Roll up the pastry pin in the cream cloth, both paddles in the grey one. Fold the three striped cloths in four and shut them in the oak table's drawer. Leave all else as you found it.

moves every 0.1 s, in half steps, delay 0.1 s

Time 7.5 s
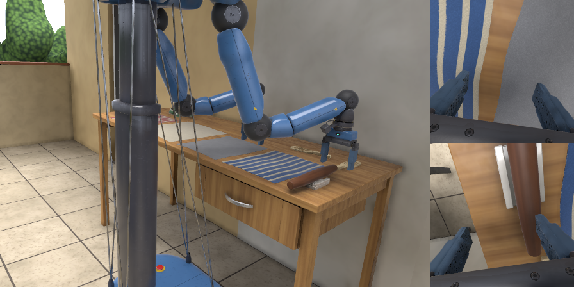C515 R615594539500600500433500574094e540561530 L548599626500600500433500574094e472559612

hold
E508497
E529489
E559478
E591466
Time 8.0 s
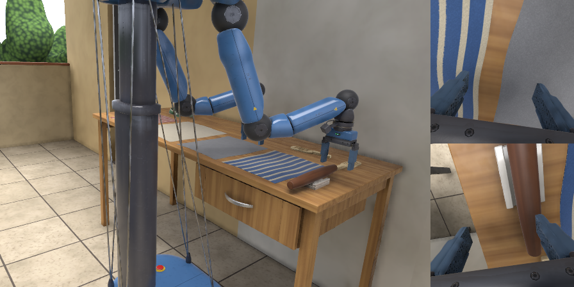C515 R615594539500600500433500574094e540561530 L548599626500600500433500574094e472559612

E619456
E639448
E650444
E649444
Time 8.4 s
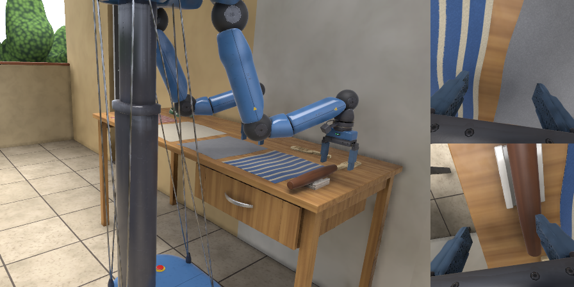C515 R615594539500600500433500574094e540561530 L548599626500600500433500574094e472559612

E638449
E617457
E588468
E553480
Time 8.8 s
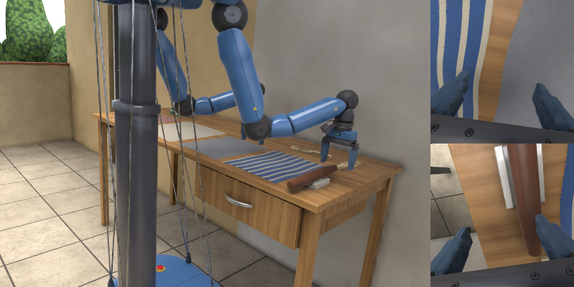C515 R615594539500600500433500574094e540561530 L548599626500600500433500574094e472559612

hold
hold
hold
hold
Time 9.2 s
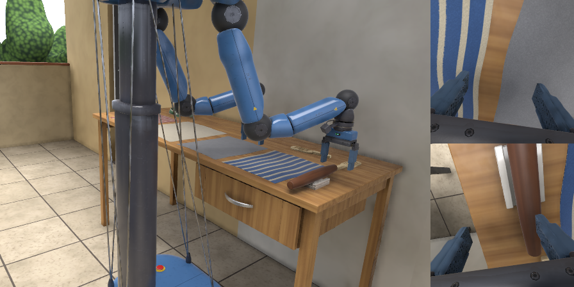C515 R615594539500600500433500574094e540561530 L548599626500600500433500574094e472559612

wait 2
E499500
E489500
E469500
E442500
E414500
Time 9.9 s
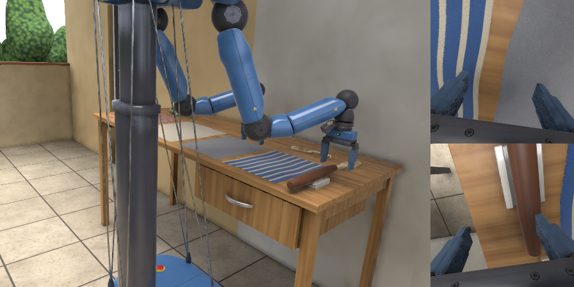C515 R615594539500600500433500574094e540561530 L548599626500600500433500574094e472559612

E388500
E365500
E348500
E337500
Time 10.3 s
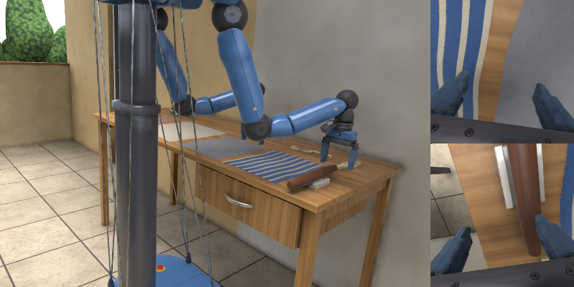C515 R615594539500600500433500574094e540561530 L548599626500600500433500574094e472559612

E333500
E335500
E344500
E359500
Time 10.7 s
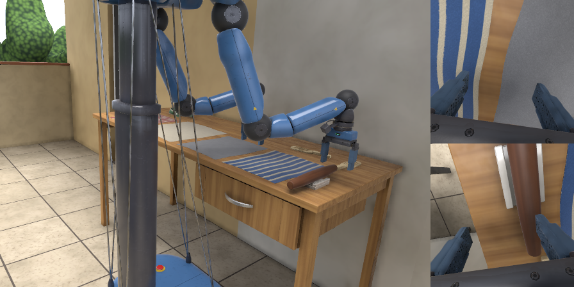C515 R615594539500600500433500574094e540561530 L548599626500600500433500574094e472559612

E380500
E405500
E434500
hold
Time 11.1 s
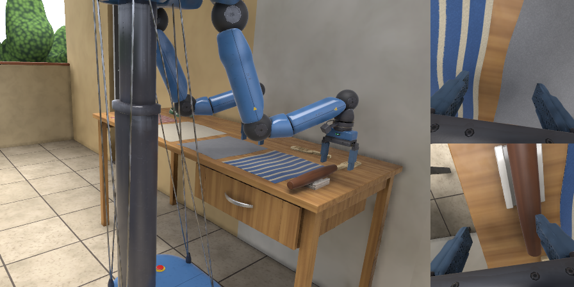C515 R615594539500600500433500574094e540561530 L548599626500600500433500574094e472559612

hold
hold
hold
hold
hold
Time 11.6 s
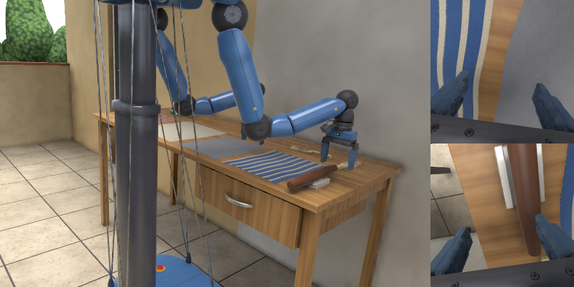C515 R615594539500600500433500574094e540561530 L548599626500600500433500574094e472559612

hold
R500496500 L500496500
R500486500e500486500 L500486500e500486500
R500470500e500470500 L500470500e500470500
R500460500e500460500 L500460500e500460500
R498460501e500460500 L498460499e500460500
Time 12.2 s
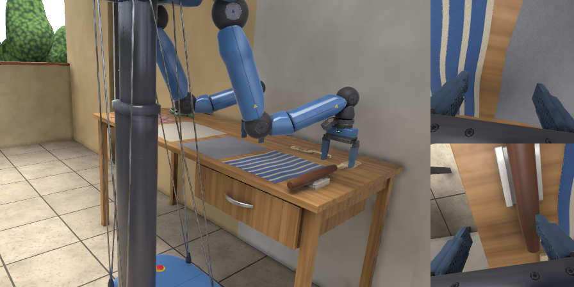C515 R615591540500600500433500574094e540558530 L549596626500600500433500574094e472556612

R498468501e498466501 L498468499e498466501
R500484500e498482501 L500484500e498482501
hold
hold
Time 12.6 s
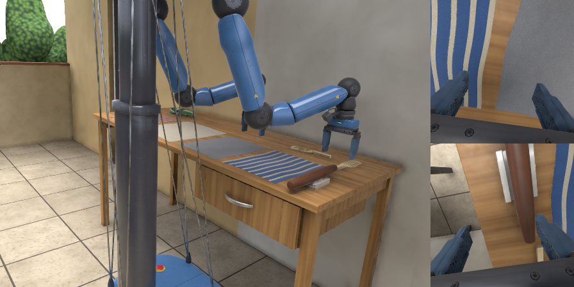C515 R615584540500600500433500574094e540551530 L548589626500600500433500574094e472549612

hold
hold
R479508498500500500476
R460516496
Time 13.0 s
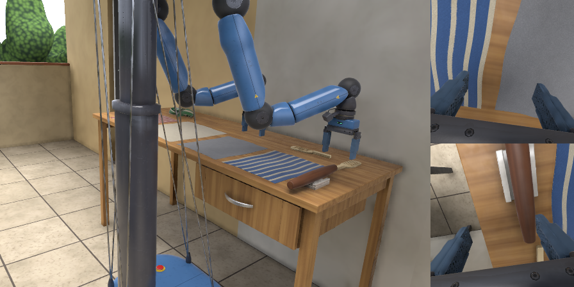C515 R615584540500600500433500574094e540551530 L548589626500600500433500574094e472549612

R453520496
R455520496
R455520496
R456520498
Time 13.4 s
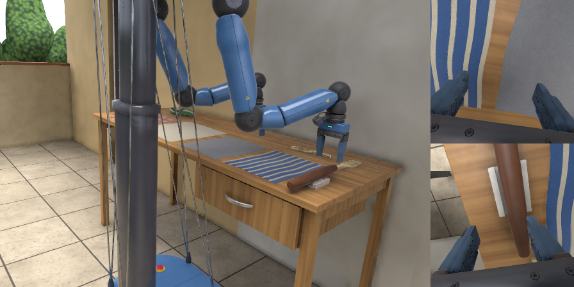C515 R606589539500600500433500574070e530554529 L548589626500600500433500574094e472549612

R456522498
R460520496
R474510497
hold
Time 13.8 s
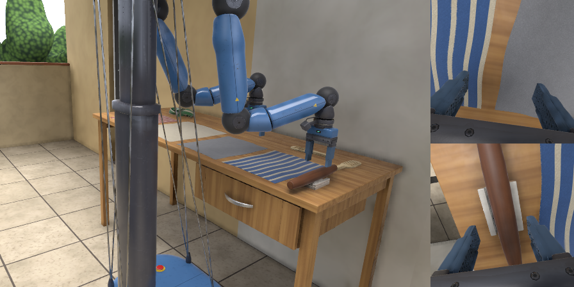C515 R597593538500600500433500574070e520555528 L548589626500600500433500574094e472549612

R500500500 L500500500
hold
R500500500500500500492
R500504500
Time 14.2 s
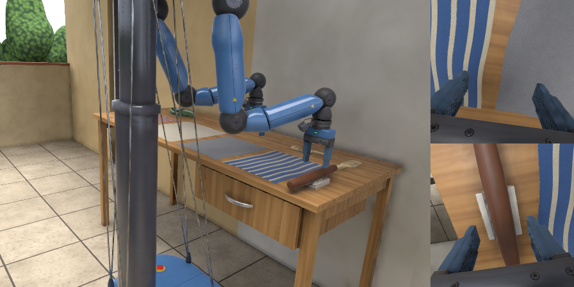C515 R596594538500600500433500574070e519556528 L548589626500600500433500574094e472549612

R498508501
R498510501
R500512500
R500512500
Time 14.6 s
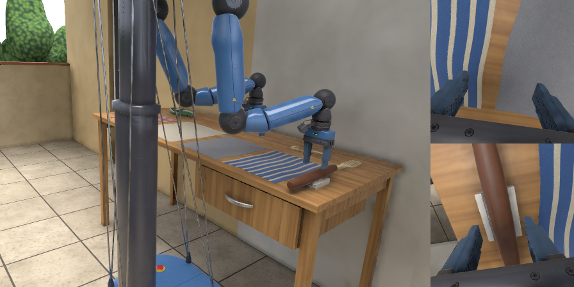C515 R595595538500600500433500574062e518556527 L548589626500600500433500574094e472549612

R500510500
R500510500
R500510500
R500510500
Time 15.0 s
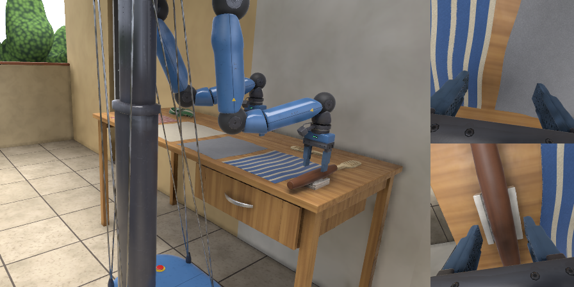C515 R595598538500600500433500574062e518556527 L548589626500600500433500574094e472549612

R500510500
R498512501
R498512501
R500510500
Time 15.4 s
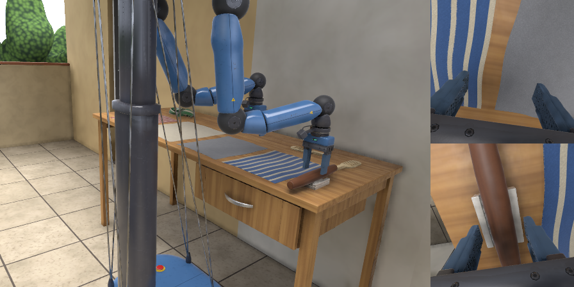C515 R595600538500600500433500574062e517556527 L548589626500600500433500574094e472549612

R500510500
R500510500
R500510500
R501510502
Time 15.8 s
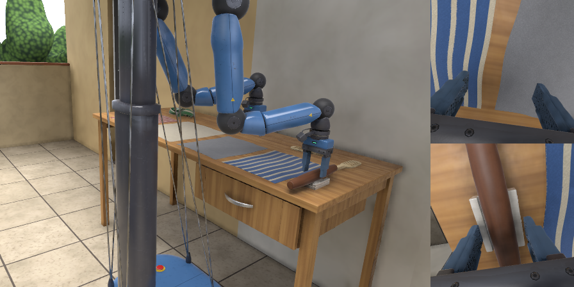C515 R595603538500600500433500574062e517556527 L548589626500600500433500574094e472549612

R499510502
R498512501
R499512498
R500508500
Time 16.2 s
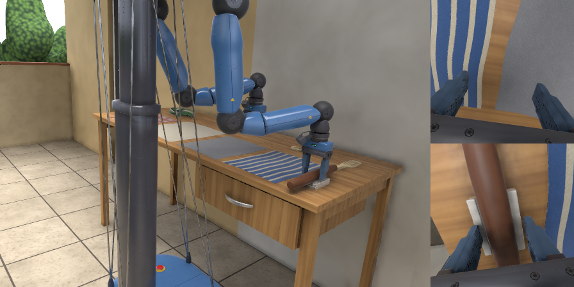C515 R595605538500600500433500574062e517556527 L548589626500600500433500574094e472549612

R500502500
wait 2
R500498500500500500460
R500500500500500500460
R500500500500500500460
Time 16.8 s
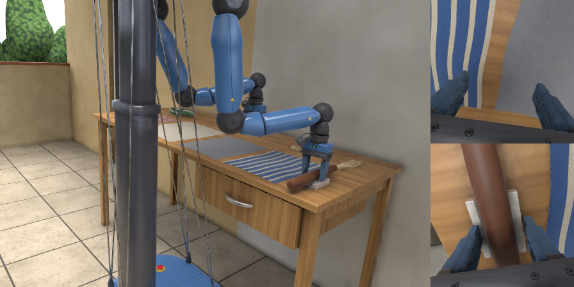C515 R595606538500600500433500574062e517556527 L548589626500600500433500574094e472549612

hold
hold
R500498500500500500460
R500500500500500500490
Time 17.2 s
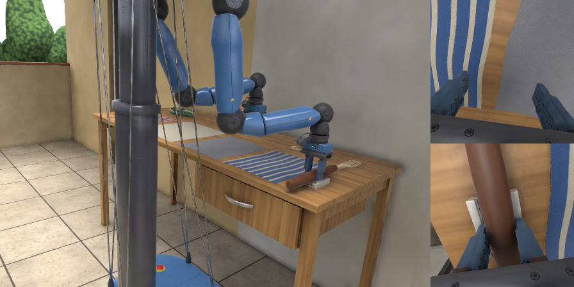C515 R595607538500600500433500574039e517556527 L548589626500600500433500574094e472549612

R500500500500500500490
R500498500500500500490
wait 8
R498478501 L488500503
R499458502 L477500508
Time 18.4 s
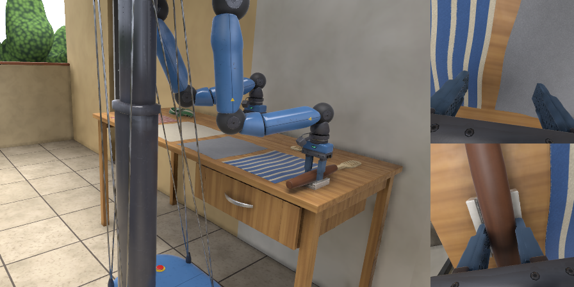C515 R595606538500600500433500574038e517556527 L548589626500600500433500574094e472549612

R501450502 L472498512
R499450504500498500500 L470498512500502500500
R495460520500486500500 L460500519500514500500
R490472538500474500500 L451500524500528500500
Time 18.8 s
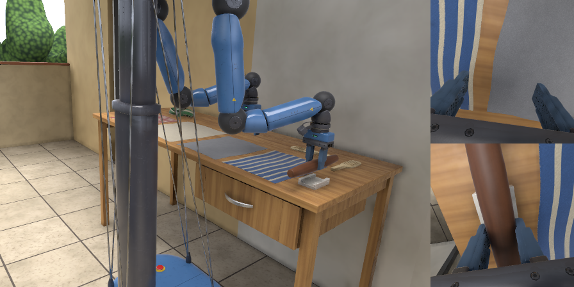C515 R595596539500600500431500573038e518556527 L542589629500600500434500575094e467551612

R485476545500468500500 L445500525500534500500
R484476548500466500500 L447500525500534500460
R475486552500466500500 L452500521500534500460
R463496556500466500500 L460502513500534500460
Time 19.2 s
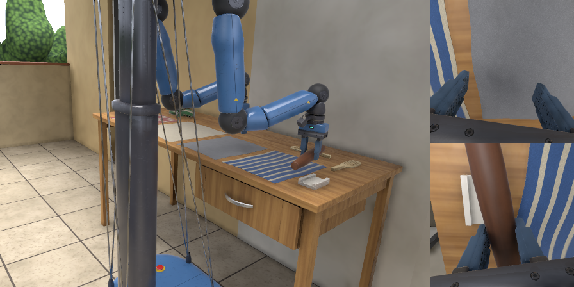C515 R592591550500600500416501554038e518556529 L530589634500600500456500590094e458554612

R459500557500466500500 L463502510500534500500
R461498556502466499500 L463502510502534501460
R460498559502466501500 L465502509502534501472
R460498559501468502500 L465502508500534500500
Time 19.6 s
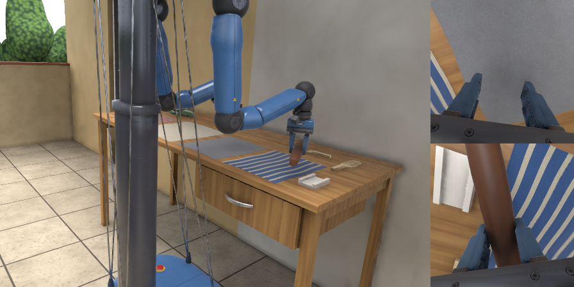C515 R583591562501600500405501530038e515556529 L522590637500600500481500598051e451555611

R460498559500468500500 L463500510500532500500
R460498559500466500500 L463500510500532500500
R461498556500466500500 L463502510500534500500
R461498556501466502500 L463502510500534500500
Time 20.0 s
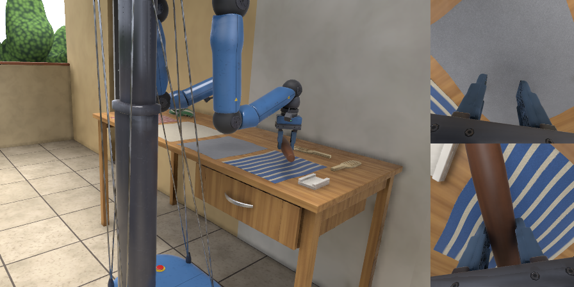C515 R574591575501600499400501504038e514556529 L514590639501600500506500600045e445556609

R460498559502466501500 L463502508501534502500
R460498559502468499500 L463502508501534502500
R460500559500466500500 L463502510500534500500
R462498558501466502500 L463500510500534500500
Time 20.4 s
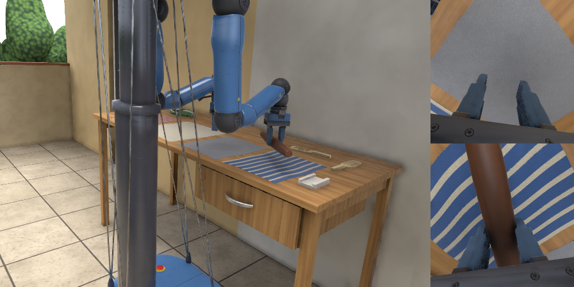C515 R566591588501600500402501478038e514556531 L506591641500600500532500595045e439556607

R462498558501468502500 L463502510500534500500
R459498557500466500500 L463502510500534500500
R459498557502466499500 L465502509500532500500
R462498558502466499500 L463500510502532499500
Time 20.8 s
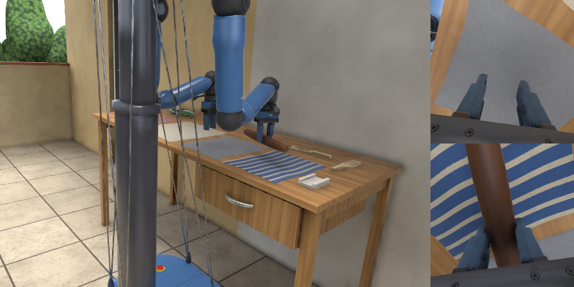C515 R557591601500600499412500453038e516555536 L498591643500600500556500583045e433556604

R462498558500466500500 L463500510502534499500
R463498554501470502500 L467502509501532502500
R475498532501482502500 L481502505501520502500
R492498510
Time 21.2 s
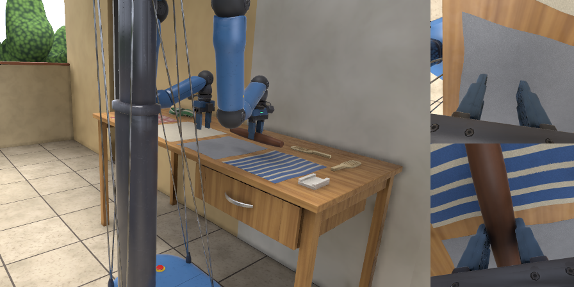C515 R549591613500600500425500434038e517554542 L491591645500600500574500568045e429555600

hold
L499498498
hold
hold
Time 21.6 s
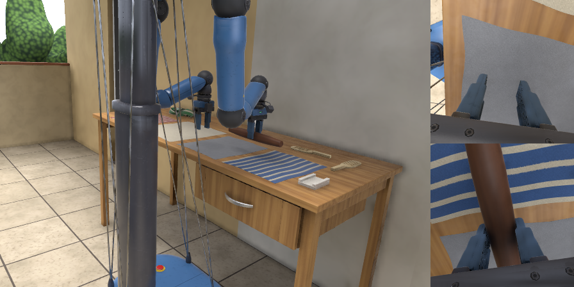C515 R549591614500600500426500433038e518554543 L490591645500600500574500567045e429555600

hold
hold
hold
hold
B500503500
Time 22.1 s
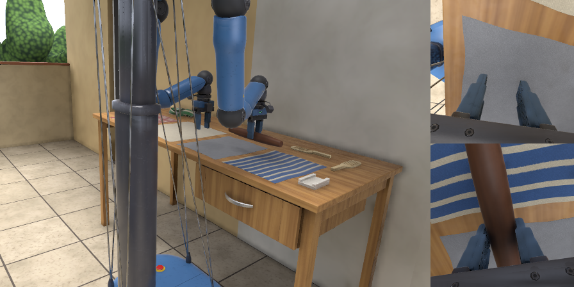C515 R549591614500600500425500433038e518554543 L490591645500600500574500567045e428555600

L498500501 B499508500
B499514500
B498520500
B498525499
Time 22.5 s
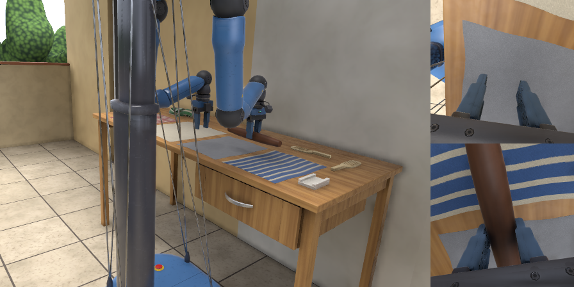C515 R547591615500600500425500433038e515554545 L488591647500600500574500567045e426555602

L497500503 B498530499
B497534499
B497538499
B497542499
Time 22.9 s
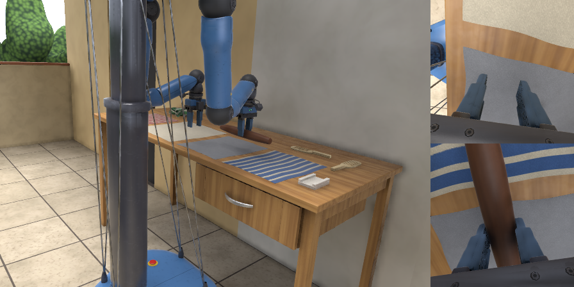C515 R537591624500600500425500434038e506554554 L479591656500600500574500567045e417555611

B496547499
B496550499
B496552499
B496553499
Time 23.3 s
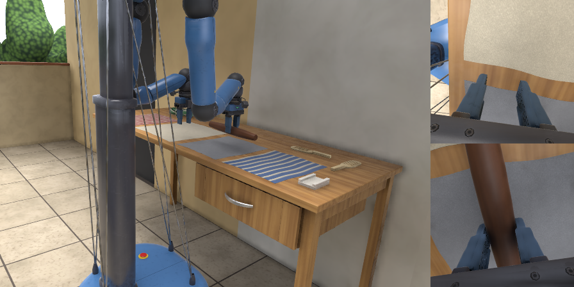C515 R523591638500600500425500434038e491554568 L464591670500600500575500567045e402555625

B495555499
B495556499
B495556499
B496556499
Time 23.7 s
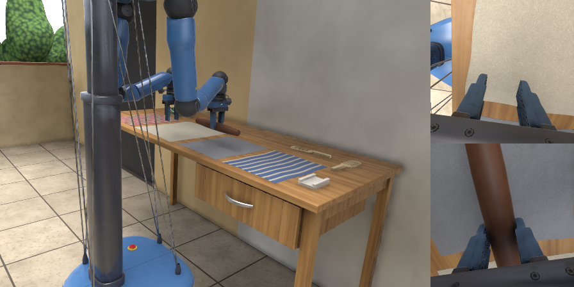C515 R505591655500600500425500434038e473554585 L447591687500600500575500566045e385555642

B496556499
B496555499
B496552499
B496550499
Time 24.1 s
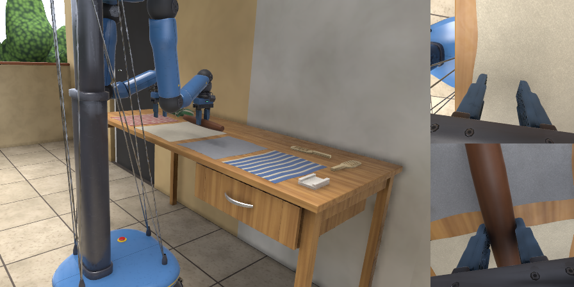C515 R487591672500600500425500434038e455554602 L429591704500600500575500566045e367555659

B496547499
B496543499
B497539500
B497535500
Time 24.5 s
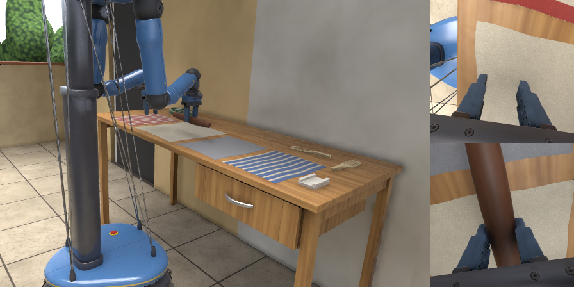C515 R472591686500600500424500434038e440554616 L414591719500600500575500566045e352555674

B497531499
B498526499
L501498498 B499520500
B499515500
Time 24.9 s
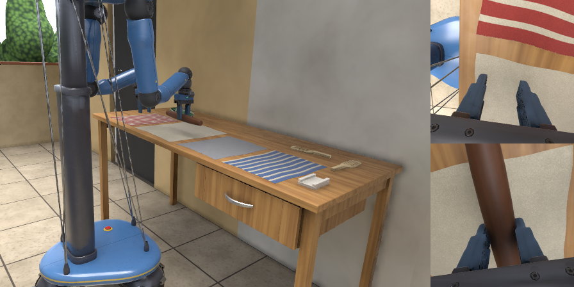C515 R462591696500600500424500435038e430554626 L404591728500600500575500566045e342555684

B499509500
B499504500
hold
hold
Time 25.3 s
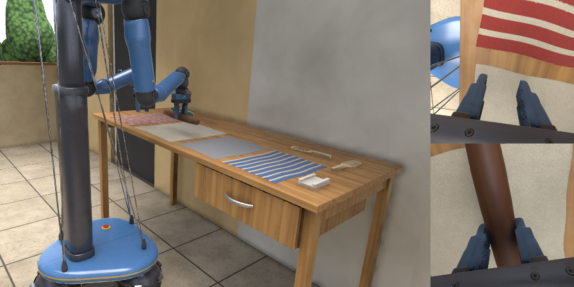C515 R459591699500600500424500435038e427554629 L401591732500600500575500566045e339555687

hold
hold
hold
E506503
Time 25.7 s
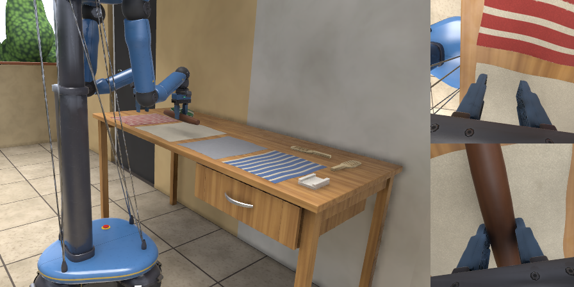C515 R459591699500600500424500435038e427554629 L401591731500600500575500566045e339555687

E526511
E557523
E591536
E618547
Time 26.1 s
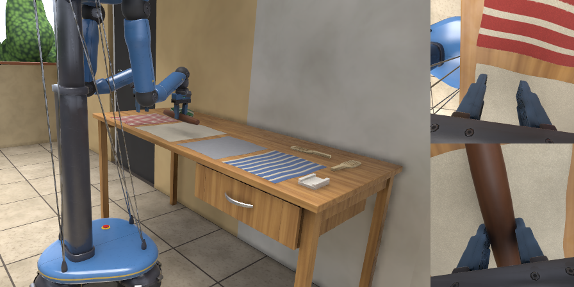C515 R459591699500600500424500435038e427554629 L401591731500600500575500566045e339555687

E634553
E635554
E623549
E598540
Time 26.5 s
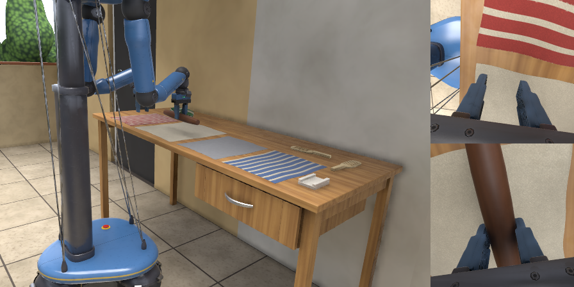C515 R459591699500600500424500435038e427554629 L401591731500600500575500566045e339555687

E564526
hold
hold
hold
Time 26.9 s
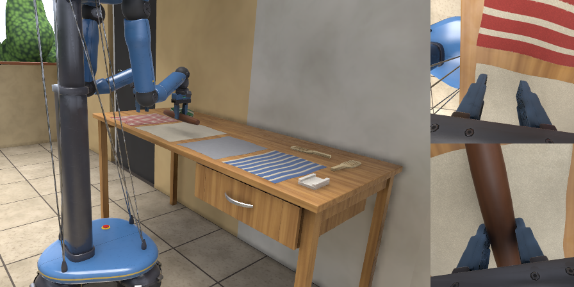C515 R459591699500600500424500435038e427554629 L401591731500600500575500566045e339555687

hold
hold
hold
R488512511
R476526521
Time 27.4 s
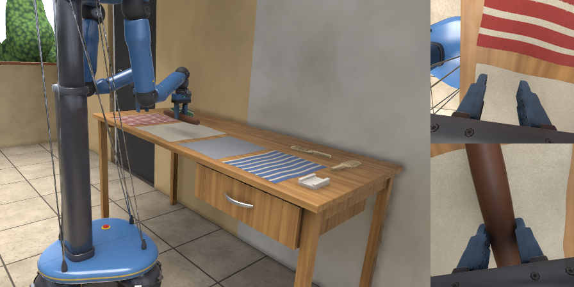C515 R459591699500600500424500435038e427554629 L401591731500600500575500566045e339555687

R471532527500498500500
R471532527
R472532526
R472530526500498500500
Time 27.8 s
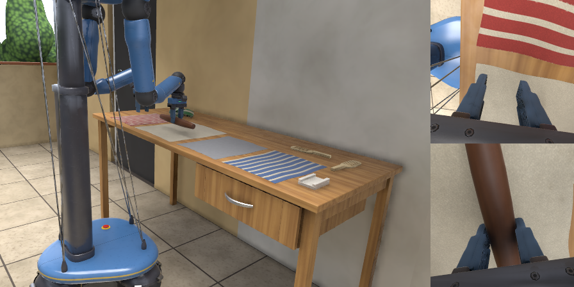C515 R452599705500600499425500434038e426554631 L401591731500600500575500566045e339555687

R472530526
R473528524503498500500
R484516515
R496504505500500500500
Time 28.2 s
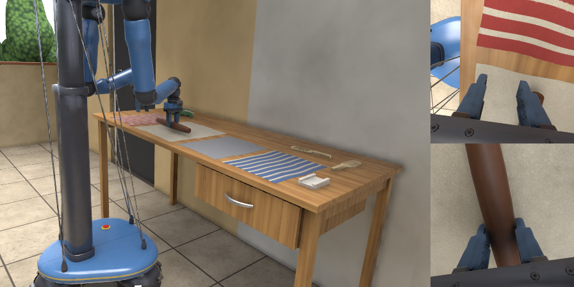C515 R447606710500600500426500433038e425553633 L401591731500600500575500566045e339555687

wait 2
R500498500
hold
R500500500
R500504500
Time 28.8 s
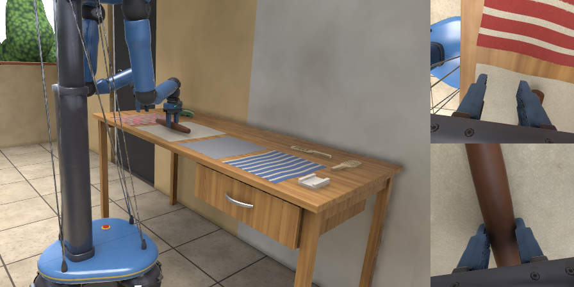C515 R447606711500600500426500433038e425553634 L401591731500600500575500566045e339555687

R500508500
R498508499
R498508499
R500510500
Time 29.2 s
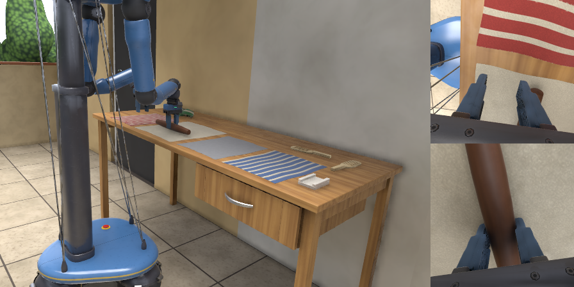C515 R447608711500600500426500433038e425553634 L401591731500600500575500566045e339555687

R500510500
R500508500
R500498500
hold
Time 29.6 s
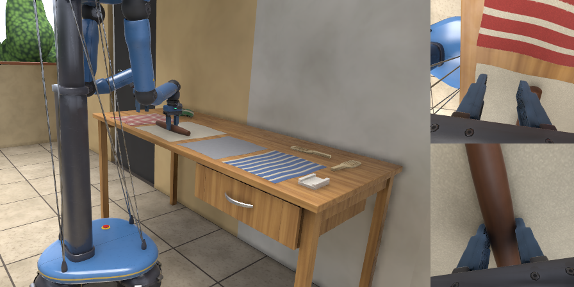C515 R447609711500600500426500433038e425553634 L401591731500600500575500566045e339555687

hold
hold
hold
hold
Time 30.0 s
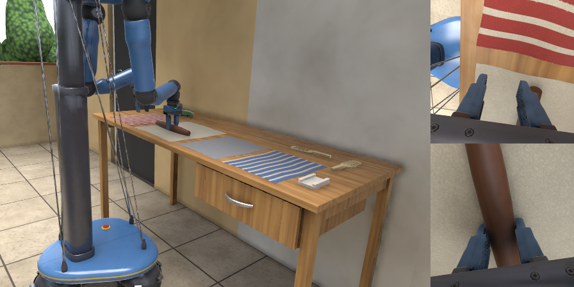C515 R447609711500600500426500433038e425553634 L401591731500600500575500566045e339555687

R498500499500500500514
hold
hold
hold
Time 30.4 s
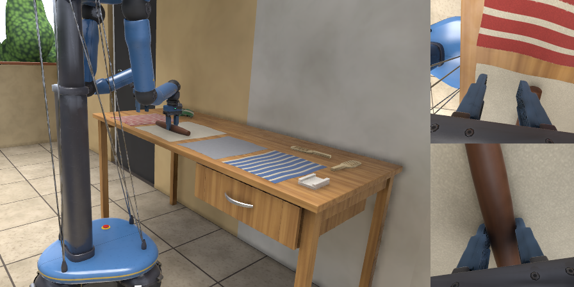C515 R447609711500600500426500433038e425553634 L401591731500600500575500566045e339555687

hold
hold
hold
hold
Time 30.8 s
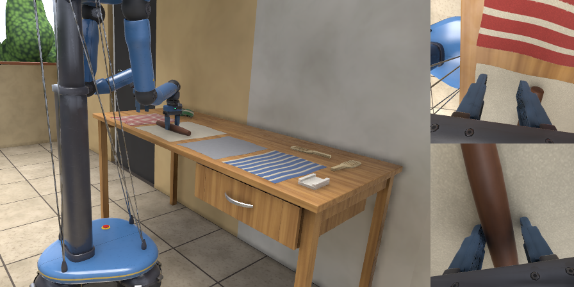C515 R446609711500600500426500433052e425553634 L401591731500600500575500566045e339555687

R500494500
R501476498
R501460498
R498454499
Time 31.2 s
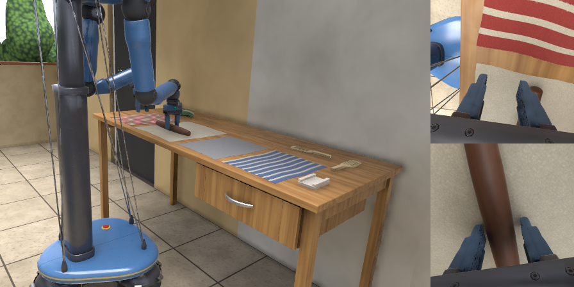C515 R447607711500600500426500433052e425553634 L401591731500600500575500566045e339555687

R498456499
R500474500
hold
hold
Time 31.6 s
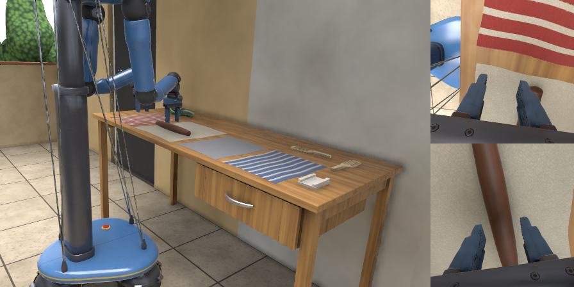C515 R447599710500600500426500433052e425553634 L401591731500600500575500566045e339555687

hold
hold
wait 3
R498502475500500500493 L506510487
R495504451 L515518473
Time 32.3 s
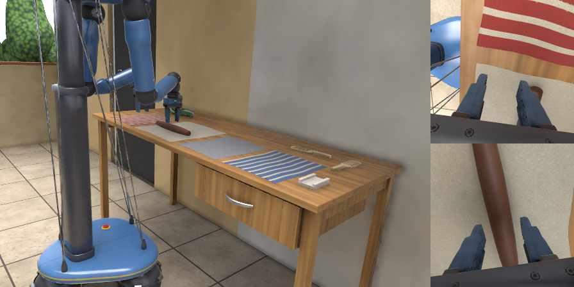C515 R447599710500600500426500433052e425553635 L401591731500600500575500566045e339555687

R495502442 L518522468500498500500
R496502444 L518522468
R496504444 L516522469
R495504445 L516522469498498499500
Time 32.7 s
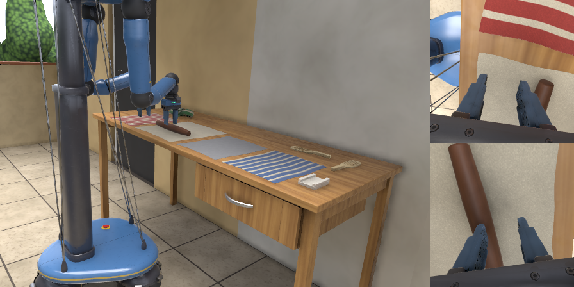C515 R446600697500600500426500433045e423555624 L405596724500600501575500566045e337555687

R494510449 L515522471
R495518454500500500500 L514524472
R496522456 L514524472
R494522455 L515524473
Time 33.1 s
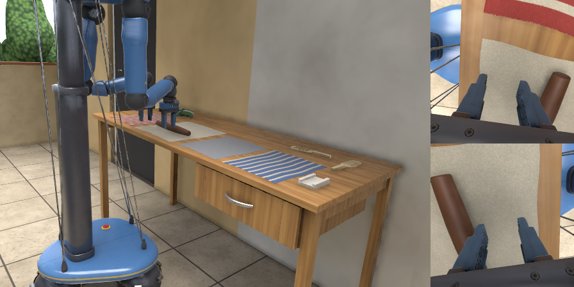C515 R445603686500600500426500433045e419556613 L408602718500600500574500567045e335555688

R494520455 L515524473
R496522459 L514524475
R498526475 L509526484
R499528492 L502528494
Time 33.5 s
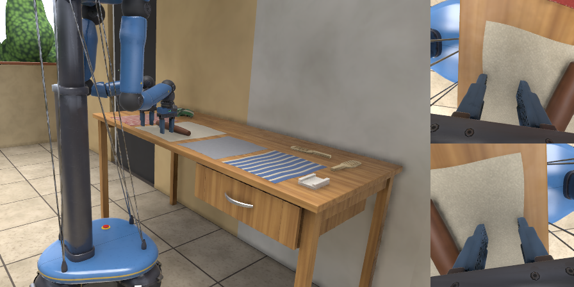C515 R443608677500600500426500433045e416556603 L412607712500600500574500567045e335555689

R500518500 L500520500
hold
hold
hold
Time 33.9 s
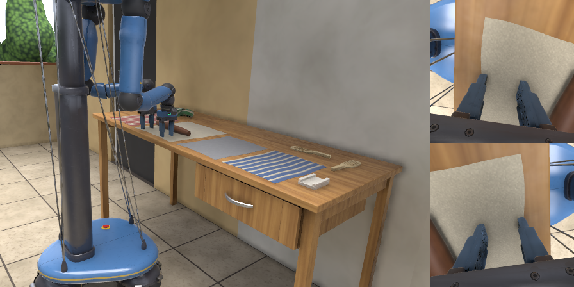C515 R444611677500600500426500433045e415555602 L412611712500600500574500567045e335555690

hold
R500500500
L501498498
hold
hold
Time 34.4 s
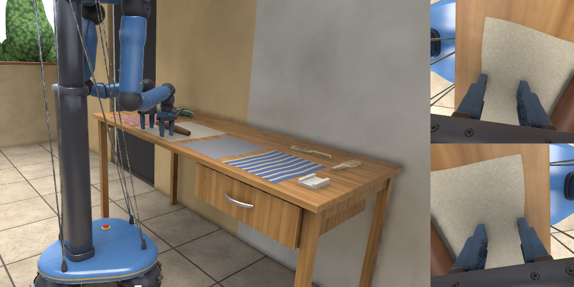C515 R444611677500600500426500433045e415555602 L412611712500600500574500567045e335555690

hold
R498500499 L500502500
R498502499
R500504500 L500504500
R500506500 L500506500
L500506500
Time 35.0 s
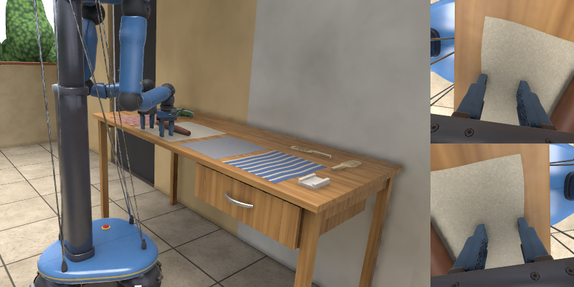C515 R443611677500600500426500433045e415555602 L412611712500600500574500567045e335555690

L500504500
R500500500 L500504500
R500502500 L500504500
R502502501500500500495 L500506500500500500495
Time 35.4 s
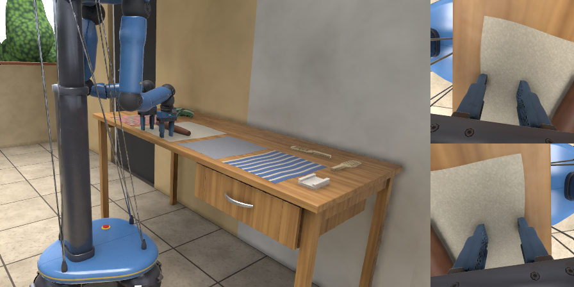C515 R443612677500600500426500433045e415555602 L412612712500600500574500567045e335555690

R503502503 L503506503
R505502504500500500490 L505506504500500500490
R506502505 L505504504
R506504505500500500494 L505504507500500500490
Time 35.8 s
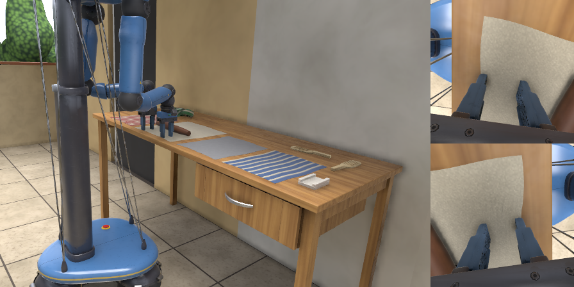C515 R444612677500600500426500433036e415555603 L412612712500600500574500567045e336555690

R506504505 L505506507500500500494
R506502505500500500495 L505504504500500500490
R506502505 L505504504
R506504505500500500495 L506504505500500500490
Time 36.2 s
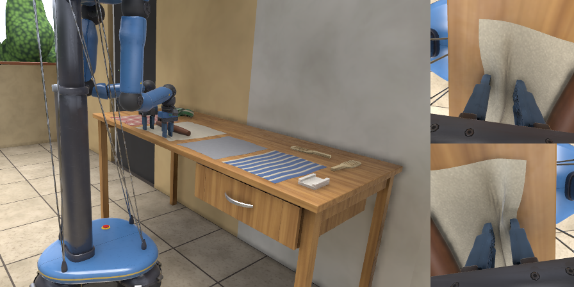C515 R445612678500600500426500433025e416556604 L413612713500600500574500567030e337555690

R506504505 L505504507
R505502504501500498495 L503506505500500500495
R505504504 L505506504
R506504505500500500493 L506506505500500500493
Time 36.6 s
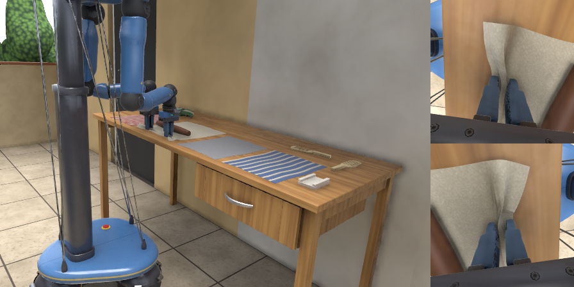C515 R446612679500600500426500433015e416556605 L414612714500600500574500567015e338555690

R509504508500500500493 L508504509500500500493
R509504508 L508506509
hold
hold
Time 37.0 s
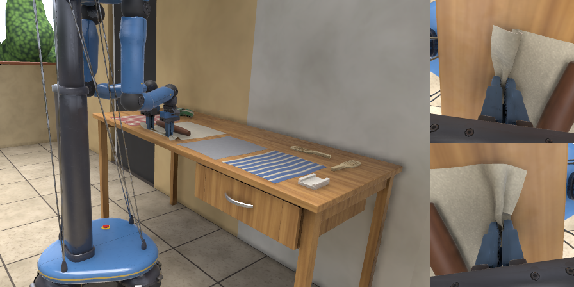C515 R447612680500600500426500433009e417556606 L415612715500600500574500567009e340556691

L500504500
hold
hold
hold
hold
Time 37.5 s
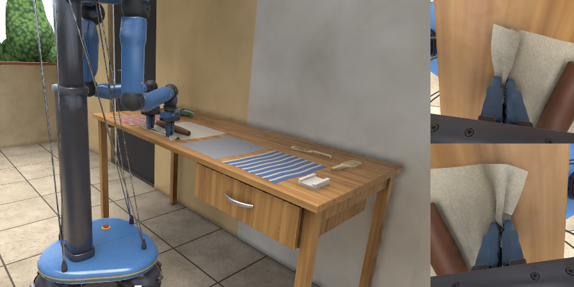C515 R447612680500600500426500433009e417556606 L416612715500600500574500567008e340556691

hold
R503494503 L500496503
R505484504500502500500 L502486504
R505478504 L505480504
R505478504 L505478504
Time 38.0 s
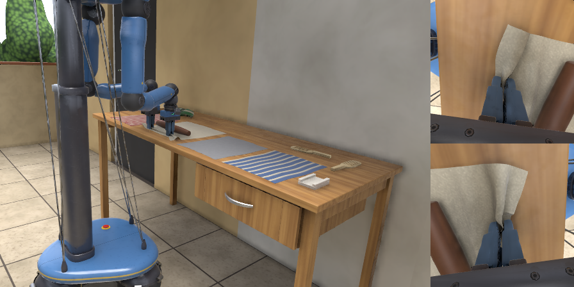C515 R447611681500600500426500433009e417556607 L416611716500600500574500567008e340556691

R506480502 L503478503
R506480502 L505480504
R505482504 L506480505
R508482507 L506480508
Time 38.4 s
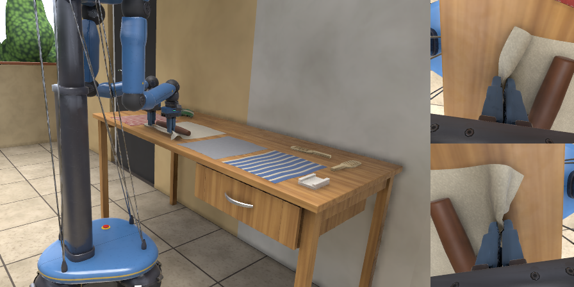C515 R449606681500600500425500433009e417556608 L417606716500600500574500567007e342556691

R509482508499500502500 L508482509
R511482509 L511484509
R512482511499500502500 L511484509500500503500
R512484511499500502500 L512482511
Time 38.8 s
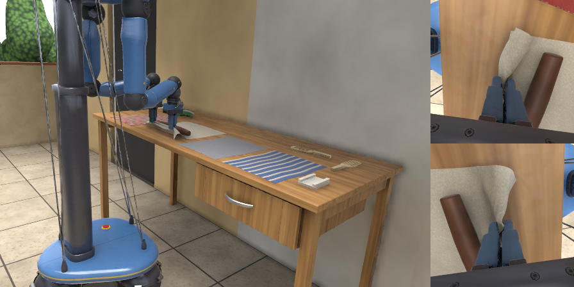C515 R450602683499600500425499433009e419556611 L419602718500600500574500567007e344556692

R514486512497500503500 L514484512497500503500
R514488512497500503500 L514488512
R515488513497500503500 L514490515497500503500
R514490512496500505500 L512490513496500505500
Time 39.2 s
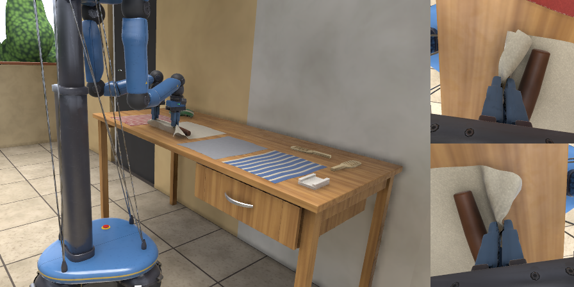C515 R453599686497600498426497433009e421556616 L422599721498600498574503567007e350556694

R515490513 L515490513
R517492514496500502500 L517492514497500503500
R517494514496500502500 L517494514496500505500
R517496514497500503500 L515496516
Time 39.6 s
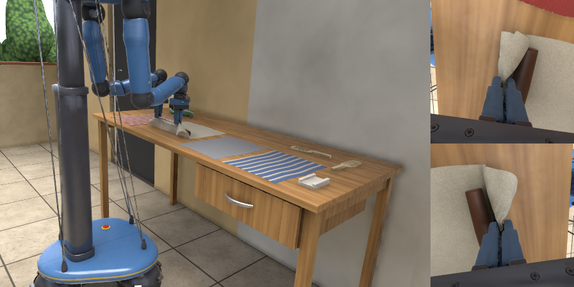C515 R457597689495600496426493433009e424555622 L425597724495600496574506567007e356556697

R518500516496500505500 L518500519497500503500
R521502518496500505500 L521502518496500505500
R521504518496500505500 L521504518495500506500
R521504518496500505500 L521504518495500506500
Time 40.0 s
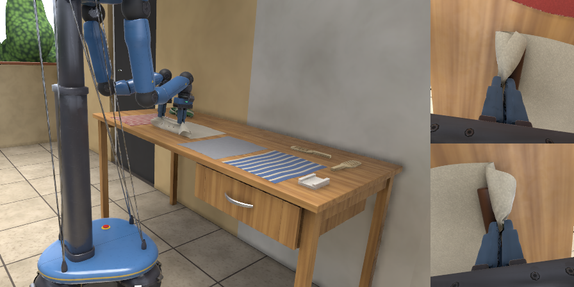C515 R461597692492599493426489434009e428554628 L429597728492599493574511566007e362555700

R520504517496500505500 L518504516496500505500
R517506514496500505500 L517506514496500505495
R515508513496500505500 L515508516496500505500
R517508514496500505500 L515508516496500505500
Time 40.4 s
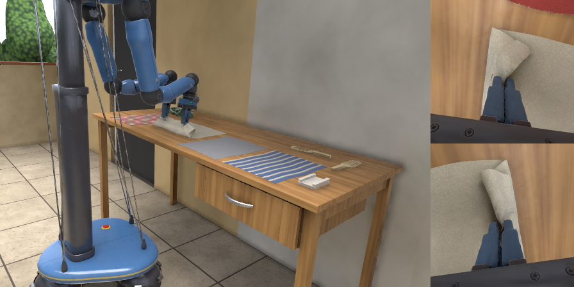C515 R465598696488599490426484434008e432552634 L433598731488599489573516566006e369553704

R517510514495500506500 L517510514496500505500
R515512513495500506500 L515512513495500506500
R515512513495500506500 L515512513495500506500
R514510512495500506500 L512510511495500506500
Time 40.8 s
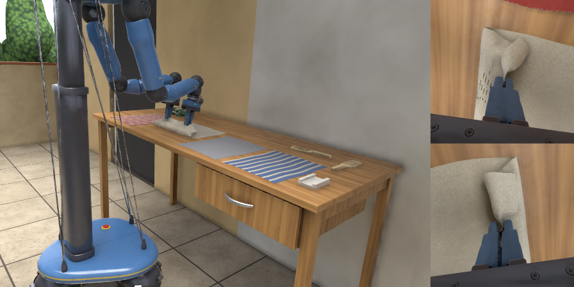C515 R469600699483598486427478435008e436550640 L437600735484598485573522565002e375551707

R508506507 L508506507
hold
R498500499500500500500
R498498499
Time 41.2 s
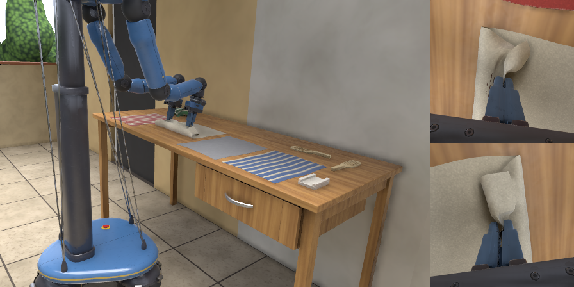C515 R471602701481597483428474435008e439548643 L439602736481597483572526565002e379549709

hold
hold
hold
hold
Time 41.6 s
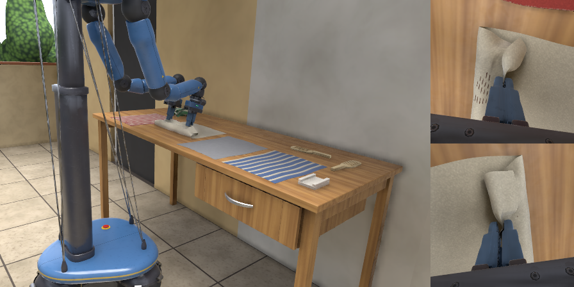C515 R470602701481597483428474435008e439548643 L439602736481597483572525565002e379549709

hold
R500500500500500500512 L500498500499500502518
R502498501 L503498500
R503498505499500502522 L506498502500498500528
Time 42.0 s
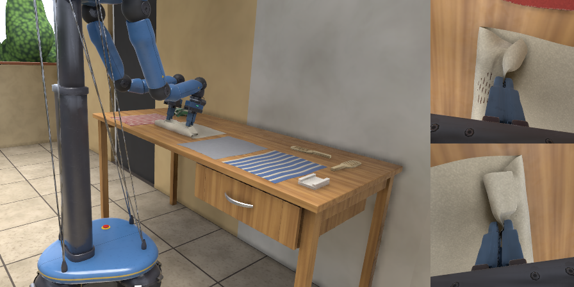C515 R470602701481597483428474435008e439548643 L439602736481597483572526565002e379549710

R506500508 L506498505
R508500507 L508500507
R506502505 L506502505
R505504504 L506504505
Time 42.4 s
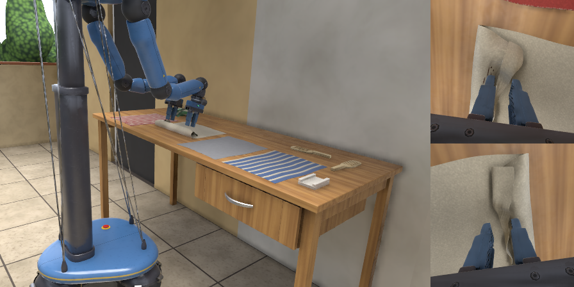C515 R472602702480596483428473436030e440547645 L440602737481597482571526565030e380548710

R508510507 L508510507
R511514509 L509516508
R514518512503500497500 L512518513
R517518514 L515518516503500497500
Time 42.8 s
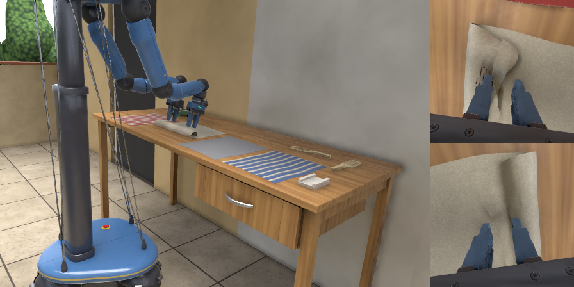C515 R473604704480596483428473436030e442546647 L442604739481597482571526565030e382547711

R517512514504500495500 L517510514505500494500
R515502513507500492500 L515502513505500494500
R512498513507500492500 L514498512507502492500
R511496512507500492500 L512498511507500492500
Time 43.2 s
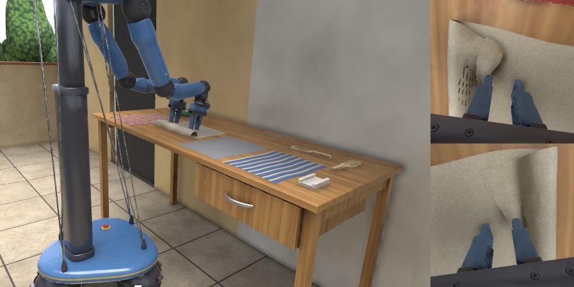C515 R477607707484598486427478435030e443545648 L445607742484598485572522566030e384546713

R509488508507500492500 L509490508507500492500
R505480504508500491500 L506478505508500491500
R503476503508500491500 L502476501509500492500
R500476500508500491500 L498476499508500494500
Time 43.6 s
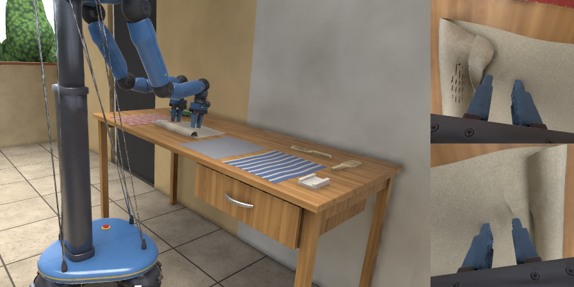C515 R479604709489599491426486434030e442546647 L447604744490599490573514566030e383547712

R495474496508500491500 L495474496507500492500
R489474491507500492500 L491474492508500491500
R488474489507500492500 L489474491508500491500
R489476491507500492500 L489476491507500492500
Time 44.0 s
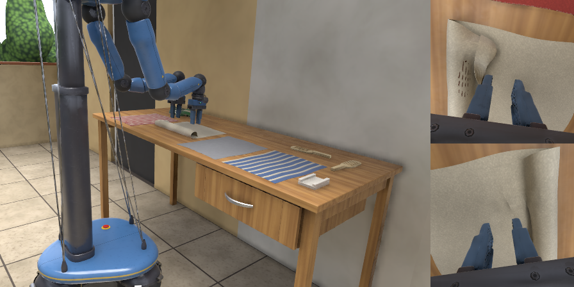C515 R478599708496600497426495433030e438549643 L446599743496600497574505567030e378550709

R494484495 L492484493504500495500
R498494499501500498500
hold
R500502500
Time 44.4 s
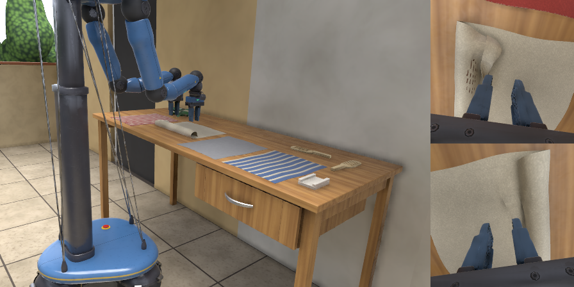C515 R477595707500600500425500433030e436550640 L445595742500600500574500567030e375551707

hold
hold
R482500490 L489500482
R466500481 L479502466
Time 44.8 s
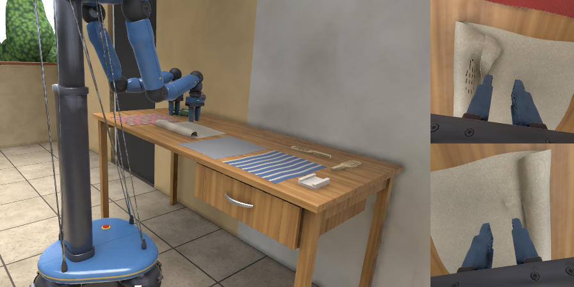C515 R477595707500600500426500433030e436550640 L445595742500600500574500567030e375551707

R460502476 L473502461
R460502476 L473500461
R459502477 L475502459
R459502477 L476502460
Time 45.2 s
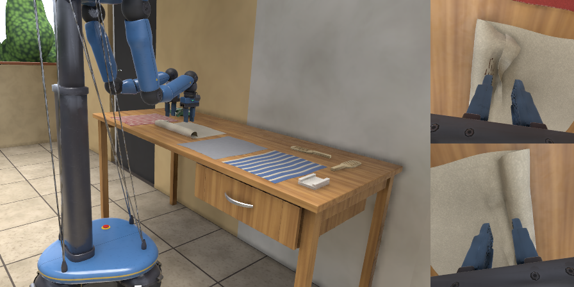C515 R469596702500600500426500433030e431553634 L440596734500600500574500567030e368553702

R462502477 L475502462
R462504477 L475504462
R461510474 L471510464
R464518471 L468518470
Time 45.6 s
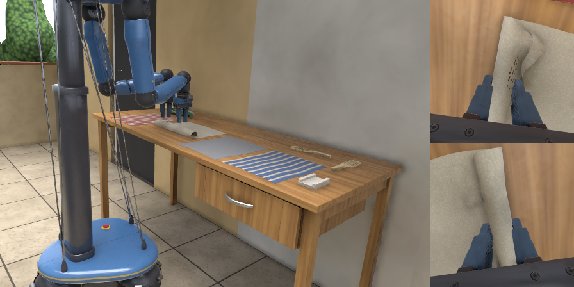C515 R460596697500600500425500433030e426555627 L434596725500600500574500567030e361555698

R477526480 L479526482
R492530493500498500500 L492530493
R500520500 L498520499
hold
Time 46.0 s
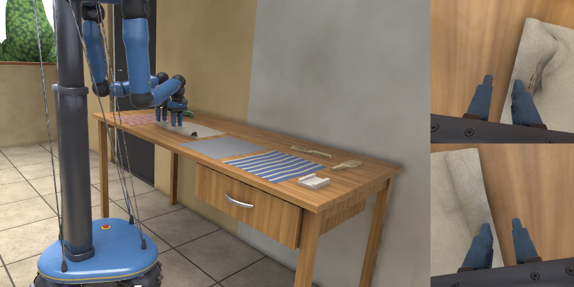C515 R455602693500600500426500433030e423556621 L430602721500600500574500567030e355556696

hold
hold
hold
hold
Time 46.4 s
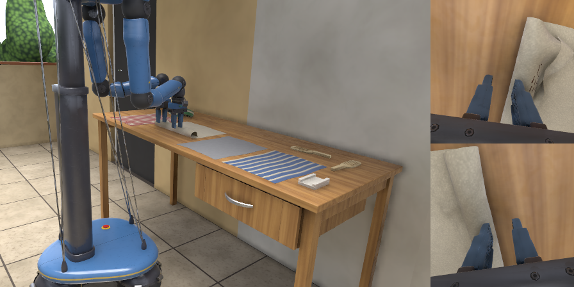C515 R455603693500600500426500433030e423556621 L430603721500600500574500567030e355556696

R509498508 L509498508501502498500
R518498516500502500500 L518498516
R520498520 L523498520
R520498517 L520498520
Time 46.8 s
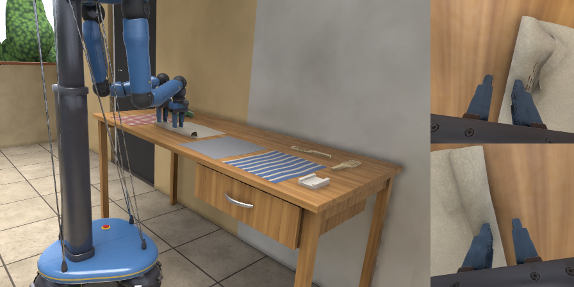C515 R457602695500600500426500433030e424555623 L432602722500600501575499567030e357556696

R518498516 L517498514
R515498513 L514498512
R512498511 L514498512
R514500512 L514500512
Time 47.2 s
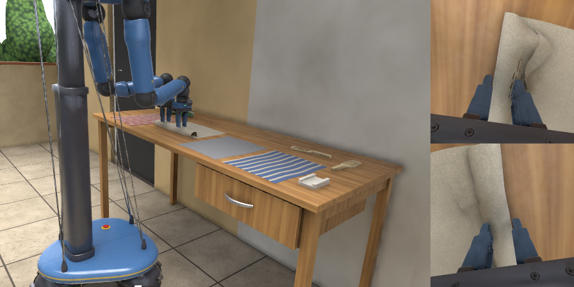C515 R461602698500600500425500433030e426555627 L436602726500600500575500567030e361555698

R517502514 L515500513
R518502516 L518502516
R518502516 L520502517
R517504514 L518504516
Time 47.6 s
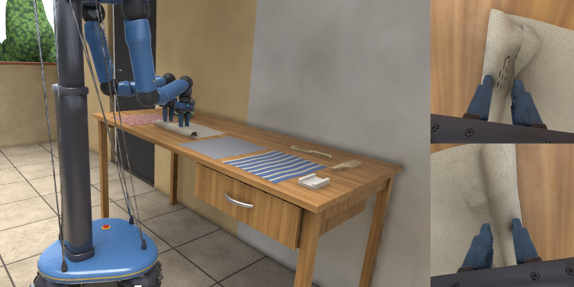C515 R464602701500600500426500433030e428554631 L439602729500600500575500567030e365554700

R517506514 L517504514
R517508514 L515506513
R517506514 L517504514
R517502514 L518500516
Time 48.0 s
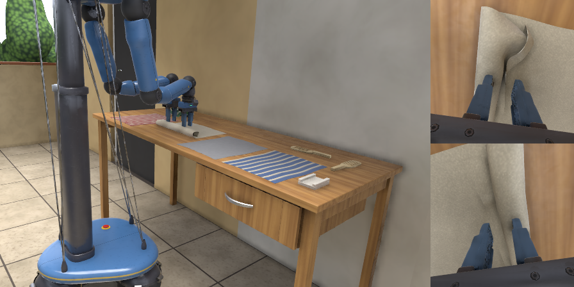C515 R468602705500600500425500433031e431552635 L443603733500600500575499567030e369553702

R518500516 L518498516
R518498516 L518496516
R518498516 L517496517
R517496514 L515496516
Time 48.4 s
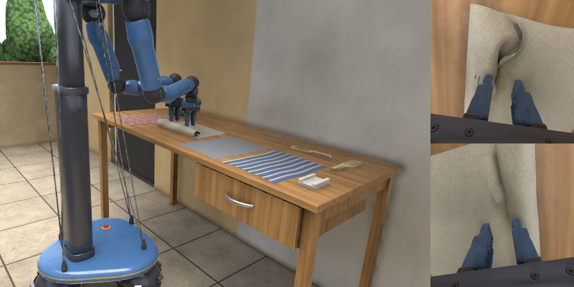C515 R472602708500600500426500433030e434551638 L447603736500600500575500567030e373552704

R514498515 L515496513
R514500515 L514498512
R515500513 L515500513
R514498512 L514500512
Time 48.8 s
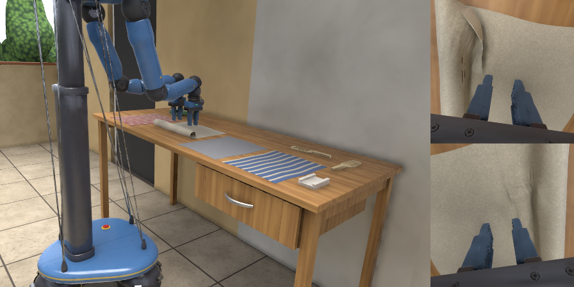C515 R475602711500600500425500433030e436549642 L450602739500600500575500567030e377550707

R515500513 L517500514
R518500516 L518500516
R520502517 L520502517
R518504516 L518504516
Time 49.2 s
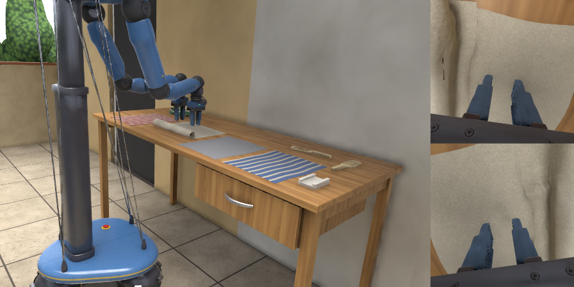C515 R479602715500600500425500433030e439547646 L454602742500600500575500567030e381548709

R511504509 L511502509
hold
hold
R498498499 L498500499
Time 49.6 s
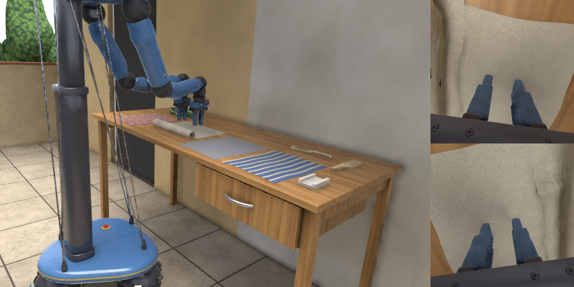C515 R482603717500600500425500433030e441546648 L457603745500600500575500567030e384547710

hold
hold
hold
L500502500
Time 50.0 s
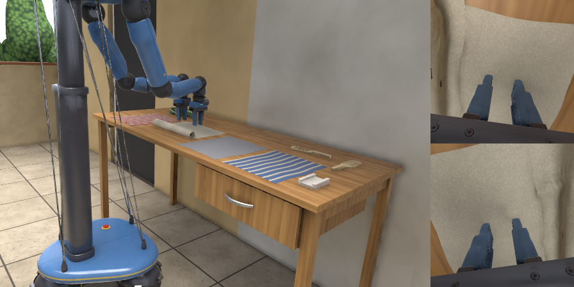C515 R481603717500600500425500433030e440546648 L456603745500600500575499567030e384547710

hold
hold
hold
R486492488 L486492488
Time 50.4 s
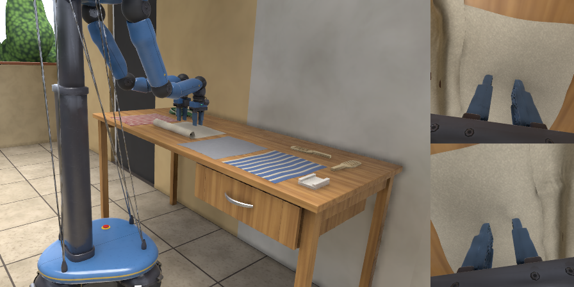C515 R481603717500600500425500433030e440546648 L456603745500600500575499567030e384547710

R474486478 L474484478497500500500
R468484472 L468482472
R467484471 L467482471500498500500
R462490467 L461488466
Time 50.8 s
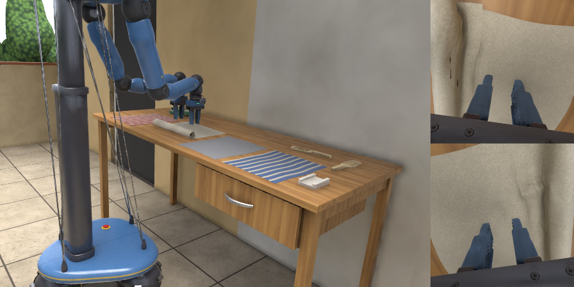C515 R476600712500600500425500433030e437548644 L451600740500600499574500567030e379549708

R456496462 L456496462
R452498458 L455500458
R453498456 L453498456
R453498456 L450498457
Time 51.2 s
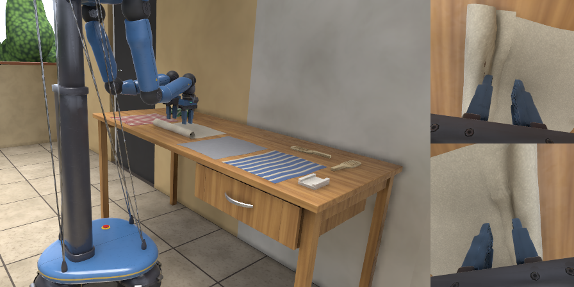C515 R466599704500600500425500433030e431552635 L441599731500600500574500567030e370553702

R453500459 L453500459
R458506463 L459506464
R467512471 L467512471
R483510483 L482510481
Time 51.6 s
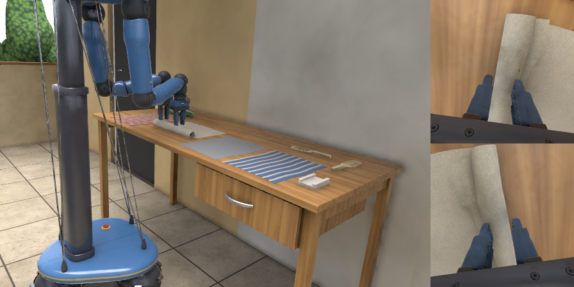C515 R457600695500600500425500433030e425555624 L432600723500600500574500567030e359555697

hold
L502500501
hold
hold
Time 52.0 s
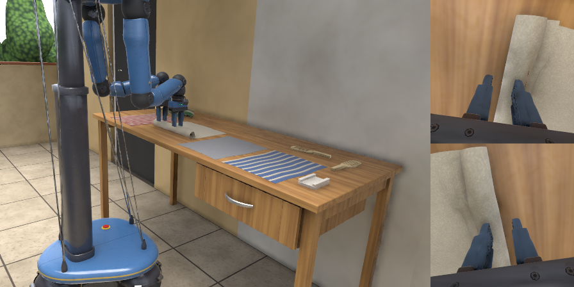C515 R456601694500600500425500433030e423555622 L430601722500600500574500567030e356556696

R499500502 L500500500
R499502502 L500502500
R500502500 L500504500
hold
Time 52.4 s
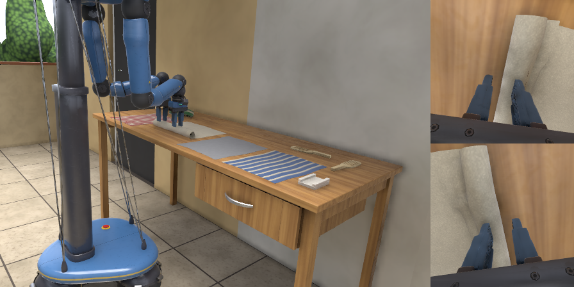C515 R455601694500600500425500433030e423555622 L430601722500600500574500567030e356556696

R500502500 L500502500
L500502500
L500504500
R498500499 L500504500
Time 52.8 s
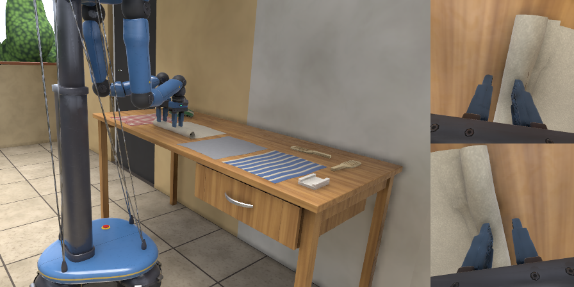C515 R455601694500600500425500433030e423555622 L430602722500600500574500567030e356556696

R498502499 L498504499
R500502500 L498504499
L500506500
hold
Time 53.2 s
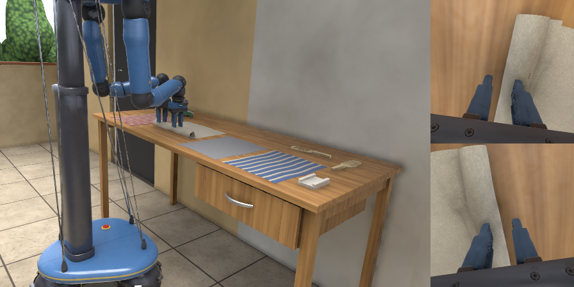C515 R455602694500600500425500433030e423555622 L430603722500600500574500567030e355556696

L500502500
hold
hold
R503500503500500500494 L502504501499500502494
R506500505 L506502505
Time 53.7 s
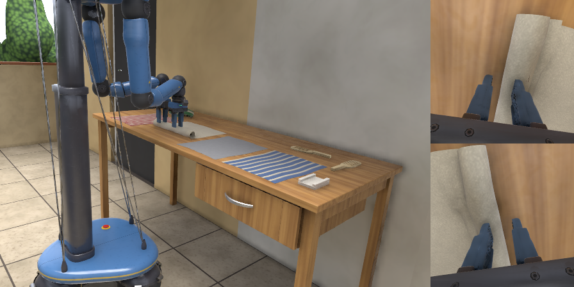C515 R455602694500600500425500433030e423555622 L431603722501600500574500567030e355556696

R511500509 L511502509
R515500513 L514502512
R517500514 L515504513
R515502513 L515504513
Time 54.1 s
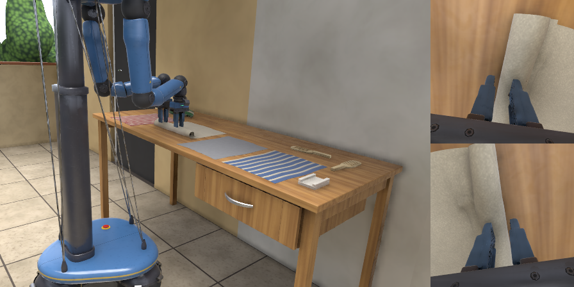C515 R457602696500600500425500433024e424555624 L432603723500600499574500567024e358555697

R515504513 L514506515
R515504513 L514506515
R515502513 L512506513
R515502513 L512506513
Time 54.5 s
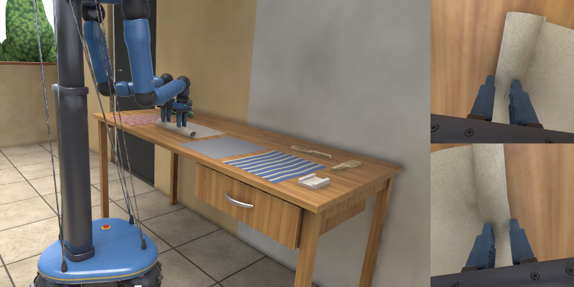C515 R461603698500600500425500433024e426554627 L436603726500600499574500567024e362555699

R511504509 L509506511
R505502504 L505504504
hold
hold
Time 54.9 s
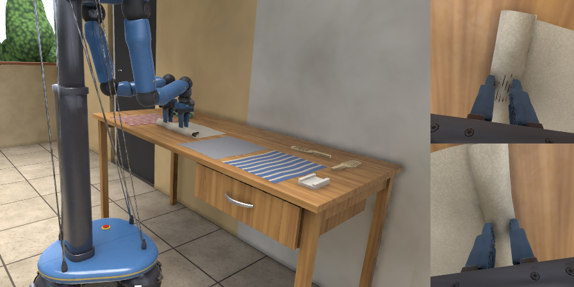C515 R463603701500600500425500433024e428554630 L438604729500600499574501567024e364554700

hold
hold
R500502500 L500502500
L500504500
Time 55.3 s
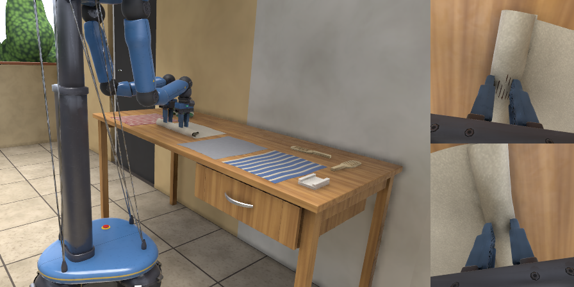C515 R463603700500600500425500433024e428554629 L438604728500600499574501567024e364554700

R505500504 L505504504
R511500509 L511502509
R515500513 L515500513
R515500516 L517500514
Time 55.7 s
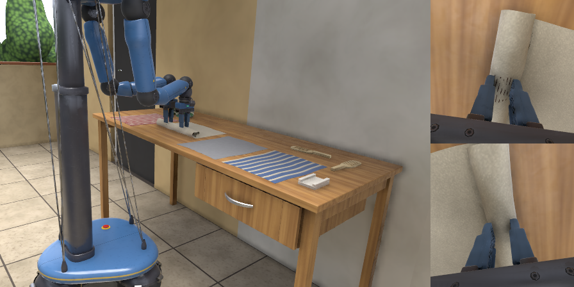C515 R464603701500600500426500433025e428554631 L439604729500600499574501567024e366554700

R515502516 L515502516
R517504514 L515504516
R521504518 L520506520
R526504522 L526506525
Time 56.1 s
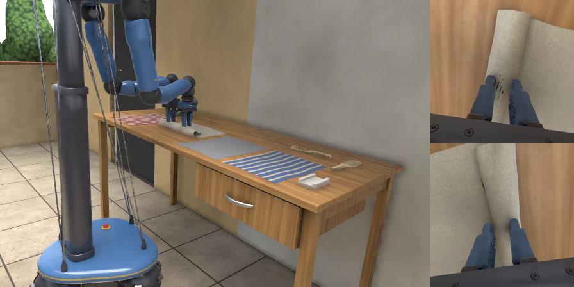C515 R467602704500600500425500433025e431552634 L442603732500600499574501567024e369553702

R526506522 L526508525
R524506521 L523508523
R520506517 L518508519
R515508516 L515508516
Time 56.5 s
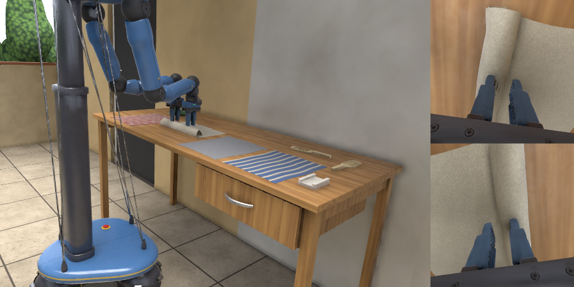C515 R473602709500600500425500433024e434550639 L448603737500600499574501567024e375551705

R509506511 L509508511
hold
hold
hold
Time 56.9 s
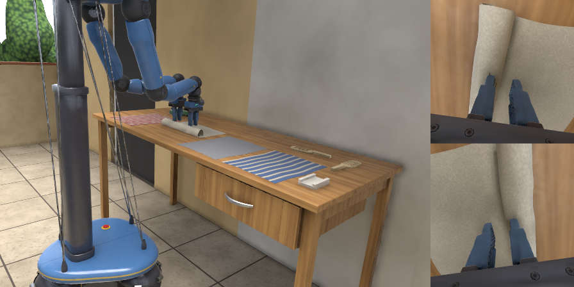C515 R475603711500600500425500433024e436549642 L450603739500600499574501567024e378550707

hold
R495492496498498499500 L494494500503500500500
R492482491 L489484498506502500500
R480484483 L481484486
R468492472 L468492472
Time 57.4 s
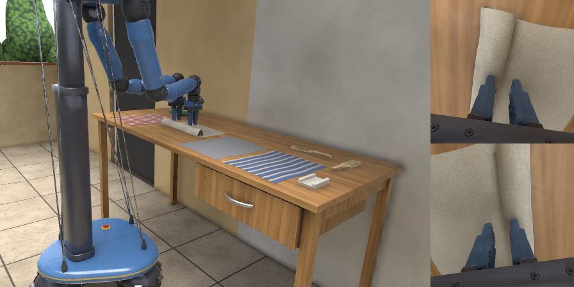C515 R474601711500600500426500433024e435550641 L449601739500600500574500567024e376551706

R464496466 L462496467
R464500466 L464500468
R468510472 L470510474
R476518479 L476518479
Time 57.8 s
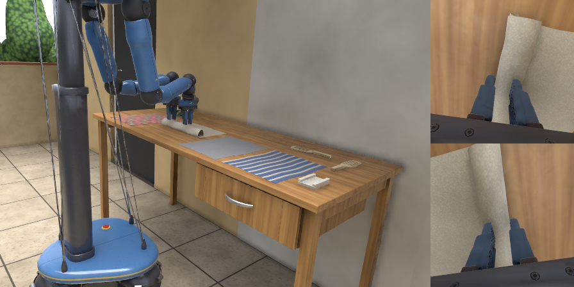C515 R467600704501600500426500433024e430553634 L442600732500600501575499567024e368553702

R488514489 L486514488
R497504497
hold
hold
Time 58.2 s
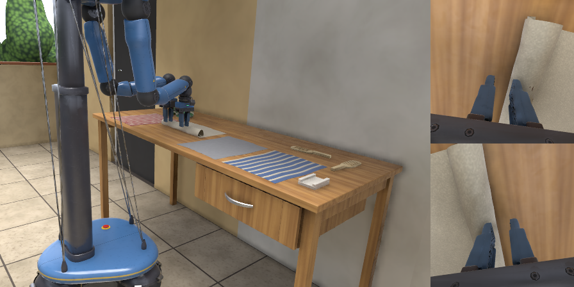C515 R464602701501600500426500433024e428554630 L438603729500600501575499567024e364554700

hold
R502502501 L502502501
R505504504 L505506504
R511500509 L511504509
R517498514 L517500514
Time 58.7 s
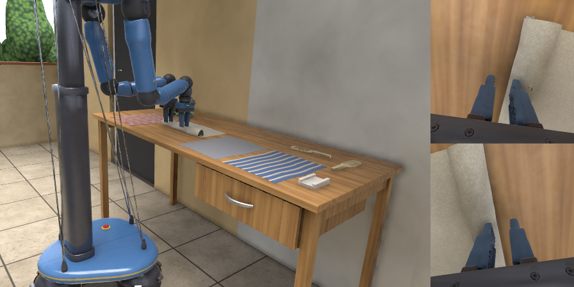C515 R464603701500600500426500433024e428554631 L439603730500600501575499567024e365554700

R520500517 L521500518
R521502518 L521502518
R523502520 L523504520
R526502522 L524506524
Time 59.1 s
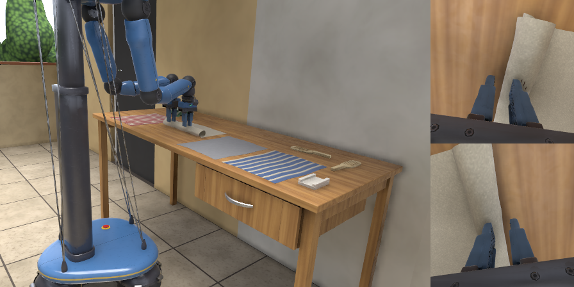C515 R468602705501600500426500433024e431552635 L443603733500600501575499567024e369553702

R524504521 L521506521
R518504516 L517508517
R514504515 L512508513
R512504513 L511506512
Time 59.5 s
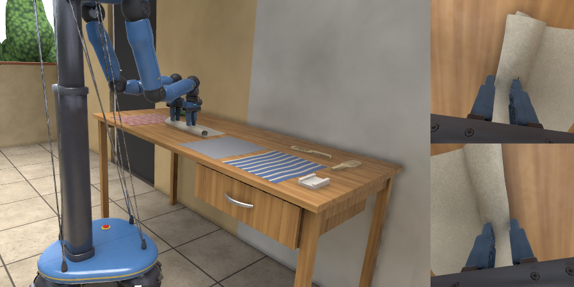C515 R473602709501600500426500433025e434550640 L448603738501600501575499566024e375551705

R514504512 L511508512
R514504512 L512508513
R512502513 L512504513
R514498515500500500497 L511502512
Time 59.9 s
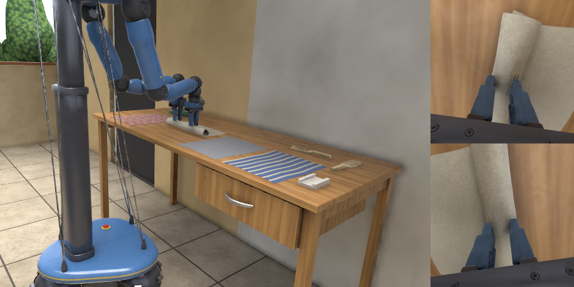C515 R476603712500600500426500433025e436549643 L451603740501600501575499566024e378550707

R515496513500500500490 L512500513
R514498512 L512500513
R514502512 L514500512
R515502513501500498503 L515502513
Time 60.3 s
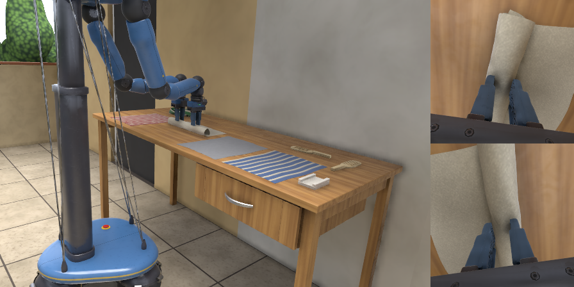C515 R479602715500600499426500433021e439547646 L454603743500600501575499567024e381548709

R521504518 L521502518
R526504522 L527502524
R524504524 L524508524
R521506521 L521508521
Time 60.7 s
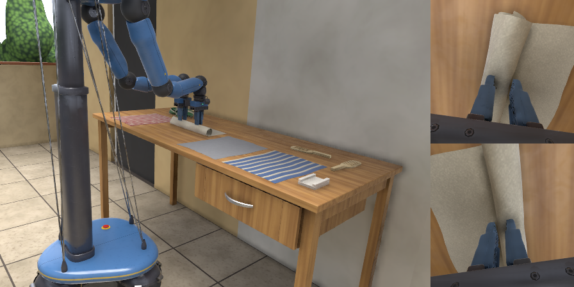C515 R483602718501600500426501433021e442544650 L458603747500600501575499566024e386546712

R520506517 L518510519
R518506516 L515510516
R509506511 L508508512
L500508506
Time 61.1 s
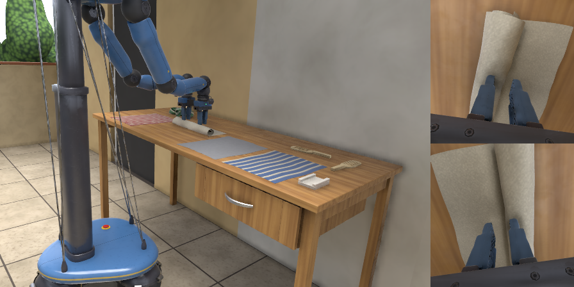C515 R488602722501600500426500433024e446541655 L463603751500600501575499567024e391542715

R499504502500500500500
hold
R500504500
R500502500 L499506502
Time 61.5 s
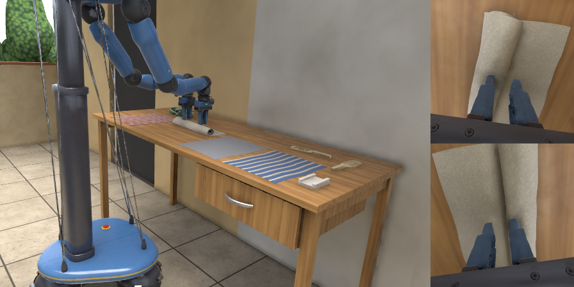C515 R488603723501600500426500433024e446541655 L463603751500600501575500567024e392542715

R498488499 L497490497500498500500
R493476496500502503500 L491476492
R481478486 L483478483
R470490471500500500500 L474490475
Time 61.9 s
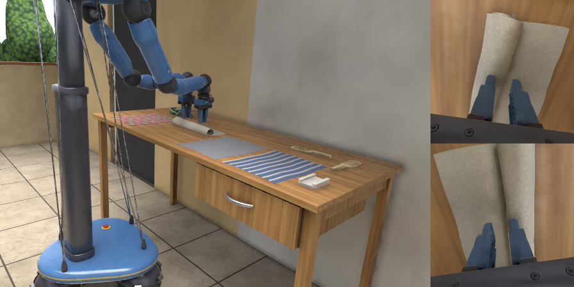C515 R487599723499600500426500433024e445541655 L462600750500600500574500567024e391543715

R464498466 L470498471
R464500468 L470500474
R468512472 L473512476
R476522479 L477522480
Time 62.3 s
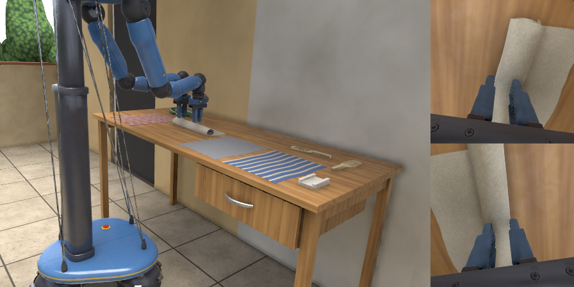C515 R480599715500600500426500433024e440546648 L455599744500600501574499567024e384547711

R488516489 L488516489
hold
hold
hold
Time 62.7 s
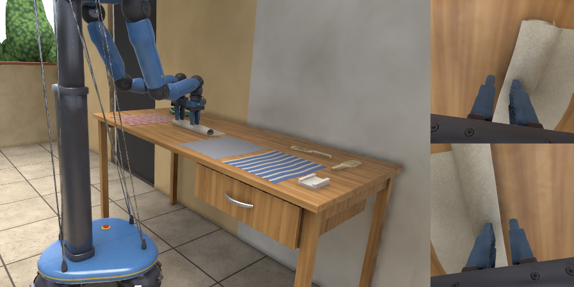C515 R477602713500600500426500433024e438548644 L453602742500600501574499567024e381549709

R498500499 L498500499
R498504499 L498504499
R500506500
R508502507 L506500505
R515500513 L515500513
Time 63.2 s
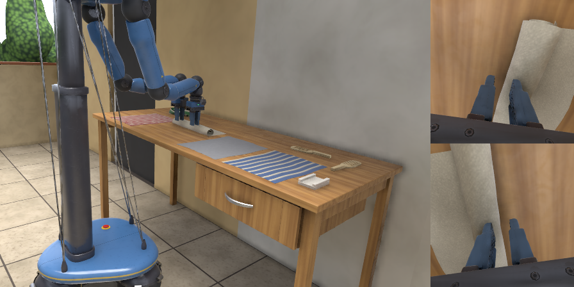C515 R477602713500600500426500433024e438548644 L453603742500600501574500567024e381549708

R520500517 L520500517
R523500520 L521502518
R524502521 L524502521
R524502524 L523504523
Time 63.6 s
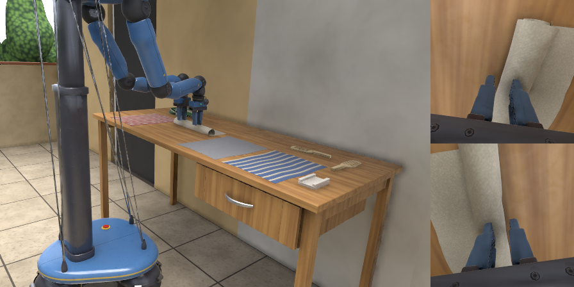C515 R481602717500600500426500433024e440546648 L457603746500600500574500567024e385547711

R520502520 L518506519
R515502516 L515506516
R515502513 L512504513
R515502513 L512506513
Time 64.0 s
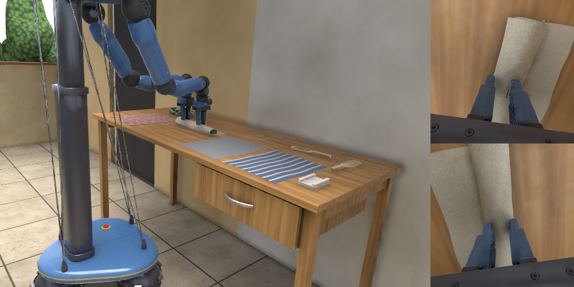C515 R486603721500600500426499433024e444542653 L462603750500600500574499567024e390543714

R515502513 L511506512
R514504512 L511504512
R514502512 L514502512
R514500512 L514498512
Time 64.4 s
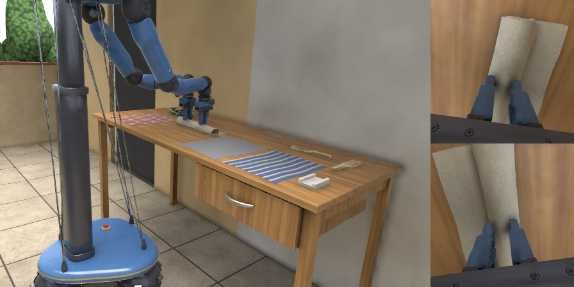C515 R489603724500600500426500433024e447540656 L464604752500600500574500567024e393541716

R514500515 L515500513
R515502516 L515504513
R517504514 L515506513
R517504514 L515506516
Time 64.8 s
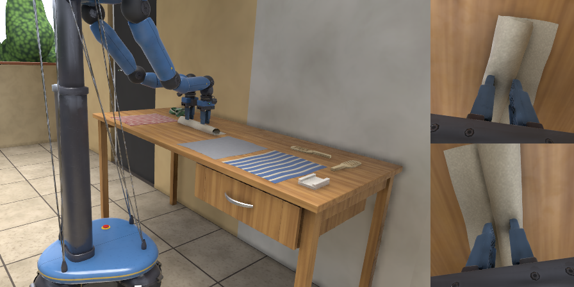C515 R492602727500600500426500433024e449536660 L467603755500600500574500567024e397538719

R520504520 L520506520
R524504524 L523506523
R524506524 L523508523
R521506521 L521508521
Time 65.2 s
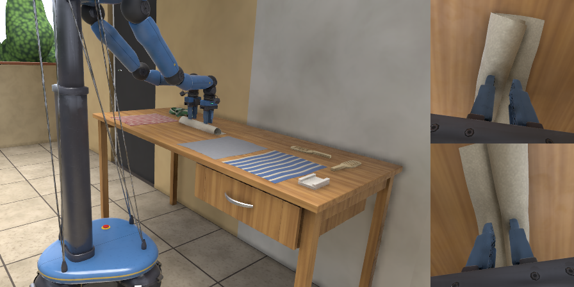C515 R496602730500600500426500433024e454531665 L472602759500600500574500567024e402533722

R518506519 L517508520
R518504516 L514508517
R512502511 L508508512
L502506504
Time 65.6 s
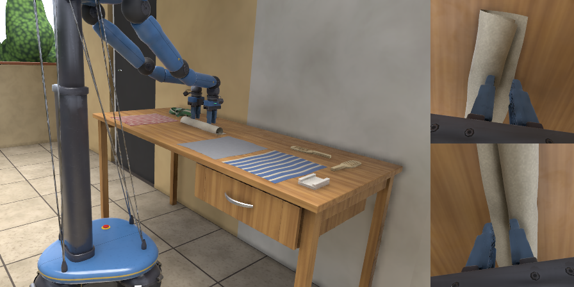C515 R501603734499600500426499433024e458523671 L476603763500600500574500567024e408526726

hold
hold
R496484499 L492486493
R491470495501500498500 L488472489500502500500
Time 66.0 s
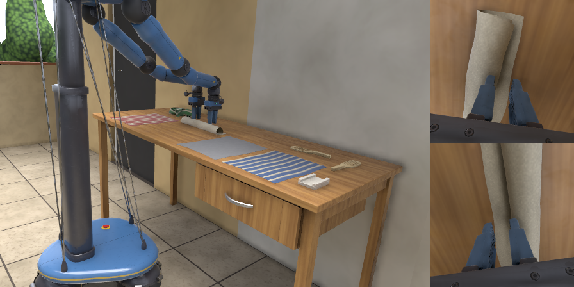C515 R501603735500600500426500433024e459522671 L477603763500600500574500567024e408525726

R479478482 L479476482
R467492468 L470490471
R459498462 L464496466
R459500464 L464500468
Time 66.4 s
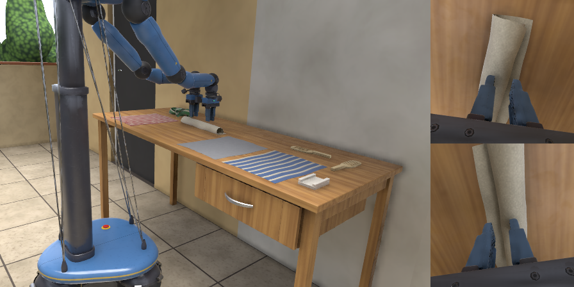C515 R497599731500600501426501433024e453531664 L472599760500600500575500567024e402533722

R465512470 L470512474
R474522478 L476522479
R486516488 L486516488
hold
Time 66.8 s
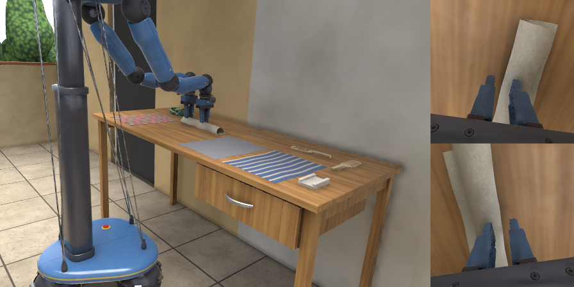C515 R490601724500600501426501433024e447540657 L465601753500600500575499567024e394540717

hold
hold
R500502500 L500500500
R500504500 L503502503
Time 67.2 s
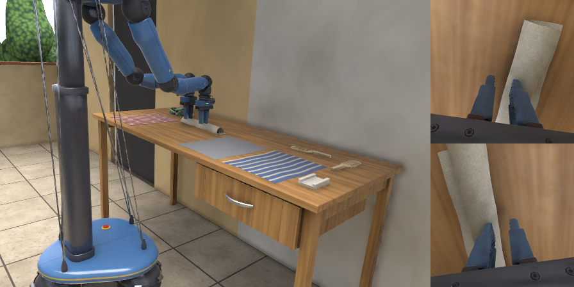C515 R489602724500600500426501433024e447540656 L465602753500600500575500567024e394540717

R503506503 L508504507
R511504509 L512502511
R517500514 L515500513
R520502517 L518500516
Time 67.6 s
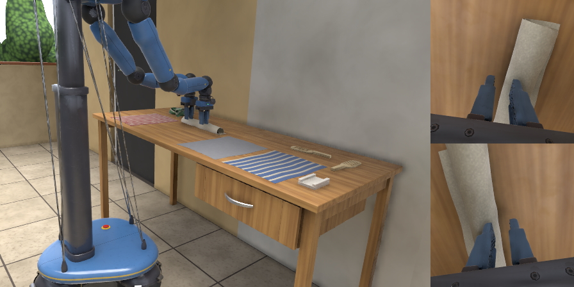C515 R490602725500600501426501433024e447539657 L467602754500600500575500567024e396539718

R521502518 L520502517
R521502521 L521502518
R523502523 L521504521
R520502520 L518504519
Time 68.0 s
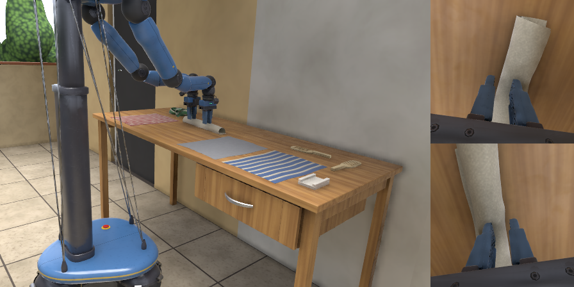C515 R495602729501600501426501433024e452534662 L471603758500600500575500567024e400534721

R518502516 L514506515
R515504513 L511506512
R514504515 L511506512
R514504515 L511506512
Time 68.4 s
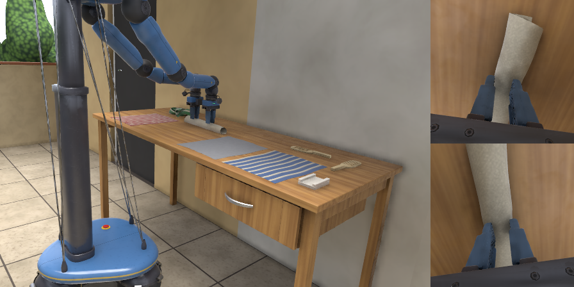C515 R499602733500600500426501433024e456527667 L475603761501600500575499567024e405529724

R514504512 L509508511
R514500512 L509504511
R514498512 L508500509
R509498508 L506500505
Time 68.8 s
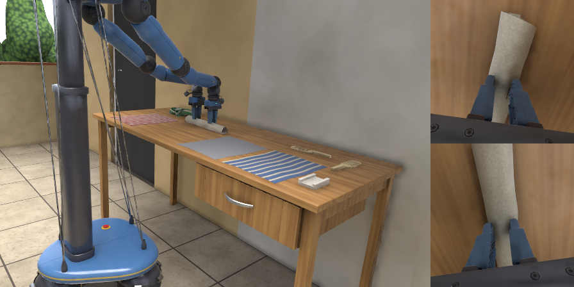C515 R502603736500600500426500433024e459521672 L477603764500600500575500567024e409524727

L503498503
R500502500
hold
hold
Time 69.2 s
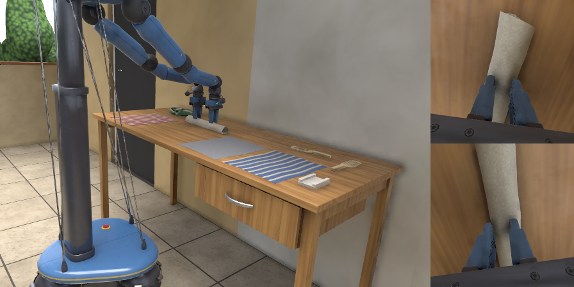C515 R503602737500600500426500433024e461518674 L478603765500600500575500567024e411522728

hold
R500496500 L500494500
R498490499 L500486497
R497486497 L498484496
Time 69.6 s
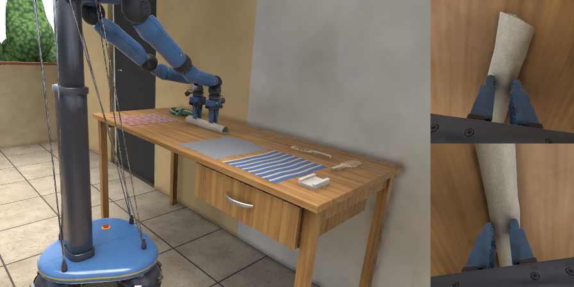C515 R503602737500600500426500433024e460519673 L478602765500600500575500567024e410522728

R497482497 L495484496499498502500
R491482489500502500500 L490480494
R486480483500504500500 L482478490500496500500
R483480477500504500500 L476480485500494500500
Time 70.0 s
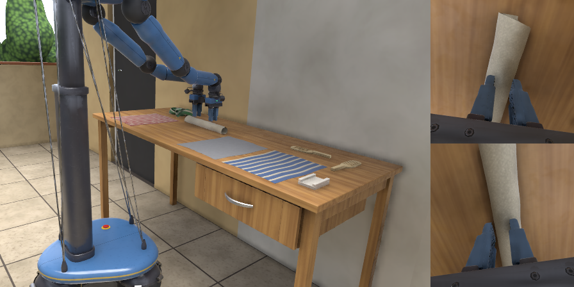C515 R502599736500600501425501434024e458523670 L477599764500600500574500567024e408525726

R486480474500506500521 L472480486500494500521
R492486464499516502500 L463486494500484500500
R498492451499528502500 L451492502500472500500
R499496443500532500500 L445496505500468500500
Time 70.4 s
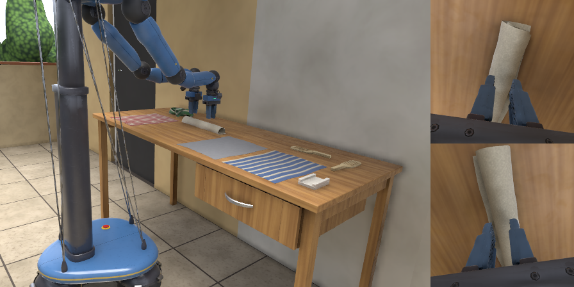C515 R499595729500600500421500439024e454532663 L471595762500600500569500573026e401533723

R500496442498532499500 L445496505499468502500
R502494443498532499500 L446494504499468502500
R501494445500532500500 L446494504500468500500
R501494445500532500500 L445494505500468500500
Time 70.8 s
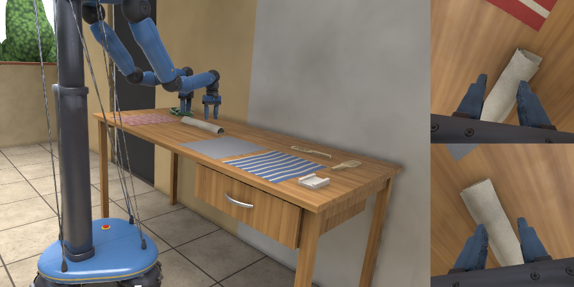C515 R499593717501600500408501460045e451540653 L459593763500600500549500587045e391541720

R501494445500532500500 L445494505502468501500
R502494443499532502500 L445494505500468503500
R502494443499532502500 L445496505499468502500
R501494445500532500500 L445496505500468500500
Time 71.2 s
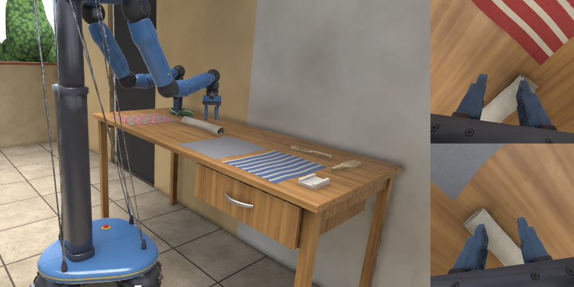C515 R500592704500600500401501484045e447545645 L447592764500600500526500597045e382546718

R499496449500530500500 L449494503500470500500
R501498469500520500500 L469496502500480500500
R501498490
R501500498
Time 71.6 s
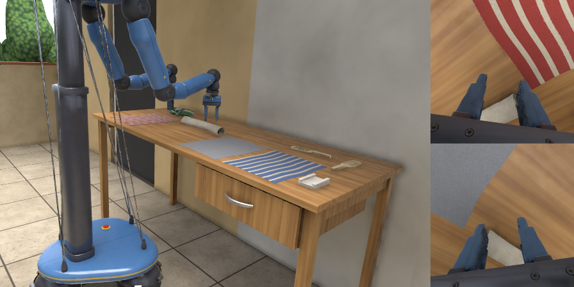C515 R500591694501600501400501505045e445548638 L437591764500600500505500600045e376549715

L502500501
hold
hold
L498498499
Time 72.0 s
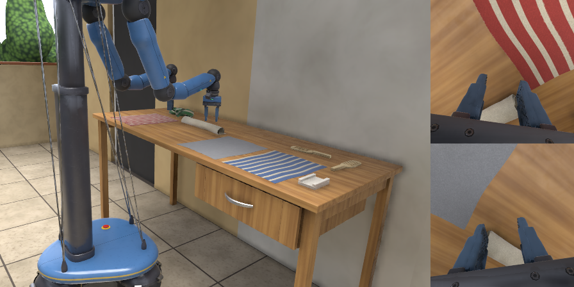C515 R500591694500600500400500505045e445548638 L437591765500600500505500600045e376549716

hold
hold
hold
B500498500
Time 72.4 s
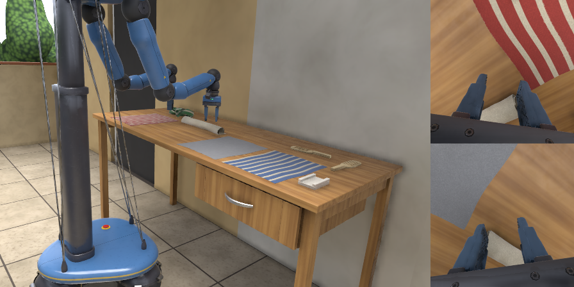C515 R500591694500600500400500505045e445548638 L437591765500600500505500600045e376549716

B501493500
L498498499 B501485500
B502477501
B502469501
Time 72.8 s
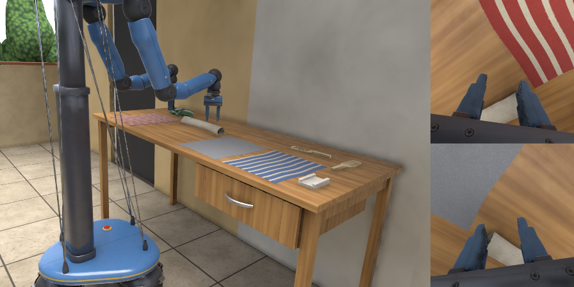C515 R503591692501600500400501505045e447548636 L439591762500600500505500600045e378549713

B503462500
B503456500
B504451501
B504447502
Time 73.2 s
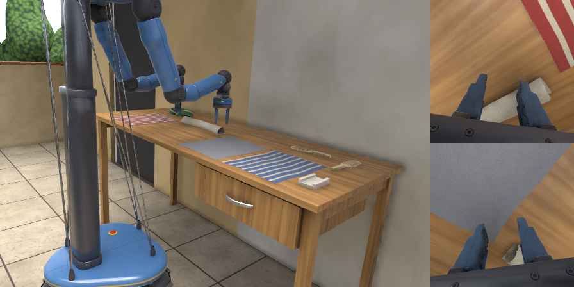C515 R516591679501600500400501505045e458548625 L452591749500600500505500600045e389549702

B505443501
B505439501
B505436501
B505435501
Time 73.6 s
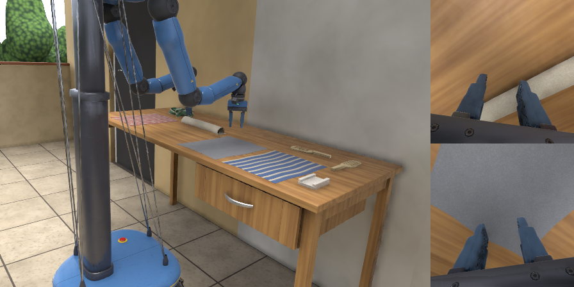C515 R534591662501600500400501505045e477548608 L470591732500600500504500600045e407549684

B505435501
B505436501
B505438501
B505440501
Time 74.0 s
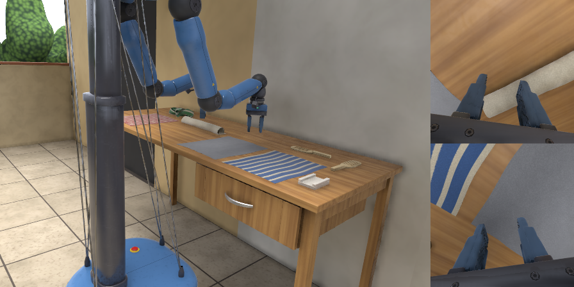C515 R555591641500600500400500504045e497548588 L491591711500600500504500600045e428549664

B504443501
B504447501
B504452501
B503458501
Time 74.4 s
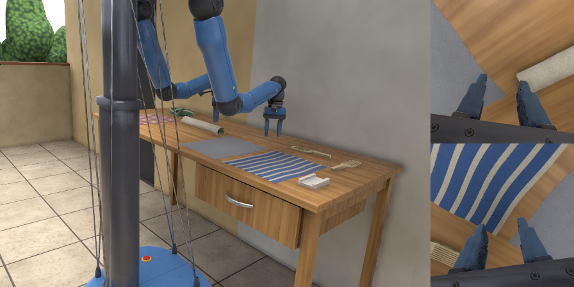C515 R573591625500600500400500504045e516548570 L508591694500600500504500600045e446549646

B503464501
L497500503 B502471501
B502479500
B501487500
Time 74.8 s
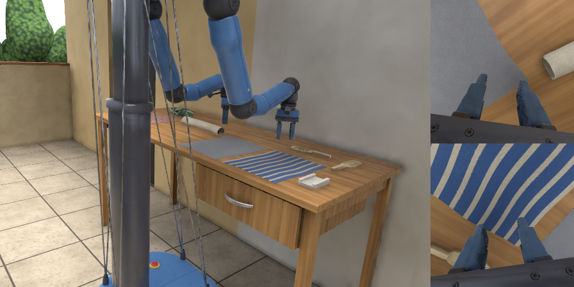C515 R584591614500600500400500504045e528548559 L519591684500600500503500600045e458549635

B501494500
hold
hold
hold
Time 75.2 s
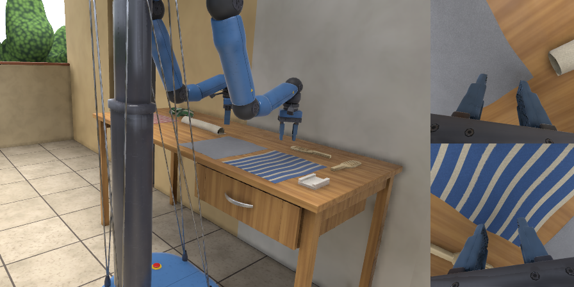C515 R585591613500600500400500504045e531548556 L520591683500600500503500600045e460549633

hold
hold
hold
hold
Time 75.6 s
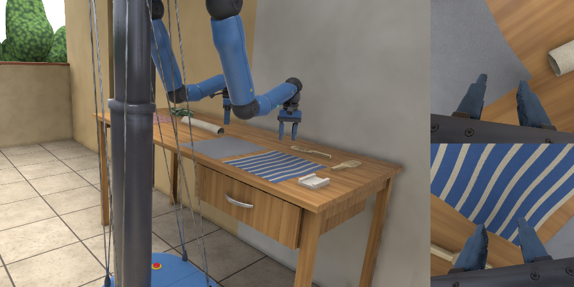C515 R585591613500600500400500504045e530548557 L520591683500600500503500600045e460549633

hold
hold
R500502500 L500502500
R500514500e500514500 L500514500e500514500
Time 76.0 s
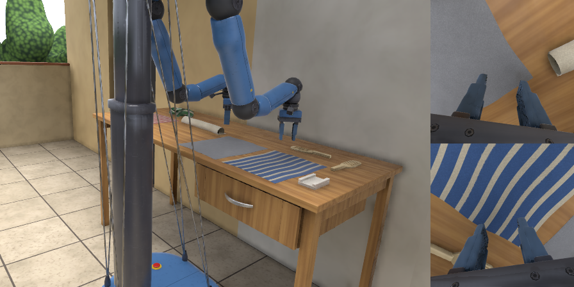C515 R585591613500600500400500504045e531548556 L520591683500600500503500600045e460549633

R500530500e500532500 L500530500e500532500
R499544499e500542500 L500542500e500542500
R500548500e499542499 L500548500e499542499
R500544500e500540500 L500544500e499540499
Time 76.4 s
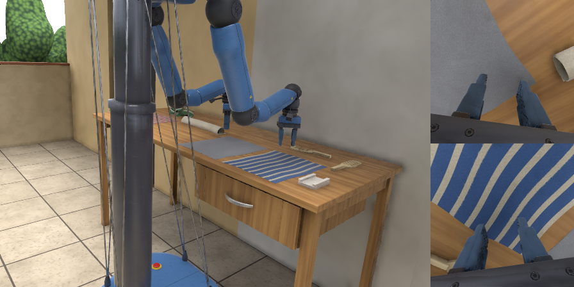C515 R585599613500600500400500504045e530554556 L520599683500600500503500600045e460555633

R500532500e501540501 L500534500e500540500
R500516500e501528501 L500516500e501528501
hold
hold
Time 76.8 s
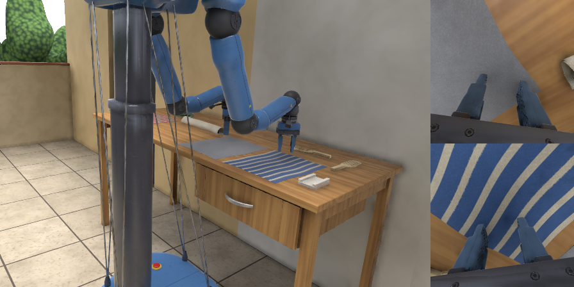C515 R585605613500600500400500504045e531562556 L521605683500600500503500600045e460563633

R499500499 L499500499
hold
R500500500500500500495
R517496508501490499500
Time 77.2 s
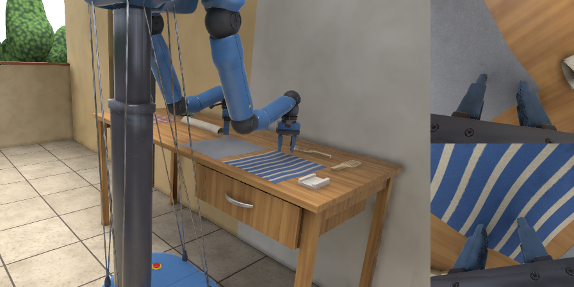C515 R585605613500600500400500504045e531562556 L520605683500600500503500600045e460563633

R541492518503478497500
R554488524501472496500
R557488527503470494500
R557488527503470494500
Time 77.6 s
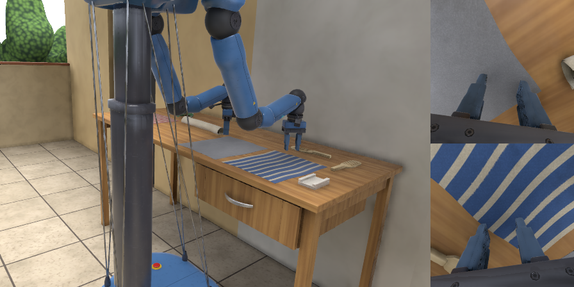C515 R594603617503600502401503487040e535559560 L520605683500600500503500600045e460563633

R555486525503472494500
R555486525504472496500
R555488525504470496500
R552494526503470494500
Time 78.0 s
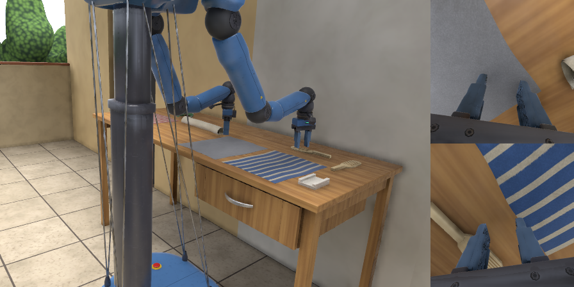C515 R606600623505600505406507465040e544553566 L520605683500600500503500600045e460563633

R551504524501472493500
R549510526501472493500
R549510526501470493500
R549510526500470494500
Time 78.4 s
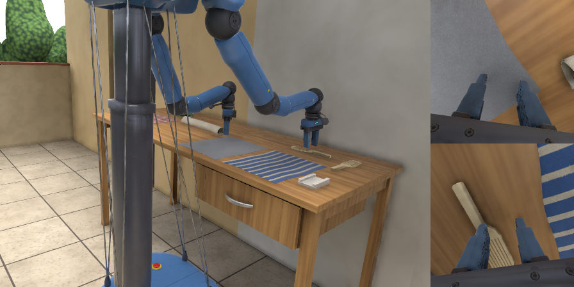C515 R618602629508599507417511445040e552545571 L520605683500600500503500600045e460563633

R549510526501472496500
R533506517501482496500
R513502506501492496500
R500500500501498499500
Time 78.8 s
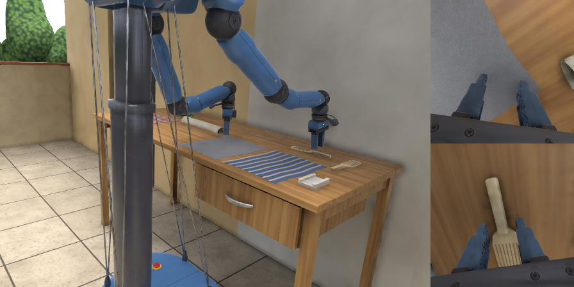C515 R626604633510599509428513432040e560535577 L520605683500600500503500600045e460563633

hold
hold
hold
R503510503500500500494
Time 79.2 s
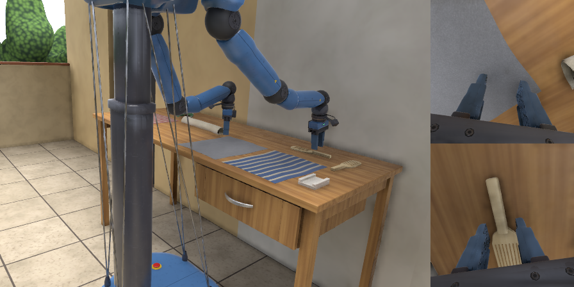C515 R626604633510599509428514432040e560535576 L520605683500600500503500600045e460563633

R504518501
R504520501499500501500
R504522501
R504520501
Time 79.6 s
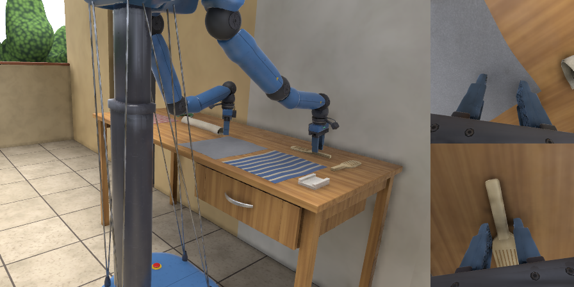C515 R627607634509599509428513432034e562532578 L520605683500600500503500600045e460563633

R503520500499502501500
hold
R500502500
hold
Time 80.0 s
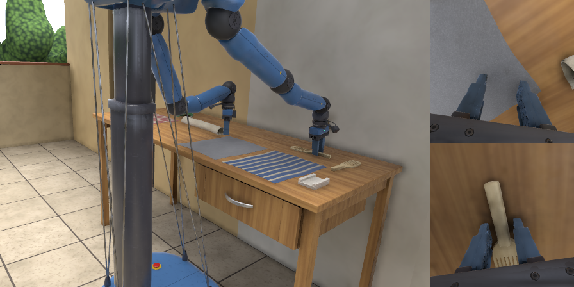C515 R628611634509599508428512432034e565525580 L520605683500600500503500600045e460563633

hold
R500498500500500500466
hold
hold
hold
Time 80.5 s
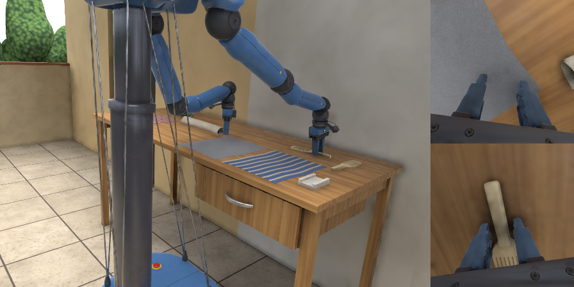C515 R628611634509599508428512432034e565525580 L520605683500600500503500600045e460563633

hold
hold
hold
hold
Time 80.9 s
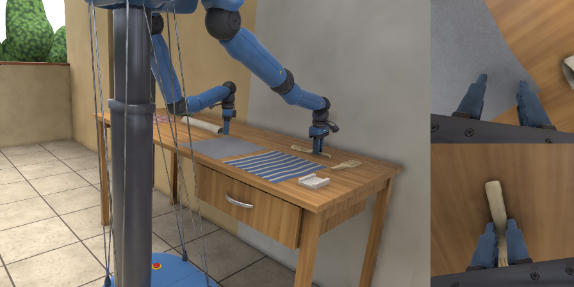C515 R628611634509599508428512432017e565525581 L520605683500600500503500600045e460563633

R497490500
R496480499501498499500
R494474497
R487472496
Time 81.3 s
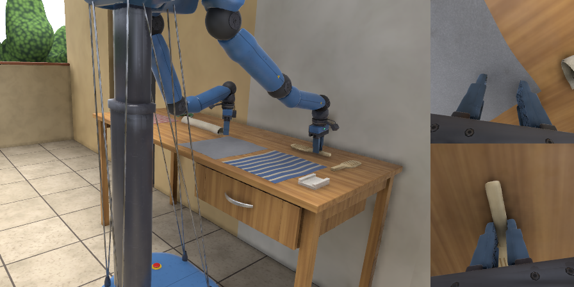C515 R627608634509599509428513431017e563530579 L520605683500600500503500600045e460563633

R462474498499500501500
R435480498497500503500
R423482498496502504500
R421484498
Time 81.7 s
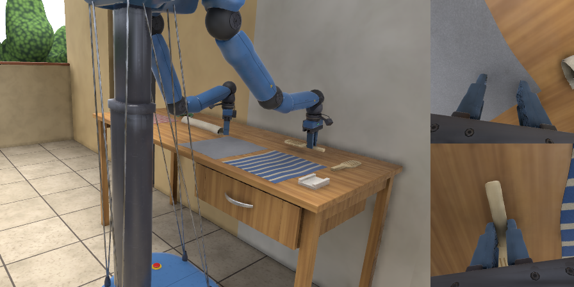C515 R617603633508599507428511431017e555540575 L520605683500600500503500600045e460563633

R415490499497502503500
R409498499497500503500
R407500502497500503500
R407502502497500503500
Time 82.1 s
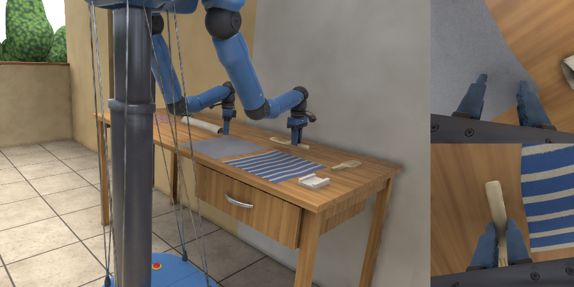C515 R598601633507600506427509432017e543551571 L520605683500600500503500600045e460563633

R407500502497500503500
R407500502497500503500
R408500501499502504500
R408502501499502504500
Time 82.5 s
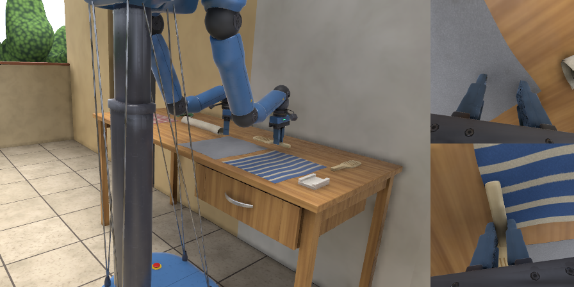C515 R577601633505600504427506432017e531558567 L520605683500600500503500600045e460563633

R408502501497500503500
R407500502497500503500
R407500502
R408500503499500504500
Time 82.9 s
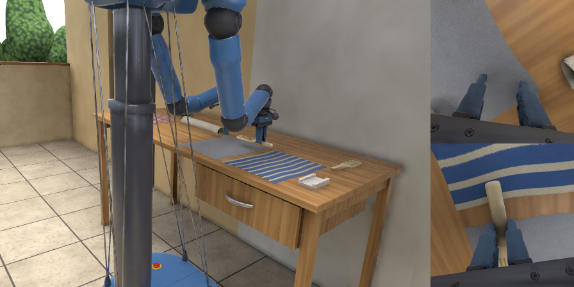C515 R557601634503600502426504432017e522562563 L520605683500600500503500600045e460563633

R408500501
R408500501497500503500
R408500501
R412500502497500503500
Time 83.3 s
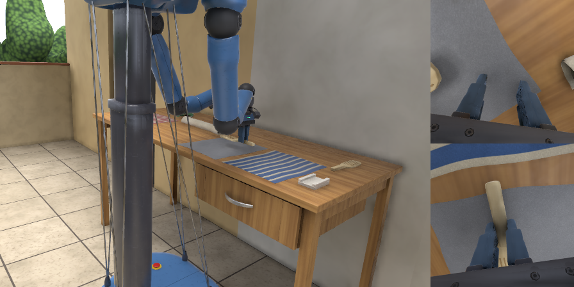C515 R536602634502600501426502432017e515564560 L520605683500600500503500600045e460563633

R431504499
R452510497
R463512496
R463512496
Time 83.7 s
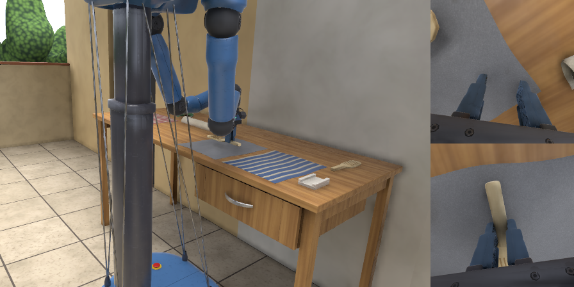C515 R522603633501600500426500432017e510565558 L520605683500600500503500600045e460563633

R463510496
R466510496
R479506497
R493502499
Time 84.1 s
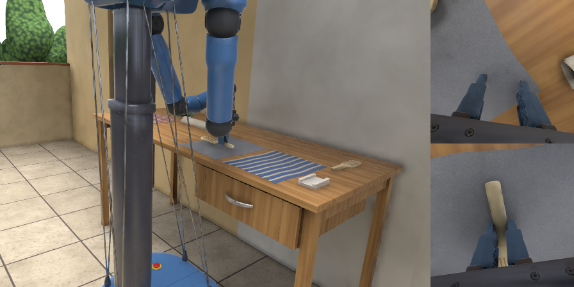C515 R515606633501600500426501432017e508566556 L520605683500600500503500600045e460563633

hold
hold
R501512499501502501500
R503524500
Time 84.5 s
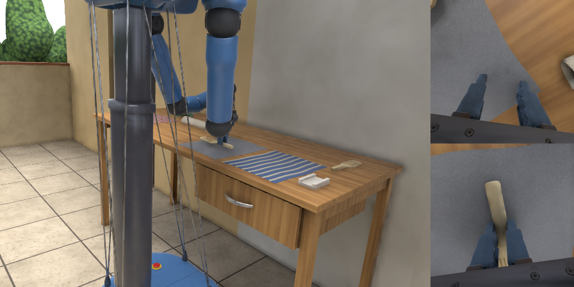C515 R515606633500600500426500433017e507566555 L520605683500600500503500600045e460563633

hold
R500504500
hold
hold
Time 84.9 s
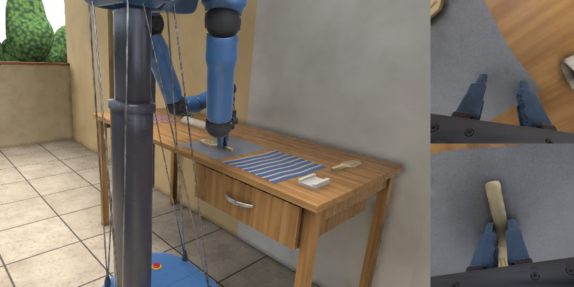C515 R515609633500600500426500433017e508566554 L520605683500600500503500600045e460563633

hold
R500502500
R500504500
R500506500499500501500
R499508501
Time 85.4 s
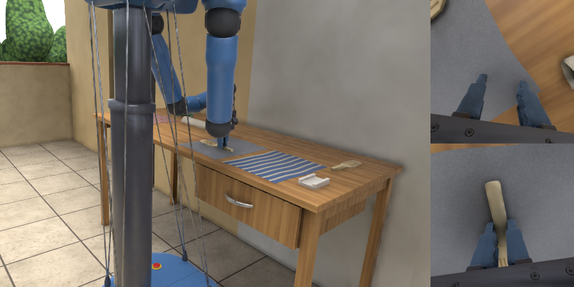C515 R515610633500600500426500433017e508566554 L520605683500600500503500600045e460563633

R499506501
R500506500
hold
R500498500
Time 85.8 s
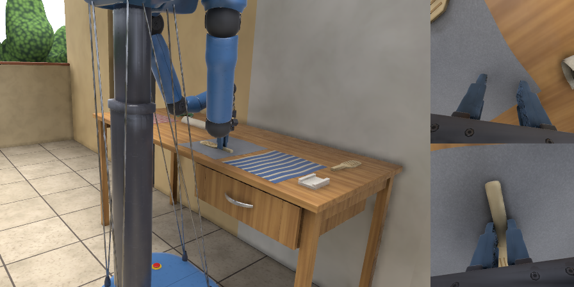C515 R515611633500600500426500433017e508566555 L520605683500600500503500600045e460563633

hold
hold
hold
hold
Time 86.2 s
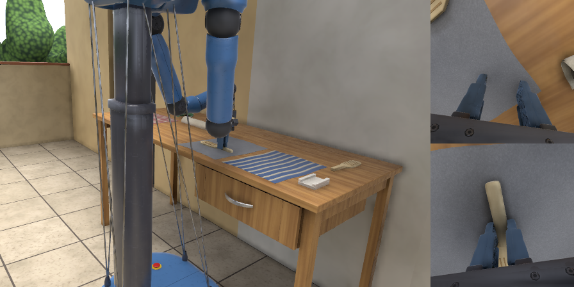C515 R515611633499600500426499433017e508566555 L520605683500600500503500600045e460563633

hold
R501500499500500500519
hold
R500500500
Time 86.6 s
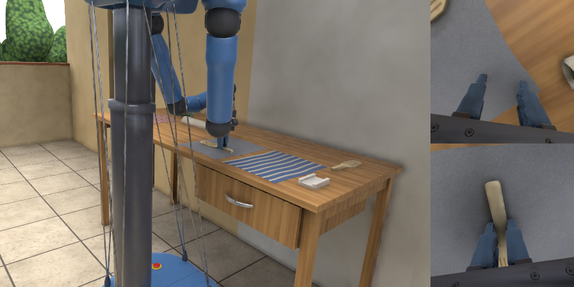C515 R515611633500600500426499433017e508566555 L520605683500600500503500600045e460563633

hold
hold
hold
hold
hold
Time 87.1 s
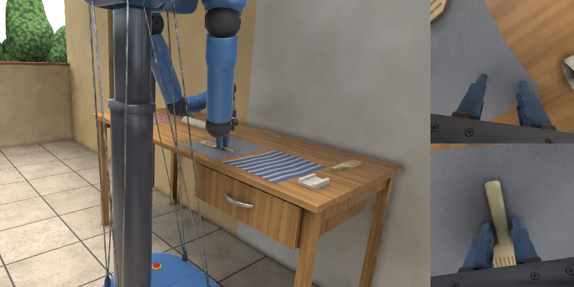C515 R515611633500600500426500433036e508566555 L520605683500600500503500600045e460563633

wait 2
R499496499
R501486499
R503476497
R503470500
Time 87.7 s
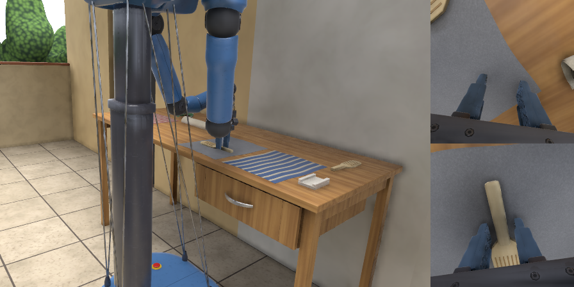C515 R515610633499600500426499433036e508566555 L520605683500600500503500600045e460563633

R501474499
R501484499
hold
hold
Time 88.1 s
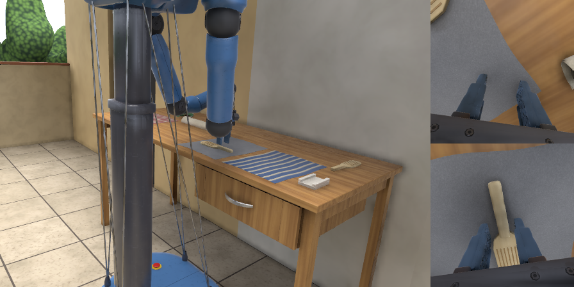C515 R515605632499600500426500433036e508566556 L520605683500600500503500600045e460563633

R504500498500502500500
R532498491500512500500
R561496483500522500500
R572494476500524500500
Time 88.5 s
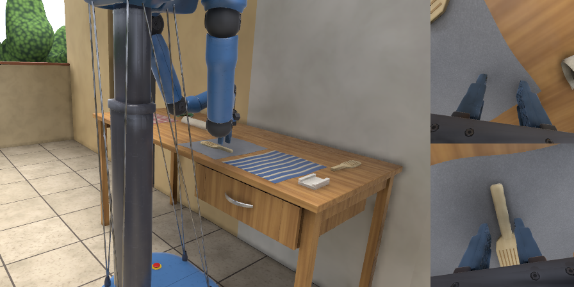C515 R518604632500600500423499436036e509566555 L520605683500600500503500600045e460563633

R574494478501524499500
R574494478500526497500
R574492478499526499500
R573492479500526500500
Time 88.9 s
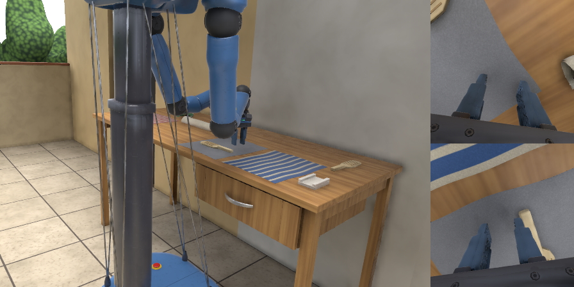C515 R535603627500600500412500452036e512566553 L520605683500600500503500600045e460563633

R573494479500524500500
R574494478499524499500
R574494478500526497500
R575498473501528499500
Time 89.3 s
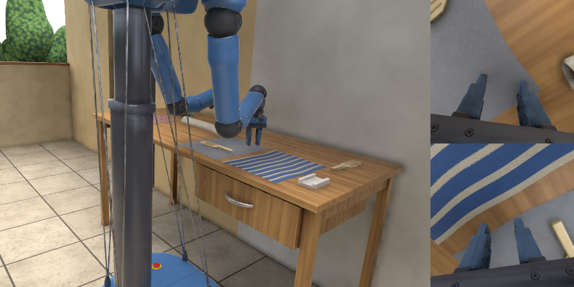C515 R551602622500600500405500470036e517566554 L520605683500600500503500600045e460563633

R578500468500530500500
R580502465500532500500
R579502466499532499500
R579502466499532499500
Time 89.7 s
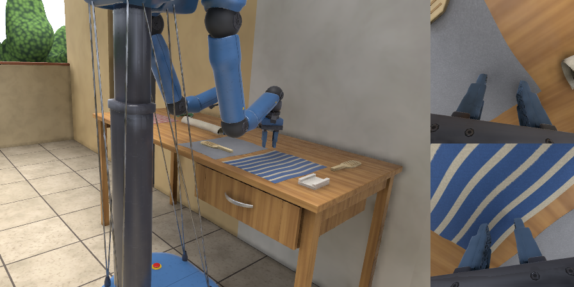C515 R569602615500600501400500493036e523565553 L520605683500600500503500600045e460563633

R580500468501532499500
R579502466500532500500
R579502466499532499500
R580502465499532499500
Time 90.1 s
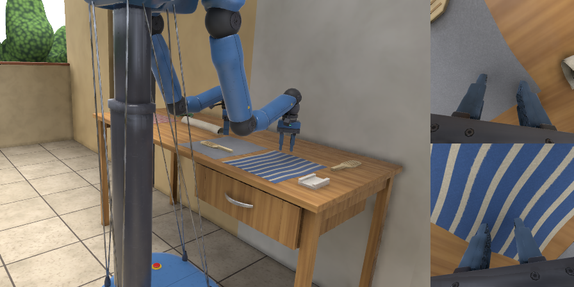C515 R586602608500600500401499517036e530563554 L520605683500600500503500600045e460563633

R582500466500532500500
R580500468501530499500
R579502466500530497500
R579502466499532499500
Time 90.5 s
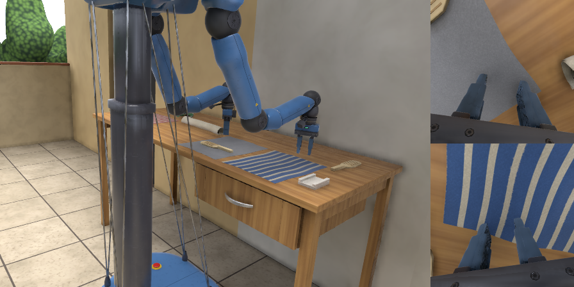C515 R604603600500600500409500540036e540559555 L520605683500600500503500600045e460563633

R579500466500532500500
R579500466500532500500
R580502465501532499500
R579502466500532497500
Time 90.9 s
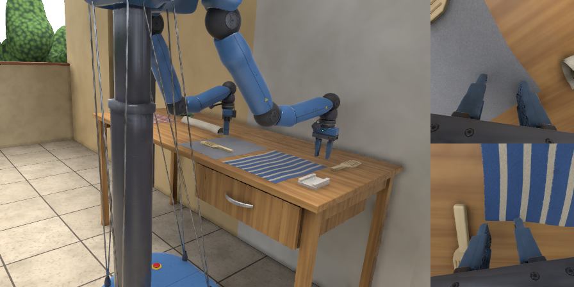C515 R622603593499600500421500562036e552553555 L520605683500600500503500600045e460563633

R573500469499530499500
R546498482500518500500
R514498494
hold
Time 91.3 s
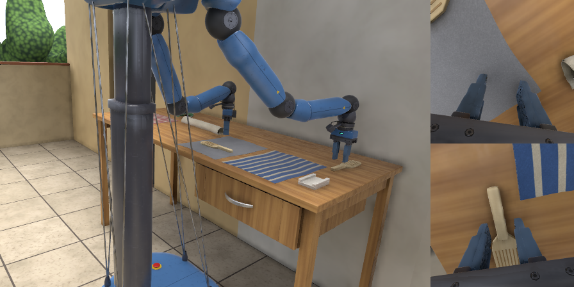C515 R637604587500600500435500576036e563544555 L520605683500600500503500600045e460563633

hold
hold
R501510501
R504520501
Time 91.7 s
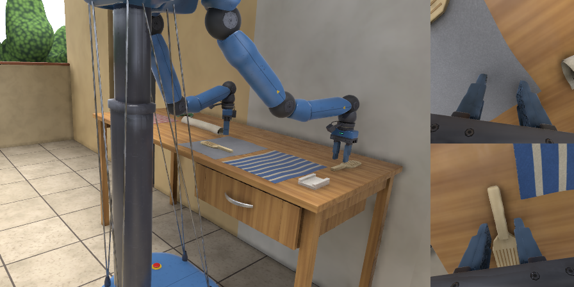C515 R637603587500600500435500576036e563544555 L520605683500600500503500600045e460563633

R506522503
R504520504
R503520503
R501520501
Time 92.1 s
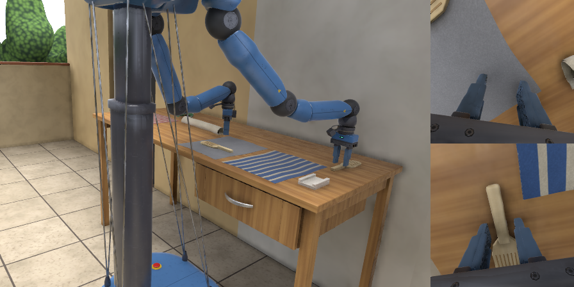C515 R638608587500600500435500576036e565543556 L520605683500600500503500600045e460563633

R501512501
hold
hold
hold
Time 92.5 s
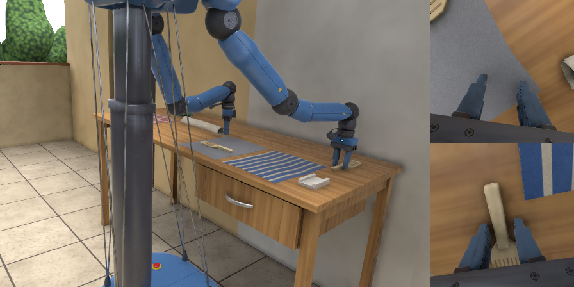C515 R638611587500600500435500576036e565542556 L520605683500600500503500600045e460563633

R499500499500500500464
hold
hold
hold
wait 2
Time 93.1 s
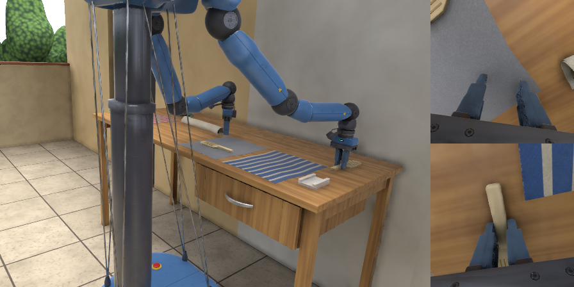C515 R638611587500600500435500576017e565542556 L520605683500600500503500600045e460563633

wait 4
R500494500 L500494500
R500480500e500484500 L500482500e500482500
R500464500e499466501 L500466500e500466500
R500454500e497460500 L499454499e500458500
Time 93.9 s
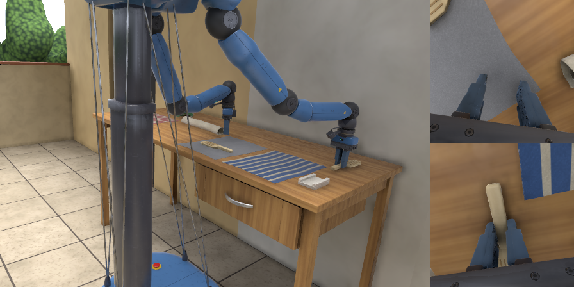C515 R638609587500600500435500576017e565541556 L520603683500600500503500600045e460561633

R499452499e497462500 L499452499e501460501
R499454499e497462500 L500454500e501460501
R500462500e500462500 L500462500e500460500
R500476500e500460500 L500476500e497462497
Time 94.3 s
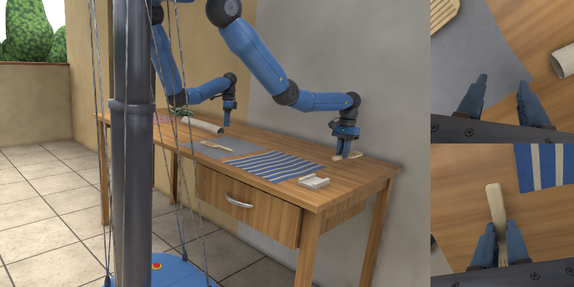C515 R638599587500600500435500576017e565532556 L520593683500600500503500600045e461552633

hold
hold
hold
hold
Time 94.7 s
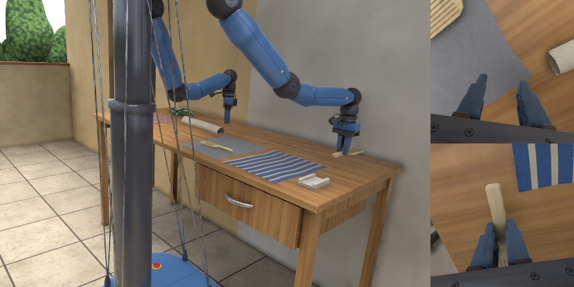C515 R638596587500600500435500576017e565527556 L520590683500600500503500600045e460548633

hold
R464500513499486499500
R428500526499472499500
R412502531499468499500
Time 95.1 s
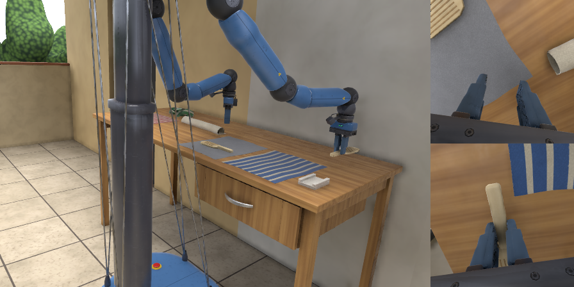C515 R633596589500600500430501571017e562530556 L521590683500600500503500600045e460548633

R412500531499468501500
R414502530499468501500
R417504530499468501500
R417504530497468500500
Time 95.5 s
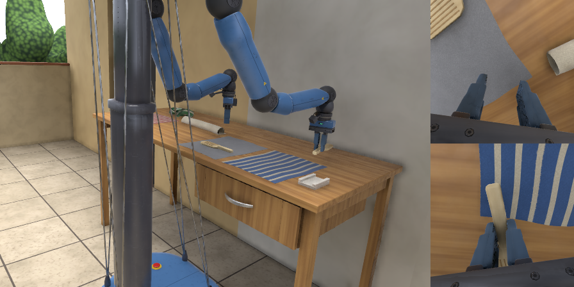C515 R614597596501600499415501552017e547541555 L520590683500600500503500600045e460548633

R417502530497468500500
R417502530499468501500
R417502530499468501500
R415504531499468501500
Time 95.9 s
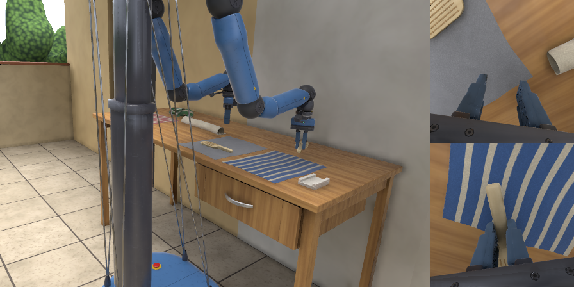C515 R596597603501600497404502529017e535546554 L520590683500600500503500600045e460548633

R415504531499468501500
R417502530499468501500
R417502530499470501500
R417502530499468501500
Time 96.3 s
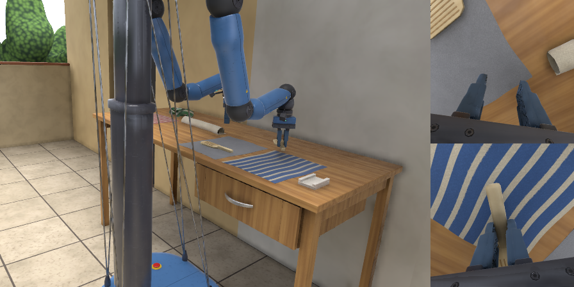C515 R577598610502600496400502505017e525550552 L520590683500600500503500600045e460548633

R417502530499468501500
R417502530500468500500
R417504530500468500500
R418502531499470501500
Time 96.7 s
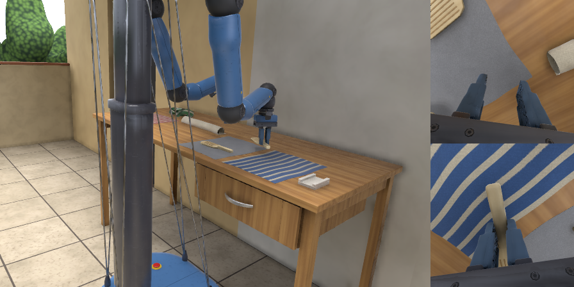C515 R558599616503600496402502480017e518552550 L520590683500600500503500600045e460548633

R418502531499470501500
R415502531499468501500
R415502531499468501500
R418502531499468501500
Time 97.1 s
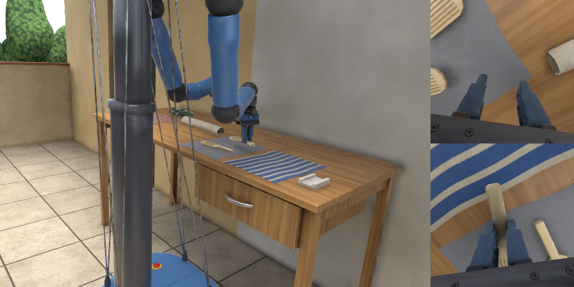C515 R540599623504600495410501457017e513552551 L520590683500600500503500600045e460548633

R418502531499468501500
R417502530499468501500
R421504528499470501500
R449508518500482500500
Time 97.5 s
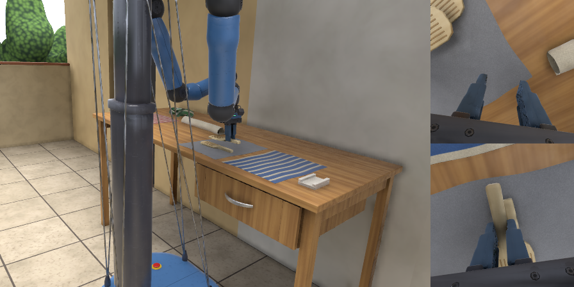C515 R521600630505600494423500436017e509551554 L520590683500600500503500600045e460548633

R476514508
R489518503
R492516503
R496510502
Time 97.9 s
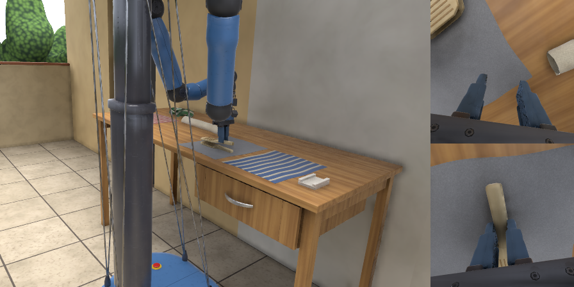C515 R515604632505600495426500433017e507551556 L520590683500600500503500600045e460548633

R497502500
hold
hold
hold
R501502499
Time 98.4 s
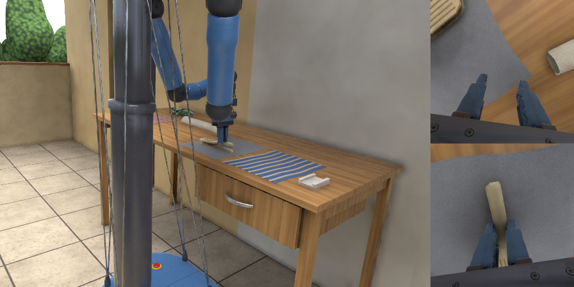C515 R515604632505600495426500433017e507551556 L520590683500600500503500600045e460548633

R503506500
R501506501
R499506501
R500506500501502501500
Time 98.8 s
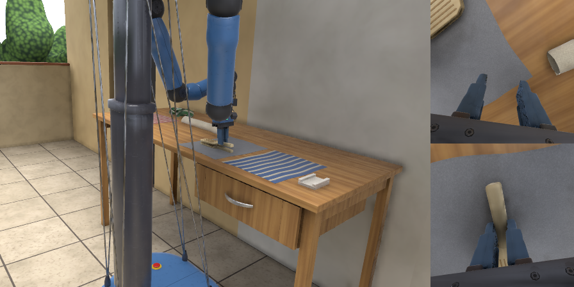C515 R515606633505600495426500433017e507551556 L520590683500600500503500600045e460548633

R500506500
R500506500
R500506500
hold
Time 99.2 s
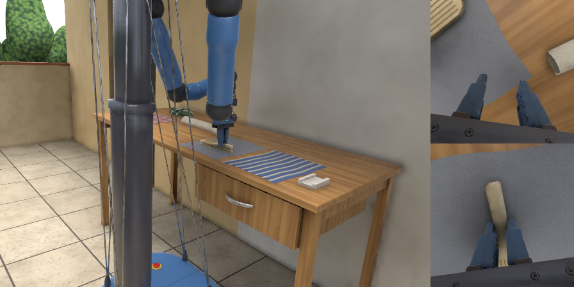C515 R515607633504600496426500433017e507551556 L520590683500600500503500600045e460548633

R500500500
hold
hold
R501502499
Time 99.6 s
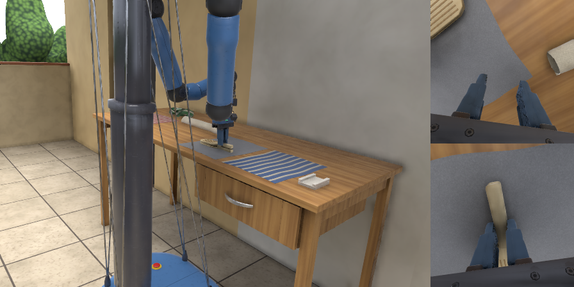C515 R515607633504600496425500433017e507551556 L520590683500600500503500600045e460548633

hold
hold
R500500500500500500500
hold
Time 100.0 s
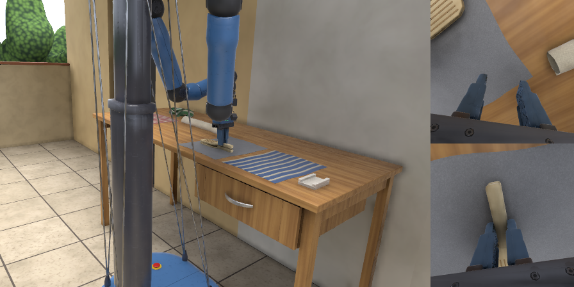C515 R515606633504600496425500433017e507551556 L520590683500600500503500600045e460548633

hold
hold
hold
R500498500500500500517
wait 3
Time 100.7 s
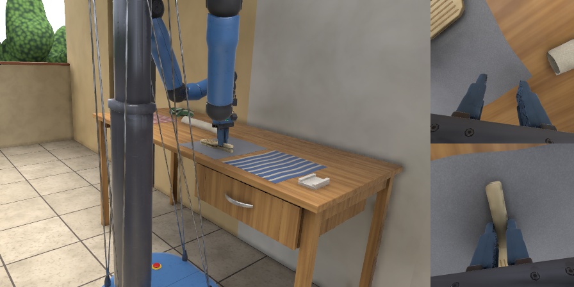C515 R515606633504600496426500433017e507551556 L520590683500600500503500600045e460548633

hold
hold
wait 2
R499496499
R500488497501500501500
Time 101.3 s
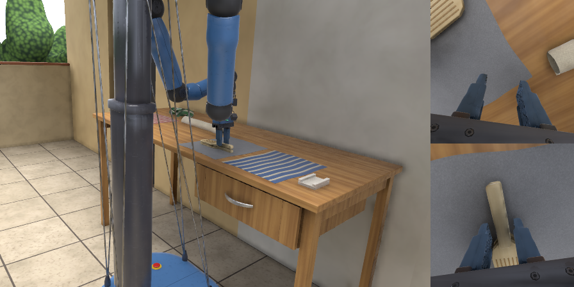C515 R515606633504600496425500433034e507551556 L520590683500600500503500600045e460548633

R500482497502500504500
R498478496502500504500
R499476499504500504500
R497476500504498504500
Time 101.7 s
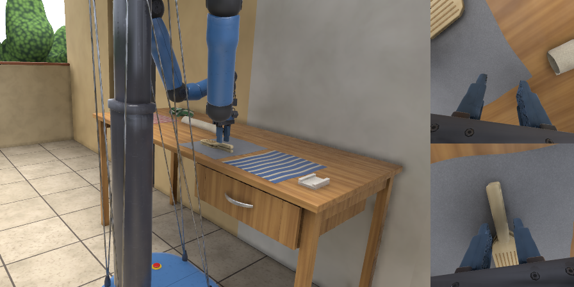C515 R515602632502600497426500433034e507551555 L520590683500600500503500600045e460548633

R499480499
R499490499501500501500
hold
hold
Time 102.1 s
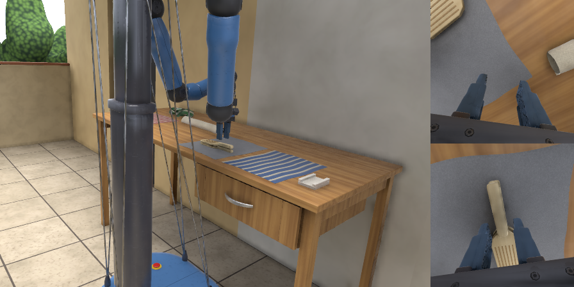C515 R515599632500600499426500433034e507552554 L520590683500600500503500600045e460548633

R495500490 L475504474500514500489
R489500479 L446510449500528500500
R486500474 L434512438500532500500
R486500474 L437510438500532500500
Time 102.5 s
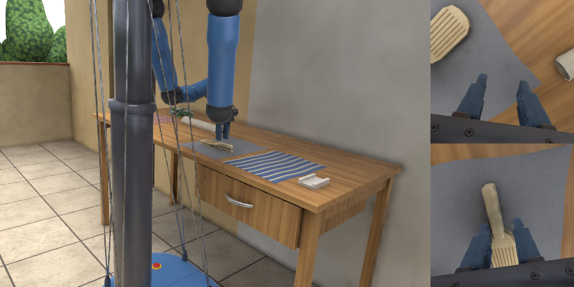C515 R513599629500600499426500433034e507552551 L513591676500600500517500599045e455550628

R486500474 L439510439500534500500
R487500475 L439512439500534500500
R487502475 L437514441499532501500
R488500478 L439512442499532501500
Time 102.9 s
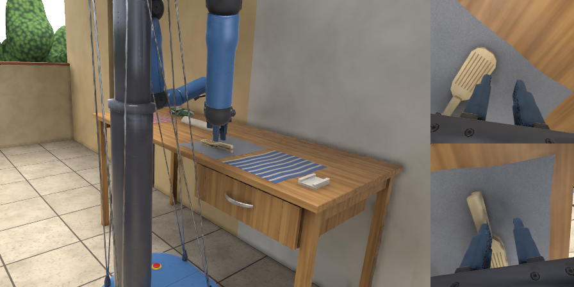C515 R510599624500600499426500433034e506553546 L499594662500600500541499591034e440554616

R486500477 L439512442500532500500
R487502475 L440514441500532500500
R484510472 L452520451500526500500
R484518472 L467526462500518500500
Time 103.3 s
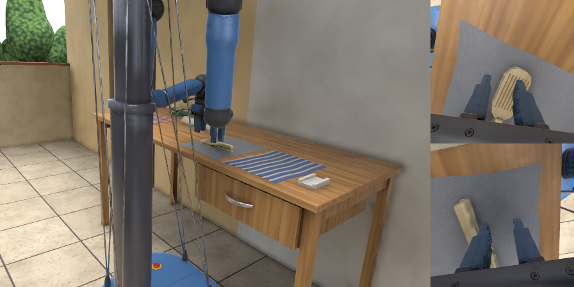C515 R508600618500600499426500433034e506554541 L486597649500600500562500579034e425554604

R484522472 L473532467499514501500
R484522472 L473534467499514501500
R484522472 L473532467500514500500
R486522474 L474530469500514500500
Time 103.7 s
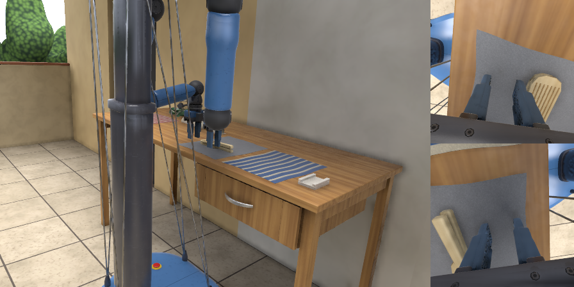C515 R504605612500600499426500433034e505555534 L480604642500600500571500571034e415552598

R491528483 L483532480500508500500
R495530493 L495532493
R500518500 L501520501
R501506501
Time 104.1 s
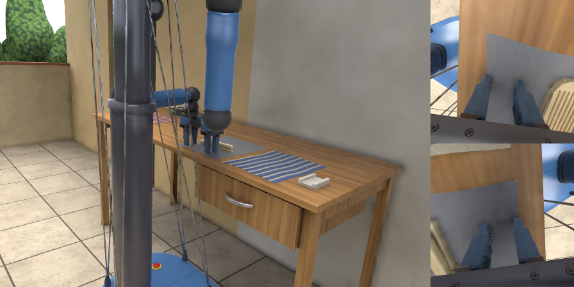C515 R502610609500600499426500433034e505555530 L477611638500600500574500567034e410550595

hold
hold
L499498499
R500500500 L499500499
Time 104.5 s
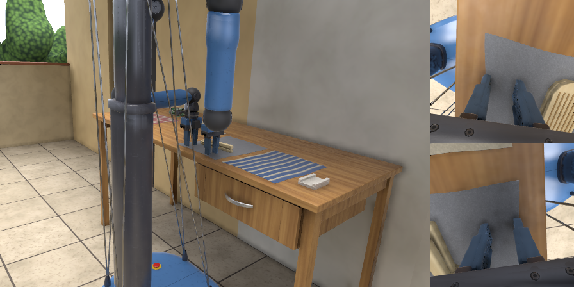C515 R502611609500600499426500433034e505555530 L477611639500600500574500567034e410550595

R500504500 L500504500
hold
R500502500 L500504500
R500502500 L500504500
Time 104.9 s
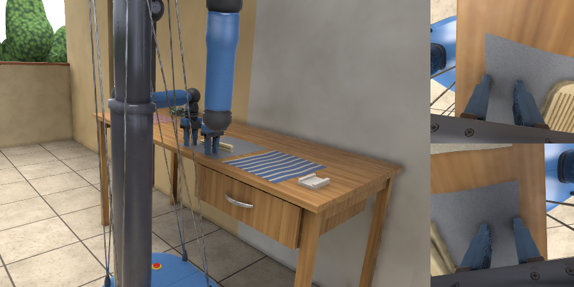C515 R502611609500600499426500433034e505555530 L477611639500600500574500567034e410550595

L499504499
R500502500 L500504500
R500502500500502500495 L500506500500500500494
R501502501 L501504501
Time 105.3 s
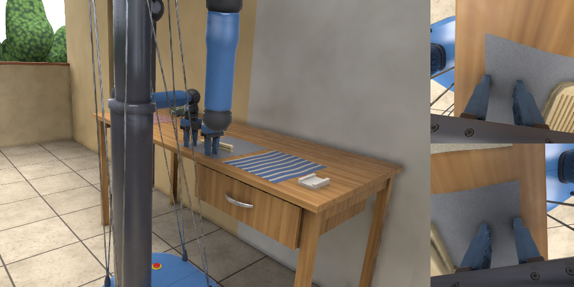C515 R502612609500600499426500433034e505555530 L477612639500600500574500567034e410550595

R504502504500500500489 L504504504500500500490
R506500505 L506504505
R504502504500500500494 L503504506500500500491
R504502504 L503504506
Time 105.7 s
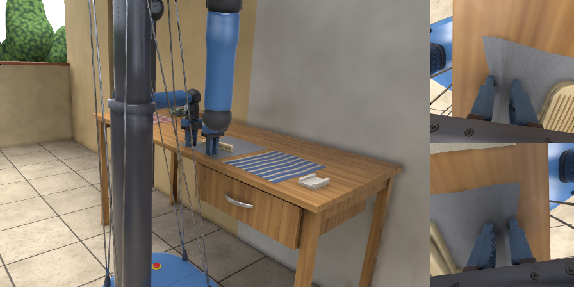C515 R503612610500600499426500433017e505555530 L478612639500600500574500567018e411551596

R506502505500500500494 L506504505500500500495
R506504505 L506504505
R506504505500500500494 L506504505500500500494
R507504504500500500494 L507504507500500500494
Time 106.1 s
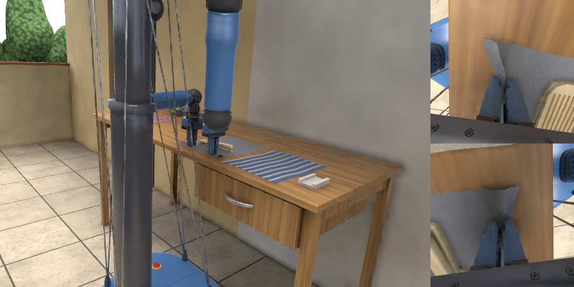C515 R504612611500600499425500433004e505555531 L479612640500600500574500567005e412551596

R507504504 L507504507
R504504504
R503504503 L503506503
hold
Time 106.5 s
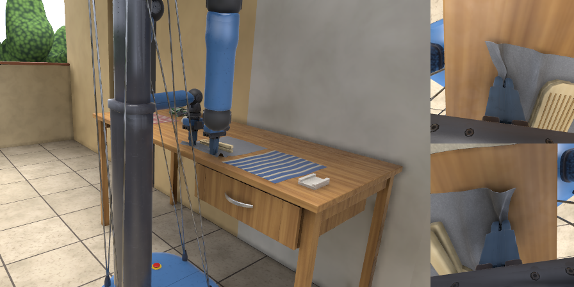C515 R505612612500600499426500433002e505555532 L480612641500600500574500567002e413552597

L501504501
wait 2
R503494503 L502496504
R504484504 L503486506501500499500
R504476504501500499500 L504478504
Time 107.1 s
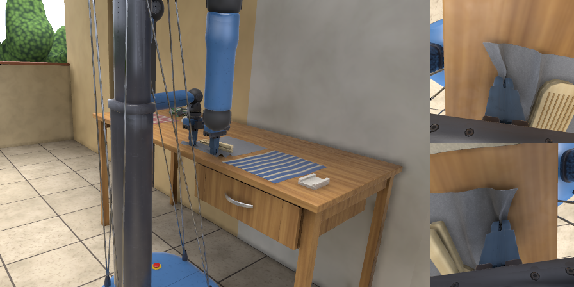C515 R505611612500600499426500433002e505555532 L480612641500600500574500567002e414552597

R504474504 L503478503
R507476504 L506478505
R509476508 L509480508
R512476511 L512480511
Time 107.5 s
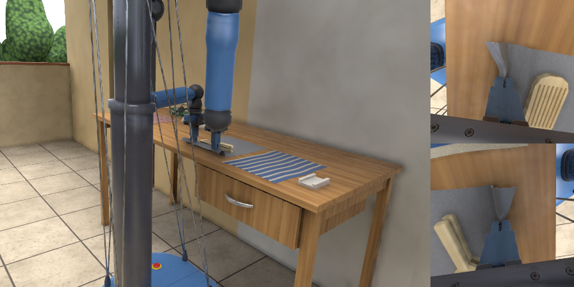C515 R507606613500600500425501433002e505555533 L481607642500600500574500567002e414552598

R513476512 L511482512
R515478513497498503500 L512484514497500503500
R518480516496500504500 L516484515496500504500
R521482516496500504500 L518486516496500504500
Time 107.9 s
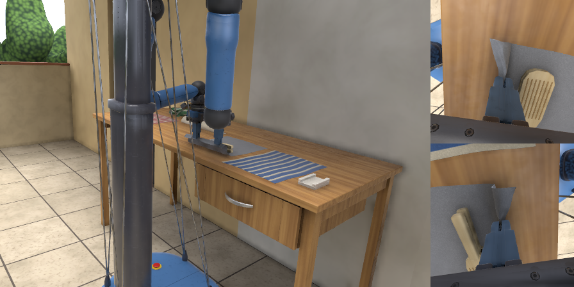C515 R510601616499600499426499433002e506554537 L484603645499600499574501567002e418553600

R519482517496500504500 L518486516496500504500
R519486517495500506500 L518490516495500506500
R521490519495500506500 L516494515495500506500
R522490517494500503500 L516496515496500504500
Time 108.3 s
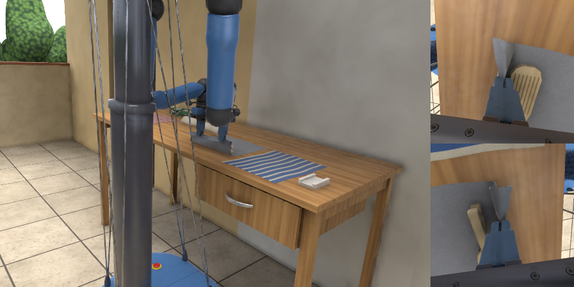C515 R514597620495600496426493433002e507554544 L488600649495600495574507567002e426554605

R522492517494500503500 L515498516496500504500
R519496517496500504500 L515502516496500507500
R518502516496500504500 L515508513496500507500
R518506513496500504500 L515512513496500504500
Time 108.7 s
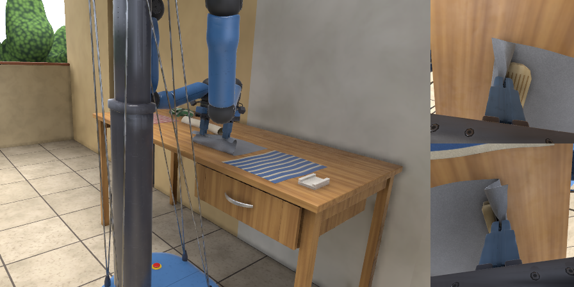C515 R518596624491599492426488433002e509552551 L492600652491599492574512567002e432555610

R518508513496500504500 L512514514496500504500
R516510512496500504500 L511514512496502504500
R513510512496500504500 L509514508496502504500
R512512511496500504500 L509514508497500506500
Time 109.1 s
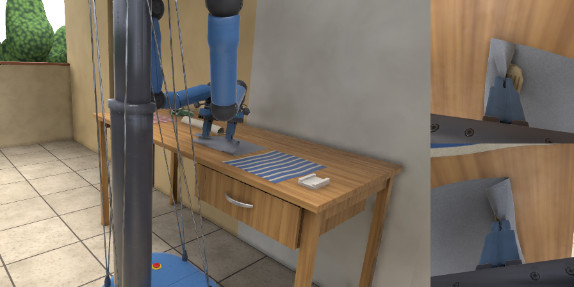C515 R522598627487599489427483434002e511551556 L495603655488599488574517566002e437555613

R512512508496500504500 L506512508497500506500
R507508504496500502500 L503508506497500503500
hold
hold
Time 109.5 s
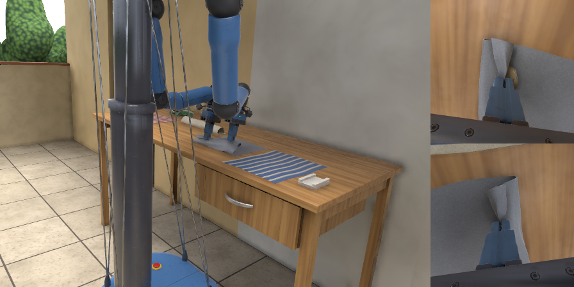C515 R524600629485598486428479434002e513549560 L496606656485598486573521565002e441554616

hold
R503502503 L503500503501500501500
R509506508500502500514 L509502505501498501514
R510506509 L512502508
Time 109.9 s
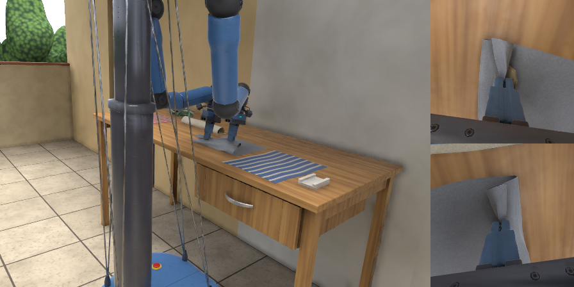C515 R524601629485598486427480434002e513549560 L496606656485598486573521566002e441554616

R510506509500500500524 L510502509501500501524
R510504509503500497500 L509500508504502498500
R509502508505500494500 L507500507505502494500
R507506507505500494500 L510500509505500494500
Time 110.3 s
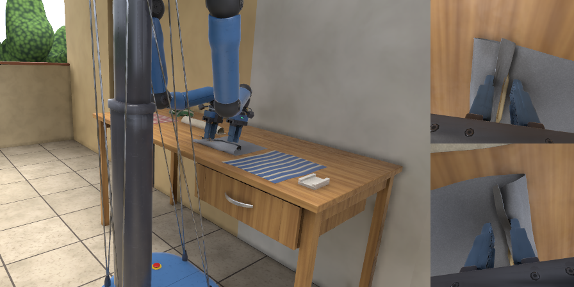C515 R527602632486598487427481435026e514549562 L499606658486598488573519566026e443554618

R510510509504500496500 L513500512504500496500
R513512512503500497500 L515500513503500497500
R513512512503500497504 L516500515503500497504
R513510512504500496500 L516500515504500496500
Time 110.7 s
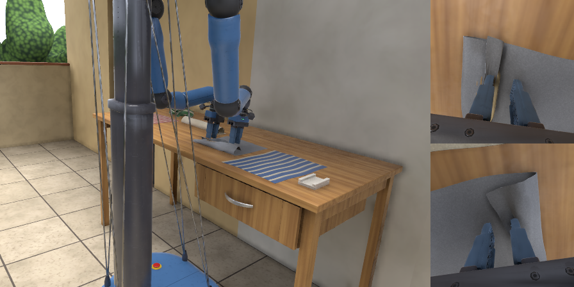C515 R529604634489599490426485434026e514548562 L502606661489599491573515566026e444554618

R513506512505500494500 L516502515505500494500
R513504512505500494500 L516502515505500494500
R513504512504500496504 L516500512504500496504
R515498513504500496500 L518494513504500496500
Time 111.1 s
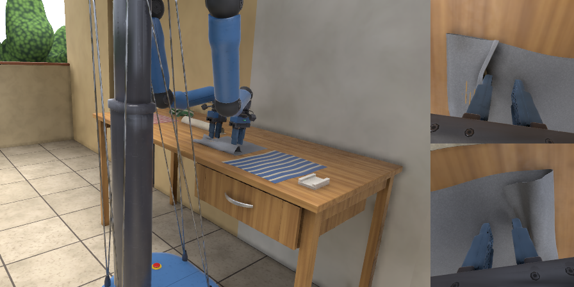C515 R532606637493600494426490434034e515548563 L505607664492600494574510567034e446553620

R516490515505500494500 L518488516505500494500
R516486515505500494500 L516486515505500494500
R515486513505500494500 L516484515505500494500
R515486513505500494500 L516484515505500494500
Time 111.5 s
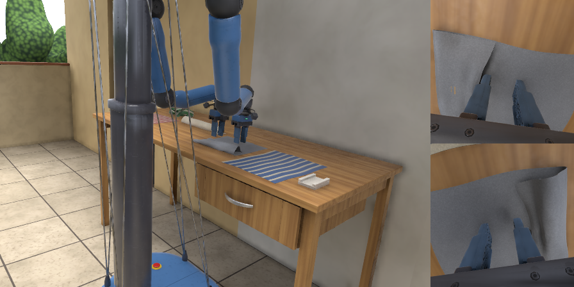C515 R536604640497600497425496433034e515547564 L509604667496600498574504567034e447553621

R515488513505500494500 L515486513505500494500
R509492508 L509492508
hold
hold
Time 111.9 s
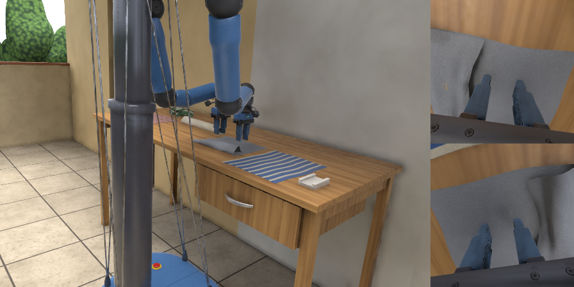C515 R538602642500600500425500433034e516547565 L512602670500600501574500567034e448553622

R500500500
R503500503 L503500503
R519504517 L519504517
R537510531 L539510535
R546514539 L548514546
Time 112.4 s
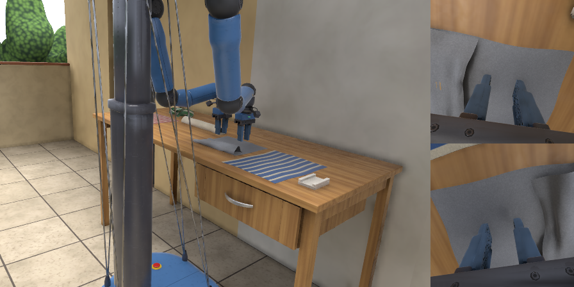C515 R541603644500600500425500433034e517546567 L515603672500600501574500567034e450552623

R546514542500498500500 L549512547499500499500
R546512542 L548510543
R542510537 L543512539
R528512525 L530514527
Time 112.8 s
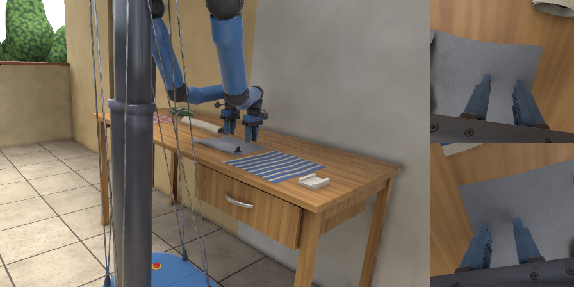C515 R551606653500600500426499433034e523539578 L525606682500600500574500567034e461548632

R516516515 L516516515
R510520509 L510518509
R509518508 L509516508
R506510505 L504510504
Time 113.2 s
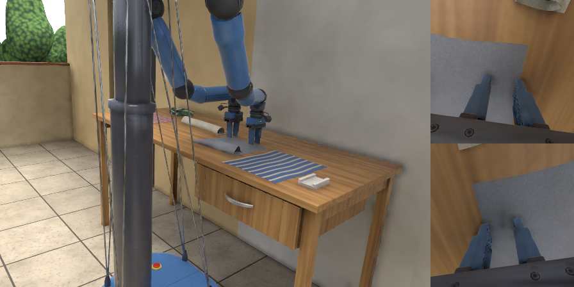C515 R555610657500600500426500433034e526534584 L529610686500600500574500567034e466544637

hold
L500500500
hold
hold
hold
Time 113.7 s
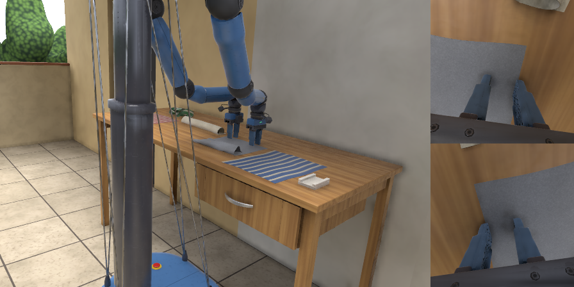C515 R556611657500600500426500433034e527533585 L530611686500600500574500567034e467544637

R499502499 L499500499
R497502497 L496502496
R497502497 L496504496
R497502497 L497506497
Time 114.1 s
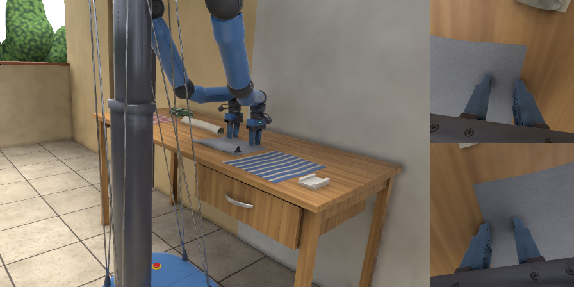C515 R555611657500600500426500433034e527533585 L529611686500600500574500567034e467544637

R499502499 L499506499
R500502500
R500502500 L500502500
R500504500 L500502500
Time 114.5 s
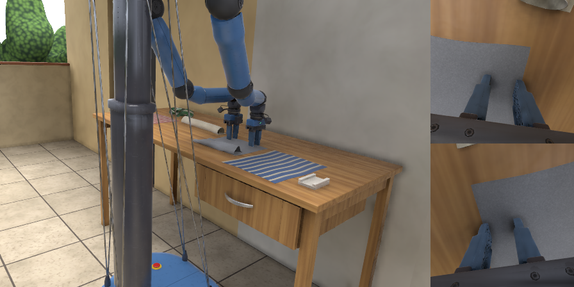C515 R555612657500600500426500433034e527533585 L529612686500600500574500567034e467544637

R500504500500500500494 L500504500500500500494
hold
R500502500 L500506500500500500494
R500504500
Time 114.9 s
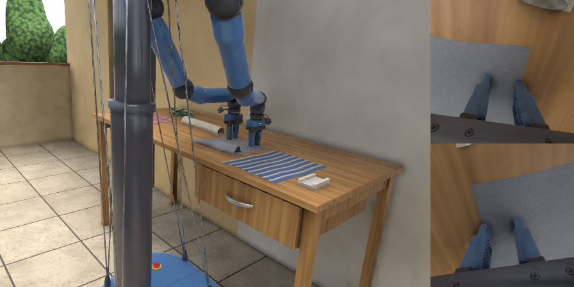C515 R555612657500600500426500433034e527533585 L529612686500600500574500567034e467544637

hold
hold
R499504499500500500494 L499506499500500500494
R497504497 L497506497
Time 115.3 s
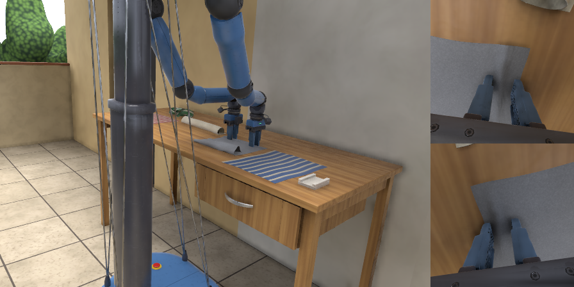C515 R555612657500600500426500433028e527533585 L529612686500600500574500567028e467544637

R496506496500500500494 L496506496499500501490
R496506496 L494506495
R495504493499500501495 L494506495500500500490
R495504493 L494506495
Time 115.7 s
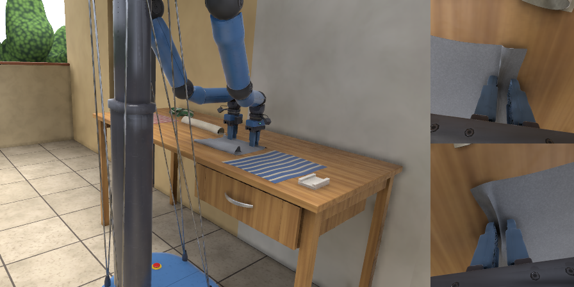C515 R555612656500600501426501433016e526534584 L529612685500600500574500567018e466544636

R496504496500500500494 L494506495499500501493
R496506496500500500494 L494506495499500501494
R494504495 L494506495500500500495
R493504493 L491506495
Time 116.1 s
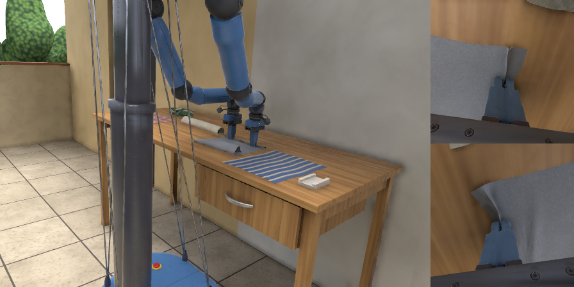C515 R554612656500600501426501433002e526535583 L528612684500600500574500567003e465545635

R494506495
L496506496
hold
hold
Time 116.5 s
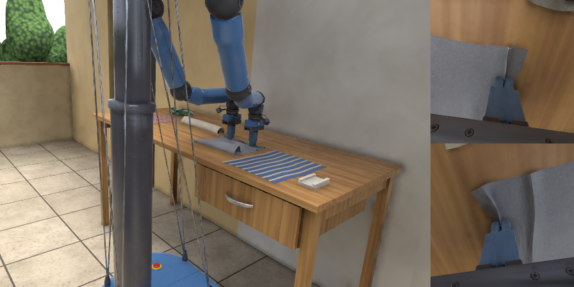C515 R553612655500600501426501433002e525536582 L527612684501600501574499567002e464546635

hold
R496492496 L494494497
R494480495497500500500 L494482495
R494470497 L494472495499500501500
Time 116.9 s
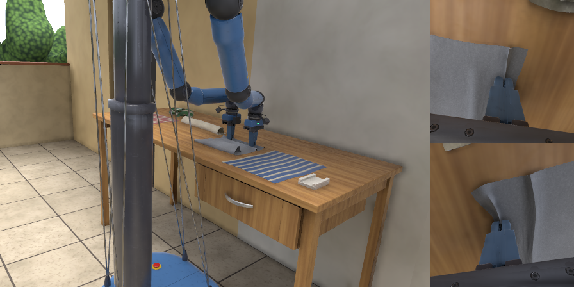C515 R552611654500600500426500433002e525537581 L526611683500600500574500567002e464546634

R494468495 L494468495
R490462491 L490462491500500500500
R485456487501500499500 L485456487503500497500
R484454485503500497500 L484456485503500497500
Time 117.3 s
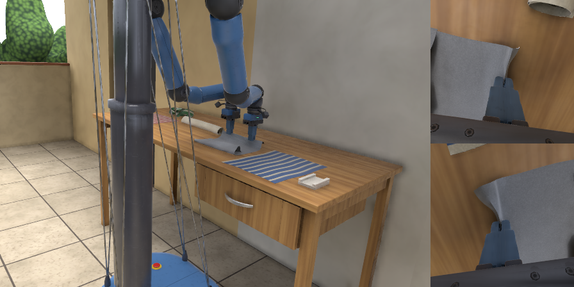C515 R551603653501600500426500433002e523538579 L525604682500600500574500567002e462547633

R482456484503500497500 L484456485503500497500
R478460480504500496500 L479458481503500497500
R473462476504500496500 L473462476504500496500
R472464475504500496500 L470464473504500496500
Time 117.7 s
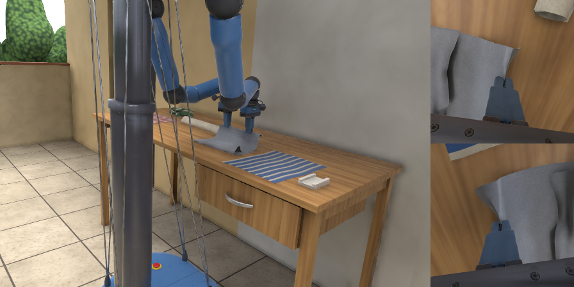C515 R546594649504600503426505433002e520543573 L520594678503600503574496567002e457550629

R470464473504500496500 L469464472504500496500
R466470469504500496500 L467470471504500496500
R464476468504500496500 L464476468504500496500
R463480467504500496500 L463480467504500496500
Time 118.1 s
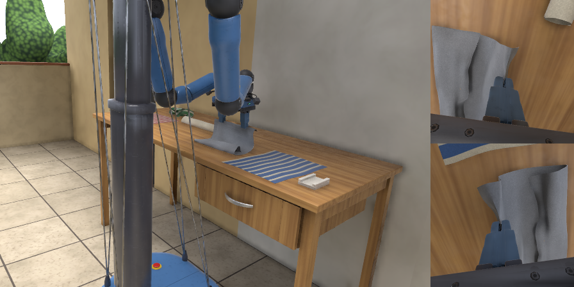C515 R539586643507600506426510433002e515547565 L513587672507600506574490567002e449552623

R463482467504502496500 L461482465504500496500
R461488465504500496500 L463488464504500496500
R461496465504500496500 L463496464504500496500
R461500465504500496500 L461500465504500496500
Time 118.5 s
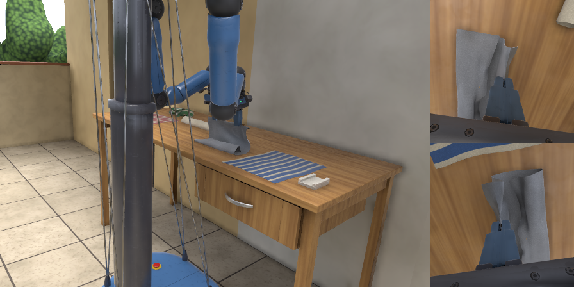C515 R531583635511599510427515434002e511551556 L505584664511599510573485566002e440554615

R461502465504500496500 L460502467504500496500
R463508467503500494500 L463508467504500496500
R463514469503500497500 L464514468504500496500
R464518468503500497500 L464516468503500497500
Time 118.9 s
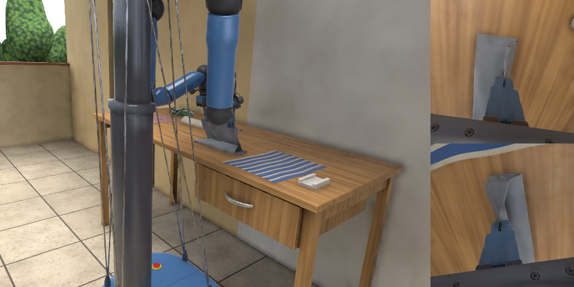C515 R522584627515598513427520434002e507553546 L496585656515598513573480566002e428554607

R464520468503500497500 L466518469503500497500
R469524472503500497500 L469526472503500497500
R472530475503500497500 L470530473503500497500
R473534476503500497500 L473532473503500497500
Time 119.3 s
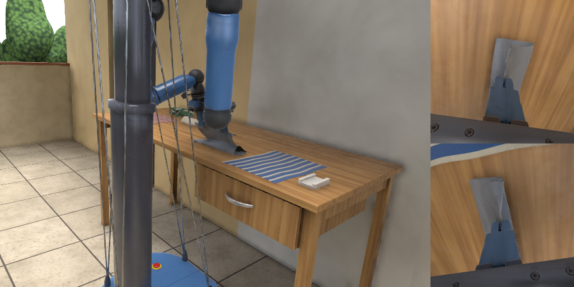C515 R515589621517597515428523435002e505554537 L489590650517597515572477565002e416552599

R473534476503500497500 L476534476503500497500
R476534479 L478536480503500497500
R481534483 L481534483
R484536485 L482534484
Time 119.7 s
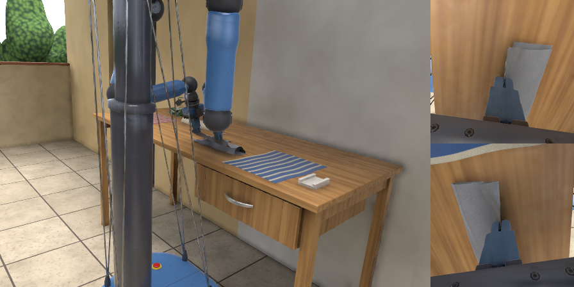C515 R509597616519597516428525435002e505555529 L484597645519597517572475565002e406549593

R482538484 L482536484
R484540485 L484542485
R485542487 L485542487
R492528490 L491526492
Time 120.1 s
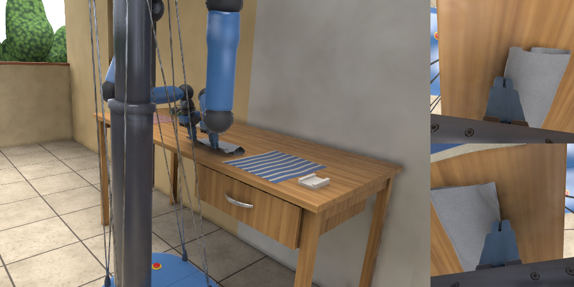C515 R506606613519597516428525435002e506555525 L480606641519597517572475565002e401547591

R497508497 L497508497
hold
L500500500
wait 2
R497504497499500504512 L497504497496500504512
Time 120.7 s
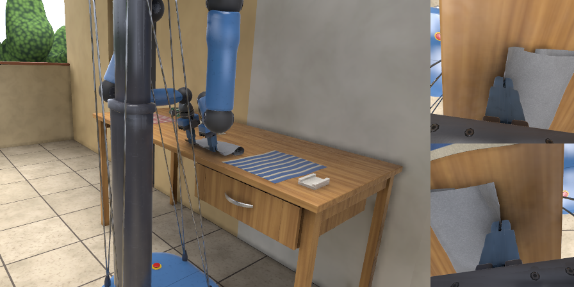C515 R505608612519597516428525435002e506554524 L479608641519597517572475565002e399546591

R494510495495498509524 L494508495492500509524
R493510493491498510500 L493506493491500510500
R491506492489500512500 L491504492489500512500
R487502488489500512500 L487504488489500512500
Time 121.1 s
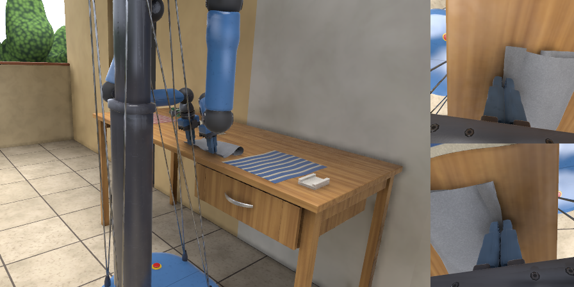C515 R504610611514598513427519434013e506555524 L478610639514598512573482566011e402547591

R482502484491500510500 L482502484491500510500
R481502483492500509500 L481502483492500509500
R481500480493500507504 L481500483493500507504
R479494481492500509500 L479494481492500509500
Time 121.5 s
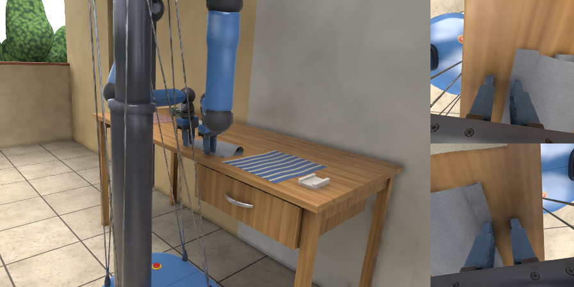C515 R500610608506600506426508433026e506555525 L475610637506600505574492567026e403548592

R482488484492500509510 L481488483492500509510
R491484492495500506500 L490484491495500506500
R499482499 L499480499
R503480503 L503478503
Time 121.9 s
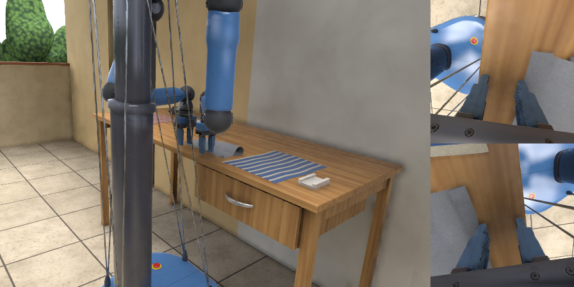C515 R497608605500600501426501433040e506555525 L471608633500600500574500567040e403547592

R503478503 L504480504
R503478503 L503480503
R503480503 L503480503
R501488501 L501488501
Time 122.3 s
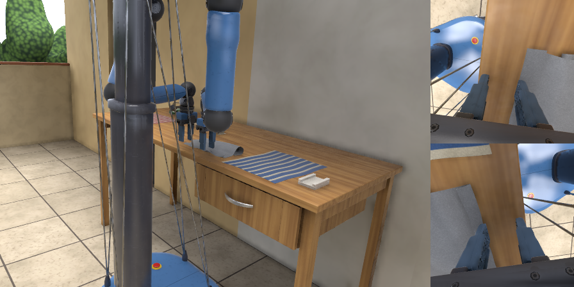C515 R498603605500600500426500433040e506555526 L472603634500600500574500567040e404548592

hold
hold
R521494497 L517494508500500500540
R544488496 L535488515500500500540
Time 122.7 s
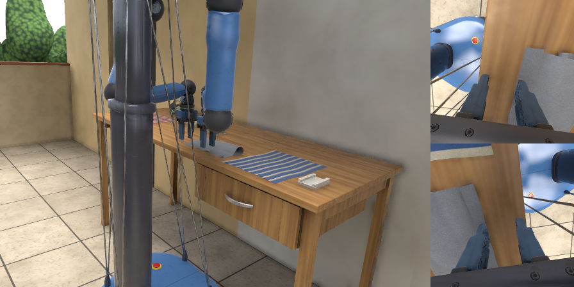C515 R498602605500600500426500433040e506555526 L472602634500600500574500567040e404548592

R554486494 L542486519500500500540
R553486492 L542486519500500500540
R551486492 L539486519500500500540
R551488492 L539486519500500500536
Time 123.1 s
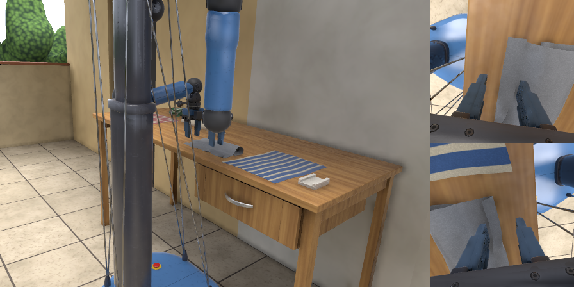C515 R508599604500600500426500433040e505555525 L480599638500600500574500567052e412551598

R556494489 L543494518
R563500484 L550502516
R566504484 L553508516500502500500
R566504484499502499500 L553508516
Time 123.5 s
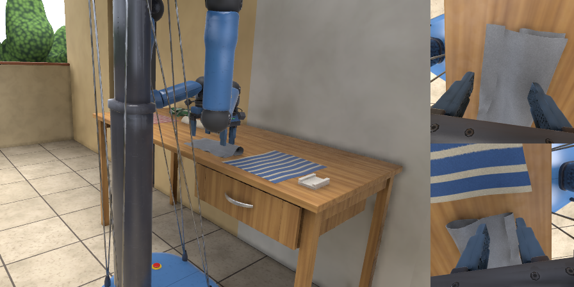C515 R521598602500600500426500433040e504555525 L490598642500600500574500567080e421554604

R566504484 L552506517
R560504484 L548506516
R536502490 L529504510
hold
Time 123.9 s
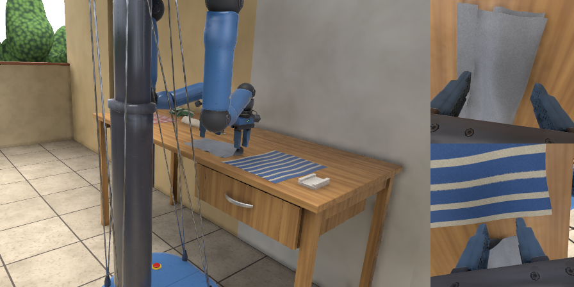C515 R535599598500600500425500433040e504555526 L501600645500600500575501567088e431555609

R500498500 L500498500
hold
hold
hold
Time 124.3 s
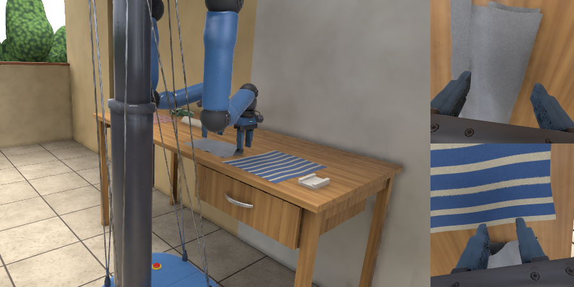C515 R537599598500600500425500433040e504555526 L503600646500600500575500567088e433555610

hold
L500502500
hold
hold
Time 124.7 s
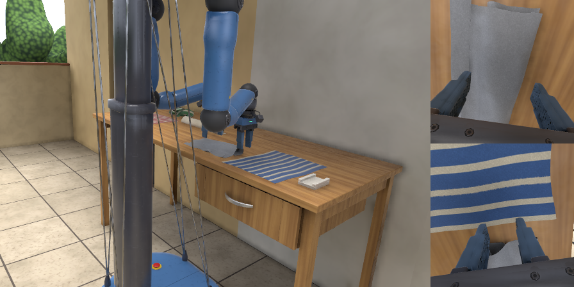C515 R537599598500600500425500433040e504555526 L503600646500600500575500567088e433555610

hold
L501516501
L501532501
L500538503
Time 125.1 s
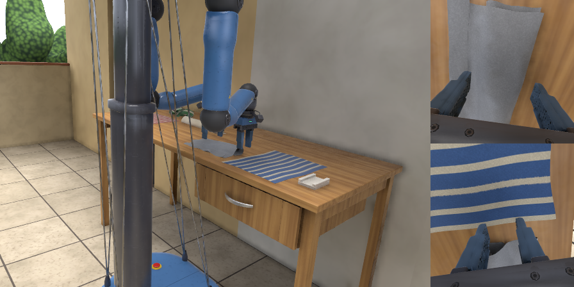C515 R537599598500600500425500433040e504555526 L503603646500600500575500567088e432555610

L500536503
L501526501
L500516500
L500512500
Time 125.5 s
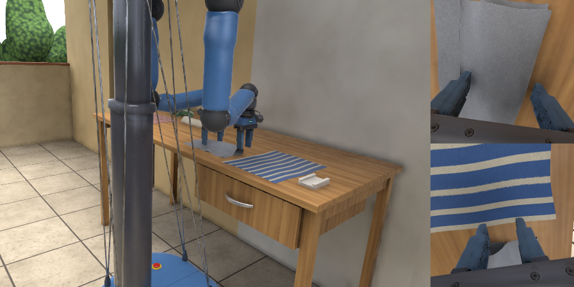C515 R537599598500600500425500433040e504555526 L503609646500600500575500567088e432555610

L500512500500498500500
L500508500
hold
hold
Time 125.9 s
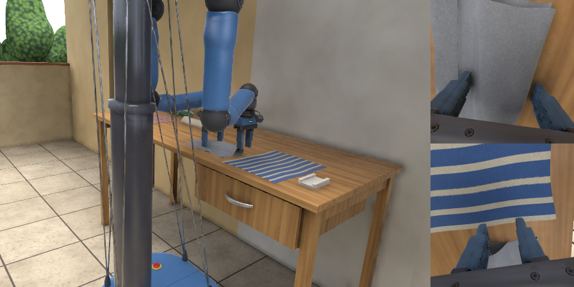C515 R537599598500600500425500433040e504555526 L503612646500600500574500567088e432555610

L500498500500500500497
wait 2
L500500500500500500497
hold
L500500500500500500497
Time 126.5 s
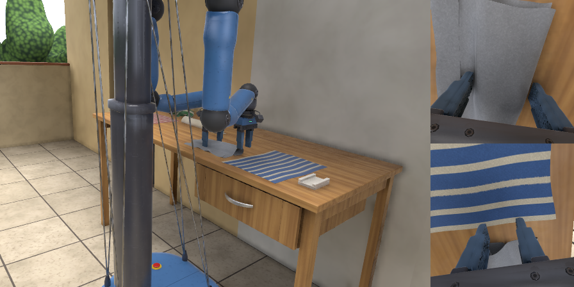C515 R537599598500600500425500433040e504555526 L503612646500600500574500567082e432555610

hold
L500500500500500500497
hold
L500498500500500500497
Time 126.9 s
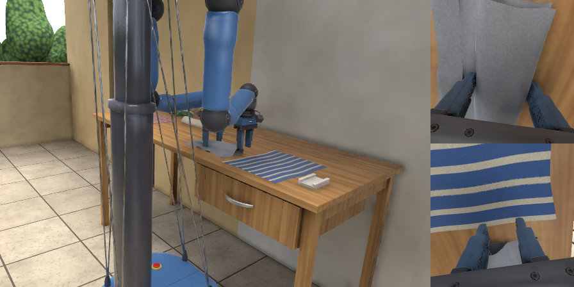C515 R537599598500600500425500433040e504555526 L503612646500600500574500567076e432555610

hold
L499500499500500500497
hold
L500500500500500500497
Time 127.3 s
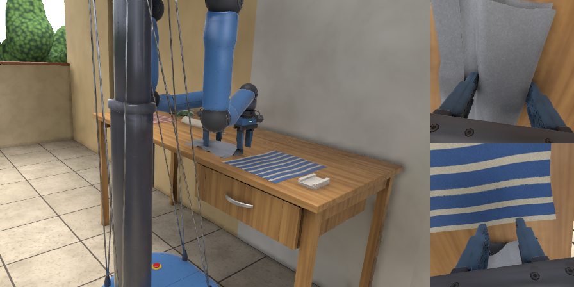C515 R537599598500600500425500433040e504555526 L503612646500600500574500567070e432555610

hold
L500500500500500500497
hold
L500500500500500500497
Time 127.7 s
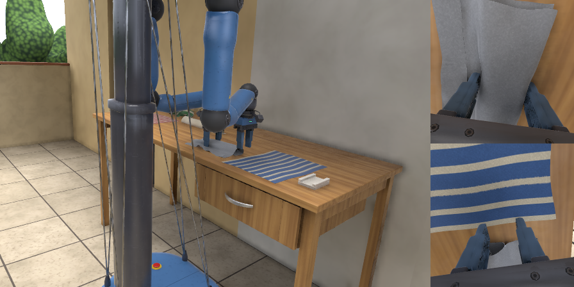C515 R537599598500600500425500433040e504555526 L503612646500600500574500567064e432555610

hold
L500498500501500499497
hold
L499500499500500500497
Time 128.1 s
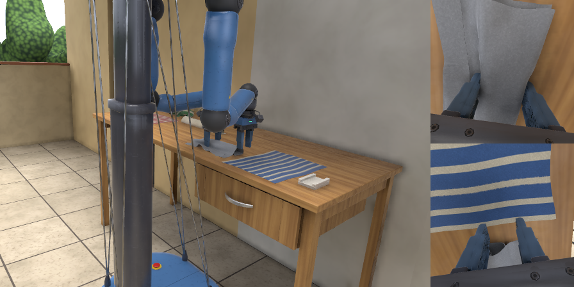C515 R537599598500600500425500433040e504555526 L503611646500600500574500567059e432555610

hold
L500500500500500500497
hold
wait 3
L501492501
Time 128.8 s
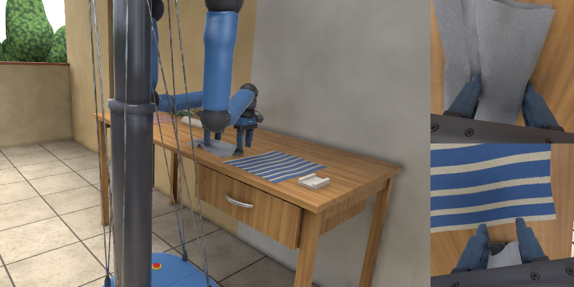C515 R537599598500600500425500433040e504555526 L503611646500600500574500567057e432555610

L503482503
L503476503500500500497
L506474503
L513470509
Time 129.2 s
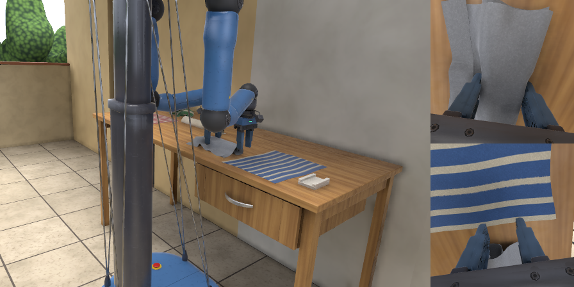C515 R537599598500600500425500433040e504555526 L503608647500600500574500567057e432555610

L518470516
L519470517
L521468519
L521468519
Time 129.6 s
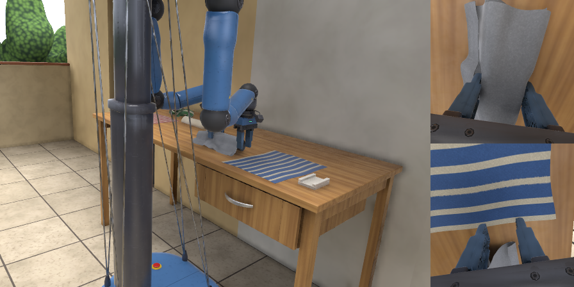C515 R537599598500600500425500433040e504555526 L507601650500600500574500567057e437555612

L519470517
L522474520
L527478524
L528482525
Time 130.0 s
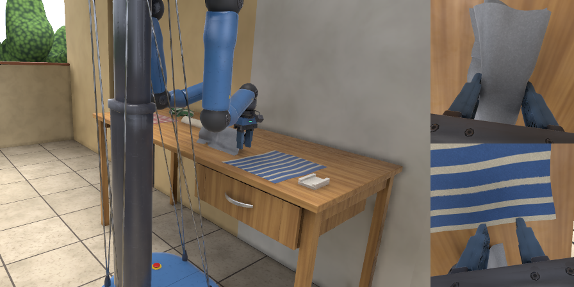C515 R537599598500600500425500433040e504555526 L512595655500600500574500567057e443554616

L528482525
L527480524
L527480521
L516488512
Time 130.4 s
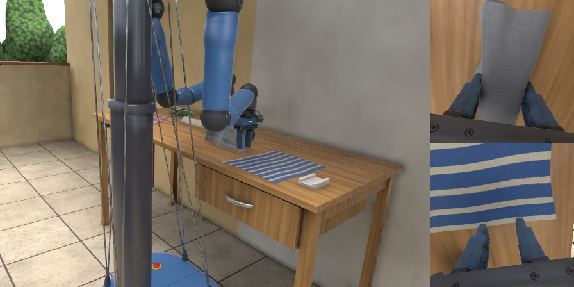C515 R537599598500600500425500433040e504555526 L518591660500600500574500567057e451552620

L504496504
hold
hold
hold
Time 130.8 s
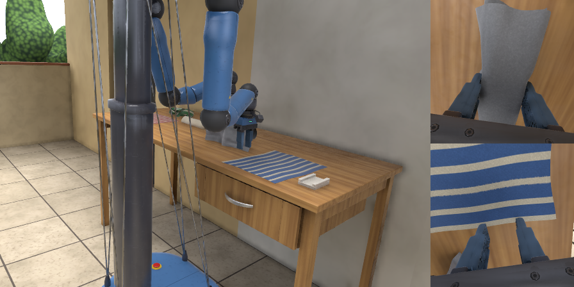C515 R537599598500600500425500433040e504555526 L520590661500600500574500567057e453552622

hold
hold
hold
hold
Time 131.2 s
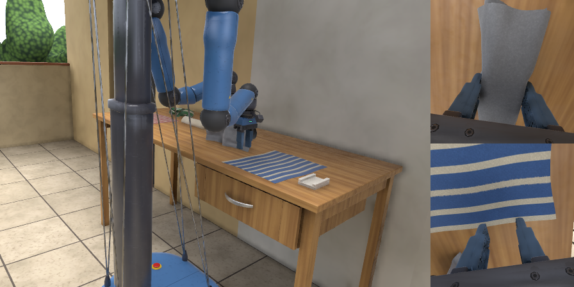C515 R537599598500600500425500433040e504555526 L520590661500600500574500567057e453552622

hold
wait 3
L500496500
L503488503503502497500
L506478505507502493500
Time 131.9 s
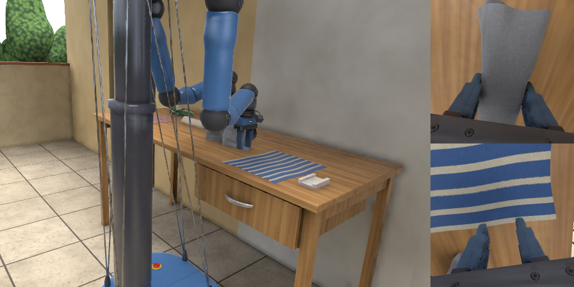C515 R537599598500600500425500433040e504555526 L520590661500600500574500567057e453552622

L507474507505500491500
L506474508505500491500
L506474508507500493500
L506476505507500493500
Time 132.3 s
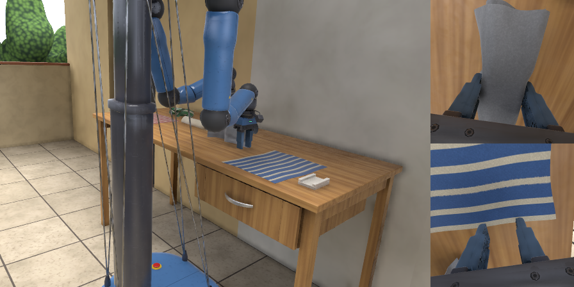C515 R537599598500600500425500433040e504555526 L521584663507600505574492567057e452552622

L503484503504500496500
hold
hold
hold
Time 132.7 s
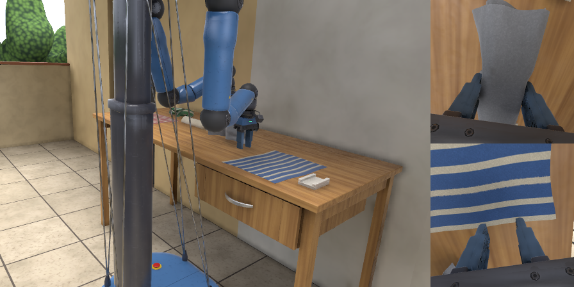C515 R537599598500600500425500433040e504555526 L522582664509599508574488566057e452552621

hold
hold
L499506499
L497514494
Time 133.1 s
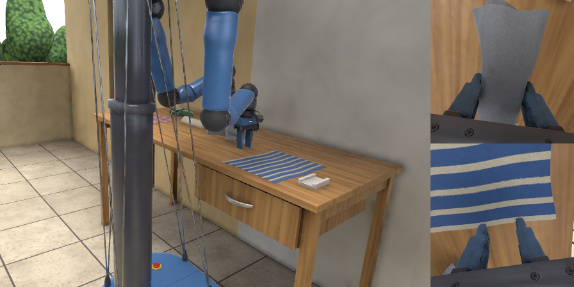C515 R537599598500600500425500433040e504555526 L522582664509599508574488566057e452552621

L494518492499500501500
L491518492
L488514489499500501500
L485510487
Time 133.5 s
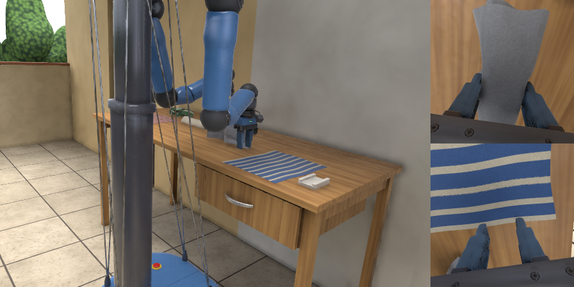C515 R537599598500600500425500433040e504555526 L520586662508599507574489566057e450553620

L484508485
L482508484499500501500
L482508484
L482510484499500501500
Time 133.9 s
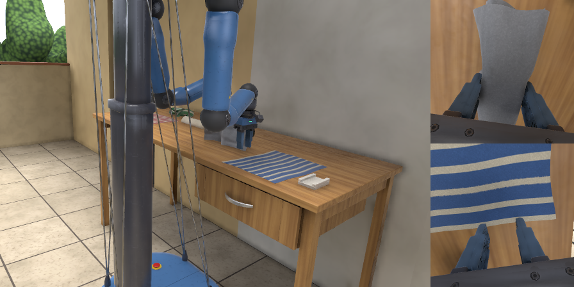C515 R537599598500600500425500433040e504555526 L517588659507600506574490566057e447553618

L482512484
L484514485497500503500
L482514484
L482514484499500501500
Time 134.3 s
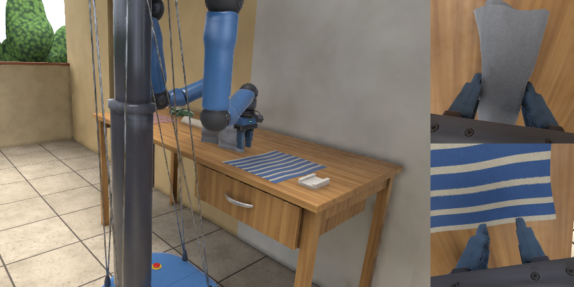C515 R537599598500600500425500433040e504555526 L513591655506600505574493567057e443554615

L482514484499500501500
L484514485497500503500
L485518487497500503500
L488520489497500503500
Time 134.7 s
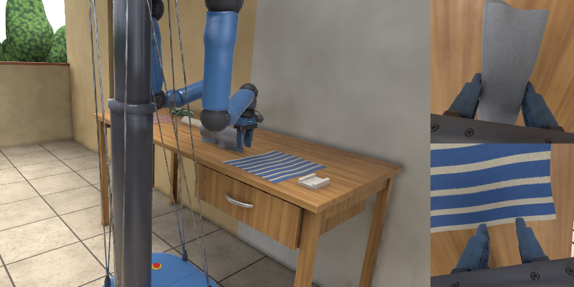C515 R537599598500600500425500433040e504555526 L509595652504600504574495567057e439554613

L490518491
L490518491499500501500
L488520489497500503500
L488520489
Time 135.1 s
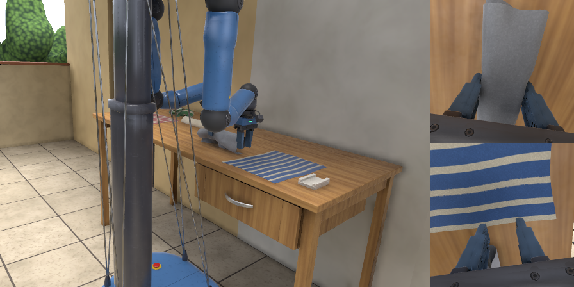C515 R537599598500600500425500433040e504555526 L507599650502600502574497567057e436555612

L494518492499500501500
L497516494
L496516496
L493516496499500501500
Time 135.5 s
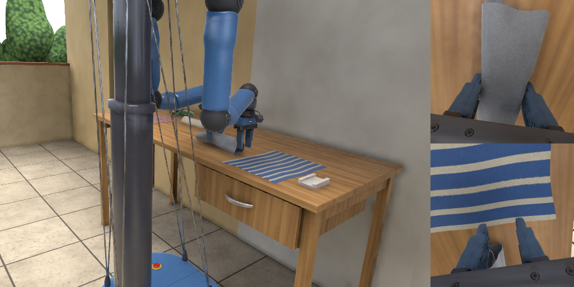C515 R537599598500600500425500433040e504555526 L505603648501600501574498567057e435555611

L494516495
L496514496497500500500
L497512497
L499510499
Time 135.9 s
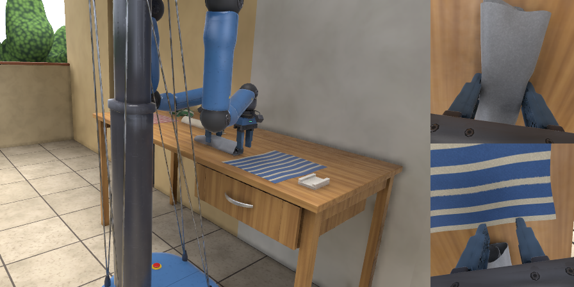C515 R537599598500600500425500433040e504555526 L504607647500600500574500567057e433555610

L499508499
L500506500
L500504500
hold
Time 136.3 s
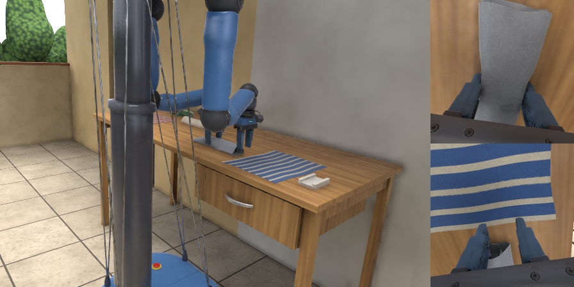C515 R537599598500600500425500433040e504555526 L504609647500600500575500567057e433555610

hold
L499502499
L499506499
L499508499
L499510499
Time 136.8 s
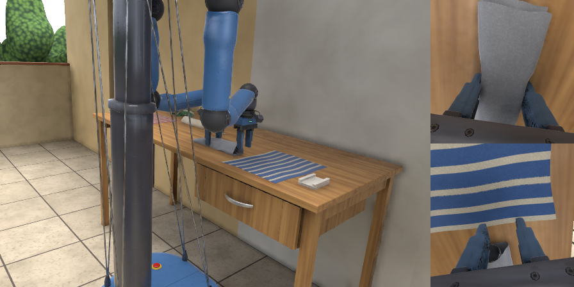C515 R537599598500600500425500433040e504555526 L504610647500600500574500567057e433555610

L499510499
L500500500
hold
hold
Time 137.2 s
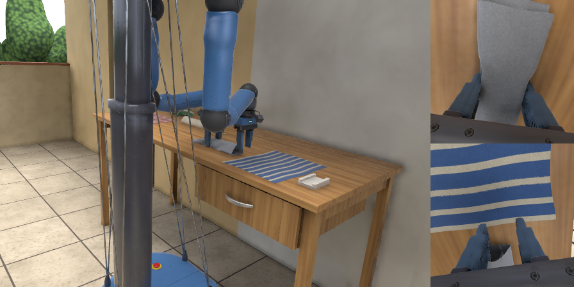C515 R537599598500600500425500433040e504555526 L504610647500600500575500567057e433555610

hold
hold
hold
L500498500
L500498500500500500529
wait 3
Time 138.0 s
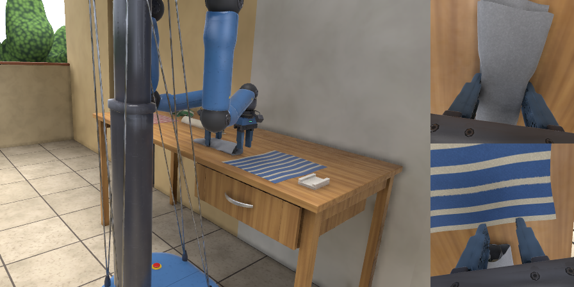C515 R537599598500600500425500433040e504555526 L504610647500600500575500567057e433555610

hold
hold
hold
hold
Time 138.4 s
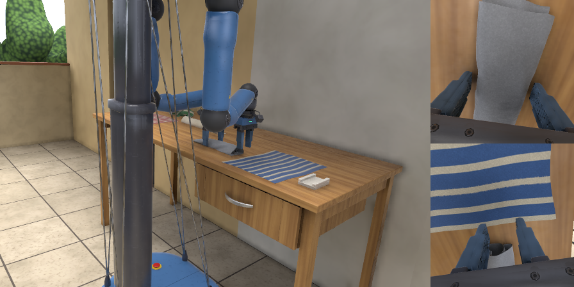C515 R537599598500600500425500433040e504555526 L504610647500600500575500567086e433555610

L500500500
hold
L500498500
L500490500
L500480500
L499476499
L499474499
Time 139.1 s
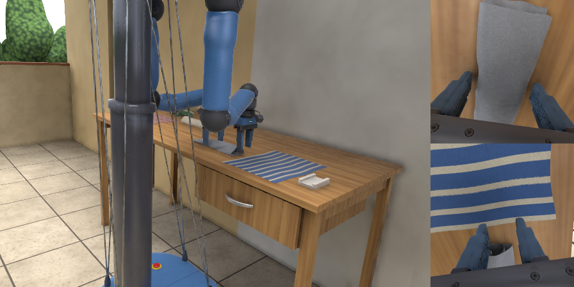C515 R537599598500600500425500433040e504555526 L504608647500600500575500567086e433555610

L494470503
L491464510
L488460513
L489462512
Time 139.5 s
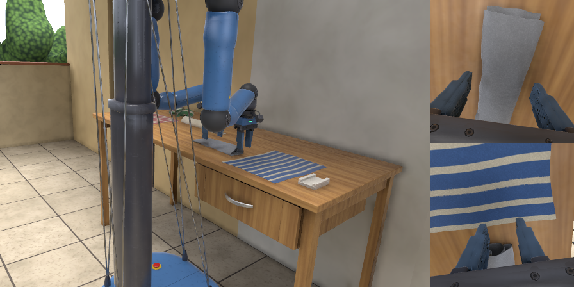C515 R537599598500600500425500433040e504555526 L503601648500600500574500567086e433555610

L493478507
hold
hold
hold
R500494500 L500494500
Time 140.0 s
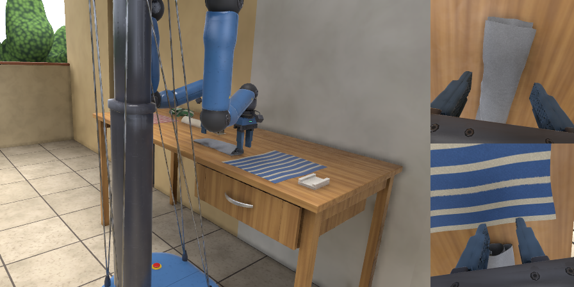C515 R537599598500600500425500433040e504555526 L501596650500600500574500567086e434555610

R500482500e500482500 L500482500e500482500
R500466500e500464500 L500466500e499464499
R500458500e500456500 L499458499e499456499
R499460499e500458500 L499460499e499458499
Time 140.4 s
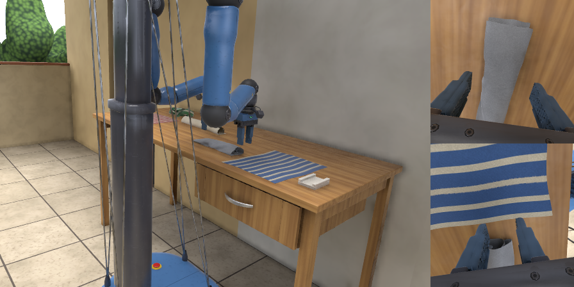C515 R537593598500600500425500433040e504551527 L501591650500600500574500567086e434551611

R500470500e500466500 L500470500e500466500
R500488500 L500488500
L500498500
hold
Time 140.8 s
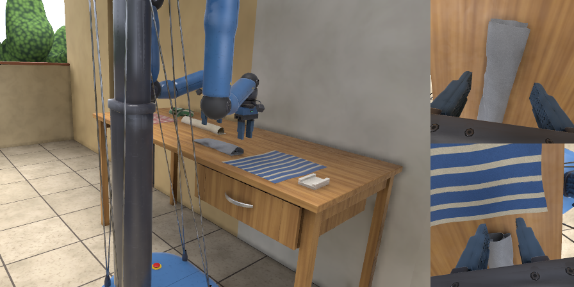C515 R537588598500600500425500433040e504544526 L501586650500600500574500567086e434544610

hold
hold
B500500499
B500500492
B500500478
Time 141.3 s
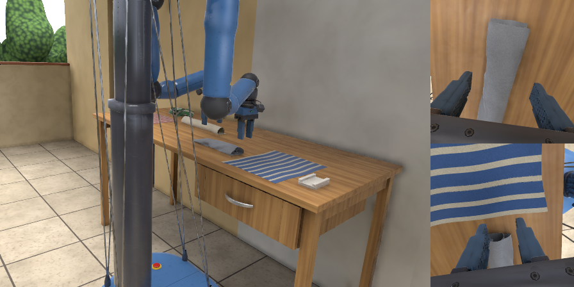C515 R537588598500600500425500433040e504544526 L501586650500600500575500567086e434544611

B500500462
B500500449
B500500440
B500500434
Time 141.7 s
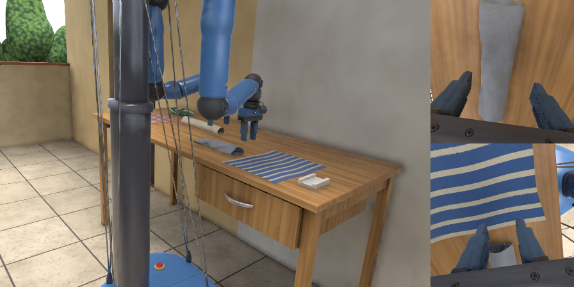C515 R540588589500600500419500442040e500544521 L511586644500600500581500558086e439544612

B500500431
B500500432
B500500438
B500500448
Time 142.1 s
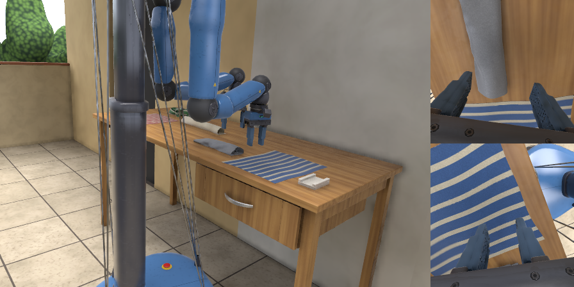C515 R545588570500600500408500460040e492544513 L528586631500600500591500540086e451544614

B500500460
B500500474
hold
hold
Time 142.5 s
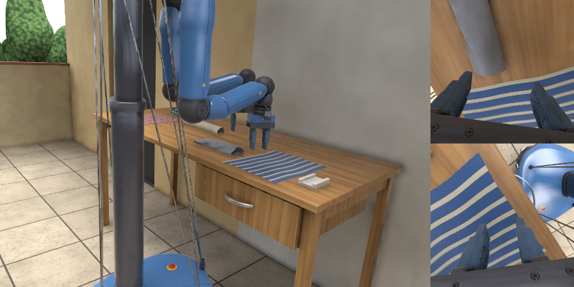C515 R546588558500600500404500472040e486544508 L537586620500600500596500528086e459544614

hold
hold
hold
hold
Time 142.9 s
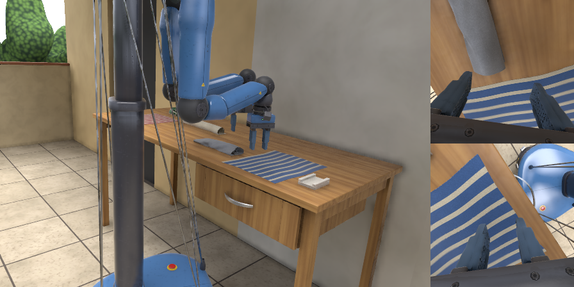C515 R546588559500600500404500472040e486544508 L537586621500600500596500528086e459544614

R499504502500508500490 L514504496500486500460
R499506504500516500500 L529508494500470500460
R501508504500520500500 L535510494500464500460
R501508504500520500500 L535510494500464500500
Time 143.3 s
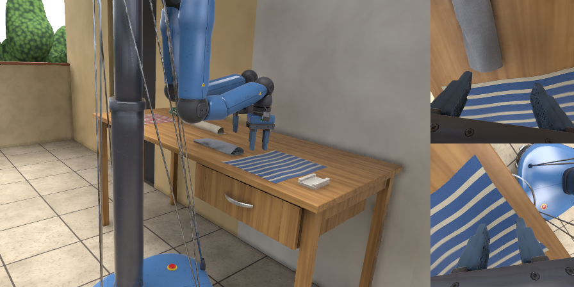C515 R546589559500600500403500478040e486544508 L540587620500600500592500539086e462544614

R500508506500520500500 L535508494500466500460
R498508506500520500500 L533508493500466500470
R499508504500518500500 L533508493500466500500
R499508504500518500500 L534510491500466500500
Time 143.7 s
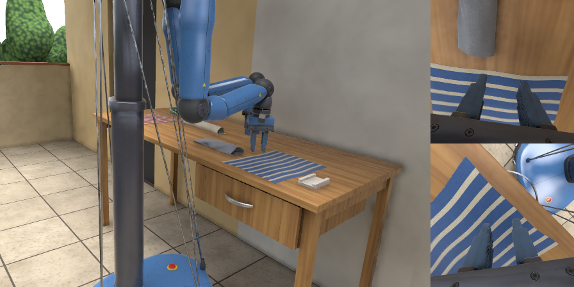C515 R546591560500600500400500493030e486544509 L547589618500600500578500562046e469544615

R499508504500520500500 L536510492501466498500
R499508504500520500500 L535508494501464498500
R500508506500520500500 L533508493500464500500
R500508506502518501500 L533508493498466499500
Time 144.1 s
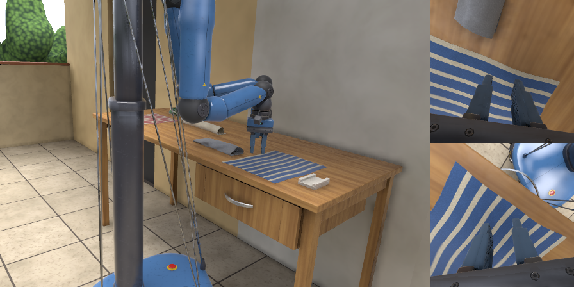C515 R546593561500600499400500508030e486544509 L555591617500600500559500581030e476543615

R499508504502518501500 L533510493498466499500
R497508503500520500500 L533510493500466500500
R499508504500520500500 L533508493500466500500
R501508504500518500500 L533508493500466500500
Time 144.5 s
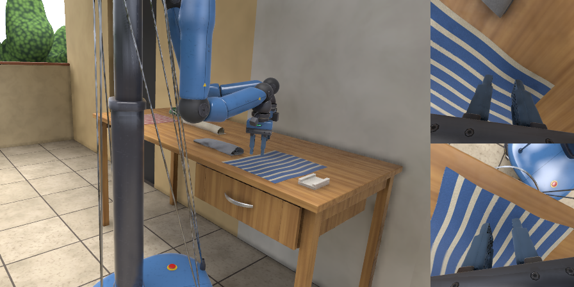C515 R546595562500600500403500523030e487544509 L563593615500600500536500593030e483541614

R499508504500520500500 L533508493500466500500
R498508506500520500500 L535510494500466500500
R499508504500518500500 L533510493501464498500
R501508504500518500500 L533508493501464498500
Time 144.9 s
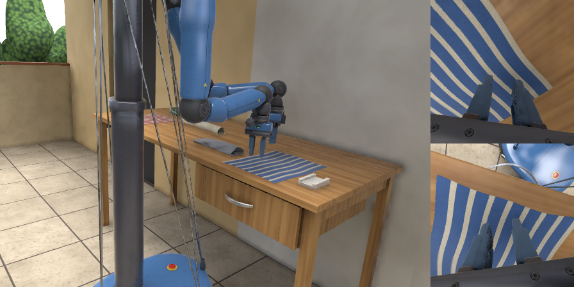C515 R546597563500600500407500537030e487544509 L570596614500600500510500600030e491538614

R499508504500520500500 L533508493500466500500
R498508506500520500500 L533508493500466500500
R498508506500520500500 L533510493500466500500
R499506504500518500500 L533510493500466500500
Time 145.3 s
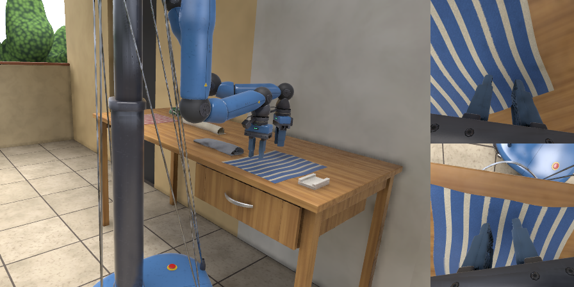C515 R546599564500600500414500550030e488544510 L578598612500600500482500598030e498535614

R499508504500518500500 L533508493500466500500
R500508506500520500500 L533508493500466500500
R500508506500520500500 L533508493500466500500
R499508504501518498500 L536508492499466498500
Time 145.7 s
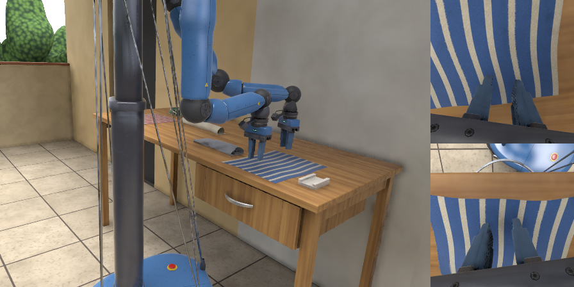C515 R545601565500600500422500563030e488544510 L585600611499600500457499590030e506531613

R499508504501518498500 L535510494499464498500
R499508504500518500500 L531510495500468500500
R501514502500512500500 L522514496500480500500
R499522502 L515520500
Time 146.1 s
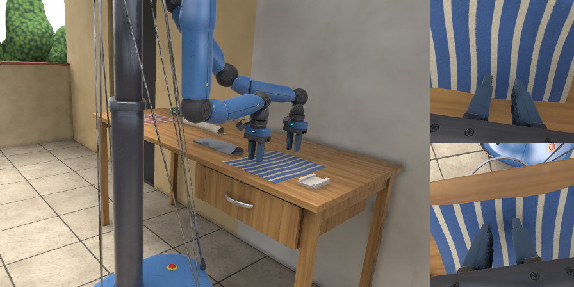C515 R545603566500600500432500573030e488544510 L593602609500600500435500576030e515524612

R500524500 L510524503
R500524500 L510524503
R500522500 L508524500
R498522499 L508522500
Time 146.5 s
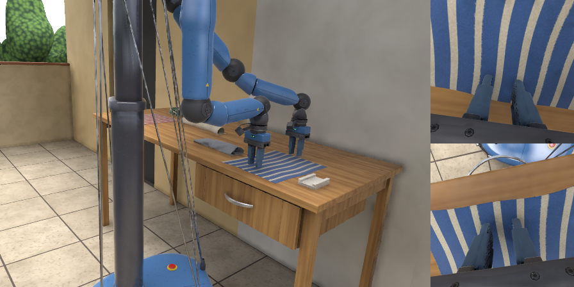C515 R545608566500600500433500574030e488544510 L595608610500600500433500574030e521519612

R498514499 L504512501
hold
hold
hold
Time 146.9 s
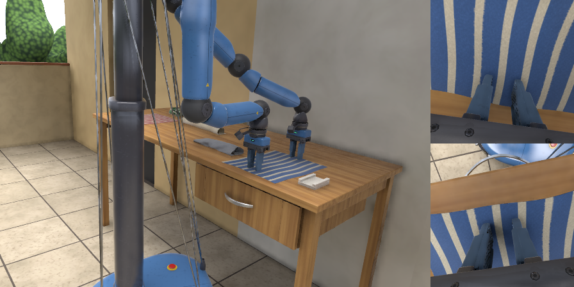C515 R545611566500600500433500574030e488544510 L596611610500600500433500574030e526514612

hold
hold
R500502500 L500502500
R500504500 L500504500
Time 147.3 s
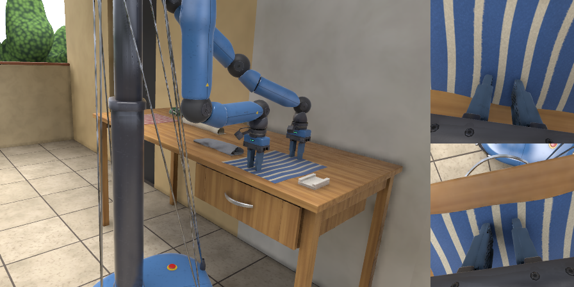C515 R545611566500600500433500574030e488544510 L596611610500600500433500574030e526514612

R500506500
L500502500
R500502500 L500504500
R500502500 L500504500
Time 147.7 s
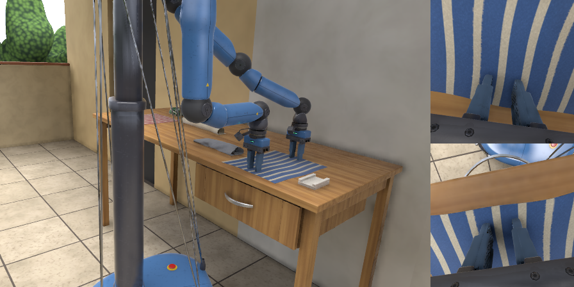C515 R545612566500600500433500574030e489544511 L596612610500600500433500574030e527513612

R500502500 L500506500
R500502500502500501493 L500506500500500500494
R500504500
L498504499500500500493
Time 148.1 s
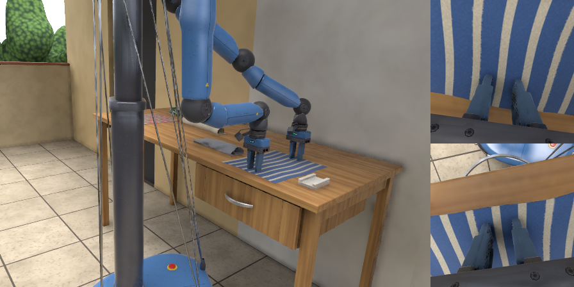C515 R545612566500600501433500574030e489544511 L596612610500600500433500574030e530509612

R500504500498500499504 L498504499500500500504
L498506499
hold
R500504500499500502493 L498506499500500500494
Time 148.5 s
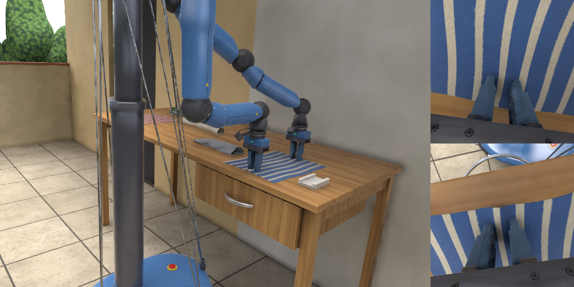C515 R545612566501600500433500574024e489544511 L596612610500600500433500574024e530509612

hold
R500504500500500500500 L498504499
R500504500500500500504
hold
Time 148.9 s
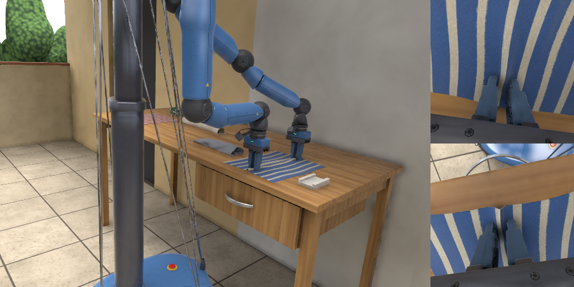C515 R545612566500600500433500574017e489544511 L596612610500600500433500574018e529510612

R501504498
R501504498500500500494 L498506499499500502494
hold
hold
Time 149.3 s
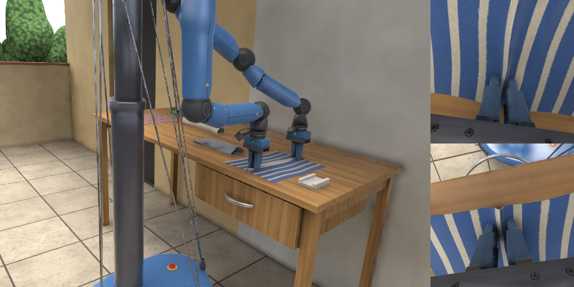C515 R545612566500600500433500574018e489544511 L596612610500600500433500574012e531508612

L498504501
hold
hold
R500506500500500500494 L498506499500500500494
R500504500500500500494 L498506499500500500494
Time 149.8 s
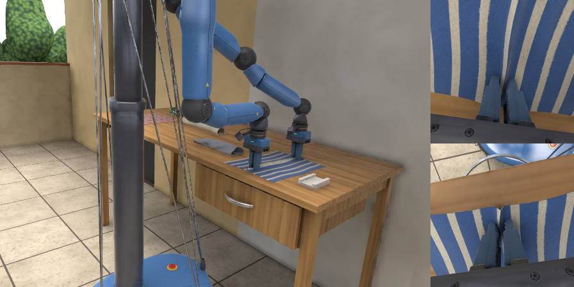C515 R545612566500600500433500574012e489544511 L596612610500600500433500574012e532507612

L498504499500500500494
hold
L498504501500500500495
L498506501
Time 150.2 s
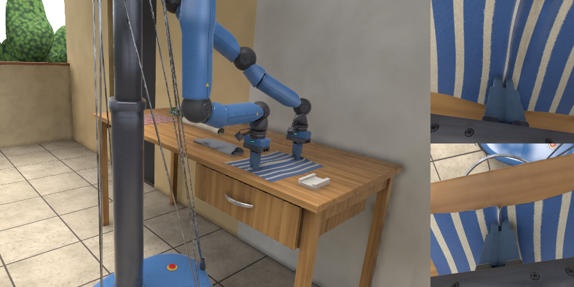C515 R545612566500600500433500574003e489544511 L596612610500600500433500574003e531507612

hold
hold
hold
R501506498
L498504501
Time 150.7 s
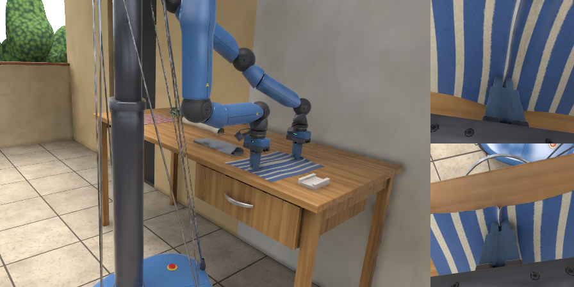C515 R545612566500600500433500574003e489544511 L597612610500600500433500574002e531508612

R501504498
L498506501
hold
hold
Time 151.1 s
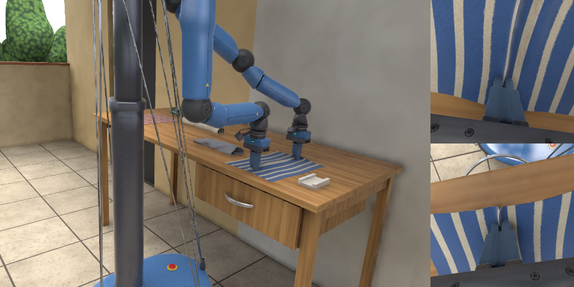C515 R545612566500600500433500574003e489544511 L597612610500600500433500574002e530509612

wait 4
R500506500
hold
R501504498
hold
L498504501
hold
L498506501
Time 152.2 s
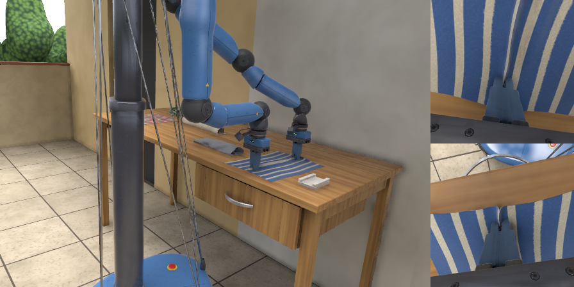C515 R545612566500600500433500574003e489544511 L596612610500600500433500574002e530510612

hold
hold
hold
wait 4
L498504501
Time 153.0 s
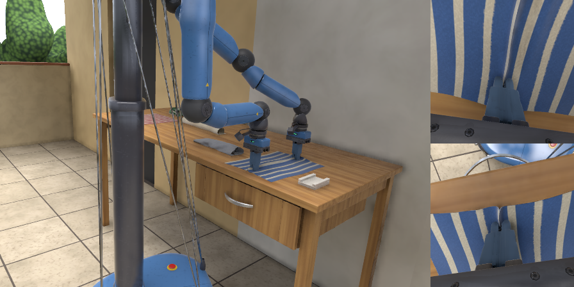C515 R545612566500600500433500574003e489544511 L597612610500600500433500574002e530509612

hold
L498506501
hold
hold
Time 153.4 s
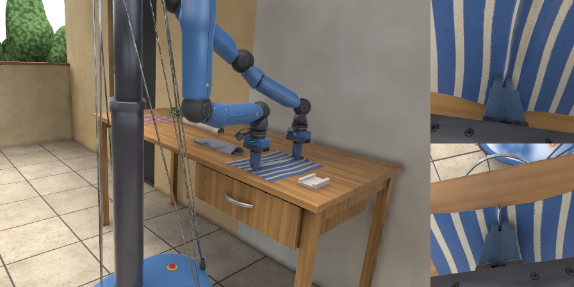C515 R545612566500600500433500574003e489544511 L597612610500600500433500574002e530509612

hold
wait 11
L498504501
hold
L498506501
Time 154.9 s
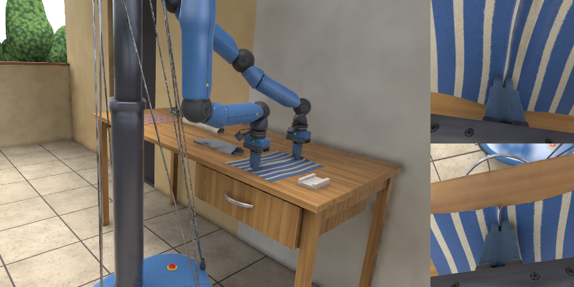C515 R545612566500600500433500574003e489544511 L596612610500600500433500574002e530510612

hold
hold
hold
R500498500 L499500502
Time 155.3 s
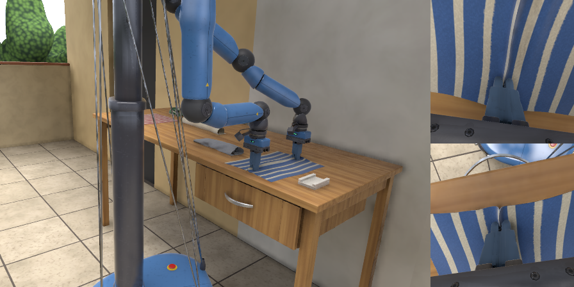C515 R545612566500600500433500574003e489544511 L597612610501600500433500574002e530509612

R500492500 L498494501
R500486500 L498486501
R498484499 L498482499
R498484499 L498482499
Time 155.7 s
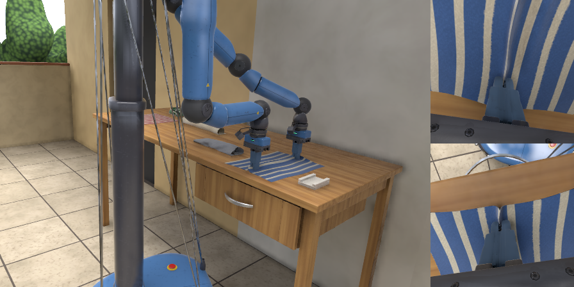C515 R546611566500600500433500574003e489544511 L596611610500600500433500574002e525515612

R498482499 L498482499
R501474498 L501474498
R503466497 L503466497
R506462495 L506462495
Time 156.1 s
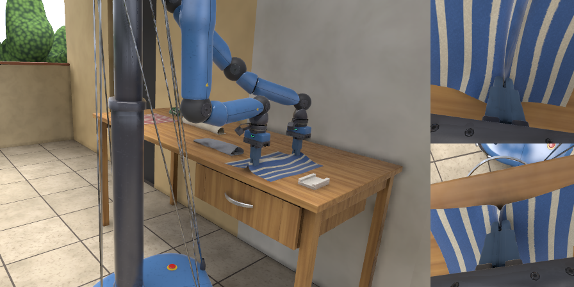C515 R545606566500600500433500574003e488544510 L596606610500600500433500574002e521519612

R506460495501500498500 L504462495
R504460495 L504460495
R504460495 L504460495
R504462495 L504460495
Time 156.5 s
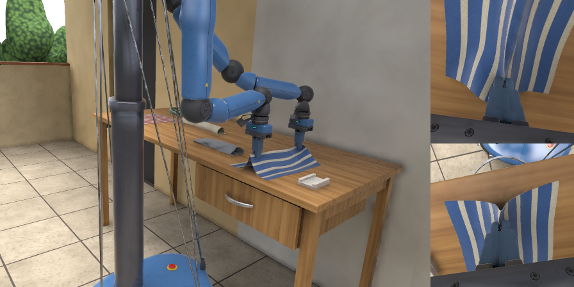C515 R546597565501600500433500574003e488544510 L597597609500600500433500574002e519521612

R505462497502500501500 L506462495502500499500
R505462497502500499500 L506462495
R504462495 L504462495502500499500
R504462495501500498500 L503462497
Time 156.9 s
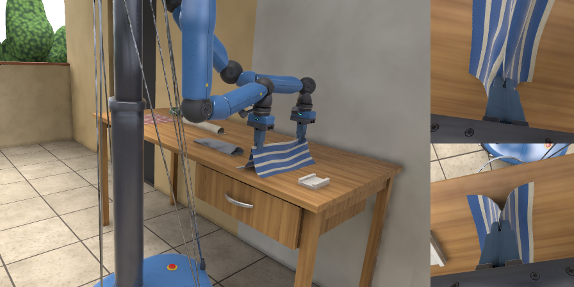C515 R548589564501600502433500574003e488544510 L598589608501600501433500574002e518522611

R505462497503500497500 L503462497501500496500
R505462497 L506462495501500496500
R503466497501500498500 L505466497502500499500
R503480497 L502478499
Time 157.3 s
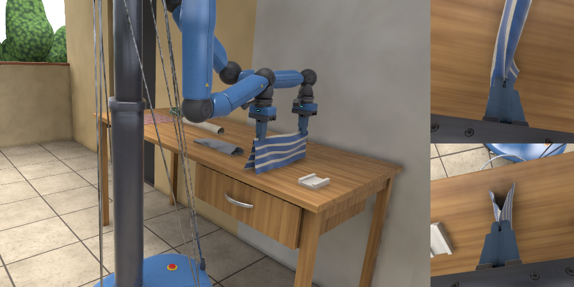C515 R548580563503600503433500574003e489544511 L599580607503600502433500574002e518522610

R501494498
hold
hold
hold
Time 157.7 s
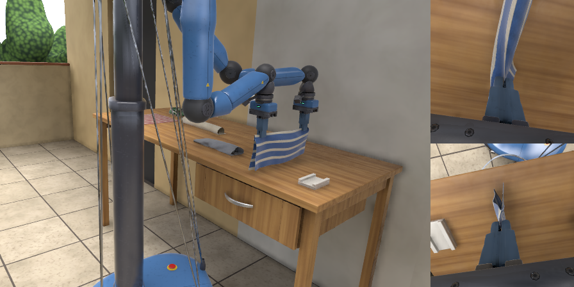C515 R549577563504600503433500574003e489544511 L600578606503600503433500574002e518522610

hold
hold
R494512507 L496510505
R488522513 L490520512
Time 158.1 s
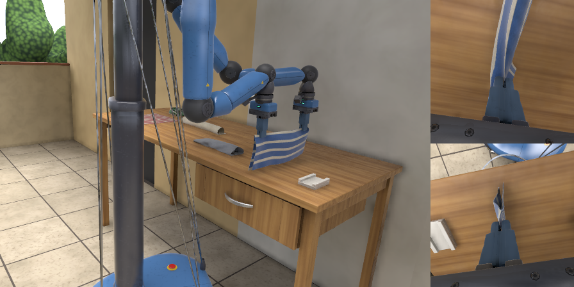C515 R549578563504600503433500574003e489544511 L600578606503600503433500574002e518522610

R485518516499500502500 L485518516
R482510518 L482510518
R482508518 L482508518
R482510518 L482510520499500502500
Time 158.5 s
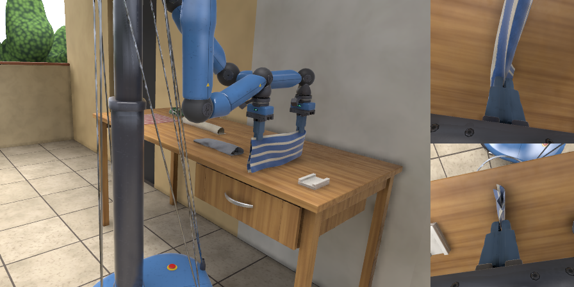C515 R546581566503600503433500574003e489544511 L597581610503600503433500574002e515524612

R479508521 L479508521
R479506523499498502500 L479506523
R478506525 L478506525
R476506524499500502500 L478506525498500501500
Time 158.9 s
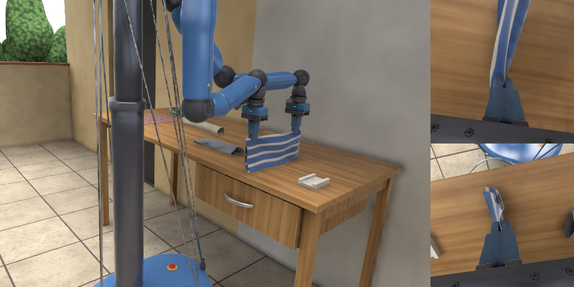C515 R541583571502600502433500574003e489544511 L592583614502600503433500574002e511527614

R479508523 L479510523
R481512521 L481514521
R482514520 L482514520
R482514518 L482514520
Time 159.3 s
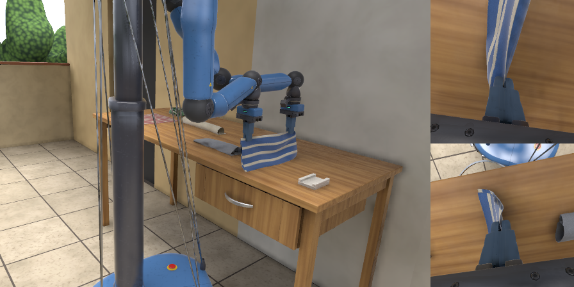C515 R537585576502600502433500574003e490544512 L588585619502600501433500574002e507530616

R482512518499500502500 L482514520
R482514520 L482514520
R484516520 L484516518499500502500
R484520518 L484520518
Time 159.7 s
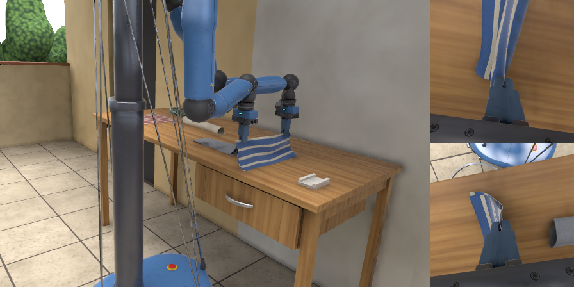C515 R533589580501600501433500574003e490544513 L584589624502600501433500574002e503532617

R485522516498500501500 L485522516
R483522516 L485522516
R483522514 L485522516498500501500
R485522514 L485522516
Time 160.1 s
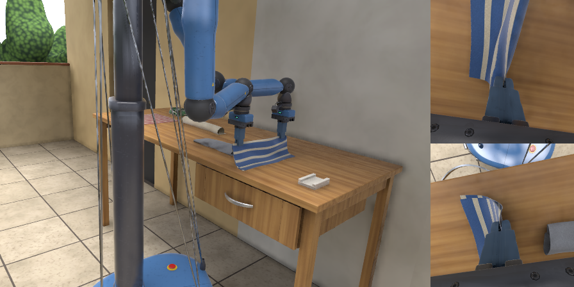C515 R529593584501600500433500574003e491544514 L581593627501600501433500574002e500534619

R487522515 L488524513
R488524513 L488526511
R488526511 L490524512
R491524510 L490524512
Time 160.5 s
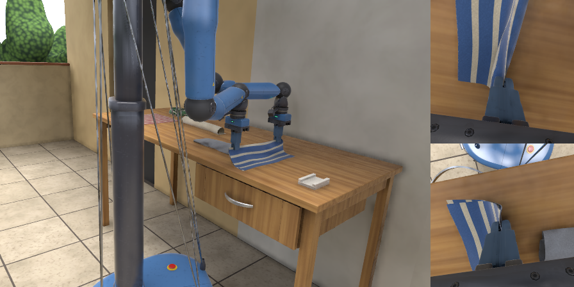C515 R526599587501600500433500574003e491544515 L578599631500600500433500574002e498535620

R491524510499500502500 L490526512
R488526511 L488526511
R489526509 L491524510
R491524510 L491524510
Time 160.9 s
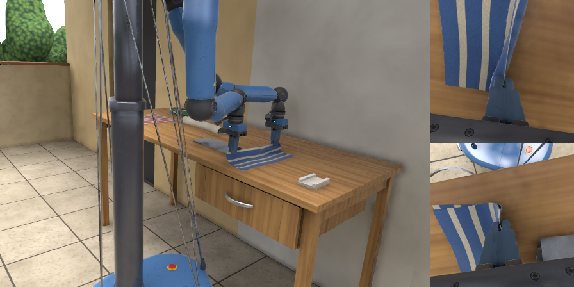C515 R524605590500600500433500574003e492544517 L575605633500600500433500574002e497535620

R491522508 L491524508
R491522508 L491522508
L496514505
R499504502
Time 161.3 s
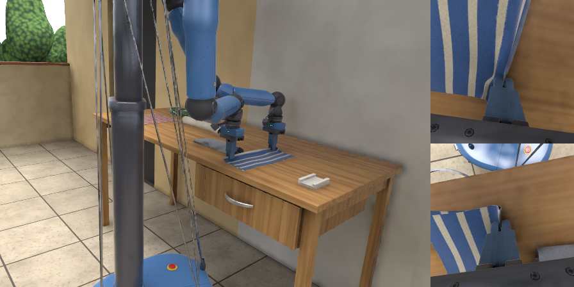C515 R522610592500600500433500574003e492544518 L574610635500600500433500574002e496536621

hold
hold
R502486499 L501490498
R503472497 L501476498
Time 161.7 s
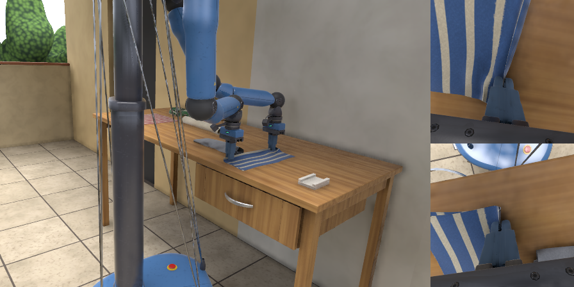C515 R522610592500600500433500574003e492544518 L573610635500600500433500574002e496536621

R503468497 L502468499
R501468498 L501466496
R501468498 L501466496
R503466497 L503466497
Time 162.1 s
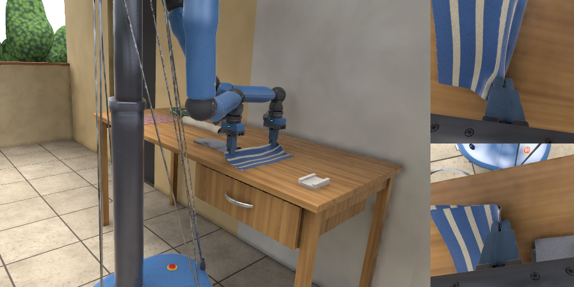C515 R523603591500600500433500574003e492544518 L574603635500600500433500574002e495536621

R503458497502500499500 L502458499502500499500
R502450501503500497500 L501450498503500497500
R500446500504500495500 L501446498503500497500
R500446500504500495500 L501446498505500497500
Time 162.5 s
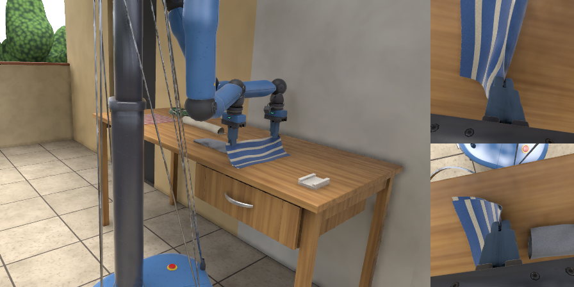C515 R523593591501600502433499574003e491544517 L574593634502600501433500574002e494537620

R501446498504500495500 L500444500506500495500
R502444499 L500446500504500495500
R502446499503502497500 L502446501503500497500
R502450501503502497500 L502450501505500497500
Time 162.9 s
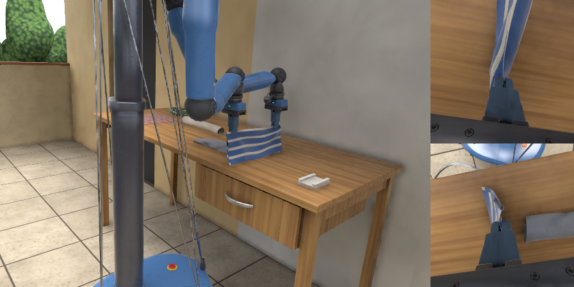C515 R524581591505600505433500574003e491544517 L574581634506600505433500574002e493537620

R500470500501500498500 L500468500
hold
hold
hold
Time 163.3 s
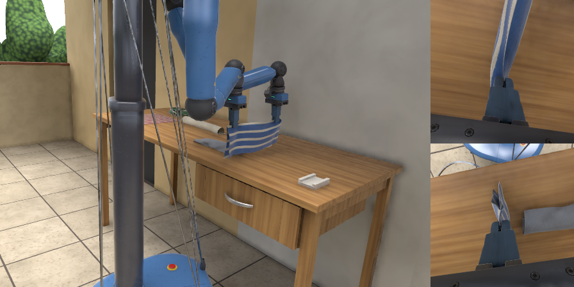C515 R524576591506600506433500574003e492544518 L574576634506600507433499574002e494537619

hold
hold
hold
hold
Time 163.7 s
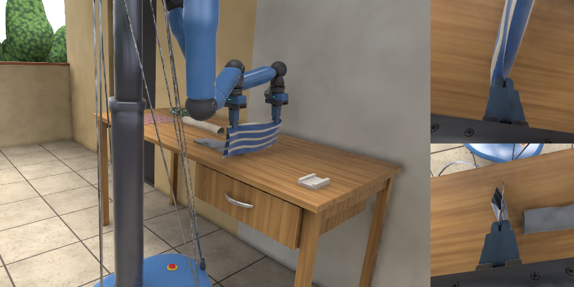C515 R524576591506600506433500574003e492544518 L574576634506600506433499574002e494537619

hold
hold
hold
hold
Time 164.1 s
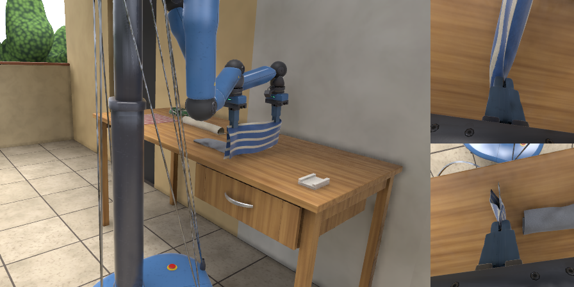C515 R524576591506600506433500574003e492544518 L574576634506600506433499574002e494537619

hold
hold
hold
hold
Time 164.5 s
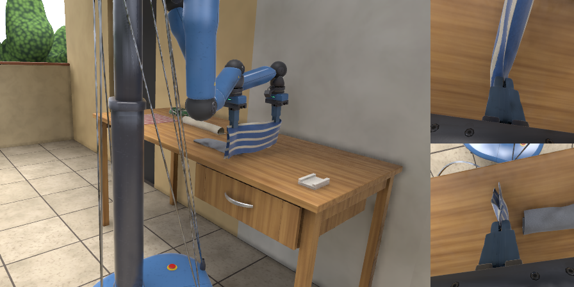C515 R524576591506600506433500574003e492544518 L574576634506600506433499574002e494537619

hold
hold
hold
hold
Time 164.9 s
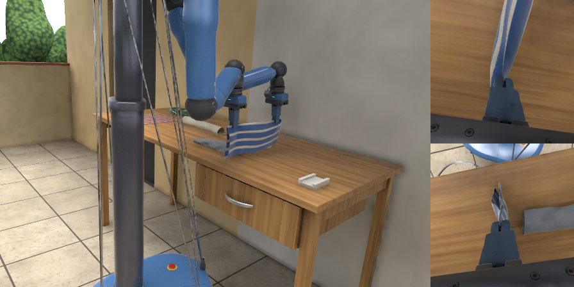C515 R524576591506600506433500574003e492544518 L574576634506600506433499574002e494537619

hold
hold
hold
hold
R519498479 L519500479498500501500
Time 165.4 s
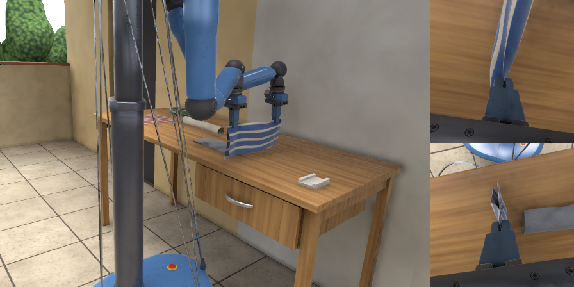C515 R524576591506600506433500574003e492544518 L574576634506600506433499574002e494537619

R537500459 L540500458
R544502450 L546500449498500501500
R545502449 L545500449498500501500
R545500449 L544500450497500503500
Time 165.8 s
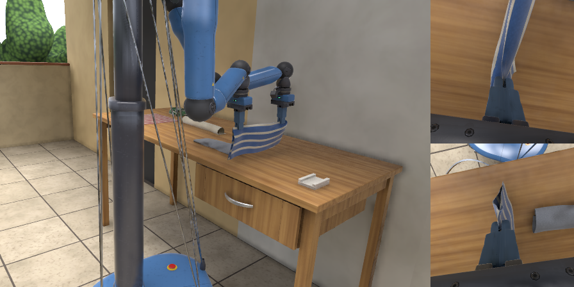C515 R530576584506600506433500574003e491544514 L581576627505600505433500574002e500534618

R544500450 L543500452
R543500452 L543500452498500501500
R541502452498500499500 L543500452498500501500
R543502452 L544500450498500501500
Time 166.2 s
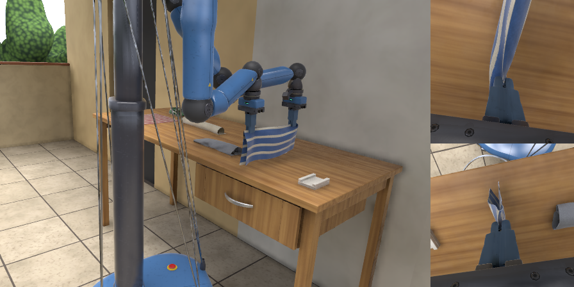C515 R540576573506600506433499574003e489544511 L591576616503600503433500574002e510528614

R544500450 L545500449498500501500
R544500450 L544500450498500501500
R543500452 L544500450498500501500
R543500452498500499500 L543500452498500501500
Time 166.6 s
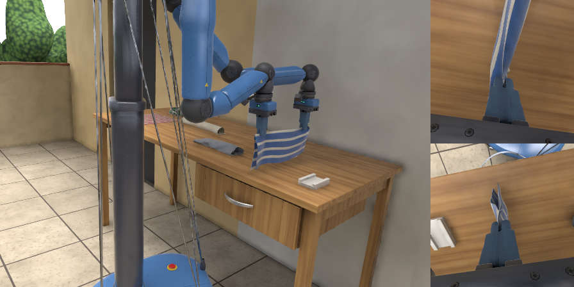C515 R550576562506600506433500574003e488544510 L601577605501600502433500574002e520520610

R541500454 L540498456498500501500
R525500472 L525498472498500501500
R507500492
hold
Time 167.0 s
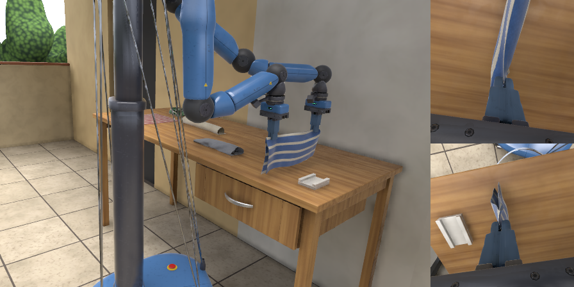C515 R558577553505600505433500574003e490544511 L609577596500600500433500574002e530508606

hold
hold
hold
hold
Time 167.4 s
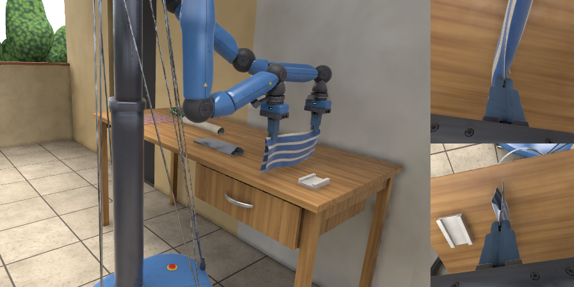C515 R558577553506600505433500574003e490544511 L609577596500600500433500574002e530509606

R494514505499500502500 L494512505
R489524509497500503500 L488524513
R486520512497500503500 L485520516
R485510514 L487510515
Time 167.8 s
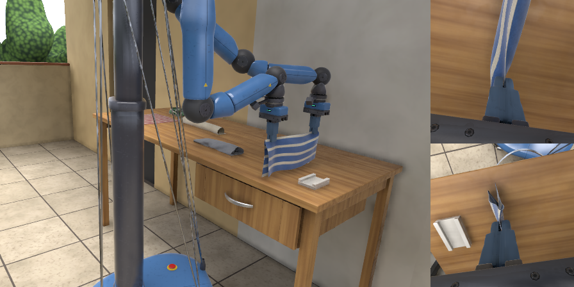C515 R557579554504600504433500574003e489544511 L608580597500600500433500574002e529510606

R485506514499500502500 L485506514
R487506515 L485504514
R482504520 L482506520
R476502524 L477504527
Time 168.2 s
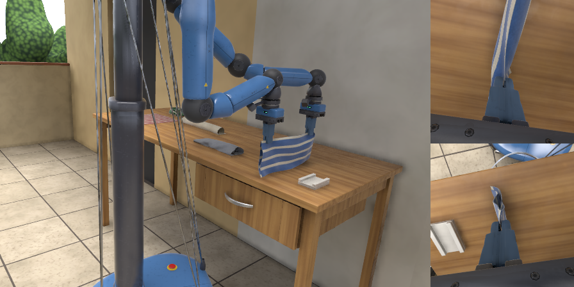C515 R554581557503600503433500574003e489544511 L604581601500600500433500574002e525515608

R475500528 L475502528
R474500530499500502500 L473500527
R472502529 L474502530
R476502526 L477502527
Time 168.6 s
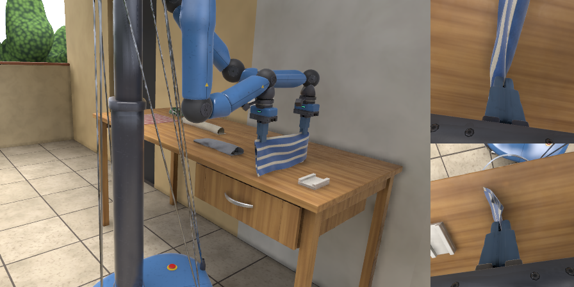C515 R549582563503600503433500574003e489544511 L599582606500600500433500574002e519521611

R485502514 L485500514
L494500505
hold
hold
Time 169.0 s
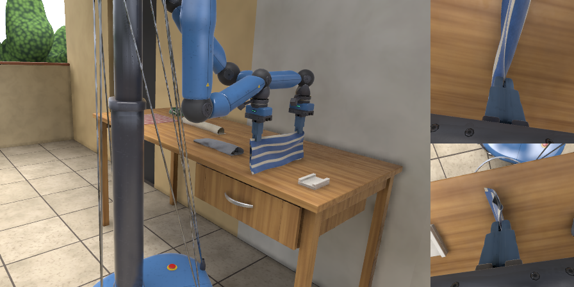C515 R545582567503600502433500574003e489544511 L596582610500600500433500574002e516524613

R500498500
hold
hold
R498500501 L498500501
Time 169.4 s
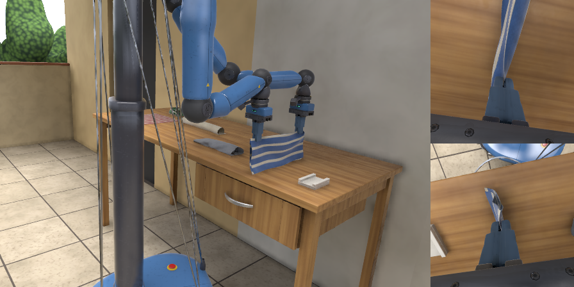C515 R545582567502600503433500574003e489544511 L596582610500600500433500574002e516523613

R488504511 L488504511
R479508523 L479508523
R474508530498500501500 L474508530
R472508531 L474508530
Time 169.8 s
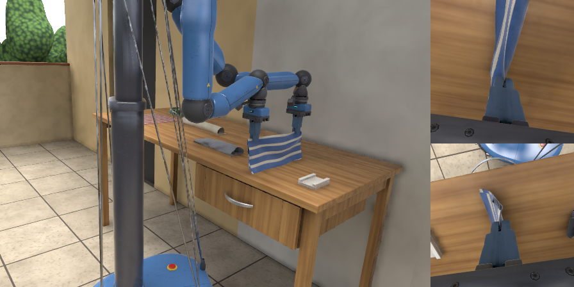C515 R542583570502600502433500574003e489544511 L593584613500600500433500574002e514525614

R476512526 L476512526
R479514523 L479516523502500501500
R479516521 L479516523
R479516521 L481516521
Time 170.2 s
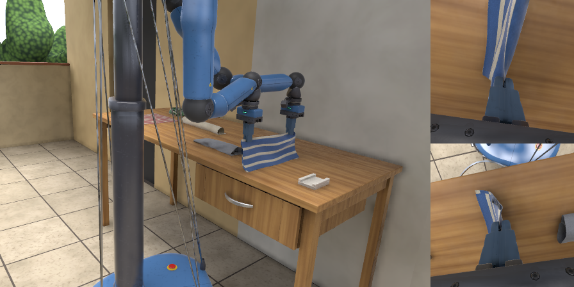C515 R537586576502600501433500574003e490544512 L588586619500600500433500574002e509529616

R481516521499500502500 L479516521
R481516521 L481516521
R481518521 L481518521
R482520520 L484520520
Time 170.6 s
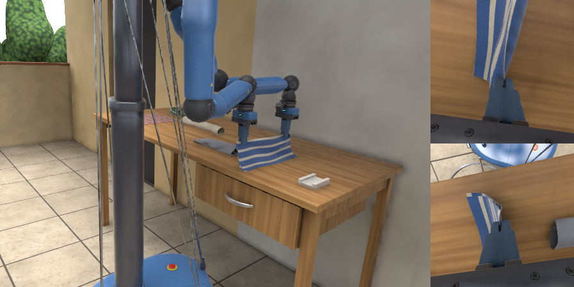C515 R533590581501600501433500574003e490544513 L584590624500600500433500574002e505532617

R482522518499500502500 L484522518
R483522516 L482522518
R485522516 L484522518
R485522516499500502500 L485522516501498498500
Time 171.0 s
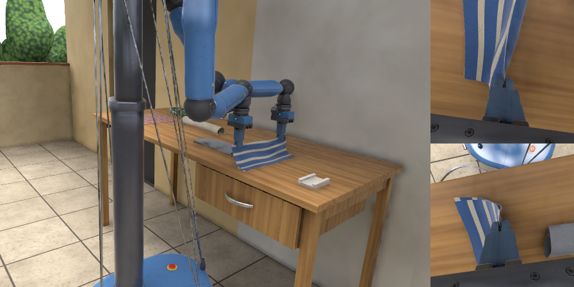C515 R529595585500600500433500574003e491544514 L580595628500600500433500574002e501533619

R485522514 L485522514
R488520513500500500500 L488520513
R488520511 L490522512
R488522511 L490522512
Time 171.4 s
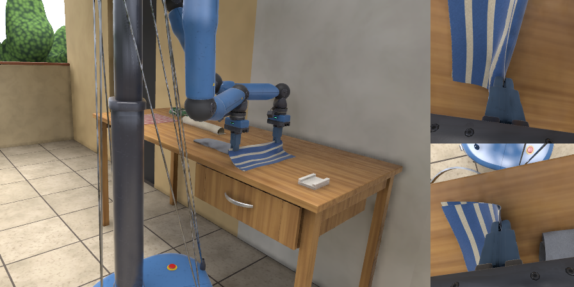C515 R526600588500600500433500574003e491544516 L577600631500600500433500574002e498535620

R488522511 L488522511
R490522512 L488522511
R491520510 L491520510
R491518508 L493520508
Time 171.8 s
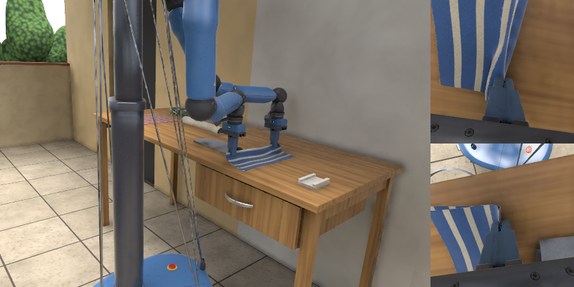C515 R524605590500600500433500574003e492544517 L575605634500600500433500574002e496536620

R492520506 L493520508
R494520507 L494518507
R496514505 L494514505
R496510505 L496510505
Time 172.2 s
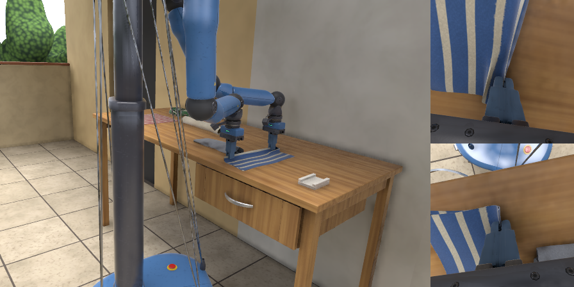C515 R522610592500600500433500574003e492544518 L573610635500600500433500574002e496536621

L499506504
L500502500
hold
hold
R498502501500500500511 L497502503500502500512
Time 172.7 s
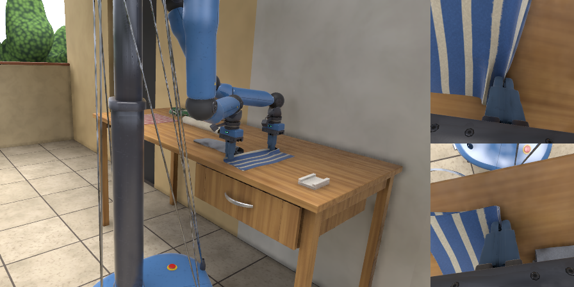C515 R522610592500600500433500574003e492544519 L573610636500600500433500574002e496536621

R494502505500500500515 L494502507499502502516
R491502508 L491502510
R490500512 L490500512
R487500515 L488500513
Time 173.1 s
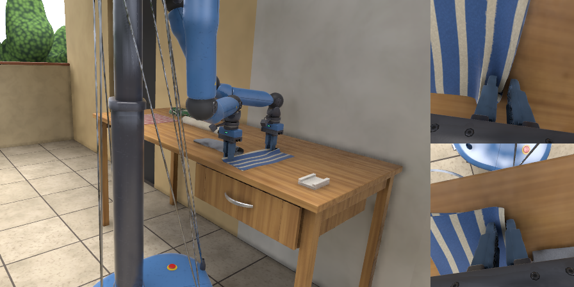C515 R521611594500600500433500574018e492544519 L572611637500600500433500575018e495536622

R482498518 L483498516
R482496518 L482496518
R485492516500500500506 L485494516500500500506
R491488510 L491488510
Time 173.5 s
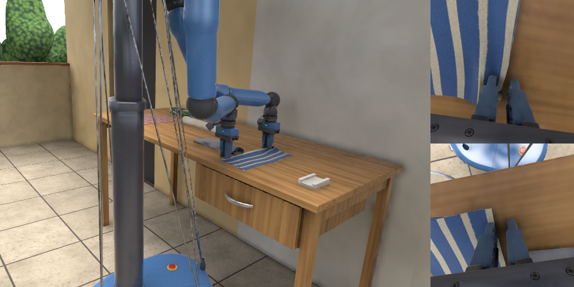C515 R517610597500600500433500574023e492544521 L568610641500600500433500575018e492537622

R497484503 L496484505
R499482502 L499480502
R499480502 L499480502
R498480499 L498482501
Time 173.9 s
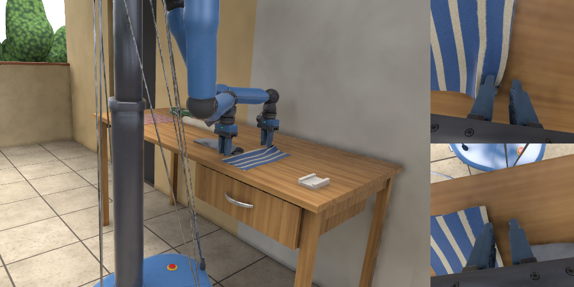C515 R516607598500600500433500574024e492543522 L567607642500600500433500575024e491538622

R501482496500498500500 L495480503500502500500
R511480476500496500500 L479478508500512500500
R524478453500496500500 L462478516500522500500
R530478442500496500500 L451478519500528500500
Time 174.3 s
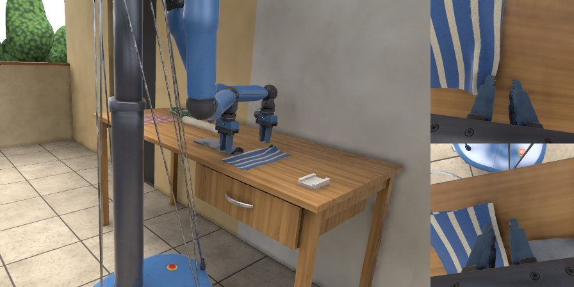C515 R518602595500600500432500573024e492544520 L564602644500600500438500579024e488539622

R528478440500494500500 L451476519500530500500
R528476440500494500500 L453478519500528500500
R530476442498494499500 L452478521500528500500
R532478443498494499500 L450478521500528500500
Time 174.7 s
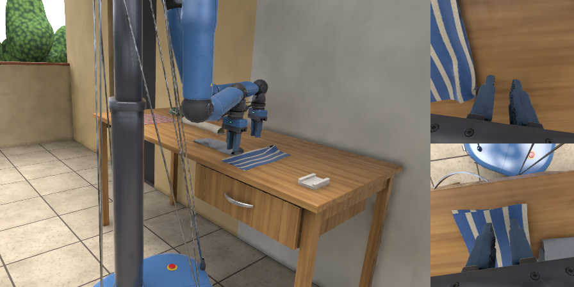C515 R525597582500600501429499570024e489544511 L553597648500600500457500590024e479542621

R529480446 L454480520500526500500
R517488465500498500500 L474488511501516502500
hold
L500500500500500500500
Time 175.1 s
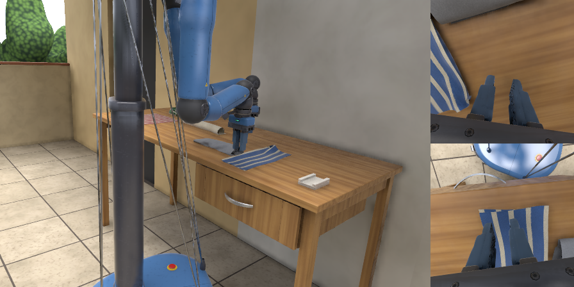C515 R529594572499600501427499568024e486544506 L546594651500600500471500596024e473543620

hold
hold
hold
R513502506498484499512 L499502489500510500512
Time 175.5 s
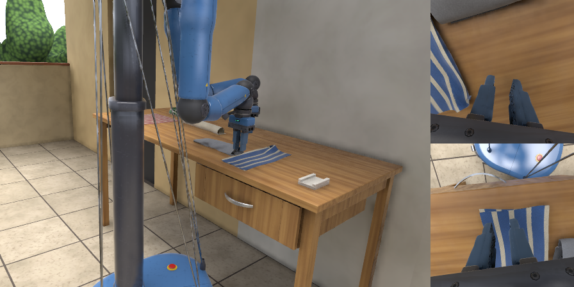C515 R530594573500600500427500568024e486544506 L546594651500600500471500596024e472543620

R528504512498470499500 L499504477500522500500
R533504516500466500500 L500504473500524500500
R533504516500466500500 L502504473500524500500
R533504516500466500500 L501504475500524500500
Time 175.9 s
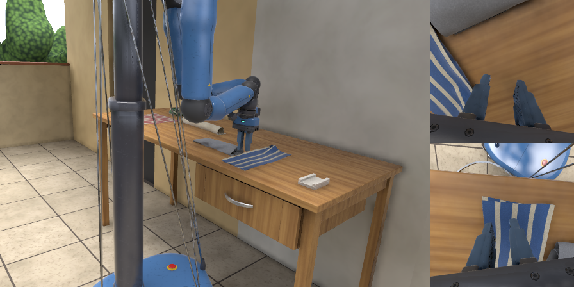C515 R535595575500600499414500551024e488544510 L546595647500600500486500599036e471543619

R533504516501466498500 L499504475500524500500
R531502515501466498500 L500504473500524500500
R531504515500466500500 L500504473500526500500
R531504515500466500500 L499504475500524500500
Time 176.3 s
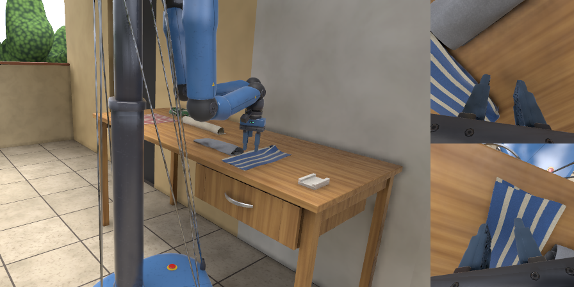C515 R542596579500600500404500527036e493544516 L546596641500600500505500600036e470543618

R533504516500466500500 L499506475500524500500
R533504514500466500500 L500506473500524500500
R533504516500466500500 L500504473500524500500
R531504515500468500500 L499504475500524500500
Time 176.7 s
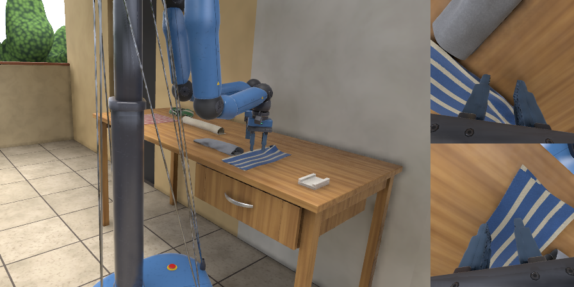C515 R550597582500600499400500501036e497543521 L546597635500600500523500597036e468544617

R531504515500468500500 L499504475498524499500
R531504515501466498500 L500504473498524499500
R531504515501466498500 L500504473500524500500
R533504514500466500500 L499506475500524500500
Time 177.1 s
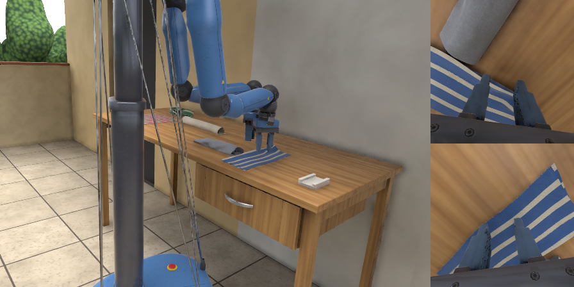C515 R557598586500600500403500475036e502542526 L546598629500600500541500591036e467544616

R533504514500466500500 L499506475500524500500
R531504515500466500500 L500504473500524500500
R531504515500466500500 L500504473500526500500
R533504516500466500500 L501504475500526500500
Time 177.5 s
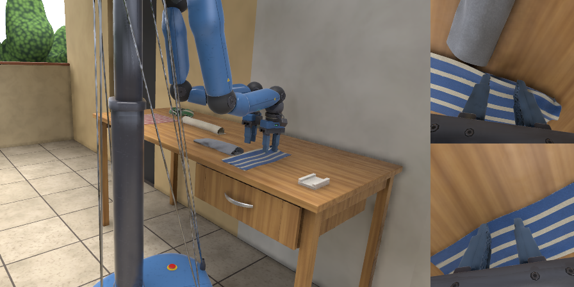C515 R564599589500600499413500451036e508540531 L546599623500600500558500582036e466544615

R529504515501468498500 L501506475500522500500
R514510515501478498500 L502512478500516500500
R497518516500486500500 L503518482500508500500
R491522516500490500500 L505520483498506499500
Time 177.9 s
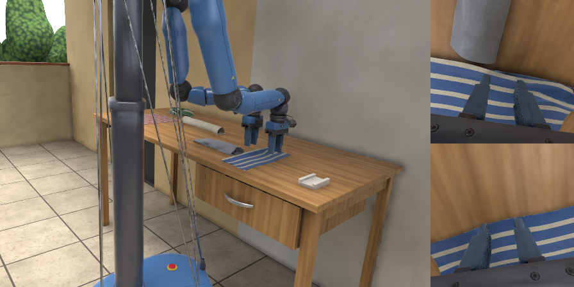C515 R569601593500600500425500434036e513538535 L546602618500600501569500572036e466544615

R492522514500492500500 L505522485498506499500
R495522511500494500500 L503522490
R497522503 L501522496500500500500
R498522499 L498522499
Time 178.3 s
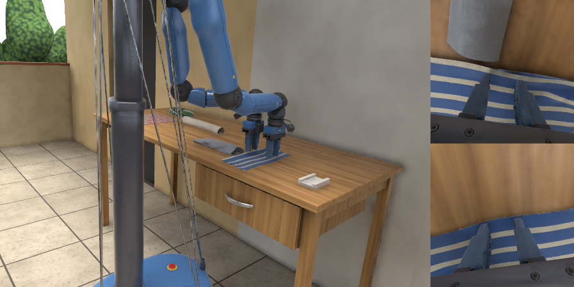C515 R567606595500600499429500430036e513537537 L547606616500600500571500570036e467544614

R501522498 L500520500
R500512500 L498514499
L500504500
hold
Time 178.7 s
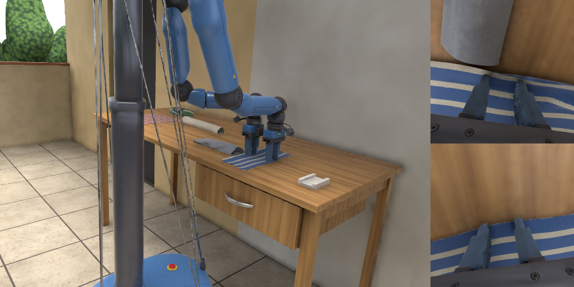C515 R567610595500600499429500430036e514537538 L547610616500600500571500570036e467544614

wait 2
R496502501 L496502501
R491504502 L493504502
R493506502 L493504502
R498506501 L496504501
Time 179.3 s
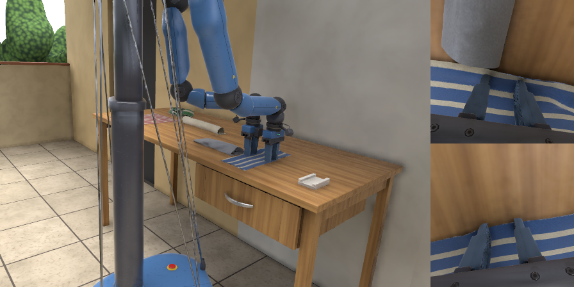C515 R566611595500600499429500430036e513537537 L546611616500600500571500570036e467544614

L500504500
L501506498
R500502500 L501506498
R500504500500500500494 L500506500500500500493
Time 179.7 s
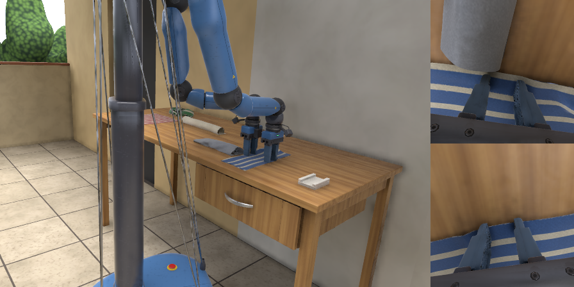C515 R566611596500600499429500430036e513537538 L546612616500600500571500570036e466544614

hold
hold
R500504500 L500504500500500500504
hold
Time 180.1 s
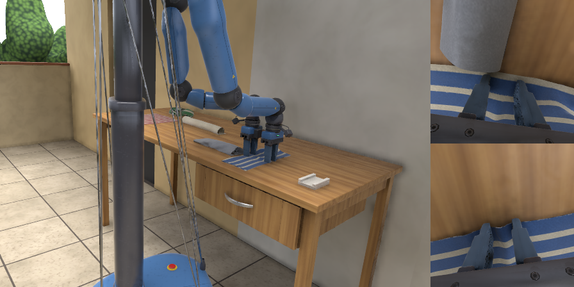C515 R566612596500600499429500430030e513537538 L546612616500600500571500570036e467544614

R500504500 L500506500
R500506500500500500494 L500506500500500500493
L500504500
hold
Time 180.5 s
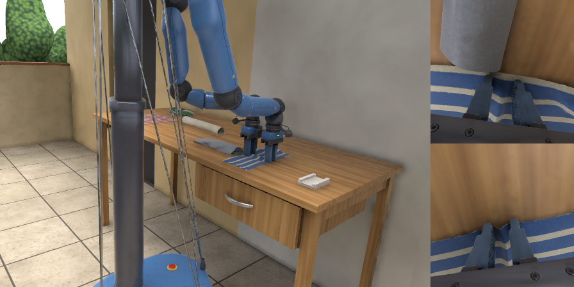C515 R566612596500600500429500430024e513537538 L546612616500600500571500570030e466544614

R500504500 L500504500499500502504
hold
hold
R500506500500500500493 L500506500500500500493
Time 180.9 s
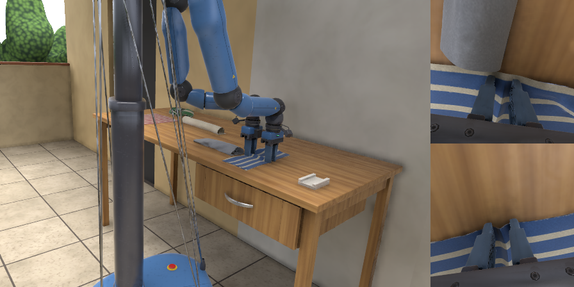C515 R566612596500600500429500430024e513537538 L546612616500600500571500570024e467544614

hold
L500504500
R500504500500500500504
hold
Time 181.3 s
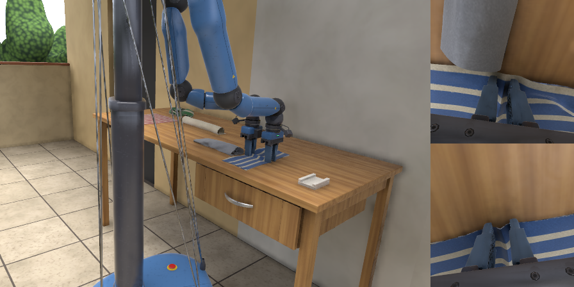C515 R566612596500600500429500430022e513537538 L546612616500600500571500570018e467544614

hold
R501506498500500500494 L499506502500500500493
hold
hold
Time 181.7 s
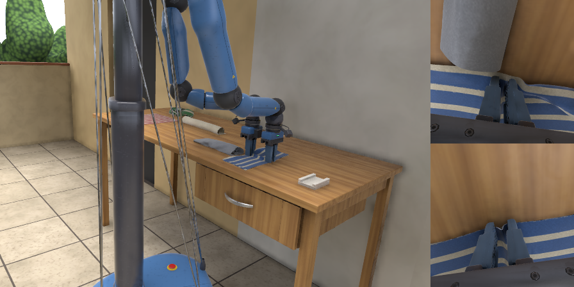C515 R566612596501600500429500430018e513537538 L546612616500600500571500570012e467544614

hold
R500504500500500500494 L502504501500500500494
R500506500500500500494 L500504500500500500494
hold
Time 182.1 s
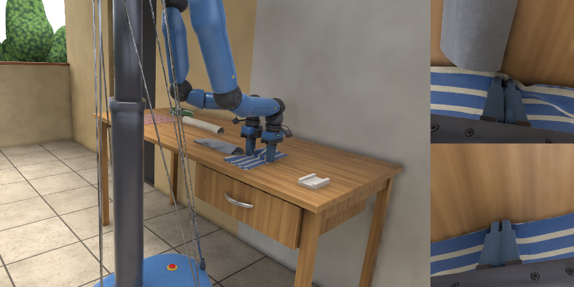C515 R566612596501600500429501430003e513537538 L546612616500600500571500570006e467544614

L499506502
R500504500
hold
R500506500
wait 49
R502500501 L502500501
hold
L502502501500500500490
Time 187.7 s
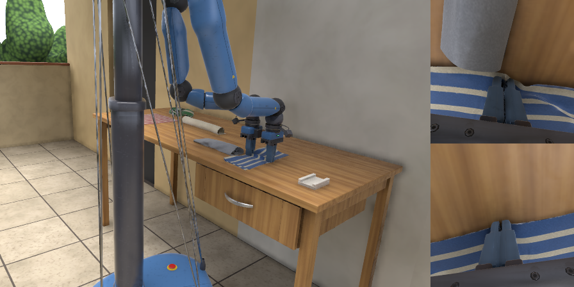C515 R566612596501600500429501430003e513537538 L546612616500600500571500570006e467544614

hold
hold
R500500500 L500500500
hold
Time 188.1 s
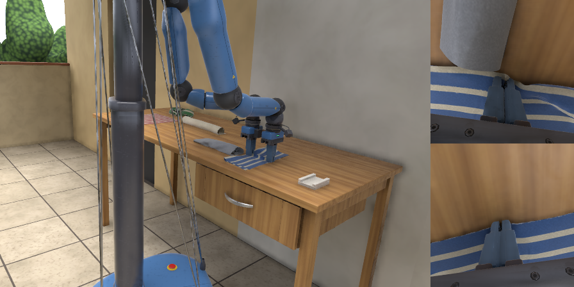C515 R566612596500600500429500430003e513537538 L546612616500600500571500570002e467544614

hold
hold
R500500500500500500510 L500500500500500500511
hold
hold
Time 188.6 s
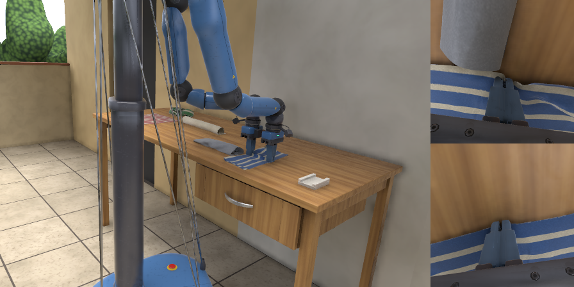C515 R566612596500600500429500430003e513537538 L546612616500600500571500570002e467544614

hold
R500500500500500500506 L500500500500500500506
hold
hold
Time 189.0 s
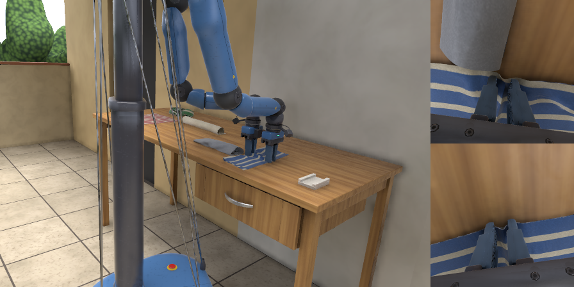C515 R566612596500600500429500430019e513537538 L546612616500600500571500570019e467544614

hold
R500500500500500500506 L500500500500500500506
hold
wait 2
R500500500500500500506 L500500500500500500506
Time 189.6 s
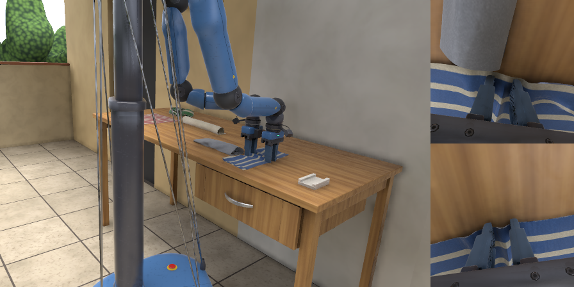C515 R566612596500600500429500430025e513537538 L546612616500600500571500570025e467544614

hold
R500500500500500500506 L500500500500500500506
hold
hold
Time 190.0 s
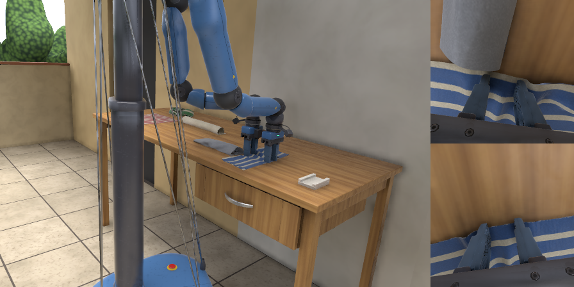C515 R566612596500600500429500430037e513537538 L546612616500600500571500570037e467544614

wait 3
R499492498 L498490501
R497482497 L498478501
R495474496 L498472501
R494472498498502499485 L499472502500498500485
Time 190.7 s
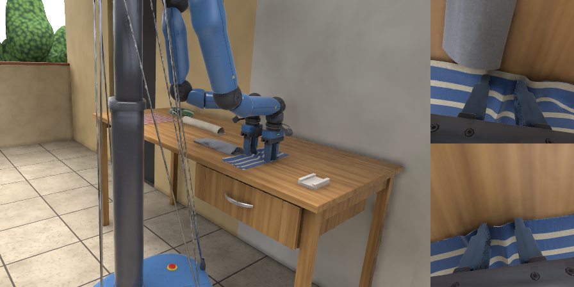C515 R566610595500600500429500430037e513537537 L546610616500600500571500570037e466544614

R482482497498514499500 L504480507500488500500
R470492495500526500500 L511490514500476500500
R462496493500532500500 L514496517500470500500
R462496493500534500500 L514498517502470501500
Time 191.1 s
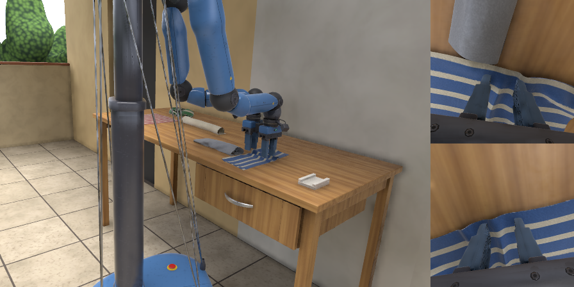C515 R562606595501600500422500438036e509539535 L547605618500600500564500577027e467544615

R462498493500534500500 L512498516502470501500
R464498494500532500500 L514496517500470500500
R464496494500532500500 L514494517500468500500
R462496495499532502500 L514496517500468500500
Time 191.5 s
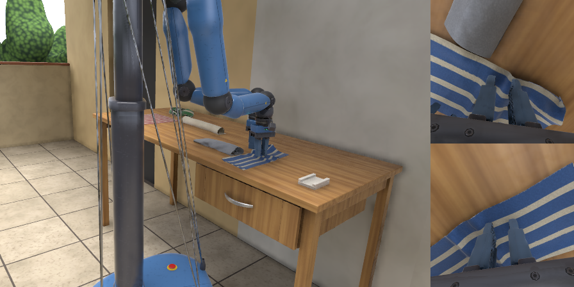C515 R554605593501600499409501460022e504541531 L550605621500600500545500589022e470543615

R462496495501532502500 L512496516500470500500
R464496494502532501500 L514496517501470498500
R464496494500532500500 L514496515501470498500
R462498493500534500500 L512496516500470500500
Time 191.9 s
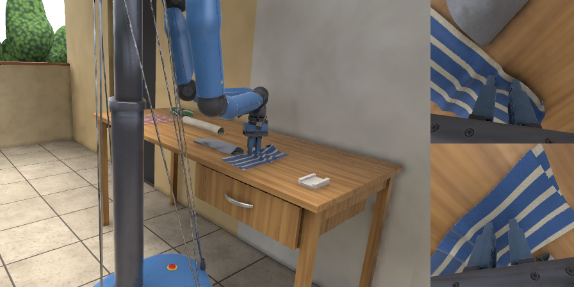C515 R545604592500600500401500483022e500542526 L553604625500600500522500598022e473543616

R462498493500534500500 L512496516500470500500
R464496494500532500500 L514496517500470500500
R464496494499532502500 L514496517500470500500
R464496494499532502500 L514496517500470500500
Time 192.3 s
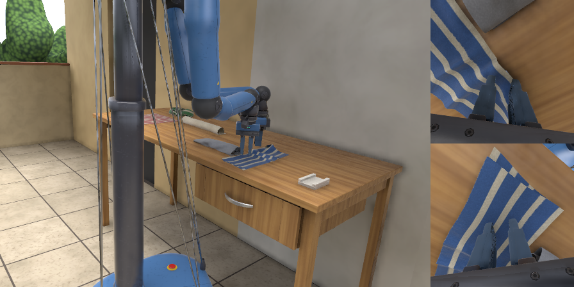C515 R537603590501600500400501509022e496543522 L556603629500600500499500600022e477542617

R462496495500532500500 L514496517500470500500
R462498493500532500500 L514496517500470500500
R462496493500532500500 L512496516500470500500
R464496494500530500500 L512496514502472501500
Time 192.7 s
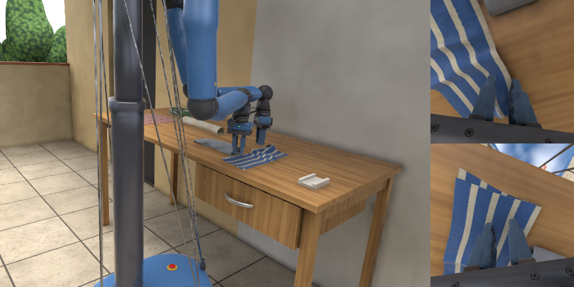C515 R529603589500600499406500533022e493544518 L559603632500600500476500597022e480541618

R480498498500520500500 L508498509502484501500
R494500498
hold
hold
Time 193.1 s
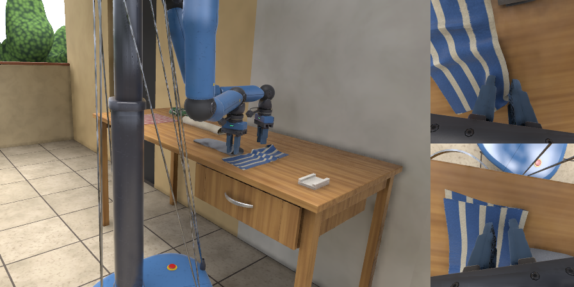C515 R524602588500600499412501547022e491544516 L561602634500600501463499593022e482541619

R491506508502512501503 L502504501498486499485
R483510514502524501500 L504510501498474499500
R480510517500530500500 L504512501500470500500
R480512517500530500500 L504512501500468500500
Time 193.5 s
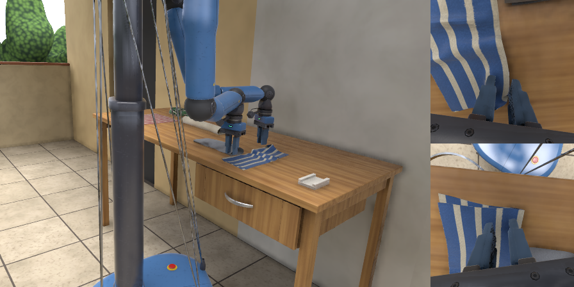C515 R523603590500600500417500555022e491544516 L561603635500600500454500589022e483541619

R480512517502530501500 L504512501501468498500
R481512515502528501500 L504512501500472500500
R489514509500516500500 L502510499500484500500
R497516503 L502506499
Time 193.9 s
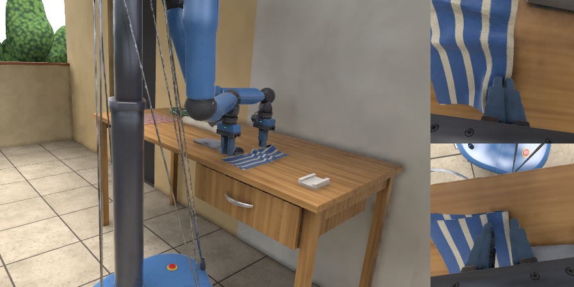C515 R518606593500600500431500573025e491544518 L562606635500600500435500576004e484540619

R500518500 L498508499
R500518500 L498508499
R500512500
L500500500
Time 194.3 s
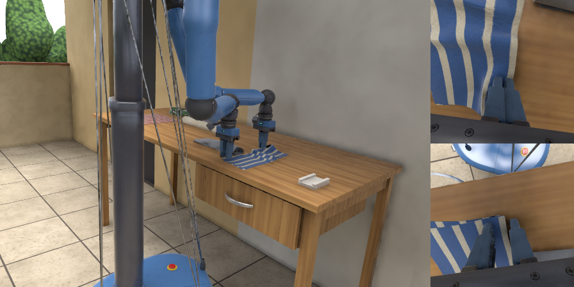C515 R518610594500600500433500574025e492544519 L562608635500600500433500574004e484540619

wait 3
R498502499
R498504499
hold
hold
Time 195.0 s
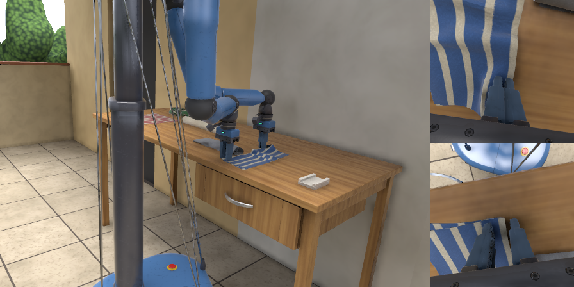C515 R518611594500600500432500574025e492544519 L562608635500600500433500574004e484540619

R500502500
R500502500500500500493
hold
hold
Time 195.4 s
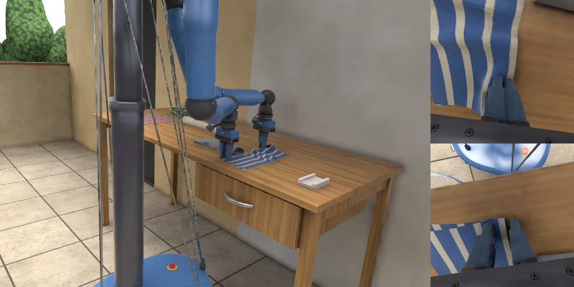C515 R518612594500600500432500574025e492544519 L562608635500600500433500574004e484540619

hold
hold
R500502500
R501502498500500500494
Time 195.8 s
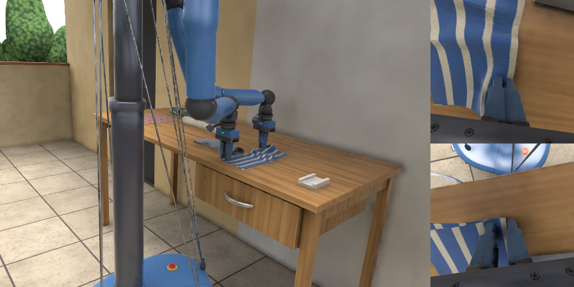C515 R518612594500600500432500574018e492544519 L562608635500600500433500574004e484540619

R503502497
R504504495500500500494
R504502495500500500494
R502508492
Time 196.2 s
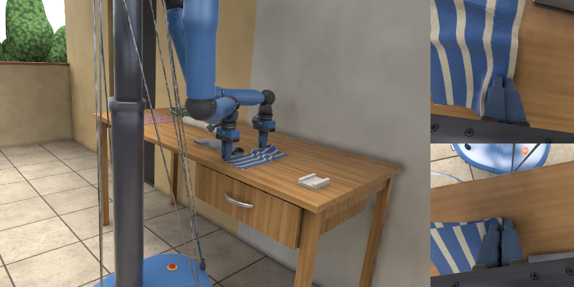C515 R519611594500600500432500574006e492544519 L562608635500600500433500574004e484540619

R504506493499500502495
R504502493
hold
R501504498
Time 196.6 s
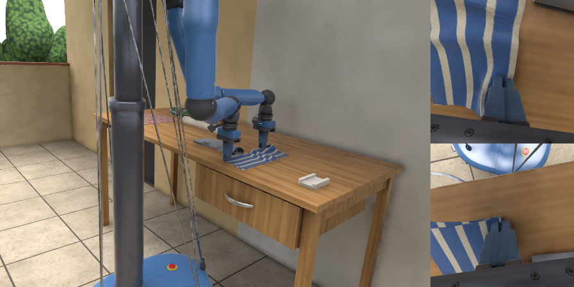C515 R519612592499600500433499574003e492544518 L562608635500600500433500574004e484540619

hold
hold
hold
hold
L503506503
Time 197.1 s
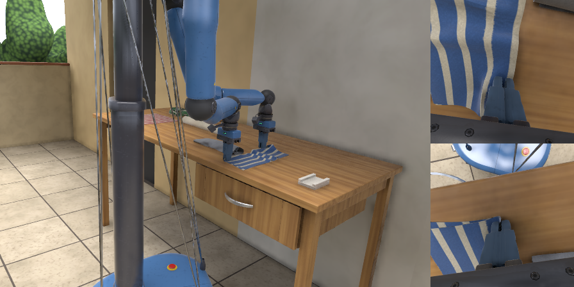C515 R519612592499600500433499574002e492544518 L562608635500600500433500574004e484540619

L507512506
L510514509
L510512509
L513506512
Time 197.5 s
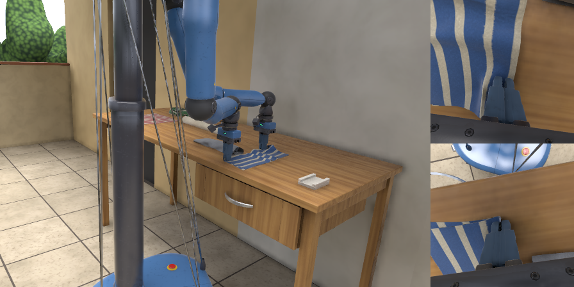C515 R519612592499600500433499574002e492544518 L563610636500600500433500574004e486540620

L516502517
L518500518
L518500518
L518500518
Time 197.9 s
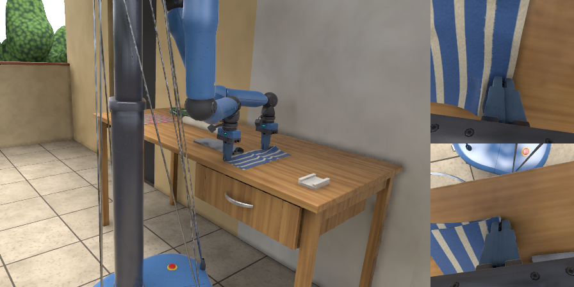C515 R519612592499600500433499574002e492544518 L566611639500600500433500574004e490538621

L518500518
L516500515
L518500518
L518500518
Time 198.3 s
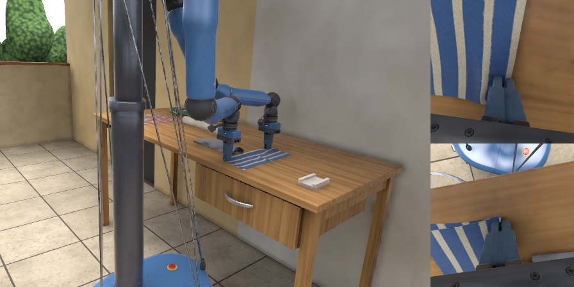C515 R519612592499600500432499574002e492544518 L570611643500600500433500574004e494536623

L520500518
L518500516
L518500516
L518500518
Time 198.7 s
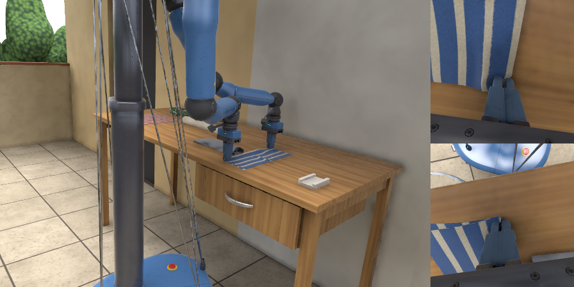C515 R519612592499600500433499574002e492544518 L574611647500600500433500574004e499534626

L518498518
L518500518
L516498515
L508488509
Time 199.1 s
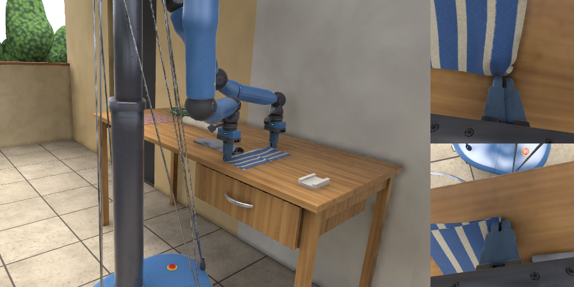C515 R519612592499600500433499574002e492544518 L578611651500600500433500574004e505530628

L500476500
L497472497
L493472494500500500520
L484480485
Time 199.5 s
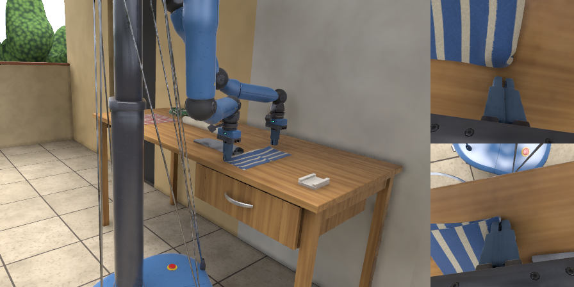C515 R519612592499600500432499574002e492544518 L579607652500600500433500574004e504530628

L471488472
L464490466
L465492469
L479496481
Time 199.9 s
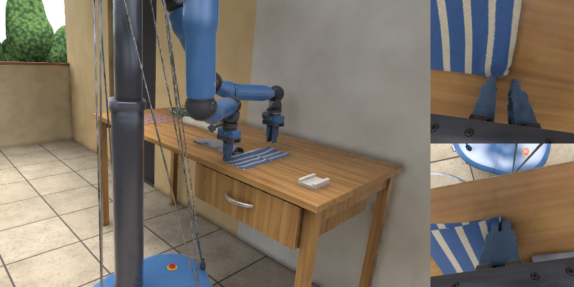C515 R519612592499600500432499574002e492544518 L573603646501600500433500574024e497535625

hold
hold
hold
L503508503
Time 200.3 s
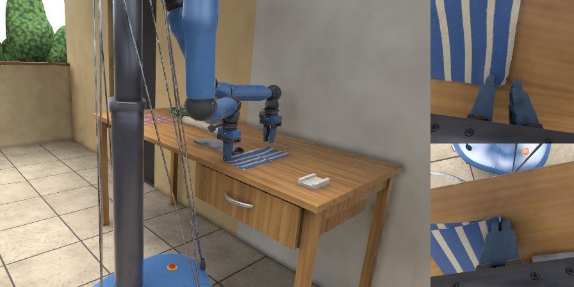C515 R519612592499600500433499574002e492544518 L571603644500600500433500574024e493537623

L505518506
L506520508
L506520508
L505518504
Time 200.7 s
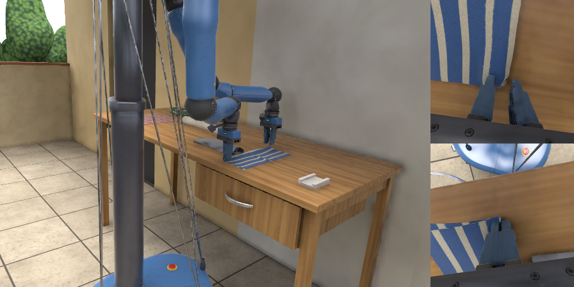C515 R519612592499600500433499574002e492544518 L571606645500600500433500574024e495536624

L504516501
L502514501
L500512500
L500508500
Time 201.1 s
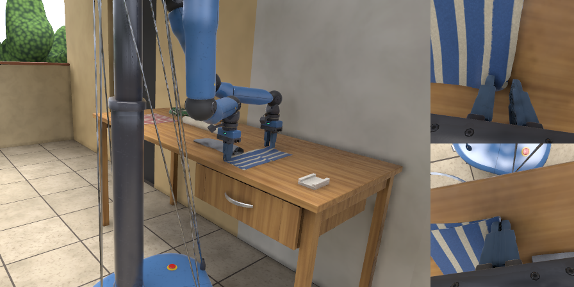C515 R519612592499600500432499574002e492544518 L572610646500600500433500574024e497535625

hold
hold
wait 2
L500504500
L500506500
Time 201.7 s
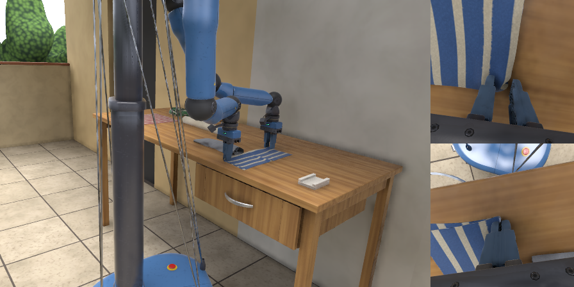C515 R519612592499600500432499574002e492544518 L572611646500600500433500574024e497535625

L500506500
L500504500
L500504500
L500506500500500500494
hold
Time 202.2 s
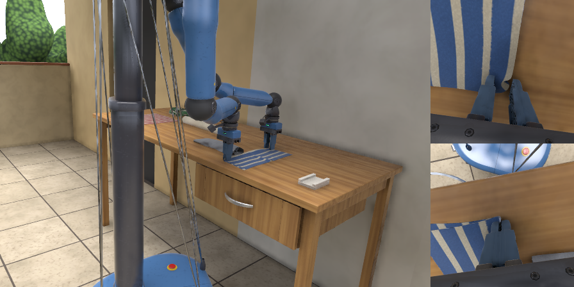C515 R519612592500600500433499574002e492544518 L572612646501600500433500574024e497535625

hold
hold
hold
hold
L500506500500500500493
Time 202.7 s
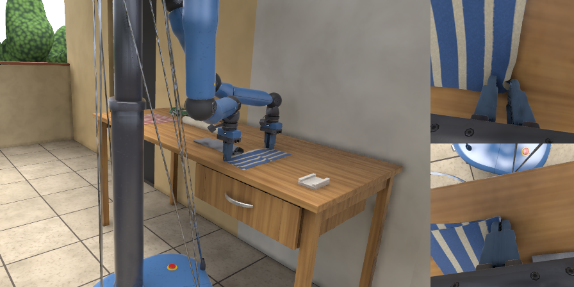C515 R519612592499600500433499574002e492544518 L572612646501600500433501574019e497535625

L501506498
L503506497499500502494
L504506495499500502494
L504510493
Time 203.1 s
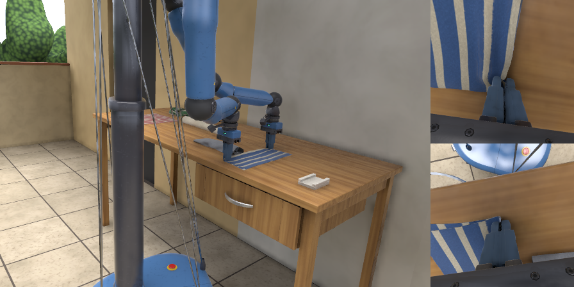C515 R519612592500600500432500574002e492544518 L573611645500600500433501574006e498535625

L506508493
L504506493
hold
L501506498500498500490
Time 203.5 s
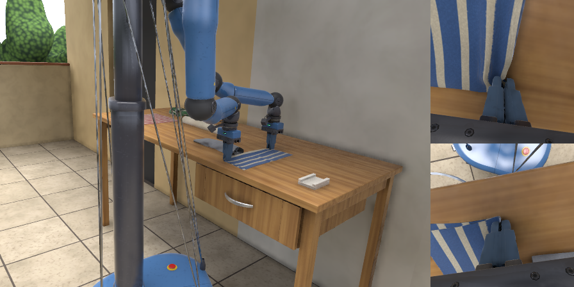C515 R519612592500600500432500574002e492544518 L574611644500600500433500574006e498534625

hold
L498512501502500501500
hold
hold
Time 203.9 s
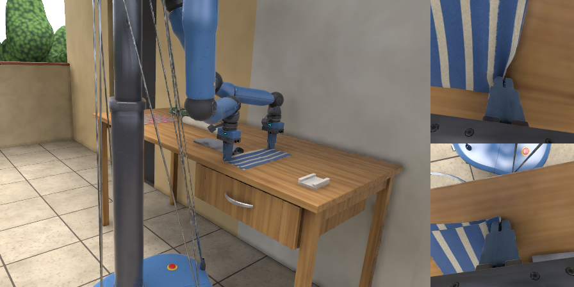C515 R519612592500600500433499574002e492544518 L574611644500600500433500574002e499534625

R501492498 L496500501
R501480496 L494490500
R502474499 L496480501
R501472498 L496472499
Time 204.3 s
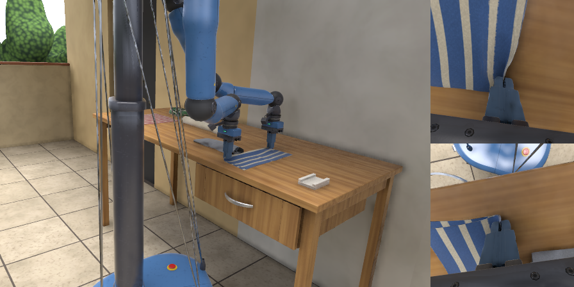C515 R520609592499600500432499574002e491544517 L573609644500600500433500574002e497535624

R497466495501500498500 L493466496
R496462493 L494460492
R495460490501502498500 L497458491
R495458490 L497458491
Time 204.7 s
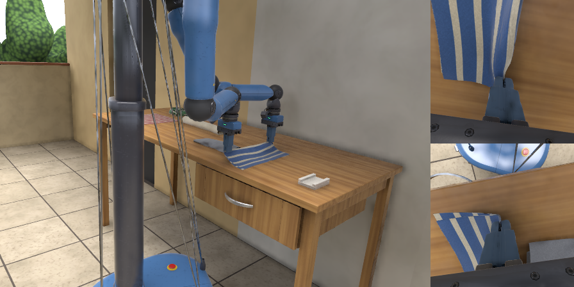C515 R519601591500600501433500574002e491544516 L572601643501600500433500574002e495536623

R496458493501500498500 L495460490500500500500
R496458493 L494458492502500499500
R494458492501500498500 L494458492
R494458492503500497500 L494458492
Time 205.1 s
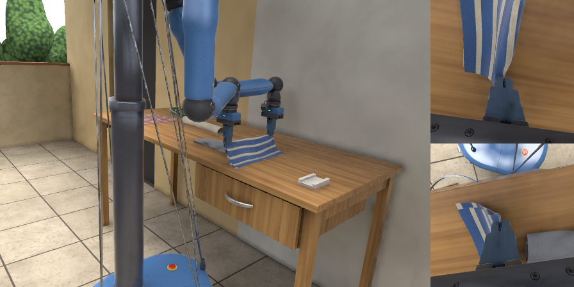C515 R518592589502600501433500574002e490544514 L571592641501600501433500574002e493537622

R492462493 L492462493
R489464495502500499500 L491464495501502498500
R488466497503500497500 L488466497503502497500
R488466497501500496500 L487466496
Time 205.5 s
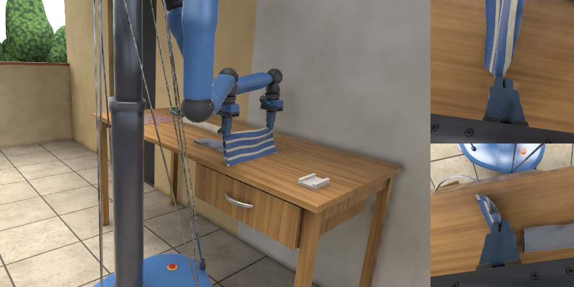C515 R516583587504600504433500574002e489544512 L569583640502600502433500575002e491538622

R487464496501500496500 L487464496502498499500
R488468497503500497500 L488466497
R492482498 L495480496
R498494499
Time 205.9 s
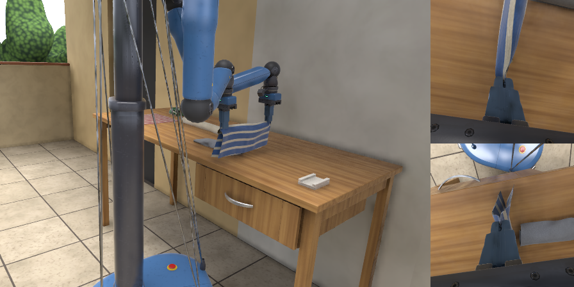C515 R514576587507600506433500574002e489544511 L567576639503600504433500574002e489539621

L500500500
hold
hold
L500500500
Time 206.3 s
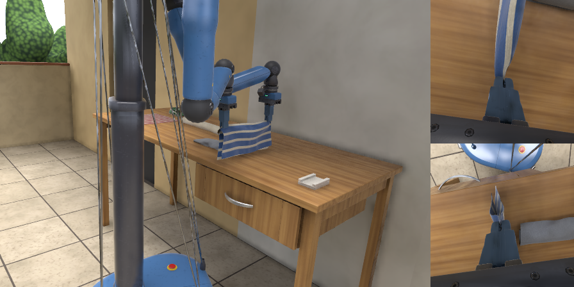C515 R514576587506600506433500574002e489544511 L567576639503600503433500574002e489539621

hold
L500500500501500498500
R501506496499498502500 L502506499
R504514493497496503500 L506514495501498498500
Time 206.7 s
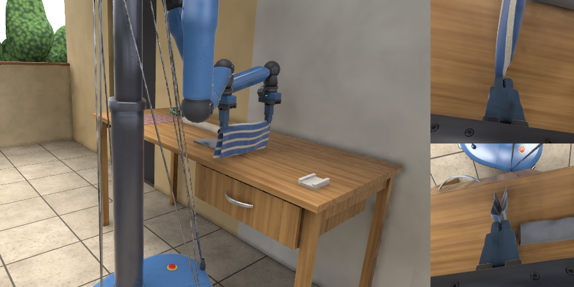C515 R514576587506600506433500574002e489544511 L567576639504600504433500574002e489539621

R505518491497496503500 L508516494500494500500
R507518492497496503500 L508516494498494499500
R513516485498496501500 L512514487499496498500
R519514477 L516514480
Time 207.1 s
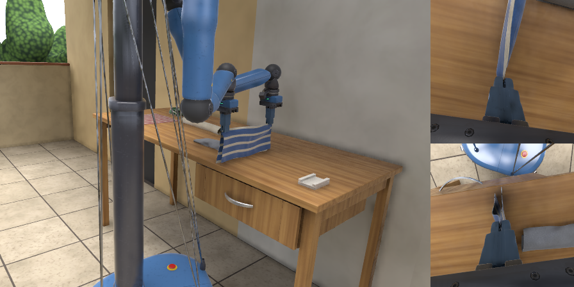C515 R515580585504600503431500572002e489544510 L569580637504600503430501572002e489539620

R523508473500498500500 L519508479
R520504475 L519504479500498500500
R520502475500498500500 L519500479
R522500475498498501500 L518500480501498498500
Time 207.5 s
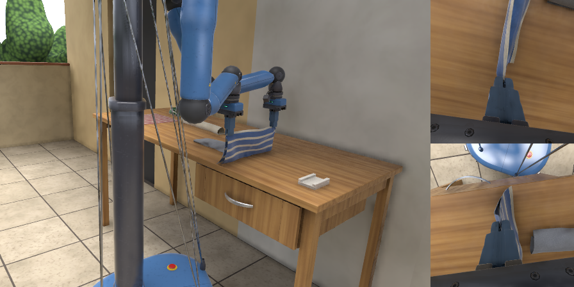C515 R520582579503600503429500571002e487544507 L573582633505600504429501571002e492538619

R522502475498498501500 L516502480501498498500
R519502477 L516502480500498500500
R519504479500498500500 L516504480500498500500
R518506480 L516504482
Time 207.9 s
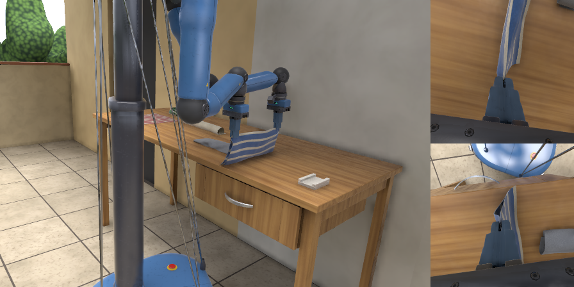C515 R525582574502600503429500570002e486544505 L577582628505600504429501570002e495537618

R516508480498498499500 L515506484500498500500
R516506480 L515506484
R516506480500498500500 L513508483500498500500
R516508480500498500500 L513508483501498498500
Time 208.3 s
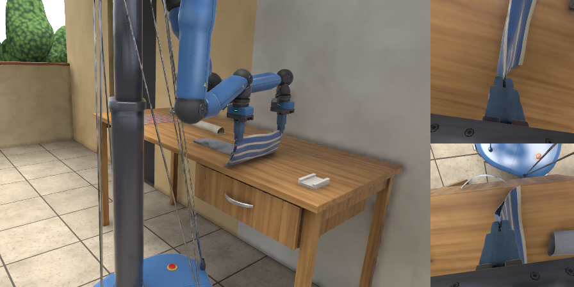C515 R529584569502600502428500569002e484544504 L580584624505600504428501569002e498535617

R518510480498498499500 L516510482
R519514479 L516512482500498500500
R519516477500498500500 L516514480
R519516477499498502500 L516516480498498499500
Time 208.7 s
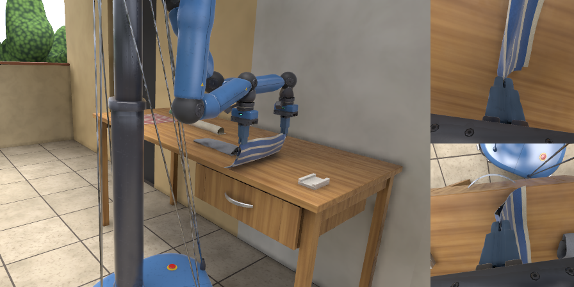C515 R533586565502600502427500568002e483544503 L583586620505600504427501568002e500534616

R519516477 L518516480499498498500
R519516477498498499500 L518516480501498498500
R517518478 L515518484
R516520482500498500500 L513520485500498500500
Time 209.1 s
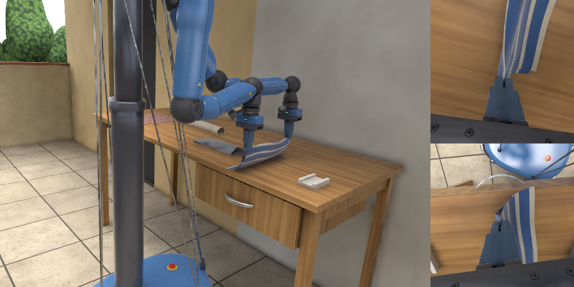C515 R537590560501600501426500567002e481544503 L587590616505600504426501567002e504532614

R515522484 L513520485
R515522484500498500500 L513522485500498500500
R513522483 L513522485
R513520483498498499500 L513520485501498498500
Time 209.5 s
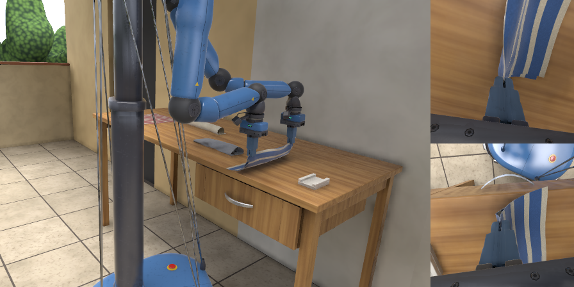C515 R540595556501600501425500566002e480543503 L590595613505600504425501566002e507530613

R513520483 L510520488
R512522487 L509522490
R510522488500498500500 L509522490
R510522488 L510522488500498500500
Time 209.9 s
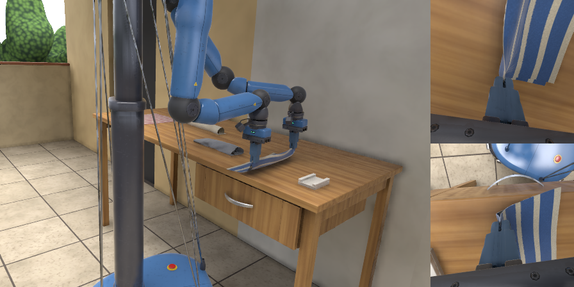C515 R543600553501600500424500565002e479543503 L593600610506600505425501566002e510528611

R510522486 L510522488
R510520486 L509520490
R509522490 L507522492
R507524492 L506522493
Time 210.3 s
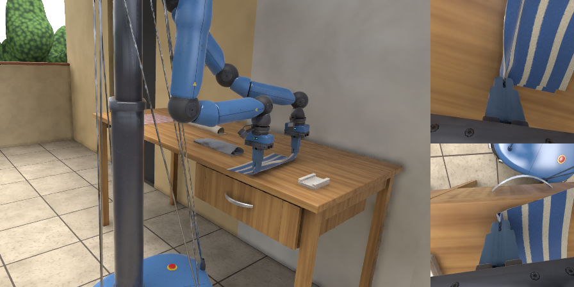C515 R546605550501600501424500565002e479544504 L595605608505600505424501565002e514525610

R507524492498498501500 L506524493
R506522493 L506522493499498498500
R504514495 L503514497
hold
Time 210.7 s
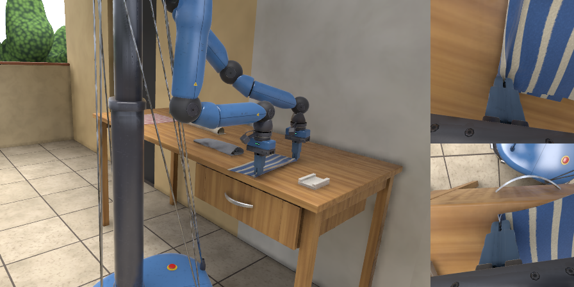C515 R547609548500600500423501564002e480544505 L596610606506600504424502565002e518522609

L502502501
hold
L502502501
R498502499500500500510 L502502501502500501510
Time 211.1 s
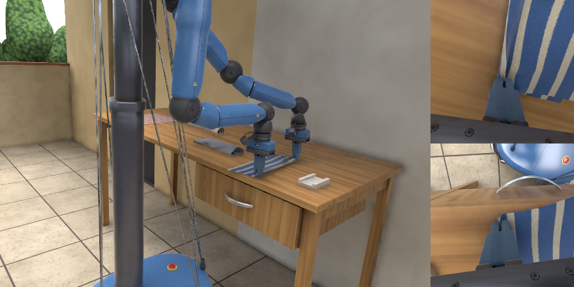C515 R547610548500600500424500564002e480544505 L596610606506600504424502565002e518521609

R501504498497500497507 L502504501499500496507
R503506497492500491522 L503506497495500490522
R508504494489500488500 L506506495492498485500
R511502491489500486500 L511506493490498485500
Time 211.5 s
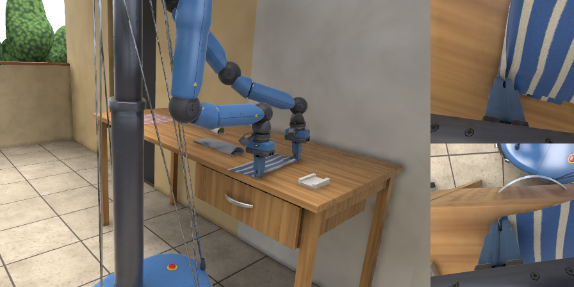C515 R548611548505600496424506564009e480544505 L596611605511599502424507564008e517523610

R511498493493500489500 L511500493493500489500
hold
R503502497 L504500495
R506502493 L509500492
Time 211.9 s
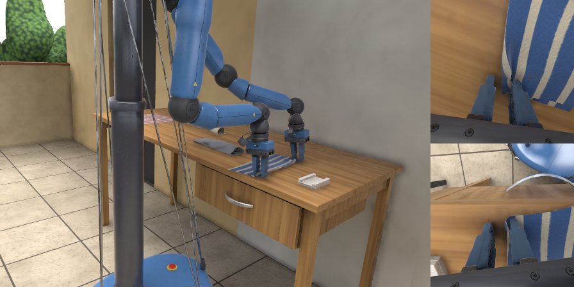C515 R549611546510599492424513564024e479544504 L598611604517599498424514564024e513526611

R509500492 L514500489
R510502495 L514502489
R510502495 L512502489
R509500492 L512500489
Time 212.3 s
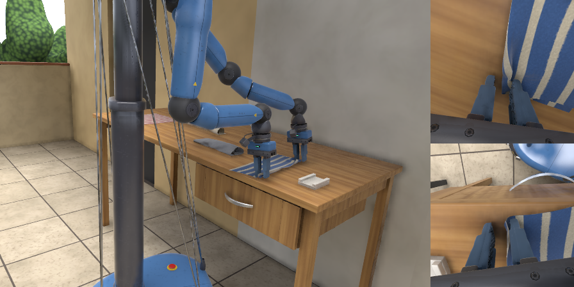C515 R551611545510599492424513564024e480544504 L600611602517599498424514564024e517523610

R506502493 L509500492
hold
R500490500 L501492498
R500478500 L500478500
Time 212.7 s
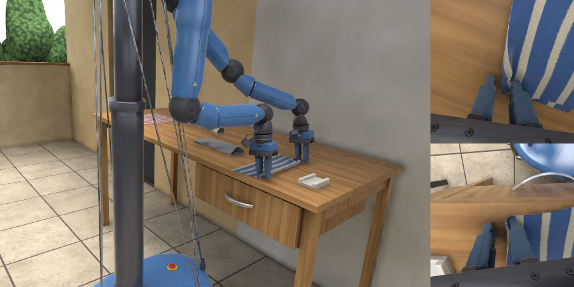C515 R552611544510599492424513564024e480544505 L602611601517599498424514564024e519520609

R499472502 L499472502
R494474505 L494474505
R492476506 L492476506
R492476506 L492476506
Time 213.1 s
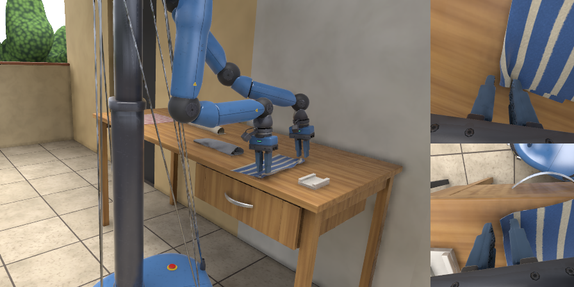C515 R551605545510599492424513564024e479544504 L601605601517599498424514564024e516524609

R495484503 L494482505
R499494502
hold
R500500500
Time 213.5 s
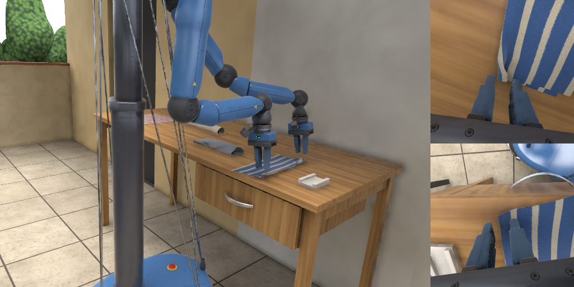C515 R550603546510599492424513564024e479543504 L600602602517599498424514564024e513526610

hold
E491496
R500498500 E470488
E441476
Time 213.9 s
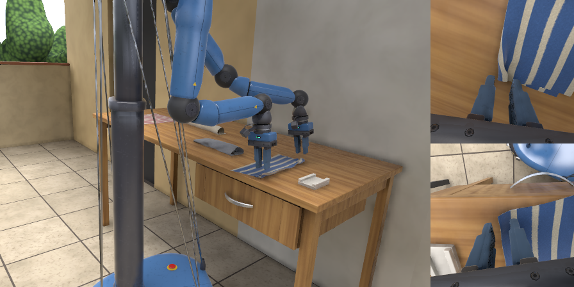C515 R550603545510599492424513564024e479543504 L600602602517599498424514564024e513526610

E410464
E382453
E361445
E347439
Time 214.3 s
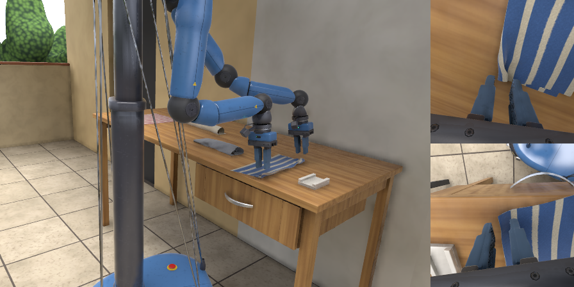C515 R550602545510599492424513564024e479543504 L600602602517599498424514564024e513526610

E343437
E347439
E360444
E382453
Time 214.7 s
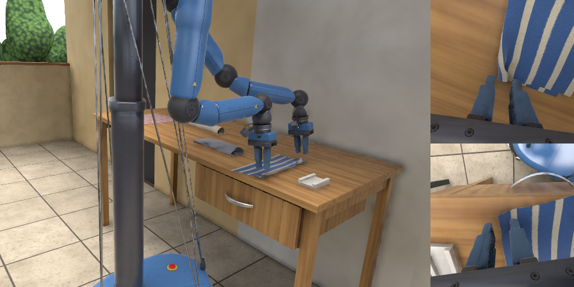C515 R550602545510599492424513564024e479543504 L600602602517599498424514564024e513526610

E411464
E444477
hold
hold
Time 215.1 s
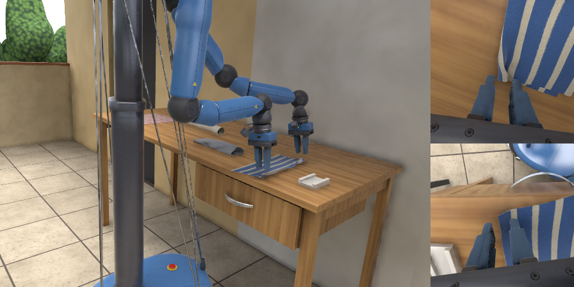C515 R550602545510599492424513564024e479543504 L600602602517599498424514564024e513526610

hold
hold
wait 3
E509503
E530510
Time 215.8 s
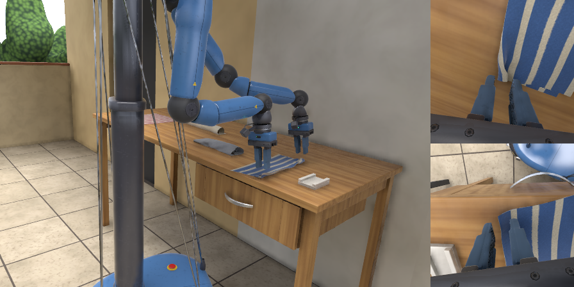C515 R550602545510599492424513564024e479543504 L600602602517599498424514564024e513526610

E559520
E590530
E617539
E639547
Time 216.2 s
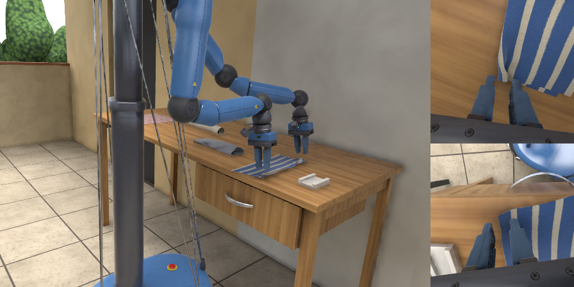C515 R550602545510599492424513564024e479543504 L600602602517599498424514564024e513526610

E653551
E657553
E652551
E639547
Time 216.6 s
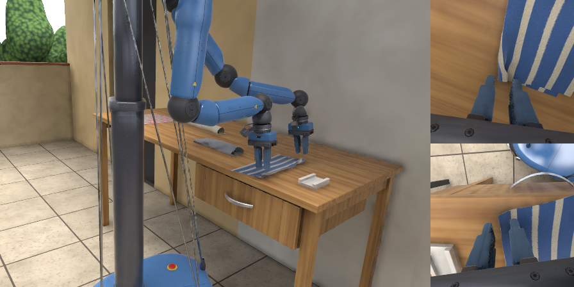C515 R550602545510599492424513564024e479543504 L600602602517599498424514564024e513526610

E618540
E590530
E557519
hold
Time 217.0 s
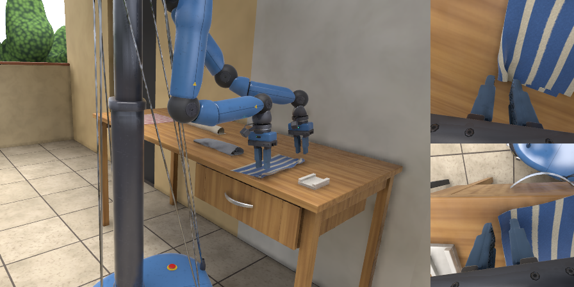C515 R550602545510599492424513564024e479543504 L600602602517599498424514564024e513526610

hold
hold
hold
hold
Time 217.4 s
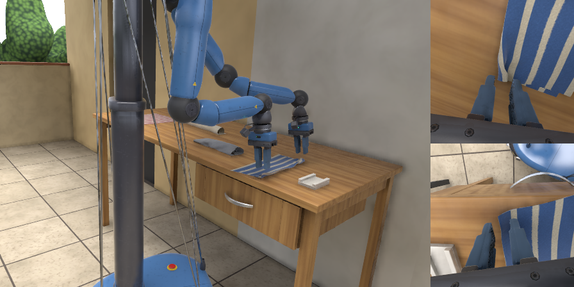C515 R550602545510599492424513564024e479543504 L600602602517599498424514564024e513526610

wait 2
B499499501
B495496503
B491493506
B487489508
B483486510
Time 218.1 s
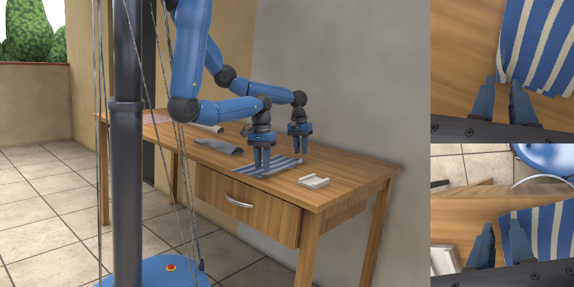C515 R549603545510599492424513563024e478543502 L599603602517599498424514563024e511526608

B478483513
B475480516
B472477518
B469475519
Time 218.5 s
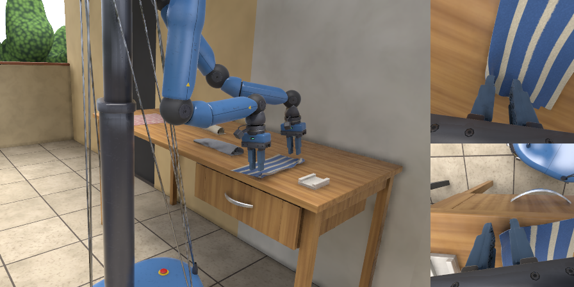C515 R543602538511599492421513560024e474543493 L590602598517599499421514560024e502526601

B466473521
B464471523
L499498497 B462468524
B460466525
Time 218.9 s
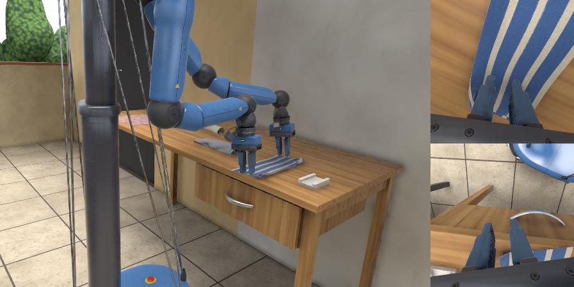C515 R533602529511599493418513555024e467543479 L577602591517599500418514555024e489526588

B458465526
B458465527
B457465527
B457465527
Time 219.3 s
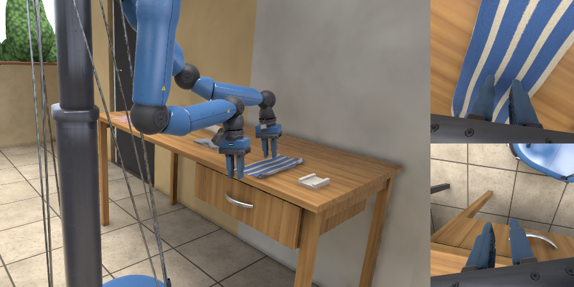C515 R522602515512599494413513548024e461543460 L561602580517599501413514548024e474526570

B457465527
B458465527
B458465526
B460467525
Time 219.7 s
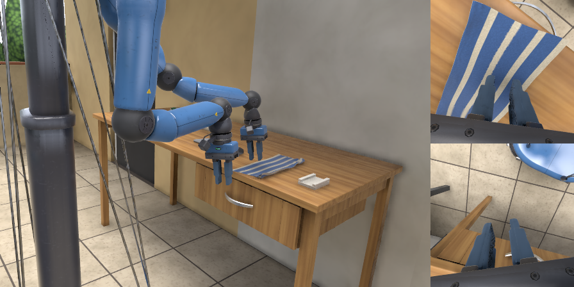C515 R512602500512599495410513541024e455543440 L545602568517599502410514540024e459526551

B462469524
B464470523
B467473521
B470475519
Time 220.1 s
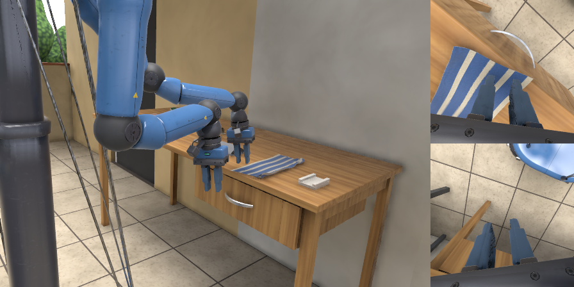C515 R504602485513599496407513534024e452543422 L532602556517599504407514534024e447526533

B472478517
B475480515
B479483513
B483486511
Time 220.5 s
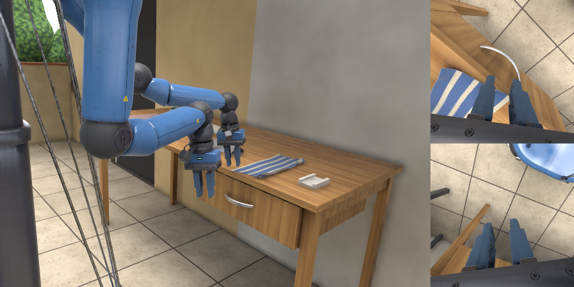C515 R499602475513599497405513529024e450543409 L523602547516599505405514529024e439526519

B487490508
B492494505
B496497503
hold
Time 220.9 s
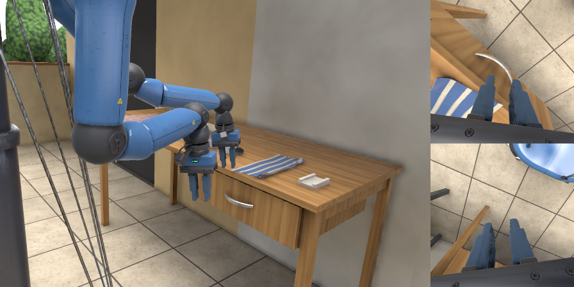C515 R497602469513599497404513526024e450543402 L518602542516599505405514526024e436526513

hold
hold
hold
hold
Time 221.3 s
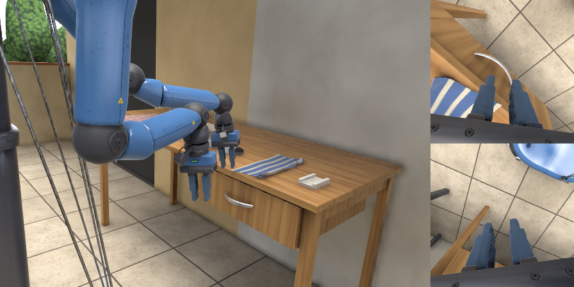C515 R497602470513599497404513526024e450543402 L518602543516599505404514526024e436526512

R508492497501496499516 L499496499506514502500
R518486495501490499500 L499496501512526505500
R522484496501488499500 L499496501513530503500
R522484496501488496500 L499494501513530503500
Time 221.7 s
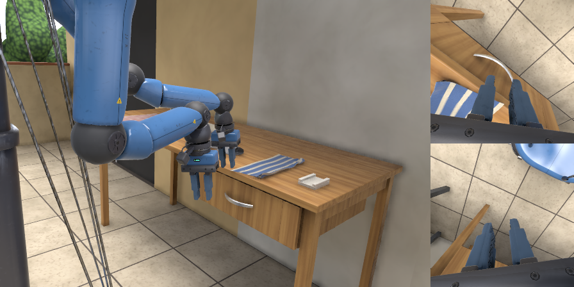C515 R499601469514599498404514523028e449543402 L518602542515599508407511536024e436526512

R522482496501488496500 L499494501513530506500
R521482494501490499500 L497496500513530506500
R522484496501490499500 L497494500514530505500
R521484497501488496500 L497494500513530503500
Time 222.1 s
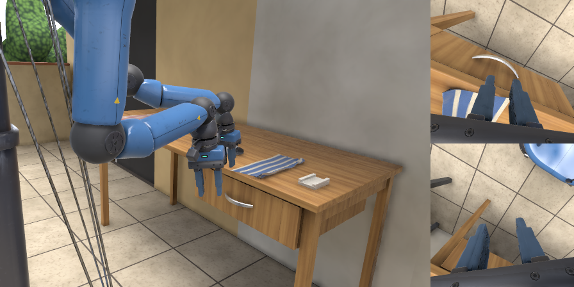C515 R504597468515599500402515514040e449543403 L518601543514598514418503557024e435527510

R521484497501488496500 L500494503512530505500
R521484494501490499500 L499496501513530506500
R521484494501490499500 L499494501514530505500
R521484494501488496500 L499496501513530503500
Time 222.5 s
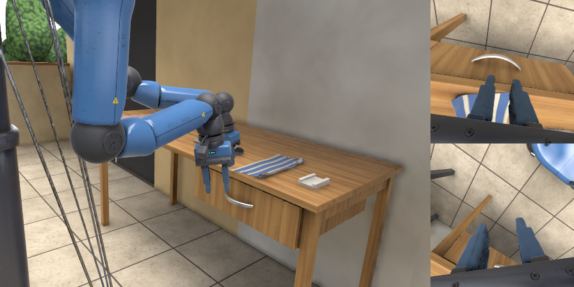C515 R508594467517598503402517506040e448544404 L518600543514597521434494574024e434528508

R521482494501488496500 L500494500513532503500
R521482494500490497500 L500494500513532506500
R521484497501490499500 L499494501513530506500
R521484497503488497500 L500494503513528503500
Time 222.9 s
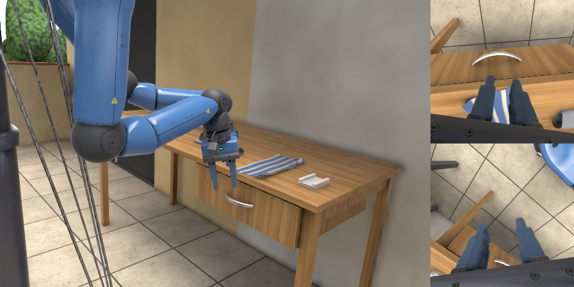C515 R513590466519598505402519498040e448544405 L517599543516595527454484587024e432530506

R522484496501488496500 L501494501513530503500
R521484494500490497500 L500494500514530505500
R520484496501490499500 L499496499513530506500
R522482496503488497500 L500494500512530505500
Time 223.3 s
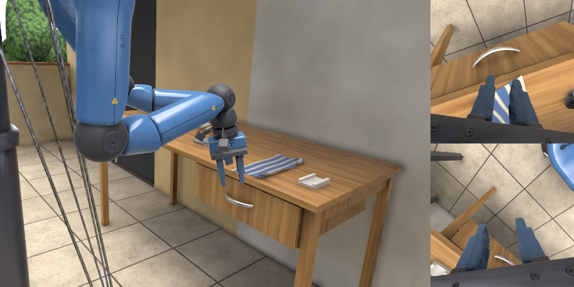C515 R518587465521598508403521489040e449544406 L517597543520593532475473593024e429532505

R522482496501488496500 L501492501513530503500
R522484496500490497500 L500494500514530505500
R520484496501490499500 L500496500514530505500
R520484496503488497500 L501494501513530503500
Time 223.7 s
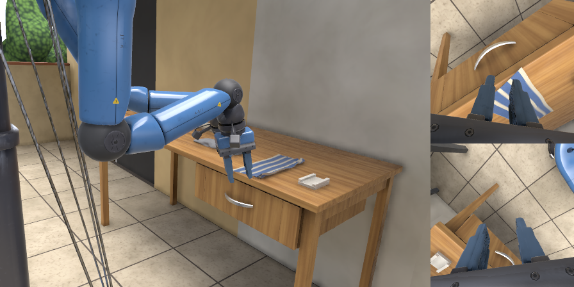C515 R523583464522597511405523481040e450544408 L518596543524590536499463593024e426533503

R521484494503488497500 L500494500512530505500
R522482496501490499500 L500494500513530506500
R521482497500490497500 L500494500514530505500
R521484497501488496500 L501494499513530503500
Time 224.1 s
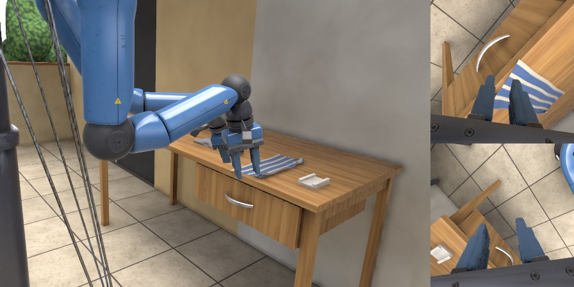C515 R528579464522596515407525474040e452544410 L518595544530587539521455586024e423535502

R521484494503488497500 L501494499512530505500
R521482494501490499500 L501492499513530503500
R521484494500490497500 L500494500514530505500
R521484497501488496500 L500496500513530506500
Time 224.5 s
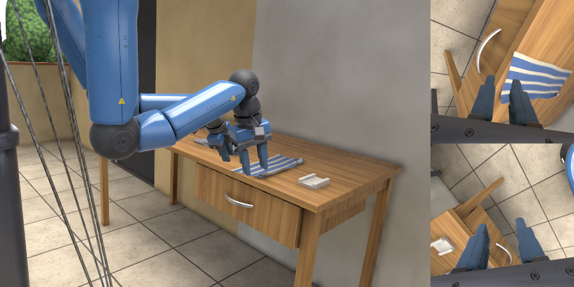C515 R532576463523596517410527466040e455544412 L518594543536584539542447574024e419537502

R521484497503488497500 L501494499512530505500
R520484496501490499500 L500494497513528503500
R511490496 L500496500509518502500
hold
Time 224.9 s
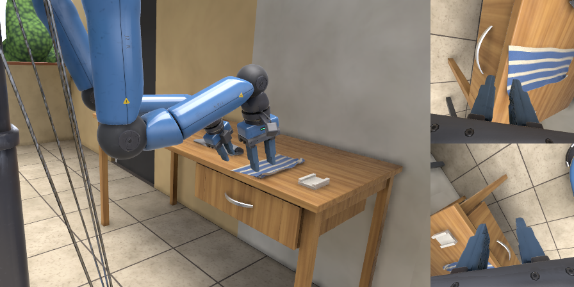C515 R537572462523595520414530459040e458544414 L518593543542582539559443557024e416538501

hold
hold
hold
R500500500500498500500
R499500501
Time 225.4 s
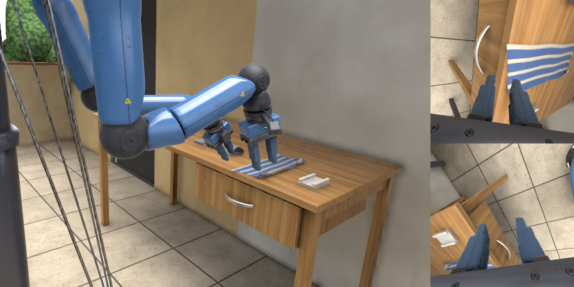C515 R537572462523595521414530458040e458544414 L518592543542582539561443555024e416538501

hold
hold
hold
R500502500 L500502500
R500512500e500512500 L500512500e500514500
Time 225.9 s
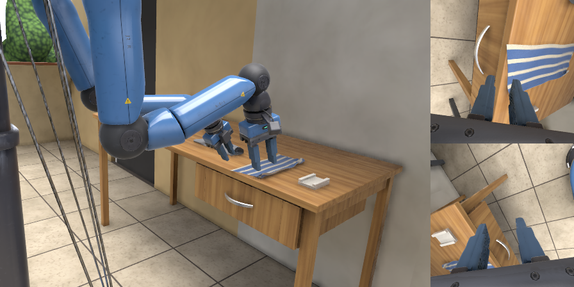C515 R537572462523595521415530457040e458544414 L518592543542582539561443555024e416538501

R500526500e500528500 L500526500e500528500
R500538500e499538499 L500538500e499538499
R500548500e497540497 L500548500e500540500
R500550500e497542497 L500550500e500540500
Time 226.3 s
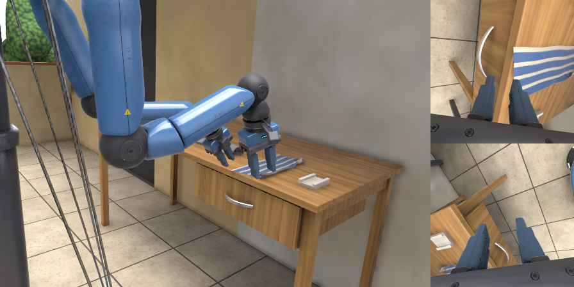C515 R537579462523595521415530457040e458549414 L518599543542582539561443555024e416543501

R500544500e499540499 L500542500e500540500
R500538500e500540500 L500538500e500540500
R500538500e500540500 L500538500e500540500
R500538500e500540500 L500538500e500540500
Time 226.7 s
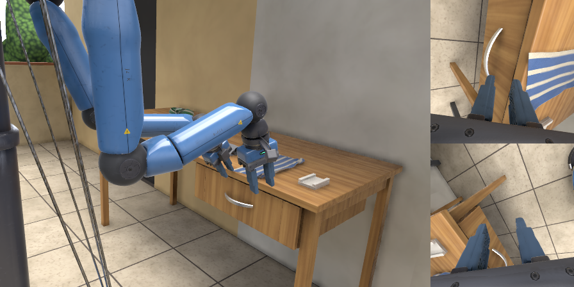C515 R537589462523595521415530458040e458558413 L518609543542582539561443555024e416552501

R500538500e500540500 L500538500e499540499
R500538500e500540500 L499540499e499540499
R500536500e500540500 L499538499e499540499
R500538500e500540500 L500536500e500540500
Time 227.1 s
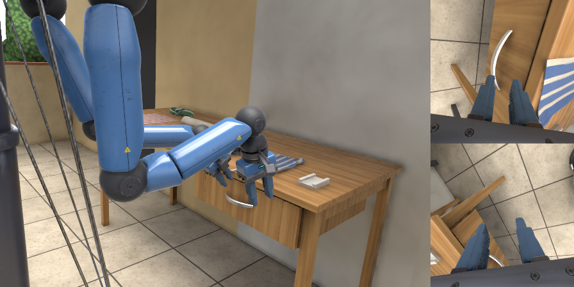C515 R537598462523595521415530458040e458567414 L518618543542582539561443555024e416561501

R500538500e500540500 L500538500e500540500
R500534500e500540500 L500534500e500540500
R500522500e503536503 L500522500e497538500
L500508500
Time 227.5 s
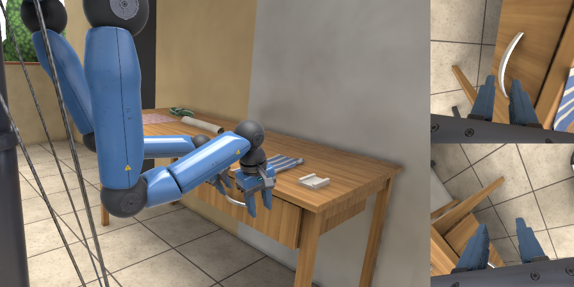C515 R537606462523595521415530457040e458576414 L518626543542582539561443555024e416570501

hold
R499500499
hold
hold
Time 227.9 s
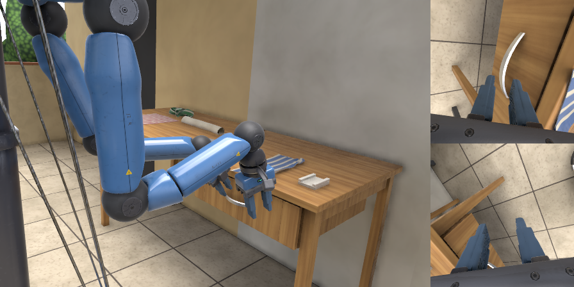C515 R537606462523595521415530457040e458578414 L518626543542582539561443555024e416572501

L509514508500500500497
L516530515500500500497
L521534516
L519530514
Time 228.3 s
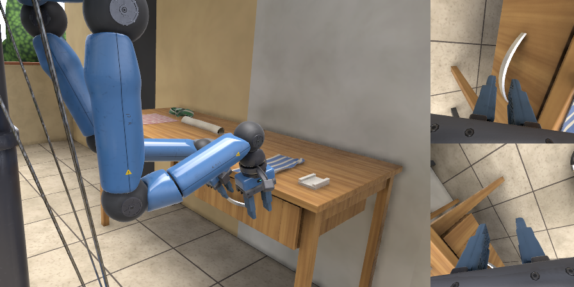C515 R537606462523595521415530458040e458578414 L521631545542582539561443555021e419571502

L510518509
hold
hold
hold
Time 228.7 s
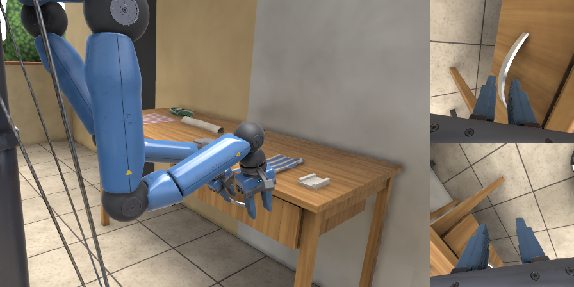C515 R537606462523595521415530457040e458578414 L523634547542582539561443555021e422569504

hold
hold
L501502501
L503506503
L504508504499500499500
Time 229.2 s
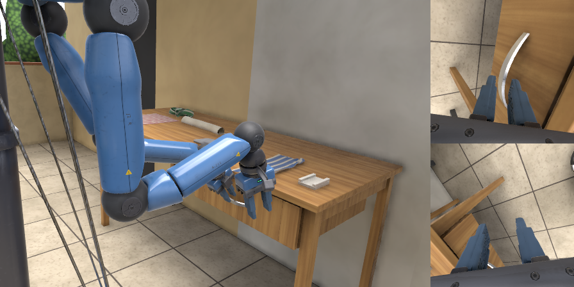C515 R537606462523595521415530457040e458578414 L523634547542582539561443555021e422569504

L504508504
L504508504
L504508504
L506508505
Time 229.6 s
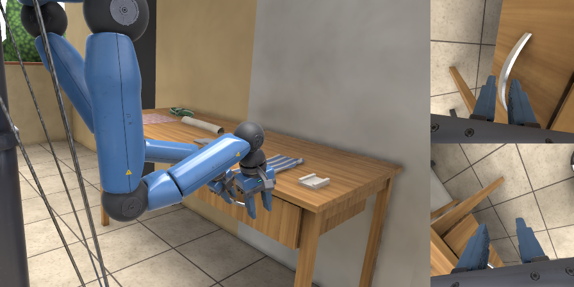C515 R537606462523595521415530457040e458578414 L524637548543582538561443555021e424569504

L504508504
L504508504
L504508504
L504508504
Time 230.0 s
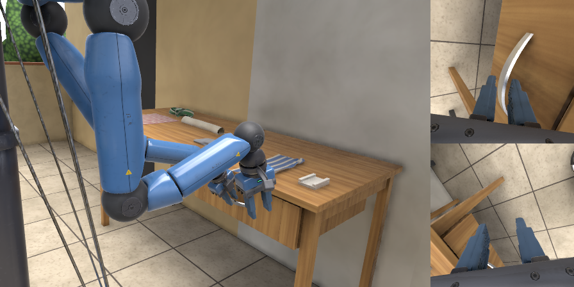C515 R537606462523595521415530457040e458578414 L525638549543582538561443555021e426567505

L504510504
L504510504
L504508504
L504506504
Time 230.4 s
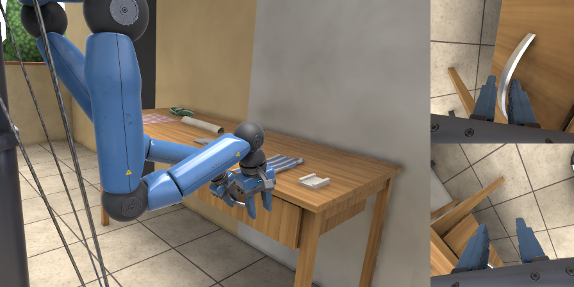C515 R537606462523595521415530457040e458578414 L526641550543582538561443555021e428566506

hold
hold
L500500500500502500479
hold
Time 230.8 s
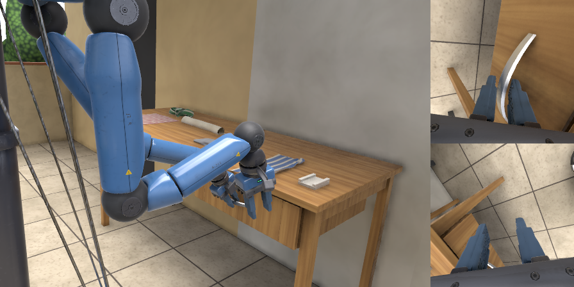C515 R537606462523595521415530457040e458578414 L527641550543582538561443555021e430565507

hold
hold
hold
hold
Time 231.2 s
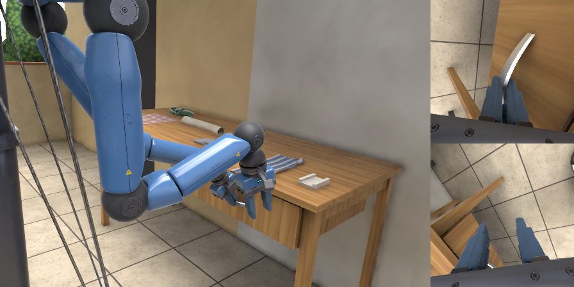C515 R537606462523595521415530457040e458578414 L527641550543582538561442555009e430565507

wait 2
L497500497
L494500495
L491500492
L488500489
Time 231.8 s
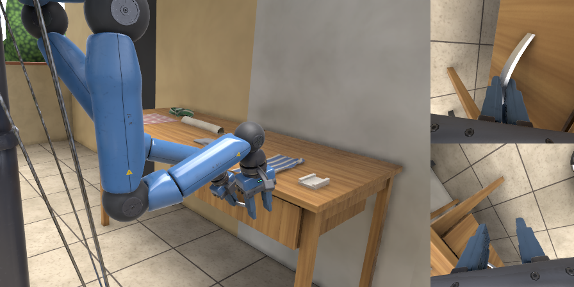C515 R538606462523595521414530457040e458578414 L527641550543582538561442555009e429565507

L487500488
L487500488
L485500487
L480500480
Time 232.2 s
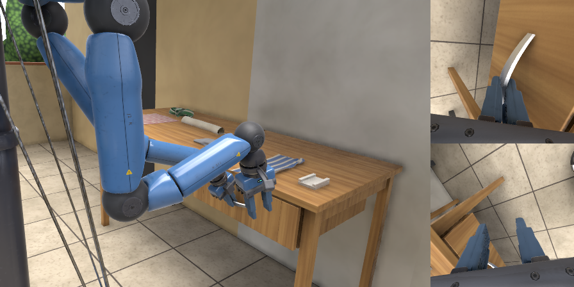C515 R538606462523595521414530457040e458578414 L525641549543582538561442555009e427567506

L474500475
L471500472499500501500
L470500473
L470500473
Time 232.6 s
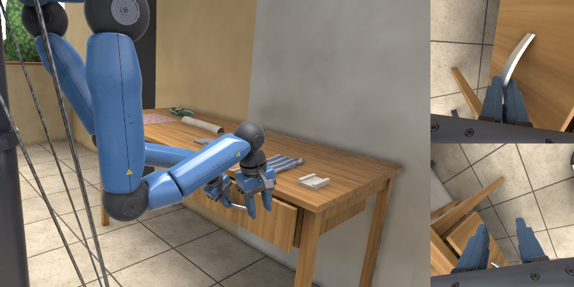C515 R537606462523595521414530457040e458578414 L521641545543582538561442555009e422570503

L471500472
L471500472
L471500472
L471500472
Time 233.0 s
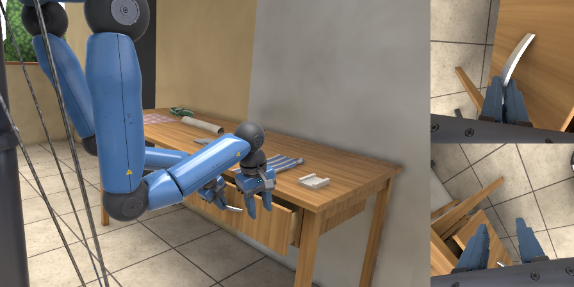C515 R537606462523595521414530457040e458578414 L516641540543582538561442555009e415573501

L471500472
L471500472
L471500472
L471500472
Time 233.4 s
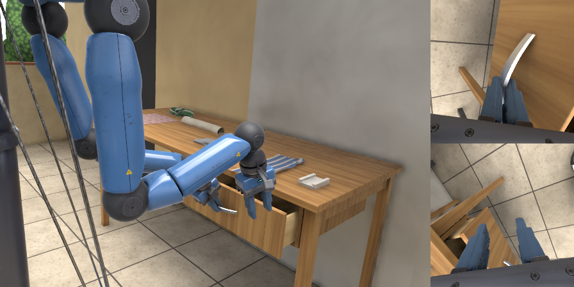C515 R537606462523595521414530457040e458578414 L510641536543582538561442555009e409575498

L471500472
L471498472
L471498472
L471498472
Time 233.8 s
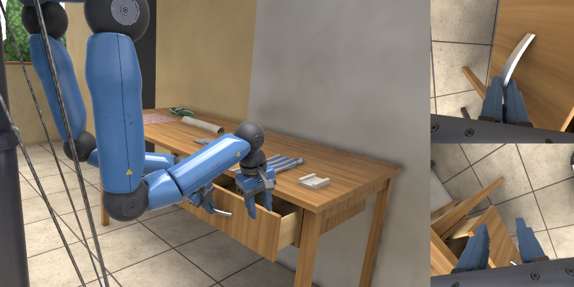C515 R538606462523595521414530457040e458578414 L505641531543582538561442555009e403576496

L471498472
L473498473
L473498473
L471498472
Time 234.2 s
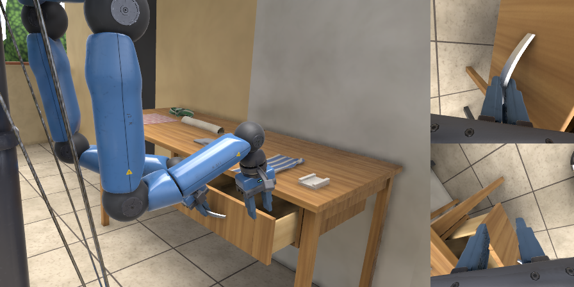C515 R537606462523595521414530457040e458578414 L500641526543582538561442555009e397577495

L471498472
L471498472
L474498475
L483498483
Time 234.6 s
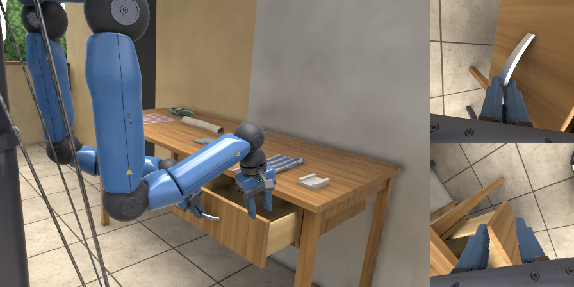C515 R537606462523595521414530457040e458578414 L495641522543582538561442555009e392578494

hold
L495498493
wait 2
L492498491
L488498487
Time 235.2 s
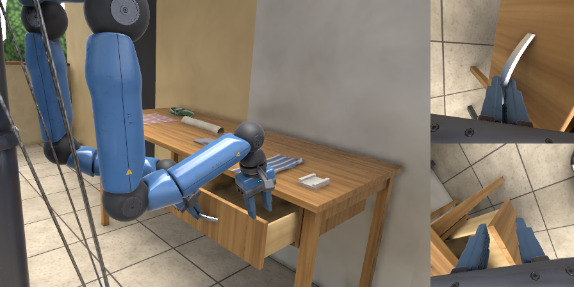C515 R537606462523595521415530457040e458578414 L494641521543582538561442555009e390578494

L486498485
L488498487
L488498487
L486498485
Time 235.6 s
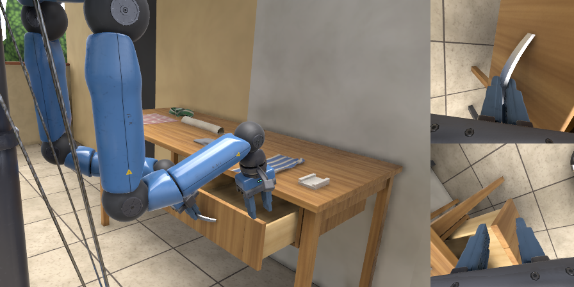C515 R537606462523595521414530457040e458578414 L492641519543582538561442555009e388578493

L486498485
L486498485
L486498485
L488498487
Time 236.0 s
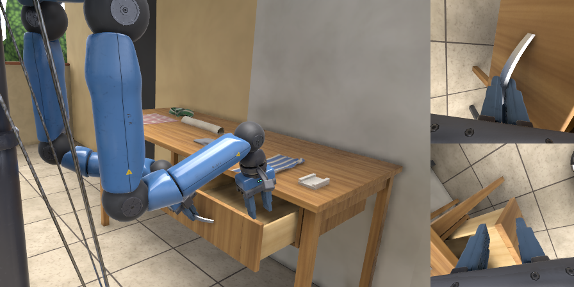C515 R537606462523595521415530457040e458578414 L490641517543582538561442555009e386578493

L488498487
L486498485
L486498485
L486498485
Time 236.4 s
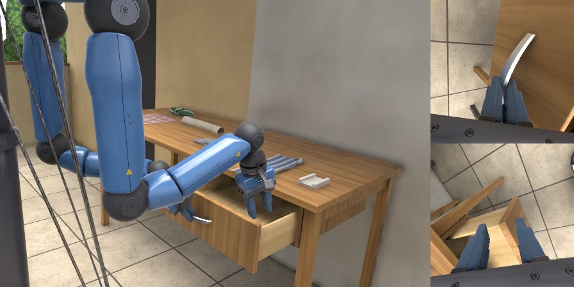C515 R537606462523595521414530457040e458578414 L488641515543582538561442555009e384578493

L488498487
L488498487
L488498487
L486498485
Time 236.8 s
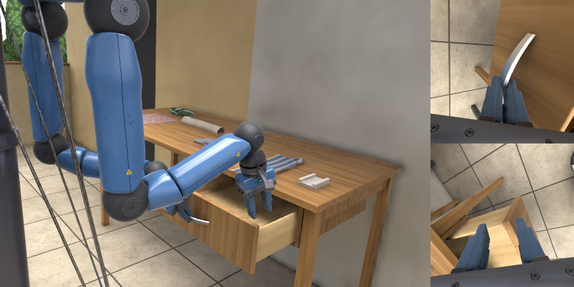C515 R537606462523595521414530457040e458578414 L486641514543582538561442555009e382578493

L486498485
L486498485
L488498487
L488498487
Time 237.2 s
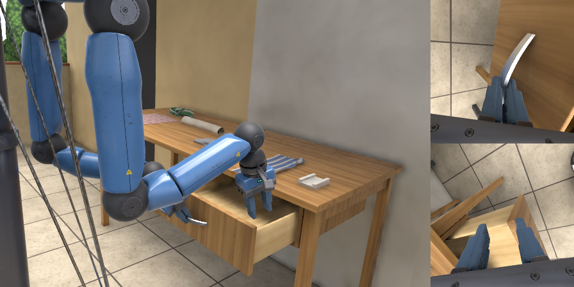C515 R537606462523595521415530457040e458578414 L484641512543582538561442555009e381578493

L486498485
L486498485
L488498487
L488498487
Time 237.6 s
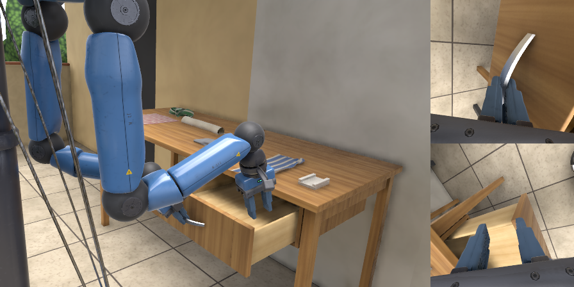C515 R537606462523595521415530457040e458578414 L483641510543582538561442555009e379578494

L486498485
L486498485
L488498487
L488498487
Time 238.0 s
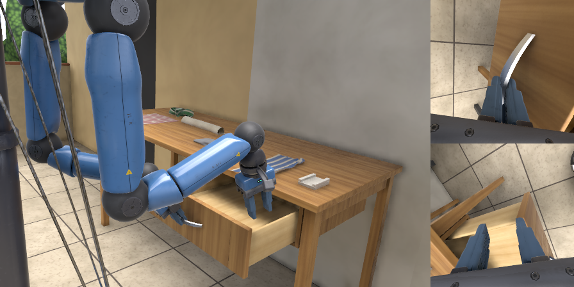C515 R537606462523595521414530457040e458578414 L481641509543582538561442555009e377578494

L488498487
L486498485
L485498487
L485498487
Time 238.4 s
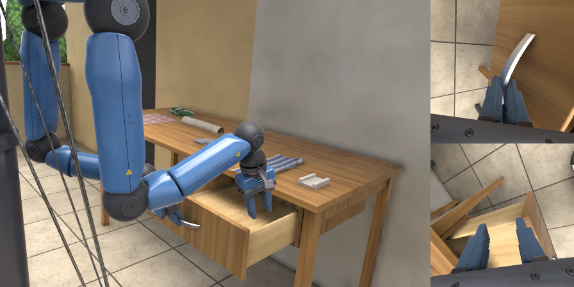C515 R537606462523595521414530457040e458578414 L479641507543582538561442555009e376578494

L488498487
L488498487
L488496487
L485496487
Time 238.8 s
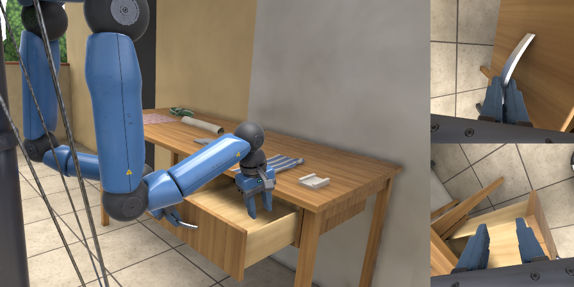C515 R537606462523595521415530457040e458578414 L477641505543582538561442555009e374578495

L487496488
L487496488
L485496487
L486496485
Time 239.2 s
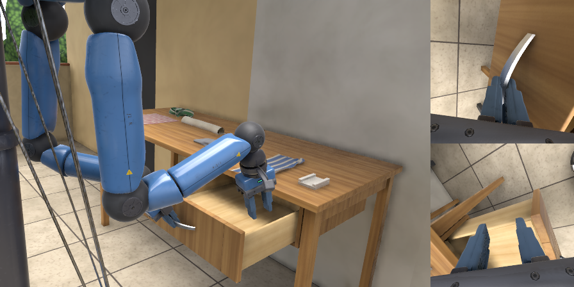C515 R538606462523595521414530457040e458578414 L475641504543582538561442555009e373578495

L488496487
L487496488
L487496488
L488496489
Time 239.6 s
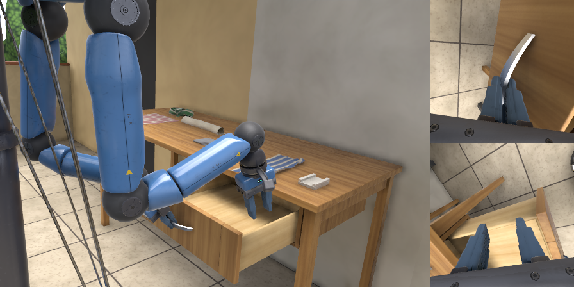C515 R538606462523595521414530457040e458578414 L473641502543582538561442555009e371577496

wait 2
L494496495
hold
L494496495499500501513
L496496496
L497498497
L499498499
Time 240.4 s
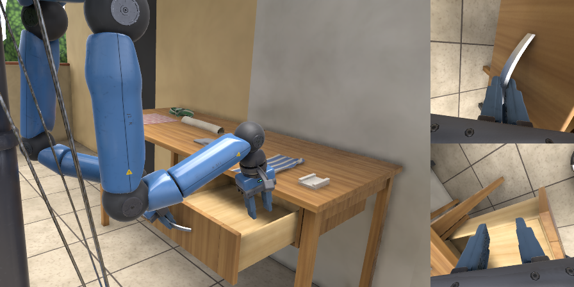C515 R537606462523595521414530457040e458578414 L472641501543582538561443555009e371577496

L496492496
L493484493
L490480491
L489478488
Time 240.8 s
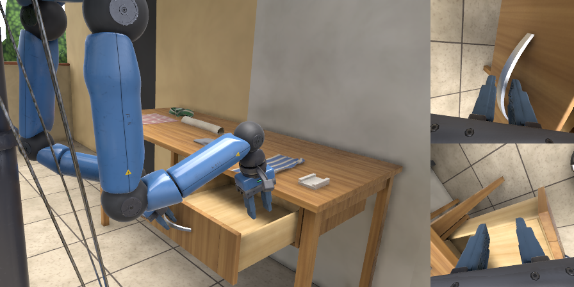C515 R537606462523595521415530457040e458578414 L471639501543582538561443555022e370577497

L488478487
L487478488
L490470494
L494458500
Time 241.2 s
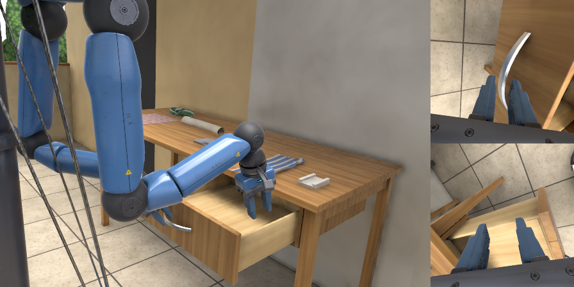C515 R537606462523595521415530457040e458578414 L469635498542582538561443555022e368577498

L496450504
L496448507
L498448509
L498448509
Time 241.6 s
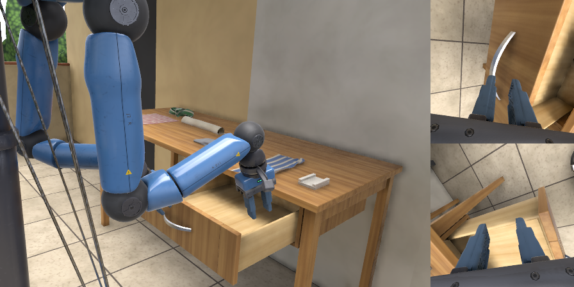C515 R537606462523595521415530457040e458578414 L468624498543582538561443555022e366576499

L505450515
L520454531496498502500
L532456542493496505500
L535456545493496505500
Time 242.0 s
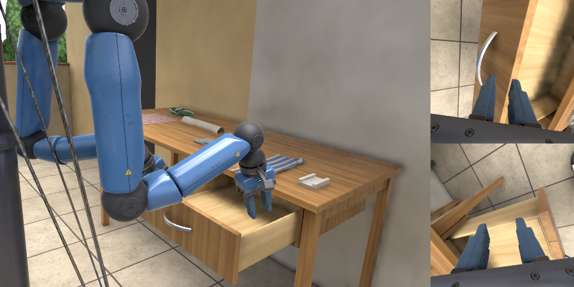C515 R537606462523595521415530457040e458578414 L469613503542583537561444556022e367577497

L535456545495496503500
L532456545493496505500
L523466534495496503500
L511484518
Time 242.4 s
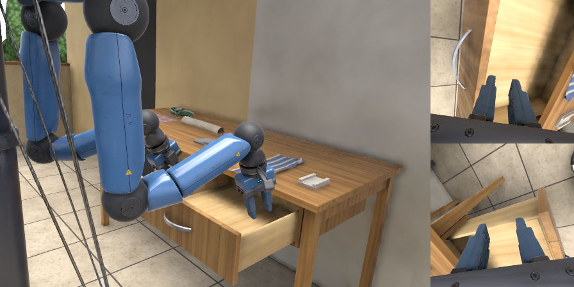C515 R537606462523595521415530458040e458578414 L477604513538586533561450561022e379578493

L502496504
hold
hold
hold
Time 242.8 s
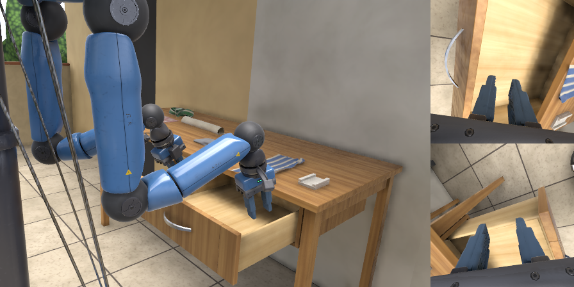C515 R537606462523595521415530457040e458578414 L478602515537587533561451562022e381578493

R498496533497496500504 L518498519496500504522
R498490565496490502500 L535496536492498509500
R499488577495488503500 L539496543491496510500
R500490575493488502500 L539496543489496509500
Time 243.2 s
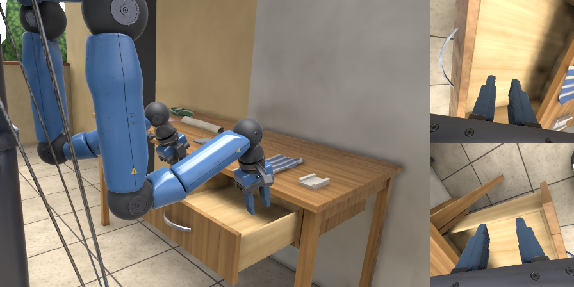C515 R537605469522596520416529454040e462578417 L482601518534589531562454564022e388578494

R497488572493486502500 L539496543489498509500
R497486572495488503500 L538494542492498509500
R496486574495488503500 L538492542492496509500
R496488574495488503500 L538494542491496510500
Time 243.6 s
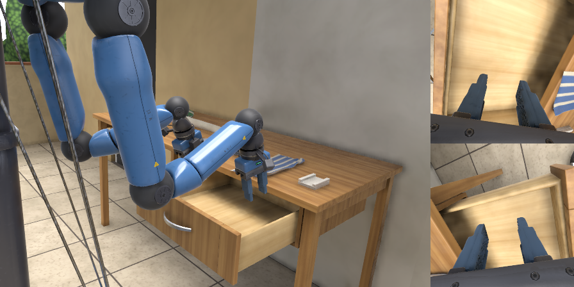C515 R537603485518597516420524445044e471576426 L491600528527593524564464568044e403576498

R497488572495488503500 L537494543489498509500
R499488574495486503500 L538494542491498508500
R499488574496486502500 L538494542492496509500
R499488571496488502500 L538494542492496509500
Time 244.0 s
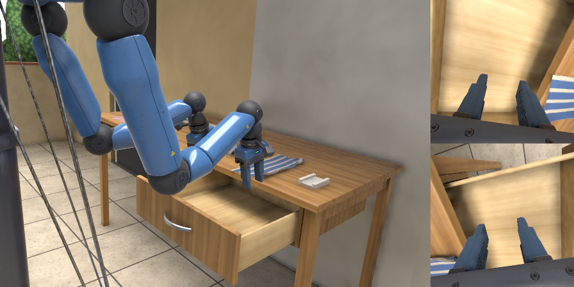C515 R536600502514598513426520436044e478572438 L499599537519597517564474572044e417572504

R506492569493490505500 L538496539491498508500
R514496569492492506500 L538498539491498510500
R518498570493492507500 L538500542491498510500
R520500568493492507500 L538500539492498509500
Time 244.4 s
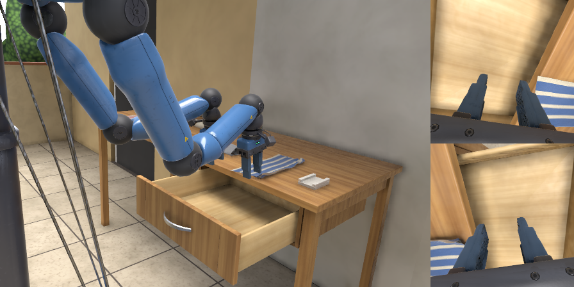C515 R537599517510599509430514429044e485564451 L508599546511599511564484575044e430564512

R520500568492492509500 L536500537492498509500
R518498567493492507500 L538498539492498509500
R517498563495492506500 L535498536491498508500
R515500559495494506500 L532498533492498506500
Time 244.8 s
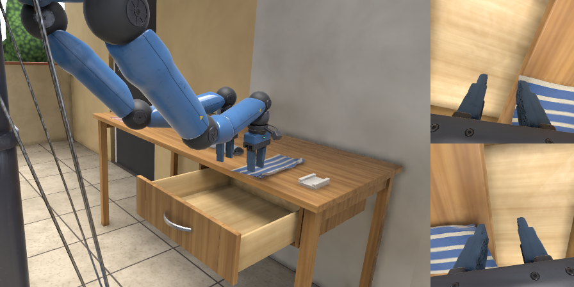C515 R542599533504600503434505425044e494550466 L516599555504600504564495577044e442552520

R510498541496496504500 L521498524495498506500
R502498515
hold
R500498497500500500500
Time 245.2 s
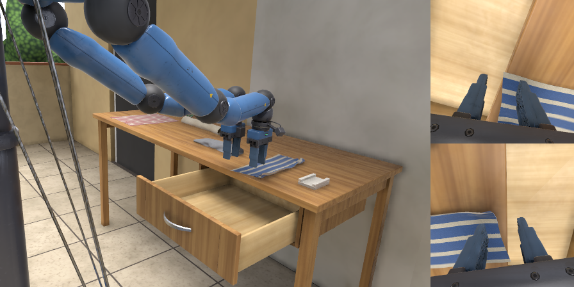C515 R544599542500600500437500422044e499537475 L521599561499600499563501578044e450542525

hold
hold
L501502501
R500506500 L501506501
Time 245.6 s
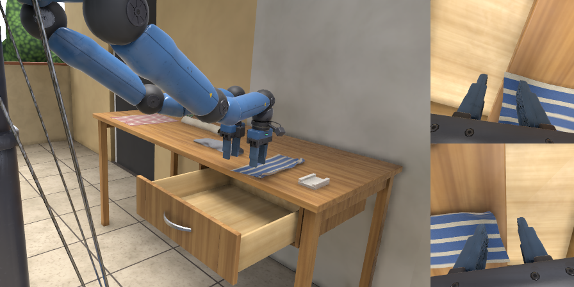C515 R544599541500600500437500422044e499537476 L521599560500600500563500578044e449542525

R499516499e499520499 L500516500e499518499
R499524499e499532499 L499524499e499532499
R499524499e500530500 L499524499e499530499
R501510501e500514500 Le500514500
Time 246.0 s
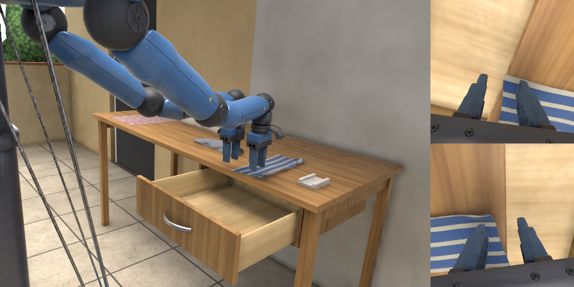C515 R544602541500600500437500422044e499540475 L521603560499600500563500578044e449546525

R500502500e500502500
hold
hold
hold
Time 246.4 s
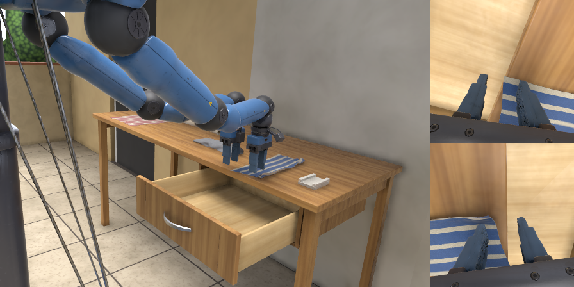C515 R544604541500600500437500422044e499542475 L521604560500600500563500578044e449547525

hold
B502500500
B506500500
B510500500
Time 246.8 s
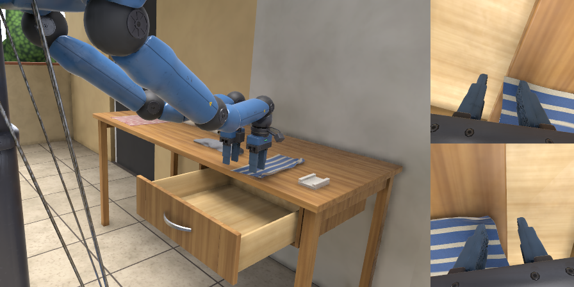C515 R544604541500600500437500422044e499542476 L521604560500600500563500578044e450547525

L501502501 B514500501
B518500501
B522501501
B524501500
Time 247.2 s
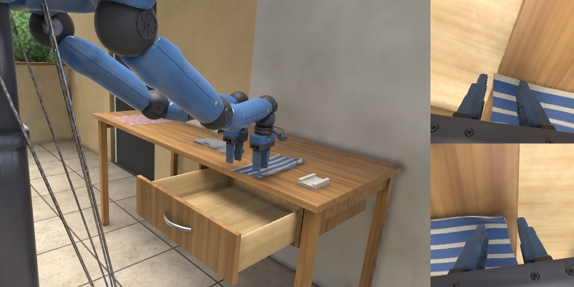C515 R548604546500600500437500422044e503542480 L525604564500600500563500578044e454547529

B526500500
B528500501
B529500501
B529500501
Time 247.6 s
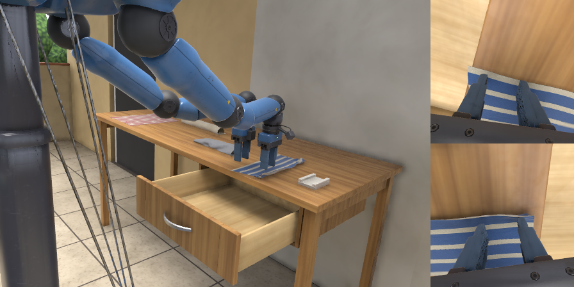C515 R557604554500600500437500422044e512542488 L533604573500600500563500578044e462547537

B529500501
B529500501
B527500501
B525501501
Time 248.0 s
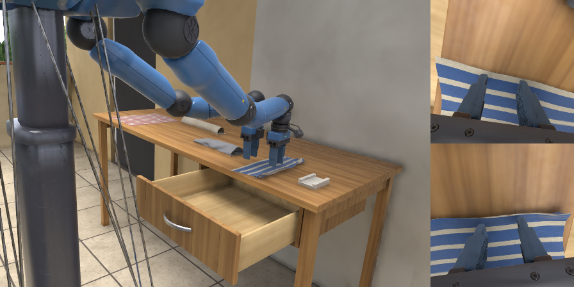C515 R566604563500600500437500422044e521542497 L543604582499600500563501578044e472547546

B522501500
B520500500
B516500501
B513500501
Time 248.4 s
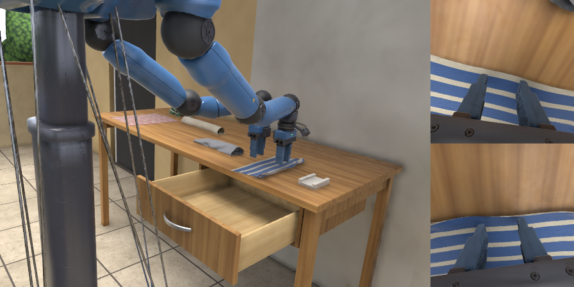C515 R574604570500600500437500422044e529542504 L550604589499600500562501578044e479547553

B508500500
B504500500
hold
hold
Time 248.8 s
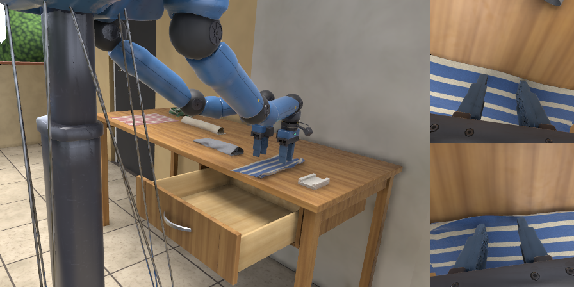C515 R577604573500600500438500422044e532542506 L553604592499600500562501578044e482547556

hold
hold
hold
R501508499500502500504 L504508498500502500504
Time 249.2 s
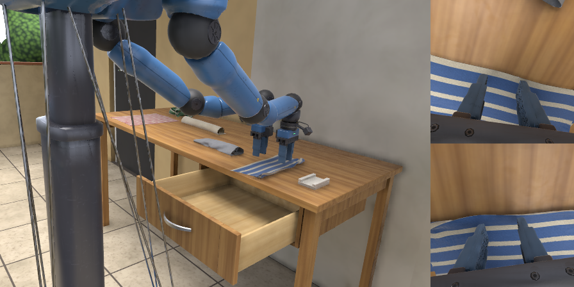C515 R576604573500600500438500422044e532542506 L553604591500600500562500578044e482547556

R498514496500504500500 L507514495500504500500
R498516496500506500500 L508514494500506500500
R498516496500506500500 L508514494501506499500
R500518497 L506520497
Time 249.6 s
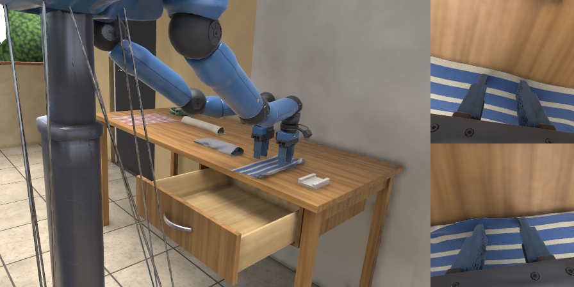C515 R576606572500600500435500424048e532542506 L554606591499600500564501577044e483546556

R501520499 L501524499
R500512500 L500514500
hold
hold
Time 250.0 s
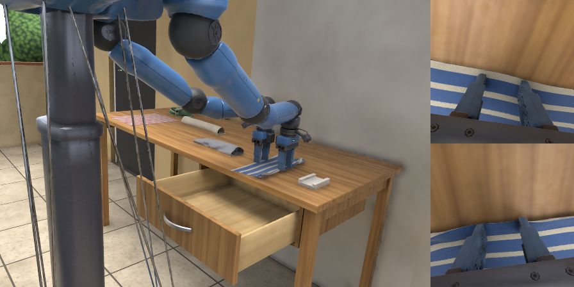C515 R576610572500600500434500425048e532542506 L555611590500600500565500576048e483546555

hold
hold
hold
R500500497
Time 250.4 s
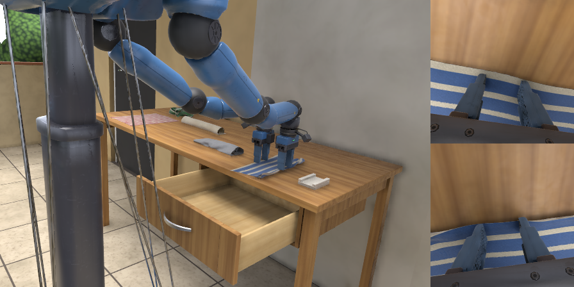C515 R576610572500600500434500424048e532542506 L555611590500600500565500576048e483546555

hold
hold
R500498500
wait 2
R500502500 L500504500
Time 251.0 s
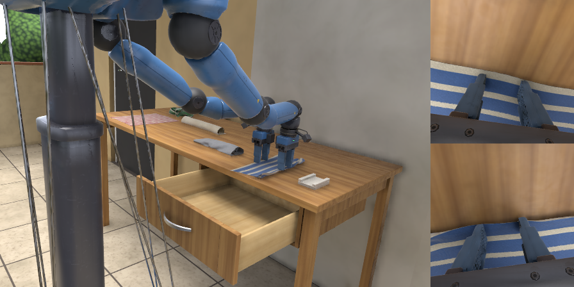C515 R576610572500600500434500424048e532542506 L555611590500600500565500576048e483546555

R500506500 L500506500
R500506500 L500508500
L499508499
R499502499 L499508499
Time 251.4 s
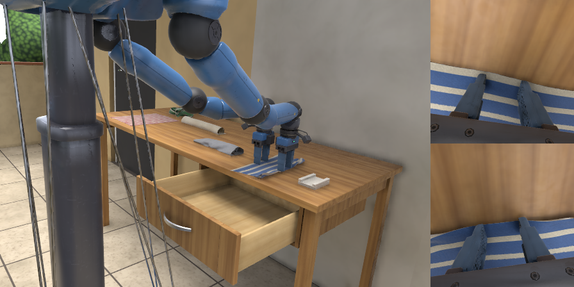C515 R576611572500600500434500424048e532542506 L555612591500600500565500576048e483545556

R500504500
R500504500 L499510499
R501504501500500500494 L499510499499500501495
R501506501
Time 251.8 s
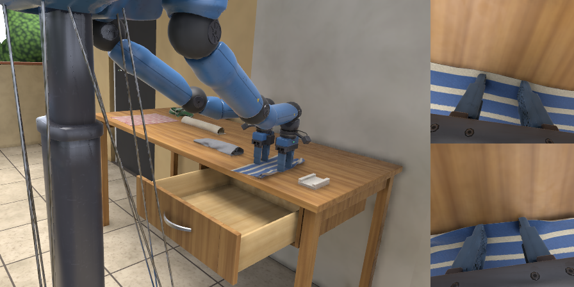C515 R576612572500600500434500424048e532542506 L555612591500600500565500576048e484545556

R501506501
L499508499
R500508500
hold
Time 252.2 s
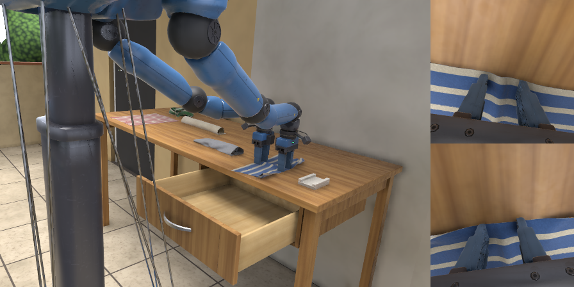C515 R576612572500600500434500424043e532542506 L555612590500600500565500576043e484545556

R500510500500500500495 L499510499500500500494
hold
R500508500500500500494 L500510500500500500495
hold
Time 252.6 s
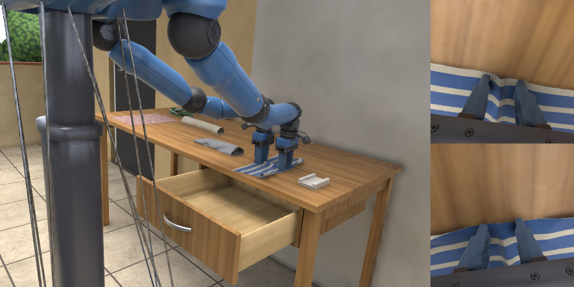C515 R576612572500600500434500424033e532541506 L555612590500600500565499576033e484545556

R501510499499500501495 L499512501499500501495
hold
R500510500500500500495 L499510501500500500494
hold
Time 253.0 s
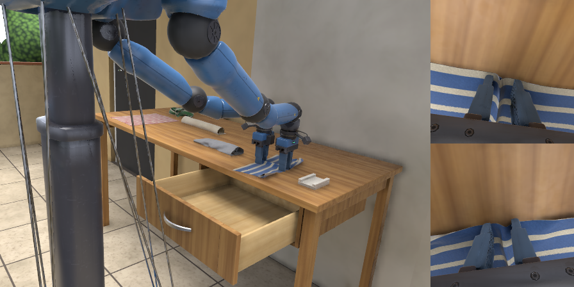C515 R576612572500600501435500424023e532541507 L555612590500600500565500576023e484545556

R501510499499500499494 L499510499499500501495
hold
R500508500499500501494 L499512501500500500495
hold
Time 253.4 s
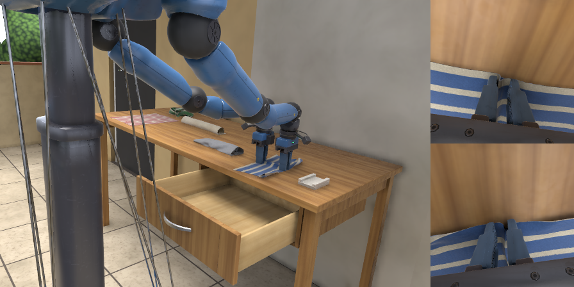C515 R576612572500600500435500424013e532541506 L555612590500600500565500576014e484545556

R501508499500500500494 L497510500499500501493
R501510499499500499494 L497512500499500501493
L497512500
hold
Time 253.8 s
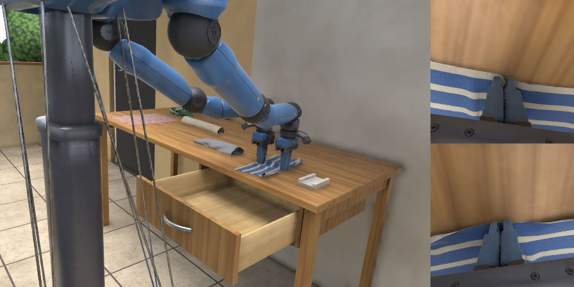C515 R576612572500600500435500424006e532541507 L555612590501600500565499576007e484545556

hold
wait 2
R499508499
hold
R500510500
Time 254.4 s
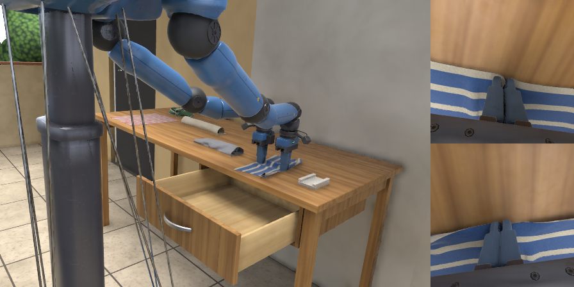C515 R576612572500600500435500424005e532541507 L555612590501600500565499576007e483545556

hold
L497510500
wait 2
L497512500
hold
R500508500
L497510500
hold
R500510500
L497512500
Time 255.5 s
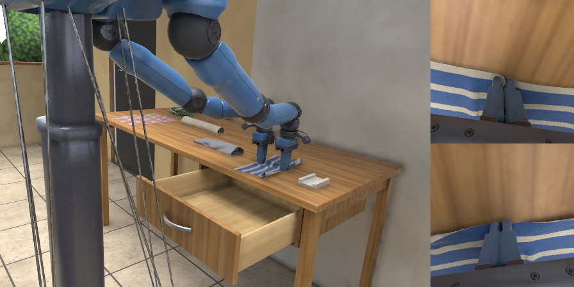C515 R576612572500600500435500424005e532541507 L555612590501600500565499576006e483545556

hold
hold
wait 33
R499500499 L497504500
R500492497 L497496500
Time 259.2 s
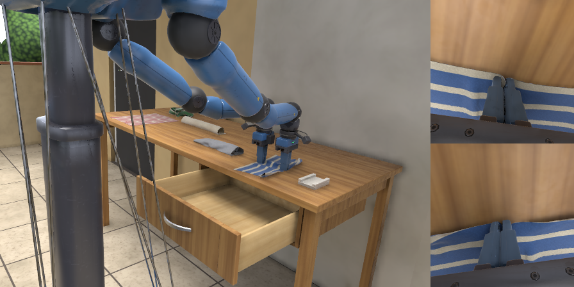C515 R576612572500600500435500424004e532541507 L555612590501600500565499576006e484545556

R501486499500502500495 L497488500
R500480500 L497484500500502503500
R499480499 L497480500500502503495
R497478497 L499478499
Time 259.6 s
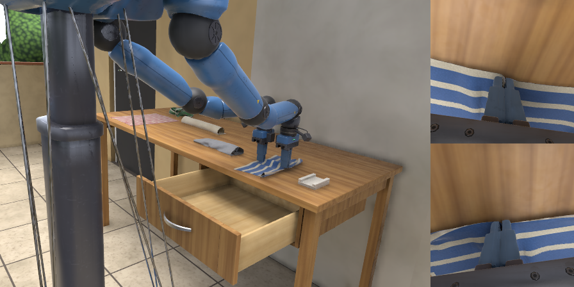C515 R576608572500600500434500425002e531543506 L555609591499600500566501575003e483546556

R499468499503502500500 L499468501503502497500
R497458500504504498500 L500458503504504496500
R494454500504504496500 L499452504504504496500
R494452500505504494500 L497452503506504497500
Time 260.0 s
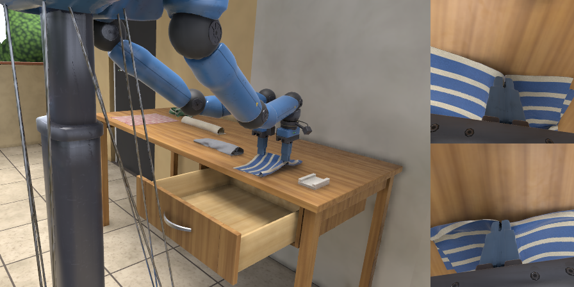C515 R576601572501600502433502426002e531545504 L555601591501600502567498574003e482547555

R494452500504504496500 L497454503506504497500
R497452500504504496500 L500452503504504496500
R497452500504504496500 L500452503505504494500
R494454500504506496500 L499452504505504494500
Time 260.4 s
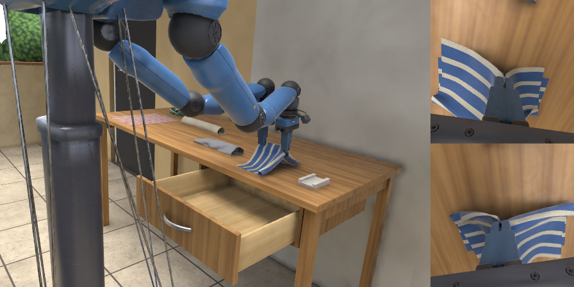C515 R575590572505600506431508428002e529548503 L555590592505600505569493572003e481548554

R496458502505504494500 L499456504504504496500
R496460502505504494500 L499460504507504495500
R496462502505504494500 L497462503507504495500
R496462502505504494500 L497464503505504494500
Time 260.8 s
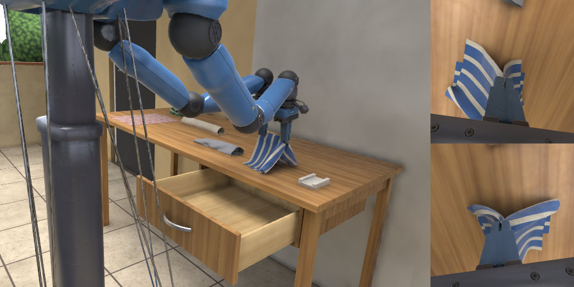C515 R574581572510599509429514431002e528549503 L554581593509599510571487569003e481549554

R496462502505502494500 L497462506505504494500
R496462502505502494500 L497462506505504494500
R493462502505504494500 L497462503505504494500
R493464502504504496500 L497466503505504494500
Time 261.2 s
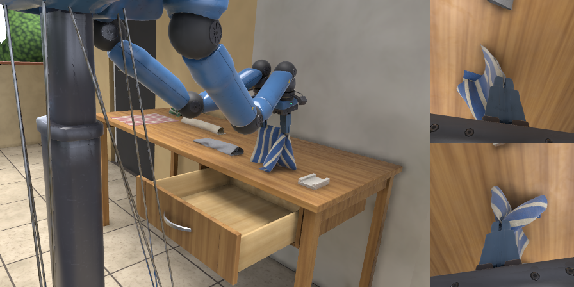C515 R573572572515598513428520434002e527549503 L554573594514598513572481566003e481549554

R497478500503502497500 L499478501
hold
hold
hold
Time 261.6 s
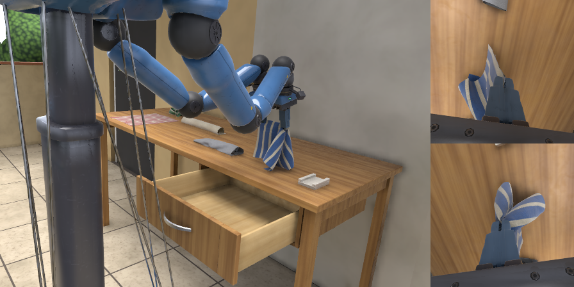C515 R572569573517598515427522435002e526549504 L554569594516598515573478565003e481549554

L500500500
hold
R500498500
R500490500e500494500 L500492500e500492500
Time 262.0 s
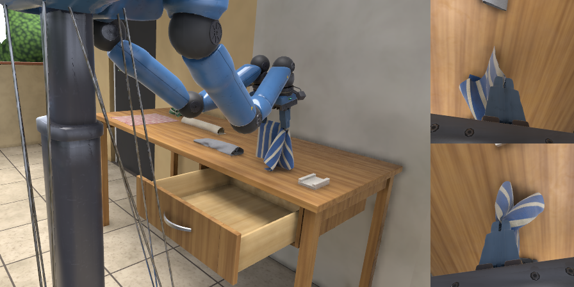C515 R573569573516598514427522435002e526549504 L554569594516598515573478565003e481549554

R500480500e499482499 L500480500e500480500
R500466500e500468497 L500466500e500466500
R499456499e500460500 L499456499e500458500
R499446499e501456501 L499446499e503454500
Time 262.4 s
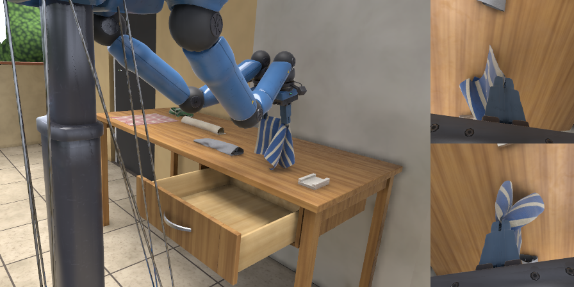C515 R573563573516598515427522435002e526545504 L554563594516598515573478565003e481545554

R499448499e501456501 L499448499e503456500
R500456500e500460500 L500456500e500458500
R500462500e499462499 L500460500e500460500
R500460500e499462499 L500460500e500460500
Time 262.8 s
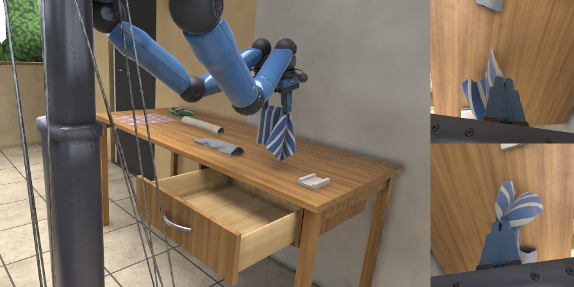C515 R573552573517598515427522435002e526535504 L554553594516598515573478565003e481535555

R500460500e500462500 L500460500e500460500
R500462500e500462497 L500462500e499462499
R499460499e500462497 L499460499e499460499
R499458499e499460499 L499458499e500460500
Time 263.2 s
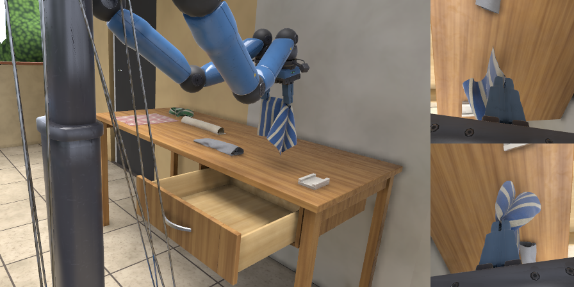C515 R573544573517598515427522435002e526526504 L554544594516598515573478565003e481526555

R500460500e500462500 L500460500e500460500
R500462500e500462500 L500462500e500462500
R500460500e500462497 L500462500e500462500
R500466500e498464496 L500468500e499464499
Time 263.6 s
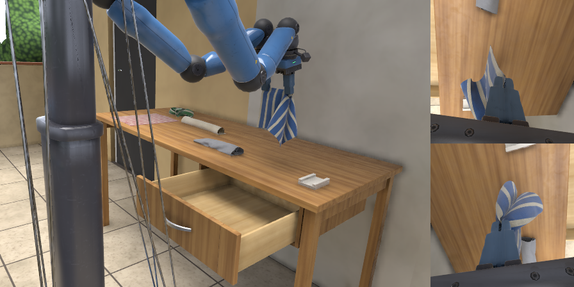C515 R573535573516598514427522435002e526517504 L554535594516598515573478565003e481517555

R500478500e497472494 L499478499e497472497
hold
hold
hold
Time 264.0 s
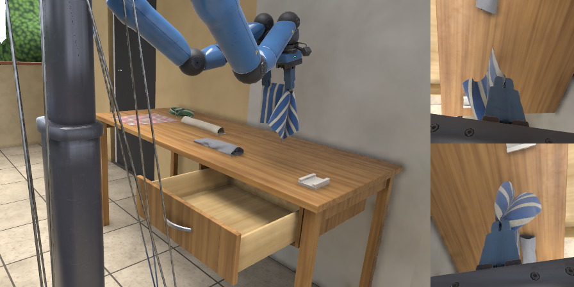C515 R572531573517598515427522435002e526511504 L553532594516598515573478565003e481512554

hold
L500498500
R499498499
hold
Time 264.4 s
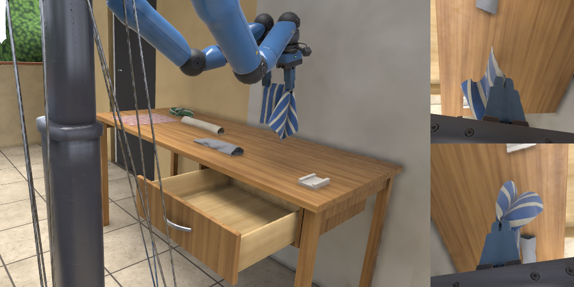C515 R573531573516598514427522435002e526512504 L554532594516598515573478565003e481512554

hold
hold
hold
hold
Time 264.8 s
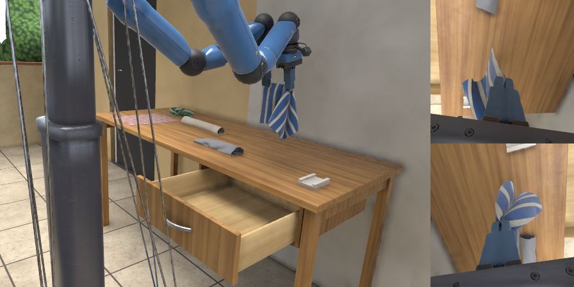C515 R573531573517598514427522435002e526512504 L554532594516598515573478565003e481512554

hold
hold
hold
hold
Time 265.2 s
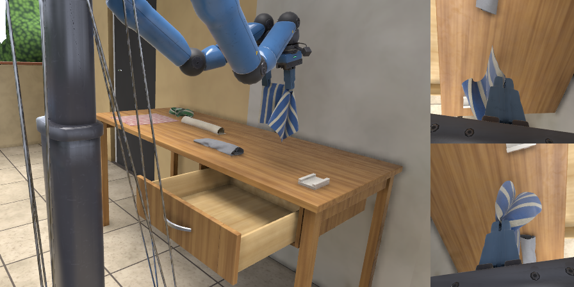C515 R573531573516598514427522435002e526512504 L554532594516598515573478565003e481512554

hold
hold
hold
hold
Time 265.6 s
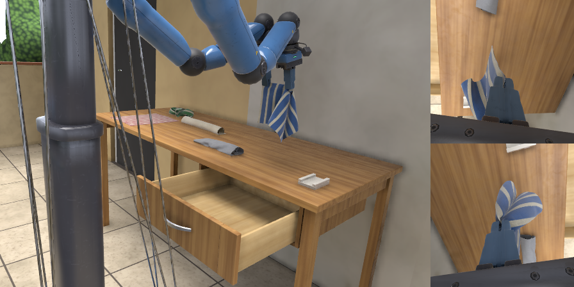C515 R573531573516598514427522435002e526512504 L554532594516598515573478565003e481512554

hold
B499497503
B497490511
B494481520
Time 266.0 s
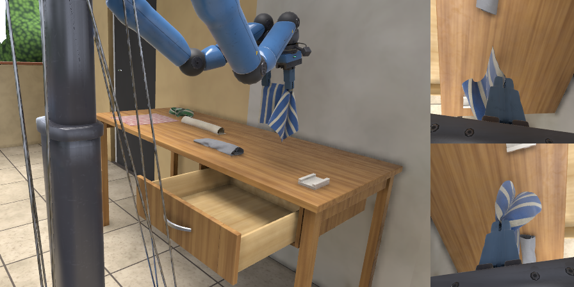C515 R572531573516598514428522434002e526512504 L553532594516598515572478565003e481512554

B492473528
R503496491503500500500 B490466534
B489460541
B488455546
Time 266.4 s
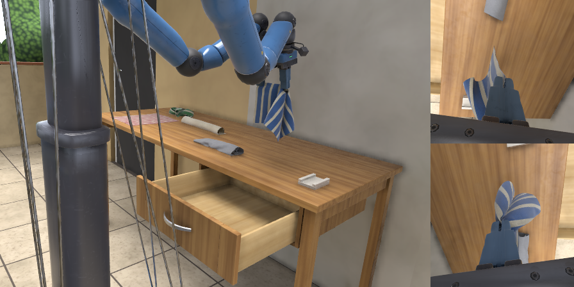C515 R568531573515597517434522428002e528512500 L547532593515598516566478572003e479512547

B487452550
B487450553
B487448554
B487449553
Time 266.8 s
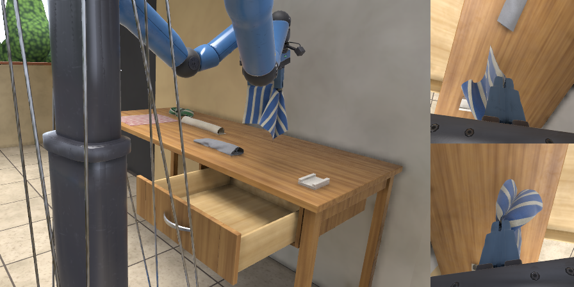C515 R561531572512597519446523419002e533512494 L537532588512598518554478581003e477512533

B487451551
R500500500 B488454548
B489459543
B490465537
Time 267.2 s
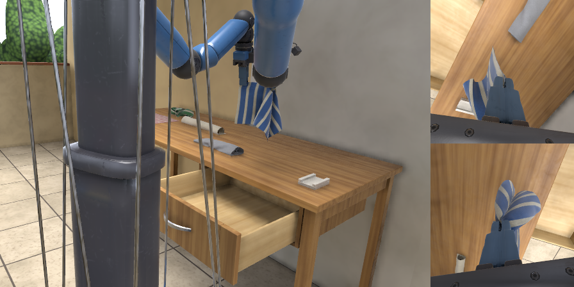C515 R555531570509597521459523412002e539512489 L529531582509598520541478589003e478512519

B492471530
B494479523
B496487515
hold
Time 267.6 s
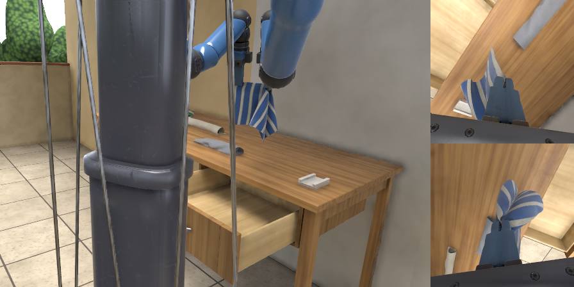C515 R551531569507597521467523408002e543512487 L525531579507598521533478592003e479512510

hold
hold
hold
hold
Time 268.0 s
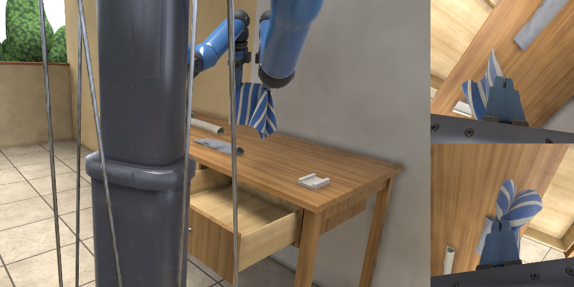C515 R550531570507597521467523408002e543512487 L524532579507598521533478592003e479512509

hold
hold
hold
hold
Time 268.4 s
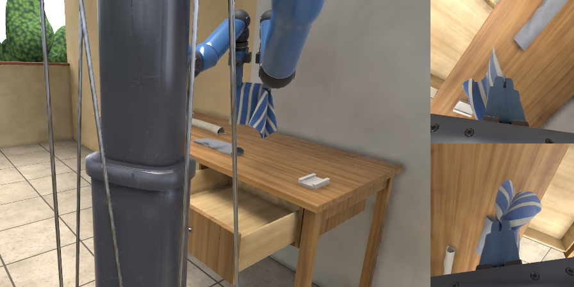C515 R551531569507597521467523408002e543512487 L524532579507598521533478592003e479512509

hold
hold
R494512508502488499500 L493512498496488501500
R491526518504478499500 L488524496494476500500
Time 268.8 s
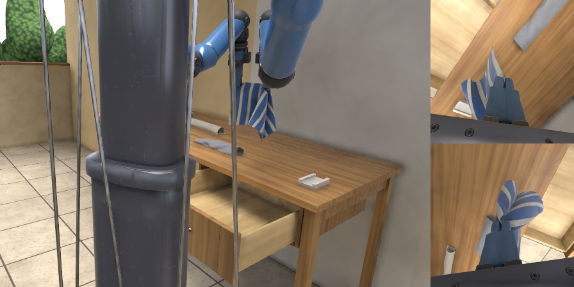C515 R550532570507597522469523408002e543512487 L524532579507598520532479592003e479512509

R488530521504474501500 L483530495494474500500
R486530522506472500500 L483530495494474500500
R488530521506472498500 L483528495492472501500
R488530521506474498500 L483528495492472501500
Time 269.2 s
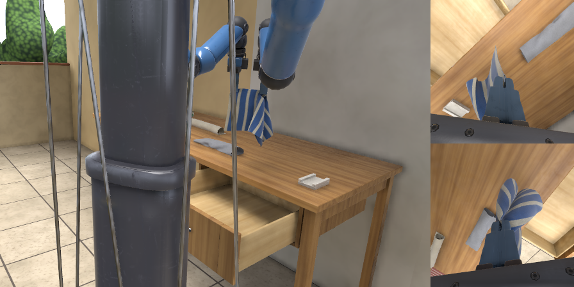C515 R548539575503597526488526404002e543513486 L520539578503599516513484598003e478513509

R488528521504474501500 L483528495492474501500
R488528521504474501500 L486528496494474500500
R488528521504474501500 L489528493494472500500
R487528517504472501500 L493528492496472499500
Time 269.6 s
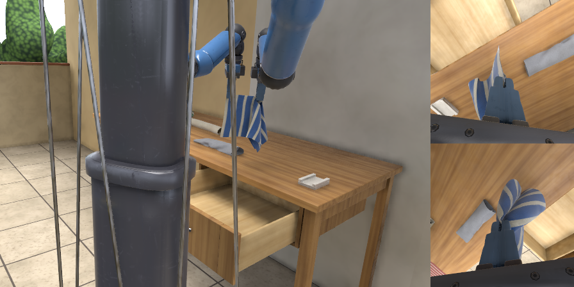C515 R545545580497596529507529405002e543513486 L517545577500599511492489599003e476514509

R487526517504472501500 L495528491496474499500
R487526517504474501500 L495528491496474499500
R487526517504474501500 L495526491496472499500
R486526515504472501500 L495526491495472498500
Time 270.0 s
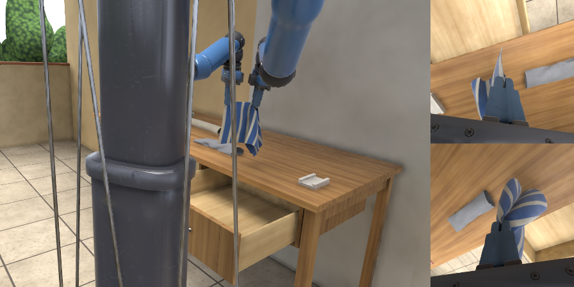C515 R543552584491595530527532409002e544511487 L516551576498600507471493596003e475516508

R488526515504472501500 L495528491495474498500
R488528515503472501500 L495528491496474499500
R486532515503472501500 L499532490497470499500
R486536513505470502500 L502538489497468497500
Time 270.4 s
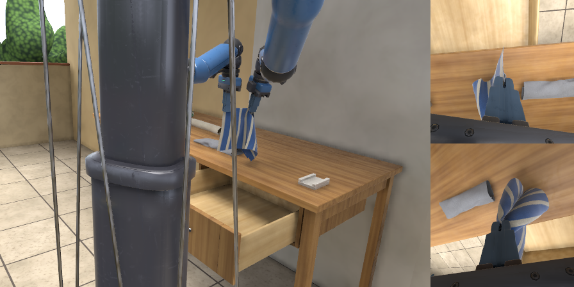C515 R540558587483594530545534418002e544508489 L515558574498600503452496588003e474518507

R486540513505468502500 L504540486497468497500
R489540510503470503500 L504538486497472497500
R496530501503482501500 L506534487497482499500
R506524492 L511526488
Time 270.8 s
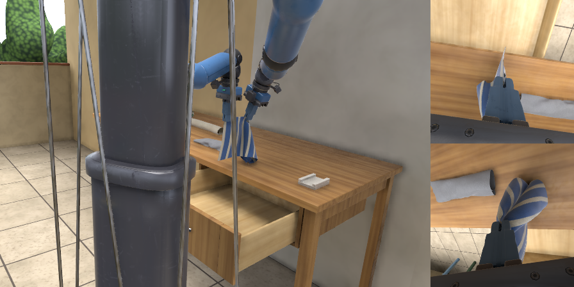C515 R537567590475593528561537430002e545500494 L516567571500600500434500575003e473520505

R511524488 L512522485
R512522487 L510520486
R512514485 L510516486
R511508483 L512510485503500501500
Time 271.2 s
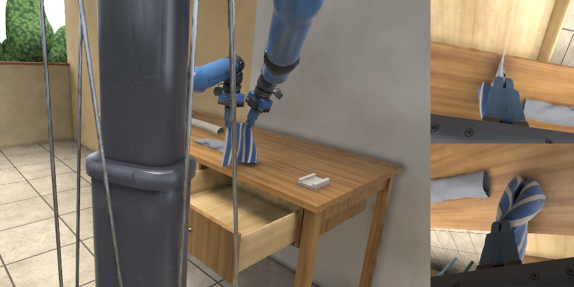C515 R539572587475593528562537431002e547503493 L518572568499600500433500574003e473521503

R513508483 L514506485
R514508485 L514506485
R519504481 L517506481
R521502476 L521504476503500501500
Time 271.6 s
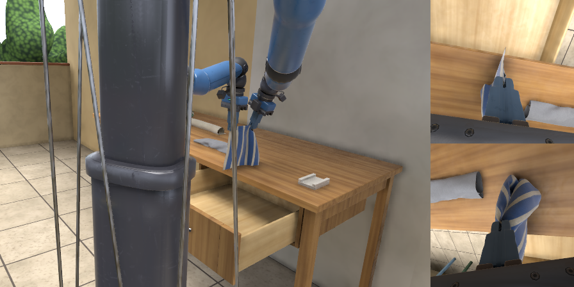C515 R542574584475593528562537431002e548508489 L521574565499600501433498574003e474523500

R522502473 L524502472
R522502473 L522502473501500502500
R522504473 L522500473501500502500
R523504475 L522502473503500501500
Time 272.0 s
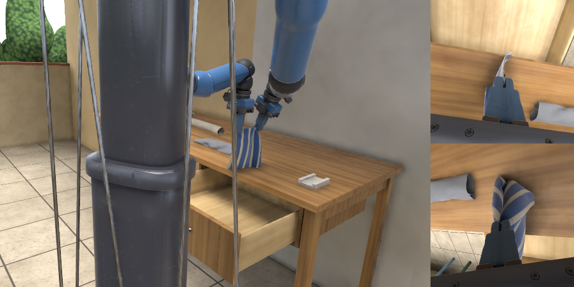C515 R547574578475593528562537431002e550515483 L526574559497600503433496574003e476524497

R521506476 L521506476503500501500
R520508478 L518508479
R518508479 L518510479501500502500
R518510479 L518510479
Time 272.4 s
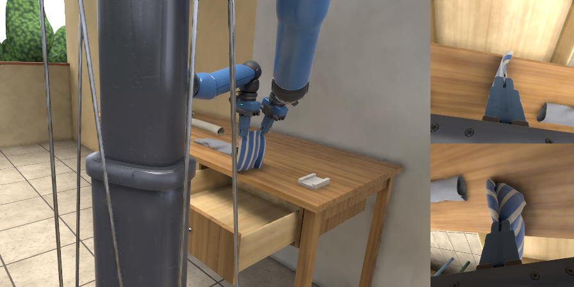C515 R552576573475593528562537431002e551520479 L531576554497600504433495574003e478525494

R518510479 L518508479503500501500
R520510478 L520510478
R520512478 L520514478
R521518474 L521518476501500502500
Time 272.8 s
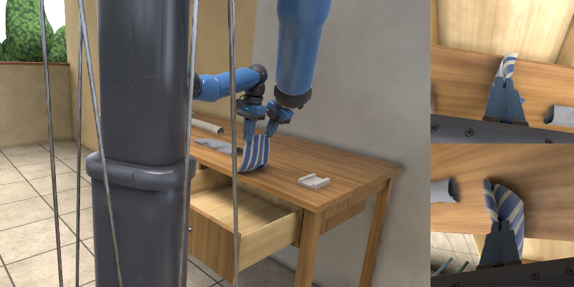C515 R556578568475593528562537431002e553523474 L535578549496600505433493574003e480525492

R521520476 L523518475503498503500
R521520476 L523518475
R521518476 L521520476503500501500
R523520475 L521520474
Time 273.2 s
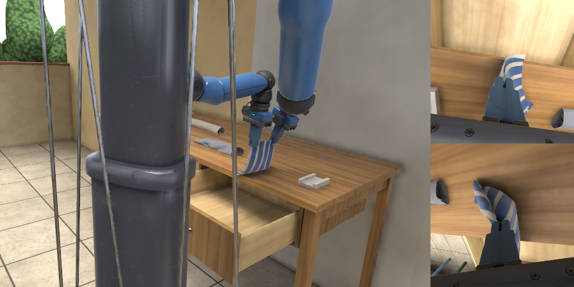C515 R561582563475593528562537431002e554527470 L540583544494600507433491574003e482525489

R519524476 L520522478
R516526480 L519526481501500502500
R517528481 L517526481
R517526483 L515526482503500501500
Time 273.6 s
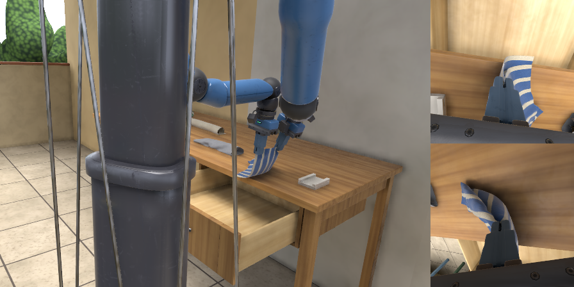C515 R565588558475593528562537431002e556529466 L544588539493599508433489574003e485525487

R517528481 L515526482
R514528480 L515526482
R513526483 L515526482
R512526485 L514526485503500501500
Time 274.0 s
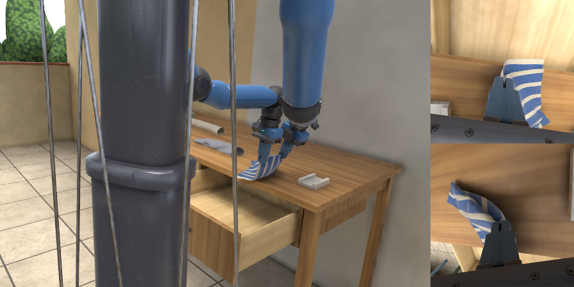C515 R569594554475593528562537431002e557531463 L548594535492599509434488574003e487524485

R512526487 L512526487
R512528487 L511528488
R511528488 L510528486
R511526488 L511526488
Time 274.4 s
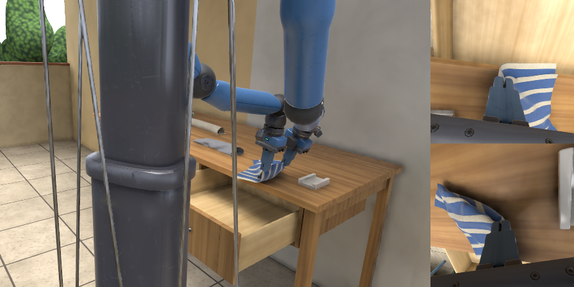C515 R572601551475593528562537431002e558531462 L550601532491599510434487574003e490522485

R509526488 L509526488
R507528489 L507528491501500502500
R507530491 L510528492
R508526493 L508526493
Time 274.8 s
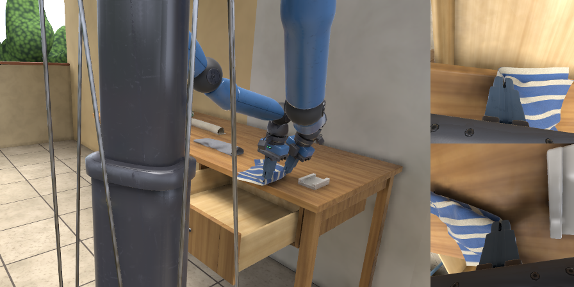C515 R573607549475593528562537431002e558532461 L552607530491599510434486574003e494518486

R505514496 L504516494502500499500
R501504497
hold
hold
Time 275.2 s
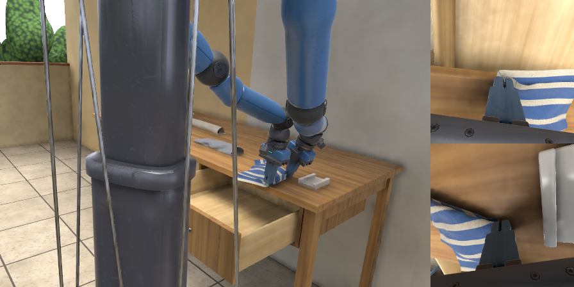C515 R575610548475593528562538431002e559531462 L553610529491599511434486574003e498513487

hold
hold
hold
R499500503
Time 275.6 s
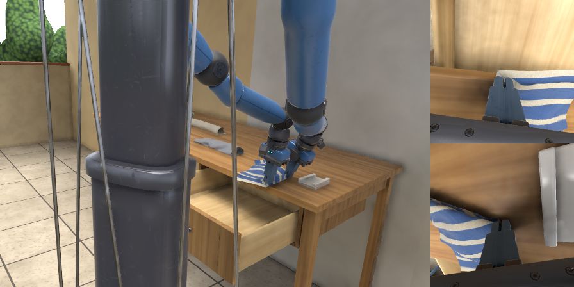C515 R574610548475593528562537431002e559531461 L553610529491599511434486574003e498513487

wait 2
R500500500
hold
R500500500500500500522 L500500500500500500522
L498500501
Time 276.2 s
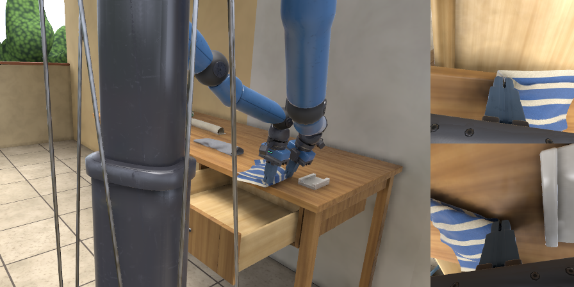C515 R574610548475593528562537431002e559531462 L553610529491599511434486574003e498513487

R501500497 L499500498
R504500494 L502498495
R507496491 L508496493
R509492488 L511492490
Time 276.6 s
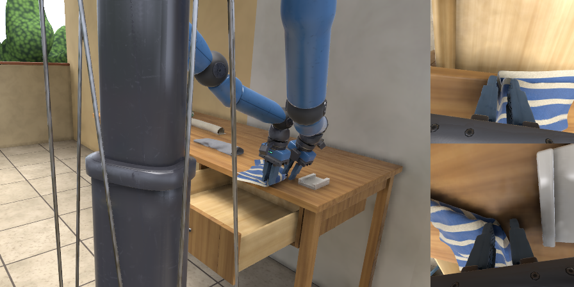C515 R575610548475593528562537431024e559531461 L553610529491599510434486574024e498513487

R509484488 L509484490
R506472492500502500500 L504472492498502501500
R505462496500504500500 L501462497500504500500
R503462497500504500500 L498462501500504500500
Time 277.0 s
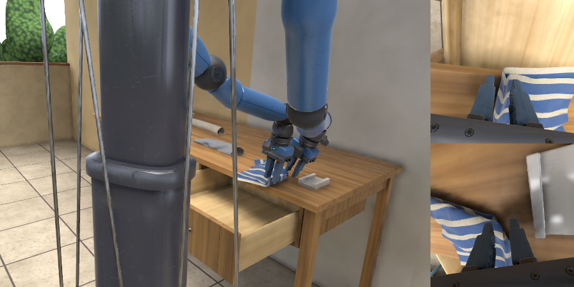C515 R577605546475593528561538430024e559533458 L555605527491599510435486574025e497516485

R498464494501510502516 L491464503501510502516
R491466493501518502500 L482466508505518502500
R487468492503524501500 L477468512508524504500
R487468492503526503500 L475468513508526504500
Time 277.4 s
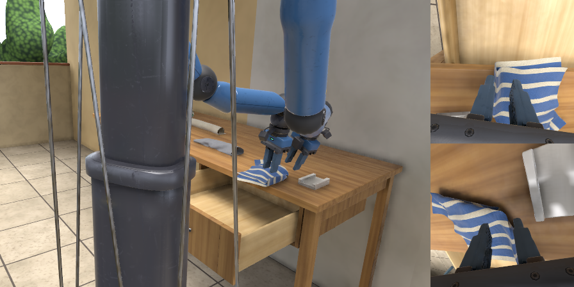C515 R576597545478592531554538425040e557536454 L553597528491599514443484580025e491523482

R486468490503526503500 L473468514508526504500
R487468492503526501500 L473470514506526506500
R487470492503526501500 L475470513506526506500
R487470492503526501500 L475470513508526504500
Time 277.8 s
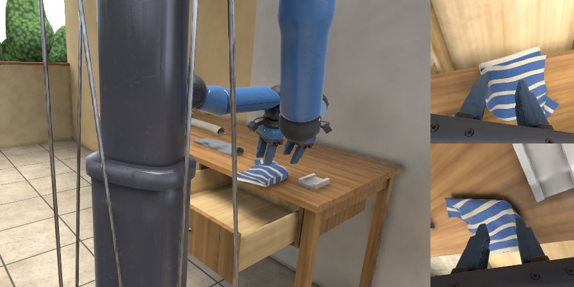C515 R573590543484591538537541416040e553539447 L547590531491597521461478589041e484528479

R485478488504526501515 L475478513510526503515
R480488486507524502500 L475490513511526502500
R480496484509526501500 L474498511515526501500
R480500484511526500500 L474500511517526500500
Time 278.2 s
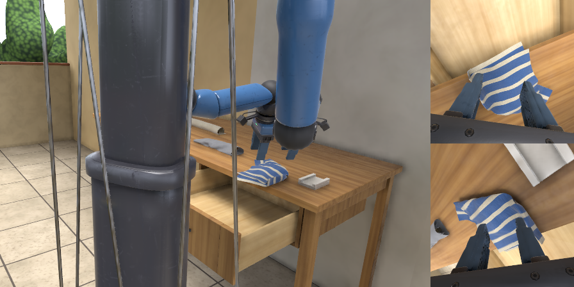C515 R569586540491589544519545413040e549542440 L541586534494595530480470593056e478533476

R478500485511526500500 L474500511516526499500
R480500486510526499500 L474500511515526499500
R480500484510526499500 L474500511515526501500
R480500484511526500500 L474500511515524501500
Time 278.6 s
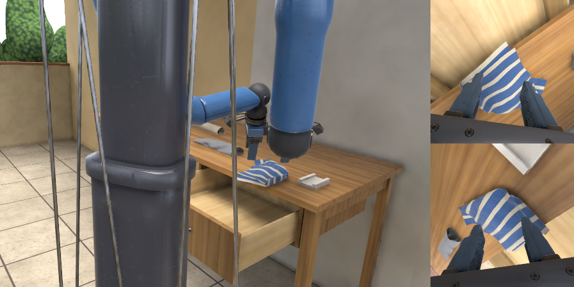C515 R565586536501586552502552414055e544545431 L536586537502591541499459591056e468539470

R480500484511526500500 L474500509515524499500
R480500484511526500500 L475498509516526499500
R481500481510526499500 L476498510517526500500
R481500481510526499500 L474500511515526501500
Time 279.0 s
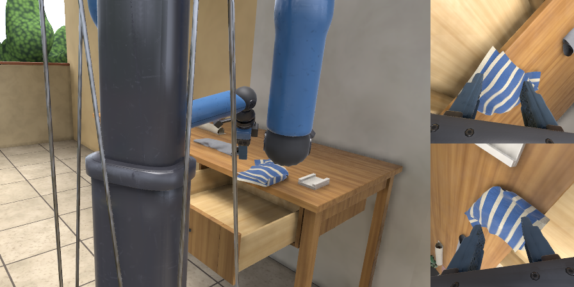C515 R560586533512581557484558420055e541546422 L530586539511586550516448584056e459543465

R478504485510526499515 L478506510516526497515
R475514483511526496500 L486514509516526492500
R473520482513526493500 L488520508516526490500
R473520482512526492500 L487520507516528490500
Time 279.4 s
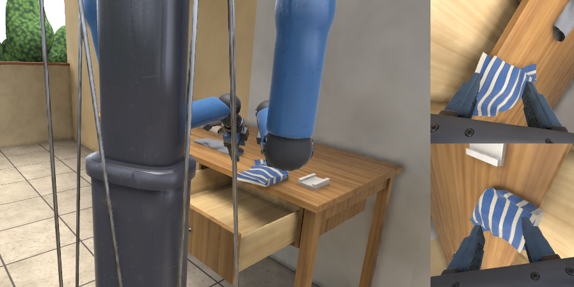C515 R555588529526576560471565430055e540546415 L526588541525579557530438573069e449545460

R473520482512528492500 L487520507516528490500
R473520484514528491500 L490520508516526490500
R473520484514526491500 L490520508516526490500
R473520482513526493500 L489520506515526488500
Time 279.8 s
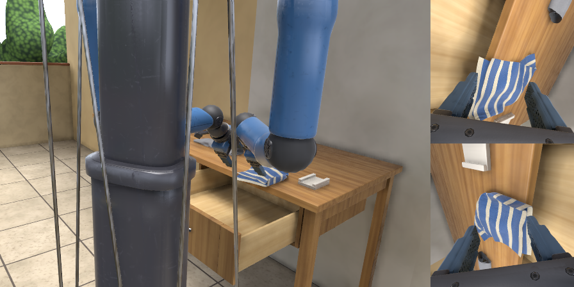C515 R549593525544567560463574444070e540546412 L524593543542569558539428557071e441546454

R473520482513528493500 L487520505515528488500
R473520482514528491500 L487518505516528490500
R477526483512522492500 L488526502514520491500
R485538488510510492500 L491538499512510492500
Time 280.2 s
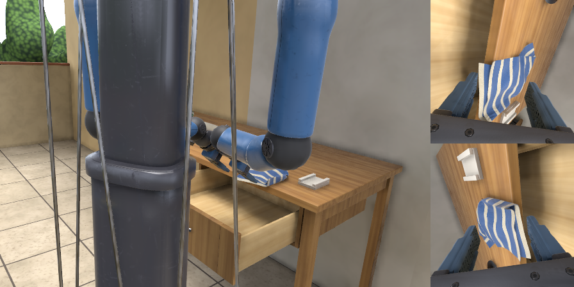C515 R543597521559558556458581460070e540546416 L521597544559559555542419540071e437546451

R490548491508502493500 L494546494508502493500
R491550493508500493500 L492550490507500491500
R494538494 L493538492506500494500
R497518497501498497500 L495518498
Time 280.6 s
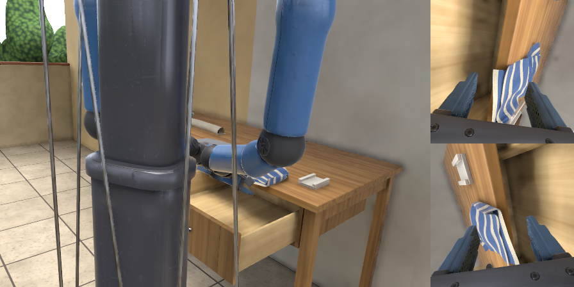C515 R541608519564551558462586466070e538546420 L519608543564551558538414534071e437546450

hold
R500500500500500500500
hold
hold
R513504514500494500486 L519506512500492500486
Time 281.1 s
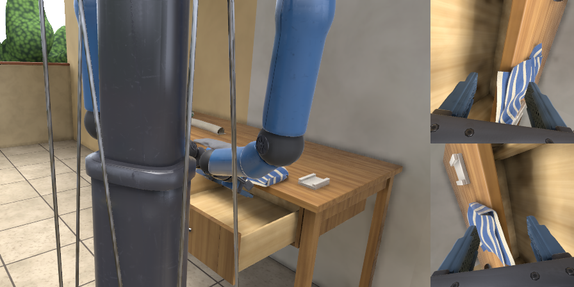C515 R540609519564550558463587466070e537546421 L519609543564550558538414534071e437546450

R524508532500488500500 L536512525500486500500
R525508534500488500500 L539510527499488498500
R521506529500488500500 L533510522499488498500
R519506523500490500500 L530508519500490500500
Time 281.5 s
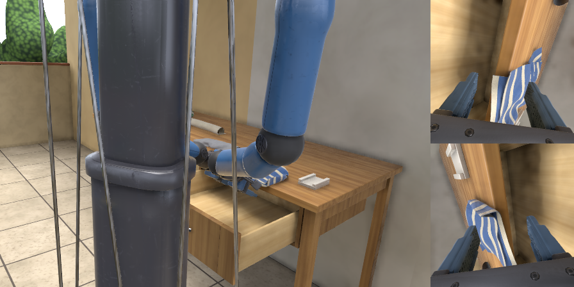C515 R545610525559550563466587464065e537546421 L526611547559550563534413537062e442546456

R517510517500494500500 L527508516500494500500
R516514516 L521510518
R515516514 L519512519
R515514514 L519512517
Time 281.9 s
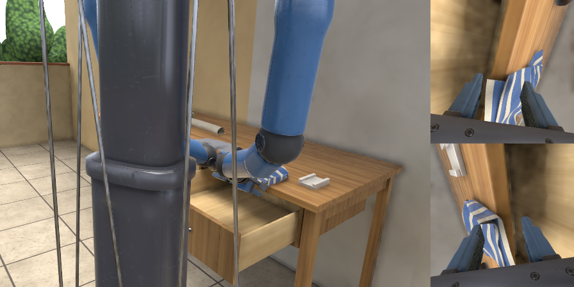C515 R549613529557550565467587462056e537546423 L531613551557550565532413538057e449545462

R510512509 L512512511
R503510503 L505512502
R500508500 L499510498
R499508498 L499510498
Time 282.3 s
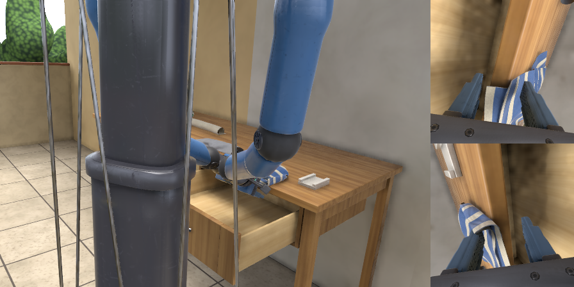C515 R551616531557550565467587462056e537545426 L534616553557550565533413538057e453544466

R499510498 L500508500
R500510500 L500508500
L500506500
R500502500
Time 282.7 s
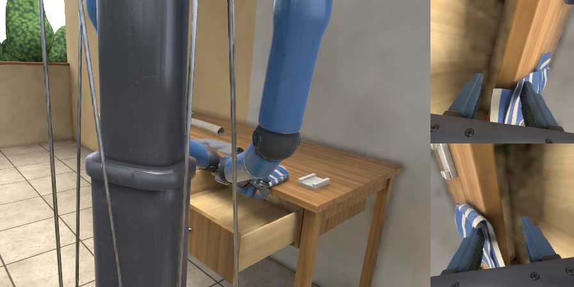C515 R551618531557550565467587462056e536545428 L533618553557550565533414538057e454543467

hold
hold
hold
hold
R498502501 L500504500
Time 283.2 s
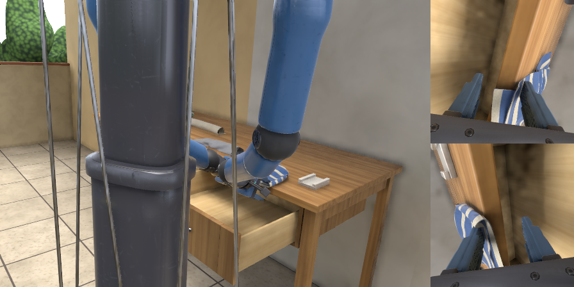C515 R551618531557550565467587463056e536545428 L533618553557550565533413538057e454543468

R498504501 L500506500
R497504499498498501500 L497506497
R494504496 L494506494
R496504495 L493504492
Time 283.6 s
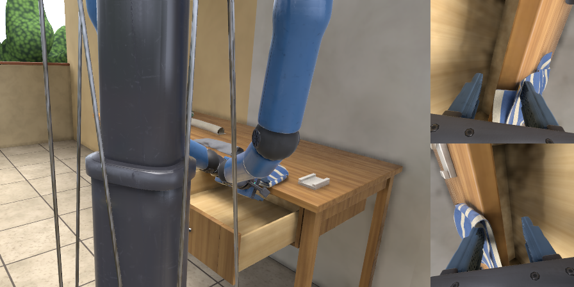C515 R550618531557550565467587462056e536545428 L533618553557550565532413538057e454543468

R496504495 L493504492
R496504495 L493506492501500502500
R496504495 L491506493
R497504492 L490504491
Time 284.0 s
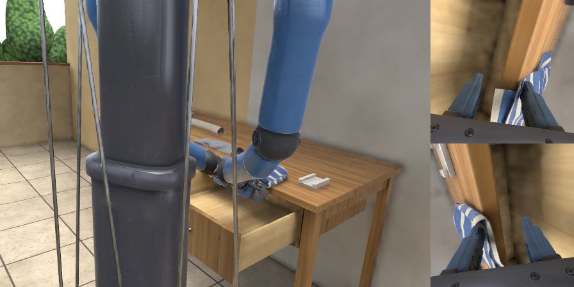C515 R549618530557550566467587462057e536545427 L532618552557550566532413537057e453544466

R497504492 L490504491
R498504494 L493504492
R496504495 L493504492
hold
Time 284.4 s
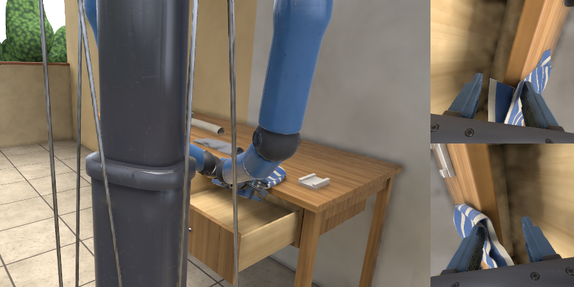C515 R548618529556550566467587462056e536545427 L530618550557549566532413537057e451544464

hold
hold
hold
hold
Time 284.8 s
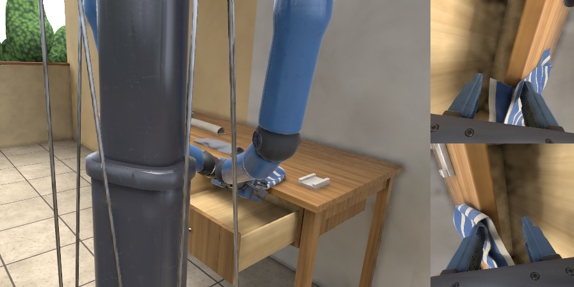C515 R548618529556550566467587462057e536545427 L530618549557549566532413537057e450544464

R502492495 L497496497498500501503
R502484493 L498490494498500501515
R501486497500502500500
R501494502 L503498501498502501500
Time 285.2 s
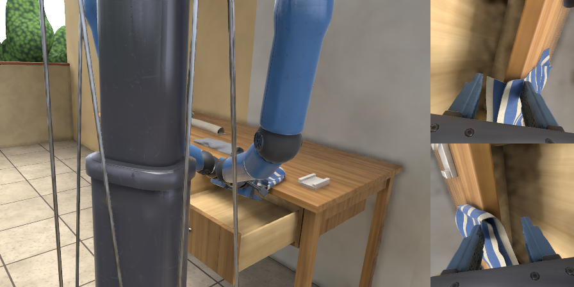C515 R548616528556551565467586462056e537546424 L530617549557550566532413538057e449545462

R499500504 L502504506
R500504506 L501506510
R505502509 L507506513
R510498511 L513502512
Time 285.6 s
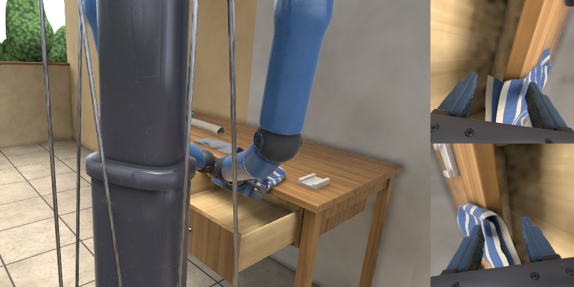C515 R548616529557550565467586462056e536545425 L530618550557550565533414538072e450544464

R512496511 L517500513
R512496509 L517500513
R506494504 L506494506
R500492500 L497484497
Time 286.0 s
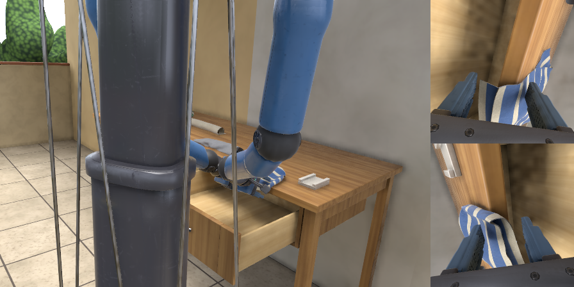C515 R551616531557550565467586462056e536545427 L533618553557551565533414538072e454543468

R497490497 L490480491
R494488496 L490478489
R496488495 L490480491
R497488497 L492482494
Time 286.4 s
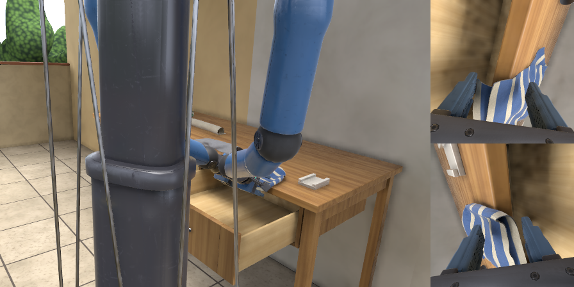C515 R550614531557550565467586462056e537545425 L532614552557550565533414538072e450544464

R497490497 L494484496
R497492497 L494484494
L496488495
R499498498
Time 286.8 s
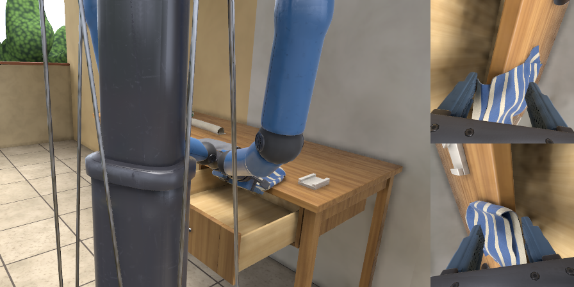C515 R550612530557550565467586462056e537546424 L530611550557550565533414538072e447545461

R500498500
R500498500500500500488 L500500500500500500484
hold
R500500500
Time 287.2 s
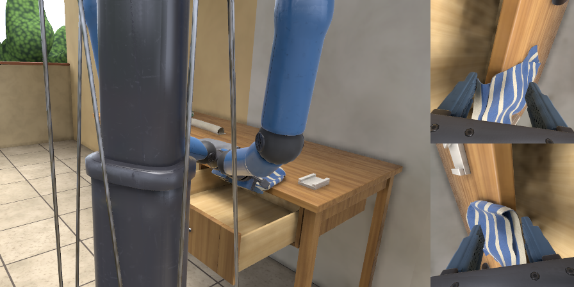C515 R549611530557550565467586462056e537546424 L530610550557550565533414538072e447545460

hold
hold
hold
R500500500500500500488 L500500500500500500484
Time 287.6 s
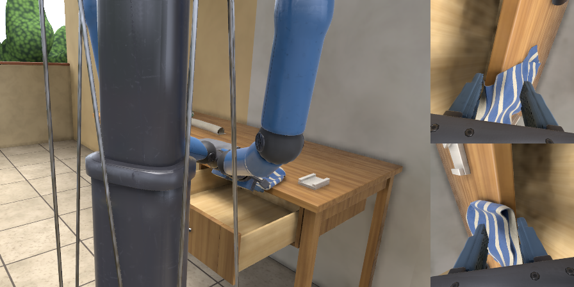C515 R549611530557550565467586462044e537546424 L530610550557550565533414538056e447545460

hold
hold
hold
R500500500500500500488 L500498500500500500484
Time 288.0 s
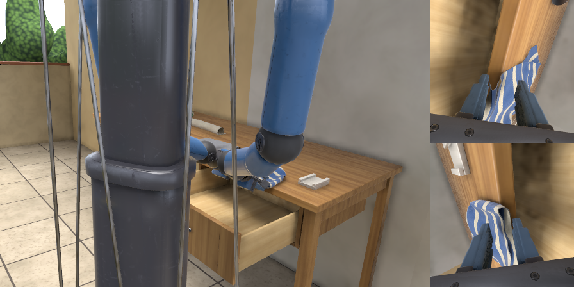C515 R549611530557550565467586462032e537546424 L530610550557550565533414538040e447545460

hold
hold
hold
R500498500500500500480 L499500498500500500476
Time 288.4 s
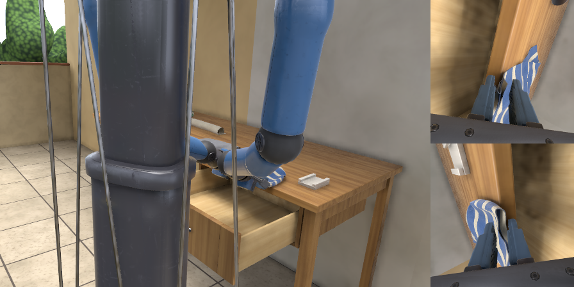C515 R549611530557550565467586462020e537546424 L530610550557550565533414538024e447545460

hold
L500500500
hold
hold
hold
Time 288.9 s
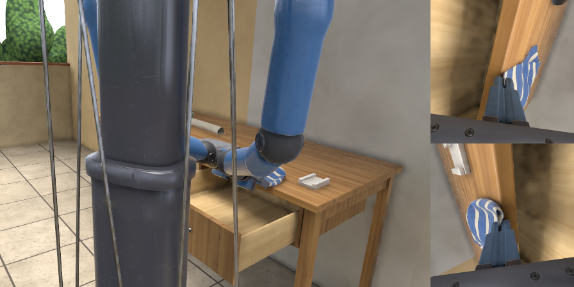C515 R549611530557550565467586462003e537546424 L530610550557550565533414538003e447545460

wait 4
L498498501
hold
L498500501
hold
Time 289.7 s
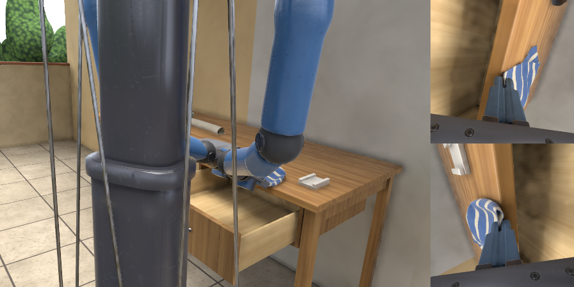C515 R549611530557550565467586462003e537546424 L530610550557550565533414538003e447545460

hold
R497486499 L498486501
R497472499498502501500 L496472501499502503500
R496466499 L496468499
R496466499499502503500 L496468499498502501500
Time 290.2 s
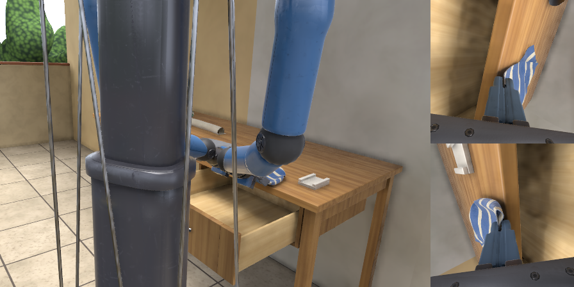C515 R549608530557551564466586462003e538546422 L529607550557551564534414538003e445545459

R496466499499502503500 L496470499498502501500
R496464499496502501500 L496470499499500503500
R494460502497502503500 L494462502497500503500
R493456505497502503500 L493456505495500504500
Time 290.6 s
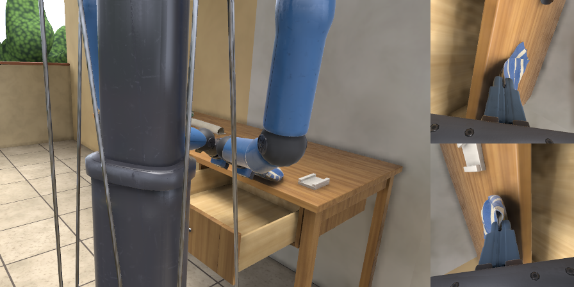C515 R548601530557553563465585460003e538546420 L528600550557553563536415539003e443546457

R491456505495500504500 L491456505495500504500
R491456505495500504500 L491456503495502504500
R493454505495500504500 L493454505496502506500
R491454505496500506500 L493454505496500506500
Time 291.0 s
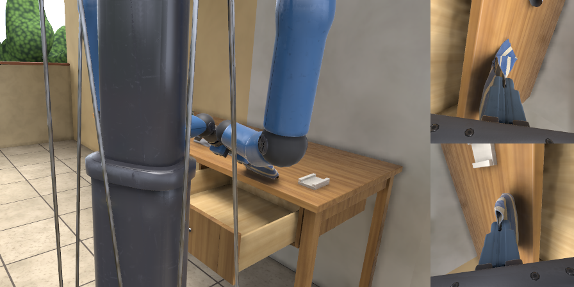C515 R546591531556557560462582458003e538546420 L527591551556557561538418542003e442546456

R493454505496502506500 L493454505495500504500
R492454503495502504500 L491456505493500505500
R486456503495502504500 L487456507493500505500
R480456503494502506500 L482456504496502506500
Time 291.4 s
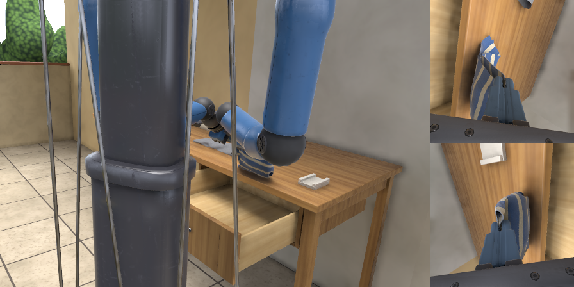C515 R545581532554561558459579455003e538546422 L525581552554561558542421545003e442546456

R478456503494502506500 L480456503496502506500
R477454502493502505500 L478454503494502506500
R477454502493502505500 L479454505494502506500
R478454503496504506500 L480454505493502505500
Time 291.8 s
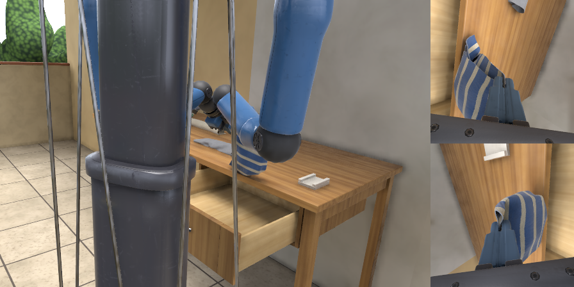C515 R540571532552566554455575452003e536545426 L521571553552566555546425547003e443546458

R478456503496504506500 L480454505493502505500
R477456502494502506500 L478456503494502506500
R476464498 L476464498
R475472494496500501500 L475472494497500503500
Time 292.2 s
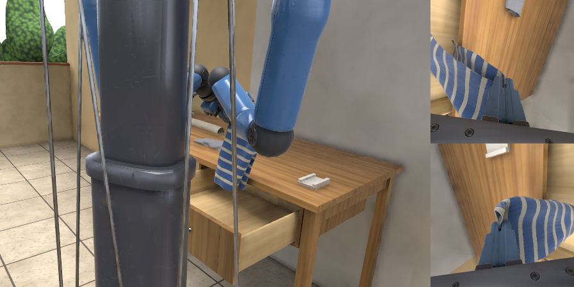C515 R535561533550570551450571450003e533544432 L516561554550570551549429550003e444545461

R473474490496500501500 L473474490497500503500
R473474490497502503500 L474474492
R473474490 L476476491497500503500
R474474492499500503500 L476474491
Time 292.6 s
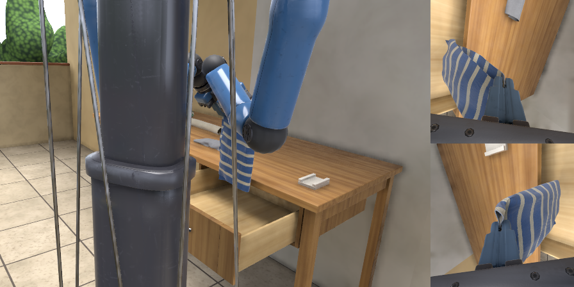C515 R529555531549572549449569448003e531543435 L510555552549572549551431551003e444545461

R474476492497500503500 L474474492497500503500
R473478490497500503500 L473478490
R472488486 L471488485
R467498480 L467498480
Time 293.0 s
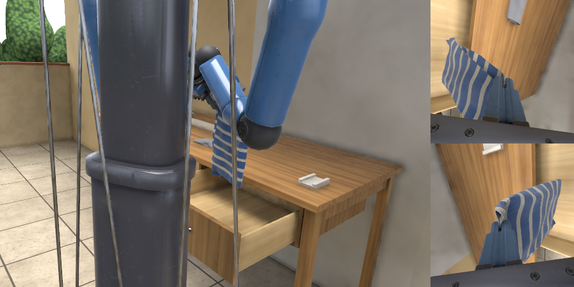C515 R523550529548574547448567448003e528542438 L505549550547574548552433553003e443545461

R466504476 L467504478
R471506478 L469506479
R483504487 L483504487
L494500496
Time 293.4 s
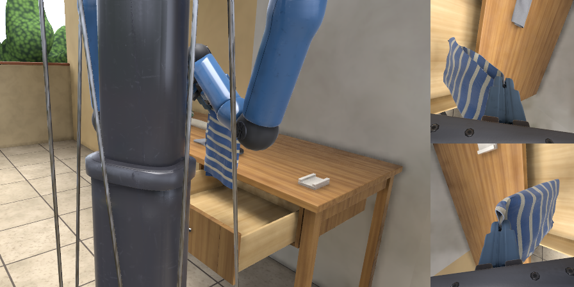C515 R516550525548574548448567448003e526543436 L497550545547574548552433553003e440546455

L500500500
hold
hold
hold
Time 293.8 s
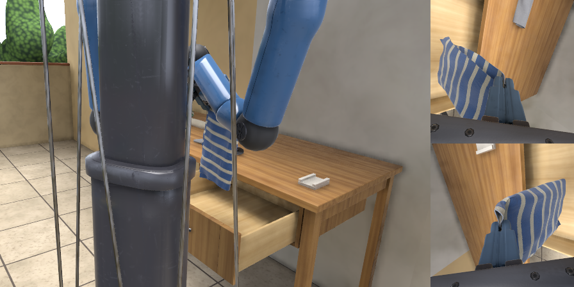C515 R515550524548574547448567447003e526543436 L497550545547574548552433553003e439546454

R497498499
R497498499
hold
hold
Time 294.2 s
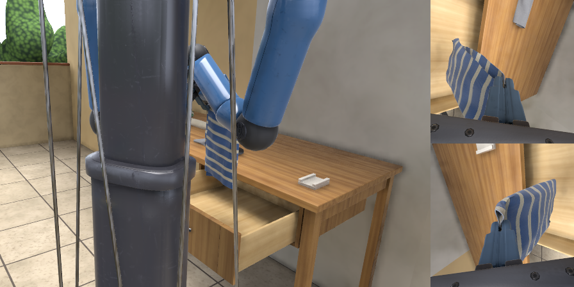C515 R515550524548574547448567447003e526543436 L497550545547574548552433553003e439546454

hold
hold
hold
hold
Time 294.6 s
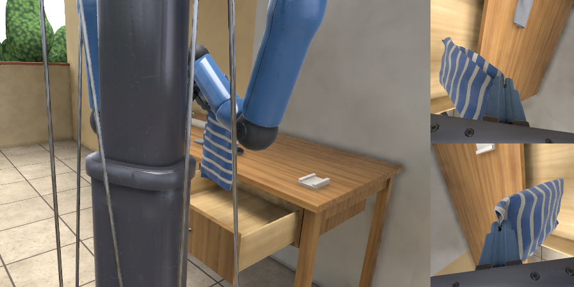C515 R515550524548574547448567447003e526543436 L497550545547574548552433553003e439546454

hold
hold
hold
hold
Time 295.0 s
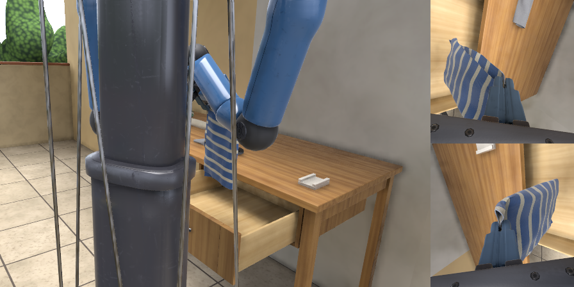C515 R515550524548574547448567447003e526543436 L497550545547574548552433553003e439546454

R491518493492500507500 L491520493492500507500
R482538485486500513500 L481538488486500513500
R480544484484500516500 L478544485484502516500
R480544486484500516500 L478546485484502516500
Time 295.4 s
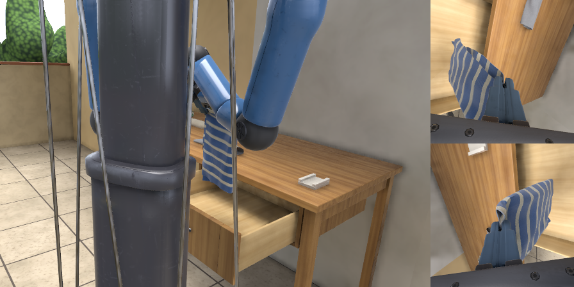C515 R513554523544579543445562444003e526543436 L495554543544579544555438556003e439546454

R480544484484500516500 L478546485484500516500
R480544484486500515500 L480544484484500516500
R481544481486500515500 L479544482486500515500
R481544481486500513500 L479544482486500515500
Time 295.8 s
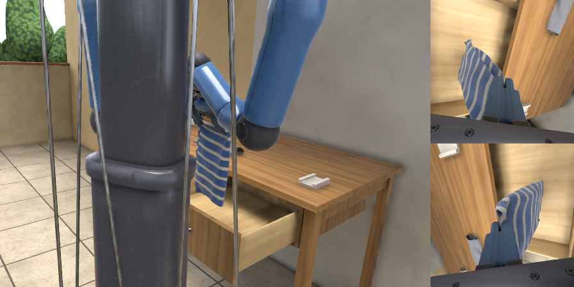C515 R509564519534588534438548438003e527543436 L490564540534588534562452562003e439546454

R480546479486500513500 L480544479486500513500
R478546480488500513500 L479544482488500513500
R479544482488500513500 L478544480488500513500
R481542481488500513500 L481542481488500513500
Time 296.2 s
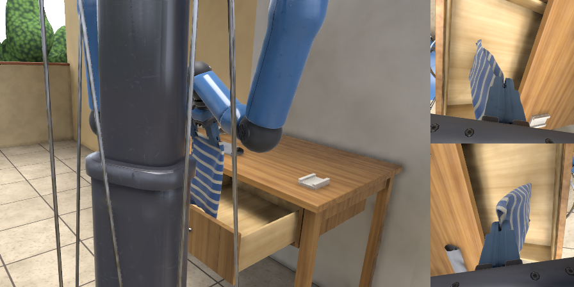C515 R504574515525594525434535434003e528543435 L485574536525594525567465566003e439546453

R487534488491500512500 L487534488491500510500
R494526494494500508500 L494526494494500506500
R497522497494500506500 L497524497494500506500
R499522498495500504500 L497522499
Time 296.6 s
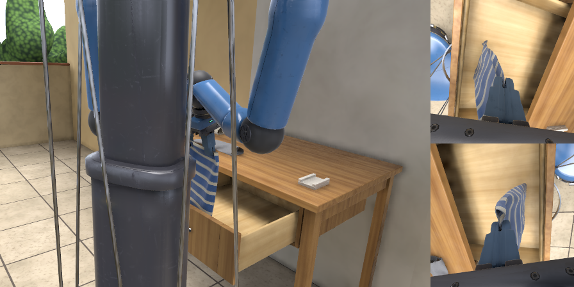C515 R501582512518597518431525432003e529544434 L482582533518597518569475568003e439546453

R506518506 L506516506497500503500
R515514512 L515514512
R518512515 L519512517
R519510517 L519510517
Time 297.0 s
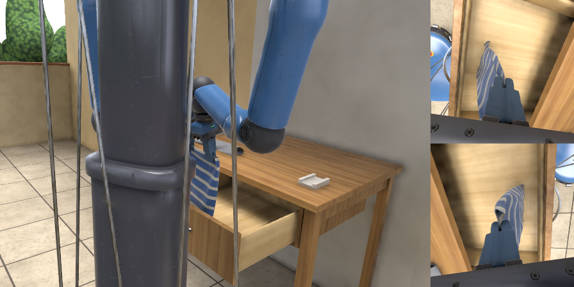C515 R503586513516597516431523431003e530544434 L484586534515598515569479569003e440546455

R519508517 L519508517
R519508519 L519508517
R519508519 L519506519
R520508516 L521508518
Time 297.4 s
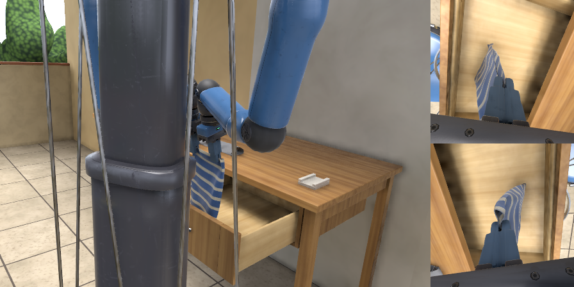C515 R507589517516597516431523431003e530543436 L488589538515598515569479569003e442546460

R520506516 L521508518
R521506518 L519506519
R521508518 L519506519
R519508519 L520508516
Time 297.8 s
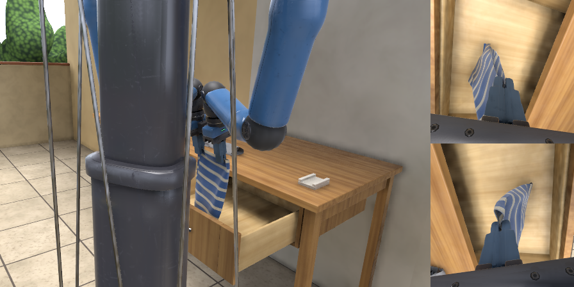C515 R511590521516597516431522431003e531543438 L492591542515598515569479569003e445545464

R522512520 L521514518
R524518519 L522518522
R524520521 L524520521
R524520521 L524520521
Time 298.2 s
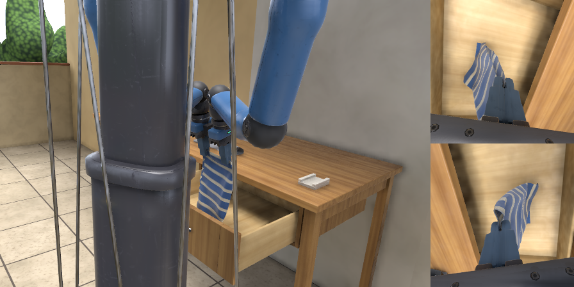C515 R516593526516597516431522431003e532542441 L497594547515598515570479569003e448544469

R521520518 L519520519502498499500
R516520516 L516518516
R515520514 L515518514501500497500
R515518512502500499500 L515518514
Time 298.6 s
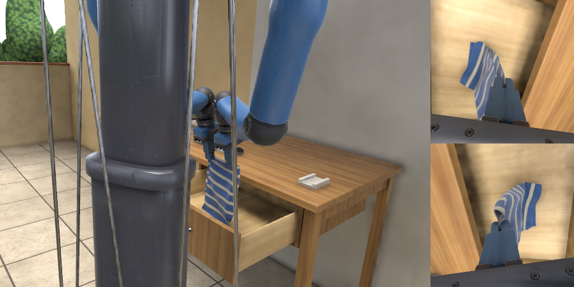C515 R521598530516597516431522431003e532541443 L502598551515598516569478569003e451542473

R515518514 L515520514
R515520514501500497500 L517520513502500499500
R515522514 L515522512
R515522512 L513522512502500499500
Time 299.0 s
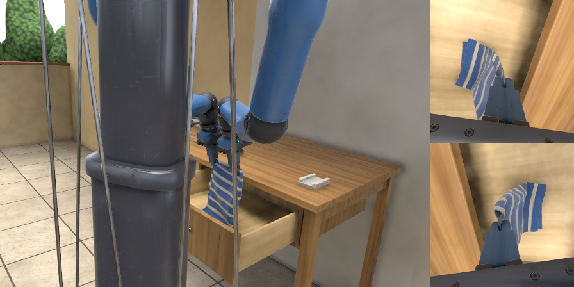C515 R524603533517597517431524431003e533541446 L505603554516597516569477569003e454541476

R515522512 L513522512
R513522512502500499500 L513522512
R513522512 L513522512501500497500
R515524512 L513522512
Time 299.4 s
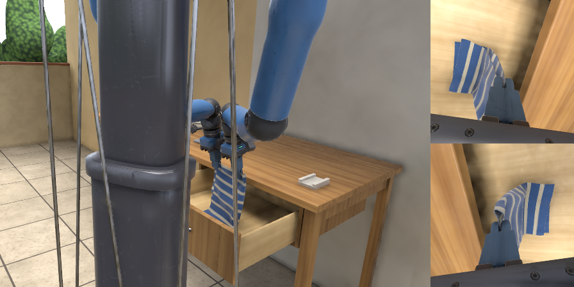C515 R527608536518597517431525432003e533540448 L508608557517597517569476569003e456540480

R512526509 L512526509
R509526507 L512526509
R509524507 L509526507
R509522507 L507522508
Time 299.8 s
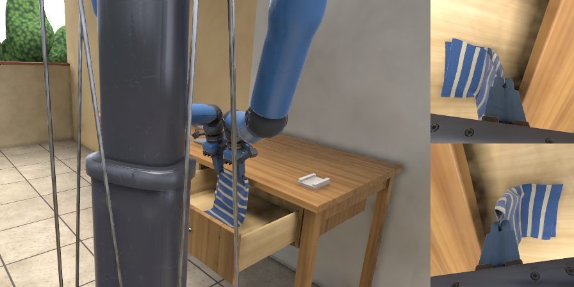C515 R530614538518597518431525432003e533539451 L511614559518597518568475568003e459538483

R506514504 L503514503
L502504499
hold
hold
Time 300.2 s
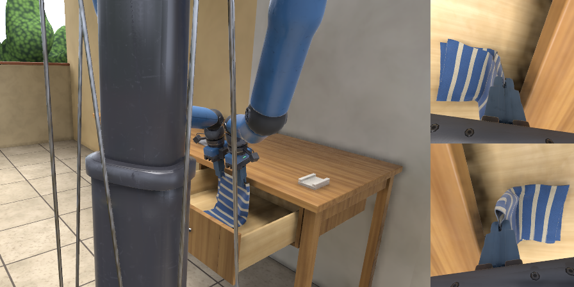C515 R531617540518597518431525432003e533538453 L512617560518597518568475568003e460536486

hold
hold
hold
L500498500
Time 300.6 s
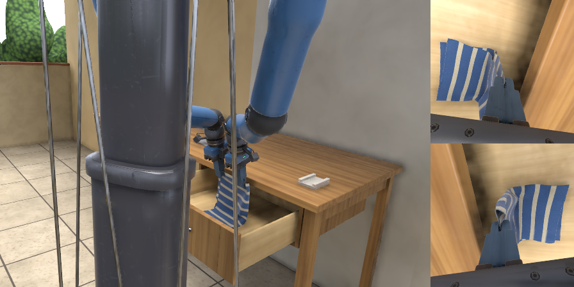C515 R531617539518597518431525432003e533538453 L512617560518597518568475568003e460536486

Re500514494 Le497514497
Re501528491 Le495528493
R499498498499500498500e500536489 Le495536491
Re501536491 Le495536493
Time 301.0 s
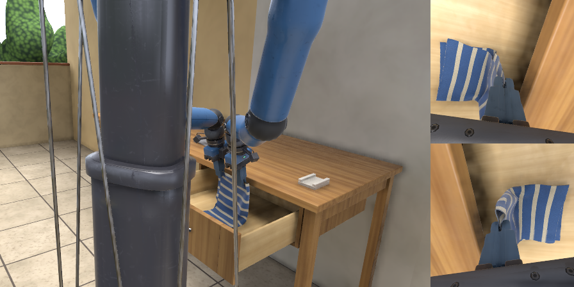C515 R531617539518597518431525432003e534541452 L512617560518597518568474568003e460539485

R500500500500500500500e502538493 Le495538493
Re502538493 Le496538495
Re501536496 Le497536497
Re501530497 Le499530498
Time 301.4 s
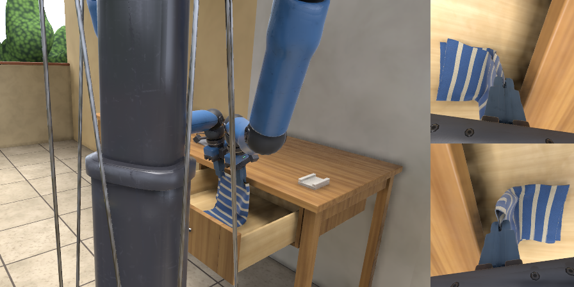C515 R531617539518597518432526432003e534549451 L512617560518597518568475568003e459548483

R500500500e499520498 L500500500e499520498
Re500512500 Le500512500
hold
hold
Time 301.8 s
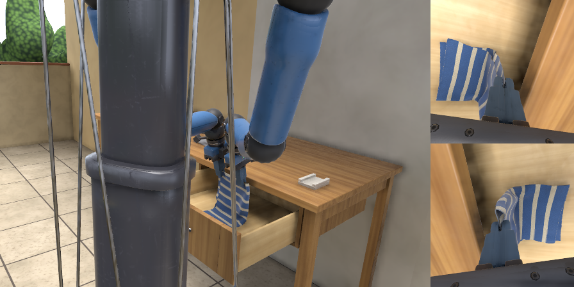C515 R531617539518597518432526432003e534554450 L512617560518597518568475568003e458553483

hold
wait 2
R494508494502500499500 L494508496502500499500
R488516489503502497500 L488516491503502497500
R485518486503502497500 L485518488503502497500
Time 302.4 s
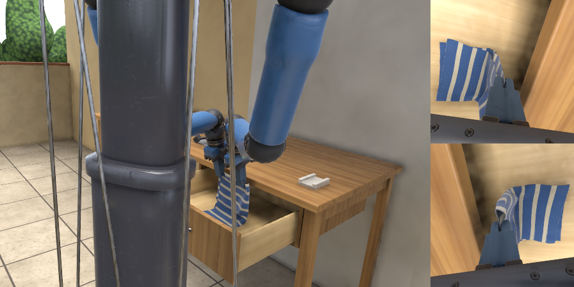C515 R531618539518597519432526432003e534554450 L512618560518597518568474568003e458553482

R483518487503502497500 L486516490505502496500
R485518488503502497500 L486518490
R488518489503502497500 L488518489503502497500
R487518488503500497500 L488518489503502497500
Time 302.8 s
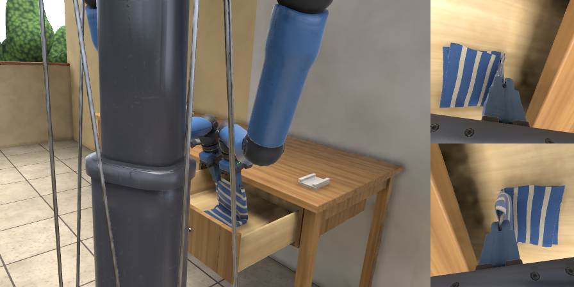C515 R527622536521595521431530434003e532555447 L509622558521596521569470566003e455555478

R485518488503500497500 L488518491503502497500
R485518488503502497500 L488516489503502497500
R487518488503502497500 L488516489503500497500
R488518489503502497500 L488518491503500497500
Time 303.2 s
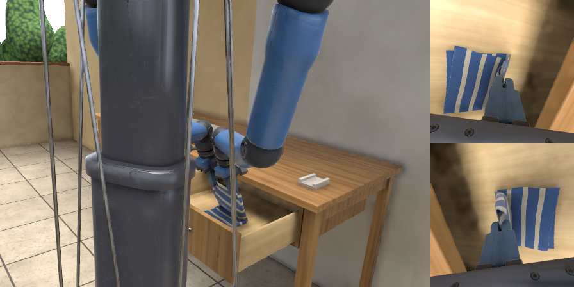C515 R524626534524594523432533435003e531556445 L506626555524594523569467565003e452557474

R488518489503502497500 L488520489503502497500
R488518491503502497500 L488520491503502497500
R488520489503502497500 L488520491503502497500
R488520489503502497500 L488520491503502497500
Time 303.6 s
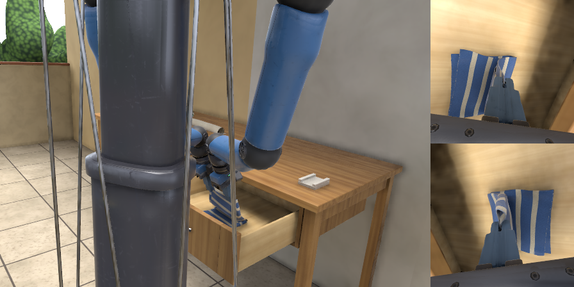C515 R522630532527593525431536437003e530556444 L504630553526593525569464563003e449558471

R488520489503500497500 L488520491503502497500
R488520491503500497500 L488520491503502497500
R488520491 L488520491
R489520493502502499500 L492520494503500497500
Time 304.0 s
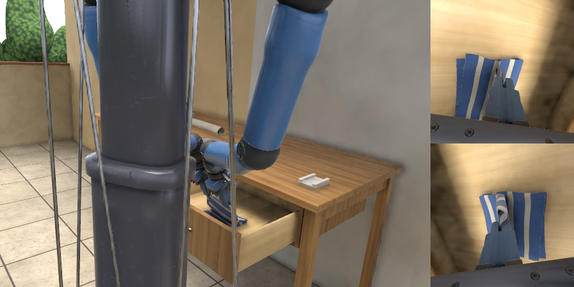C515 R519635530529592527432540438003e529556443 L501635551529592526569461561003e447559468

R489522493501502497500 L492522494503502497500
R491522493503502497500 L491522493
R491520493 L491520493501502497500
R490520491502500499500 L491520493
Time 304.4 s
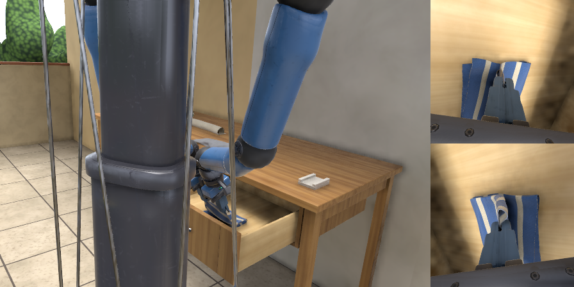C515 R517640528531591528432542440003e527556444 L499640550531591527568459560003e446559467

R491522493501500497500 L491522493504500499500
R493522492 L492522494504500499500
R493520492502500499500 L492522494
R494518496 L494518496
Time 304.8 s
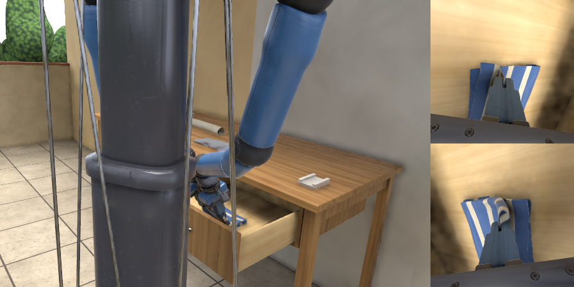C515 R515644526533590528432543440003e526555445 L497645548532590529568457559003e445560466

R497516497 L497514497
R497508499 L499508498
R499502498
hold
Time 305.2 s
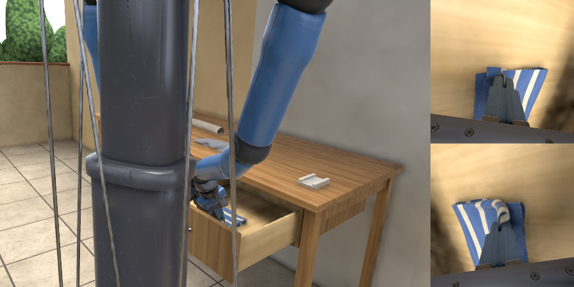C515 R514648526533590529432544441003e525554446 L496648548532590529568457559003e445560466

L500498500
R500500500499502498519 L500498500499500498519
hold
R497500499 L497500499
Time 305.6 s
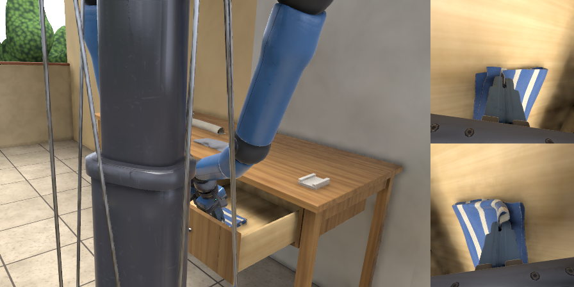C515 R514648525533590529432544441003e524554447 L496648548533590529568456559003e445560466

L497498497502500499500
R497498499 L499498496
R497498497 L499500496
R496500495 L497500497
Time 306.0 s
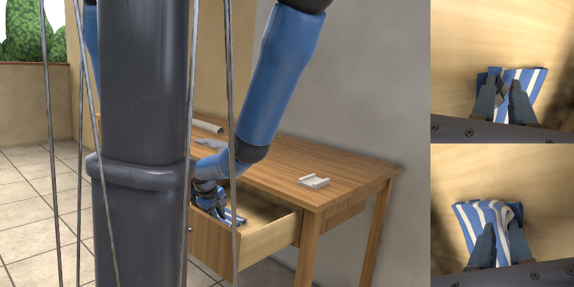C515 R513648525533590528432544441022e524554447 L496648547533590529568456559022e445560465

R493500492499500503500 L491500493496500501500
R488500489497500503500 L488500489495500504500
R487500488495500504500 L487500488496500506500
R485498488496500506500 L487500488496500506500
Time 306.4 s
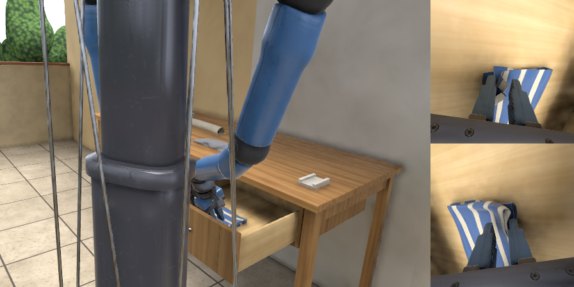C515 R511648523532591527432542440022e524555446 L494648545532591527568458560022e444560465

R485498488496500506500 L485498486496500506500
R487496486494500506500 L485494486496500506500
R485494486494500508500 L485494486494500506500
R485492488494500508500 L485492488492500507500
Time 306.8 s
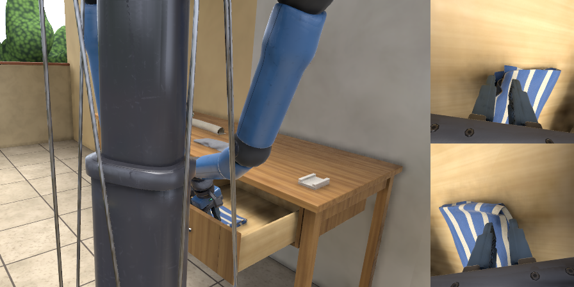C515 R508647520527593523430536439022e525555444 L491647542528593524570464561022e443560462

R488480489492500507500 L488480489493500509500
R493466492492500507500 L493466492493500509500
R494460494493500509500 L494460494493500509500
R496456495493500509508 L496454495493500509508
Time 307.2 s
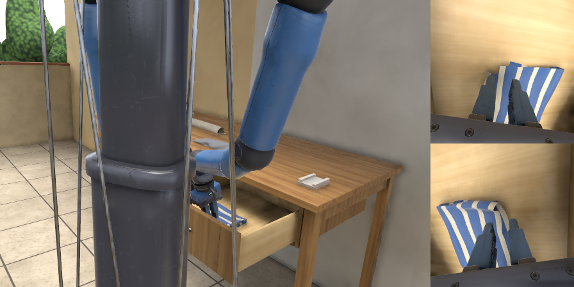C515 R506642518522596518428528437022e526556442 L488642540522596518572472563022e443560461

R503442497494502506500 L503440497494500506500
R510424499494502506500 L510426499494500506500
R515418499494500506500 L515420499494500506500
R515418499494500506500 L515418499494500508500
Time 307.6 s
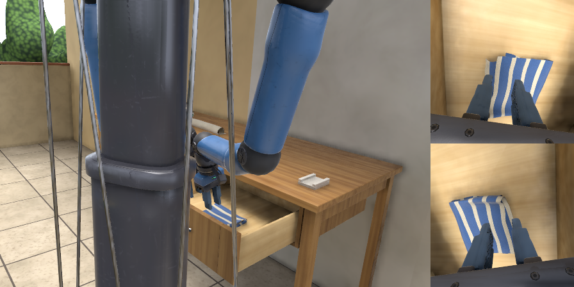C515 R507627518516598513426521436030e529558438 L489627540516598514573479564030e443560461

R515418499494500506500 L515418499494500508500
R519422500494502506500 L515422499494500506500
R539442501496514506500 L516444492492492503500
R558466503499526504500 L517470483494484500500
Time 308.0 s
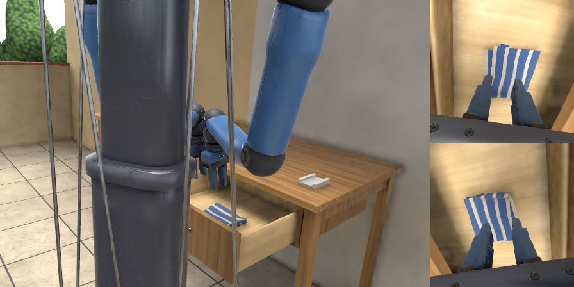C515 R511610518511599509424514437030e531558437 L493610539511599510574485566030e446560464

R568476502499530504500 L518480479496482501500
R570474501499530504500 L518480479498482501500
R568474502501530504500 L518480479497482499500
R568476500501530504500 L518480479496482499500
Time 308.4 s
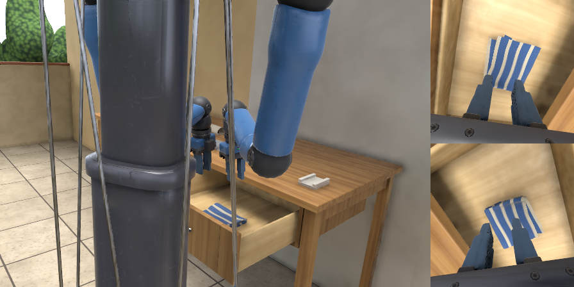C515 R526604518509599507411511456030e535559437 L497605535510599509564487576030e447560464

R568476502499532504500 L518480479496482499500
R568474502499532504500 L518478479497480499500
R568474502499530504500 L518480479497480499500
R566476502501530502500 L518482479498482501500
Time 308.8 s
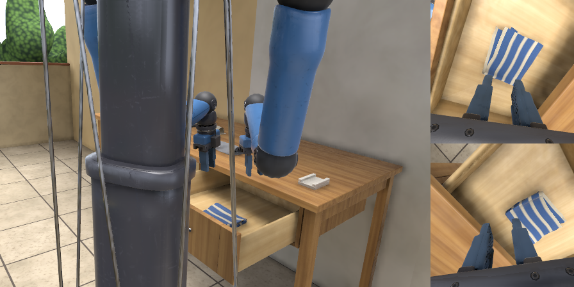C515 R541599518506600505403507478030e539559437 L501601530509599508552489585030e448560464

R561484504501532502500 L521486482498482501500
R553494505501532502500 L524492483500482500500
R551498506498534501500 L524496483502482499500
R551498506500534500500 L526496483504482499500
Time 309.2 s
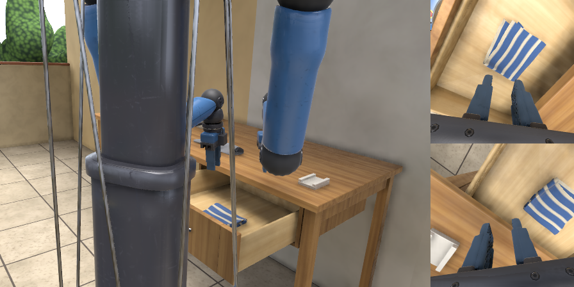C515 R554596519505600504400505502030e542558439 L505598526507599509539489591030e449560464

R549496506501532502500 L526494483504482499500
R548496504501532502500 L523494481502484499500
R551498506500534500500 L523496481502484499500
R551498506500534500500 L526496483502482499500
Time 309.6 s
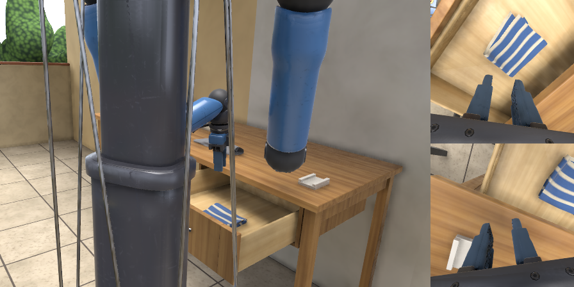C515 R565595520505600503404504528030e545557443 L511597522507599512527487595030e450560463

R549498506501534502500 L526496483501482497500
R549496506501532502500 L524496483501482497500
R549496506501532502500 L524496483502482499500
R549496506501534502500 L523494481502482499500
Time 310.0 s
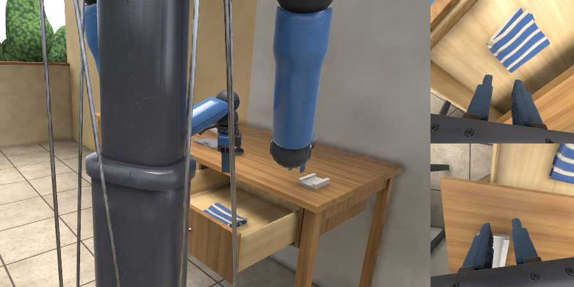C515 R576595522504600502414503551030e549555446 L516596518506599514513485598030e452559462

R551498506500534500500 L523494481502482499500
R549498506500532500500 L526496483504484499500
R549496506501532502500 L526496483504484499500
R549496506501534502500 L524496483502482499500
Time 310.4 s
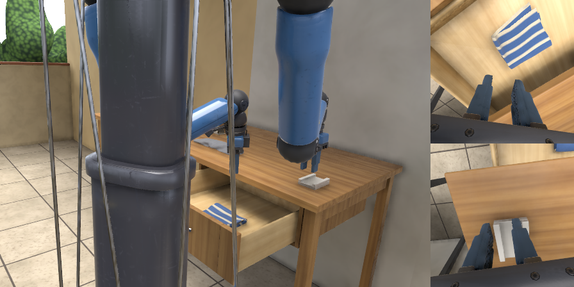C515 R587595523503600501430502571030e554553450 L522595514504598518500482598030e454559462

R549496506501534502500 L523496481502482499500
R549498506501532502500 L523496481502482499500
R550498504500532500500 L523494481502482499500
R551496506500534500500 L526494483502482499500
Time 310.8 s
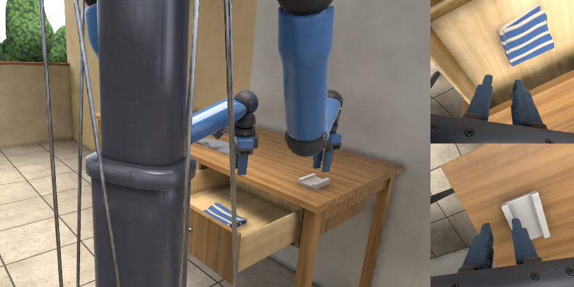C515 R598594525501600500451500587030e560550454 L527594510502598520486481597030e458558462

R549496506501534502500 L524496483502484499500
R544496506501530502500 L522496484502484499500
R527498503500518500500 L513496489502490499500
hold
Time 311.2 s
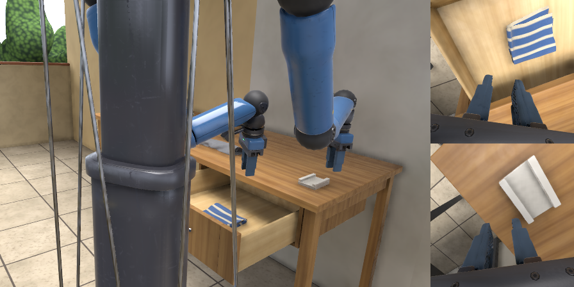C515 R608593526500600500473500596030e566546458 L532593507500598521474479594030e462557462

R500498500 L499500498
R498498501500500500500
hold
R500498500 L500498500
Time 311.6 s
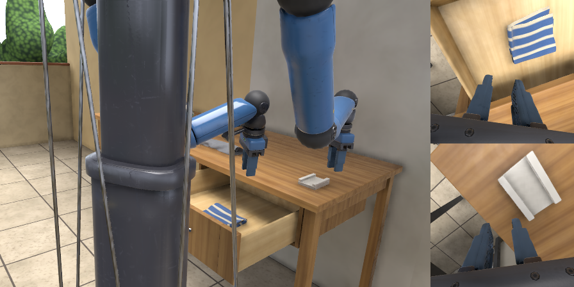C515 R608593526500600500474500596030e567546459 L532593507500598522473479594030e462557462

R502490499e499490498 L500490500e500490500
R500474500e499474498 L500474500e500472500
R499458498e500462500 L500458500e501460502
R497450499e500458500 L498450501e503458501
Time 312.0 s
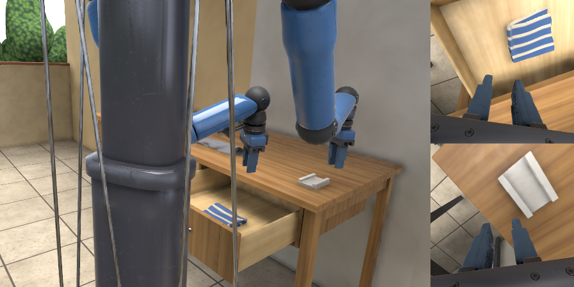C515 R609589526500600500474500596030e567543459 L533589507500598522473479594030e462554462

R499450498e500458500 L497450499e503458501
R500456500e500458500 L500456500e500458500
R500470500e499460498 L502470499e497460499
R500488500e499476498 L500488500e497476499
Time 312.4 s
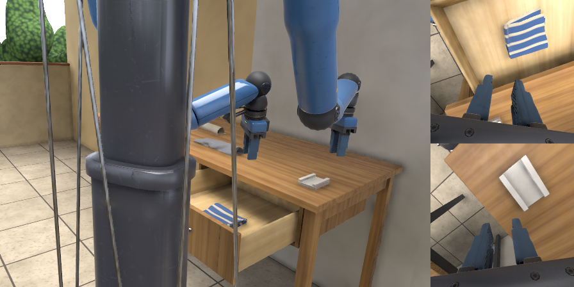C515 R609579526501600500474500596030e567534459 L532579507500598522473479594030e462545462

hold
hold
hold
hold
B500501500
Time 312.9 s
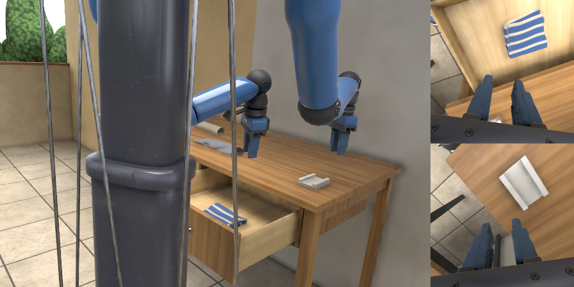C515 R609579526500600500473500596030e566531459 L532579507500598522473479594030e462542462

B502504500
B504508500
B506513501
B509519501
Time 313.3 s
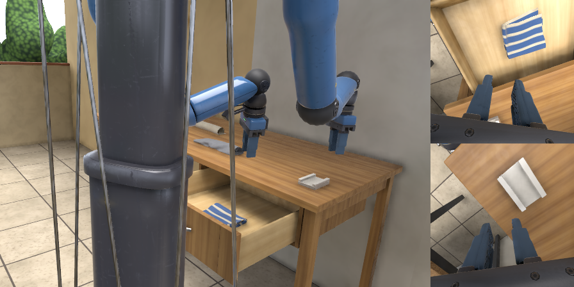C515 R607579527500600500473500596030e565531460 L531578508500598522474479594030e461542464

B512525501
B514530501
B515535501
B518540501
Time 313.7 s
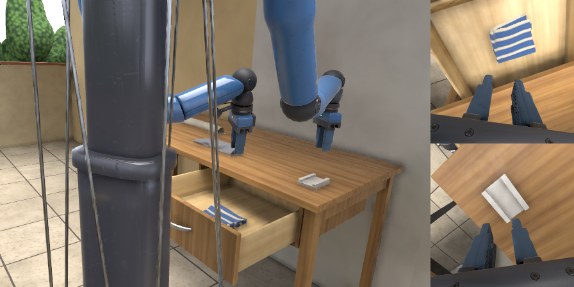C515 R597579537500600500473500596030e557531468 L521579518500598522473479594030e452542471

B520544501
B522548502
B523551502
B525554502
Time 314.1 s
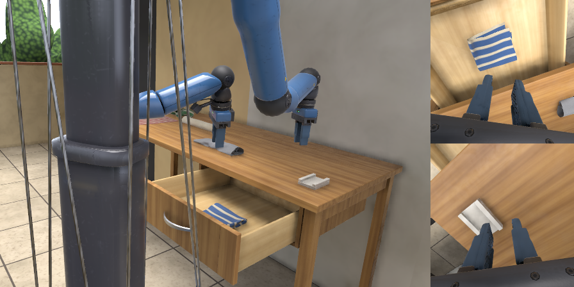C515 R581578553500600500473500596030e541531483 L505578533500598522473479594030e437542486

B526557502
B528560502
B529563502
B529564502
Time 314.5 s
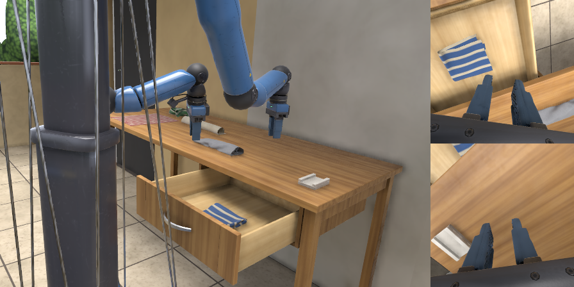C515 R559578573500600500472500596030e521531503 L483578553499598522472479594030e416542505

B529564502
B530565503
B530565503
B529565502
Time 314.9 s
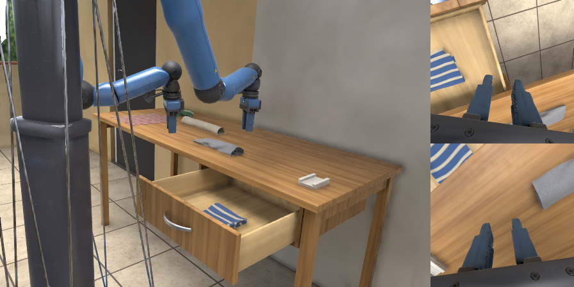C515 R535578596500600500471500596030e497531525 L459578575499598522471479594030e393542526

B529564502
B529563502
B528561502
B527559502
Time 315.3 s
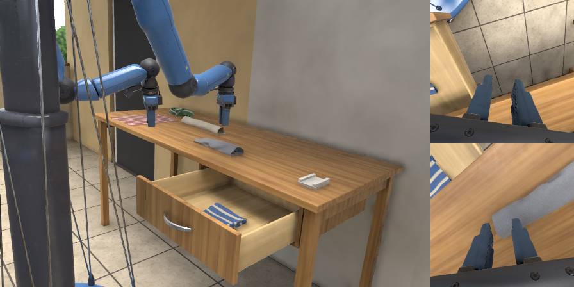C515 R511578618500600500471500596030e474531547 L436578596499598522471479593030e370542547

B525556502
B524553502
B523549502
B521545502
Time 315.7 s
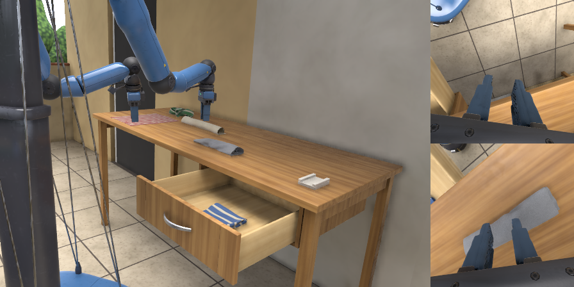C515 R491578637501600500470500595030e453531566 L415579615499598521470479593030e349542566

B519541501
B517537501
B514532501
B512527501
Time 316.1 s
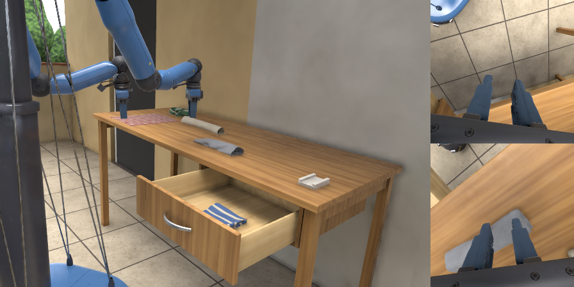C515 R476579650501600500470500595030e438531580 L400579628499598521470479593030e333542579

B510521501
B507516501
B505510500
B502505500
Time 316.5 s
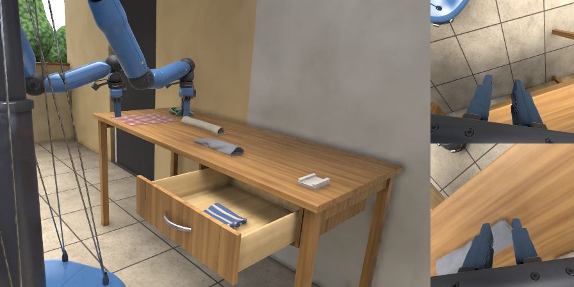C515 R468578657501600500470500595030e430531587 L393579635499598521470479593030e325542586

B501501501
B503500502
B506500503
B509500504
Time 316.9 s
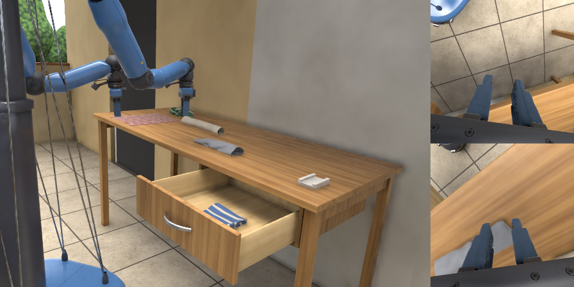C515 R468578658500600500469500595030e429531589 L392578635499598522469479593030e324542588

B511500506
B514500507
B517500509
B519500510
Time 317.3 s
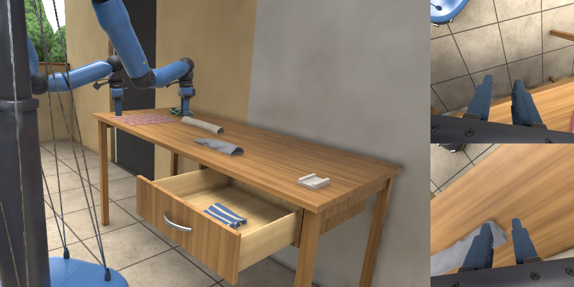C515 R467578666500600500467500595030e429531595 L392578642499598522467479592030e325542592

B521500511
B523500512
B525500513
B527500514
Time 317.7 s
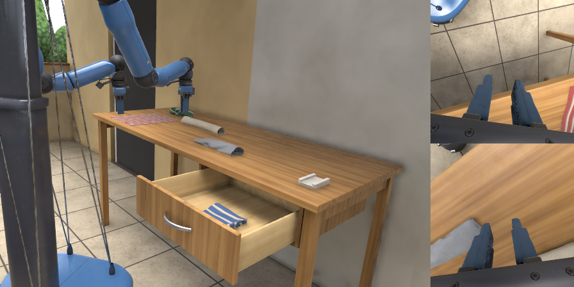C515 R465578679500600500464500593030e430531606 L391578652498598522464479591030e326542600

B529500516
B531500517
B532500517
B533500517
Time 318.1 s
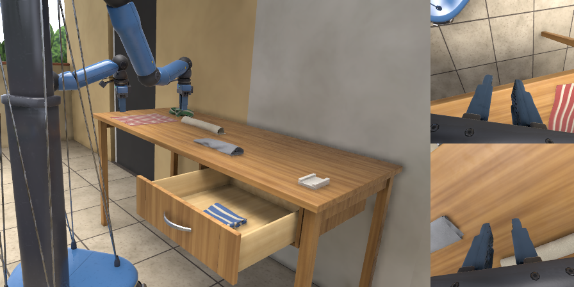C515 R462578697500600500459500591030e430531622 L389578667497598521460479589030e326542611

B534500518
B536500519
B537500520
B537500520
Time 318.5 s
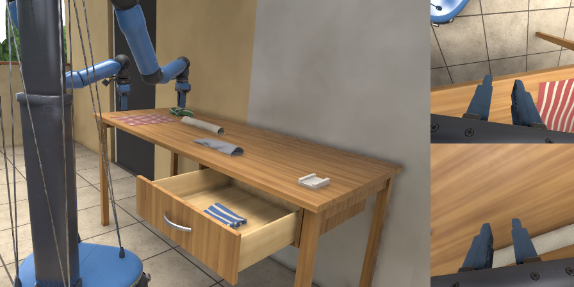C515 R457578719500600500454500589030e430531642 L386578684495598521455479587030e327542625

B537500520
B537500520
B537500520
B537500520
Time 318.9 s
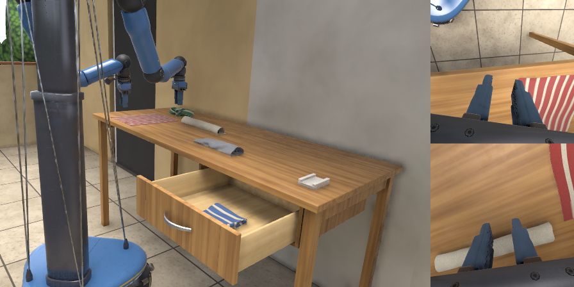C515 R451579741500600500449500586030e428531662 L382579703494598521449479584030e326542639

B537500520
B536500519
B536500519
B534500518
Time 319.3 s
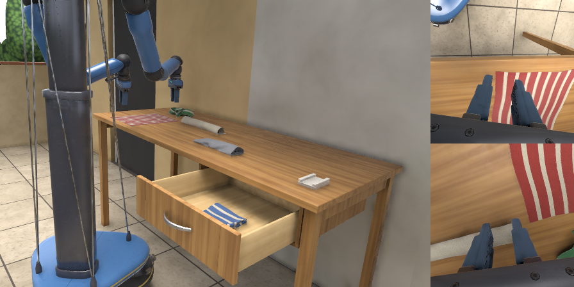C515 R443579763500600500444500583030e425531683 L377579720493598520444479581030e325542653

B533499518
B532499517
B530500516
B528500515
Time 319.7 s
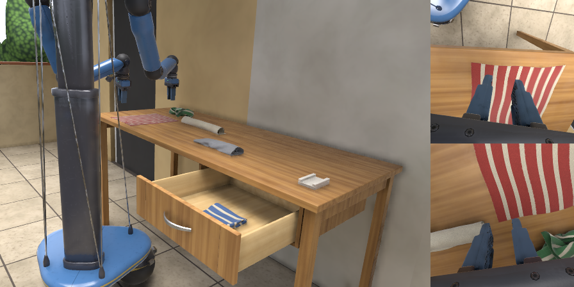C515 R435579782500600500439500579030e421531702 L371579736492598520440479577030e323542666

B527500514
B525500513
B523500512
B520500511
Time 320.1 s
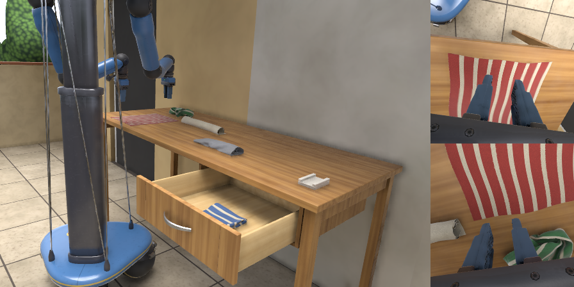C515 R428579796500600500436500577030e418531716 L366579748491598520437479575030e321542677

B518500510
B516500509
B514500507
B511500506
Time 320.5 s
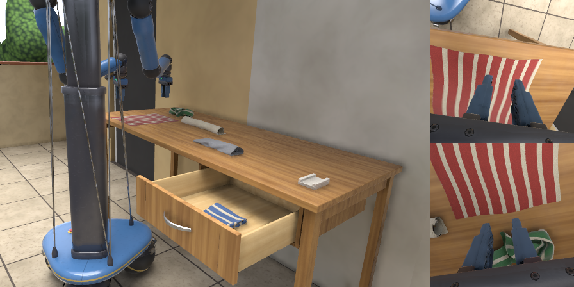C515 R422579806500600500434500575030e414531726 L362579755490598519435479573030e319542684

B508500504
B505499503
hold
hold
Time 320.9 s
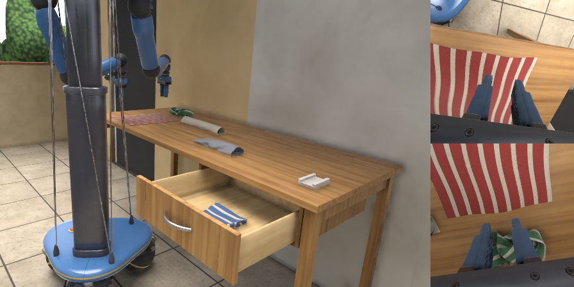C515 R420579810500600500433500574030e413531731 L361579759490598519434479572030e318542687

hold
hold
hold
hold
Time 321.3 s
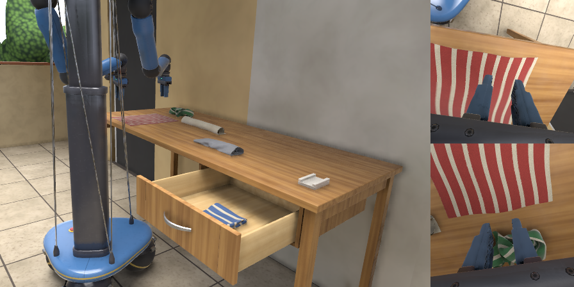C515 R421578810500600500433500574030e413531731 L361578758490598519434479572030e318542687

hold
hold
hold
R504524499 L504524499494500497500
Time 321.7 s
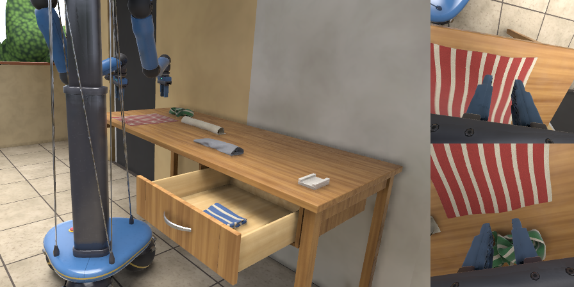C515 R420579810500600500433500574030e413531731 L361579759490598519434479572030e318542687

R508550497 L508550499489502494500
R510560497500502500500 L510560499487502494500
R510560499 L510560499489500494500
R508560497 L510558499489500492500
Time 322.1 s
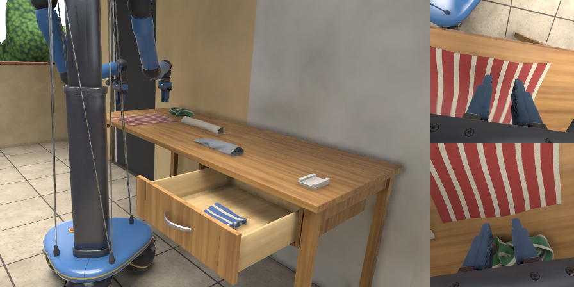C515 R422589810500600500434500575030e414531730 L363589758494599511434487574030e318542688

R509558495 L510558497487502492500
R510556497500502500500 L510558497487502492500
R510554497 L508554497489502494500
R506546499 L506544499
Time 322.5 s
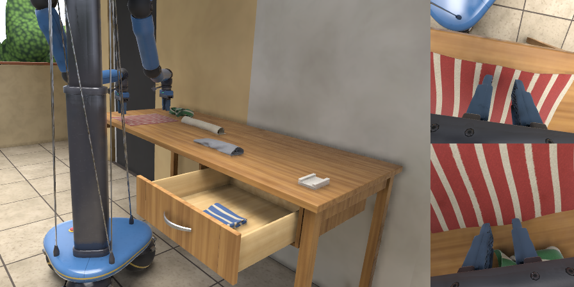C515 R424602809500600500434500575030e415531731 L365602758499600502434498575030e319541691

R500536500 L502534500498500498500
R498528500 L500530500
R498526500 L498526498
R500514500 L498516498
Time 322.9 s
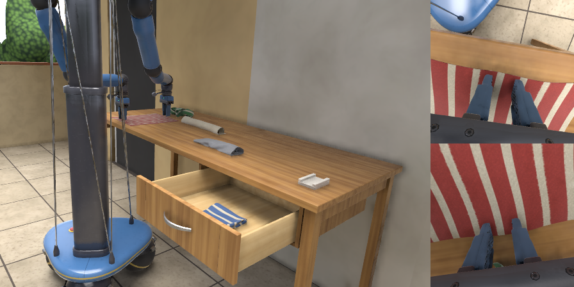C515 R425610809500600500434500575030e415529732 L365610758500600500434500575030e320540693

hold
R500500500
hold
hold
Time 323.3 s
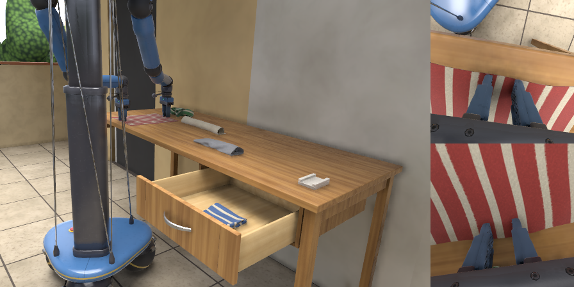C515 R425612809500600500434500575030e415529733 L365612758500600500434500575030e320540693

hold
R502498500 L502498500
L502498498
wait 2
L500500500
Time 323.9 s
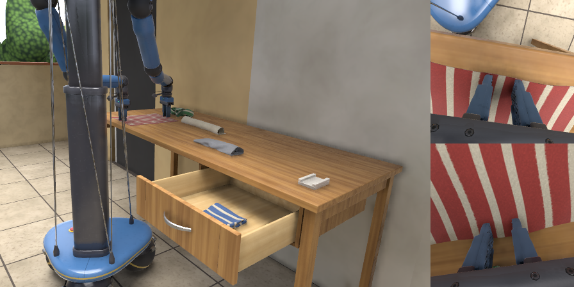C515 R425612809500600500434500575030e415529733 L366612758500600500434500575030e320540693

hold
R500500500 L500500500
R500502500 L500504500
R500504500 L500506500
L500506500
L500506500
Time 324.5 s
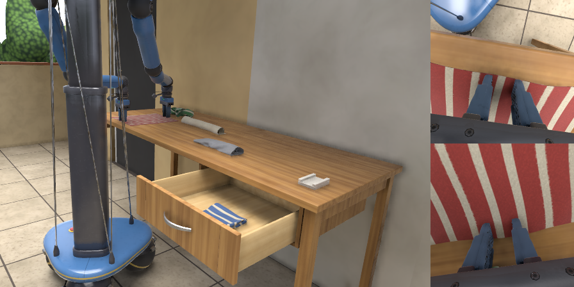C515 R425612809500600500434500575030e415528734 L366612758500600500434500575030e320540693

R500504500
R500506500
L500508500
R500506500500500500494 L500508500500500500494
L500506500
hold
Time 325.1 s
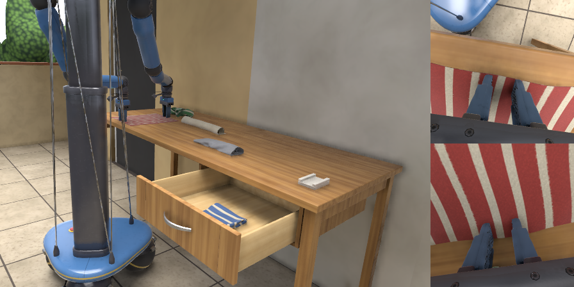C515 R425612809500600500434500575030e415528734 L366612758500600500434500575030e321540693

hold
hold
L500508500
R500506498500500500495 L500508500500500500494
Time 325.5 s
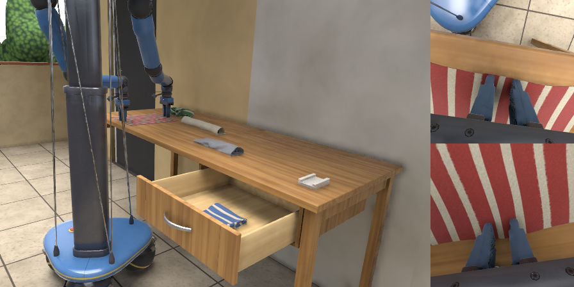C515 R425612809500600500434500575024e415528734 L366612758500600500434500575024e321540693

L500506500
hold
hold
R500506498498500500494 L500506498500500500494
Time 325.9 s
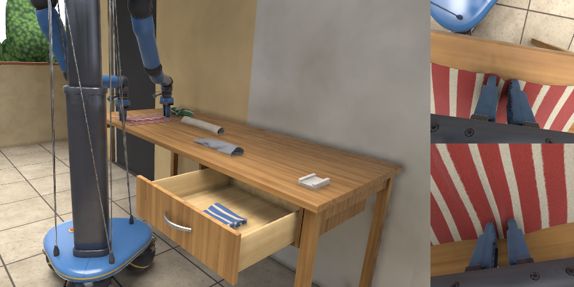C515 R425612809500600501434500575019e415529733 L366612758500600500434500575019e321540693

hold
R500504498
L498508500
R500506498500500502493 L498506500498500500493
R500506498500500502493 L498506498498500500493
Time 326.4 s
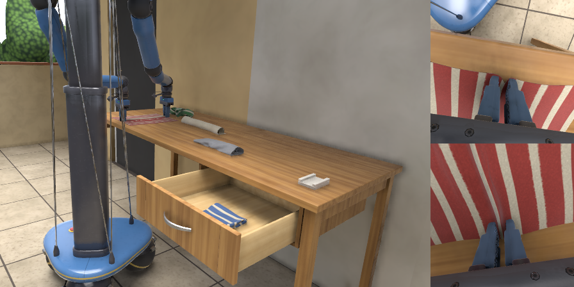C515 R425612809501600500434500575013e415529734 L366612758500600501434500575013e320540693

R500506498500500500495 L500506498500500500495
hold
hold
R500506498498500500500
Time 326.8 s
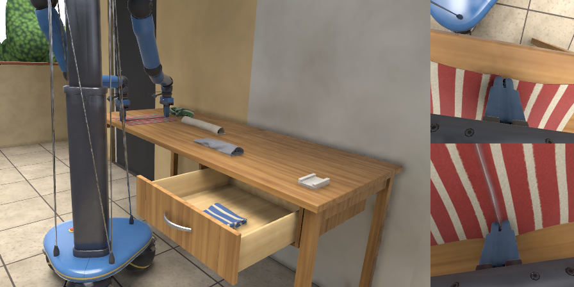C515 R425612809500600501434499575002e415529733 L366612758500600501434500575002e320540693

hold
hold
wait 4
R500496498 L498498498500500502500
R500486498 L498488498
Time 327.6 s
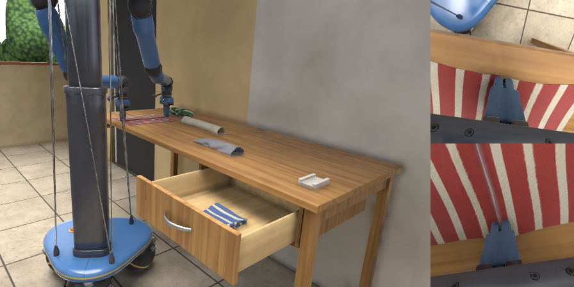C515 R425612809500600500434500575002e415529734 L366612758500600501434500575002e320540693

R500478500 L500478500502500502500
R500476500 L498476500
R498476500 L498476498502500502500
R498476498 L498476498501500504500
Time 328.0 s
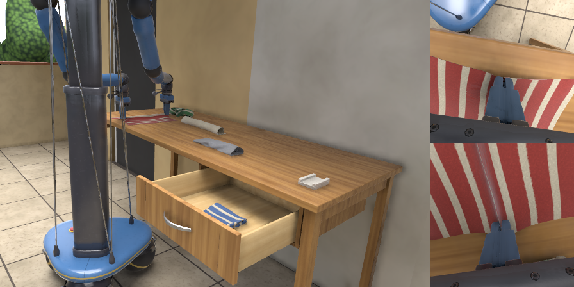C515 R425608809500600500434500575002e415530732 L365608758499600501434498575002e320540692

R498468500502500502500 L498468500505502507500
R498460502503500504500 L497460504509500509500
R496454503505500507500 L496456503511500510500
R496454501505500505500 L496454501513500510500
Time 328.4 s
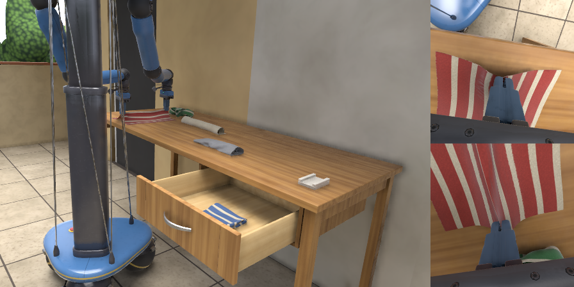C515 R424600809498600502434497575002e415531729 L365600758493600506435491575002e320541691

R496456501505500505500 L496454501513500512500
R494456501505500505500 L494456501511500511500
R489458505505500505500 L489458505511500511500
R483460508505500507500 L483460508511500511500
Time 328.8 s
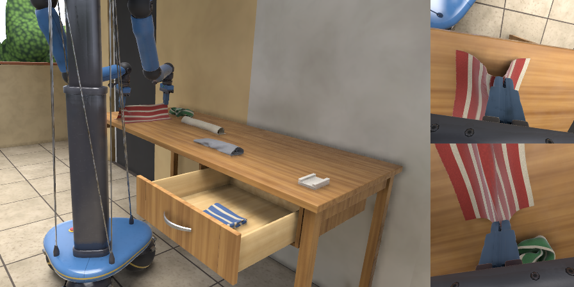C515 R423590810494600507434491575002e415533727 L364590758486598515436479574002e321541689

R481462508505500507500 L481462508511500510500
R481462508505500505500 L479462507511500510500
R479462507505500505500 L479462505511500511500
R479462507505500505500 L479464507511500510500
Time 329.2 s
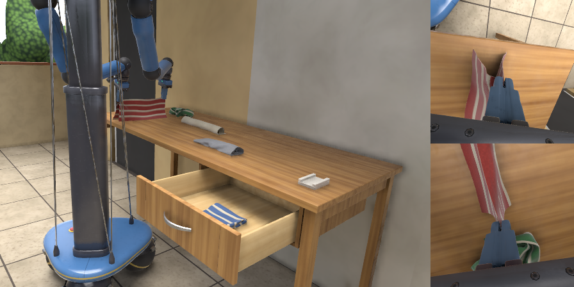C515 R419581811490599511435485575002e415533726 L359581760478595523438468572002e320541688

R471472508505500505500 L471472508509500507500
R460482511 L460482511505500505500
R456488512502500502500 L456488512503500504500
R456488512502500502500 L454490512503500504500
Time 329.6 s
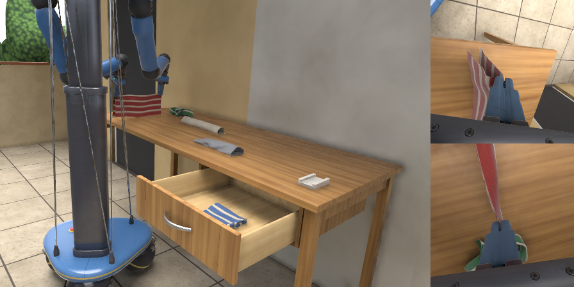C515 R412576813487598513435482574002e413533727 L352576762474592529440461570002e319542686

R456488510502500502500 L454488512503500504500
R456488510504500503500 L458488511503500504500
R462494511 L462494509
R468500512504500503500 L466500510
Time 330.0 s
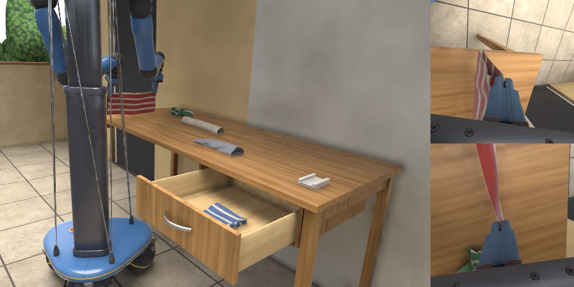C515 R402573816486598515436479574002e410532729 L343574765471591531441458569002e315543685

R468504512 L468504512
R468504512502500502500 L470504512
R468504512504500503500 L468504512
R470504510504500503500 L470504510
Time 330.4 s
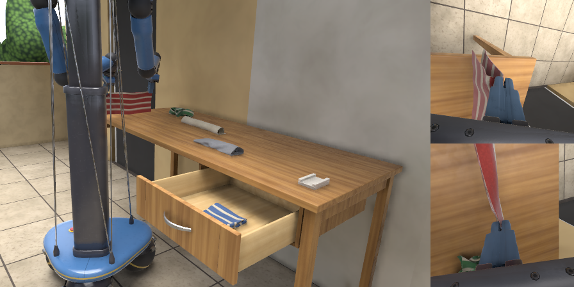C515 R395574819485597517436477574002e407531730 L336574768471591531441458569002e313544684

R483502506 L481502506
hold
R500498500
hold
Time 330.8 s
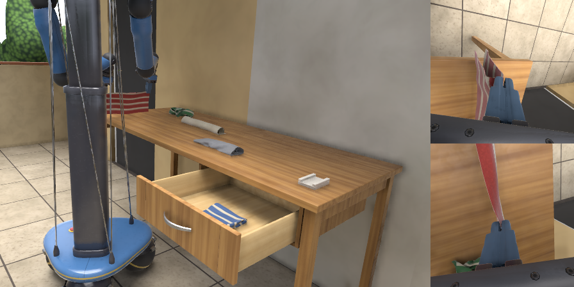C515 R392575820484597518436476573002e406531731 L332575769471591531441458569002e311544684

hold
hold
hold
hold
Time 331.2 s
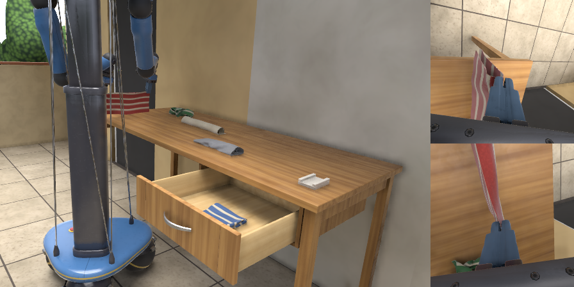C515 R392575820484597518436476573002e406531731 L332575769471591531441458569002e312544684

hold
hold
hold
hold
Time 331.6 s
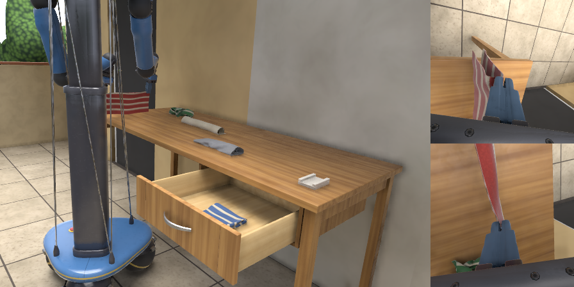C515 R392575820484597518436476573002e406531731 L332575769471591531441458569002e312544684

hold
hold
hold
hold
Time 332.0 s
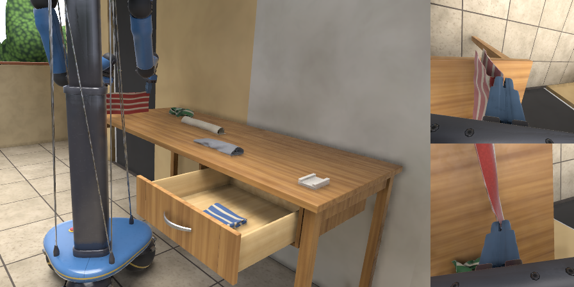C515 R392575820484597518436476573002e406531731 L332575769471591531441458569002e312544684

hold
hold
hold
hold
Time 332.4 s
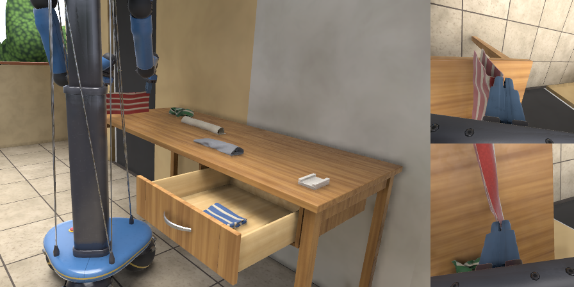C515 R392575820484597518436476573002e406531731 L332575769471591531441458569002e312544684

hold
hold
hold
hold
hold
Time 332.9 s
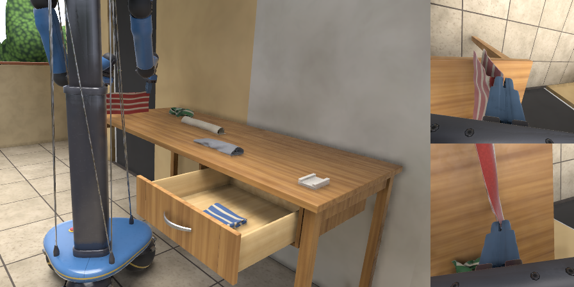C515 R392575820484597518436476573002e406531731 L332575769471591531441458569002e312544684

hold
hold
hold
R491500509502500502500 L491500509500500498500
R482500518504500503500 L483500520499500496500
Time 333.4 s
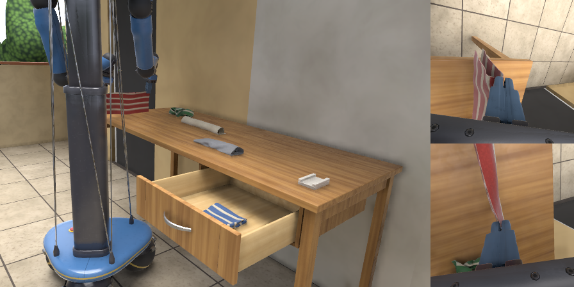C515 R392575820484597518436476573002e406531731 L332575769471591531441458569002e312544684

R477500523504500503500 L479500523497500496500
R477502523503500504500 L479502523
R481504522503500504500 L481504522498500498500
R483506520506500503500 L483506518
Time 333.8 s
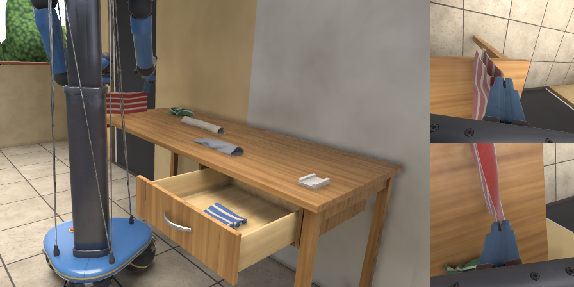C515 R387575824481596520437473573002e404529734 L328575773474592529440461570002e311543687

R484506516506500503500 L486508516
R486506514 L486508514500500498500
R497508504502500502500 L496508503
R508510489502500502500 L508510489
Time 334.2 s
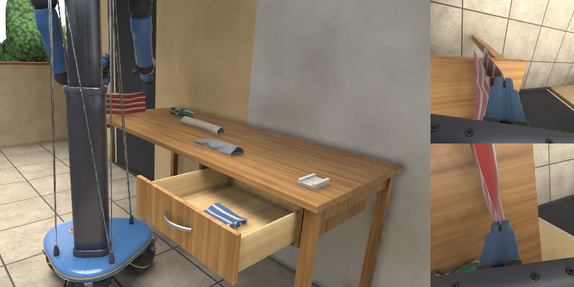C515 R384577828480595523437470572002e403527736 L325577777475593529439462570002e311543689

R515512482502500502500 L515510482
R517510482502500502500 L517510482498500500500
R517508482502500502500 L518508482
R517508482 L517508480
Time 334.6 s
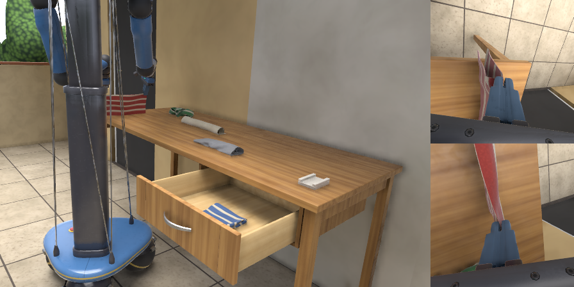C515 R386579826478595524438468572002e405530732 L327579775476593528439463570002e311543687

R517508480502500500500 L517508480
R517506480502500502500 L517508480
R521506477502500502500 L519506478
R523506475502500502500 L523504475
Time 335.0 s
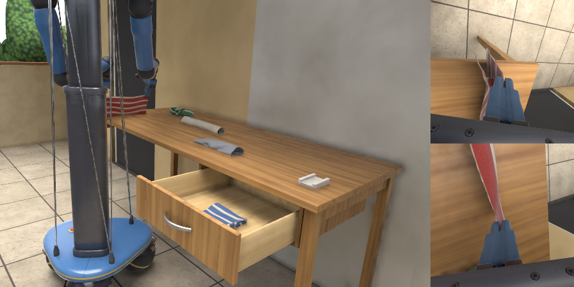C515 R390581821477594525438466571002e407533727 L331581770476593528439463570002e311544684

R524506475504500503500 L524504475498500500500
R524506475 L524506475
R522508475502500502500 L522508475
R520510474 L522510475
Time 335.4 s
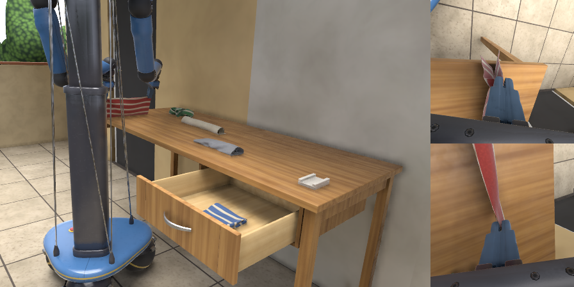C515 R395582816476593527439464570002e409537721 L336582765476593527439464570002e311544682

R522510475502500502500 L521510477500500498500
R521510477 L521510477
R519514478502500500500 L519512478
R519514480502500500500 L517516480498500500500
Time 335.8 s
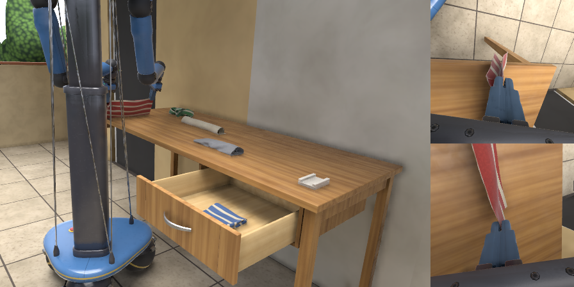C515 R400585810474593527439462570002e410539715 L341585760476593527439464570002e310545679

R517516482502500502500 L517516480
R516516484 L517516482
R517516482502500502500 L517516482
R515516482 L517516482
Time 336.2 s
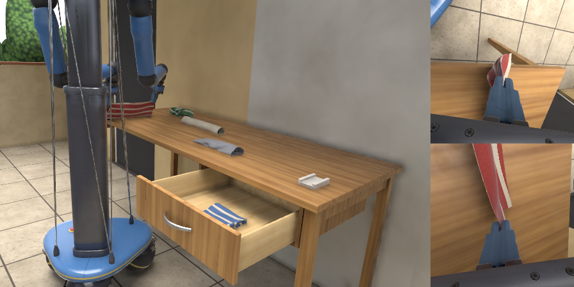C515 R404588806473592529440461570002e411541710 L345588755476594526439465571002e310545677

R515518482502500500500 L515518482
R515520482502500500500 L514520484
R514520484502500502500 L514520484
R514520484502500502500 L514520484
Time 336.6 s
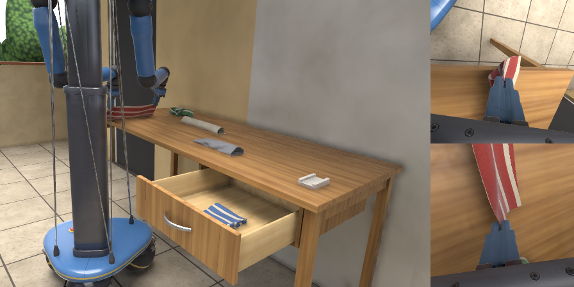C515 R407592802473591530440460569002e412542706 L348592751476594526439465571002e310545676

R514520484 L514520484498500498500
R514520484502500500500 L514520484
R512522485 L512522485
R512522487 L512522487
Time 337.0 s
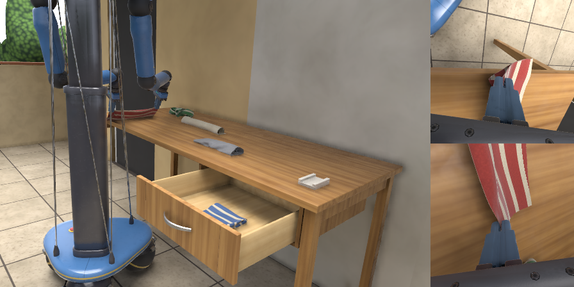C515 R410597799472591531440458569002e412543702 L351597748477594526438466571002e310545675

R510522489502500502500 L510522489
R510522489 L510520489
R510522489 L510522489
R510522487 L511522489
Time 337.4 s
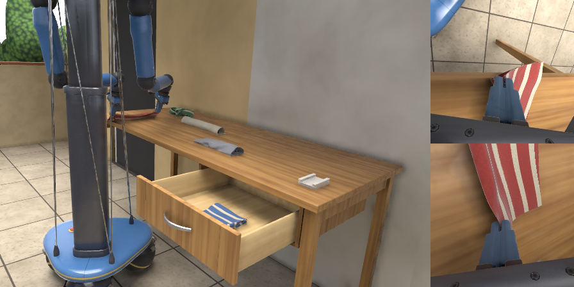C515 R412602796471590532441457568002e413544700 L354602745477594526438466571002e310545674

R510520489502500500500 L510520489
R507518493 L507518491
R505518493 L505518493
R505518493 L507516495
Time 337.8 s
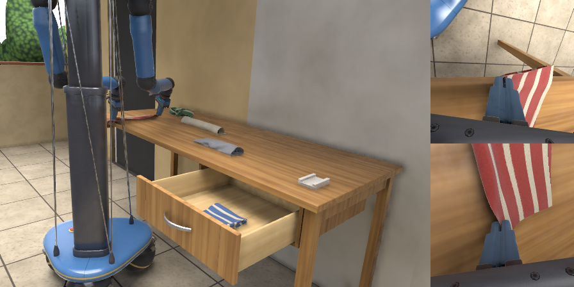C515 R414607794471590532441456568002e413544698 L356607743477594526438466571002e310545674

R505510495 L504510497
R502502498
hold
hold
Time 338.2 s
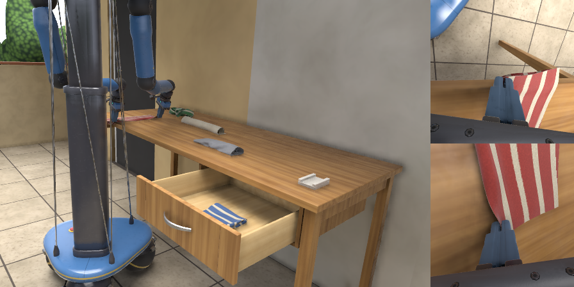C515 R415609793471590532441456568002e413544697 L357609742477594526438466571002e311545674

hold
R500500500502500500516 L499500496500500500516
R502500498500500500500
R503498496496500497500 L503500496498500500500
R502498498495500495500 L504498497496500497500
R504500497493500493500 L503500494495500495500
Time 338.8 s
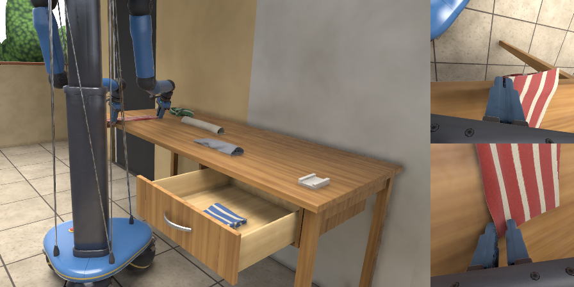C515 R416609793471591532441457568018e413544698 L357609742478594525438466571006e310545674

R507502495489500490500 L503502492493500495500
R510502489485500488500 L510504489491500493500
R512502483484500486500 L514504486489500489500
R512502483485500488500 L514502486491500491500
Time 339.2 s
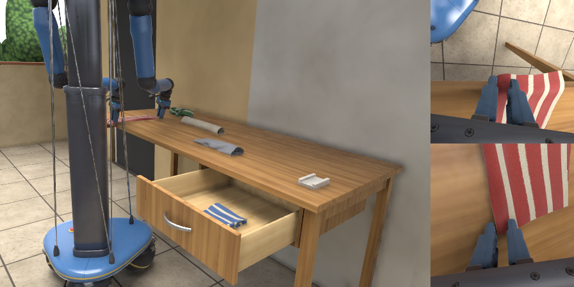C515 R417610791478595524438467571018e413544700 L358610740482596520437473573018e310545674

R512502487489500490500 L512500485493500495500
R512500487493500493500 L512500487495500495500
R510498487495500495500 L510498489495500495500
R510490489497500496500 L508490489497500496500
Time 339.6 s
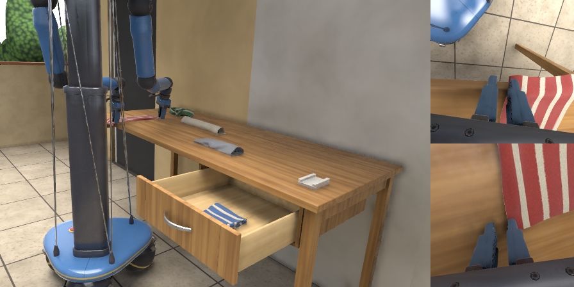C515 R420610788485598516436478574018e413544701 L361610737487598514436481574018e310545674

R507482491496500497500 L507480491
R507478491 L507476491498500498500
R507474493498500498512 L507474493498500500512
R500460500498500498500 L500460500498500500500
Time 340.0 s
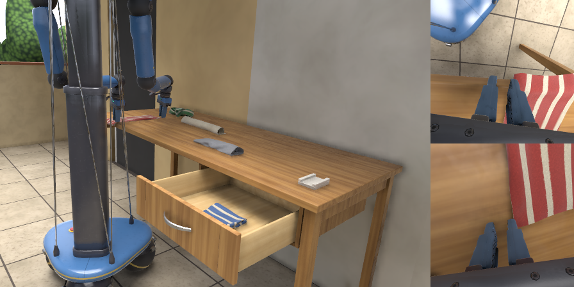C515 R421607786487598513435482574018e413544700 L363607735490599512435484574018e310545674

R493444509496500497500 L495444509498500498500
R490438513496500497500 L490440513
R487442510497498496522 L488442513498500500510
R483462506501488490500 L482462516502502502500
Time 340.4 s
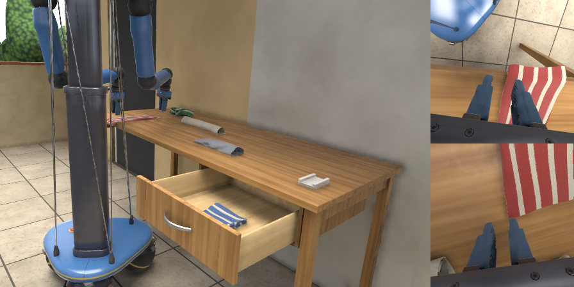C515 R421596787489599512435484575029e413543702 L362596736491599511435485575030e310545674

R479484503506476487500 L477486521506506503500
R476496499506470485500 L475496523508508503500
R478494501506470485500 L475494523509508505500
R478494501508470485500 L475494523509506505500
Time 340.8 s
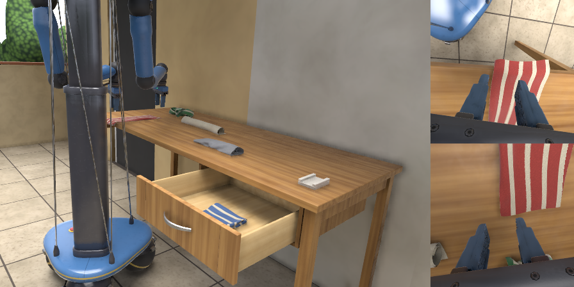C515 R416591788497599513423489563040e411544702 L357591740490598515438482577040e309545674

R478496501508470485500 L475496523510506503500
R478496499506472485500 L477496523510508503500
R478494501506472485500 L475494523509508505500
R476494501508470485500 L475494523509506505500
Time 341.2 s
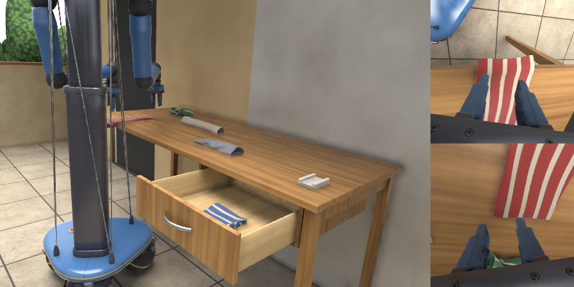C515 R411589788505598519410496544040e409544698 L352589746488597522443475578040e307546673

R476494501508470485500 L475494523510506503500
R476494501506472485500 L477494523510508503500
R476494501506472485500 L477494521509508505500
R476494501508470485500 L475494523509506505500
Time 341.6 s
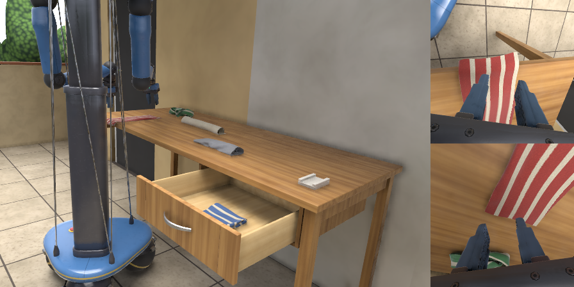C515 R406588789512596526403506523040e407545695 L346588751486595530448468579040e306546671

R476494501508470485500 L475494523510506503500
R477494503508472485500 L477494523510508503500
R475494503506472485500 L477494523509508505500
R474494501506470485500 L477494523507508505500
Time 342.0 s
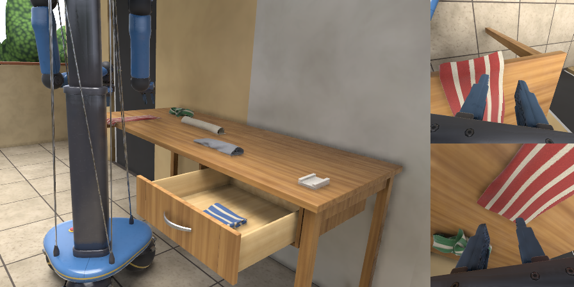C515 R401587789516592535401517501040e406545691 L341587756485592537454460579040e304546670

R475494503508470485500 L475494523508506503500
R475494503508470485500 L475494523510506503500
R474494501508470485510 L477494521509508505510
R472496500508472485500 L485496522509508505500
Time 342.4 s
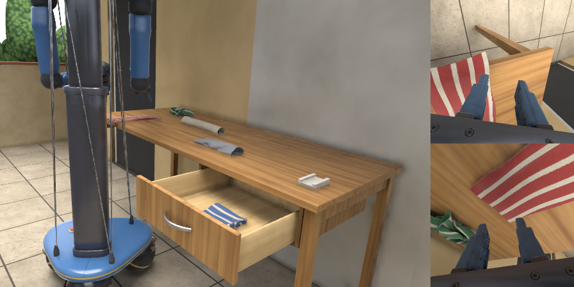C515 R395586790518588543406529480040e406546688 L335586761484589543459454579040e303546668

R468498500506472485500 L491498521510506503500
R466500500506470485500 L493500519510506503500
R466502501508470485500 L493502519510508503500
R466502501508470485500 L493502521510508503500
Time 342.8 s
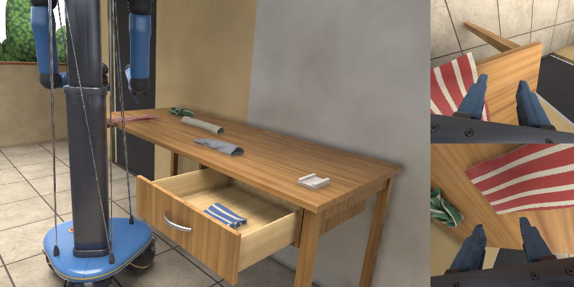C515 R388585790518584552417541462050e407546685 L333585766484585550465447578050e302546668

R466500500506470485500 L493500519509508505500
R466500500506472485500 L493500519509506505500
R466500500508472485500 L493500519510506503500
R464500499508470485500 L493500521508508503500
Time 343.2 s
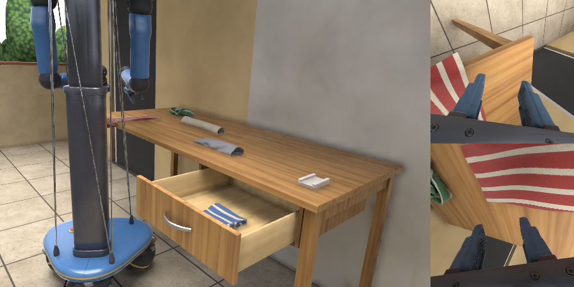C515 R380585790515579560433553448050e407546683 L331586770484581557472441576050e302546667

R464500499508470485500 L493500519508508503500
R466500501506470485500 L495500520510508503500
R464500499506470485500 L493500519509506505500
R464500499508470485500 L493500521509506505500
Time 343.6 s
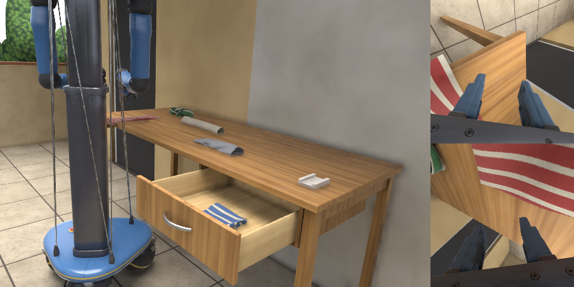C515 R373586790509574567454563438050e408546682 L330586775486576563478436573050e302546667

R464500499508472485500 L495500522510508503500
R464500499506472485500 L495500520510508503500
R464500499506470485500 L494500517510508503500
R464500499508470485500 L493500519508506503500
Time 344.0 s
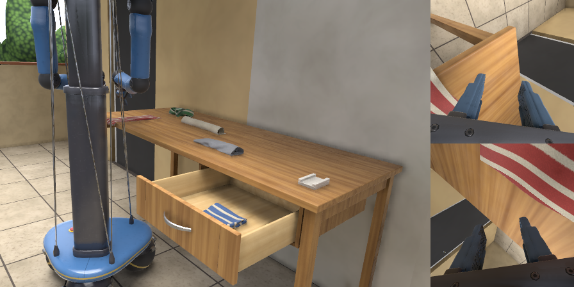C515 R364586790502569572476571433050e408546681 L329586780487571569484430569050e302546667

R464500499508470485500 L493500519507506505500
R464502497506470485500 L495498522509508505500
R466500498506472487500 L495500520510508503500
R478500499505484493500
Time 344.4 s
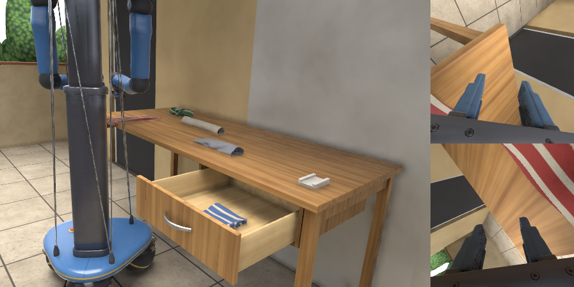C515 R356586789493565575501576435050e408546681 L327586784489566574490425566050e302546667

L498500502
hold
hold
hold
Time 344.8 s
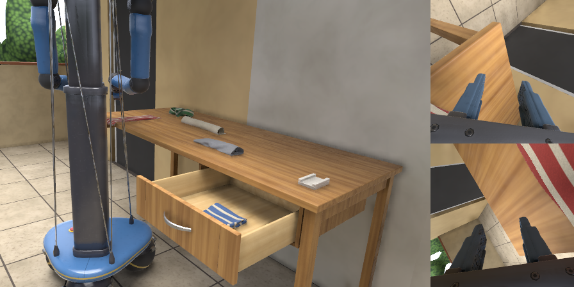C515 R353586789490564576508577437050e408546681 L327586786490564576491424564050e302546667

B499502497
B498507492
B496512486
B494516481
B493521476
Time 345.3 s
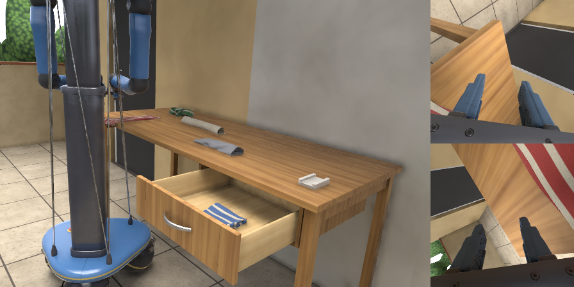C515 R355586788492564576506577436050e406546679 L328586785492565576493424564050e300546667

B492526471
B490529466
B489533461
B488536457
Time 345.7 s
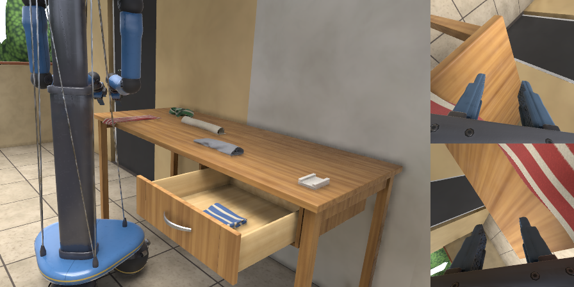C515 R356586783499564577500577436050e398546669 L329586782499565576498424564050e291546667

B488540454
B487542450
B486545447
B485547445
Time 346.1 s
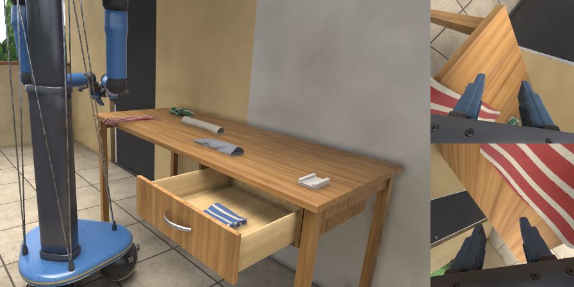C515 R358586775509564576491577437050e383546656 L331586778509564576508424564050e277546669

B485549443
B485550441
B485551440
B484552440
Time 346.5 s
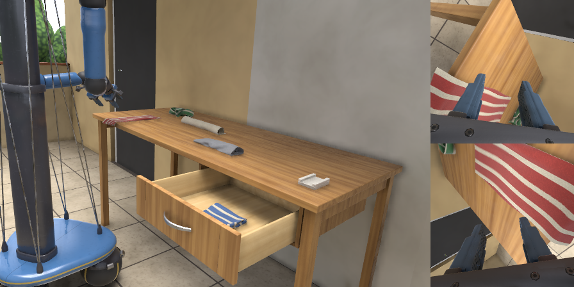C515 R358586764523564574480577439050e362546643 L332586772523564573519424562050e260546675

B484551440
B485550441
B486550442
B485548444
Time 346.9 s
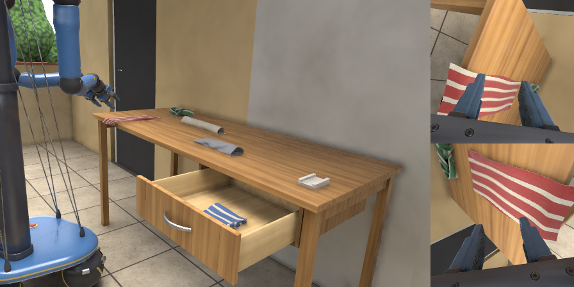C515 R356586753536564568470577444050e338546634 L332586766536564568530424557050e244546683

B486546446
B486544448
B487541452
B488537456
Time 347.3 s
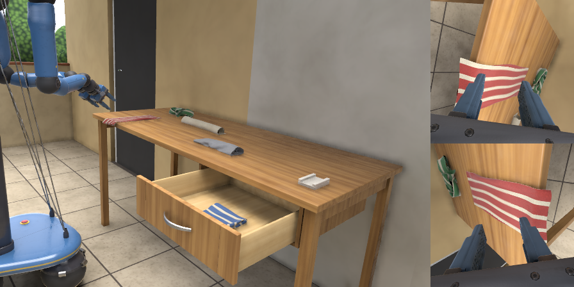C515 R353586744547564561461577450050e315546629 L331586760547564561539424551050e230546694

B489534460
B490531464
B491527468
B493522473
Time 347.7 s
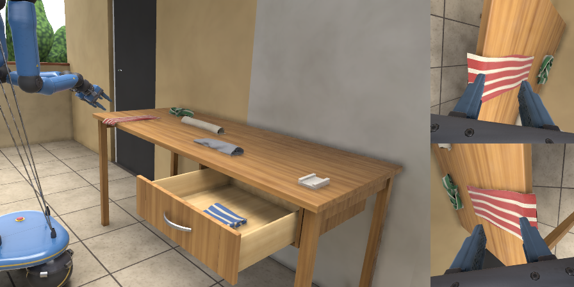C515 R349586737554564555455577455050e298546628 L330586756554564554545424546050e222546703

B494518479
B495514484
B496509489
hold
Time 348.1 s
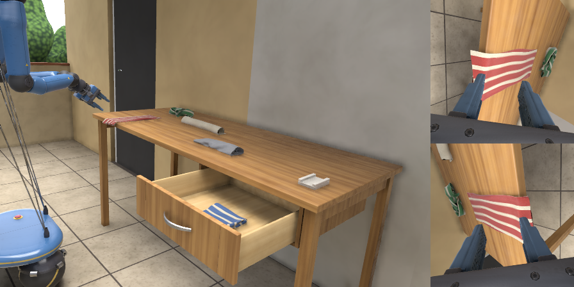C515 R347586734558564551452577458050e288546628 L329586754558564550548424543050e217546709

hold
hold
hold
hold
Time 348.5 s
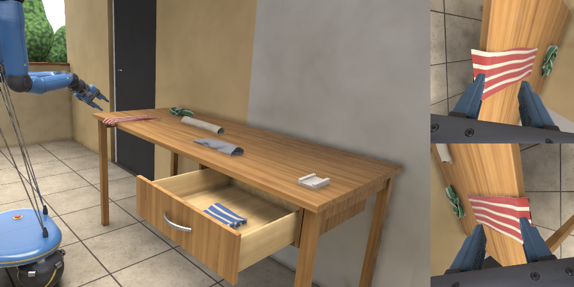C515 R347586733558564550451577459050e287546628 L329586754558564550549424542050e217546709

hold
R500520503504500495512 L500520503504500495512
R503544505507498492500 L503544505507498492500
R502554507508498491500 L503552505508498491500
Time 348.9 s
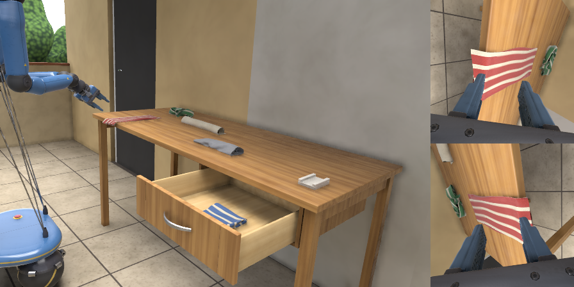C515 R347588734559562551452578460050e287546628 L330588754559563551548422542050e217546709

R503552508508498491500 L505550504509498489500
R502550507506498490500 L503550505508498491500
R502550507505498491500 L503550505508498491500
R505546510505498494500 L506548508507500492500
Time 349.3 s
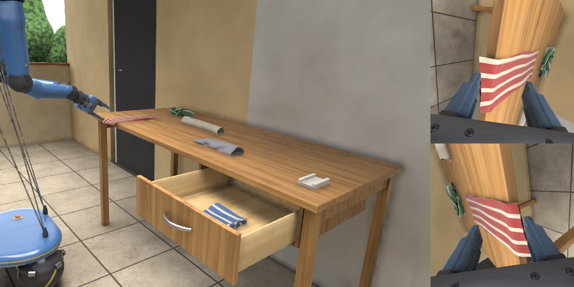C515 R348600735563555555459583463062e287546630 L330600755562556555541417537062e218546709

R512544510504498495500 L512544510
R516544512503500497500 L515542513503500497500
R515542513504500498500 L515540513
R515528516 L515530513501500498500
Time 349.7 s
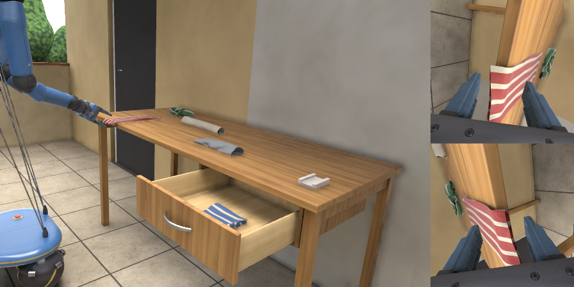C515 R350610738564551557462586466062e289546636 L333610758564551558538414534062e224546711

R517516514500500500500 L517516514
R517510514 L517510517
R518508516 L517508517
R518504516 L518504516
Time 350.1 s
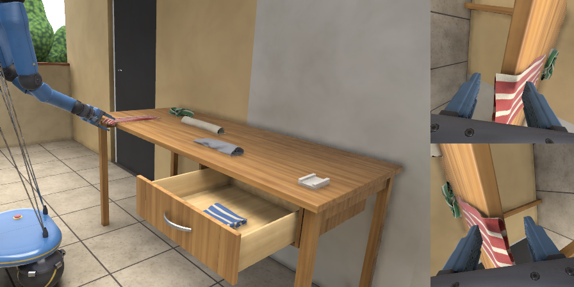C515 R354615741564550558463587467062e292545643 L336615761565550558537413533062e231545712

R518500516 L518500516
R518498516 L517498514
R515498513 L515496513
R506494505 L508494507
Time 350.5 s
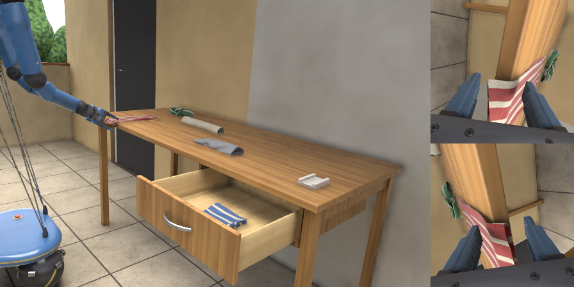C515 R358615745564550558463587467062e295543648 L340615764565550558537413534062e237544714

R497490497 L498492499
R492490493 L492490493
R491490495 L491488492
R493490496 L492490493
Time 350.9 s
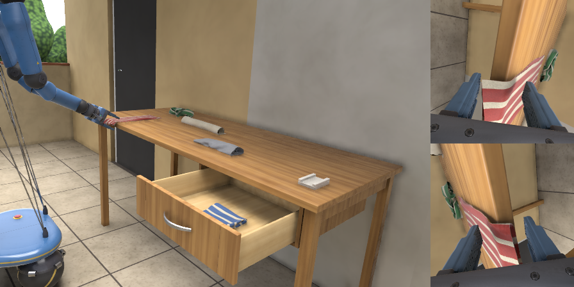C515 R359614745564550558463587466062e295544647 L341614765564550558537413534062e236544714

R492492493 L494492495
R494492492 L494494495
R495494493 L494494495
R497496497 L495496496
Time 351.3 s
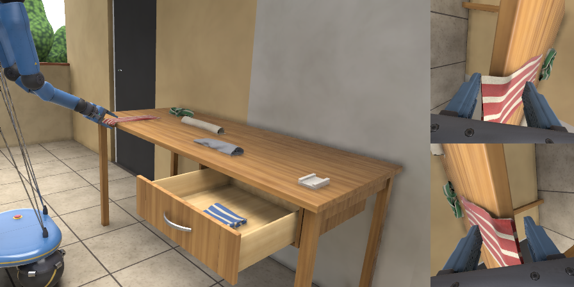C515 R357612744564550558463587466062e293544644 L339612763565550558537413534062e233544713

R498498499 L498496499
hold
R500500500500500500486 L500500500500500500486
hold
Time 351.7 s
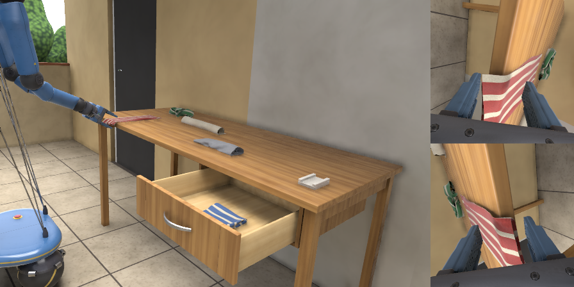C515 R356611743564550558463587466062e293544644 L339611763564550558537413534062e232545713

hold
hold
hold
hold
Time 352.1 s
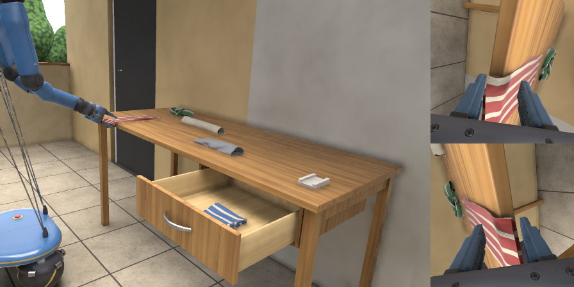C515 R356611743564550558463587466048e293544644 L339611763564550558537413534048e232545713

R500498500500500500486 L500500500500500500486
hold
hold
L500498500
R500500500500500500486 L500498500500500500486
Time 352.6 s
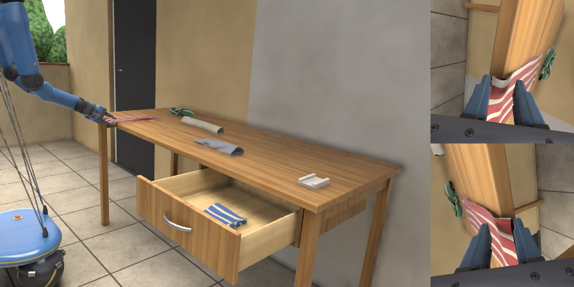C515 R356611743564550558463587466034e293544643 L339612763564550558537413534034e232545713

hold
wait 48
R498500499500500500490 L500500500500500500490
R500500500500500500490 L500500500500500500490
R500500500500500500490 L500500500500500500490
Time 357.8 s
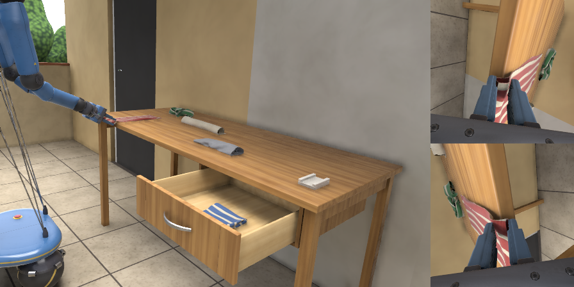C515 R356611743564550558463587466020e293544644 L339611763564550558537413534020e232545713

hold
R500500500500500500495 L500498500500500500495
R500498500500500500495 L500498500500500500494
L498500499500500500495
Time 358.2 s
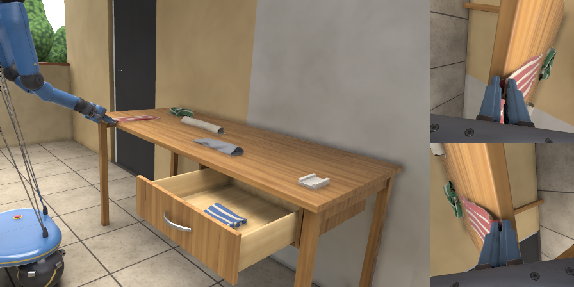C515 R357611743564550558463587467003e293544644 L339611763564550558537413534011e232545713

hold
L500500500
hold
hold
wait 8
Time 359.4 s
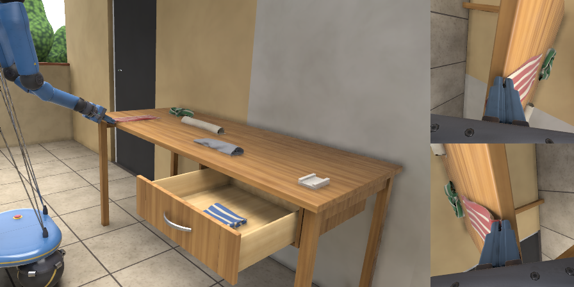C515 R356611743564550558463587467003e293544643 L339611763564550558537413534003e232545713

hold
hold
hold
hold
hold
hold
R500500500
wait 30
R501500498
L501500498
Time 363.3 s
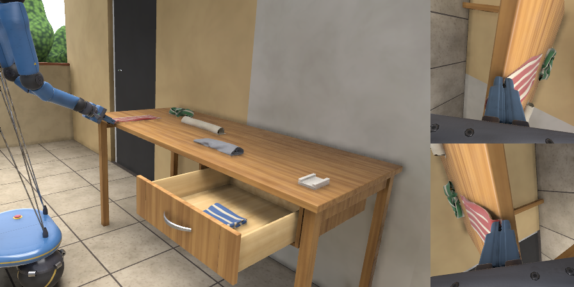C515 R356611743564550558463587466002e293544644 L339611763564550558537413534003e232545713

hold
hold
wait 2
R500498500 L500496500
R500486500 L500486500
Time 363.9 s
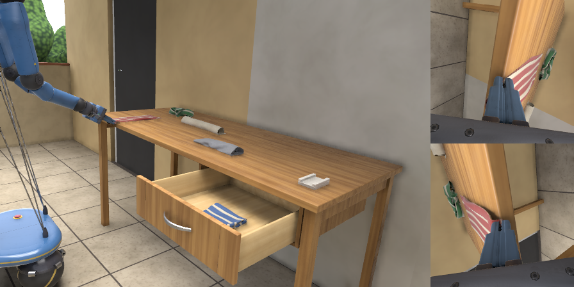C515 R357612743564550558463587466002e293544643 L339612763564550558537413534003e232544713

R500476500499500502500 L500476500
R500470500 L498470499499500502500
R498468499499500502500 L498468499
R498458499497500503500 L498458499497500503500
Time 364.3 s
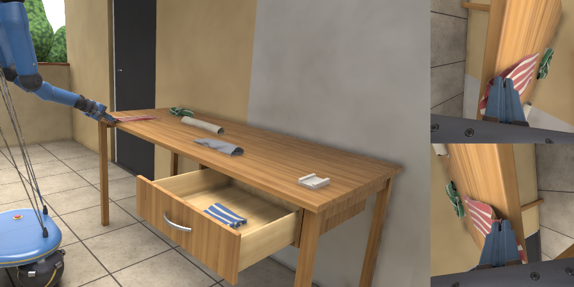C515 R357607743564551558462586466002e292545641 L339607763564551557538414534003e230545712

R498448499497500503500 L498448499
R498444499497500503500 L498444499497500503500
R500444497497500503500 L498444499497500503500
R498442499497500503500 L498444499497500503500
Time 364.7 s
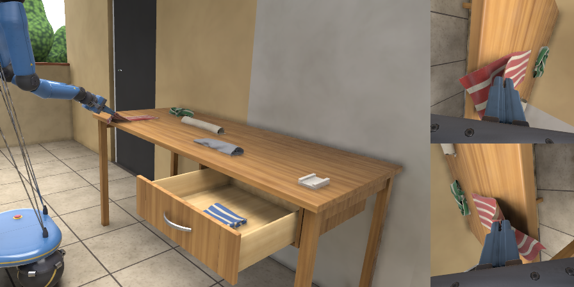C515 R356597743563554557460584464002e291545638 L339597762563553556539415536003e226545711

R498444499497500503500 L498444499499500504500
R498444499497500503500 L498442499497500503500
R498444499497500503500 L498444499496498505500
R497448497496500505500 L497448497496498505500
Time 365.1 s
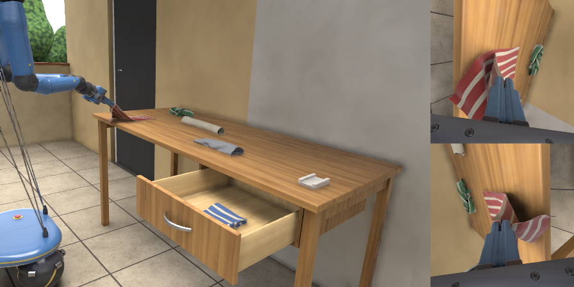C515 R356584742561556556458583462002e290546636 L338584762562556555542417537003e224546711

R494452495496500505500 L494450495497500503500
R494452495497500503500 L492452493497500503500
R494452495496500502500 L494452495496500505500
R494452495496500505500 L494452495496500505500
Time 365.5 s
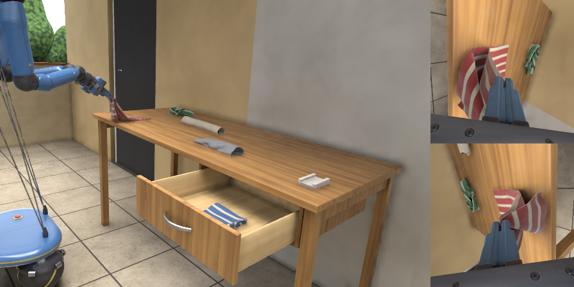C515 R355573741559560554456580460002e290546636 L337573761560559554544419540003e224546711

R494452495496502505500 L494452495496500505500
R494452495496502505500 L494452495496500505500
R494452495496500505500 L494452495496500505500
R492454491 L491456492497500503500
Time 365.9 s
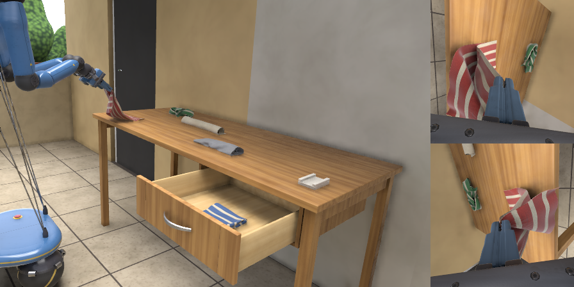C515 R353562740558563552453578458002e291545638 L336562760558563552547422542003e226545711

R488458487497500503500 L488460487497500503500
R485462487 L486460485
R485460487497500503500 L485460487499500502500
R485460487 L485462487497500503500
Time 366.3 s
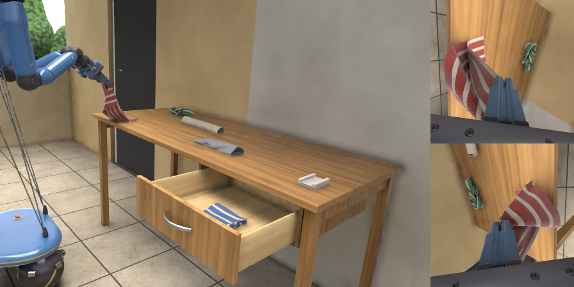C515 R351553738556565551451576456002e291545639 L333553757556565551549424544003e228545712

R486460488497500503500 L485462487497500503500
R486462488 L486460488497500503500
R485462487497500503500 L485460487
R480466483 L480466483499500502500
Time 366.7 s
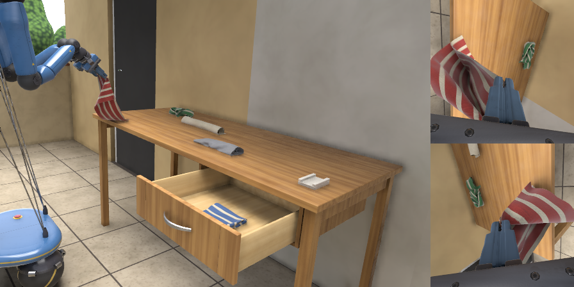C515 R348544735555567550450574455002e292545641 L330544754555567549550426545003e230545712

R476470479 L476472479
R476474476 L476474476499498502500
R476474476499500502500 L476474476
R474474478 L476472476499500502500
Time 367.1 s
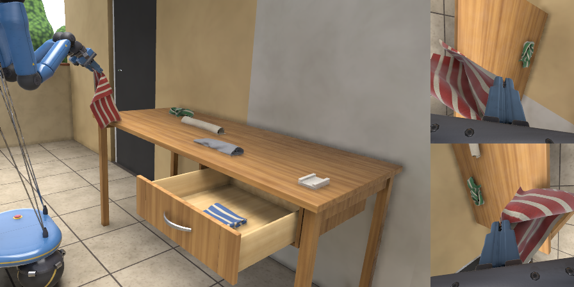C515 R343537731554568549449573454002e291545641 L325537750554568549551427546003e230545711

R477476480499500502500 L477476480
R486484488 L486486488499500502500
L495496496
hold
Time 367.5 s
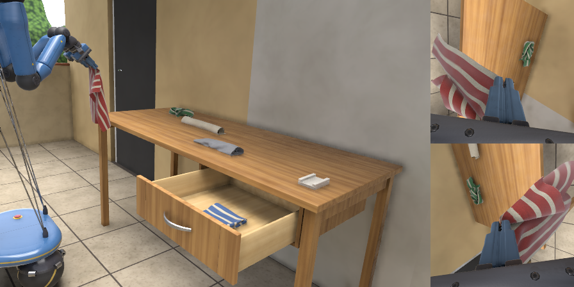C515 R338533726553569549449572454002e290545640 L320533746553569549551428546003e230545711

hold
hold
hold
hold
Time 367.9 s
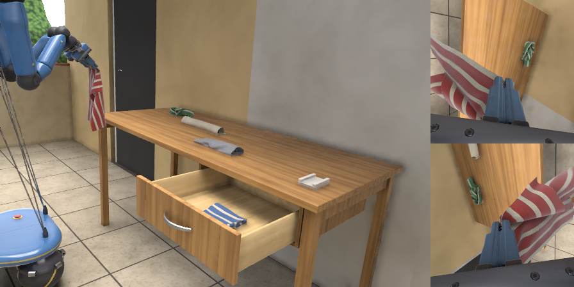C515 R338533727553569549448572454002e290545641 L320533746553569548551428546003e230545711

hold
hold
hold
hold
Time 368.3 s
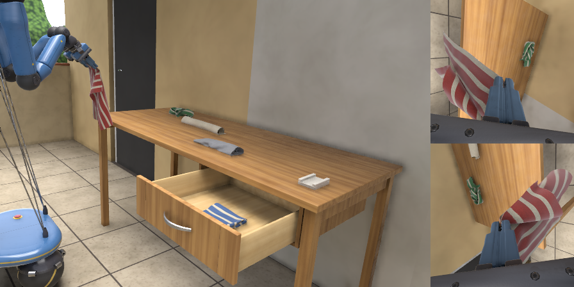C515 R338532726553569549448572454002e290545641 L320533746553569548551428546003e230545711

hold
hold
hold
hold
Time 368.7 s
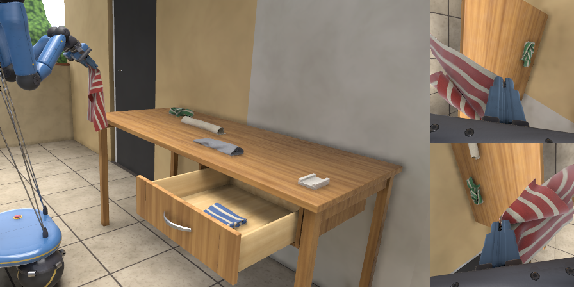C515 R338533726553569549448572454002e290545641 L320533746553569548551428546003e230545711

hold
hold
hold
hold
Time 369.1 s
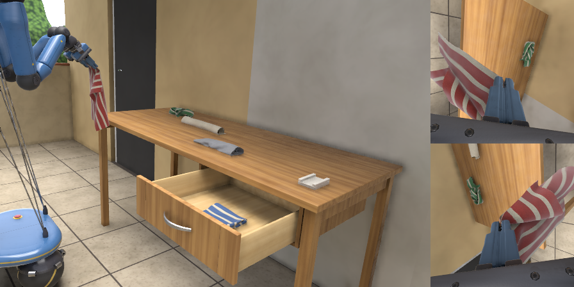C515 R338533726553569549448572454002e290545641 L320533746553569548551428546003e230545711

hold
hold
hold
hold
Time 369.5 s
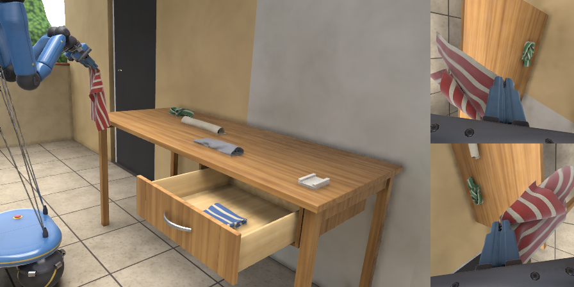C515 R338533726553569549448572454002e290545641 L320533746553569548551428546003e230545711

hold
hold
hold
hold
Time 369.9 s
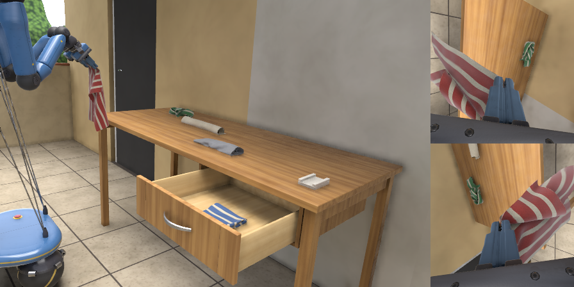C515 R338533726553569549448572454002e290545641 L320533746553569548551428546003e230545711

hold
hold
hold
hold
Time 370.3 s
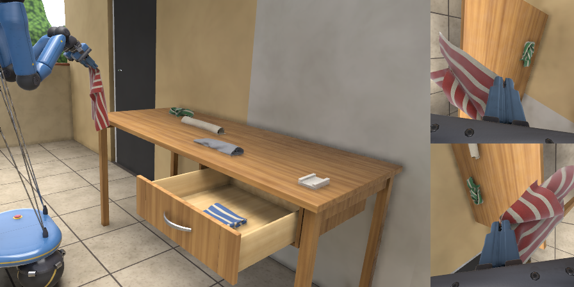C515 R338533726553569549448572454002e290545641 L320533746553569548551428546003e230545711

hold
hold
hold
hold
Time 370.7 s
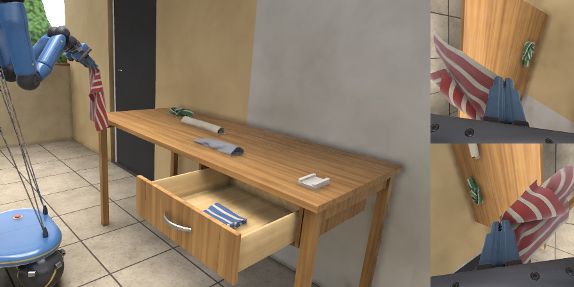C515 R338533726553569549448572454002e290545641 L320533746553569548551428546003e230545711

hold
hold
hold
hold
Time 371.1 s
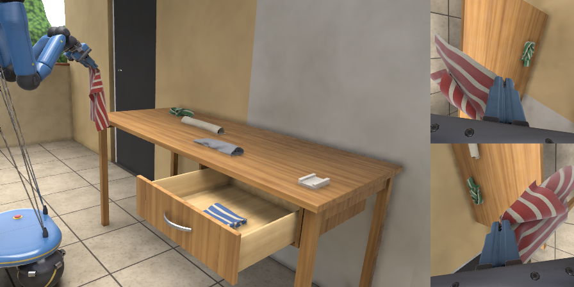C515 R338533726553569549448572454002e290545641 L320533746553569548551428546003e230545711

hold
hold
hold
hold
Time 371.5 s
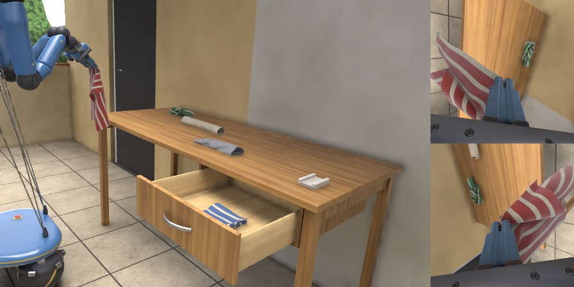C515 R338533726553569549448572454002e290545641 L320533746553569548551428546003e230545711

hold
hold
hold
R500500500500500500528
hold
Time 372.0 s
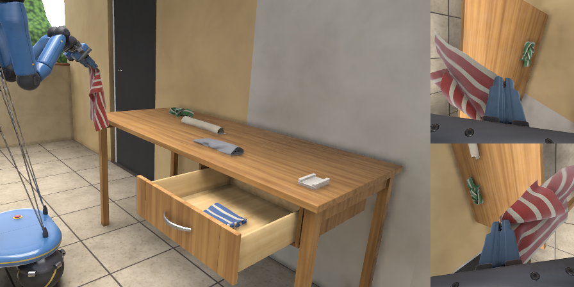C515 R338533726553569549448572454002e290545641 L320533746553569548551428546003e230545711

hold
hold
hold
hold
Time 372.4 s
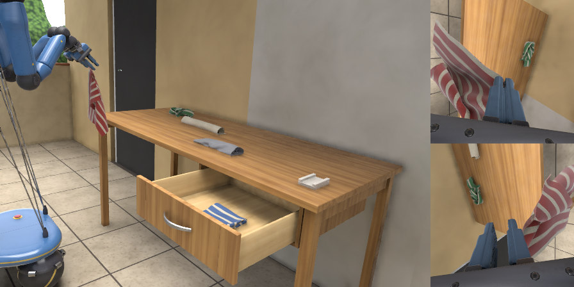C515 R338533727553569549448572454027e290545641 L320533746553569548551428546003e230545711

hold
hold
R500498497500500500530
R499488483
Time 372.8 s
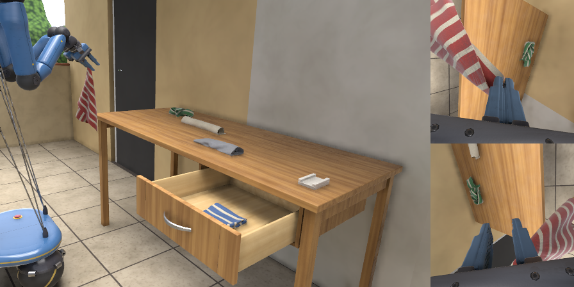C515 R338533727553569549448572454030e290545641 L320533746553569548551428546003e230545711

R498478469
R497472461
R498476459500500500523
R504508461506494502500
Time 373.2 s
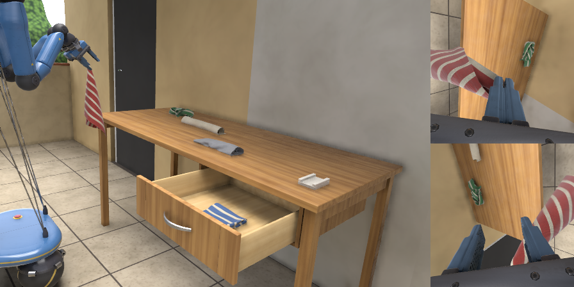C515 R338528721553569549448572454061e290545639 L320533746553569548551428546003e230545711

R511542462513488506500
R516556461516484509500
R514558459518482510500
R514558459519482509500
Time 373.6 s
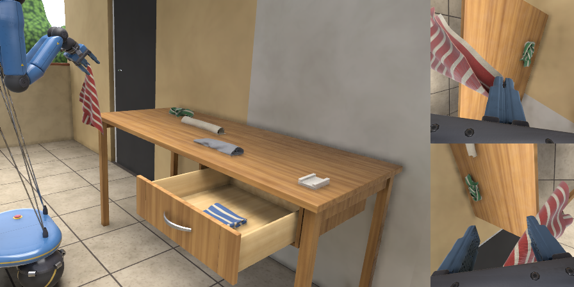C515 R340535712546567558449573455070e284546623 L320533746553569548551428547003e230545711

R514558462519484509500
R514558462519484509500
R513558464518484510500
R508560478517484514500
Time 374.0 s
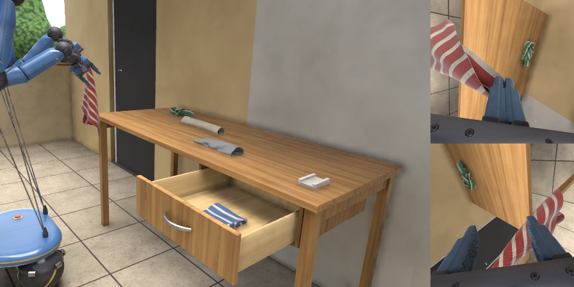C515 R343548703533561573449576459070e269543612 L320532746553569548551428546003e230545711

R502560494516484519500
R499560502513484522500
R497562503512484523500
R497562503514484523500
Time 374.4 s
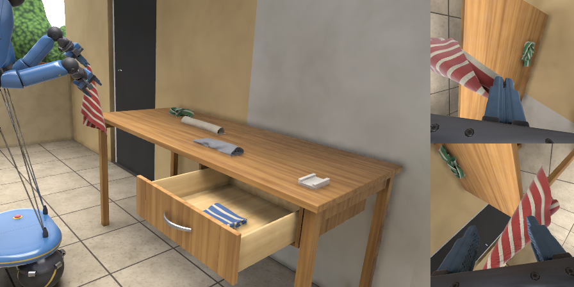C515 R344561701516555582444574462070e265543617 L320533746553569548551428546003e230545711

R497560503514484523500
R497560500513484525500
R497556500513484522500
R500536500507490514500
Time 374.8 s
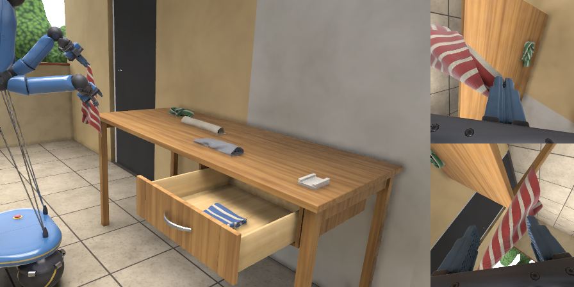C515 R344575701496546589436567462070e271545622 L320533746553569548551428546003e230545711

R500512500
R498502499500500500500
R497498500
hold
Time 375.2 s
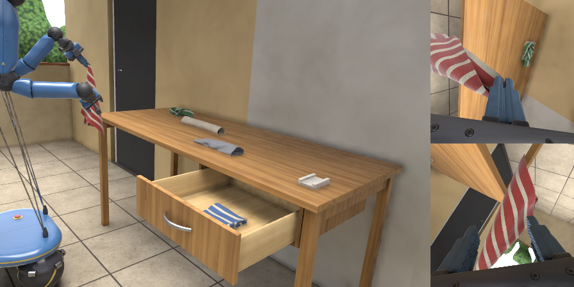C515 R344580701489542590434564462070e275545624 L321533746553569548551428546003e230545711

hold
hold
hold
hold
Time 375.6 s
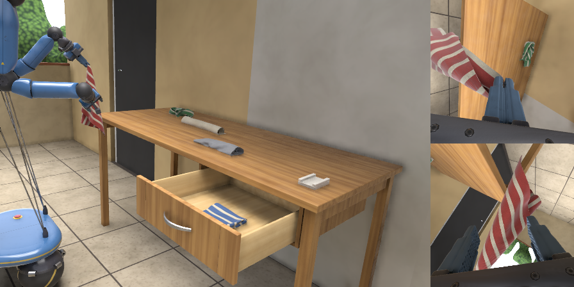C515 R344580701489542590434564462070e275545624 L320533746553569548551428546003e230545711

hold
hold
hold
hold
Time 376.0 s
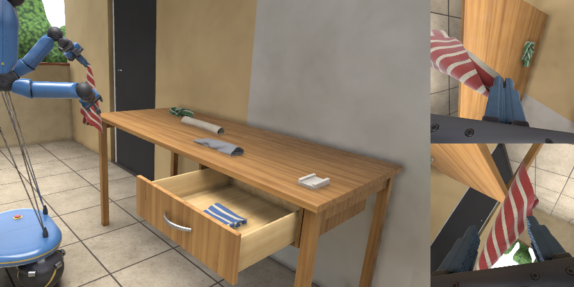C515 R344580701489542590434564462070e275545624 L320533746553569548551428546003e230545711

hold
hold
hold
hold
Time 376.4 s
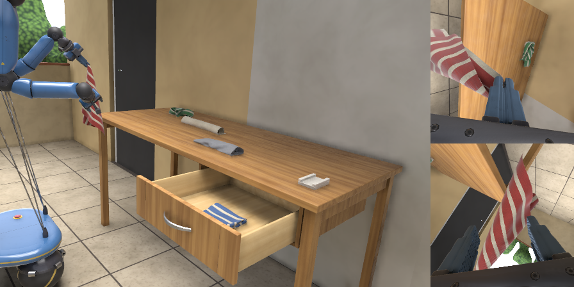C515 R344580701489542590434564462070e275545624 L321533746553569548551428546003e230545711

hold
hold
hold
hold
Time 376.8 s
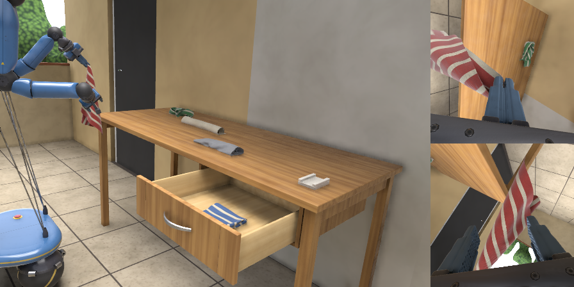C515 R344580701489542590434564462070e275545624 L320533746553569548551428546003e230545711

hold
hold
hold
hold
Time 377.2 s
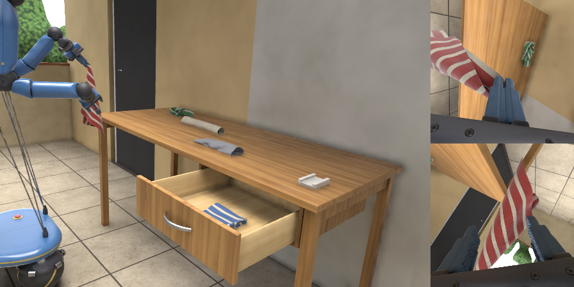C515 R344580701489542590434564462070e275545624 L320533746553569548551428546003e230545711

hold
hold
hold
hold
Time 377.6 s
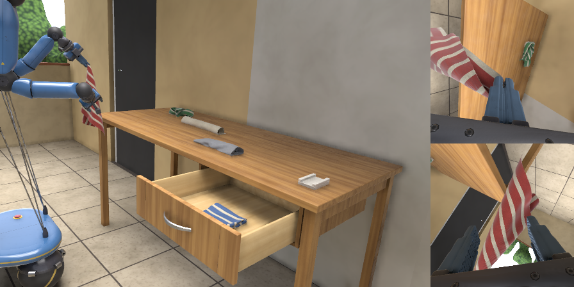C515 R344580701489542590434564462070e275545624 L320533746553569548551428546003e230545711

hold
hold
hold
hold
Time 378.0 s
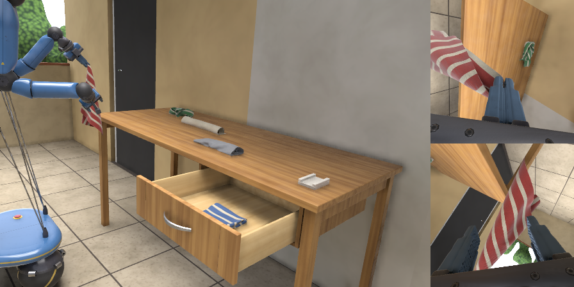C515 R344580701489542590434564462070e275545624 L320533746553569548551428546003e230545711

hold
hold
hold
hold
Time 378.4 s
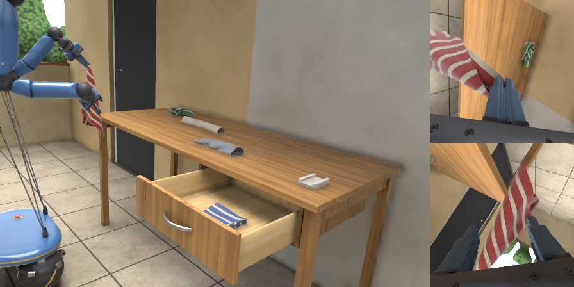C515 R344580701489542590434564462070e275545624 L320533746553569548551428546003e230545711

hold
hold
hold
hold
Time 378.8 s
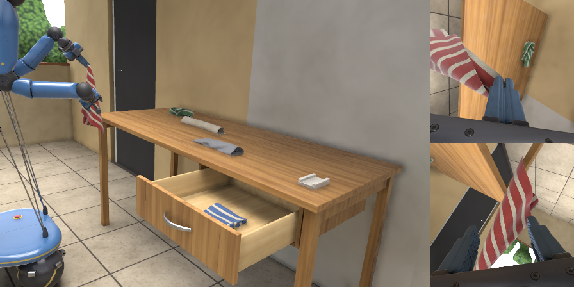C515 R344580701489542590434564462070e275545624 L320533746553569548551428546003e230545711

hold
hold
hold
hold
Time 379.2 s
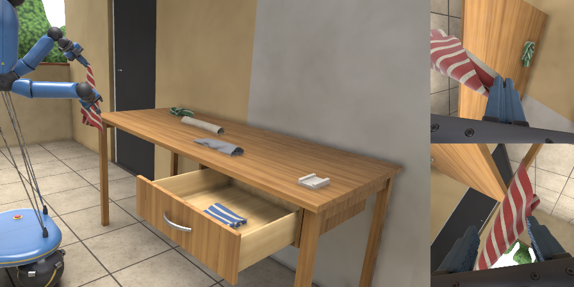C515 R344580701489542590434564462070e275545624 L320533746553569548551428546003e230545711

hold
hold
hold
hold
hold
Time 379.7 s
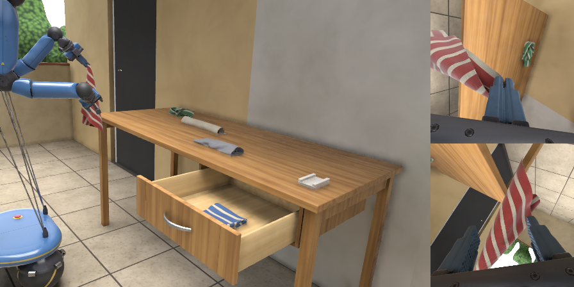C515 R344580701489542590434564462070e275545624 L320533746553569548551428546003e230545711

hold
hold
hold
hold
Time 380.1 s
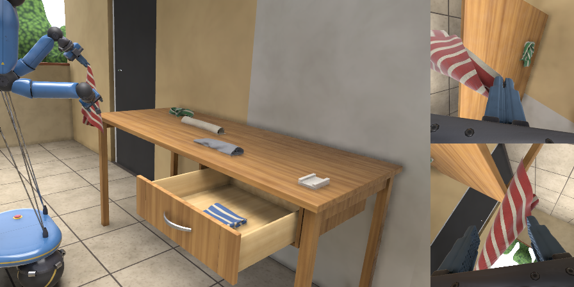C515 R344580701489542590434564462070e275545624 L320533746553569548551428546003e230545711

hold
hold
hold
hold
R498506499500502503500 L500502500491490495500
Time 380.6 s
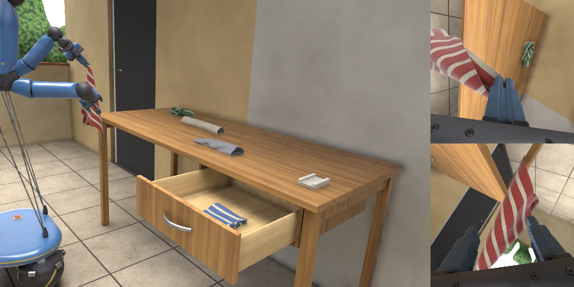C515 R344580701489542590434564462070e275545624 L320533746553569548551428546003e230545711

R497510497500502506500 L500506503484480491500
R497512497 L500506503481476489500
R497512500502502504500 L499508502481476489500
R496512499500502506500 L500508500481476489500
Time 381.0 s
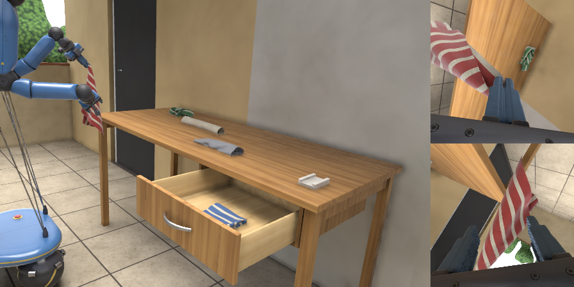C515 R343582701489542590432563462070e275545624 L321533746552571548541430559003e231545711

R494512498500502506500 L502506501481474489500
R497512497502502504500 L500506503481474489500
R497512497502502504500 L499508502481476489500
R496512499500502506500 L500508500481476489500
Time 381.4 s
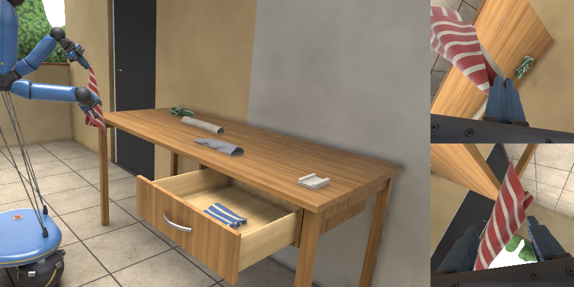C515 R343585701489541591429560464070e274545624 L321535747549574547522438575003e232545711

R496512499500502506500 L502506501484476488500
R496512499 L500506503484476488500
R496512499500502503500 L499506502481476489500
R496512499500502506500 L500506500481476489500
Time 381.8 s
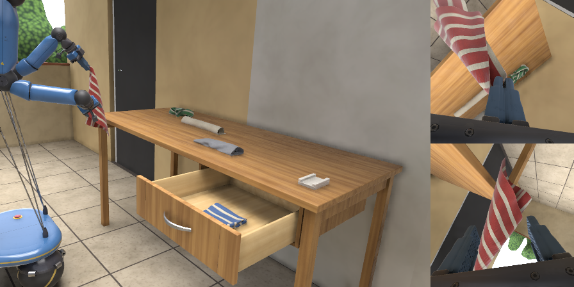C515 R342587700489540591426558466070e274545624 L321537747547576546502448585003e233544712

R496512499500502506500 L500506500481476489500
R497512497502502504500 L502508501481476489500
R497512497502502504500 L502508501481476489500
R496512499500502506500 L500506500481476489500
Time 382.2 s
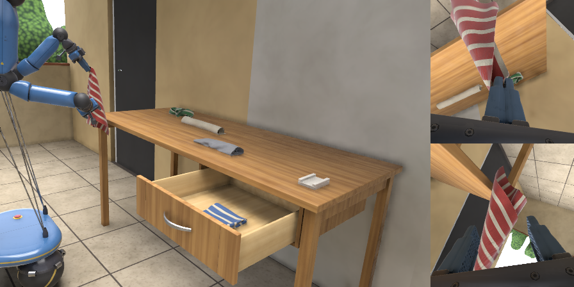C515 R341590700489539592423555467070e274545624 L321539747545578543481462590003e234544712

R496512499500502506500 L500506500481476489500
R496512499500502506500 L500508503482476490500
R497512497502502504500 L500508503484474491500
R497512497502502504500 L500508500484472491500
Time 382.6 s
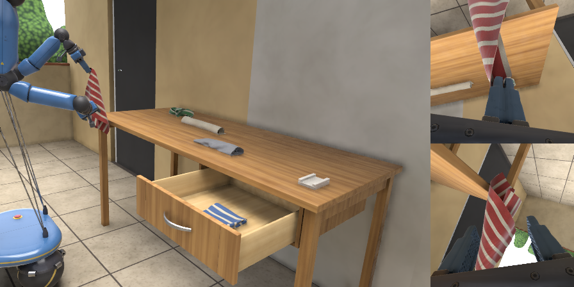C515 R340593700489538592421552469070e274545624 L321540748544580540461477589003e235544713

R496512499502502504500 L500508500485472490500
R497512500502502504500 L502508501487472491500
R497512497500502506500 L499508502485472493500
R497512497500502506500 L499506502484474491500
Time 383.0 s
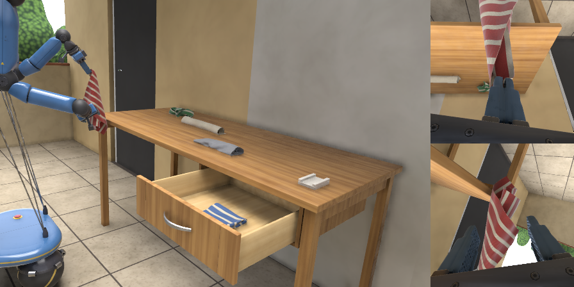C515 R339596700489536593419550471070e275545624 L321542748541582540441491581003e235544713

R496512499502502504500 L502508501484474491500
R496512499502502504500 L502508501484472491500
R497512497500502506500 L499508502484472491500
R497512497500500506500 L499508502484474491500
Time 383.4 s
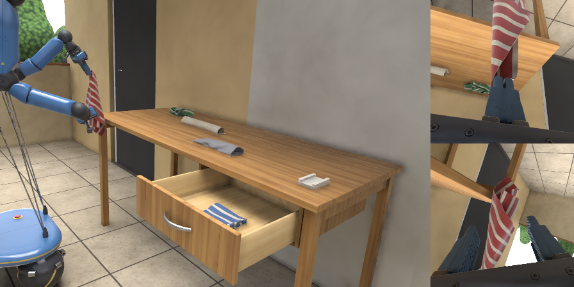C515 R338599699489534593416547473070e275545624 L321544748539584538426504567003e237544713

R496512499502500504500 L500508500484474491500
R496512499502502504500 L502508501485472493500
R496512499502502504500 L502508501485472493500
R497512497500502506500 L500508500484472491500
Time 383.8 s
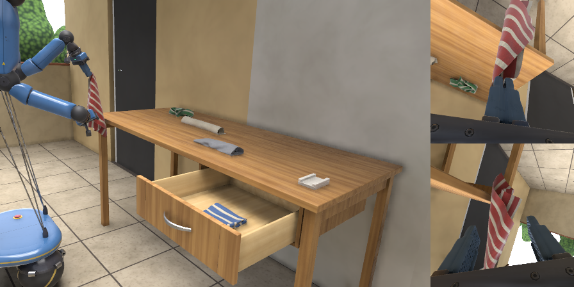C515 R338601699488533594414544474070e276545625 L321546748536586535414516548003e237543714

R497512497500502506500 L500508500484472491500
R496512499502502504500 L502508501485474490500
R496510499502502504500 L502506501487476491500
L500504500491484495500
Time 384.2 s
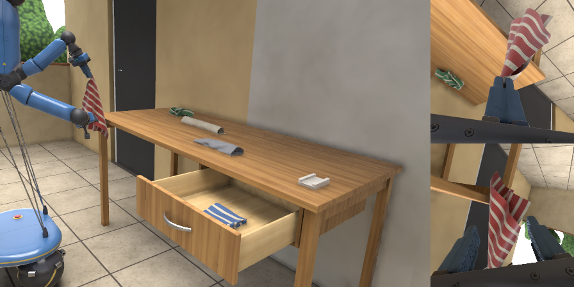C515 R337604698489532594412541475070e277545625 L322548749535588532408527527003e238543714

R498502499
hold
hold
hold
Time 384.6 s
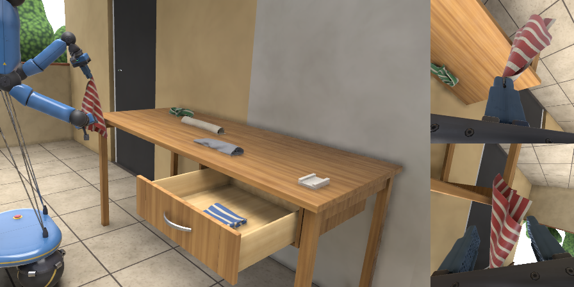C515 R337605698489531594412540476070e277546625 L322549749535588531407530519003e238543715

hold
hold
hold
hold
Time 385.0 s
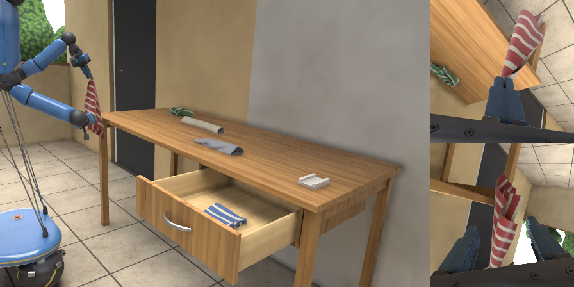C515 R337605698489531594412540476070e277546625 L322549749535588531407530519003e238543714

hold
hold
hold
hold
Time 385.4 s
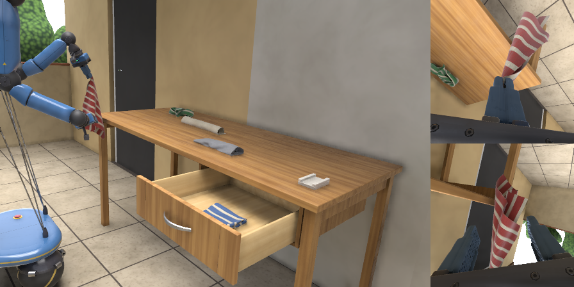C515 R337605698489531594412540476070e277546625 L322549749535588531407530519003e238543714

hold
hold
hold
hold
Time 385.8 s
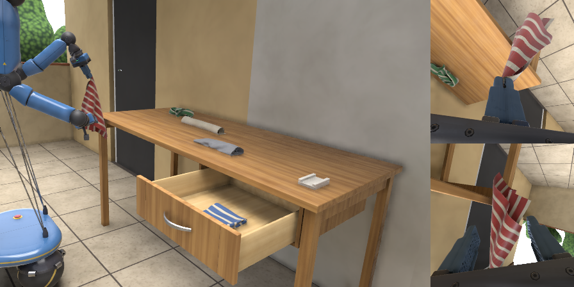C515 R337605698489531594412540476070e277546625 L322549749535588531407530519003e238543714

hold
hold
hold
hold
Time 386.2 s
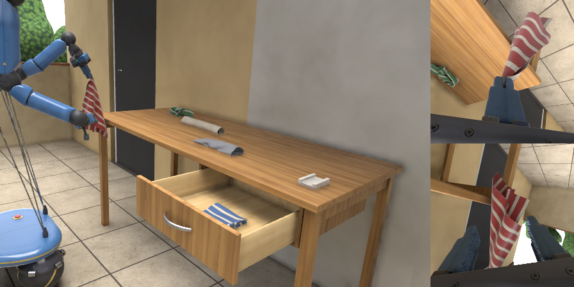C515 R337605698489531594412540476070e277546625 L322549749535588531407530519003e238543714

hold
hold
hold
hold
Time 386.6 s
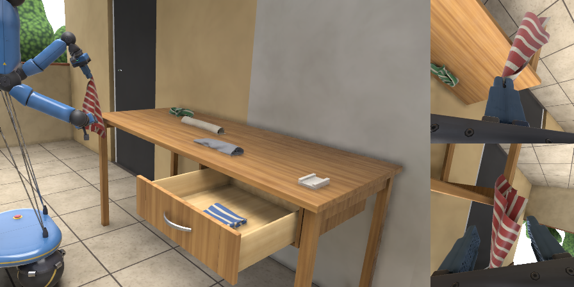C515 R337605698489531594412540476070e277546625 L322549749535588531407530519003e238543714

hold
hold
hold
hold
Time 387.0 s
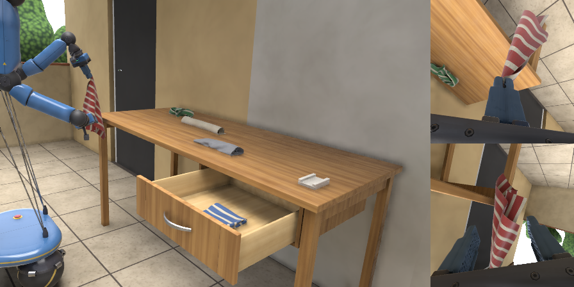C515 R337605698489531594412540476070e277546625 L322549749535588531407530519003e238543714

hold
hold
hold
hold
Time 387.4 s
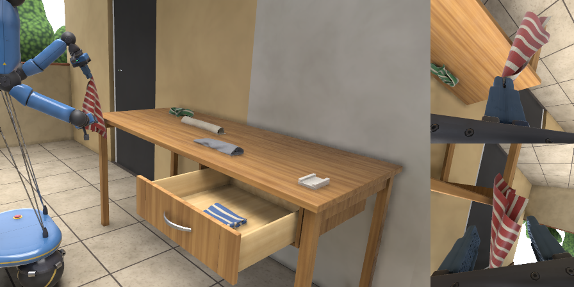C515 R337605698489531594412540476070e277546625 L322549749535588531407530519003e238543714

hold
hold
hold
hold
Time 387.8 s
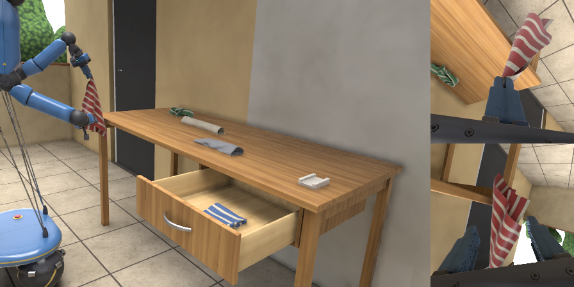C515 R337605698489531594412540476070e277546625 L322549749535588531407530519003e238543714

hold
hold
hold
hold
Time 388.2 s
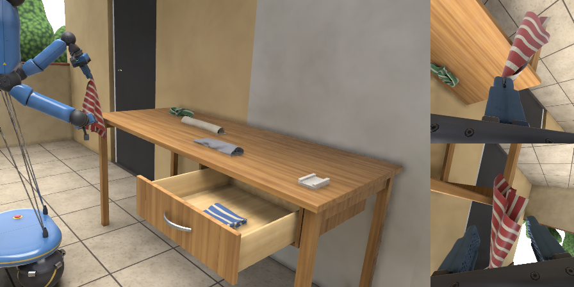C515 R337605698489531594412540476070e277546625 L322549749535588531407530519003e238543714

hold
hold
hold
hold
hold
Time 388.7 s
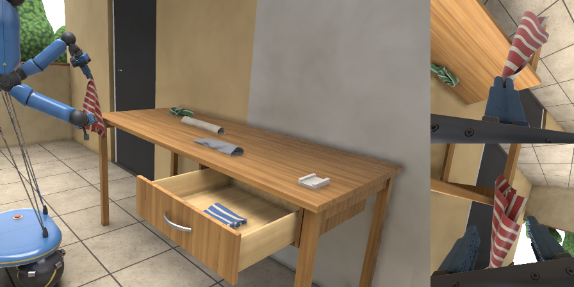C515 R337605698489531594412540476070e277546625 L322549749535588531407530519003e238543714

hold
hold
hold
hold
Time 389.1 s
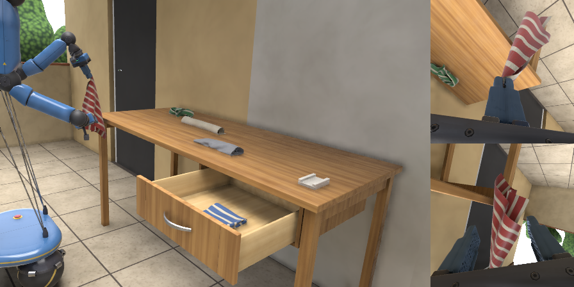C515 R337605698489531594412540476070e277546625 L322549749535588531407530519003e238543714

hold
hold
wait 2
R496500502500500503490 L497494500495488493500
R493500505502500504500 L497488500491476486500
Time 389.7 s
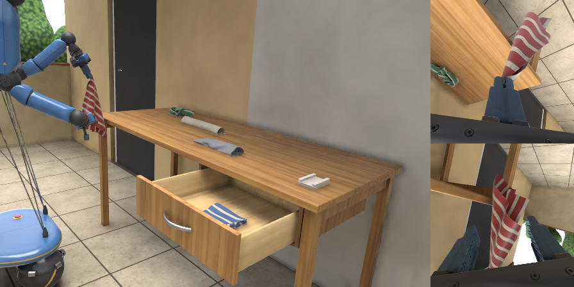C515 R337605698489531594412540476070e277546625 L322549749535588531407530519003e238543714

R490498505502500504500 L496486502489472485500
R490498505499500504500 L497484503489470485500
R490500505499500504500 L499486502489470485500
R492500503502500504500 L497486500489472485500
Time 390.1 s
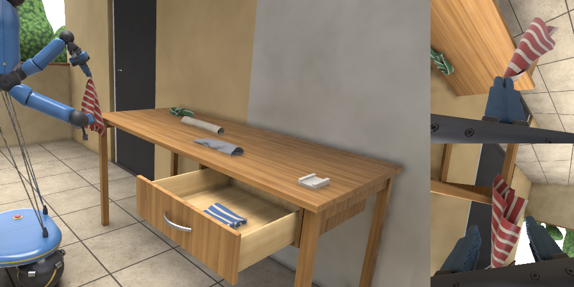C515 R335605699488531594410537476060e277545625 L321546749538587532409541497003e237543714

R492500503500500506500 L496486502489472485500
R490498505500500506500 L497486503489472485500
R490498505 L497486503489472485500
R492500503500500503500 L496486502489472482500
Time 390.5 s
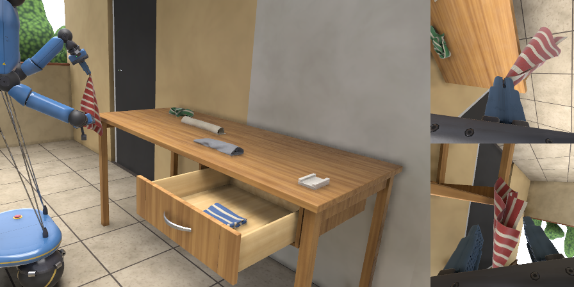C515 R333605700486530594409534476060e276545624 L321543749541585533417550474003e237543714

R492500503500500506500 L496486502490472484500
R490500505500500506500 L496486502489472485500
R490500505 L497486500489472485500
R492498503500498503500 L497486500489472485500
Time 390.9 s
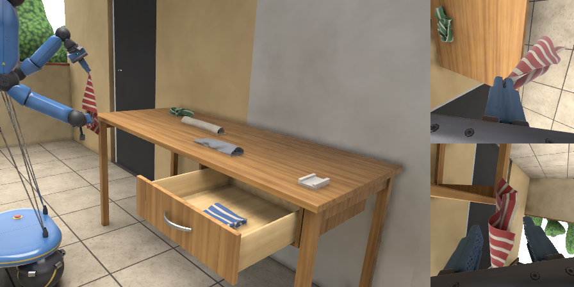C515 R331605701486529595408531476060e276545624 L320540750544583535432556453003e236544714

R492498503500498506500 L497486503489472485500
R492500503500500506500 L497486503489470485500
R490500505500500506500 L496486502489470485500
R490498505 L496486502489472485500
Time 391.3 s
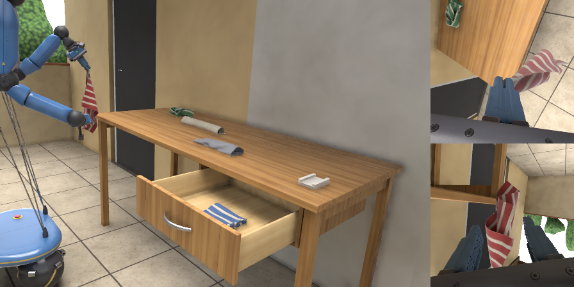C515 R329605702484528595407528476060e275545623 L319537750545581538451558435003e236544714

R492498503500500503500 L496486502489472485500
R492500503502500504500 L497486503489474485500
L499492502494484492500
hold
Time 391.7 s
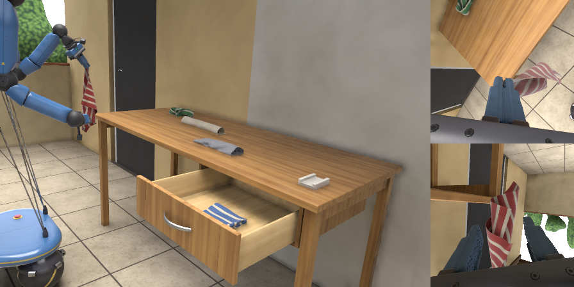C515 R327605703483527595406525476060e275545623 L318534751546579541473556422003e236544714

L500500500500500500500
hold
hold
hold
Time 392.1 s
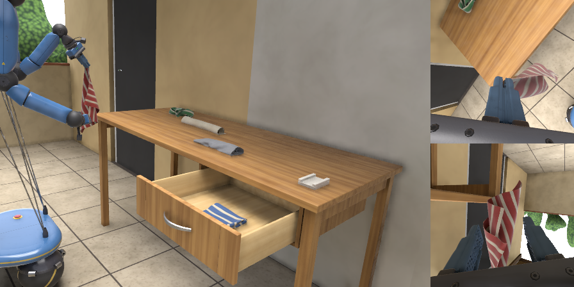C515 R327605703483527595406525476060e275545623 L318534751545579541475556421003e236544714

hold
hold
hold
hold
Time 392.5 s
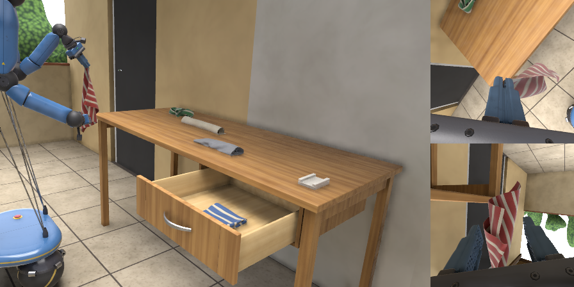C515 R327605703483527595406525476060e275545623 L318534751545579541475556421003e236544714

hold
hold
hold
hold
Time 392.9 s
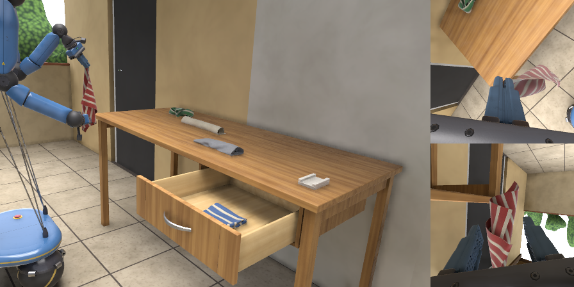C515 R327605703483527595406525476060e275545623 L318534751545579541475556421003e236544714

hold
hold
hold
hold
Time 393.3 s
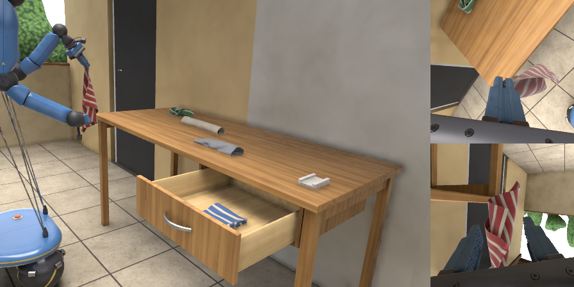C515 R327605703483527595406525476060e275545623 L318534751545579541475556421003e236544714

hold
hold
hold
hold
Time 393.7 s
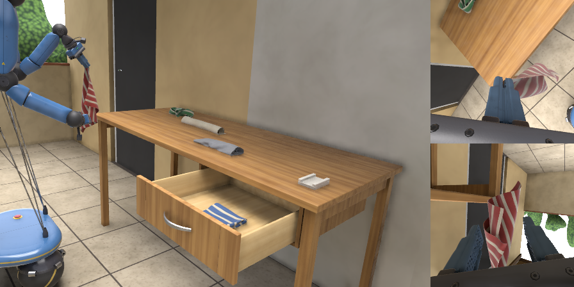C515 R327605703483527595406525476060e275545623 L318534751545579541475556421003e236544714

hold
hold
hold
hold
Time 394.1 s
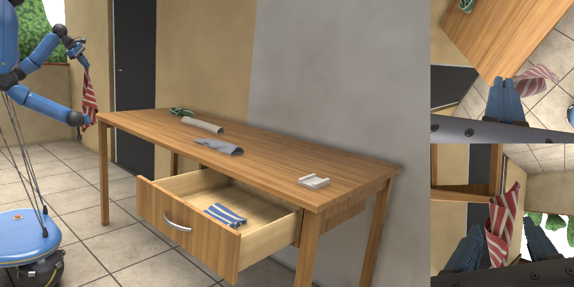C515 R327605703483527595406525476060e275545623 L318534751545579541475556421003e236544714

hold
hold
hold
hold
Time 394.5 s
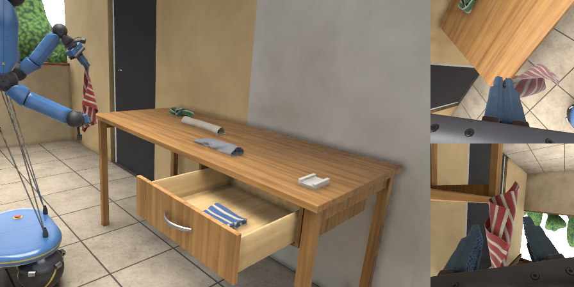C515 R327605703483527595406525476060e275545623 L318534751545579541475556421003e236544714

hold
hold
hold
hold
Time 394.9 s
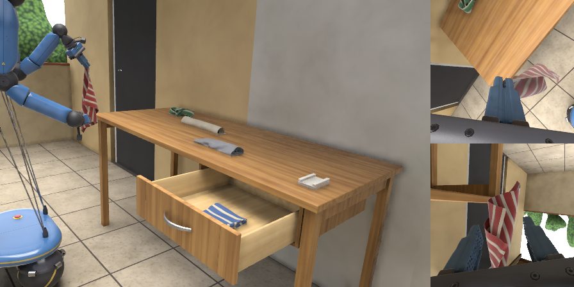C515 R327605703483527595406525476060e275545623 L318534751545579541475556421003e236544714

hold
R494484513493512505480
R489468525488522508500
R485462527488526508500
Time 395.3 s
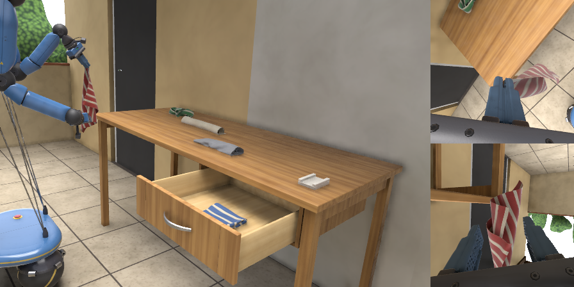C515 R326603705488530595404522481060e273545621 L319534751545579541475556421003e236544714

R486460525489526509500
R486460525489526509500
R489464525489526509500
R488464524489526509500
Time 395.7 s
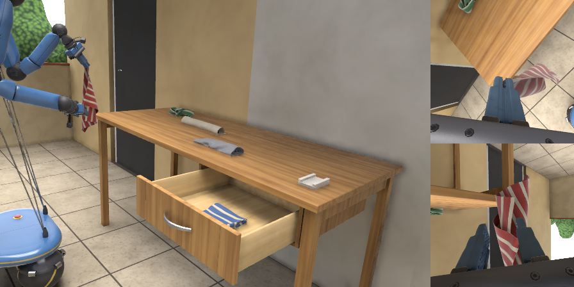C515 R323594711504539592401514498040e265542610 L318534751545579541475556421003e236544714

R489464522489526506500
R490468521491522508500
R489470519493520508500
R490472518492520506500
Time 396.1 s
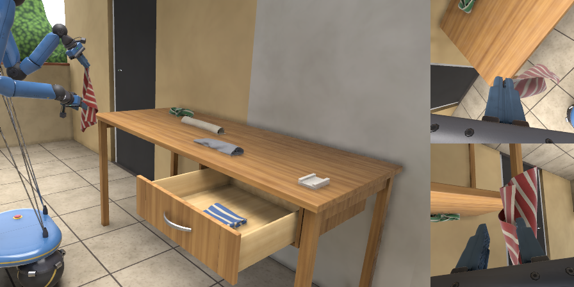C515 R321587716517546587402509515040e268540600 L318534751545579541475556421003e236544714

R490472518492518506500
R490472518491520508500
R491478519493522508500
R496488523498522506500
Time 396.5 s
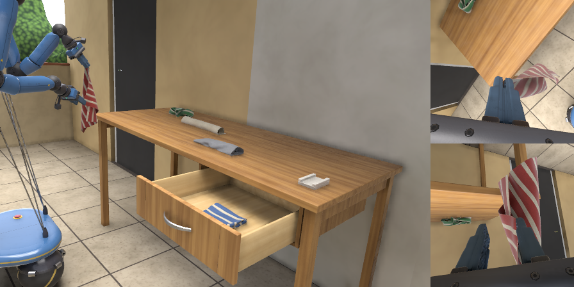C515 R318581720527553580404506528040e275540598 L318534751545579541475556421003e236544714

R496498526499522504500
R493502526500522503500
R492500528502522504500
R492500528502520504500
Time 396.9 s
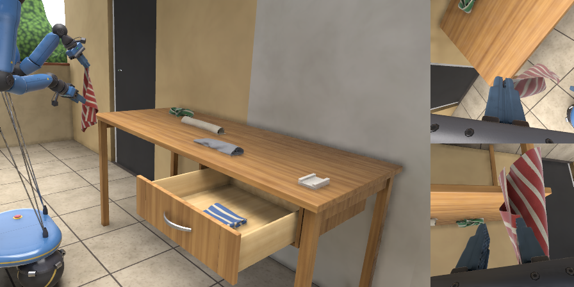C515 R317580726539554575410503544040e282542602 L318534751545579541475556421003e236544714

R493500526502520504500
R492500525500522506500
R493498520500518503500
hold
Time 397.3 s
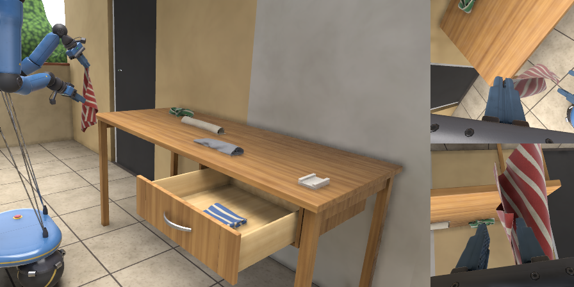C515 R315580731548555568418500558040e286544610 L318534751545579541475556421003e236544714

hold
R500500500
hold
hold
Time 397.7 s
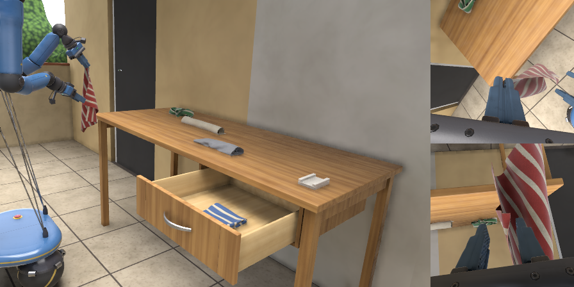C515 R315580732549555568419500559040e287545613 L318534751545579541475556421003e236544714

hold
hold
hold
hold
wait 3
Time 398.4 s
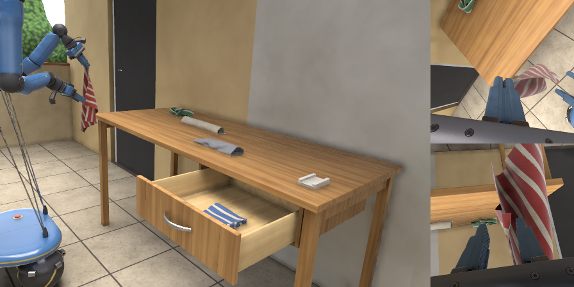C515 R315580732549555568419500559040e287545613 L318534751545579541475556421003e236544714

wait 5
R502500501
R506506508
R511512515
R513516519
R513516519
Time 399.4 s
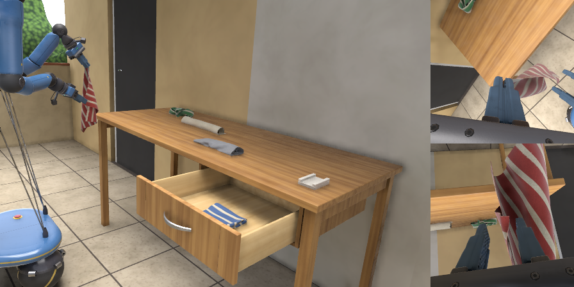C515 R317582734549555568419500559040e286545614 L318534751545579541475556421003e236544714

R513514519502500501500
R512514516
R508508509
R503502503
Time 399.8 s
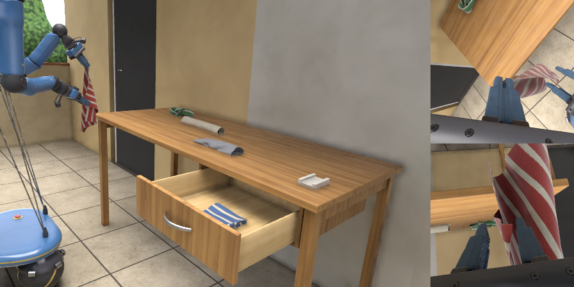C515 R320585738549555568419499559040e286546619 L318534751545579541475556421003e236544714

hold
R500500500500500500484
hold
hold
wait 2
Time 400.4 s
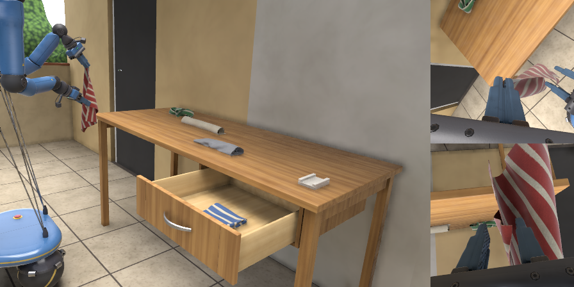C515 R320585739549555568419499559032e286546619 L318534751545579541475556421003e236544714

hold
R498498499500500500476
hold
R497498497
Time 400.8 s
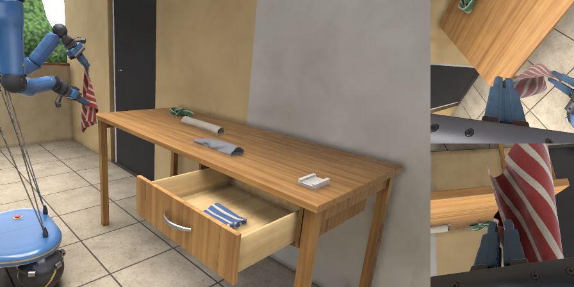C515 R320585738549555568419499559006e286546619 L318534751545579541475556421003e236544714

R498498496
R498496496
hold
hold
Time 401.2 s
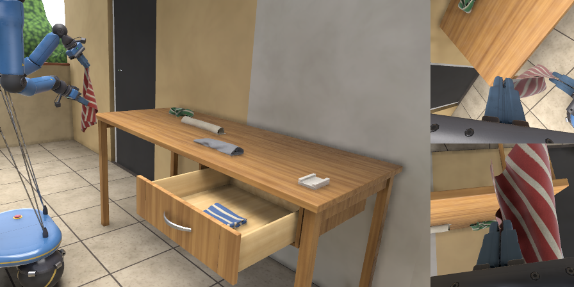C515 R319585738549555568419499559006e286546618 L318534751545579541475556421003e236544714

hold
hold
hold
R503498497497496497500 L499500502506512505500
R505494494492492493500 L497502503514522512500
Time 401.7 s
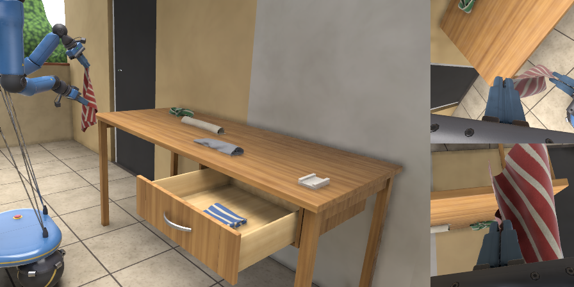C515 R319585738549555568419500558006e286546618 L318534751545579541473556422003e236544714

R507492492492492493500 L496502505515526513500
R507494492491494495500 L496502505515528513500
R505494494491492495500 L496504505517526514500
R505494494491492492500 L497504503517526514500
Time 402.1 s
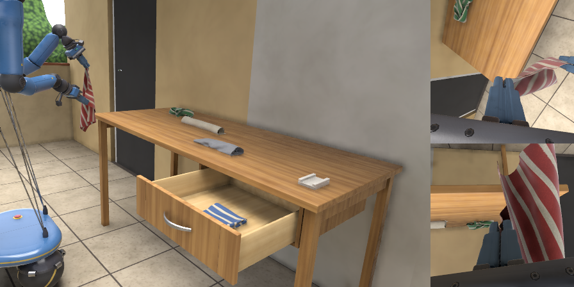C515 R321583736547557567416507553006e286545617 L318534752546579541453561436003e235544714

R507494492491492492500 L497502503515528513500
R505494491492492493500 L497502503515528513500
R505494491491494495500 L497504503517526514500
R507494492491494495500 L496504505517526514500
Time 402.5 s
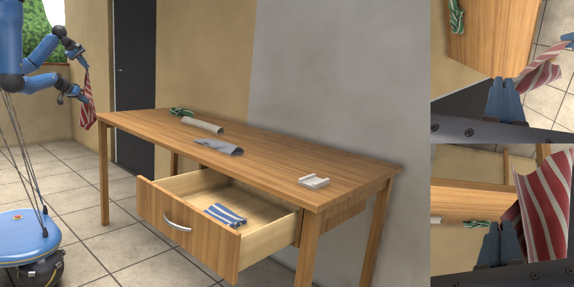C515 R322582734546559566413515547006e285545616 L317535753546579541435561455003e234544714

R508492494492492493500 L496502505515526513500
R507494492492492493500 L498502506515526513500
R507494492492492493500 L498504506515526513500
R507492492492492493500 L497504503515526513500
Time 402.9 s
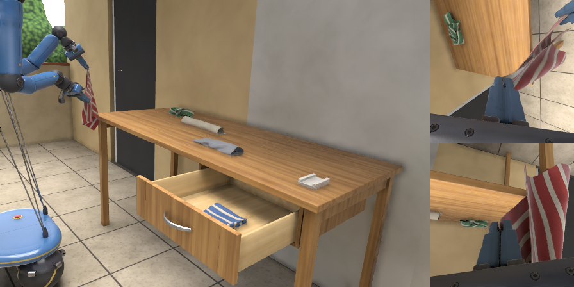C515 R323581733545561565411521541006e285545616 L317536754546579541422558477003e233544714

R507492492491492495500 L497502503517526514500
R507494492490492494500 L497502503517528514500
R507494492491492492500 L497504503515528513500
R507492492492494493500 L496504505515526513500
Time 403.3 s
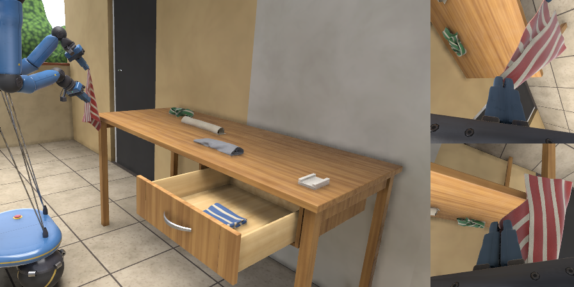C515 R325579731544563564410528534006e284545615 L316537755546578541414550502003e232544714

R509490492491492495500 L496504505517526514500
R511490494490492494500 L498504506517526514500
R512488495491492492500 L499506504517526514500
R514488493491492492500 L499506504515526516500
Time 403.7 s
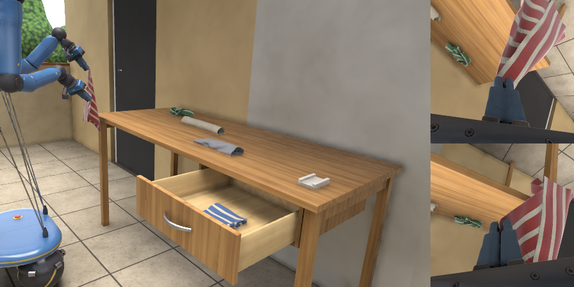C515 R327577730543565562410535526006e284545615 L315538756546578542411539525003e231545714

R514488493491490492500 L496506505514528515500
R512488495490490494500 L496504505515528513500
R512488495490492494500 L496504505517526514500
R512488492491492492500 L499506504517526514500
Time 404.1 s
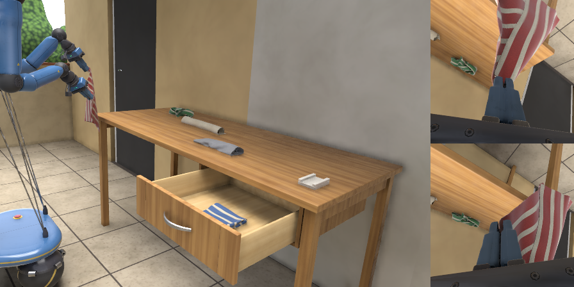C515 R330575728542568560410541517006e283545616 L315539757546579541415525547003e230545714

R512488492491492492500 L499506504517528514500
R514490493490492494500 L499506504517528514500
R514490493490490494500 L498506506515526513500
R514488493490490494500 L498506506515526513500
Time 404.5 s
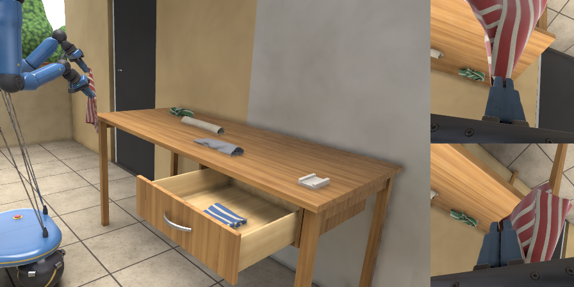C515 R333572727542570558412547508006e283545618 L315541758546579541426509566003e229545713

R514486493491492492500 L499506504517528514500
R514488493491492492500 L497506503517528514500
R514488493490492494500 L496506505517526514500
R514488493490492494500 L498504506515526513500
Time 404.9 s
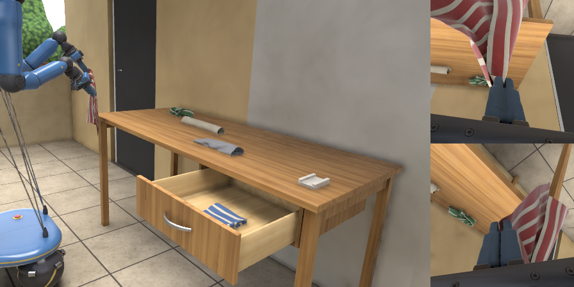C515 R336570725542572556414552498006e284546619 L314542759546579541441492581003e228545713

R514488493491490492500 L499506504515526513500
R514488493491490492500 L499506504517526514500
R512488495490492494500 L499506504517528514500
R512486495490492494500 L499506504517528514500
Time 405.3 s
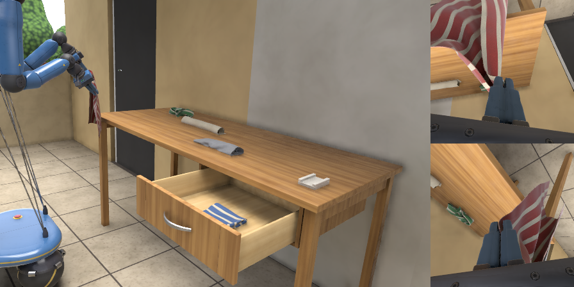C515 R339567724542573553418556488006e284546621 L314544760546578541460476589003e227545713

R514484496491492492500 L497508503515526513500
R514484496491492492500 L497508503515526513500
R514484496490490494500 L499508504517526514500
R515484495490490494500 L500508503517526514500
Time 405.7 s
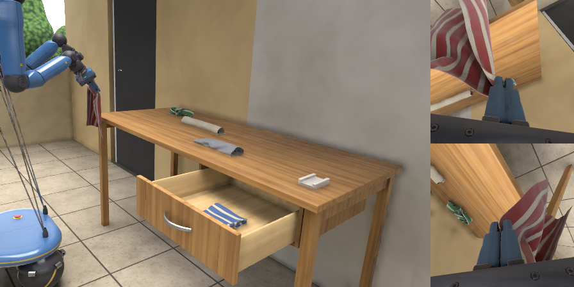C515 R342564723543575550422559479006e285546624 L313546761546578541483462591003e225545713

R515486495490492494500 L500508503515526513500
R512486495491492492500 L499508504515526513500
R512484495491492492500 L497508503517528514500
R514484496490492494500 L499508502517528514500
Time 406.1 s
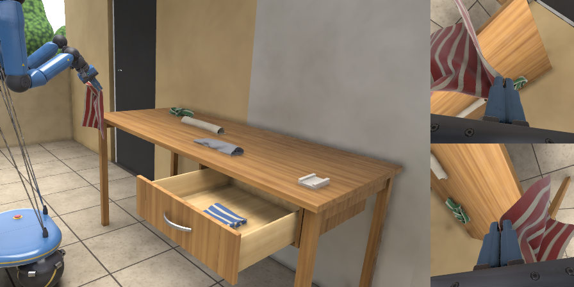C515 R345561722543576548427561469006e286546627 L313548762546578541506451587003e225546712

R515484495490490494500 L499508504515526513500
R515484495491490492500 L499508504514526515500
R514484496492492493500 L499508504517526514500
R514484496490492494500 L500508503517526514500
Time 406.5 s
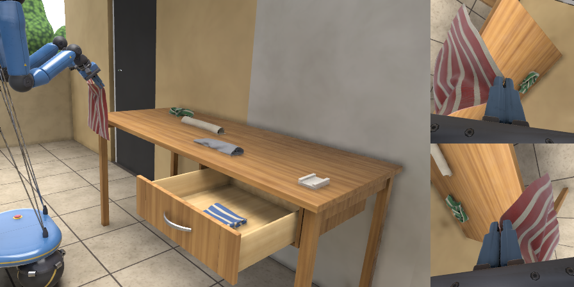C515 R348557721544577545433562460006e288546630 L313550763546579541529443577003e224546712

R515486495490492494500 L500508503515526513500
R515484495491492492500 L499508504515526513500
R512484495491490492500 L497508503517526514500
R512486495491492495500 L499506502515526513500
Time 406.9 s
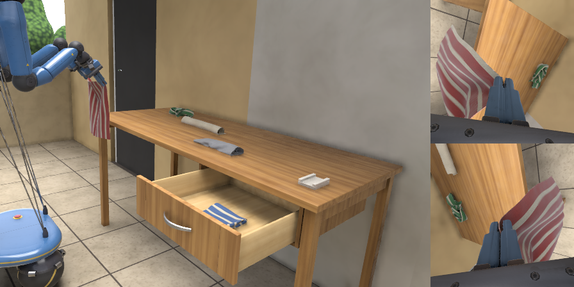C515 R352554720545578542439562451006e290546633 L313552763546579541550439561003e223546712

R508490497494496498500 L499504502509516508500
R503496500498498499500
L500500500
hold
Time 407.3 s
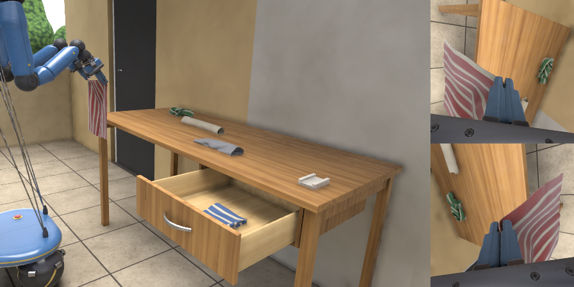C515 R353552720546579541442562447006e291546635 L313552764546578541558438553003e222546712

hold
hold
hold
hold
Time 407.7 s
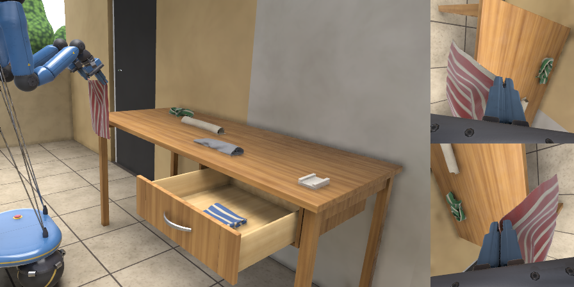C515 R353552719546579541442562447006e291546635 L313552764546578541558438553003e222546712

hold
hold
hold
hold
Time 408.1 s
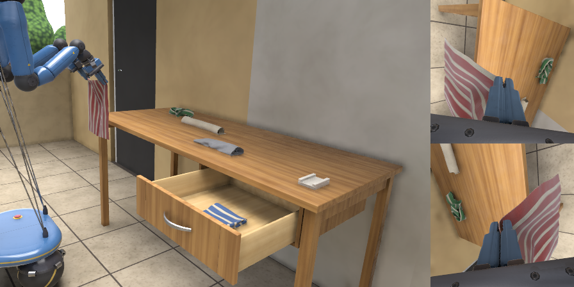C515 R353553719546579541441562447006e291546635 L313552764546578541558438553003e222546712

hold
hold
hold
hold
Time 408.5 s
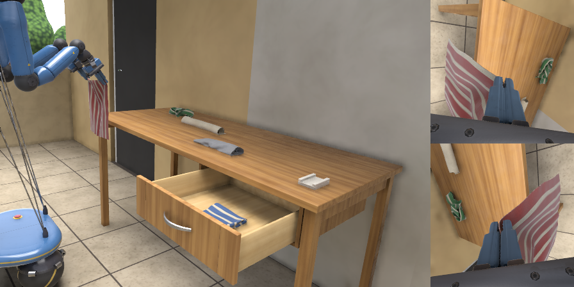C515 R353553719546579541441562447006e291546635 L313552764546578541558438553003e222546712

hold
hold
hold
hold
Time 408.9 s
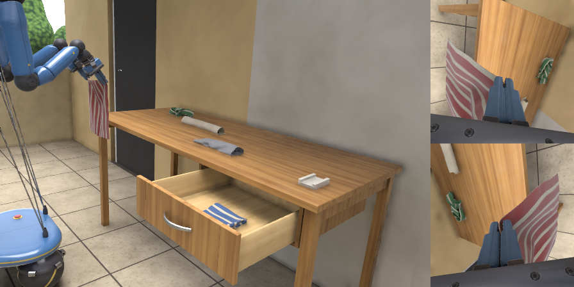C515 R353553719546579541441562447006e291546635 L313552764546578541558438553003e222546712

hold
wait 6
R500496500 L500496500
R500486500e500486500 L500486500e500486500
R500474500e498472499 L500474500e500472500
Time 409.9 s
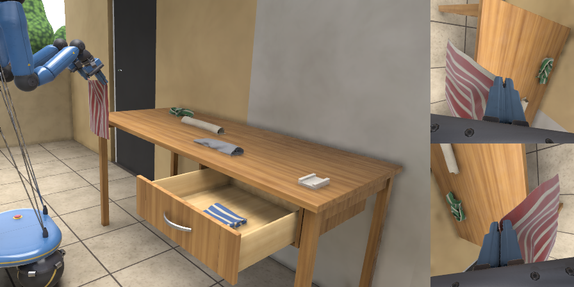C515 R353552719546579541441562447006e291546635 L313552764546578541558438553003e222546712

R498470499e498468499 L500470500e498468499
R498480499e498480499 L498480499e500480500
L498494499
R500500500
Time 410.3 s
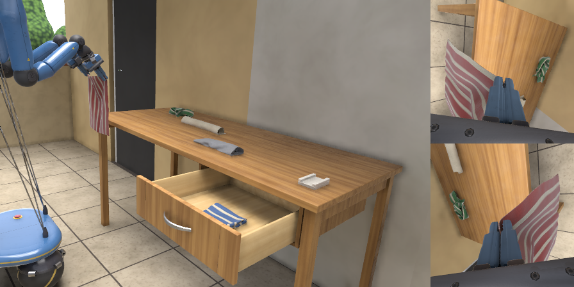C515 R353547719546579541441562447006e291540635 L313547764546578541558438553003e222540712

hold
hold
hold
hold
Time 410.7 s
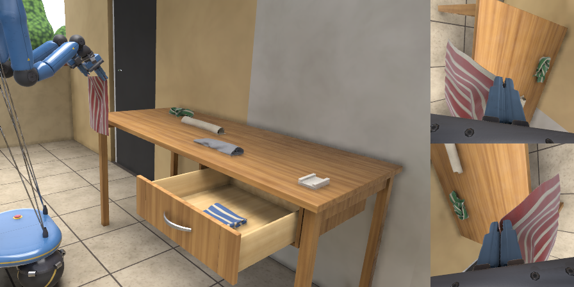C515 R353547720546579541441562447006e291540635 L313547764546578541558438553003e222540712

R500496500 L500496500
R507478501498498499500 L503482497498498499500
R517458502497496497500 L504468493498496496500
R521448503495494496500 L507462492498496496500
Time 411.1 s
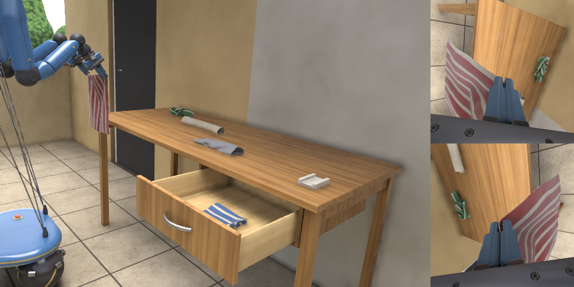C515 R354544720546579541442562446006e292540636 L313544763546578541557438554003e223540712

R521448503495494496500 L507462492498496496500
R520448501497494497500 L505460491498494496500
R520448501497496497500 L505460491498494496500
R520448501497496497500 L507462492498496496500
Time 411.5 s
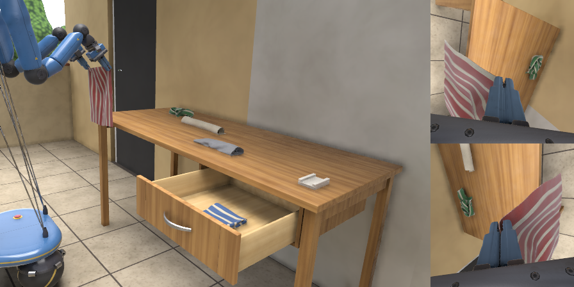C515 R359532720546579541446561442006e298538644 L315536761547577542552437557003e227540713

R521452503497494497500 L507464492500494497500
R525472514497488500500 L511478494500488500500
R532490525497484503500 L515494495502484501500
R535500527496482505500 L518500497502482501500
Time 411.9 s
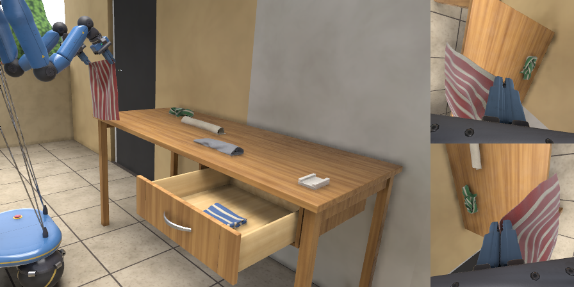C515 R364524722543580542451560437006e304535652 L317530760545577545548436560003e233539715

R535502527496482505500 L518500497502482501500
R533500529496482505500 L517500496503480500500
R532500528497480503500 L515500495504480501500
R532500528497480503500 L515500495503482503500
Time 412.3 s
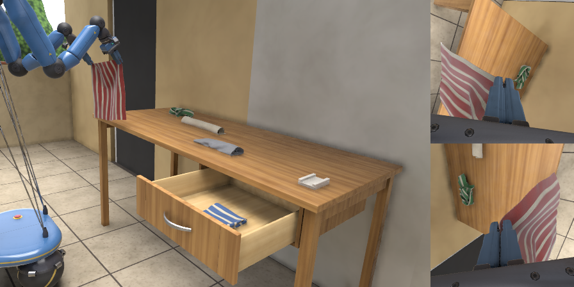C515 R372525729534582545458556429006e312531658 L321530759538576553539435566003e239538715

R533498526498482506500 L515500495502482501500
R533498526498482506500 L517500496502482501500
R533500526497482503500 L517500496502482501500
R532500528497482503500 L517500496502480501500
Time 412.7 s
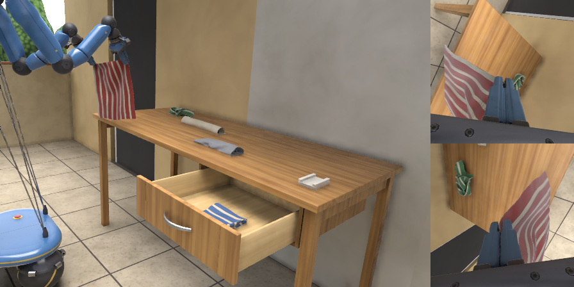C515 R379525735524585548467553422006e321526662 L324530758529576559530435569003e245536714

R532500528496482505500 L517500496503480503500
R532500528496482505500 L515500495503482503500
R530498526497482503500 L514500493503484500500
R519498514 L508500497501490498500
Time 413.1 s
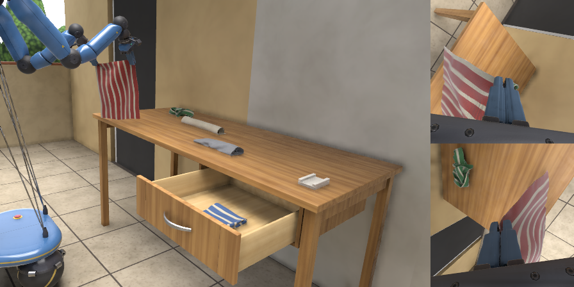C515 R386525741514587548477550417006e329520667 L328530757519575564521433572003e252533713

R506498502500496500500 L503500500500496500500
hold
hold
hold
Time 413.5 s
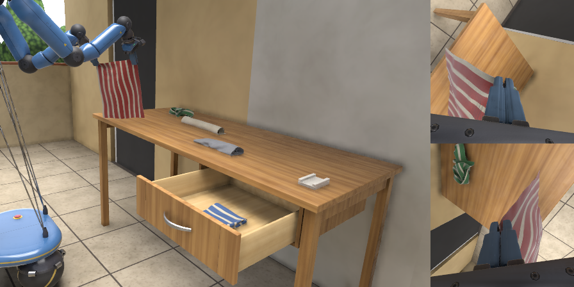C515 R388525742512587548479550416006e331517668 L329530757516574565518433572003e254532713

hold
B501498501
B502494507
B504486516
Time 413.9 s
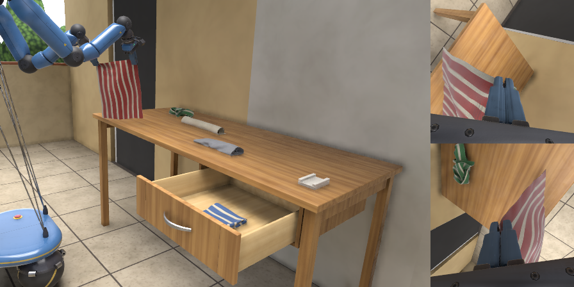C515 R388525742512587548480550416006e331517668 L329530757516574565518433572003e254532713

B507478526
B510470535
B512463544
B514457551
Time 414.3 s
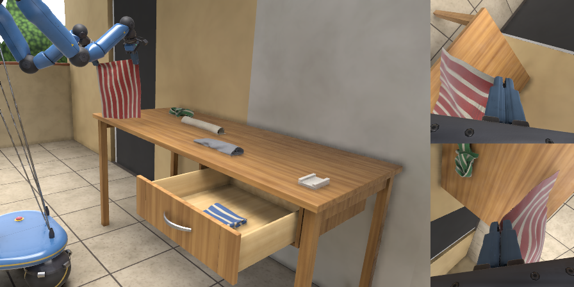C515 R389525750508587549487550414006e338518671 L328530759511574566511433574003e257532709

B517451558
L500500500 B519447564
B521443570
B522440573
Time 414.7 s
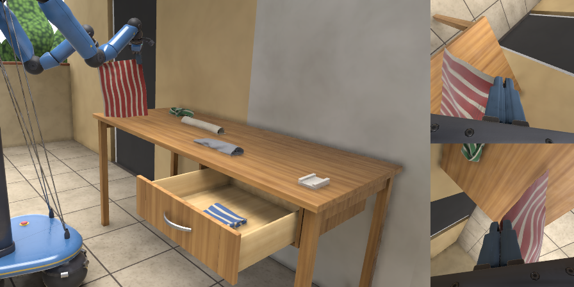C515 R390525765499587550503550413006e354517678 L328530763498574567498433574003e267532701

B523437576
B524435578
B524435578
B524436577
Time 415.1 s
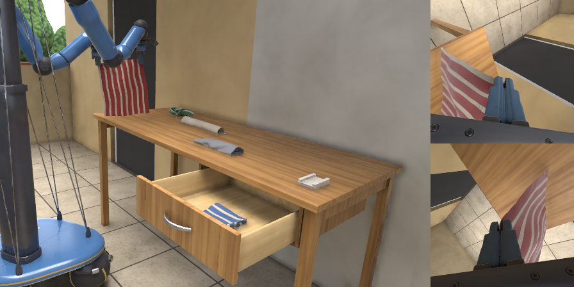C515 R387525785487587548524550417006e372517691 L328530769483574565480433572003e282532694

B523438575
B522441573
B520444569
B518448564
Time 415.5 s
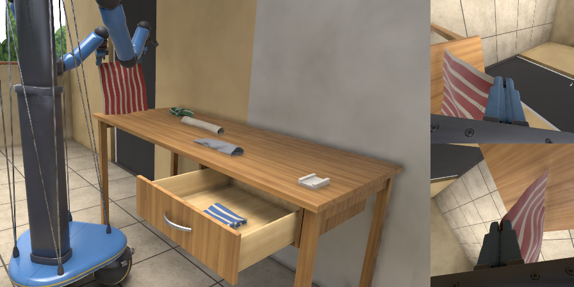C515 R380525803476587544542550424006e386517709 L325530774468574559465433565003e298532690

B516452557
B514458550
B512465542
B509472534
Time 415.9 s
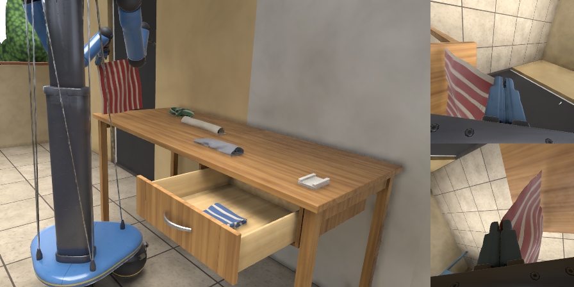C515 R371525815469587539554550432006e394517724 L323530777459574553454433558003e311532690

B506479525
R494498497500500500500 B504487515
B502495506
hold
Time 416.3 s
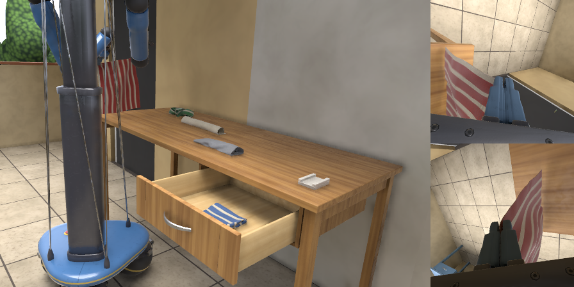C515 R368525820466587537558550436006e397517731 L322531779455574550450433555003e317532691

hold
B500499500
hold
hold
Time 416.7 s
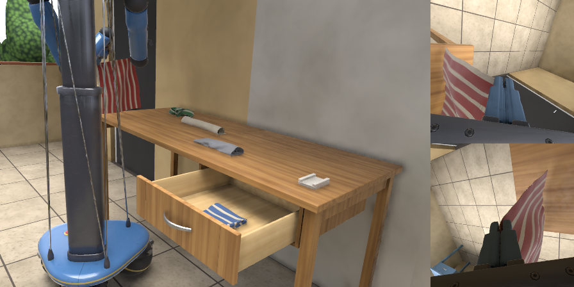C515 R367525819467587537559550436006e397517731 L321530778455574550450433555003e317532691

hold
hold
hold
hold
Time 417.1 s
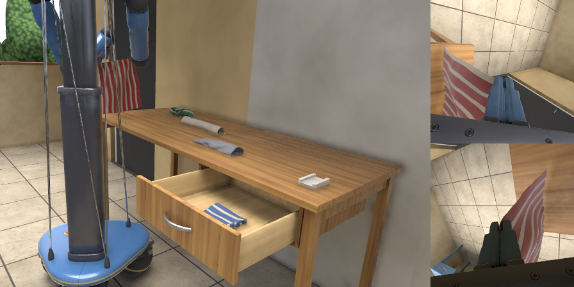C515 R368525820466587537558550436006e397517731 L322530778455574550450433555003e317532691

hold
hold
hold
hold
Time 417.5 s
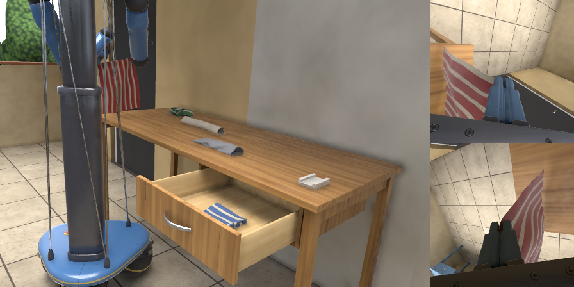C515 R367525820467587537559550436006e397517731 L322530778455574550450433555003e317532691

hold
hold
hold
hold
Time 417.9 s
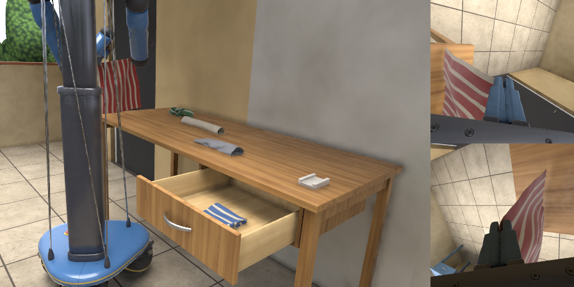C515 R367525820467587537558550436006e397517731 L322530778455574550450433555003e317532691

hold
hold
hold
hold
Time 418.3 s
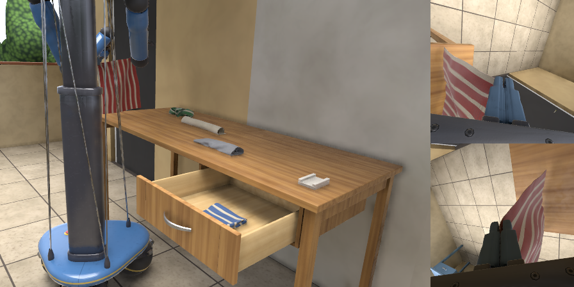C515 R367525820467587537558550436006e397517731 L322530778455574550450433555003e317532691

hold
hold
hold
R509512495 L509484495
R515524492500502500500 L513472494
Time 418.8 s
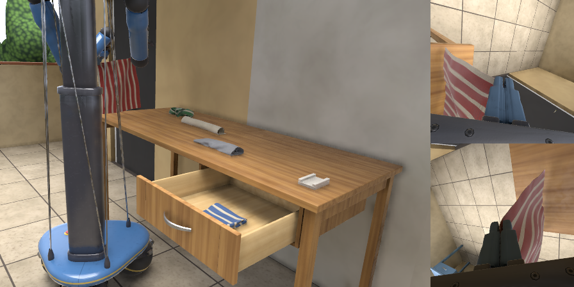C515 R367525820467587537558550436006e397517731 L322530778455574550450433555003e317532691

R511518493 L511478495
hold
R500500500
hold
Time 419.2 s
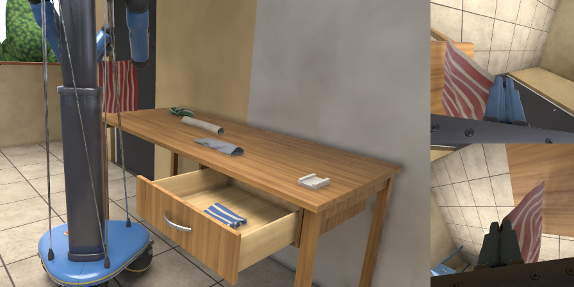C515 R369528818467587537558550435006e398520729 L324526777455574550450433555003e319531693

hold
hold
hold
R498498498 L498500498
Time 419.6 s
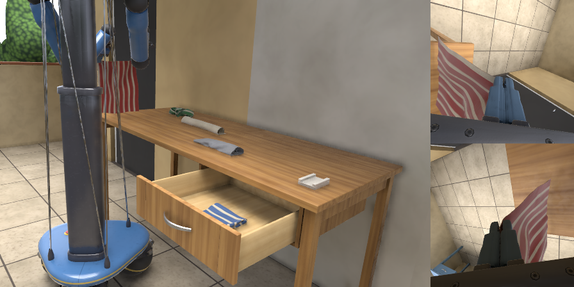C515 R369528819467587537558550435006e398519729 L323527777455574550450433555003e319531693

hold
hold
R500500500
hold
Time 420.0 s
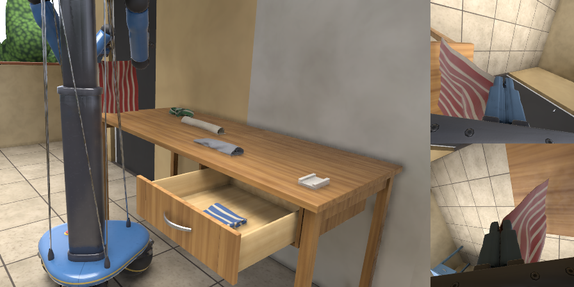C515 R369528818467587537558550435006e398519729 L323527777455574550450433555003e319532693

hold
hold
L500498500
hold
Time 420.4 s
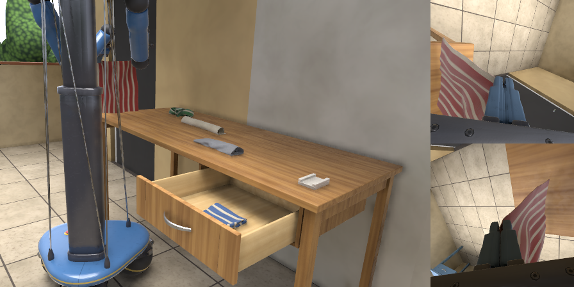C515 R369528819467587537558550435006e398519729 L323527777455574550450433555003e319532693

hold
hold
hold
hold
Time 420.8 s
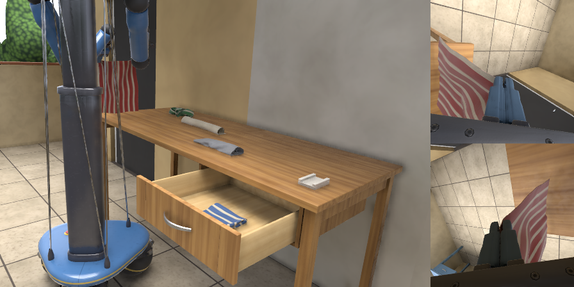C515 R369528819467587537558550435006e398519729 L323527777455574550450433555003e319532693

hold
hold
hold
hold
hold
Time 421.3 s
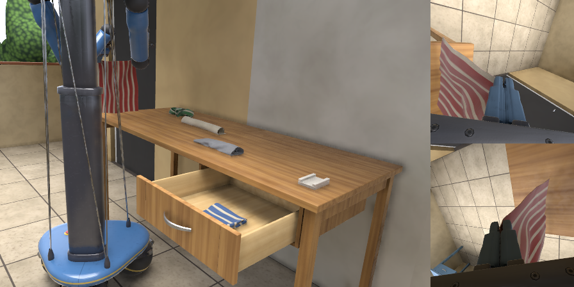C515 R369528819467587537558550435006e398519729 L323527777455574550450433555003e319532693

hold
hold
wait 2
R500506498 L500506498
R502512498 L502512498
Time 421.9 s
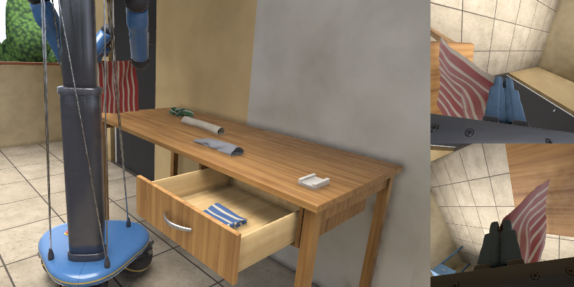C515 R369529819467587537558550435006e398519729 L323527777455574550450433555003e319532693

R502514498 L504516499
R502514496 L504514497
R509512491 L509512489
R516510484 L514510484502500498500
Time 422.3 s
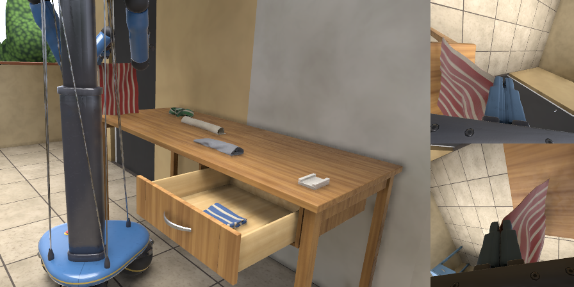C515 R370532818467587537558550435006e398521728 L324530777455574550450433555003e318532691

R519510478 L519508480
R519508478 L519508478502500498500
R519508478500498500500 L519508478502500496500
R519506478 L519508478502500496500
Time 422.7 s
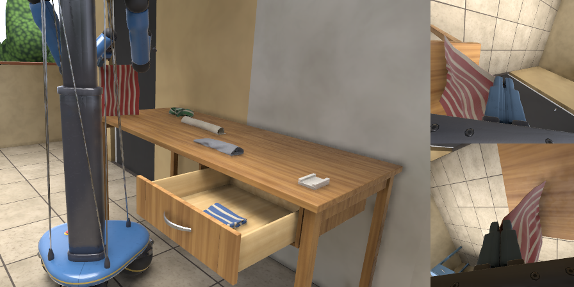C515 R374534814467587537558550436006e400524724 L328532772456574551449433554003e318534688

R519508478 L519508478502500496500
R519508478 L519508478502500496500
R519508476 L519508476502500496500
R521508476498500500500 L521508474502500496500
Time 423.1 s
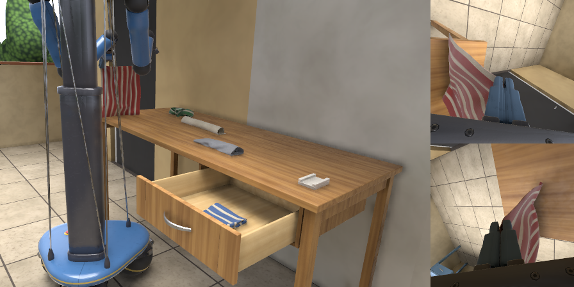C515 R378536809467587537558550436006e403527720 L332534768458574552447433553003e318535684

R521508476 L521508476501500496500
R521510476498500498500 L521510476501500494500
R521514476497500496500 L521516474499500494500
R521520474495500495500 L521520474495502493500
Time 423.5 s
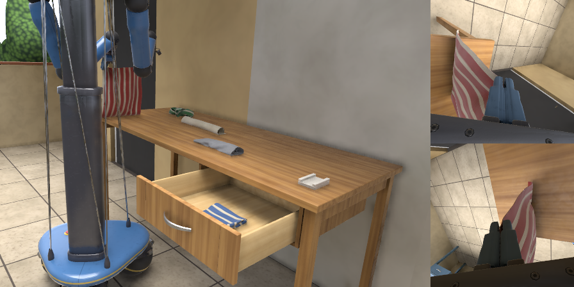C515 R383538803467587536559549435006e404529715 L337536762461575553445435552003e317536680

R523522475495500495500 L521522476495502491500
R521524474495500495500 L521524476495500491500
R519524478495500495500 L521524478493500493500
R516522482495500495500 L516522482493502493500
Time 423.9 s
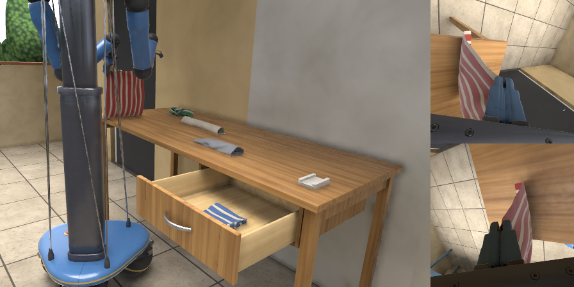C515 R388543798471590532560544433006e406532711 L342542757466579550442440555003e316537677

R516522484495500495500 L516522482493502493500
R514522484495500493500 L514522482493500493500
R514522482495500493500 L514522484493500495500
R514522482495500495500 L514522484493502493500
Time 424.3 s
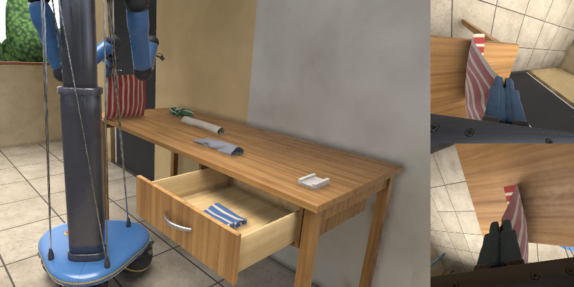C515 R391548794474592529562539432006e406533708 L345547753470584546439446559003e316537675

R516522484495500495500 L514522482493502493500
R514524484493500495500 L516524482491500493500
R514526484493500495500 L516526484491502491500
R516526484495500493500 L514526486491502491500
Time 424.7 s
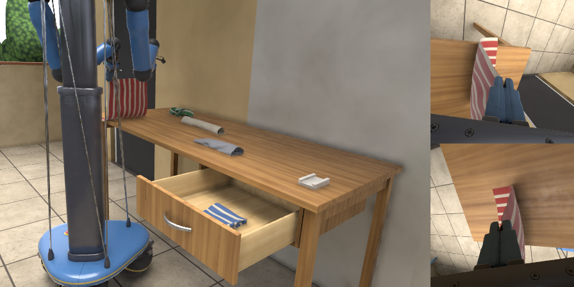C515 R394554791478594524563533430006e407534705 L349552749475588541437453562003e315538674

R516526482495500493500 L514526484491500493500
R514526482495500495500 L514526482491500493500
R516530482495500495500 L517528480489502491500
R519532480493500493500 L517532480489502491500
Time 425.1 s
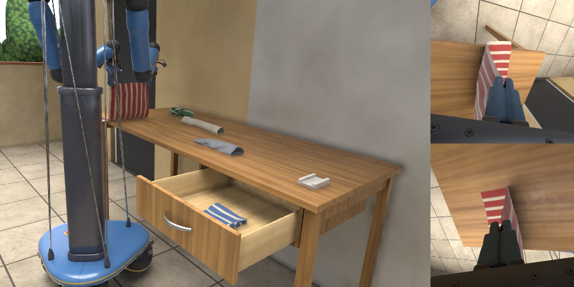C515 R398560787482596520564527429005e407535702 L352558746481592535435462566003e313538673

R517534480493500493500 L517534480489502493500
R517534480495500495500 L519534480489502493500
R514528484497500496500 L514528486491502495500
R509522489496500498500 L509524489490500499500
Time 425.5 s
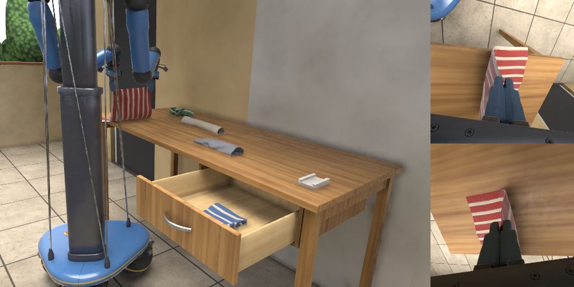C515 R402567783486598516565521427005e407537698 L356566741487595528434471570003e312539672

R507522491 L507522491492500499500
R507520493498500498500 L507520493492500499500
R502512496 L505512495
R500504498
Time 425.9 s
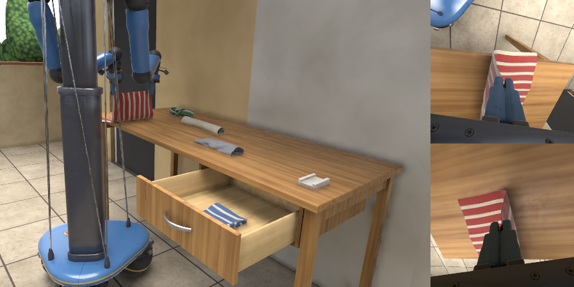C515 R403572781487598514566519427005e407537696 L358570740487597522434476571003e312539672

hold
hold
hold
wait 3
R493504511 L493506511496500498500
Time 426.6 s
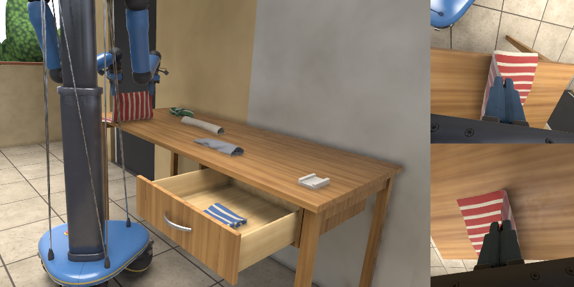C515 R403572781487598514566519427005e407537696 L358570740488597522434476571003e313539672

R485508520 L483512522492500497500
R481510526 L481514526490502497500
R481512526498500500500 L483514524490502497500
R483510524 L483514524490500497500
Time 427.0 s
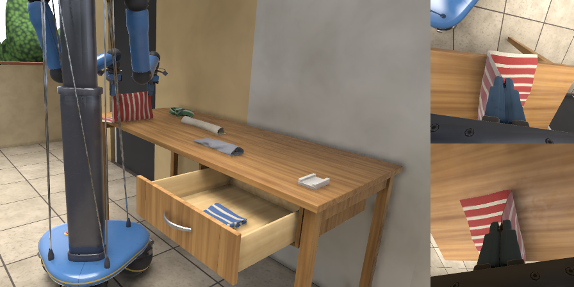C515 R401574784487598514566519427005e407536699 L355572743489598517434480573003e313538674

R483510522498500498500 L481514524490500497500
R481514522 L481516522492500497500
R481518522 L481518520493500495500
R479520522498500498500 L481520520493500495500
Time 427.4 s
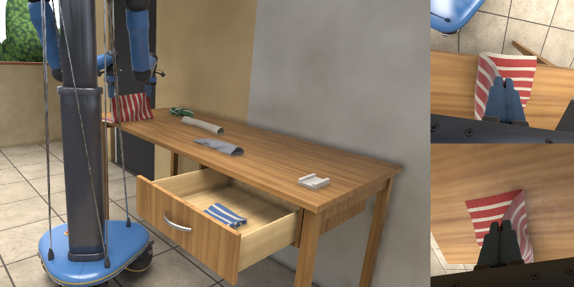C515 R397577790488599512566517427005e405535704 L351576749492599510434487574003e313537678

R479520522 L481520522495500495500
R481520522498500498500 L481520522495500493500
R481518522498500498500 L481520520493500493500
R484520518 L484520516493500493500
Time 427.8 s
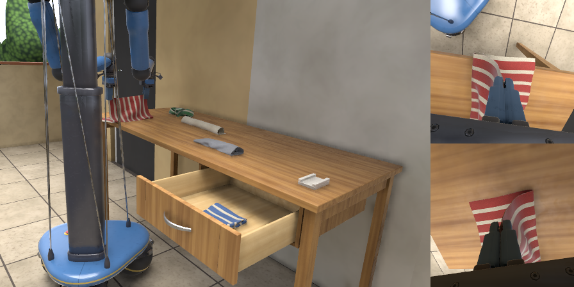C515 R392581795490599511566515427005e404533709 L347581753496600505433494574003e312537681

R486520516 L486522514495500495500
R486520512 L488522513495500495500
R488520513 L490522513493500493500
R488520513 L488522513493500493500
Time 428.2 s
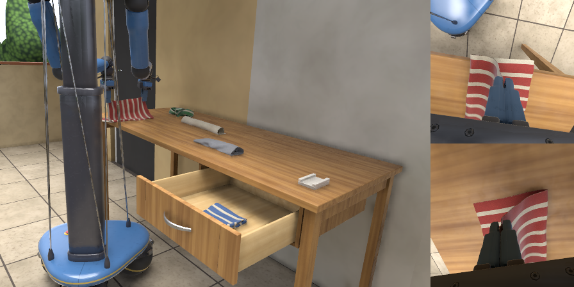C515 R389586798491599510566514426005e402531713 L344586757501600499433501574003e311536684

R488520513 L488522513495500493500
R488520515 L488522513495500495500
R488520513 L488522513493500495500
R489524511 L489524511493500493500
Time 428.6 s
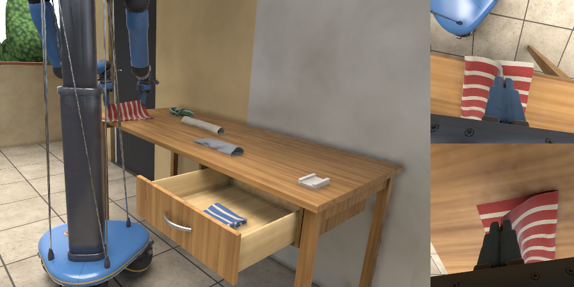C515 R386591802490599511566514426005e401529716 L341591760506600494434508574003e310535688

R488526513 L491526511495500493500
R488526513 L491528511495500495500
R489526511 L491528509493500495500
R491526511 L491526511495500493500
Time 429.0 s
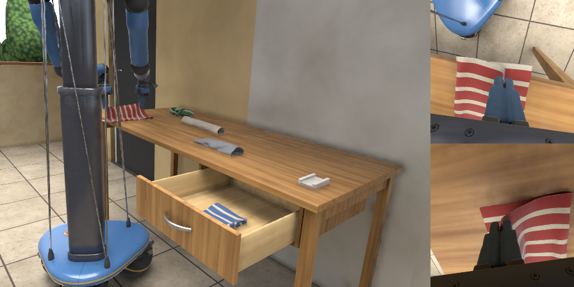C515 R383597804491599510566514426005e400527720 L339597762510599489434515574003e310533692

R491528511 L491526511495500493500
R491524509 L493524507495500495500
R493520505 L493520505496500498500
R495518505 L495518505496500498500
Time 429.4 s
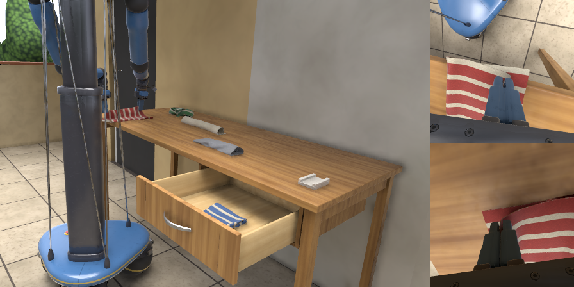C515 R381603807491599510566514426005e398523724 L337603764515598484435522573003e309531697

R495518505 L495516505
R495518505 L495518505499500496500
R495516505 L493518505497500496500
R496510503 L495510505
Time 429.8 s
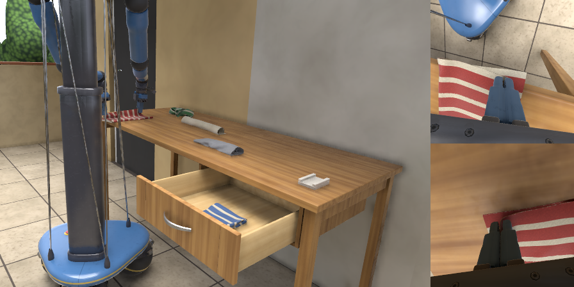C515 R380607808490599511566514426005e398521728 L336607765517597482436525572003e309529701

R498502502
hold
hold
hold
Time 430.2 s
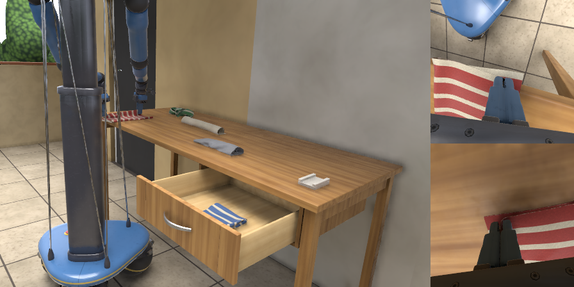C515 R380608809491599511566514426005e397519729 L335608766518597481436526572003e309528703

hold
L495500495
R500500498498500500515 L489502491500498502517
R500502498
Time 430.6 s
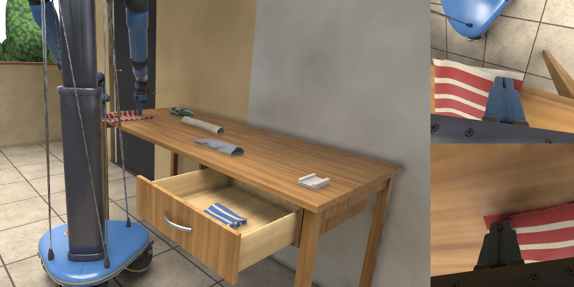C515 R380608808490599511566514426005e397519729 L335608766518597481436526572003e309529702

L496502498500500500500
R498500502
R498502504 L498500504502500502500
R495502505502500500500 L497502506505500505500
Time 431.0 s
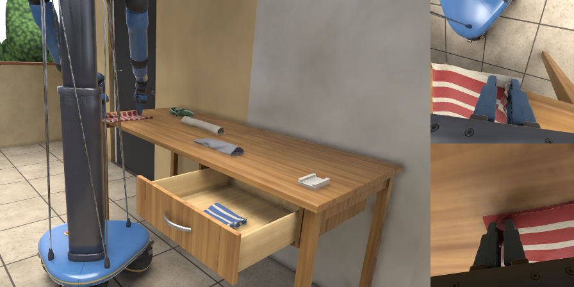C515 R380609808491599510566514426019e397519730 L334609765517597481435526572020e308529701

R495502505504500502500 L495502505507500507500
R493502507504500502500 L493502507509500507500
R491500511504500502500 L489502511509500507500
R488500513503500504500 L486502512509500509500
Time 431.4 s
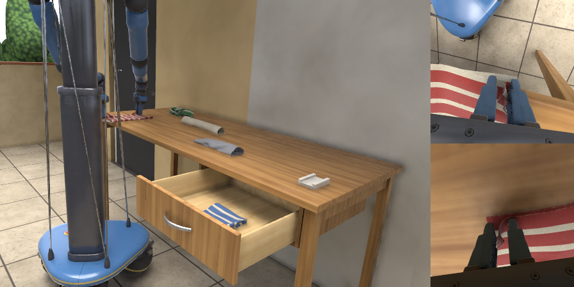C515 R379610810489599512566516427020e397518731 L332609767513598486434519573020e308530699

R488502513503500504500 L486502514511500509500
R488502515504500502500 L488502515509500507500
R486500512505500505500 L488500515507500507500
R486498514505500505500 L486500516507500507500
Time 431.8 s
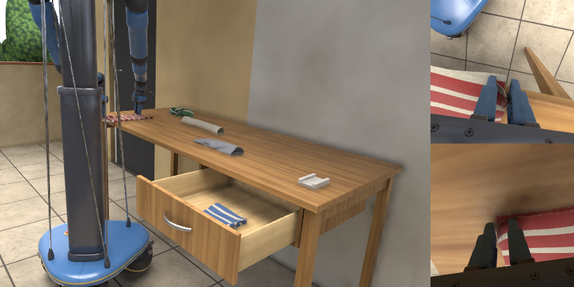C515 R376610813487598514566519427020e395514735 L330610769507600493433510574020e309531698

R488500513505500505500 L486498514507500507500
R488490513 L489490511505500505500
R491482509 L493480507504500502500
R493476509 L491476507504500502500
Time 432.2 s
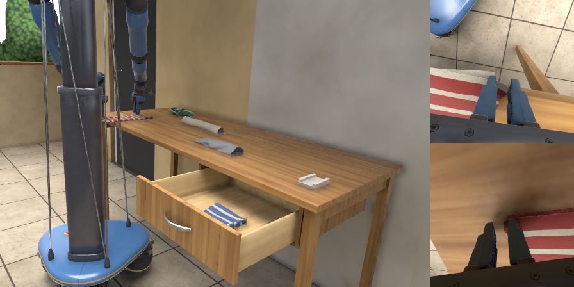C515 R373609816484597518565524428020e395512737 L327609773502600498433503574020e308531698

R493474505500500500510 L493474507503500504510
R500462498498500498500 L500464500
R507450491496500498500 L509450489
R512444487496500498500 L512444485
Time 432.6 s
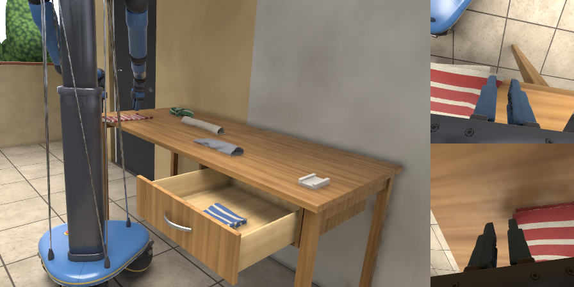C515 R372603817484597518565523428020e395515734 L326603774500600500433500574020e308531697

R512446487496500498500 L512446487
R507468491 L507468493
R502490496 L502490496
L500500500
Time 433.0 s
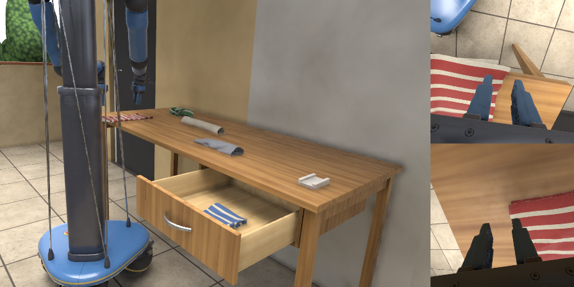C515 R374592814486598515565521427030e396520728 L328592771500600500433499574030e308533694

hold
hold
hold
hold
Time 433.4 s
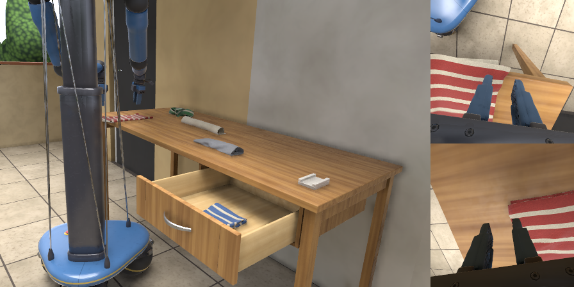C515 R374593815486598515565521427030e396520728 L328593772500600500433500574030e308533694

hold
R488494484510508503510 L498494504511508505510
R476490469517516506500 L495490505523516509500
R473490458519518508500 L493488505527518511500
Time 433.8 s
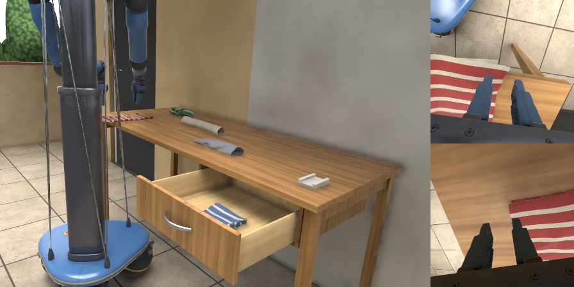C515 R373592814485597518563524426030e396523725 L328592772498600503435496576030e308533692

R473486458521518509500 L494486503527518511500
R473486458521518509500 L495486505527520511500
R473486462521518511500 L495488507527518513500
R472488464519520510500 L495488509527518513500
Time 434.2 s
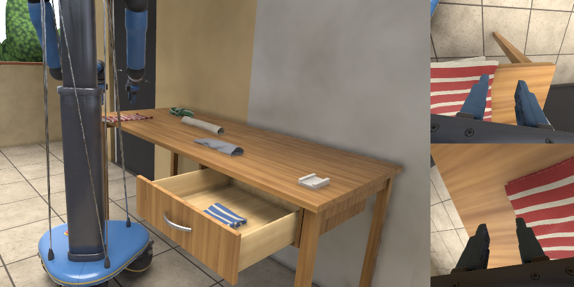C515 R367589805483592535551539423040e397533707 L326589773492597524447475581040e307537683

R475490463519520508510 L495488507527518511510
R475494463521518509500 L495492505527518511500
R475498461521518509500 L497496506527518511500
R475498461519518508500 L495498505527518511500
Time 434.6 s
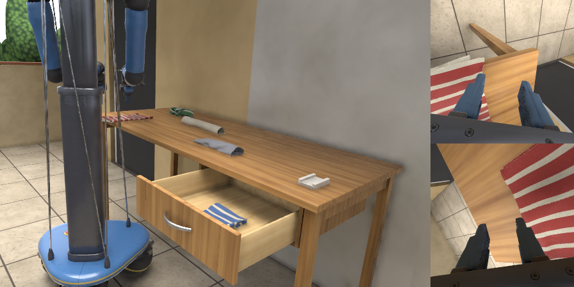C515 R361587796483584551536554424040e399538691 L325587775487589545462454580050e305539674

R475498463519518510500 L495500505527518511500
R476500463521518511500 L497500506527520511500
R476500463521520509500 L497498508525520511500
R477500461519520508500 L497496506525518511500
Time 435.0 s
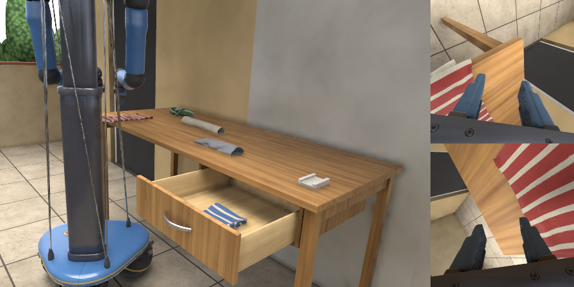C515 R356586788486574566521567429050e402540679 L325587776488577563478436574050e302540665

R476498463519516508500 L498498504525516511500
R487498478511510505500 L500500502515510508500
L500498500506504503500
R500500502500500502500
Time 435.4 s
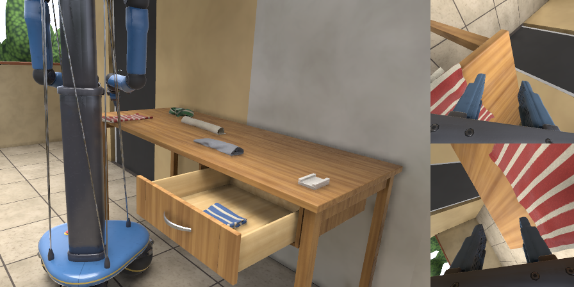C515 R352586780491564576509577436050e405541673 L324586777491565576492424564050e300541659

R500502502
L500500502
hold
hold
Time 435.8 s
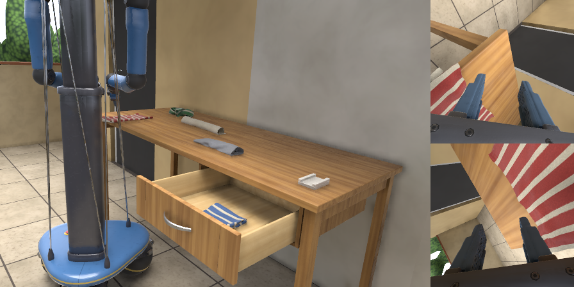C515 R352587781490564576509577436050e405541673 L324586777491564576492423564050e300541659

B500501499
B499505496
B498510491
B497515485
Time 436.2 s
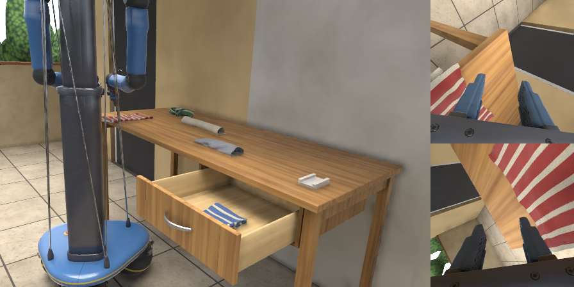C515 R352587781490564576508577436050e405541672 L324586777491564576493423564050e299541659

B495519479
R496498498 B494524475
B494528471
B493532466
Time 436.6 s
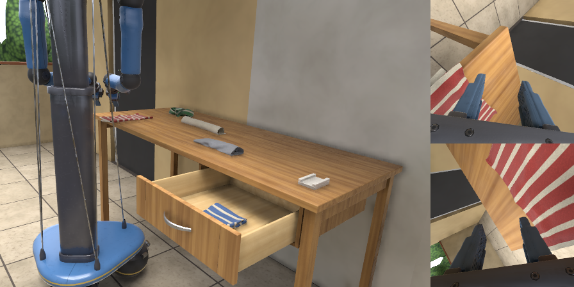C515 R352587778495564577504577436050e398541666 L324586776496564577496423564050e292541659

B492536462
B492540458
B492543455
B491545452
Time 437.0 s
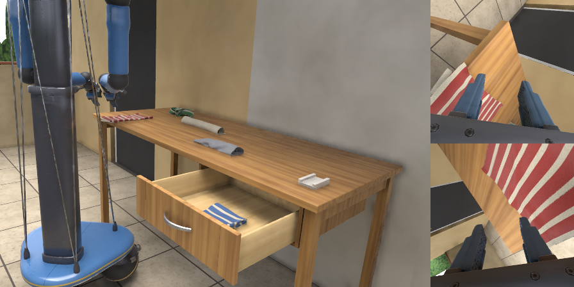C515 R352586772504564577497577436050e385541656 L324586774505564577504423564050e279541662

B490548450
B489550448
B489552446
B490553444
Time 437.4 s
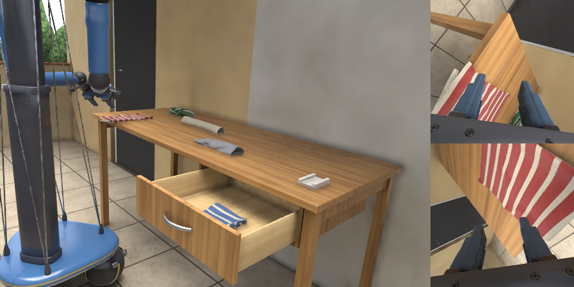C515 R351586765516564575487577437050e366541645 L324586771516564575514423563050e262541667

B490553444
B490553443
B490553444
B490553445
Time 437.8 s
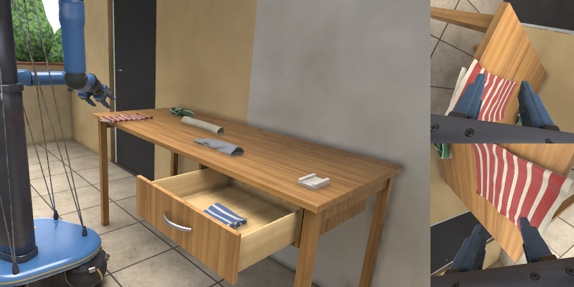C515 R348586757528564571477577440050e343541636 L323586767529564571524423559050e244541676

B489551446
B490549447
B490548450
B491545453
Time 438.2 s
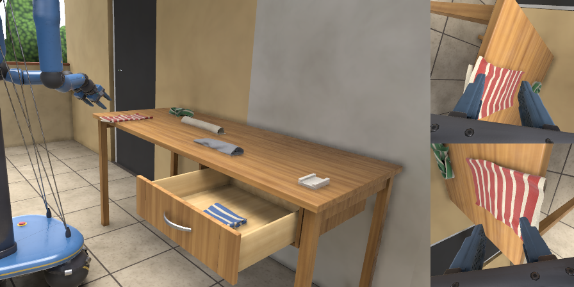C515 R345586750540564565467577445050e319541632 L321586764541564565534423555050e228541688

B491542455
B492539459
B492536463
L502500499 B493532467
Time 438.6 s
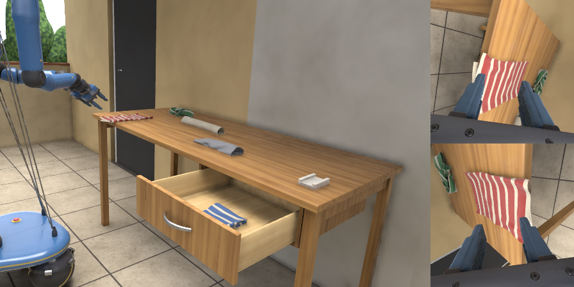C515 R341586745549564559460577450050e299541631 L320586762549564559541423549050e217541699

B494527471
B495522476
B496518480
B497514485
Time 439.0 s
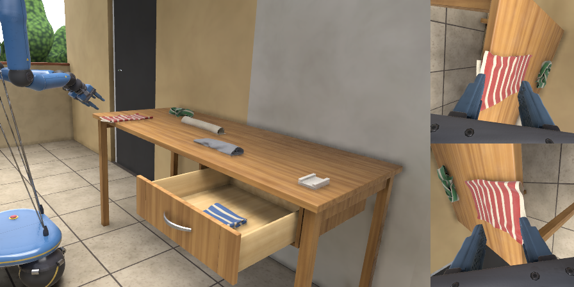C515 R338586742554564555455577454050e286541633 L318586761555564554545423545050e210541708

B497509491
B498504496
hold
hold
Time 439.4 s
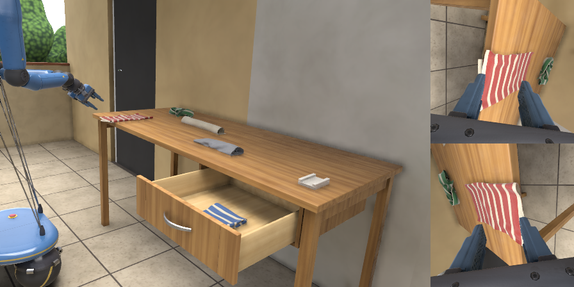C515 R337586741556564553454577455050e282541633 L318586761556564552547423544050e208541710

hold
hold
hold
hold
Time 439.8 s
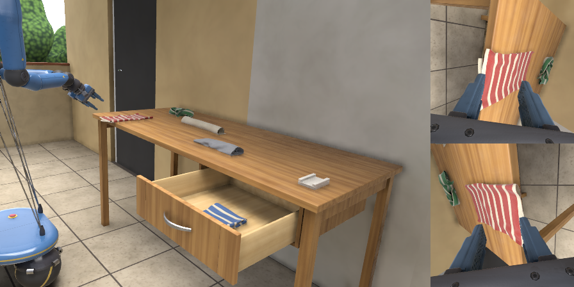C515 R337586740556564553454577456050e282541633 L318586760556564552547423544050e208541710

hold
hold
hold
R511520500504500496506 L513522501504500496506
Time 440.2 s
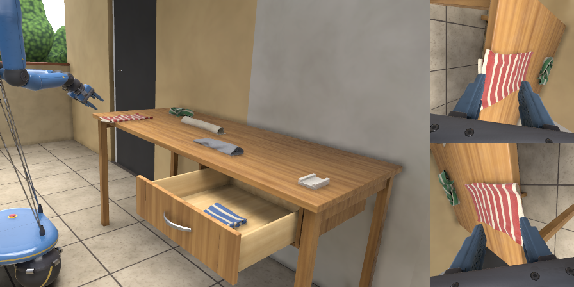C515 R337586740556564553454577456050e282541633 L318586761556564552547423544050e208541710

R521542501507502493500 L524542501507502493500
R527550501508502491500 L528550499508502491500
R527548501508502491500 L530548501508502491500
R525550499508504491500 L528550499508502491500
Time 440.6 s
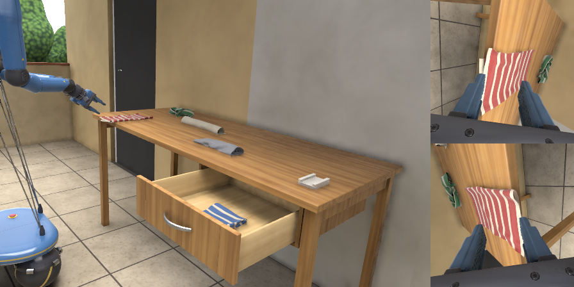C515 R341594741559559555457581459050e282541634 L322594761559559555543419540052e212540711

R525548499508504491500 L527548501508500491500
R521546504507502493500 L520546505507500493500
R514546508507500493500 L514544508505500494500
R512544511507500493500 L510544510505500494500
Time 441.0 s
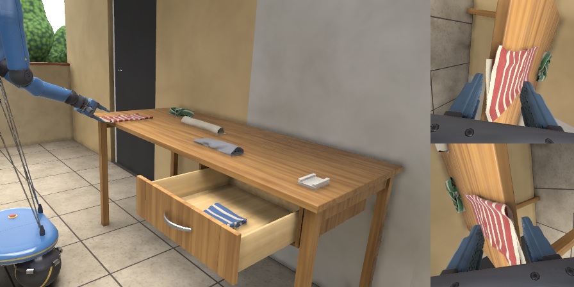C515 R346605741564552557461585465056e284540640 L328604761563552558539414535056e220540713

R509542511505500494500 L512542511505500494500
R512528514 L513528512503500494500
R515514514 L515514514
R517508514 L516508515500500500500
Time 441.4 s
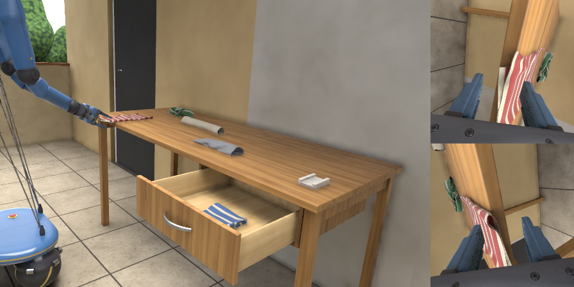C515 R349613744566547559465588468056e287539648 L331613764565547559535412531056e230538715

R517506514 L516506515
R516502515 L516504515
R515500514 L515502514
R515500514 L515498514
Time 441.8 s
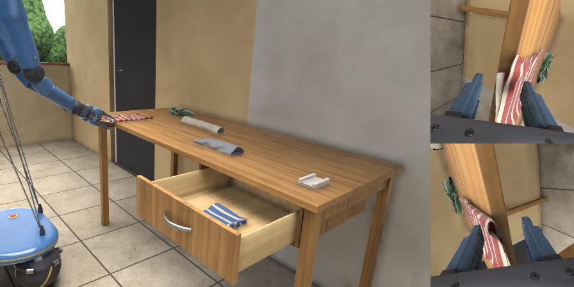C515 R353615747566547559465588469056e290537654 L334615767566547559535412531056e237535718

R513498512 L513498512
R507498507 L509498508
hold
hold
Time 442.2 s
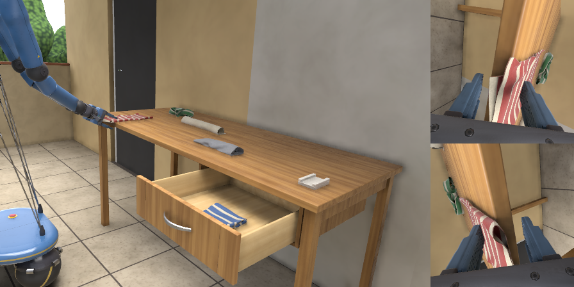C515 R355615749566547559465588469056e292536658 L337615770565547559535412531056e241534719

hold
hold
R500500500
R501500499 L501500499
hold
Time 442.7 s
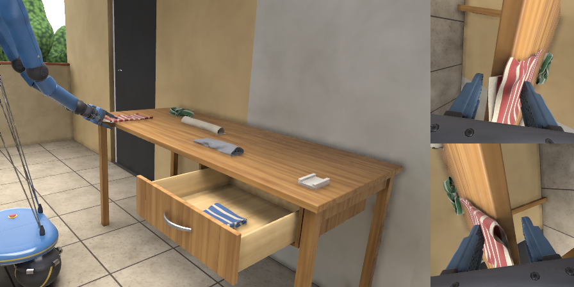C515 R355615749566547559465588469056e292536658 L337614770565547559535412531056e241534719

hold
hold
R500492500 L500492500
R499484501 L500484500
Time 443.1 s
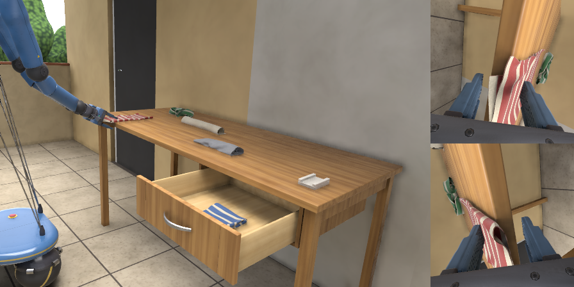C515 R355614749566547559465588468056e292536658 L337614769565547559535412531056e241533719

R499482501 L499482499
R499482501 L499482499
R499482499500498500500 L500482500
R500482500 L500484500
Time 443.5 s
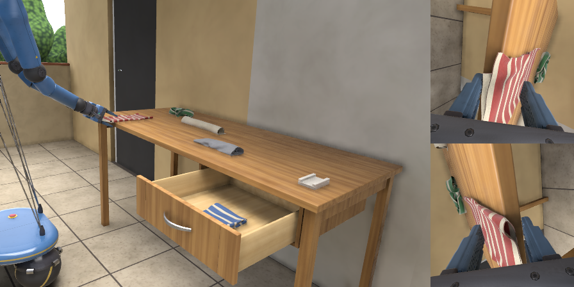C515 R355611749566547559465588468056e291537655 L337611769565547559535412531056e237535718

R500482500 L500482500
R500484500500500500484 L499484499500500500484
R497494497 L497494497
R496504496501500499466 L496504496500500500466
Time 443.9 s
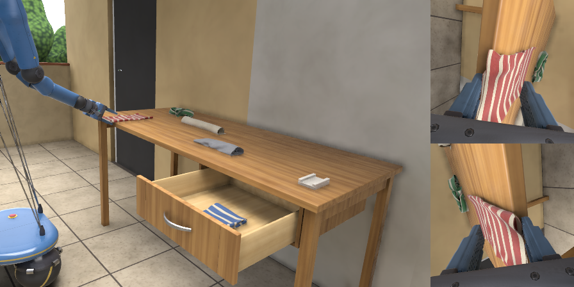C515 R355607749565547559465588468054e290538652 L337607769565547559535412531056e234536717

R494512495 L493510496
R494514495500500500468 L491514495500500500460
R493514493 L493516493500500500470
R493514493 L494514495
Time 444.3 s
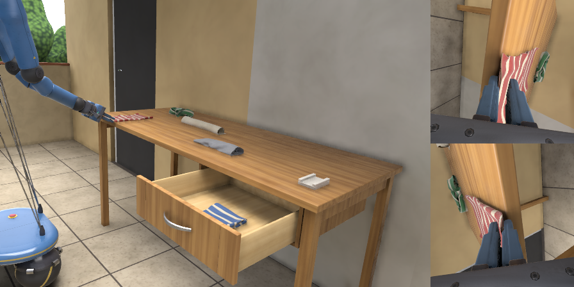C515 R354610748565547560465588468003e290538652 L336610768565547559535412532009e234536717

R496510496 L496508496
R497506497
L500502500
hold
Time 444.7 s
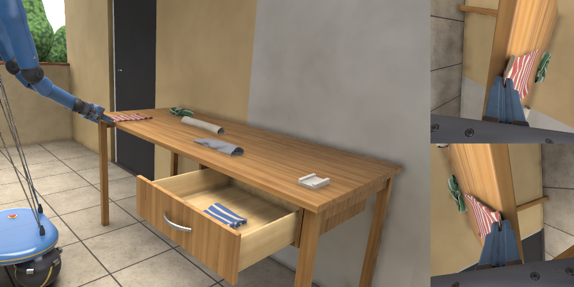C515 R353611748566546560466589469003e290538652 L335611767565547559535412531003e234536717

hold
hold
hold
R497494497497502503500 L500488500
R498482496497502506500 L500476500499502501500
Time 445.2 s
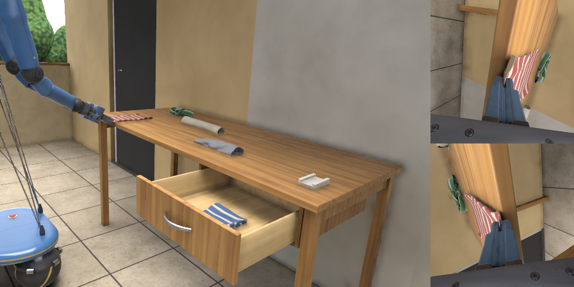C515 R353611748566546560466589469003e290538652 L335611767565547559535412531003e234536717

R500474497 L500470500
R498468496497500503500 L497466500499500501500
R500456497496502504500 L497456500497498503500
R499446499496502504500 L497444497496500504500
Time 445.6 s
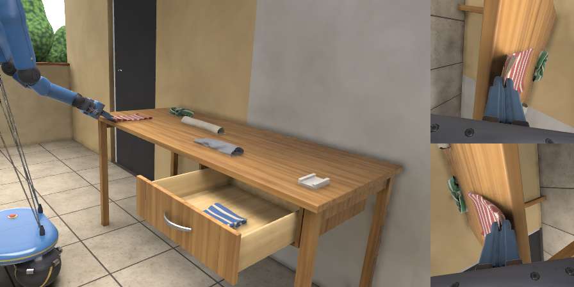C515 R353605747564550558463587467003e288539648 L335604767565549558536413533003e229538716

R499440499496500504500 L497440497495500506500
R497440497495500506500 L497440497495500506500
R499440499495500506500 L497440497495500506500
R497440497495500506500 L499440499496500507500
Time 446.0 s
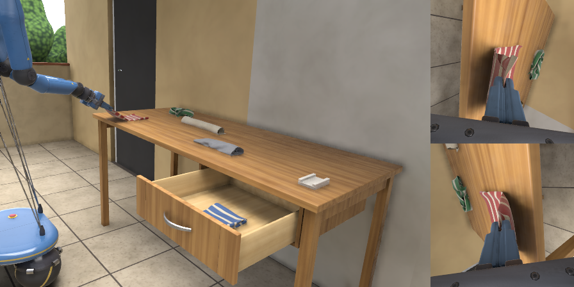C515 R352591747562555556459584464003e286540643 L334591767563554556540416536003e223539714

R494442495495500506500 L494442495496500507500
R491442492495500506500 L491444492495500506500
R490444490495500506500 L490444490495500506500
R490444490493500507500 L490442490495500506500
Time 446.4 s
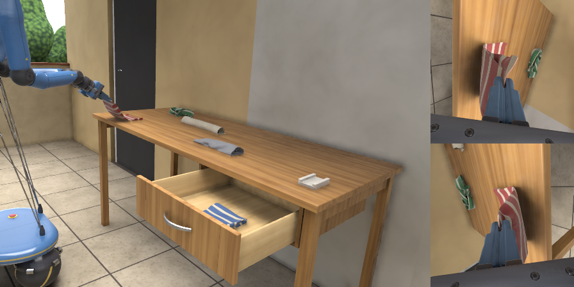C515 R351578745560560554455580461003e285540640 L333578765560559554544419539003e220540714

R490444490493500507500 L488444489493500507500
R490444490493500507500 L487446490493500507500
R485450486495500506500 L484450488495500506500
R481456482495500506500 L480456484496500507500
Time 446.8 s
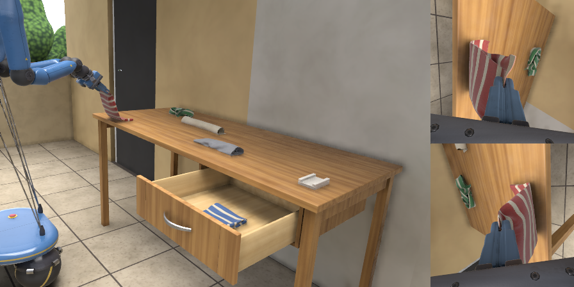C515 R348566743556565551451576457003e285540640 L330566763557564551548423543003e220540713

R478458479495502506500 L478460479496500507500
R478458479495502506500 L478460479495498506500
R478460479495500506500 L477458481495498506500
R478460482495500506500 L477460481495500506500
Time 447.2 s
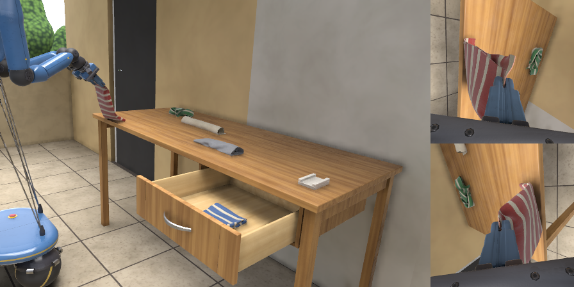C515 R343557738553569548448572454003e284540639 L325557758554569548551427546003e219540713

R478468482 L480470481496500504500
R480476481497500503500 L480478481497500503500
R478482479497500503500 L477480481
R478482479 L477480481499500501500
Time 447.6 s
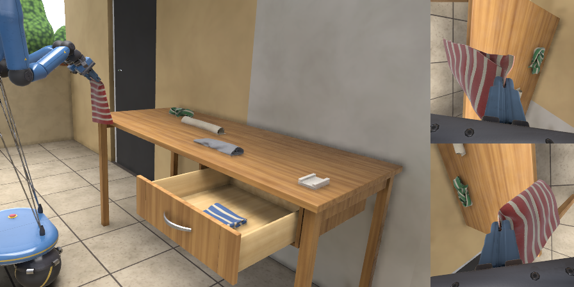C515 R338550734551572546446569452003e283540638 L320550754552572546553430548003e218540712

R478480479499500501500 L478480479497500503500
R480482481497500503500 L480482481
R488490489 L487490490500500503500
hold
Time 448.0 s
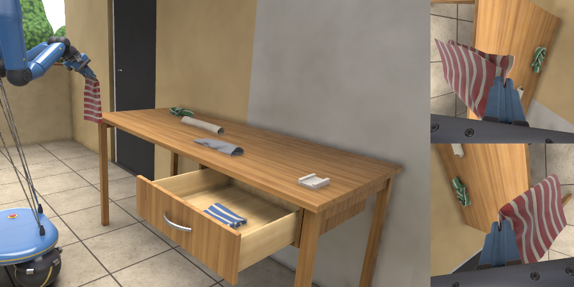C515 R334546730550573546445568451003e282540636 L316546750551573545554431549003e215540712

L500500500
hold
hold
hold
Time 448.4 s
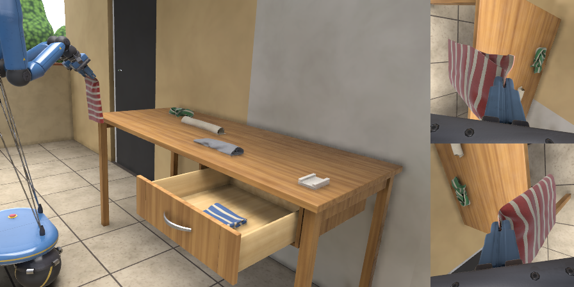C515 R334547730550574545445568451003e282540636 L315546750551573546555432548003e215540712

hold
B500498500
B500496500
B500493500
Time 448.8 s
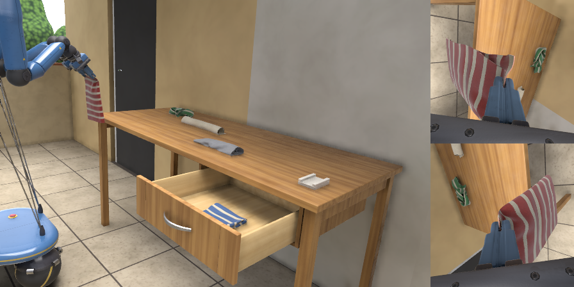C515 R334546730550574545445568451003e283540636 L315546750551573546555432548003e216540711

B500490500
B500487500
B500484500
B500482500
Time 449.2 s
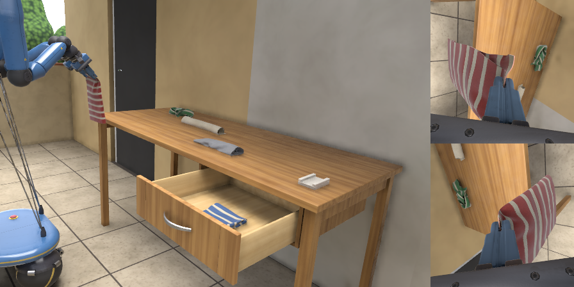C515 R337546726550574545445568451003e285540633 L319546746551573545555432548003e218540708

B499479500
B499477499
B500474499
B500471500
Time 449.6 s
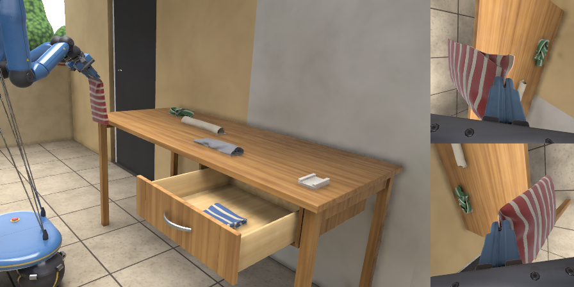C515 R344546719550574545445568451003e292540626 L325546739551573545555432548003e224540702

B500469500
R501500499 B500467500
B500464499
B499461499
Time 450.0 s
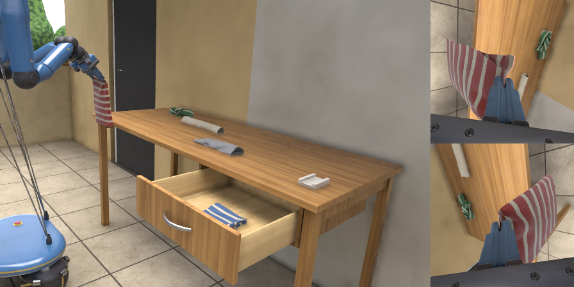C515 R354546708550574545445568451003e301540616 L335546729551573545555432548003e234540692

B499460500
B500458500
B500456499
B499454499
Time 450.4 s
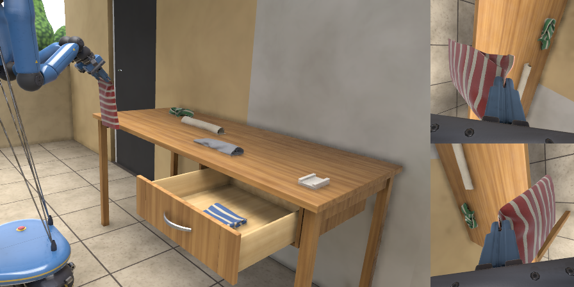C515 R366546695550574545445568451003e313540603 L348546715551573545555432548003e246540679

B499452500
B500450500
B500448499
B499447499
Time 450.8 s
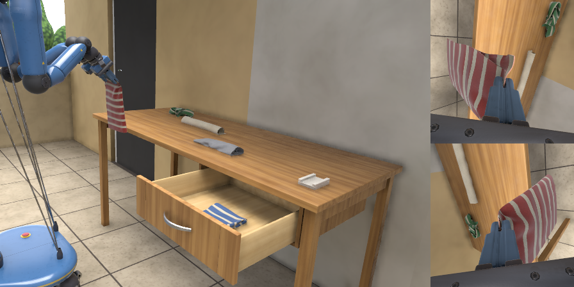C515 R381546679550574545445568451003e327540587 L362546699551573545555432548003e260540663

B499445500
B500444500
B500443499
B499442499
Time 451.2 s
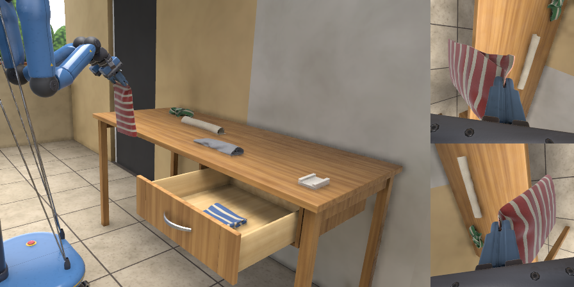C515 R397546660551574545445568451003e344540569 L379546680551573545555432548003e277540645

B499440499
B499440499
B500439499
B500439500
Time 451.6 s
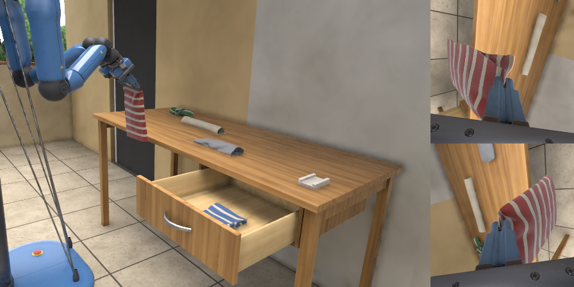C515 R415546640551574545445568452003e361540549 L397546660551573545555432548003e295540626

B499438500
B499437499
B499437499
B500437499
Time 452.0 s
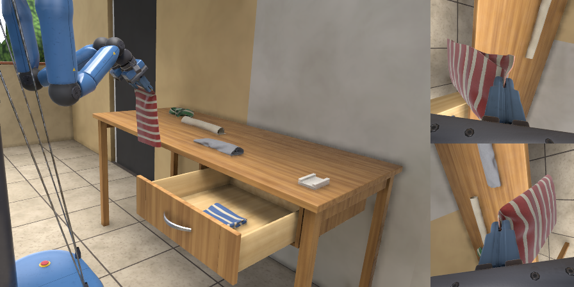C515 R434546620551574545444568452003e380540529 L416546640552573545555432548003e313540605

B499437499
B499438499
B499438500
B500438500
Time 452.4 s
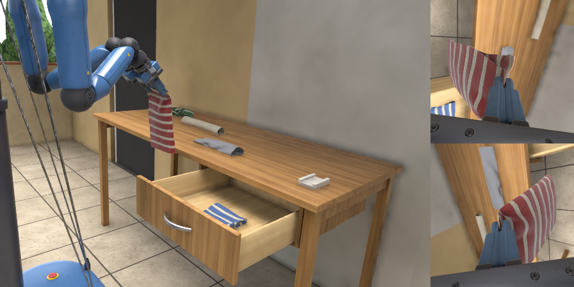C515 R453546598551574545444568452003e398540508 L435546619552573545555432548003e332540584

B500438499
B499439499
B499439499
B499441500
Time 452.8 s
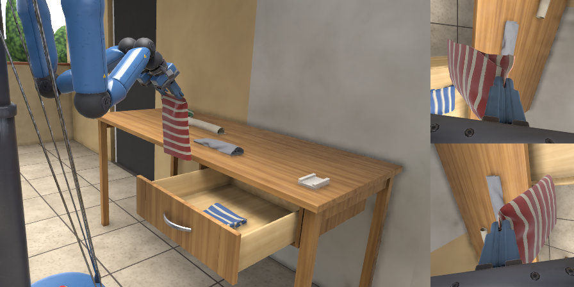C515 R472547578551574545444568452003e417540487 L454546598552573545555432548003e351540564

B500442499
B500443499
B500444499
B499446500
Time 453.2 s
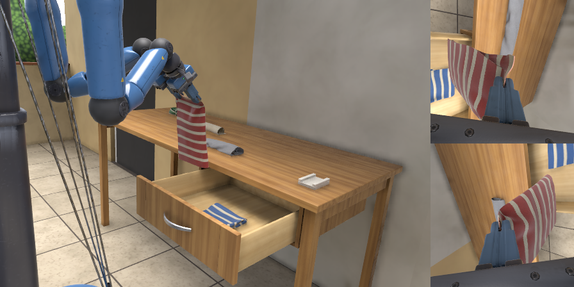C515 R489546558551574545444568452003e434540468 L471546579552573545555432547003e368540545

B499447500
B499448500
B500450499
B500452499
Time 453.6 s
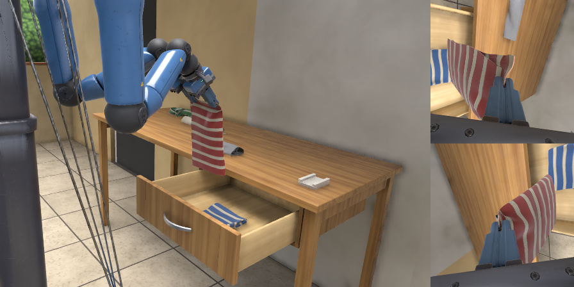C515 R505546541551574545444568452003e450540450 L487546561552573545556432547003e384540527

B500454499
L500500503 B499455500
B499457500
B500459500
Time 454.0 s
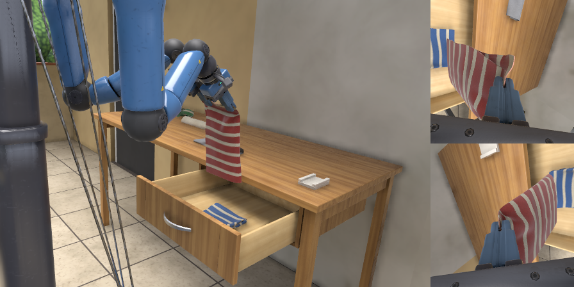C515 R518547525551574544444568452003e463540434 L501546546552573545556432547003e398540511

B500462499
B499464499
B499467500
B500469500
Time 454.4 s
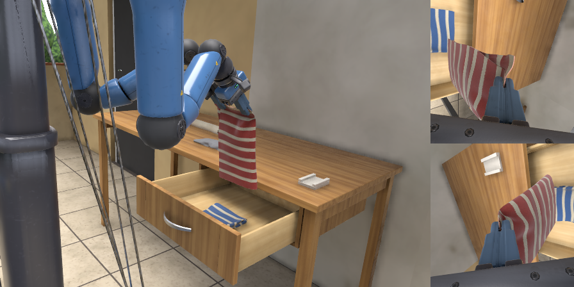C515 R530547512551574544444568452003e475540421 L512546533552573545556432547003e410540498

B500471500
B500474499
B500477499
B500479500
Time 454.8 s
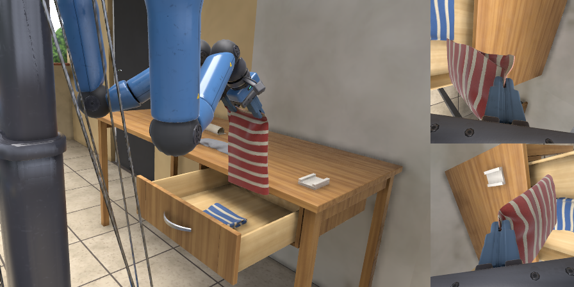C515 R538546503551574544444568452003e483540411 L520546524552573544556432547003e418540489

B500482500
B500484500
B500487500
B499490500
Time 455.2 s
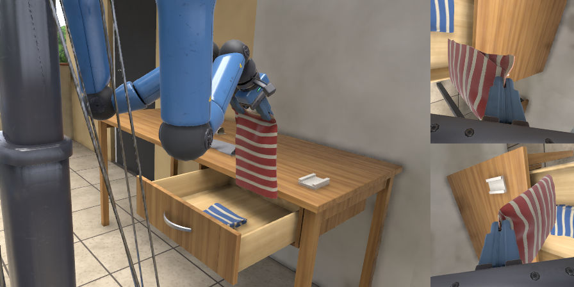C515 R543546497551574544444568452003e489540405 L525546518552573544556432547003e424540483

B500493500
B500496500
hold
hold
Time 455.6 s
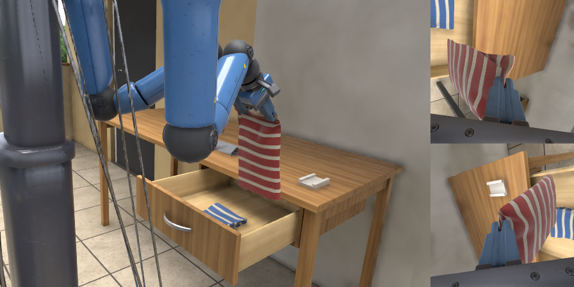C515 R545546495551574544444568452003e491540403 L527546516552573544556432547003e426540480

hold
hold
hold
hold
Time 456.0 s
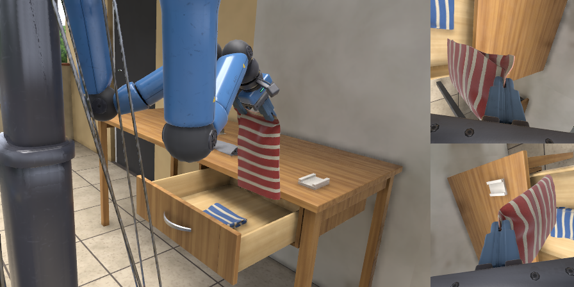C515 R544546496551574544444568452003e491540403 L527546516552573544556432547003e426540480

R500502500 L500502500
R500514500e500514500 L500514500e500514500
R500532500e500532500 L500530500e500532500
R500542500e499542499 L500542500e500542500
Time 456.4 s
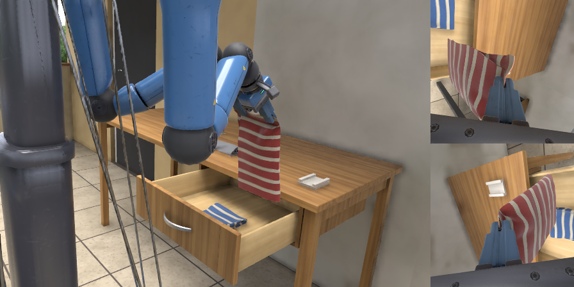C515 R545549495551574544444568452003e491541403 L527549516552573544556432547003e426541480

R500544500e499542499 L500544500e497542500
R500540500e500540500 L500540500e500540500
R499528499e502536504 L500528500e503536500
hold
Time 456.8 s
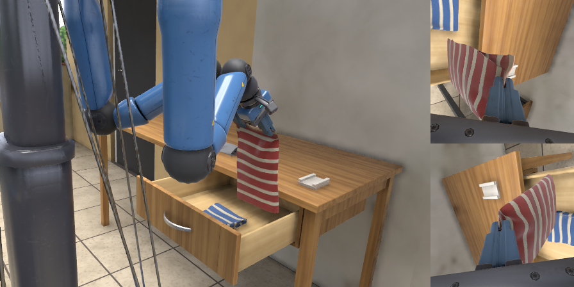C515 R545558495551574544444568452003e491551402 L527558516552573544556432547003e426550480

hold
hold
R500502500 L499502499
hold
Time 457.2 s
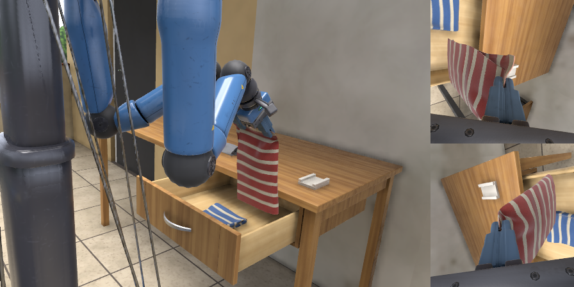C515 R544559495551574544444568452003e491553403 L527559516552573544556432547003e426553480

hold
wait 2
R481520488492498509500 L481522488492498509500
R462542477484498518500 L460544475483496519500
R456550474480496522500 L452550470480496522500
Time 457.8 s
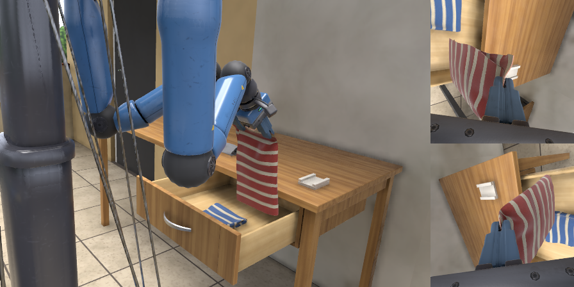C515 R543561495549576543442565451003e491553402 L525561515550575543557434549003e425553480

R457550473480496522500 L453550471480498522500
R466542475483498519500 L465542476483498519500
R475534480487500515500 L475534480485498516500
R481532483488500513500 L479532481487500515500
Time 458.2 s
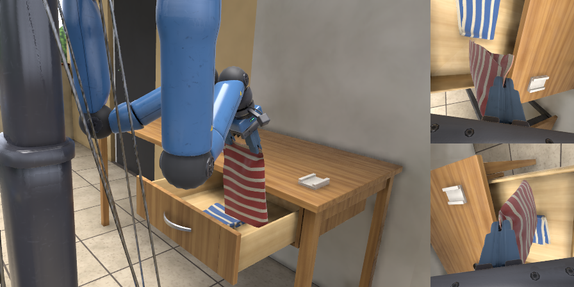C515 R534571489536588532435548441003e490553401 L516571509536587532565451559003e423553480

R481532483487500515500 L481532483488500513500
R479530481487500515500 L479530481488500513500
R481530483488500513500 L481530483488500513500
R487526488492500509500 L487526488491500510500
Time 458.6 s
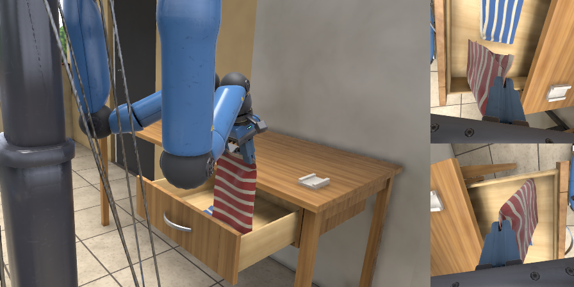C515 R529578485526594524430535437003e490553401 L511578505527593524569465563003e422553480

R493524493495500506500 L493524493493500507500
R496522496495500506500 L496522496495500506500
R499520499495500506500 L499520499496500504500
R507518507 L507518507497500503500
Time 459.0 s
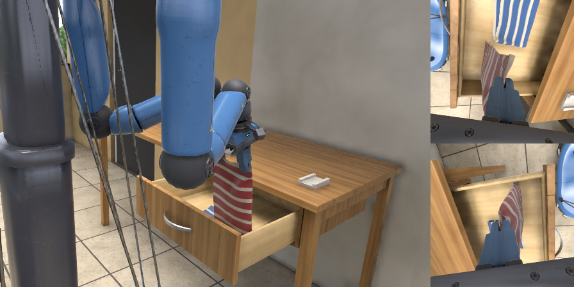C515 R527584483520596519429527436003e490553401 L509584503520596518571473565003e422553480

R515514513499500501500 L515514513497500503500
R518512516499500501500 L518512516
R518510516499500501500 L519512517499500501500
R519508517499500501500 L519508517499500501500
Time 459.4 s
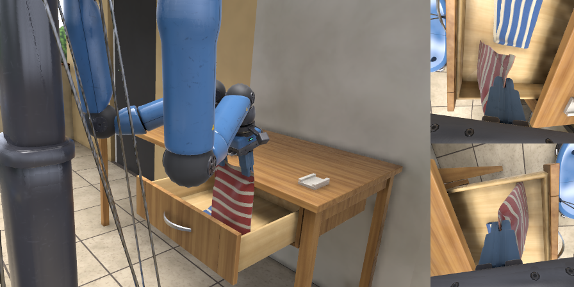C515 R530588485518597517428525435003e492553404 L512588505518597516572476565003e426553480

R519508517499500501500 L519506517
R519508517499500501500 L519508517499500501500
R519508517499500501500 L519508517
R521506519 L519506517
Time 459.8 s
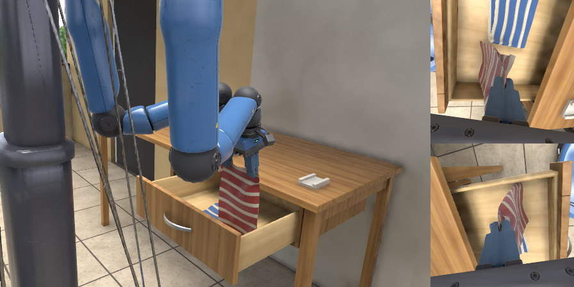C515 R534590489517597516428523435003e494552409 L516590509517597515572477565003e431552482

R519506517 L519506517
R519506517 L518508519
R519508517 L521508519
R522514520 L522512520
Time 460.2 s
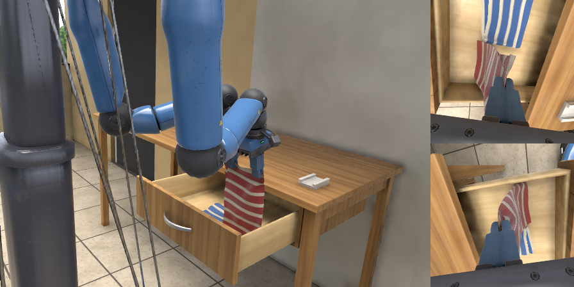C515 R539591493517597515428523435003e496552413 L521591513517597515572477565003e435551484

R524518521 L524518521
R524520521 L524520521
R525520520 L522520520
R521520519 L519520517
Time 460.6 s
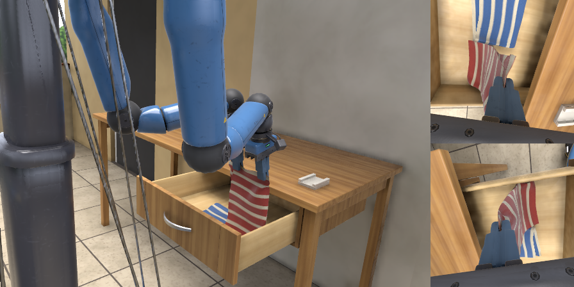C515 R544595498517597515428523435003e499550418 L526595518517597515572477565003e440550486

R516518515 L516520515
R515518513501500499500 L516518515501500499500
R515518513 L516518515
R515520513 L515518513
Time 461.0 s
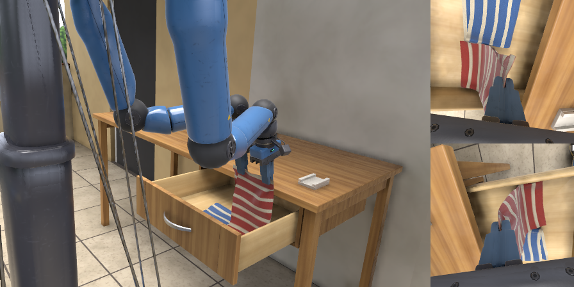C515 R548600502517597516428523435003e502549422 L530600521517597515572477565003e444549488

R516520515501500499500 L515520513501500499500
R516520515 L515522513
R513522512 L515522513
R512524511501500499500 L513522512501500499500
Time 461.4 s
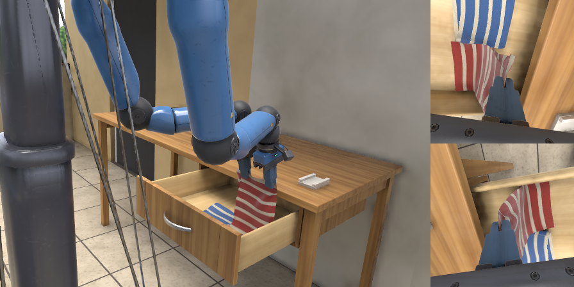C515 R552604505518597517428524435003e504548425 L533605525518597516572476565003e447547489

R513522512 L513522512
R513522512501500499500 L513522512501500499500
R513522512 L513522512
R512524511 L510524509
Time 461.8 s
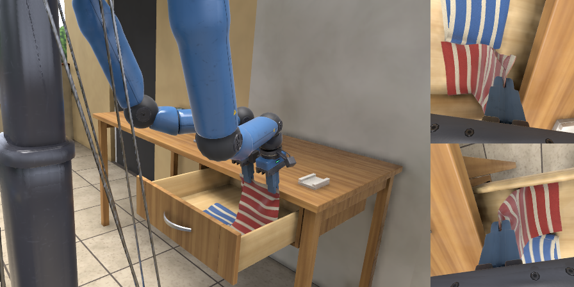C515 R555610508519597517428525435003e505547427 L537610527519597517572475565003e450546491

R509524508 L510524509
R509524508 L509526508
R509522508 L507522507
R504514504 L504512504
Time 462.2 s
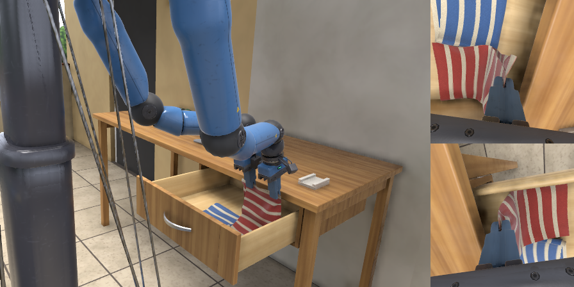C515 R557615510519597517428526435003e508545431 L539615529519597517572475565003e454544492

hold
hold
hold
hold
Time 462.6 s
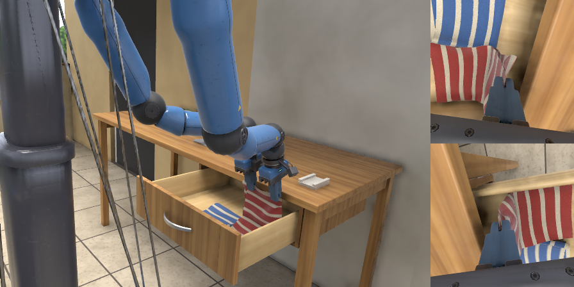C515 R558617510519597517428526435003e508545432 L540617530519597517572474565003e455544493

hold
R494508492500500497500 L494508495500500497500
R488516486498500496500 L488516486
R485518484497500495500 L485518484498500496500
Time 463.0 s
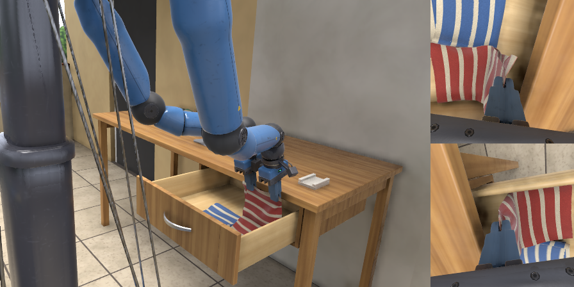C515 R557618510520596517428526435003e508545431 L539618530520597517572474565003e454544492

R485516484497500495500 L486516485500500494500
R485518484498500496500 L484518485498500496500
R485518484498500496500 L485518487498500496500
R485518487 L485518487498500496500
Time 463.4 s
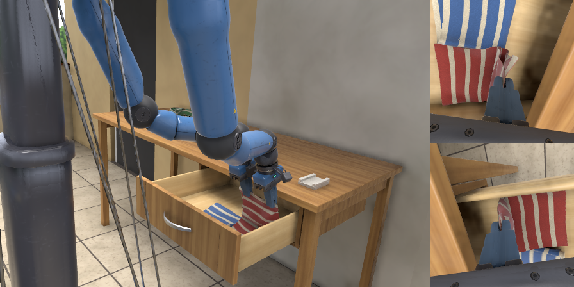C515 R554622506523596516429528435003e505547428 L536622526523596516571472565003e449546490

R484516485499500499500 L485516487
R484516485497500497500 L484516485499500499500
R484516485498500496500 L484516485498500496500
R485518487 L484518485
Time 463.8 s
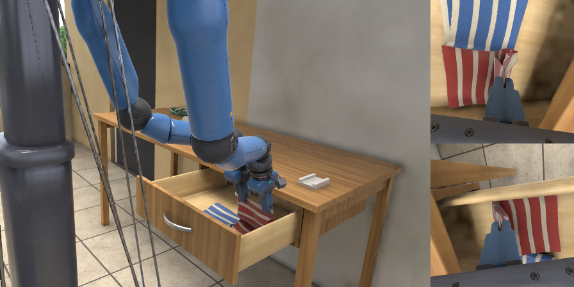C515 R551626503525596515430529435003e502548425 L533626523525596515570471565003e445548489

R485520487500498497500 L485520487500498497500
R487520488 L485520487
R487520488500498497500 L484520485
R486520485 L485518487500498497500
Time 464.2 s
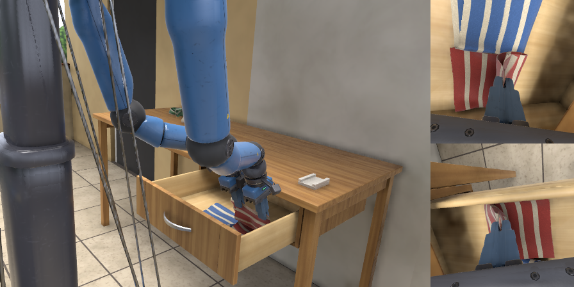C515 R547630500527595515431530434003e500549422 L529630520527595515569470566003e441550487

R486520485 L485520487
R487520488500498497500 L487520488
R488522489 L487520491500500497500
R490522491 L488522492
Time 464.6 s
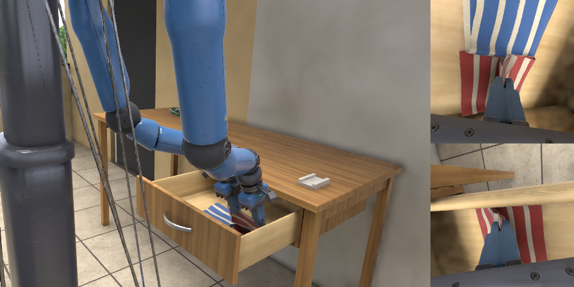C515 R544635497529595515432531433003e499550420 L526635517528595515568469567003e438550485

R488520489499500499500 L488522489
R488520489500500497500 L488520489499500499500
R490522491 L488520489500500497500
R491518492 L491518492
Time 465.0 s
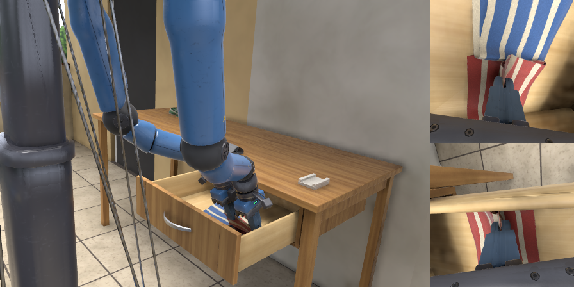C515 R542639495530594515433532433003e498550419 L523640515530594515567468567003e436551485

R493514493500500497500 L493516493501498499500
R493514493 L493514493
R493514493501498499500 L493514493
R494514492 L493514493501498499500
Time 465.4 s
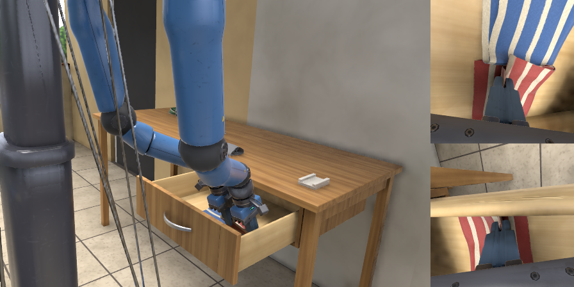C515 R540643494531594515434533433003e497550419 L522643513531594516567467567003e436551484

R494514492 L493514493
R494512495 L491512495
R496512496 L494510497
R497510497 L496510496
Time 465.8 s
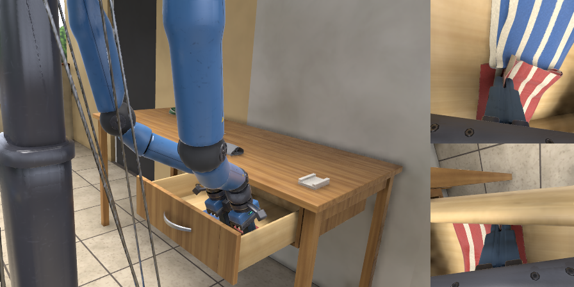C515 R539646492532594516434534433003e497551418 L520646512531593517566466567003e435551484

R497508497 L497508497
R499506499 L499504499
hold
hold
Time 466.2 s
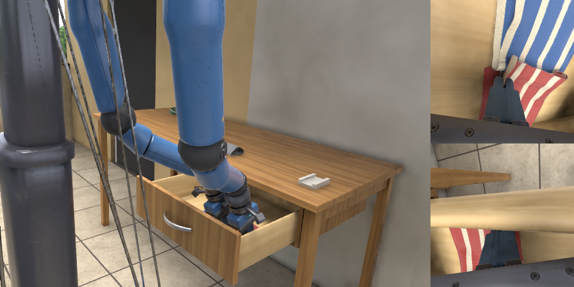C515 R538648492531594516434534433003e497550419 L519648511531594516566466567003e436551484

R500498500
R500498500500500500519 L500500500500500500519
R499498499 L499500499499500501500
R499498499499500501500 L499498499497500503500
R497500497497500503500 L499498499497500503500
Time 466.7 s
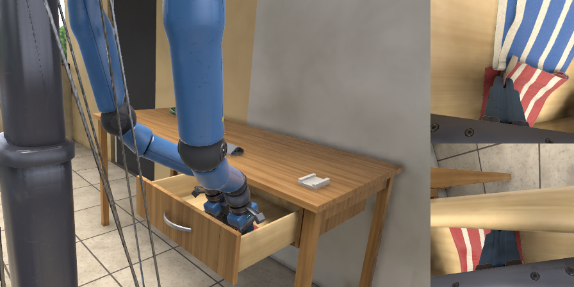C515 R538648492531594516434533433004e497550419 L519648511531594516566467567003e436551484

R499500499496500504500 L499500499497500503500
R497500497495500506500 L497500497495500503500
R497500497495500506500 L497500497493502505500
R493502496495502506500 L493500496493502507500
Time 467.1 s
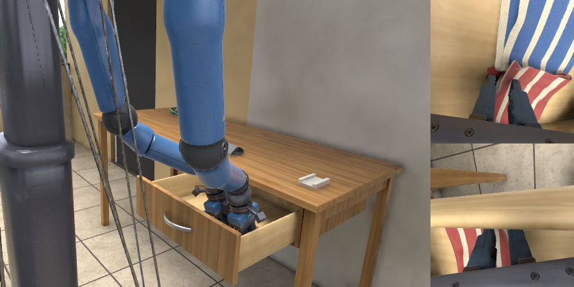C515 R537648491528595513433529432022e497550420 L519648511528595513567471568022e436551484

R490502493495502506500 L488502492493500507500
R487502491493500507500 L488502492495500506500
R487500491493500507500 L487502491493502507500
R487500491495502506500 L487500491495502506500
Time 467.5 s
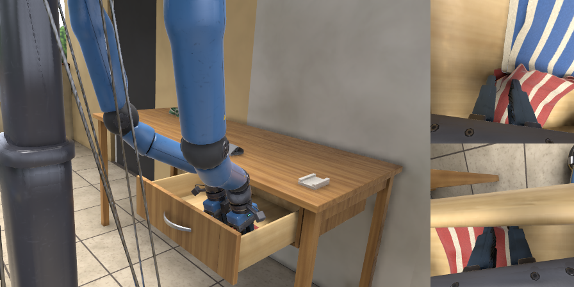C515 R535649490523597508431522431022e498550421 L516649509523597508569478569022e437551485

R485500489496502504500 L484500491496500504500
R485498489495500503500 L482500490495500506500
R485494489495500503500 L487494491495500506500
R488480495496500504500 L491478495497502503500
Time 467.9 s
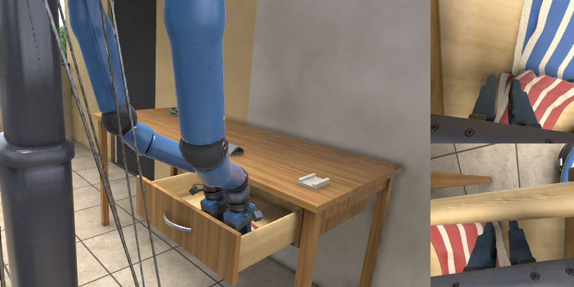C515 R532648488520598504430517431022e497550420 L513649507519598504570484569022e436551485

R493464499 L493464499499502501500
R496456502499502501500 L494456500
R494454500499502501508 L497452503499502501508
R499444504501502501500 L499444504500502503500
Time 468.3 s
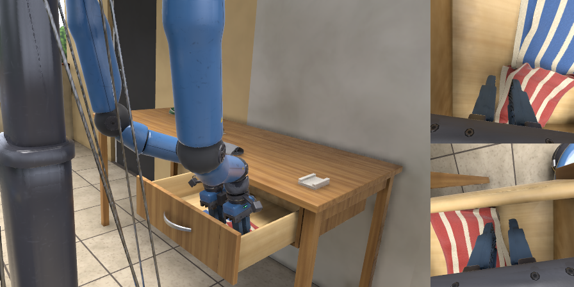C515 R530641487518598502429515431022e496551417 L512641507518598503571485569022e432552483

R503434505504502501500 L505434507503500503500
R506430505504502501500 L507432507504500501500
R506430505504500501500 L507432507504500501500
R506430505504500501500 L506430508506502503500
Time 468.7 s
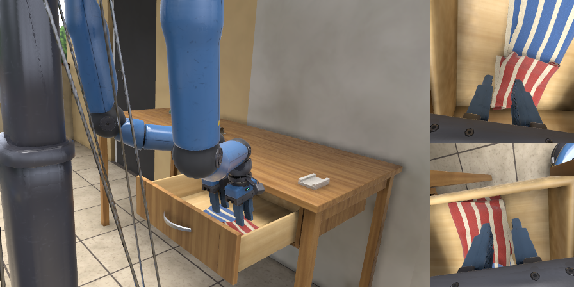C515 R531626488517598505428516432030e495552412 L513626508517599504572485568030e428552482

R506430508504502501500 L507430507506502503500
R506430508504502501500 L507430507504500501500
R507432507504500501504 L508430510504500501504
R519434509504500501500 L512434519506502500500
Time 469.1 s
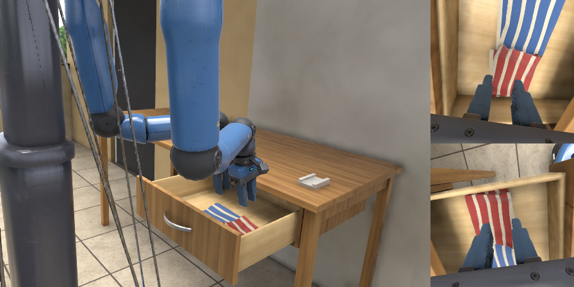C515 R532610490516598509428518433030e494552410 L514611510515598508572483567034e428552482

R532438512504500498500 L518438527506500500500
R539438514504500498500 L520438534504500498500
R540438515504500498500 L522438536504500498500
R538438515504500498500 L520440534504500498500
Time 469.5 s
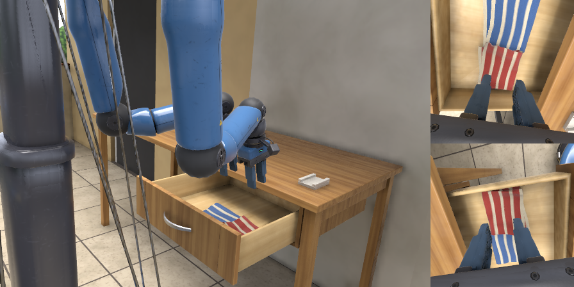C515 R539596492516598512428520434034e496552413 L518596516517598512573480566034e433552484

R538438515504500498500 L522438533504500498500
R539438514504500498500 L519438533506500500500
R539440516504500498500 L522438536507500498500
R547450523504500498500 L528452544
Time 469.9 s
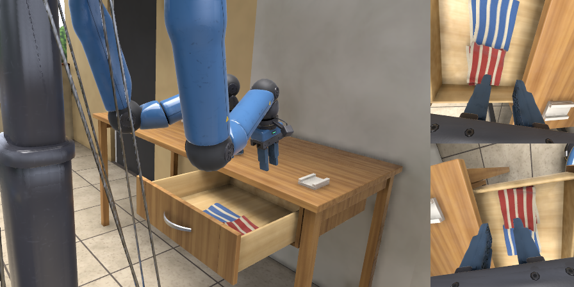C515 R548582496518597516428523435034e500550419 L522583524518597516572477565034e440550487

R554466530501500499500 L537466552
R561472534 L540472557
R560472535501500499500 L540472557501500499500
R558470534 L537472558
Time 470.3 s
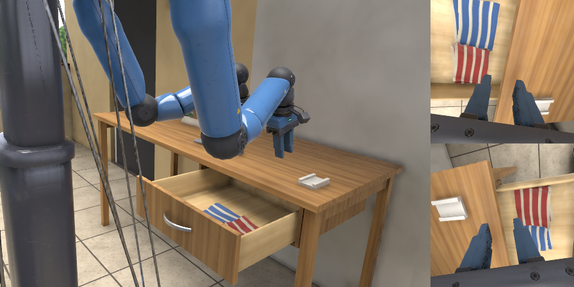C515 R560574502518597517428525435034e508546428 L530575535518597516572476565034e450546493

R557470532 L538470556
R557470532 L538470556501500499500
R555472531501502499500 L534472552
R534482519 L520484532
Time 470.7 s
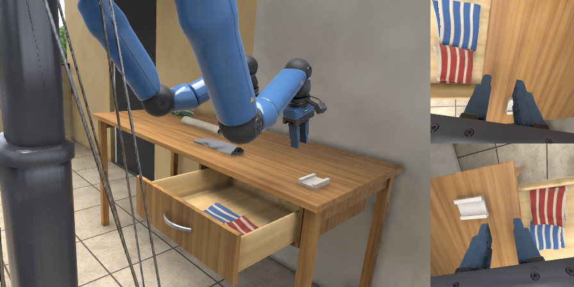C515 R573568510519597517428525435034e517540437 L539569548519597517572475564034e460539501

R510494507 L508494510
hold
hold
hold
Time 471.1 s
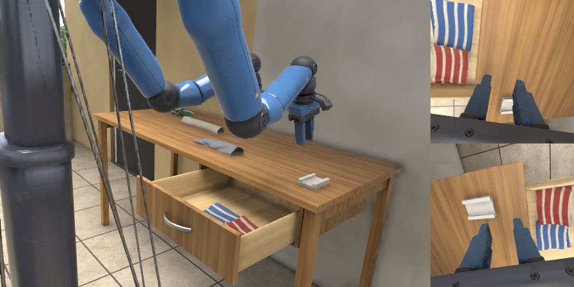C515 R576567512519597517428526436034e520537440 L541567551519597517572474564034e463536504

hold
B500502500
B500506500
B501512500
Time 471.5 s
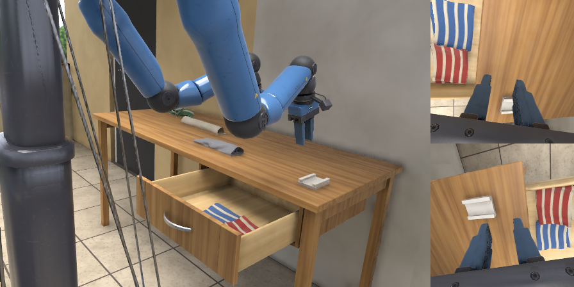C515 R576567512519597518428526436034e520537440 L541567551519597517572474564034e463537504

B501519500
B501526500
B500532500
B501538500
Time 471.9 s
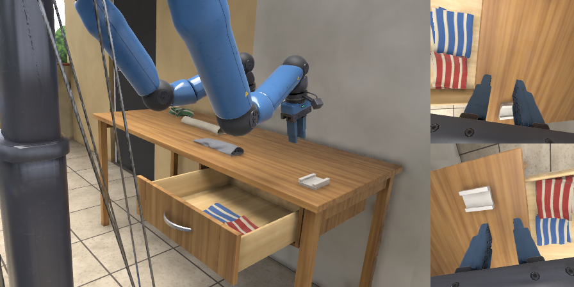C515 R570567518519597518428526436034e515537446 L535567558519597518572474564034e458537510

B501543500
B502547500
B501551500
B502555500
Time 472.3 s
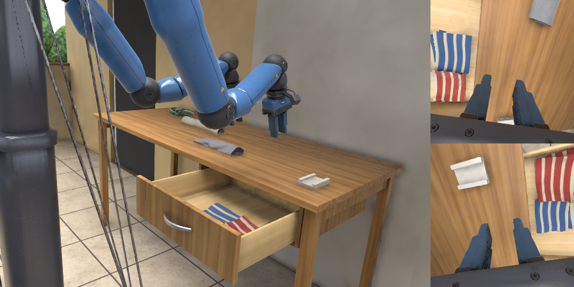C515 R557567534519597518428526436034e503537461 L522567573519597517572474564034e446537524

B502558499
B502561499
B501563500
B502564500
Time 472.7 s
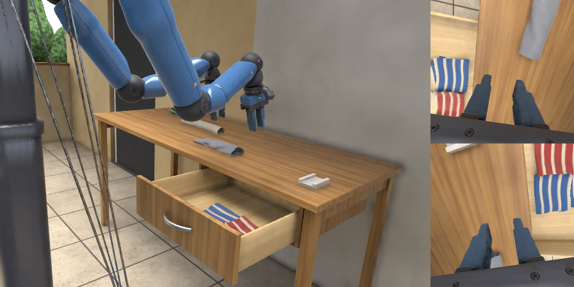C515 R540567554519597518428526436034e486537480 L505567593519597517572474564034e430537544

B502565500
B502566500
B502565500
B502563500
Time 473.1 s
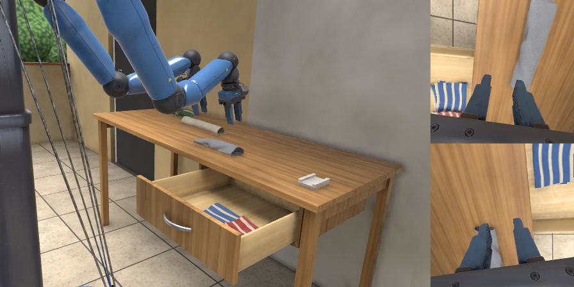C515 R521567576519597518428526436034e467537502 L486567615519597517572474564034e411537566

B501562500
B501560500
B502557500
B502553500
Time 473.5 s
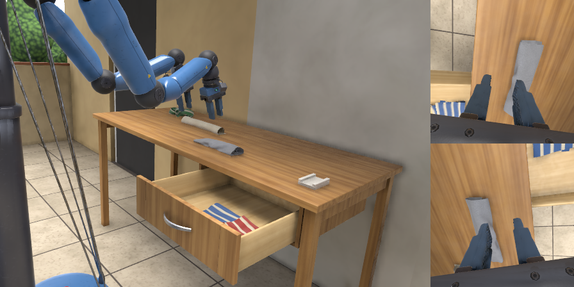C515 R503567597519597517428526436034e450537523 L468567636519597517572474564034e393537587

B502549500
B501544500
B501539499
B501533499
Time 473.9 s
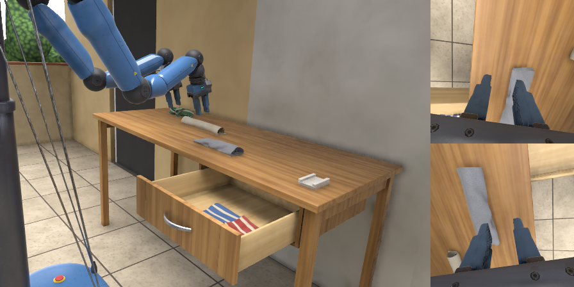C515 R490567613519597517428526436034e435537540 L455567653519597517572474564034e379537604

B501528500
B500522501
B500515500
B500509500
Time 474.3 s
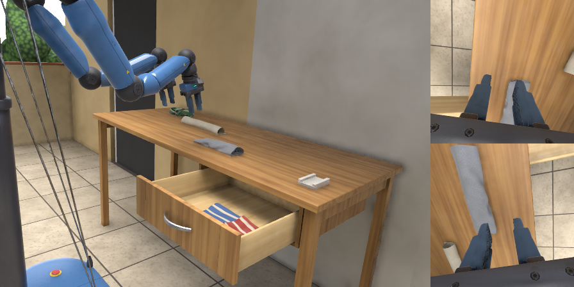C515 R482567622519597517428526436034e427537550 L447567661519597517572474564034e371537614

B501504500
B502503500
B505506500
R500500500 B508513500
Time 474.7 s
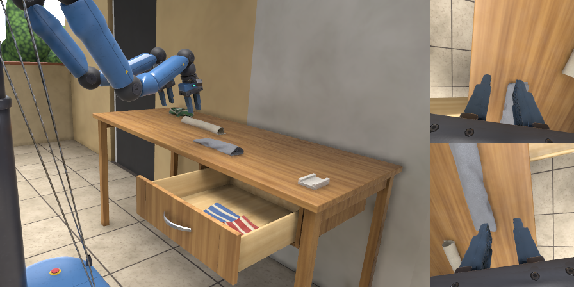C515 R481567623519597518428526436034e426537552 L447567663519597517572474564034e369537616

B510518500
B513523500
B516527500
B518531500
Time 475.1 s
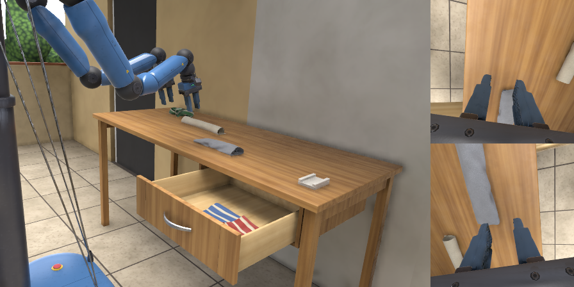C515 R479567633519597518428526436034e424537560 L445567672519597517572474564034e368537624

B520534500
B523537500
B525541500
B526544500
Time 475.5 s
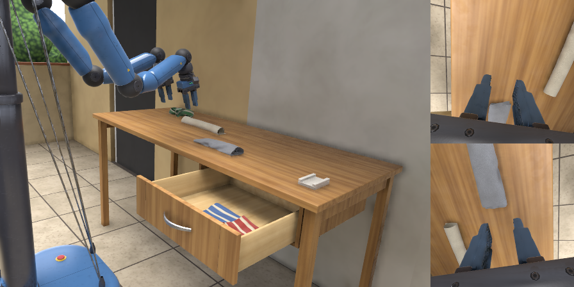C515 R476567651519597518428526436034e421537578 L441567690519597517572474564034e364537641

B528547500
B530550500
B531552500
B532553500
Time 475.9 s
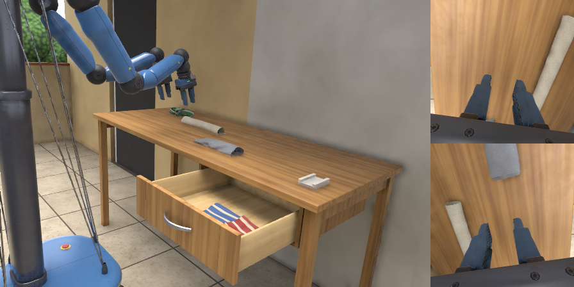C515 R471567676519597518428526436034e416537601 L436567715519597517572474564034e360537665

B533554501
B534556501
B534557500
B534557500
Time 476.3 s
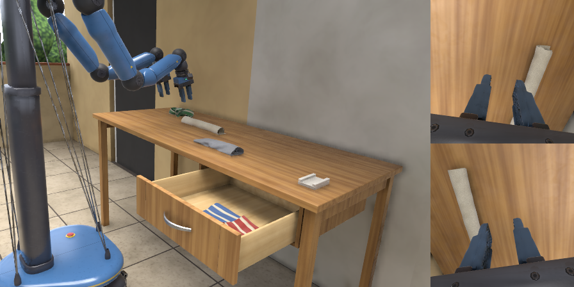C515 R466567704519597518428526436034e411537629 L431567743519597517572474564034e354537693

B534557500
B533556500
B532555500
B532553500
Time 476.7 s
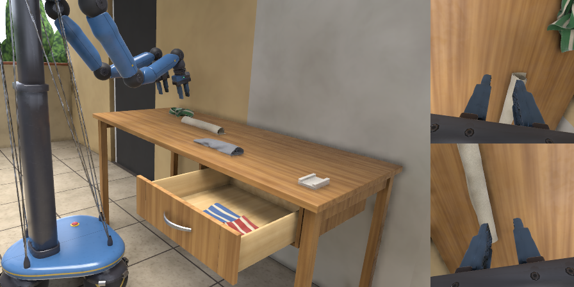C515 R460567733519597517428526436034e405537658 L425567772519597517572474564034e349537722

B532552500
B530549500
B528547501
B526544501
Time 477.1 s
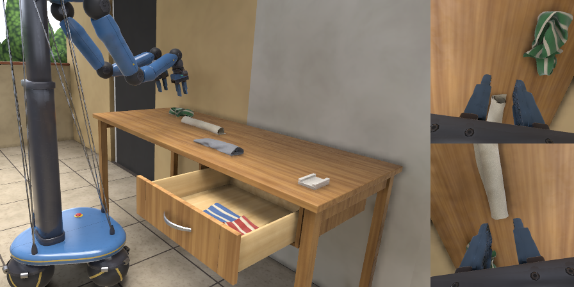C515 R455567759519597517428526436034e400537684 L420567798519597517572474564034e344537748

B525541500
B523538500
B520534500
B517530500
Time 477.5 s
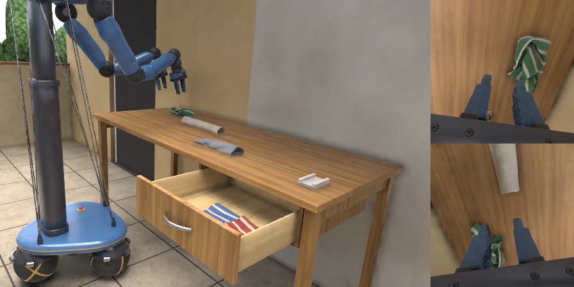C515 R451567779519597517428526436034e396537706 L416567819519597517572474565034e339537770

B515526500
B513521500
B510516500
B507512500
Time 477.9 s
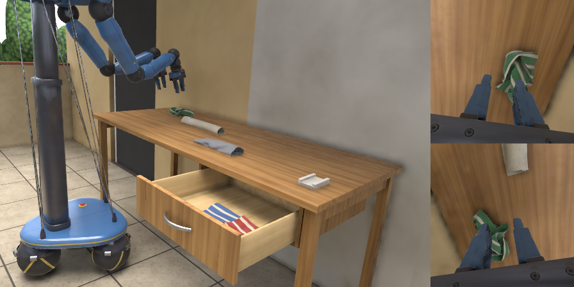C515 R449567792519597517428526436034e393537719 L414567831519597517572474565034e337537783

B505508500
hold
hold
hold
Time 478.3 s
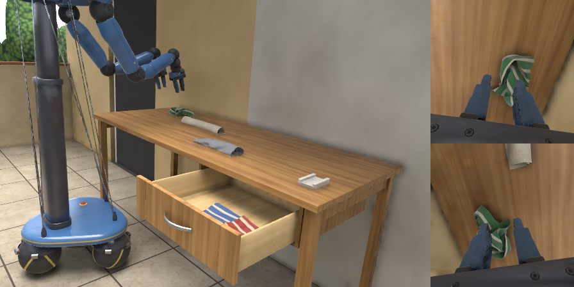C515 R448567795519597517428526436034e393537724 L413567834519597517572474565034e336537787

R500502497 L500502497
R500514500e500516500 L500514500e500516500
R499532501e500534500 L499532501e500534500
R499544501e500542500 L499546501e500544500
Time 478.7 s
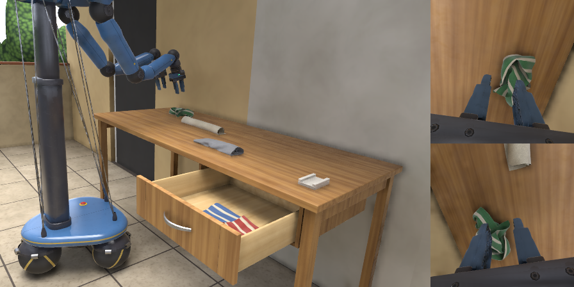C515 R448569794519597518428526436034e393538723 L413570833519597517572474564034e336538787

R501552501e499544499 L501552501e499544499
R500550500e499544499 L500548500e499544499
R500542497e500542500 L499542499e500542500
R499538499e500540500 L499540499e500540500
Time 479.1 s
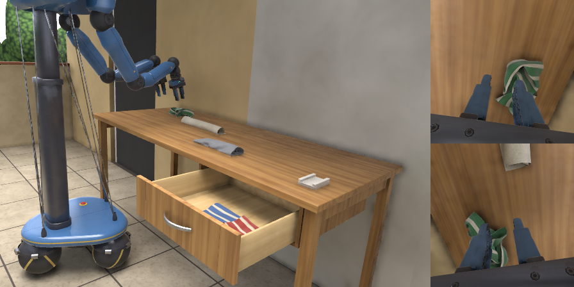C515 R448580795519597517428526436034e392548723 L413581834519597517572474564034e336548787

R500538500e500540500 L499538499e500540500
R500534500e501540501 L500534500e501540501
R500524500e503536503 L500526500e504536501
R500510500e503520503 Le503520503
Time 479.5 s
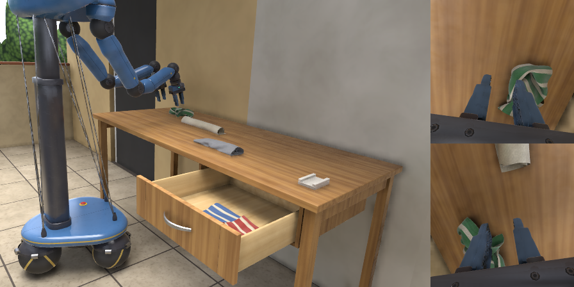C515 R448589794519597517428526436034e392557723 L413589834519597517572474564034e336557787

hold
hold
hold
hold
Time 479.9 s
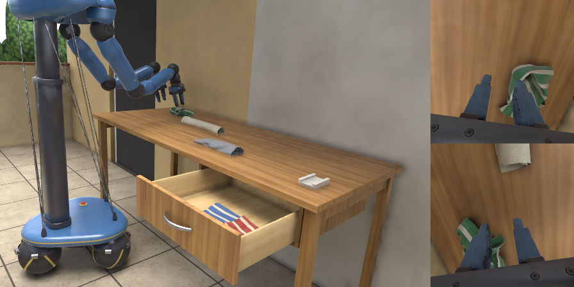C515 R448589795519597518428526436034e393560723 L413589834519597517572474564034e336559787

hold
B499498505
B497494514
B494489524
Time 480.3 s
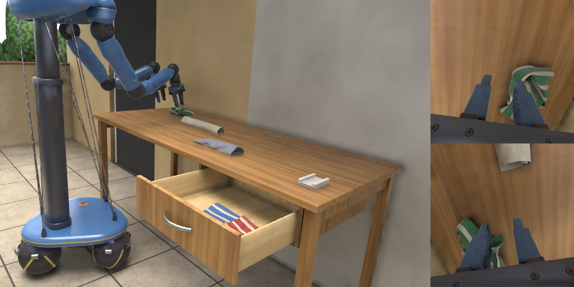C515 R448589796519597518429526435034e393560724 L412590834519597517571474565034e336559787

B491485534
B489480543
B488476551
B486473558
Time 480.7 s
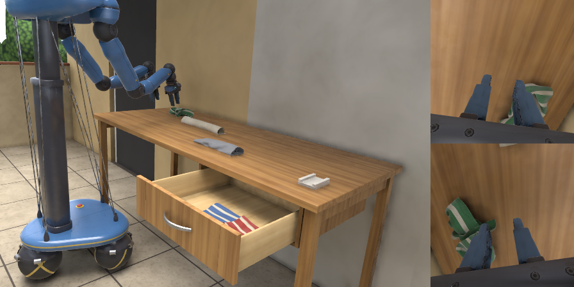C515 R439589802517597520437526427034e393560725 L399590837517597519563474573034e329559782

B485471564
B484468569
B483466574
B482464578
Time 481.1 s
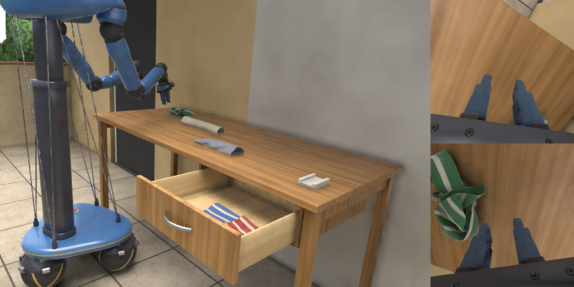C515 R422589812513597523453526416034e392560726 L376590838512597522547474584034e319559770

B482464579
B482464578
B482464578
B483465576
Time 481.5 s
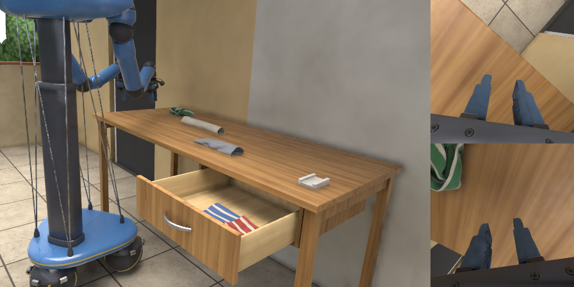C515 R399589818507597525474526407034e391560728 L349590832507597525526474593034e310559753

B484466573
B485468568
B485472562
B487475555
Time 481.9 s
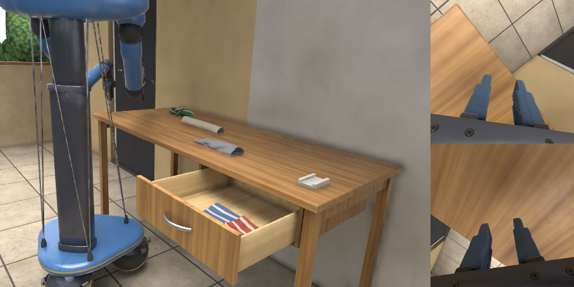C515 R378589819501597526495526404034e390560730 L326590822501597526505474597034e305559736

B488479548
B491482540
B493487530
B495491521
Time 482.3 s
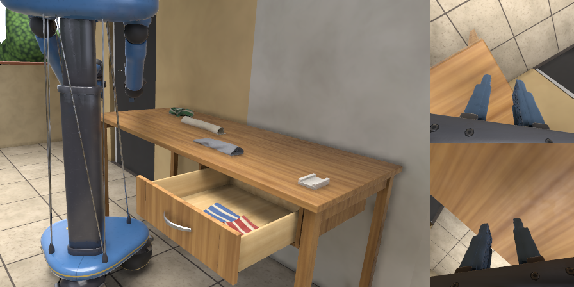C515 R365589817497597526509526404034e389560730 L313589813498597526491474596034e304559724

B497495511
hold
hold
hold
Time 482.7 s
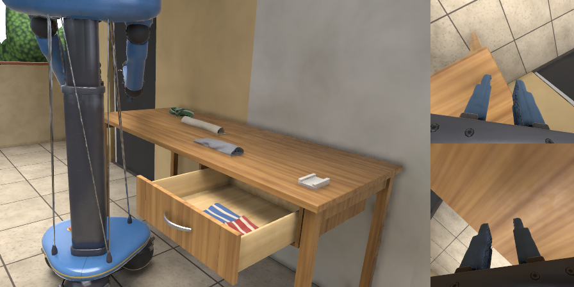C515 R362589817497597526512526404034e389560731 L310590811497597526488474596034e304559721

hold
hold
hold
R543498497496502498500
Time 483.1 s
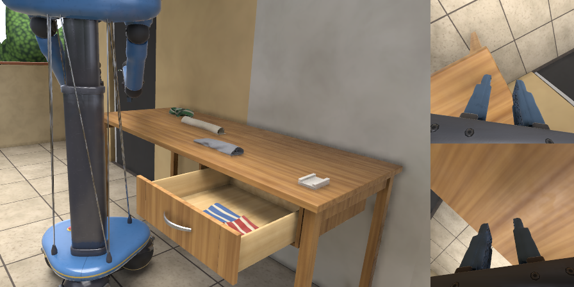C515 R362589817497597526512526404034e389560731 L310590811497597525488474596034e304559721

R583498496492506497500
R599500494492508497500
R599500494492506497500
R599498494493506495500
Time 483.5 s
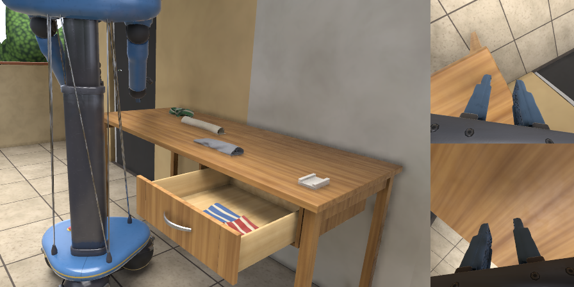C515 R380589816500598521508521403034e394561731 L310590811497597525488474596034e304559721

R597498494493506495500
R595500494491506495500
R597498494491506495500
R597498494493506495500
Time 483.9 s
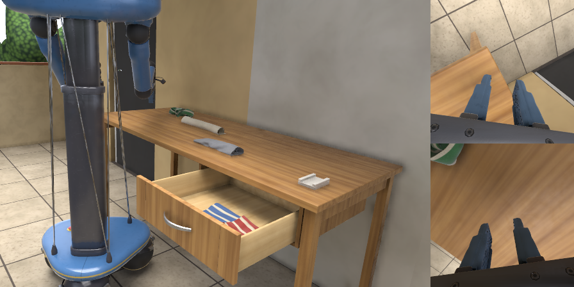C515 R401589815503599515504515401034e402561732 L310590811497597526488474596034e304559721

R599498496492508497500
R597498494492508497500
R593498495493506495500
R583504500494506497500
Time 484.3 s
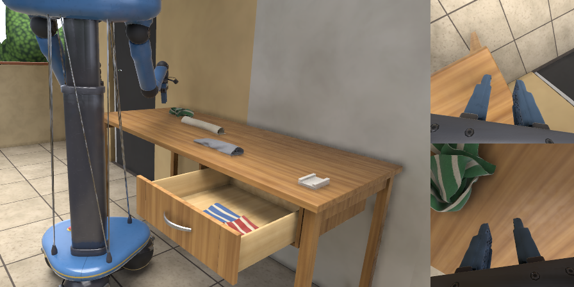C515 R423589814506599509499509400034e410559734 L310590811497597525488474596034e304559721

R572510507496506501500
R567514508496506503500
R567512510498506504500
R567512510498504504500
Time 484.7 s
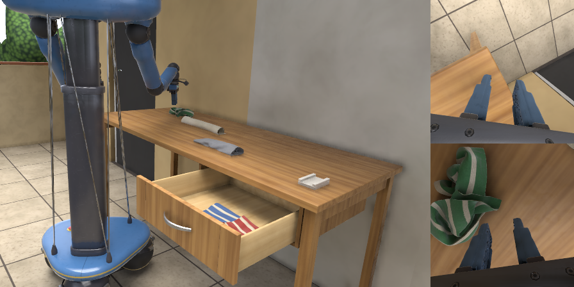C515 R439591815505600504495505400034e418556737 L310590811497597526488474596034e304559721

R567512508498504504500
R565512508498506504500
R565512508498506504500
R567512510498506504500
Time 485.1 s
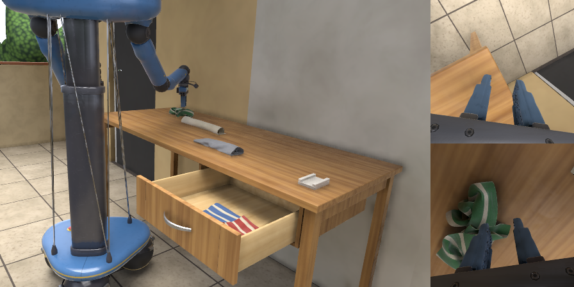C515 R454594817502600502491502400034e426551741 L310590811497597526488474596034e304559721

R561512510498506504500
R538506505
hold
hold
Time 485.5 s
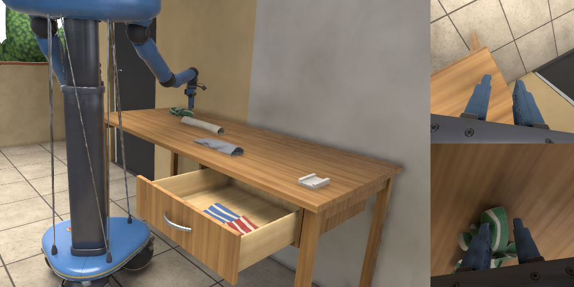C515 R465596819499600500488500401034e433544745 L310590811497597525488474596034e304559721

hold
hold
hold
hold
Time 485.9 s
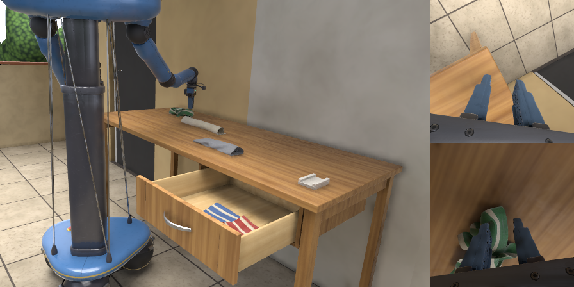C515 R465596819500600500488500401034e433544745 L310590811497597525488474596034e304559721

R500500502
hold
hold
hold
R494498497498514500504
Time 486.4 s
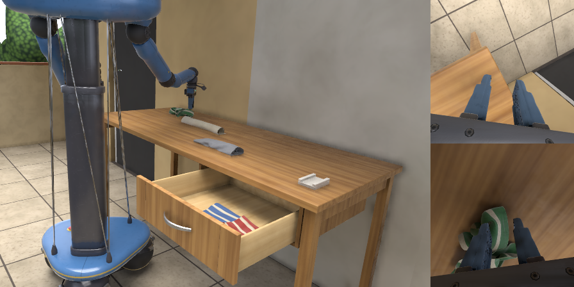C515 R465596819500600500488500401034e433544746 L310590811497597525488474596034e304559721

R490498497498530500500
R488498499500534500500
R486498496500534500500
R486500496500534500500
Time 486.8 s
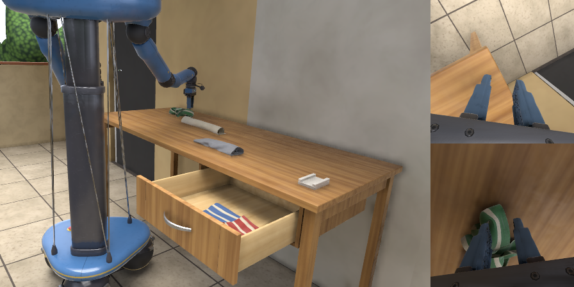C515 R463596819500600500471500404035e432544745 L310590811497597525488474596034e304559721

R488498497500534500500
R488498499500534500500
R486498498500534500500
R486498496500534500500
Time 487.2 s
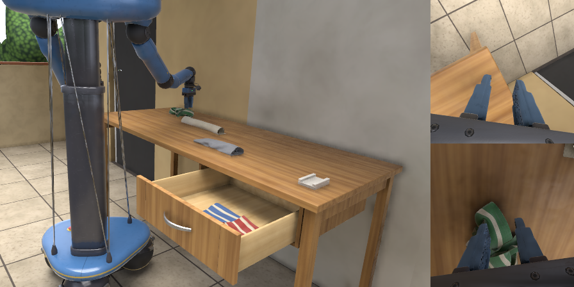C515 R460596818500600500447500416038e431546744 L310590811497597525488474596034e304559721

R486498496500534500500
R488500497500534500500
R488498499500534500500
R488498499500534500500
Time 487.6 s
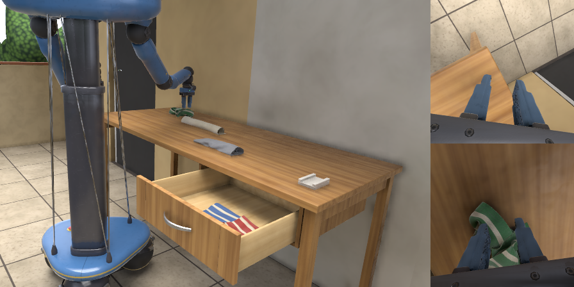C515 R457596818500600500426500433038e429548744 L310590811497597525488474596034e304559721

R486498496500534500500
R486498496500534500500
R486500496500534500500
R488502497500532500500
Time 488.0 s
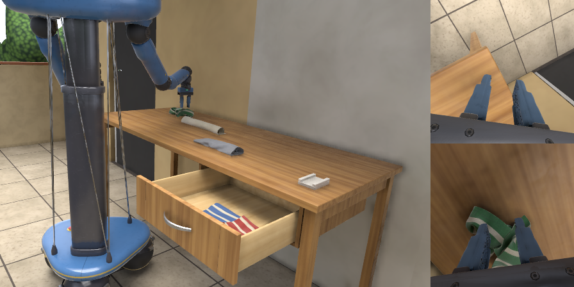C515 R454595817500600500411500454038e427549743 L310590811497597525488474596034e304559721

R488504499500532500500
R488504499500532500500
R488504499500530500500
R488506499500530500500
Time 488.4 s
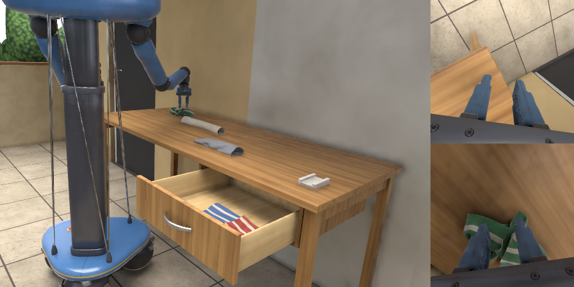C515 R452596817500600500402500478038e426550742 L310590811497597525488474596034e304559721

R486506498500530500500
R486506498500530500500
R488506499500532500500
R488504499500532500500
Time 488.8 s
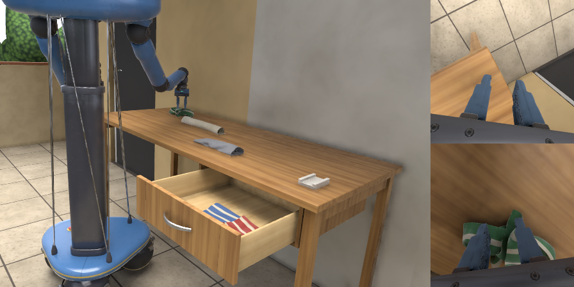C515 R449598816500600500400500501038e424551741 L310590811497597525488474596034e304559721

R488504499500530500500
R488504499500530500500
R488504499500530500500
R488506497500532500500
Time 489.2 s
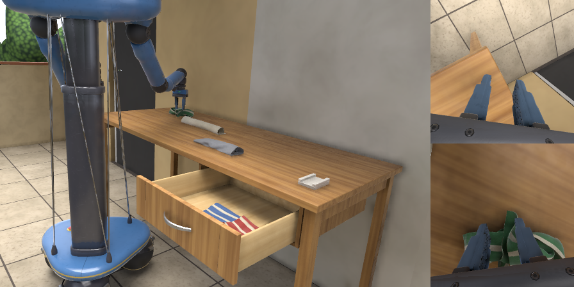C515 R446599816500600499403501525038e423552741 L310590811497597525488474596034e304559721

R486506496500532500500
R486506498500530500500
R488504499500530500500
R488504499500530500500
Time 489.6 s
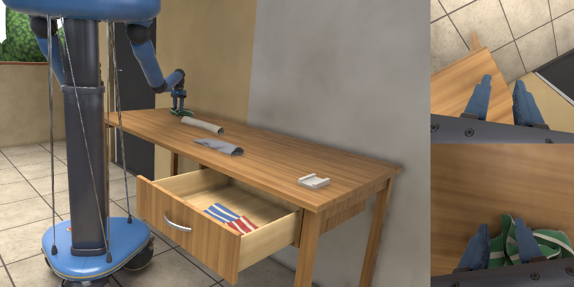C515 R443600816500600499412501548038e422553740 L310590811497597525488474596034e304559721

R488504499500528500500
R494504499500518500500
hold
hold
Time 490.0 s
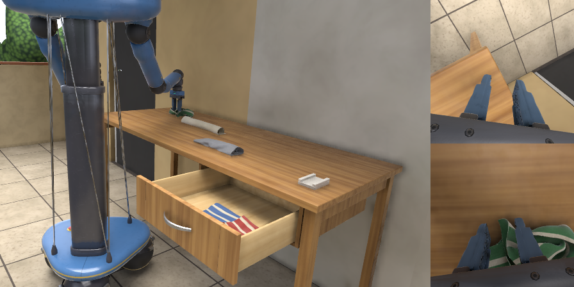C515 R441601816500600499423501564038e421554739 L310590811497597525488474596034e304559721

R500498500
hold
hold
hold
R500498498
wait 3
R502512502
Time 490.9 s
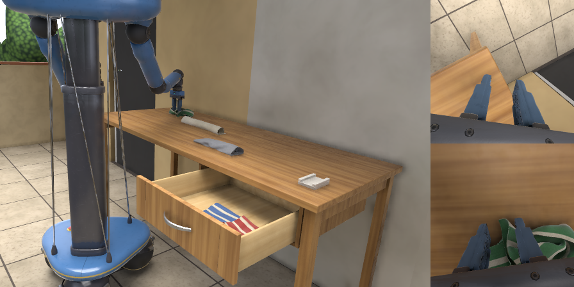C515 R441601815500600499423501564038e421554739 L310590811497597525488474596034e304559721

R505524507502500500500
R507528509
R505526509502502500500
R503520504
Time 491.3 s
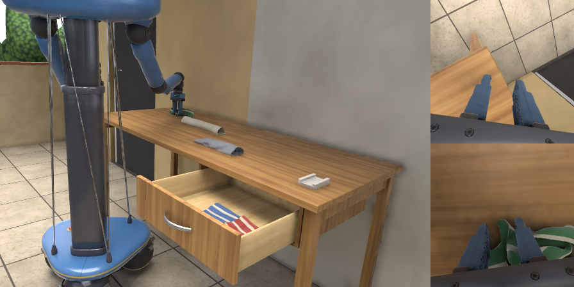C515 R442606817500600500423500564038e421553740 L310590811497597525488474596034e304559721

R502514502
R500512500
R500512500
R500514500
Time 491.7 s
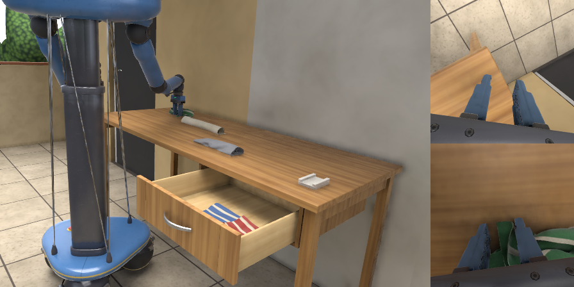C515 R442610817500600500424500565038e421553740 L310590811497597525488474596034e304559721

R500512500
R500506500
hold
hold
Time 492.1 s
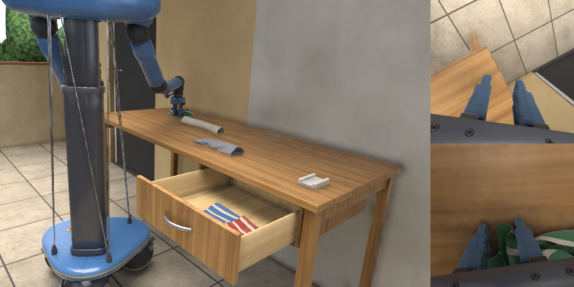C515 R443612818500600500424500565038e421553740 L310590811497597525488474596034e304559721

R500500498500500500493
hold
hold
R500500500
R500500500500500500493
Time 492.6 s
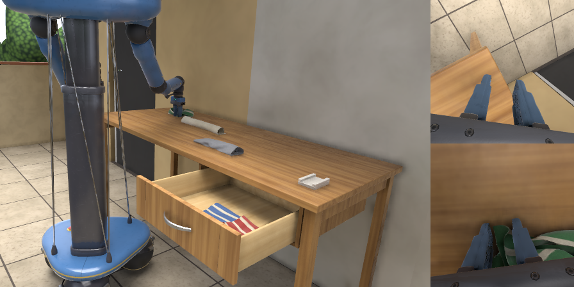C515 R443612817500600500424500565031e421553740 L310590811497597525488474596034e304559721

hold
hold
hold
R500500500500500500492
hold
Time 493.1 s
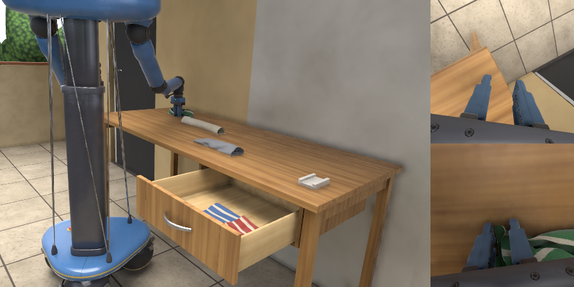C515 R443612818500600500424500565017e421553740 L310590811497597525488474596034e304559721

hold
hold
R500500500500500500496
hold
R500500500500500500494
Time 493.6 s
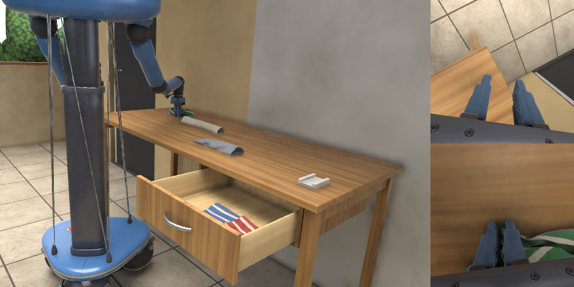C515 R443612818500600501424500565012e421553740 L310590811497597525488474596034e304559721

R500500498500500500494
hold
hold
R500500500
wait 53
R500502500
hold
hold
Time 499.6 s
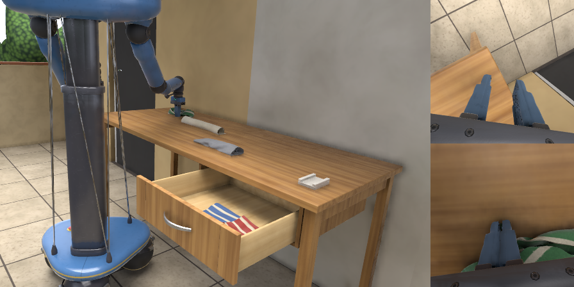C515 R443612818500600501424500565004e421553740 L310590811497597526488474596034e304559721

R500492500500496500500
R498484498498494500500
R496480498498494500500
R496478500500494500500
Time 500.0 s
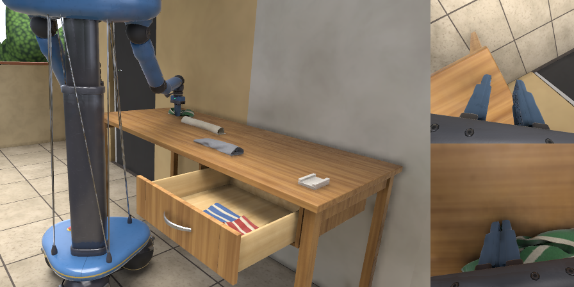C515 R442610817500600500422500562004e421553740 L310590811497597525488474596034e304559721

R496478498500494500500
R496476498500492500500
R492474497500484498500
R486470496502478496500
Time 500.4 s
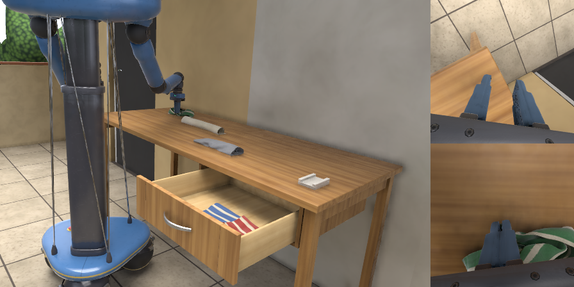C515 R441605817500600500418500557003e421553740 L310590811497597525488474596034e304559721

R482468496503474494500
R485468494503474494500
R485470494503474494500
R484470496503474494495
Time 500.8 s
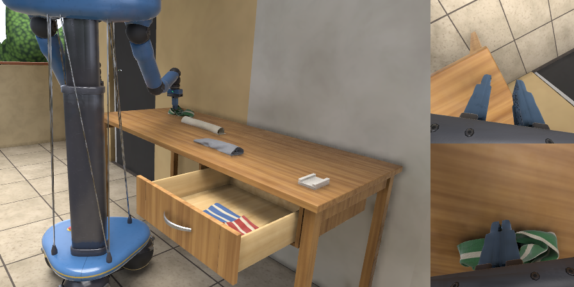C515 R438598816504600503409503540003e419555738 L310590811497597525488474596034e304559721

R484468496505474495500
R485472494503476494500
R490482497502486496500
R496492500500496500500
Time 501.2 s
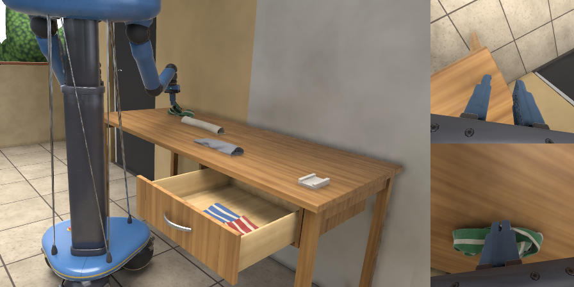C515 R435592815508599507403506523002e416557736 L310590811497597525488474596034e304559721

hold
R502500500500500500500
hold
hold
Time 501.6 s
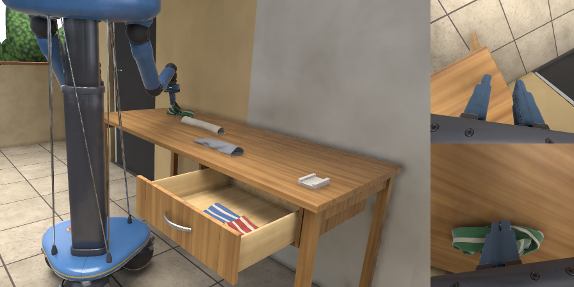C515 R435591815508600506403506522002e416557736 L310590811497597525488474596034e304559721

hold
R500496500 L500496500
R500486500e500488500 L500486500e500486500
R500472500e500472500 L500472500e500472500
R500460500e500462500 L500460498e500462500
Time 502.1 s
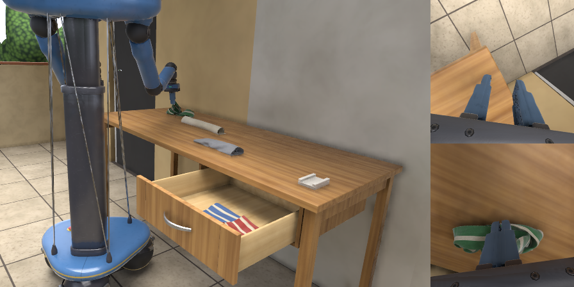C515 R435589815508600506403506523002e416556736 L310587811497597525488474596034e304558721

R500450498e500458502 L500450498e500458502
R500450498e500458502 L500450498e500456502
R500458500e500460500 L500458500e500458500
R500462500e500460500 L500462500e500460500
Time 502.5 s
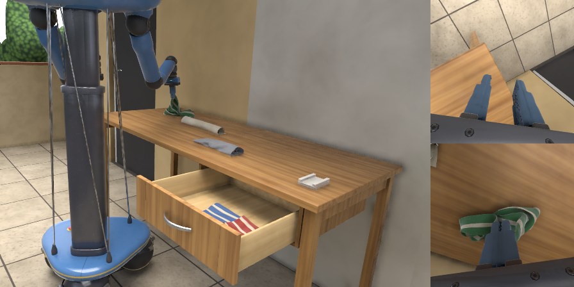C515 R435579815508599507403506523002e416547737 L310577811497597526488474596034e304549721

R500458500e500460500 L500458500e500460500
R498458500e500460500 L500458500e500460500
R498460498e500460500 L500460500e500460500
R500460498e500460498 L500462500e500460500
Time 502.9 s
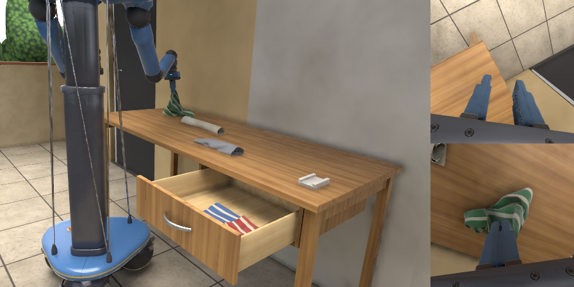C515 R434570815508600507403506523002e416538737 L310568811497597525488474596034e304540721

R500460500e500460500 L500460498e500460500
R500460500e500460500 L500460498e500460500
R500464500e500462498 L500464500e500460498
R500474500e500464496 L500474500e499464496
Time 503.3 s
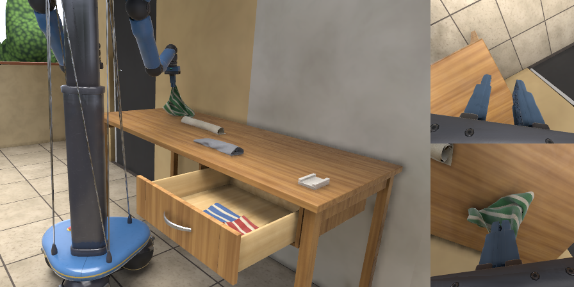C515 R434561815508599507403506523002e416529737 L310559811497597525488474596034e304531721

hold
hold
hold
hold
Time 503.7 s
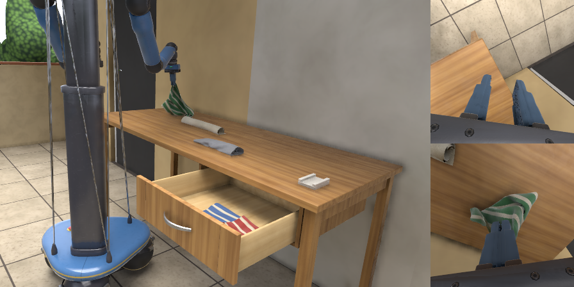C515 R434559815508600507403506523002e416524736 L310558811497597525488474596034e304527721

hold
hold
hold
hold
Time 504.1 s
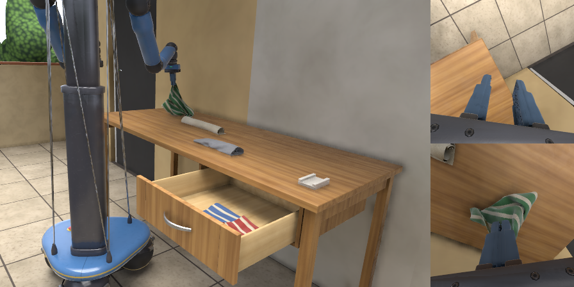C515 R434559815508600506403506523002e416524736 L310557811497597525488474596034e304527721

hold
hold
hold
hold
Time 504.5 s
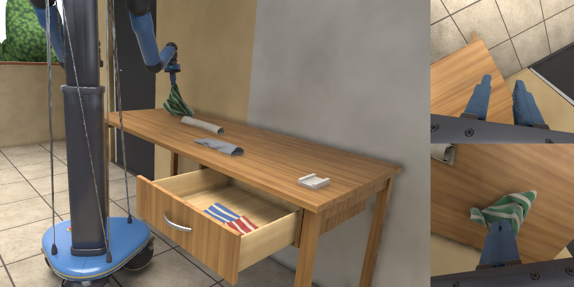C515 R434559815508600506403506523002e416524736 L310557811497597526488474596034e304527721

R500498498
hold
hold
hold
hold
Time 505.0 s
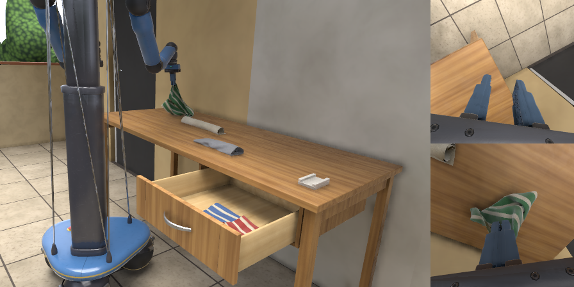C515 R435559815508600506403506523002e416524736 L310557811497597525488474596034e304527721

hold
hold
hold
hold
R482488498504486499500 L485502490501498494506
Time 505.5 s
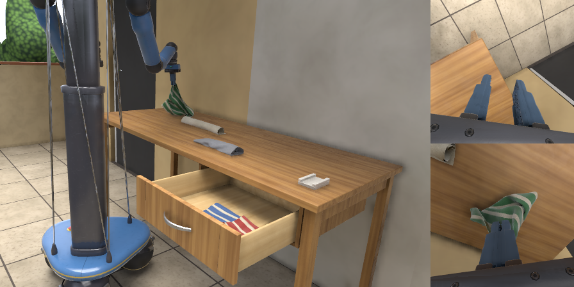C515 R435559815508600506403506523002e416524736 L310557811497597525488474596034e304527721

R464478496508472497500 L470504482499496488500
R457474493511468495500 L462506479500496484500
R457474493511468495500 L464506479502496484500
R459474493511468495500 L466506480500496486500
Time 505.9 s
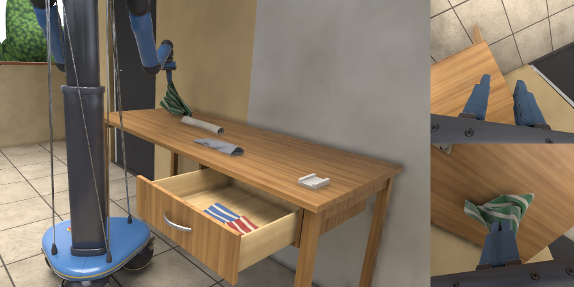C515 R427555814508599514400508504002e413527733 L304558807505596526484475596040e300529718

R458474495510468497500 L466504480500496486500
R458476495508468497500 L468506480500494486500
R458476495509466495500 L468506480500494486500
R459476493511468495500 L466506480500496484500
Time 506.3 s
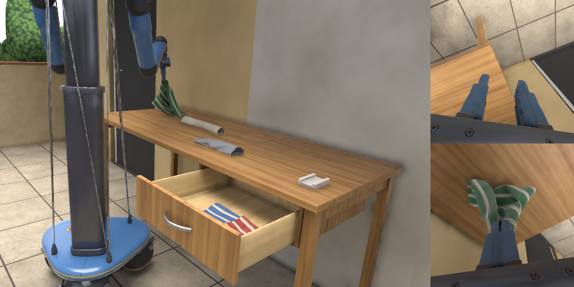C515 R418549813507597524403512480002e409530729 L297560803515595526477477595040e295531713

R457474493510468497500 L464506481502496484500
R456474495508468497500 L466506482502496486500
R456474495509468495500 L466506480500496486500
R459476493511468495500 L466504480500496486500
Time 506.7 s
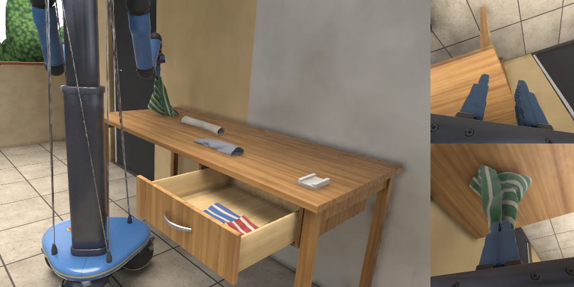C515 R408543812503595532411517458002e406532726 L289561799525593528472480594040e291533709

R457476493510468497500 L468506480500494486500
R453480488509470495500 L472510478501494488500
R446486483509470495500 L477512475503494488500
R442488481509470495500 L479512473503494490500
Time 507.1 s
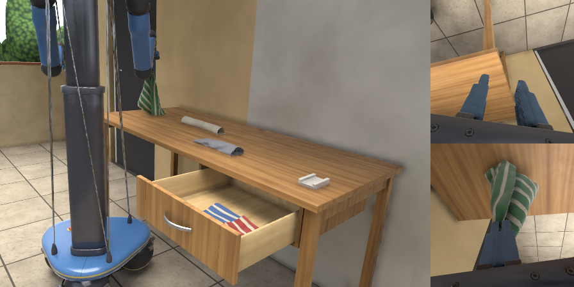C515 R398539810498592539424524439002e404533724 L283563794533590529466482592040e287535705

R440488480509472493500 L479514471503494490500
R442488483509472493500 L479514471503494490500
R442488483511470495500 L479514473503494490500
R442488483511470495500 L479514475503494490500
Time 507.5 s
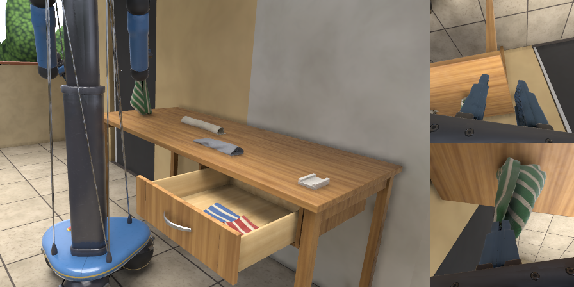C515 R385536805493589545441532426002e400535719 L278566788538586533460483590040e286537698

R442490481509472495500 L479514473503494490500
R442488481509472495500 L479514471503494490500
R442486481509470495500 L477514471503494490500
R442488481509470493500 L477512473503494490500
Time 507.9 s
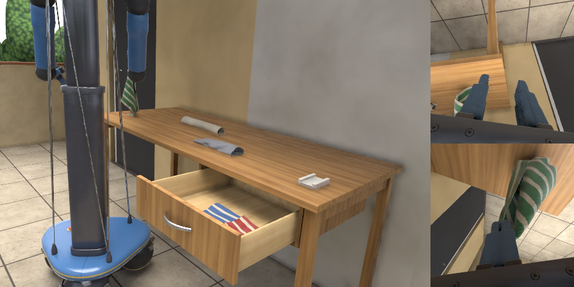C515 R372534801486586549460540418002e397536716 L273570782543582538455484588040e286539693

R440490480509472493500 L479514473503494490500
R440488480509472495500 L479514473503494490500
R442488481509470495500 L479514473503494490500
R442488479509470495500 L479514473503494490500
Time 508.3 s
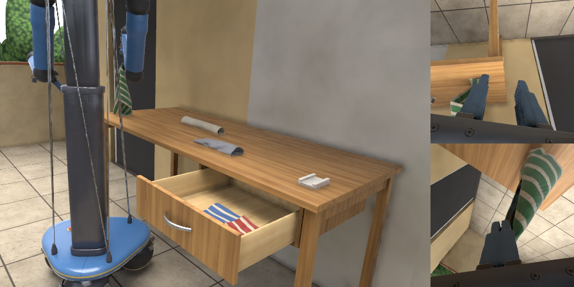C515 R359531797479584551481547414002e393537713 L268573776547577542450485585040e286540688

R442488479509472495500 L481512473503494490500
R446492477509474493500 L487512476503494490500
R451494474507478493500 L495512479503496490500
R451496472507480495500 L498510480501496490500
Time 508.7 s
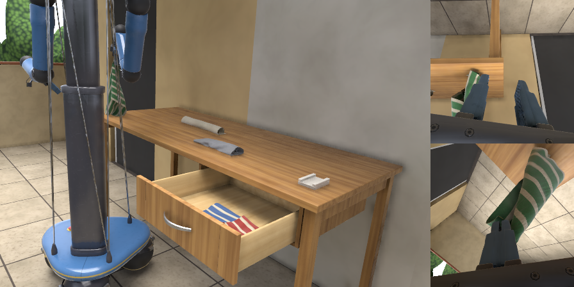C515 R346529792473582551501553415002e390537712 L265576771551572546445487582040e286541684

R451496472507480495500 L499510478501496490500
R453498472507480495500 L499512478501496490500
R453496470507480495500 L498512480501496490500
R451496470505480495500 L498510480503496490500
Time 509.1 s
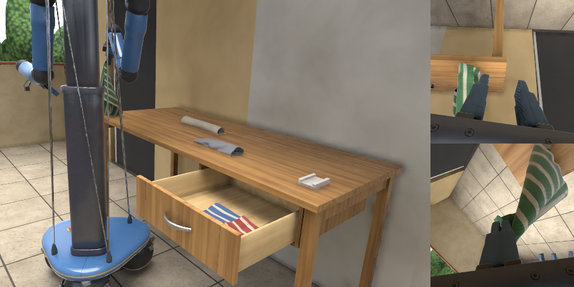C515 R336529786469580551516557420002e387537709 L264578766555568549441490580040e288542680

R451496472505480495500 L499510478503494490500
R453496472507480495500 L499512478501494490500
R453498472507480495500 L497510479501496490500
R451498470507480495500 L498510480501496490500
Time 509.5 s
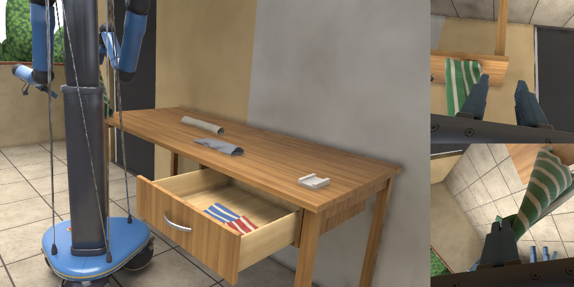C515 R325528779465579550530560426002e384537707 L264581761558563552438494578040e289542677

R451496472507480495500 L498512480503496490500
R453496472507480493500 L498512480503496490500
R453496470505480493500 L497510479501496490500
R451496470505480495500 L497510479501496490500
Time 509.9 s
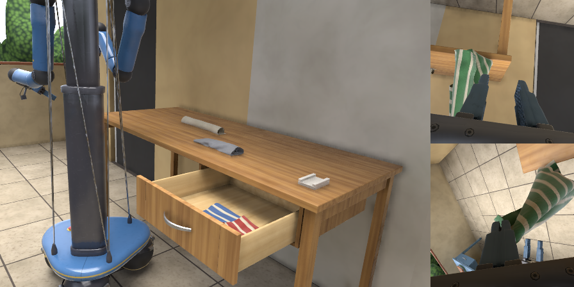C515 R314528773461579548544561434002e380536706 L264583757561557555435497576040e290542676

R455496472505480495500 L498510480503496490500
R474498485504488497500 L499506488
R493500495502496500500
hold
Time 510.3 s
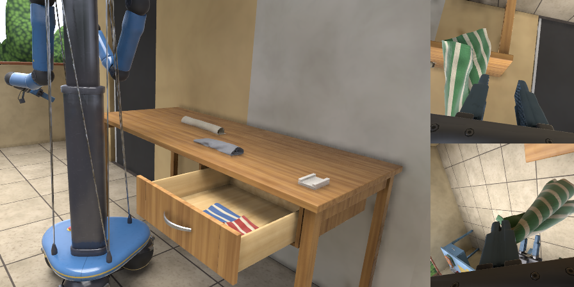C515 R306527769459579546553562442002e377535705 L263585753563553557433499574040e291543674

hold
hold
hold
hold
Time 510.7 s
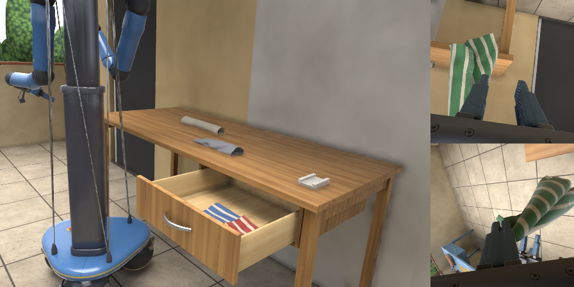C515 R307527769458578546553562442002e377535705 L263585754563553557433499574040e291543674

hold
hold
hold
hold
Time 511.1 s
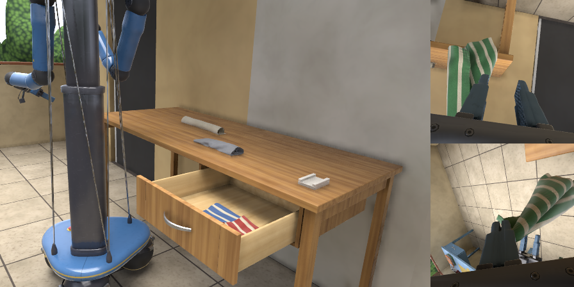C515 R307527769458578546553562442002e377535705 L263585754563553557433499574040e291543674

hold
hold
hold
hold
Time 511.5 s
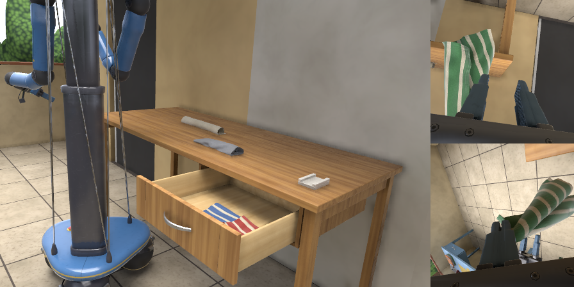C515 R307527769458579546553562442002e377535705 L263585754563553557433499574040e291543674

hold
hold
hold
hold
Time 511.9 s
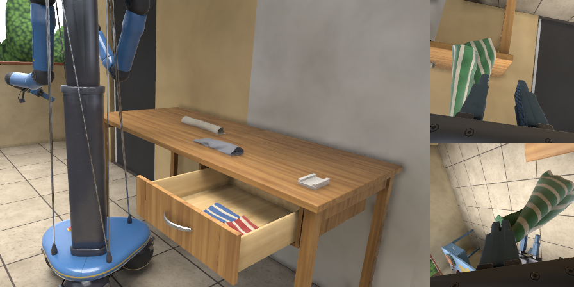C515 R307527769458578546553562442002e377535705 L263585754563553557433499574040e291543674

hold
hold
hold
hold
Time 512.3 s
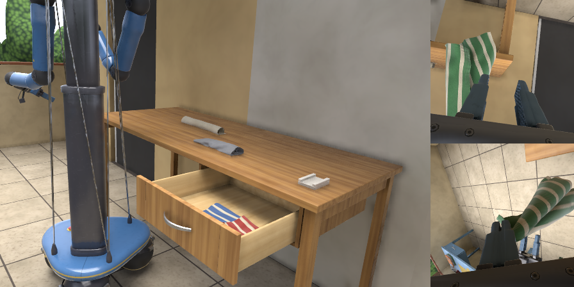C515 R307527769458579546553562442002e377535705 L263585754563553557433499574040e291543674

hold
hold
hold
hold
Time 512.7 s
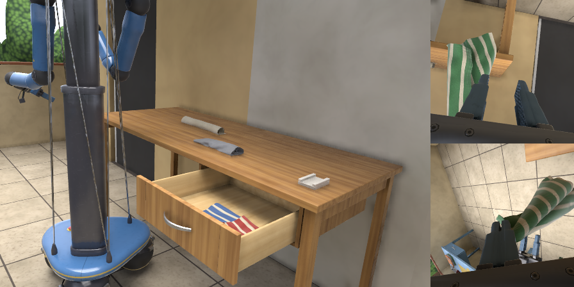C515 R307527769458578546553562442002e377535705 L263585754563553557433499574040e291543674

hold
hold
hold
hold
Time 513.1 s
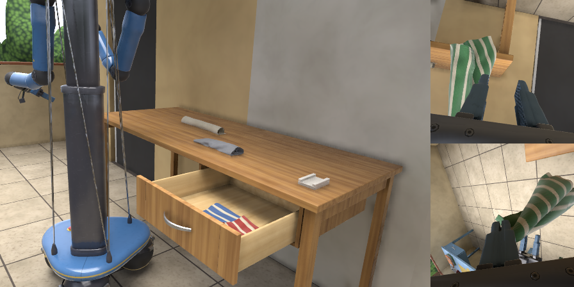C515 R307527769458578546553562442002e377535705 L263585754563553557433499574040e291543674

hold
hold
hold
hold
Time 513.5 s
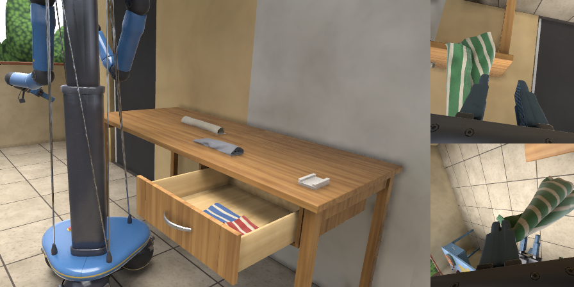C515 R307527769458579546553562442002e377535705 L263585754563553557433499574040e291543674

hold
hold
hold
hold
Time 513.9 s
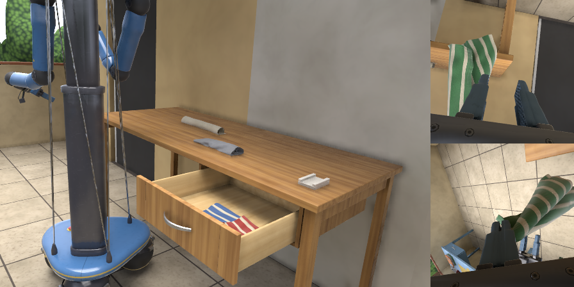C515 R307527769458578546553562442002e377535705 L263585754563553557433499574040e291543674

hold
hold
hold
hold
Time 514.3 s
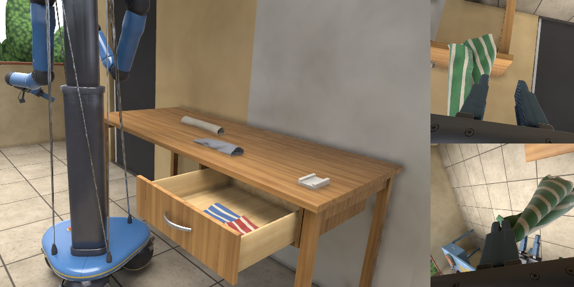C515 R307527769458579546553562442002e377535705 L263585754563553557433499574040e291543674

hold
hold
hold
hold
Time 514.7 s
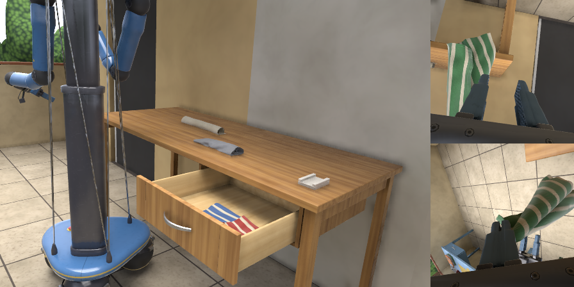C515 R307527769458579546553562442002e377535705 L263585754563553557433499574040e291543674

hold
hold
hold
hold
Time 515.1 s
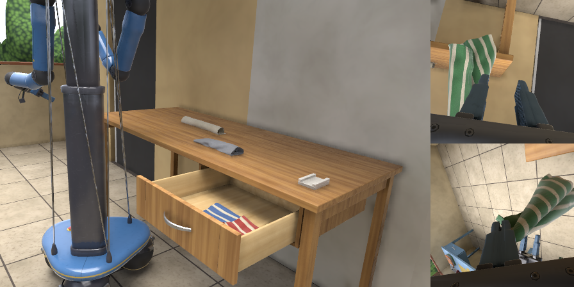C515 R307527769458579546553562442002e377535705 L263585754563553557433499574040e291543674

hold
hold
hold
hold
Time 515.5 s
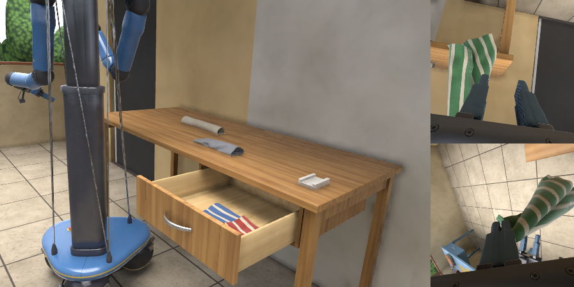C515 R307527769458579546553562442002e377535705 L263585754563553557433499574040e291543674

hold
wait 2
R500498500505488493500 L506502499500506498500
R500498500512476485500 L512506499500512498500
R500498502514472484500 L514506502500514498500
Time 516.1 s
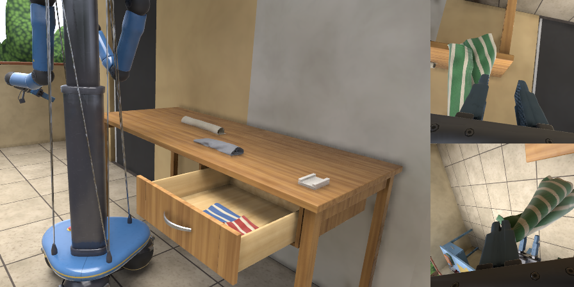C515 R307527769458579546556562445002e377535705 L264585753564552556434500576040e290543675

R500500502514472484500 L514506502500514498500
R500500502514474484500 L514506502500516498500
R500498500514474486500 L512506499500516498500
R500496500514472486500 L512506499500514498500
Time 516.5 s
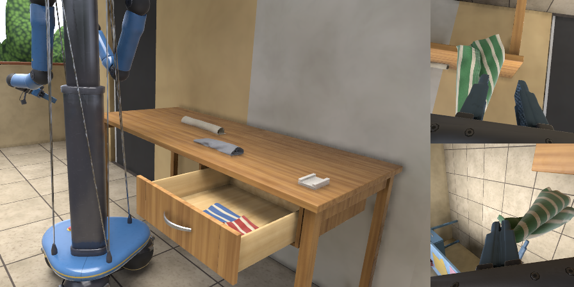C515 R307527769459579546573558465002e376535706 L267587754571551548443500582040e288542677

R500498502514472484500 L514506500500514500500
R500498502514474484500 L514506502500514500500
R500498502514474484500 L512506501500514498500
R500498500514472486500 L512506501502514498500
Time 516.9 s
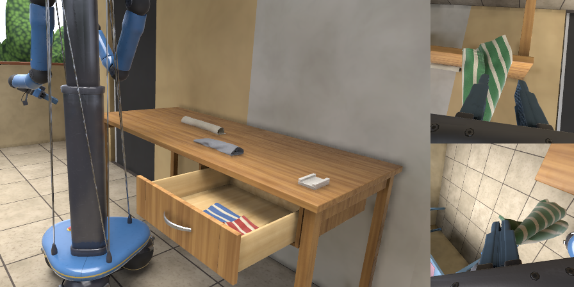C515 R307527769459579545585551487002e376535706 L270588754576551540453501588040e285541680

R500498500514472486500 L512506499502514498500
R500498502514474484500 L514506500500514498500
R500498502514474484500 L514506500500514498500
R500498500514472486500 L512506499500514498500
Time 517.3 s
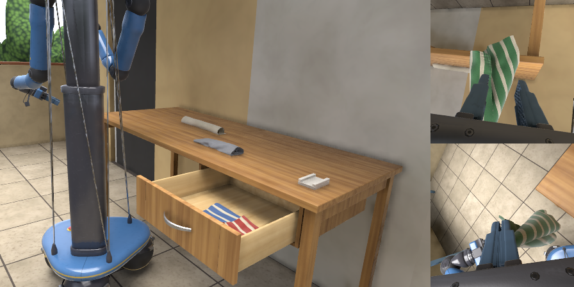C515 R307526770459579545591541511002e376535706 L273590754581549532463501593040e282540683

R500500502514472486500 L512506501500516498500
R500500502514474484500 L512506501500516498500
R500498502514474484500 L512506499500514500500
R500498500514472484500 L512506499500514500500
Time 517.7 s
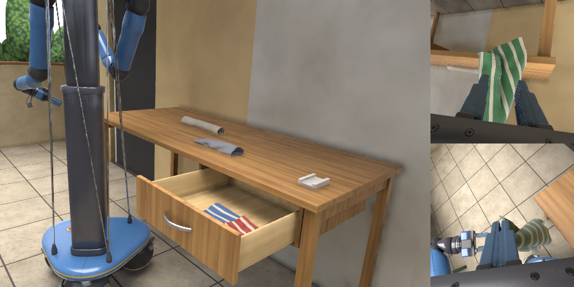C515 R306526770459579545590527533002e376534707 L275591754585547523474501597040e280539688

R500498500514474486500 L512506499500514498500
R500498500509484491500
hold
hold
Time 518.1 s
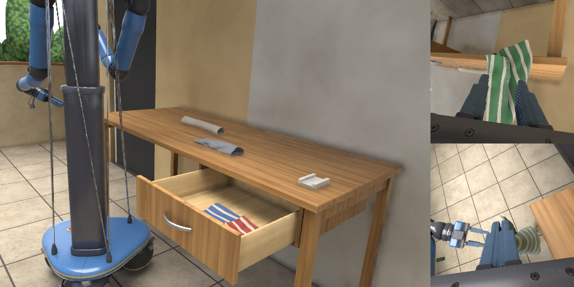C515 R306526770459579546585515551002e375534707 L278592754587547515483501598040e278538691

hold
hold
hold
R500500500
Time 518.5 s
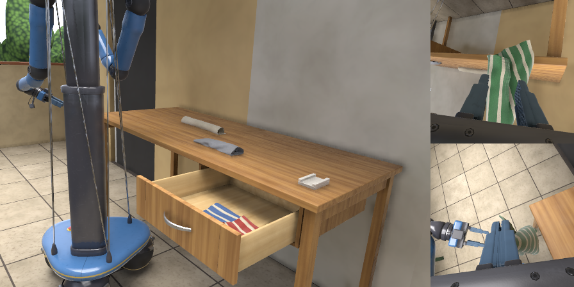C515 R306526770459579546585514551002e375534707 L277592754587547515482501598040e278538691

hold
hold
hold
hold
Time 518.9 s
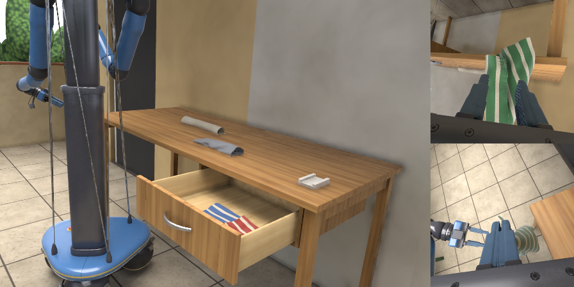C515 R306526770459579546585514551002e375534707 L277592754587547515482501598040e278538691

hold
hold
hold
hold
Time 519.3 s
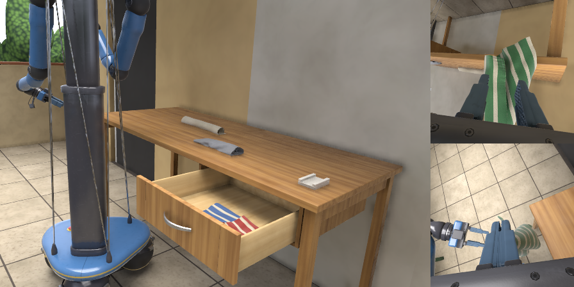C515 R306526770459579546585514551002e375534707 L277592754587547515482501598040e278538691

hold
hold
hold
hold
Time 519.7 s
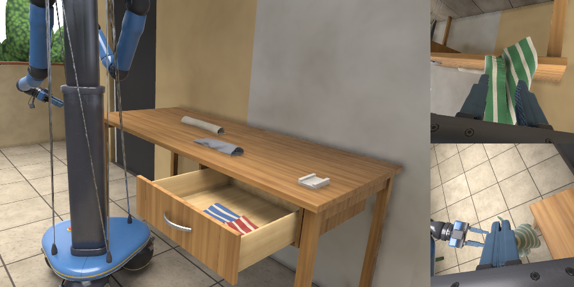C515 R306526770459579546585514551002e375534707 L277592754587547515482501598040e278538691

hold
hold
hold
hold
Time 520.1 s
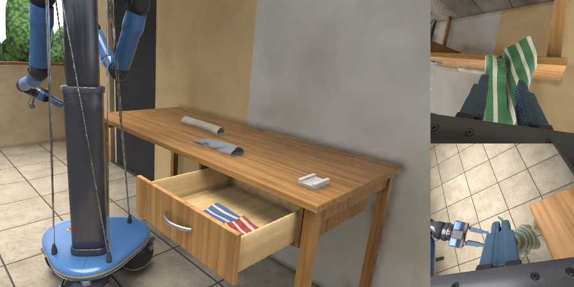C515 R306526770459579546585514551002e375534707 L277592754587547515482501598040e278538691

hold
hold
hold
hold
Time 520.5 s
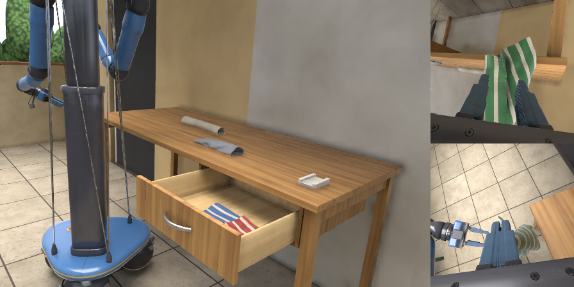C515 R306526770459579546585514551002e375534707 L277592754587547515482501598040e278538691

hold
hold
hold
hold
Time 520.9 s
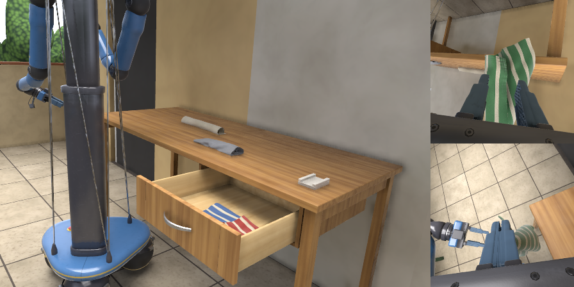C515 R306526770459579546585514551002e375534707 L277592754587547515482501598040e278538691

hold
hold
hold
hold
R515492522500504502500 L500498500502500502500
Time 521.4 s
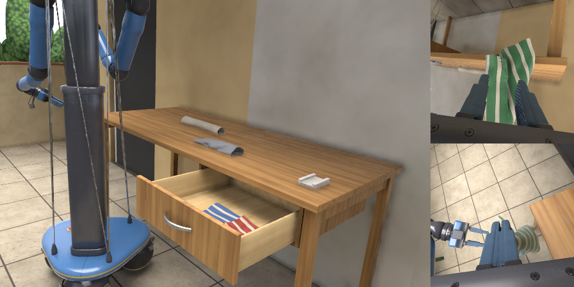C515 R306526770459579546585514551002e375534707 L277592754587547515482501598040e278538691

R531482546502508502500 L500498502502498502500
R538480555502508502500 L500498502500498502500
R537480557502508502500 L500498502500498502500
R538480555501508504500 L500496502500498502500
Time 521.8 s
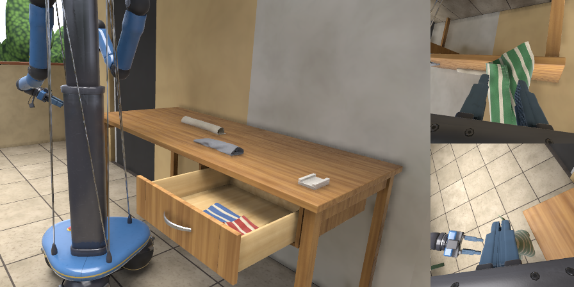C515 R313523780460578548587516546002e376533711 L277592755586548516481500598040e279538690

R536480553501510504500 L500496502500498502500
R536478553502510502500 L500496500500498504500
R536480553502508502500 L500496502500498504500
R536492549500508502500 L500496504500498504500
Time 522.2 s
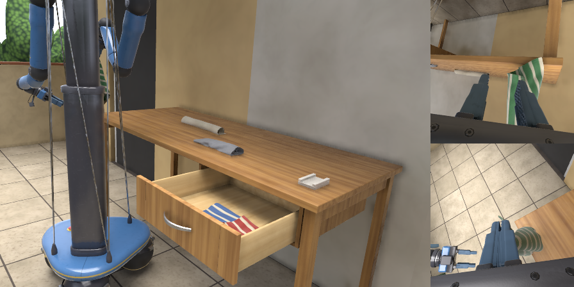C515 R321518792462577551590518540002e377531717 L277591755585550518480500598040e280539689

R537504547498510500500 L501494506499498506500
R537508545498510500500 L503494506499496506500
R537508543498508500500 L501494504499496506500
R537506541498508500500 L501494504499498506500
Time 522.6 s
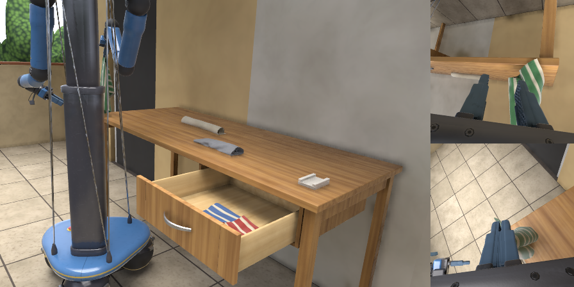C515 R329519802465577553592519534002e380529722 L277590756582554519478500597040e281539688

R537508541498510500500 L501494506499498506500
R537508543498510500500 L501494508497498506500
R535510541496508500500 L503494508497498508500
R536522521496506498500 L506492513499498510500
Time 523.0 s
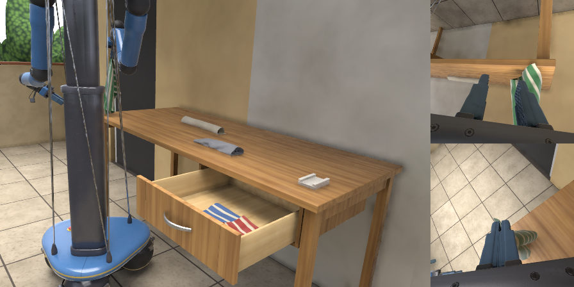C515 R337521812468578553594519528002e382528727 L278589758579558520476500597040e283540687

R538534499494504497500 L510492517499500510500
R540540487494504497500 L512492518497500512500
R540540485493504495500 L514490520497500512500
R538540487493504495500 L514492520499500512500
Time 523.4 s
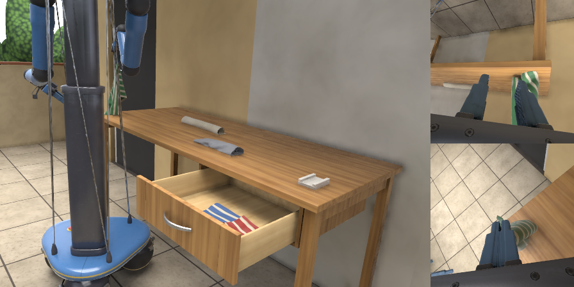C515 R345529812472581551595519524002e386530725 L280587762574565519476500597040e284540687

R538540489493504495500 L511492522499500512500
R538540487492504497500 L514494520497500512500
R538540483492504497500 L515492522497502510500
R539540481493504495500 L517494522497502510500
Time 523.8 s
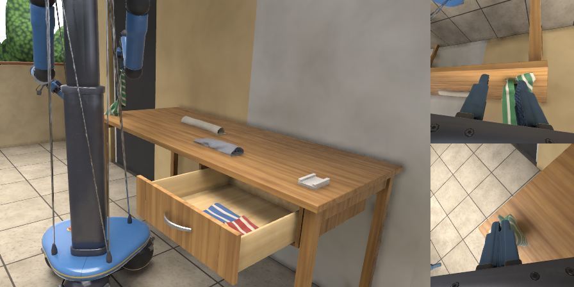C515 R354538809475585547596517520002e391533721 L283586766568572517476499597040e286540689

R539538481495504495500 L517494522499502512500
R539538481494504497500 L517494522499502512500
R539538481492506497500 L517492522499502510500
R538538483493506495500 L515492522497502510500
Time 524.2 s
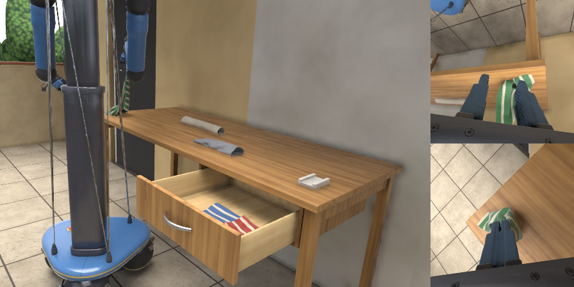C515 R362547805479588543597515516002e395536715 L287585771562577515478499598040e287540691

R538540483493506495500 L517494522497502512500
R538540483492506497500 L521496523499504512500
R538540485492508497500 L525496523499504510500
R538540485494510497500 L527496524499504510500
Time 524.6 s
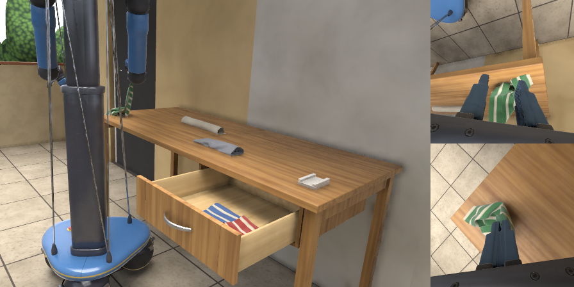C515 R371556801483591539598514511002e398538710 L291584777555583512480499598040e288539695

R538540485494510497500 L527498524499504510500
R536540484492508497500 L525498523499504510500
R536540484492510497500 L527496526499504510500
R536540484492510497500 L527496524499504512500
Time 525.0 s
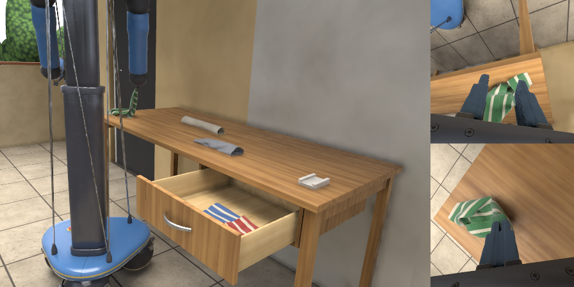C515 R379565798488593535599512503002e401540705 L297583782549587509483499599040e290537699

R538540485492510497500 L525498523499504512500
R538538485494508497500 L527496524499506510500
R538538485494508497500 L527496524497506510500
R538538485494510499500 L528498522499504512500
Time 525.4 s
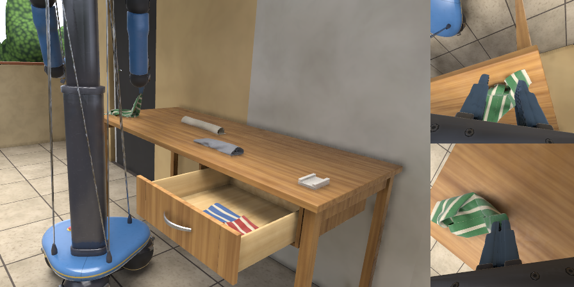C515 R387574794492595531599510496002e403541701 L303583787542591506487499599040e292536704

R538538485496510500500 L528500520501506510500
R536538484496510498500 L528500520499506510500
R536538484496510500500 L528498518499506512500
R536538484496508500500 L528498518501506510500
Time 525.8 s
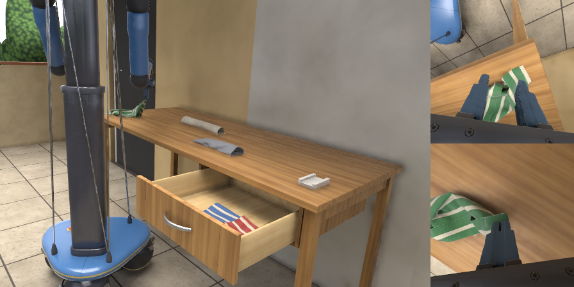C515 R396582791495596528599509488002e404542697 L309583792534594503492500600040e295533710

R538536485496508500500 L528500518501506510500
R538536485498510500500 L528500520499506512500
R536538484498510498500 L528498520499506510500
R536538484496508498500 L528498520501506510500
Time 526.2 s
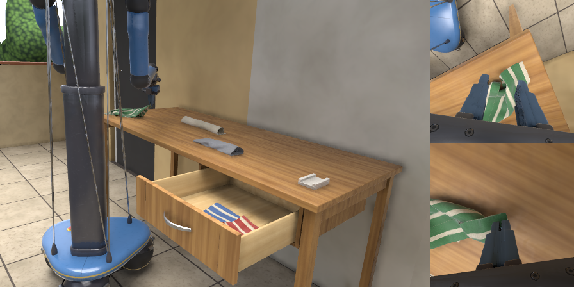C515 R404591788496597526598509481002e406542694 L316582796526597501497500600040e299531715

R536536484496508500500 L528500518501506510490
R536532486496510500500 L527500513499508510500
R532526486496510500500 L527502509501508510500
R530526486498510500500 L527502509501508510500
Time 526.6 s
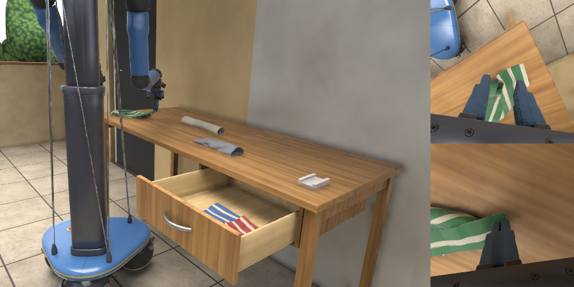C515 R412598785498597523596508474002e406543692 L321583800518598500502500600030e303528720

R530526486498510500500 L527504509501510508500
R530526488496508500500 L527502509501510508500
R530522490496508500500 L525502509501508508500
R517512492 L516502504
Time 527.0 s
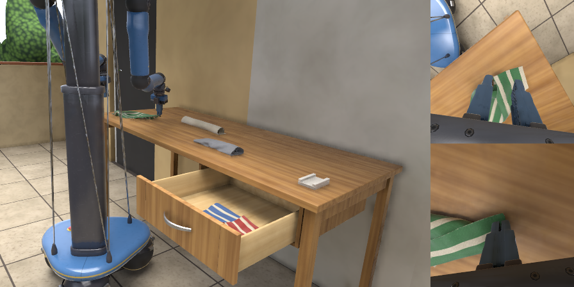C515 R418604782500598521594507468002e407543691 L328583802512599499509499600030e307525723

R504504497 L504500500500502502500
hold
hold
R500498500
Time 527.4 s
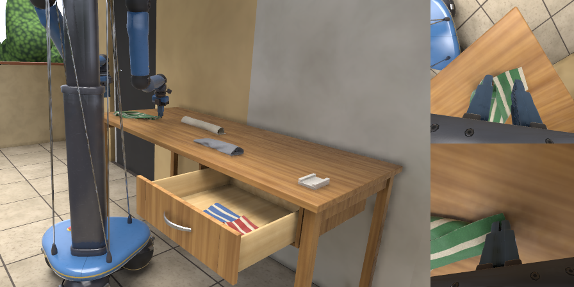C515 R420606781500598520594507467002e407543690 L329584802510600499511500599030e309524724

hold
hold
hold
R500498500
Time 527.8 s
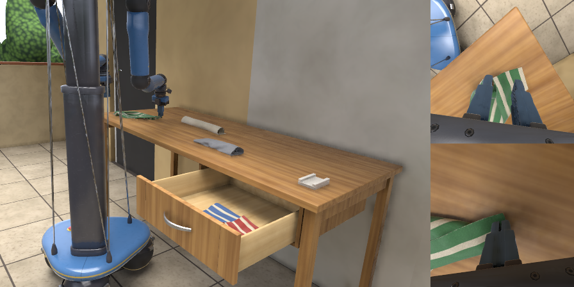C515 R420605781500598520594507467002e407543690 L329584802510599499511500599030e309524724

hold
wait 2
R500498500 L500502500
Re500510498 L500510500e500510500
R500498500e500520498 L500518500e500522500
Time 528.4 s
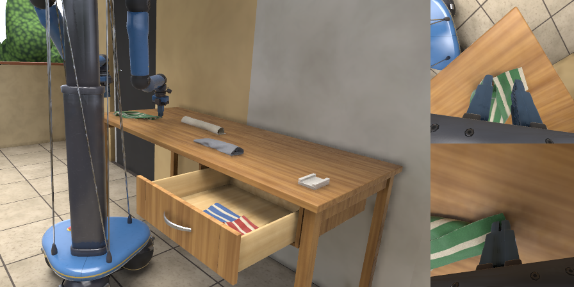C515 R420605781500598520594507467002e407543691 L329584802510599499511500599030e309524724

Re500528498 L500526500e500530500
R500498500500502500500e500532500 L500530500e500532500
R500500500e500532500 L500530500e500532500
Re500526500 L500524500e500528500
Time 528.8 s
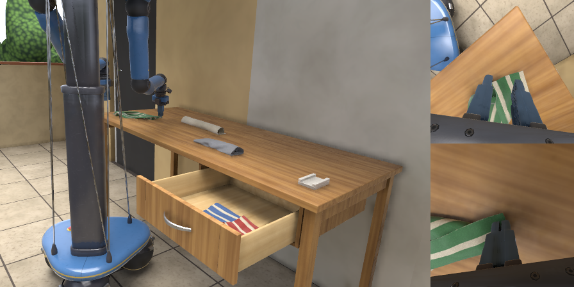C515 R420605781500598521594507466002e407548690 L329590802510599499511500599030e309530724

R500500500 L500516500e500518500
L500508500
hold
hold
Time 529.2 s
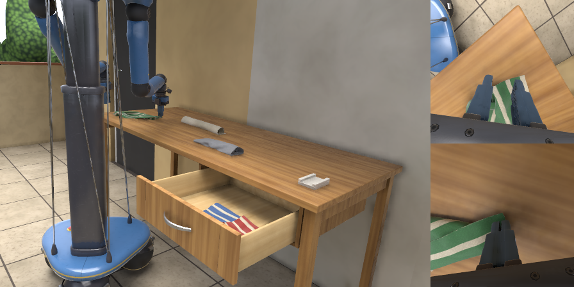C515 R420605781500598520594507466002e407553690 L329594802510599499511500599030e309534724

hold
L499502496495488495500
L499504494487478490500
L499506496483476490500
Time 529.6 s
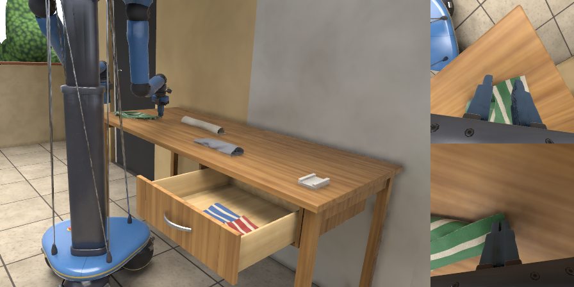C515 R420605781500598521594507466002e407552690 L329594802512599498507501600030e308533724

L499506496483476490500
L499504496485474490500
L499504494485474490500
L499502494485476490500
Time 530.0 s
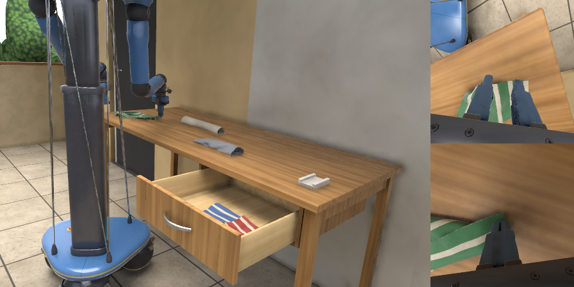C515 R420605781500598520594507466002e407552690 L328595801520597489489514598030e306530728

L499502496485476490500
L499504496485474490500
L499504496485474490500
L499504496483476488500
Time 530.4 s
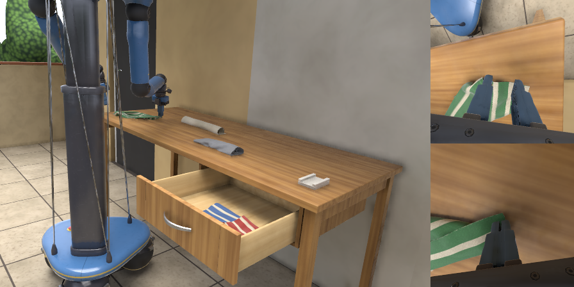C515 R420605781500598521594507466002e407552690 L328596800531594483471526592030e304528731

L499504496483476488500
L500502498485476490500
L499502496485476490500
L499502496485474490500
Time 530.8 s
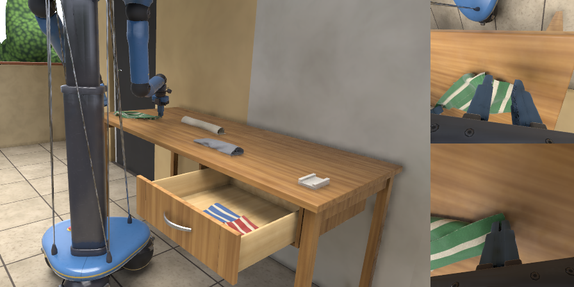C515 R420605781500598521594507466002e407552690 L328597799542588478458540581030e301525735

L500504498485474490500
L502504496485474490500
L507506495483474488500
L511508493483474488500
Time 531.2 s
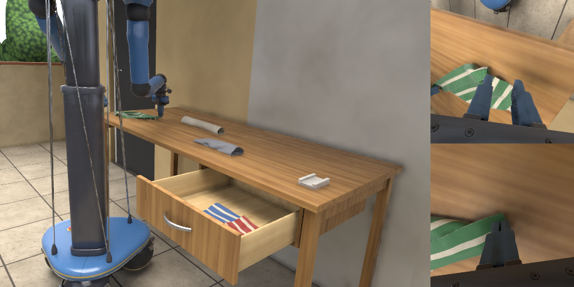C515 R420605781500598521594507466002e407552690 L328598799553582478447552566030e298524736

L511506495483474490500
L509506493483474490500
L509504495483472488500
L509506495483472488500
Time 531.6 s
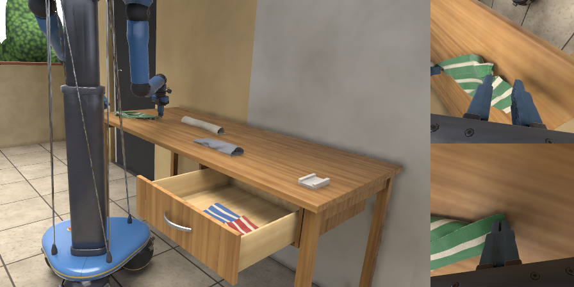C515 R420605781500598520594507466002e407552690 L330599797564574479440565547030e296523737

L509506495483474490500
L509506495483474490500
L509506495483472488500
L509506495483472488500
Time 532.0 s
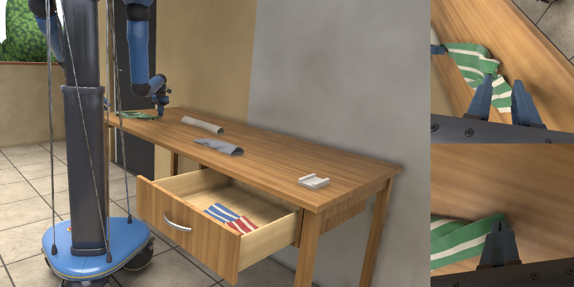C515 R420605781500598521594507466002e407552690 L332601796574566485438575525030e294525735

L508506497485474490500
L504502499491484493500
hold
hold
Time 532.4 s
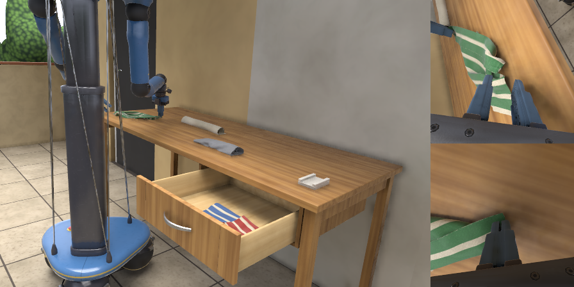C515 R420605781500598521594507466002e407552690 L334602796581559492442581506030e293528731

hold
L506504497514506500494
L511508495527510497500
L511510493531512496500
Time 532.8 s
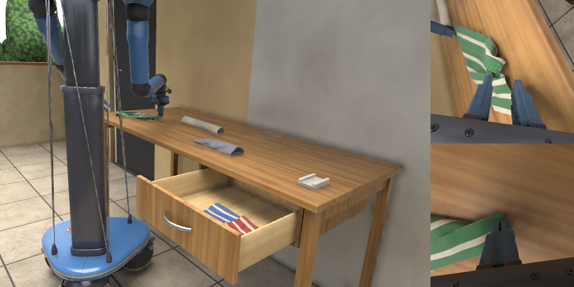C515 R420605781500598520594507466002e407552690 L334602796581559493442581510030e293530729

L511510495533512496500
L511510493533512496500
L511510495529512497500
L515506496516506498500
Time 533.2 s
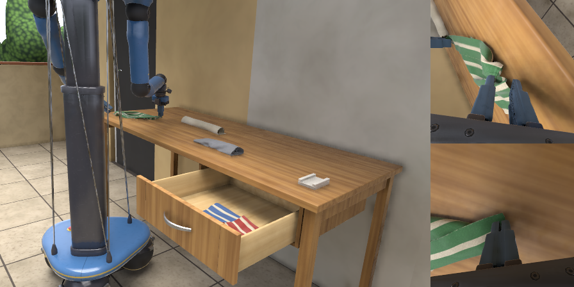C515 R420605781500598521594507466002e407552690 L337605794582557500447577535024e294535723

L519504496506502499500
L521504497
L520502498
L518500498
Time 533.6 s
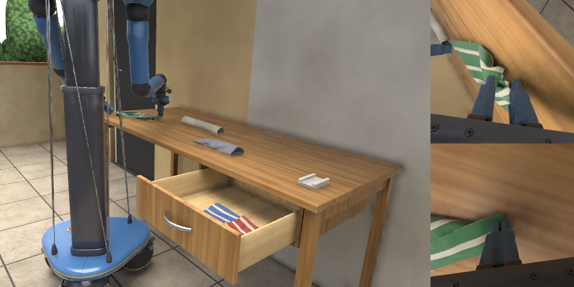C515 R420605781500598521594507466002e407552690 L341606794583556501448574542024e296536722

L518500498
L518500498
L518500498
L516498498
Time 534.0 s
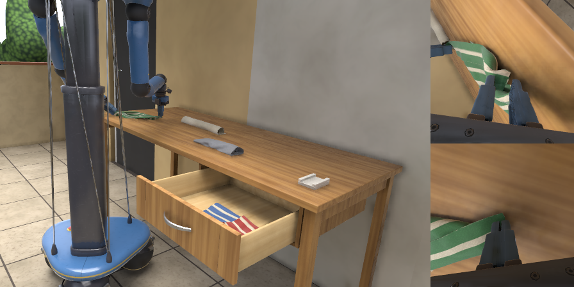C515 R420605781500598521594507466002e407552690 L345606793583556501448574542024e298536721

L517498496
L510500497
hold
hold
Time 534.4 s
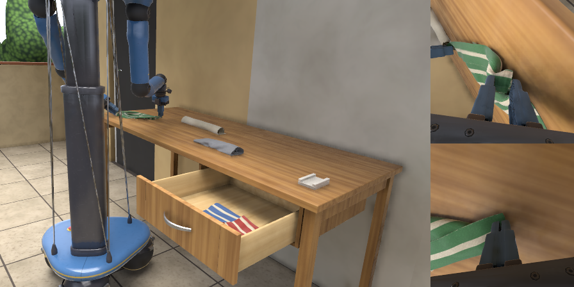C515 R420605781500598521594507466002e407552690 L348606793583556501448574542024e299537721

hold
hold
L498492500498498500500
L496484500
L496484500
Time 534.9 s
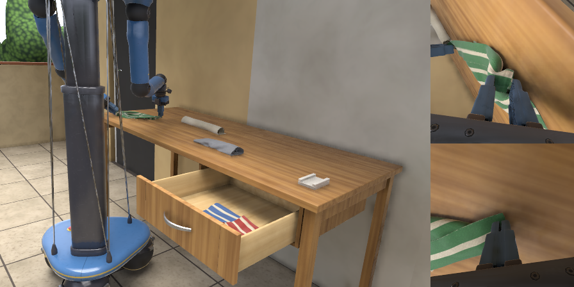C515 R420605781500598520594507466002e407552690 L348605793583556502448575541024e299537720

L498486500500500498476
L500490500
hold
L500498500
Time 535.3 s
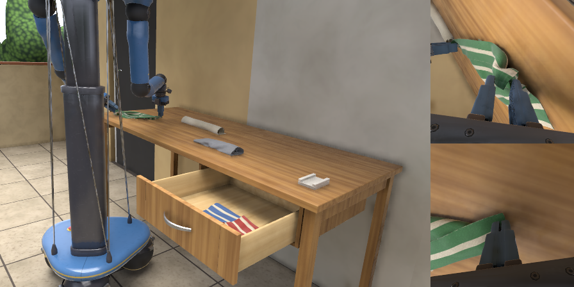C515 R420605781500598521594507466002e407552690 L347602793583556502449575541024e299538718

L500496500
hold
L500498498
hold
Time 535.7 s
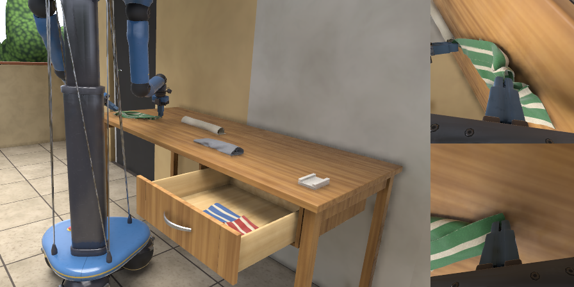C515 R420605781500598521594507466002e407552690 L347602793583556502449575541002e299538718

hold
hold
R495476505504498500500 L494478497506500503500
R488454513506498501500 L486454496511500505500
R486444512508498501500 L483446494513500508500
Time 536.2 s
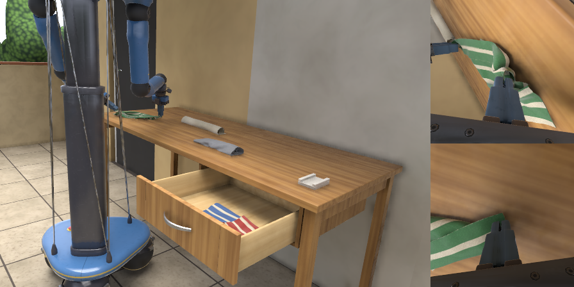C515 R419603782500598522594507467002e407552690 L347600793583556503448574542002e298540716

R486444512508498501500 L485448492513500506500
R486446514508498501500 L487448492515500506500
R488448517508498501500 L487450494515500506500
R485454520508498501500 L485454492513502506500
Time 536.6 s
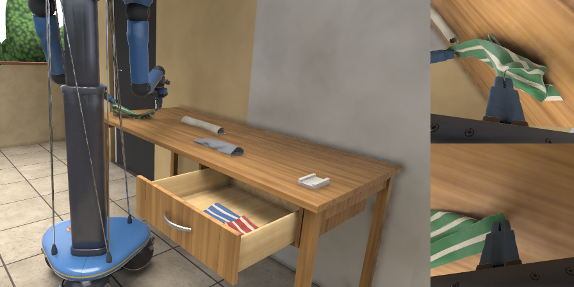C515 R416591785499596528595510469002e407552692 L343588791579560509444566550002e298545706

R481458524506498501500 L483458490511502505500
R481458524506498503500 L483460488511500505500
R481458524508498503500 L483460488513500506500
R481460524508498501500 L483460488513500506500
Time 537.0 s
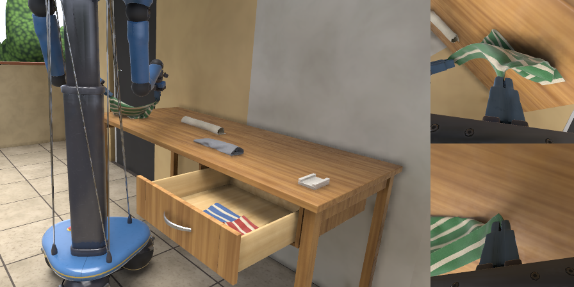C515 R413581790497595533595513471002e407552695 L340579789576563515441558556002e297547701

R481460526506498501500 L485460488513500506500
R481460526506498501500 L485460488513500506500
R481458524506498501500 L483458488511500505500
R481458524508498501500 L483458488511500505500
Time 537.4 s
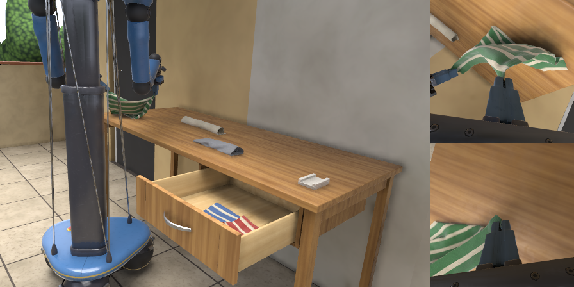C515 R408572795496593537595515473002e407551701 L336570787573564522439549562002e297549696

R479460526508498503500 L483460488513502508500
R474462527506498503500 L487462488513502508500
R472464531506498501500 L490466487513500506500
R470466533506498501500 L490468487515500506500
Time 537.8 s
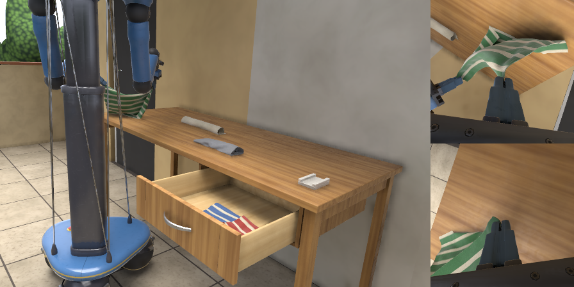C515 R403564801495591542596517476002e406549707 L333561784570566528437540566002e297550693

R470466533506498501500 L490466487515500508500
R470466533506498501500 L489466489515500508500
R468466532506500503500 L490466487515500506500
R468466530506500503500 L490466487515500506500
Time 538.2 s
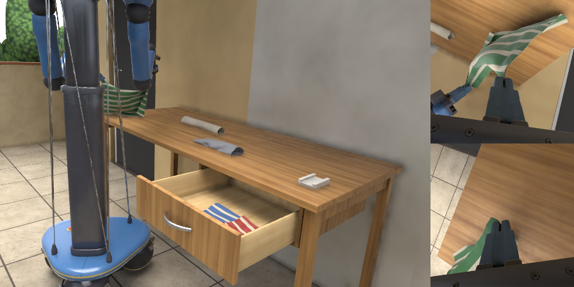C515 R397556809494589546596518478002e404547714 L330554781566566535434529570002e297551689

R470464531506498501500 L490466487515500508500
R470466533506498501500 L490466487513502508500
R468468532506498501500 L489466489513502508500
R470470529506498501500 L493470489515500506500
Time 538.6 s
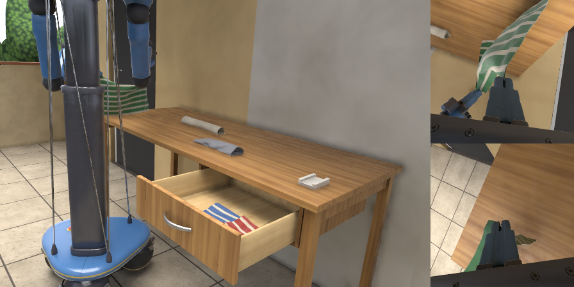C515 R390549816492587549596520480002e401544722 L328546778563565542434517573002e297551686

R471474527506498501500 L497476490517500506500
R471476527506498503500 L497478490517500508500
R473478525 L497478490515500508500
R484486514502500500500 L499486494
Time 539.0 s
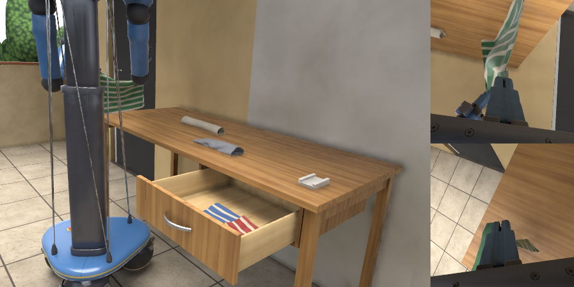C515 R383543822491584553596522482002e398540727 L327540776560563550433504574002e297552683

R496496503502500500500 L500496498
hold
hold
hold
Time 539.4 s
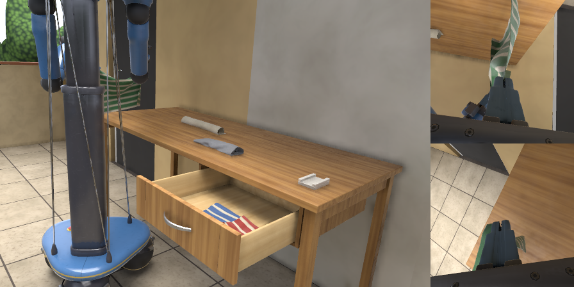C515 R381541824491584554596522482002e397539729 L326539775559562552433501574002e297552682

hold
hold
hold
hold
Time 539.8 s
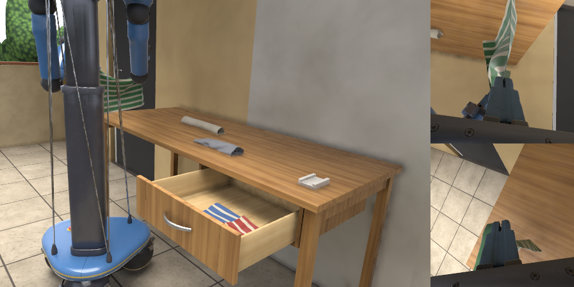C515 R381541824491584554596522482002e397539729 L326539775559562552433501574002e297552682

hold
hold
R500498500
hold
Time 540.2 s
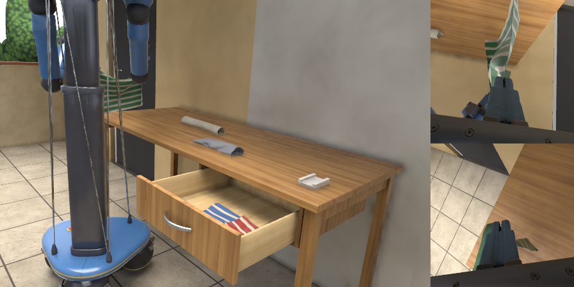C515 R381541824491584554596522482002e397539729 L326539775559562552433501574002e297552682

hold
hold
hold
hold
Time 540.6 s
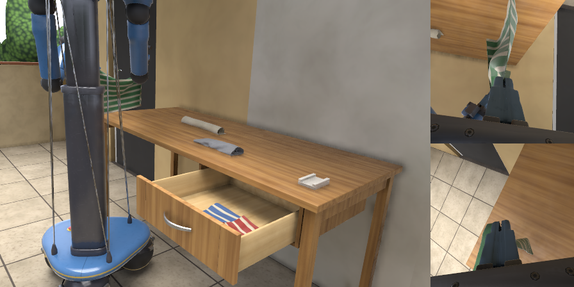C515 R381541824491584554596522482002e397539729 L326539775559562552433501574002e297552682

hold
hold
hold
hold
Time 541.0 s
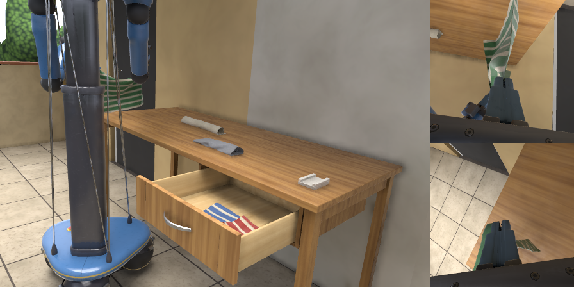C515 R381541824491584554596522482002e397539729 L326539775559562552433501574002e297552682

hold
hold
hold
hold
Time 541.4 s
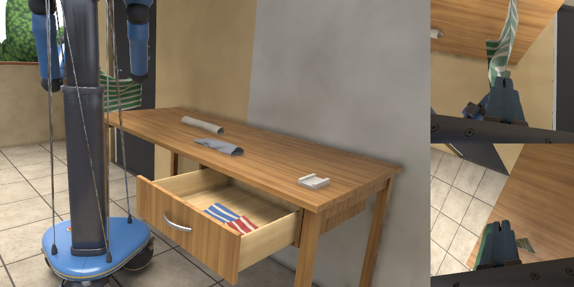C515 R381541824491584554596522482002e397539729 L326539775559562552433501574002e297552682

hold
hold
hold
hold
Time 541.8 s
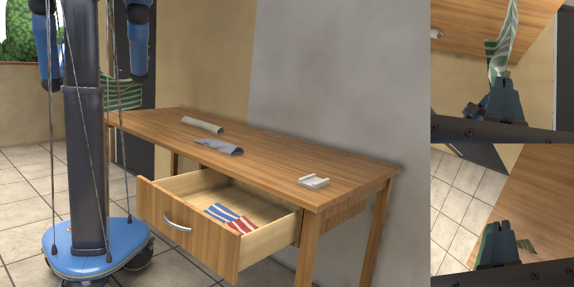C515 R381541824491584554596522482002e397539729 L326539775559562552433501574002e297552682

hold
hold
hold
R504504502505496511500 L500500500504500499500
R507506507507492521500 L500500500506500497500
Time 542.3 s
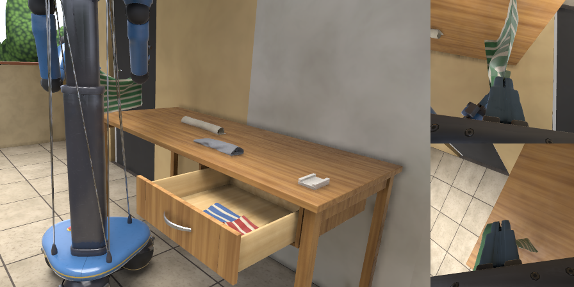C515 R381541824491584554596522482002e397539729 L326539775559562552433501574002e297552682

R509506507509490525500 L500500498505500495500
R507504505511490528500 L502502498505500495500
R507506505511490528500 L502502500506500497500
R507506507509490525500 L500502498504500497500
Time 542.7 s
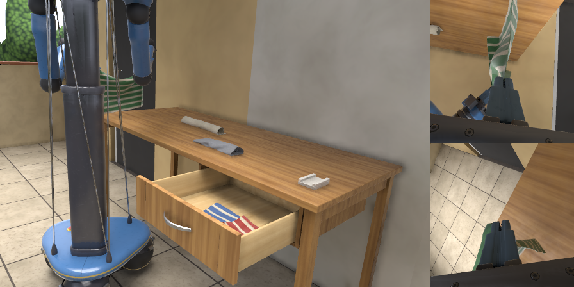C515 R382543825472577558591540491002e403542725 L326539775561558555433500574002e298552679

R507504507509492525500 L498502498505500495500
R507504505509492525500 L498502500505500495500
R506502503
R502500500501498504500
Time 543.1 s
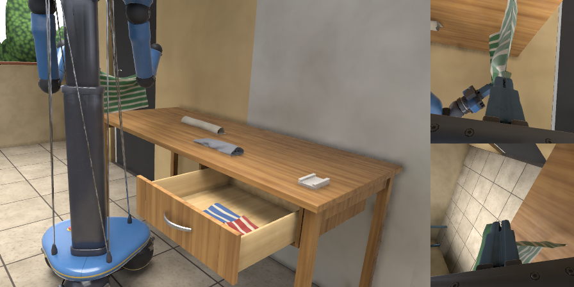C515 R384544827454566560582557500002e407544722 L326540775563553557433500574002e298553676

hold
hold
hold
hold
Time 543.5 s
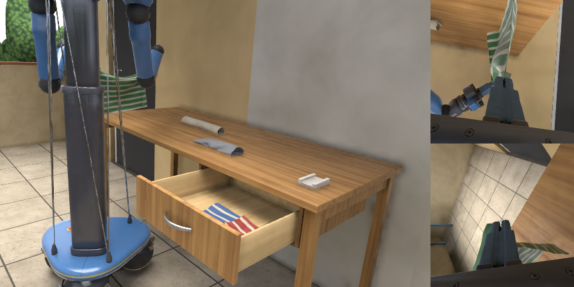C515 R384544827453564560581559501002e408544721 L326540775563553557433500574002e298553676

hold
R500500498
hold
hold
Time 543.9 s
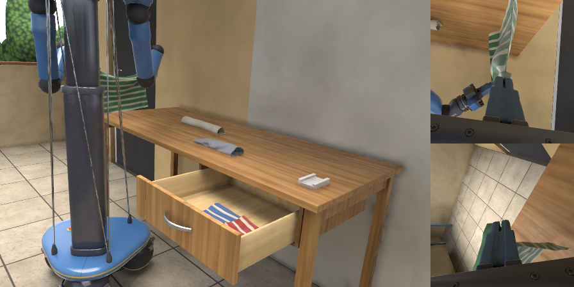C515 R384544827453565560581558501002e408544721 L326540775563553557433500574002e298553676

hold
hold
hold
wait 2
R491508505 L494508503
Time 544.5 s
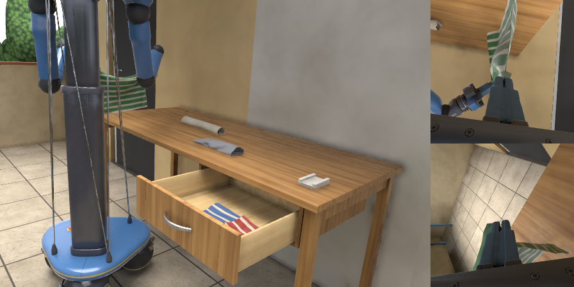C515 R384544827453565560581558501002e408544721 L326540775563553557433500574002e298553676

R485518510502498500500 L487516508
R483520510502498498500 L482520512
R483520510 L482522512
R484520512502498498500 L485520510
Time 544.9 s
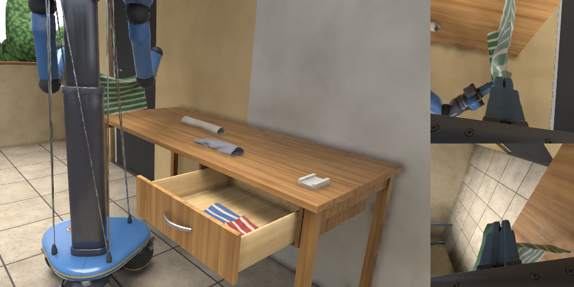C515 R382547829453564560581558502002e407544721 L324543777563553557433500574002e298553676

R487520508 L487520508
R496518500500502502500 L496518500
R507518491496504503500 L505518491
R514516486494506503500 L512518485500500502500
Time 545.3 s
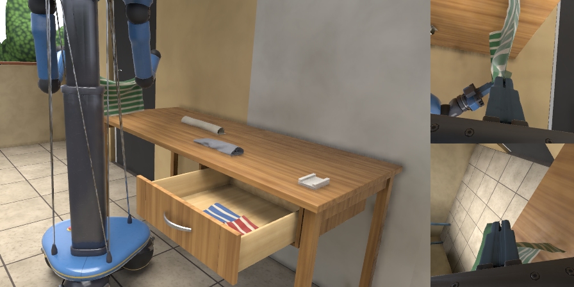C515 R379552830453564560582558502002e406544721 L322547778563553557433500574002e297553675

R514514484494506503500 L514516484
R514512484 L514510484500502502500
R514508484498502500500 L514506484
R514506486 L514506484498502502500
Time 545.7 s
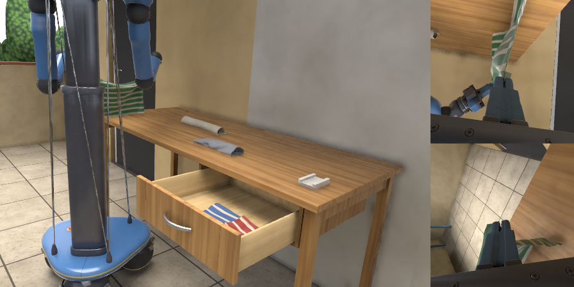C515 R382555827454566559580559497002e407546718 L324551775563554556433499575002e298553670

R514506484498502500500 L514506484498504502500
R514506484 L514506484
R514504484500502500500 L516506484500504500500
R516504482 L516506482498504502500
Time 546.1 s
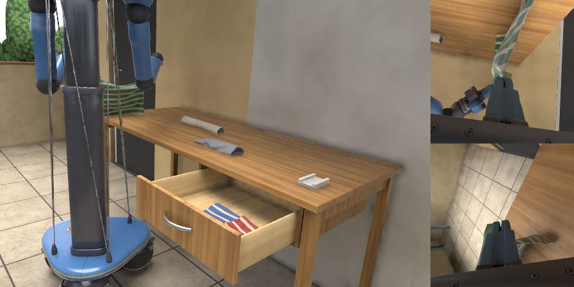C515 R385557823455567559581559495002e407547714 L328552771563555554435500576002e299553667

R516506482498502498500 L516504482498504502500
R516504482 L516504482498504502500
R516506482 L516506482498506502500
R516506482498502500500 L517506480500506504500
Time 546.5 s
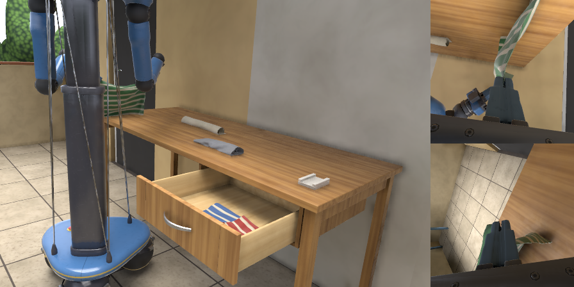C515 R389558820456567559581558494002e408548711 L331553768564557552437500578002e299553665

R516506482 L517506480500504504500
R516506482498502500500 L516506482498504504500
R516506482496502498500 L516506482496506503500
R516506482496504498500 L516506482496506503500
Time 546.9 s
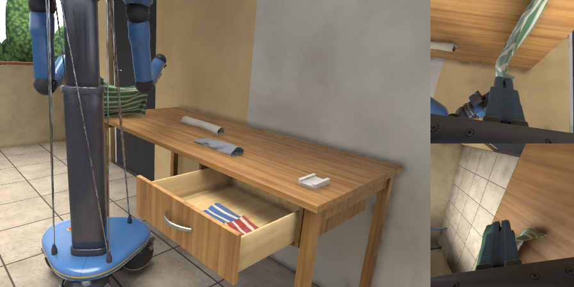C515 R392559816457568559581558492002e409549707 L335555763564559549440499580002e299553662

R514508482496504498500 L516508484497506506500
R514508482496502498500 L516508482497508506500
R516508482496502498500 L517508480497508506500
R519512480494504497500 L517512480495506505500
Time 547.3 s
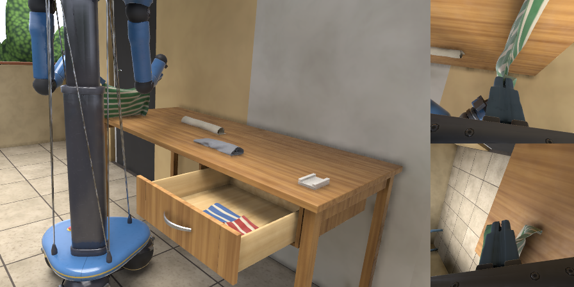C515 R396561811460571558582556489002e409550704 L339557760564563544444500583002e298553661

R521518478494506497500 L519518478495506507500
R521520476494508497500 L521520476495508507500
R521522476495508495500 L521520476495508507500
R519524476495508495500 L521524476495506507500
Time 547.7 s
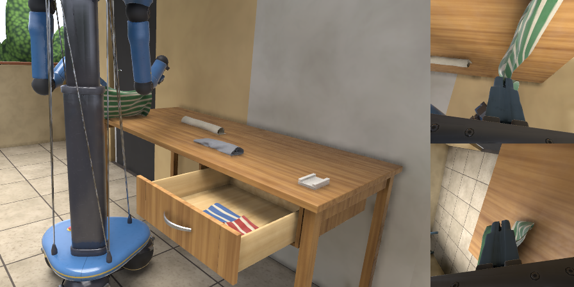C515 R400565807464574557583553483002e409551700 L343560755563568538449500586002e297552660

R519528476494508497500 L519528476497504508500
R521528478494510497500 L519528478497504508500
R519528478493510495500 L519528478495506507500
R516528482495506495500 L519528480495504507500
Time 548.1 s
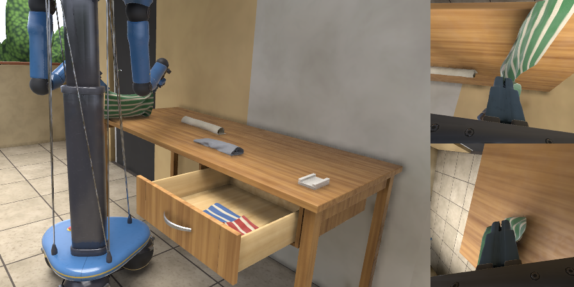C515 R405571802470577556583550476002e408552695 L347566750560572534452499588002e296552657

R516528484495500493500 L516528484495502507500
R516526484495500491500 L514526484495502509500
R514524484497500492500 L514524484497502508500
R507516489 L509514489498502504500
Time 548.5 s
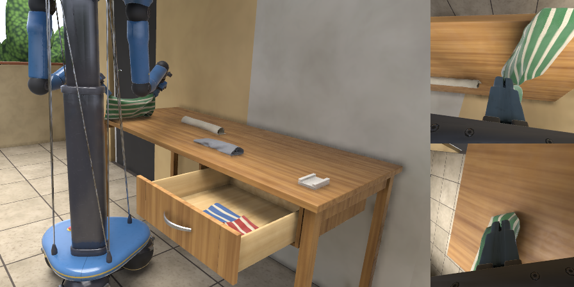C515 R408577798475581553585545472002e408552692 L351572746556577529454500589002e294552656

L502504496
hold
hold
hold
hold
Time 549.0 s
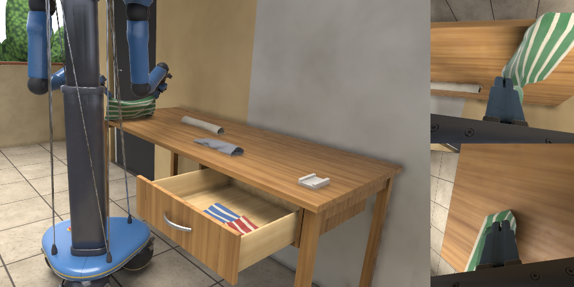C515 R409579797476582553586543472002e407552690 L352574745555579528454500589002e294552656

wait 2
R498504504496500500500 L493502509499494496500
R495508509492500497500 L483504520497486494500
R495508511492500497500 L481506524495484491500
R495508509492500497500 L481506524493484491500
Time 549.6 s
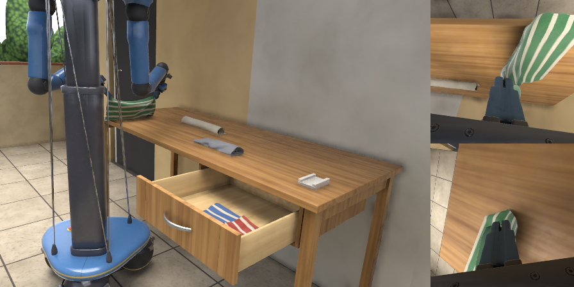C515 R409580797477583550586541471002e408552692 L350575747556577530450502587002e294552656

R495510509493500495500 L481506522493484489500
R493510509493500495500 L481506522495484489500
R491510511493498495500 L481508522492480487500
R490512513495494493500 L481512524488474484500
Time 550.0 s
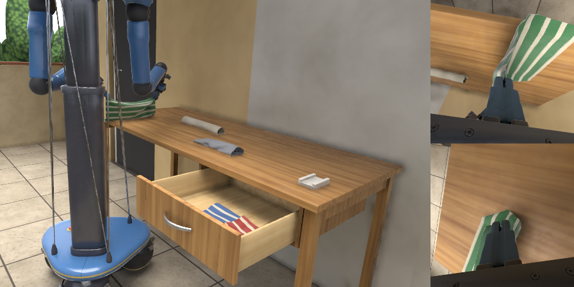C515 R407582800480587546587537469002e408552697 L346576752558574533440511580002e296552656

R490514513495492491500 L481514524486474484500
R490514515493492491500 L481514524486474482500
R492516515493492491500 L481514524486474482500
R490514513495492491500 L483514524486474482500
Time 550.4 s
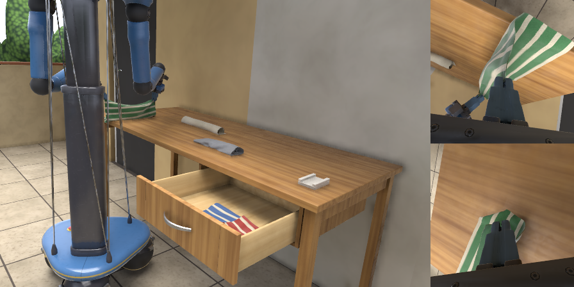C515 R405585803482590540591530472002e408551702 L342579757560570537429527565002e297552657

R491514511495494493500 L485516520486476484500
R490512513495496493500 L486518516488480486500
R490514513495496493500 L486518516488482484500
R493516511495496495500 L488518517488482484500
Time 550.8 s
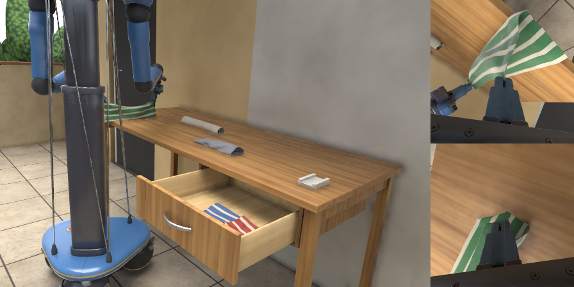C515 R403588806486592536594524475002e407550706 L339583762562567541423542548002e298552658

R493514511495496495500 L488518517488482484500
R490514513495496493500 L488518517488480484500
R490514513495496493500 L486516514488480486500
R491514511495498495500 L486516514488482486500
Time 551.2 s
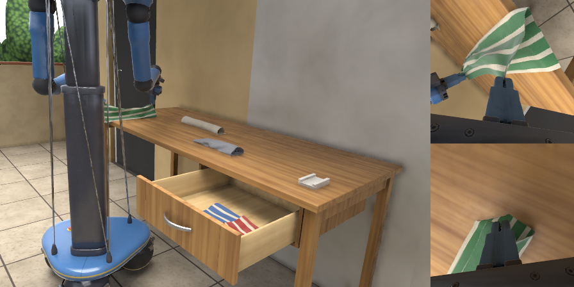C515 R401592809489594531596519477002e406548711 L336587766564563544423555532002e299552660

R490516513495498495500 L488522517486482482500
R490520513493500495500 L488526517484480482500
R490522513493500495500 L488528517482480482500
R490520513492500497500 L488528517484480480500
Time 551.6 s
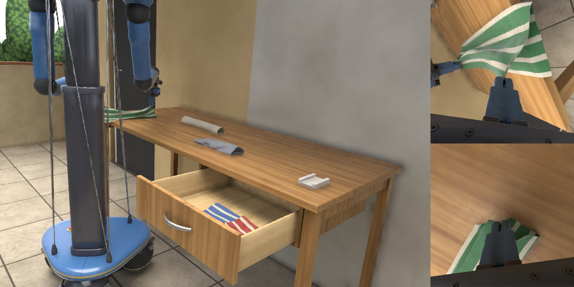C515 R399596811492596526596515478002e405546716 L333592769565560546427567515002e299553662

R490520513492500497500 L488528517484482480500
R490520513493500495500 L490528515484482482500
R491522511493498495500 L490528513482482482500
R493526509490496497500 L491530509480482481500
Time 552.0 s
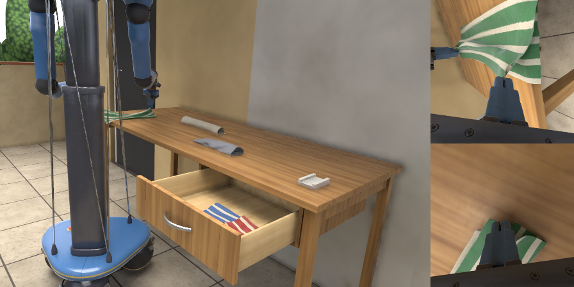C515 R397601814494598521597510477002e404543722 L331598773567556549438578496002e299553666

R493526509490496497500 L493530509480482481500
R493524509492496497500 L493530509482482482500
R495522505492498497500 L493526507486486484500
R498518504492500497500 L495522505490490487500
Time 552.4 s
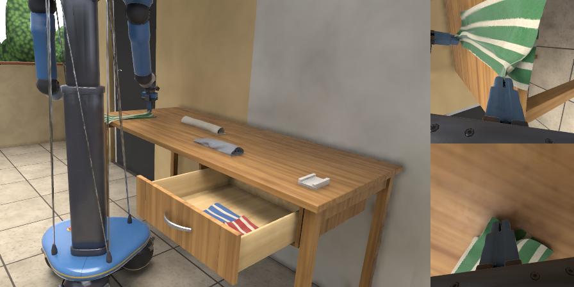C515 R395606817496599514598506479002e403540729 L329605775568553550452584476002e299553669

L498514502
L498504500498498498500
hold
hold
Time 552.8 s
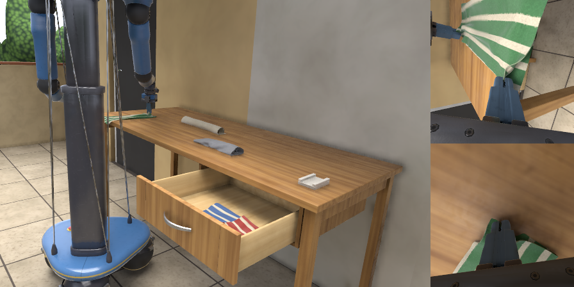C515 R395609817498599510598505479002e402538732 L328608776569551551458586470002e298553671

R500500500500500500532 L502498500500500500514
hold
L500500500
hold
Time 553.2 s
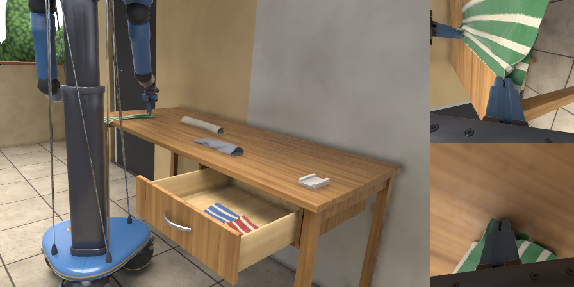C515 R395609817497599510598505479002e402538732 L328608776569551551458586470002e298553671

hold
hold
hold
hold
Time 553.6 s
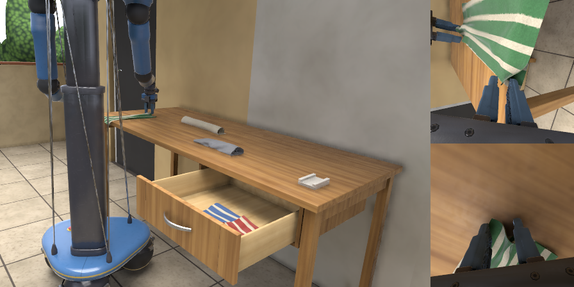C515 R395609817498599510598505479034e402538732 L328608776569551551458586470016e298553671

L500498500
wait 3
R500498498
R500494498 L495496495
R500488500 L489496491
R500486500 L487496488
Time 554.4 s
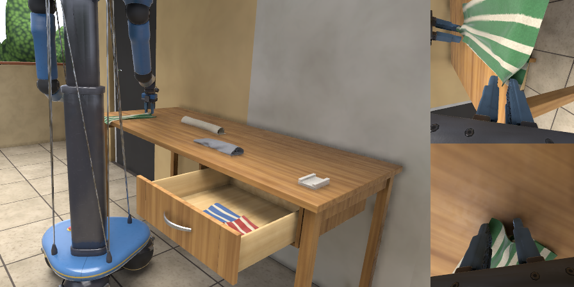C515 R395608817498599510598505479034e402538732 L327608775569551551458586470016e298553670

R500484500 L487494488500500500508
R500476500 L482486486
R500468498 L474480483
R500464498 L472478480
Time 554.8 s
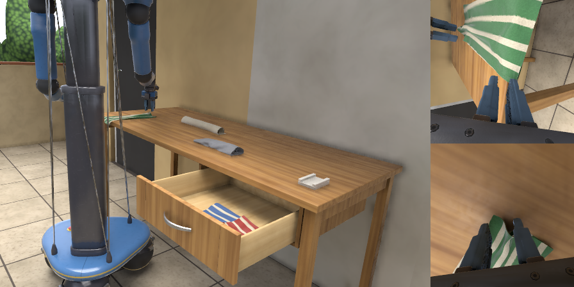C515 R395603817498599510598505479034e402538732 L324605772569551551458586470018e299553668

R500462498498502500506 L474476479500500500516
R499454494498510500500 L478464481
R499446488500518502500 L482454484
R500444484500522502500 L484450484
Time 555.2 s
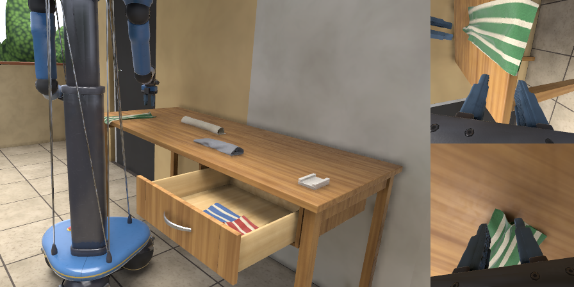C515 R395594816498599510597505474040e402539731 L318599768569551551458586470040e300553664

R500448484500520502500 L484454486
R499468490500512502500 L491472491
L498490498
hold
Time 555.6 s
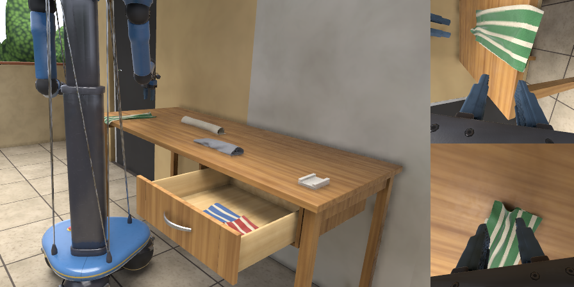C515 R395585813498599511593506463040e402540729 L315591765569552551458586470040e301552661

R500500502
hold
hold
R491500495504506502510 L502500502505508511510
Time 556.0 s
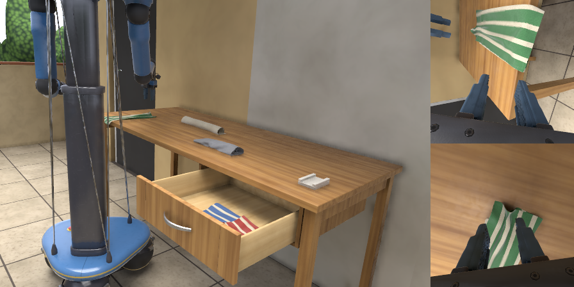C515 R395585814498599510593506463040e402540729 L315591766569551551458586470040e301552661

R481500490507512507500 L505500507511516524500
R477502489507514509500 L505500509513518528500
R477500489509512507500 L505500509511518528500
R477500489509512507500 L505500509511518528500
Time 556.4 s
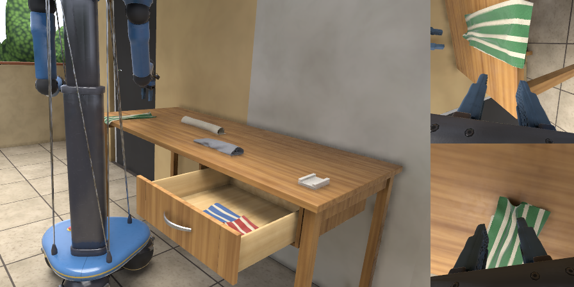C515 R391585812494599515589512456050e402542725 L316591767565559547442579482050e301553662

R479502489509514509500 L505498509513518528500
R479500489509514509500 L505498509513518528500
R479500489507512507500 L505500509511518528500
R479500491507512507500 L505500509511518526500
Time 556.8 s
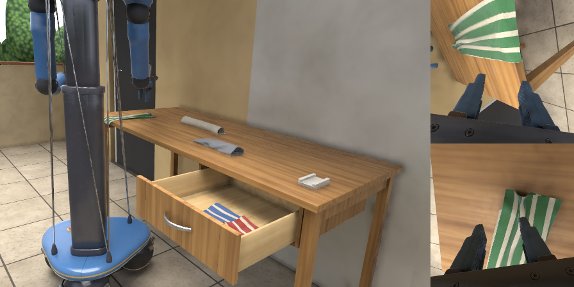C515 R386585809490597523583521448050e401545719 L318591769558568544425566498050e300553665

R477502489509514509500 L503500508513518526500
R479500489509514509500 L503498508513518528500
R479500489509512507500 L505498509511518528500
R479500489509512507500 L505498511511518526500
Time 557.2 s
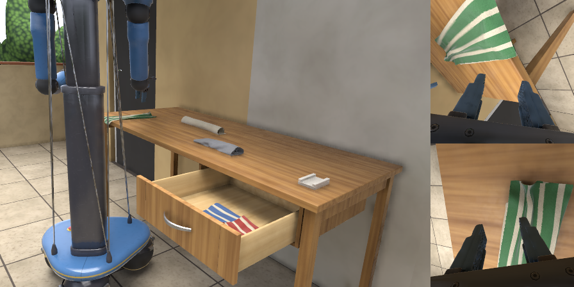C515 R381586807487594530576529442050e401547713 L318591771549575543414548514050e299553666

R479500489509514509500 L503498510511518526500
R479502489507514509500 L503498508513518528500
R479500489507512507500 L505500509513518528500
R479500489509512507500 L503500510511518528500
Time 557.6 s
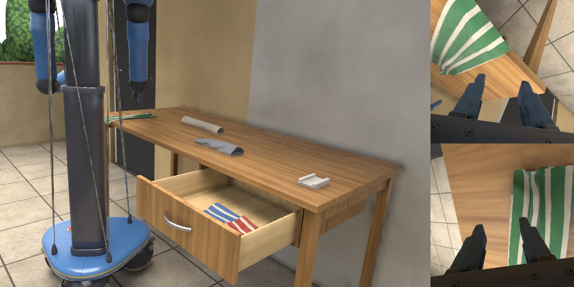C515 R377586805485591538567537436050e401549707 L319591773539581544409528531050e299553668

R479500489509514509500 L503496510511518528500
R479502489509514509500 L505496511513518526500
R479500489509512507500 L505498511513518526500
R479500489507512507500 L503498510511518528500
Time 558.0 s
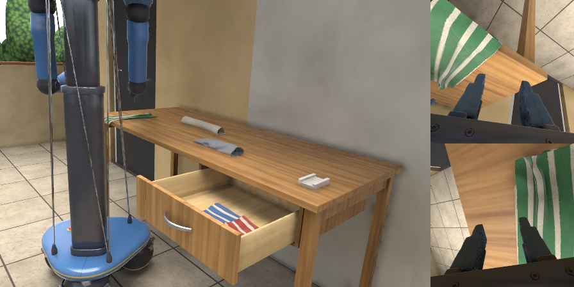C515 R372586803483588545558546433050e401551701 L320590776529584547411505545050e299553669

R481498490509514507500 L503496510511518528500
R481500490509514509500 L503496510513516526500
R479500489509512509500 L505498511513518526500
R479498489509512507500 L505498511511518528500
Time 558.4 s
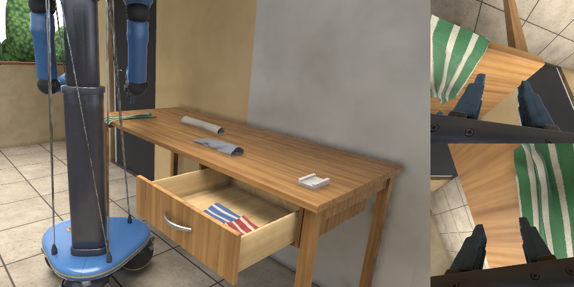C515 R368586800483583553548553430050e401552695 L321590778518584551419483556050e299553670

R479498487509512507500 L505496511511518528500
R479500487507512509500 L502496512513518526500
R481500490507514509500 L502496512513518526500
R481500490509514507500 L505496511511518528500
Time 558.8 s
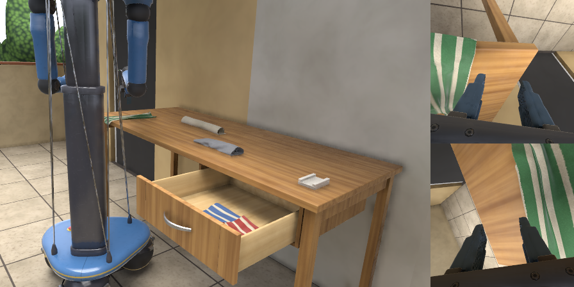C515 R363586798484579559538560430050e402552690 L322589781508582557433462564050e299553670

R481500490509514507500 L505494511513518528500
R481500490509512509500 L504494513513518528500
R479500489509512509500 L504496513511516526500
R479498489509514507500 L506494513511516526500
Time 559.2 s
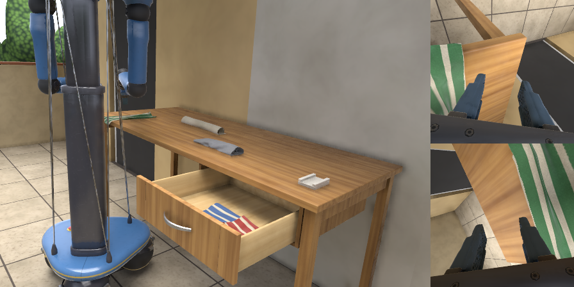C515 R359586796486574566527567431050e403553687 L323588784499577564452444568050e299553670

R481500490507514507500 L507494511513518528500
R481500490507512507500 L505494511513518528500
R481500488509512507500 L505496511511518526500
R481500488509512509500 L504494513511518526500
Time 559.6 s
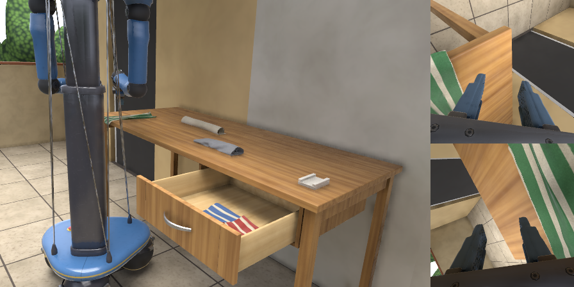C515 R354586793489569572516573433050e404553684 L324587786493570571475430567050e299553670

R481500490507512509500 L507494511511518526500
R489498495505508505500 L505496507508510517500
hold
R500500500
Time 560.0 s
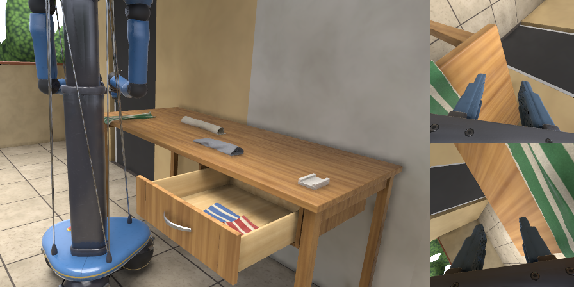C515 R351586791491564576507577436050e405553683 L325586788490564576492423564050e299553670

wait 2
B499503497
B498507492
B497512486
B495517481
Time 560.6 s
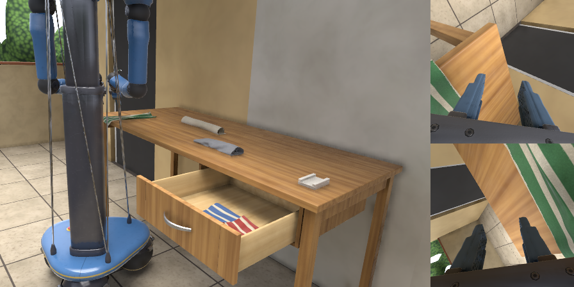C515 R352586791492564576507576436050e404553682 L325586788491564576493423564050e298553670

B494522476
B493527471
B492531465
B491534461
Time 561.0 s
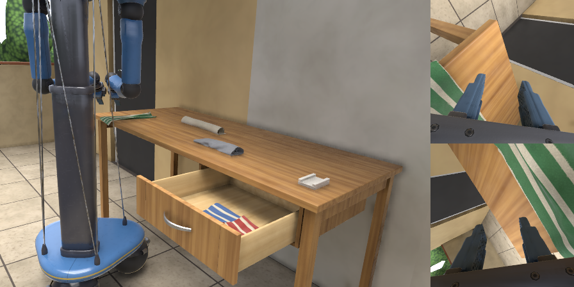C515 R353586787497564576502577436050e397553675 L326586786497564577497423564050e290553671

B490538457
B489541453
B489544449
B489547447
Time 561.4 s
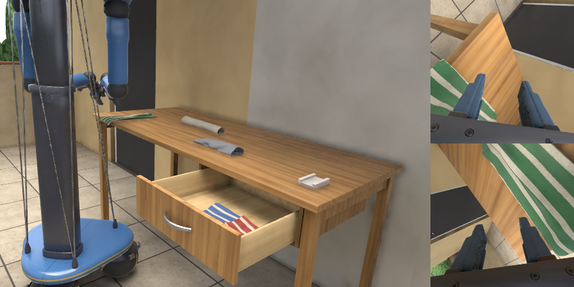C515 R354586781507564576494577436050e383553663 L327586783507564576506423564050e277553673

B488549445
B488551443
L498500500 B488552441
B487553440
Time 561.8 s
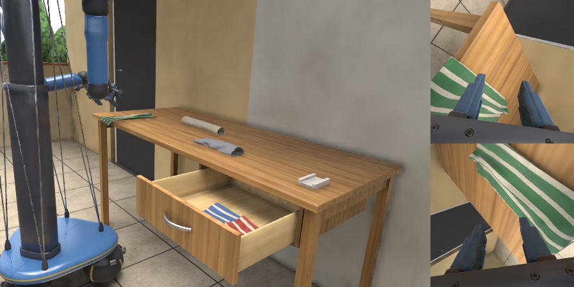C515 R354586772520564574483577438050e363553651 L328586779520564574517423562050e260553679

B487553440
B487552441
B487552441
B488551442
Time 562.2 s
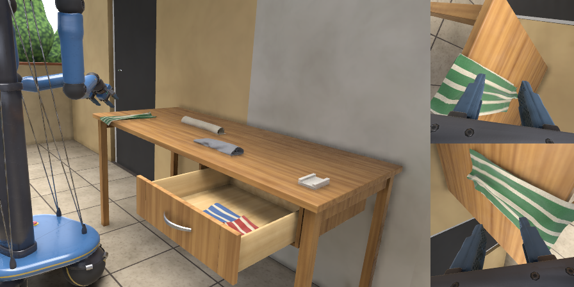C515 R352586762533564569472577442050e339553642 L328586774533564569528423558050e243553688

B488549444
B489547447
B489545449
B489542452
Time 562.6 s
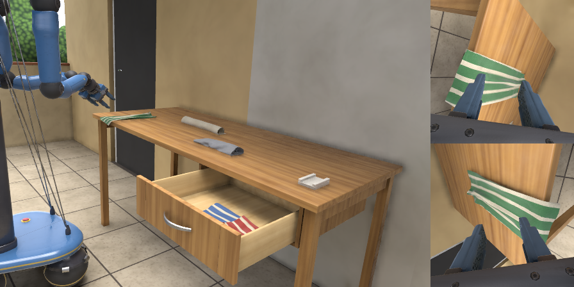C515 R349586754545564562462577448050e315553638 L327586769544564563537423552050e229553700

B490538456
B491534461
B492530465
B492526470
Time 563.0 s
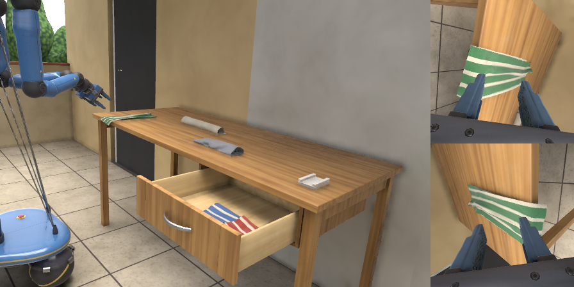C515 R346586747553564555456577454050e296553637 L326586766553564556544423547050e219553711

B494522475
B495518480
B496513485
B497508491
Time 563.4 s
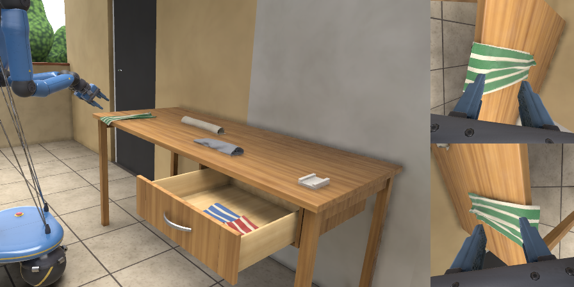C515 R343586744557564551452577457050e285553638 L326586764557564551548423543050e214553718

L501500498500502500500
hold
hold
hold
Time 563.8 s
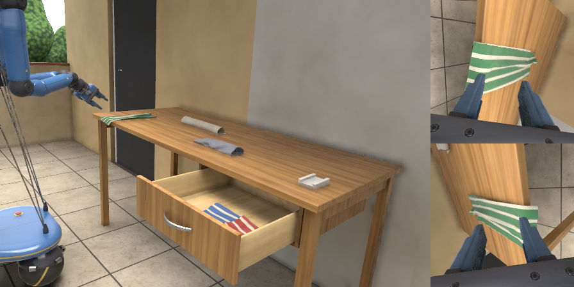C515 R343586743558564550451577458050e283553638 L325586763558564550549423542050e213553719

hold
hold
R492516503503502497506 L493516505503502497506
R485532505507504492500 L488532508505504494500
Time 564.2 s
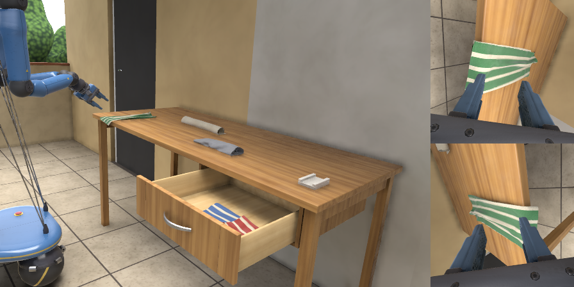C515 R343586743558564550451577458050e283553638 L325586763558564550549423542050e213553719

R482540506508506491500 L486538509507506492500
R482538506507506492500 L488538511508506491500
R482538506507506492500 L486540509508506491500
R485538505507504492500 L488538511505504491500
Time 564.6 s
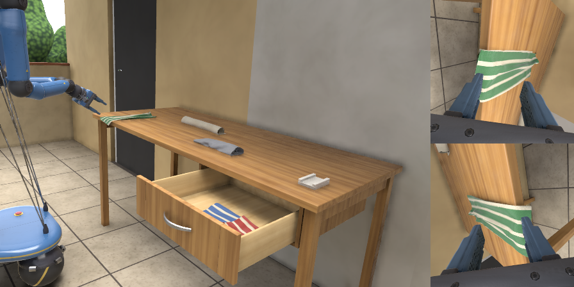C515 R339594744564558550454581464056e283553638 L323594765563559550546419536056e208553718

R495540506505502494500 L495538509504502493500
R505540507504502493500 L505538507505502494500
R508540507504500495500 L508540507504500495500
R506538508504500495500 L508540507504500495500
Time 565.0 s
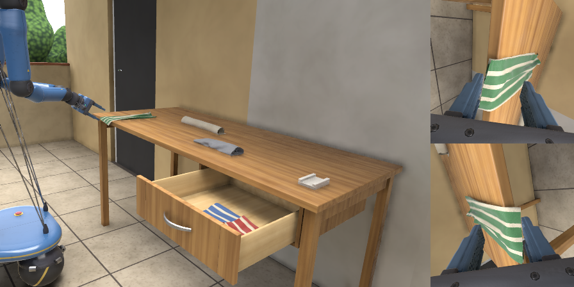C515 R338603746568552551458585468056e283553640 L322603767568553551542415532056e207553717

R508538507504500495500 L509538508504500495500
R508536509 L509536508504500495500
R512526510503500497500 L509526511
R515516513 L514516515501500498500
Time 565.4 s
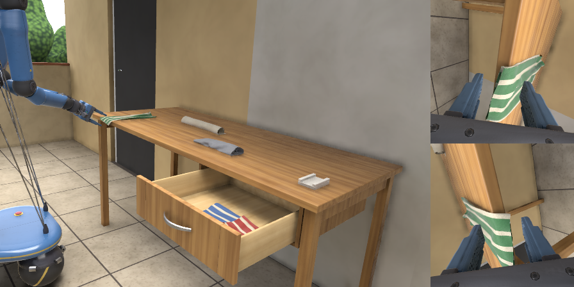C515 R340611748569549553461587471056e284553644 L324611769570549553539413529056e211553719

R517510514501500498500 L517510514
R518510513 L517510514501500498500
R517504514 L517504514
R515500513 L515500513
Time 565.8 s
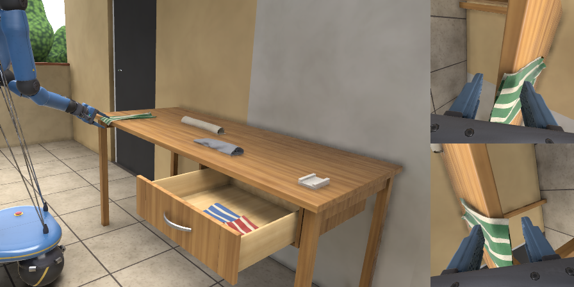C515 R344614751570547553462588472056e285552650 L327614772570547553538412528056e217553720

R515498513 L515498513
R514498512 L514498512
R509498508 L509498508
R503500503
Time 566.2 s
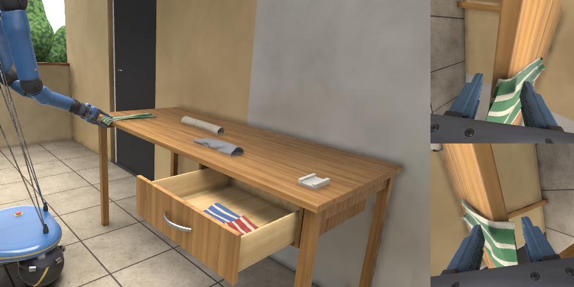C515 R347614754570547553462588472056e287551653 L331614775570547553538412528056e221552722

hold
R498498499501500498500
hold
R500500500
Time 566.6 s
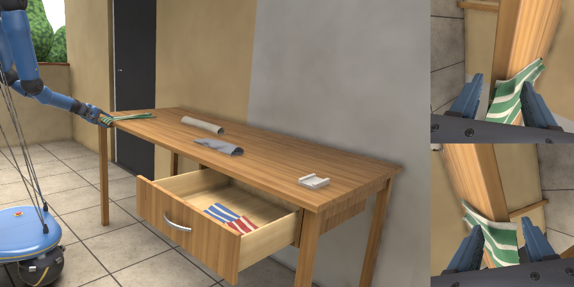C515 R347614754571547553462588472056e287551654 L331614776570547553538412528056e221552722

hold
R502504504 L502502501
R503506508498500499500 L502502504
R503504508
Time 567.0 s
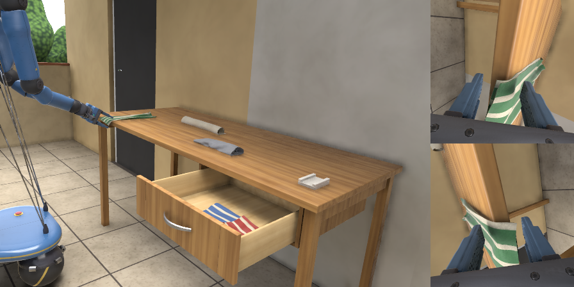C515 R348615754571547553463588472056e287551654 L331615776570547553538412528056e221552722

R505500507
R505498507 L502498501
R506496505 L502496501
R503490503 L502492501
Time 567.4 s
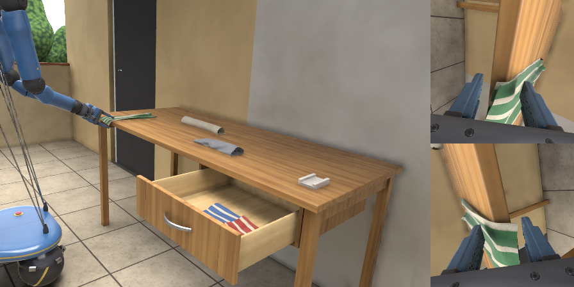C515 R349615756571547553463588472056e288551657 L331615776570547553538412528056e222552722

R502484501 L500486500
R500482500 L500482500
R500480500 L498482499
R498482499 L500484500
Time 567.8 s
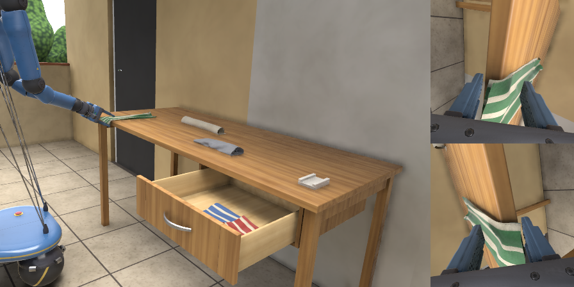C515 R349612757571547553463588472056e288551656 L331612777570547553538412528056e221552722

R500482500 L500484500
R500482500 L500484500
R498486499500500500484 L500484500498500499484
R497492497
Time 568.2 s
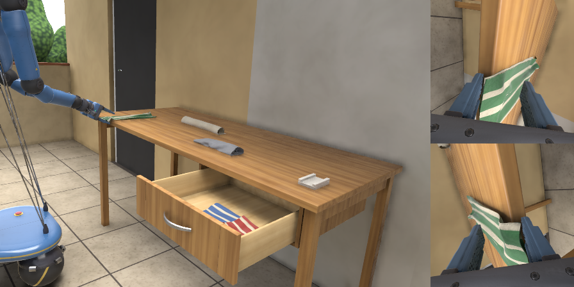C515 R349608757571547553463588472056e287551654 L331609776570547553538412528056e219553721

R495500496 L497500497
R494502495
R494504495500500500482 L497504497502500501476
R494504495 L497504497
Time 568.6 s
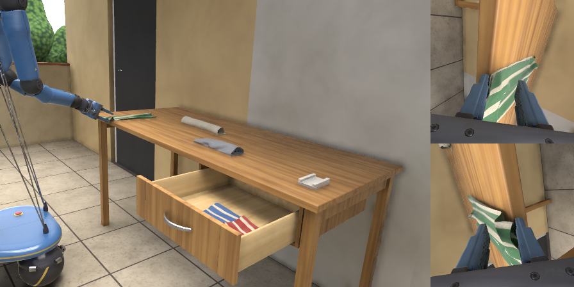C515 R348608756571547553463588471040e287551653 L331608776571547553537412529040e219553721

R492506493 L495506496
R492508493 L494508498
R492508493500500500478 L494508498501500498478
R494508495 L497508497
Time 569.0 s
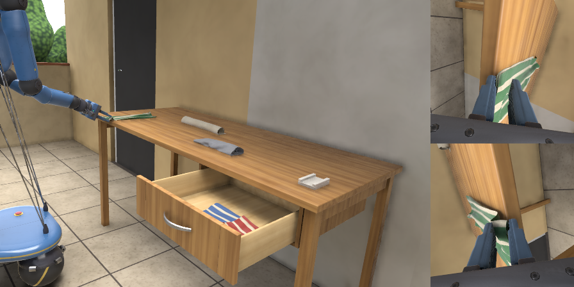C515 R347609755571547553463588471022e286552652 L330609776570547553538412528022e218553721

R495508496 L498508496
R495508496 L497508497
R495506496 L495508496
R498504499
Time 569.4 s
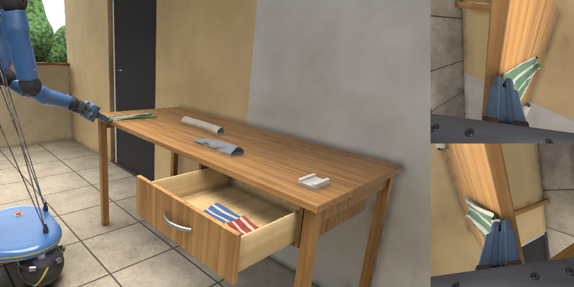C515 R345611754571547553463588472002e286552651 L330611775571546553537411528003e218553721

hold
R500500500 L500502500499500502500
hold
hold
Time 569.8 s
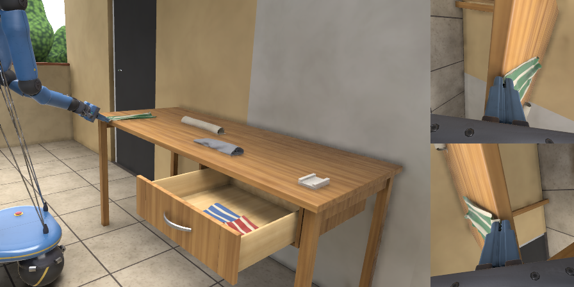C515 R345612753571547553463588472002e286552651 L329612775571547553537411528003e218553721

hold
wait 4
R501490498499500502500 L497492500499500502500
R500482497497500503500 L496484499497500503500
R498478499499500504500 L497480497496500505500
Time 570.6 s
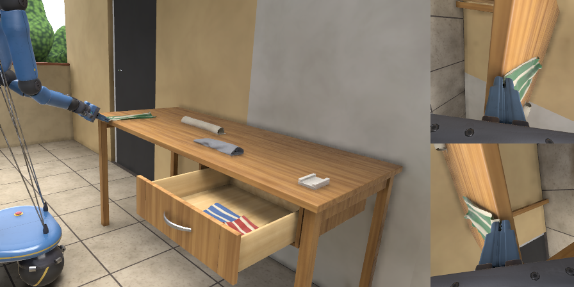C515 R345611753571547553462588471002e286552651 L329611775570547553538412528003e217553720

R498478499499500504500 L500478497497500503500
R498480499496500505500 L498478499497500503500
R498478499 L498478499496500505500
R498470499497498503500 L498468499
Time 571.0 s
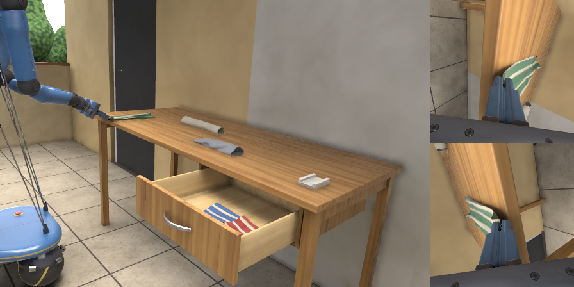C515 R345606753569551552459586470002e285552649 L328607774569550552540414530003e215553720

R498460499497498503500 L497458497497498503500
R498454499497498503500 L497454497497498503500
R498454499 L500454497497498503500
R500454500497498503500 L498456499
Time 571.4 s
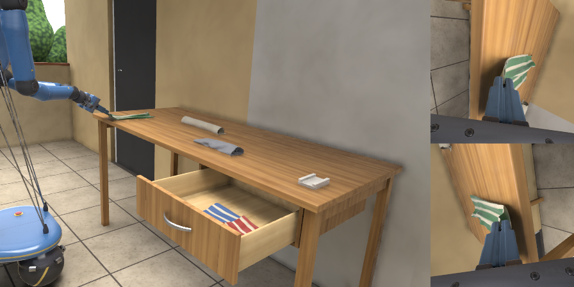C515 R345598753567553552458584467002e285552646 L328598774567553551542415533003e214553719

R500456500497498503500 L498456499497498503500
R501456498497498503500 L498454499
R501454498 L500454497499498504500
R500454500499498502500 L497456497499498504500
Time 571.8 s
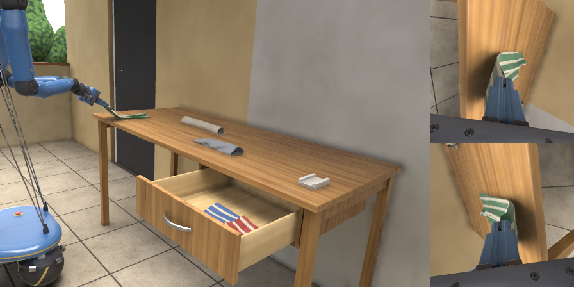C515 R345588752565556552456583465002e285552645 L328588774566555551543417535003e213553719

R498454499497498503500 L498454499497498503500
R498458496497498503500 L497458497497498503500
R498460496497498503500 L497460495497498503500
R498462496497498503500 L497460495497498503500
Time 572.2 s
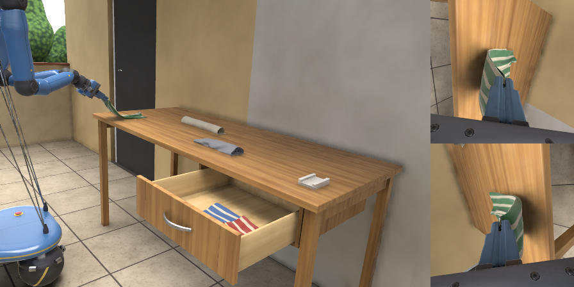C515 R344578752563558552455581463002e285552645 L327579773563558551545419537003e214553719

R495462496497500503500 L495460496497498503500
R495462496496500505500 L494462495497498503500
R497462495496498505500 L495462493496498505500
R497462495497498503500 L495462493496498505500
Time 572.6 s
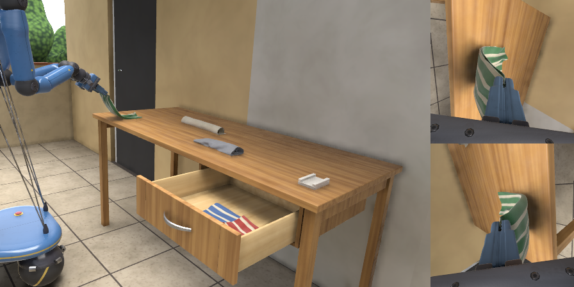C515 R344570751561561551453579461002e285552647 L326570772561560551546420539003e215553720

R497460495497498503500 L495462493497498503500
R497460495497498503500 L497462495497498503500
R497462495497498503500 L495462493497498503500
R495466493497498503500 L494466492497498503500
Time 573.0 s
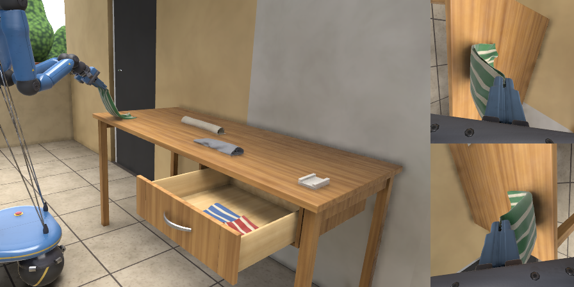C515 R343561750558563551452577458002e286552648 L325562770559563550548423542003e218553720

R492468491497500503500 L492468491497500503500
R491468489 L491466489497500503500
R491468489499500502500 L489468488
R491468489497498503500 L489470488499498502500
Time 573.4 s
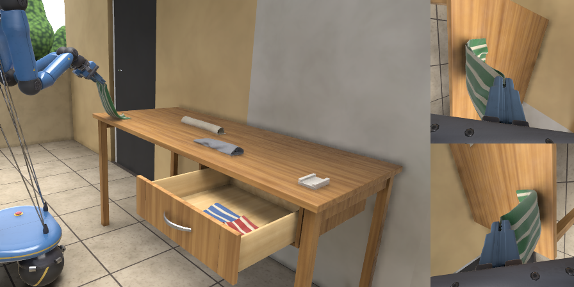C515 R341554748557565550451576457002e286552650 L323554768557565550549424543003e221552721

R491468489 L489468488497498503500
R492468491499500502500 L491468489
R492468491497500503500 L491468489497500503500
R491468489 L489468491
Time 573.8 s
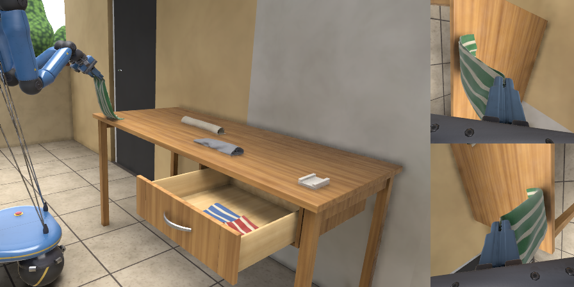C515 R339547745555567550450575456002e287551652 L321547765556567549550426545003e224552721

R491468489499498502500 L489470491499498502500
R489476488 L489476488499498502500
R489482488499500502500 L491480486
R489484488 L489484488499500502500
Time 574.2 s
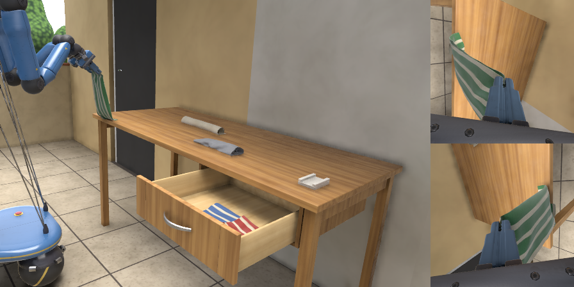C515 R337541743554568550450573454002e288551655 L319541763554568549550427546003e226552722

R489484488499500502500 L488484490
R489484488 L489484488
R489484488 L489484488499500502500
R489484488 L489484488
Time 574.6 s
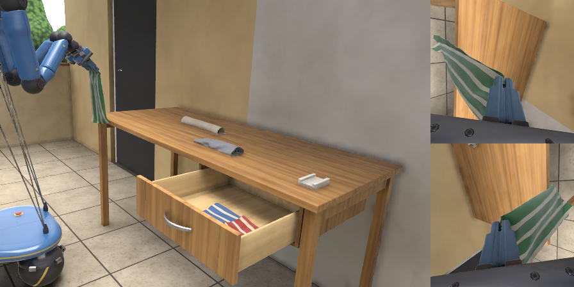C515 R335537740553569549449572454002e287551655 L316537761554569548551427546003e227552721

R489484488499500502500 L489484488
R489484488 L489484488499500502500
R489486491 L488486490
R494490495 L492492493
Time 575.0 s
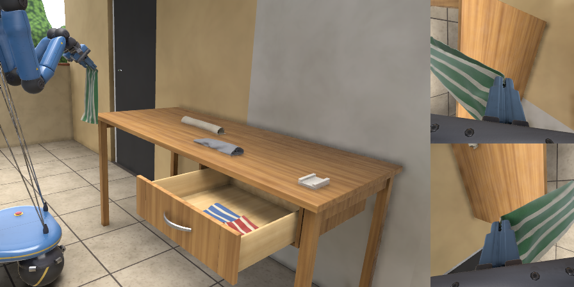C515 R332534738553569549448572454002e287551656 L314534758554570548551428547003e229551721

R497496497
hold
hold
hold
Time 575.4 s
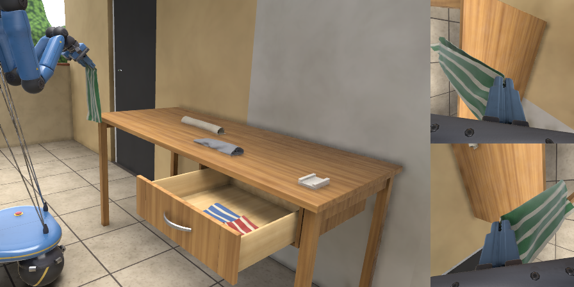C515 R331532737553569549448572454002e287551656 L313533757553570548552428547003e229551721

L500498500
hold
hold
L500500500
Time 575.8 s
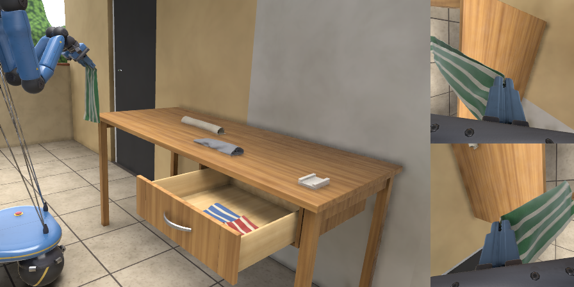C515 R331532737553569549448572454002e287551656 L313533757553570548552428547003e229551721

hold
hold
hold
hold
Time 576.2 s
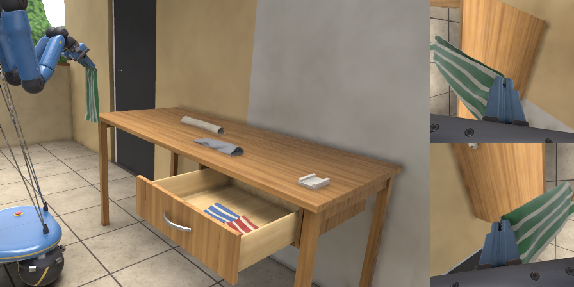C515 R332532737553569549448572454002e287551656 L313533757553570548552428547003e229551721

hold
hold
hold
hold
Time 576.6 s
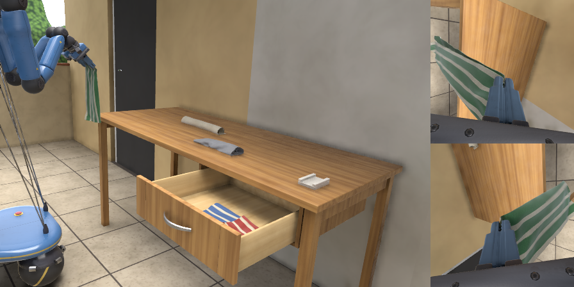C515 R331532737553569549448572454002e287551656 L313533757553570548552428547003e229551721

hold
hold
hold
hold
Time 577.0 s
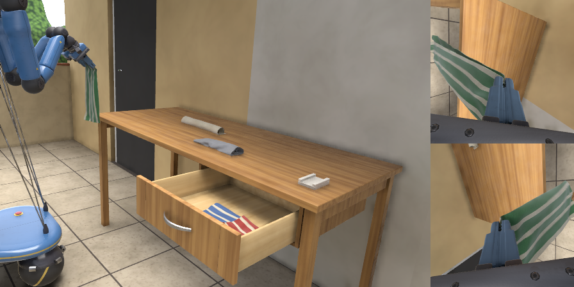C515 R332532737553569549448572454002e287551656 L313533757553570548552428547003e229551721

hold
hold
hold
hold
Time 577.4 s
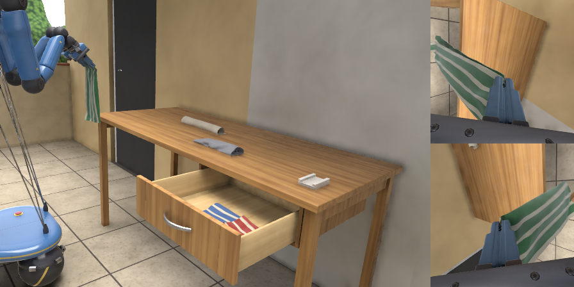C515 R332532737553569549448572454002e287551656 L313533757553570548552428547003e229551721

B500499500
B500497500
B500493500
B500490500
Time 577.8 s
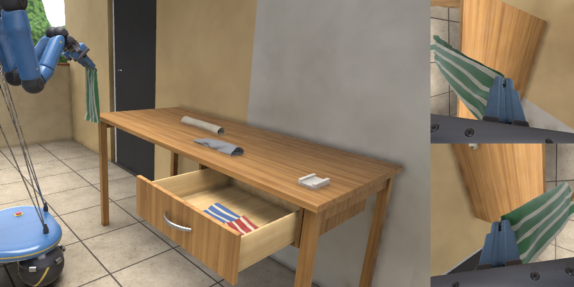C515 R332532737553569549448572454002e288551656 L313533757553570548552428547003e229551721

B499487501
B499483501
B499479501
B499476501
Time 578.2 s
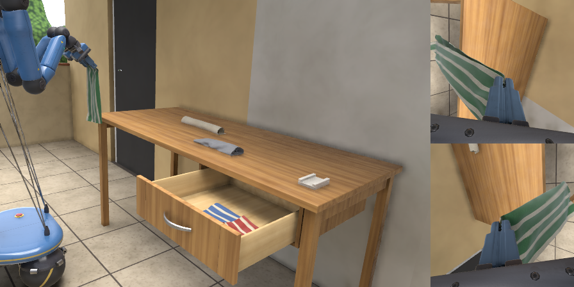C515 R336532732553569549449572453002e291551651 L317533752553570548552428547003e233551716

B499474501
B499471501
B499467501
B498464501
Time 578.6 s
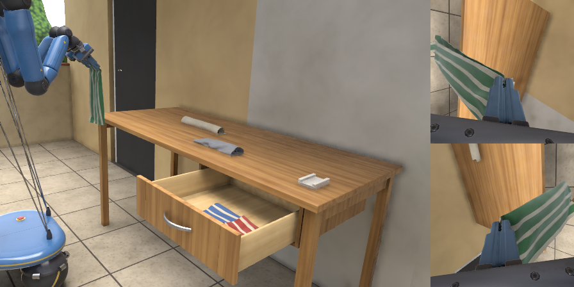C515 R343532722553569549449572453002e298551643 L325533742553570548551428547003e240551707

B498462501
B498459501
B498456502
B498453502
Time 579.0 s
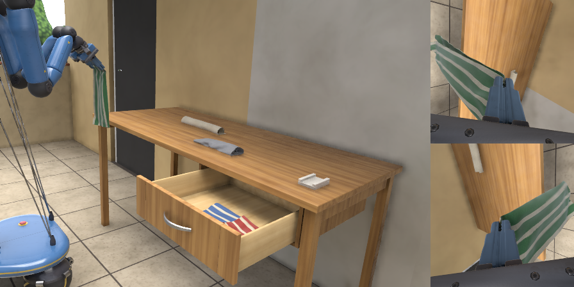C515 R354532709553569549449572453002e309551629 L335533729553570548551428547003e250551694

B498452502
B498450501
B498448502
B498445502
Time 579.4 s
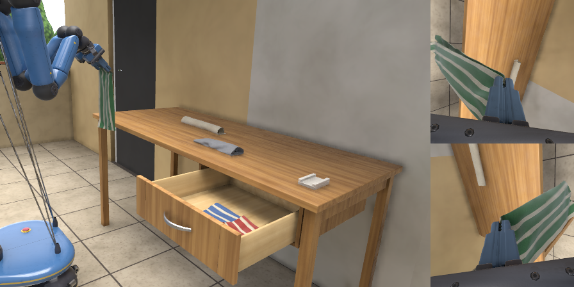C515 R367533692552569549449572453002e322551613 L349533712553570548551428548003e263551677

B497444502
B497443502
B497441502
B498440502
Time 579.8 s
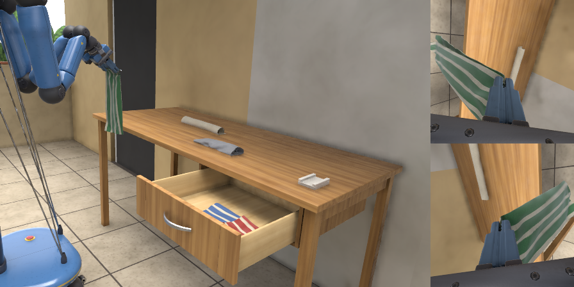C515 R383532673552569550449572453002e338551594 L364533693552570549551428548003e279551658

B498440502
B498439502
B497438502
B497438502
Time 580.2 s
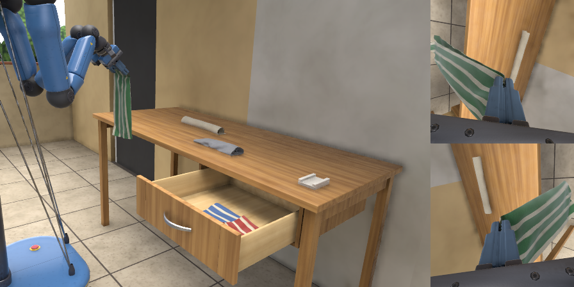C515 R400533653552569550450572452002e355551574 L381533673552570549550428548003e296551637

B497438502
B497438502
B497438503
B498439503
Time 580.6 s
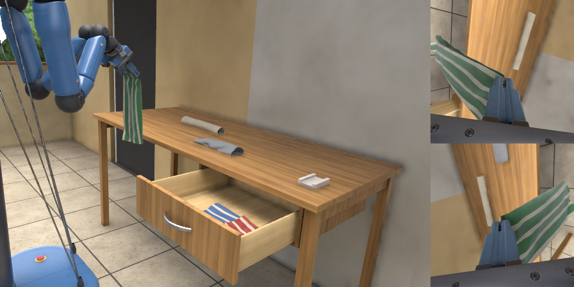C515 R417532632551569550450572452002e373551553 L398533652552570550550428549003e313551616

B498439502
B498440502
B497441502
B497443502
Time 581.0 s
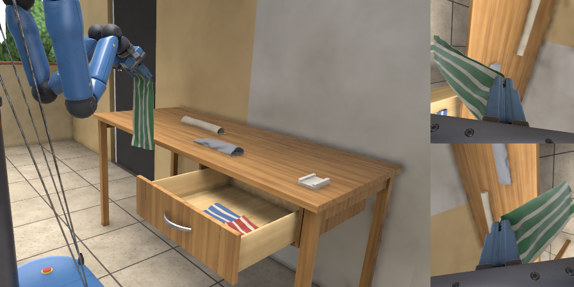C515 R434533613551569551450572451002e391551533 L415533632551570550550428549003e330551595

B497444502
B498445502
B498447502
B498449502
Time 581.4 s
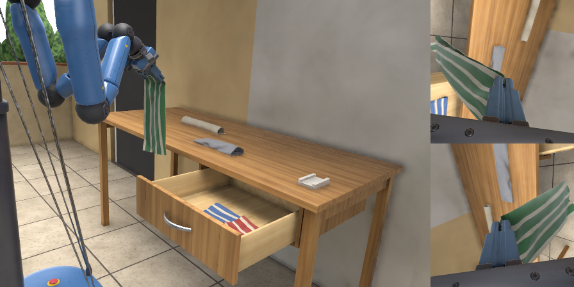C515 R450532595551569551451572451002e407551514 L430532614551570550549428549003e346551576

B498451501
B498454501
B498456502
B498458502
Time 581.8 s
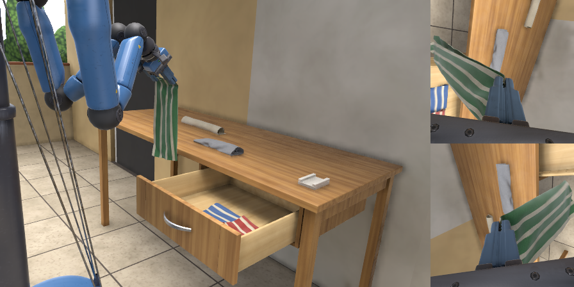C515 R464533579550569551451572451002e422551498 L444533598551570551549428549003e360551560

B498461501
B498465501
B499467501
B499470501
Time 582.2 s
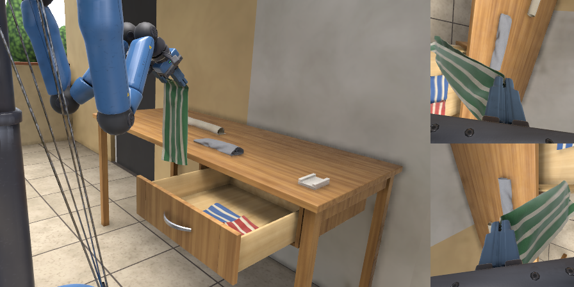C515 R474532567550569552451572451002e433551485 L455533586551570551549428550003e372551547

B499473501
B499476501
B499479501
B499483501
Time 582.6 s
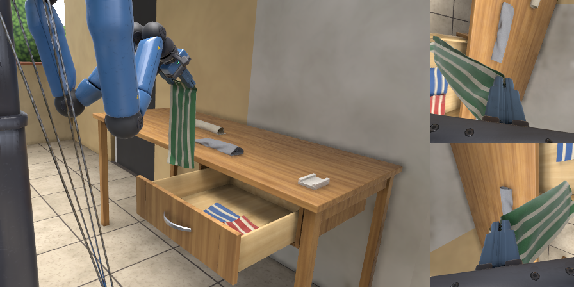C515 R482533558550569552451572451002e442551476 L462533577550570551549428550003e380551538

B499486500
B500490500
B500493500
hold
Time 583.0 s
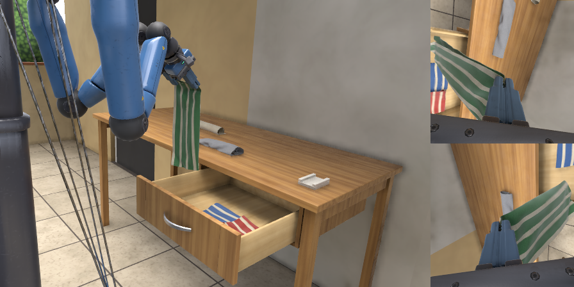C515 R486532554550569552451572451002e446551471 L466533573550570551549428550003e384551533

hold
hold
hold
hold
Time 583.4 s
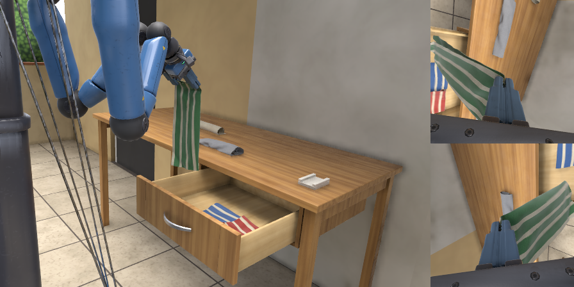C515 R486532554550569552451572451002e446551471 L466533573550570551549428550003e384551532

hold
hold
hold
hold
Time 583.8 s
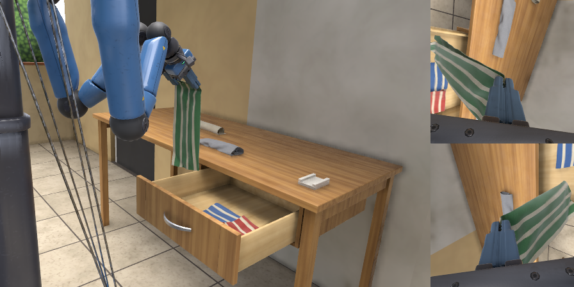C515 R486533554550569552451572451002e446551471 L466533573550570551549428550003e384551532

hold
hold
R496512493496502504500 L497512494497502503500
R493526487493502507500 L494526489493502507500
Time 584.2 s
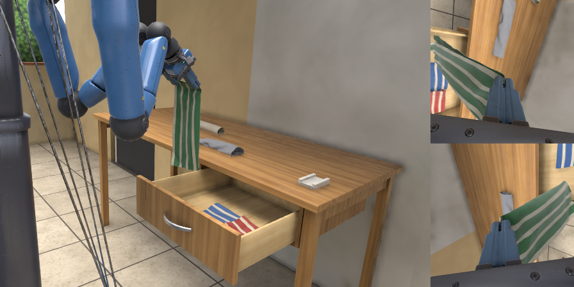C515 R486533554550570551451572450002e446551471 L466533573550570551549429550003e384551532

R491532486493502507500 L493532487492502509500
R490530485492504509500 L493530487492502509500
R489530486492504509500 L493530487492502509500
R490530487490502507500 L493530487492504509500
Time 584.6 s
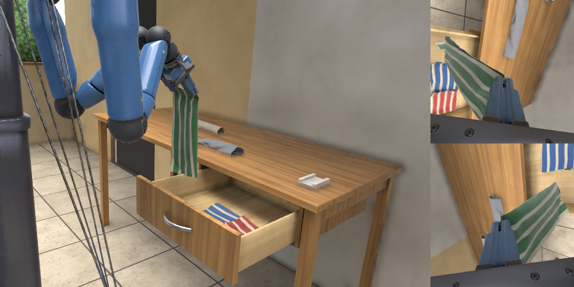C515 R484540551547576546445565448002e446551468 L465540570547576545554435553003e382552532

R491530486490502507500 L493530487492504509500
R491530486492502509500 L493528487492502509500
R489528486492502509500 L490526487493502507500
R487524487493502507500 L490524487493502507500
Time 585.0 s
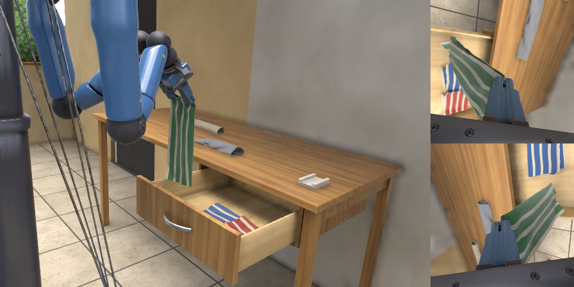C515 R482546548543581540441558444002e445552466 L463546568543581540559442556003e380552531

R487522487493502507500 L489524489494502509500
R487524487494500509500 L487524487494500509500
R487524487494500509500 L487524487493500507500
R487524487493502507500 L489522489493500507500
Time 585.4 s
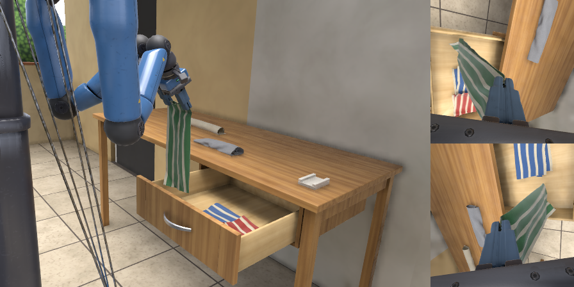C515 R479552545538585536437552442002e445552463 L460552565538585536563448558003e378552531

R487522487493502507500 L489522489492502509500
R487522487492500509500 L487524487492502509500
R487524487492500509500 L487524487493500507500
R487524487493500507500 L487524487493500507500
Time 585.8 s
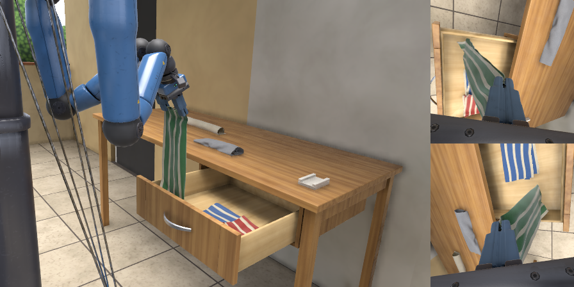C515 R476557542533589530434545440002e444552462 L458557562533589530566455560003e376552531

R489522489493500507500 L489520489493502507500
R490520490494500509500 L490520490493500507500
R490520490494500509500 L491520492493500507500
R490520490494500506500 L490520490494500506500
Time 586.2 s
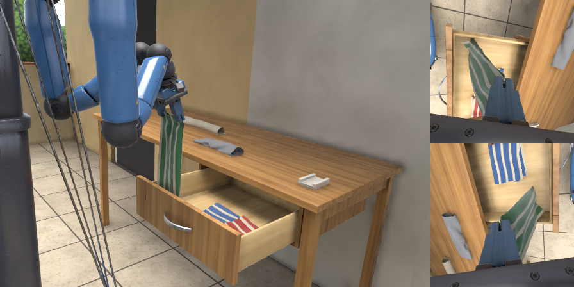C515 R473562540528592526431539438002e444552460 L455562560529592526569462562003e374553530

R490518490494500506500 L489520492494500506500
R490518493493500507500 L489520492494500509500
R491520494494500506500 L493518493494500509500
R496520496494500506500 L496518496494500506500
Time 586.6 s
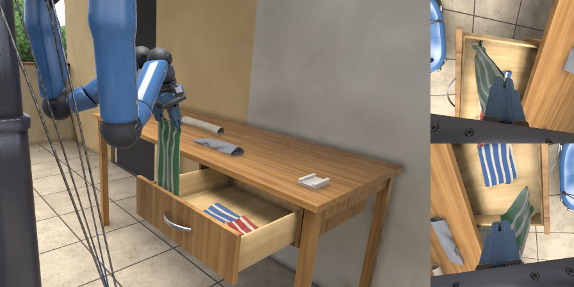C515 R471566538524595522430532437002e444553459 L453567558523595522570468563003e373553530

R497520497494500506500 L497520497496500504500
R499518499496500504500 L499520499496500504500
R504516504497500503500 L506516506
R511514511 L513512513499500501500
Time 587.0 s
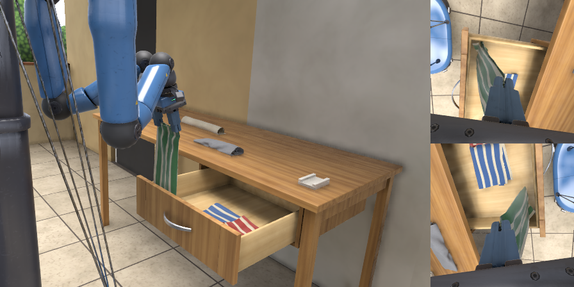C515 R471571538521596518429528436002e444553458 L453571558520596518571473564003e373553530

R517512514500500503500 L517512514497500503500
R519510515 L517512514
R519508518499500501500 L519510515
R519508518 L520508517
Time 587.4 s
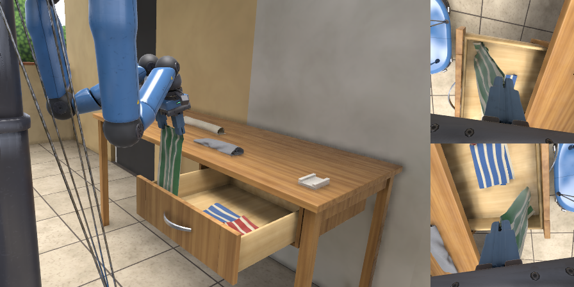C515 R475574541519597518428526435002e445552461 L456574561519597517572474565003e376552531

R519506518 L519506518
R520506517 L519506518
R520508517 L519506518
R521508518 L521506518
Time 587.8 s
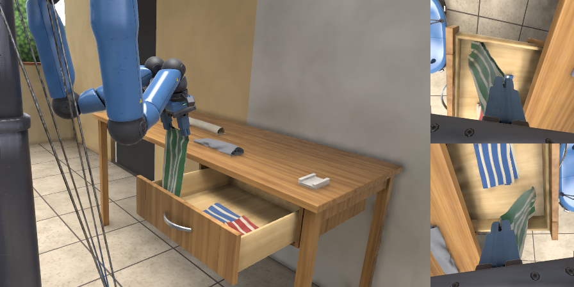C515 R479575545519597517428526435002e447552465 L461575565519597517572474565003e380552533

R520508517 L521508518
R520508517 L519508518
R521512521 L520512520
R521518521 L523518520
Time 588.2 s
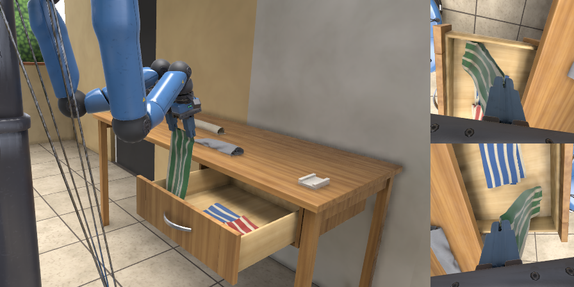C515 R484577549519597517428526435002e448551468 L465577569519597517572474565003e384551534

R523520522 L524520521
R524520521 L524520521
R524524521 L524526521
R524528521 L524528521
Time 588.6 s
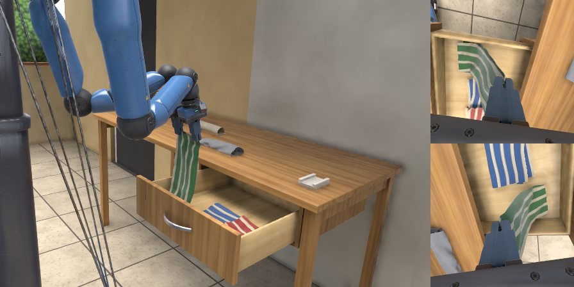C515 R489582554519597517428526435002e450550472 L471582574519597517572474565003e388550536

R524530521 L523528522
R523528520 L521528521
R519524518 L521526518
R516522515 L517522514
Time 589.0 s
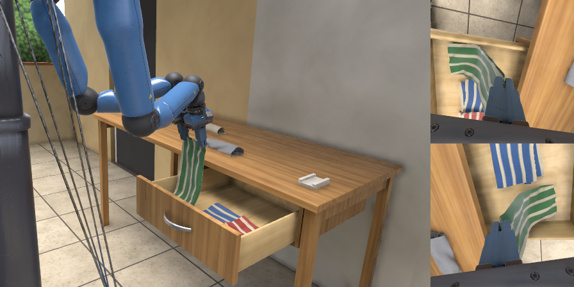C515 R494589559519597517428526435002e453549476 L476589579519597517572474565003e392549539

R514520514 L514520514
R516520513 L514520514
R516520513 L514520514
R516522515 L516522513
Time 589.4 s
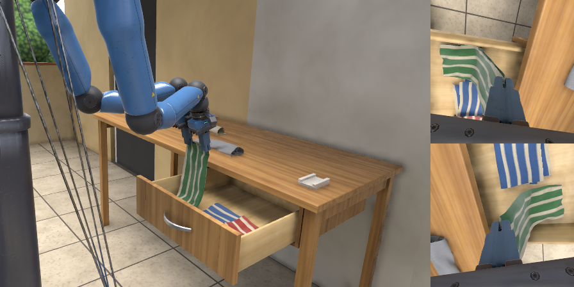C515 R498594562519597517428526435002e454548479 L479594582519597517572474565003e395548540

R516526515 L517526514
R517530514 L517530517
R519532515 L517532517
R517532517 L517532514
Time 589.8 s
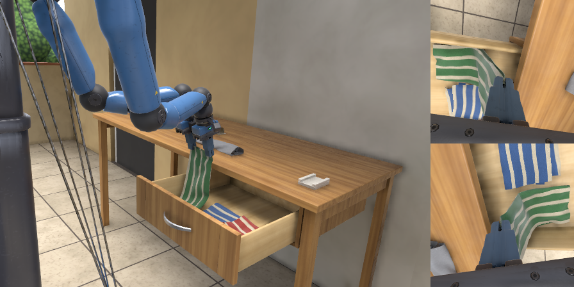C515 R502600565519597517428526435002e457547482 L483600585519597517572474565003e399546542

R513532513 L513530513
R511528511 L511528511
R510528507 L509530508
R510526507 L509526508
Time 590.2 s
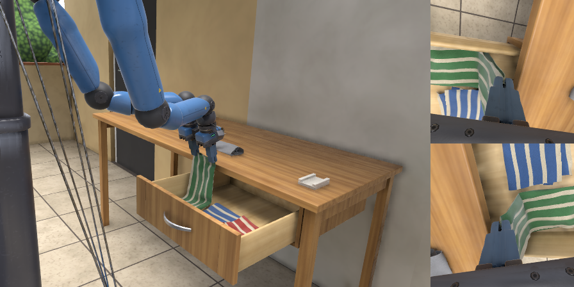C515 R505607568519597517428526435002e459545485 L486607588519597517572474565003e402544545

R506516506 L506516506
hold
hold
hold
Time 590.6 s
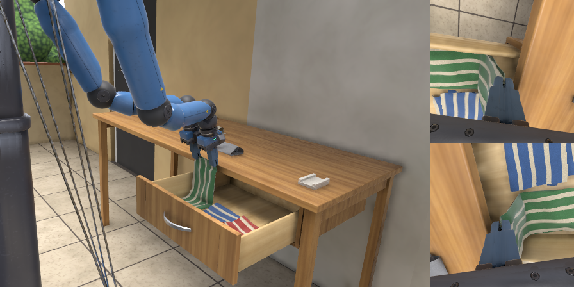C515 R506610569519597517428526435002e460544487 L487610589519597517572474565003e404543546

hold
hold
hold
R497500500
hold
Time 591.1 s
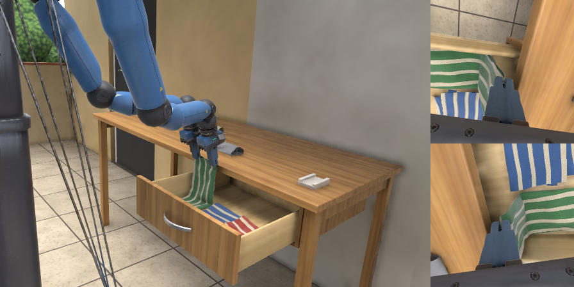C515 R506610569519597517428526435002e460544487 L487610589519597517572474565003e404543546

hold
hold
R493500493501500499500 L491500492503500500500
R486502486504500499500 L484500485504500499500
R481502482504500499500 L480500480504500499500
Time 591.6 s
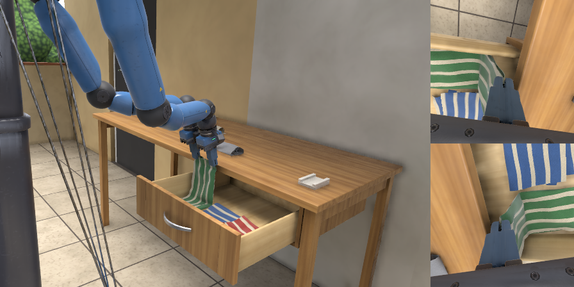C515 R505610569520596518428526435002e459544486 L487610588519596518572474564003e403544545

R480500480504500499500 L480500480504500499500
R480502480504500499500 L480504480504500499500
R480508480 L480508480503500500500
R479510482503500500500 L480510480503500500500
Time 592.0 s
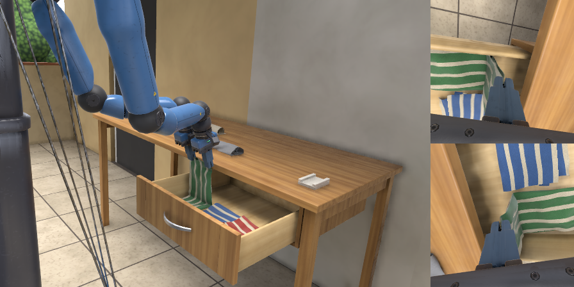C515 R500611564521595521429530436002e455548479 L482611584521595521571470564003e397547541

R477510480 L477512480503500500500
R474514475504500501500 L473514476
R470520471 L469518472503500503500
R467522471503500503500 L466522469
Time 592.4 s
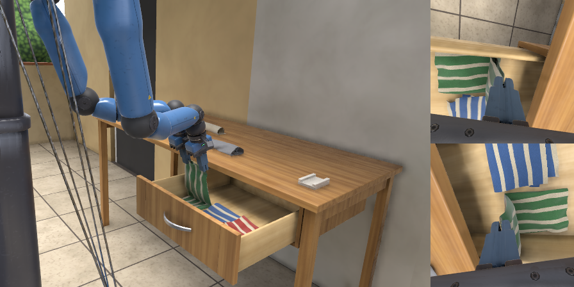C515 R495613560521595523429531437002e452550473 L477613580521595523571469563003e391549538

R467522471 L469522472503500503500
R473522476501500504500 L474522478
R480522483 L481522482500500503500
R484522485499500504500 L483524483499500504500
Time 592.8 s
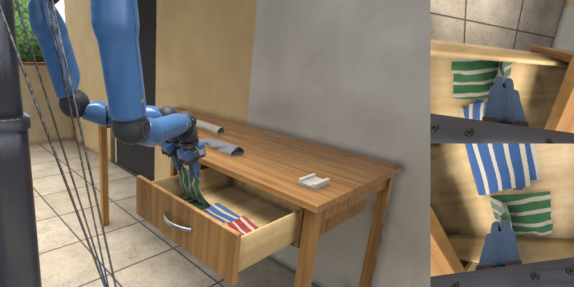C515 R489618554519595525428531438002e448552465 L470618574519595525572469562003e384551534

R484524485499500504500 L481524485499500504500
R483522486499500504500 L481522485499500504500
R481522485499500504500 L483520486499500504500
R484524485500500506500 L484522487499500504500
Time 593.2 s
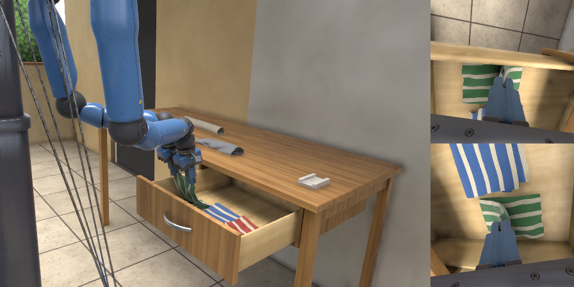C515 R485623550516596524427528437002e447552463 L467623570516596525573472563003e382552533

R487526487 L489526489499500504500
R490524490499500504500 L490526490499500504500
R490524490497498506500 L490526490497500506500
R490526493497498506500 L489526489497500506500
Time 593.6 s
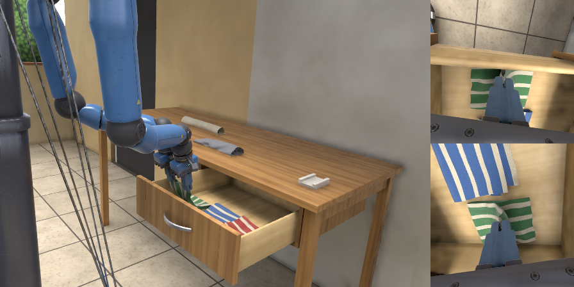C515 R482629547513596524426526437002e446552461 L464629568513596524573474563003e382552533

R489526492 L490524490499500504500
R493522493497500503500 L493524493497500503500
R494522494 L494524494497498503500
R496522496497500503500 L494522497
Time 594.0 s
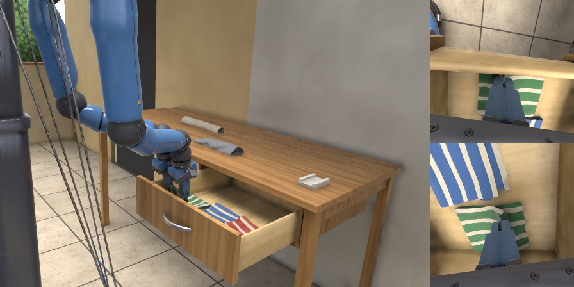C515 R480635546510597522426522436002e447552462 L462635566510597522574478563003e383551533

R494524494 L497522497499500501500
R496524496499500501500 L496522496497500503500
R496524496497500503500 L496522496497500503500
R497520497 L497522497
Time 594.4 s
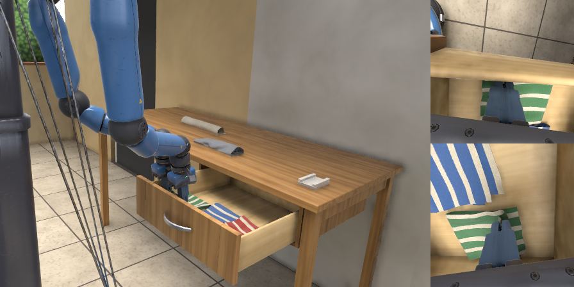C515 R479640545508597521426520436002e447552464 L461640565508597521574480564003e385551533

R499516499 L499518499499500501500
R499516499 L499516499
R499518499499500501500 L497518500499500501500
R500518500 L497518500
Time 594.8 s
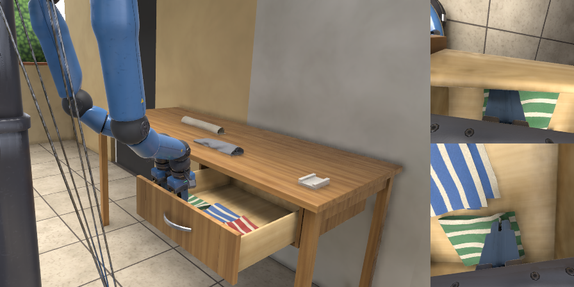C515 R478644544507598520426519436002e448552466 L460644564507598520574482564003e388550534

R500516500499500501500 L500516500499500501500
hold
R500502500
L499500499
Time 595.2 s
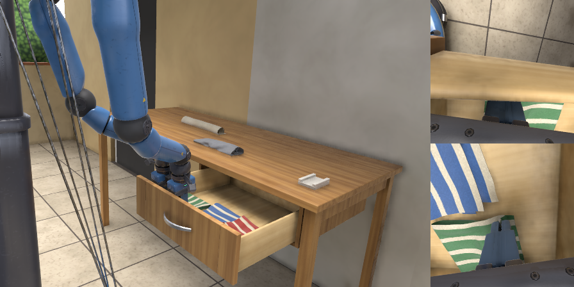C515 R478647544507598519425518436002e449551468 L460647564506598519574483565003e390550535

hold
R499500499500500500520 L500500500500500500519
R499500499501498501500
L500502500
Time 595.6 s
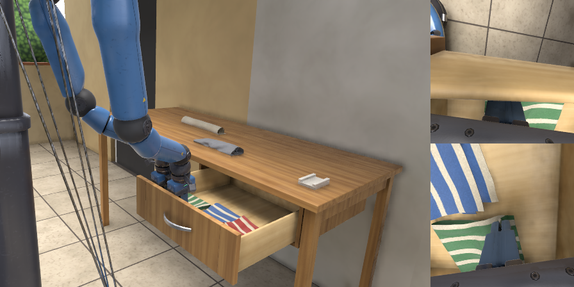C515 R478648544507598519425518436002e449551468 L460648564506598519574483564003e390550535

R500500500499500501500 L500502500499500501500
R500500500497500503500 L500500500499500504500
R500502500496500504500 L499500499499498504500
R499502499496500504500 L497500497496498504500
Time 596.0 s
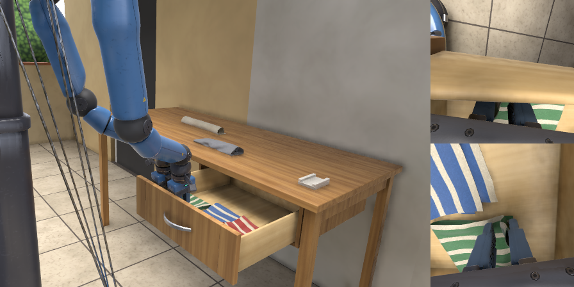C515 R478648544505598519426516435022e449551468 L460648564505598519575484565022e391549535

R491500494492498511500 L493500493490498510500
R486500489486498517500 L489502489485498516500
R489500489485498516500 L489502489486498514500
R490502490489498511500 L490500490489498511500
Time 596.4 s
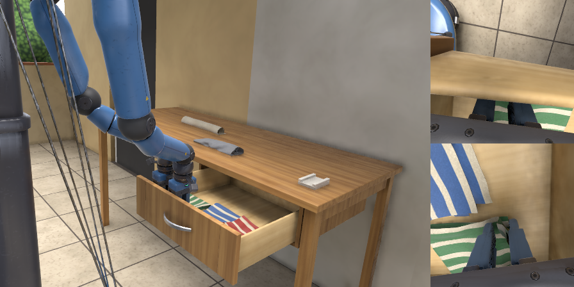C515 R477648543497599512425506434022e451550472 L458648563497599512574494567022e395548537

R490502490490498510500 L489500492490498510500
R489500489490498510500 L489500492490500510500
R486498489487498516500 L486500486487498516500
R486496486485498519500 L487496487485498519500
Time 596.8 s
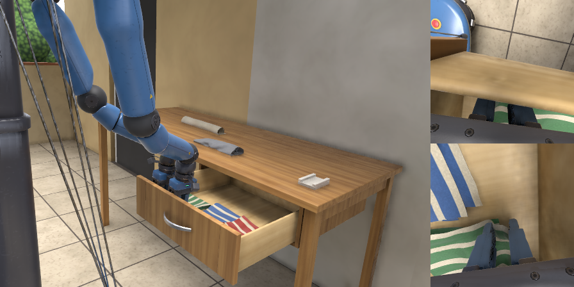C515 R474648541488599504427494432022e453549476 L456649561489599504574506567022e399547538

R493486493489498511500 L493488493489498511500
R497478497 L497478497
R499474499 L499472499
R499470499501500499500 L499470499
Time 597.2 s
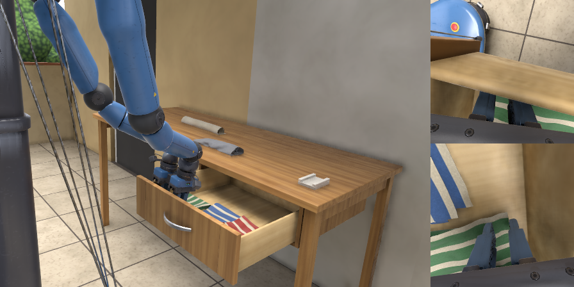C515 R473646539480598496428482432022e455548479 L455646559480598496572517568022e402545540

R504458501504500496500 L504458501504502496500
R509448503506502491500 L507446504507502493500
R511442506507502490500 L510442504507500490500
R510440507507502490500 L511440506507500490500
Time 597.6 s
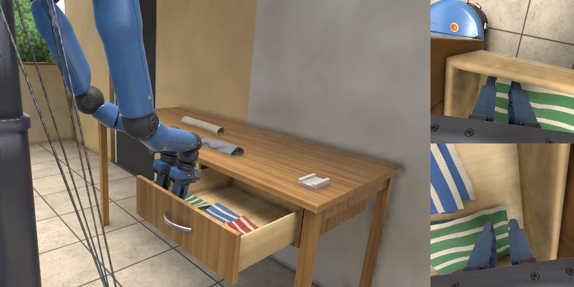C515 R473637539483599499427487432022e452550472 L455637559483599499573513567022e395548537

R510440507507500490500 L510440507507502490500
R510440504507500490500 L511440506507502490500
R506434500508502486500 L506434500508502486500
R500428497511502480500 L501428496513502481500
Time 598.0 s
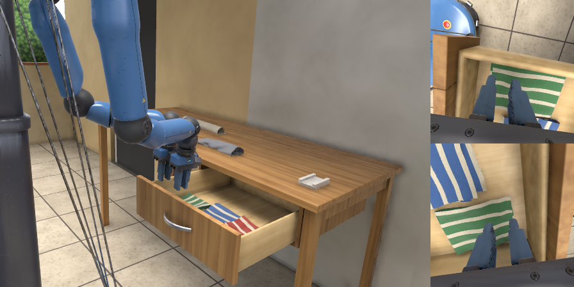C515 R476623541491599504426496432022e449551466 L458624561491600504574504567022e388550535

R497426492512502479500 L496426493514500480500
R497426492512502479500 L496424493512500479500
R497426494512502479500 L496424493512502479500
R499430496513500481500 L499432496513502481500
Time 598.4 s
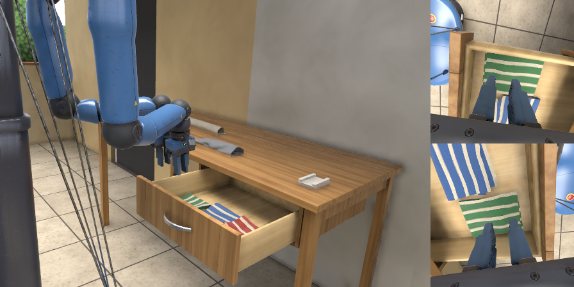C515 R476607539506599514426514434022e444553456 L457607559506599513574486566022e376552531

R500458497507500490500 L500458497508502489500
R500488500
R500500500
hold
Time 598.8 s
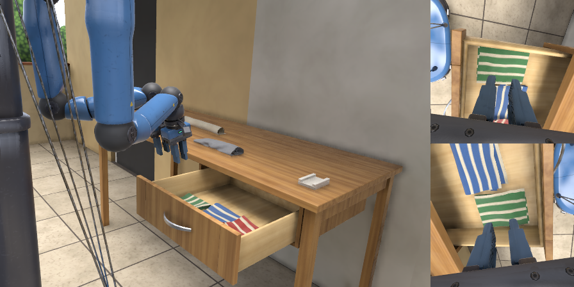C515 R475597539515597519427524436022e443553452 L457597559516597519573475564022e371553529

hold
hold
R497500477504500493478 L486488509501500496528
R495500453507500487500 L471476519503500491500
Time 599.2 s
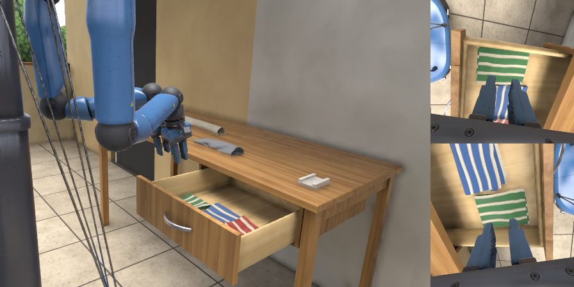C515 R475597539515597519427524436022e443553452 L457598559515597519573476564022e371553529

R494500443508500486500 L463472520504500490500
R492500442508500486500 L463472520504500490500
R492500445508500486500 L465472522503500491500
R494502446507502487500 L466474523504498493532
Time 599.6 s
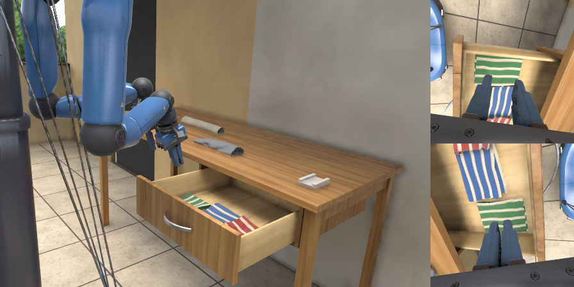C515 R474598527525594525430535437000e438552436 L450592563522595521571469563038e362553527

R495514448507502487500 L463478523504498493500
R494528449508500489500 L461480523506500494500
R492534448510500490500 L459482522506500494500
R492534448510500490500 L458482523506500494500
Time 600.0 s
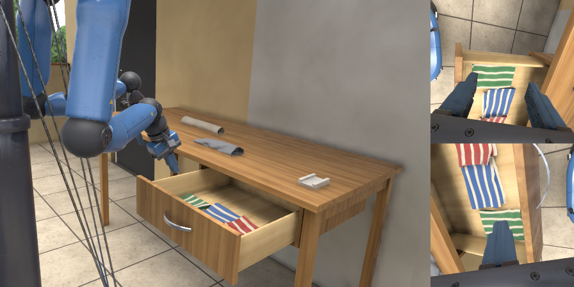C515 R473601516533589530434545440000e436547420 L442587568527593524569464563070e355552523

R492534448508500489500 L458480523506500494500
R495534451507500490500 L461482523506500494500
R497538466507498493500 L466486520504500496500
R500544483504500496500 L471492519506500497500
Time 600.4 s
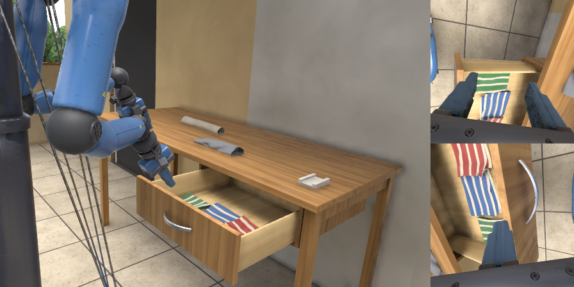C515 R471608504540584536438554443000e436541407 L433583573532591528567458561070e348550517

R500544492503500497500 L473494516506500497500
R499544493503500497500 L473492516504500496500
R500544492503500497500 L473492516504500496500
R501542493503500497500 L472494514504500496500
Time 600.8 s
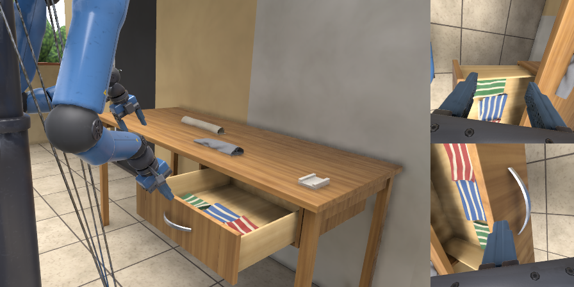C515 R471618501543582538439557445000e437540405 L426581577534589531566454560070e345548511

R506534500503500497500 L479494513
R510526507 L483498511503498497500
R514524511501500499500 L486500511
R513522513 L486500509501500499500
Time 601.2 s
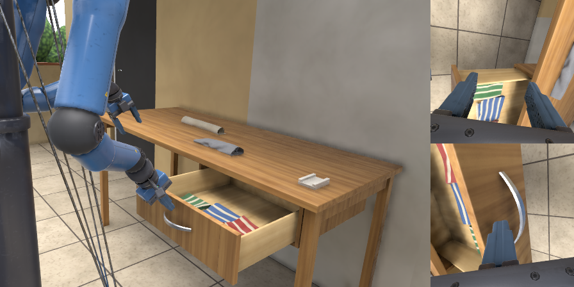C515 R472626501544580540440560446000e436541408 L421580580537587533564451559070e344547506

R507512507 L490500504
hold
hold
hold
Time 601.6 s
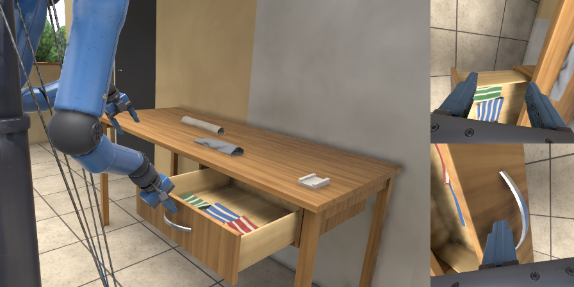C515 R474629503545580540441560446000e435543411 L419580581537587533564450558070e345546504

R504500501
R507500504 L501500501
R507500507501502499500
R507500507
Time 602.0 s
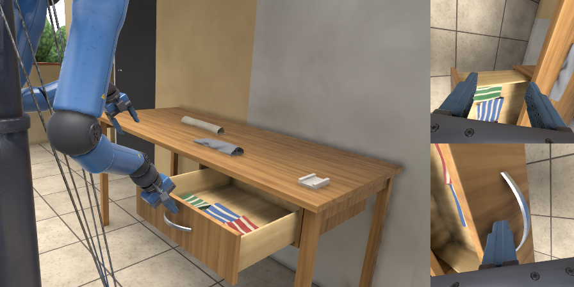C515 R475629503545580540441560446000e434543411 L419580581537586534564450558070e345546504

R509500508
R513500510
R517500514
R520500517
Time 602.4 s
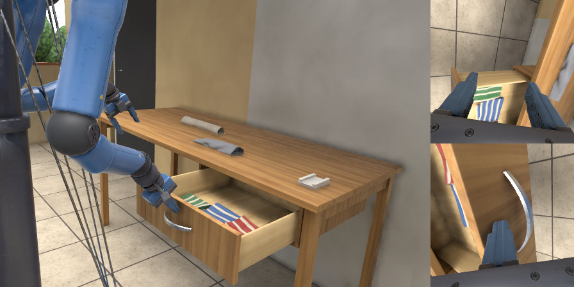C515 R476629504545580540441560447000e433544413 L419580581537586534564450558070e345546504

R524500521
R529500525
R530500527503500497500
R530500527
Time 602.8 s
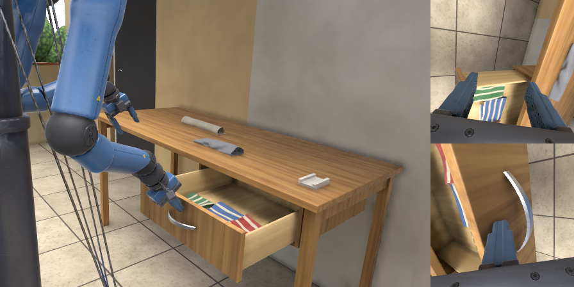C515 R480629508545580540441560447000e431545417 L419580581537586534564450558070e345546504

R531500528501502496500
R539498532503502494500
R541498535504500496500
R541498535
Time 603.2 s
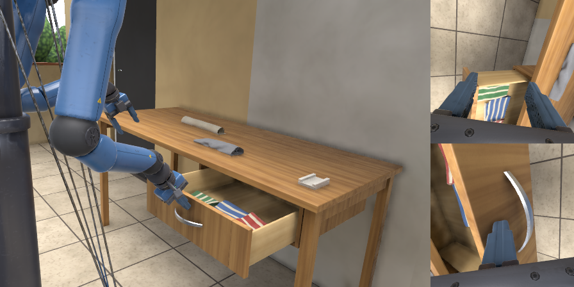C515 R485629513547578541442562448000e431547423 L419580581537586534564450558070e345546504

R539498535503500497500
R540498534504500496500
R541498535504500496500
R541498535504502496500
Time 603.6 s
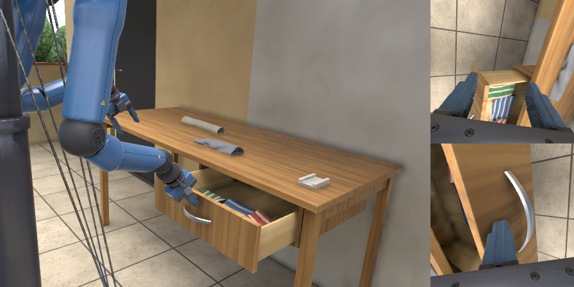C515 R492629519547577543443564448000e431550430 L419580581537586534564450558070e345546504

R540498534
R540498534504500496500
R541498535
R541498535501500496500
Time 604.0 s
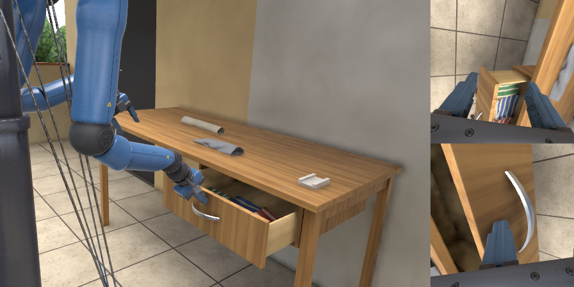C515 R499629525549575544444566450000e434551437 L419580581537586534564450558070e345546504

R541498535503500494500
R540496534
R540496534504502496500
R541496535
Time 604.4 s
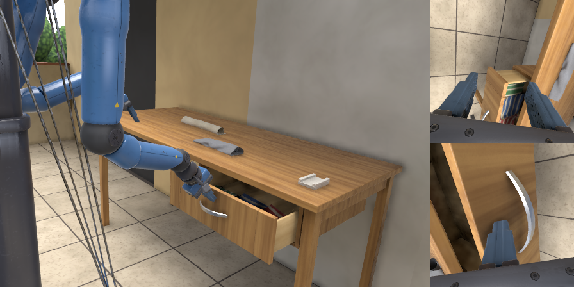C515 R506629532550574545445567450000e438552444 L419580581537586534564450558070e345546504

R541496535504500496500
R541496535504500496500
R541496535
R540496534504500496500
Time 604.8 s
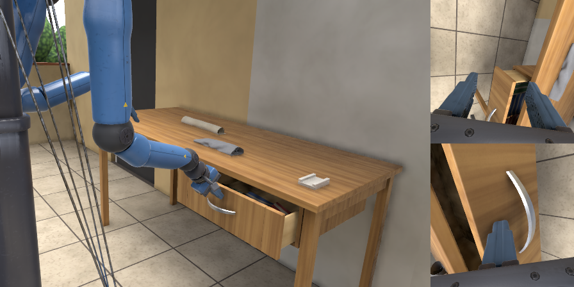C515 R514629538552572546447569452000e443553451 L419580581537586534564450558070e345546504

R534496528
R529496522
R524496521
R523496520
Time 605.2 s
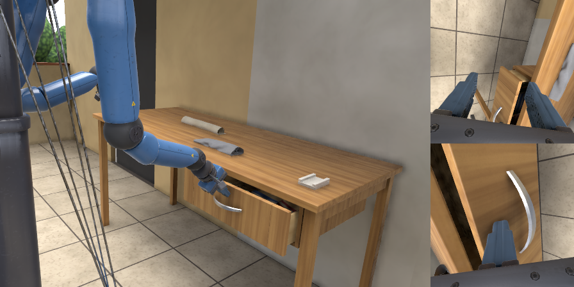C515 R519629543552571547447570452000e447553457 L419580581537586534564450558070e345546504

R524496521
R526496520
R526496520
R526496520
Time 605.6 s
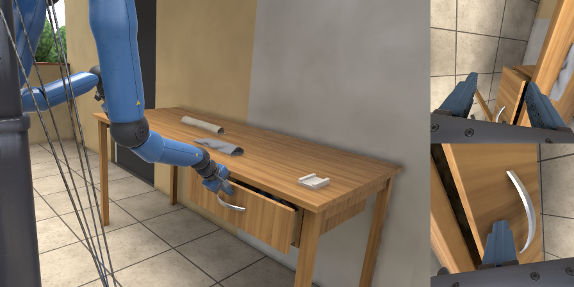C515 R523629546552571547447570452000e450552461 L419580581537586534564450558070e345546504

R519496515
hold
hold
hold
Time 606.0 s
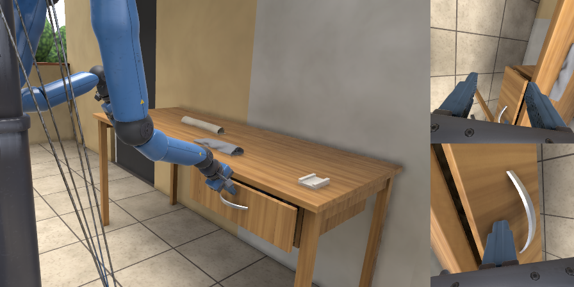C515 R525629548552571547447570452000e452552463 L419580581537586534564450558070e345546504

R509496506
R511496508
R514494511
R516494513
R516494513
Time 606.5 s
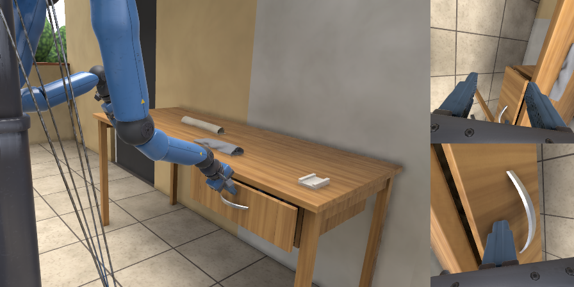C515 R525629549552571547447570452000e452551464 L419580581537586534564450558070e345546504

R516494513
R516494513
R516494513
R516494513
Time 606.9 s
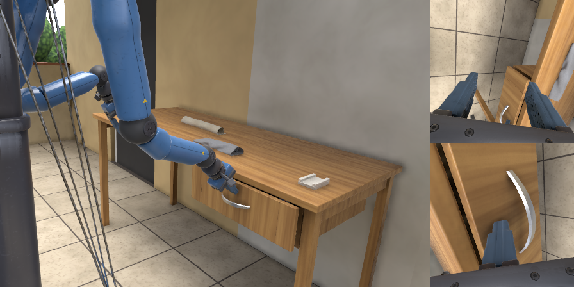C515 R527629550552571547447570452000e453551466 L419580581537586534564450558070e345546504

R516494513
R516494513
R516494513
R516494513
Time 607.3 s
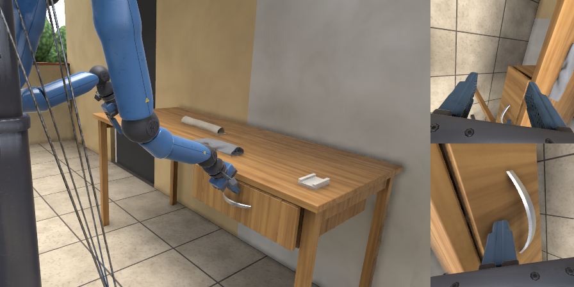C515 R528629551552571547447570452000e455551467 L419580581537586534564450558070e345546504

R514494511
R514492511
R516492513
R517492514
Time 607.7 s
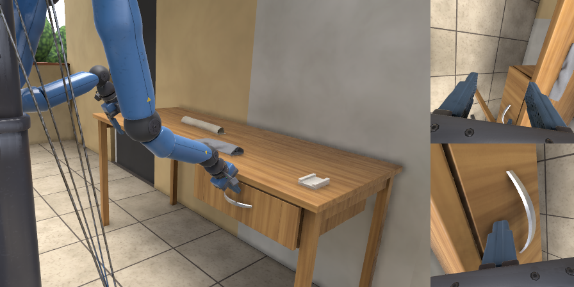C515 R529629552552571547447570452000e456550469 L419580581537586534564450558070e345546504

R516492515
R514492514
R517492514
R519492515
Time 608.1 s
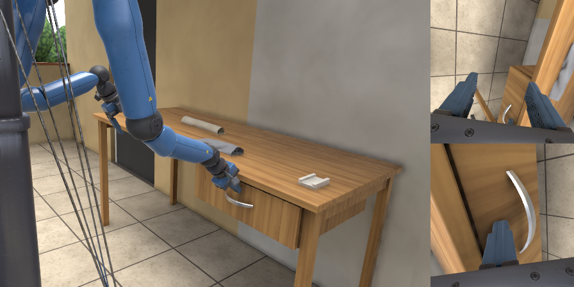C515 R530629553552572547447570452000e457550470 L419580581537586534564450558070e345546504

hold
hold
R509490508
R499488499504500496500
R489484492506500494500
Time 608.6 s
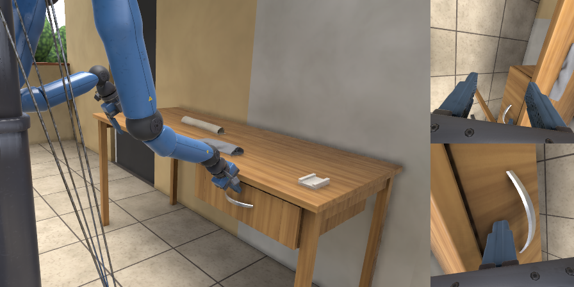C515 R530629553552572547447570452000e457550470 L419580581537586534564450558070e345547504

R479486482503500494530
R471484475500500497500
R471476472499500501500
R474474472
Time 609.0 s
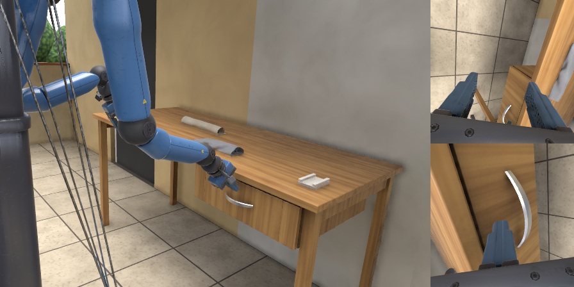C515 R526626550554569548449572453000e452552464 L420580581537587533564450558070e345546504

R477476472499500501500
R477478472499500501500
R476474471497500503540
R473464462496500504500
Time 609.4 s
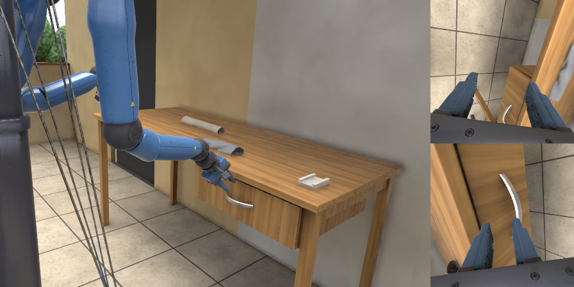C515 R521621543553571547448571452030e445553455 L420580581537587533564450558070e345546504

R471456452496500504500
R471452447494500506500
R471450447496500507500
R471450447496500507500
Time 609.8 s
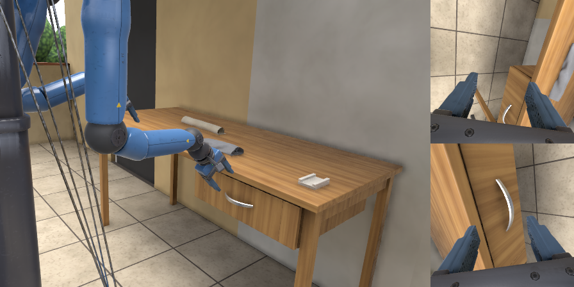C515 R514612533550574544445567450070e438552445 L419580581537587533564450558070e345546504

R471452447494502506500
R471452449494502506500
R471452449494500506500
R475458454494500506500
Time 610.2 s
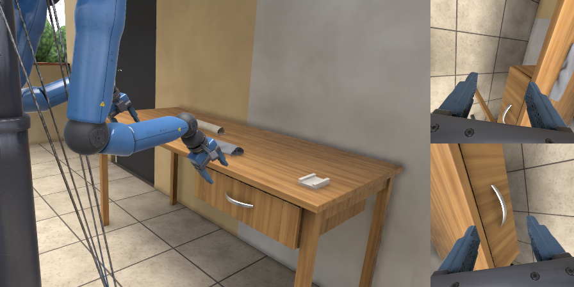C515 R508600522546578541441562448070e430551436 L420580581537587533564450558070e345546504

R480462458496500504500
R483464461496500504500
R484466462494500506500
R481466462494500506500
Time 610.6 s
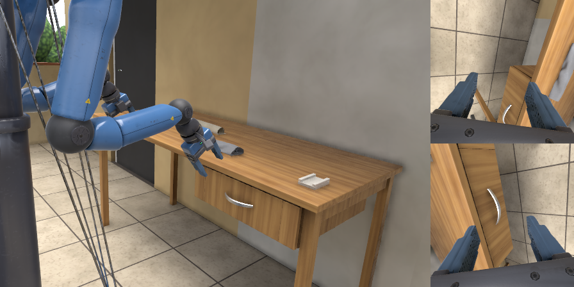C515 R503591512543581539439558446070e423548430 L419580581537587533564450558070e345546504

R481464462496500504500
R481464462496500504500
R483468463496500504500
R490480476497500503500
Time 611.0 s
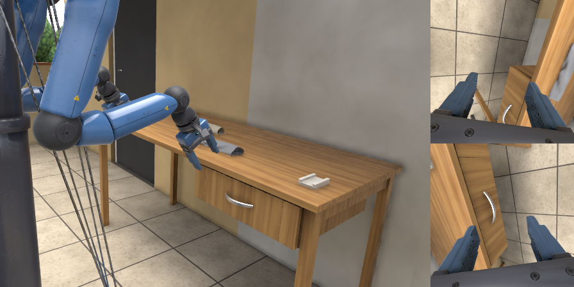C515 R499584503540584536437554444070e418546428 L420580581537587533564450558070e345546504

hold
hold
hold
hold
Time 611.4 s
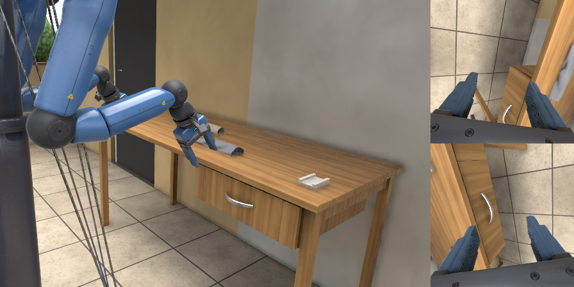C515 R497581500539585535437552443070e416545428 L419580581537587534564450558070e345546504

hold
hold
hold
hold
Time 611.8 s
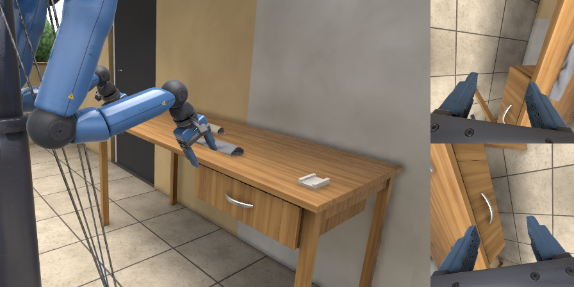C515 R497581500539585535437552443070e416546428 L419580581537587534564450558070e345546504

hold
hold
hold
hold
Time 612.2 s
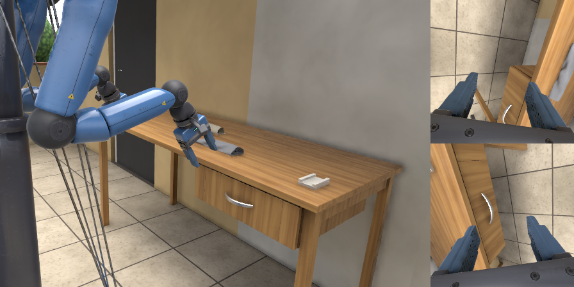C515 R497581500539585535437552443070e416546428 L420580581537587533564450558070e345546504

hold
hold
hold
hold
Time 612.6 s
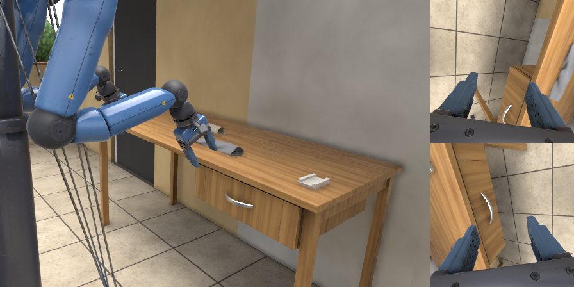C515 R497581500539585535437552443070e416546428 L420580581537587533564450558070e345546504

done
